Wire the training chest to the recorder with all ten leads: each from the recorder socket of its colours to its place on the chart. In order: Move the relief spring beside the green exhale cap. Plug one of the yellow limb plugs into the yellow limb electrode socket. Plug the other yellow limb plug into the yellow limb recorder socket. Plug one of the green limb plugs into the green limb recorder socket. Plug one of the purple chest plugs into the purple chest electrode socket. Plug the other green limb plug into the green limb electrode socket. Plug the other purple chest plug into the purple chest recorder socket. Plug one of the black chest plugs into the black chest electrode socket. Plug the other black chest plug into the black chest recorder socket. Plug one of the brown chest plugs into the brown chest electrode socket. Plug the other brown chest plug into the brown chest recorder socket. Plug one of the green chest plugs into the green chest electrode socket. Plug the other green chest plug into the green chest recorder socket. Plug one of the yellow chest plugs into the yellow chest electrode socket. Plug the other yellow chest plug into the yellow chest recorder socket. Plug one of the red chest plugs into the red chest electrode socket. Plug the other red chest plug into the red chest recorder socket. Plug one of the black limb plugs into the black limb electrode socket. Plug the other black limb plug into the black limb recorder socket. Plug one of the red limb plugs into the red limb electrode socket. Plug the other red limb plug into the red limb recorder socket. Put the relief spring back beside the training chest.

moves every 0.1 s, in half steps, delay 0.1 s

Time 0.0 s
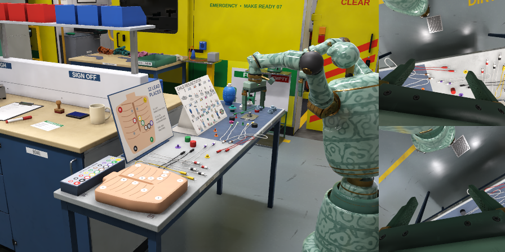C519 R659630756499600500422500437110e714569801 L576630688500600500421500438110e621566632

hold
R502494498 L502494498
R502484498e507478489 L502484498e504482498
R502470498e514460481 L502468498e504466496
R504458496502500502500e514452481 L504456496502500502500e504458496
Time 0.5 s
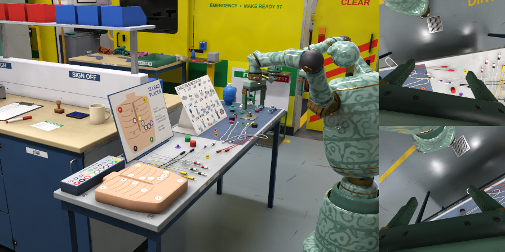C519 R659626756500600500422500437110e716565798 L576627688500600500421500438110e622562632

R502448496e514450479 L502450496e504454496
R500450498e512452481 L500450498e502452500
R500458500e509458487 L500456500e498456500
R500458500e509460487 L500458500e496458498
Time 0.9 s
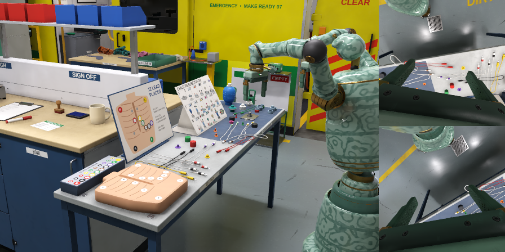C519 R659615755499600501422500437110e719554795 L577616687500600500421500438110e622552631

R502456500e509458487 L500458500e496458498
R502460500e507460489 L502460500e496458498
R500460502e507460489 L502458500e496458500
R500460502e505460488 L500460500e496458500
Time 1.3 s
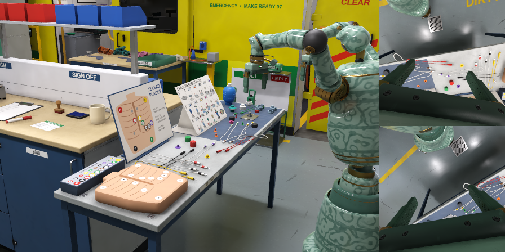C519 R659606755499600501422500437110e721545792 L577607687500600500421500438110e622543631

R500460500e505462490 L500460500e496460500
R500460500e505462490 L500460502500500500500e494462499
R500462500e505462490 L500464502e494462501
R500470502e503466494 L500470502e492464499
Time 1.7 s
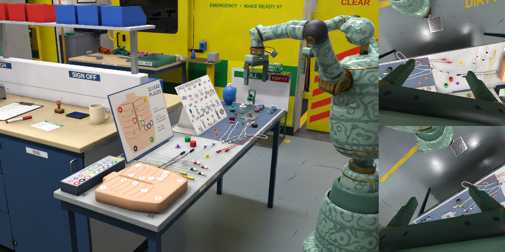C519 R659598755499600501422500437110e722538790 L577599688500600500421500438110e621536631

R500482502498500498500e500476498 L500480500500500500500e490472499
L500494500e494488499
R500500500500500500500 Le498500502
hold
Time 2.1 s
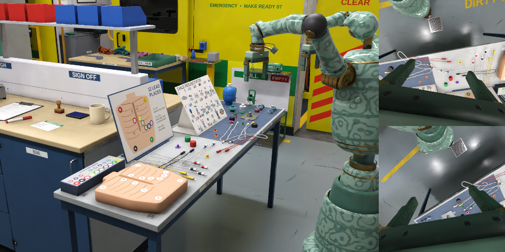C519 R659596756500600500422500437110e721533789 L576596688500600500421500438110e619530631

L500496500500500500500
hold
R500498500
R500498504498498500500
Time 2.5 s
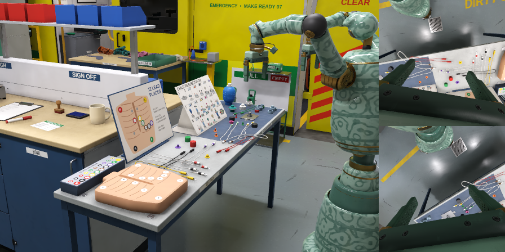C519 R659595756499600500422500437110e722533789 L576596688500600500421500438110e619530631

R503500510494494501500
R506500519490488503500
R510502527486482505500
R513506537483478506500e534534549 L502498500
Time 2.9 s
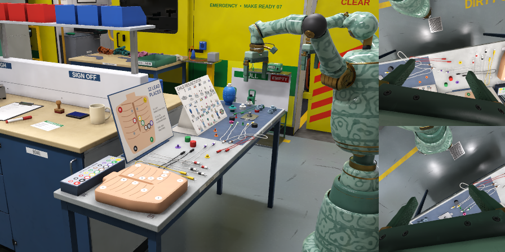C519 R660596760498600493428493431110e725538796 L576596688500600500421500438110e619530631

R516510546479474510500e543542554
R521516554477470514500e553554561
R528524565476468516500e562570566
R535532572478468520500e571578561
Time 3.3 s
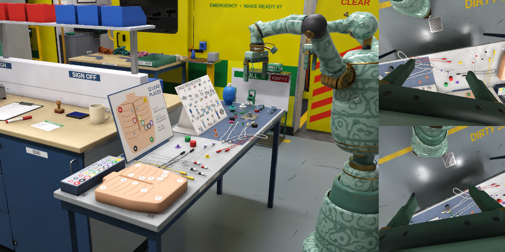C519 R663599770492597477444477421110e733546806 L576596688500600500421500438110e620530631

R545544577478468524500e585586554
R555554579479468526500e596594545
R567562581483468529500e604592530 Le500498502
R579572578489470531500
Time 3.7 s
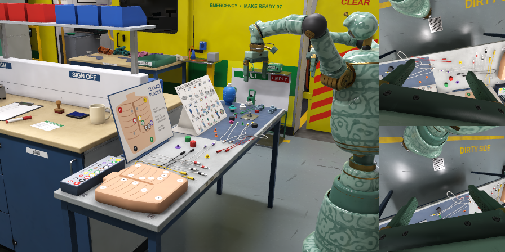C519 R674609787482589459471455415110e751565818 L576596688500600500421500438110e620531631

R592578571493474529500
R604582564497476528500
R615584555504478526500
R623580542508480523500
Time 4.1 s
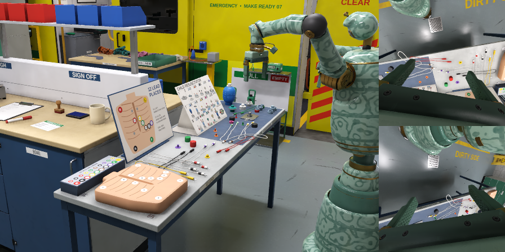C519 R698629803470582450502449414110e785587815 L576596688500600500421500438110e620530631

R628574532510480519500
R629566520513480515500
R628556510513480509500
R624546504516480505500
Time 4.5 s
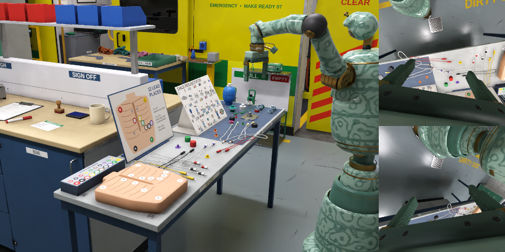C519 R727644808467582453521458412110e807589800 L576596688500600500421500438110e620530631

R615536497514482503500
R603526492512482501500e550472440 Le500500500
R589516490510484499500e537466449
R573510491508486499500
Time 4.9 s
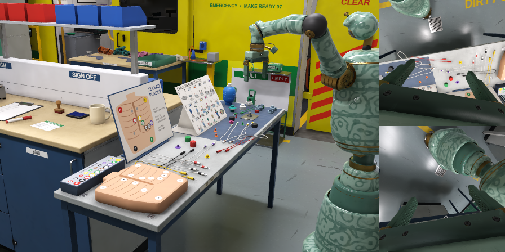C519 R748650807471585457532466411110e817585790 L577596688500600500421500438110e620530631

R557506491506488499500
R539502494504492498500
R520502496502496498500
hold
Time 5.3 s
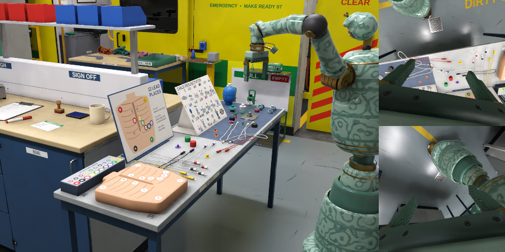C519 R759652805474587459538470413110e822580782 L576596688500600500421500438110e620531631

hold
hold
hold
B500501501
B502506506
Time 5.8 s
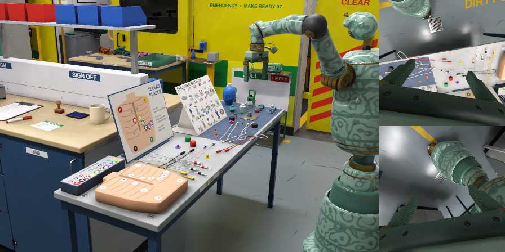C519 R759652805475587459538470413110e822580782 L576596688500600500422500438110e620531631

B504515516
B506525527
B508535537
B509543546
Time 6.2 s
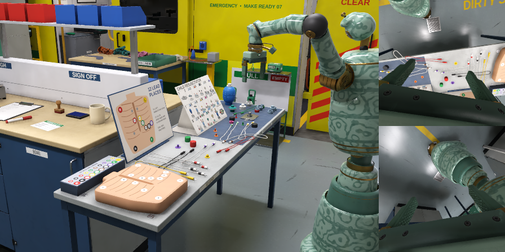C519 R748652805477587457542470415110e812580784 L572596679500600500424500434110e617531624

B510550554
R500498498 B512556559
L498500496 B513560564
B513564568
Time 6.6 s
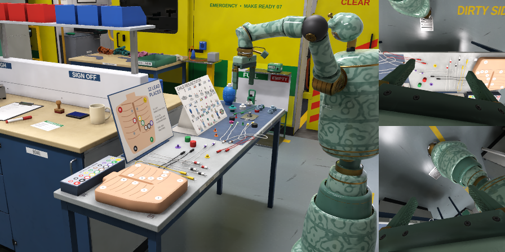C519 R710652797484587454555470422110e777580787 L556596645500600500436500423110e610531598

B512564568
B512563567
B512562565
B512558561
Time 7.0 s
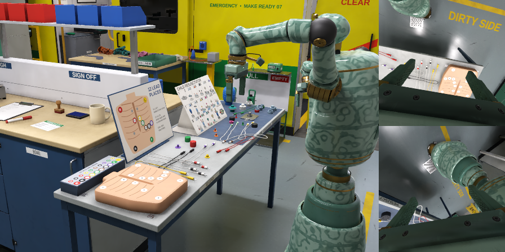C519 R658652776495587452572469437110e720580780 L543596592500600500455500410110e607531555

B511552556
B510546550
B509539541
B507528529
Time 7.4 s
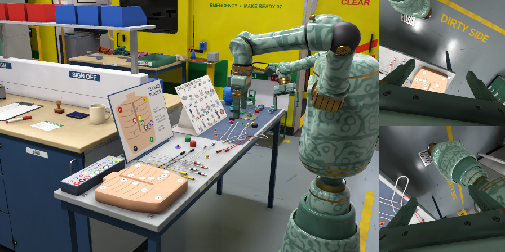C519 R626650752503588453581470450110e687581770 L543596551500600501471501404110e609529532

B504517518
B502508509
B502503504
B504502505
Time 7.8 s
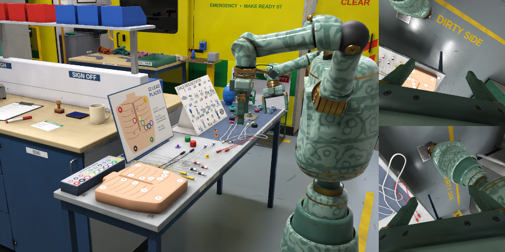C519 R616651745505588452583470454110e679581767 L543596541500600501475501403110e610529526

R495506506500500500500 B508505510
B512510516
B515513521
B518516525
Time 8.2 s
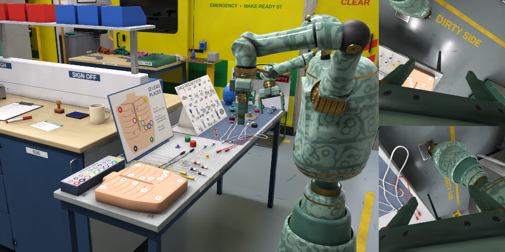C519 R607651742507588453585470457110e667581766 L542596536500600500479500402110e609529522

B522518529
B524520532
B526522535
B529525539
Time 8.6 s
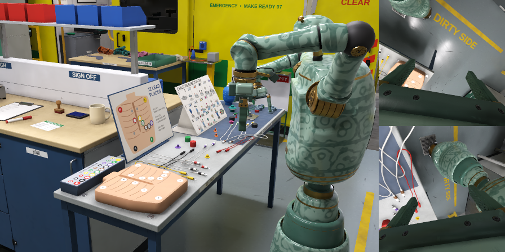C519 R589651734511588453588470464110e649581762 L540596523500600500487500401110e608529514

B531526542
B531527543
B532528544
B533528545
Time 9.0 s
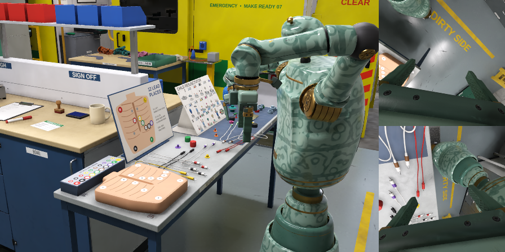C519 R556653717518587454592469477110e610580749 L537595501501600499501499400110e610530497

B533529546
B533530545
B533529544
B532527543
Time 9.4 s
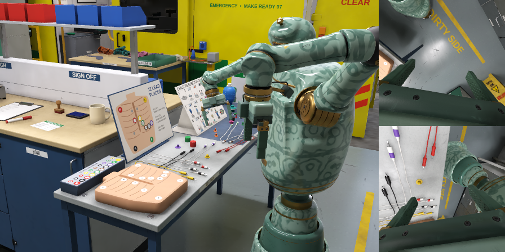C519 R533651693523588458595470488110e585580736 L542596476500600501514501401110e612531486

B530526542
B528524538
B526522535
B523520532
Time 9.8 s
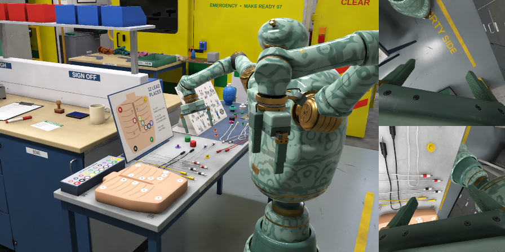C519 R508651666529588462595470502110e551580714 L547596453500600500527500404110e616531471

B521518529
R502498500 B518515525
B515512520
B512509515
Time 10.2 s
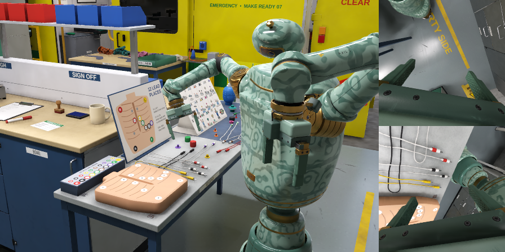C519 R495652649532588464595470510110e535580701 L552596440500600500535500406110e619531464

B508506510
B504503505
hold
hold
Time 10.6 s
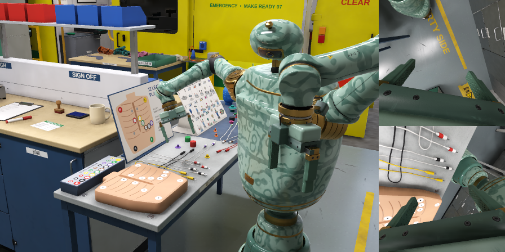C519 R491652643533588465594470513110e531580698 L554596436500600500538500407110e620531462

hold
hold
hold
R496500500500496502500
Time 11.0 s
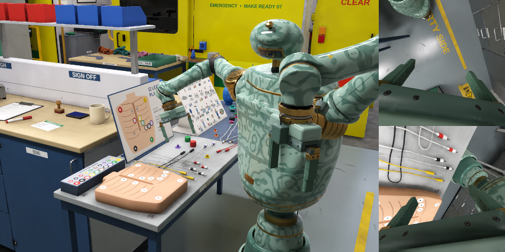C519 R491652644533588465595470513110e532580698 L553596436500600500538500407110e620531462

R492502501498492502460
R484502501498484504460
R476502502497476506460
R470500501497470506460
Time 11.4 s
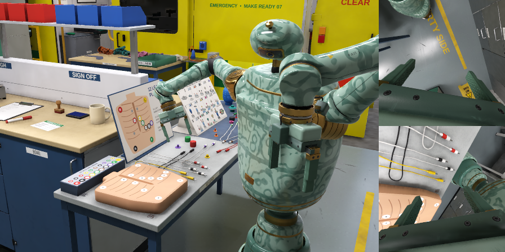C519 R489652644533588466594472519074e529581698 L554596436500600500538500407110e620531462

R466498501495468508462
R464494501495468508500
R466492503495466508500
R466494503495466510500
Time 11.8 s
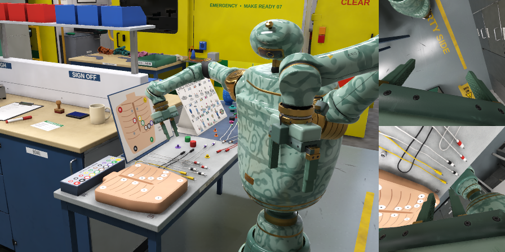C519 R481651644537589473587478545030e520586694 L554596436500600500538500407110e620531462

R464496503497466510500
R464496503497466508500
R466498501495466508500
R466500501495468508500
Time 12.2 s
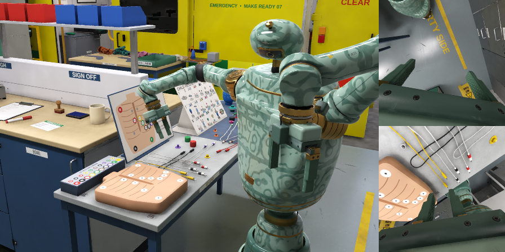C519 R473650645538590480573485567030e513589691 L554596436500600500538500407110e620531462

R466502503495468508500
R466510503495466508500
R464516503497466510500
R464528503497466510500
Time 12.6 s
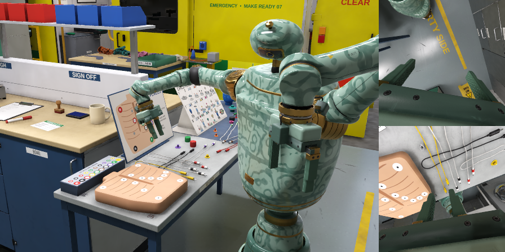C519 R466651645537592485556491582030e508591688 L554596436500600500538500407110e620531462

R466540503495466508500
R466556503495468508500
R466570503495468510500
R470572503497472508500
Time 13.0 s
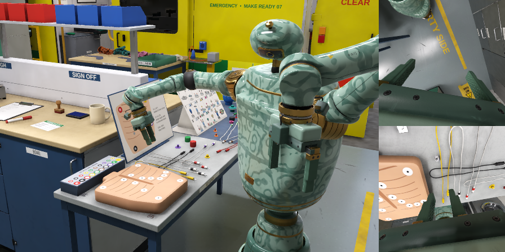C519 R458660646535593491534496594030e502596683 L554596436500600500538500407110e620531462

R476566504497476508500e480522478
R484550502497482506500
R490530501500490504500
R496514502
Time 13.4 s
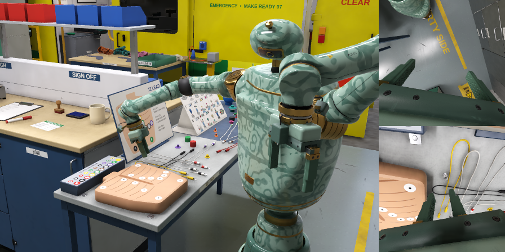C519 R452675647532595495515500599030e497602678 L553596436500600500538500407110e620531462

R498504502500500502500
hold
hold
hold
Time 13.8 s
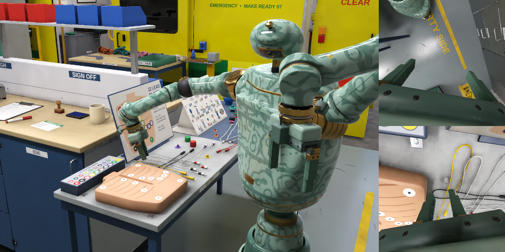C519 R451676647531595496514500599030e497603678 L554596436500600500538500407110e620531462

hold
R506508503
R509518507
R515526511
R517534514
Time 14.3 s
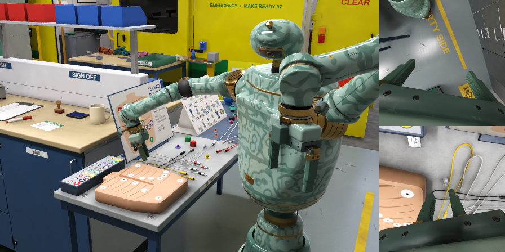C519 R452678647531595496514500599030e497603678 L554596436500600500538500407110e620531462

R513536509
R506532505
R504526502
R502518502
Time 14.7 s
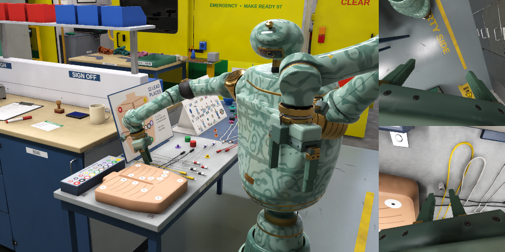C519 R455686649531595496514500599030e498605678 L554596436500600500538500407110e620531462

R500508500
hold
hold
hold
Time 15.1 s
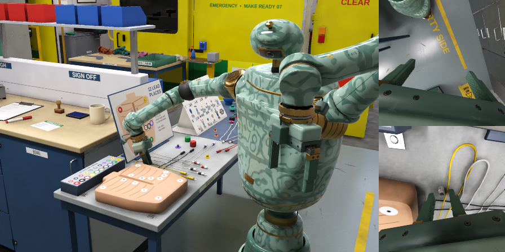C519 R455688650531595496514500599030e498606678 L554596436500600500538500407110e620531462

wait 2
R500504500
R502508500
R502510500
R500512500
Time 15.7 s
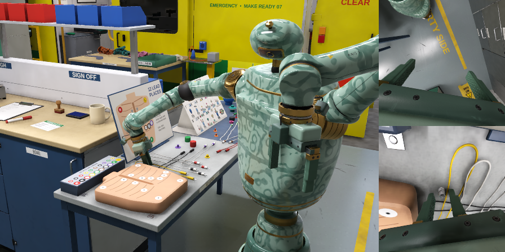C519 R455690650531595496514500599030e498607677 L553596436500600500538500407110e620531462

R500512500
R500498500
hold
hold
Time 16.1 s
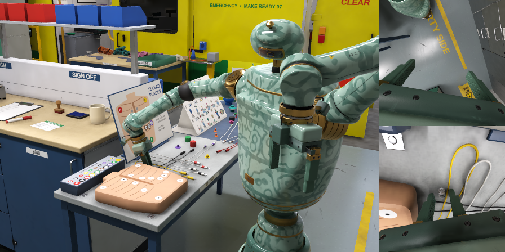C519 R455690649531595496514500599030e498607677 L554596436500600500538500407110e620531462

hold
hold
hold
R498496502
R494492503
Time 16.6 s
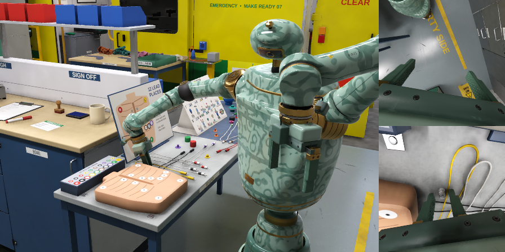C519 R455690649531595496514500599030e498607677 L554596436500600500538500407110e620531462

R490490503
R490490503
R494494501
hold
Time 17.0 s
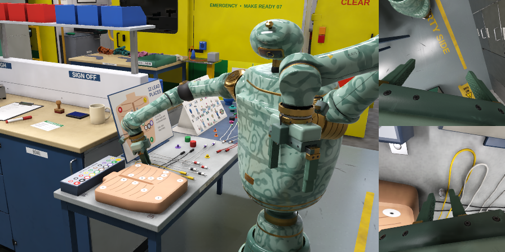C519 R453688650531595496514500599030e497607677 L554596436500600500538500407110e620531462

hold
R500498502500500500496
hold
R500500500500500500496
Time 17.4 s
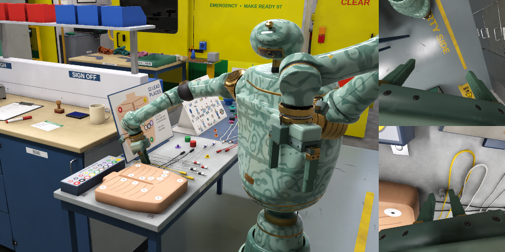C519 R453688650530595496514500599026e497607677 L554596436500600500538500407110e620531462

R500500500
R500500500498500498496
hold
R500500502500500500496
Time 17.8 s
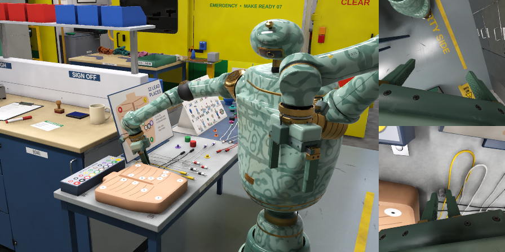C519 R453688650530595496514500599018e497607677 L554596436500600500538500407110e620531462

hold
R502500500500500498496
hold
R500498500498500498497
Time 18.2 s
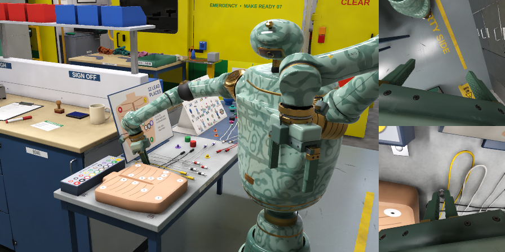C519 R452688650530595496514500599012e497607677 L554596436500600500538500407110e620531462

R500498500
hold
R500500502500500500500
hold
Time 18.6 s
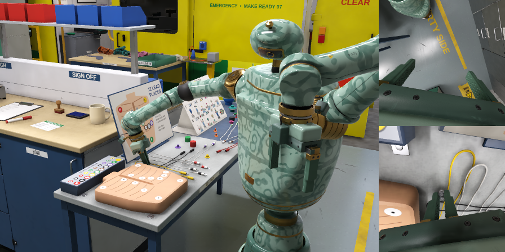C519 R453688650530595496514500599012e497607677 L554596436500600500538500407110e620531462

hold
R500488500
R502476502
R509462507500500498500
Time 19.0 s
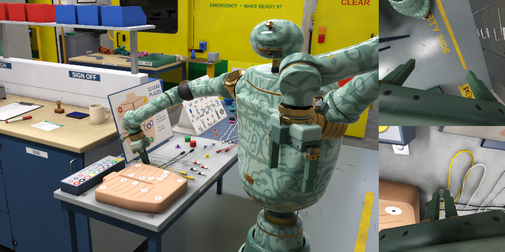C519 R452686650530595496514500599012e497607677 L553596436500600500538500407110e620531462

R519448516503500494500
R531440529507500493500
R546438542509502489500
R555440553511504487500
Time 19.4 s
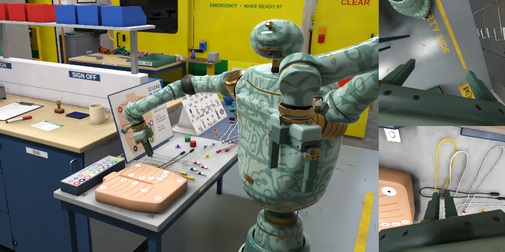C519 R458675655534594499514496599012e501601682 L553596436500600500538500407110e620531462

R563446560511504487500
R568452563511506489500
R568456565511508493500
R568464567510512497500
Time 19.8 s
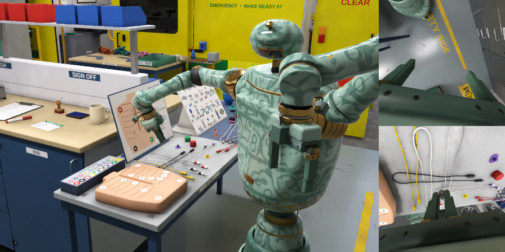C519 R474662670541591506518485597012e514589692 L553596436500600500538500407110e620531462

R570474567508514499500
R568482567504514502500
R566490568501514508500e580456522
R564496570499514512500e587464518
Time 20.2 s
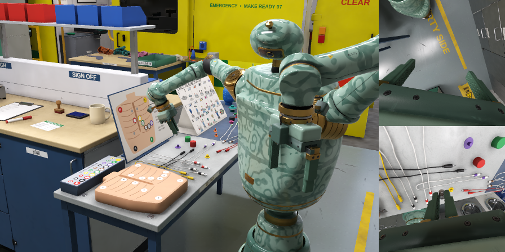C519 R487658683540591505527482595012e526581696 L553596436500600500538500407110e620531462

R560498568497514512500
R558500572493512513500
R555504575491510515500
R551510579491508513500
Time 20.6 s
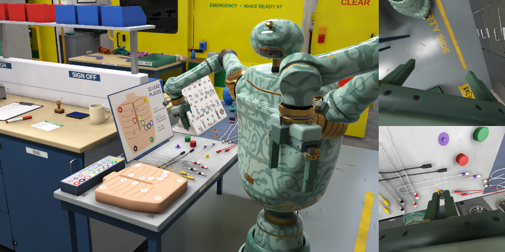C519 R500659698531595498538490592012e544573699 L553596436500600500538500407110e620530462

R547518581489506511500e552516501
R541530578491504507500
R537542576494504503500
R533550575494504499500
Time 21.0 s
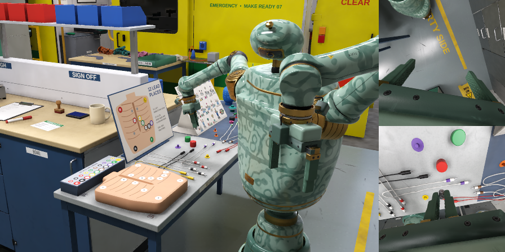C519 R511666717523597488543500590012e556577700 L554596436500600500538500407110e620531462

R527554573496504498500
R520552564498504496500
R517548554501504494500
R510534539e474534500
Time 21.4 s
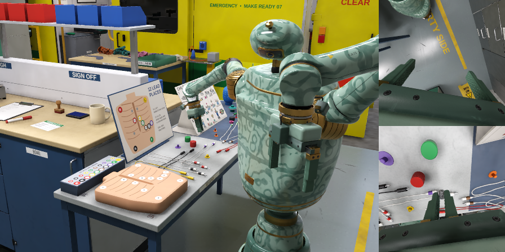C519 R517678731526595484547502588012e548586701 L554596436500600500538500407110e620531462

R506520525502500498500e488526499
R503508510502500498500e496514500
hold
hold
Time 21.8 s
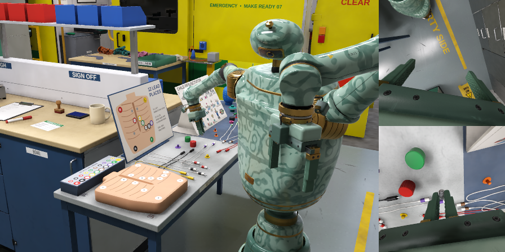C519 R518681735527595485547500588012e547590700 L554596436500600500538500407110e620531462

hold
R498504500
R500512500e498512500
R500520502e500522498
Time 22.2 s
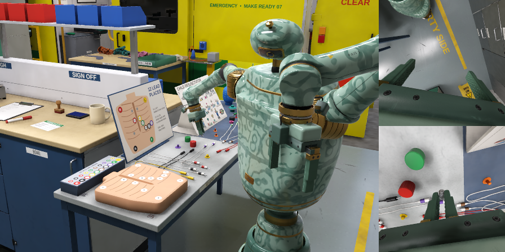C519 R517681735527595485547500588012e547590700 L554596436500600500538500407110e620531462

R500522502e502528498
R500520500e502524500
R500514500e500518496
R500506500e502512498
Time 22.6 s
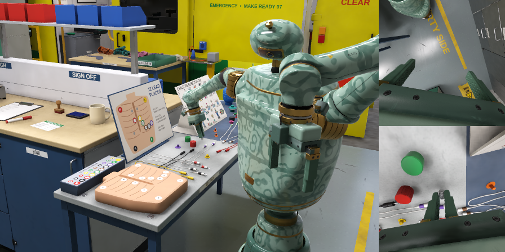C519 R517686735527595485547500588012e547595700 L554596436500600500538500407110e620531462

Re502504500
hold
R500500500
hold
R500504500
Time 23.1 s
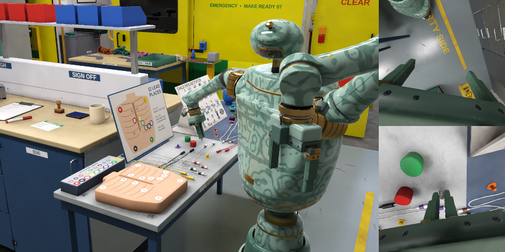C519 R517687735527595485547500588012e547597700 L553596436500600500538500407110e620531462

R500508500e500510498
R500510500e502518498
R502510500e502516498
Re502506498
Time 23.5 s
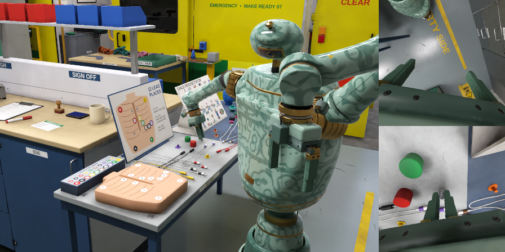C519 R517689735527595485547500588012e547600700 L554596436500600500538500407110e620531462

hold
R500500500
hold
R500500500500500500518
hold
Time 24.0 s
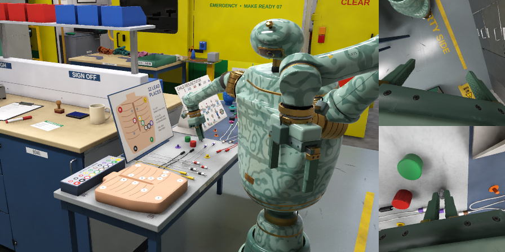C519 R517689735527595485547500588012e547600699 L554596436500600500538500407110e620530462

hold
hold
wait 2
R500490500
R500476498500500500494
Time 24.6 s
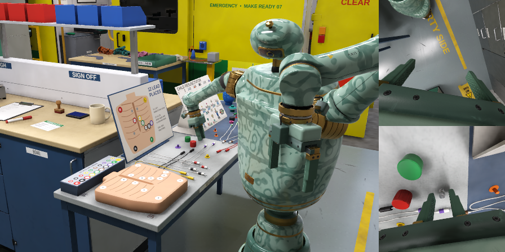C519 R517689735527595485547500588030e547599700 L554596436500600500538500407110e620530462

R499460490
R498444480498502498500
R497432466496502496500
R494426453496504496500
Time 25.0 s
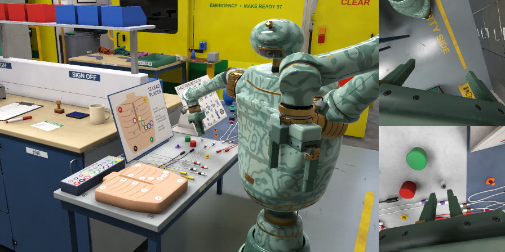C519 R517680733528595485547500588024e551594700 L554596436500600500538500407110e620530462

R491424441495506493500
R490424433493506491500
R489428427493506491500
R489432421493506491500
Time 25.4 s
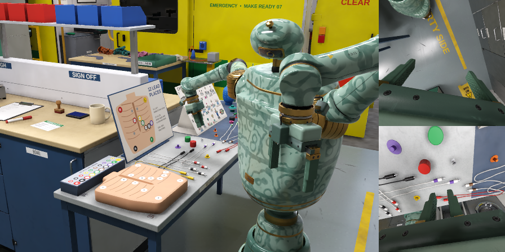C519 R515664721531593482550500587024e556583700 L554596436500600500538500407110e620530462

R490438417491506491500
R488446413491508491500e503468494
R486460408491508491500
R487474402491508489500
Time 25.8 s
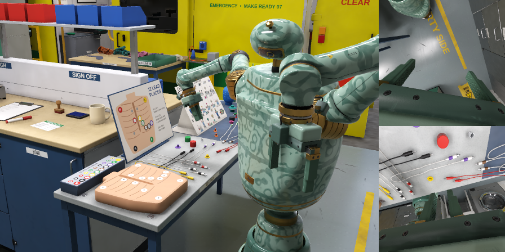C519 R512649701536590475555501584024e558573699 L554596436500600500538500407110e620531462

R486484396491510489500
R484492394491510489500
R484498392489510489500
R484504392489510489500e460512502
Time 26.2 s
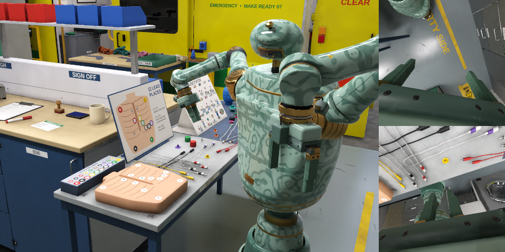C519 R509646681540586469559501580024e553571699 L554596436500600500538500407110e620531462

R486512396491510489500e457522504
R485520400491508491500e455528504
R487532406491508491500
R488546411493508491500
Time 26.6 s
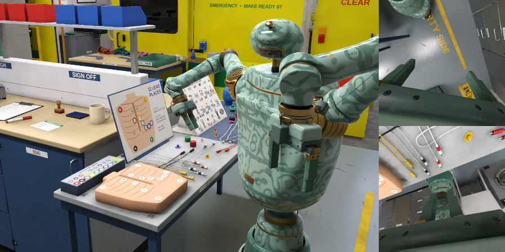C519 R506649656545580460565501576024e541576699 L554596436500600500538500407110e620530462

R488558416493508491500
R487564422493508493500
R489570425495508493500
R491574429494506495500
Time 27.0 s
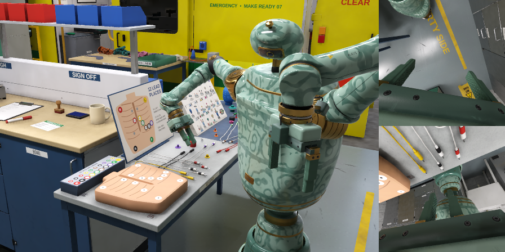C519 R503662638548574453569500572024e525585697 L554596436500600500538500407110e620530462

R492570439496506496500
R493562447496506496500
R495544463
R496528478498502500500
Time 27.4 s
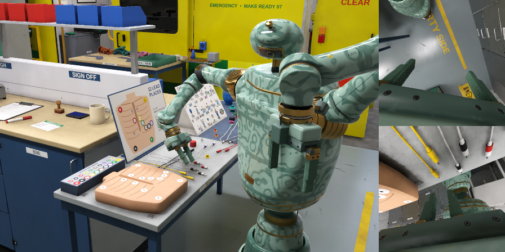C519 R501675626550571450572499570024e515592692 L553596436500600500538500407110e620530462

R499514490
hold
hold
hold
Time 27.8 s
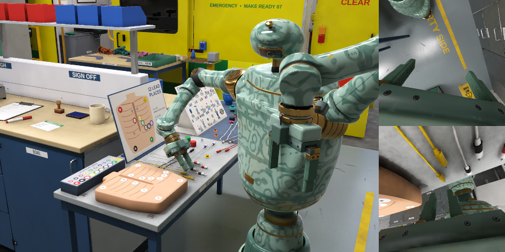C519 R501679623549570449572500569024e512594690 L554596436500600500538500407110e620530462

hold
R502510498
R506522497500502500500
R508532497
R508534499500502500500
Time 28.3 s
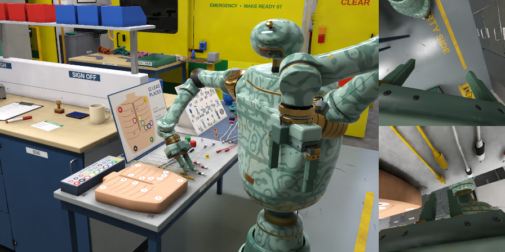C519 R501681623549570448573500569024e511595690 L554596436500600500538500407110e620530462

R506528499
R502520498
R502514500500500500500
R500510500
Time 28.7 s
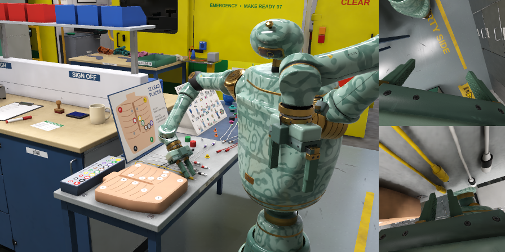C519 R502688622549570448573500568024e509598688 L554596436500600500538500407110e620530462

R500506500
hold
hold
R500500500500500500476
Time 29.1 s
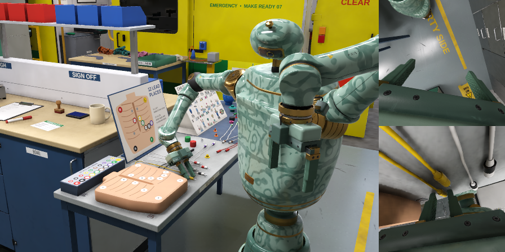C519 R502689622549570448573500568024e509599688 L554596436500600500538500407110e620530462

hold
hold
R502500502
hold
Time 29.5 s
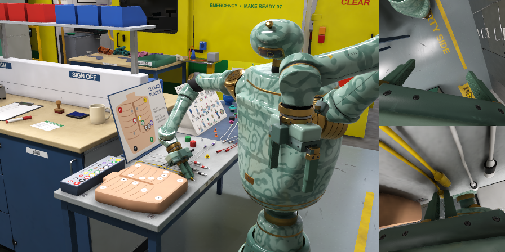C519 R502689622549570448573500568011e509599688 L553596436500600500538500407110e620530462

hold
R500500500
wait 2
R500490500
R500476500
R496454500502500502500
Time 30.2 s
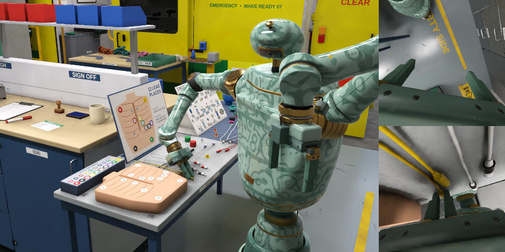C519 R502689622549570448573500568011e509599688 L553596436500600500538500407110e620530462

R490432499505500507500
R484414499509498511500
R478406498513498515500
R472404499518498518500
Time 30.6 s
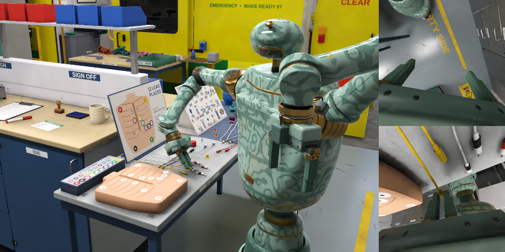C519 R500672622544576452573501568011e517590693 L554596436500600500538500407110e620530462

R468404499520496520500
R466412499522496524500
R462420498524498526500
R460434498524498526500
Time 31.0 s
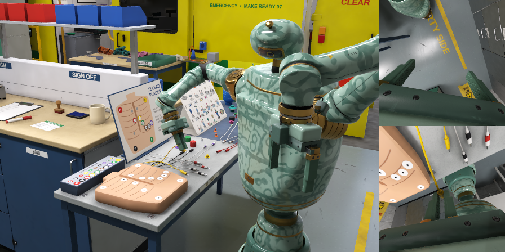C519 R494655622533588464571502570011e520586695 L554596436500600500538500407110e620530462

R460452498526496527500
R458468498525496528500
R458482498525496528500
R460494498525496528500
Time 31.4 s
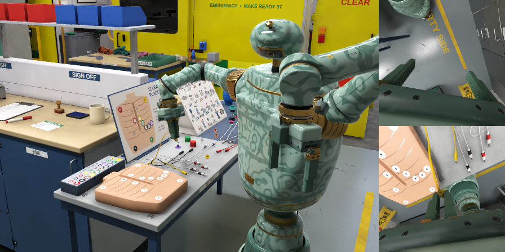C519 R485643622514598483569503572011e516587693 L553596436500600500538500407110e620530462

R460500498525496528500
R460502500525496528500
R460506500525498528500
R460512500525498528500e459510468
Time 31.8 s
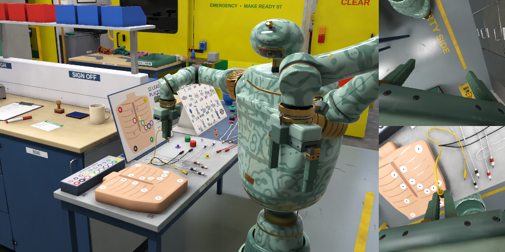C519 R476643622493600502567503574011e507590688 L554596436500600500538500407110e620530462

R460518500527496529500
R460528500525496528500
R460538500525496528500
R460544500525496528500
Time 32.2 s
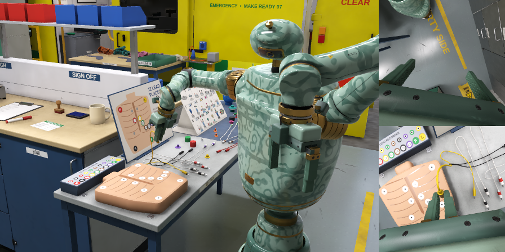C519 R465648622469592523564502577011e496595679 L554596436500600500538500407110e620531462

R462550500525496528500
R464548501524496526500
R470542501520498524500
R480532502514498517500
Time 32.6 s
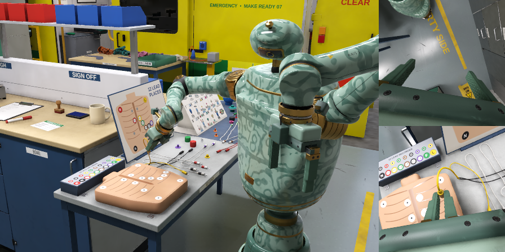C519 R456658622451578538562501578011e490603671 L553596436500600500538500407110e620531462

R488520503509498509500
R496508502506500505500
R500502500
hold
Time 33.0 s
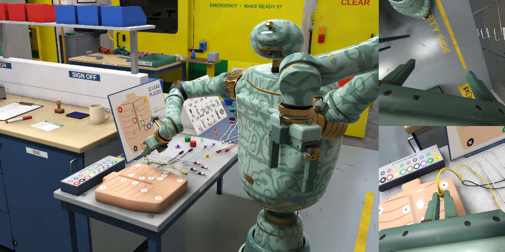C519 R454662622445572543562500579011e489606668 L554596436500600500538500407110e620531462

hold
hold
hold
hold
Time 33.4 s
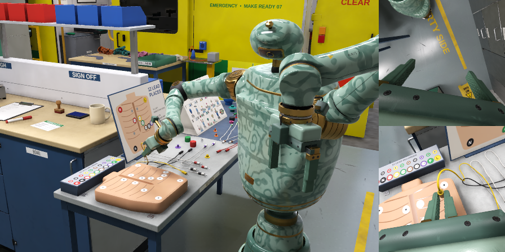C519 R454662622445572543562500579011e489606668 L554596436500600500538500407110e620531462

hold
hold
hold
hold
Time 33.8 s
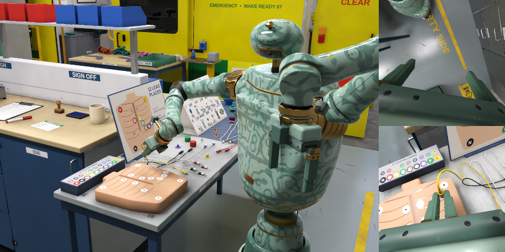C519 R454662622445572543562500579011e489605668 L554596436500600500538500407110e620531462

hold
R491506509
R482512518502500500500
R473520528
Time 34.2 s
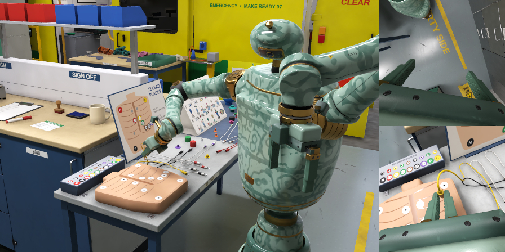C519 R453662623445572543562500579011e490606669 L554596436500600500538500407110e620531462

R467524533502500500500
R469524529
R478522522502500500500
R489518513
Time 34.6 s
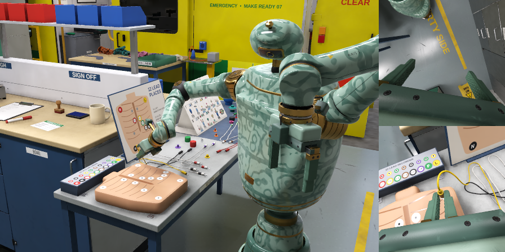C519 R446668630445571545562498579011e492606671 L553596436500600500538500407110e620531462

R498514504
R502512500
R502512500
R502512500
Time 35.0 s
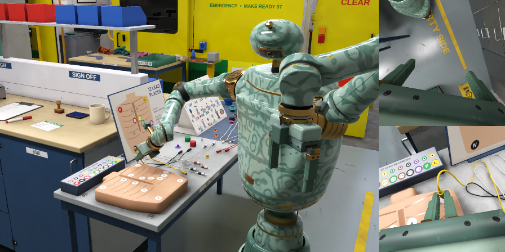C519 R445671631445571545562498579011e492607671 L554596436500600500538500407110e620531462

R500512500
R500508500
hold
hold
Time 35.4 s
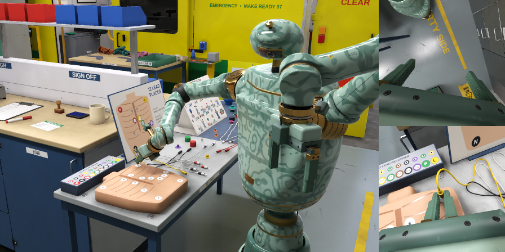C519 R445673631445570545562498579011e492608671 L554596436500600500538500407110e620531462

R500510500
R502518500
R502522500
R502524502
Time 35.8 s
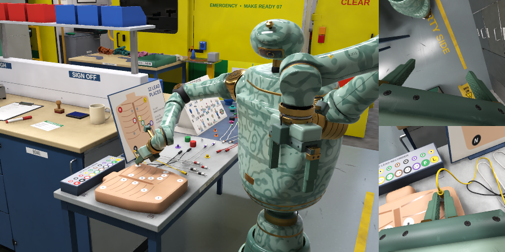C519 R445675631445570545562498579011e492609670 L554596436500600500538500407110e620531462

R502518502
hold
hold
R502508500
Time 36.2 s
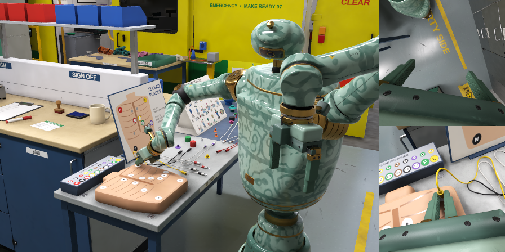C519 R445676631444569546562499579011e492610670 L554596436500600500538500407110e620531462

R500500500
R500498500
hold
hold
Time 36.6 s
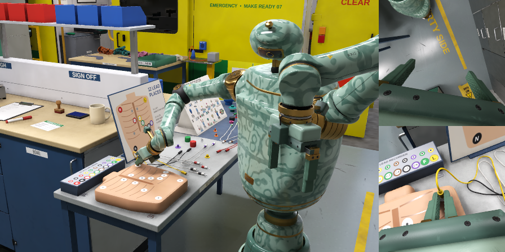C519 R445676631445571545562498579011e492609670 L553596436500600500538500407110e620531462

hold
hold
hold
R502496500
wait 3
R502498498
R502500498500500500510
R502500500500500500507
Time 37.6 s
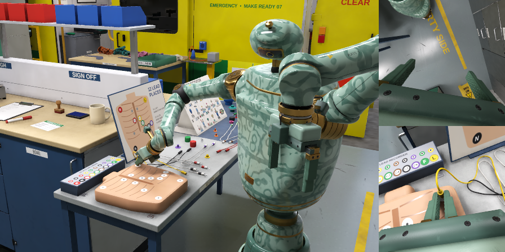C519 R445676631445571545562498579011e492609670 L553596436500600500538500407110e620531462

R502500500
hold
hold
R506492497
R513482491500498500503
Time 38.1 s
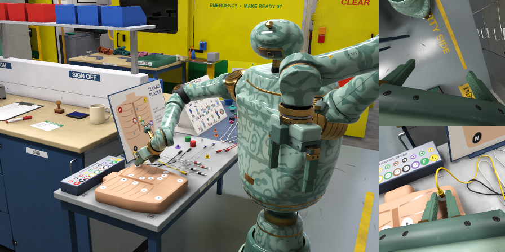C519 R445676631445571545562498579018e492609670 L553596436500600500538500407110e620531462

R522466484
R530454479498500500500
R536446479494502495500
R538444483491502489500
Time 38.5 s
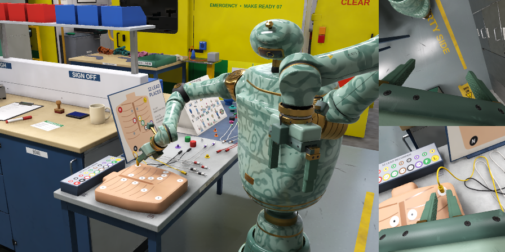C519 R451668627445572543561499579021e492607671 L553596436500600500538500407110e620531462

R537448491486502483500
R534454501480504476500
R535458507476504474500
R535460509477504472500
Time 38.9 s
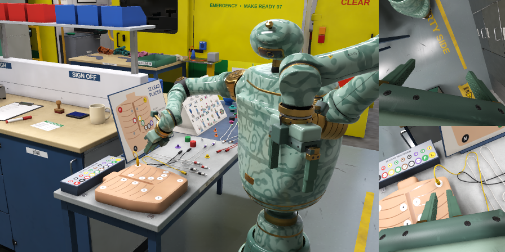C519 R458658625455581536562500578021e494601675 L553596436500600500538500407110e620531462

R533464511475504472500
R533468511475504472500
R533476511475504472500
R533484509475504472500
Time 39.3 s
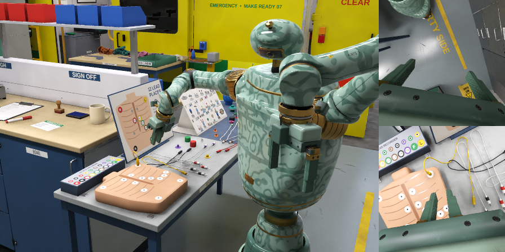C519 R466649628477595518564501576021e505592686 L554596436500600500538500407110e620531462

R533490511475502472500
R533492511474502473500
R533496511474504473500
R533498511475504472500
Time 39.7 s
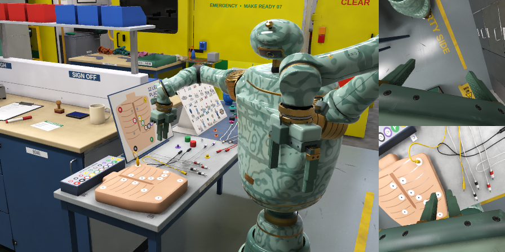C519 R473647630495600502566502575021e512589691 L554596436500600500538500407110e620531462

R533502511477504472500
R533508509477502472500
R533518509474502473500
R533530511474504473500
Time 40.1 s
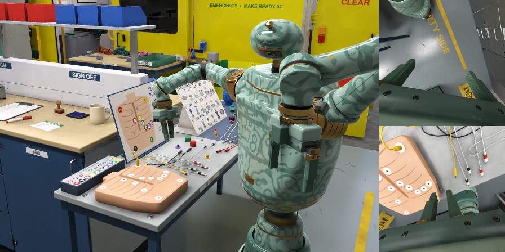C519 R480648632516597483568502573021e519586694 L554596436500600500538500407110e620531462

R535546513477504472500
R533560511477502472500
R531574511476502474500
R531582511476502476500
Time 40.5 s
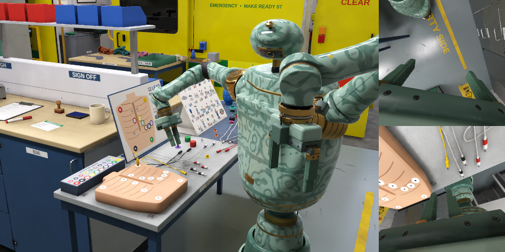C519 R487658634535587464570501571021e521586695 L554596436500600500538500407110e620531462

R529578511480502478500
R523570508486502483500
R516552505489502489500
R510530505493502493500
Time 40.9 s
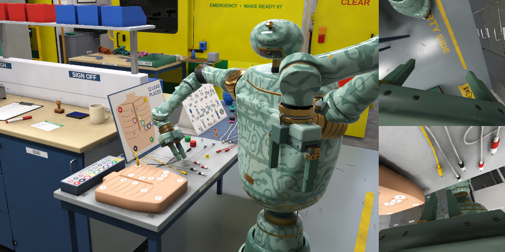C519 R494677636549572450572500570021e514592692 L553596436500600500538500407110e620531462

R506514503
hold
hold
hold
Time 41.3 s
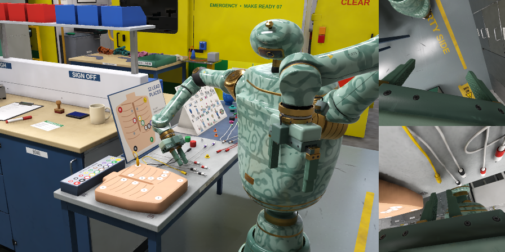C519 R495680637550570448572500569021e514593691 L554596436500600500538500407110e620531462

R500510498
R502522496
R504528496500502500500
R502530496
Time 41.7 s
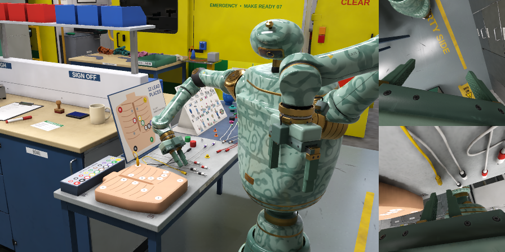C519 R495682636550570448572500569021e513595691 L554596436500600500538500407110e620531462

R502524498
R502518500
R500514500
R500510500
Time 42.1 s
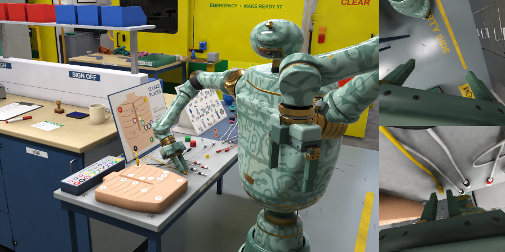C519 R495687636549570448573500569021e511597689 L553596436500600500538500407110e620531462

R502506500
hold
hold
R500498500500500500479
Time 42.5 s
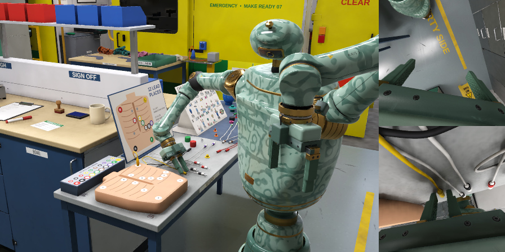C519 R495689636549570448573500569021e510598689 L554596436500600500538500407110e620531462

R500500500
hold
hold
hold
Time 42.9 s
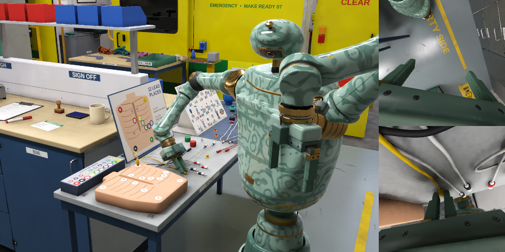C519 R495689636549570448573500569011e510598689 L554596436500600500538500407110e620531462

hold
hold
hold
R500490500
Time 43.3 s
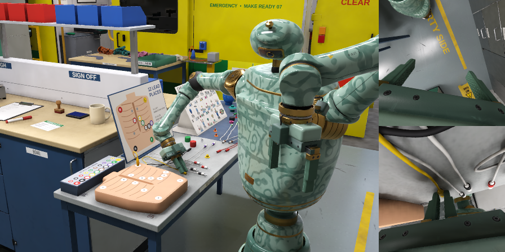C519 R495689636549570448573500569011e510598689 L554596436500600500538500407110e620531462

R500478500
R496458500502500502500
R492438501504500504500
R486420503505498507500
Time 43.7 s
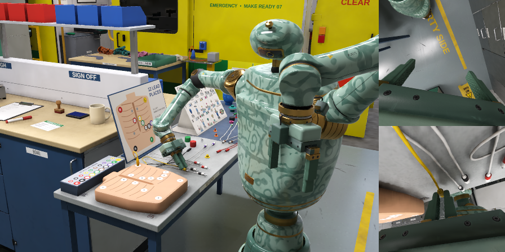C519 R494682636548571449573500568011e512595690 L553596436500600500538500407110e620531462

R480412502507498507500
R476408502509498509500
R472404501511498513500
R468402501513498515500
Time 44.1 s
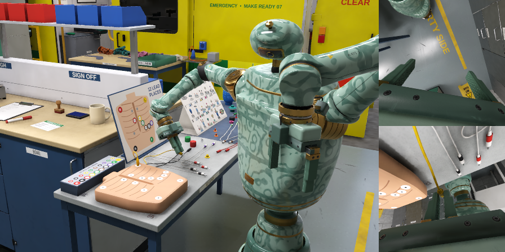C519 R490663636543578454572501569011e519587694 L553596436500600500538500407110e620531462

R466402503513498515500
R464406503515498515500
R460408502516498518500
R456414502518496520500
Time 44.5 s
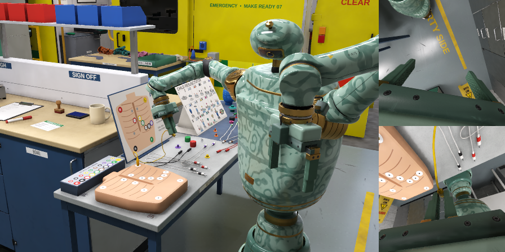C519 R481639637531589466571502570011e523583696 L554596436500600500538500407110e620531462

R451424503520496522500
R447442503522498524500
R447460503522498524500
R447476505522496524500
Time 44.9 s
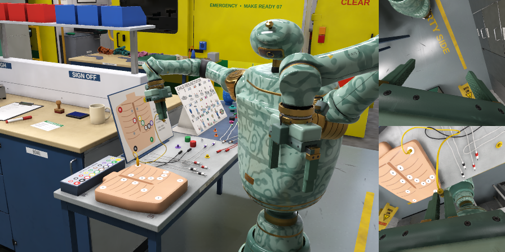C519 R470626638515597482569503572011e517585693 L554596436500600500538500407110e620531462

R447488505522496524500
R449496503522498524500
R449500505522498526500
R449504505522496526500
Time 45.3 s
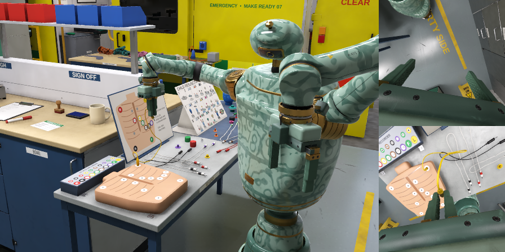C519 R458625640497600498567503574011e509588689 L553596436500600500538500407110e620531462

R447506505522496524500
R447514505522498524500
R449524505522498526500e481508486
R449538505522496526500
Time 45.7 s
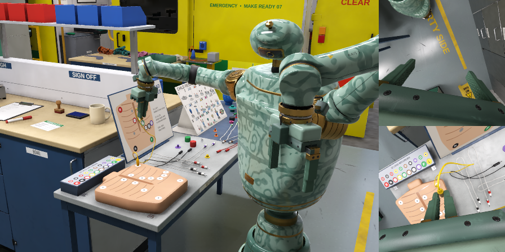C519 R448627641481597513565503576011e505590686 L553596436500600500538500407110e620531462

R449550507522496526500
R451566507522498524500
R451578507522498524500
R451586507522496524500
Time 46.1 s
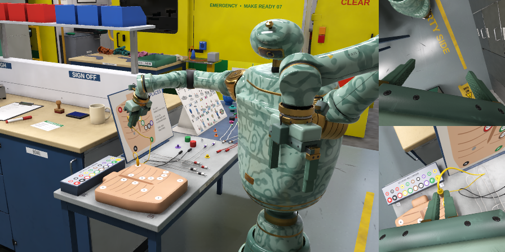C519 R435641642462587530563501577011e500596682 L553596436500600500538500407110e620531462

R453588506522496524500
R459582504518496522500
R467572505514496517500
R478550504511498513500
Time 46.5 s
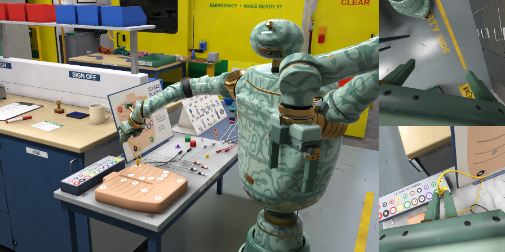C519 R426657643449577539561500579011e498603678 L553596436500600500538500407110e620531462

R488532503507498509500
R496516502
hold
hold
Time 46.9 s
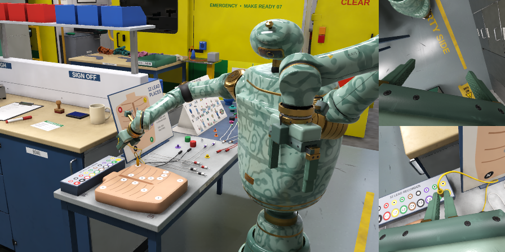C519 R423663643445572542561500580011e497608676 L553596436500600500538500407110e620531462

hold
R491506509
R478512518
R467518527502500500500
R463522533502500502500
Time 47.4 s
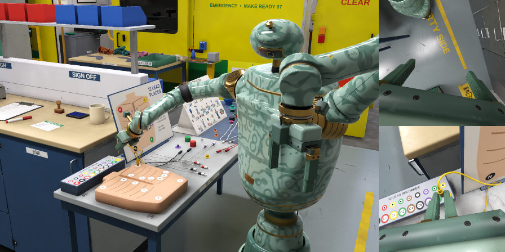C519 R421664645445572542561500580011e497608675 L554596436500600500538500407110e620531462

R467524529
R474522522
R485518511
R496514504e494498495
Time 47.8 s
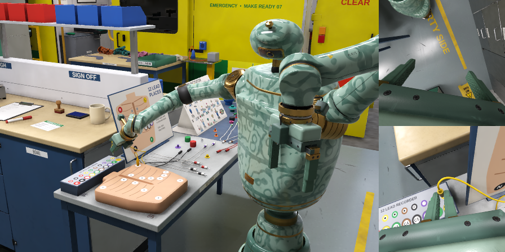C519 R414669651445571543561500579011e496610674 L554596436500600500538500407110e620531462

R502512502
R502510502
R502514500
R500514500
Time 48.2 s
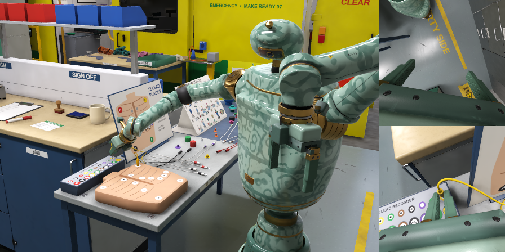C519 R413673652444571543561500579011e495610673 L554596436500600500538500407110e620531462

hold
R500502500
hold
hold
R500510500
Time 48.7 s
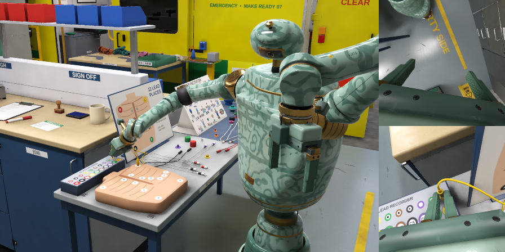C519 R413674652444571543561500579011e495611673 L554596436500600500538500407110e620531462

R500520500
R500526500
R500528500
R502528500
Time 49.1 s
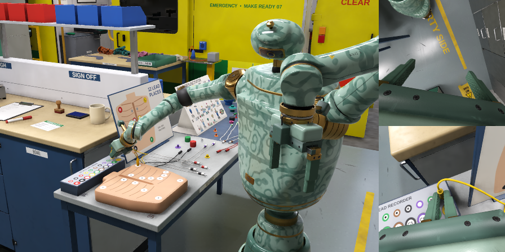C519 R413677652443570544561500579011e495613672 L554596436500600500538500407110e620531462

hold
hold
hold
R502508500
R502498500
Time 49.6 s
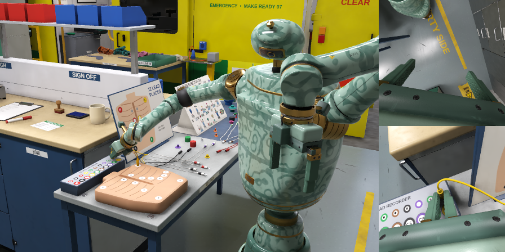C519 R413677652443570544561500579011e495613672 L554596436500600500538500407110e620531462

R502496498
hold
hold
hold
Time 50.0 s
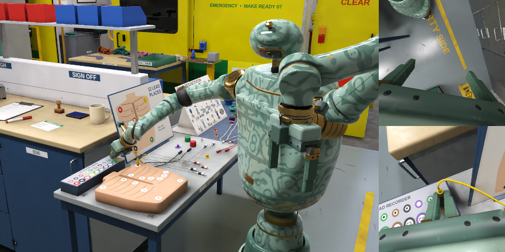C519 R413677652444571543561500580011e495612672 L553596436500600500538500407110e620531462

R500498498
R500500498500500500510
R502500500500500500507
R502500500
hold
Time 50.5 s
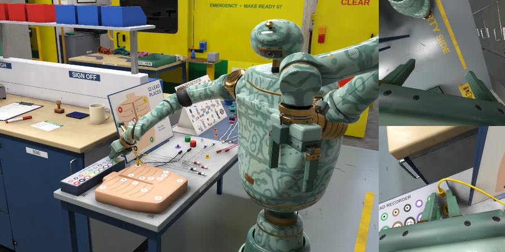C519 R413677652444571543561500580018e495612672 L554596436500600500538500407110e620531462

hold
R504492496
R511482491500500500503
R522466484
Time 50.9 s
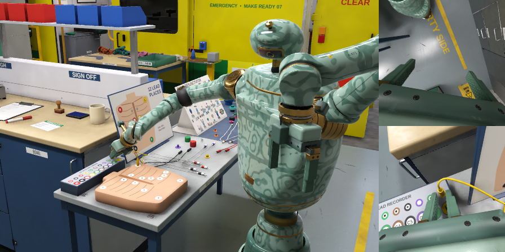C519 R414676651444571543561500580019e495612672 L553596436500600500538500407110e620531462

R530450479498500500500
R534440475494502497500
R537434473488506495500
R536432477483510490500
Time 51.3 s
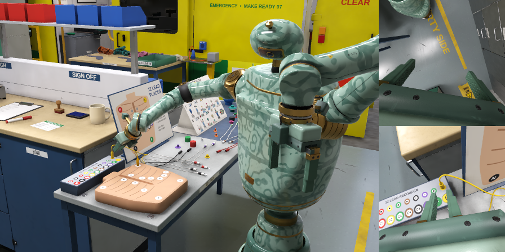C519 R422663645446574540562503578021e497607677 L554596436500600500538500407110e620531462

R534436481477514488500
R532442481473516487500
R530448483471516485500
R530456483471514485500
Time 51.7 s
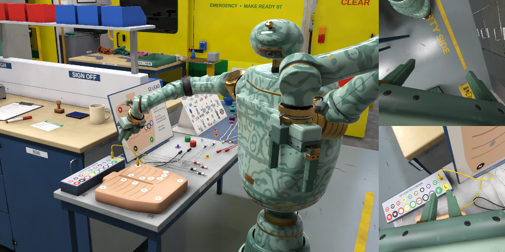C519 R428651642455584532569510571021e498602679 L554596436500600500538500407110e620531462

R530464483471516485500
R530472483471516485500
R530478483471516487500
R532486483471516487500
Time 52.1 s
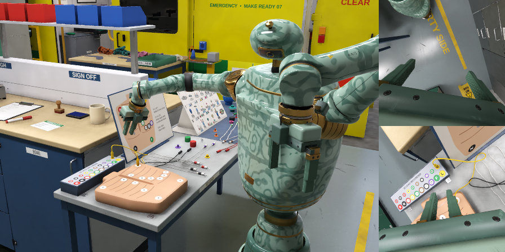C519 R435644637469594515579517558021e501596682 L553596436500600500538500407110e620531462

R532490485471516485500
R530494483471514485500
R530496485471514487500
R530498485471516487500
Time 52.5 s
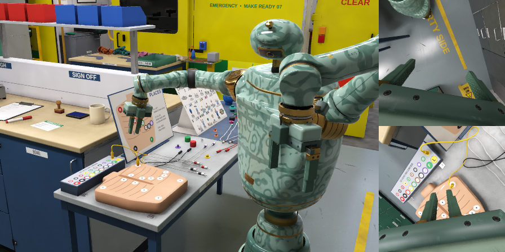C519 R441643634478598499586520546021e503594685 L554596436500600500538500407110e620531462

R530498485471516487500
R530498485471514487500
R530498485471514485500
R530498485471514485500
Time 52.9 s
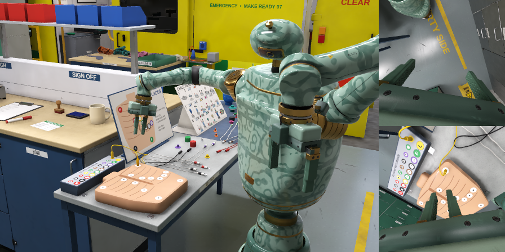C519 R449642630488597477594519529021e510590690 L554596436500600500538500407110e620531462

R530498485471514487500
R530498485471516487500
R530496485471516487500
R530494485471514487500
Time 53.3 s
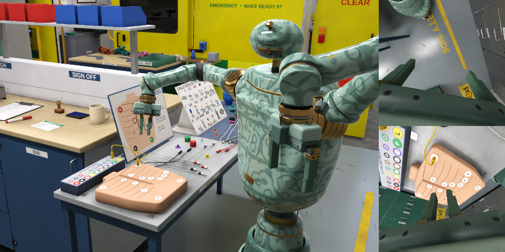C519 R454642627492591460598515516021e515587692 L554596436500600500538500407110e620531462

R530492485471514487500
R529488487471514485500
R529484487473514485500
R525484486475514490500
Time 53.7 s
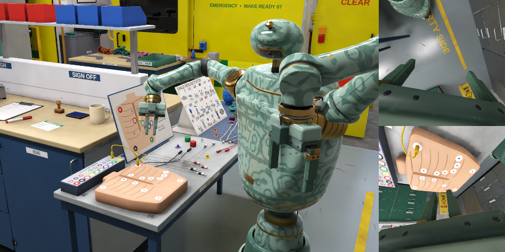C519 R462639623496580440600506501021e522581695 L554596436500600500538500407110e620531462

R521486488477512490500
R517488494485508493500
R510492497490504495500e514502505
R504496498
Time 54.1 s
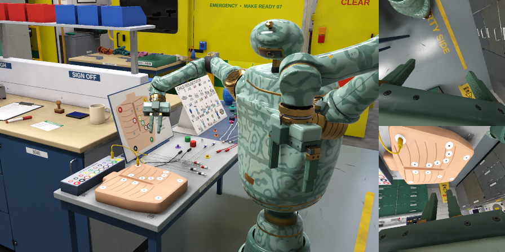C519 R465637621495572431600501494021e526579696 L554596436500600500538500407110e620531462

R502498498498500500500
hold
hold
R500500500
B498498499
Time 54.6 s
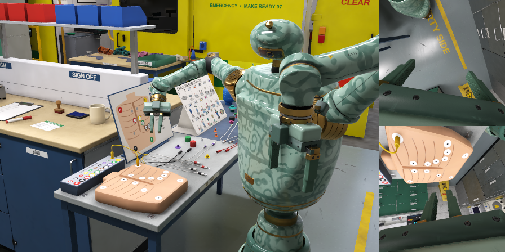C519 R465637621495571430600500494021e527579697 L554596436500600500538500407110e620531462

B495494496
B491489493
B488485490
B485482487
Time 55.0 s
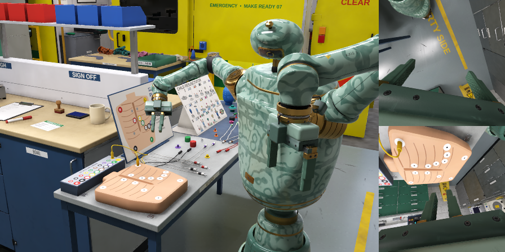C519 R467637625495571430600500493021e529580700 L553596439500600500537500407110e620531465

B481478485
B478474483
B476471481
B474469479
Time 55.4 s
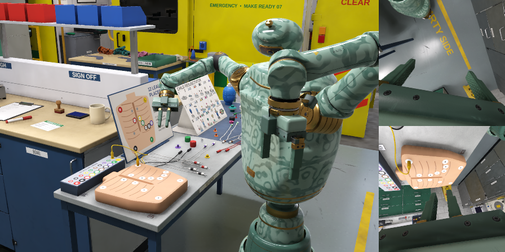C519 R473637643492571430599500488021e538579715 L551596453500600500533500405110e619531475

B472467478
B470466477
B469465476
B469464476
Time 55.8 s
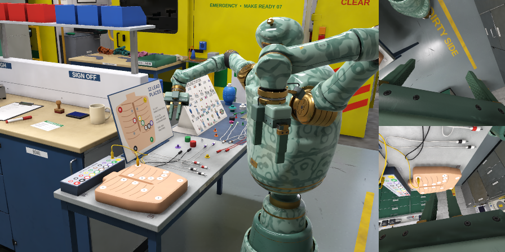C519 R484637669487571431598500481021e554579736 L549596474500600500526500403110e618531492

B469463476
B470464476
B471466476
B471467477
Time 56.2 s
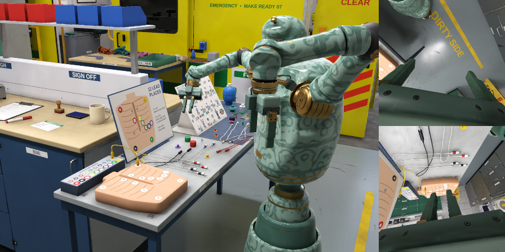C519 R500637700481571432596500473021e578579763 L548596500500600500518500402110e619531514

B473469479
B474471479
B477473482
B481476485
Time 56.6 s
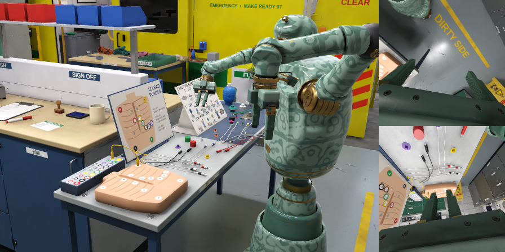C519 R515635716477572434595501468021e591580776 L552596514499600501512501401110e619529526

B485481488
B488485490
B491490493
B495494496
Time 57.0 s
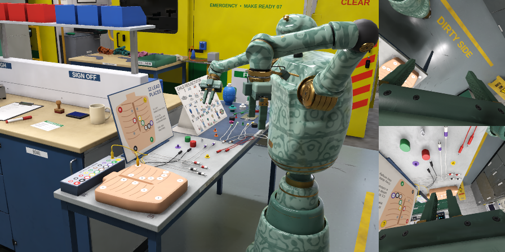C519 R524636733474571435593501464021e604581788 L552596530500600500508500400110e620529537

B498497498
B498497498
B497493496
B495487493
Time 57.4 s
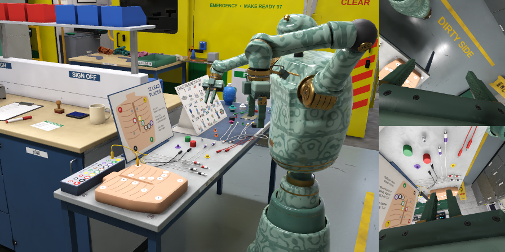C519 R525636736474571435593500463021e605581789 L551596532500600500507500400110e620529539

B492481489
B490476486
B488472484
B487468482
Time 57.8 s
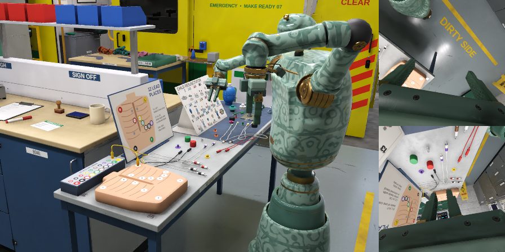C519 R532636749471571436591500459021e615581801 L550596545500600500503500400110e619529550

B485464479
B483461477
B482459475
B482457475
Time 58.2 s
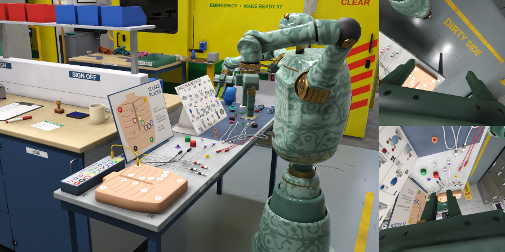C519 R544637772467571438589500453021e632580819 L549596568500600500497500400110e618529568

B482456474
B481456474
B480456475
B480454476
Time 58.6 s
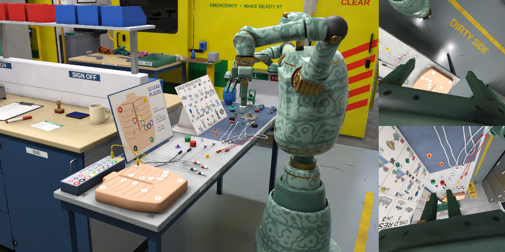C519 R563636800461570440584501446021e652580838 L552594595499600500489499401110e619531586

B482457475
B484461476
B485465478
B486468480
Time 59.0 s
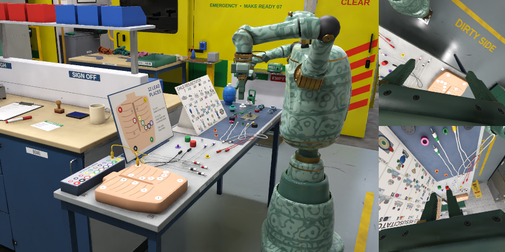C519 R576637820458571443581500441021e667580851 L552596616500600500482500402110e620532601

B488471483
B489475486
B491481489
B494486491
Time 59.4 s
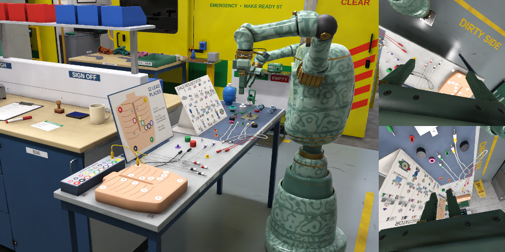C519 R590637836455571445578500437021e682580862 L555596634500600500477500403110e621532615

B497491494
B498495497
hold
hold
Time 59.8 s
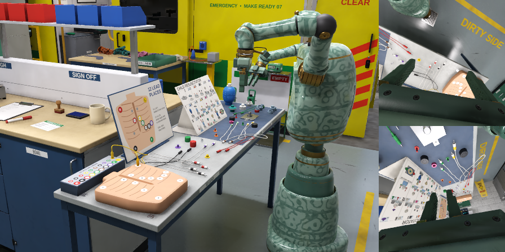C519 R596637841454571446576500435021e688580865 L556596640500600500475500403110e622532620

hold
hold
hold
hold
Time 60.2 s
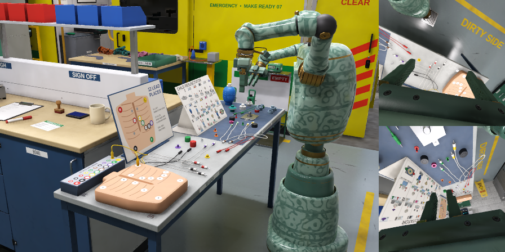C519 R596637841454571446576500435021e688580865 L556595640500600500475500403110e622532619

hold
R492510501 L496504498
R485520507 L496504498
R479536514
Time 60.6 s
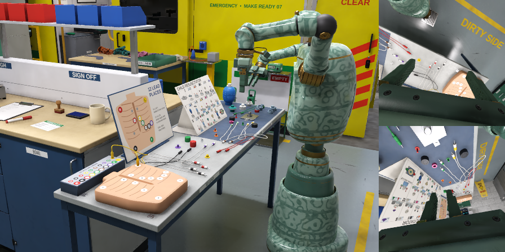C519 R595638842454571446576500435021e687581866 L556596640500600500475500403110e622532619

R472552521
R463564527500502500500
R459570530
R461574531
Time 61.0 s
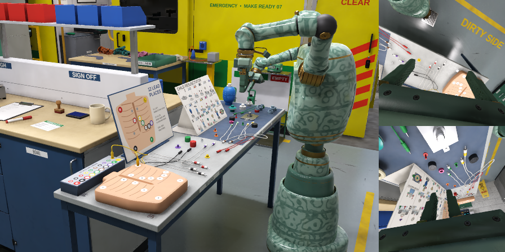C519 R588651849454570446576500435021e678588868 L556596640500600500475500403110e622532619

R461576532
R459576532
R461572532
R465566529
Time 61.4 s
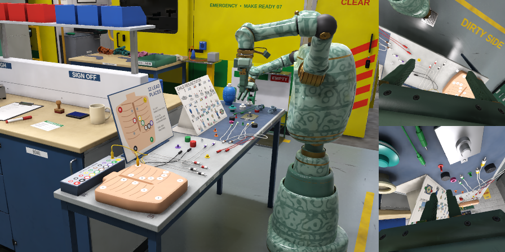C519 R580665855454570446576500435021e669596869 L556596640500600500475500403110e622532619

R470558523
R476542516502504500500
R485526509
R492514503
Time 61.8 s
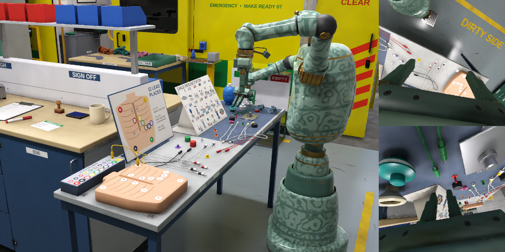C519 R575676861453571447575500434021e659605867 L556596640500600500475500403110e623532619

R496504500500500498500
hold
R498502498
hold
R498510496498498502500
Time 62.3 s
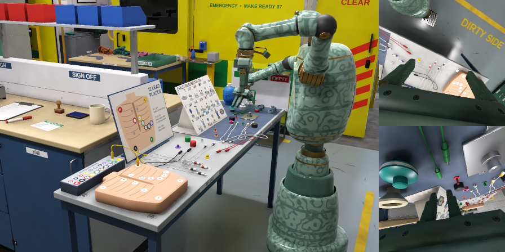C519 R574677861454571447575500434021e659605867 L556596640500600500475500403110e622532619

R501520492
R501530492498498502500
R499536494498498502500
R498536496e499532490
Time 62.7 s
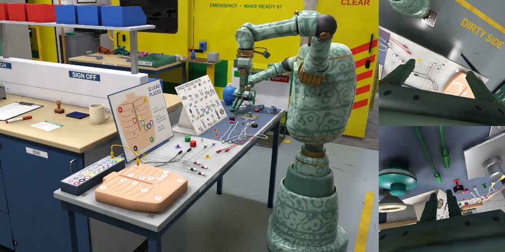C519 R575682860453569445576500436021e657609866 L556596640500600500475500403110e622532619

R498530496
R500524498
R498516498
R496514498e505518494
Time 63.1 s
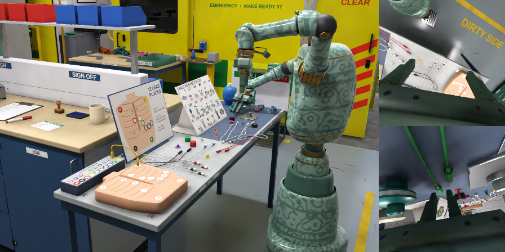C519 R575687860453569444577500436021e656613865 L556596640500600500475500403110e622532619

R498512498
R498510496
hold
R498502498
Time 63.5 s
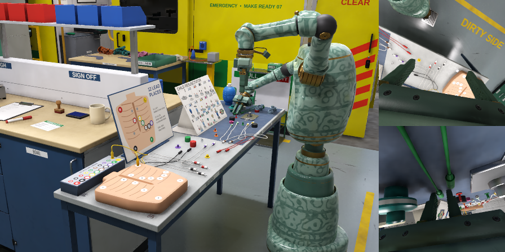C519 R575689860453569445577500436021e656615864 L556596640500600500475500403110e623532619

R498502498500500500479
hold
hold
hold
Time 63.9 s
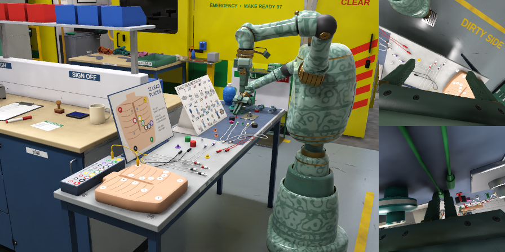C519 R575689860453569445577500436011e656615864 L556596640500600500475500403110e623532619

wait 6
R494504495
R494506495
hold
hold
R496496496e510506499
R498482496e518500502
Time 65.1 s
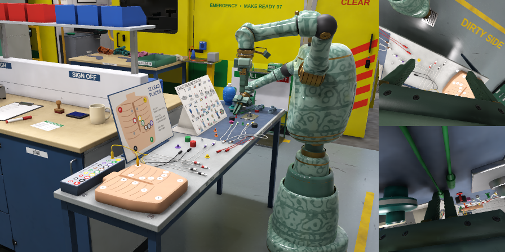C519 R575689860453569445577500436011e656616864 L556596640500600500475500403110e622532619

R500458498504498500500e525482508
R502440500510496503500
R504430502518492504500
R504422502524490506500
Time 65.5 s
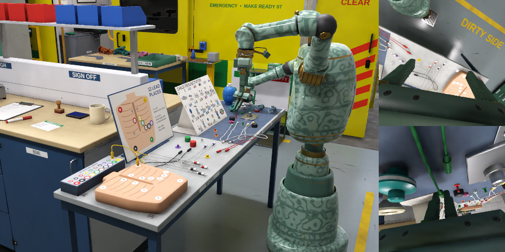C519 R575679860453571448578505437011e662609866 L556596640500600500475500403110e622532619

R506418503527488509500
R510420503529486509500
R508420503531486509500
R508422503531486509500
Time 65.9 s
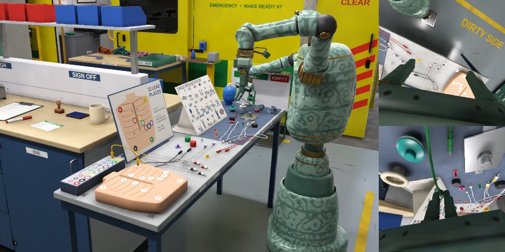C519 R578660862452578460582524448011e671596869 L556596640500600500475500403110e622532619

R508422501531484511500
R508420501531484511500
R506422501531484511500
R506422503531484513500
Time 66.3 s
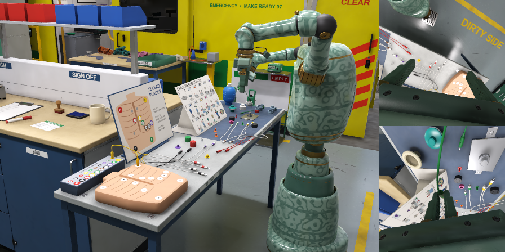C519 R580644862449582473584540463011e676588869 L556596640500600500475500403110e622532619

R506422503531484513500
R506422503531484513500
R504426500529484515500e548458482
R504426500529484515500e548462480
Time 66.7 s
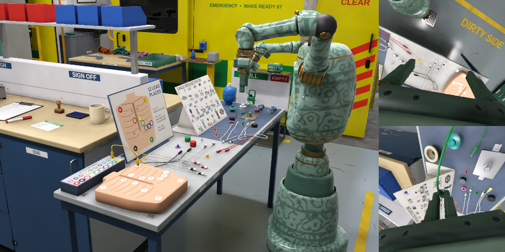C519 R583624864442581489582557487011e685578866 L556596640500600500475500403110e622532619

R504426502529484515500e544468480
R504426502529484515500
R504428500529484515500
R504426502529484515500
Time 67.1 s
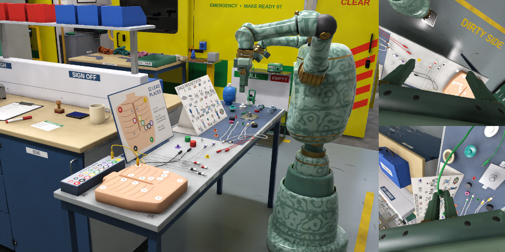C519 R585610865435576498575565507011e690574864 L556596640500600500475500403110e622532619

R502424502529484517500
R500424500529484517500
R496420498529484517500
R494418497529484517500
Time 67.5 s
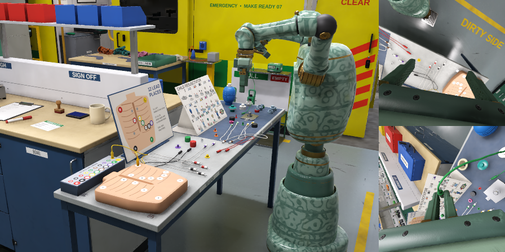C519 R588591866424565506563570534011e696570860 L556596640500600500475500403110e622532619

R492418497527484515500
R492416497527484515500
R490420497525486514500
R490424495523486514500
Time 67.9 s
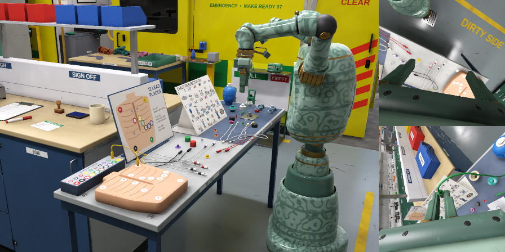C519 R588575866417555509551568553011e696571861 L556596640500600500475500403110e622532619

R490426495521486512500
R488424495521488510500
R488426495521488510500
R486426495519488510500e485506507
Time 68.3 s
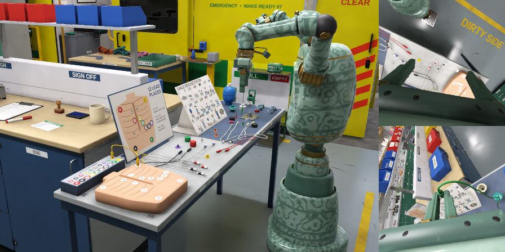C519 R588556867411545509538561570011e690574864 L556596640500600500475500403110e622532619

R488430497517490510500e494488499
R488438499513494507500e494488499
R492450499510496505500e490500503
R492468501506498503500e487514507
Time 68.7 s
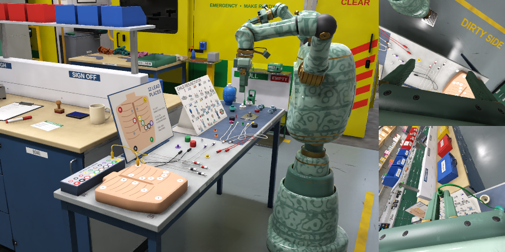C519 R588544866408538508529554579011e687571864 L556596640500600500475500403110e622532619

R492482501e485528511
R492492499502500502500e487534511
R495494493504498502500e489538511
R497492488506496503500e493534509
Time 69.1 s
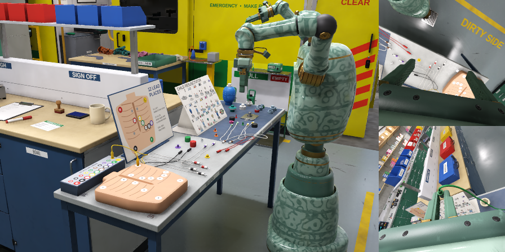C519 R588541866407537508527552581011e687570864 L556596640500600500475500403110e622532619

R499490484508496501500e501530506
R502490478508494503500e508526503
R497494470506492505500e489544511
R503500468512490499500e483544512
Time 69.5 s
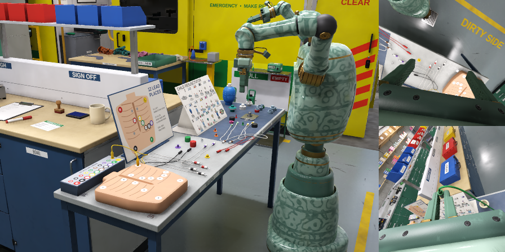C519 R591541863406534506523548585011e688573864 L556596640500600500475500403110e622532619

R513492465518490498500e535504489
R524486458518490502500
R531488453518490504500
R528494454520488504500
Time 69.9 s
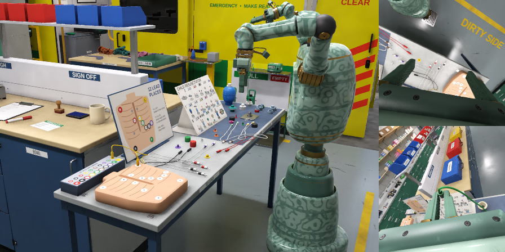C519 R596541856405532503516538591011e691577864 L556596640500600500475500403110e623533619

R524496454520486502500
R524498454518486502500
R529498452520488502500
R531496453520488504500
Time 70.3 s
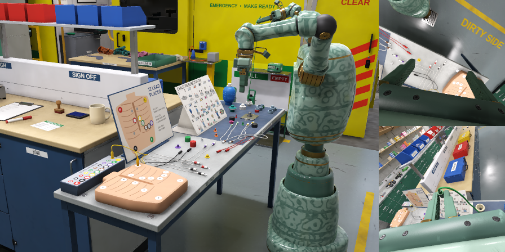C519 R604541847404529498506524597011e699578860 L556596640500600500475500403110e622533619

R526496456518488502500
R522498460516490501500
R520498460516490501500
R520498462514492501500
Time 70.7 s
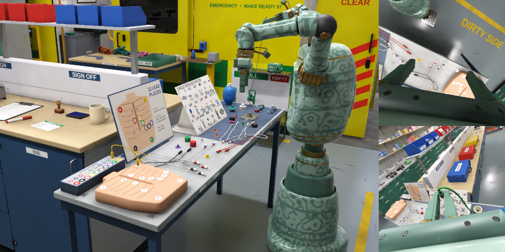C519 R610541839404527495499513599011e703579859 L556596640500600500475500403110e622533619

R517496467512494501500
R513498471510494501500
R508498477508494501500
R504498480506496501500
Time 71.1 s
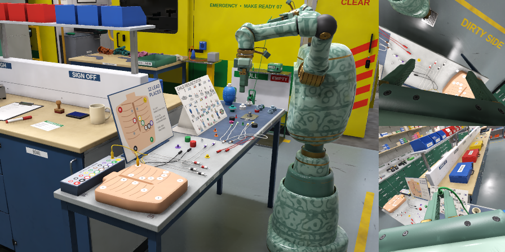C519 R616541833404526492493503600011e705580857 L556596640500600500475500403110e622533619

R501498484504498498500
R499496490504498498500
R495496493
hold
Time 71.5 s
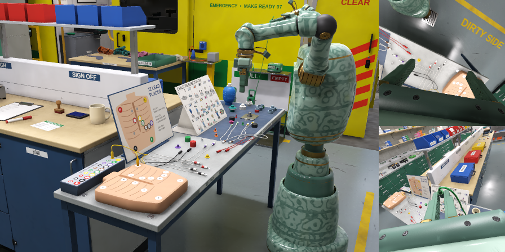C519 R617541830404526491490500600011e706581857 L556596640500600500475500403110e622533619

hold
R495498493
hold
B501502501
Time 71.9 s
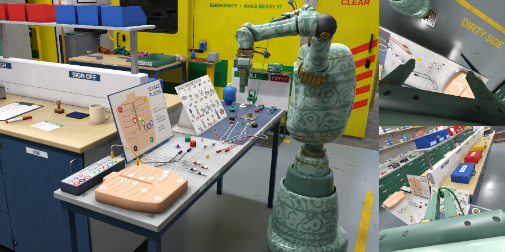C519 R617541830404526491490500600011e706581857 L556596640500600500475500403110e622533619

B503508504
B507518510
B512528515
B516537520
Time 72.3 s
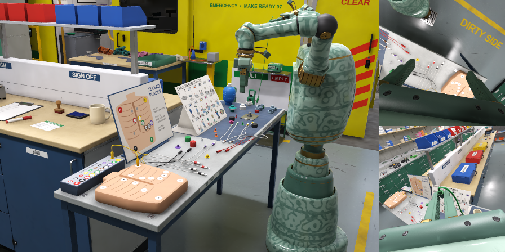C519 R613541825404526488488500599011e698581852 L555595633500600500477500403110e621533612

B518545524
B520551528
B522556530
B524560532
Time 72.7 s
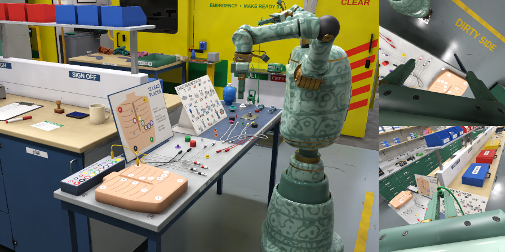C519 R592541802405526481480500598011e674581834 L550595606500600500485500401110e617533589

B524561533
B524560533
B523560532
R519500528 B522556530
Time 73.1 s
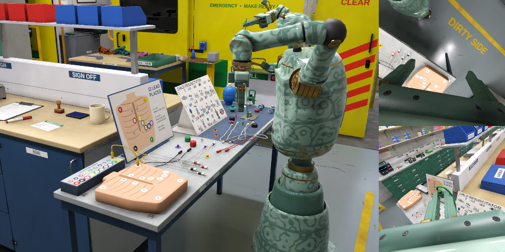C519 R568541771408527473472499596011e654582817 L544598573501600501494501400110e616532569

R519508536 B519551527
B517544522
B515535518
B512525514
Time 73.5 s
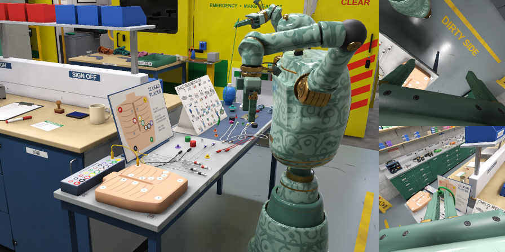C519 R552540743410526465464499593011e632585791 L545596543500600500502500400110e615529544

B507515509
B502506504
R495510514498500500500 B502503503
R493508509 B506507505
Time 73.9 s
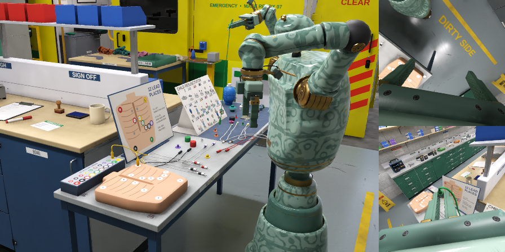C519 R549540735411526463462499592011e629585787 L547596535500600500505500400110e615529540

B512513509
R494504495 B516519513
B520524517
B523528520
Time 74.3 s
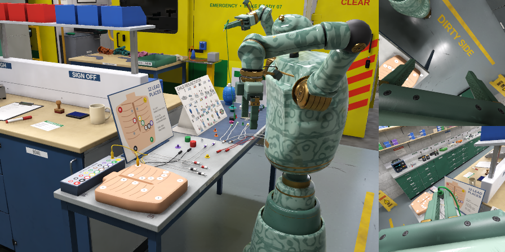C519 R540540726412526460458500591011e617585779 L545596526500600500508500400110e613529531

B526532522
B529535524
B531538525
B532540526
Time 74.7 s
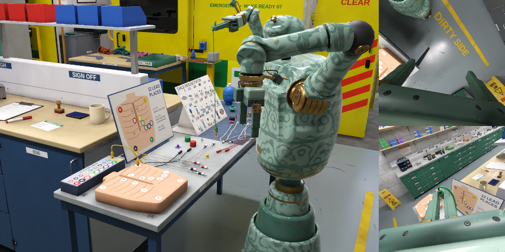C519 R522542707415526454452501588011e596584761 L541596507501600500515499401110e612530513

B533541529
R507494491 B534541530
B534540528
B533538527
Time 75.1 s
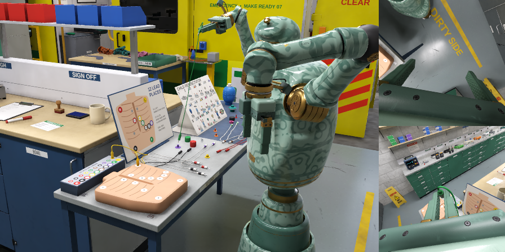C519 R507541676420526447445500583011e573583739 L543596479500600500524500403110e612531493

B531536526
B528534524
B525530521
B522526518
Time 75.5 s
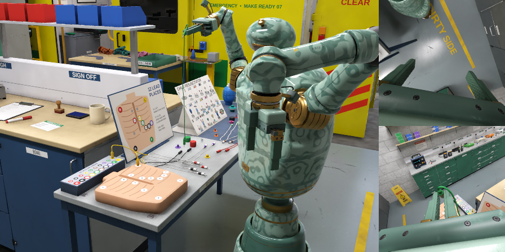C519 R493541650424526441438500579011e555583719 L544596457500600500531500405110e612531477

B518520515
B513515511
B509511507
R504500504 B505505504
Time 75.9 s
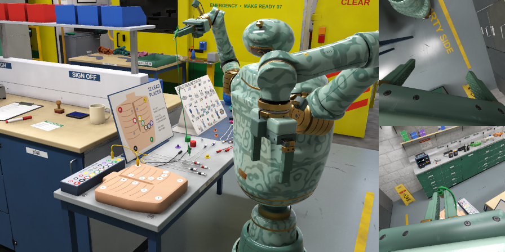C519 R486541637426526438435500576011e548583711 L545596446500600500535500406110e613531470

hold
hold
hold
hold
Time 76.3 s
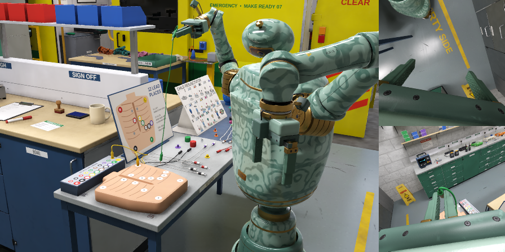C519 R485541635427526437435500576011e546584709 L545596444500600500536500407110e613531469

hold
hold
hold
hold
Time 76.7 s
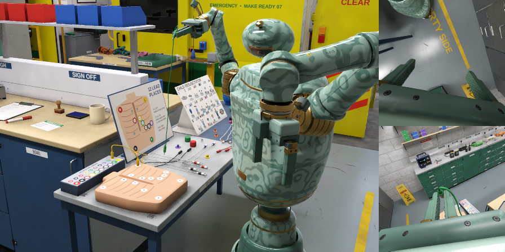C519 R485541635427526437435500576011e546584709 L545596444500600500536500407110e613531469

hold
hold
hold
hold
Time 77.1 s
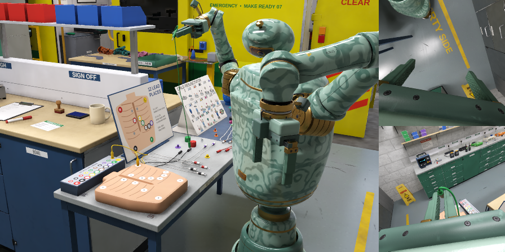C519 R485541635427526437435500576011e546584709 L545596444500600500536500407110e613531469

hold
hold
hold
hold
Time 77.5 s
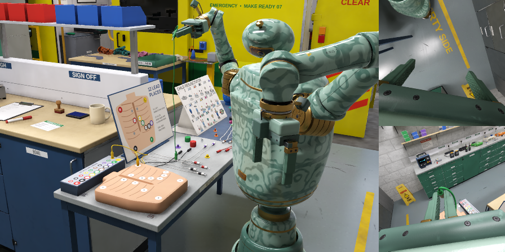C519 R485541635427526437435500576011e546584709 L545596444500600500536500407110e613531469

hold
hold
hold
hold
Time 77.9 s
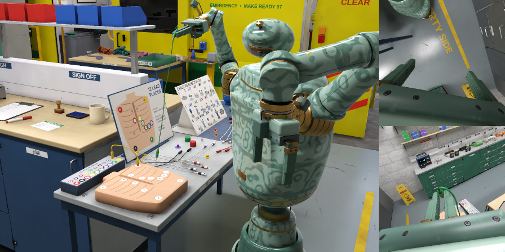C519 R485541635427526437435500576011e546584709 L545596444500600500536500407110e613531469

hold
hold
hold
hold
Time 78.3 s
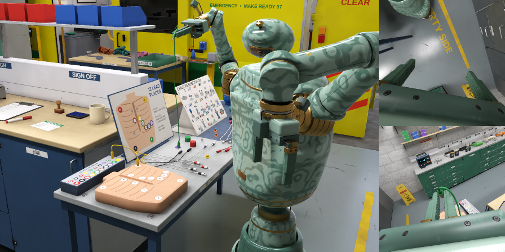C519 R485541635427526437435500576011e546584709 L545596444500600500536500407110e613531469

hold
hold
hold
hold
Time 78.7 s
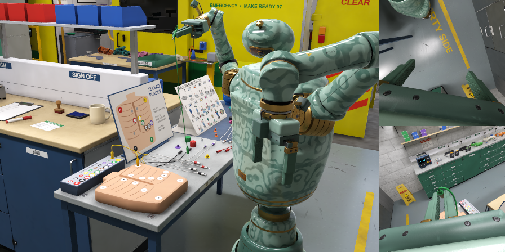C519 R485541635427526437435500576011e546584709 L545596444500600500536500407110e613531469

hold
hold
hold
hold
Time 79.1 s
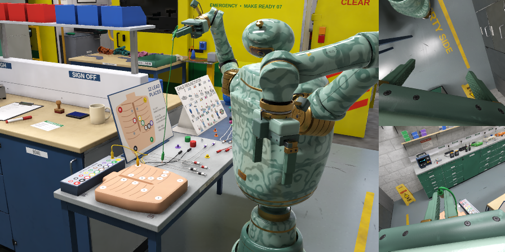C519 R485541635427526437435500576011e546584709 L545596444500600500536500407110e613531469

hold
hold
hold
hold
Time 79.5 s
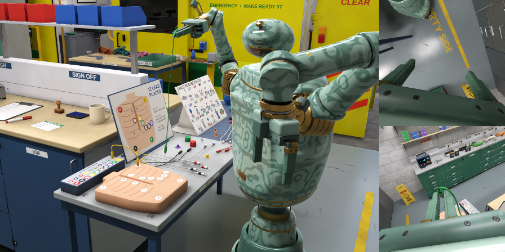C519 R485541635427526437435500576011e546584709 L545596444500600500536500407110e613531469

hold
hold
hold
hold
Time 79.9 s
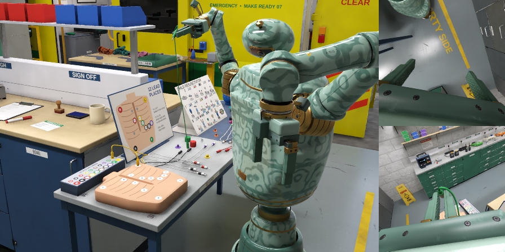C519 R485541635427526437435500576011e546584709 L545596444500600500536500407110e613531469

R500502500
R500508500
R502514500
R502520500
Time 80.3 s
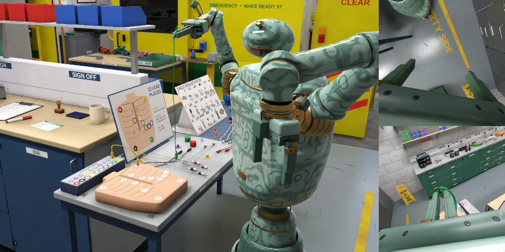C519 R485542635427526437435500576011e547584709 L545596444500600500536500407110e613531469

R500528500
R500534500
R502538502
R502538502
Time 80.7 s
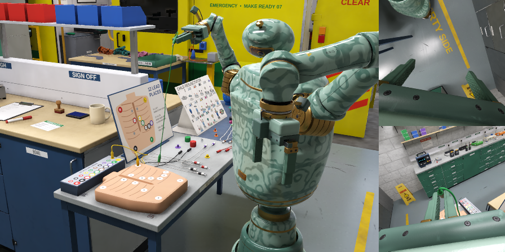C519 R485549635427526437435500576011e553590709 L545596444500600500536500407110e613531469

R500536500
R500530500
R500524500
R502518500
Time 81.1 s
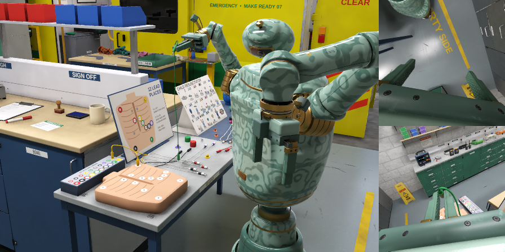C519 R485556635427526437435500576011e557595708 L545596444500600500536500407110e613531469

R502512502
R500508502
R500504500
R500504500
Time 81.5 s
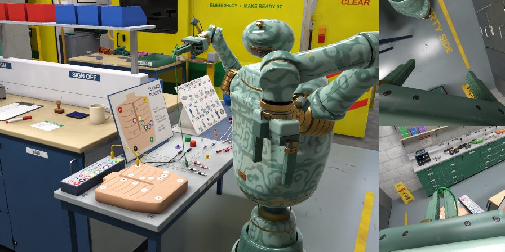C519 R486559635427526437435500576011e558597707 L546596444500600500536500407110e613531469

R500504500
R502504500
R502504500
R500504502
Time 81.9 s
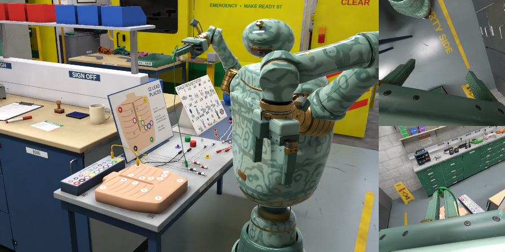C519 R485560635427526437435500576011e559597707 L545596444500600500536500407110e613531469

R498504502
R496504504500502498500
R487508507500504496500
R475510514501506494500
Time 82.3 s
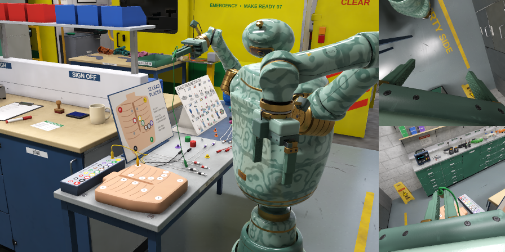C519 R485561636427527438435501576011e559598707 L545596444500600500536500407110e613531469

R460510522501510490500
R447512529501512484500
R434514538502516480500
R424516543502520480500
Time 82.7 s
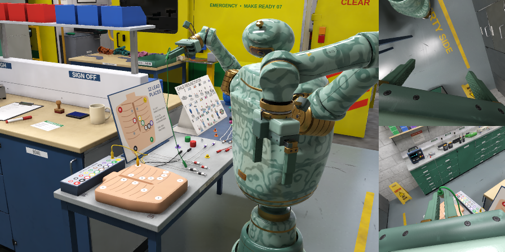C519 R477563640425533442440505580011e557594708 L546596444500600500536500407110e613531469

R418518543502522478500
R418522543502524476500
R424532537502524476500
R431542530502524478500
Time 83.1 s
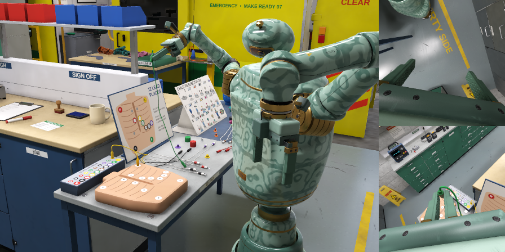C519 R457569651425549456457514589011e545583709 L545596444500600500536500407110e613531469

R444556521504524476500
R457568514504526476500
R472578503504526476500e468496497
R484586495504524476500
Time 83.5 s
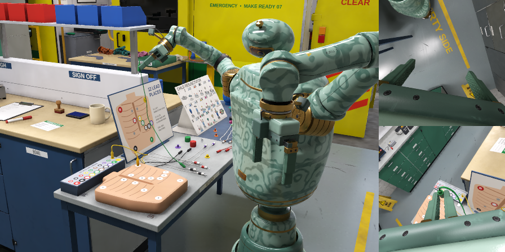C519 R445582655428563471477518596011e536580708 L545596444500600500536500407110e613531469

R497586488504524476500
R508588479506524478500
R517584469506524478500
R522580462506524478500
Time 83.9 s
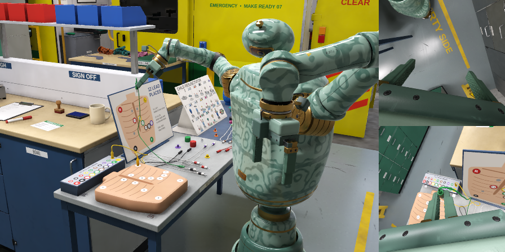C519 R445602651436575486498517598011e529579706 L545596444500600500536500407110e613531469

R528576454506524480500
R533574449506524482500
R529572450507526487500
R520570454507526489500
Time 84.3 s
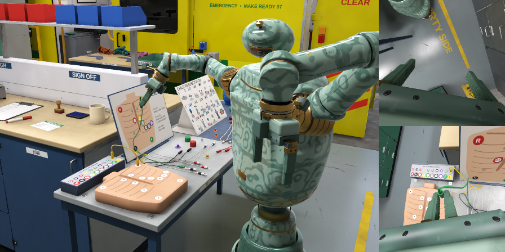C519 R450616642445583498516513598011e518582704 L545596444500600500536500407110e613531469

R506568462509526491500
R488564473509526493500
R469562485508528497500
R454560494510528501500
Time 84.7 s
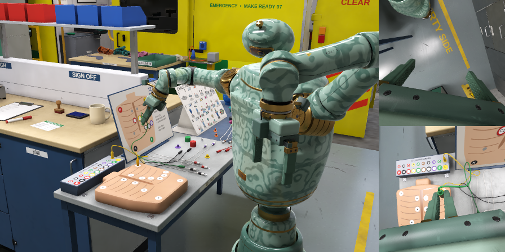C519 R450633633453587516538504592011e497597691 L545596444500600500536500407110e613531469

R440558502512526503500e458536456
R431558510511526507500
R427554511511526511500
R426554513511526513500
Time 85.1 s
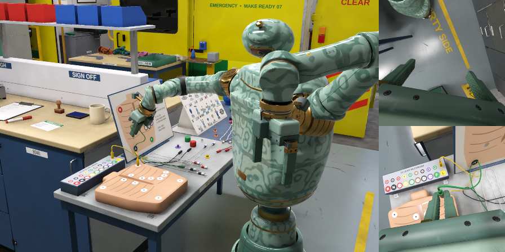C519 R436647634455583532556498583011e489606681 L545596444500600500536500407110e613531469

R433550512511524515500
R439546510511522515500
R449538509509516513500
R461528508507512513500
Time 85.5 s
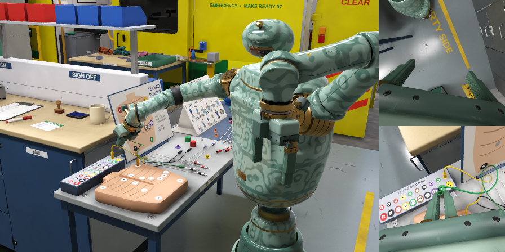C519 R422658636455576547570498571011e484614671 L545596444500600500536500407110e613531469

R473518508503510508500
R483510506501506506500
R492504503
R498502502
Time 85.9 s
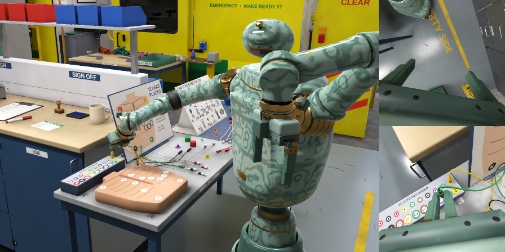C519 R417661637454572552574500567011e483615668 L545596444500600500536500407110e613531469

hold
hold
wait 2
R502496502
R502496504
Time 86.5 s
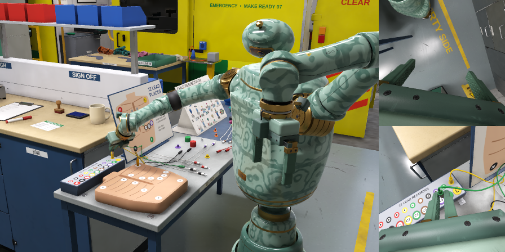C519 R416661637453572552574500567011e483616668 L545596444500600500536500407110e613531469

hold
hold
R493506509
R486514519
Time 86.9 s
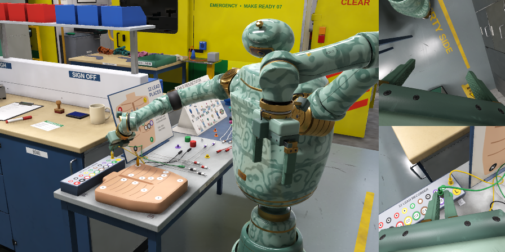C519 R416661638453572551574500567011e483615668 L545596444500600500536500407110e613531469

R477522528
R473528534500500498500
R475530530
R482526520
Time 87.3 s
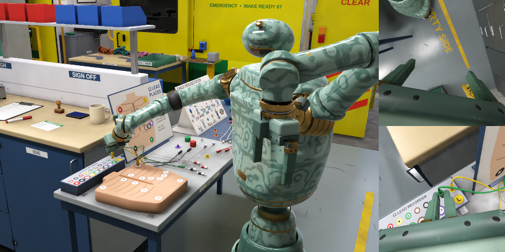C519 R411667644455572552575499566011e484616668 L545596444500600500536500407110e613531469

R493518511
R500512504
R500512500
R500512498
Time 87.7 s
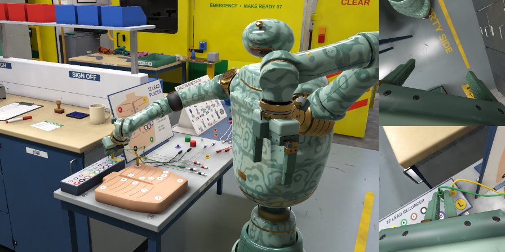C519 R409671646454572552575499567011e484617668 L545596444500600500536500407110e613531469

R502514500
R502512500
R502506500
hold
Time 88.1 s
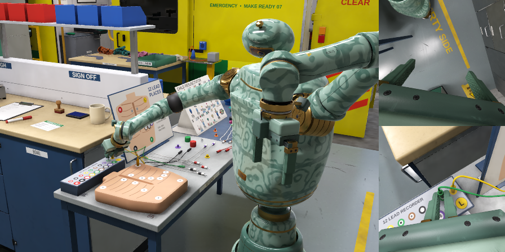C519 R409674646454572552574500567011e484618667 L546596444500600500536500407110e613531469

hold
hold
R502510502
R502518502
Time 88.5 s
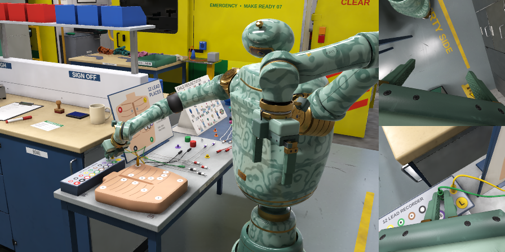C519 R409674646454572551574500567011e484619667 L546596444500600500536500407110e613531469

R502524502
R502528504500500498500
R502526504
hold
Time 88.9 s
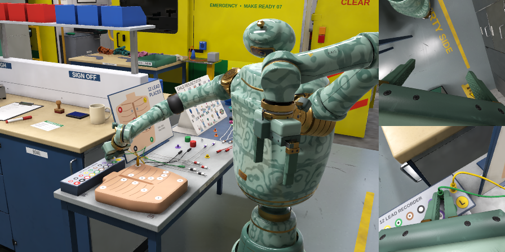C519 R409677646453571552574500567011e484620666 L546596444500600500536500407110e613531469

hold
hold
hold
R502520504
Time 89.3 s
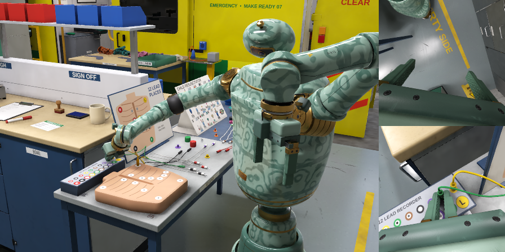C519 R409677646453571552574500567011e484620666 L546596444500600500536500407110e613531469

R502522504
hold
hold
hold
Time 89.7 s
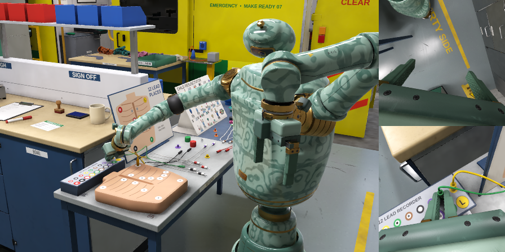C519 R409677646453571552574500567011e484620666 L546596444500600500536500407110e613531469

R502508504
R502496502
R502494502
R502492502
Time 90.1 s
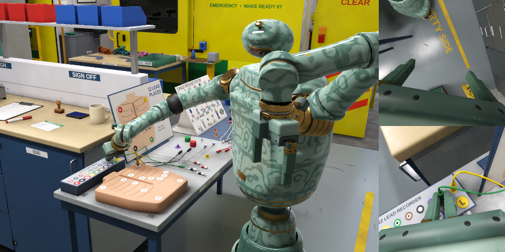C519 R409677646454572551574499567011e484620667 L545596444500600500536500407110e613531469

hold
hold
R502496502
R502498502502500500510
R502498502502500500507
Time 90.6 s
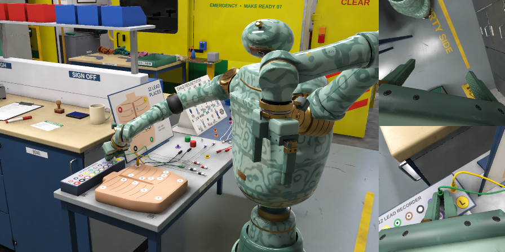C519 R409677646454573551574500567011e484619667 L545596444500600500536500407110e613531469

hold
hold
R502498498
R505490494
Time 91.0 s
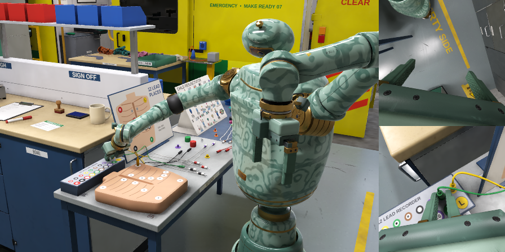C519 R409677646454572552574499567018e484619667 L545596444500600500536500407110e613531469

R511480491500500500503
R520466482
R528452477500500498500
R538446483501496494500
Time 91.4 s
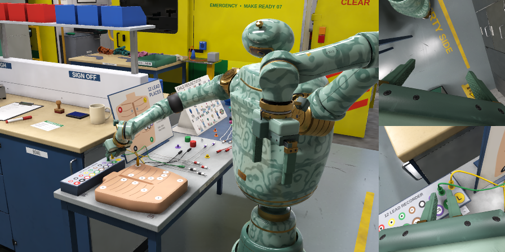C519 R413670642454573552574499567021e484618668 L545596444500600500536500407110e613531469

R547446496503490488500
R555454517504484480500
R559462534502482476500
R562466544503480472500
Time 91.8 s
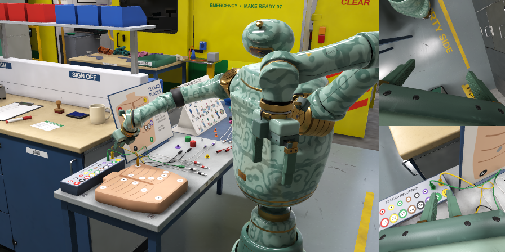C519 R425660645458577548565489575021e488612678 L545596444500600500536500407110e613531469

R564468550503478470500
R566470550503478470500
R566470548505476470500
R566472550505476470500
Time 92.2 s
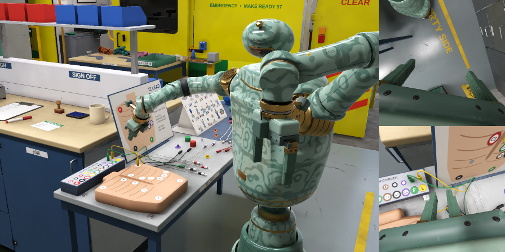C519 R439653655467584544547474584021e498602690 L545596444500600500536500407110e613531469

R566474550503478470500
R564480550503478470500
R565482552505478470500
R566486550503478470500
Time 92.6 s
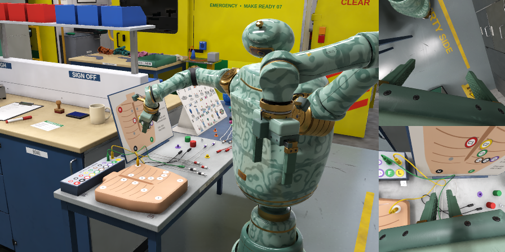C519 R454648666479588542525463590021e509591699 L545596444500600500536500407110e613531469

R566490550503476468500
R566494550503476468500
R564496550503478470500
R564496550505478472500e553466515
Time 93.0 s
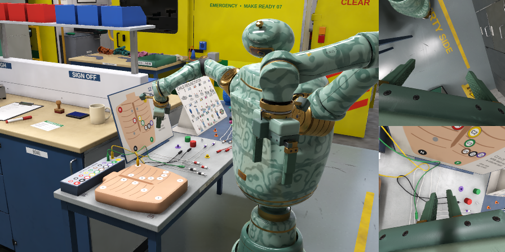C519 R466647676490591541502459591021e518583704 L545596444500600500536500407110e613531469

R564496548505478472500
R564498550505478470500
R564498550503478470500
R562498548503478470500
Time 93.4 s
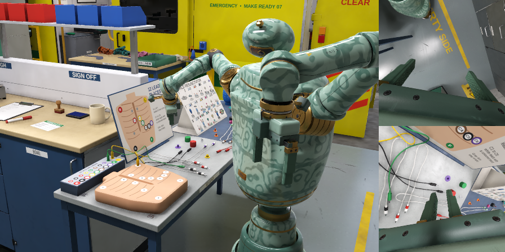C519 R480647686502590544478458588021e530575706 L546596444500600500536500407110e613531469

R562500548505476472500
R564506548505476472500e544482500
R564510550505478470500e542488502
R562518550505478470500
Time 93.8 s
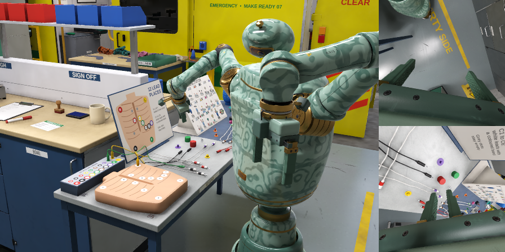C519 R494648697513587547454463581021e540569706 L546596444500600500536500407110e613531469

R562526550503478470500
R562534550503478472500
R562540548505476472500e514502501
R564548548505476470500e506510503
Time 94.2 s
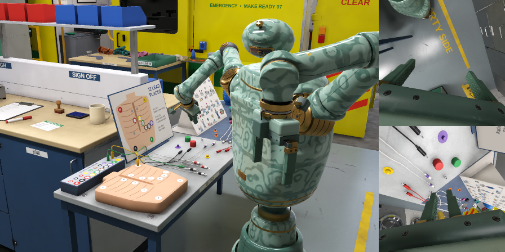C519 R510656709524581554431475568021e546567706 L545596444500600500536500407110e613531469

R562554548505478472500
R562562548505478472500
R558564546503478472500
R552560541502480476500e473526506
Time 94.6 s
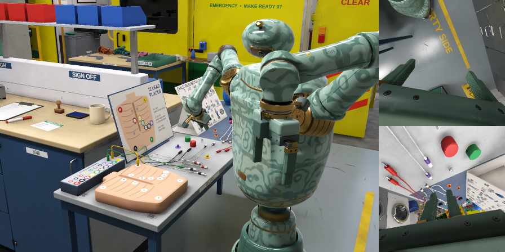C519 R522668719531574560418488556021e544569707 L545596444500600500536500407110e613531469

R545554534502482480500e474530504
R530538523501488486500
R519522514501494492500
R509510507500496496500
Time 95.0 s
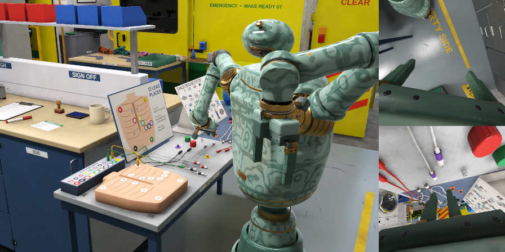C519 R530678725533569565411499546021e538575707 L545596444500600500536500407110e613531469

hold
hold
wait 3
R500500498
hold
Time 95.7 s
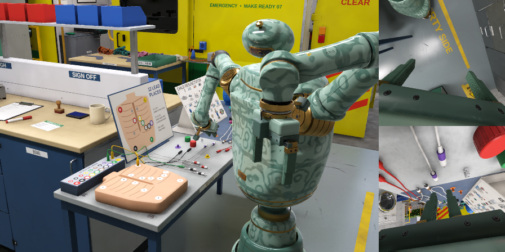C519 R531679726533568565411500545021e537576707 L545596444500600500536500407110e613531469

hold
R500500500
hold
R500502500
R502510500
R506520499498502502500
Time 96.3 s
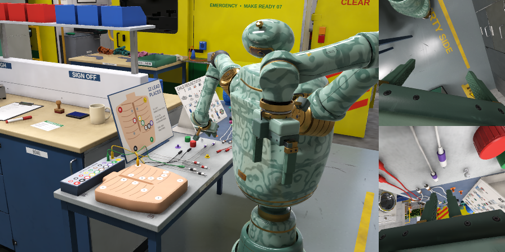C519 R531680725533568565411500545021e536577707 L546596444500600500536500407110e613531469

R508530497
R510534497498500502500e468516497
R506528499
R502518498
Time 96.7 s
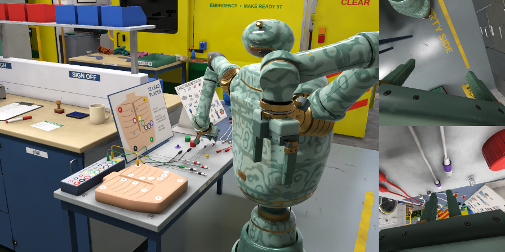C519 R532685725533569564411500546021e531579707 L546596444500600500536500407110e613531469

R500514498
R500512500
hold
R500502500
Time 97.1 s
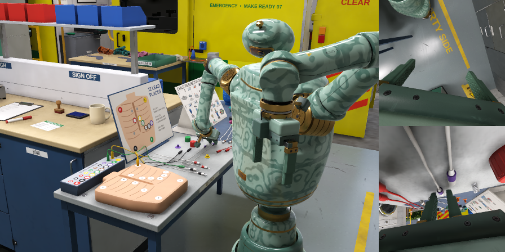C519 R533689725533570564411500546021e528582707 L545596444500600500536500407110e613531469

R502500500498500500479
R502500500
hold
hold
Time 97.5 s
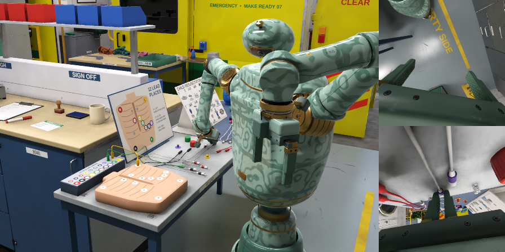C519 R533689725533570563411500546010e528582707 L545596444500600500536500407110e613531469

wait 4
R500490500
R498478498
R493460493502506502500
R483444484504510504500
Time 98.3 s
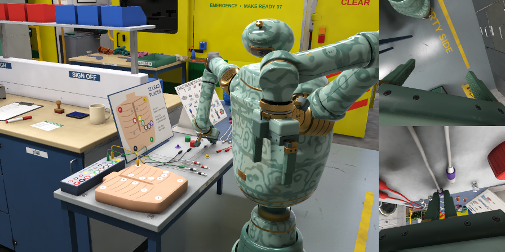C519 R532686724533570563411500546010e532578707 L545596444500600500536500407110e613531469

R470436473505518509500
R457434462505526511500e526478500
R448434451507530513500e512490499
R443436446509532515500e500494500
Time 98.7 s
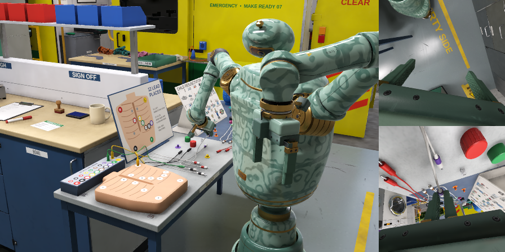C519 R526674719537571561418494557010e536573707 L546596444500600500536500407110e613531469

R443440444508534517500
R441444442506532517500
R441448440506530519500
R441450438506530521500
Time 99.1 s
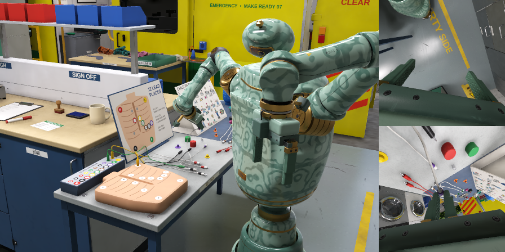C519 R512659705542573554438479576010e533572706 L545596444500600500536500407110e613531469

R442454434504530522500
R442458432504528524500
R442462430502526526500
R442466428500526526500
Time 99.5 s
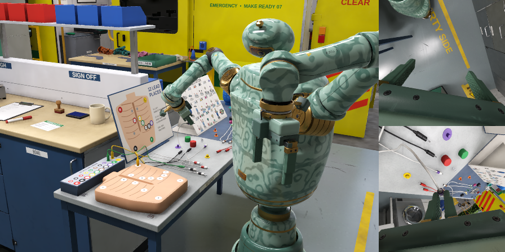C519 R499649691539578548460467586010e527574705 L545596444500600500536500407110e613531469

R445472425497524528500
R449480425495520530500
R453486425491518531500
R455490423489518531500
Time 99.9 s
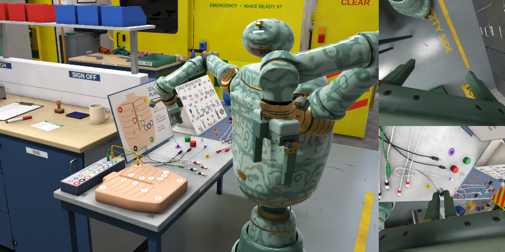C519 R489643677531586541480463591010e520578704 L545596444500600500536500407110e613531469

R457494422487518529500
R459498420485516529500
R463500420483516531500
R467500421483516529500
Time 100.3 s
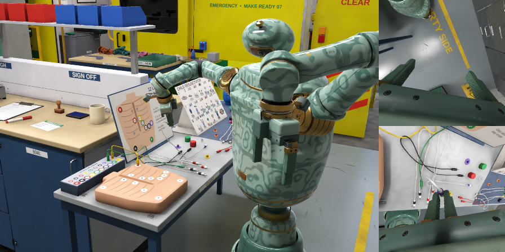C519 R478642658512595529503471596010e511587701 L545596444500600500536500407110e613531469

R472500417481516526500
R476500415482518524500
R482500416482520522500e464532477
R488502416484522523500
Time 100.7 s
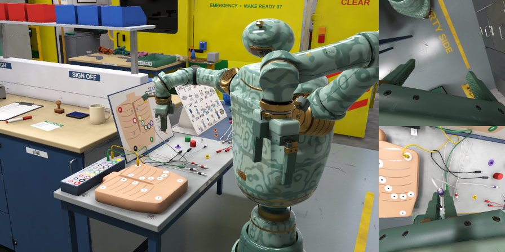C519 R472642640496599515520486597010e503596695 L545596444500600500536500407110e613531469

R494504419488524521500
R499508422492528517500
R507516428499530516500
R512522437502532516500
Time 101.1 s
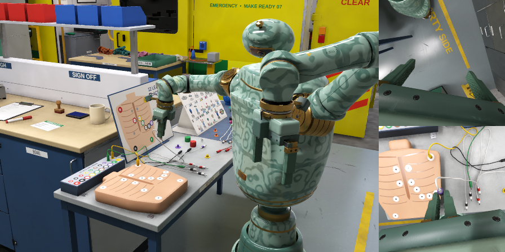C519 R470643624485598509538497593010e495602688 L545596444500600500536500407110e613531469

R517524449508532517500
R520528458512530517500
R519528466514528517500
R521526472516526518500e449470419
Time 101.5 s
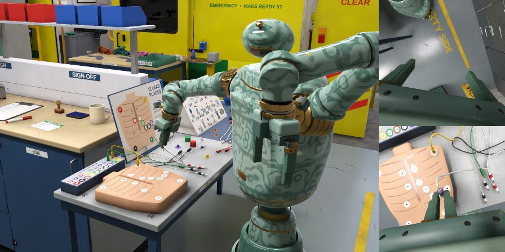C519 R474650611475594522560498580010e480605668 L545596444500600500536500407110e613531469

R522526480518524518500e452456413
R522526484520524518500e457454404
R521524486520524518500e464450394
R521522486520522520500e473450385
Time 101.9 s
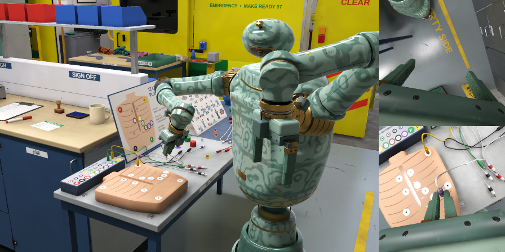C519 R478655607468587538573497568010e472598653 L545596444500600500536500407110e613531469

R519520490520520520500e482454390
R517516492517516516500
R513510495511512511500
R508506499505506507500
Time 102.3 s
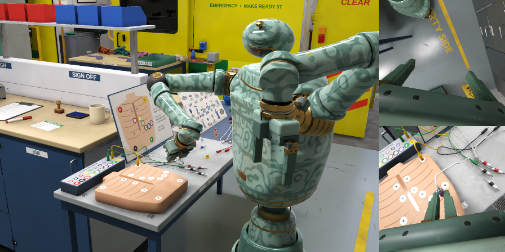C519 R482660604463574557583499555010e468588627 L545596444500600500536500407110e613531469

R504502498502502502500
hold
R500498500500500500500
hold
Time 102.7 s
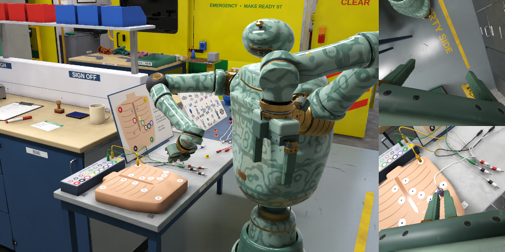C519 R482660604463572559584500554010e468588625 L545596444500600500536500407110e613531469

hold
R502500500
R497504506
R493512515
R485520529
R476526540
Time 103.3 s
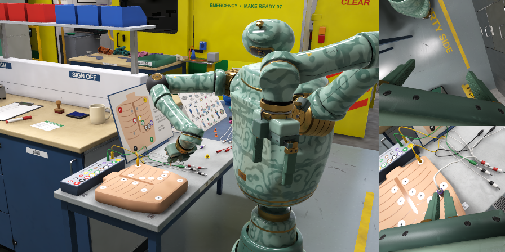C519 R482662606463572559584500554010e468589627 L545596444500600500536500407110e613531469

R476530542502500500500
R481530536
R488524523e507532533
R495516510e504524518
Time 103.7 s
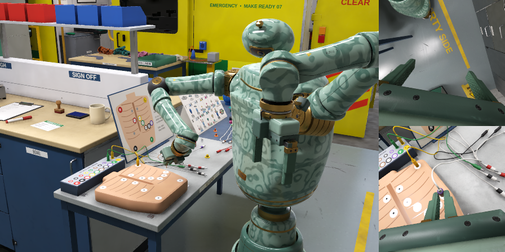C519 R477669615463572559585499553010e469597639 L545596444500600500536500407110e613531469

R500514502
R502512498
R502512500
R502514500
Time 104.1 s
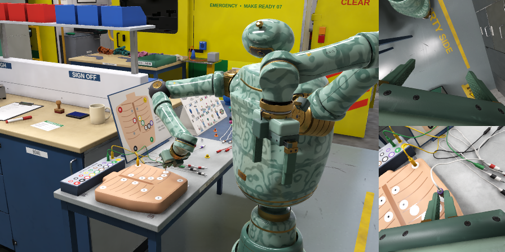C519 R476672615463572559584499553010e469599640 L545596444500600500536500407110e613531469

R500510500
R500506500
hold
hold
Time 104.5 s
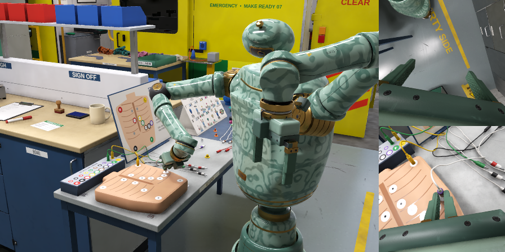C519 R476674615463571559585499553010e469601639 L546596444500600500536500407110e613531469

hold
R500510502
R500518502
R500522502
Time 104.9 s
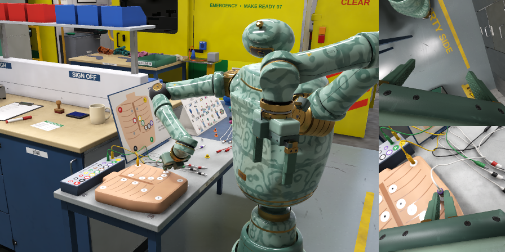C519 R476674615463571559585499553010e470601639 L546596444500600500536500407110e613531469

R500520502
R500518502
hold
hold
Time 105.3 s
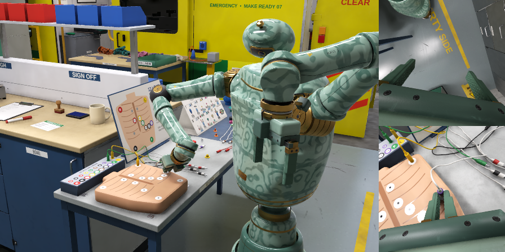C519 R476676615462570560584500553010e470603638 L546596444500600500536500407110e613531469

hold
R500504502
R500496502
hold
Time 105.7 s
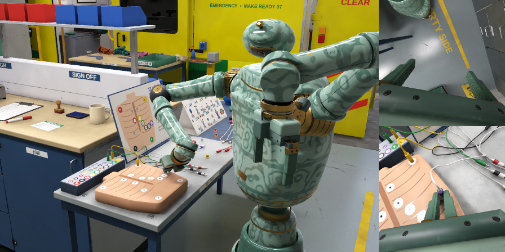C519 R476676615463571560584499554011e470603639 L546596444500600500536500407110e613531469

hold
hold
R500496500
hold
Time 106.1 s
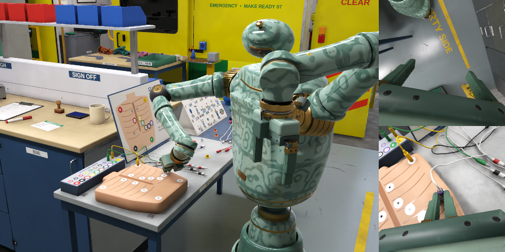C519 R476676615463572559584499553010e470603640 L545596444500600500536500407110e613531469

R500498500
R500500500500500502510
R500500500500500502508
hold
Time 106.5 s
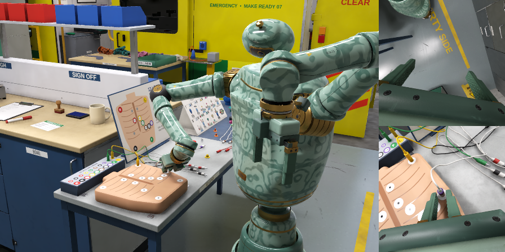C519 R476676615463572559585500553020e470603640 L546596444500600500536500407110e613531469

hold
R502498500
R507492495
R509482487500500498503
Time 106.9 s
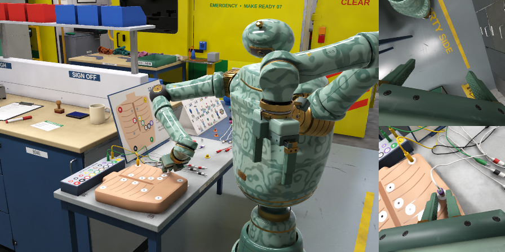C519 R477676615463572559585500553018e470603639 L545596444500600500536500407110e613531469

R514464477
R521450470500500498500e491458465
R521446472497500494500
R518448482493500485500
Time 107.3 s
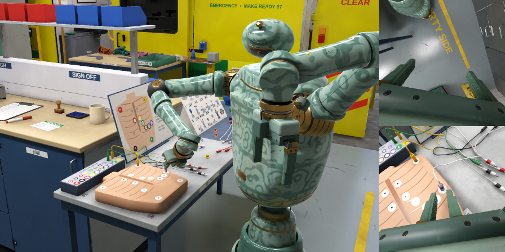C519 R481666608465574558584498554021e468594633 L545596444500600500536500407110e613531469

R510456497490502477500
R503464508486502473500
R499468516485500468500
R498468520483500468500
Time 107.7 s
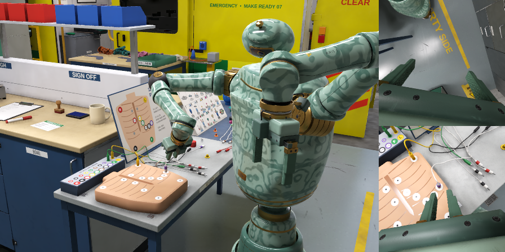C519 R482657609481585550583487554021e470590646 L545596444500600500536500407110e613531469

R498466526483498468500
R495468528483496468500
R495472532481496470500
R495476536479496472500
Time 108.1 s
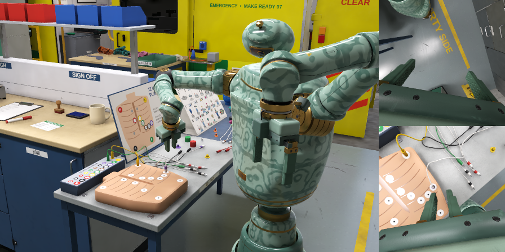C519 R481650615501593537577476559021e476590666 L545596444500600500536500407110e613531469

R494482542478492474500
R494488548476490476500
R493494552474488479500
R495498552473486483500
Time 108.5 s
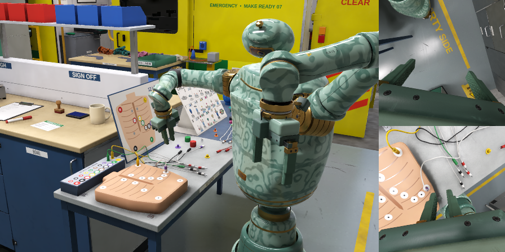C519 R480647624515596521569474567021e485592680 L545596444500600500536500407110e613531469

R499500552473484483500
R503502551471484483500
R507510549471484485500
R510518547473484483500
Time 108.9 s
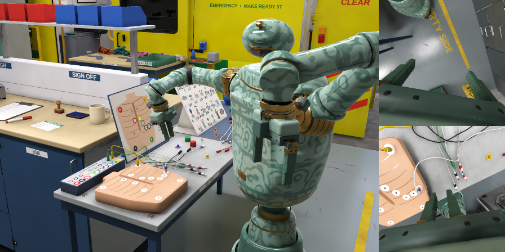C519 R480648636527596500556484581021e504591696 L545596444500600500536500407110e613531469

R514528543474484479500
R519540538474484477500
R521550534476486478500
R523560532478486474500
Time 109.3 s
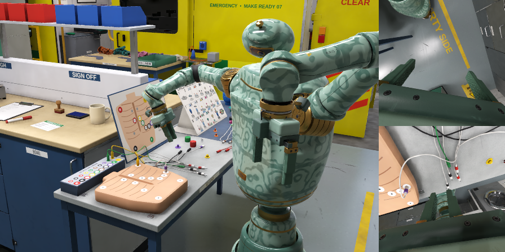C519 R484657645544589486545492589021e510590700 L545596444500600500536500407110e613531469

R525568528479486472500
R526572527479488472500
R524568522482490474500
R522560518486492477500
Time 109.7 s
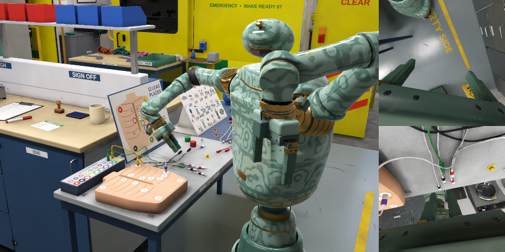C519 R489672651563574478535498594021e506596697 L545596444500600500536500407110e613531469

R517544514490494483500
R509528509493496489500
R506514505
hold
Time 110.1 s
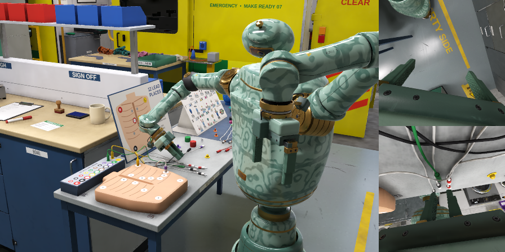C519 R491679653571567476532500595021e503600695 L545596444500600500536500407110e613531469

hold
hold
R498504500503500508500
R498512498506502517500
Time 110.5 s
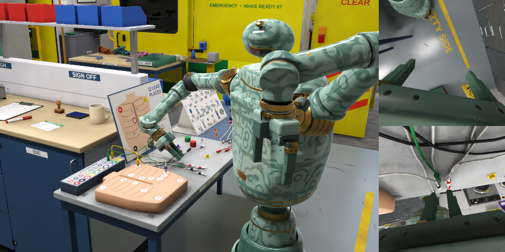C519 R491680653569569477532500595021e503600695 L545596444500600500536500407110e613531469

R500520498510506523500
R500524500509506529500
R498524500508504527500
R498522500506504521500
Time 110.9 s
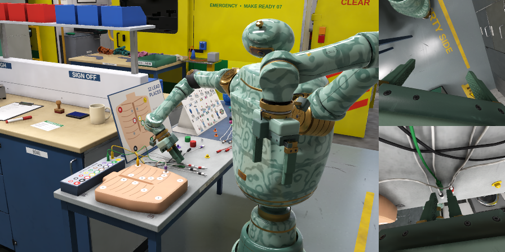C519 R491685652554582480535500594021e507597698 L546596444500600500536500407110e613531469

R498518500
R500514500502500502494
R500510500
hold
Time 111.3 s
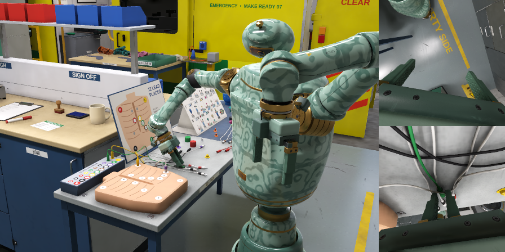C519 R491688652550584481536500593016e508597698 L545596444500600500536500407110e613531469

R502502500
hold
R500504500
R500506500500500500485
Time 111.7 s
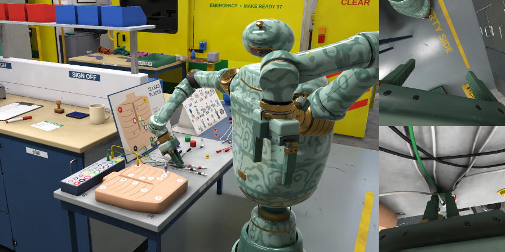C519 R491689652550584481536500593016e507598698 L545596444500600500536500407110e613531469

R500506500
hold
hold
hold
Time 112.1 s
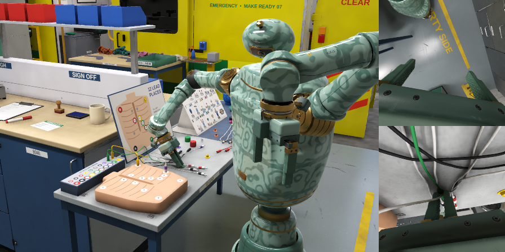C519 R491689652550584481536500593011e507598698 L546596444500600500536500407110e613531469

hold
hold
hold
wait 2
R502504500500502502500
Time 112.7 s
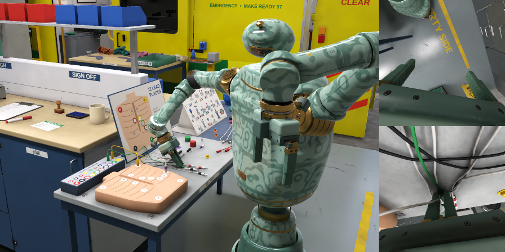C519 R491689652550584481536499593011e507598698 L546596444500600500536500407110e613531469

hold
Re508510503
hold
R502496500
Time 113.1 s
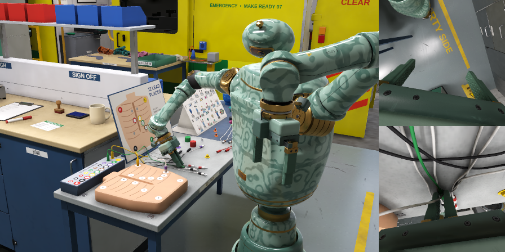C519 R491689652550585481537500593011e508598698 L546596444500600500536500407110e613531469

R502486498
R497464494500502504500
R493444489501504508500
R488426481503506514500
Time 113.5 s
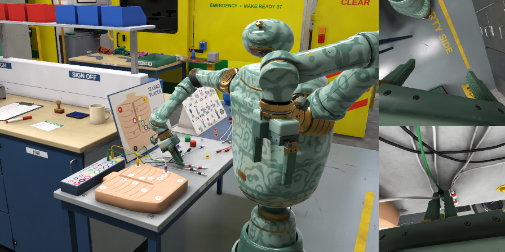C519 R490682651546587480538501592011e511594700 L545596444500600500536500407110e613531469

R481416472502510520500
R475412464504512524500
R474414455505514529500
R474416451507516529500
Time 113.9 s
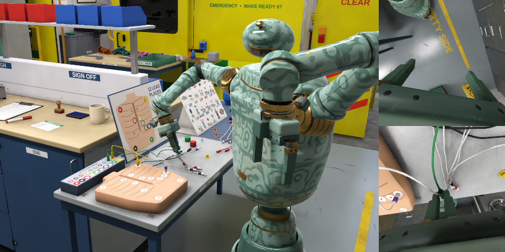C519 R485663643527594481546505589011e516585703 L545596444500600500536500407110e613531469

R475420449510516527500
R479430448514516523500
R483440446518518520500
R487454447523518516500
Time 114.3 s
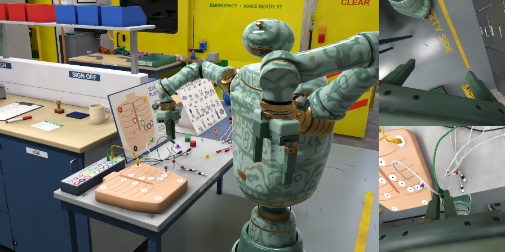C519 R481647632507599489556505583011e512588701 L546596444500600500536500407110e613531469

R495470447527516513500
R503482450529516509500
R508492453529516507500
R514498455531514509500
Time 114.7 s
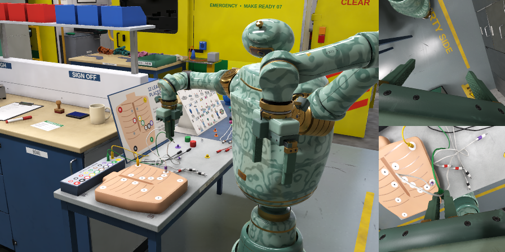C519 R481643622500600507564495577011e497597691 L545596444500600500536500407110e613531469

R518500457531512509500
R524502458531512511500e425460401
R528504458529512513500e434440393
R530508457529512517500e443440380
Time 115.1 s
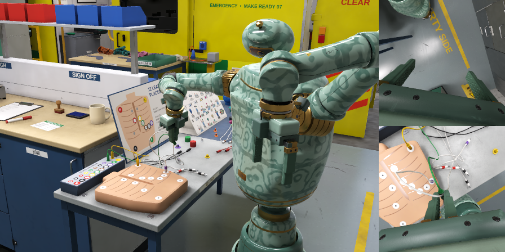C519 R485643613494595530572483568011e479595670 L545596444500600500536500407110e613531469

R532516455526510521500e454454367
R535526453522504522500
R535534449518500524500
R535542445514496527500
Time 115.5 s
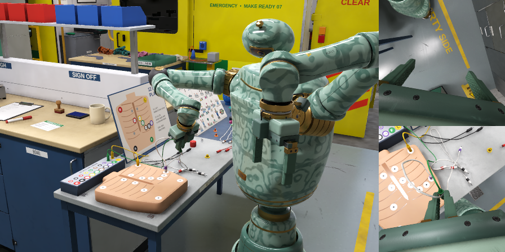C519 R492649601479584550578484560011e468585633 L545596444500600500536500407110e613531469

R535546443509490529500
R533542447506488527500e524520370
R529536452502488522500e530526394
R521528466501490516500e525524428
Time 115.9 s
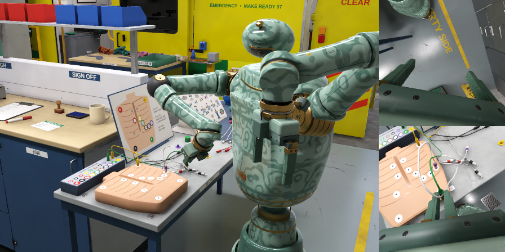C519 R498657591461575553576495564011e471587609 L545596444500600500536500407110e613531469

R512518479499494510500e518518459
R507508489499496506500e510510479
hold
hold
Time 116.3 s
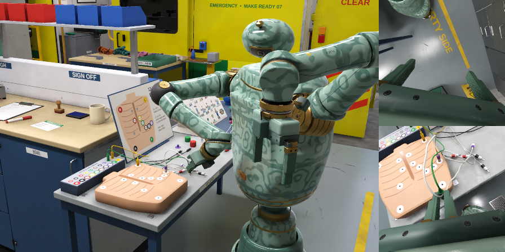C519 R501661587453572551574500568011e475591598 L545596444500600500536500407110e613531469

hold
hold
hold
hold
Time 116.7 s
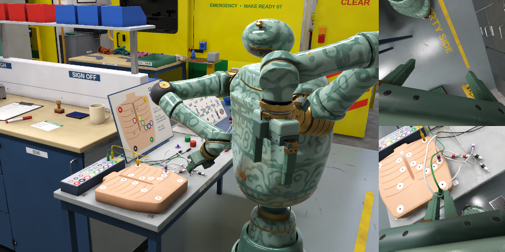C519 R500661587453572551574500568011e475591598 L545596444500600500536500407110e613531469

hold
hold
hold
R491504511504500504500e503492494
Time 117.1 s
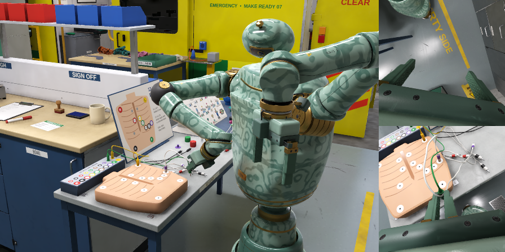C519 R501661587453572551574500568011e475591598 L545596444500600500536500407110e613531469

R482512522509500511500e505488486
R471518531517500516500
R464522539520500520500
R467522535516500518500
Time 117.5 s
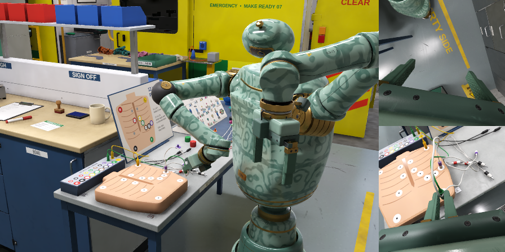C519 R496664592447562558574500568011e476590595 L546596444500600500536500407110e613531469

R475522526511500513500
R489516513505500507500
R498512504
R500512500
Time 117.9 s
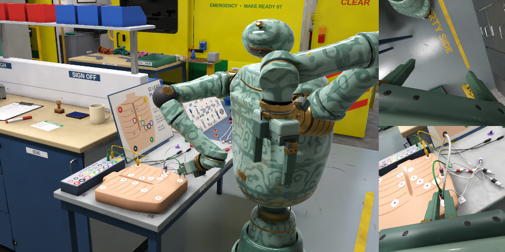C519 R491669597442553562574501568011e478593593 L545596444500600500536500407110e613531469

R500512500
R502512502
R502512502
R500508500
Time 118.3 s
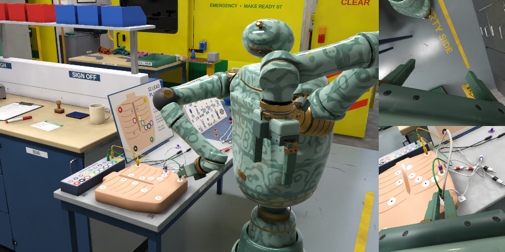C519 R491672597442553562574501568011e478596593 L545596444500600500536500407110e613531469

hold
hold
R500510500e499516506
R500518500e499524508
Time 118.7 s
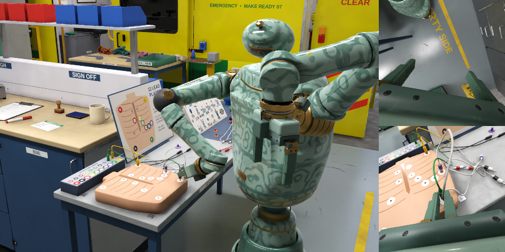C519 R491672597442553562574501568011e478597593 L546596444500600500536500407110e613531469

R500522502
R500522502
hold
hold
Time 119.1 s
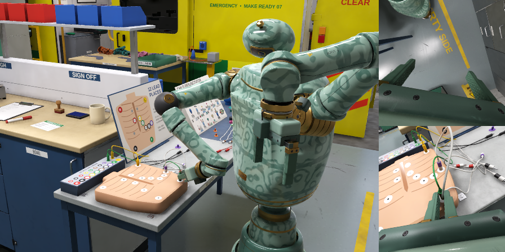C519 R492675596441551563573501568011e479600592 L546596444500600500536500407110e613531469

hold
R500504502
R502498502
R502496502
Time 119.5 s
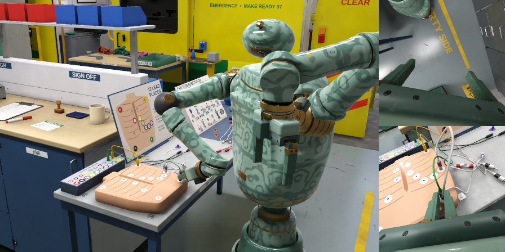C519 R492675596442552562573501568011e479599593 L546596444500600500536500407110e613531469

hold
hold
R502498502
R502500502502500502510
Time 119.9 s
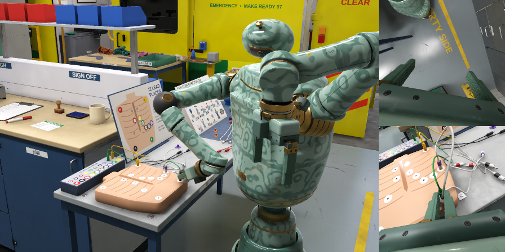C519 R492675596442554561573501568011e478599594 L545596444500600500536500407110e613531469

R502500502502500502508
hold
hold
hold
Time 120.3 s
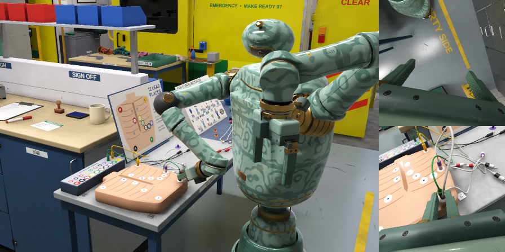C519 R492675597442553562573501568019e478599593 L545596444500600500536500407110e613531469

R500500500
R500498498
R507492495
R513484487
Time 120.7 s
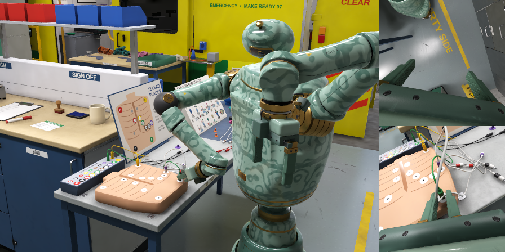C519 R492674596442553562573501568019e478599593 L545596444500600500536500407110e613531469

R522474476500500498503
R529464469498500496500
R523460470495498491494e503470492
R508462477493498487500
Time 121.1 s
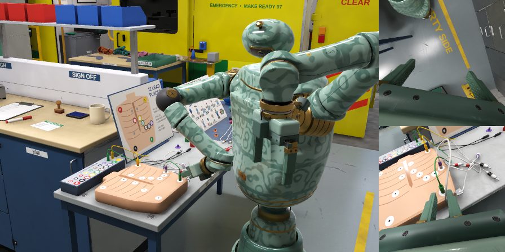C519 R497667590443556560573500568022e481592588 L546596444500600500536500407110e613531469

R489470491490496479500
R474478502484496472500
R465482509483496470500
R462482515483494470500e463498615
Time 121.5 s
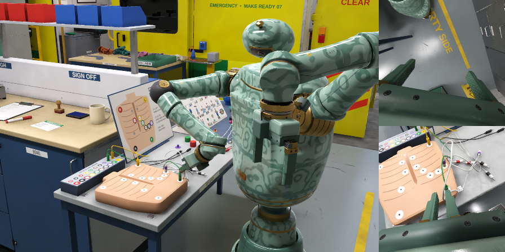C519 R493661589454572552570494571016e472590606 L545596444500600500536500407110e613531469

R462482517483494470500
R464480519485494470500
R466482525485496470500
R467486529485496470500
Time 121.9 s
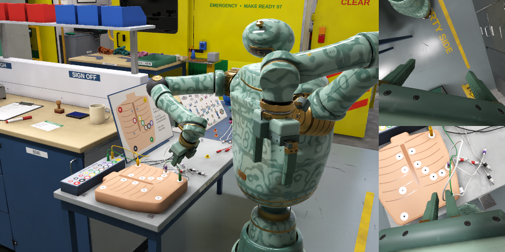C519 R485657593471587540565487575016e468593633 L545596444500600500536500407110e613531469

R471490535485494468500
R474492542485494468500
R483494549485492470500
R491496551483490472500
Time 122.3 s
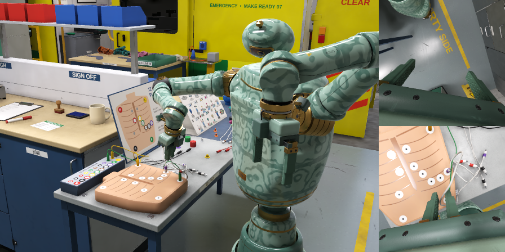C519 R480655601489595529559483579016e472598652 L545596444500600500536500407110e613531469

R501500554483490472500
R509502555483488472500
R517506554482486474500e557518580
R525512553482484474500e559516574
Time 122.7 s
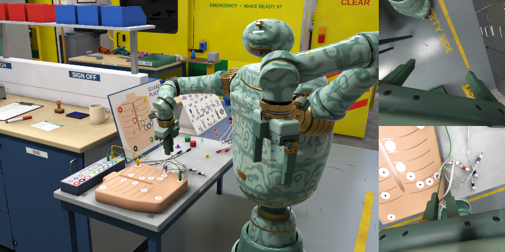C519 R480655612508599515548483586016e482601673 L545596444500600500536500407110e613531469

R533524553480484476500
R539536554480484478500
R545548554480484480500
R549558553480484482500
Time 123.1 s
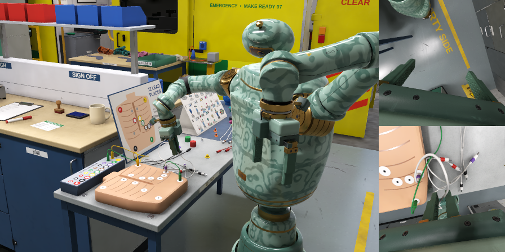C519 R489663626526597501533490594016e500601692 L545596444500600500536500407110e613531469

R548560549481484484500
R540554540485486487500
R530540527489492491500
R519526516492494495500
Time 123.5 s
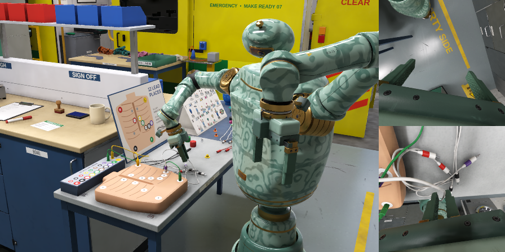C519 R498675634536593493523499597016e508598698 L545596444500600500536500407110e613531469

R507512507
R502502502
hold
hold
hold
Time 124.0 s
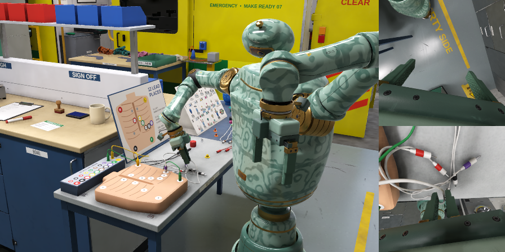C519 R499677635537593492522500598016e509597699 L545596444500600500536500407110e613531469

R498492500500500500514
R494482501
R488466503
R484454504
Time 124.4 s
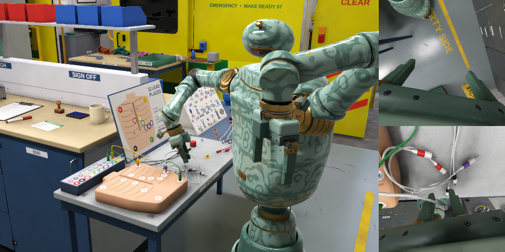C519 R498673635536593492522500598030e509596699 L545596444500600500536500407110e613531469

R481446506
R483440508
R491434515
R498430520
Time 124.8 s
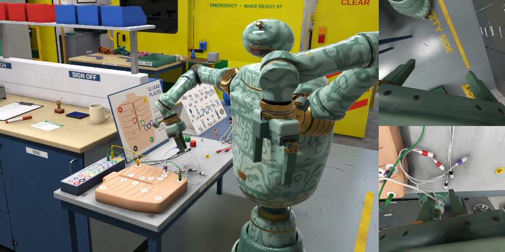C519 R494661637536593492522500598030e510592700 L545596444500600500536500407110e613531469

R502430524
R504436524
R502452518
R503468510
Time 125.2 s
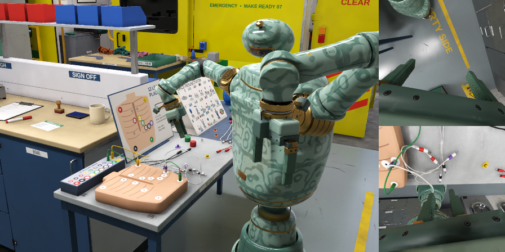C519 R495646642536593492522500598030e517583703 L546596444500600500536500407110e613531469

R501484506
hold
R500500500
hold
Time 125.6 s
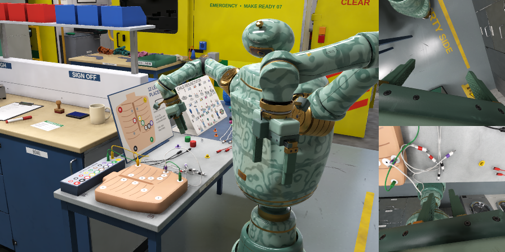C519 R495644643536593492522500598030e518582704 L545596444500600500536500407110e613531469

hold
hold
hold
hold
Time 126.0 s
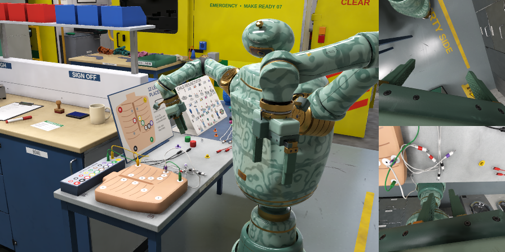C519 R495644643537593492522500598030e518582703 L545596444500600500536500407110e613531469

hold
hold
hold
R500504502500504500500
R500508502500510500490
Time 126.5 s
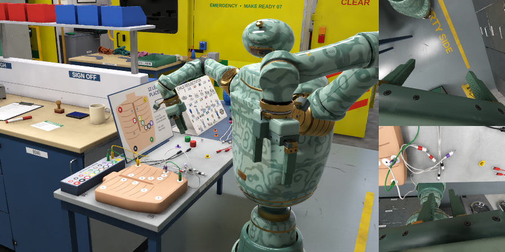C519 R495645643537593492523500597030e518582704 L545596444500600500536500407110e613531469

R502514504500518500500
R501522506500524500500
R501528510500530500500
R503528510500534500500
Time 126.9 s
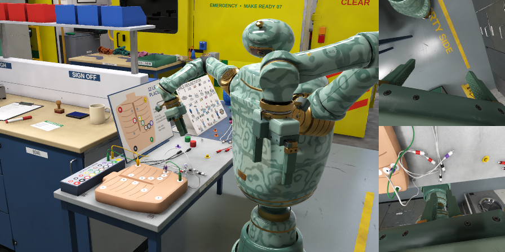C519 R495649644535593485540500592020e521579704 L545596444500600500536500407110e613531469

R503524508500534502500e526488506
R501520508500534502500
R501512508500536500500
R501506510500536500500
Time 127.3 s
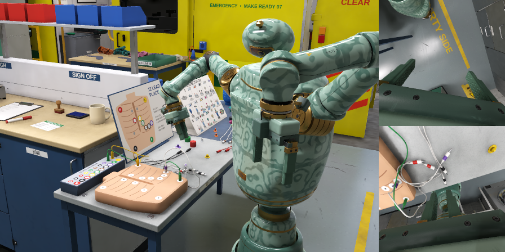C519 R495654646529593476563500578020e527576706 L545596444500600500536500407110e613531469

R501502510500534500500
R501502510500534500500
R501504510502534500500
R501506510502536500500
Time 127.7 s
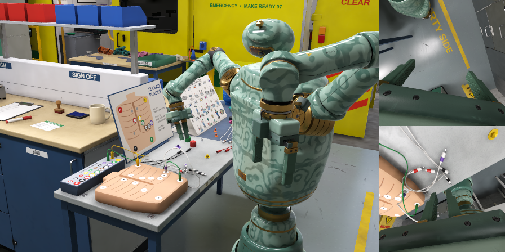C519 R495655648523593470579500561020e531572706 L545596444500600500536500407110e613531469

R501514510500536500500
R501526510500534500500
R501544510500534500500
R501560510500534500500
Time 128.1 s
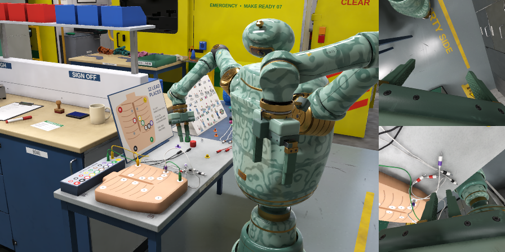C519 R495659650514593465593500537020e535569706 L546596444500600500536500407110e613531469

R501566510500532500500e490520503
R501566508502526502500e486524503
R501552506502518502500
R502534504500512500500
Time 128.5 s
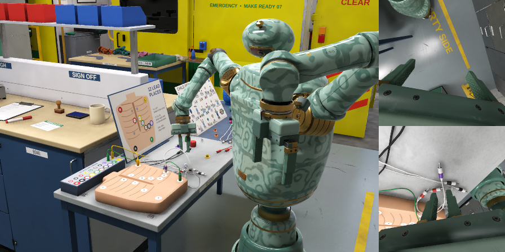C519 R496674652506593463599500516020e533573706 L546596444500600500536500407110e613531469

R500516502500506500500
hold
hold
hold
R502510500500502500500
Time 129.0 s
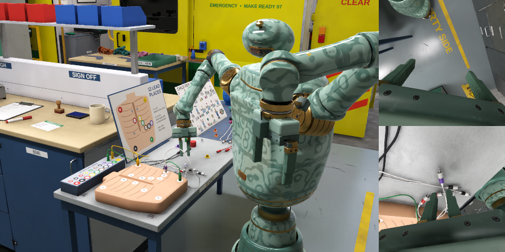C519 R496677652505593462599500512020e531575706 L545596444500600500536500407110e613531469

R502522502500504500500
R502534504500504500500
R504540504500504500500
R504536502502504500500
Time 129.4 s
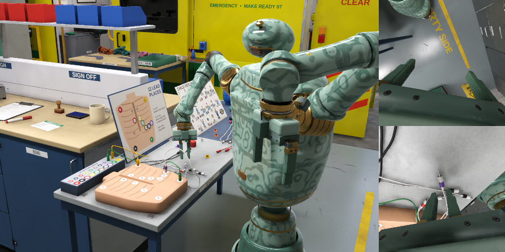C519 R496683653504593462600500509020e527578706 L545596444500600500536500407110e613531469

R502528502
R500520500
R500516500
R500514502
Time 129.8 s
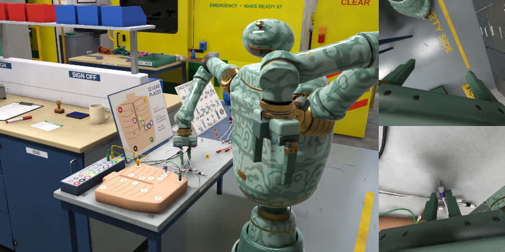C519 R496688653503593463600500508020e525581706 L545596444500600500536500407110e613531469

R502512502
hold
R500502500500500500480
R500504500
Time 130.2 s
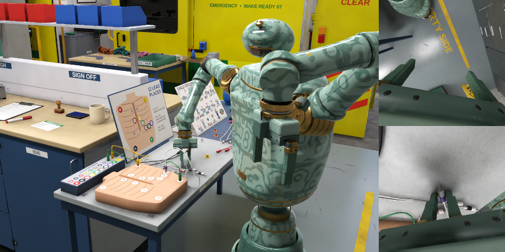C519 R496690653503593463600500508020e524582705 L546596444500600500536500407110e613531469

hold
hold
hold
hold
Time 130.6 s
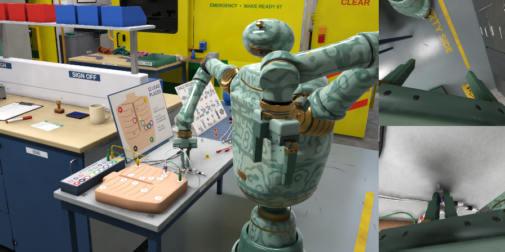C519 R496690653503593463600500508011e524582705 L546596444500600500536500407110e613531469

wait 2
R502494500
R502482500500502500500
R502468504500506500500
R503460508502510498500
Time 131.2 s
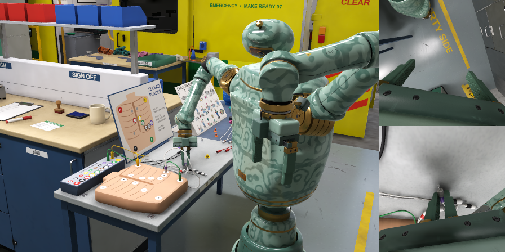C519 R496688653503593463600500507011e525581706 L545596444500600500536500407110e613531469

R504462516504516498500
R508472525506524499500e534470503
R509482529506530497500e530478501
R511488531508534497500
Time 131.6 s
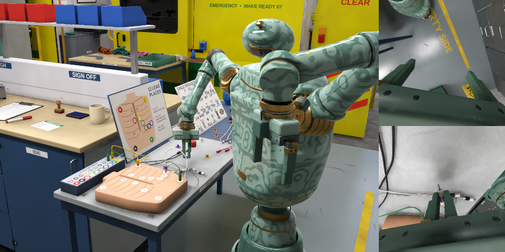C519 R498680658498594467599498488011e533573706 L545596444500600500536500407110e613531469

R511494533508534497500
R511496533508534497500
R511498533508532497500
R511500533508532497500
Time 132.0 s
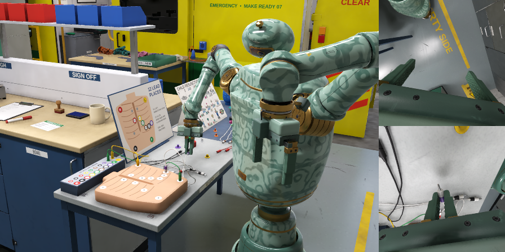C519 R500679666493596474593497463011e537568706 L545596444500600500536500407110e613531469

R511502533508534497500
R511506533510534497500
R511510533510534497500e518504504
R511514533508534497500e516510503
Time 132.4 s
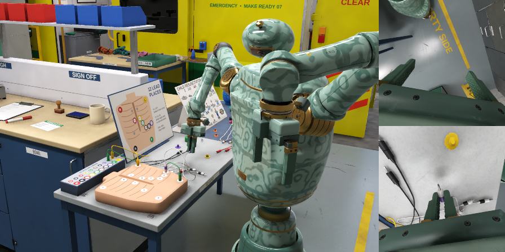C519 R502681673489598483580498440011e540567706 L545596444500600500536500407110e613531469

R509516531508530497500e510512503
R508516527508526497500e510512505
R506512519504518498500
R505508513502512498500
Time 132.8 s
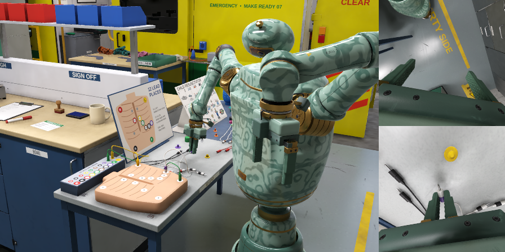C519 R504684678489599490567500425011e542569707 L545596444500600500536500407110e613531469

R501504506
hold
hold
hold
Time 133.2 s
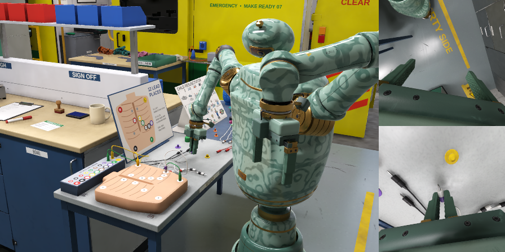C519 R504685679489599490565500424011e542570707 L545596444500600500536500407110e613531469

R502506500
R500512500
R500518500
R500522500
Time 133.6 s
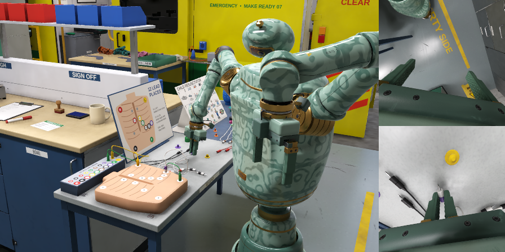C519 R504687679489599490565500424011e540572707 L545596444500600500536500407110e613531469

R500522500
R500520500
R502514500
R500508500
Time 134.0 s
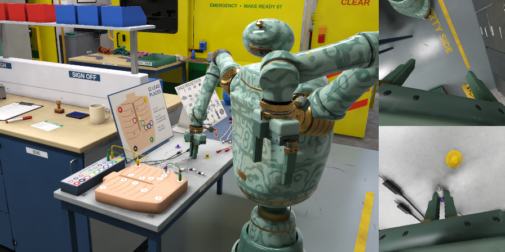C519 R504691679489599491565500424011e538575707 L546596444500600500536500407110e613531469

hold
hold
R500500502500500500500
hold
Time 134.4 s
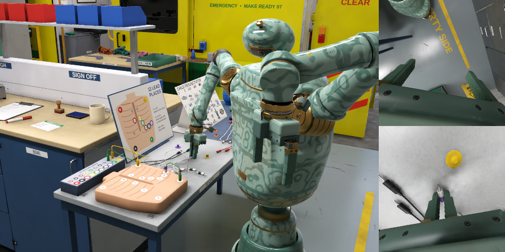C519 R504691679489599491565500424011e538575707 L546596444500600500536500407110e613531469

hold
hold
R500500500500500500510
hold
hold
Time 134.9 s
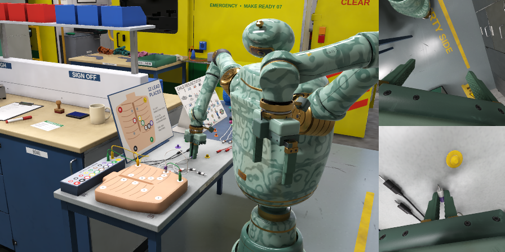C519 R504691679489599491565500424021e538575707 L546596444500600500536500407110e613531469

hold
hold
hold
hold
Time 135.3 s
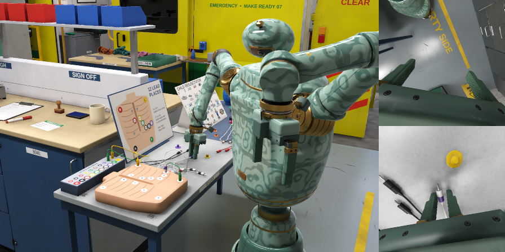C519 R504691679489599491565500424021e538575707 L545596444500600500536500407110e613531469

hold
hold
R500494500
R502486498
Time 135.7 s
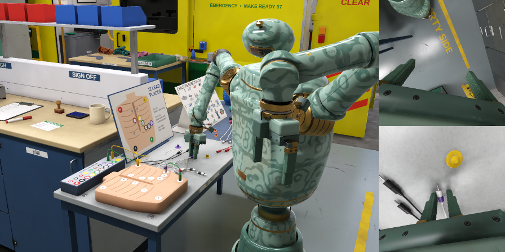C519 R504691679489599491565500424021e538574707 L545596444500600500536500407110e613531469

R502472498500496500500
R502464498502490498500
R502468500507482495500
R500476498509474493500
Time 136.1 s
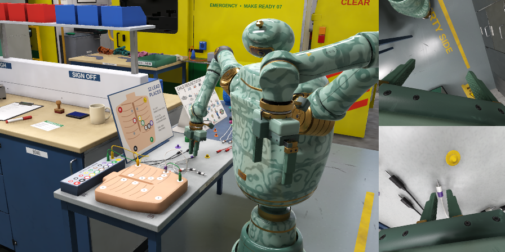C519 R505685679491599492569501428021e540569706 L546596444500600500536500407110e613531469

R500486498509468493500
R500492498509466491500
R502494498509466489500
R502494498509466489500
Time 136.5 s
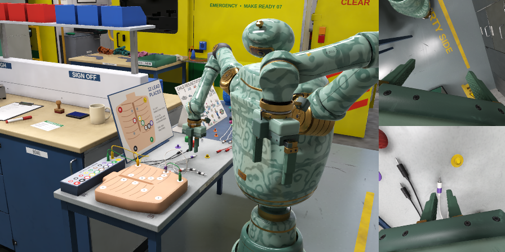C519 R505682679499600498584500447021e536567706 L546596444500600500536500407110e613531469

R500496498507464489500e486508501
R500496500505464488500
R502496500505464488500
R502496498505464488500
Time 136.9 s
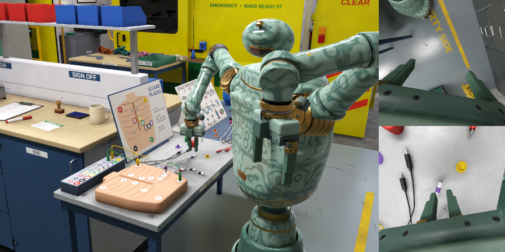C519 R505681679506600503595495468021e534569706 L545596444500600500536500407110e613531469

R502498498505466488500
R502498500503466486500
R502498500501466486500
R502498500501466486500
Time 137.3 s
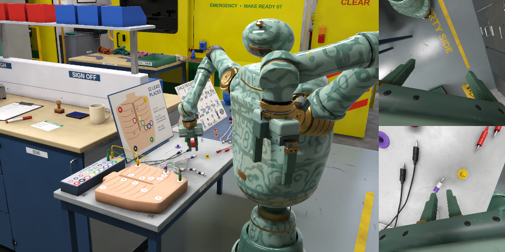C519 R505680678514599509599487495021e530570705 L545596444500600500536500407110e613531469

R502498500501466484500
R502498500501466484500
R502498500499466484500
R502498500498464484500
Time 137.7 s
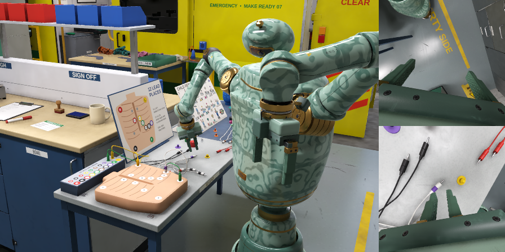C519 R506680678523596516594474523021e525574705 L545596444500600500536500407110e613531469

R502500500498466484500
R502500500498466484500
R502498500496466484500
R502498500496468484500
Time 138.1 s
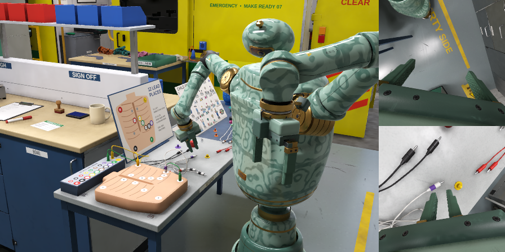C519 R506680679529593520582465545021e523577705 L545596444500600500536500407110e613531469

R502498500496468484500
R502500500494466481500
R502500502494466481500
R502498500494468481500
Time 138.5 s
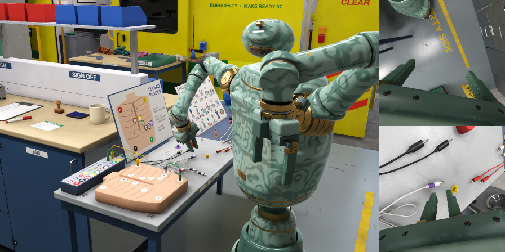C519 R507680679536590526559456568021e520581704 L545596444500600500536500407110e613531469

R502498500492468481500
R500500502492468481500
R500498502492468481500
R500498500490470481500
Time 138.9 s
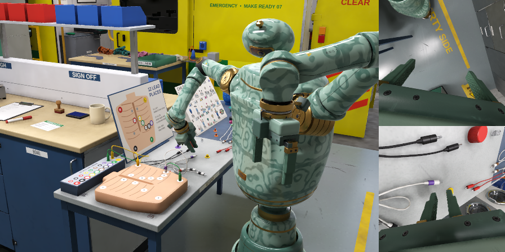C519 R507679679542586530534454582021e517585703 L545596444500600500536500407110e613531469

R502500502490470481500
R502500502490468481500
R500498500490468481500
R500498502490470481500
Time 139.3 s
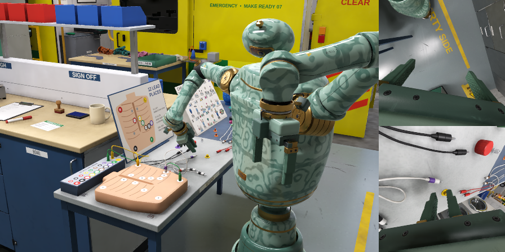C519 R507679679546582534510457590021e516587703 L545596444500600500536500407110e613531469

R500500502488470481500
R500500502488470479500
R500500502488472479500
R500500500488472481500
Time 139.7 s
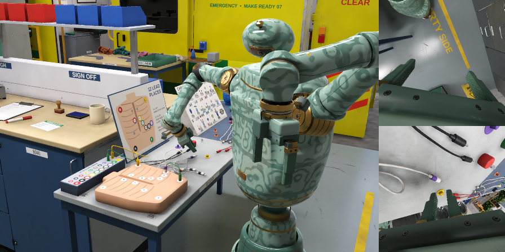C519 R506679680550578538482466592021e514591702 L545596444500600500536500407110e613531469

R500498500488470481500
R500500502486470479500
R498500502486472479500
R498500502486474481500
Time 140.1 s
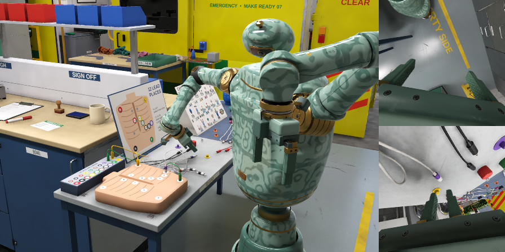C519 R506679680553574542457480588021e512594701 L545596444500600500536500407110e613531469

R498500502488476483500
R500498500490478483500
R500498500493484487500
R500500500495490493500
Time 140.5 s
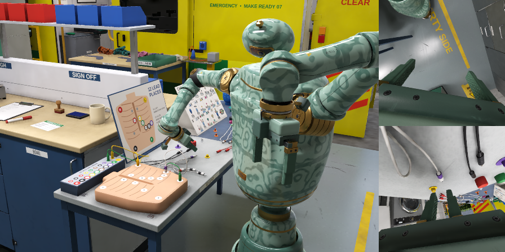C519 R506679680555570546439496579021e511597700 L545596444500600500536500407110e613531469

hold
R502500502500498500500
hold
hold
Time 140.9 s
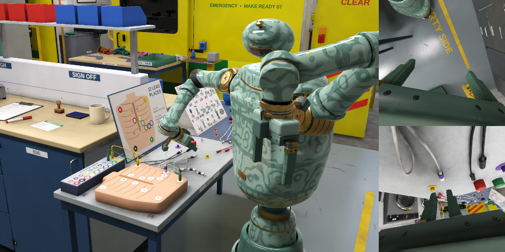C519 R506679680555570547435500576021e511598700 L545596444500600500536500407110e613531469

R498510502500502500500
R498520504500504500500
R497528506500504500500
R497532506500504500500
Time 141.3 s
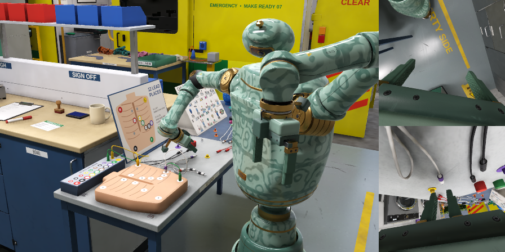C519 R505682681556569546436500577021e510600699 L545596444500600500536500407110e613531469

R498526504
R500518502
R500514498e492504495
R500510500
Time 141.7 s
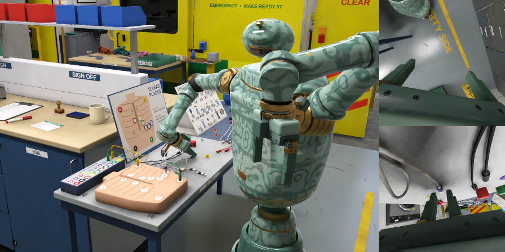C519 R505687682556569545438500578021e509602698 L545596444500600500536500407110e613531469

R500506500
hold
hold
R500498500500500500479
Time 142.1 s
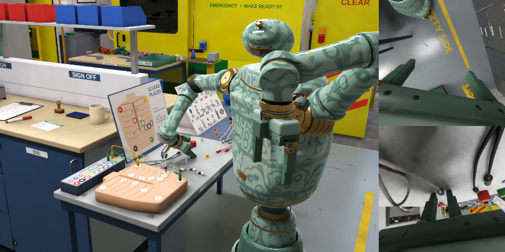C519 R505689682556569545438500578021e508603697 L545596444500600500536500407110e613531469

R500500500
hold
hold
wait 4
R500492500
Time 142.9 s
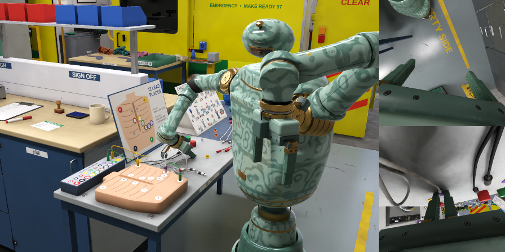C519 R505689682556569545438500578011e508603697 L545596444500600500536500407110e613531469

R500478500
R494458499498502504500
R486440497497504510500
R478426494495506516500
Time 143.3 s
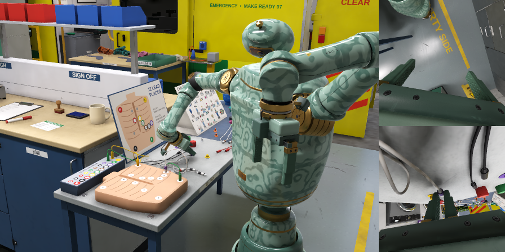C519 R504684681556570544438500578011e510599699 L545596444500600500536500407110e613531469

R469416491492508519500
R459412488490512525500
R455412488489514527500
R451410487489516529500
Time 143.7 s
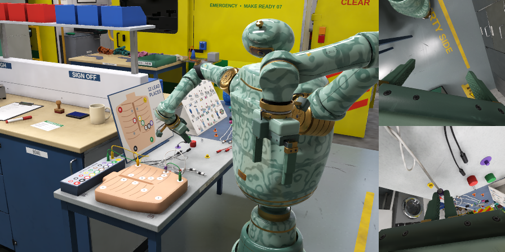C519 R497664679544582535445494583011e518583704 L545596444500600500536500407110e613531469

R449412485487516529500
R449416483489518529500
R447420483489520529500
R445426483489520529500
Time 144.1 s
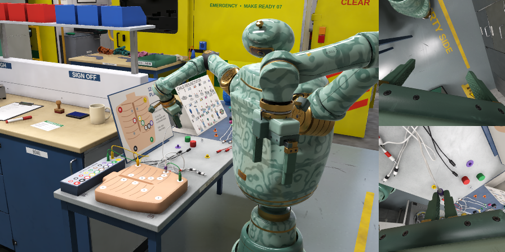C519 R487647676530592525456491589011e524576705 L545596444500600500536500407110e613531469

R444430481491522529500e510498503
R444440479493524528500
R444450477496524526500
R444462477498524524500
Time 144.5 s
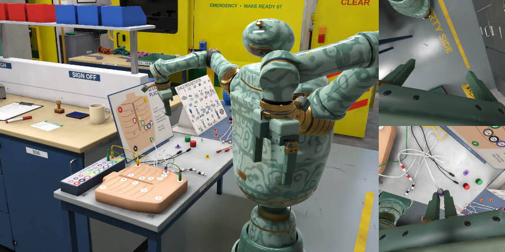C519 R473631671511598514476489596011e525575705 L546596444500600500536500407110e613531469

R444472475498524524500
R442484475500524524500
R440492472500524524500
R437496466502522524500
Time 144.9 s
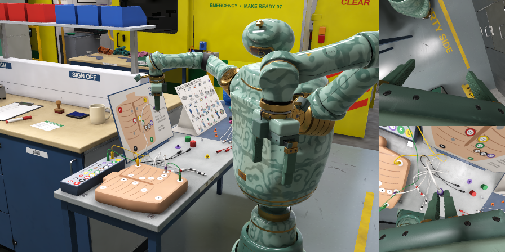C519 R461625666495599513496487599011e517580703 L546596444500600500536500407110e613531469

R433500460502522526500
R432506455499520528500
R432510451499520530500
R434522452499520530500
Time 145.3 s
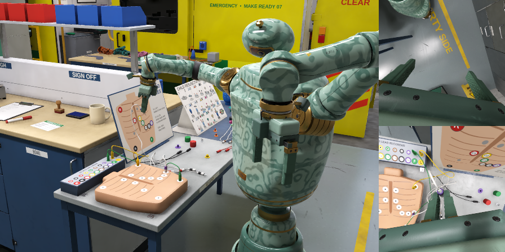C519 R448626658480597515513488598011e508589699 L545596444500600500536500407110e613531469

R438534450499518530500
R444550451501518530500
R448562453503520528500
R452568457504522526500
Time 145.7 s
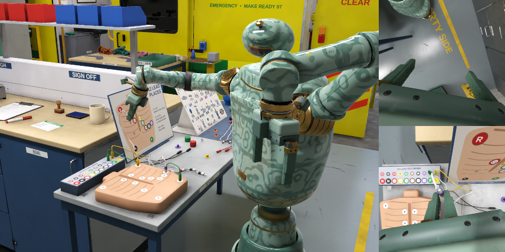C519 R432635646460589520532493594011e496604689 L545596444500600500536500407110e613531469

R456574458504522524500
R460576460506522525500
R463572462508524523500
R469564467510522521500
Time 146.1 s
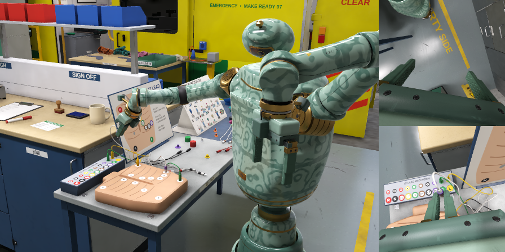C519 R422650637449581531550498587011e490618676 L545596444500600500536500407110e613531469

R474554473508518517500
R482538482507512513500
R489524489505508509500
R496512496
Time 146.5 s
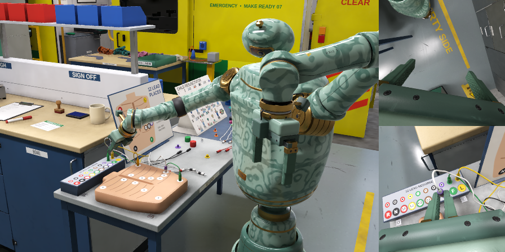C519 R416661632445573542560500580011e488625667 L545596444500600500536500407110e613531469

hold
R502500500
hold
R500500502
R491506507
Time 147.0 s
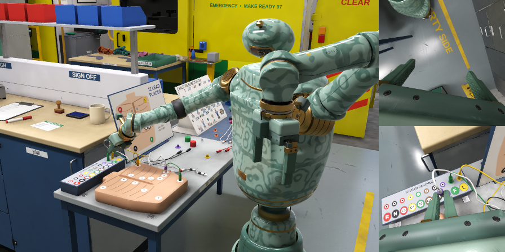C519 R416662631445572543561500579011e488625667 L545596444500600500536500407110e613531469

R480514516
R470522525
R463528531
R465528527
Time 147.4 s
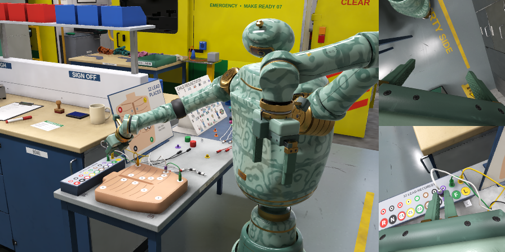C519 R411665635445572543561499579011e488625667 L545596444500600500536500407110e613531469

R474526522
R487520511
R498514504
R502512500
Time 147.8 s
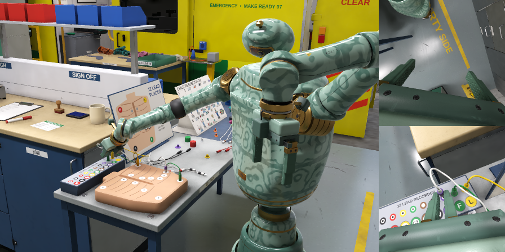C519 R406671639445572543561500579011e487625666 L545596444500600500536500407110e613531469

R502512500
R500514500
R500512500
R502506500
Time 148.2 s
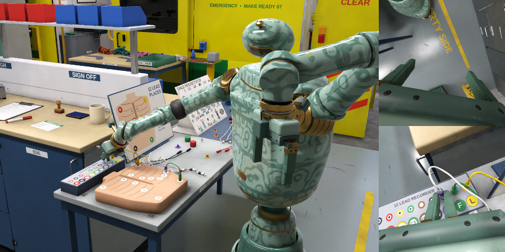C519 R406673639445572543561500579011e488626665 L545596444500600500536500407110e613531469

hold
hold
R500512500
R500520500
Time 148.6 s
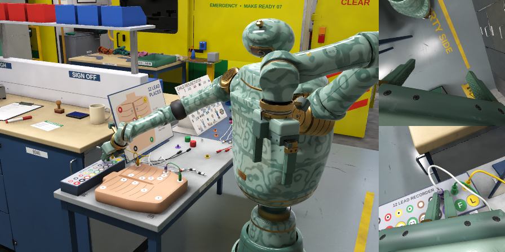C519 R406674639445572543561500579011e488626665 L545596444500600500536500407110e613531469

R502526500
R502530500
R500528502
hold
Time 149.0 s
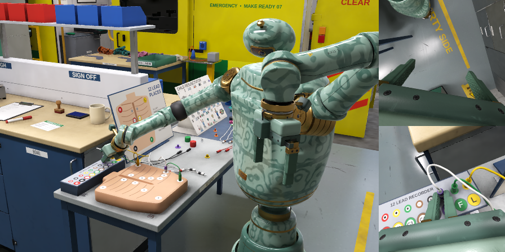C519 R406677639444570543561500579011e488627664 L546596444500600500536500407110e613531469

R502520500
hold
R502518500
R502508500
R502498500
R502496500
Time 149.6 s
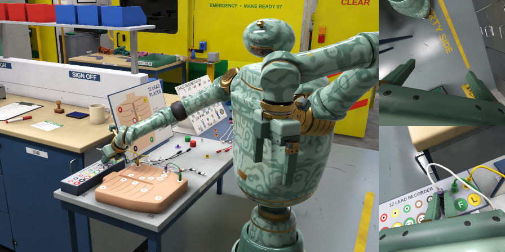C519 R406677639444571543561500579011e488627665 L546596444500600500536500407110e613531469

hold
hold
hold
R500498500
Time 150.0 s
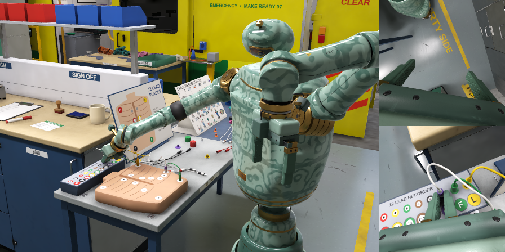C519 R406677639445572542561500579011e488627665 L545596444500600500536500407110e613531469

R500500500500502500510
R502500500500502500508
hold
R500500500
hold
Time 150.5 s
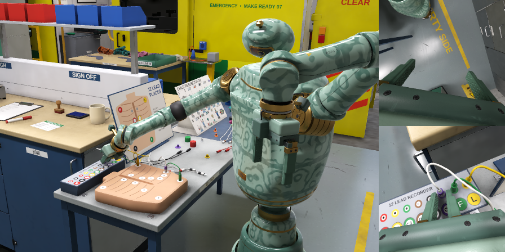C519 R406677639445572543562500579019e488627665 L545596444500600500536500407110e613531469

R504492496
R511482491
R521468486500500500503
R530454481
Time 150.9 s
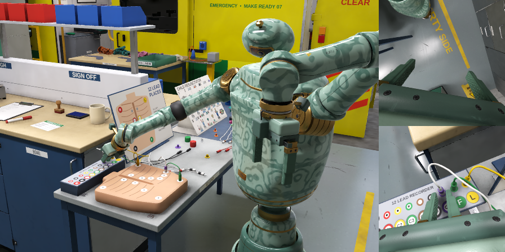C519 R408673637445572543561500579021e488627665 L545596444500600500536500407110e613531469

R534438481498500498495e499484516
R537428487496502496500e496478518
R538422498493504493500
R542420506491506491500
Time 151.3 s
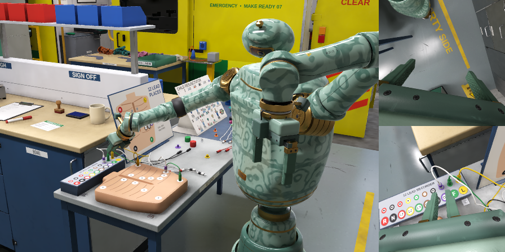C519 R416660634447574541562501579016e488624668 L545596444500600500536500407110e613531469

R545420514489508489500
R548424519487508485500
R556436523486510483500
R564452528484510482500
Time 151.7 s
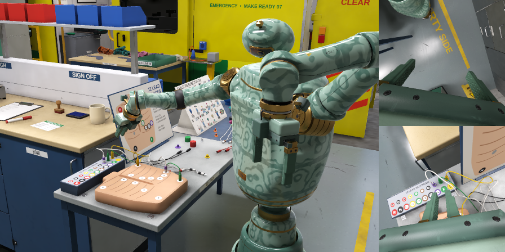C519 R426644637456582537566502575016e489617675 L545596444500600500536500407110e613531469

R571470531480512478500
R577490533478514476500
R577514533478514478500
R575534531480512478500
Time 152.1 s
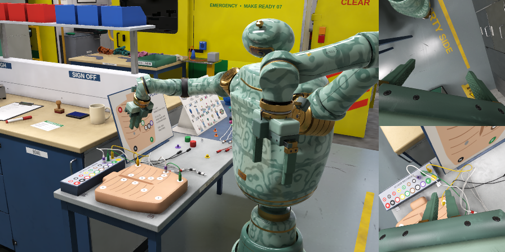C519 R444640644473593525573502568016e497604690 L545596444500600500536500407110e613531469

R568550528482512480500
R558562525484510482500
R548564521485508487500
R539558516489506489500
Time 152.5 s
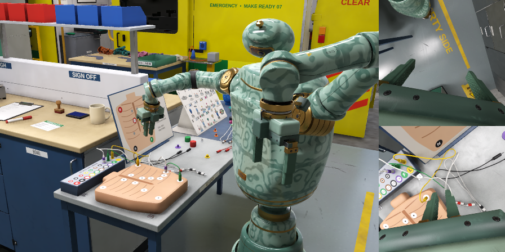C519 R457653650487598515578501562016e508595698 L545596444500600500536500407110e613531469

R527544511493504491500
R515526507
R508512503498502498500
hold
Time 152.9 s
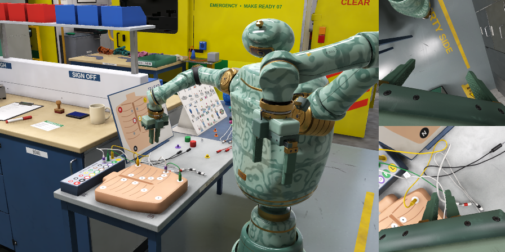C519 R461660651491599511580500561016e510592700 L545596444500600500536500407110e613531469

hold
R493510507498508500500
R487524515496518498500
R480534520494528497500
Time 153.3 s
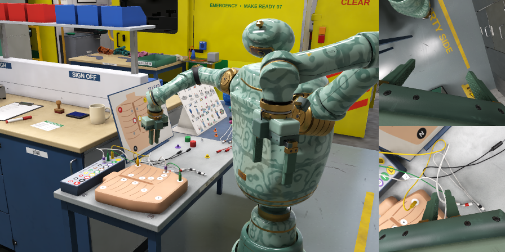C519 R460662652493599511582500557016e510593700 L546596444500600500536500407110e613531469

R475542526492536497500
R475544528492536497500
R475544526494534497500
R482540516496524498500
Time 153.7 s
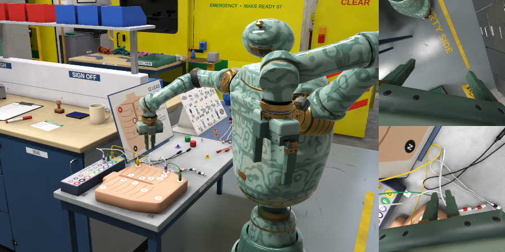C519 R454672658498600506595500531016e509598699 L545596444500600500536500407110e613531469

R491538509498514500500
R498536504
R500534502
R500530500500500500500
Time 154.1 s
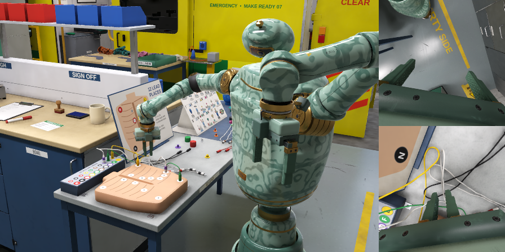C519 R452681660499600505597500525016e508603697 L545596444500600500536500407110e613531469

R502524500
R502522500
R502522500
R500520500
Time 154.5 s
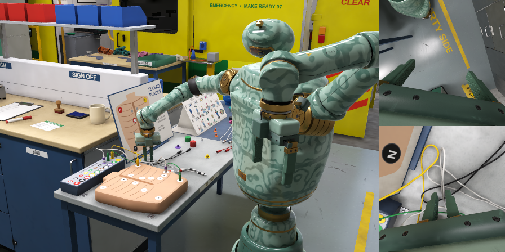C519 R452685660499600505597500525016e508605697 L545596444500600500536500407110e613531469

R500518500500500500484
R500512500
R500504500
hold
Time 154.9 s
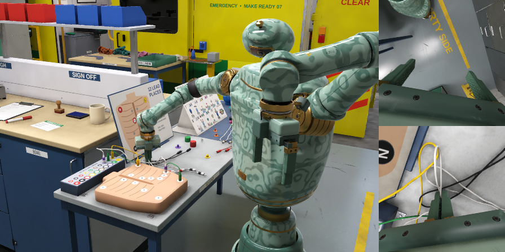C519 R452689660499600505597500525002e508608696 L545596444500600500536500407110e613531469

hold
R500500500
hold
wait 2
R502492500
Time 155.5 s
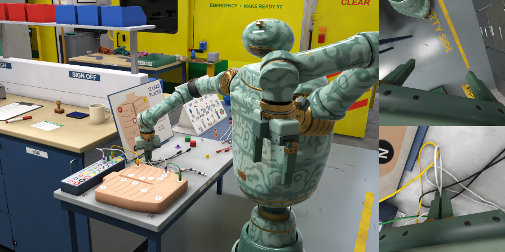C519 R452689660499600505597500525002e508608696 L545596444500600500536500407110e613531469

R502484500
R502472502500498500500
R503462506498496500500
R507452511496492498500
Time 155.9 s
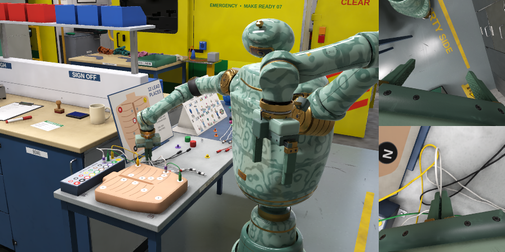C519 R453685660499600505597500526002e508604697 L545596444500600500536500407110e613531469

R511444515496490496500
R514438517496488496500
R520436522494484495500
R524436524492482495500
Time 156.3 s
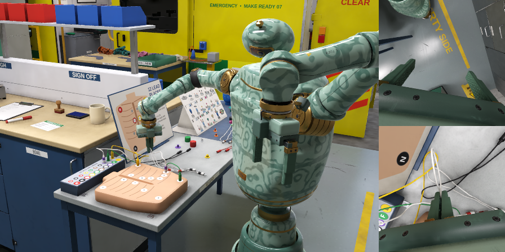C519 R455672663501600502594499534002e512590701 L545596444500600500536500407110e613531469

R526438525493482493500
R530440525493480493500
R532442523493480493500
R532442523493482493500
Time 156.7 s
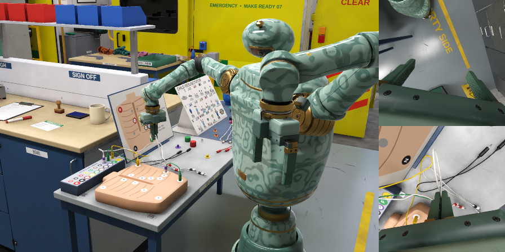C519 R461659669505600497588497548002e518574702 L545596444500600500536500407110e613531469

R534442523493482493500e536450501
R534442521493480493500
R536444519493480493500
R541446516493480493500
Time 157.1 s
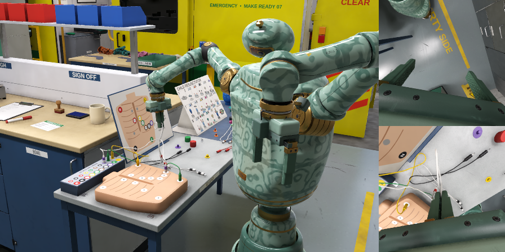C519 R469646673510599493580496560002e526563702 L545596444500600500536500407110e613531469

R543446514493480493500
R545448510493482493500
R549450509493482493500
R552454503493480493500
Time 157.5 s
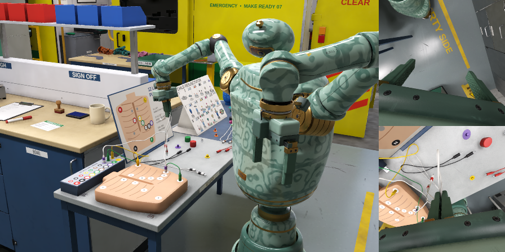C519 R478636676515598490571497570002e533556701 L545596444500600500536500407110e613531469

R552460499495480493500
R553468491495480493500
R554474485493480493500
R552482481493482493500
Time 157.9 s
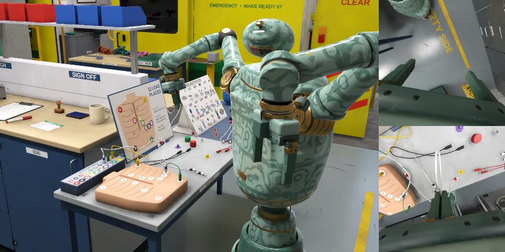C519 R491627675521597487558498581002e546549699 L545596444500600500536500407110e613531469

R548488476494484495500
R540492476494488495500
R530496479496490496500
R519500486498492498500
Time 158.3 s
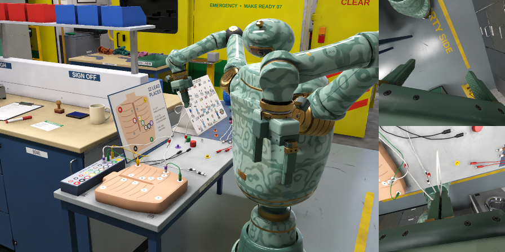C519 R500624670526596486549500587002e551548698 L546596444500600500536500407110e613531469

R513500493498496498500
hold
R502500498
hold
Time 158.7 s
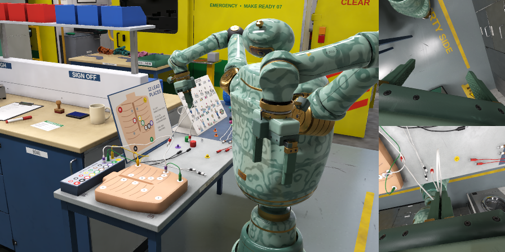C519 R503624668527595486546500589002e551548698 L545596444500600500536500407110e613531469

hold
hold
hold
hold
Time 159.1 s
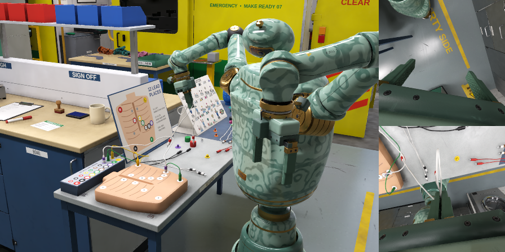C519 R503625668527595486547500589002e551548698 L545596444500600500536500407110e613531469

hold
hold
hold
hold
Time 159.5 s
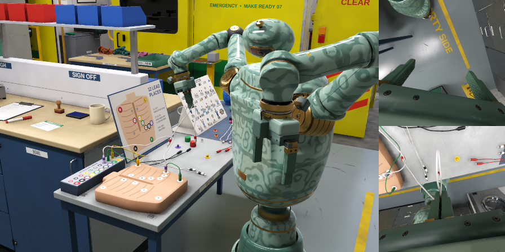C519 R503625668527595486547500589002e551548698 L545596444500600500536500407110e613531469

hold
hold
hold
hold
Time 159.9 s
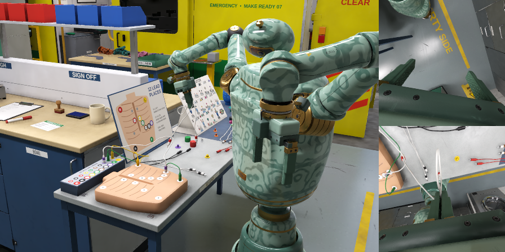C519 R503625668527595486547500589002e551548698 L545596444500600500536500407110e613531469

hold
hold
hold
hold
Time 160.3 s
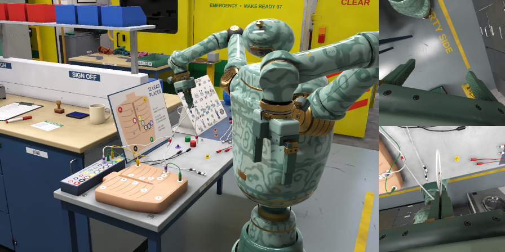C519 R503625668527595486547500589002e551548698 L545596444500600500536500407110e613531469

R500498502
R502494502
R504490504
R506490505
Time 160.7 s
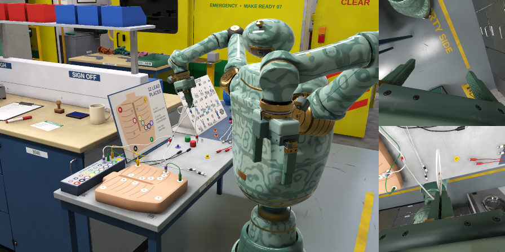C519 R503624669527595486547500589002e552547698 L545596444500600500536500407110e613531469

R506490505
R504490504
R503490506
R503490506
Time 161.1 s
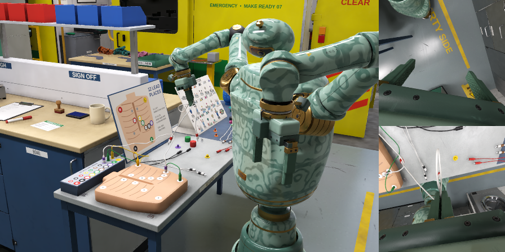C519 R504622670527595486547500588002e554546697 L545596444500600500536500407110e613531469

R504488504
R504488504
R505490507
R506490505
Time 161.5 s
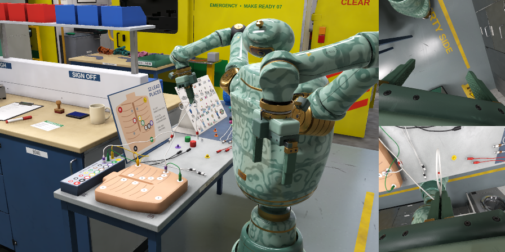C519 R505619671527595486547500589002e555545696 L545596444500600500536500407110e613531469

R504490504
R503490506
R503490506e510506503
R504490504e510508505
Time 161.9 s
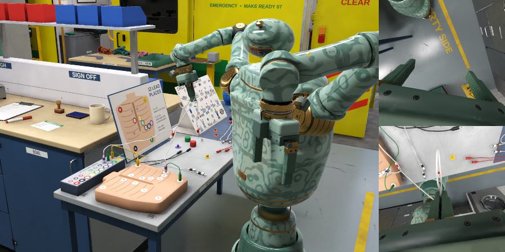C519 R505617672527595486547500588002e558545695 L545596444500600500536500407110e613531469

R504490504e508504501
R503490506e508502501
R503490506500498500500
R504492504
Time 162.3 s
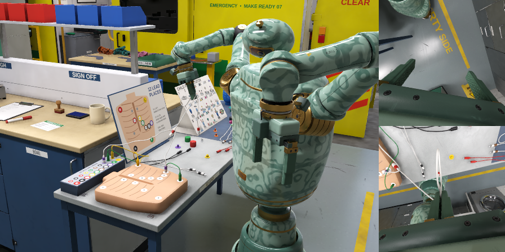C519 R506615673527595486547500589002e559546696 L545596444500600500536500407110e613531469

R502494502
hold
hold
hold
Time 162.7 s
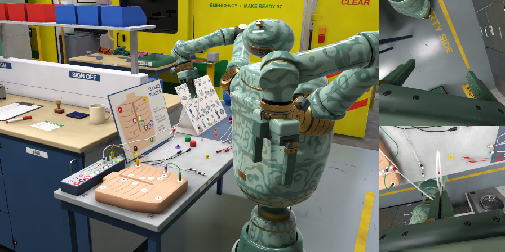C519 R506614673527595486546500589002e559545695 L545596444500600500536500407110e613531469

hold
hold
hold
hold
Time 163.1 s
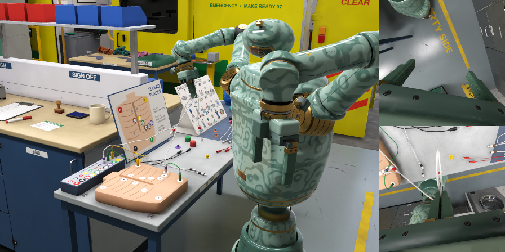C519 R506614673527595486546500589002e559545695 L545596444500600500536500407110e613531469

hold
hold
R498498498502500502500
R493496493
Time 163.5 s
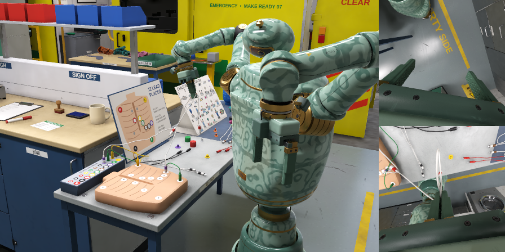C519 R506614673527595486546500589002e559545695 L545596444500600500536500407110e613531469

R485494485502500504500
R478492478501500506500
R471488471503500508500
R463484466505500511500
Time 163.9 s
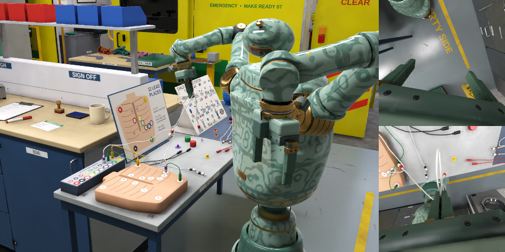C519 R502613669524596488546500589002e557545695 L545596444500600500536500407110e613531469

R458484460505502513500
R456484456505502514500
R454484454507500515500
R456486454507500513500
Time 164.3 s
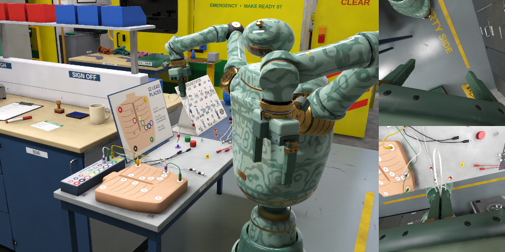C519 R492609659513599494546499589002e547542695 L545596444500600500536500407110e613531469

R454486454505500513500
R454488452505500514500
R456488452505500514500
R458488454505502514500
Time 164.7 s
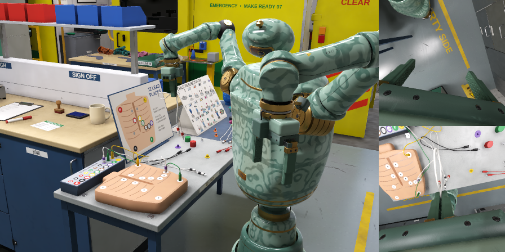C519 R482606649504600499546499589002e536540692 L545596444500600500536500407110e613531469

R458490456505502514500
R462492460505500513500
R469492467503500510500
R476492474503500508500
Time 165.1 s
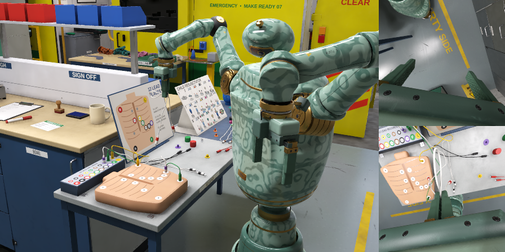C519 R473605640495600503546500589002e528536687 L545596444500600500536500407110e613531469

R484494482
R491498489502500502500e484504499
R496500496e492508503
R498498500500500502500
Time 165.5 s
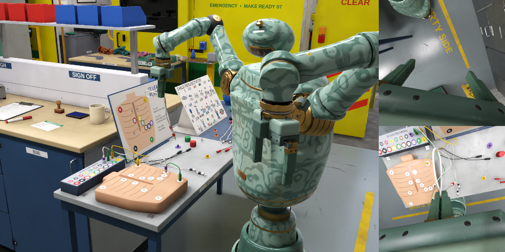C519 R471604637492600504546500589002e525535685 L545596444500600500536500407110e613531469

hold
hold
hold
hold
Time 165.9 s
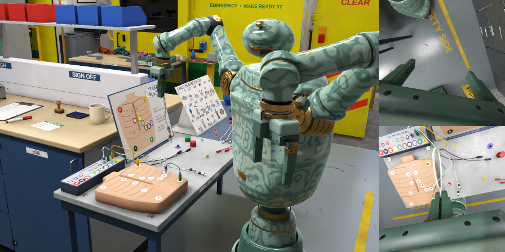C519 R471604637492600504546500589002e525535685 L546596444500600500536500407110e613531469

R502500502
hold
hold
hold
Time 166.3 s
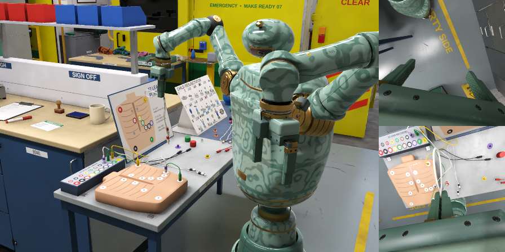C519 R471604637492600504546500589002e525535685 L545596444500600500536500407110e613531469

hold
hold
hold
hold
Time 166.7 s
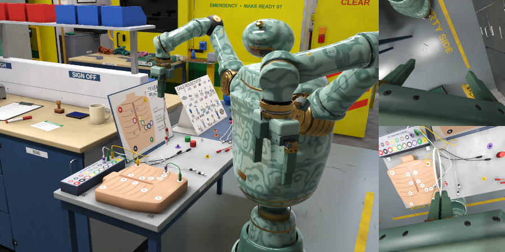C519 R471604637492600504546500589002e525535685 L545596444500600500536500407110e613531469

hold
hold
hold
hold
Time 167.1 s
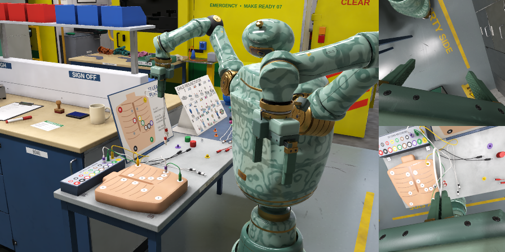C519 R471604637492600504546500589002e525535685 L545596444500600500536500407110e613531469

hold
hold
hold
hold
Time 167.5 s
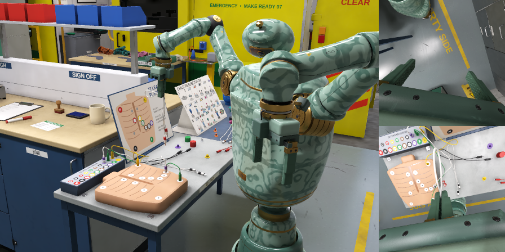C519 R471604637492600504546500589002e525535685 L545596444500600500536500407110e613531469

hold
hold
R504502502500500498500
R507504507
R515508515498502496500
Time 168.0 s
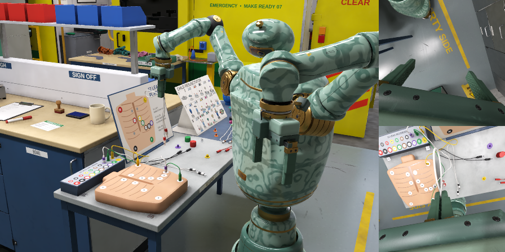C519 R471604637492600504546500589002e525536685 L545596444500600500536500407110e613531469

R522510524499504494500
R529514531499504494500
R537520538499504492500
R544524542499504488500
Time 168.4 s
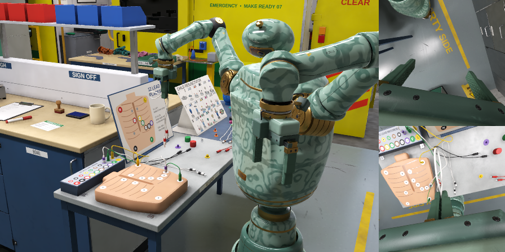C519 R476607643497600503549499587002e531540691 L545596444500600500536500407110e613531469

R548528547499504486500
R550532549497504486500
R552532549497502486500
R554534547498502484500
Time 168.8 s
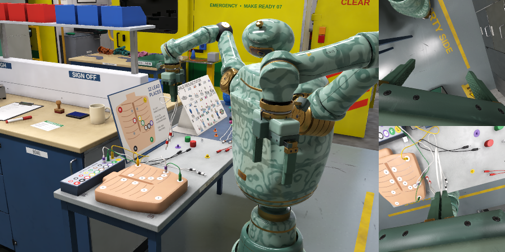C519 R485613652505600500551497586002e538544695 L545596444500600500536500407110e613531469

R554534543498502484500
R553536539497502486500
R549538535497502486500
R543540530497502486500
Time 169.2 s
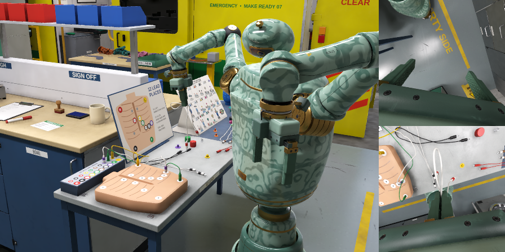C519 R497621661516599497552494585002e548547698 L545596444500600500536500407110e613531469

R538542526497500488500
R532544519497500490500
R527544517497500492500
R515544513497500492500
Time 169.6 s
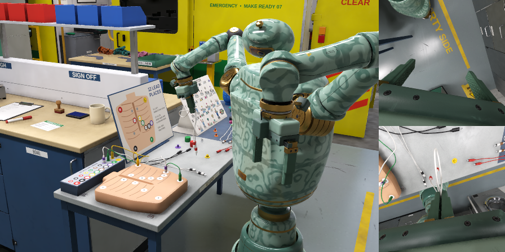C519 R506631667526596494552492585002e551550699 L545596444500600500536500407110e613531469

R505544513499500494500
R495544514498502496500
R489542513
R481540514498500498500
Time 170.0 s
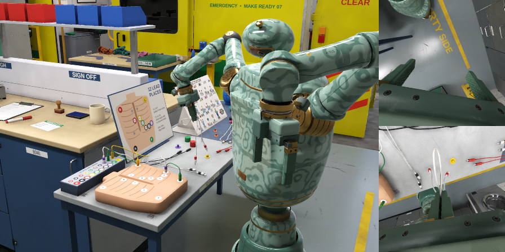C519 R507641669531595491552491585002e547555702 L545596444500600500536500407110e613531469

R474540518
R470540519500502500500
R468538519
R466538519502502504500
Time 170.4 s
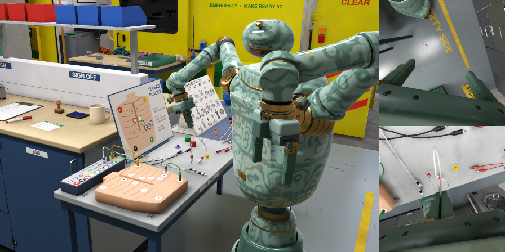C519 R502650673532594490552491585002e540561704 L545596444500600500536500407110e613531469

R464542517501504506500
R466542517
R466544519501504506500
R466544519501504508500
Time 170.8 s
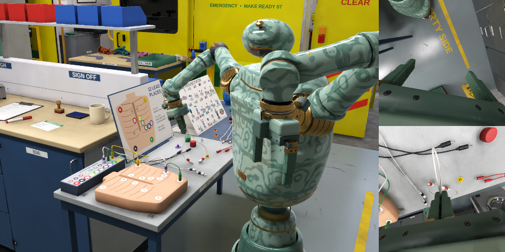C519 R493660678529595489555492583002e532569705 L545596444500600500536500407110e613531469

R468544517501506508500
R470546515501506508500
R472548516501504508500
R472548516501504510500
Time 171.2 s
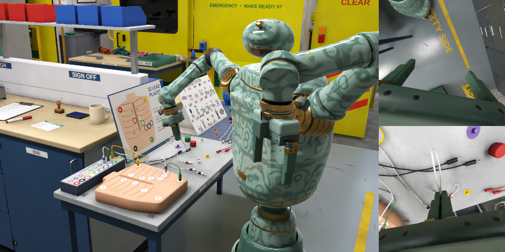C519 R487669681524596489558495581002e528574705 L545596444500600500536500407110e613531469

R473548514503506510500
R477544512503506508500
R481538510501506508500
R485530509
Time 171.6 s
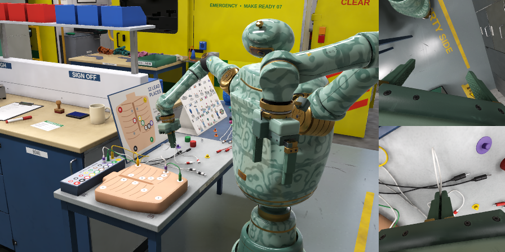C519 R480681684517598489562498578002e522580705 L545596444500600500536500407110e613531469

R489524509502502504500
R491516505500502504500
R496508502500502504500
R498504502
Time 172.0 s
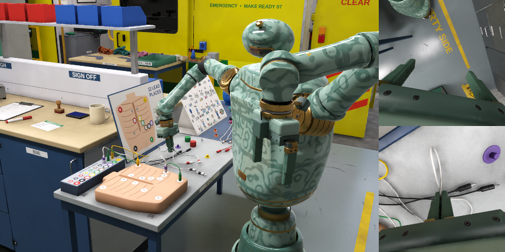C519 R478686686514598489563500577002e521582704 L545596444500600500536500407110e613531469

hold
hold
hold
hold
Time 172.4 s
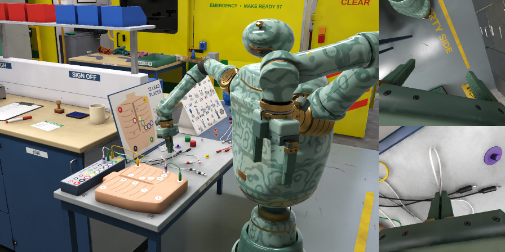C519 R477686686513599489564500577002e521583704 L545596444500600500536500407110e613531469

hold
R502506500
R502512500500500500526
R500512500
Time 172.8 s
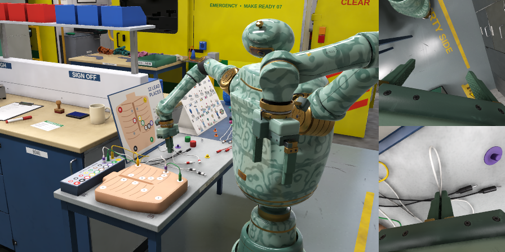C519 R478687686513599489564500577002e520583704 L545596444500600500536500407110e613531469

R500508500
R500504500
R500498500
R500484500
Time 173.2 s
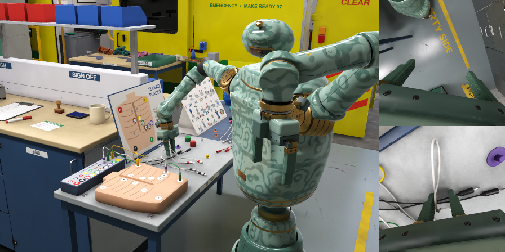C519 R478689686513599489564500577028e520584704 L545596444500600500536500407110e613531469

R500466500
R502448498
R506434497
R513420493e538460506
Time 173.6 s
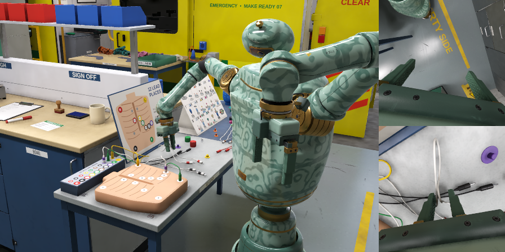C519 R478682686513599489564500577028e523580705 L545596444500600500536500407110e613531469

R517414492e548462506
R519426490e540464502
R515446491
R508470497
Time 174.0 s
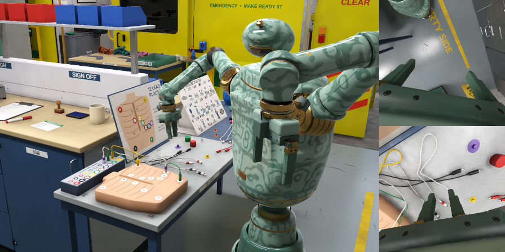C519 R481665684512599489564500577028e532571706 L546596444500600500536500407110e613531469

hold
R500500500
hold
hold
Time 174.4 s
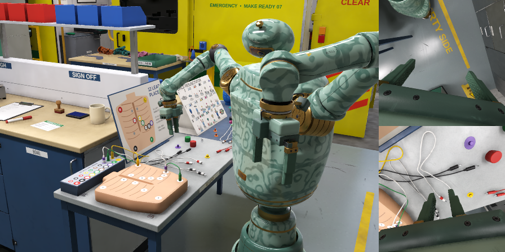C519 R482661684513599489564500577028e534569706 L545596444500600500536500407110e613531469

hold
R507492493498500498500
R514480481497498494493
R523464464493496489500
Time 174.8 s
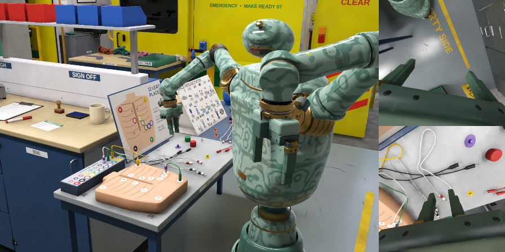C519 R483659682515598488563500577021e534568705 L545596444500600500536500407110e613531469

R533454449489496485500
R540452437486496481500
R547456430484496478500
R549468424484494478500
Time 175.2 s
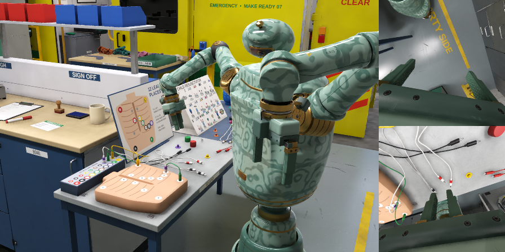C519 R490650671526595481561499579021e535565705 L546596444500600500536500407110e613531469

R552482420482494476500
R552504420482494476500
R549524424484494476500
R545546432486494479500
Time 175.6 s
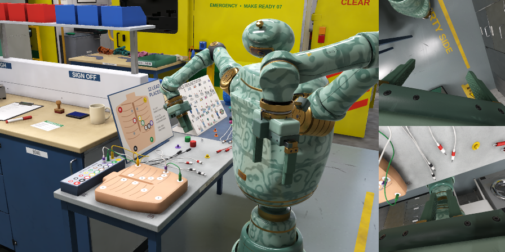C519 R501649654543586472557499582021e531566704 L546596444500600500536500407110e613531469

R540564441486496483500
R533580451487498485500
R528588458491498487500
R523582468493498491500
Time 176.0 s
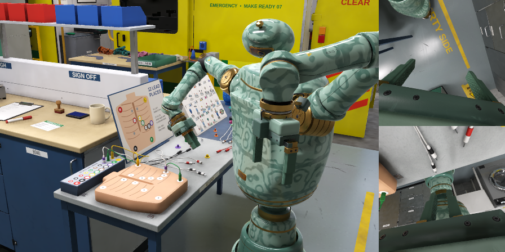C519 R510667640556575465554499584021e518584703 L545596444500600500536500407110e613531469

R519574474495498493500
R514554483
R509534489498500498500
R503514494
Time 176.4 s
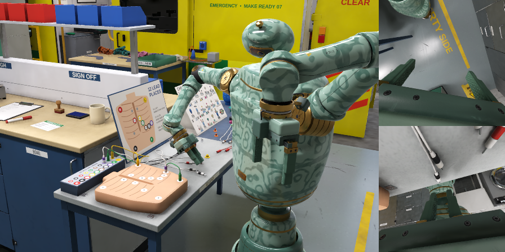C519 R513679636559572463553500585021e513594701 L545596444500600500536500407110e613531469

hold
hold
hold
R504510498
R506522497498500498500
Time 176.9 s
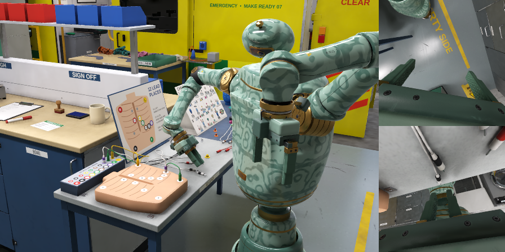C519 R513680636559572463553500585021e512595701 L545596444500600500536500407110e613531469

R506530497496502496500
R504530496
R504524496
R502516500500500500500
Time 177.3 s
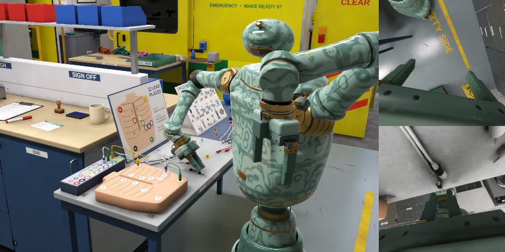C519 R514686635560570461554500584021e511599700 L545596444500600500536500407110e613531469

R500512500
R500512500
hold
hold
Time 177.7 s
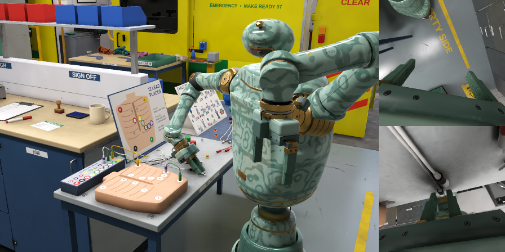C519 R514689635561570461554500584021e510601699 L545596444500600500536500407110e613531469

R500500500500500500479
hold
hold
hold
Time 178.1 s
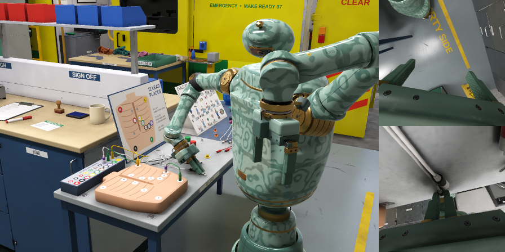C519 R514689635561570462554500584011e510602699 L545596444500600500536500407110e613531469

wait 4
R500490500
R500478500
R496458496502500502500
R491438489506500503500
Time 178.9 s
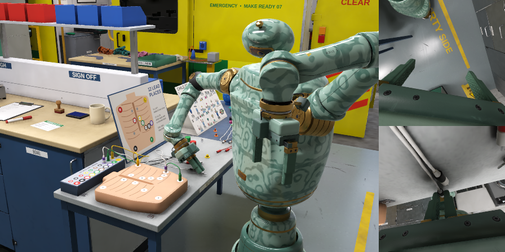C519 R514687635560570461554500584011e511600699 L545596444500600500536500407110e613531469

R484422478510502505500
R479414470511502507500
R473412463513502509500
R468412459515502511500
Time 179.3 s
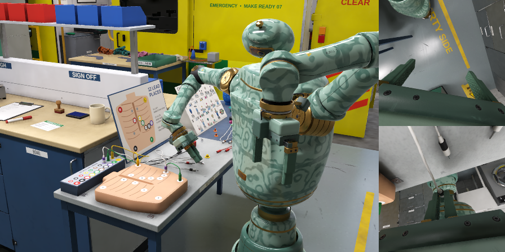C519 R510668629556576467555496583011e512592701 L545596444500600500536500407110e613531469

R466412453519502514500
R464416450519504514500
R463428448521504516500e443526465
R463440446522504518500e428530449
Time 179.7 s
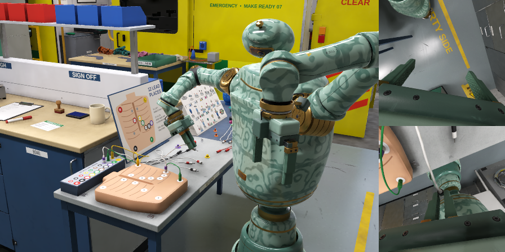C519 R504652621548584476557491582011e508594698 L545596444500600500536500407110e613531469

R464458450524504522500
R468474457526504523500
R475486464526504525500
R481496470524502526500
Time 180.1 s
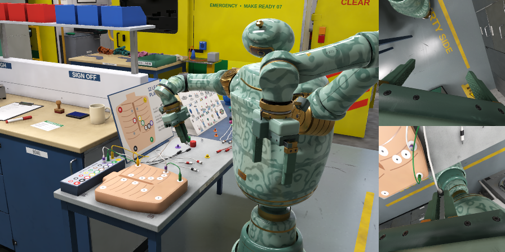C519 R495642609531595493562485577011e488600682 L545596444500600500536500407110e613531469

R484500478524502526500
R486502483524502526500
R485504485523502528500
R487508487523502528500
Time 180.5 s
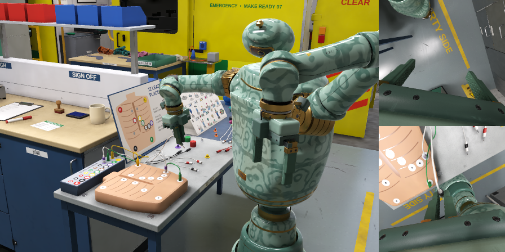C519 R492642605514599509566485574011e480598671 L545596444500600500536500407110e613531469

R489514487524504526500
R489518487523504528500
R487524487521504528500
R487528487519506528500
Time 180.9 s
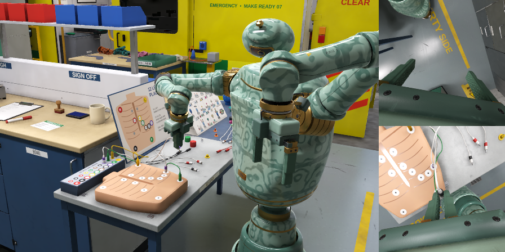C519 R489645602493596527571486569011e473593657 L545596444500600500536500407110e613531469

R487530489519508528500
R487532489519510528500
R487534487519510528500
R485534485519510528500
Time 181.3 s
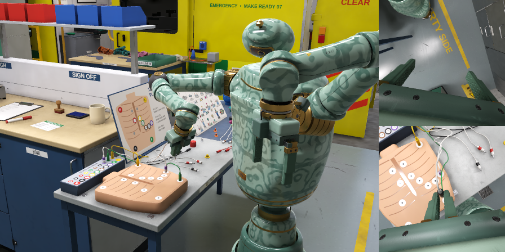C519 R486652600476587542577491563011e468590640 L545596444500600500536500407110e613531469

R485530487516510524500
R487524489512510519500
R493518493509508515500
R496512496507504511500
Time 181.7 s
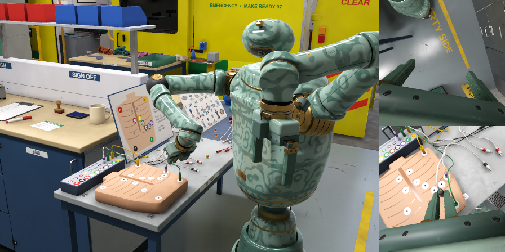C519 R482660597464574557584499555011e469590620 L545596444500600500536500407110e613531469

hold
hold
hold
R495506512
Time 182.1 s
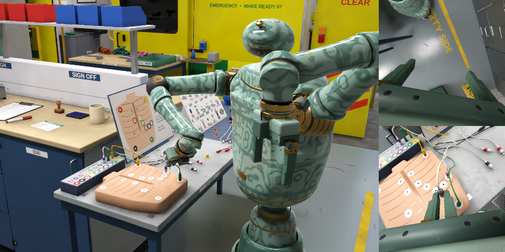C519 R481661596462572559584500554011e469590619 L545596444500600500536500407110e613531469

R488516523
R479524536
R476528544
R478528540500500500500
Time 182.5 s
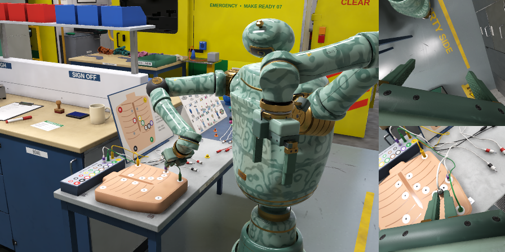C519 R479664601463572559584500554011e468593624 L545596444500600500536500407110e613531469

R483526531
R490520517
R497516506
R502514500
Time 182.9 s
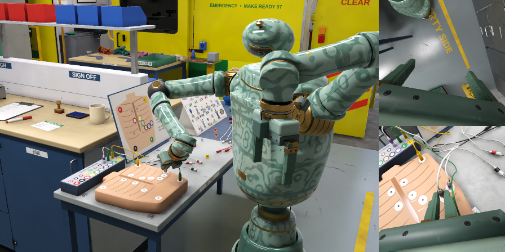C519 R475670607463572559584500554011e469598633 L545596444500600500536500407110e613531469

R502512498e504520500
R500512500
R500512502
hold
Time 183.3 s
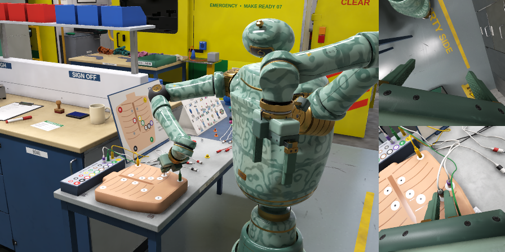C519 R475673607463572559584500554011e469602633 L545596444500600500536500407110e613531469

R500502500
hold
hold
R500510500
R502520500
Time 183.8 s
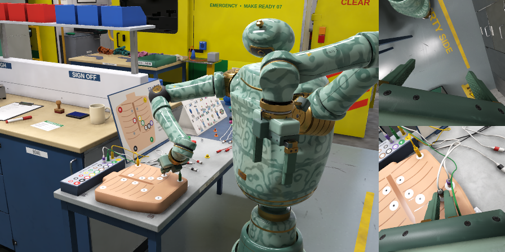C519 R475674607463571559584500554011e470603633 L546596444500600500536500407110e613531469

R502522500
R502520500
R500520502
hold
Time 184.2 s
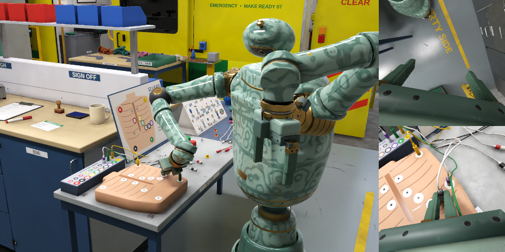C519 R475676607462570560584500554011e470604632 L546596444500600500536500407110e613531469

hold
R502504502
R502498500
R502496500498500498500
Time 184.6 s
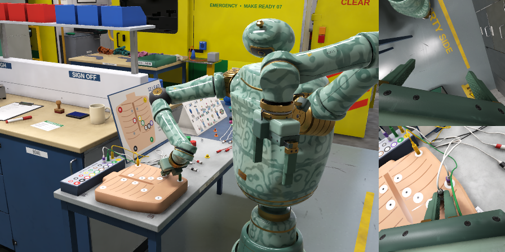C519 R475676607462571559584500554011e470604633 L545596444500600500536500407110e613531469

hold
hold
hold
R502498500
R502500500502500500510
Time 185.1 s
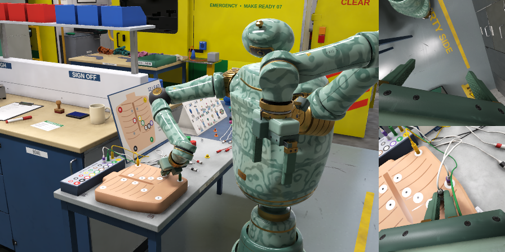C519 R475676607462572559584500554011e470604633 L545596444500600500536500407110e613531469

R502500500500500500507
R500500500500500500500
hold
R502498498
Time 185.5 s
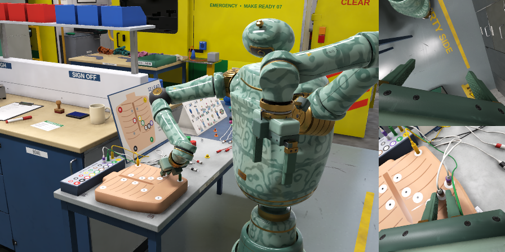C519 R475677607462571559584500554018e470604633 L545596444500600500536500407110e613531469

R505490494
R509480487500500500503
R516464477
R519452470498500498500
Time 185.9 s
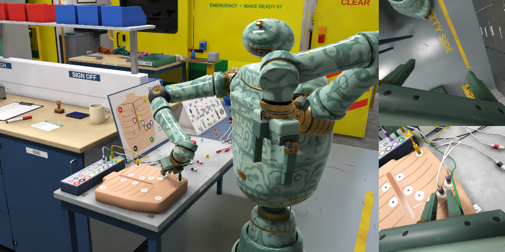C519 R477672604462572559584500554021e469600629 L545596444500600500536500407110e613531469

R515446471493498493500e495462491
R506450480487498491500
R492456497481496484500
R483462508478494480500
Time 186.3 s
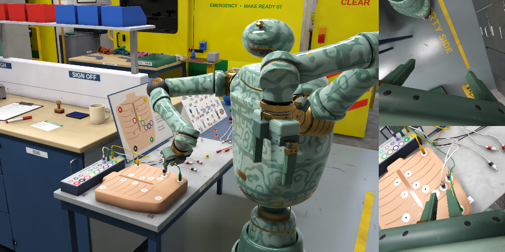C519 R478661600467579551583499556021e468593633 L545596444500600500536500407110e613531469

R476464518474494477500
R474466524474496475500
R475466530476496474500
R477466534476496474500
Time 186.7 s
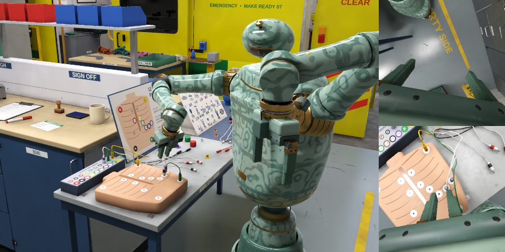C519 R473653604481593533580495560021e473595657 L545596444500600500536500407110e613531469

R482470541478496474500
R487476549479496472500
R497484558479494472500
R506492563478492474500
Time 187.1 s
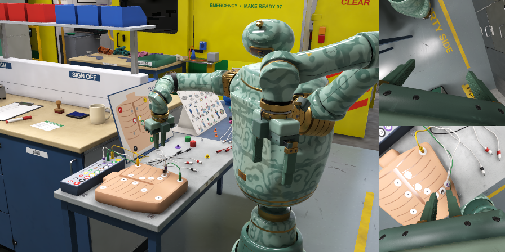C519 R470648615501599516576489564021e484596677 L545596444500600500536500407110e613531469

R520498564476492476500
R530502561474490477500
R539508554474488479500
R544516548472488479500
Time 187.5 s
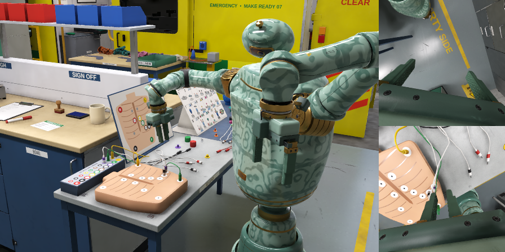C519 R475648627515599499570490571021e496594690 L545596444500600500536500407110e613531469

R548528545472488479500
R550538541472490479500
R555548537474490477500
R559558534474492475500
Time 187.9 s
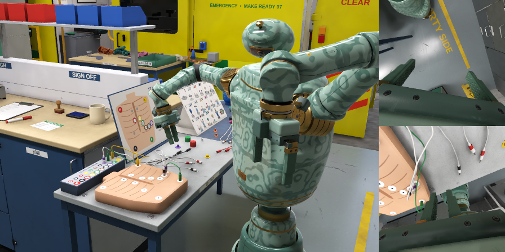C519 R488657637534592479562496579021e514588702 L546596444500600500536500407110e613531469

R559568532474494473500
R558574529474494473500
R554572527478496476500
R548562523482496480500
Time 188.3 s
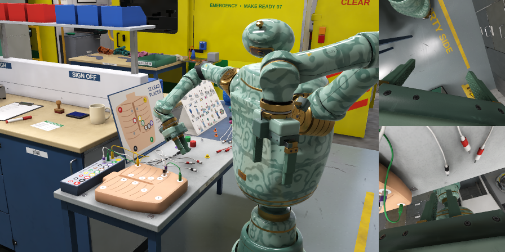C519 R500672643552577464558499581021e515589703 L545596444500600500536500407110e613531469

R535546515487496487500
R521528508493498491500
R510512503
hold
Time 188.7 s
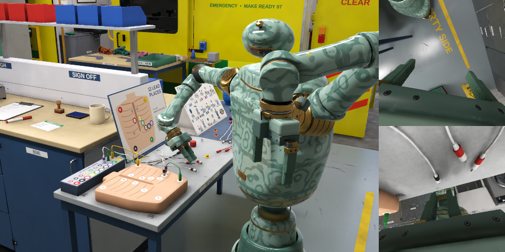C519 R505680645558571460557500582021e514592702 L545596444500600500536500407110e613531469

R500500500500500500500
hold
hold
R502508496500502500500
R503520492
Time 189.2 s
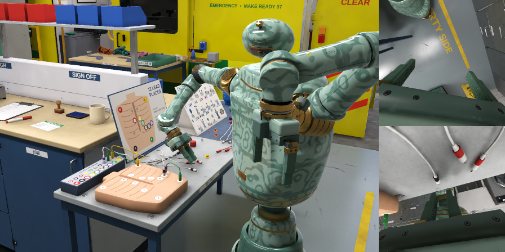C519 R505680645558570459557500582021e513593701 L545596444500600500536500407110e613531469

R503528492498504498500
R503530492498504498500
R503526494
R500518498
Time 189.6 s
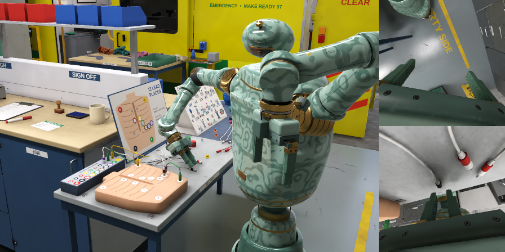C519 R506686644558569457559500581021e511597700 L545596444500600500536500407110e613531469

R500514500
R502512500
R502506500
hold
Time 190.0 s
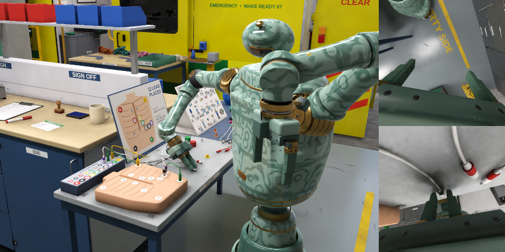C519 R506689643558569457559500581021e510598699 L545596444500600500536500407110e613531469

hold
R500500500500500500479
hold
R500500500
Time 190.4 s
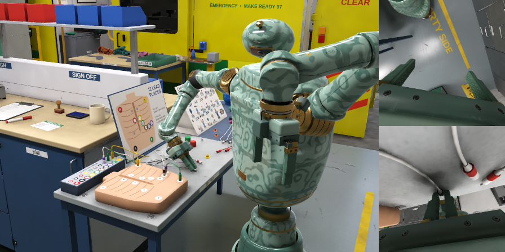C519 R506689643558569457559500581011e510598699 L545596444500600500536500407110e613531469

hold
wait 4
R500490500
R500478500
R496458500502500502500
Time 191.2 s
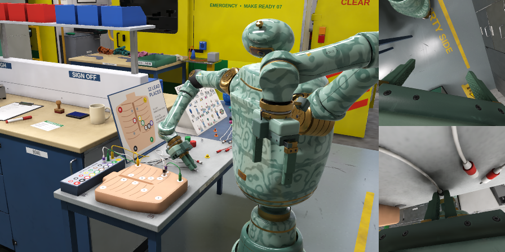C519 R506687643558569457559500581011e511597700 L545596444500600500536500407110e613531469

R490440499504500502500
R482424496505500507500
R476414496505500509500
R469410493507500511500
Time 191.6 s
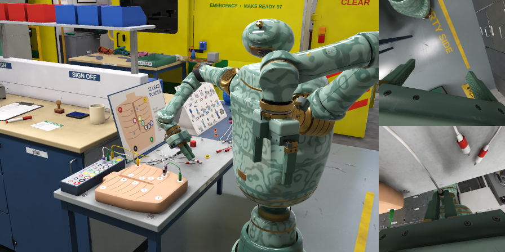C519 R502671643554574460559500580011e516588703 L545596444500600500536500407110e613531469

R465408491509500513500
R463408490511500513500
R459408490513500515500
R455410490512500517500
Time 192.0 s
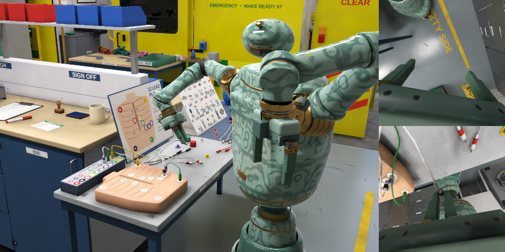C519 R495654641547582466559500580011e520584704 L545596444500600500536500407110e613531469

R453412490512500517500
R449416487514500519500
R441422486516500522500
R435436486518500524500
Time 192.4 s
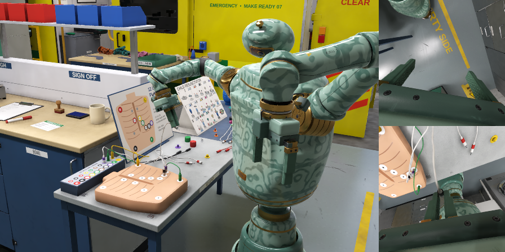C519 R484635639533591476560500580011e518583703 L545596444500600500536500407110e613531469

R431450484520500526500
R429468483519500528500e437522466
R425482483521500530500
R425492483523500530500
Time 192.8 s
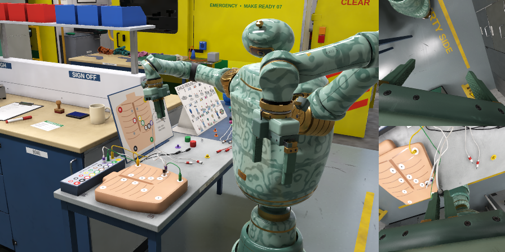C519 R467625636512599492560499580011e502589695 L545596444500600500536500407110e613531469

R425500483521502530500
R425506483521500530500
R425510485523500530500
R425518485523500530500
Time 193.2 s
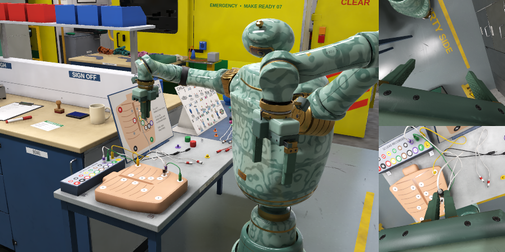C519 R450626632490599509561499580011e491593686 L545596444500600500536500407110e613531469

R425530485521500530500
R429546485521500530500
R431558486521500528500
R435568488520500526500
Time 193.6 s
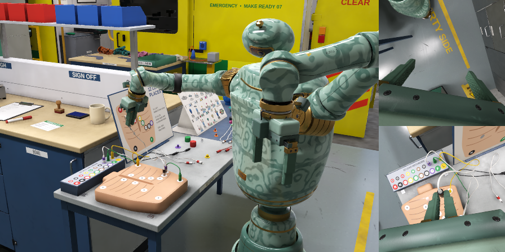C519 R436633629471593523561499579011e486598679 L545596444500600500536500407110e613531469

R439576488520498526500
R443580489520498526500
R447580489518500524500
R451574489514498521500
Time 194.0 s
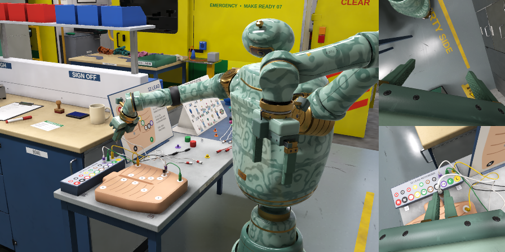C519 R420651627454580537562499579011e483614668 L545596444500600500536500407110e613531469

R459564492512498517500
R472544495509498513500
R484530497507498509500
R492514497
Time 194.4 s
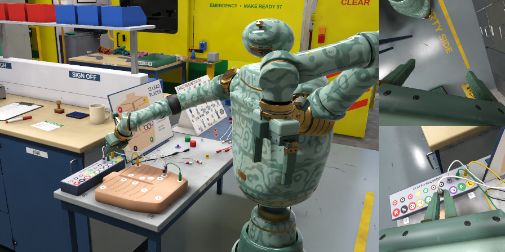C519 R413660625446573542561500579011e482619663 L545596444500600500536500407110e613531469

hold
hold
hold
R491508509
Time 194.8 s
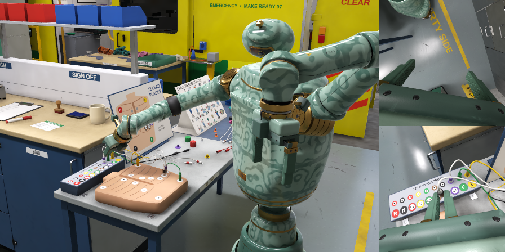C519 R413661625445572543561500579011e482620662 L545596444500600500536500407110e613531469

R480516518
R470524525
R463528531
R465528527
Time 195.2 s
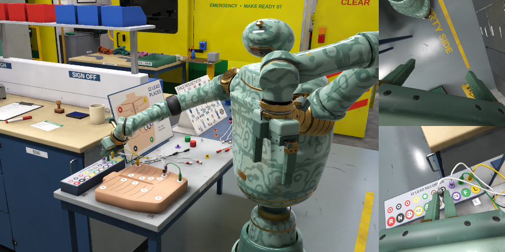C519 R407666629446572543561499579011e482620662 L545596444500600500536500407110e613531469

R474526522
R487520511
R496516504
R500512500
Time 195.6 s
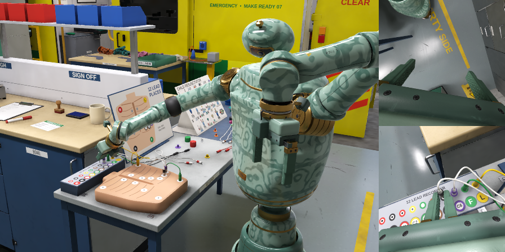C519 R402671633445572543561500579011e482621661 L545596444500600500536500407110e613531469

R502512500
R502514502
R500514502
hold
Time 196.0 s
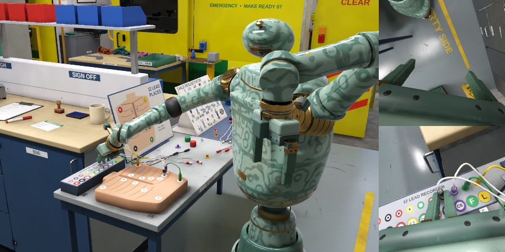C519 R402674633445572543561500579011e482622660 L545596444500600500536500407110e613531469

R502504500
hold
hold
R502512500
R502520500
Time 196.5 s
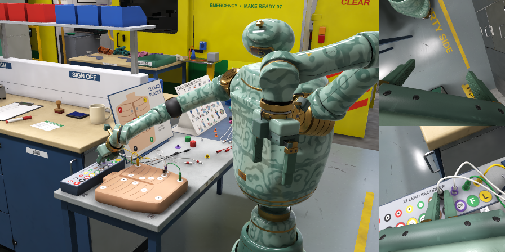C519 R402674633445572543561500579011e482622660 L546596444500600500536500407110e613531469

R502526502
R502530502
R502530502
hold
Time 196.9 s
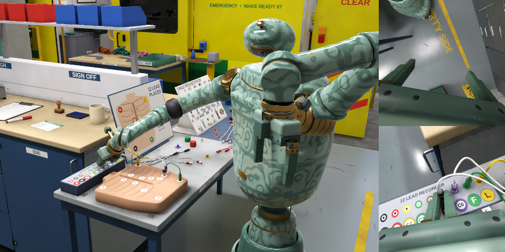C519 R402677633443570543561500579011e483623659 L546596444500600500536500407110e613531469

hold
R502510502
R502500502
R502498502
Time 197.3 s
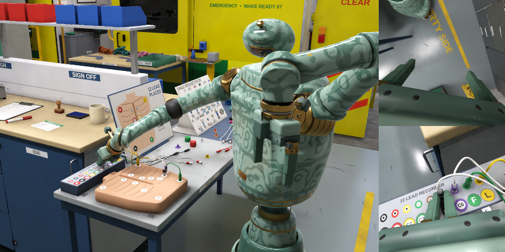C519 R402677633444571543561500579011e483623659 L545596444500600500536500407110e613531469

hold
hold
hold
R502500502
R502502502500502500510
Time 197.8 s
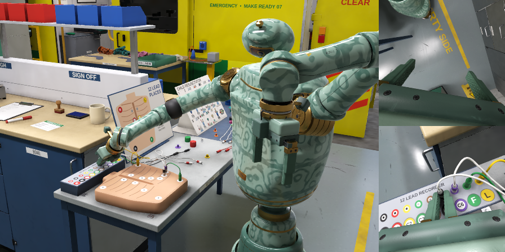C519 R402677633445572542561500579011e483623660 L545596444500600500536500407110e613531469

R502502502500502500507
hold
hold
R502498498
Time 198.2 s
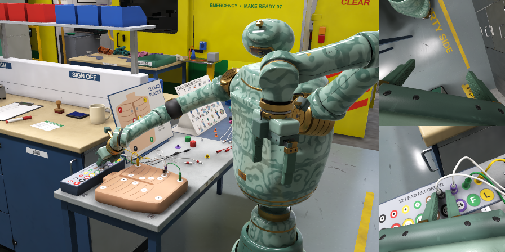C519 R403677633445572543561500579018e483623659 L545596444500600500536500407110e613531469

R507490495
R511480491500498500503
R519466486500500500500
R530452477
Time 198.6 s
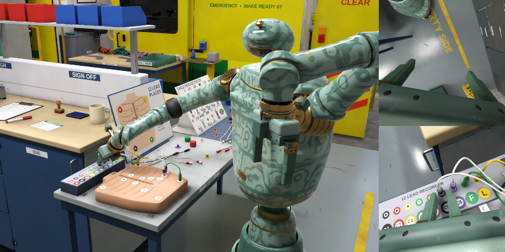C519 R405673631445572542561500579021e483622661 L545596444500600500536500407110e613531469

R534440475494504497500
R536432479489506493500
R532432485481508488500
R529436489475512486500
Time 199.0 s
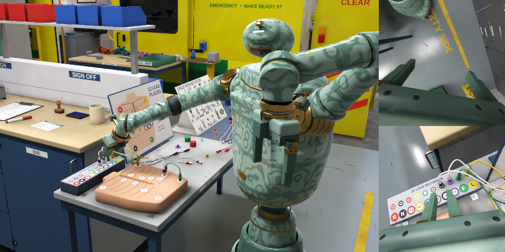C519 R413659626450578538564504577021e483619664 L545596444500600500536500407110e613531469

R527442490473514483500
R525446490471514483500
R527454492469516483500
R527462492469516483500
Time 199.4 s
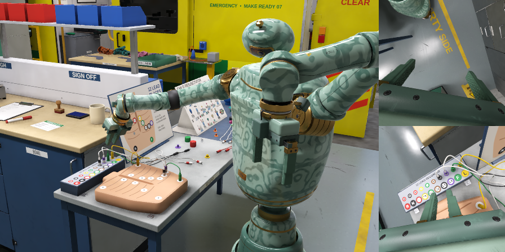C519 R419648624463590524572511568021e482613667 L545596444500600500536500407110e613531469

R527472492469514483500
R525478492471514483500
R525486494471514483500
R527492494469514483500
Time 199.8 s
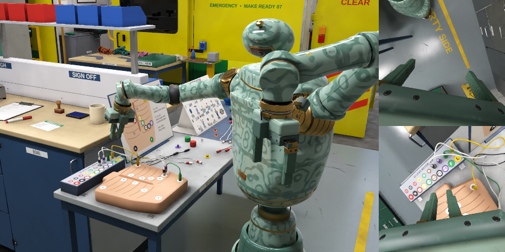C519 R424643623475596509580516558021e483610670 L545596444500600500536500407110e613531469

R527496494469514483500
R527496492471514483500
R525498494471514483500
R525498494469514483500
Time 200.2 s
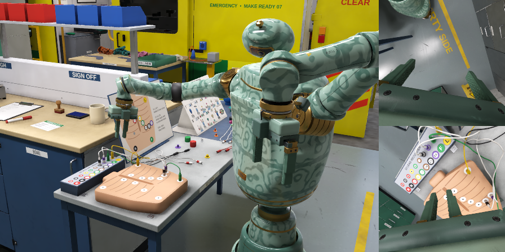C519 R430643621488598486588517544021e487609677 L545596444500600500536500407110e613531469

R525500494469514483500
R527502494471514483500
R527506494471514485500
R527508494471514485500
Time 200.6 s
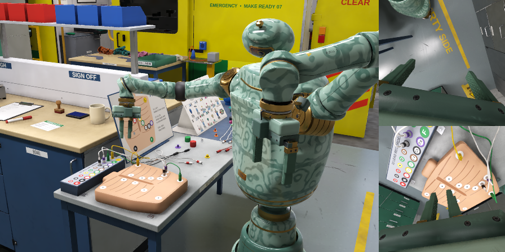C519 R436643620497594465594514530021e492609683 L545596444500600500536500407110e613531469

R525512494471514483500
R525516494469514483500
R525516494469514483500
R524516496471514485500
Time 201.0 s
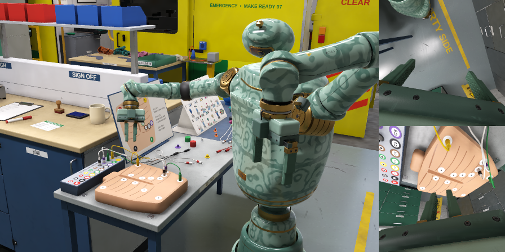C519 R440646618503585447598509519021e497610687 L545596444500600500536500407110e613531469

R522514496473512487500
R520512496477510488500
R514508497485508491500
R508506499490506495500
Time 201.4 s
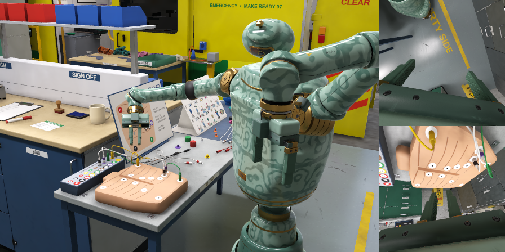C519 R445649617505572431600501509021e504609693 L545596444500600500536500407110e613531469

R504502500494502497500
hold
hold
hold
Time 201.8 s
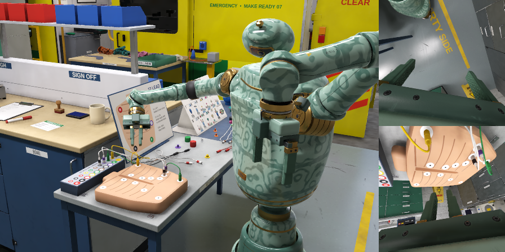C519 R446650617506570429600500508021e505609693 L545596444500600500536500407110e613531469

B498499498
B494496491
B488491481
B481487470
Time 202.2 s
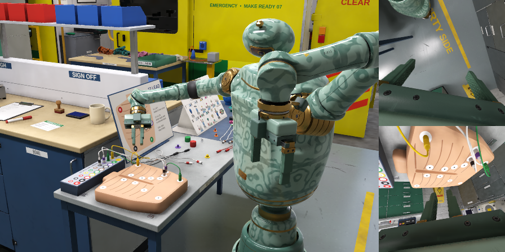C519 R447650621504571429600500506021e507610695 L544596446500600500534500406110e612531469

B474483461
B468480454
B464478448
B461476442
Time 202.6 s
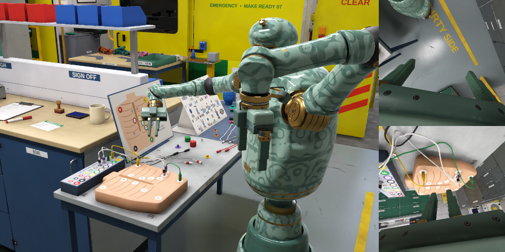C519 R465650654494571429600500491021e536610720 L535596467500600500520500402110e606531480

B459474438
B457474436
B456474436
B458474438
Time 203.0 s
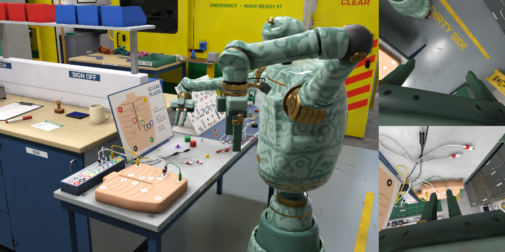C519 R492650689482570431597500474021e567610738 L529596493500600500503500400110e601531491

B460475440
B463477445
B467479451
B471481457
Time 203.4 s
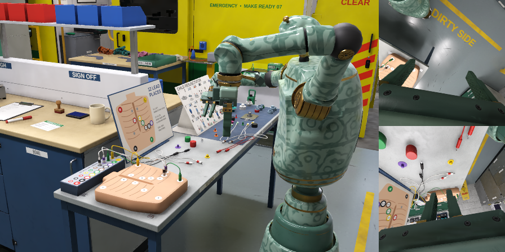C519 R531647718468571437590501456021e618610757 L529597517500600502483501401110e596530510

B478485467
B485489476
B492494487
hold
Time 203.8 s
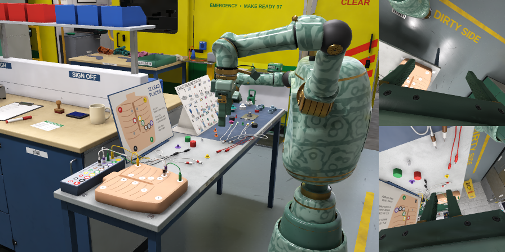C519 R545649733464570439586500449021e635611760 L528596534500600500476500403110e595529517

hold
hold
hold
hold
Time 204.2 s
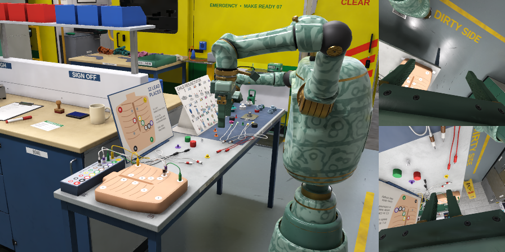C519 R545649732464571439586500449021e636611761 L528596533500600500476500403110e595529517

hold
hold
hold
hold
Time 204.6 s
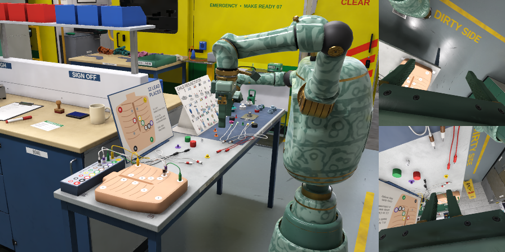C519 R545649732464571439586500449021e636611761 L528596533500600500476500403110e595529517

hold
R498514504 L498502504
R497528506
R497548506
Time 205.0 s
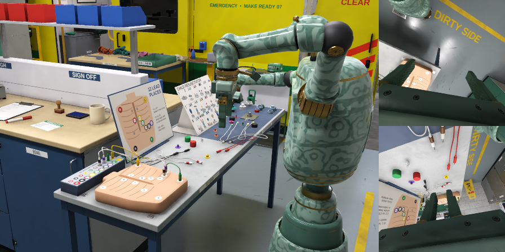C519 R546651732464571439586500449021e636611760 L528596533500600500476500403110e595529517

R497566506
R499582508
R497588508
R497584508
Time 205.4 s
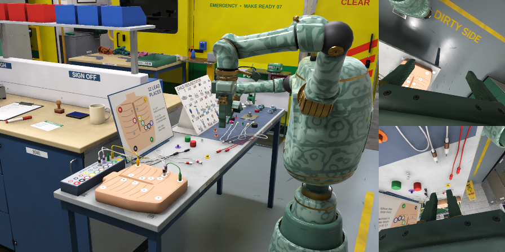C519 R546667733464570439586500450021e635620757 L528596533500600500476500403110e595529517

R499574508
R499556508
R497536508
R497520506
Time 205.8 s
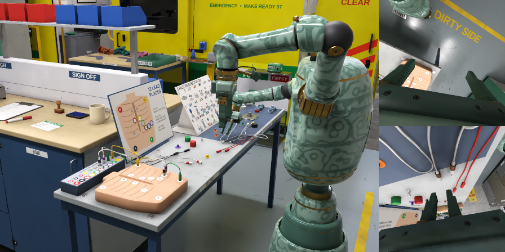C519 R546678733464570439586500450021e633625754 L528596533500600500476500403110e595529517

hold
hold
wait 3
R495506508
R493508507
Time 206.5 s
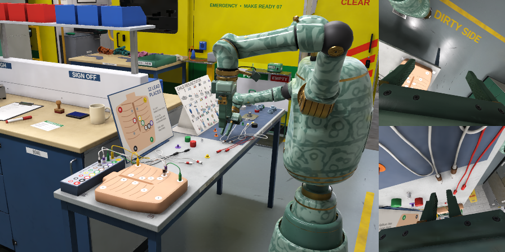C519 R546680733464571439586500449021e633626754 L528596533500600500476500403110e595529517

R493508505
R495506506
hold
hold
R496516504498500500500
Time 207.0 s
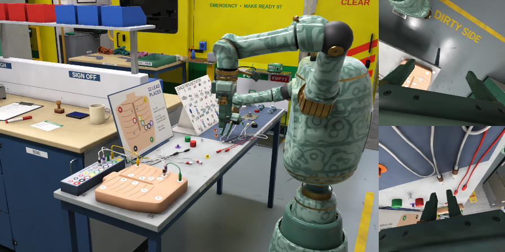C519 R545680734464571439586500450021e632627754 L528596533500600500476500403110e595529517

R496528500
R496534500498498502500
R498536500498498502500
R498530502
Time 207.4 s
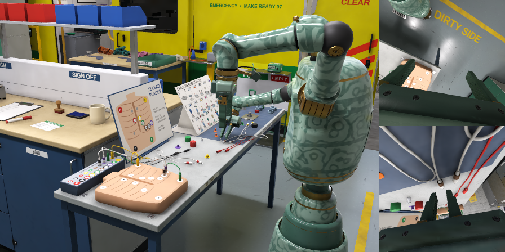C519 R545684733464569438587500450021e631629752 L528596533500600500476500403110e595529517

R498524504
R497520506
R497516506
R496512504
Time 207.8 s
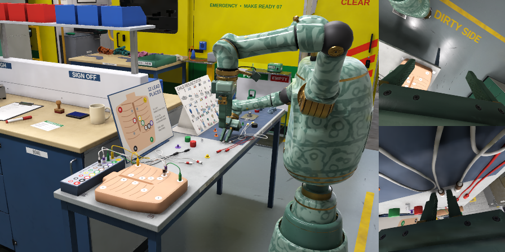C519 R545689733464569437587500450021e630632750 L528596533500600500476500403110e595529517

hold
hold
R498510504498500498480
hold
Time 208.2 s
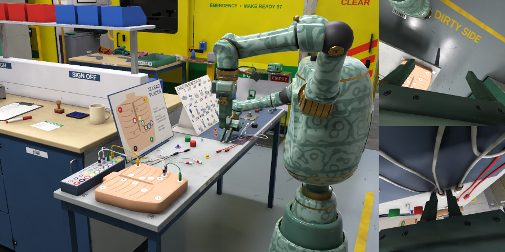C519 R545689733464569437587501450018e630632750 L529596533500600500476500403110e595529517

R498512504
hold
hold
hold
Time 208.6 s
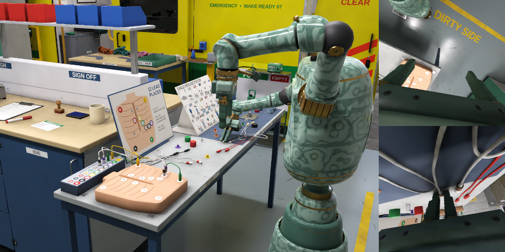C519 R545689733464568437587500450011e630632750 L529596533500600500476500403110e595529517

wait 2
R498502504
R498490504502498498500
R496468504504496500500
R498452504508494501500
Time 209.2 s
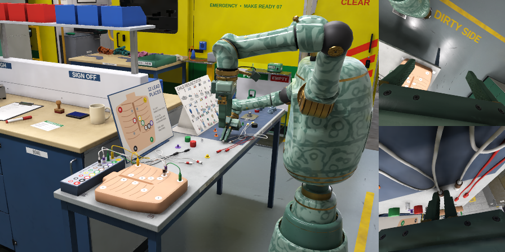C519 R545685733465570438587501451011e631630751 L528596533500600500476500403110e595529517

R500444504514490499500
R502440504520486500500
R504440502526482500500
R504442500528478501500
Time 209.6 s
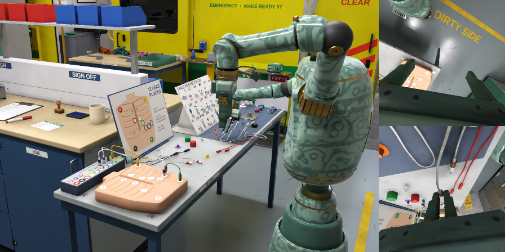C519 R546671732470579446592508461011e633621757 L528596533500600500476500403110e595529517

R504442500528478499500
R504440502528478501500
R506440505528478503500
R506440503528478503500
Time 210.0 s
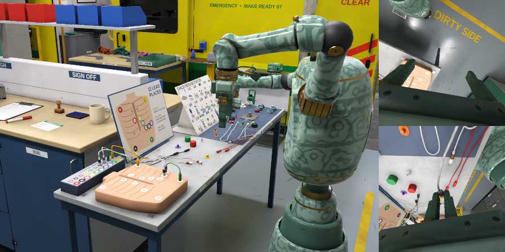C519 R548659732477588459596515477011e632614759 L528596533500600500476500403110e595529517

R504438502528478503500
R504436502526478504500
R506434503526476504500
R506434503526476506500
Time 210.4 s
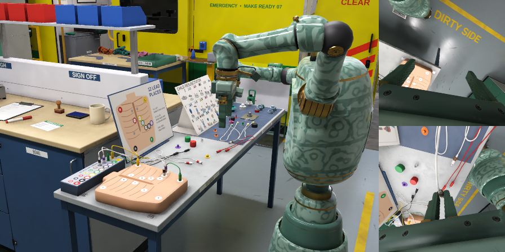C519 R550644731480595475598520497011e630607761 L528596533500600500476500403110e595529517

R506432503525478508500
R506430503525478510500
R508426505525478512500
R508424505523478514500
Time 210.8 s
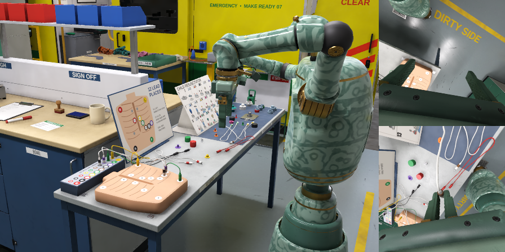C519 R552628731476597491595526519011e628602763 L528596533500600500476500403110e595529517

R508424505523478516500
R508424505522478518500
R505422507520478520500
R503420506518480520500
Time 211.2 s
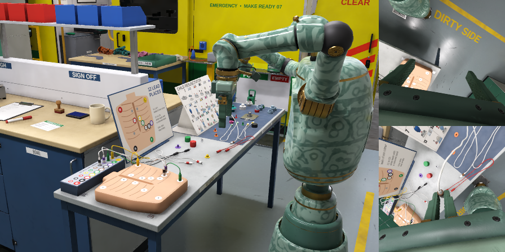C519 R554609731463593504586532539011e629595763 L528596533500600500476500403110e595529517

R503418508518480522500
R501414508516480524500
R499416508514482523500
R497416508514482523500e470478497
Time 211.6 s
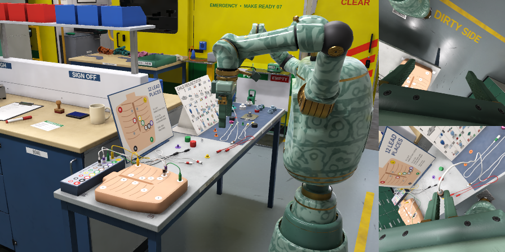C519 R555587732445583510571540558011e628589764 L528596533500600500476500403110e595529517

R495422508512484523500e468482497
R495428508510486521500e466474495
R497432508510488519500
R497434508508488517500
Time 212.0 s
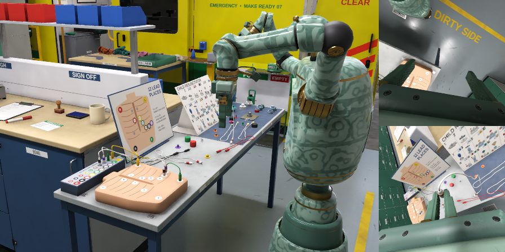C519 R555570732433574510559544568011e625588763 L528596533500600500476500403110e595529517

R495434508509488515500e480458496
R495436508509490515500
R497444506507492515500
R495454506505492511500e484460495
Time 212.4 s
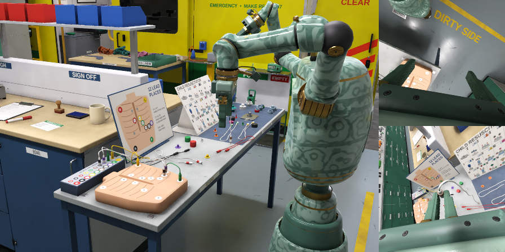C519 R555553733423564509547545576011e620581762 L528596533500600500476500403110e595529517

R495466508503494508500e488462495
R497482506501496506500e490472495
R499496506
R501502506502498502500
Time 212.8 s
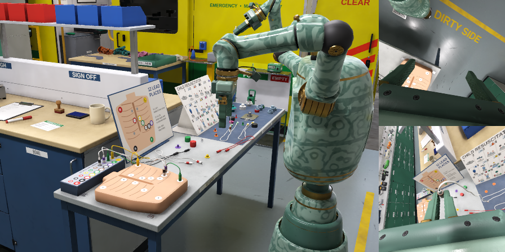C519 R555547733421560508542546578011e620578762 L529596533500600500476500403110e595529517

R506506505504496502500
R512506503504496502500
R518508504504494502500
R522508502506494505500
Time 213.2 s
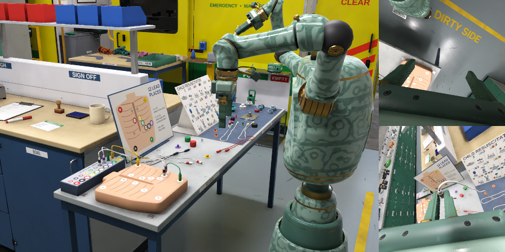C519 R558547732419558507539544581011e623579763 L528596533500600500476500403110e595528517

R528508503510492503500
R534508503512492503500
R540510504514492503500
R544510502516490501500
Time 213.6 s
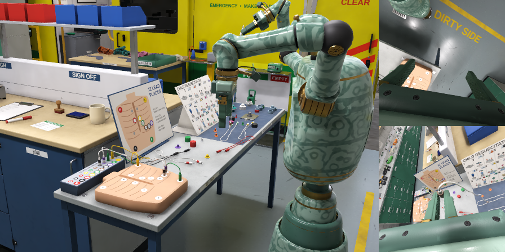C519 R565547732417555508534538586011e628580764 L528596533500600500476500403110e595528517

R546510502516490499500
R546512502516490501500e528490499
R548514502516490501500
R548516506518490500500
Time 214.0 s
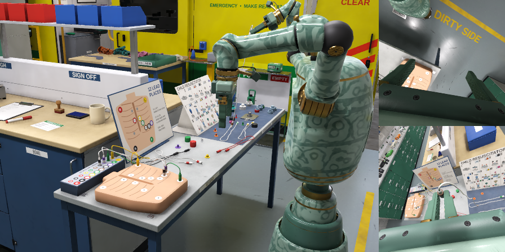C519 R577547730416553510526525593011e641581764 L528596533500600500476500403110e595529517

R550516507518490500500
R548518506516490499500 L498502504
R541518508514492499500
R535518509514492499500
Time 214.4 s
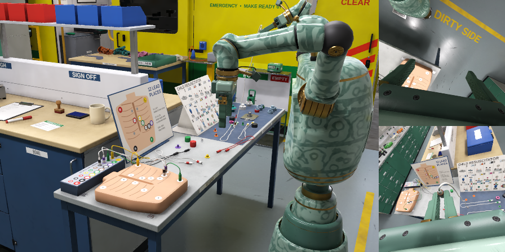C519 R587547729415552511521513597011e650580762 L529596533500600500476500403110e595529517

R529520509514494499500
R525522510510496501500e504500498
R520528518504496500500e535506493
R518526520502498498500e564502480
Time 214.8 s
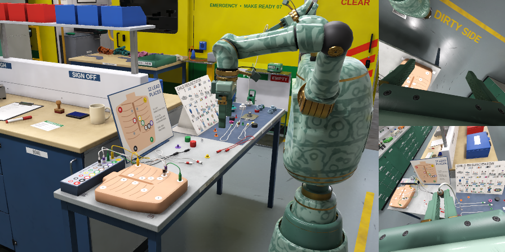C519 R593548728415551513517504598011e659581760 L528596533500600500476500403110e595529517

R515514511504498500500e552484479
R508510505506498499500e521480490
R503512506504498500500e513488493
hold
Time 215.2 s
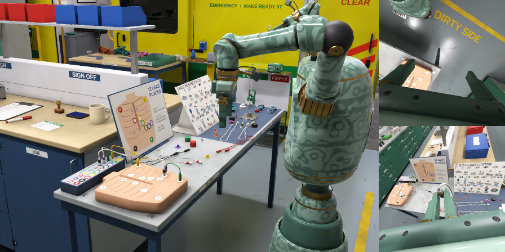C519 R595547727415551514516500599011e665580758 L528596533500600500476500403110e595529517

hold
hold
hold
hold
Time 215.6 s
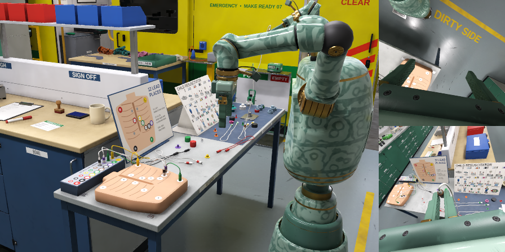C519 R596547727415551514516500599011e665580758 L528596533500600500476500403110e595529517

B501501502
B505504508
B510507516
B514511524
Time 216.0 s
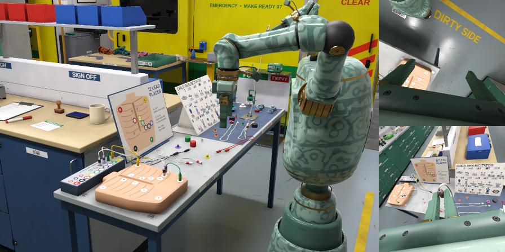C519 R591547726415551511513500599011e659580758 L529596530500600500478500402110e595529515

B518515531
B522518537
B525521543
B528523547
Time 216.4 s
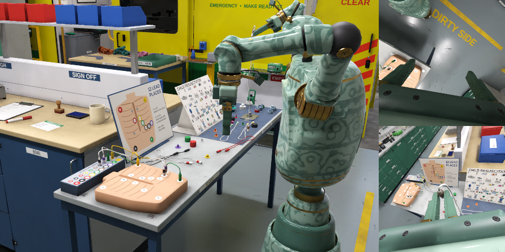C519 R569547714414551502502500600011e633580753 L529596512500600500489500401110e597529505

B530524551
R505500490 B532526555
R513488469e492494501 B532528557
R506488478502500502500e474496504 B533529557
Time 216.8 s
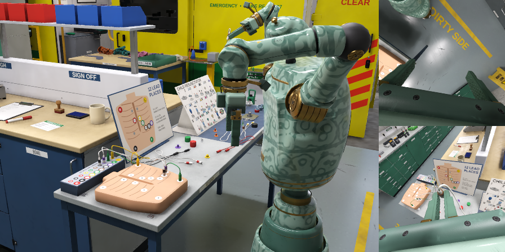C519 R542549698415551489488501599011e606579746 L531596491500600500503500400110e602531494

R496496502e478498502 B533528556
Re494498499 B532526554
B530525552
R507494495 B528524549
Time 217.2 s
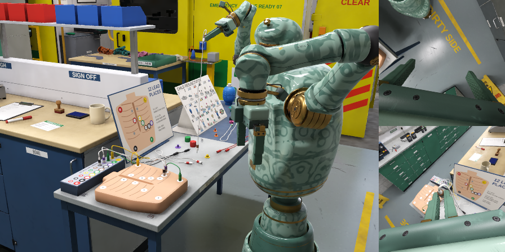C519 R513549671418551475471501596011e566578729 L538596466500600500520500402110e608531481

R504496498500500502500 B526522544
R500500504 B522518537
B518515531
B514511524
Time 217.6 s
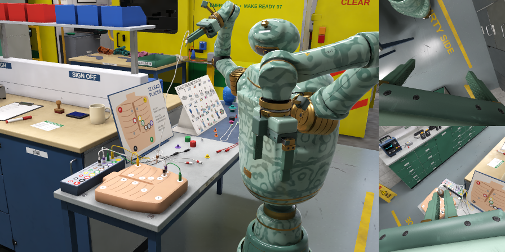C519 R496548647421550464459500591011e538579712 L547596448500600500533500406110e615531471

B510508517
B505504509
hold
hold
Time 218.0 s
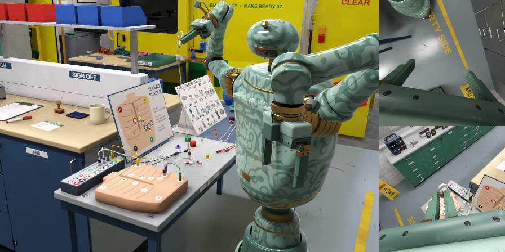C519 R491548639423550461455500589011e528579704 L551596442500600500537500407110e618531468

hold
hold
hold
hold
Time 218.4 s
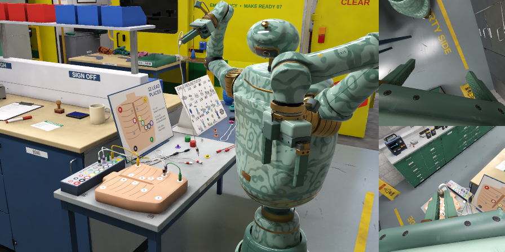C519 R492548639423550461455500589011e528579704 L551596442500600500537500407110e618531468

hold
hold
hold
hold
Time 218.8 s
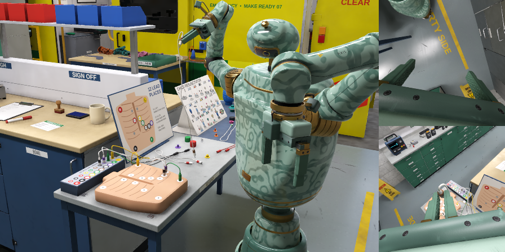C519 R492548640423550461455500589011e528579704 L551596442500600500537500407110e618531468

hold
hold
hold
hold
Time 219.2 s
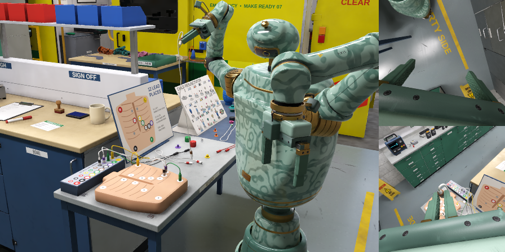C519 R492548640423550461455500589011e528579704 L551596442500600500537500407110e618531468

hold
hold
hold
hold
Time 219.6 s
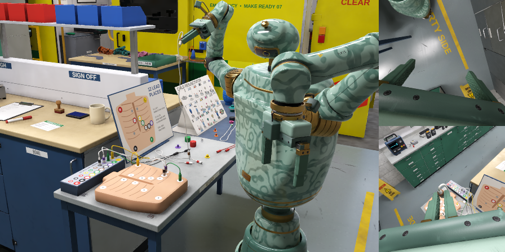C519 R492548640423550461455500589011e528579704 L551596442500600500537500407110e618531468

hold
hold
hold
hold
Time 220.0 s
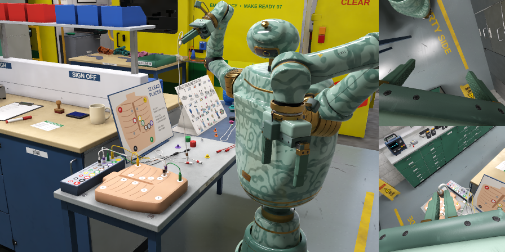C519 R492548640423550461455500589011e528579704 L551596442500600500537500407110e618531468

hold
hold
hold
hold
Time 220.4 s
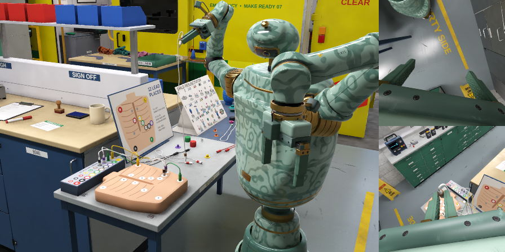C519 R492548640423550461455500589011e528579704 L551596442500600500537500407110e618531468

hold
hold
hold
hold
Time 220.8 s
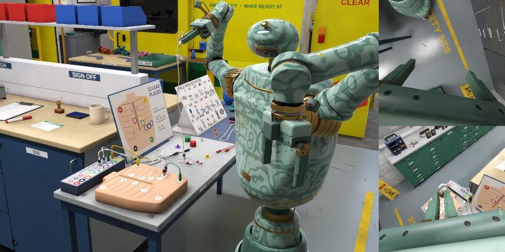C519 R492548640423550461455500589011e528579704 L551596442500600500537500407110e618531468

hold
hold
hold
hold
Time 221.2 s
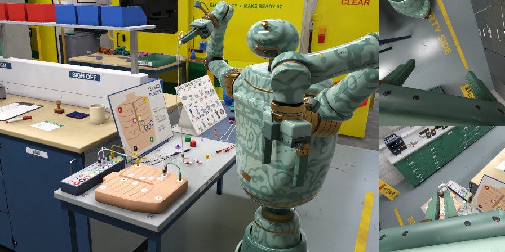C519 R492548640423550461455500589011e528579704 L551596442500600500537500407110e618531468

hold
hold
R502502500
R502506500e506506503
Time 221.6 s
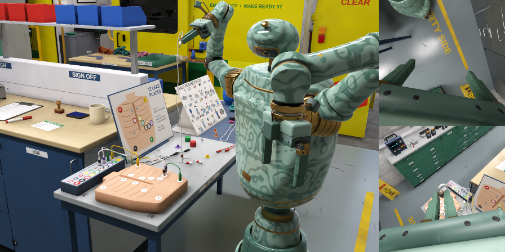C519 R492548640423550461455500589011e528579704 L551596442500600500537500407110e618531468

R500512500e512508503
R500518500e514516505
R502526500e525522508
R502530502e531526509
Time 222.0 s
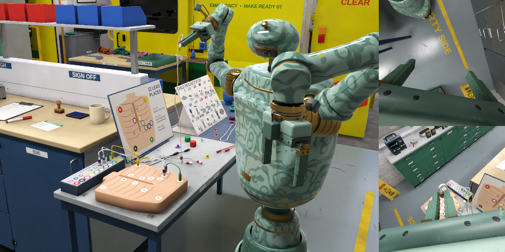C519 R492553639423550461455501589011e532582705 L551596442500600500537500407110e618531468

R502530502e533524507
R502528500
R500522500
R500516500
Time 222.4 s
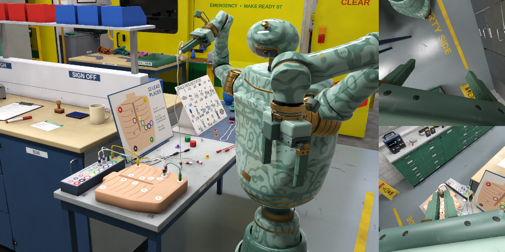C519 R492558639423550460455501589011e537586706 L551596442500600500537500407110e618531468

R502510500
R502506500
R500504500
R500504500
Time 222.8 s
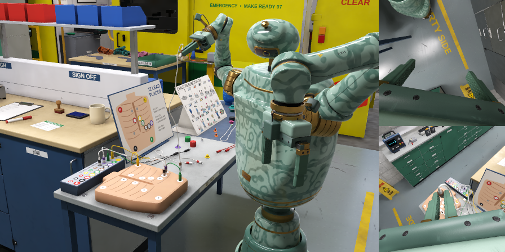C519 R492561639423550460455501589011e540589706 L551596442500600500537500407110e618531468

R500504500
R502504500
R502504502
R500506502
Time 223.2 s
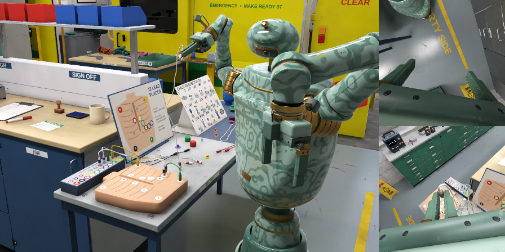C519 R492562639423550460455501589011e541589707 L551596442500600500537500407110e618531468

R498506502
R494506503500502498500
R481508508500504496500
R468510515499506492500
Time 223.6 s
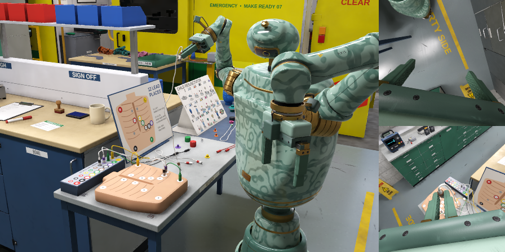C519 R491563640423551461456501590011e542590707 L551596442500600500537500407110e618531468

R452512524497510488500
R437514530498514484500
R422516537498518482500
R414522540500522480500
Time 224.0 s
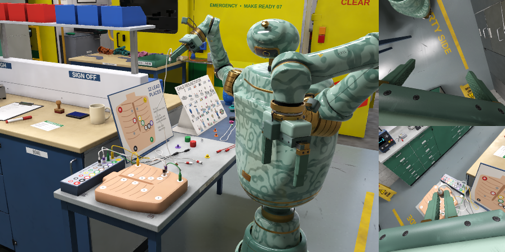C519 R479566646426558466463508593011e541589706 L551596443500600500537500407110e618531468

R412530538500524478500
R417540532500524478500
R430552524502526480500
R444564515502526482500e469500493
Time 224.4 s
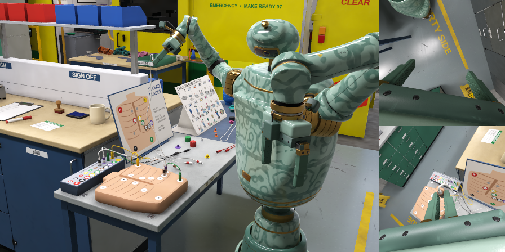C519 R458575654433572480484513598011e531584705 L551596442500600500537500407110e618531468

R461576504502526482500e478500494
R476584498504526482500e486498497
R491590485504524482500
R502588474503524484500
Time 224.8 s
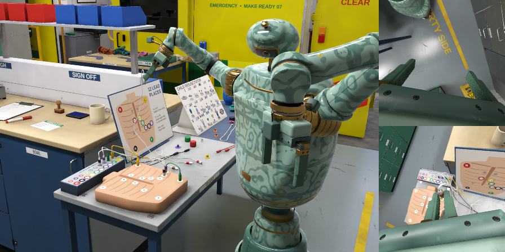C519 R452594653441581493505512599011e527584704 L551596442500600500537500407110e618531468

R510586463503526484500
R514580455503526486500
R519574448503524486500
R522572442503524486500
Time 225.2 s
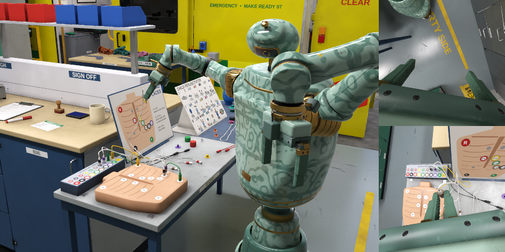C519 R454610645449586504523508597011e521584702 L551596442500600500537500407110e618531468

R524570438505524488500
R524568436505524492500
R526564436507522495500e421518442
R530562437508520497500
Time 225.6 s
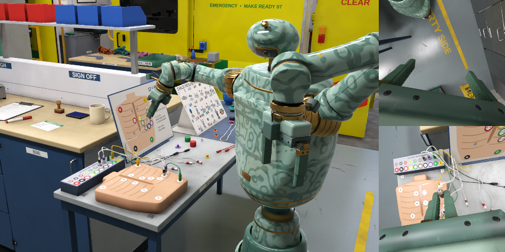C519 R459625632458589516540503592011e504588693 L551596442500600500537500407110e618531468

R532560435508520501500
R536560435508518503500
R538558435510516505500
R540556433509514509500e434496393
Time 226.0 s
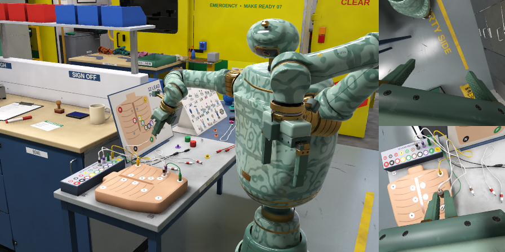C519 R466639617460587528552497585011e487592676 L551596442500600500537500407110e618531468

R540556433509510513500e439480378
R540554435509508515500e450480367
R540552439506506517500e463478360
R537546445506504517500e479490363
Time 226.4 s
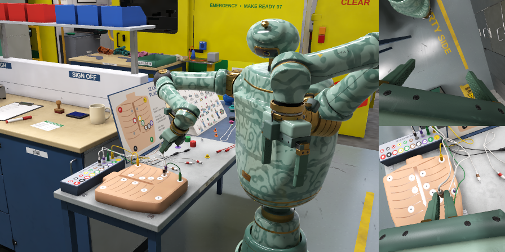C519 R475652603454580538559496581011e473589649 L551596442500600500537500407110e618531468

R530538455505502514500
R525530464503502512500
R518522476501500508500
R511512485502500504500
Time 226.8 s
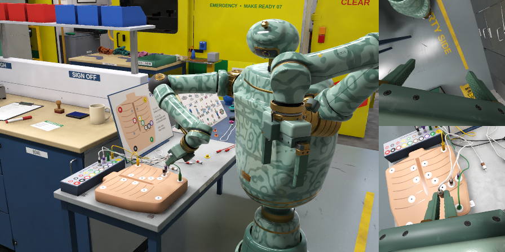C519 R481660593445572542561500579011e471589620 L551596442500600500537500407110e618531468

hold
R502500498
R500500500
hold
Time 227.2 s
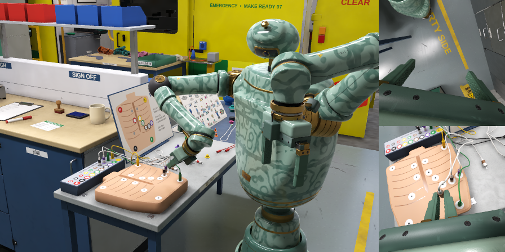C519 R482661592445572543561500579011e471589618 L551596442500600500537500407110e618531468

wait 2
R502498500
R506496501
R506494501
hold
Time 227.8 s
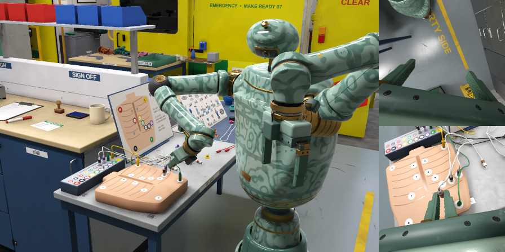C519 R482661592445572542561500579011e471589618 L551596442500600500537500407110e618531468

hold
hold
R489508507
R476516516
R465524527
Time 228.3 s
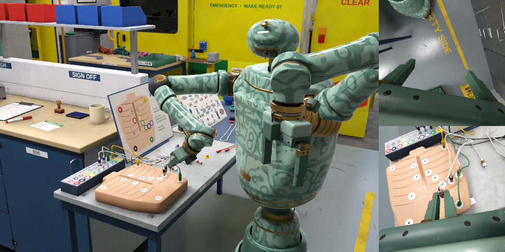C519 R481662593445572543561499579011e471590621 L551596442500600500537500407110e618531468

R459530532e502548568
R461532531e504546569
R470530525
R485522513
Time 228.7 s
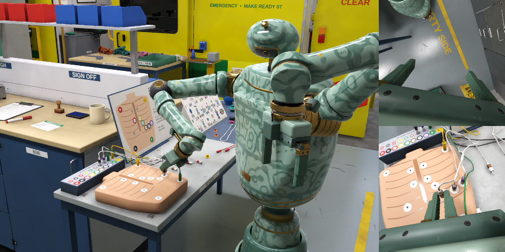C519 R473667599446572543561499579011e471598632 L551596442500600500537500407110e618531468

R496516504
R500514500
R502512500
R502512500
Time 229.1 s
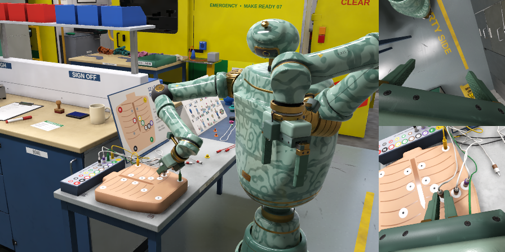C519 R471672600445572542561500579011e472602635 L551596442500600500537500407110e618531468

R502512500
R500508500
hold
R500500500
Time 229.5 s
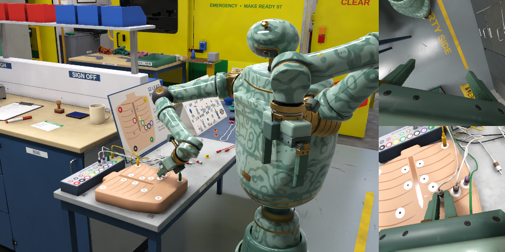C519 R471674601445572543561500579011e472604635 L551596442500600500537500407110e618531468

hold
R500502500
R500510500
R500518500
R500520500
R500520500
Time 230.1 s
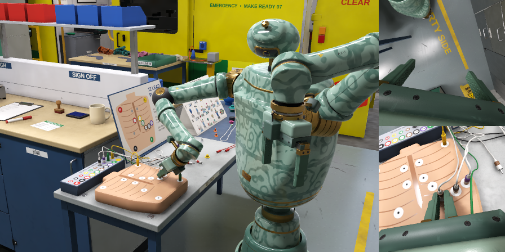C519 R471676601445572543561500579011e473605635 L551596442500600500537500407110e618531468

hold
hold
hold
R500506500
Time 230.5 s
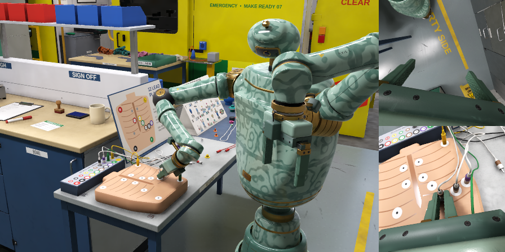C519 R471676601444571543561500579011e473606634 L551596443500600500537500407110e617531468

R500498498
hold
hold
hold
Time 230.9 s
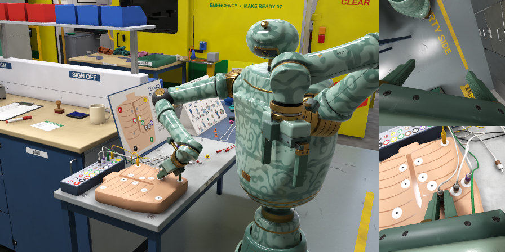C519 R471676601445572543561499579011e473605635 L551596443500600500537500407110e618531468

hold
hold
R502502498498498500510
R502502498498498500507
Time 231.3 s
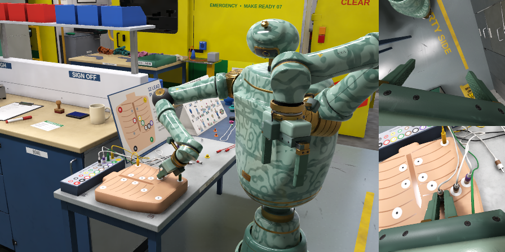C519 R471676601445572543561499579013e473605635 L551596442500600500537500407110e618531468

R500500498
R504490496
R513480493500500500503
R522466484
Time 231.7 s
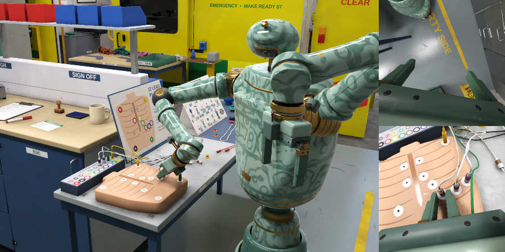C519 R472675600445572542560500580018e473605635 L551596442500600500537500407110e618531468

R526454478498502498500e493464467
R524446478495502493500
R518446484489502489500
R503452494483502484500
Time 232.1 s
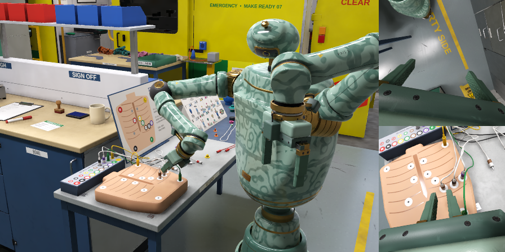C519 R477663595449577539561501579021e471595631 L551596442500600500537500407110e618531468

R487458505478504480500
R481460512476504476500
R478460518478504474500
R481462526480504474500
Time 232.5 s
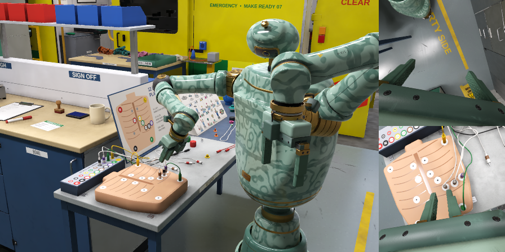C519 R474655596462588527563503577021e473594646 L551596443500600500537500407110e618531468

R485466533483502472500
R490474543485500470500
R497484554487500471500
R502490562487498471500
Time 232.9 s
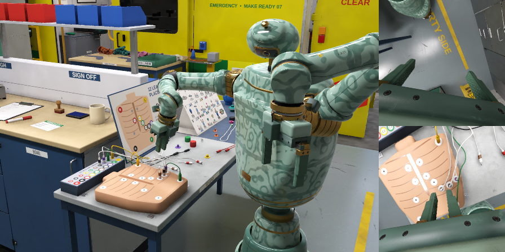C519 R472648606485598514564499576021e483593670 L551596442500600500537500407110e618531468

R508494567485496468500
R514500568483494470500
R516506566481494472500
R518514562478494474500
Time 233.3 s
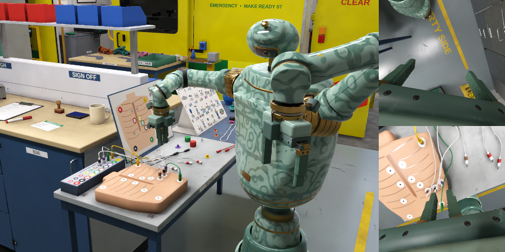C519 R474648621508600500561495579021e497592687 L551596442500600500537500407110e618531468

R517522556478494474500
R517530550478496474500
R518540548476498474500
R516550546477500472500
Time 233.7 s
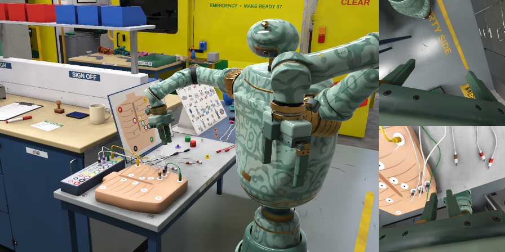C519 R478654631525596486558497581021e506591694 L551596442500600500537500407110e618531468

R516558544477500472500
R516566540476500474500
R516572540478502474500
R513568535480502474500
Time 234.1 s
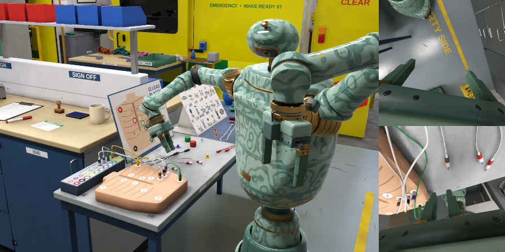C519 R481669641546582467558500581021e509593696 L551596442500600500537500407110e618531468

R511560529484502478500
R508542519489502487500
R505526513493500493500
R503512506496500496500
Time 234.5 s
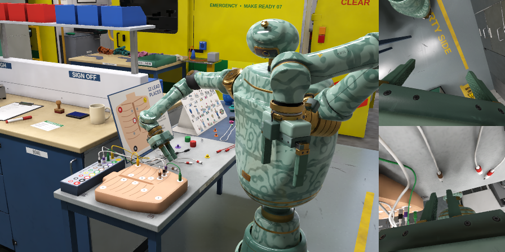C519 R483679646555573459559500580021e506598694 L551596443500600500537500407110e618531468

hold
hold
hold
hold
R502510498
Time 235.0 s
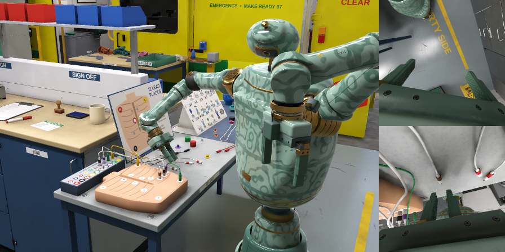C519 R483680646556572458559500580021e506599693 L551596442500600500537500407110e618531468

R504522496498498498500
R506530497498498496500
R504530498
R502524498498500498500
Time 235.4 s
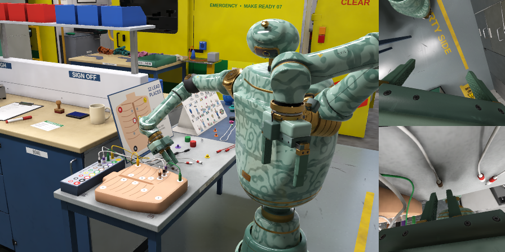C519 R484686645558570458559500581021e504603691 L551596442500600500537500407110e618531468

R502516500
R502514500
R500512500
hold
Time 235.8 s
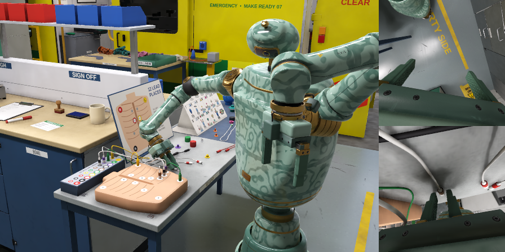C519 R484689645558569458559500581021e503605689 L551596442500600500537500407110e618531468

hold
R500500500500500502479
hold
hold
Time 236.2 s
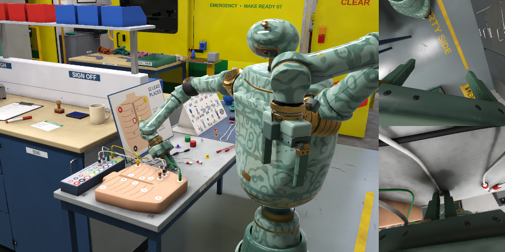C519 R484689645558570458558501581011e503605690 L551596442500600500537500407110e618531468

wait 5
R502490500
R500476500502500500500
R494454497504500504500
R488436497505500507500
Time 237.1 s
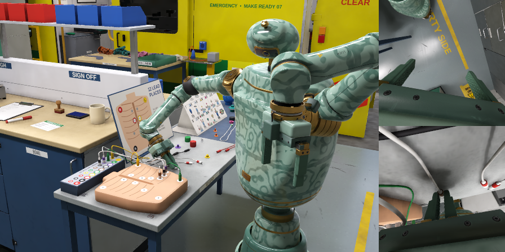C519 R484687645558570458559500581011e503603690 L551596443500600500537500407110e618531468

R480420494507498513500
R471410489510498519500
R463406487514498523500
R459404484516498526500
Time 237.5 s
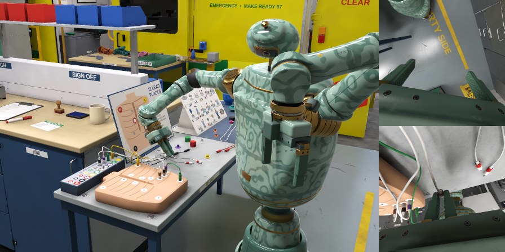C519 R478668643548580464558502581011e509593696 L551596443500600500537500407110e618531468

R455406484518500526500
R453408484517500528500
R452408481517500528500
R450412481519502528500
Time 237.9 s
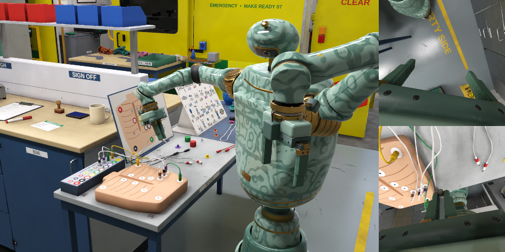C519 R470649640533591474557503582011e510590696 L551596442500600500537500407110e618531468

R444420479519504528500
R438426476521506528500e455490470
R432442474524510526500e446488459
R424458471524512524500
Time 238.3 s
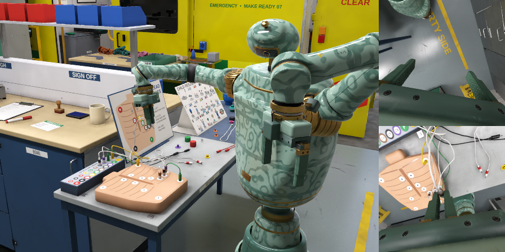C519 R456630635509599491560502580011e499588689 L551596443500600500537500407110e618531468

R421478468524512522500
R417492466522512522500
R419508466522512522500
R423522469522510524500
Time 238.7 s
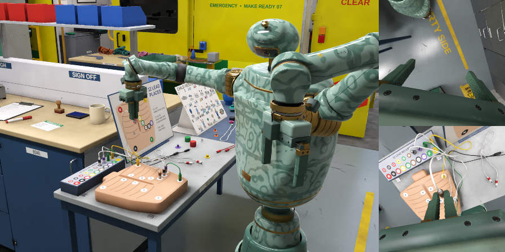C519 R440625629494600506567499575011e489587679 L551596442500600500537500407110e618531468

R430540471522506524500
R438558474522504524500
R448572477522504524500
R454580480524502526500
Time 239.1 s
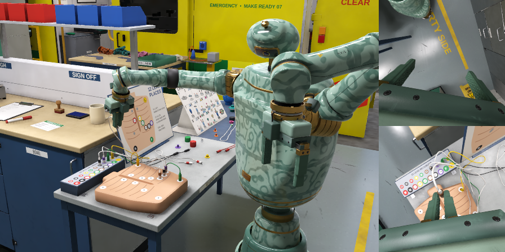C519 R422634622476594525572499570011e479594663 L551596442500600500537500407110e618531468

R456586480526502527500
R457586482526502525500
R463580485524500522500
R471570487520500522500
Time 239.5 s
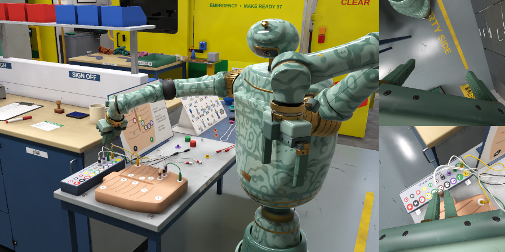C519 R412652618461581543573499568011e476604651 L551596442500600500537500407110e618531468

R481552492515500515500
R490534495509500509500
R498518500
hold
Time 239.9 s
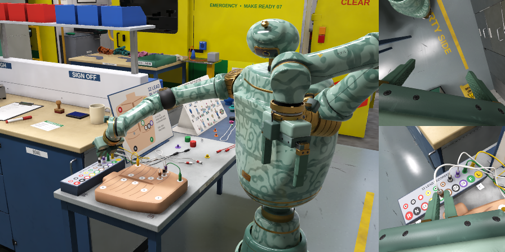C519 R408661616453572551574500567011e475609645 L551596442500600500537500407110e618531468

R502502502500500500500
hold
R500502502
R491508511
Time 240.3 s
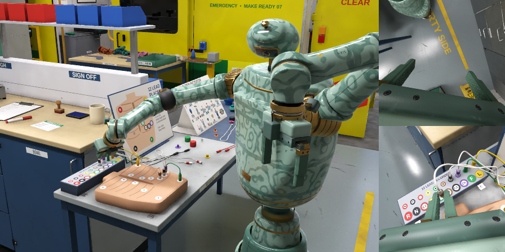C519 R408661616453572551574501568011e475609645 L551596442500600500537500407110e618531468

R482514520
R475522532
R468528537
R471528535
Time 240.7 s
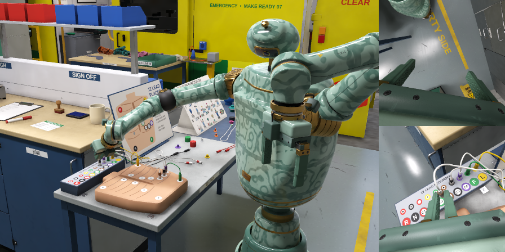C519 R403665622453572551574500567011e476610646 L551596442500600500537500407110e618531468

R477526528
R487520515
R496514504
R502512500
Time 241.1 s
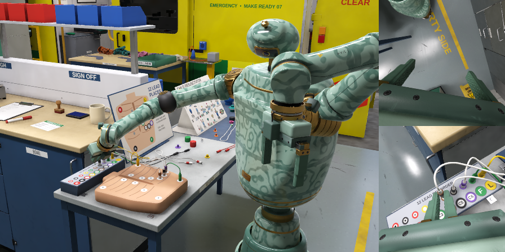C519 R399670627453572551574500567011e476612645 L551596442500600500537500407110e618531468

R502514500
R500514500
R500512500
R502506500
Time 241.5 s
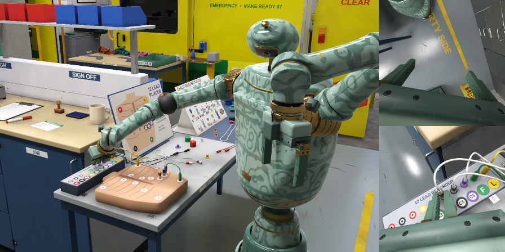C519 R399674627453572551574500567011e476613644 L551596442500600500537500407110e618531468

hold
hold
R500510500500500500500
R500520500
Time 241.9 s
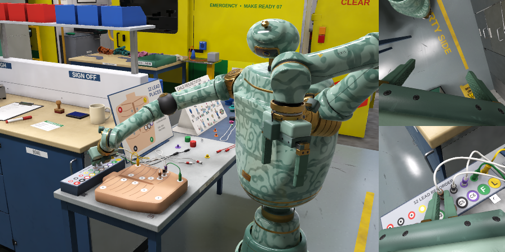C519 R399674627453572551574500567011e477614643 L551596442500600500537500407110e618531468

R502526500
R502530500
R500528500
hold
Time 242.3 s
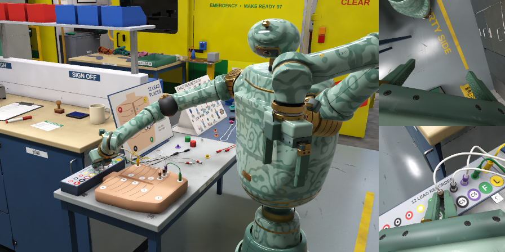C519 R399677627452570552574501567011e477615642 L551596442500600500537500407110e618531468

hold
hold
R500510498e498490504
R500500498e497488508
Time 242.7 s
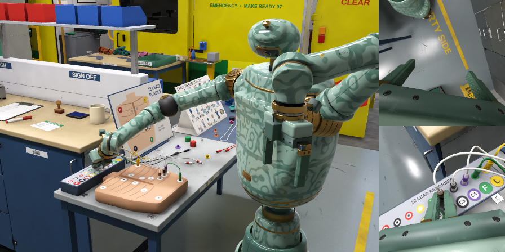C519 R399677627452570553574500567011e477615642 L551596442500600500537500407110e617531468

R500496498
hold
hold
hold
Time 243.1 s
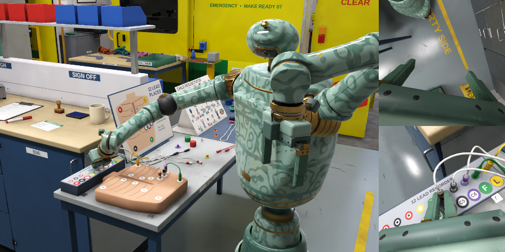C519 R399677627453572552574500567011e476614643 L551596443500600500537500407110e618531468

hold
R500500498
R500502498500500502510
R500502498500500500507
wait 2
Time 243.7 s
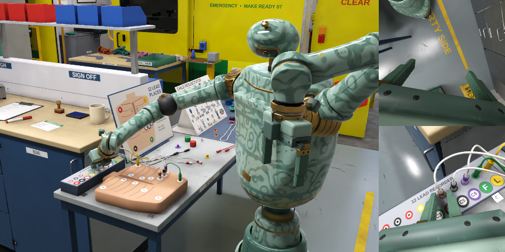C519 R399677626453572552574500567018e476614642 L551596442500600500537500407110e618531468

R502498500
R506490497
R511480489500500502503
R520466482500498500500
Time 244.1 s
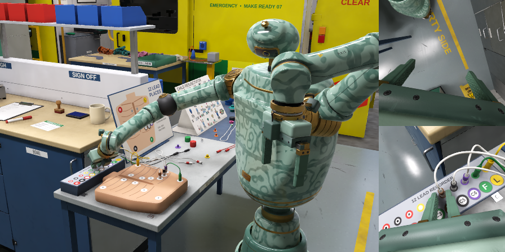C519 R399676626453572552574500567018e476614642 L551596442500600500537500407110e618531468

R528452479
R534444481501496494500
R539442490503490488500
R541444508506484482500
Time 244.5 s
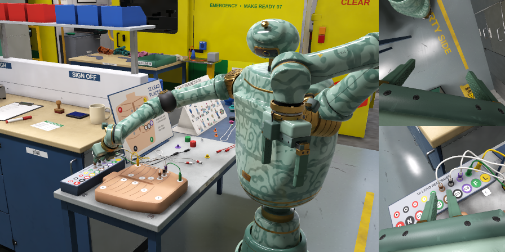C519 R405667621453572550572499569021e476610647 L551596442500600500537500407110e618531468

R542450522508482479500
R543456530508480477500
R543458534508476475500
R543462536509476473500
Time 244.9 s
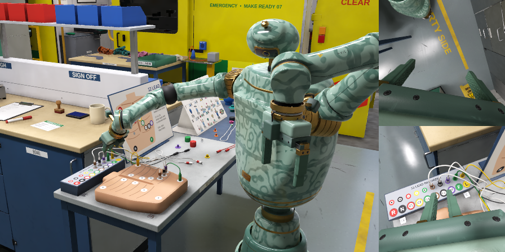C519 R416655626457577547559484579021e479603661 L551596442500600500537500407110e618531468

R545464536509476473500
R543470534509478473500
R543472536509478473500
R543476536509476473500
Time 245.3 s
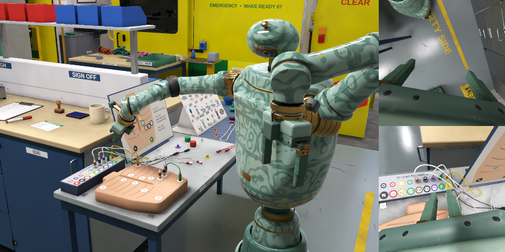C519 R424648632463581545541471586021e482599668 L551596442500600500537500407110e618531468

R545480536509476473500
R545484536509476473500
R543488536509476473500
R543492536509476473500
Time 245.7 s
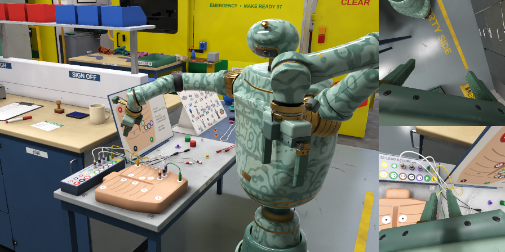C519 R434644640471585545518459589021e487595676 L551596442500600500537500407110e618531468

R543494534508478475500
R543496534508478475500
R543498534509476473500
R543498534509476473500
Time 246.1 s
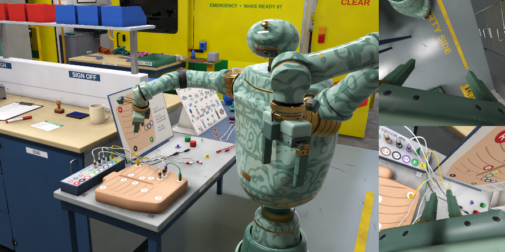C519 R445643648481587546489452587021e494593684 L551596442500600500537500407110e618531468

R541498534508478475500
R541496536508478475500
R541496536508476475500
R543498534508476475500
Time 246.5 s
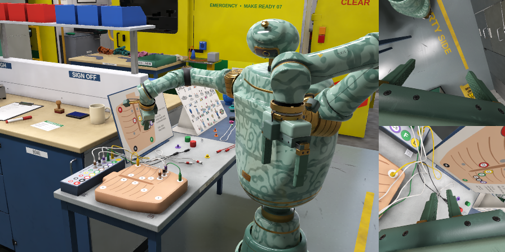C519 R454642656490587549464451580021e500591690 L551596442500600500537500407110e618531468

R543500534508478475500
R541500534508478475500
R541502534508476475500
R541504534508476475500
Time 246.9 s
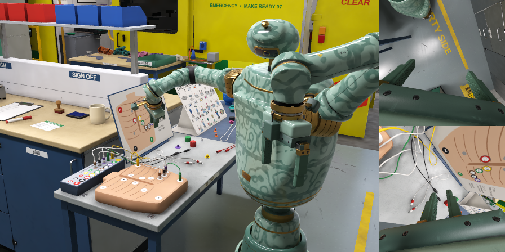C519 R463642663497585553442455568021e506590694 L551596442500600500537500407110e618531468

R541504534511478473500
R541506534510478475500
R539508534508476475500
R541510534508476475500
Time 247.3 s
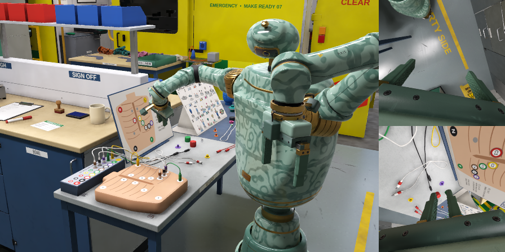C519 R472643671503581559423464552021e512589698 L551596442500600500537500407110e618531468

R541512534508478475500
R541512534508478475500
R541512534508476475500
R541512534509476473500
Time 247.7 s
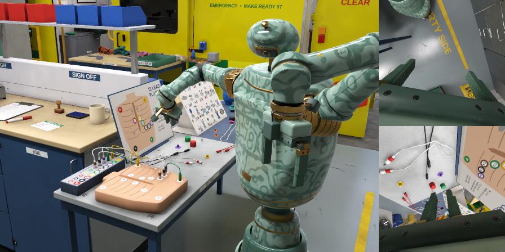C519 R480646677507577564410476537021e516588700 L551596442500600500537500407110e618531468

R539512532508478475500
R537510530506480476500
R532508525506482480500e525500508 Le500500500
R522506518505488486500
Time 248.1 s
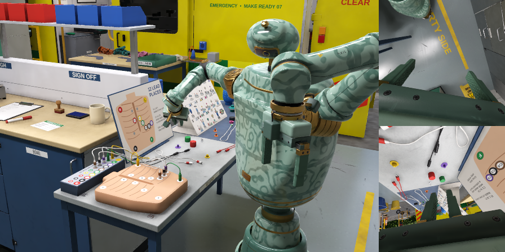C519 R490649685509571570402495518021e523587703 L551596442500600500537500407110e618531468

R513504511503492492500
R505502507
hold
hold
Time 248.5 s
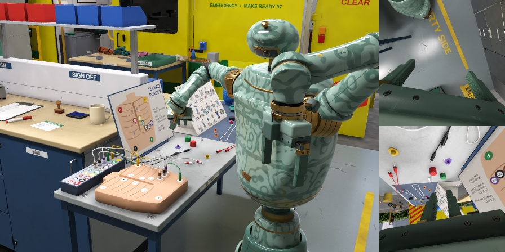C519 R492650687509569572401500513021e525587703 L551596442500600500537500407110e618531468

hold
B498498499
B496495499
R502500502 B493492498
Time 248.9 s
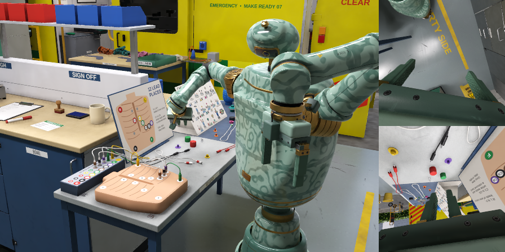C519 R493649688509569572401500513021e525587705 L551596443500600500537500407110e618531469

B489489496
B486486495
B484483494
B481480494
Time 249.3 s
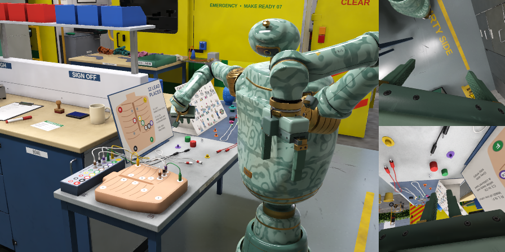C519 R498649697510569572401499515021e530587713 L552596452500600500535500406110e619531476

B478477493
B476475492
B474473490
B472471490
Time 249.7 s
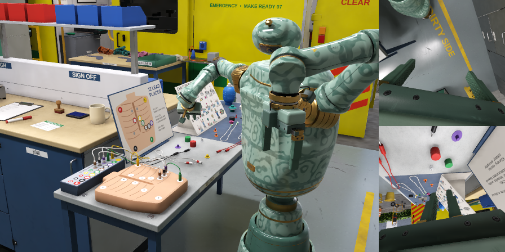C519 R505650711512569571401500517021e537587724 L554596465500600500533500406110e622531486

B470469490
B469467489
B468466489
B467465489
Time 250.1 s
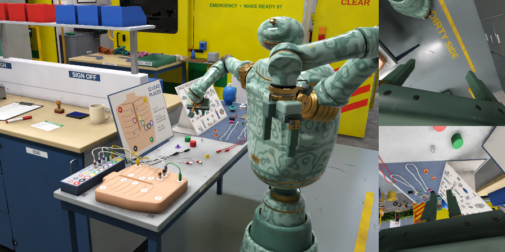C519 R518650734514569571402499520021e552587748 L558596487500600500530500405110e627531507

B466465488
B465465488
B465464488
B466464488
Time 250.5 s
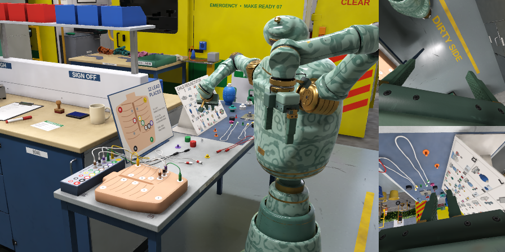C519 R531650754517569570403499524021e563587765 L563596505500600500527500404110e631531521

B466464488
R498502502500500498500 B465466488
B466468489
B468471489
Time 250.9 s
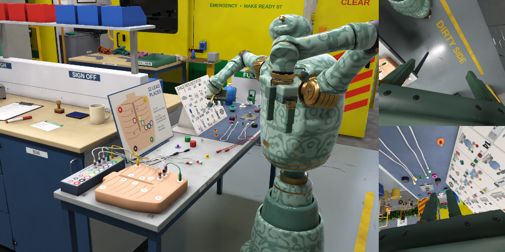C519 R547649779520569570404500527021e581587791 L569596529500600500523500403110e638531545

B469472489
B471473490
B475474492
B477475492
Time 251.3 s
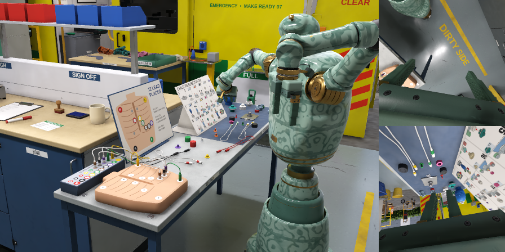C519 R560648793522569570405499530021e592587803 L575596543500600500520500402110e642530556

B480477493
B483480494
R495508508 B485483494
B487486495
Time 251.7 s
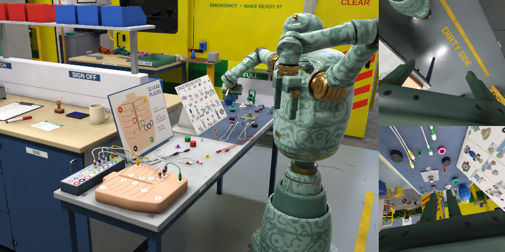C519 R569649807523569569405500532021e603587818 L579596557500600500518500402110e647529570

R497510508 B491489497
R504504502 B495492499
R507492489 B498496500
R507488485
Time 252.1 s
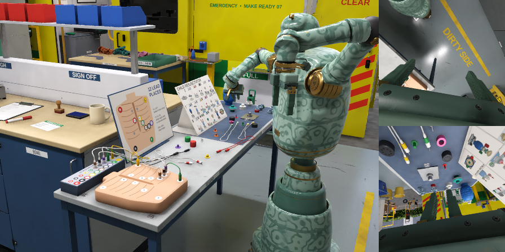C519 R572650813524569568406500533021e607587822 L580596562500600500517500401110e650531573

hold
hold
hold
hold
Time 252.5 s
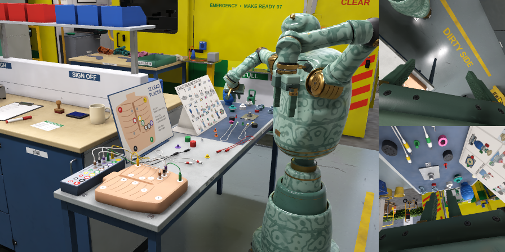C519 R572650813524569568406500533021e607587822 L579596562500600500517500401110e650531573

hold
hold
hold
hold
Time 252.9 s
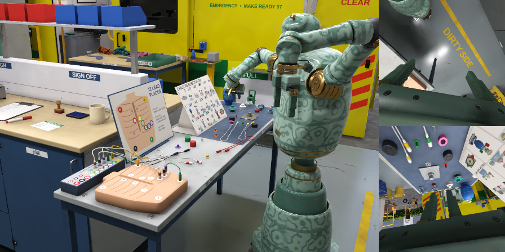C519 R572650813524569569406500533021e607587822 L579596562500600500517500401110e650531573

hold
R500510500
R500522500
R502540500
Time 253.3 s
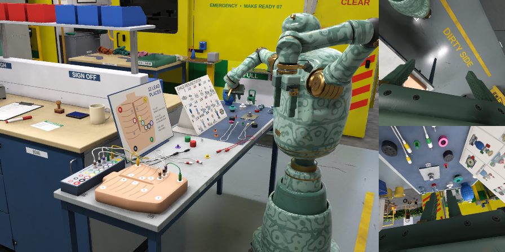C519 R572652813524569569406500533021e606587822 L579596562500600500517500401110e650531573

R502560500
R502576498
R502584498
R502578498
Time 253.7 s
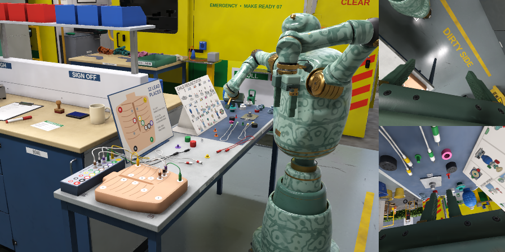C519 R572665813524568569406500533021e601590821 L579596562500600500517500401110e650531573

R502566498
R502546498
R500528500
R500512500
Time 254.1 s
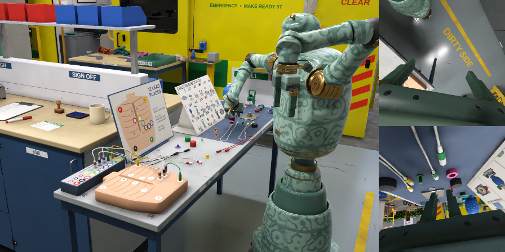C519 R572679813524568569406500533021e592595819 L579596562500600500517500401110e650531573

hold
hold
hold
R504510498
R508522499
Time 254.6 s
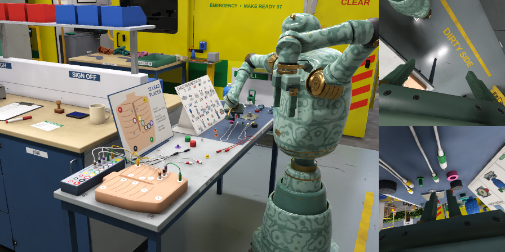C519 R572680813524569568406500533021e592596819 L579596562500600500517500401110e650531573

R510530501498498502500
R508532501
R506526499
R502518498
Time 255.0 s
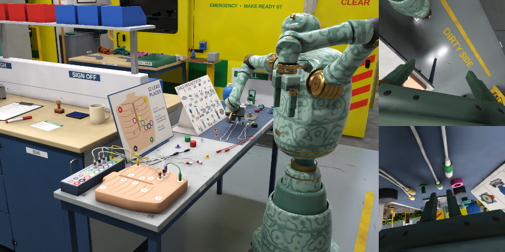C519 R574685813523569568405500532021e590597818 L579596562500600500517500401110e650531573

R500514500
R500512500
hold
hold
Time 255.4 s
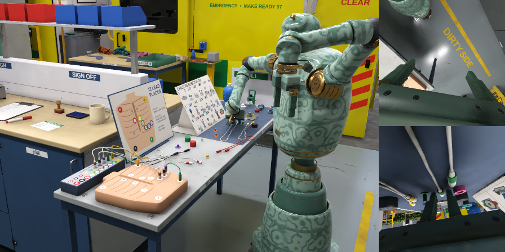C519 R574689813523570568405500532021e588599817 L579596562500600500517500401110e650531573

R502500500500500500479
hold
R500500500
hold
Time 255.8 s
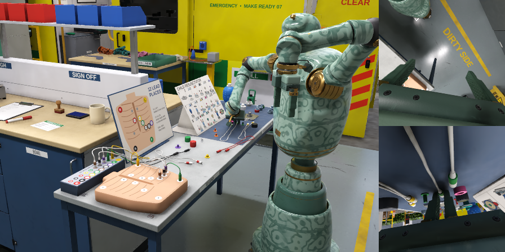C519 R574689812523570568405500532011e588599817 L579596562500600500517500401110e650531573

hold
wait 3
R500490500
R500478500
R500456500496504502500
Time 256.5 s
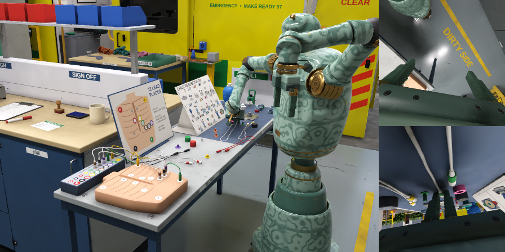C519 R574688812523570568405500532011e589599817 L579596562500600500517500401110e650531573

R498436498493508505500
R494420495489512509500
R493408493487518511500
R491404491485522515500e573468515
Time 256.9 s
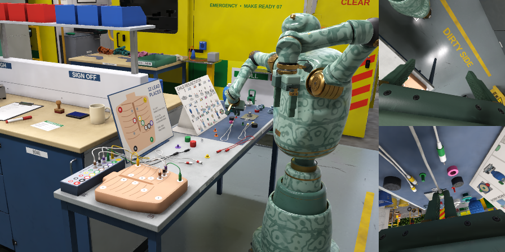C519 R573673811523576561408497539011e598592821 L579596562500600500517500401110e650531573

R491406491482522516500e577478509
R491408491480522518500
R491410491482522520500
R489408489482522522500
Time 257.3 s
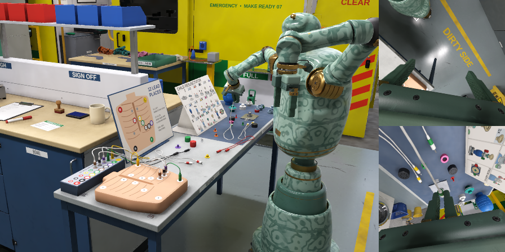C519 R571652809521586546416492554011e615586823 L579596562500600500517500402110e650531573

R489410489484522523500
R489412491484520525500e541490494
R487414491485520527500e539496496
R489416491485520529500e533496493
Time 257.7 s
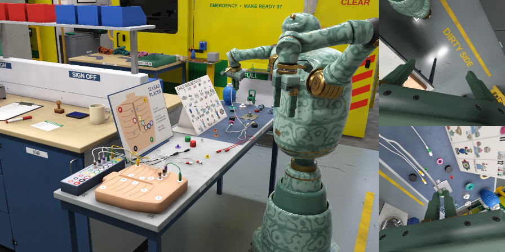C519 R569633807510594532428485568011e626582822 L579596562500600500517500401110e650531573

R489416491485518529500
R489418489487516529500
R487420489487514531500
R487422491487514531500
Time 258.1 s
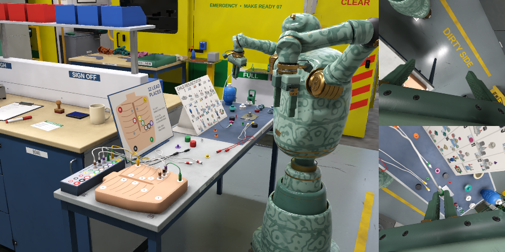C519 R566615805492597523442477578011e633581820 L579596562500600500517500401110e650531573

R489422493487514533500e516506496
R490422495489512533500e514510497
R492422495489510533500e514508497
R494422497489510533500e512506497
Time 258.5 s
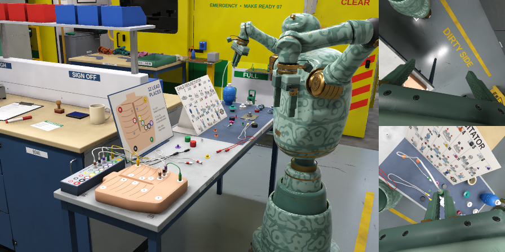C519 R564598803470594516456471585011e637581819 L579596562500600500517500401110e650531573

R496422500491510535500e510510497
R498424500491508535500e506508497
R498424500491506533500e500508500
R496424500491504531500e494508503
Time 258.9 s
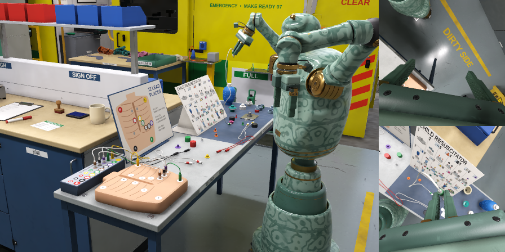C519 R563579803445583512471468590011e639583819 L579596562500600500517500401110e650531573

R496426500491504531500e489510505
R496428502491502531500
R498428502491500529500
R498428500491500527500
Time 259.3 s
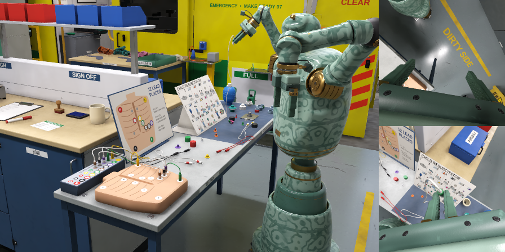C519 R562564803429570508479468592011e637584819 L579596562500600500517500401110e650531573

R496430498493500528500
R496434500494500524500
R498444500494498520500
R498460500497498516500
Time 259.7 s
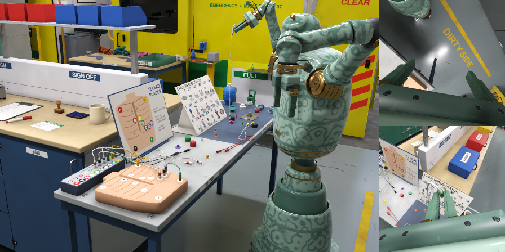C519 R562548803417555504485470594011e632582821 L579596562500600500517500401110e650531573

R500474500497500510500
R500488498497500506500
R498496496500498504500
R499500494500498504500
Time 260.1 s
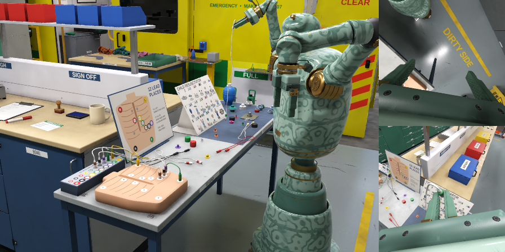C519 R562545803414550503486470594011e630583821 L579596562500600500517500401110e650531573

R501500490497498506500
R501500486495496508500e490518503
R500498482495494508500
R498498476495494510500
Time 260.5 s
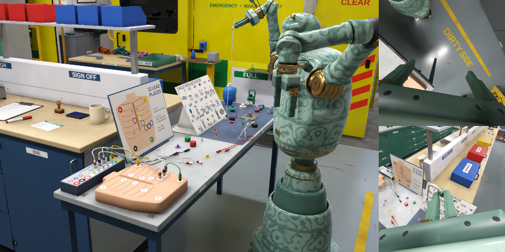C519 R562545800411546500485472595011e629585821 L579596562500600500517500402110e650531573

R499500472493492509500
R499500466491490509500
R500500462489488509500
R500500458489486507500
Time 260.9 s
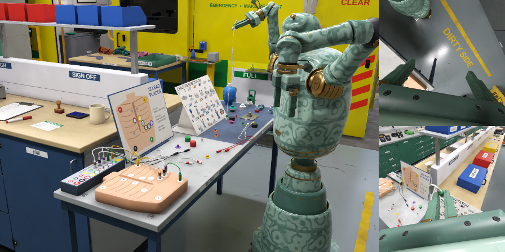C519 R561545792408539490480477595011e628589822 L579596562500600500517500401110e650531573

R500498456489484507500
R500498452487484507500
R500500452487484507500
R500500452487486507500e490514501
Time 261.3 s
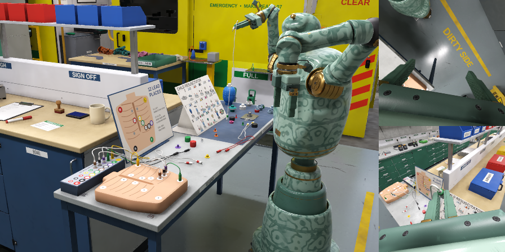C519 R561545782408532476470484594011e627592822 L579596562500600500517500401110e650531573

R500498454487486505500e486512503
R500498456487484505500
R502498460488486503500
R501498464490488501500
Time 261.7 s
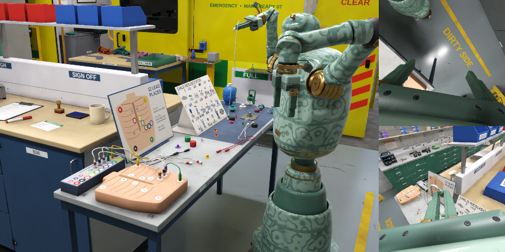C519 R561545772411526464460492591011e625594822 L579596562500600500517500401110e650531573

R501500466492488499500
R501500468492488497500
R502500474494490497500
R502500480496492498500
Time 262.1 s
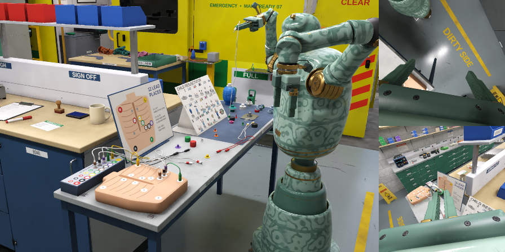C519 R561545765414525455453497588011e623594822 L579596562500600500517500401110e650531573

R501498484496494498500
R501498490496496498500
R501498494
hold
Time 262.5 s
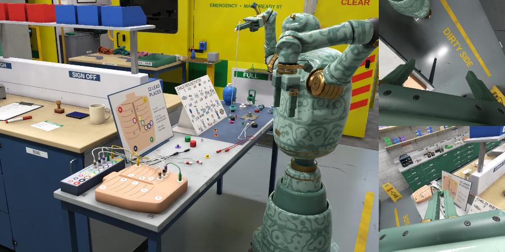C519 R561545763416526452450500587011e622593822 L579596562500600500517500401110e650531573

hold
hold
hold
B501501500
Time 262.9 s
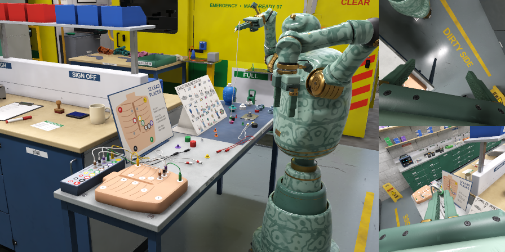C519 R561545763416526452450500587011e622593822 L579596562500600500517500401110e650531573

B504504501
B508508503
B511512504
B514516506
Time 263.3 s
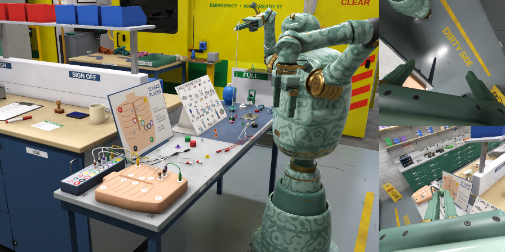C519 R560544760416525451450500586011e620593821 L578596559500600500517500402110e649531571

B518520508
B520522507
B522523506
B524525507
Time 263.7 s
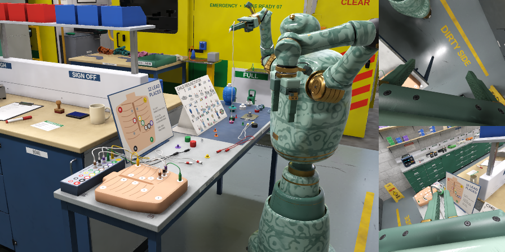C519 R550544748418526449448500585011e612594810 L574596548500600500520500402110e644530563

B525527508
B526529508
B529532509
B531534510
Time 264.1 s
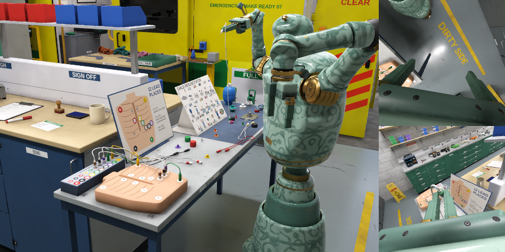C519 R539545732419525447445500584011e599593796 L568596532500600500523500403110e639530549

B532535511
B534536512
B536536512
B537535512
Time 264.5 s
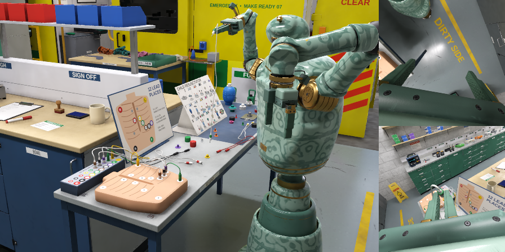C519 R527545709421525445443500582011e584593776 L563596511500600500526500403110e633531530

B537535513
B537535513
R502500500 B536535512
B534535511
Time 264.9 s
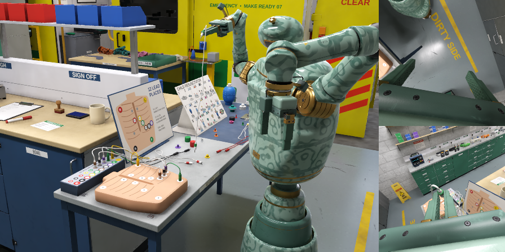C519 R512545684423525441439500579011e565593750 L556596487500600500530500405110e624531507

B532534511
B531532510
B529530510
B527528509
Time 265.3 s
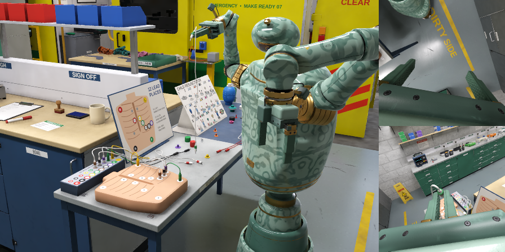C519 R502545665425526439437500578011e555593735 L552596469500600500532500405110e620531493

B526526508
B523523507
B520520507
B517518506
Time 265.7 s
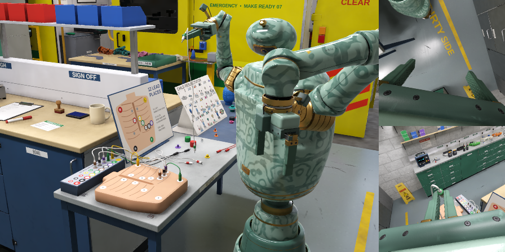C519 R494545648426526437435500576011e545593720 L548596454500600500535500406110e616531479

B514515505
B512512504
B509508503
B505505502
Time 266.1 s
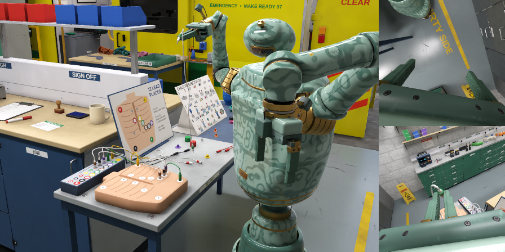C519 R489545639427526436434500575011e538593709 L547596445500600500536500407110e614531470

hold
hold
hold
hold
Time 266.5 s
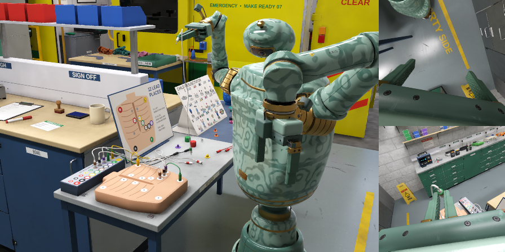C519 R489545638427525436434500575011e538593709 L547596445500600500536500407110e614531470

hold
hold
hold
hold
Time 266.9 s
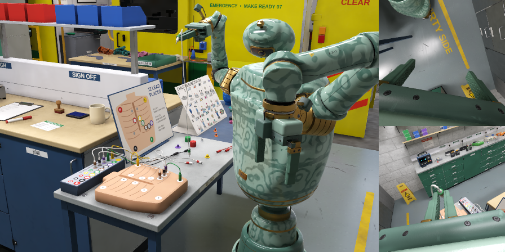C519 R489545638427526436434500575011e538593709 L547596445500600500536500407110e614531470

hold
hold
hold
hold
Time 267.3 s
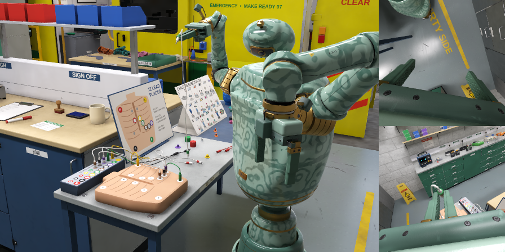C519 R489545638427526436434500575011e538593709 L547596445500600500536500407110e614531470

hold
hold
hold
hold
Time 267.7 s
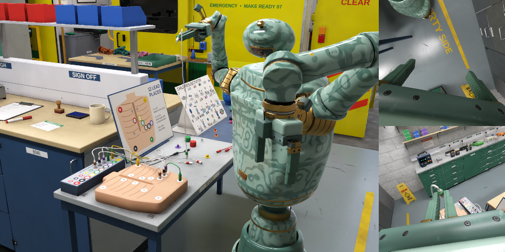C519 R489545638427526436434500575011e538593709 L547596445500600500536500407110e614531470

hold
hold
hold
hold
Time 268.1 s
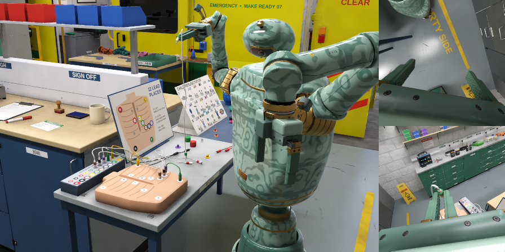C519 R489545638427526436434500575011e538593709 L547596445500600500536500407110e614531470

hold
hold
hold
hold
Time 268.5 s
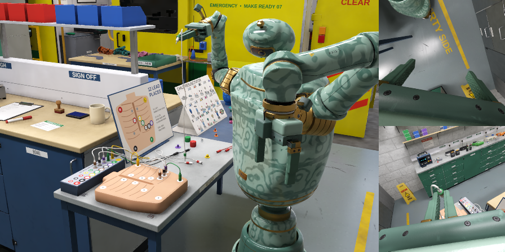C519 R489545638427526436434500575011e538593709 L547596445500600500536500407110e614531470

hold
hold
hold
hold
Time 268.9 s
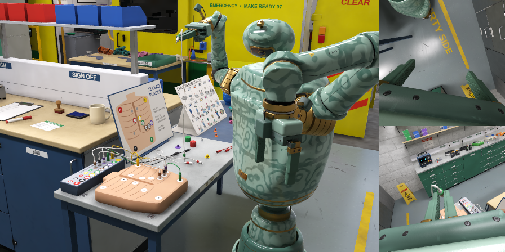C519 R489545638427526436434500575011e538593709 L547596445500600500536500407110e614531470

hold
hold
hold
hold
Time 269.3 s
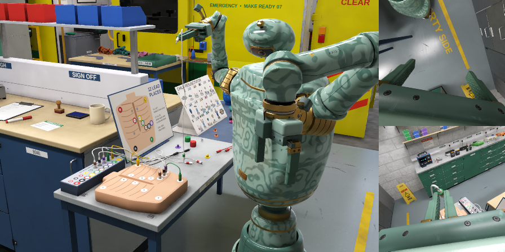C519 R489545638427526436434500575011e538593709 L547596445500600500536500407110e614531470

hold
hold
hold
hold
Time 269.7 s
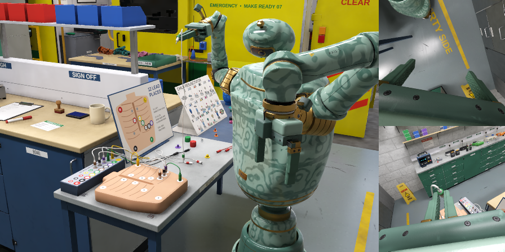C519 R489545638427526436434500575011e538593709 L547596445500600500536500407110e614531470

hold
hold
R500502500
R500508500
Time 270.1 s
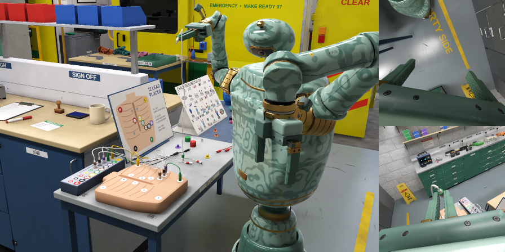C519 R489545638427526436434500575011e538593709 L547596445500600500536500407110e614531470

R502514500
R502520500
R502528500
R500534502
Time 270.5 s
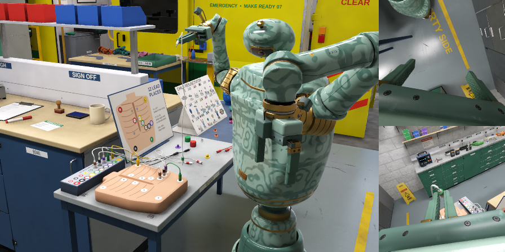C519 R489549638427525436434500575011e540596709 L547596445500600500536500407110e614531470

R500534502
R502530500
R502526500
R500520500
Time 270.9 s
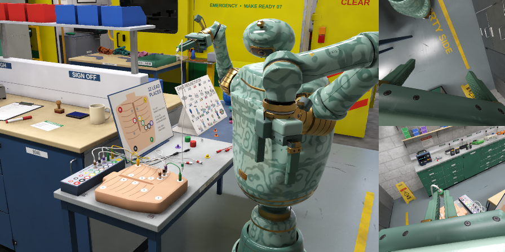C519 R489556638427525436434500575011e547602708 L547596445500600500536500407110e614531470

R500514500
R500508502
R500504502
R500504500
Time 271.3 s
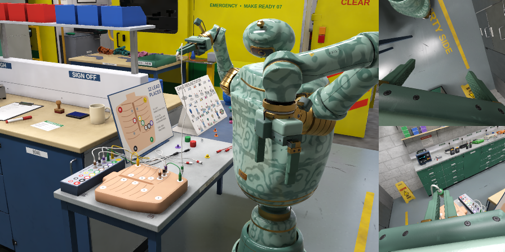C519 R489559638428525436434500575011e549605707 L547596445500600500536500407110e614531470

R500504500
R502504500
R502506500
R500506500
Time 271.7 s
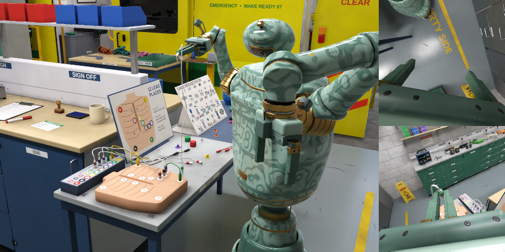C519 R489560638428525436434500575011e550606707 L547596445500600500536500407110e614531470

R500504500
R498504502500502498500
R489506505500504496500
R479508510499508494500
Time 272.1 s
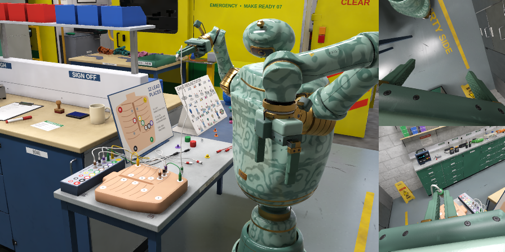C519 R488562639427527437435501576011e551606707 L547596445500600500536500407110e614531470

R464510517497512490500
R454512524498516484500
R441512529498520480500e481470508
R431514534496524478500e475466508
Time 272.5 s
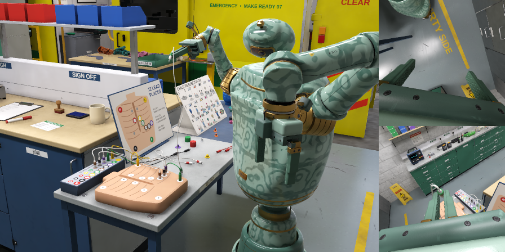C519 R480564643424533443442508581011e550603708 L547596445500600500536500407110e614531470

R424514535498526478500e469460507
R424516535500528478500e466458503
R427520533500530478500e460462502
R429526532500532478500
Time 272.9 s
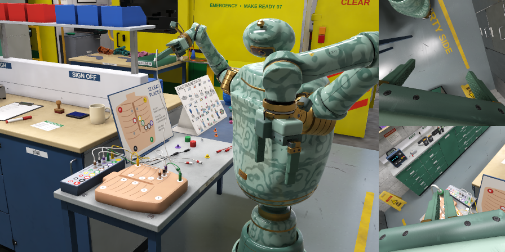C519 R464567650422545457461518590011e543595709 L547596445500600500536500407110e614531470

R435534524502532478500
R444544517502530480500
R457556512502532482500
R469566505504532482500
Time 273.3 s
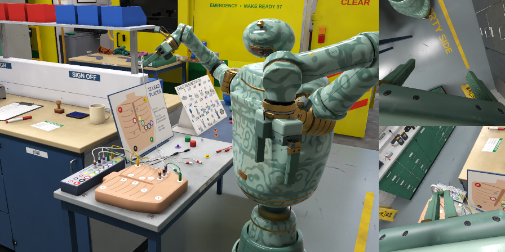C519 R449578656423560478490522597011e533587708 L547596445500600500536500407110e614531470

R480576498506532482500
R489580491503532484500
R498580482503532484500
R504576474503532486500
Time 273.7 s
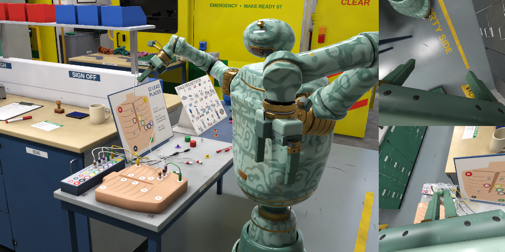C519 R446593654427568496513519597011e529585707 L547596445500600500536500407110e614531470

R510574461503534486500
R513572449503534486500
R516568439503534486500
R518566433501534488500
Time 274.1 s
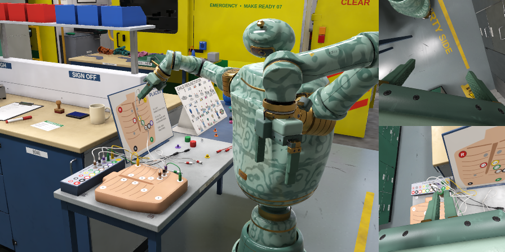C519 R448609645436575515539514591011e514585702 L547596445500600500536500407110e614531470

R518564431503532490500e396516426
R520564432503532490500e405504417
R521560430503532492500e414488410
R521562430503532494500e423468400
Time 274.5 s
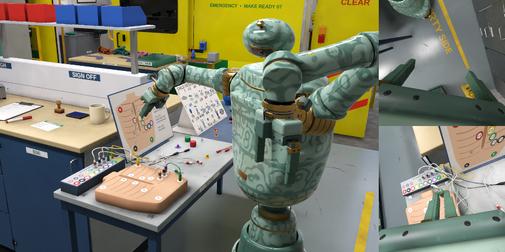C519 R453626628450580533563508577011e486587681 L547596445500600500536500407110e614531470

R521562430504532496500e432452393
R523562430506534497500e439458380
R523562430506534497500
R521562430506534499500
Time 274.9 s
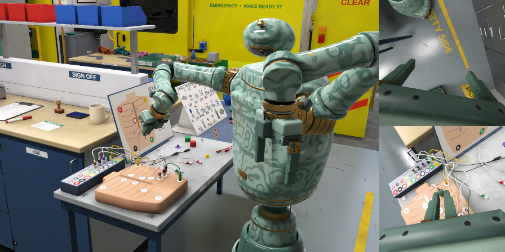C519 R457640612462579549581502559011e472579655 L547596445500600500536500407110e614531470

R520560432506532499500
R522560432508532501500
R522556436508530503500
R519550444506528503500
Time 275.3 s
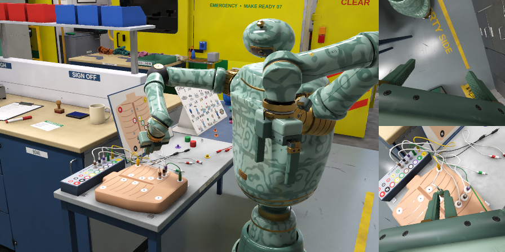C519 R461653597476575562593500537011e468582628 L547596445500600500536500407110e614531470

R514540455504522502500e504532434
R511530465504518502500
R508520477502512500500
R505512486500508500500
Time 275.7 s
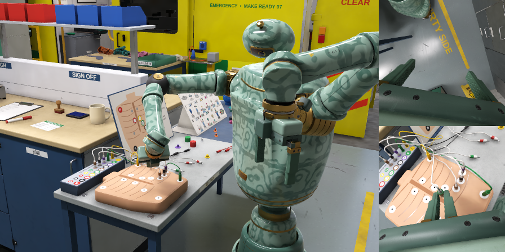C519 R463660589484572568597500523011e469588616 L547596445500600500536500407110e614531470

R505506494
hold
hold
hold
R497504512
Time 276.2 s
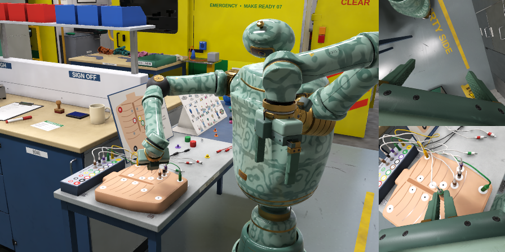C519 R464661588486572567598500521011e470588615 L547596445500600500536500407110e614531470

R496512526
R494522540502500500500
R492528547
R492530543500500502500
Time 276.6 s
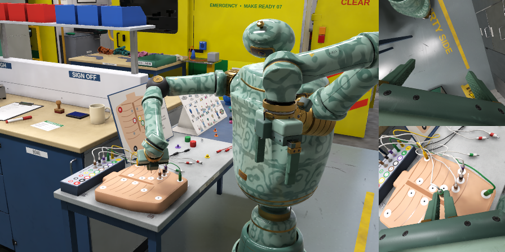C519 R463665595485572568598500521011e469591621 L547596445500600500536500407110e614531470

R495526532
R498520518
R499514506
R500512500
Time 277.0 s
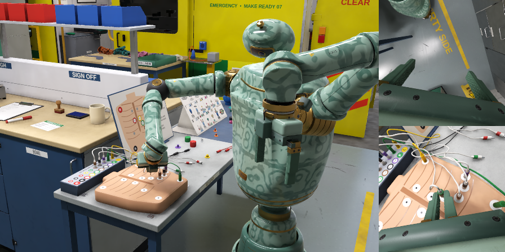C519 R461670600485572568598500521011e468594625 L547596445500600500536500407110e614531470

R500512500
R502512500
R502512500
hold
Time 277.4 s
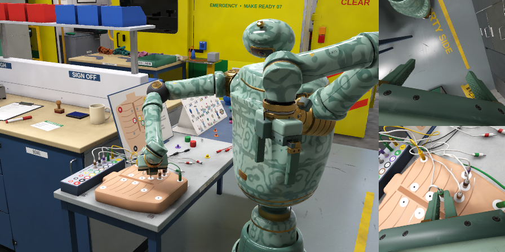C519 R461672600485572568598500521011e469597625 L547596445500600500536500407110e614531470

R500502500
hold
hold
R500510500e502514502
R500518500e504522502
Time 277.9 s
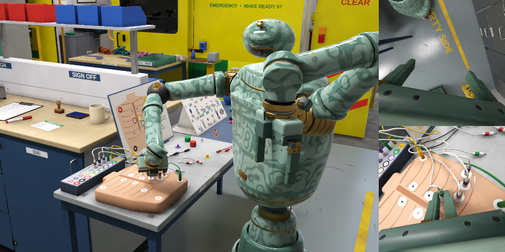C519 R462674600485572568598500521011e469599625 L547596445500600500536500407110e614531470

R500520500
R500520500
R500518500
hold
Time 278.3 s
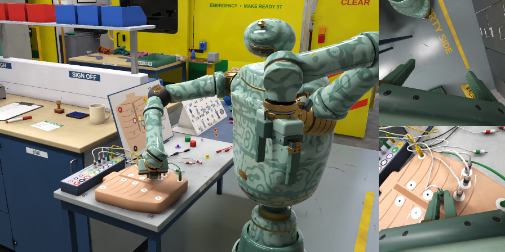C519 R462676600485571569598501521011e469601624 L547596445500600500536500407110e614531470

hold
R500504500
R500496500
hold
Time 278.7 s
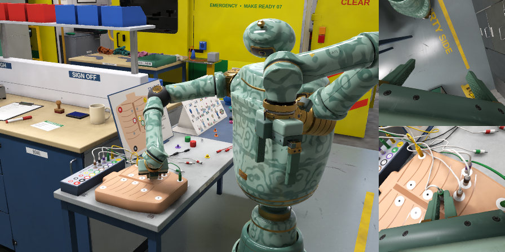C519 R462676600485571569598500521011e469600624 L547596445500600500536500407110e614531470

R500494500
hold
hold
R500498498
R500500498502500500510
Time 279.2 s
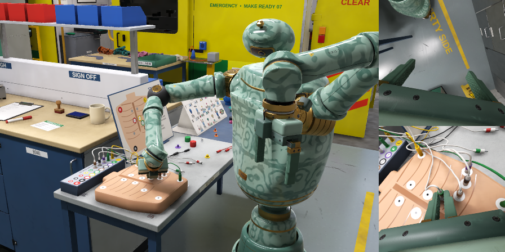C519 R462676600485572567598500521011e469600625 L547596445500600500536500407110e614531470

R500500500502500500508
R502500500
hold
R502498500
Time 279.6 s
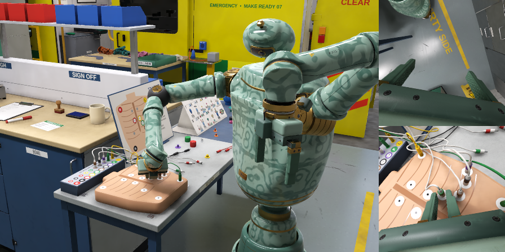C519 R462676600485572568598500521019e469600624 L547596445500600500536500407110e614531470

R503492494
R503482486
R506466474498500500503
R509452467498498500500
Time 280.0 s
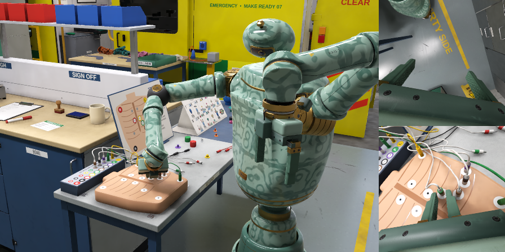C519 R462673598485572568598500521019e469597622 L547596445500600500536500407110e614531470

R513446471496496496500
R514446483493492489500
R514452503487486485500e494474542
R514460519484484480500e494486568
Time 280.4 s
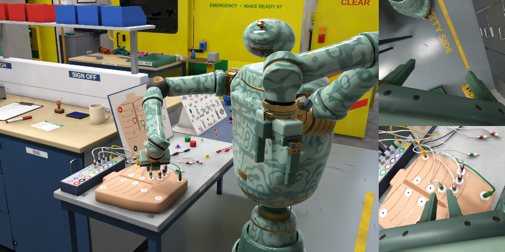C519 R464663593486575565597497525022e469590621 L547596445500600500536500407110e614531470

R517464530482482476500e499492580
R517466534482480476500
R517468536482480476500
R517470536482480476500
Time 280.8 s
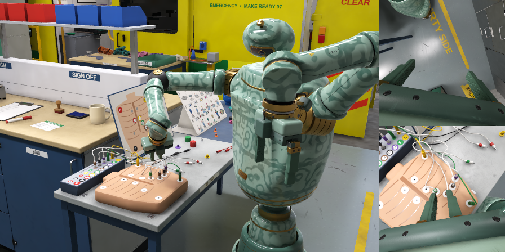C519 R468654599491586550590485542022e469587643 L547596445500600500536500407110e614531470

R517474536480480474500
R519480536480480474500
R517486536482480476500
R517490534482480476500
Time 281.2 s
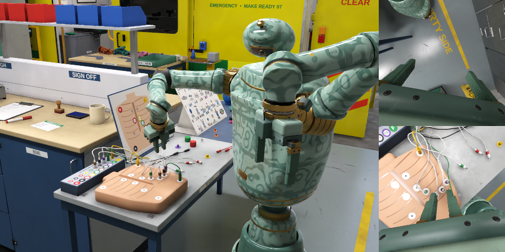C519 R472649607501593536578477558022e474589660 L547596445500600500536500407110e614531470

R517492534480480476500
R517496536480480476500
R517498536482480474500
R517498534482480476500
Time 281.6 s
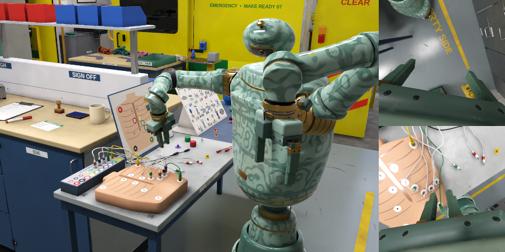C519 R476647613512596524565475571022e479592671 L547596445500600500536500407110e614531470

R517500534480480476500
R517504536480480476500
R517508536480480474500
R517516536480480476500
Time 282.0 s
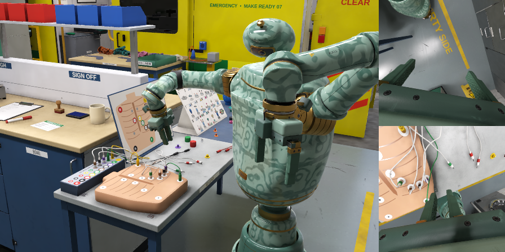C519 R479648621526596513548476584022e487594682 L547596445500600500536500407110e614531470

R517526536480480476500
R517536536482478476500
R517548536480478476500
R517558536480480476500
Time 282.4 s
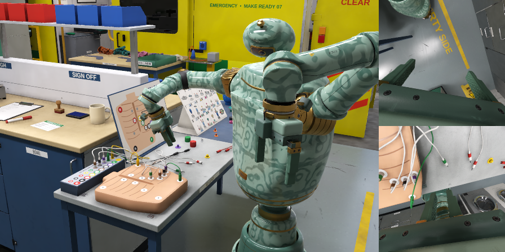C519 R483653629543590504530481594022e494596689 L547596445500600500536500407110e614531470

R517570536480480478500
R515576534482480478500
R513574531484482480500
R512564527486484483500
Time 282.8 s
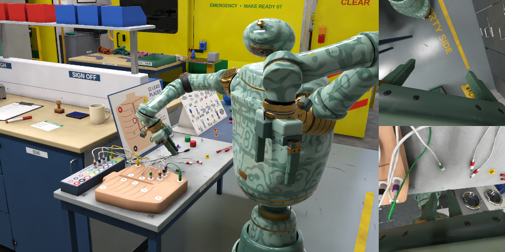C519 R486668636558581499513492599022e497601690 L547596445500600500536500407110e614531470

R510546519489488489500
R507528511494494495500
R504512504498498498500
R500504502
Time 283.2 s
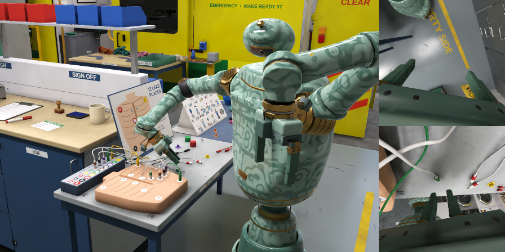C519 R488679641566575498504500600022e497606689 L547596445500600500536500407110e614531470

R500500500
hold
hold
hold
R502508498499496508500
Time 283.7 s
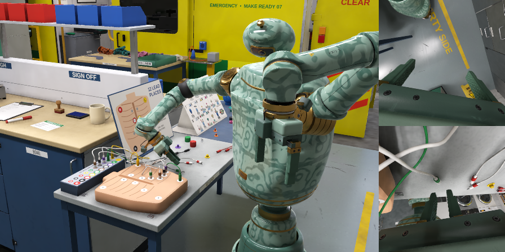C519 R488680641566575498503500600022e497607688 L547596445500600500536500407110e614531470

R504518496499492516500
R506524497498490520500
R506528497500490520500
R504524498501494514500
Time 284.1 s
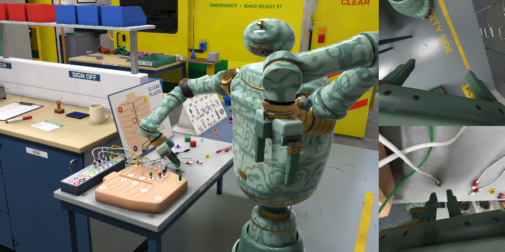C519 R489683640559581501498500600022e498607689 L547596445500600500536500407110e614531470

R502518500
R500514500
R500512500
R502508500
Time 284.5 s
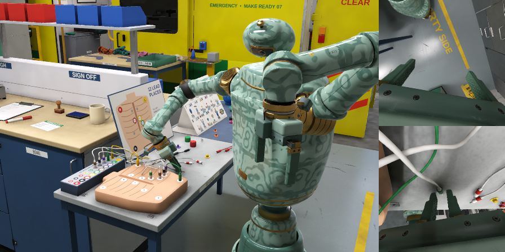C519 R489688640553584503495500600022e499608689 L547596445500600500536500407110e614531470

R502502500
hold
R500498500500500500479
R500500500
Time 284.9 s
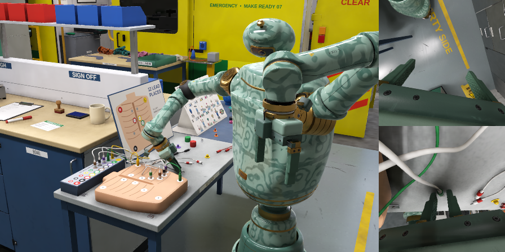C519 R490689640554584502496500600022e499609689 L547596445500600500536500407110e614531470

hold
hold
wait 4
R500492500
R498480500
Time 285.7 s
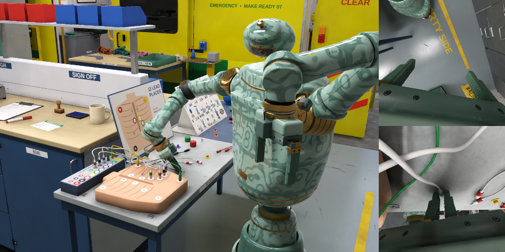C519 R489688640554584503495500600011e499608689 L547596445500600500536500407110e614531470

R494458497500500504500
R490440495499502508500
R481426492501504514500
R473416489502506518500
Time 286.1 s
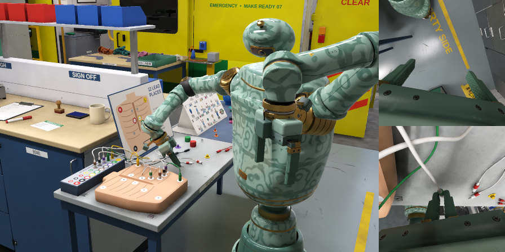C519 R488680640551586502496500600011e500604691 L547596445500600500536500407110e614531470

R467412487502508522500
R463410483502508524500
R457410482504510526500
R456410482503512528500
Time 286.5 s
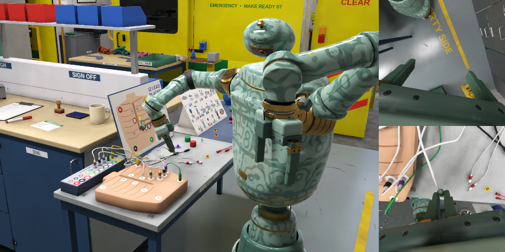C519 R480659636533594501503498600011e501595695 L547596445500600500536500407110e614531470

R454412480503512528500
R450412479503514528500
R446418479506516527500
R442426478508518527500
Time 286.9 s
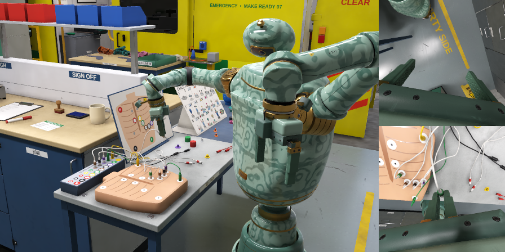C519 R470639632512599502514497599011e498592692 L547596445500600500536500407110e614531470

R436436478508520527500
R432448478510522525500
R428468477512522523500
R422482477512522521500
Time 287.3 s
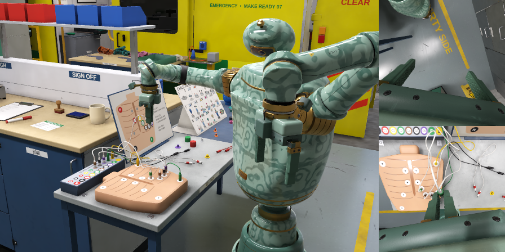C519 R455627627493599508530494595011e488590684 L547596445500600500536500407110e614531470

R418494478512520521500
R414504478514520523500
R414516478514518525500
R418530476512516527500
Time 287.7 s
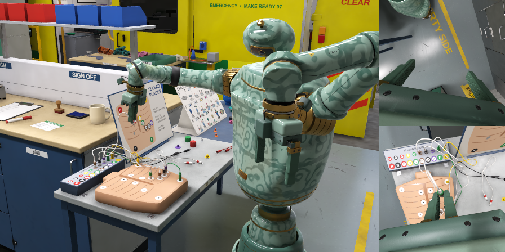C519 R436626622480596520546491588011e479591671 L547596445500600500536500407110e614531470

R428546477510514527500
R436558478510514525500
R442570478512516525500
R448576477512516525500
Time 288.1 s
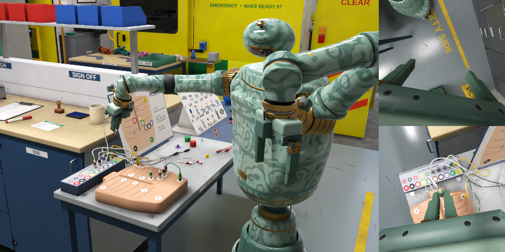C519 R422634618467590529556494582011e476598663 L547596445500600500536500407110e614531470

R452580477512516525500
R456580480512516523500
R461572482512514521500
R467562485512512517500
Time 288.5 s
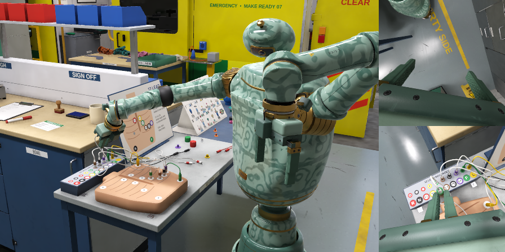C519 R410650613457580542568498573011e473608650 L547596445500600500536500407110e614531470

R477546488509510513500
R487530493505506509500
R494514497
hold
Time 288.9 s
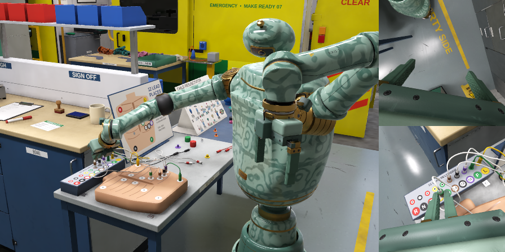C519 R404661610453572551574500567011e473613639 L547596445500600500536500407110e614531470

hold
hold
hold
R491508511
R482516520
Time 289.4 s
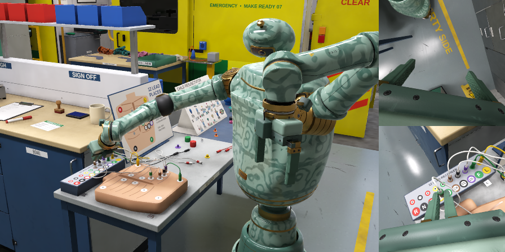C519 R404661610453572551574500568011e473613639 L547596445500600500536500407110e614531470

R473524532
R466528537500500502500
R471530533
R477528526
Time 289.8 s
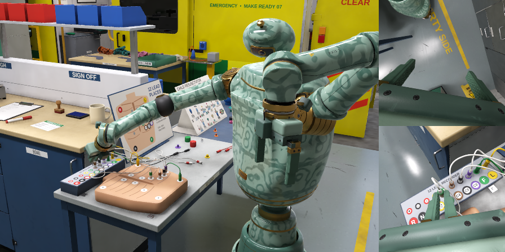C519 R398667617453572551574500567011e473614639 L547596445500600500536500407110e614531470

R487520515
R496514504
R502512500
R502512500
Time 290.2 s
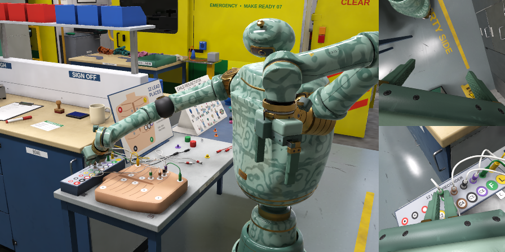C519 R395671620453572551574500568011e474615638 L547596445500600500536500407110e614531470

R500512500
R502512500
R502508500
hold
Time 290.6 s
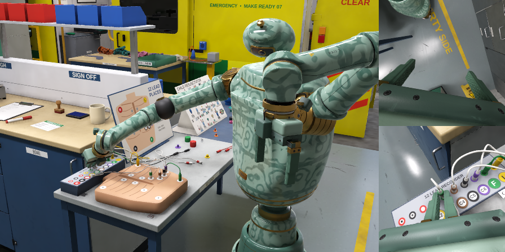C519 R395674620453571551574500568011e474616637 L547596445500600500536500407110e614531470

R500502500500500500500
hold
R500502500
R500510500
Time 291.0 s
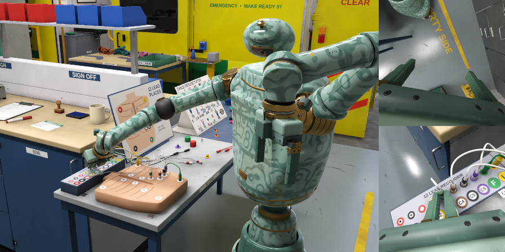C519 R395674620453571552574500567011e474617637 L547596445500600500536500407110e614531470

R500520500
R500528500
R500530500
R500530500
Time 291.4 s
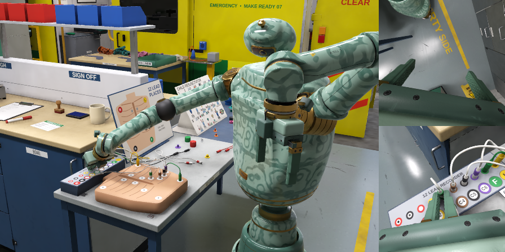C519 R395676620452570553574500567011e474618635 L548596445500600500536500407110e614531470

hold
hold
hold
R500508500
R500498500e495490512
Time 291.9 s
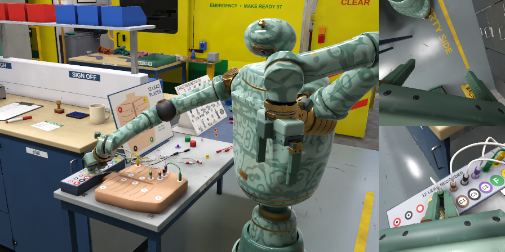C519 R395677620452570553574500567011e475618635 L547596445500600500536500407110e614531470

R500496498
hold
hold
hold
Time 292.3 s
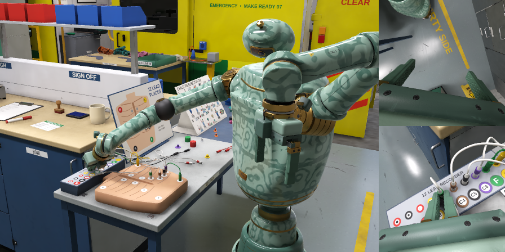C519 R395677620453571552574500567011e474617636 L547596445500600500536500407110e614531470

R500498498
R500500498500500500510
R500500498500500500508
R502498500
R506492497
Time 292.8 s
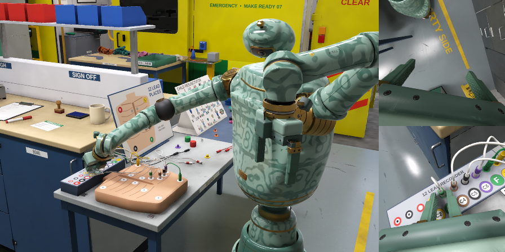C519 R395677620453572552574500567019e474617636 L547596445500600500536500407110e614531470

R511482491
R518466482500498500500
R526452476
R534442483503496494503
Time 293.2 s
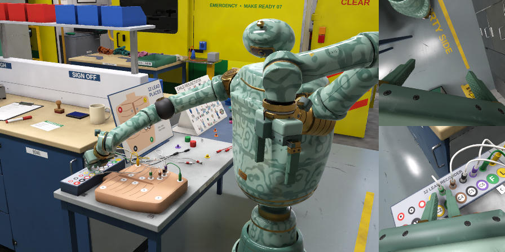C519 R398672617452572551573500568019e474615639 L547596445500600500536500407110e614531470

R539440494503490488500
R543444510503486484500
R546450528506482478500
R545456536508478475500
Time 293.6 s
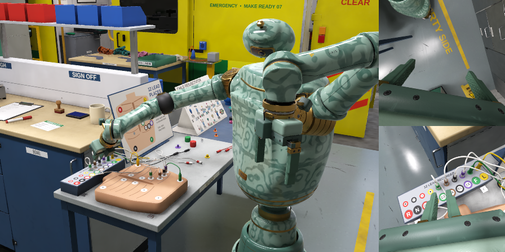C519 R407659617455575549567492574019e474611650 L547596445500600500536500407110e614531470

R544458540508478475500
R542462540506478474500e511466555
R544466542507478472500
R544468542509476473500
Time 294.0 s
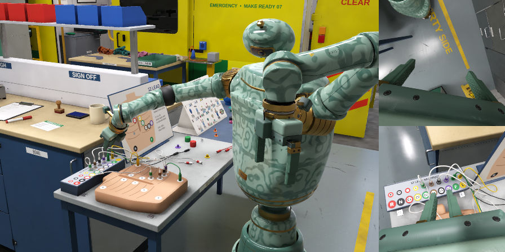C519 R416652624460579546552478583022e476606660 L547596445500600500536500407110e614531470

R544472542509476473500
R544476540509478473500
R544480540507478472500
R546484542507476472500
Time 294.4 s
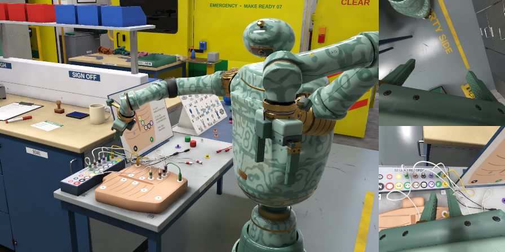C519 R426645633468583545531465588022e480601670 L547596445500600500536500407110e614531470

R544488542508476475500
R544492542508478475500
R544494542507478472500
R544496540507478472500
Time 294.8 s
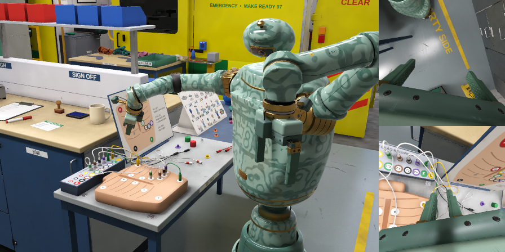C519 R437643643477587544504455589022e487597681 L547596445500600500536500407110e614531470

R544496542509476473500
R544498542508476475500
R544498540506478474500
R544498540506478474500
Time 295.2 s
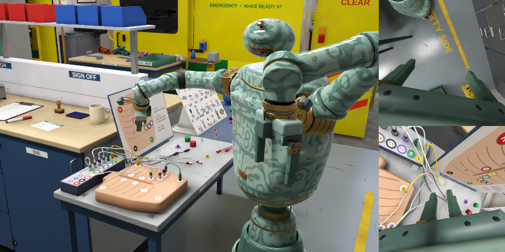C519 R447642652486588546478452585022e493594688 L547596445500600500536500407110e614531470

R542498540508478475500
R542498540509478473500
R542498540508478475500
R544500540506476474500
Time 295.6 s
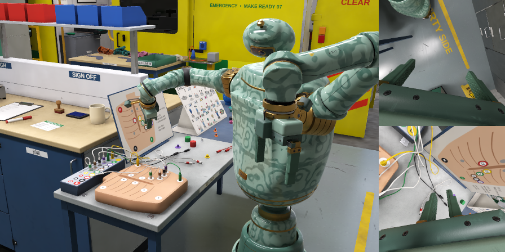C519 R456642660495587550455454576022e500592694 L547596445500600500536500407110e614531470

R544502540506476474500
R542504542508478475500
R540506540508478475500
R542508540506478474500
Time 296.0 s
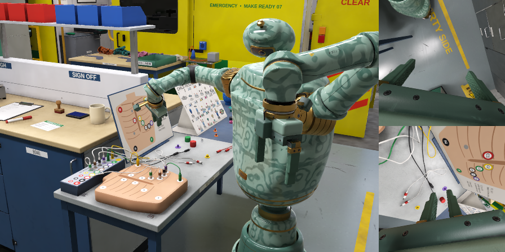C519 R466643669502584554434461564022e507590699 L547596445500600500536500407110e614531470

R542508540506476474500
R542510540508476475500
R542512540508478475500
R542512540508478475500
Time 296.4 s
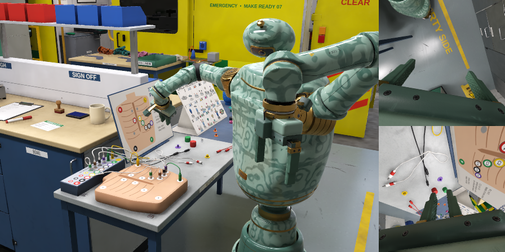C519 R474644677507581559419470550022e512588702 L547596445500600500536500407110e614531470

R542512540508478475500
R542512540506476474500
R540510540506478474500
R539510536506480476500
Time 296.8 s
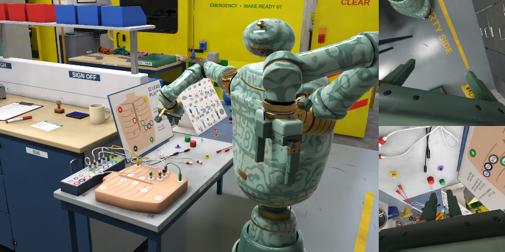C519 R483647686511575565407485533022e519585704 L547596445500600500536500407110e614531470

R531508529506482480500e525498508
R522506522505488486500
R515504513503492492500
R507500507
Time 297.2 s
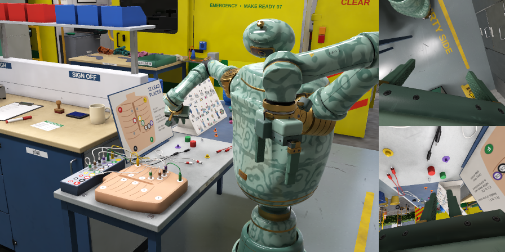C519 R490649692513570570402498520022e525584706 L547596445500600500536500407110e614531470

hold
hold
hold
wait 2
B498498499
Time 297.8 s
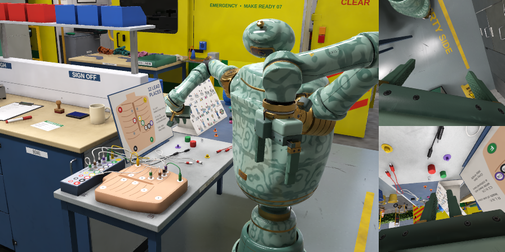C519 R491649693513570570402499518022e526584706 L547596445500600500536500407110e614531470

B496495496
B493491494
B490487491
B487484489
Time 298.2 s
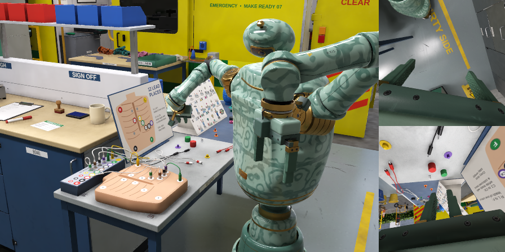C519 R493649696513570570402499519022e528584710 L546596447500600500535500406110e614531472

B484481486
B481478484
B479475482
B477472481
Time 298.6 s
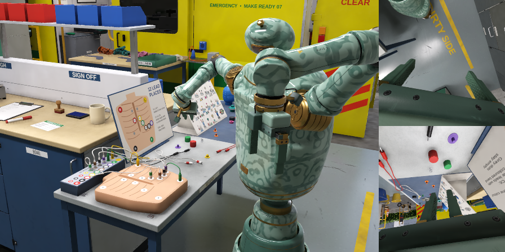C519 R503649712517570569403499524022e540584726 L544596461500600500531500405110e612531484

B475470479
B473468477
B471467476
B470465475
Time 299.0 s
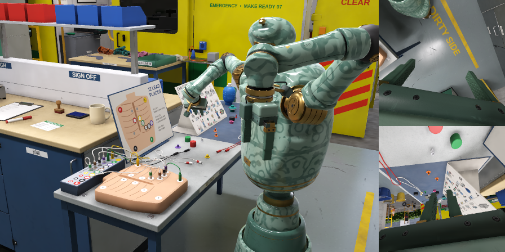C519 R518649734521570568405499531022e556584746 L542596481500600500524500403110e612531500

B469464474
B469463473
B469463473
B469463474
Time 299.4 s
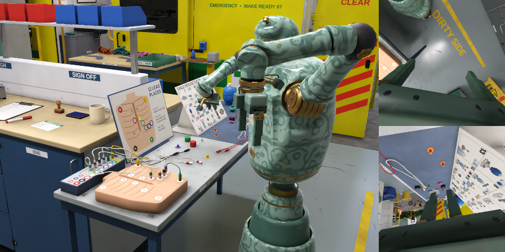C519 R537650759527570566408499538022e577584768 L541596505500600500516500401110e612531518

B468463474
B469464474
B470465474
R498502502 B471468475
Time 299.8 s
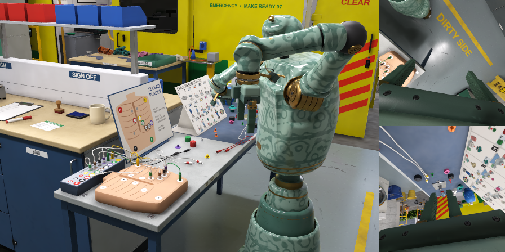C519 R559649782532570564411499545022e598584788 L543596529500600500509500400110e614531536

B471470477
B473473479
B476474480
B480475482
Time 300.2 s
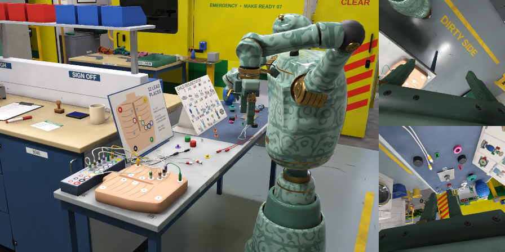C519 R578648797536570562414499551022e613584800 L546596545500600500502500400110e615530548

B484477485
B486480488
B489484490
R501506506 B491488492
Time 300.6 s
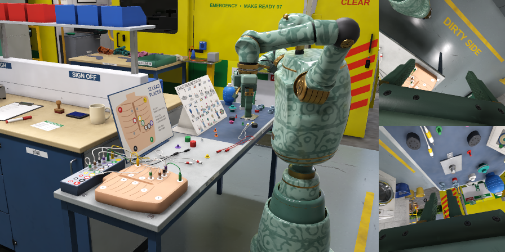C519 R592649810539570560416499555022e628584810 L548596560500600500497500400110e616529559

R499508508 B494491494
B496495497
hold
R502502498
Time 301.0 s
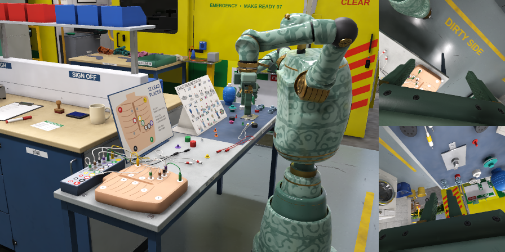C519 R598650817540570559418500557022e635584815 L548596568500600500495500400110e618530564

hold
hold
hold
hold
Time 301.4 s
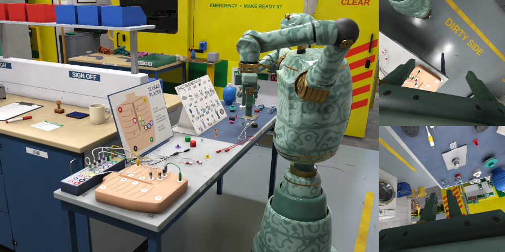C519 R598649815540570559417499556022e634584814 L549596565500600500496500400110e618530563

hold
hold
R497516506
R497530506
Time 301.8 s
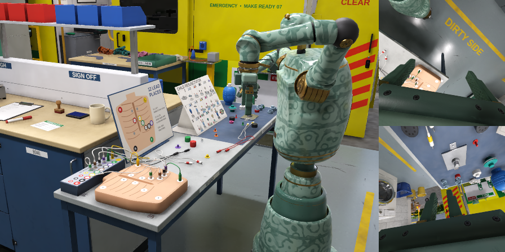C519 R598649815540570559417499556022e634584814 L549596566500600500496500400110e618530563

R495548506
R493566505
R491582505
R490590503498498500500
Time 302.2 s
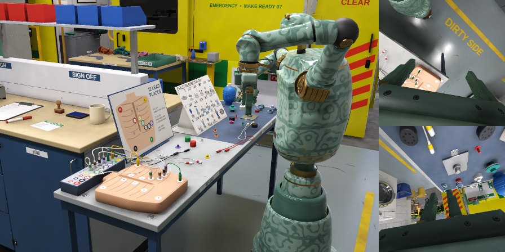C519 R597658816540570559418499557022e629587815 L549596566500600500496500400110e618530563

R492584503
R492572503
R494552503
R496534504
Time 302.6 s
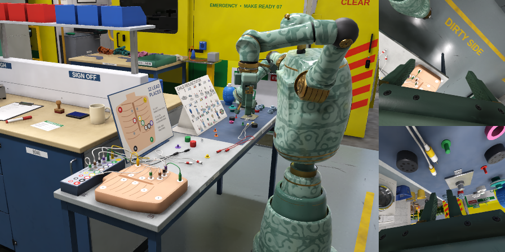C519 R595677816540570559417500556022e618594815 L549596566500600500496500400110e618530563

R498518502 L498502504
R498508502
hold
hold
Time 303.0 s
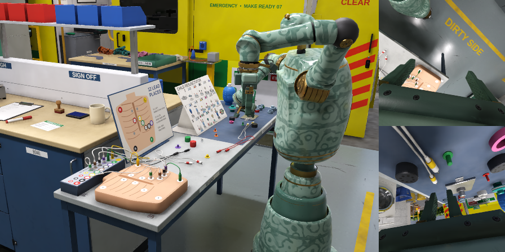C519 R595679816540570559417500556022e617595814 L549596566500600500496500400110e618530563

hold
hold
R495508506
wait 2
R498506504
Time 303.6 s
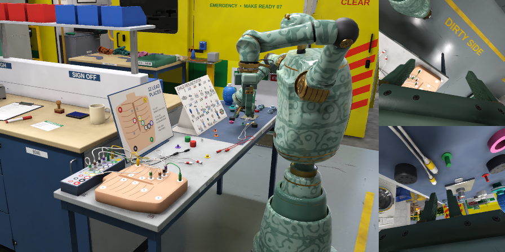C519 R594680816540570559417500556022e617595814 L549596566500600500496500400110e618530563

hold
hold
R506512501500494498500
R514522499500488498500
R514532499500488498500
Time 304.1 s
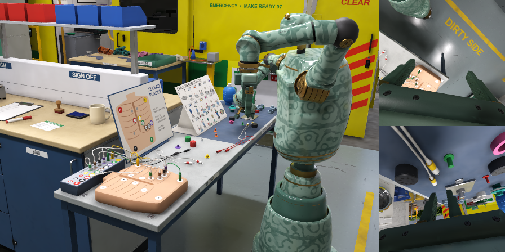C519 R596681816538570560415500553022e617596814 L549596566500600500496500400110e618530563

R510534501502490500500
R506530503500494500500
R502524504
R500522502
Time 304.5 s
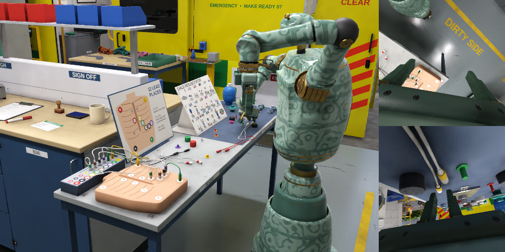C519 R598688816535570563412500548022e616598814 L549596566500600500496500400110e618530563

R498518502
hold
hold
R498504504500500500478
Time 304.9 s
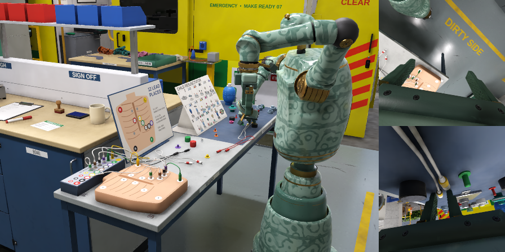C519 R598689815535570563412500548022e615599814 L549596566500600500496500400110e618530563

R498506504
hold
hold
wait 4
R500496502
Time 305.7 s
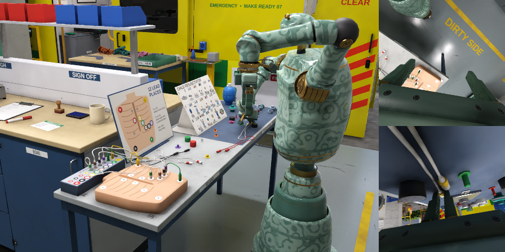C519 R598689816535569563412500548011e614600814 L549596566500600500496500400110e618530563

R498484502
R496466500496504502500
R494450495494508501500
R493438491488512503500
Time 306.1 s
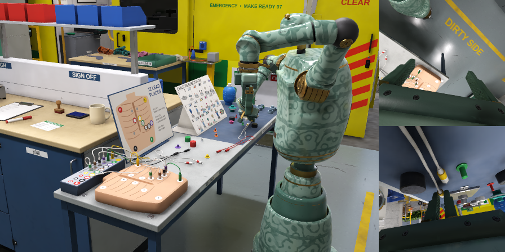C519 R597685815534571562413500549011e617597814 L549596566500600500496500400110e618530563

R487432485483516506500
R486430481479522508500
R484432478477524510500e550472499
R484432476477524512500
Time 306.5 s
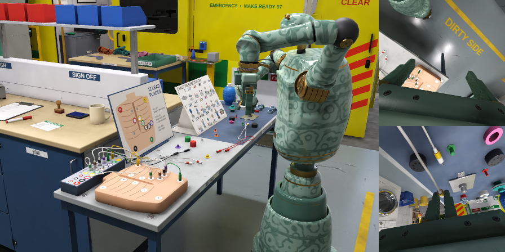C519 R595669811537579549419502558011e627588815 L549596566500600500496500400110e618530563

R484432474479524514500
R482432474478524516500
R482432474480524516500
R482432476482524518500
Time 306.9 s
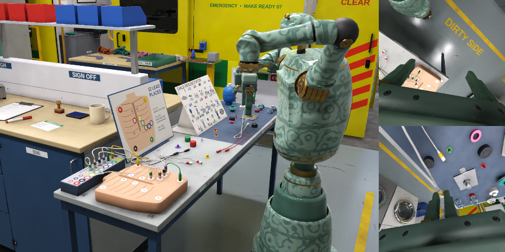C519 R592653805534590528430504571011e637584814 L549596566500600500496500400110e618530563

R482434476484524523500
R482436476484522525500e543494488
R482436476486520525500
R482436476487520527500
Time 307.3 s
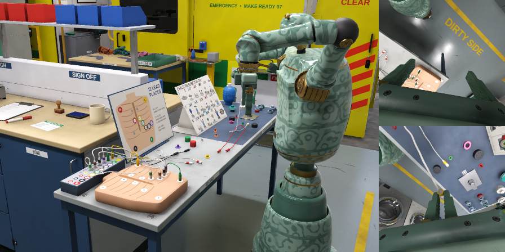C519 R589638799521597512442503582011e645581812 L549596566500600500496500400110e618529563

R482438476489520527500
R480440476491520529500
R480442476491518529500
R482442476493516531500
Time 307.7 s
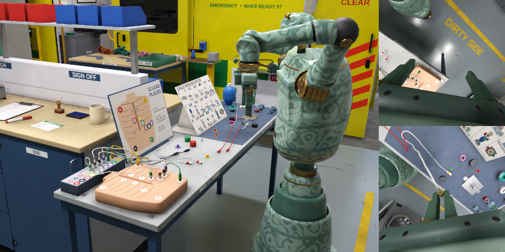C519 R585621792498600502457497590011e654580808 L549596566500600500496500400110e618529563

R482440478495514532500e533508487
R482442478495512532500
R482442480495512534500
R483440484495514534500
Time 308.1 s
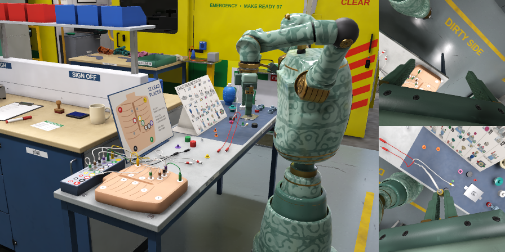C519 R581607786474597500468491594011e659582806 L549596566500600500496500400110e618530563

R487438489495512534500
R490434495497510534500
R492430501497510536500e513514491
R492426503497510536500
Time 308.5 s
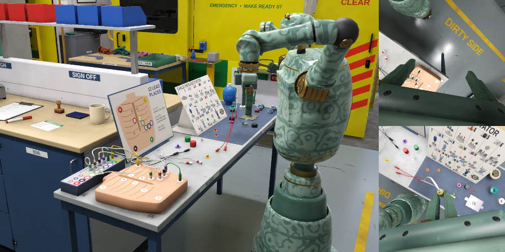C519 R579594784453588501478487597011e662584804 L549596566500600500496500400110e618530563

R492426503497510534500
R492422503499508534500
R492422503499506534500
R494426503497506530500
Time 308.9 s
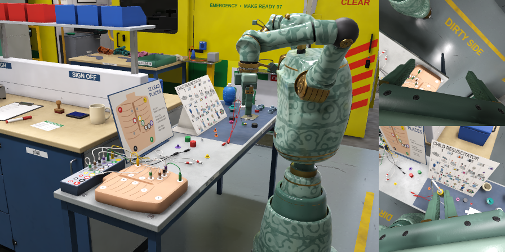C519 R578576784432573505490484598011e663587804 L549596566500600500496500400110e618530563

R493428505498506526500
R493432505498504524500e479482510
R494436503498502522500
R494442503498502518500
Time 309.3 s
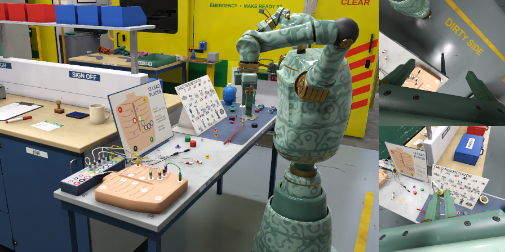C519 R578559784418557507497484599011e659585806 L549596566500600500496500400110e618530563

R494452503497500514500
R495468506497500510500
R495482506499500506500
R496496504500500504500
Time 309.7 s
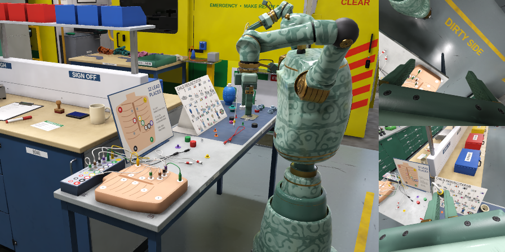C519 R577547783413548507500485599011e655582808 L549596566500600500496500400110e618530563

R496502504500500504500
R494506501498498504500
R494506497498498504500
R493506493495496506500
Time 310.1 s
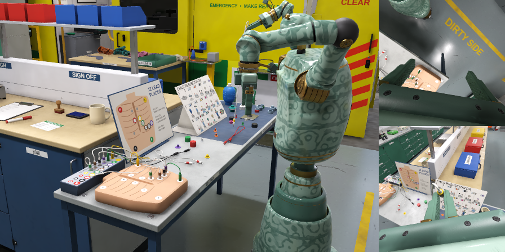C519 R577546783411545506499486599011e654583808 L549596566500600500496500400110e618530563

R491506491495494508500
R491506491495492506500
R489506489493490505500
R489506487493488507500
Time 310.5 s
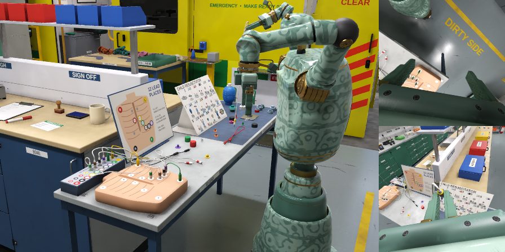C519 R575546780409541500495489599011e653586809 L549596566500600500496500400110e618530563

R489504485493488507500
R489504485493488507500
R489506485493488507500
R489506485493488507500
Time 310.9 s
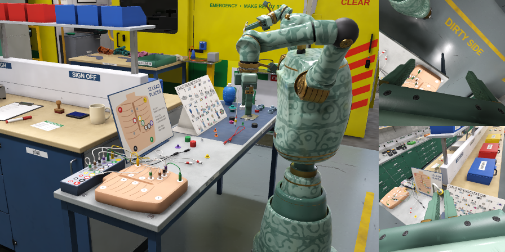C519 R574546776407536491487493599011e652588809 L549596566500600500496500400110e618530563

R489504485493488505500
R489504487493488505500
R489504487493488507500
R491504489495490506500
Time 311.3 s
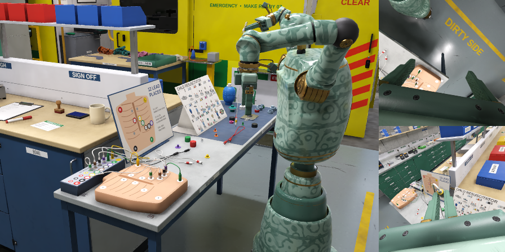C519 R572546771407530479477497597011e652592809 L549596566500600500496500400110e618530563

R493504489496490504500
R493504491496492502500
R492506495498494502500
R494506499498494502500
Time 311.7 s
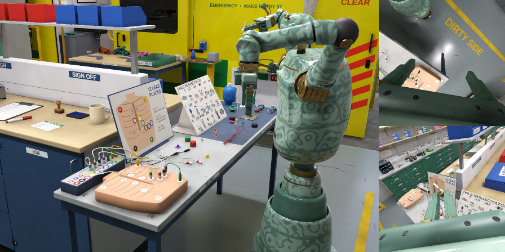C519 R571546768408527473472499596011e651593809 L549596566500600500496500400110e618530563

R496504502
hold
hold
hold
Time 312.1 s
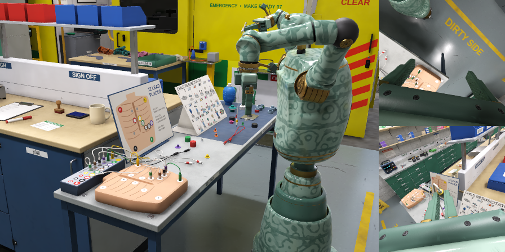C519 R570546767408526470469500595011e651594809 L549596566500600500496500400110e618530563

hold
hold
hold
hold
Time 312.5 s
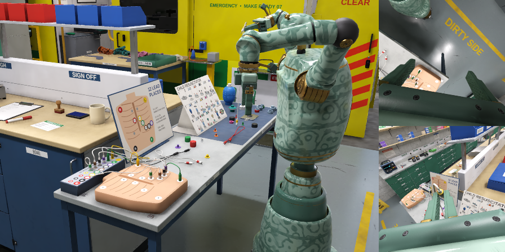C519 R570546767408526470469500595011e651594809 L549596566500600500496500400110e618530563

hold
B502502502
B505507505
B509512508
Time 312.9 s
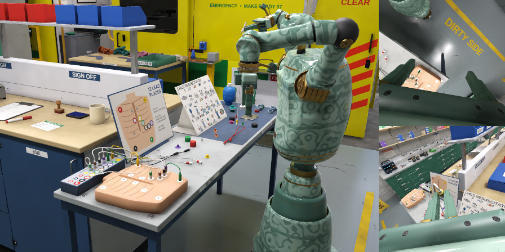C519 R570546767408526470469500595011e649594808 L549596565500600500496500400110e618530562

R492506503 B513517511
R489508507500500498500 B517521513
B520525516
B522528519
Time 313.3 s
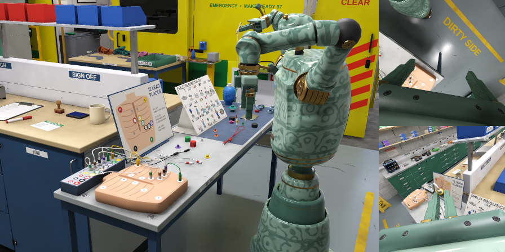C519 R559546756410526466465500594011e636594799 L546596554500600500500500400110e615529552

B525533523
B528537525
B530540526
B531542527
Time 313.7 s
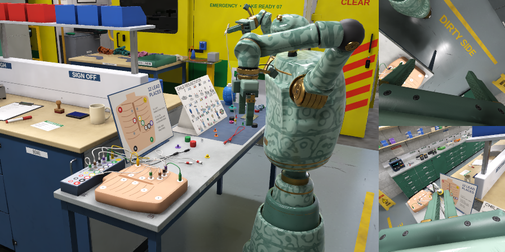C519 R543547739412526461459500591011e620594788 L544596536500600500506500400110e613529540

B532544528
B532546529
B534547531
B535546532
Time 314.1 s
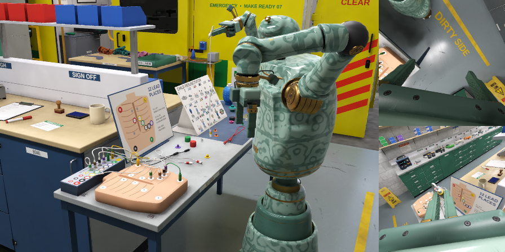C519 R521547707416526452450500587011e588592761 L542596505500600500516500401110e612531512

B535544531
B534543530
B533541528
B531539526
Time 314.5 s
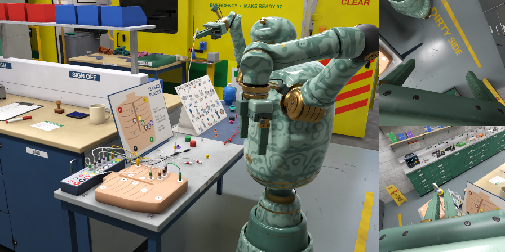C519 R504547680421527445443500582011e570592743 L541596481500600500524500403110e612531497

B528536525
B525533523
B523529520
B520525517
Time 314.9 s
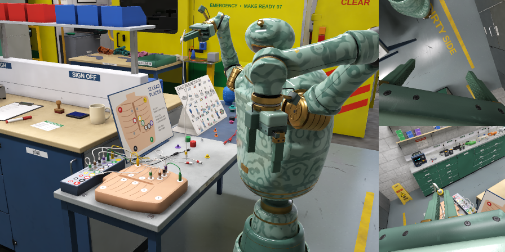C519 R492547654425527439437500578011e552592722 L544596458500600500532500405110e612531479

B516521514
B512516511
R504498504 B509511508
B505506504
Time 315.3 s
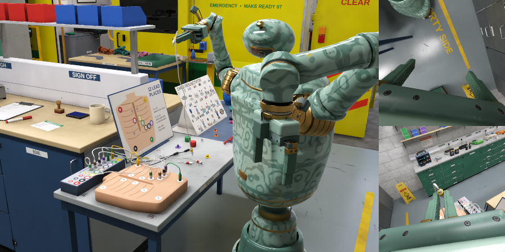C519 R485547638428527436434500575011e543592708 L546597444500600500536500407110e613531469

hold
hold
hold
hold
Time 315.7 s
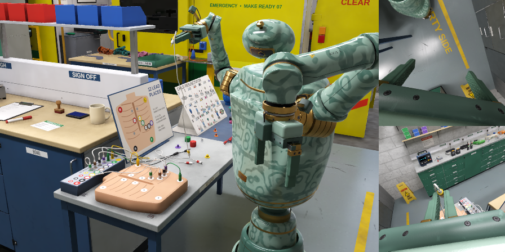C519 R484547635428527436433500574011e541592706 L547596442500600500536500407110e614531467

hold
hold
hold
hold
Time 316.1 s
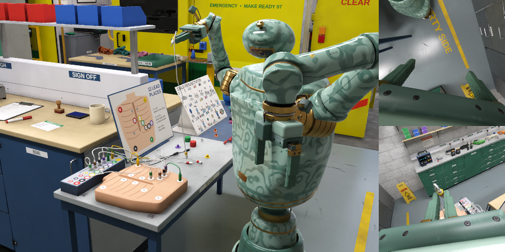C519 R484547635428527436433500574011e541592706 L547596442500600500536500407110e614531467

hold
hold
hold
hold
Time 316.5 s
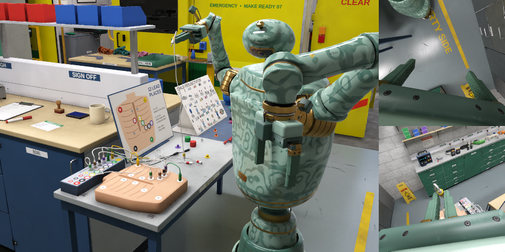C519 R484547635428527436433500574011e541592706 L547596442500600500536500407110e614531467

hold
hold
hold
hold
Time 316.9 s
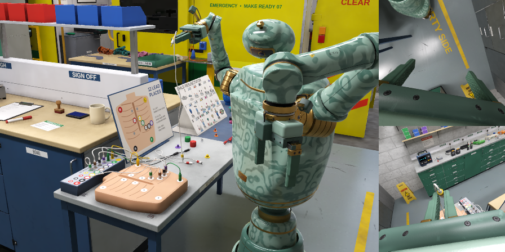C519 R484547635428527436433500574011e541592706 L547596442500600500536500407110e614531467

hold
hold
hold
hold
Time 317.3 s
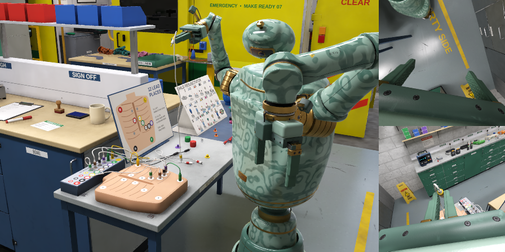C519 R484547635428527436433500574011e541592706 L547596442500600500536500407110e614531467

hold
hold
hold
hold
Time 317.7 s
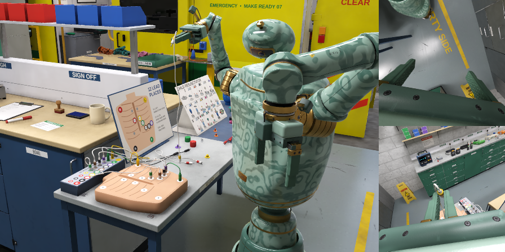C519 R484547635428527436433500574011e541592706 L547596442500600500536500407110e614531467

hold
hold
hold
hold
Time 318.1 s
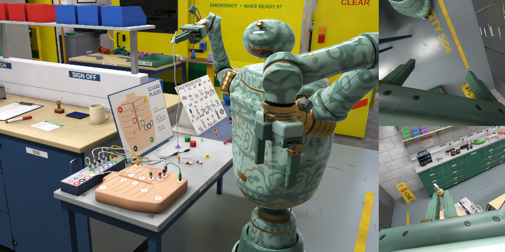C519 R484547635428527436433500574011e541592706 L547596442500600500536500407110e614531467

hold
hold
hold
hold
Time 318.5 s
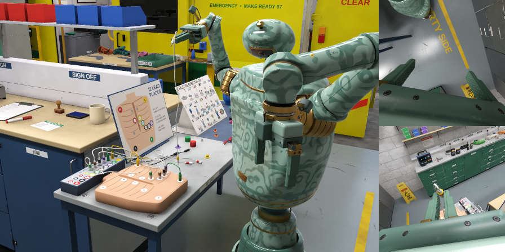C519 R484547635428527436433500574011e541592706 L547596442500600500536500407110e614531467

hold
hold
R500502500
R500506500
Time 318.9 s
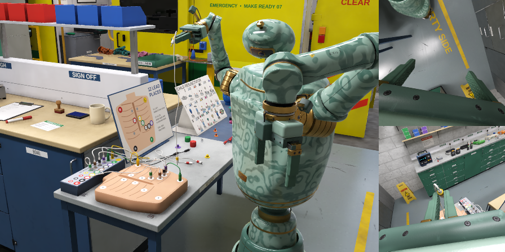C519 R484547635428527436433500574011e541592706 L547596442500600500536500407110e614531467

R502514500
R502520500
R502526500
R500530502
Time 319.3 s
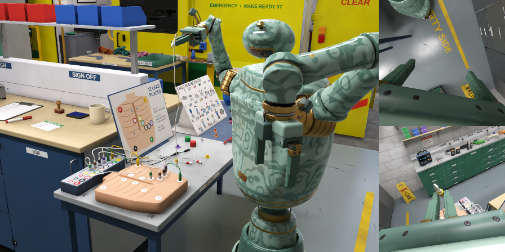C519 R484551635428526436433500574011e545596706 L547596442500600500536500407110e614531467

R500530502
R500526500
R502520500
R502516500
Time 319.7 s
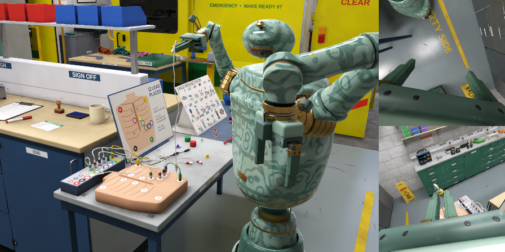C519 R484557635428526435433500574011e550600705 L547596442500600500536500407110e614531467

R500512500
R500506500
R500504502
R500504502
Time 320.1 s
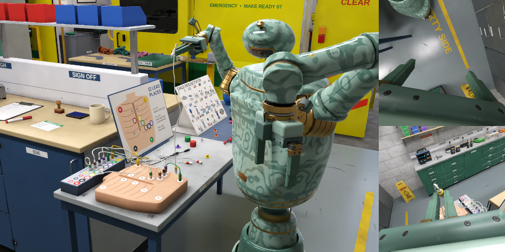C519 R484559635428527435433500574011e551602705 L547596442500600500536500407110e614531467

R502504500
R502504500
R500506500
R500506500
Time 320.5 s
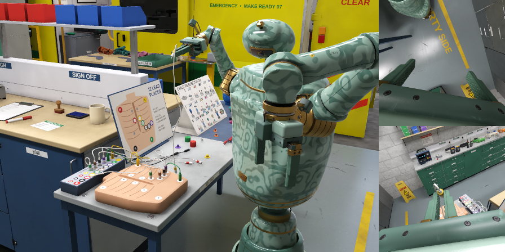C519 R484560636428526435433500574011e552603705 L547596442500600500536500407110e614531467

R498504502
R494506503500502498500
R485506507498506496500
R475508512497510494500
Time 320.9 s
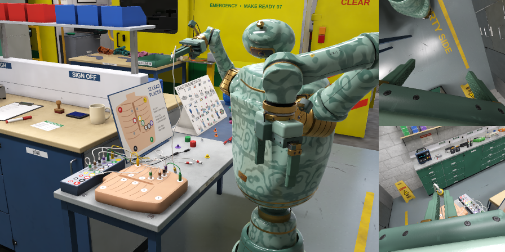C519 R484561636428527436433501575011e552603705 L547596442500600500536500407110e614531467

R460510520495514489500
R449510525493520485500
R439512530494524483500
R429514533496526482500e469466505
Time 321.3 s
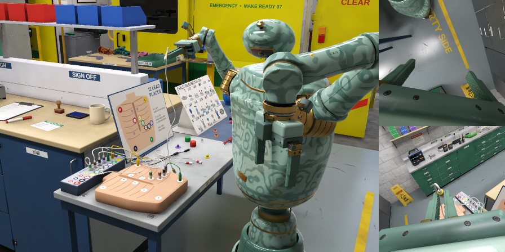C519 R474564641424531444444510582011e551598706 L547596442500600500536500407110e614531467

R424514537496530482500
R424516537496532482500
R427520533496532482500
R431526530498532482500
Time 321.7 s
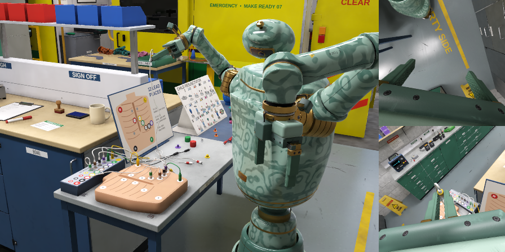C519 R459567647419540457462519590011e545592706 L547596442500600500536500407110e614531467

R437534524499534484500
R446544517499536484500
R459556510499536484500
R471566505501534486500
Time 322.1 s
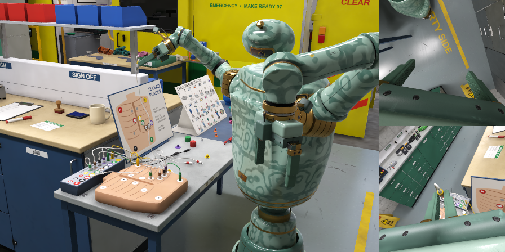C519 R444576653417552480492524597011e534585706 L547596442500600500536500407110e614531467

R480572500501534486500e463494492
R488576495499534486500e459496490
R497576486499534486500e451498487
R504576476499534486500
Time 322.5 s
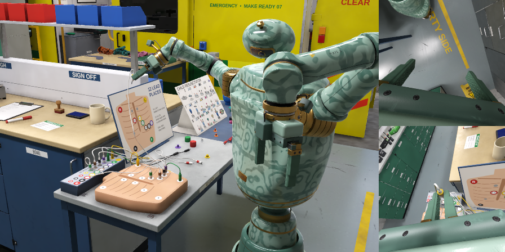C519 R440590653420560498516524596011e528584704 L547596442500600500536500407110e614531467

R509572465497532486500
R512568455495532486500
R517564443495532486500
R520562434495532486500
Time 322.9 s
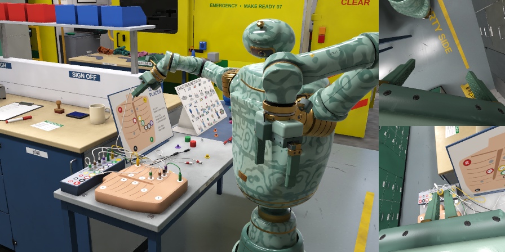C519 R442606646429568516541523588011e513585699 L547596442500600500536500407110e614531467

R523560430495530486500
R525560430497530486500
R523562430497530488500
R519562429497528488500e429484419
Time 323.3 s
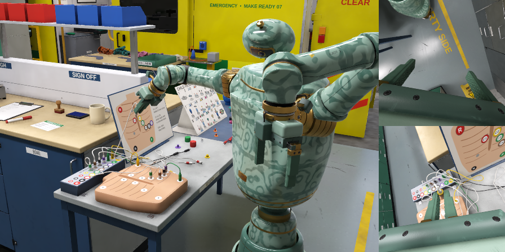C519 R447622628444577530565519574011e487591680 L547596442500600500536500407110e614531467

R518562431501528490500e434464411
R516562433503528490500e441462402
R512564433505528490500e448478393
R510564433507530493500e454496385
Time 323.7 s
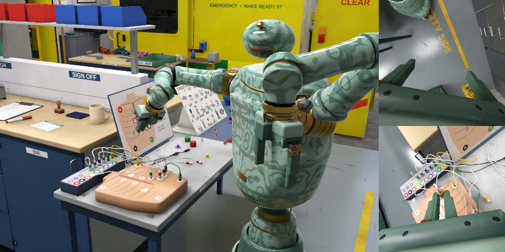C519 R450636613458580542580512558011e473584658 L547596442500600500536500407110e614531467

R510566435511530493500e465510384
R510564435513530495500e475518383
R510560439512528497500
R509554447510526497500
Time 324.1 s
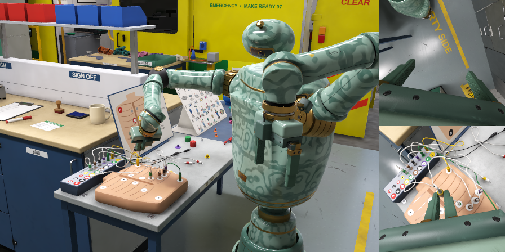C519 R451649601472578556591504541011e468586638 L547596442500600500536500407110e614531467

R508544457508522499500
R505532466508516501500
R504522478506512501500
R503512488502506500500
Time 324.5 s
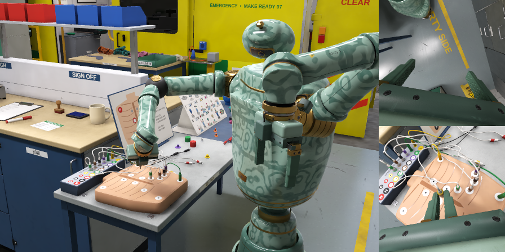C519 R453660590484572567597500523011e468591617 L547596442500600500536500407110e614531467

R502506496500502500500
hold
hold
R500498500
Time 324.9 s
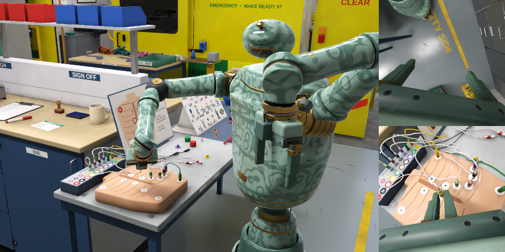C519 R453661589485572568598500521011e468592616 L547596442500600500536500407110e614531467

hold
hold
R502498500
R504494498
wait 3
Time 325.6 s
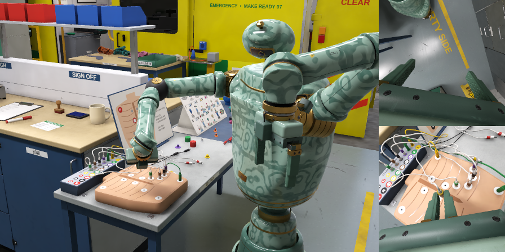C519 R453660589485572568598500521011e468591616 L547596442500600500536500407110e614531467

R501506512
R500516526
R498524540
R498530548
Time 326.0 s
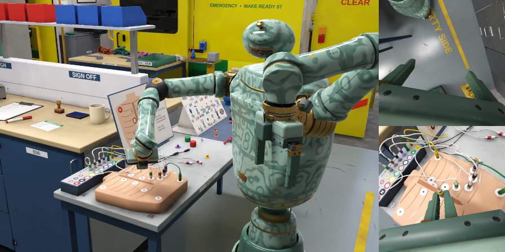C519 R453662591485572568598500521011e468592619 L547596442500600500536500407110e614531467

R498532544
R499528532e501528528
R499520516e503524514
R499514506
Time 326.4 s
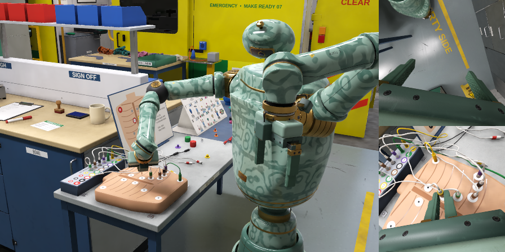C519 R453669601485572568598500521011e468599627 L547596442500600500536500407110e614531467

R500512502
R502512500
R502514500
R500514500
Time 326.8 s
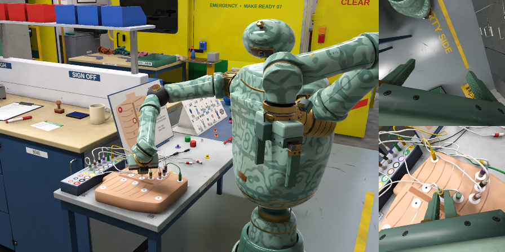C519 R453672601485572568598500521011e468601627 L547596442500600500536500407110e614531467

hold
R502502500
R502502500500500500500
hold
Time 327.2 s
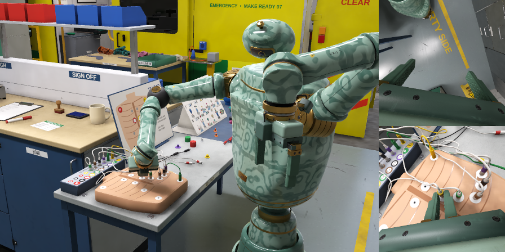C519 R453674601485572568598500521011e469602627 L547596442500600500536500407110e614531467

hold
R502510500
R502518500
R502524500
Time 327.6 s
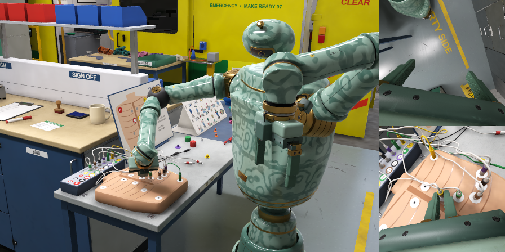C519 R453675601485571568598501521011e469603626 L547596442500600500536500407110e614531467

R502524502
R502522502
hold
hold
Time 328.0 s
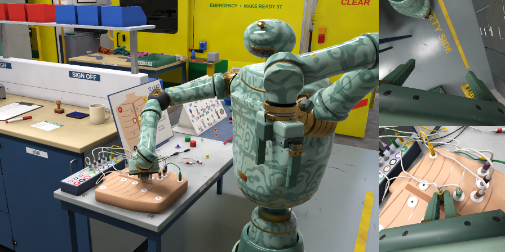C519 R453676601484570569598501521011e469604625 L547596442500600500536500407110e614531467

R502506502
R502498500
R502496500
hold
hold
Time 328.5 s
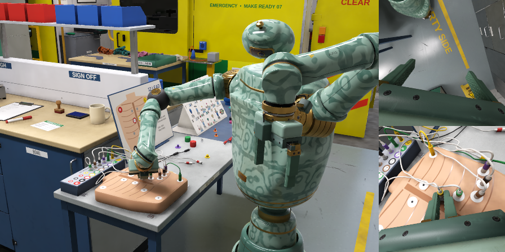C519 R453676601485572568598500521011e469604626 L546597442500600500536500407110e614531467

hold
R502498500
R502500500502500500510
R502500500502500500507
hold
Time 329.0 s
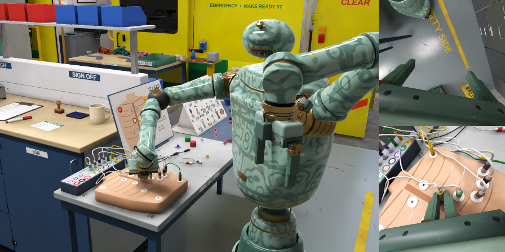C519 R453676601485572568598500521020e469604626 L547596442500600500536500407110e614531467

R500500500
hold
R503492494
R503482486498500500503
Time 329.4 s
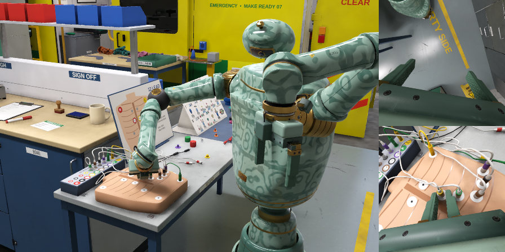C519 R453676600485571568598500521018e469603626 L547596442500600500536500407110e614531467

R506466474
R509454469
R513446471496496496500
R516444483493492491500e495462508
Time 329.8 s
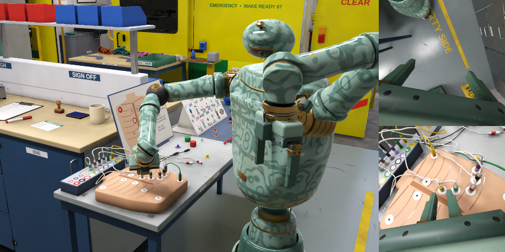C519 R455667594485573567597499523021e468596622 L547597442500600500536500407110e614531467

R518446502489488489500e495468536
R518452518485484487500
R519458528483480484500
R521460534482480482500
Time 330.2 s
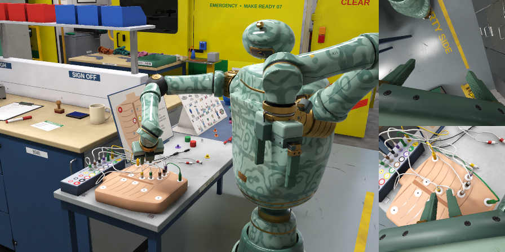C519 R458657596484580558594494533021e467591630 L547596442500600500536500407110e614531467

R523464536482480482500
R523470536482478482500
R521478534482478480500
R521484534482480480500
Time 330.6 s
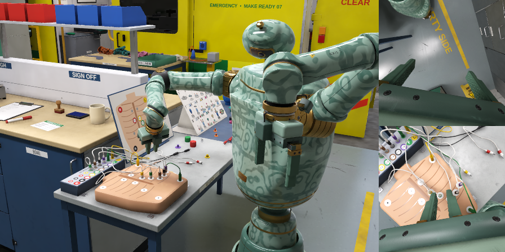C519 R463650603487589543586488550021e470589648 L547596442500600500536500407110e614531467

R521490536482480482500
R521496536482480482500
R523498534482480482500
R523500534482480482500
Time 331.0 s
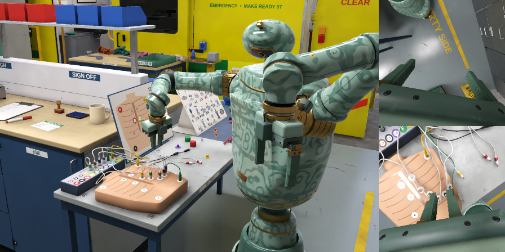C519 R468648611494596528575486565021e477592665 L547596442500600500536500407110e614531467

R523504536482480482500
R523508536482478482500
R521516536482478482500
R521526534482480482500
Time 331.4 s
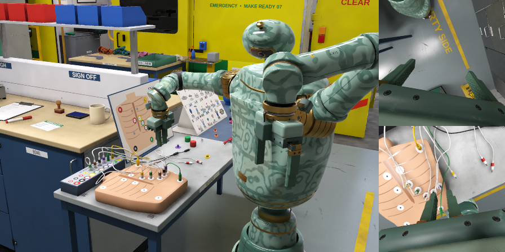C519 R474650620505599512559487579021e489596682 L547596442500600500536500407110e614531467

R523540536482478482500
R523554536480478482500
R523568536480478482500
R521576534481480484500
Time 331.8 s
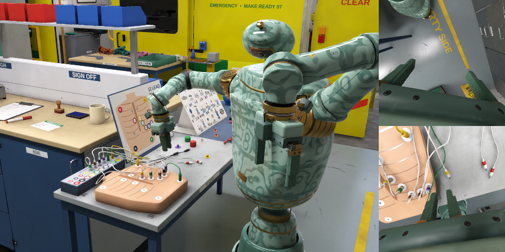C519 R478659626516599500546492588021e498596690 L547596442500600500536500407110e614531467

R519574530483482486500
R518568526487484489500
R512550519491488491500
R507530513494492495500
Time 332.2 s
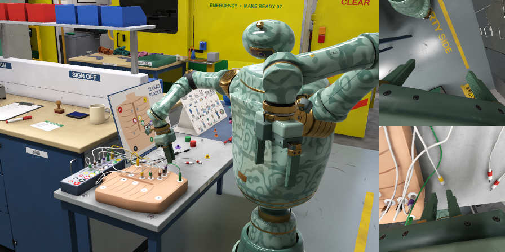C519 R482676633528596492533499594021e503598693 L547596442500600500536500407110e614531467

R503512506
hold
R502500500
hold
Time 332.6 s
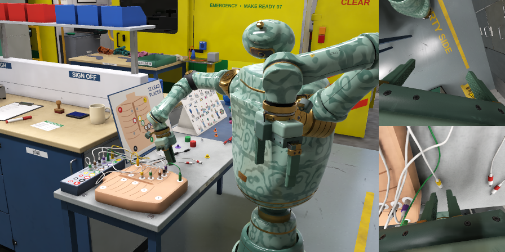C519 R482678634528595491531500595021e504598694 L547596442500600500536500407110e614531467

R500498500
R500490500
R500482500
R500476498498500496500
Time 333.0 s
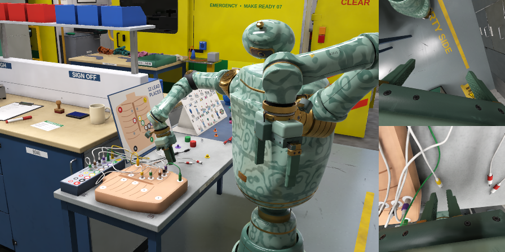C519 R482676634528596491531499595021e504597694 L547596442500600500536500407110e614531467

R498472498497498494500
R498474498497494490500
R500480496495490486500
R501492494496490484500
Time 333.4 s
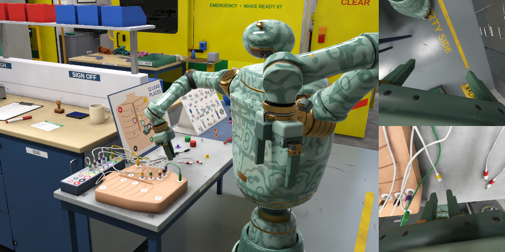C519 R482671633536593490527500596021e503597693 L547596442500600500536500407110e614531467

R498502496496492484500
R500504498497494488500
R500504500499496492500
R500502500498498496500
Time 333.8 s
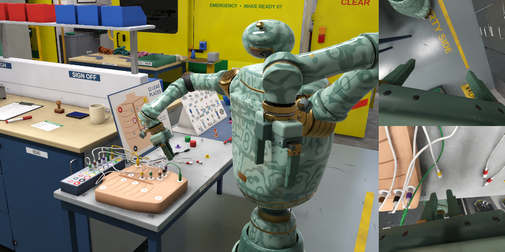C519 R482671632545589490523500597021e500600691 L547596442500600500536500407110e614531467

hold
hold
R506508501
R510520499
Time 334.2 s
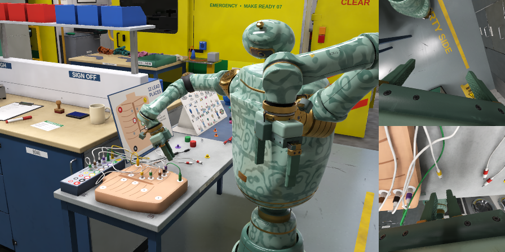C519 R482672632546588489522500597021e500600691 L547596442500600500536500407110e614531467

R508530499
R506536501
R504540500
R502538500
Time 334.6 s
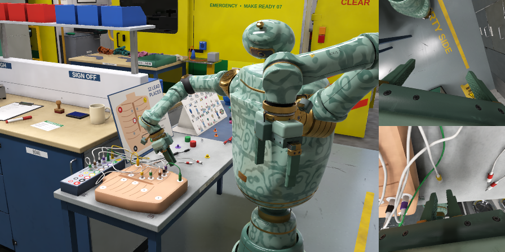C519 R483679632546588490522500597021e500602690 L547596442500600500536500407110e614531467

R500534500
R500528500
R502522500
R502516502
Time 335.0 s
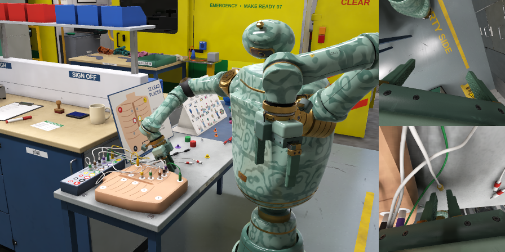C519 R483686632546588490522500597021e499606688 L547596442500600500536500407110e614531467

R500512500
R500508500
R500504500
hold
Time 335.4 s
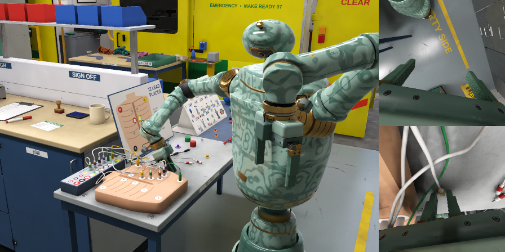C519 R483688632546588489522500597021e498607688 L547596442500600500536500407110e614531467

hold
R500500500500500500479
hold
hold
R502500500
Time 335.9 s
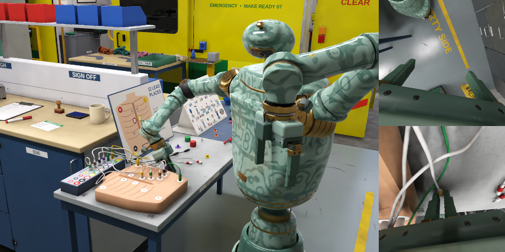C519 R483689632546588489522500597011e498607688 L547596442500600500536500407110e614531467

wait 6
R502502500
hold
hold
R502492500
R500478500
R494456499502500502500
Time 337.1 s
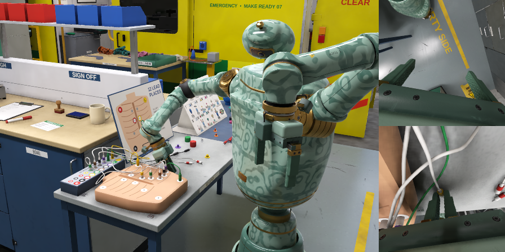C519 R484687632546588490522500597011e499607688 L547596442500600500536500407110e614531467

R490436497502502504500
R483420492503502506500
R477410492505504509500
R471406489505504511500
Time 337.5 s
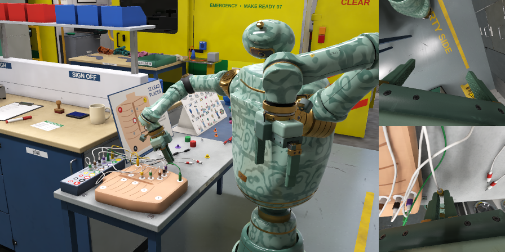C519 R481672631541591491524499597011e500602690 L547596442500600500536500407110e614531467

R467406487505504513500
R463404487507504515500
R461404486509504515500
R457406484509506515500
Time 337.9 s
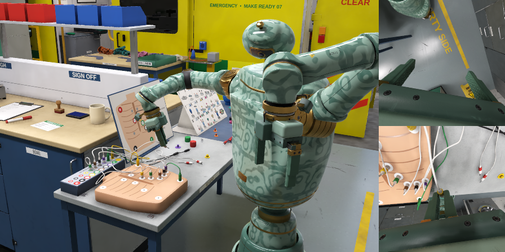C519 R472649628530595495528497596011e497595690 L547596442500600500536500407110e614531467

R453408484508506519500
R448416481510506521500
R442428480512508523500
R438444478514508525500
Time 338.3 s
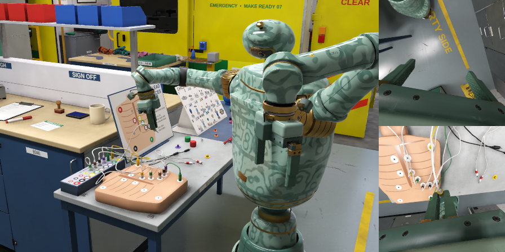C519 R462632625517599500533495594011e492592686 L547596442500600500536500407110e614531467

R434462476514510527500
R432480476513510529500
R432492478513508529500
R432500478513508529500
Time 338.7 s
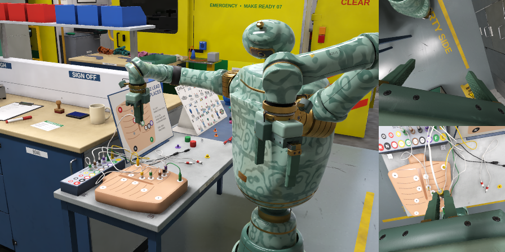C519 R446625620494599511542492591011e482589674 L547596442500600500536500407110e614531467

R430504477513508531500
R432514476513510531500
R432524476513510529500
R434540478513508529500
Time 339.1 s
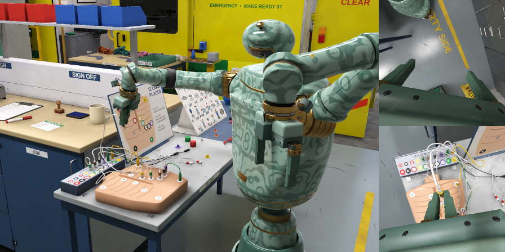C519 R430628614474594522550493586011e476592664 L547596442500600500536500407110e614531467

R434554480513508529500e484540456
R438566480512508527500
R444576481510506525500
R445584483512506525500
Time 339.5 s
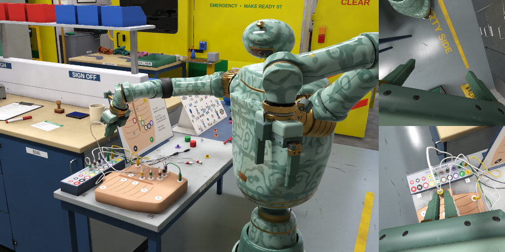C519 R417639610460586532556495583011e474599657 L547596442500600500536500407110e614531467

R449584483512506523500
R455578484510504521500
R463568487506504519500
R475550492505502513500
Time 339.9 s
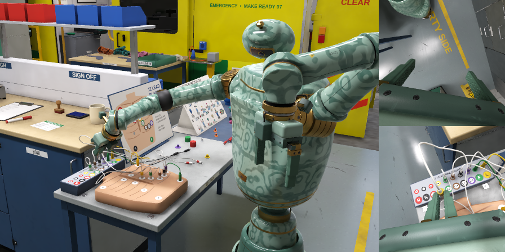C519 R405657606448575541561499579011e473612644 L547596442500600500536500407110e614531467

R484532497503500508500
R492516499
hold
R502502500
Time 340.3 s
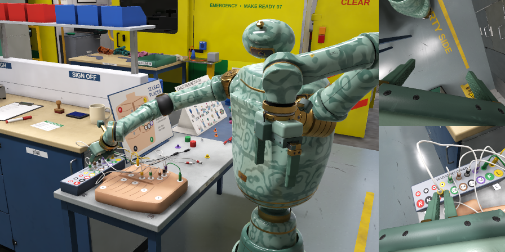C519 R403661606445572543561500579011e473614642 L547596442500600500536500407110e614531467

hold
R500502502
R491506509
R480514516502500502500
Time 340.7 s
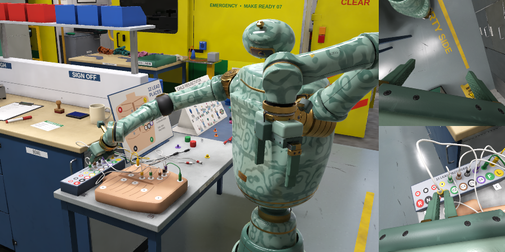C519 R402662606445572543561500579011e473614642 L547596442500600500536500407110e614531467

R468522525
R461528531502500502500
R465528529
R474526522
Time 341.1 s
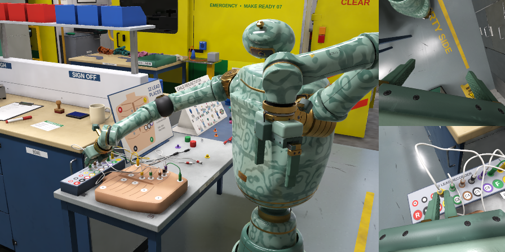C519 R394668612445571544562499579011e473615640 L547596442500600500536500407110e614531467

R485520511
R496514504
R502512502
R502512500
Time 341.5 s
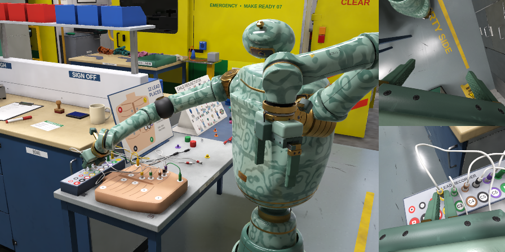C519 R392672614444571544561500579011e473616639 L547596442500600500536500407110e614531467

R502514500
R502514500
hold
hold
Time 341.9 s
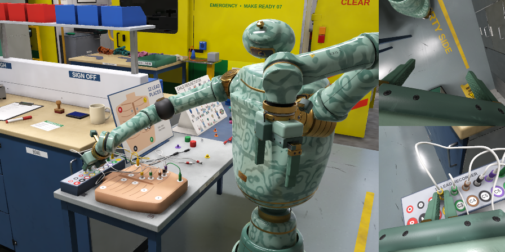C519 R392674614444570544561500579011e474617638 L547596442500600500536500407110e614531467

hold
hold
R502512500
R502522500
R504528502
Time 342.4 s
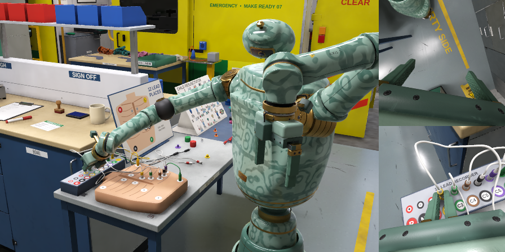C519 R392675614444570544561500579011e474617637 L547596442500600500536500407110e614531467

R504532502500500498500
R504532502
hold
hold
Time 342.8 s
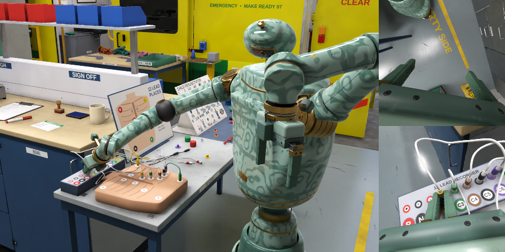C519 R392677614442568545561500579011e474619636 L547596442500600500536500407110e614531467

R504512500
R504502500
R504498500
hold
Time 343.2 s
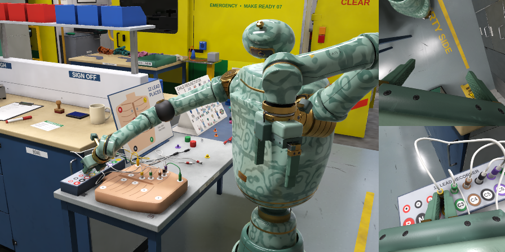C519 R392677614443570544561499579011e474619637 L546597442500600500536500407110e614531467

hold
hold
R504502500
R504504500500500500510
R504504500500500498507
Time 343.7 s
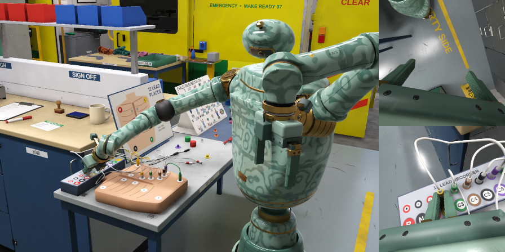C519 R392677614443570544561500579013e474619637 L547596442500600500536500407110e614531467

R502498500
R506490497
R513480491500500500503
R524466484
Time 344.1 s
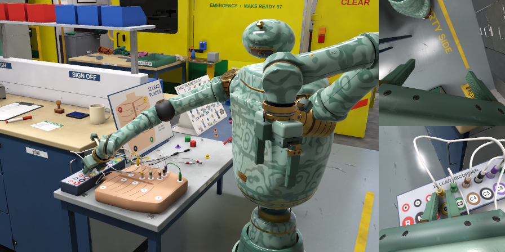C519 R393677613444570544561499579018e474618637 L547596442500600500536500407110e614531467

R534454481498502500500e496482522
R545446486494502495500
R557444497491500489500
R565448514488502483500
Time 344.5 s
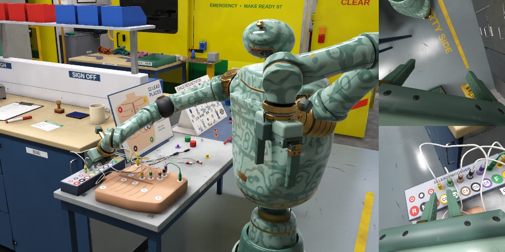C519 R400668610445572543561500579021e474615643 L547596442500600500536500407110e614531467

R572454529484502478500
R577458539480502476500
R580460544478502474500
R580462544479502472500
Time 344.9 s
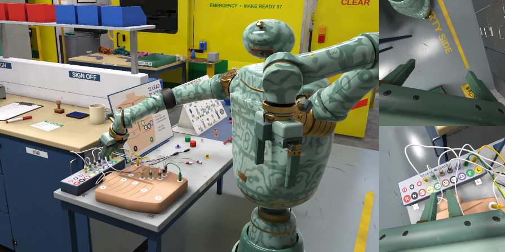C519 R416657615456583533562501579021e477610659 L547596442500600500536500407110e614531467

R584464546479504472500
R588470546479504472500
R590478549477502470500
R592484551475502468500
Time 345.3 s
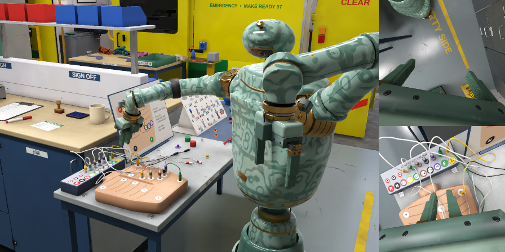C519 R437649626476596517563502578021e488600680 L547596442500600500536500407110e614531467

R592490551475502470500
R594494549475502470500
R594496549475502470500
R592500549475502470500
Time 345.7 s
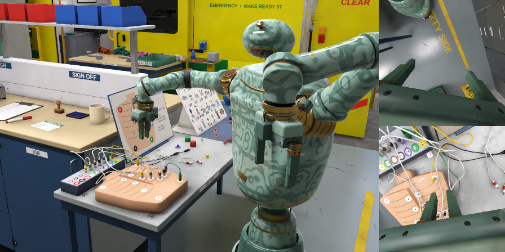C519 R455648635495600501564502577021e500594692 L547596442500600500536500407110e614531467

R590502551477502470500
R590510551477502470500
R588520548477502470500e572462525
R584532546477502472500
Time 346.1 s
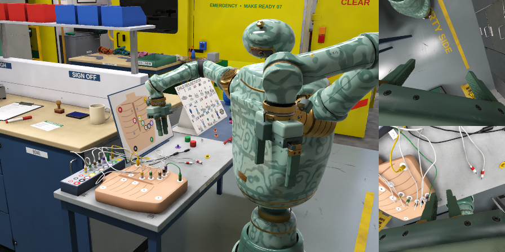C519 R475649646517597484565501576021e518583701 L547596442500600500536500407110e614531467

R580544544478502474500
R578554543480502474500
R573560541482502476500
R567566538482502478500
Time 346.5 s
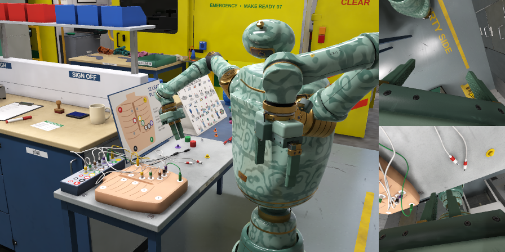C519 R493658655535588468566501575021e529578704 L547596442500600500536500407110e614531467

R563568536484502480500
R555564531486500483500
R548556527489500485500
R532540519493500491500
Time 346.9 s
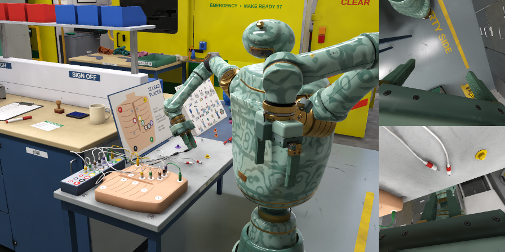C519 R508675664549575455567500574021e526581704 L547596442500600500536500407110e614531467

R521526512494500495500
R510512505498500498500
hold
R500500500
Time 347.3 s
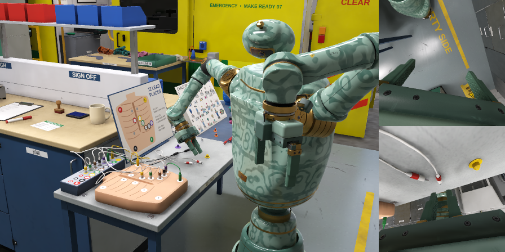C519 R511680666551571453568500574021e524583703 L547596442500600500536500407110e614531467

hold
R502500500
R502510498500502498500
R507520495498504498500
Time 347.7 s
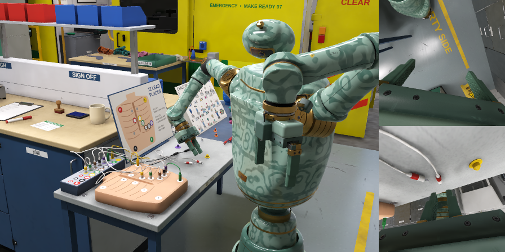C519 R512680666551572453568500574021e524583703 L547596442500600500536500407110e614531467

R509528495496504498500
R507532495
R504528496500502498500
R502518498
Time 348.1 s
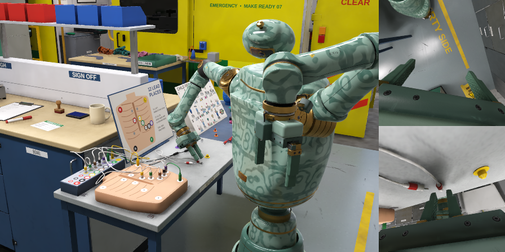C519 R513687664552570450570500572021e520587702 L547596442500600500536500407110e614531467

R502514500
R500512500
hold
hold
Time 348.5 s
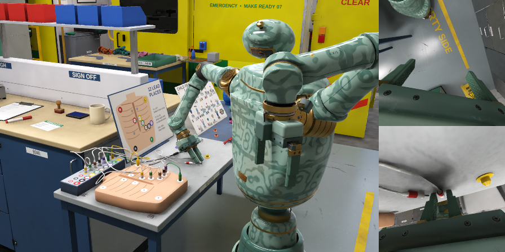C519 R513690664552570450570500572021e519589702 L547596442500600500536500407110e614531467

R500500500500500500479
hold
hold
hold
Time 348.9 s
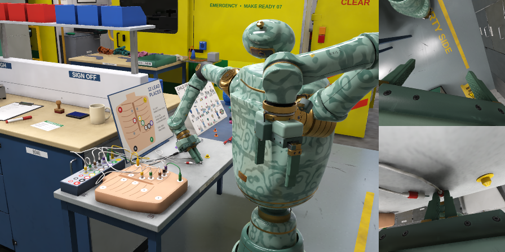C519 R513690664552570450570500572011e518589702 L547596442500600500536500407110e614531467

hold
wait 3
R500492500
R500478498
R494460495502500502500
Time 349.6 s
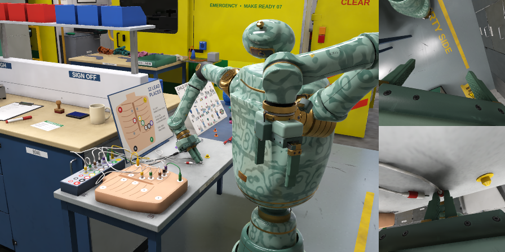C519 R513688664552570450570499572011e520588702 L547596442500600500536500407110e614531467

R487444489506500505500e539470512
R474432479509500509500
R465426471513498513500
R455422464517498516500
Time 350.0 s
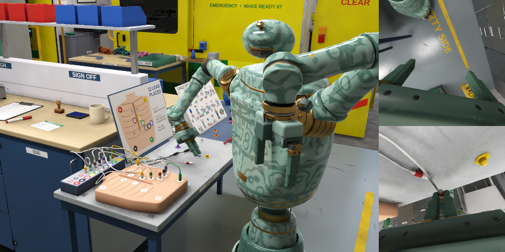C519 R508676661547575455570499572011e528580704 L547596442500600500536500407110e614531467

R448424459518500518500
R442426454520502520500
R442430452522502520500
R440434452522504520500
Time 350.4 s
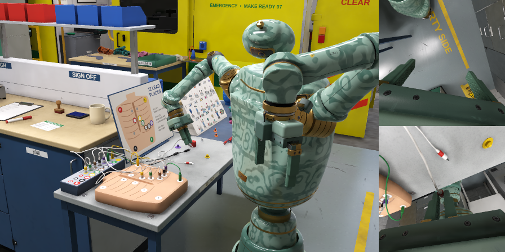C519 R497659652536588467570498572011e530577704 L547596442500600500536500407110e614531467

R438440450522506522500
R439448448524506522500
R439458446524508520500
R439470446522510520500
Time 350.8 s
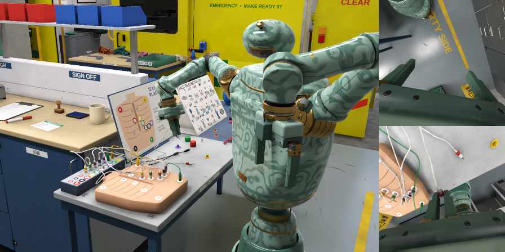C519 R484647642520597484573497568011e519582702 L547596442500600500536500407110e614531467

R441480444522512520500
R443490440524512520500
R444496436524512518500e402558433
R448500433522512518500
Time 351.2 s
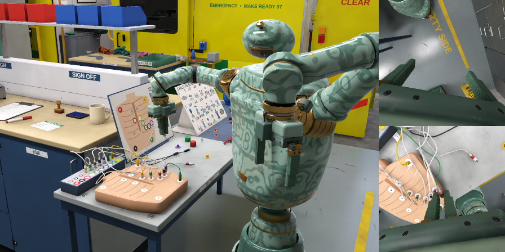C519 R471643629505600500579496561011e498595690 L547596442500600500536500407110e614531467

R452502429522510520500
R459508428522506520500
R465514424522504520500
R475522423522502520500
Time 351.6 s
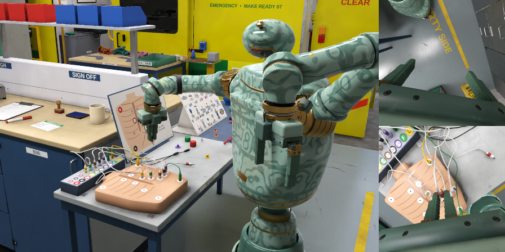C519 R461644615492598516583498556011e484600675 L547596442500600500536500407110e614531467

R481530422524500520500
R487536424526500519500e452486387
R493540429526500519500e461474380
R494540431526500521500e473480379
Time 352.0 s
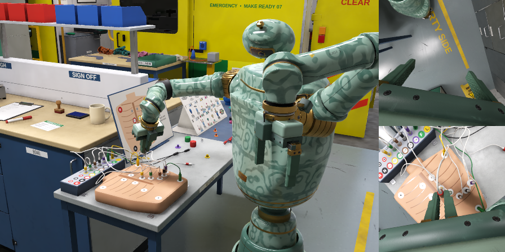C519 R455651596477590537584499554011e469597644 L547596442500600500536500407110e614531467

R496538435526500519500e485482376
R497534443525500516500
R498526454521500516500
R501518468515500511500
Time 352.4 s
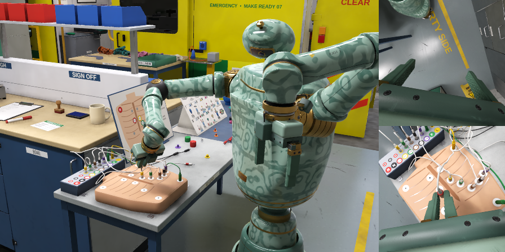C519 R454658584467578552584500554011e468595624 L547596442500600500536500407110e614531467

R502512480510502505500e506496454
R503506490504500502500
hold
hold
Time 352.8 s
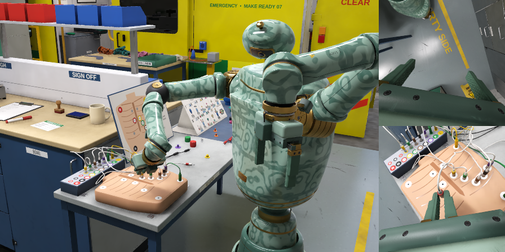C519 R454661579463572559584500553011e469595613 L547597442500600500536500407110e614531467

R500498502
hold
hold
R493506511
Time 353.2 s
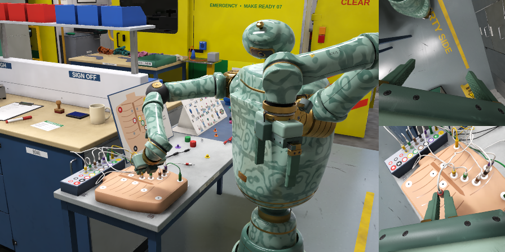C519 R454661579463572559584500554011e469595613 L547596442500600500536500407110e614531467

R486514525
R481522536
R476528544500500498500
R478528540
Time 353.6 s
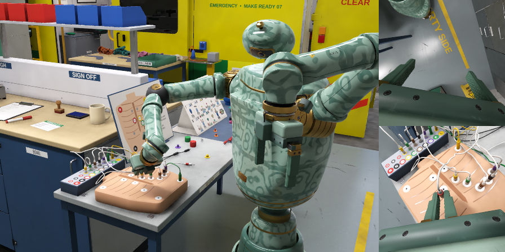C519 R449666586463572559584499554011e468599620 L547596442500600500536500407110e614531467

R483526533
R490522517
R497516506
R500512500
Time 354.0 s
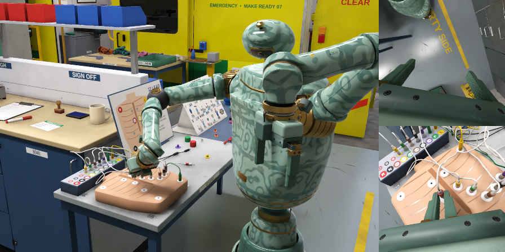C519 R447671591463572559584499554011e469604624 L547596442500600500536500407110e614531467

R500512500
R502514500
R502512500
R502506500
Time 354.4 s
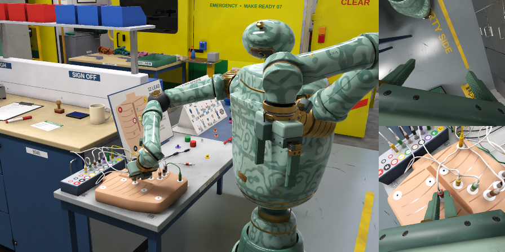C519 R447674590463572559584499554011e469606624 L547596442500600500536500407110e614531467

R502502500
R502502500
hold
R502502500
R502510500
R502520500
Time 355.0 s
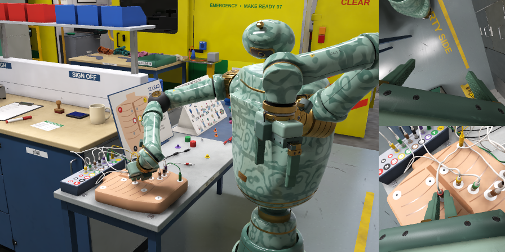C519 R447674590463572559584500554011e469606624 L547596442500600500536500407110e614531467

R502522500
R502524500e508524503
hold
R502518502
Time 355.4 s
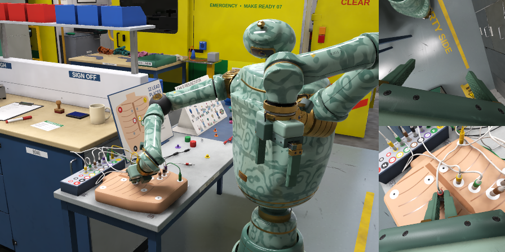C519 R447676590462571560584500554011e471609623 L547596442500600500536500407110e614531467

hold
hold
R502508500
R502500500
R502498500
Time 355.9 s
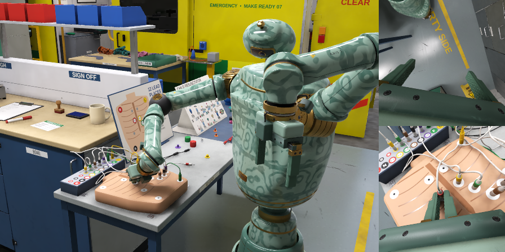C519 R447676590463571559584499554011e470609623 L547597442500600500536500407110e614531467

hold
hold
hold
R502500498
R502502498500500500510
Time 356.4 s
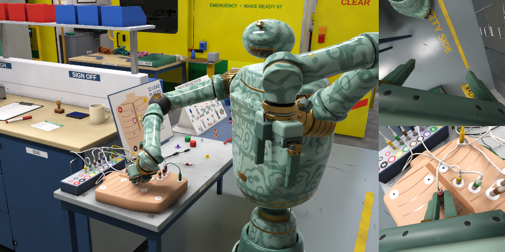C519 R447676591463572559584499554011e470609624 L547596442500600500536500407110e614531467

R502502498500500500507
hold
hold
R502498500
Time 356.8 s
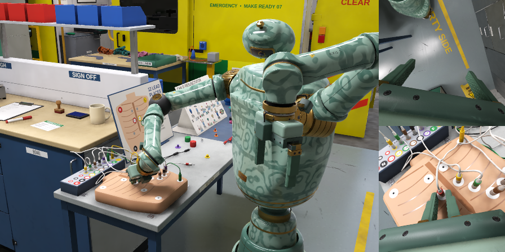C519 R447677590463572559584499554018e470609624 L547596442500600500536500407110e614531467

R504492496
R507482489500500500503
R514466479
R521452474498500498500
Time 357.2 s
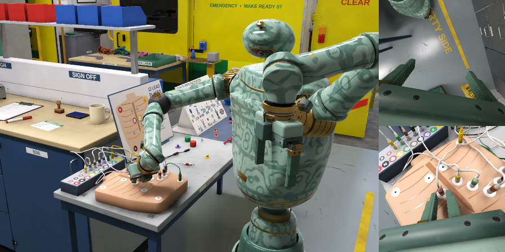C519 R448674588463572559584499554021e470607623 L547596442500600500536500407110e614531467

R528448481497498494500
R531446495493496489500
R530450519490492483500
R531456539486490479500
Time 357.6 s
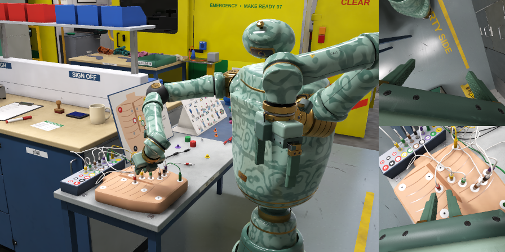C519 R455661587467578553582496557021e468595625 L547597442500600500536500407110e614531467

R531462551484488474500e501488595
R533464555484488472500e510498605
R531466557484488472500e518500604
R533470559484488472500e525498601
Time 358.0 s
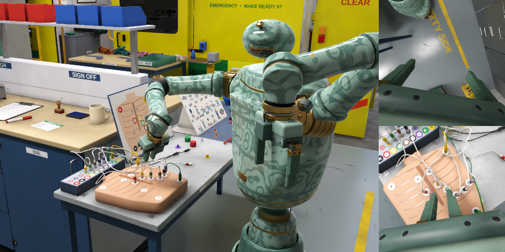C519 R462653598478589540574489566021e470594647 L547596442500600500536500407110e614531467

R533474559483488472500
R533478559483488472500
R533484559483486472500
R533490557483486472500
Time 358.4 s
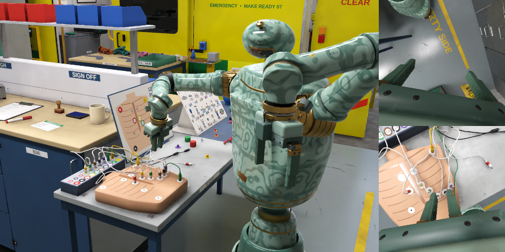C519 R469649609492596527566484574021e476594663 L547596442500600500536500407110e614531467

R533494557484488472500
R533496557484488472500
R531498557484488472500
R531500557483486472500
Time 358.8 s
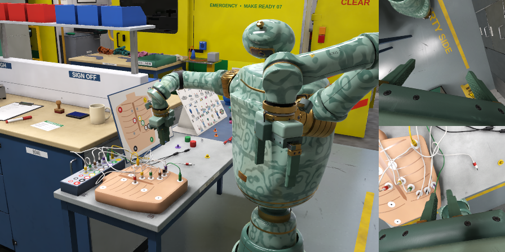C519 R476647621510598515554482582021e488594681 L547596442500600500536500407110e614531467

R533500559483486472500
R533502559483488472500
R533510557482488474500
R533518557484486474500
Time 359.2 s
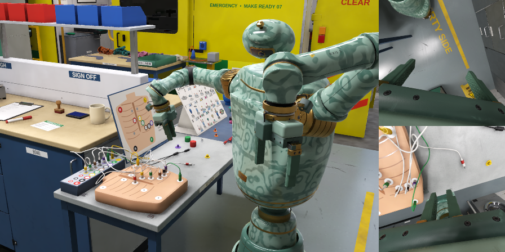C519 R484649636531595502541485590021e505591695 L547596442500600500536500407110e614531467

R533530557484486472500
R533542559483486472500
R531552557483486472500
R531560557484486474500
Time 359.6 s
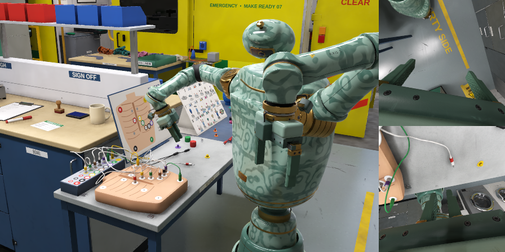C519 R490656647548587495530489595021e512589699 L547596442500600500536500407110e614531467

R531570555484488476500
R529574553484488476500
R524568544488488481500
R521558536489490485500
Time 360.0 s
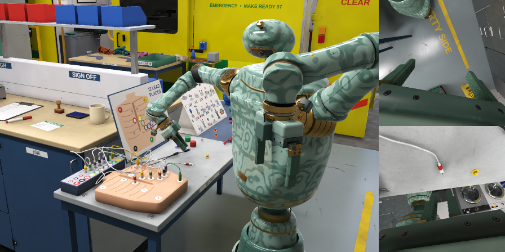C519 R497671659565576490519496598021e512591699 L547596442500600500536500407110e614531467

R516542526493494489500
R509526515497496494500
R503510506
R502502502
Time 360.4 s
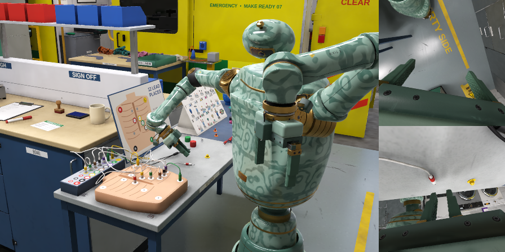C519 R499680663571570490515500599021e509595697 L547596442500600500536500407110e614531467

hold
hold
R503508490
R504518482500502500500
R506526480
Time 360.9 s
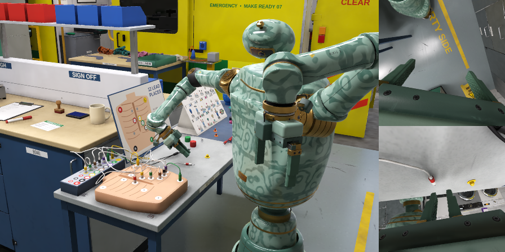C519 R500680663571570490515500599021e508596697 L547596442500600500536500407110e614531467

R506530482498502500500
R503528488
R500522496
R500516500
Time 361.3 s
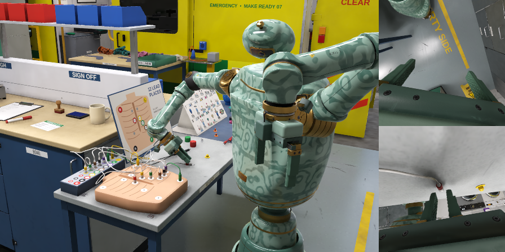C519 R501687659571570488516500599021e505600694 L547596442500600500536500407110e614531467

R500514500502500500479
R500510500
R500504500500500500500
hold
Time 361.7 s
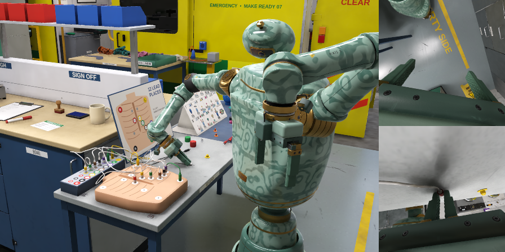C519 R500689659571570489516500599011e504601693 L547596442500600500536500407110e614531467

hold
hold
R500494500
R500480500500500502500
R496458496500500504500
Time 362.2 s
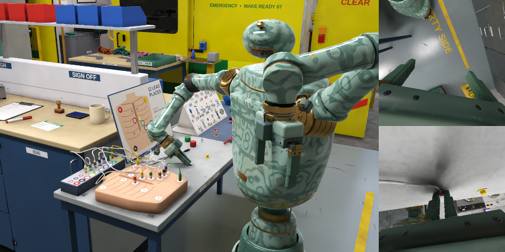C519 R500689659571570489516500599011e505601694 L547597442500600500536500407110e614531467

R489438491501502508500
R479424484501502514500
R472416477500504520500
R466414473502504526500
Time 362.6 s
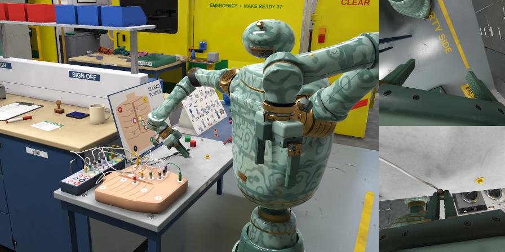C519 R497674656564576488517501599011e511592699 L547596442500600500536500407110e614531467

R461414468501506528500
R457412466499506530500
R455412466499506530500
R453412463501508532500
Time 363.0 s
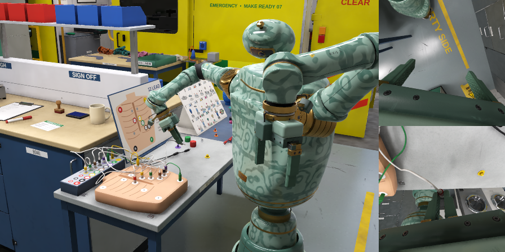C519 R488655649544589487521504598011e517585701 L547596442500600500536500407110e614531467

R449414461499510532500e500500502
R444418459499510532500
R440422456497510534500
R436434456497512534500
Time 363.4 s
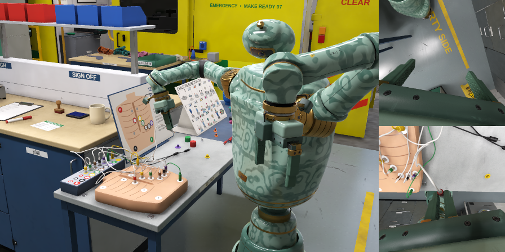C519 R478639642523596485525509596011e516585701 L547596442500600500536500407110e614531467

R430444453497512532500
R424460451497514530500
R418476452497516530500
R412488452499516528500
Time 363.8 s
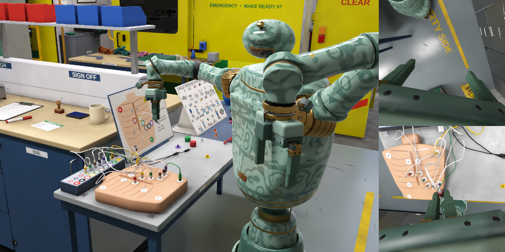C519 R463627632498598482531517593011e508587697 L547596442500600500536500407110e614531467

R410496453502514526500
R408506453506514525500e438510452
R408514455512516525500e437512444
R412522458516516524500
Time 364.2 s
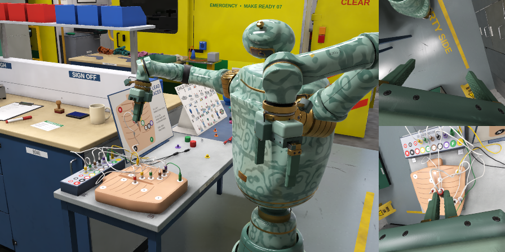C519 R443626622478596485538522590011e494590688 L547596442500600500536500407110e614531467

R415536460518516522500
R423550463522516522500
R431558465524516522500
R435566466524516520500
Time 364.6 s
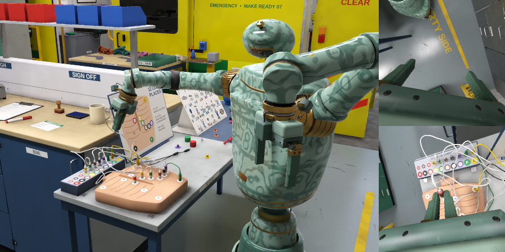C519 R422634612460592505546516587011e479597669 L547596442500600500536500407110e614531467

R439572466526514519500
R441576468526514519500
R445576469526514519500
R450568471525512516500
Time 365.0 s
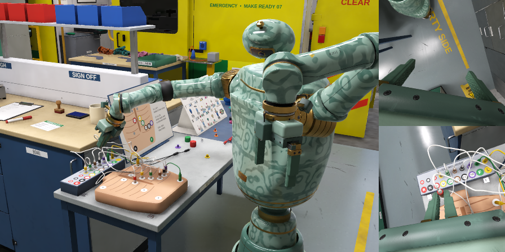C519 R410648605451584524554508584011e473603654 L547596442500600500536500407110e614531467

R458558476521510514500
R471542483515508511500
R483528490511504507500
R492514497
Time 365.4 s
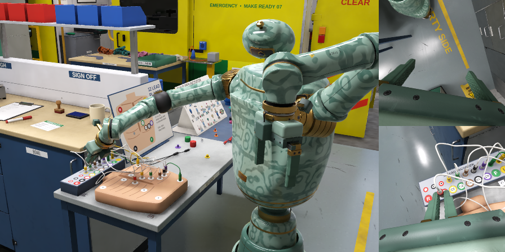C519 R400660599446573541561501579011e471610634 L547596442500600500536500407110e614531467

hold
hold
hold
R491506509
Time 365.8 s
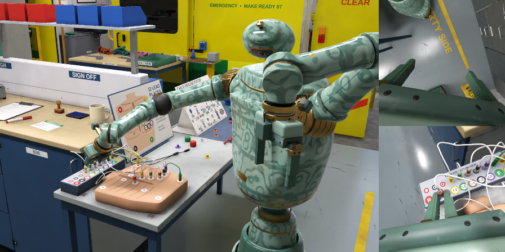C519 R399662599445572542561500579011e471611634 L547596442500600500536500407110e614531467

R480516518
R469524527500500502500
R463528531
R465528529
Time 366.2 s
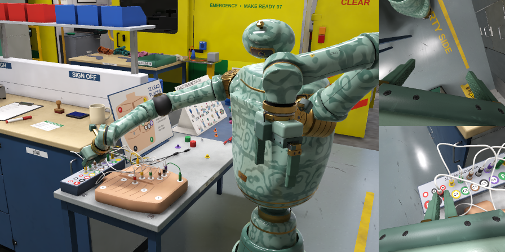C519 R394666604445572543561500579011e471612632 L547596442500600500536500407110e614531467

R474528522
R487522513
R495514506
R500512500
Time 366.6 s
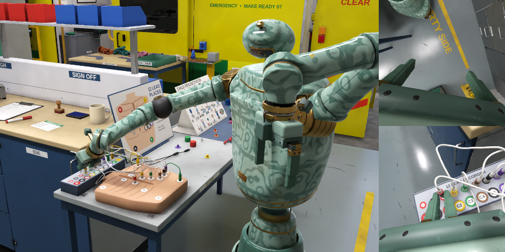C519 R389671608445572542561500579011e472613630 L547596442500600500536500407110e614531467

R502512498
R502512500
R500512500
R500508500
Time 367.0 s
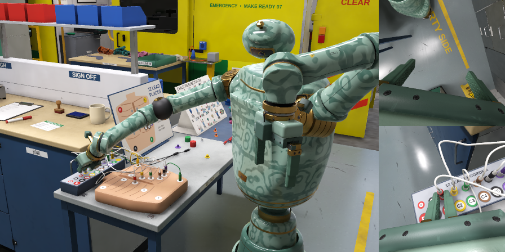C519 R389674608445572542561500579011e472614629 L547596442500600500536500407110e614531467

hold
hold
R502512502500500498500
R502520502
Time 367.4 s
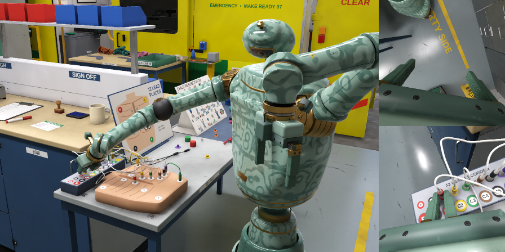C519 R389674607444571542561500579011e472615628 L547596442500600500536500407110e614531467

R502528502
R502532502
R502532502
hold
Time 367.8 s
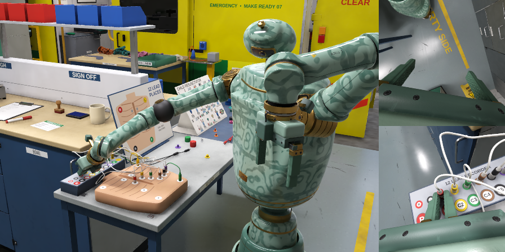C519 R389677607443570543561500579011e473616626 L547596442500600500536500407110e614531467

hold
R502510500
R502500500
R502498500
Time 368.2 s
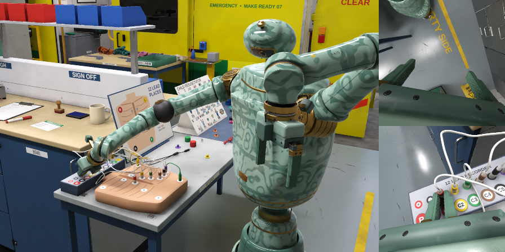C519 R389677608444571543561500579011e473616627 L547597442500600500536500407110e614531467

hold
hold
hold
R502500500
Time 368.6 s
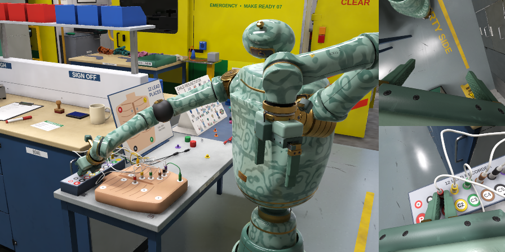C519 R389677608445572543561500579011e473616627 L547596442500600500536500407110e614531467

R502502500500500500510
R502502500500500500507
hold
hold
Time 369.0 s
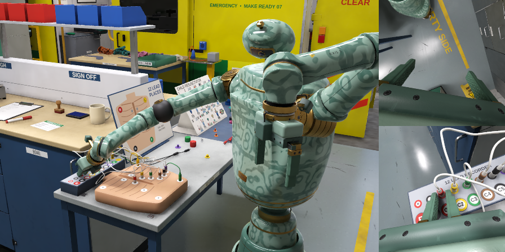C519 R389678607445572543561500579018e473616627 L547596442500600500536500407110e614531467

R502498500
R506490497
R511480491500500500503
R519466486
R532454483500500498500e493480528
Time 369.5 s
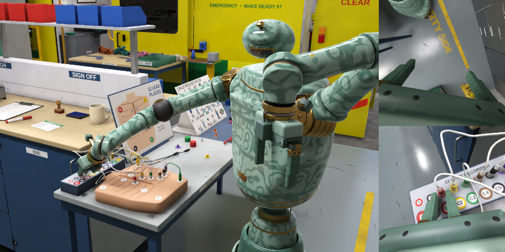C519 R391674606445572542561500579021e472615630 L547596442500600500536500407110e614531467

R541448492501496492500e494474542
R548448504501492488500
R554452525502488482500
R558460544504484476500
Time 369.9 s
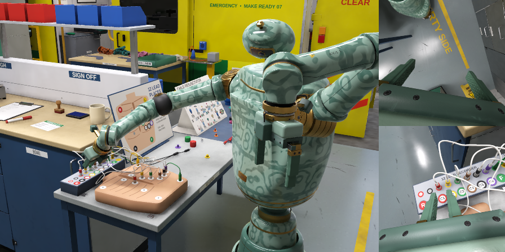C519 R400663605447575540557496582021e472610642 L547596442500600500536500407110e614531467

R559464556505480472500
R561466562505480468500
R560466564505480468500
R561468562503480468500
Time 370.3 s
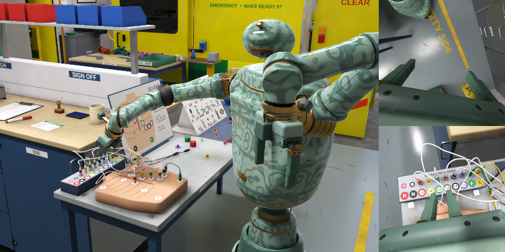C519 R413656617458583536542483589021e476604660 L547596442500600500536500407110e614531467

R561472562503480468500
R562474562505478468500
R561480562505478468500
R560484564505480468500
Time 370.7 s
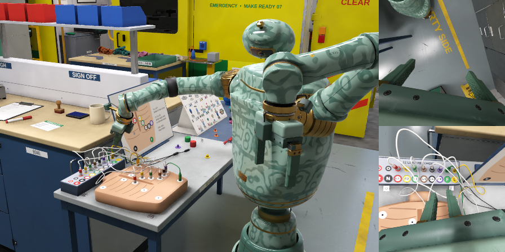C519 R425650629470590533524474593021e481600671 L547596442500600500536500407110e614531467

R562490564505480468500
R561494562503480468500
R561496562503478468500
R560498564505478470500
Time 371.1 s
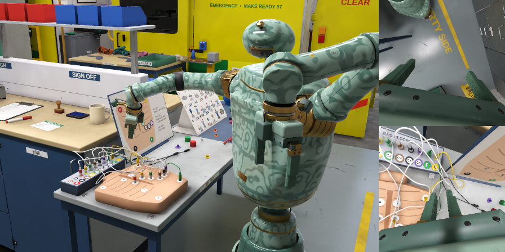C519 R439648642486594532502468595021e489596682 L547596442500600500536500407110e614531467

R560498564505480470500
R562498564505480468500
R562500564505480468500
R560502564503478468500
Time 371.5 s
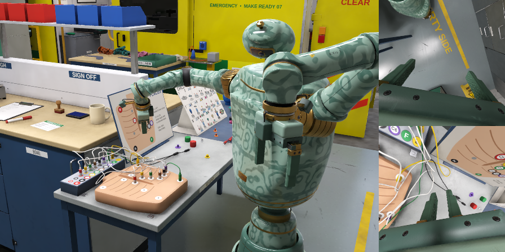C519 R453647658503594535477467591021e501592693 L547596442500600500536500407110e614531467

R561506562503478468500
R561510562505480470500
R559518562505480470500
R559528562505480470500
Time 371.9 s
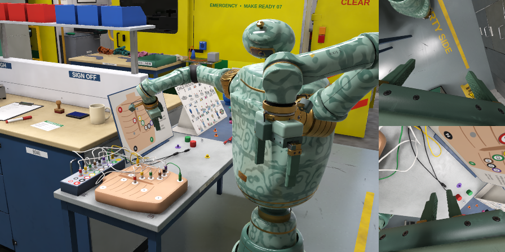C519 R467649671518590539455472585021e510589698 L547596442500600500536500407110e614531467

R559538562505480470500
R559544560505480470500
R557552560505480472500
R555558557505480472500
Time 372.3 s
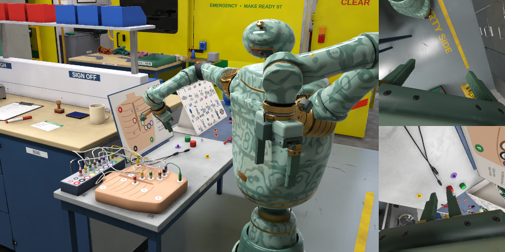C519 R480658685531583546437482575021e516587701 L547596442500600500536500407110e614531467

R551562555504480474500
R549564551502482476500
R544558544502484478500
R537550538502486482500
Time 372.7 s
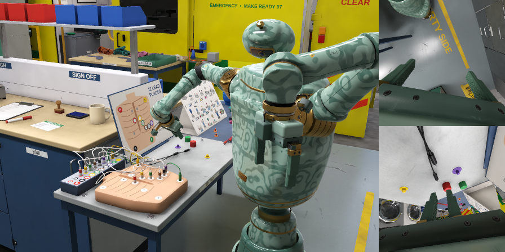C519 R490671695539576552425493566021e516588701 L547596442500600500536500407110e614531467

R526536527501490488500
R516522518501494492500
R507510509
hold
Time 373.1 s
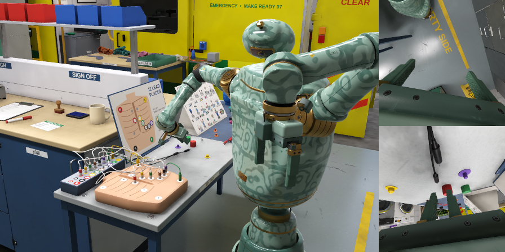C519 R496680702543570557420500560021e514591700 L547596442500600500536500407110e614531467

hold
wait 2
R504510498502506500500
R510522499502512500500
R512530499502516498500
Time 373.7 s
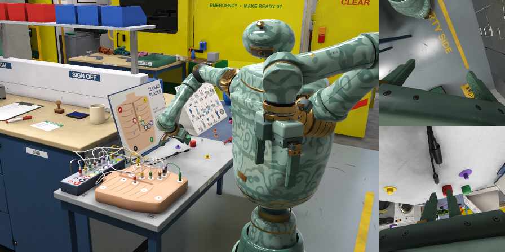C519 R497681702544570556422500562021e513592699 L547596442500600500536500407110e614531467

R510532499502516498500
R506526501
R504518500
R502514500
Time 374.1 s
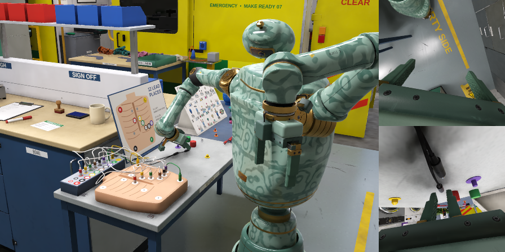C519 R498687702550569552428500569021e511595698 L547596442500600500536500407110e614531467

R500512500
hold
hold
R500500500500500500479
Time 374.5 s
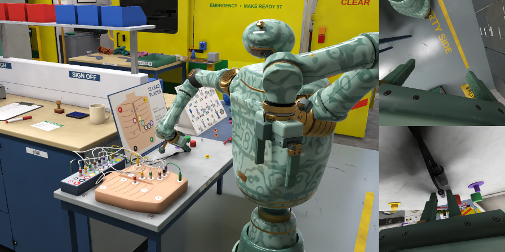C519 R498690702550569553427500569021e510596697 L547596442500600500536500407110e614531467

hold
hold
hold
hold
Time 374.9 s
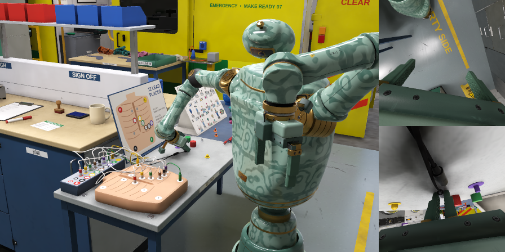C519 R498690702550569553427500569011e510596697 L547596442500600500536500407110e614531467

R500500500
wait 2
R500490500
R498476498498500502500
R495458493496502504500
R487442489495504506500
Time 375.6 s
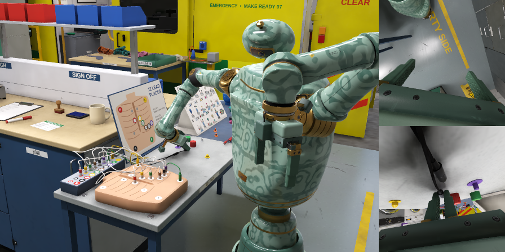C519 R498687701549570552427500569011e511595698 L547596442500600500536500407110e614531467

R476430480491504509500
R465426469485506513500
R457424462482506516500
R454424460482506520500
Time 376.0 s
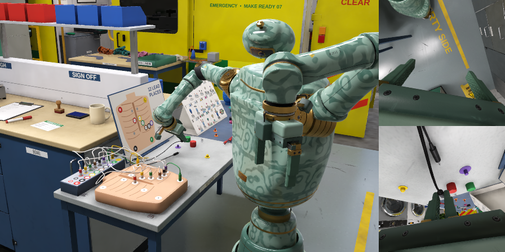C519 R493673697545577545429500571011e517587701 L547596442500600500536500407110e614531467

R454426460480508520500
R454426458480508520500
R452424457480506522500
R452426457480506522500e518498506
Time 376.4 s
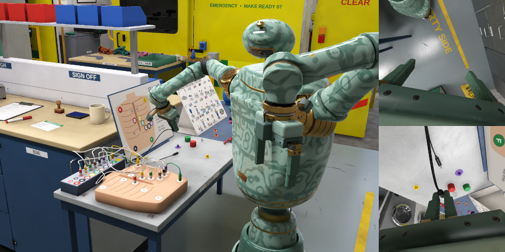C519 R481654687532590530434499575011e524581703 L547596442500600500536500407110e614531467

R452426457480506524500
R452426457482506524500
R454426458482506524500
R454424460481504526500
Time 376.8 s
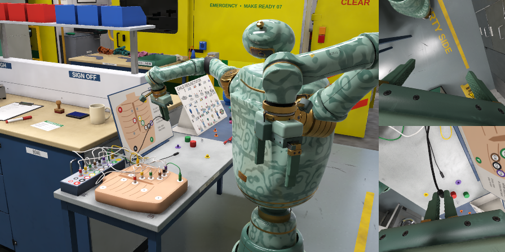C519 R472640679517597517437498577011e525581704 L547596442500600500536500407110e614531467

R455422462481504528500
R457420464481504528500
R461418466481504528500
R467414471481502528500
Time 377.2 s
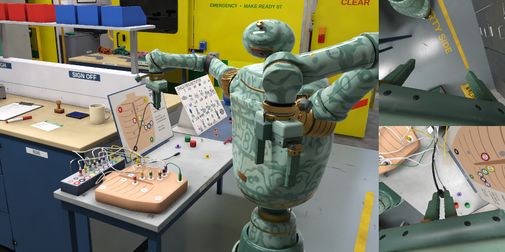C519 R461620669494600501440496580011e525581703 L547596442500600500536500407110e614531467

R470412473481502528500
R472410475483502529500
R472412477483502529500
R474414479483500529500
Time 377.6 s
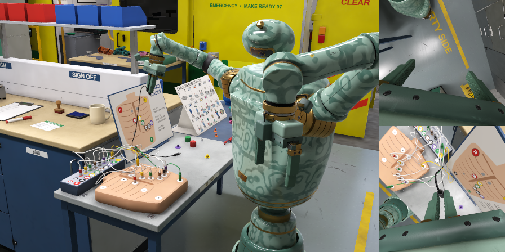C519 R455603664475596490442494581011e524581703 L547596442500600500536500407110e614531467

R478418482486500525500
R481424484486500523500
R485432487488500521500
R489434491488500521500
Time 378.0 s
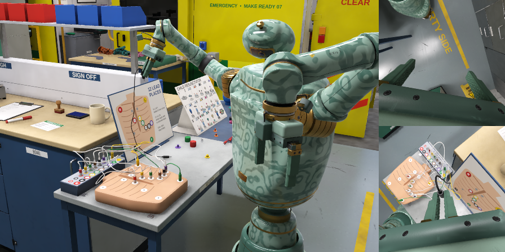C519 R450585660457588479444492582011e521581702 L547596442500600500536500407110e614531467

R492436495488500519500
R496436498490498517500
R496436498490498517500
R498434498491500515500
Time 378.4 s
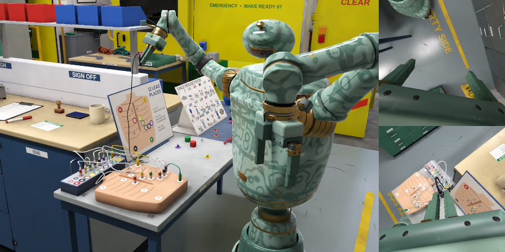C519 R448569659444578471444491583011e516582700 L547596442500600500536500407110e614531467

R500434498491500515500
R498436498491498515500e473496485
R498436500491498515500e471492483
R500436500491498513500e470490479
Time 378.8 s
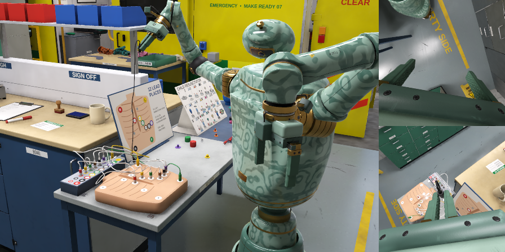C519 R448556658437570466445490583011e510581698 L547596442500600500536500407110e614531467

R500434500491498513500e464484477
R498432498491498513500e466478475
R498434498491498511500
R500436500491498511500
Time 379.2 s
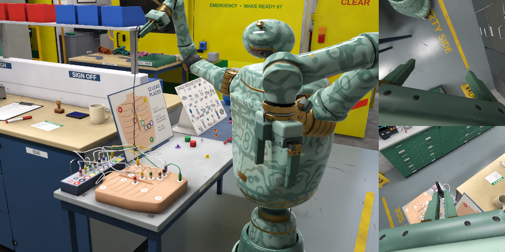C519 R448540658431560459444491583011e501576691 L547596442500600500536500407110e614531467

R502434500491498511500e484466480
R502434498491498511500e493462485
R500440498493498509500e495464486
R500450500493498507500e497470488
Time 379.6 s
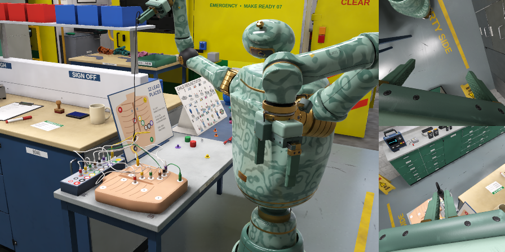C519 R448526658427551454443493582011e498568688 L547596442500600500536500407110e614531467

R500462500495500506500
R500476500498500504500
R500488500
hold
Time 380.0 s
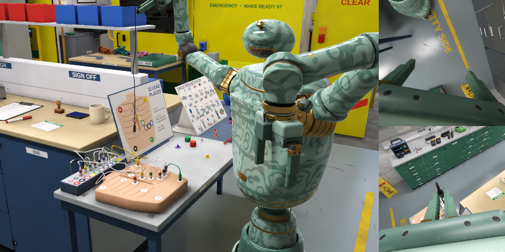C519 R448519658426548452443493582011e498564686 L547596442500600500536500407110e614531467

hold
hold
hold
hold
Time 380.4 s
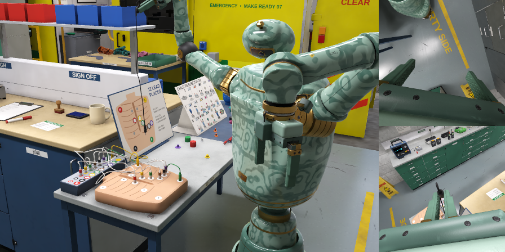C519 R447519658426548452443493582011e498564686 L547596442500600500536500407110e614531467

hold
hold
R502500500
R504500500498500502500
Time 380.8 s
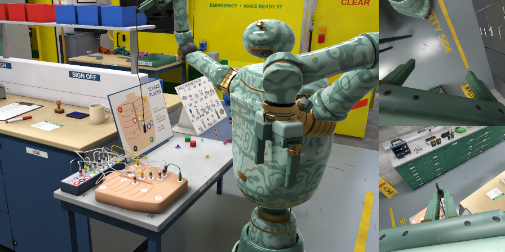C519 R447519658426548452443493582011e498564686 L547596442500600500536500407110e614531467

R506500499
R512502497498498502500
R521502494496498504500
R527502492494498503500
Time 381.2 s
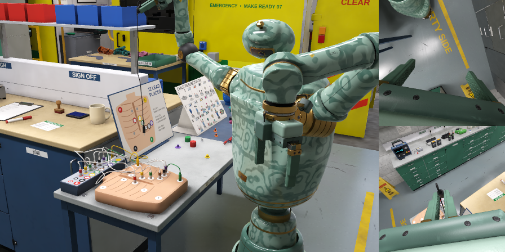C519 R449519658426546451442493581011e499566687 L547596442500600500536500407110e614531467

R533502491494496503500
R537506489494496503500
R541512488494496503500
R545518486494496503500
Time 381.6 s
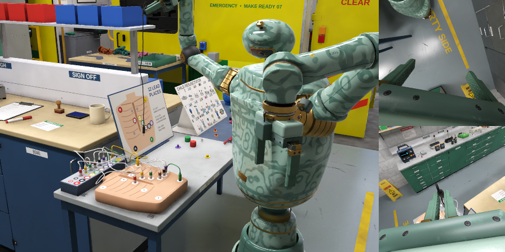C519 R457521655425541448441495581011e503571691 L547596442500600500536500407110e614531467

R547522486492496503500
R552528485492494503500
R554532483494494503500
R556534483494494503500
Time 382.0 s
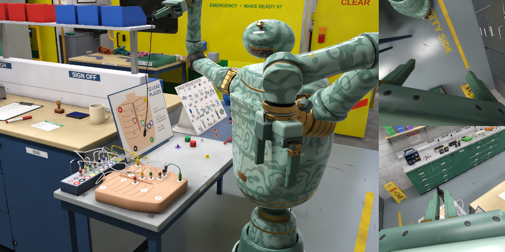C519 R467527652426535443439498579011e512578698 L547596442500600500536500407110e614531467

R556534483494494503500
R556534485494494503500e566536526
R556534485494494503500e562542522
R550532485494494503500e553540515
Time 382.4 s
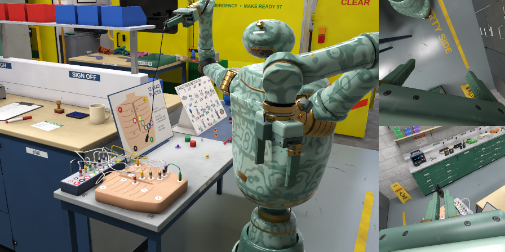C519 R478533648426531440437499577011e523585703 L547596442500600500536500407110e614531467

R545532486496494504500
R539534490498496502500
R533532491498498502500
R525530492
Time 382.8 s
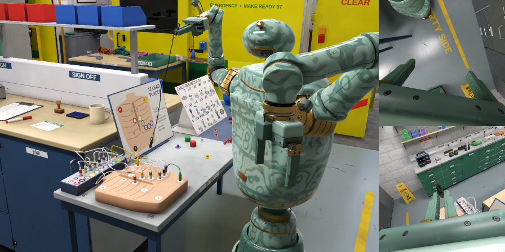C519 R488542645428527436434500575011e537595706 L547596442500600500536500407110e614531467

R521528494500498500500
R516522496500496500500
R512518497
R508512497
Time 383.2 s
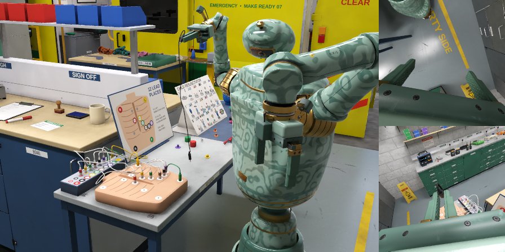C519 R493548643429526435433501574011e542600705 L547596442500600500536500407110e614531467

R504508498
R502504500
hold
hold
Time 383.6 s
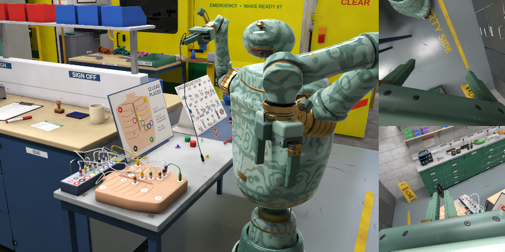C519 R493549643429526435433501574011e543601705 L547596442500600500536500407110e614531467

hold
hold
hold
R500498500500500502500
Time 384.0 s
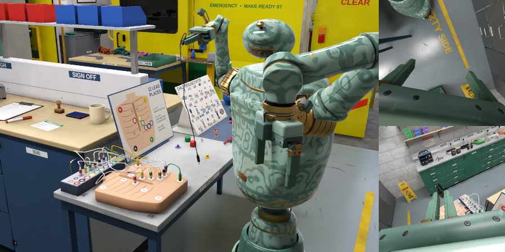C519 R493549643429526435433501574011e543601705 L547596442500600500536500407110e614531467

hold
hold
R502500500
hold
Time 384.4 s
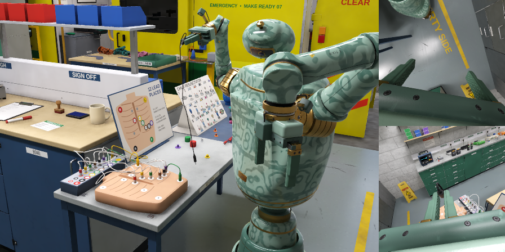C519 R493549643429525435433500574011e543601705 L547596442500600500536500407110e614531467

hold
hold
hold
hold
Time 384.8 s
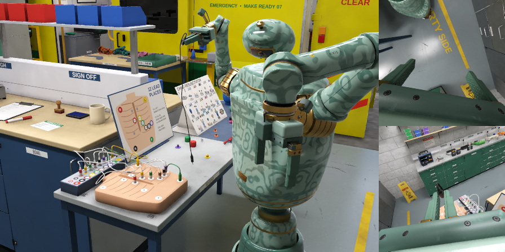C519 R494549643429525435433500574011e543601705 L547596442500600500536500407110e614531467

hold
hold
hold
hold
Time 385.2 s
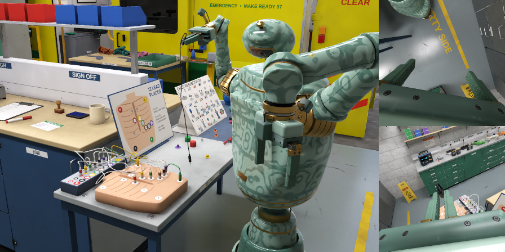C519 R494549643429525435433500574011e543601705 L547596442500600500536500407110e614531467

hold
hold
hold
hold
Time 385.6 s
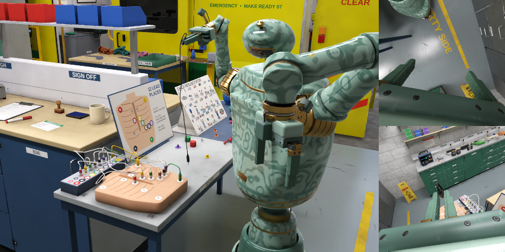C519 R494549643429525435433500574011e543601705 L547596442500600500536500407110e614531467

hold
hold
R500508500502502498500
R496518500503504494500
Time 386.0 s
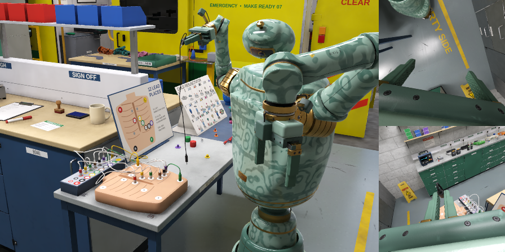C519 R493550643429526435433500574011e543601705 L547596442500600500536500407110e614531467

R490528501503506492500
R480540504503508488500
R465548509506510482500
R452550516508514481500
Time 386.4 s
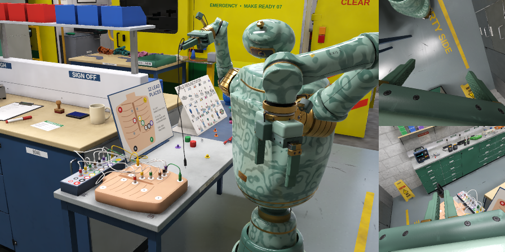C519 R490557644428533439437503577011e547603705 L547596442500600500536500407110e614531467

R438550520510516479500e492482501
R427548525510516477500e478474502
R419544531512516475500
R417544532514516475500
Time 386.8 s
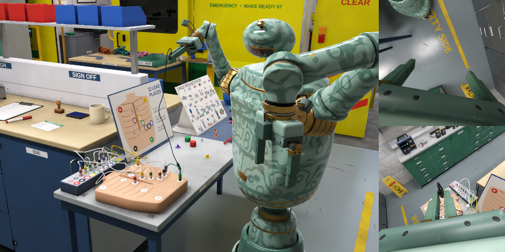C519 R478567647428547448445507583011e545600706 L547596442500600500536500407110e614531467

R421548527514516477500
R430556522514516479500
R438568516516514477500
R445576511516514477500e462486496
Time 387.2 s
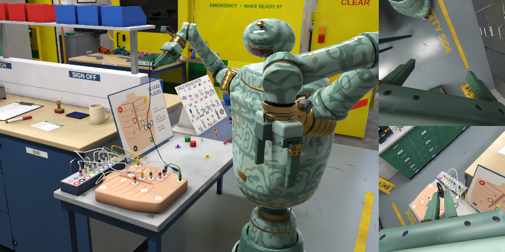C519 R461578653434564462456508589011e538592706 L547596442500600500536500407110e614531467

R454578498516516479500
R465578485516516479500
R477576470516516479500
R484574458514516481500
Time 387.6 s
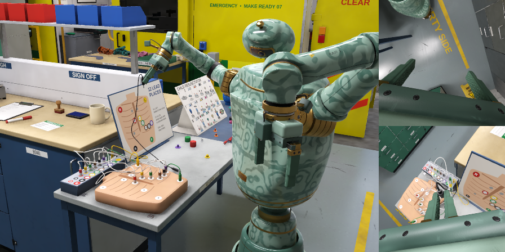C519 R450597653444580479469503595011e527588704 L547596442500600500536500407110e614531467

R493568445514516481500
R500562434512516483500
R505558426511518485500
R509556423509518487500
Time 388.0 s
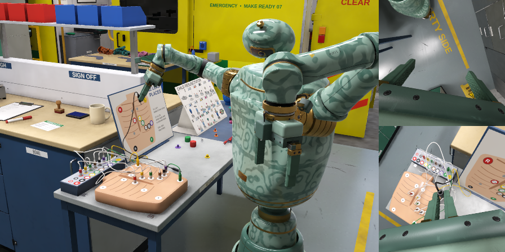C519 R448612640454589494481497598011e510585698 L547596442500600500536500407110e614531467

R509554423507518489500
R513554423507518491500
R519554423505518494500
R523550422502518498500e434502438
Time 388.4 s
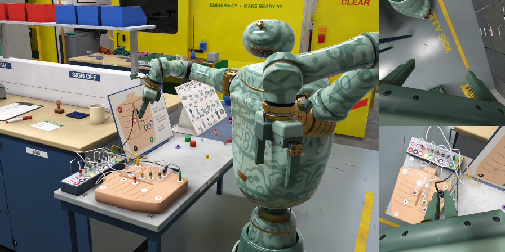C519 R450624623461592506494491599011e492586685 L547596442500600500536500407110e614531467

R531548423502516500500e436498428
R535544423502514502500
R541542426500514504500
R545542426497512506500
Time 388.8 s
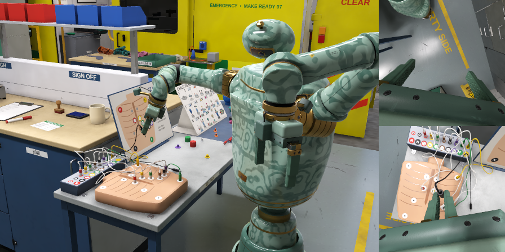C519 R456634607462592511505490599011e481586673 L547596442500600500536500407110e614531467

R547542424497510510500
R549542424497508512500
R549540424497504516500
R551542424496502518500
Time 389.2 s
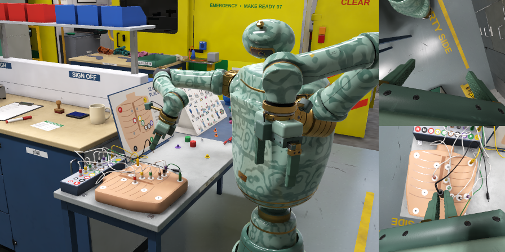C519 R467645589455588514514492599011e469587645 L547596442500600500536500407110e614531467

R549542424496502520500
R549540424496500522500e496512367
R547538430496498522500
R542534438496496520500
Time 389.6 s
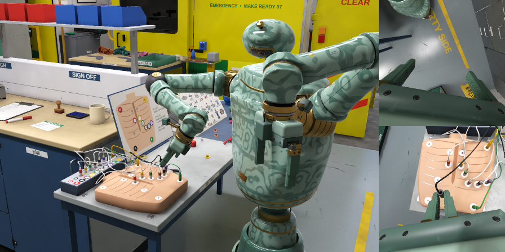C519 R478654572442580512515496599011e468589616 L547596442500600500536500407110e614531467

R535528447497496516500
R528522460497498512500
R521514474497498510500
R512508483499498506500
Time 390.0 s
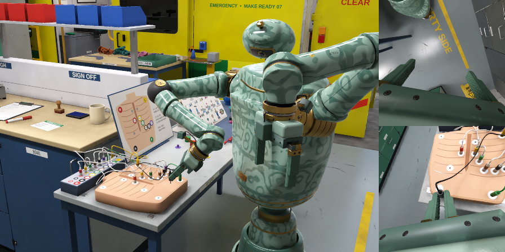C519 R484660561432573510514500599011e473591598 L547596442500600500536500407110e614531467

R505502492
R502500500
hold
hold
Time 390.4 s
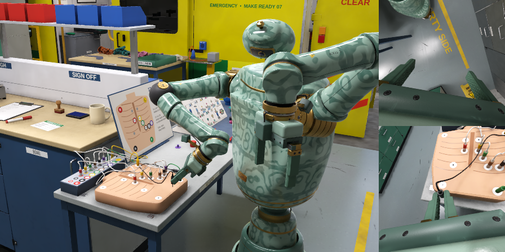C519 R485661560431572509513500599011e474591596 L547596442500600500536500407110e614531467

R488506503e494518518
R472514503
R459524506
R451528507
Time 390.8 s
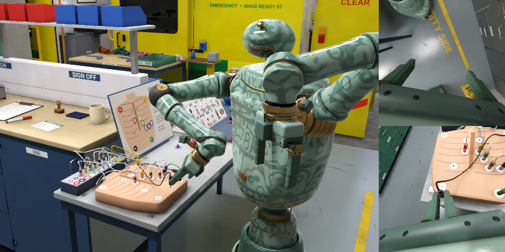C519 R482663560431572510513499599011e473594600 L547596442500600500536500407110e614531467

R455530506
R465526505
R482520502
R494514499
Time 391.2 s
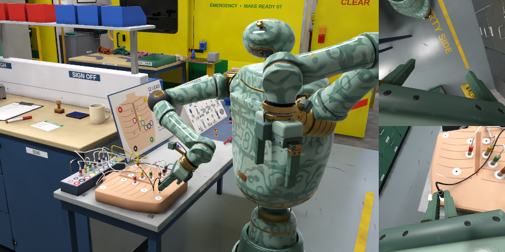C519 R473669561431572510513500599011e471602609 L547596442500600500536500407110e614531467

R500512500
R502514500
R502514500
R502512502
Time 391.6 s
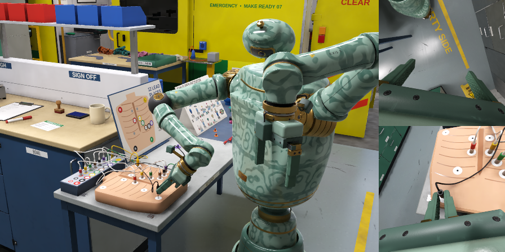C519 R472673561431572509513500599011e472605609 L547596442500600500536500407110e614531467

hold
R500502500
hold
hold
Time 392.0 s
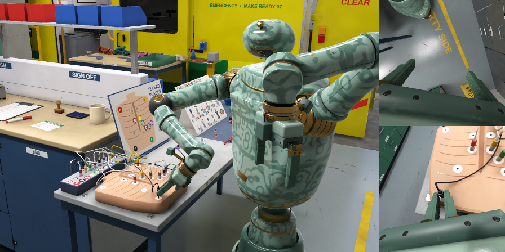C519 R472674561431572509513500599011e472606609 L547596442500600500536500407110e614531467

R500510500
R500518500
R500522500
R500522500
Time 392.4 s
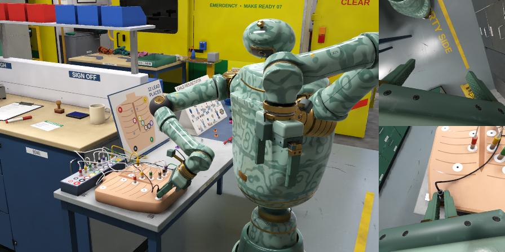C519 R472676561430571510513500599011e472607609 L547596442500600500536500407110e614531467

hold
hold
R500504500
R500498500
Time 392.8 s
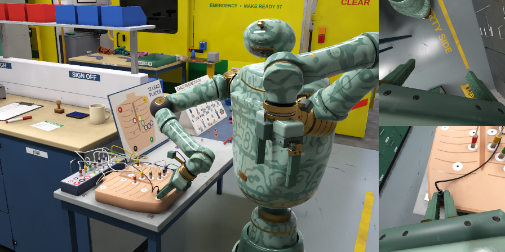C519 R472677561430571510513500599011e473608609 L547597442500600500536500407110e614531467

R500496500
hold
hold
hold
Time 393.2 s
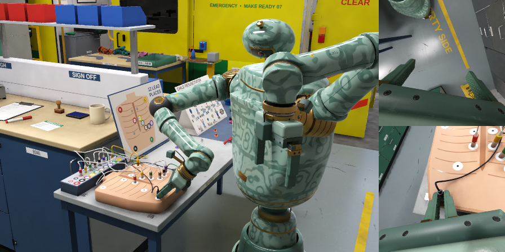C519 R472677561431572509513500599011e472608609 L547596442500600500536500407110e614531467

R500498500
R500500500500500500510
R500500500500500500507
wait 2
R502500500
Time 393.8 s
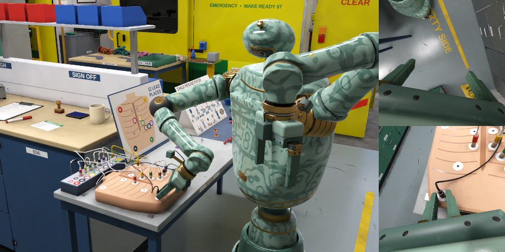C519 R472677561431572509513500599018e472608609 L547596442500600500536500407110e614531467

R508492501e500502500
R514482499500500500503
R524468498
R532454497498500500500
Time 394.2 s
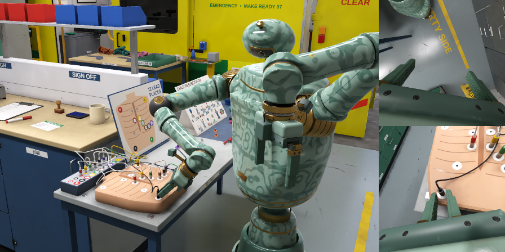C519 R474674561431572509513500599021e472607609 L547596442500600500536500407110e614531467

R534446503497500494500
R523446512497500488500
R506450525496502480500
R493456535494502473500
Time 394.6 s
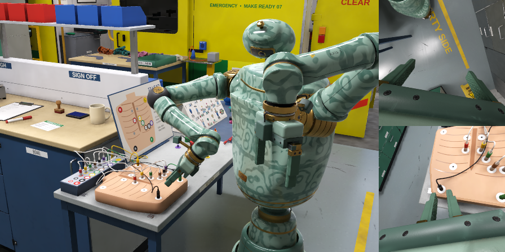C519 R480663563436577507513501599021e471598608 L547596442500600500536500407110e614531467

R484458543493504469500
R482460546493504467500e491494616
R481462550495506467500e502496607
R483468555499508470500
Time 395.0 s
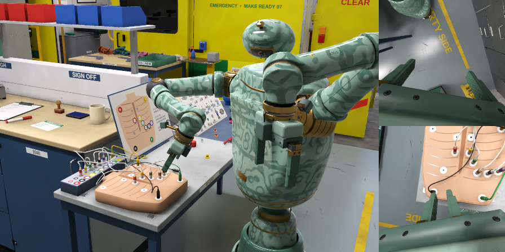C519 R477652573459591504517503599021e468594635 L547596442500600500536500407110e614531467

R488474559499508470500
R492480564501508468500
R497488570501508468500
R501492574501506468500
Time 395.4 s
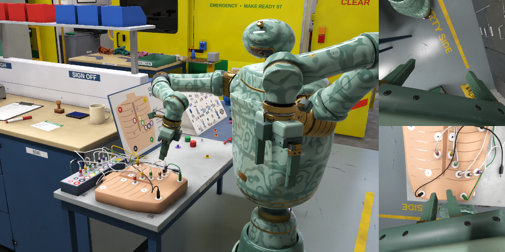C519 R475648585479598505522499598021e471592650 L547596442500600500536500407110e614531467

R505496579499504468500
R509500579497504466500
R513506576495504467500
R513510572493502469500
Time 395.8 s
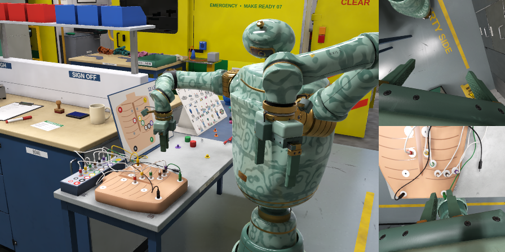C519 R477648604507600503525496597021e482593674 L547596442500600500536500407110e614531467

R514518570491500467500
R514528568491502467500
R514538566491504469500
R512546563489504469500
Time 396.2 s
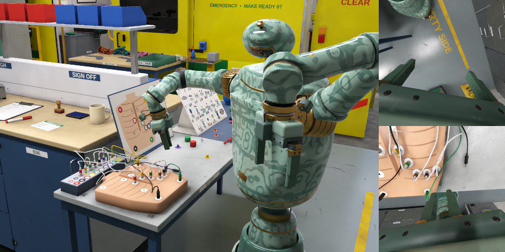C519 R480654619532595495526497597021e494594686 L547596442500600500536500407110e614531467

R513552559489504467500
R513558557489506469500
R513564555489506469500
R511564555489506471500
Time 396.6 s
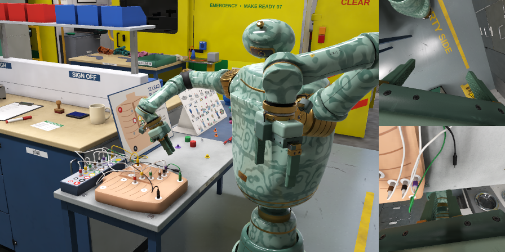C519 R482665631551585486529499596021e498596690 L547596442500600500536500407110e614531467

R510558547490508473500
R508552539492506477500
R505538529493504485500
R504524518497502492500
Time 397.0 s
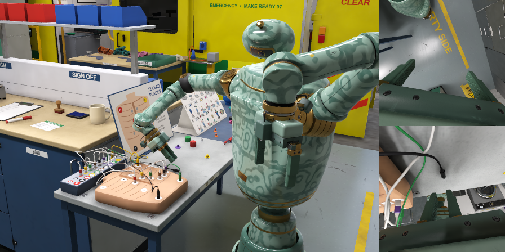C519 R484678641566571476534500594021e498602689 L547596442500600500536500407110e614531467

R503510508
R502502502500500500500
hold
hold
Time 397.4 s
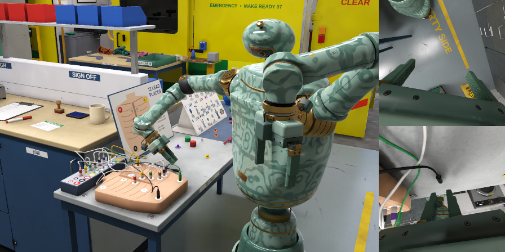C519 R485680642567570476534500594021e498602689 L547596442500600500536500407110e614531467

R504510498502500502500
R508522497501500506500
R510530497503500508500
R510534497503500508500
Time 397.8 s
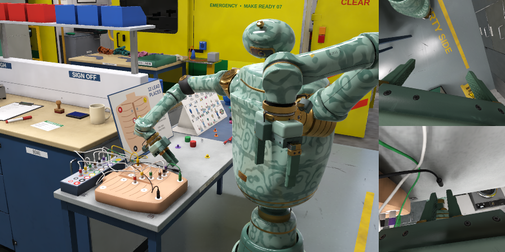C519 R486684642565573477534500594021e498603689 L547596442500600500536500407110e614531467

R506526499
R502518500
R500514500
R500512500
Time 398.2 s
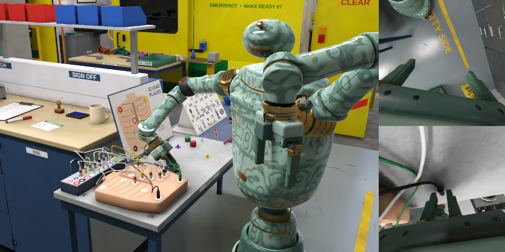C519 R486689641563574477534500594021e498605688 L547596442500600500536500407110e614531467

hold
hold
R500500500500500500479
hold
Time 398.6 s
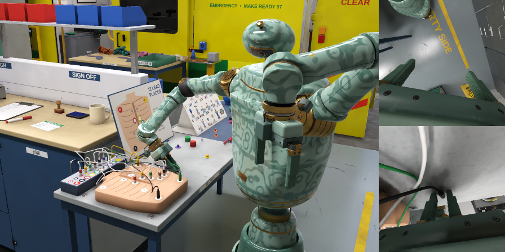C519 R486690641563574477534500594021e498606688 L547596442500600500536500407110e614531467

hold
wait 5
R502492500
R500478500
R496458498502500504500
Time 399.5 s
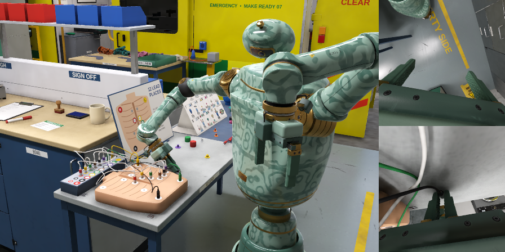C519 R486688641563574477534500594011e498604688 L547596442500600500536500407110e614531467

R490440495501500508500
R481424490501500514500
R473416485500500520500
R466410481500500524500
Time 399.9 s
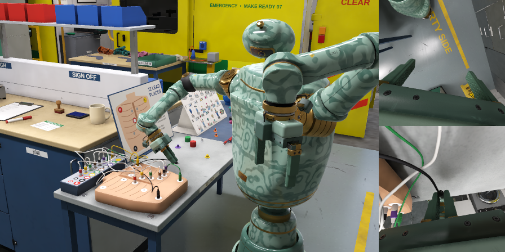C519 R483674640556580478534502594011e502597693 L547596442500600500536500407110e614531467

R462408478502502526500
R460406476501502528500
R458406476501502528500
R456408476503502528500
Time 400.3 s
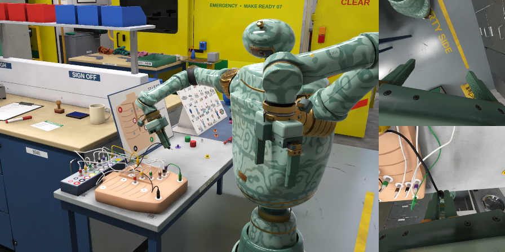C519 R475654635538590479534508594011e505591695 L547596442500600500536500407110e614531467

R454410476503504528500
R450412473503504528500
R448416471505504529500
R444422471510506527500e458484472
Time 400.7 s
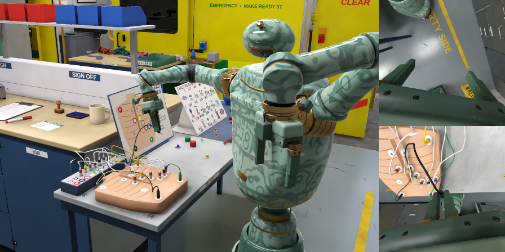C519 R466637630519596480534512593011e503589694 L547596442500600500536500407110e614531467

R439428468512508527500e453482465
R431440463514508525500
R425458461516508524500
R417476460516508522500
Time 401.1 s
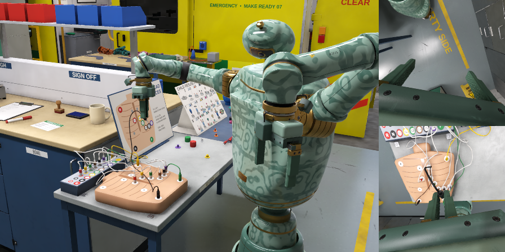C519 R450620622497599490537511592011e489585683 L547596442500600500536500407110e614531467

R414492458516508520500
R412506458516506522500
R414520458514504523500
R420538458512504525500
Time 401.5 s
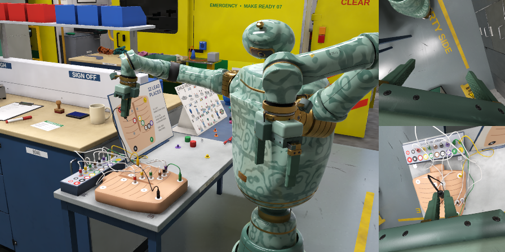C519 R431619613481598503541505591011e478585667 L547596442500600500536500407110e614531467

R429552463510504525500
R437566466510504527500
R443578469512502527500
R448582471514502525500
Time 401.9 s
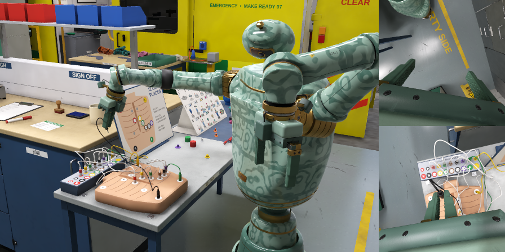C519 R417628606466593511543505590011e474591659 L547596442500600500536500407110e614531467

R452586471516504526500
R454588474516504526500
R456586474516502524500
R460578476516502522500
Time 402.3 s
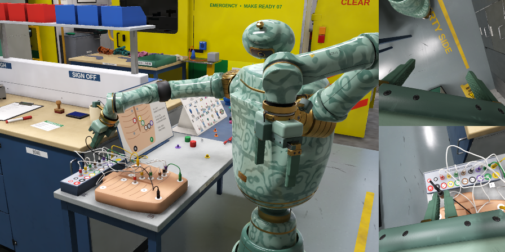C519 R404648599448582524545503589011e471604645 L547596442500600500536500407110e614531467

R468568481514502519500
R479550486511500513500
R489530493507500509500
R496516498
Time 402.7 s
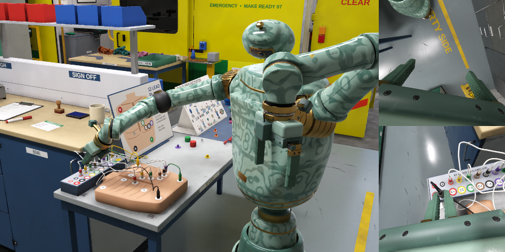C519 R397660595439573532547500589011e471610635 L547596442500600500536500407110e614531467

hold
hold
hold
R489508509
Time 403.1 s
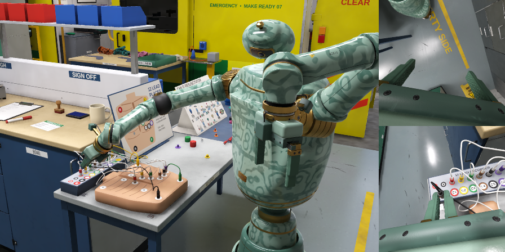C519 R397661594438572533547500588011e471611635 L547596442500600500536500407110e614531467

R474516516498500500500
R464524521
R457528526498500498500
R459528526
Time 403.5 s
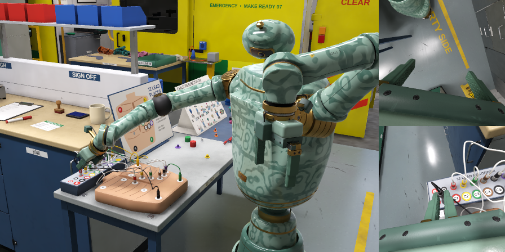C519 R389666599439573532547500588011e471612632 L547596442500600500536500407110e614531467

R470526519498500500500
R483520510
R496516504
R500514502
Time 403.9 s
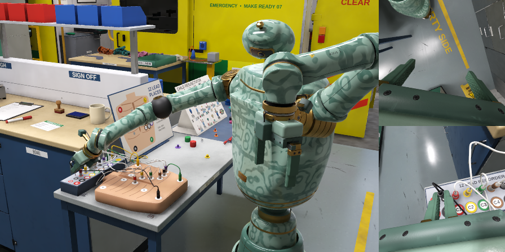C519 R385671601440573531547501588011e471613629 L547596442500600500536500407110e614531467

R500512502
R500512500
R502512500
R502508500
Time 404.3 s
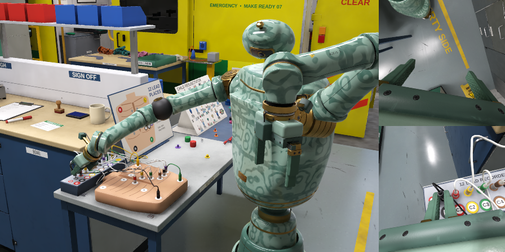C519 R384674602440573532547501588011e472614628 L547596442500600500536500407110e614531467

hold
hold
R500510500
R500520500
R500530500
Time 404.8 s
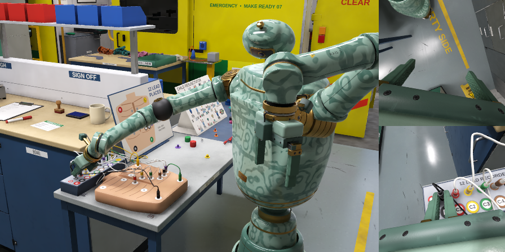C519 R385675601439573532547501588011e472615627 L547596442500600500536500407110e614531467

R500532502
R500532502
hold
hold
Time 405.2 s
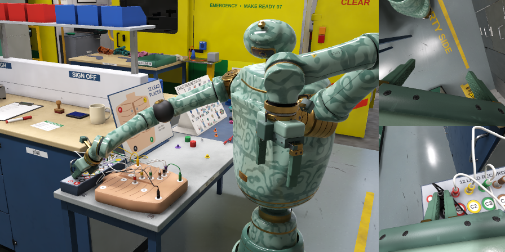C519 R385677601438572532547501588011e473616626 L547596442500600500536500407110e614531467

R500510500
R500500502
R500498500
hold
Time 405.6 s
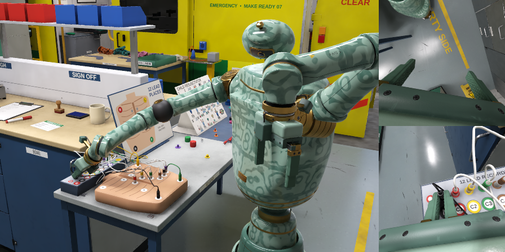C519 R385677602439573532547501588011e472616627 L546597442500600500536500407110e614531467

hold
hold
R500500500
R500502500500500500510
R500502500500500500507
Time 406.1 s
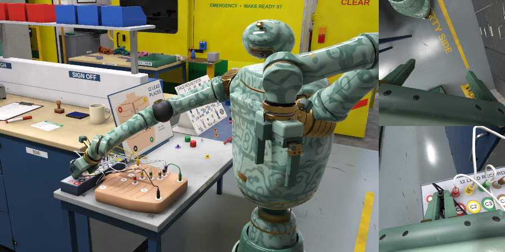C519 R385677601439573532547501588021e472616626 L547596442500600500536500407110e614531467

R502500500
R506490499
R514480495
R525462488498500500500e495482532
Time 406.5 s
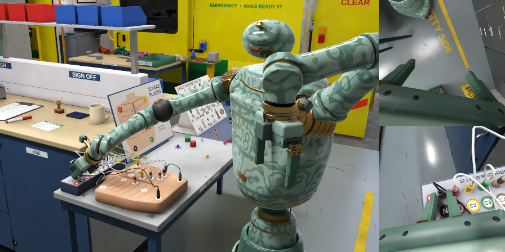C519 R385676601440573532547501588019e472616627 L547596442500600500536500407110e614531467

R536446483496500498503e494476538
R543436488492504495500e494474542
R545430494489508491500
R546428502481510484500
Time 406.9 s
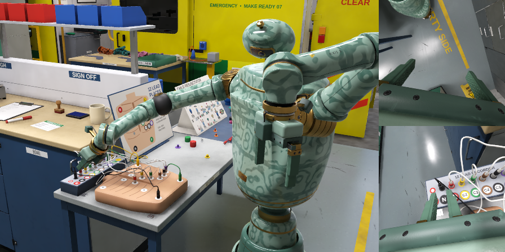C519 R395662598443577529549504587021e471610638 L547596442500600500536500407110e614531467

R545432508476514480500
R543440512474516479500
R541450514472516477500
R543458514470518477500
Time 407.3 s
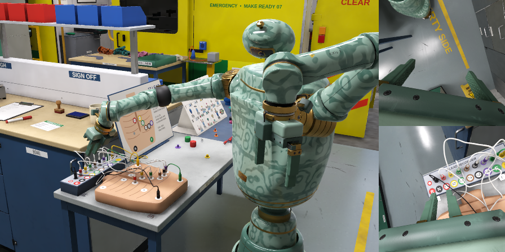C519 R404650600455587519558512581021e471605646 L547596442500600500536500407110e614531467

R543466514470518477500
R543476514472516477500
R543484514472516477500
R543490514470516477500
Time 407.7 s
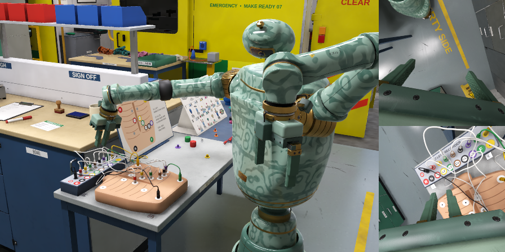C519 R414643603474596502571518568021e474601657 L547596442500600500536500407110e614531467

R543494514470516477500
R541496514472518477500
R543498516472518477500
R543498516470516477500
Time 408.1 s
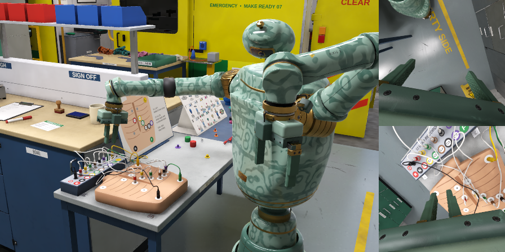C519 R422643606487598485581519556021e477600665 L547596442500600500536500407110e614531467

R541500516470516477500
R541502514470516477500
R543506514470516477500
R543512516472516479500
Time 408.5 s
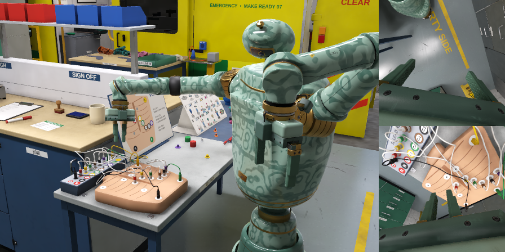C519 R431643609500593464590516541021e484601675 L547596442500600500536500407110e614531467

R541514516472516479500
R541516516470514477500
R539518516472514479500
R537518515474514479500
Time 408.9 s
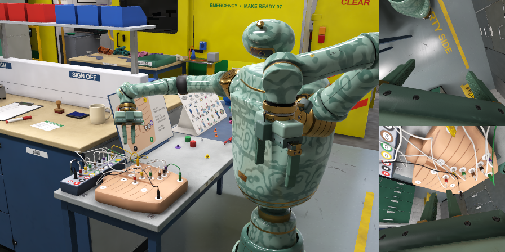C519 R442647613509581442596507526021e495601687 L547596442500600500536500407110e614531467

R535514513476514482500
R525510510483510488500
R516506505491506493500
R506502503496502496500
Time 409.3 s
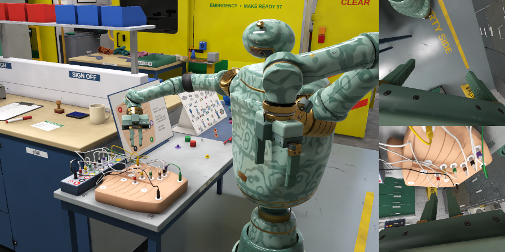C519 R447649615512571431598501518021e500600691 L547596442500600500536500407110e614531467

hold
hold
hold
B498499498
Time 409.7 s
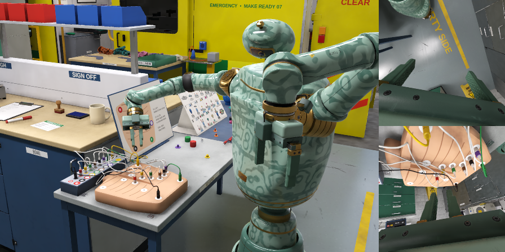C519 R447650615512571430598500517021e501600691 L547596442500600500536500407110e614531467

B494496490
B488491480
B481487470
B474483460
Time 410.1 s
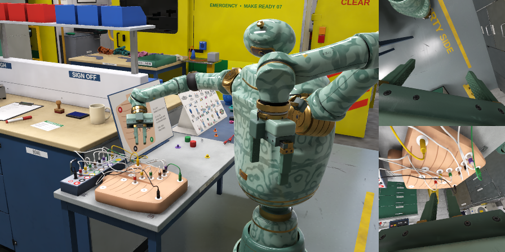C519 R453650628509571430599500512021e511600701 L542597449500600500531500405110e611531471

B469480452
B464477445
B461476441
B458475436
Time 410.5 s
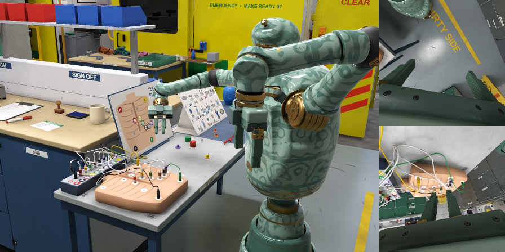C519 R474650663497571429600500495021e543600726 L533597473500600500515500401110e604531482

B457474434
B457473434
B458474436
B460475439
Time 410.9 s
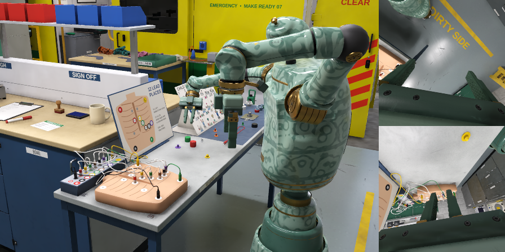C519 R507650701483571431597500476021e587600748 L527596502500600500495500400110e598531497

B464477444
B469480451
B473482457
B479486467
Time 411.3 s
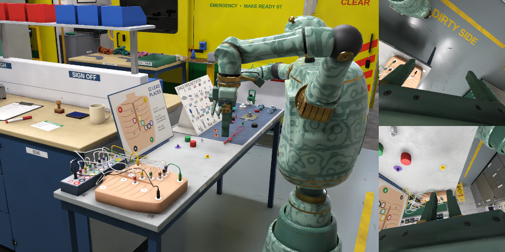C519 R536647719473571436593501462021e616600757 L528597519500600501481501402110e595530508

B486490477
B493495489
hold
hold
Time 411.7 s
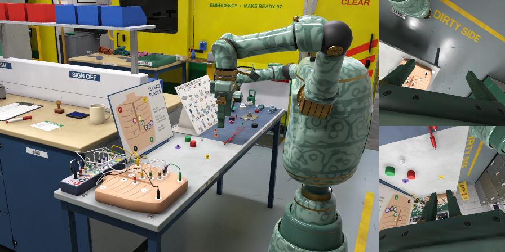C519 R548649730469571436590500457021e633601761 L528596531500600500475500403110e594529516

hold
hold
hold
hold
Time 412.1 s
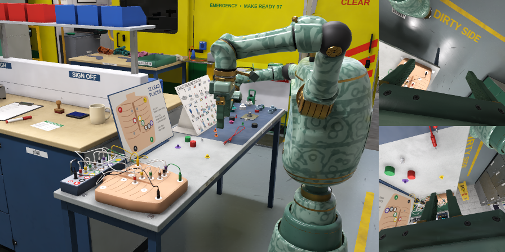C519 R547649730469571436590500457021e633601761 L527596531500600500475500403110e594529515

hold
hold
hold
hold
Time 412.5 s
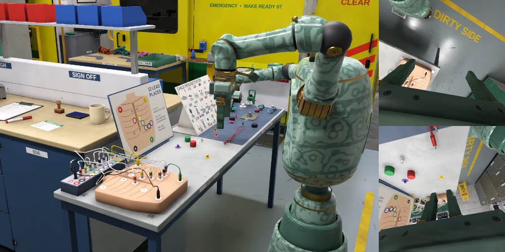C519 R547649730469571436590500457021e633601761 L527596531500600500475500403110e594529515

R498514504 L498502504
R499528506
R499548506
R499566506
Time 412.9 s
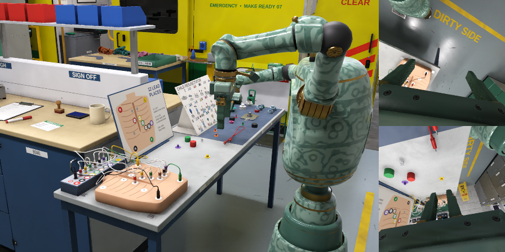C519 R547654730469571436590500457021e632603760 L527596531500600500475500403110e594529515

R499582508
R499588508
R499584508
R499574508500500500500
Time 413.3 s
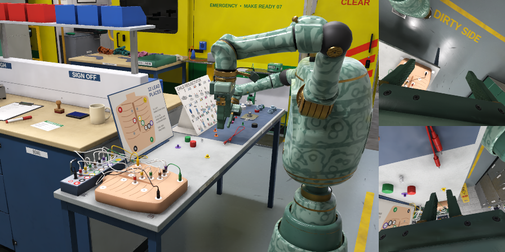C519 R547672731470570436590500457021e630610758 L527596531500600500475500403110e594529515

R499554506
R499534506
R499520506
hold
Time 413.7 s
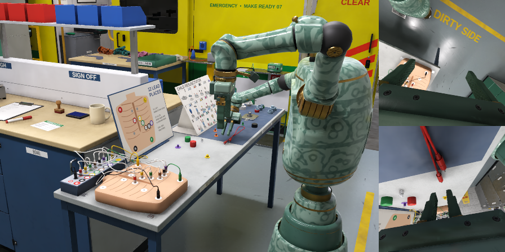C519 R548679731469570436590500457021e628614757 L527596531500600500475500403110e594529515

hold
hold
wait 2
R493506507
R493508509
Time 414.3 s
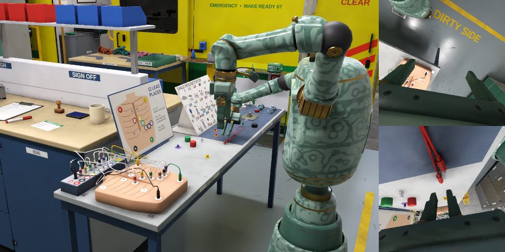C519 R547679731469571436590500457021e628615757 L527596531500600500475500403110e594529515

R495508508
hold
hold
R498516500498500500500
R496528498
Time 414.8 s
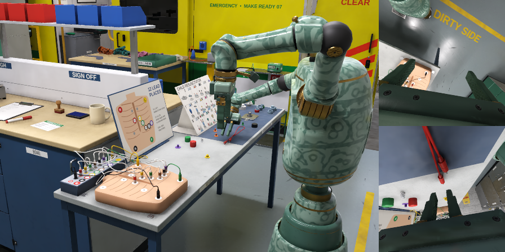C519 R547680732469570436590500457021e628615757 L527596531500600500475500403110e594529515

R496536496498498500500
R498538496498498502500
R498532498
R496524502
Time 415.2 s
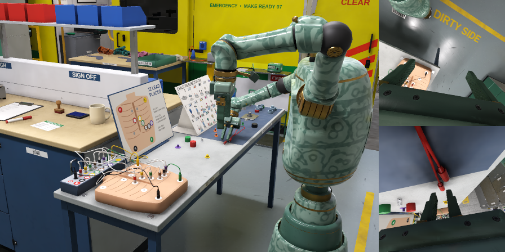C519 R547686730470569434591500458021e626619755 L527596531500600500475500403110e594529515

R498520504
R497516506e501490506
R497512506
hold
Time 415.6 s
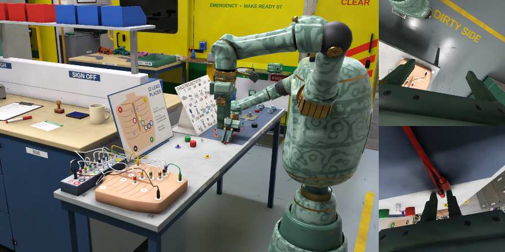C519 R547689729469569434591501458020e625620754 L527596531500600500475500403110e594529515

hold
R497510506500500498480
hold
hold
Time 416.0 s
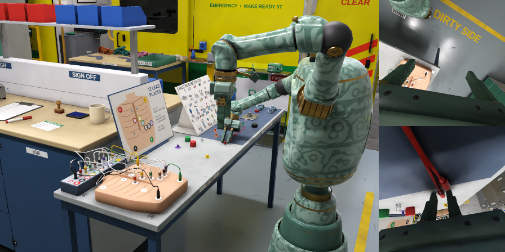C519 R547689730469569434591501458011e625620754 L527596531500600500475500403110e594529515

R498512504
hold
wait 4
Re516504499
Re518514496
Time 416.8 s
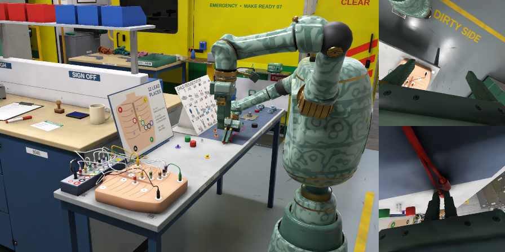C519 R547689730469569434591501458011e625620754 L527596531500600500475500403110e594529515

Re518514496
R498510504e518512496
R498502504e520504500
R500490504e522492506
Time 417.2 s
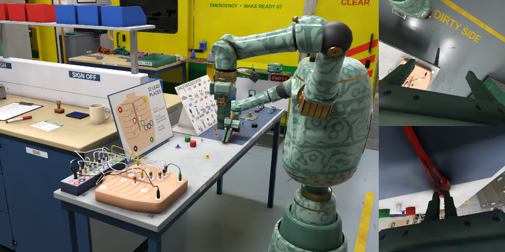C519 R547689730469569434591501458011e627625752 L527596531500600500475500403110e594529515

R497466506502498500500e525470516
R499444510508496505500
R501430510513492507500
R503420512517490510500
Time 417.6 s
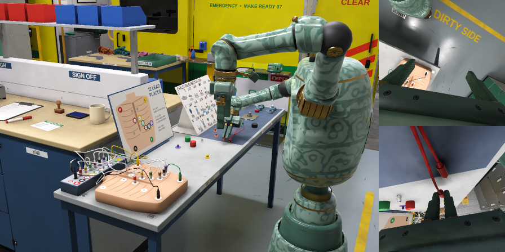C519 R547681730469571436591503459011e630621754 L527596531500600500475500403110e594529515

R507416515523486514500
R507416515527484517500
R507416515527486517500
R506414517527486517500
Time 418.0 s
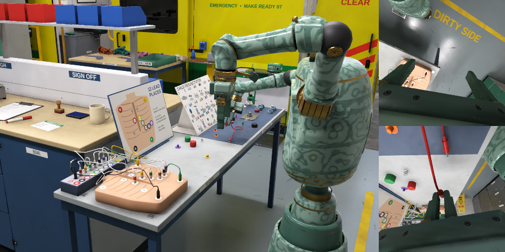C519 R549662732467578447594519470011e637607759 L527596531500600500475500403110e594529515

R506416517527488517500
R506414517527488517500
R504414516526488519500
R504414518526490521500
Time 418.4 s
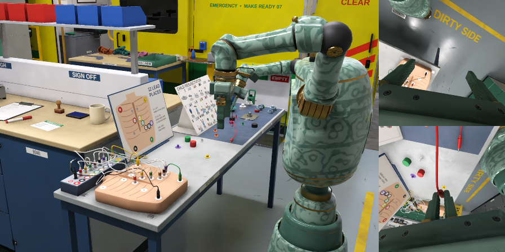C519 R552640735460584462592538487011e645589761 L527596531500600500475500403110e594529515

R506414519524490520500
R506414517524490520500
R504414518524492520500e540452486
R504414518524494520500
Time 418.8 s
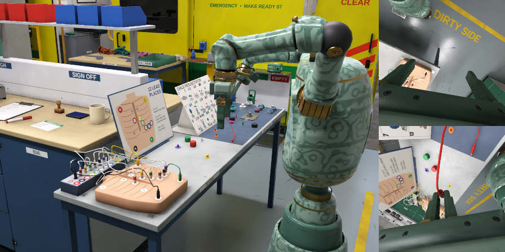C519 R554620737449583476585553503011e653577759 L527596531500600500475500403110e594529515

R504412518526494521500
R505408514526494523500
R501404512524494522500
R499404512524494522500
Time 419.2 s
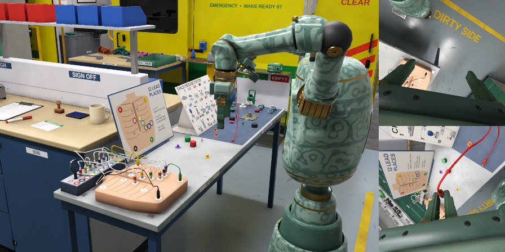C519 R555602740438578488576563516011e659571756 L527596531500600500475500403110e594529515

R497408512522494522500
R497412510520494520500
R497418508518496518500
R497426506517496516500
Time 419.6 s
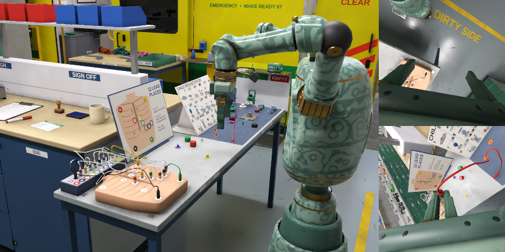C519 R555578741426567499563570533011e661569755 L527596531500600500475500403110e594529515

R497430508517496514500
R499434508515498513500
R499436508513498511500
R497434508513496509500
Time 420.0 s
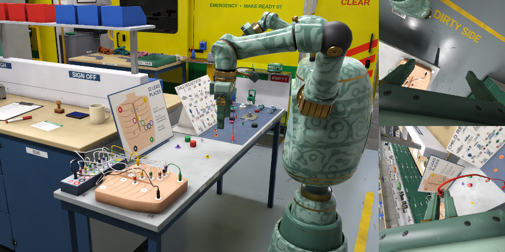C519 R555562742419559505555571543011e659566754 L527596531500600500475500403110e594529515

R497440506513496509500
R497450506511498509500
R497464506508498505500
R499480506504498502500
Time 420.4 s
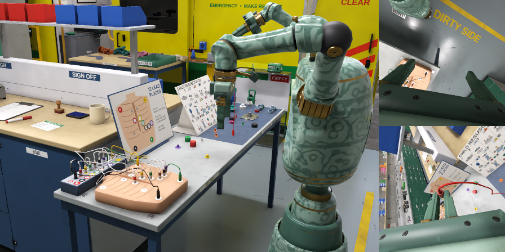C519 R554549742416554509550570551011e659560752 L527596531500600500475500403110e594529515

R502492504502500502500
R504500504502500502500
R508502503504498502500
R512502501506498501500
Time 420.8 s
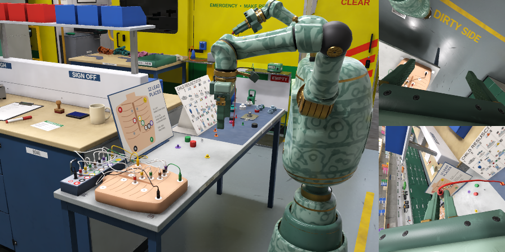C519 R555547742415552509549569553011e660561752 L527596531500600500475500403110e594529515

R518504502508498501500
R524504500510498501500
R530504499514498499500
R534504497516498499500
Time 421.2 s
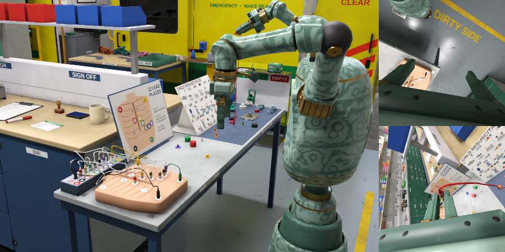C519 R559547741415551511547567558011e661564753 L527596531500600500475500403110e594529515

R538504498516496498500
R542504498518496496500
R549504497520496496500
R553506495522494496500
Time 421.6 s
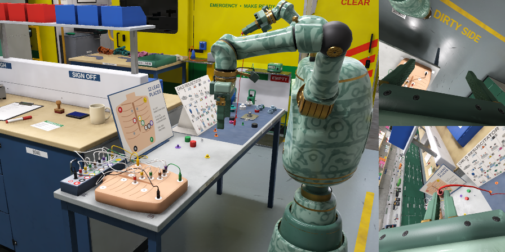C519 R569547739415550517546556569011e666569753 L527596531500600500475500403110e594529515

R557506495525494494500
R559506495525494494500
R559506493525494492500e558488463
R557506493527494492500e560486459
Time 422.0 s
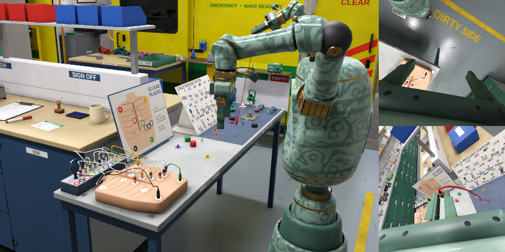C519 R579547737416550521545542579011e671572751 L527596531500600500475500403110e594529515

R553506493525494492500
R551504495523496492500
R545504496521496494500
R538504498519496494500
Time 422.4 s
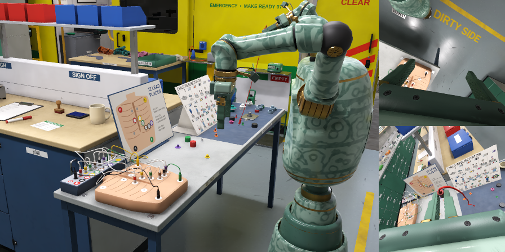C519 R591547734418550528544523587011e680573745 L527596531500600500475500403110e594529515

R534506499517496492500
R528506501515498493500
R524504500513498495500
R520504502511498495500
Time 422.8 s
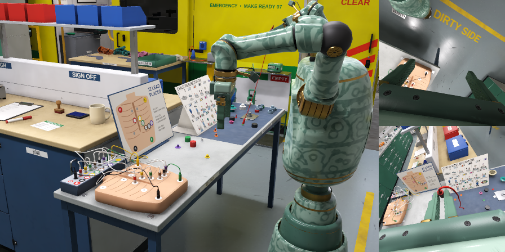C519 R599547732420550533542509590011e684575742 L527596531500600500475500403110e594529515

R516504503509498495500
R512504503504498496500
R508504505502500498500
R506506505502500500500
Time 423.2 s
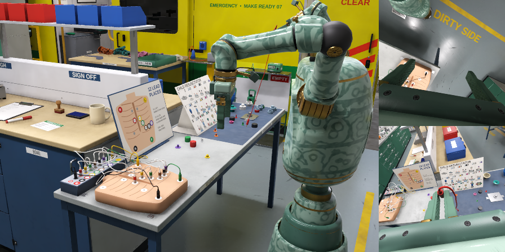C519 R603547731421550535541501591011e686575741 L527596531500600500475500403110e594529515

hold
R501504506500500500500
R499504508
hold
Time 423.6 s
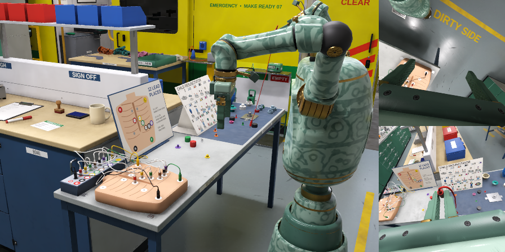C519 R604547731421550535541500591011e687575740 L527596531500600500475500403110e594529515

hold
B501501502
B504503507
B509507515
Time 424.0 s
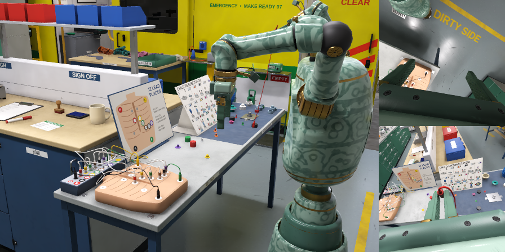C519 R603547731421550535540500591011e685575740 L527596531500600500476500403110e594529514

B514511524
B519514532
B523517539
B526521545
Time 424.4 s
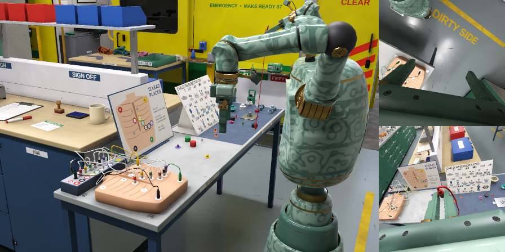C519 R589547725419550530534500594011e671575741 L527596521500600500482500402110e595529509

B529524550
B532524555
B533526557
R512490475 B534529560
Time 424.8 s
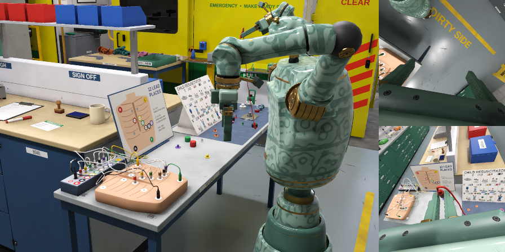C519 R554548710415550515517501598011e631573734 L528596497500600500500500400110e601531492

B534529560
B533527558
B532525555
B530524552
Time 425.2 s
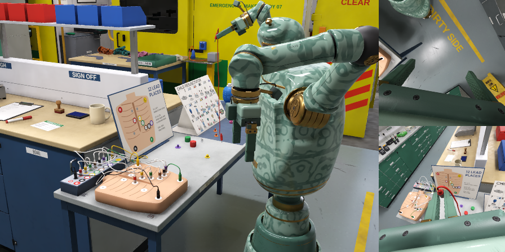C519 R523548683414550499499500600011e594573722 L536596469500600500518500402110e608531479

B527522548
B524519541
B520515535
B516512527
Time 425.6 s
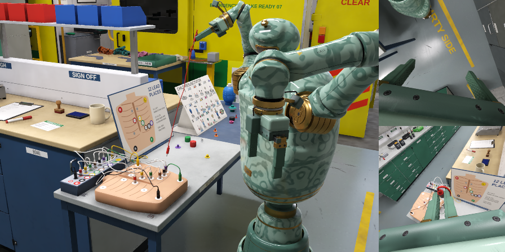C519 R502548659414550487486500599011e568573710 L545597450500600500531500405110e614531470

B511509519
R502498502 B506505510
hold
hold
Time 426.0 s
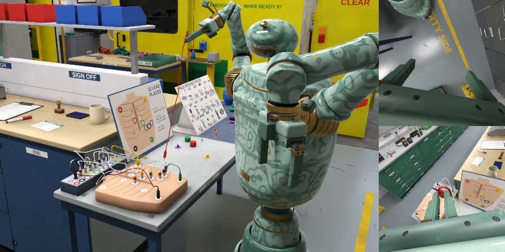C519 R496548650415550483481500598011e561573705 L549597443500600500536500407110e616531468

hold
hold
hold
hold
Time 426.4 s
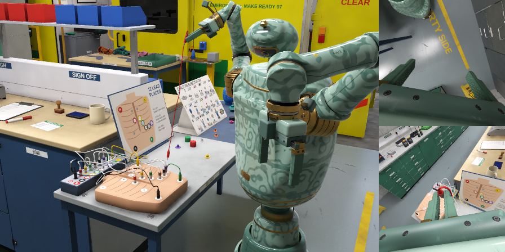C519 R496548651415550483481500598011e561573706 L549596444500600500536500407110e616531468

hold
hold
hold
hold
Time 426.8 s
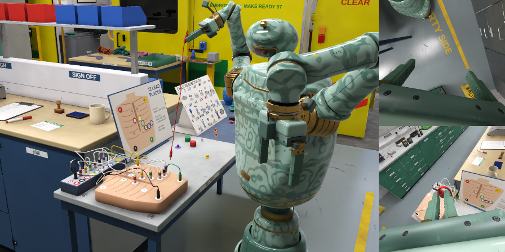C519 R496548651415550483481500598011e561573706 L549597444500600500536500407110e616531468

hold
hold
hold
hold
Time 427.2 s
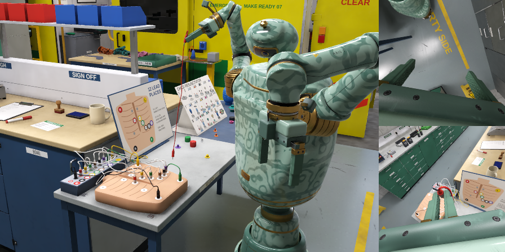C519 R496548651415550483481500598011e561573706 L549597444500600500536500407110e616531468

hold
hold
hold
hold
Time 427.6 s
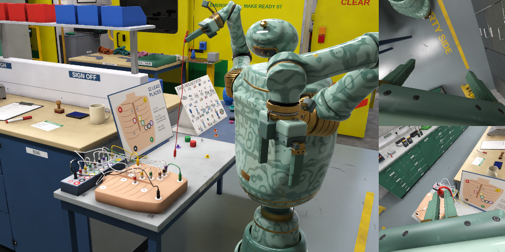C519 R496548651415550483481500598011e561573705 L549597444500600500536500407110e616531468

hold
hold
hold
hold
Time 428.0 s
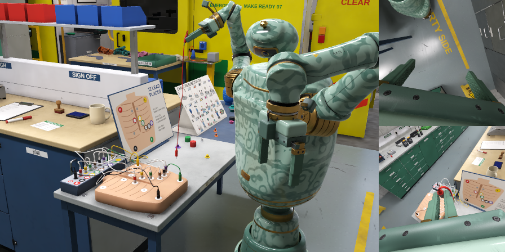C519 R496548651415550483481500598011e561573706 L549597444500600500536500407110e616531468

hold
hold
hold
hold
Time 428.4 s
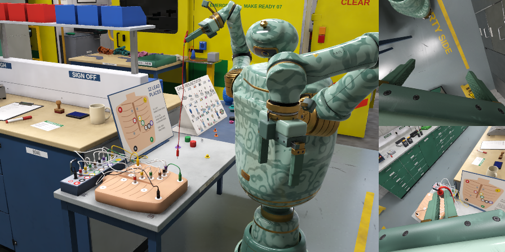C519 R496548651415550483481500598011e561573706 L549597444500600500536500407110e616531468

hold
hold
hold
hold
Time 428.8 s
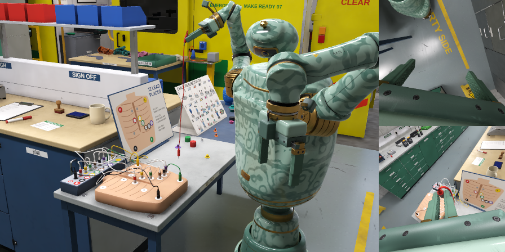C519 R496548651415550483481500598011e561573706 L549597444500600500536500407110e616531468

hold
hold
hold
hold
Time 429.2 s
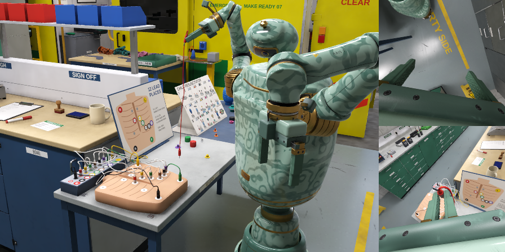C519 R496548651415550483481500598011e561573706 L549597444500600500536500407110e616531468

hold
hold
R500502500
R500506500
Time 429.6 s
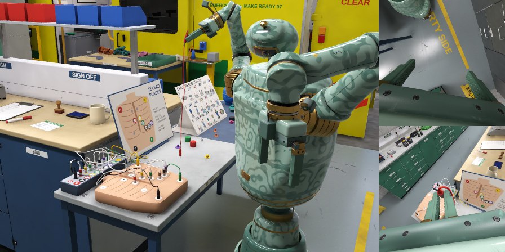C519 R496548651415550483481500598011e561573706 L549597444500600500536500407110e616531468

R502514500
R502520500
R500524500
R500528500
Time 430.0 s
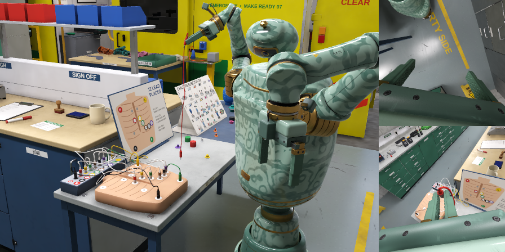C519 R496552651415550483481500598011e561577706 L549597444500600500536500407110e616531468

R502530500
R502528500
R502522502
R500516500
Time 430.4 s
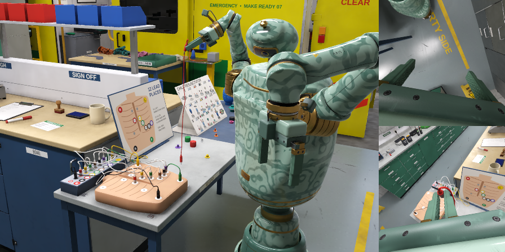C519 R496557651415550483481500598011e561582707 L549597444500600500536500407110e616531468

R500510500
R500508500
R502506500
R502504500
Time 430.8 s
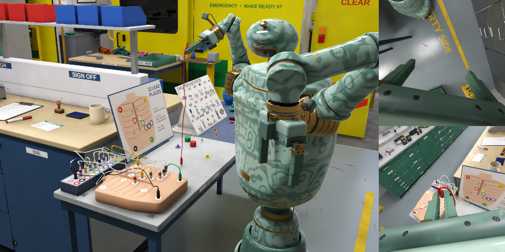C519 R496560651415550483481500598011e562584707 L549597444500600500536500407110e616531468

R500504500
R500504500
R500504500
R500504502
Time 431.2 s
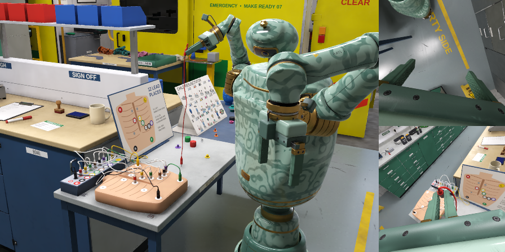C519 R496561651415550483481500598011e562585707 L549597444500600500536500407110e616531468

R500506502
R498506502
R487506507498502498500
R477508512494502495500
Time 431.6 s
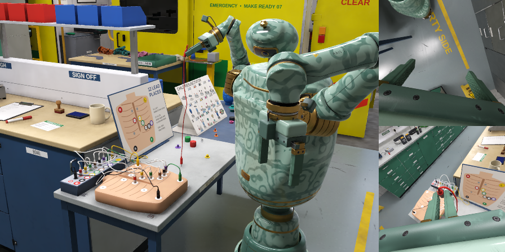C519 R496563651415550483481501598011e562587707 L549597444500600500536500407110e616531468

R462510519490504495500
R449510527489506493500
R437512534487506491500
R426516537485508489500
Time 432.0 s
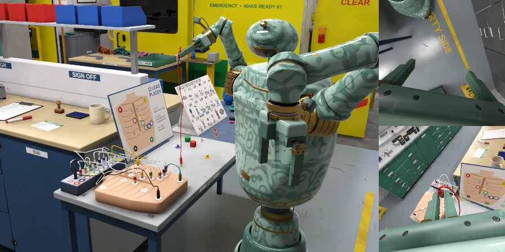C519 R488565655417553481483508598011e559588707 L549597444500600500536500407110e616531468

R420518539485510487500e459502504
R418524541485512487500
R422534535485514485500
R431544528485514485500
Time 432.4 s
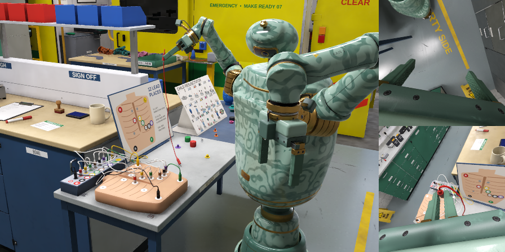C519 R468570664422560480492522597011e549588708 L549597444500600500536500407110e616531468

R444558519488514483500
R457570512492514483500
R470582499492514483500e496502500
R483588486494514481500e494500499
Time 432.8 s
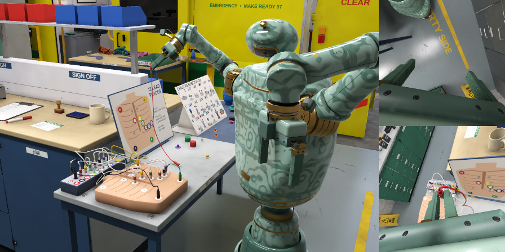C519 R457584668429568482505531595011e547588708 L549596444500600500536500407110e616531468

R492588473496514482500e492494499
R498582460498514482500e480488498
R499570444499514484500e460488496
R500562432501514486500
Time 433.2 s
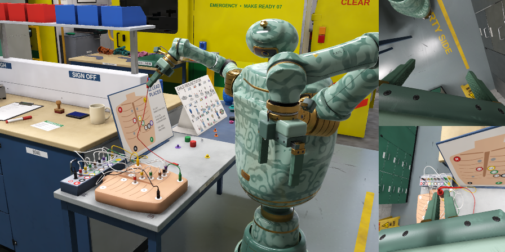C519 R455602661437576487520532592011e542586708 L549597444500600500536500407110e616531468

R501554426503512486500
R499550422505512486500
R500548418505512488500
R500548416507512491500
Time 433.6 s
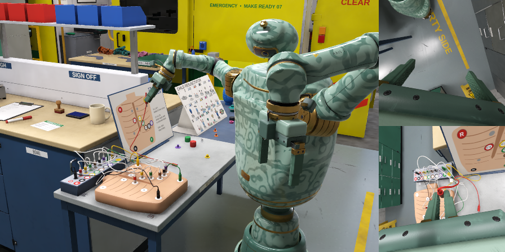C519 R455615644444583495532527591011e522584703 L549596444500600500536500407110e616531468

R500548416509510491500
R498548417509510493500
R492548419509510495500e397524424
R487548420511508495500e405518417
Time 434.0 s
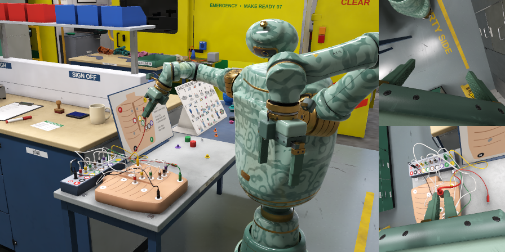C519 R454626626450586505540519590011e498590689 L549597444500600500536500407110e616531468

R483546422512508497500
R477548424512508501500
R471548427512506503500
R467550429512504503500
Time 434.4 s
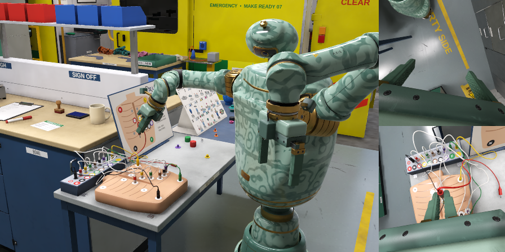C519 R449636609451586516546510588011e481594669 L549597444500600500536500407110e616531468

R463550428512502505500
R462550430511502507500
R462548432511500509500
R460548430511500511500
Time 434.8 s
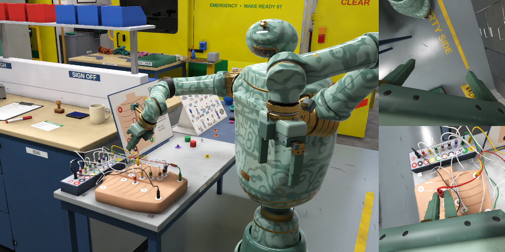C519 R440647593449582526548503588011e474601648 L549597444500600500536500407110e616531468

R462544436509498513500
R467542443507496513500
R474534453505498511500
R479526462505498509500
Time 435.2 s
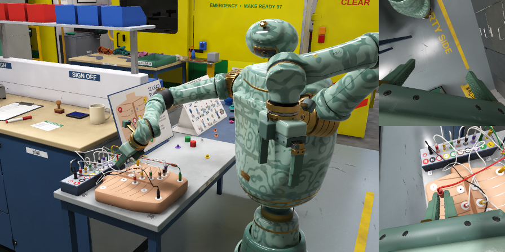C519 R433656580442576531547500588011e473607634 L549597444500600500536500407110e616531468

R484518476503498506500
R489512487
hold
hold
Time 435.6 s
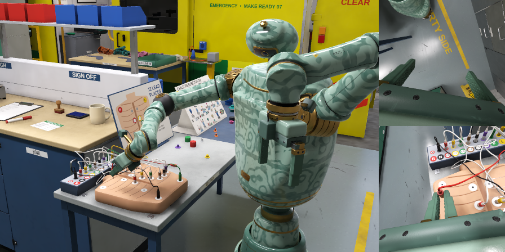C519 R429661574439572533547500588011e474610626 L549597444500600500536500407110e616531468

R500500500
R500500500
R498500502
R489506507
R479514514
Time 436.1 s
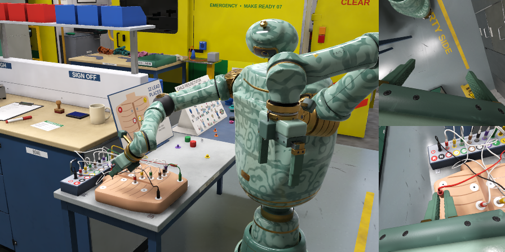C519 R428661574439572532546500589011e474610626 L549597444500600500536500407110e616531468

R466522519
R458528524
R462528523
R470526517
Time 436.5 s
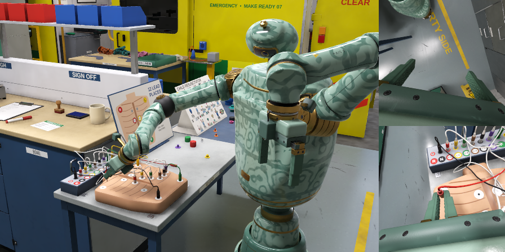C519 R420667578439572533547499588011e474612628 L549597444500600500536500407110e616531468

R483520510
R496514504
R502512500
R502512500
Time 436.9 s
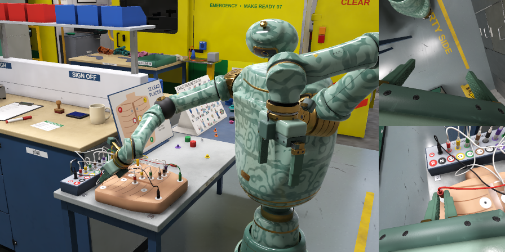C519 R417671580439572532546500589011e475614628 L549597444500600500536500407110e616531468

R502512500
R502512500
hold
hold
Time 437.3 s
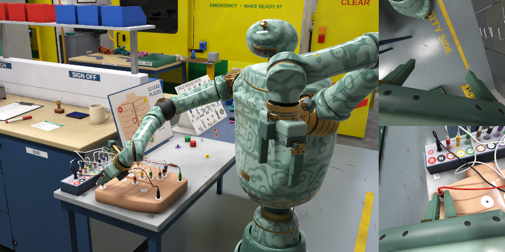C519 R417673580439572533547500588011e475615627 L549597444500600500536500407110e616531468

R500502498
hold
R500502498
R500510498
R500518498
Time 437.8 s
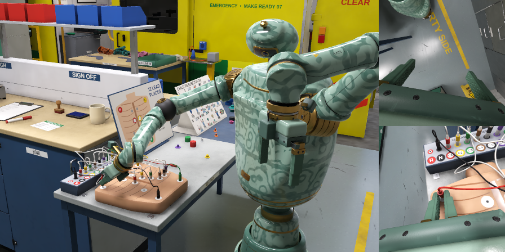C519 R417674580439572533547499588011e475615627 L549597444500600500536500407110e616531468

R500524498
R500528498
hold
R502520498
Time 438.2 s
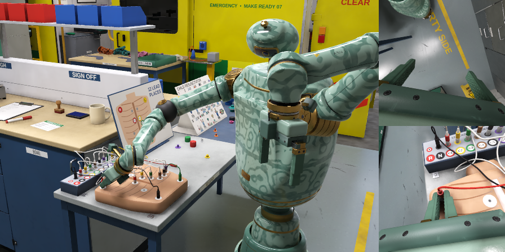C519 R417676580438571533547500588011e476616626 L549596444500600500536500407110e616531468

hold
hold
R500508498
R500498498
R502496498
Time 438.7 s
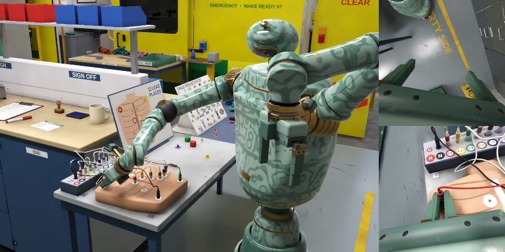C519 R417676580439572533547499588011e476616626 L549597444500600500536500407110e616531468

hold
hold
hold
R502498496
R502500496500500500510
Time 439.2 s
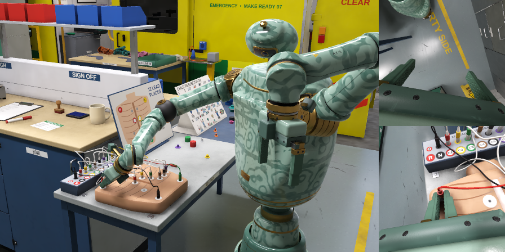C519 R417676580439572533547500589011e476616627 L549596444500600500536500407110e616531468

R502500498500500500507
hold
hold
R500498500
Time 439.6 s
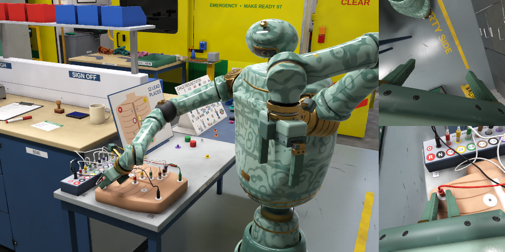C519 R417676580439572533547499588018e476616626 L549597444500600500536500407110e616531468

R506490497
R515480493500500500503
R525464490500500498500
R535450487498500498500
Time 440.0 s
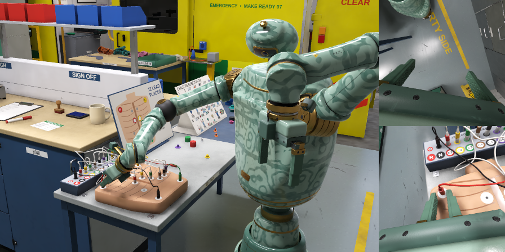C519 R420673579439572533547499589021e476615627 L549597444500600500536500407110e616531468

R542444498497498492500
R547442514493498485500
R547448537490500477500
R545452554489500471500
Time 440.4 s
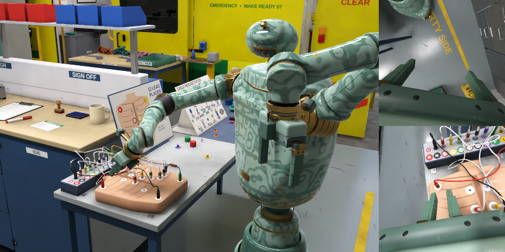C519 R431660581447580528545499589021e474609636 L549597444500600500536500407110e616531468

R544454564487498465500
R546458569485498462500
R546466569485498464500
R546472569485498464500
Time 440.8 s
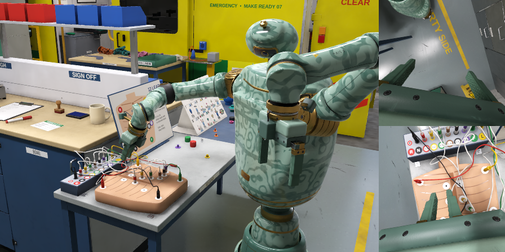C519 R441651596468593517543498590021e476602655 L549597444500600500536500407110e616531468

R546478569485498462500
R546484569485498462500
R546490569485498462500
R546494569485498464500
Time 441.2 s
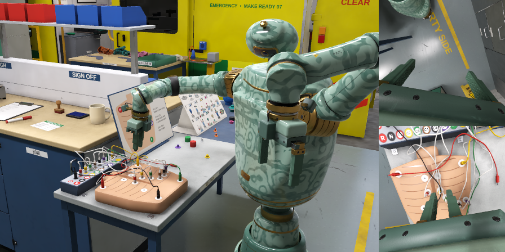C519 R451648610494600506540497592021e484598672 L549597444500600500536500407110e616531468

R546498569485498464500
R548500569485498462500
R546506569485498462500
R544512568485498464500
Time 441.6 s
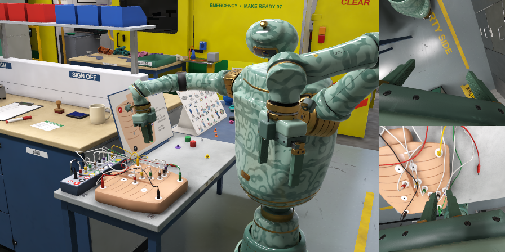C519 R460648623518598496538497593021e491597682 L549597444500600500536500407110e616531468

R544526568485496464500
R544538566485496466500
R542552564487498469500
R540564562489498469500
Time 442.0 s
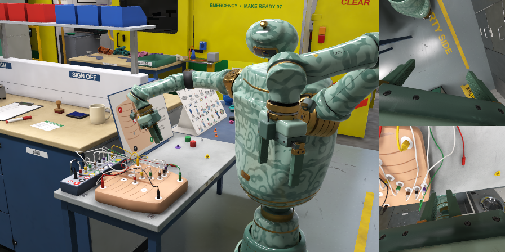C519 R471656639545588485534499594021e502596691 L549597444500600500536500407110e616531468

R539572558489498471500
R535574552488498473500
R530572545490498477500
R527564539494498481500
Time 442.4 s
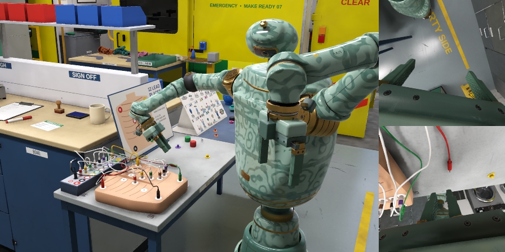C519 R478672651563575478533500594021e503602691 L549597444500600500536500407110e616531468

R517544528495498487500
R512528517497500492500
R505512507
hold
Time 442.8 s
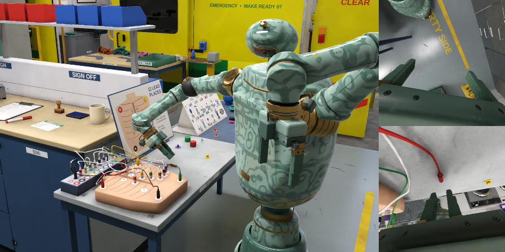C519 R481679655568569477532500595021e502605690 L549596444500600500536500407110e616531468

hold
R500500500
R502502500
R506510501500504500500
R510518499500508500500e502498502
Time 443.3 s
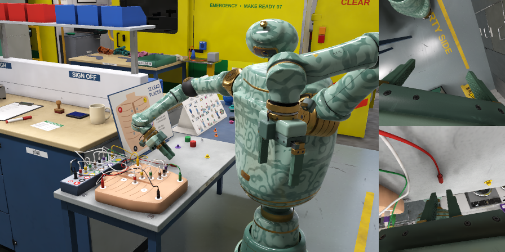C519 R481680655568570476534500594021e502606690 L549597444500600500536500407110e616531468

R510526499500510500500
R508530499500508500500
R506528499500504500500
R502520500500502500500
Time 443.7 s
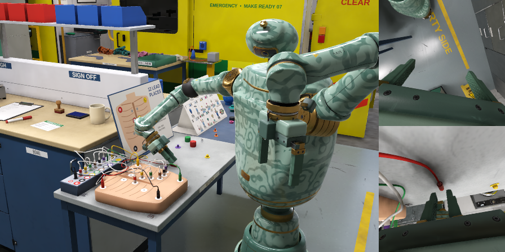C519 R483687655566569472539500592021e502607689 L549597444500600500536500407110e616531468

R500514500
R502512500
R502508500
R500502500
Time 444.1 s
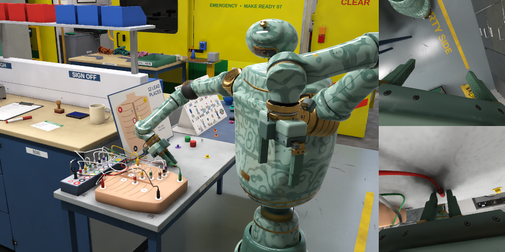C519 R483689655566569472539500592021e502609688 L549597444500600500536500407110e616531468

hold
R500498500500500500479
R500500500
hold
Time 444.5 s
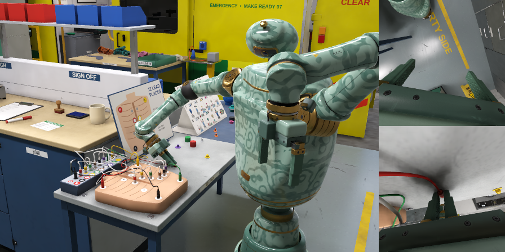C519 R483689655566569472539500592011e502609688 L549597444500600500536500407110e616531468

hold
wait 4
R500490500
R500478500500500502500
R496456496499500506500
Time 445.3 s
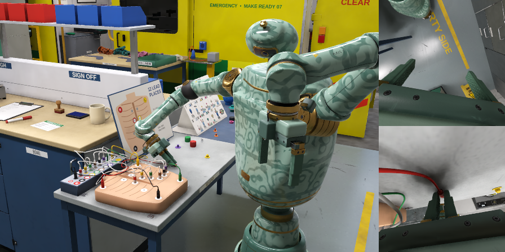C519 R483687655566570472539500592011e502607689 L549597444500600500536500407110e616531468

R489436491501500508500
R479420484501498514500
R472412477500496522500
R468410473500496526500
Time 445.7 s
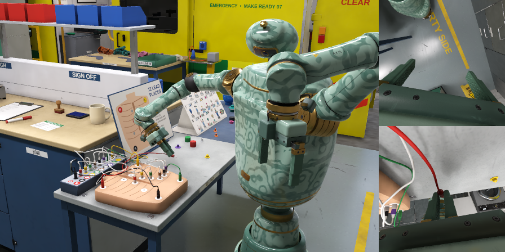C519 R480673652559576473538503593011e505601693 L549597444500600500536500407110e616531468

R465408471499498528500
R461410470501498530500
R459410468501498532500
R459410466501500530500
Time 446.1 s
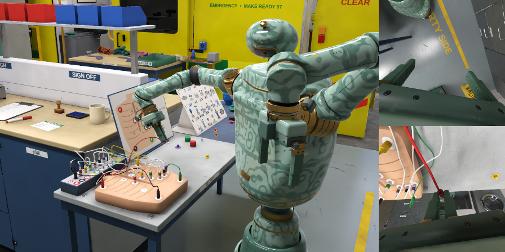C519 R472653645541588475534511593011e509593697 L549597444500600500536500407110e616531468

R457408464501500530500
R454412460503502532500
R450416457505502533500
R446422455507504531500
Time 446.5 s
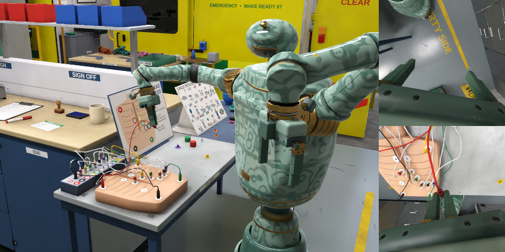C519 R460631636515596478531517594011e505590695 L549597444500600500536500407110e616531468

R440430452509506529500e447494461
R435444448513508529500
R431460443514510527500
R427480441514508525500
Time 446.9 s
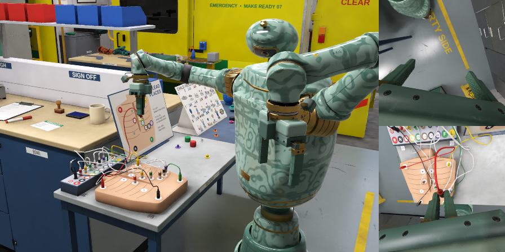C519 R446618625493599486533515593011e493589684 L549597444500600500536500407110e616531468

R423496441514506523500
R421508442512504523500
R425520445510502523500
R428538449508500525500
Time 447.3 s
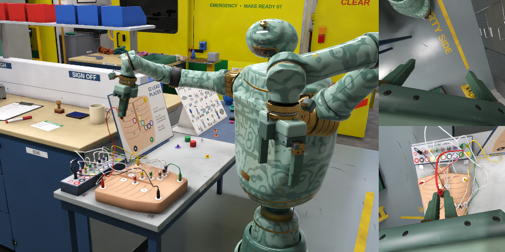C519 R431618614478597495534512593011e483590672 L549597444500600500536500407110e616531468

R432552453508498527500
R438566458510498527500
R439578460512500525500
R443584465514500525500
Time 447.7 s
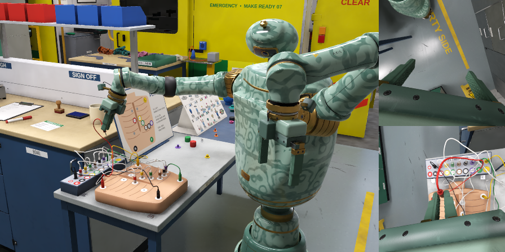C519 R416630603460592502532512594011e478598660 L549597444500600500536500407110e616531468

R445588465516500526500
R447588467518500526500
R451586469518500524500
R454580472516498522500
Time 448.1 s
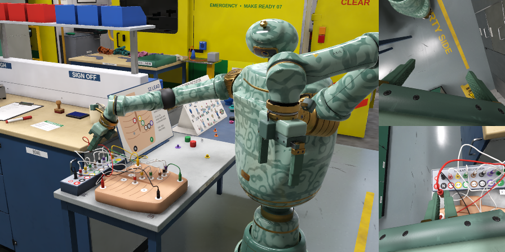C519 R403647595444582513531506595011e476609648 L549597444500600500536500407110e616531468

R462568476514498519500
R473550483513500515500
R485534491509500509500
R494518497
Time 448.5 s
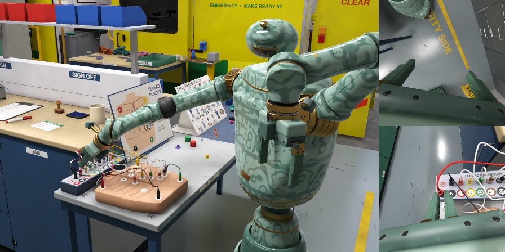C519 R395660590434572521531500595011e476615636 L549597444500600500536500407110e616531468

hold
R502504502
hold
hold
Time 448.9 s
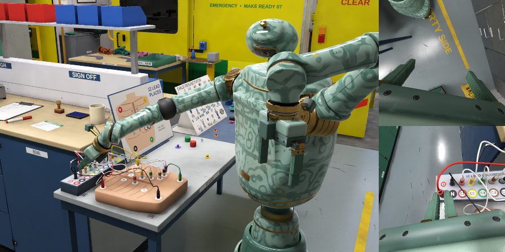C519 R394661590434572521530500595011e476616634 L549597444500600500536500407110e616531468

hold
R502498500
R506496501
R506496501
hold
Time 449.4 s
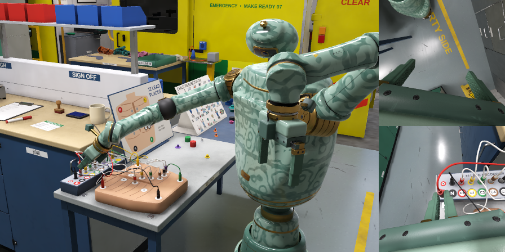C519 R395661590434572521530500595011e476616635 L549597444500600500536500407110e616531468

hold
R487506505
R473516510
R460524514
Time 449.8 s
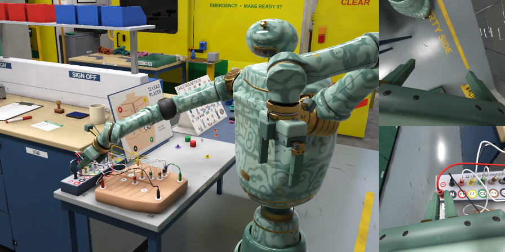C519 R393662591434572521530500595011e476616634 L549597444500600500536500407110e616531468

R452526518
R456528516
R465528513
R481522508
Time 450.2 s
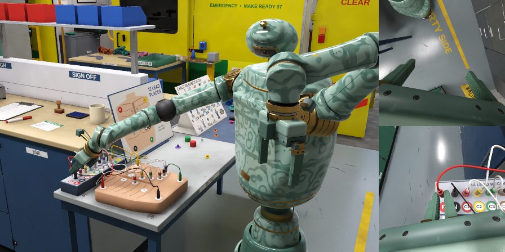C519 R383668594434572521530500595011e476615627 L549597444500600500536500407110e616531468

R494514503500500502500
R500512502
R502512500
R502514500
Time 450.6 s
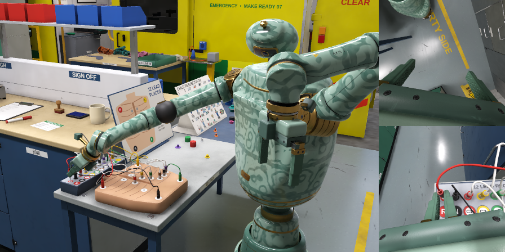C519 R382672595434572521530500595011e476616623 L549597444500600500536500407110e616531468

R500512500
R500506500
hold
hold
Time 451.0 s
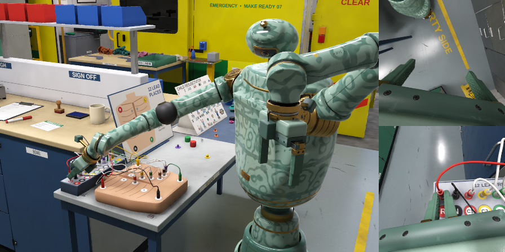C519 R382674595434572521531500595011e477617621 L549597444500600500536500407110e616531468

R500510500
R502520500
R502528500
R502532500
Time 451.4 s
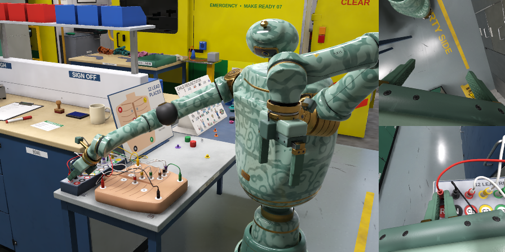C519 R382676595433571522531500595011e477617620 L549596444500600500536500407110e616531468

R500532500
hold
hold
hold
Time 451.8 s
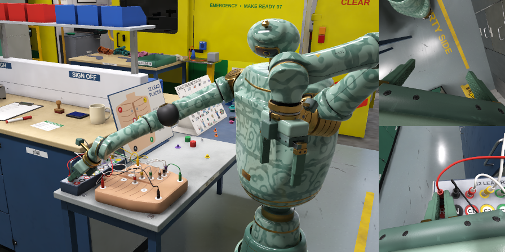C519 R382677595432570522531500595011e478618618 L550597444500600500536500407110e616531468

R502510500
R502498500
R502496500
hold
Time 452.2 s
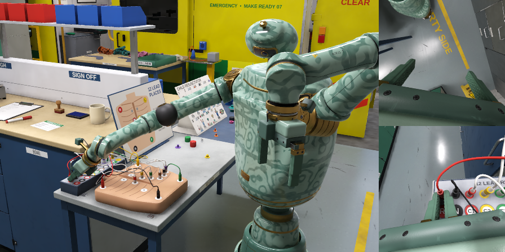C519 R382677595434572522531500595011e477618620 L548597444500600500536500407110e616531468

hold
R500496498
hold
hold
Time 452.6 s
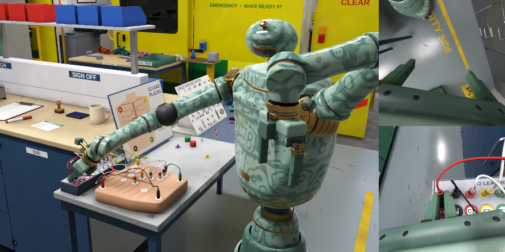C519 R381677595434572521530500595011e477618620 L549596444500600500536500407110e616531468

R502498498
R502500498500500500510
R502500500500500500507
hold
R500502502
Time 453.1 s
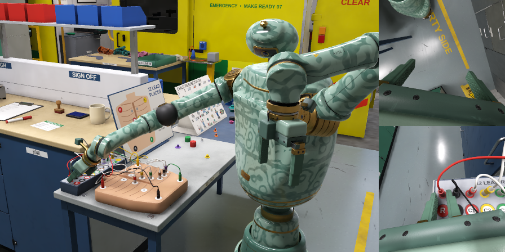C519 R382677595434572521530500595018e477618620 L549597444500600500536500407110e616531468

R500500500
R506490499
R514480497500500500503
R529466495
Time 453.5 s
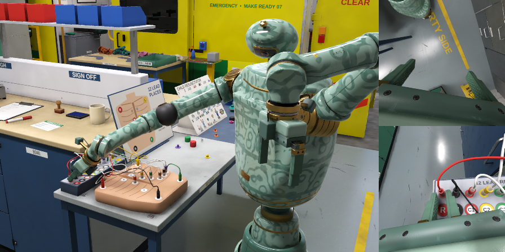C519 R383675594434572521530500595021e477618623 L549597444500600500536500407110e616531468

R539452496500500500509e494492560
R548446506502502498500e496488564
R556446521506502497500
R560450542511504495500
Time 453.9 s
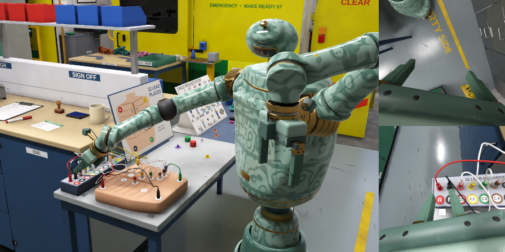C519 R394664595434572523531498595030e476616637 L549597444500600500536500407110e616531468

R561456560513506493500
R562460572515508489500
R565462578515508487500
R567462581515508487500
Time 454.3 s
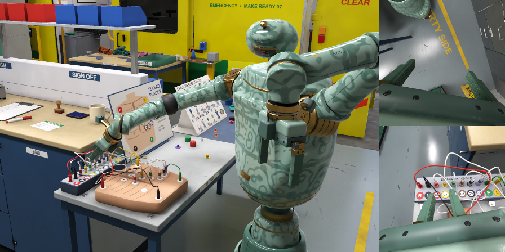C519 R408655610440573533535486593030e479614653 L549597444500600500536500407110e616531468

R567464581513510487500
R569466583511510485500e518470564
R571468583512510483500
R569472583510510481500
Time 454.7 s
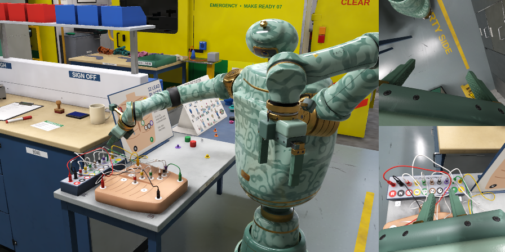C519 R423647627450575543538475589030e483609667 L549597444500600500536500407110e616531468

R569478583510510481500
R571484583508510481500
R571490583506512480500
R571494583502512478500
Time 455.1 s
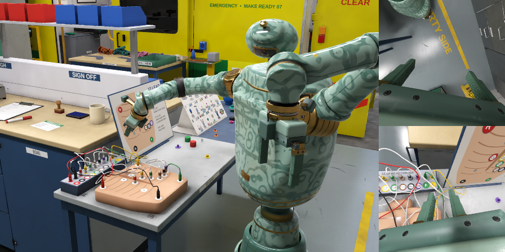C519 R438644645463578550540465584030e491601681 L549597444500600500536500407110e616531468

R571496583500510478500
R571498583500510478500
R571500583498512478500
R571500583494512477500
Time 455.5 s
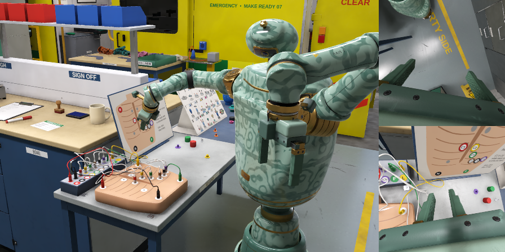C519 R452643660477582552540459582030e501596691 L549597444500600500536500407110e616531468

R571500583492510479500
R571500581490510479500
R571500581488510479500
R569506579488510481500
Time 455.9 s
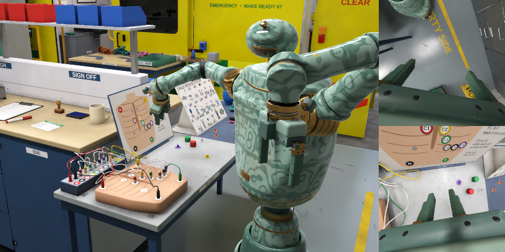C519 R469643681497589546540459582030e523583703 L549597444500600500536500407110e616531468

R569510579486508483500e587464520
R567514579484508482500e585476516
R565522576482508482500
R563530574479508484500
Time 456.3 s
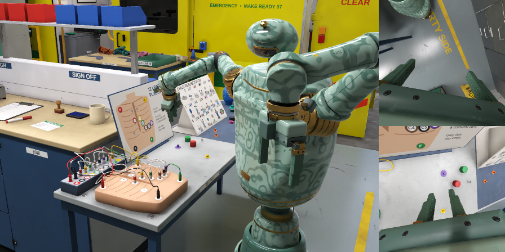C519 R484647698512593534540464585030e541576707 L549596444500600500536500407110e616531468

R564534572479508488500
R564538570479506488500e554504501
R560542568477506490500e540518502
R556548568477506492500e534520501
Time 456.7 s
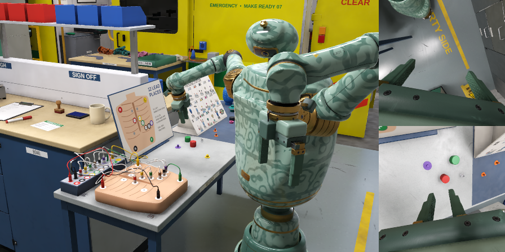C519 R498656713522596517542476588030e553577707 L549597444500600500536500407110e616531468

R556552566476506494500e526520500
R556554564476504494500e514526501
R555554561476504496500e506532503
R547550557478504498500e500534502
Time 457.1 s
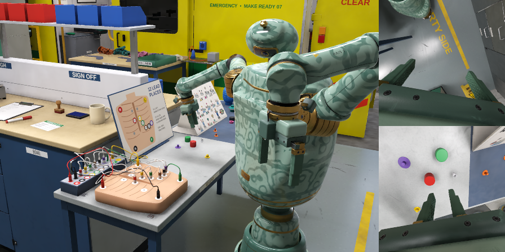C519 R510669727526596497545491589030e556583707 L549596444500600500536500407110e616531468

R540542548482504498500
R529530533488502499500
R518518520492500499500
R507508509
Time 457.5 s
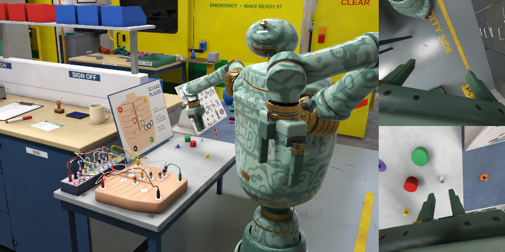C519 R517676735527595486546500589030e554588708 L549596444500600500536500407110e616531468

hold
hold
hold
R502510500
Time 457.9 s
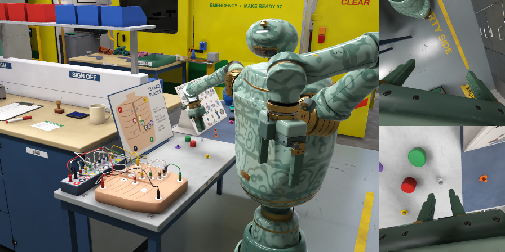C519 R517677735527595486546500589030e554589708 L549597444500600500536500407110e616531468

R504522500
R502532498
R500536498
R500532498
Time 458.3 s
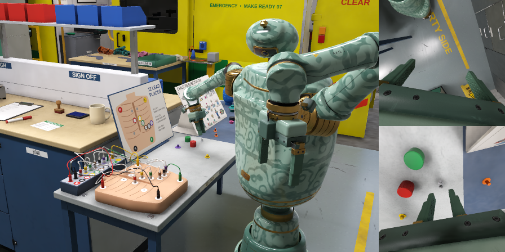C519 R518683735527595486546500589030e552592708 L549596444500600500536500407110e616531468

R500526500
R500522500
R500520500
R500514500
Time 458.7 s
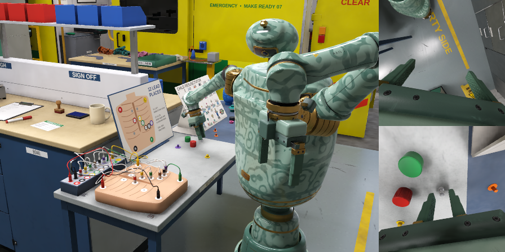C519 R518689734527595486546500589030e550594708 L549596444500600500536500407110e616531468

R500506500
hold
hold
R502500500500502500496
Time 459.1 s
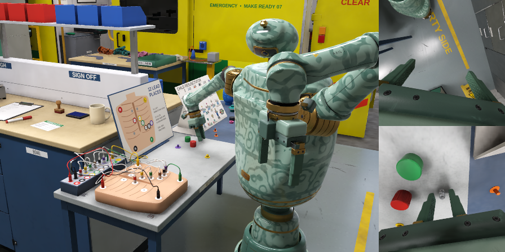C519 R518690734527595486546500589030e549595708 L549596444500600500536500407110e616531468

hold
R500500500500500500496
hold
R500498500500500500496
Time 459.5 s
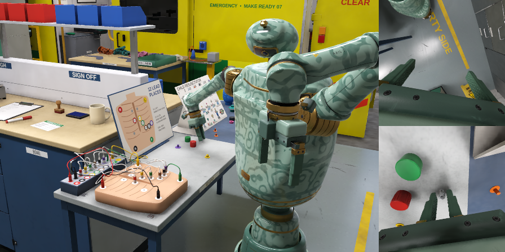C519 R518690734527595485547500588022e549595708 L549597444500600500536500407110e616531468

hold
R500500500500500500496
R500500500
R500500500500500500496
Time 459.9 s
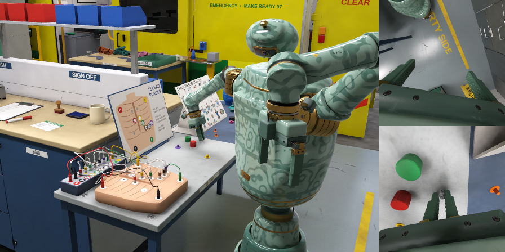C519 R518690734527595485547500588014e549595708 L549597444500600500536500407110e616531468

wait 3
R500498500500500500497
hold
R502490500
R500480498
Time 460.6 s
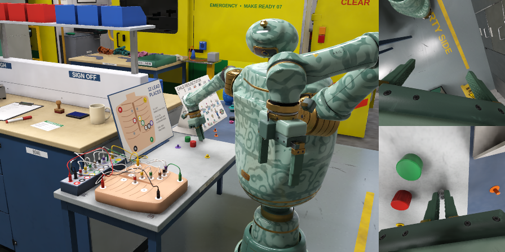C519 R518689735527595485547500588012e550594708 L549597444500600500536500407110e616531468

R497464494
R489448485500498500500
R481438472500496500500
R473432461500496500500e518470500
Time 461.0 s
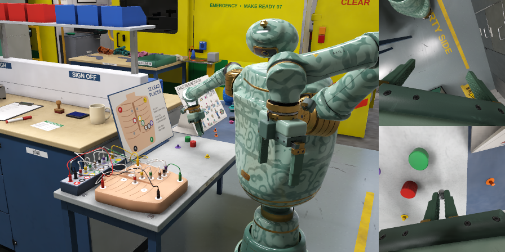C519 R515678731527595486545500589012e553588708 L549596444500600500536500407110e616531468

R464432450498494500500
R459434444498494498500
R455440440498492498500
R452448435498492500500
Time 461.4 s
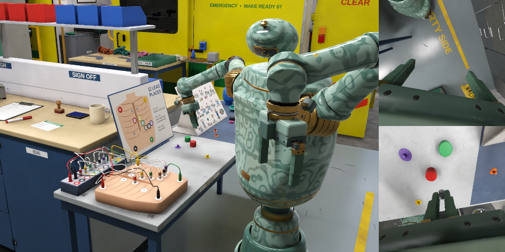C519 R508665722528595488542500591012e554583708 L549597444500600500536500407110e616531468

R450456431498492500500
R448464429500492500500
R447476427500492500500
R445486425498492500500e452510500
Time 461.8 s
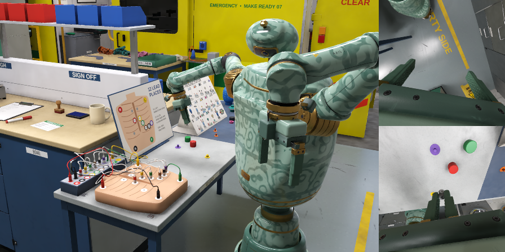C519 R495655705529595490535499594012e547578707 L549597444500600500536500407110e616531468

R441492420498492500500e444516497
R439498418498490500500e436516494
R441504420500490500500e429518489
R441506420500492500500e427520485
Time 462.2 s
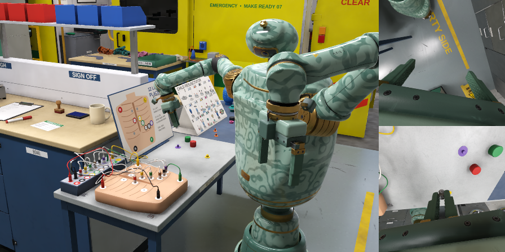C519 R482655687529595492528499596012e533582706 L549597444500600500536500407110e616531468

R443512422498492500500
R445518425498490500500
R449528427500490500500
R448536429500492502500
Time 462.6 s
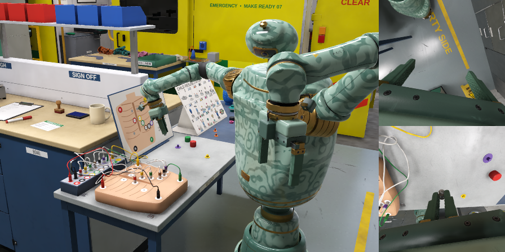C519 R471658672531595493522500598012e520587703 L549596444500600500536500407110e616531468

R450542431500494502500
R452548433500492502500e430528455
R457546442500492500500e442526456
R462538450500494502500e452524459
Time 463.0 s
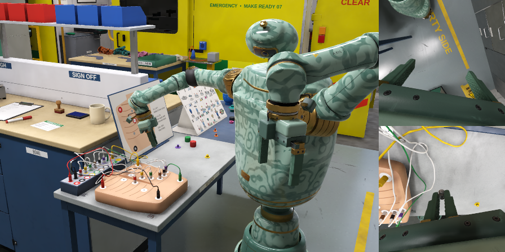C519 R460668657531595495516500599012e505594694 L549596444500600500536500407110e616531468

R475530466
R484518478500498502500
R495508491
hold
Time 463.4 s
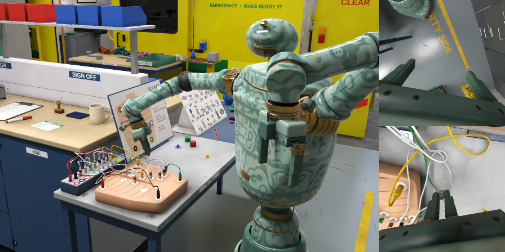C519 R454673650531595496514500599012e496598687 L549597444500600500536500407110e616531468

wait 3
R500498500
hold
R498498500
hold
hold
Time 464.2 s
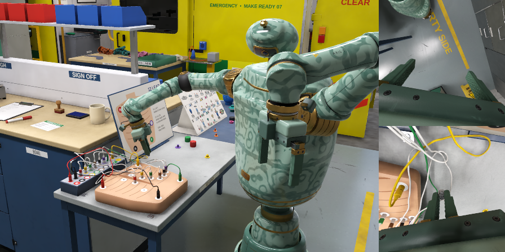C519 R454673650530595496514500599012e496598687 L549597444500600500536500407110e616531468

hold
R502512502
R502526502
R502538500
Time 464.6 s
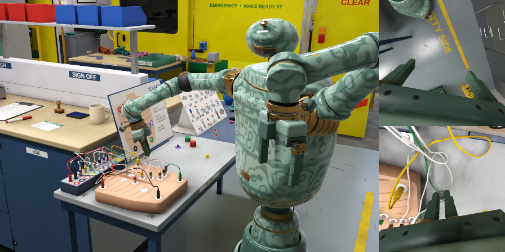C519 R454675651530595496514500599012e496599686 L549597444500600500536500407110e616531468

R502544498
R502540500
R502530500
R500522500
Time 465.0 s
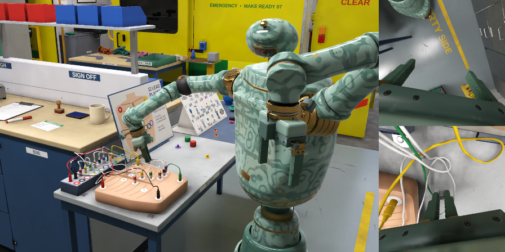C519 R454684650531595496514500599012e495603684 L549597444500600500536500407110e616531468

R500514500
R500506500
R502502500
hold
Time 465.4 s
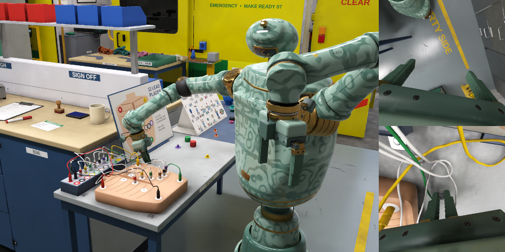C519 R454687650530595496514500599012e495604684 L549597444500600500536500407110e616531468

hold
hold
R500502500
R500504500
R500506500
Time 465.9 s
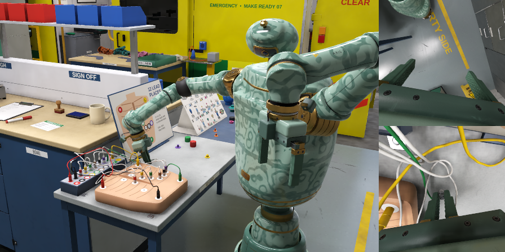C519 R454687650530595496514500599012e495604683 L549597444500600500536500407110e616531468

R500506500
R500504500
R500504500
R500506500
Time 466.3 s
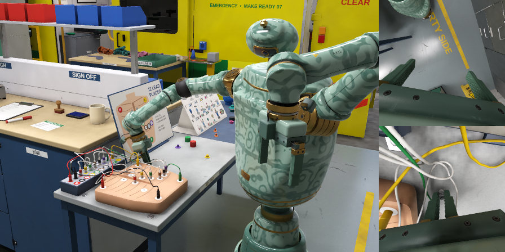C519 R454688650530595496514500599012e494605683 L549597444500600500536500407110e616531468

R502506500
R500500500
hold
hold
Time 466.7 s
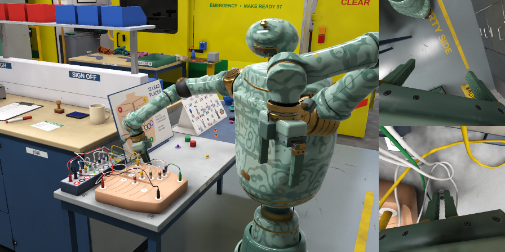C519 R454689650530595496513500599012e494605683 L549597444500600500536500407110e616531468

hold
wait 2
R502500500500500500509
hold
hold
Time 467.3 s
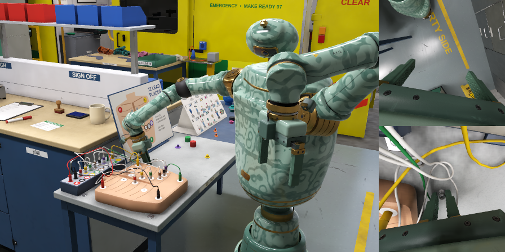C519 R454689650530595496514500599021e494605683 L549597444500600500536500407110e616531468

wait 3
R500494500
R500486500
R500478500
R500468500
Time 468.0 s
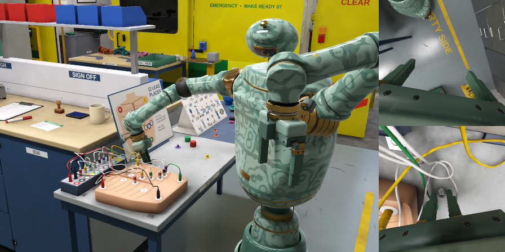C519 R454687650530595496514500599021e495604684 L549597444500600500536500407110e616531468

R500454502
R500442502
R500430500
R502422500498500500539
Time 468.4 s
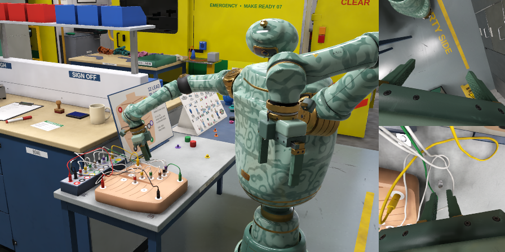C519 R454676650530595496514500599021e497599687 L549597444500600500536500407110e616531468

R510420505
R519424512500500498500
R534432521
R550438529
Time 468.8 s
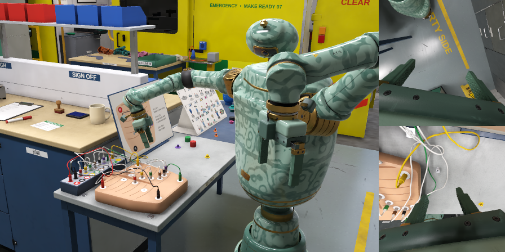C519 R456661652530595496514500599060e500594691 L549597444500600500536500407110e616531468

R559440534
R563442536
R567448538
R569454541
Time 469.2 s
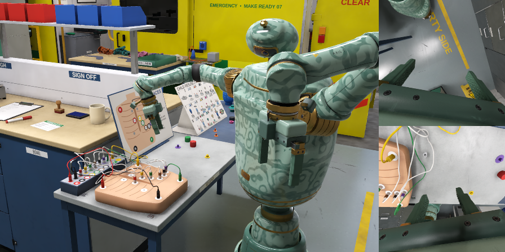C519 R469647658530595496514500599060e512588699 L549597444500600500536500407110e616531468

R571462541
R569468539e572488523
R556476529e559492516
R534486519
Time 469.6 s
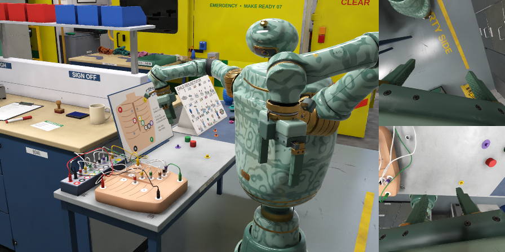C519 R484639667530595496514500599060e529584705 L549596444500600500536500407110e616531468

R515494509
R506498503
hold
hold
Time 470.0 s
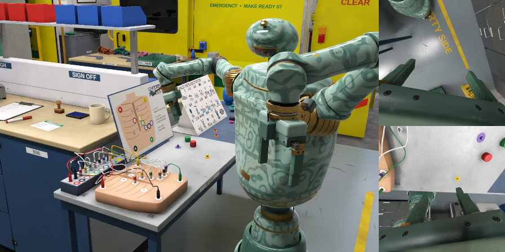C519 R488637669531595496514500599060e534583706 L549597444500600500536500407110e616531468

hold
hold
hold
hold
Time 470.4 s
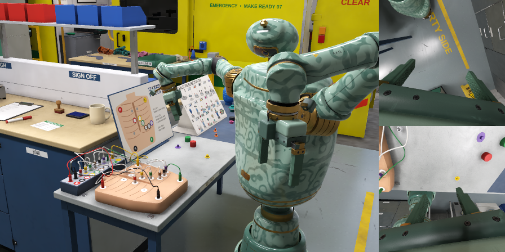C519 R488637669531595496514500599060e534583706 L549597444500600500536500407110e616531468

hold
hold
hold
hold
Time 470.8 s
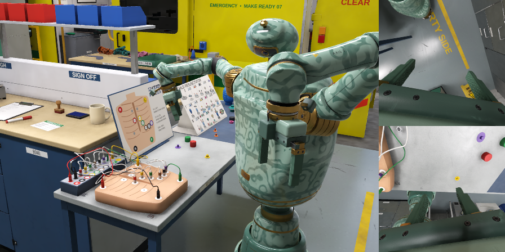C519 R488637669531595496514500599060e534583706 L549597444500600500536500407110e616531468

done
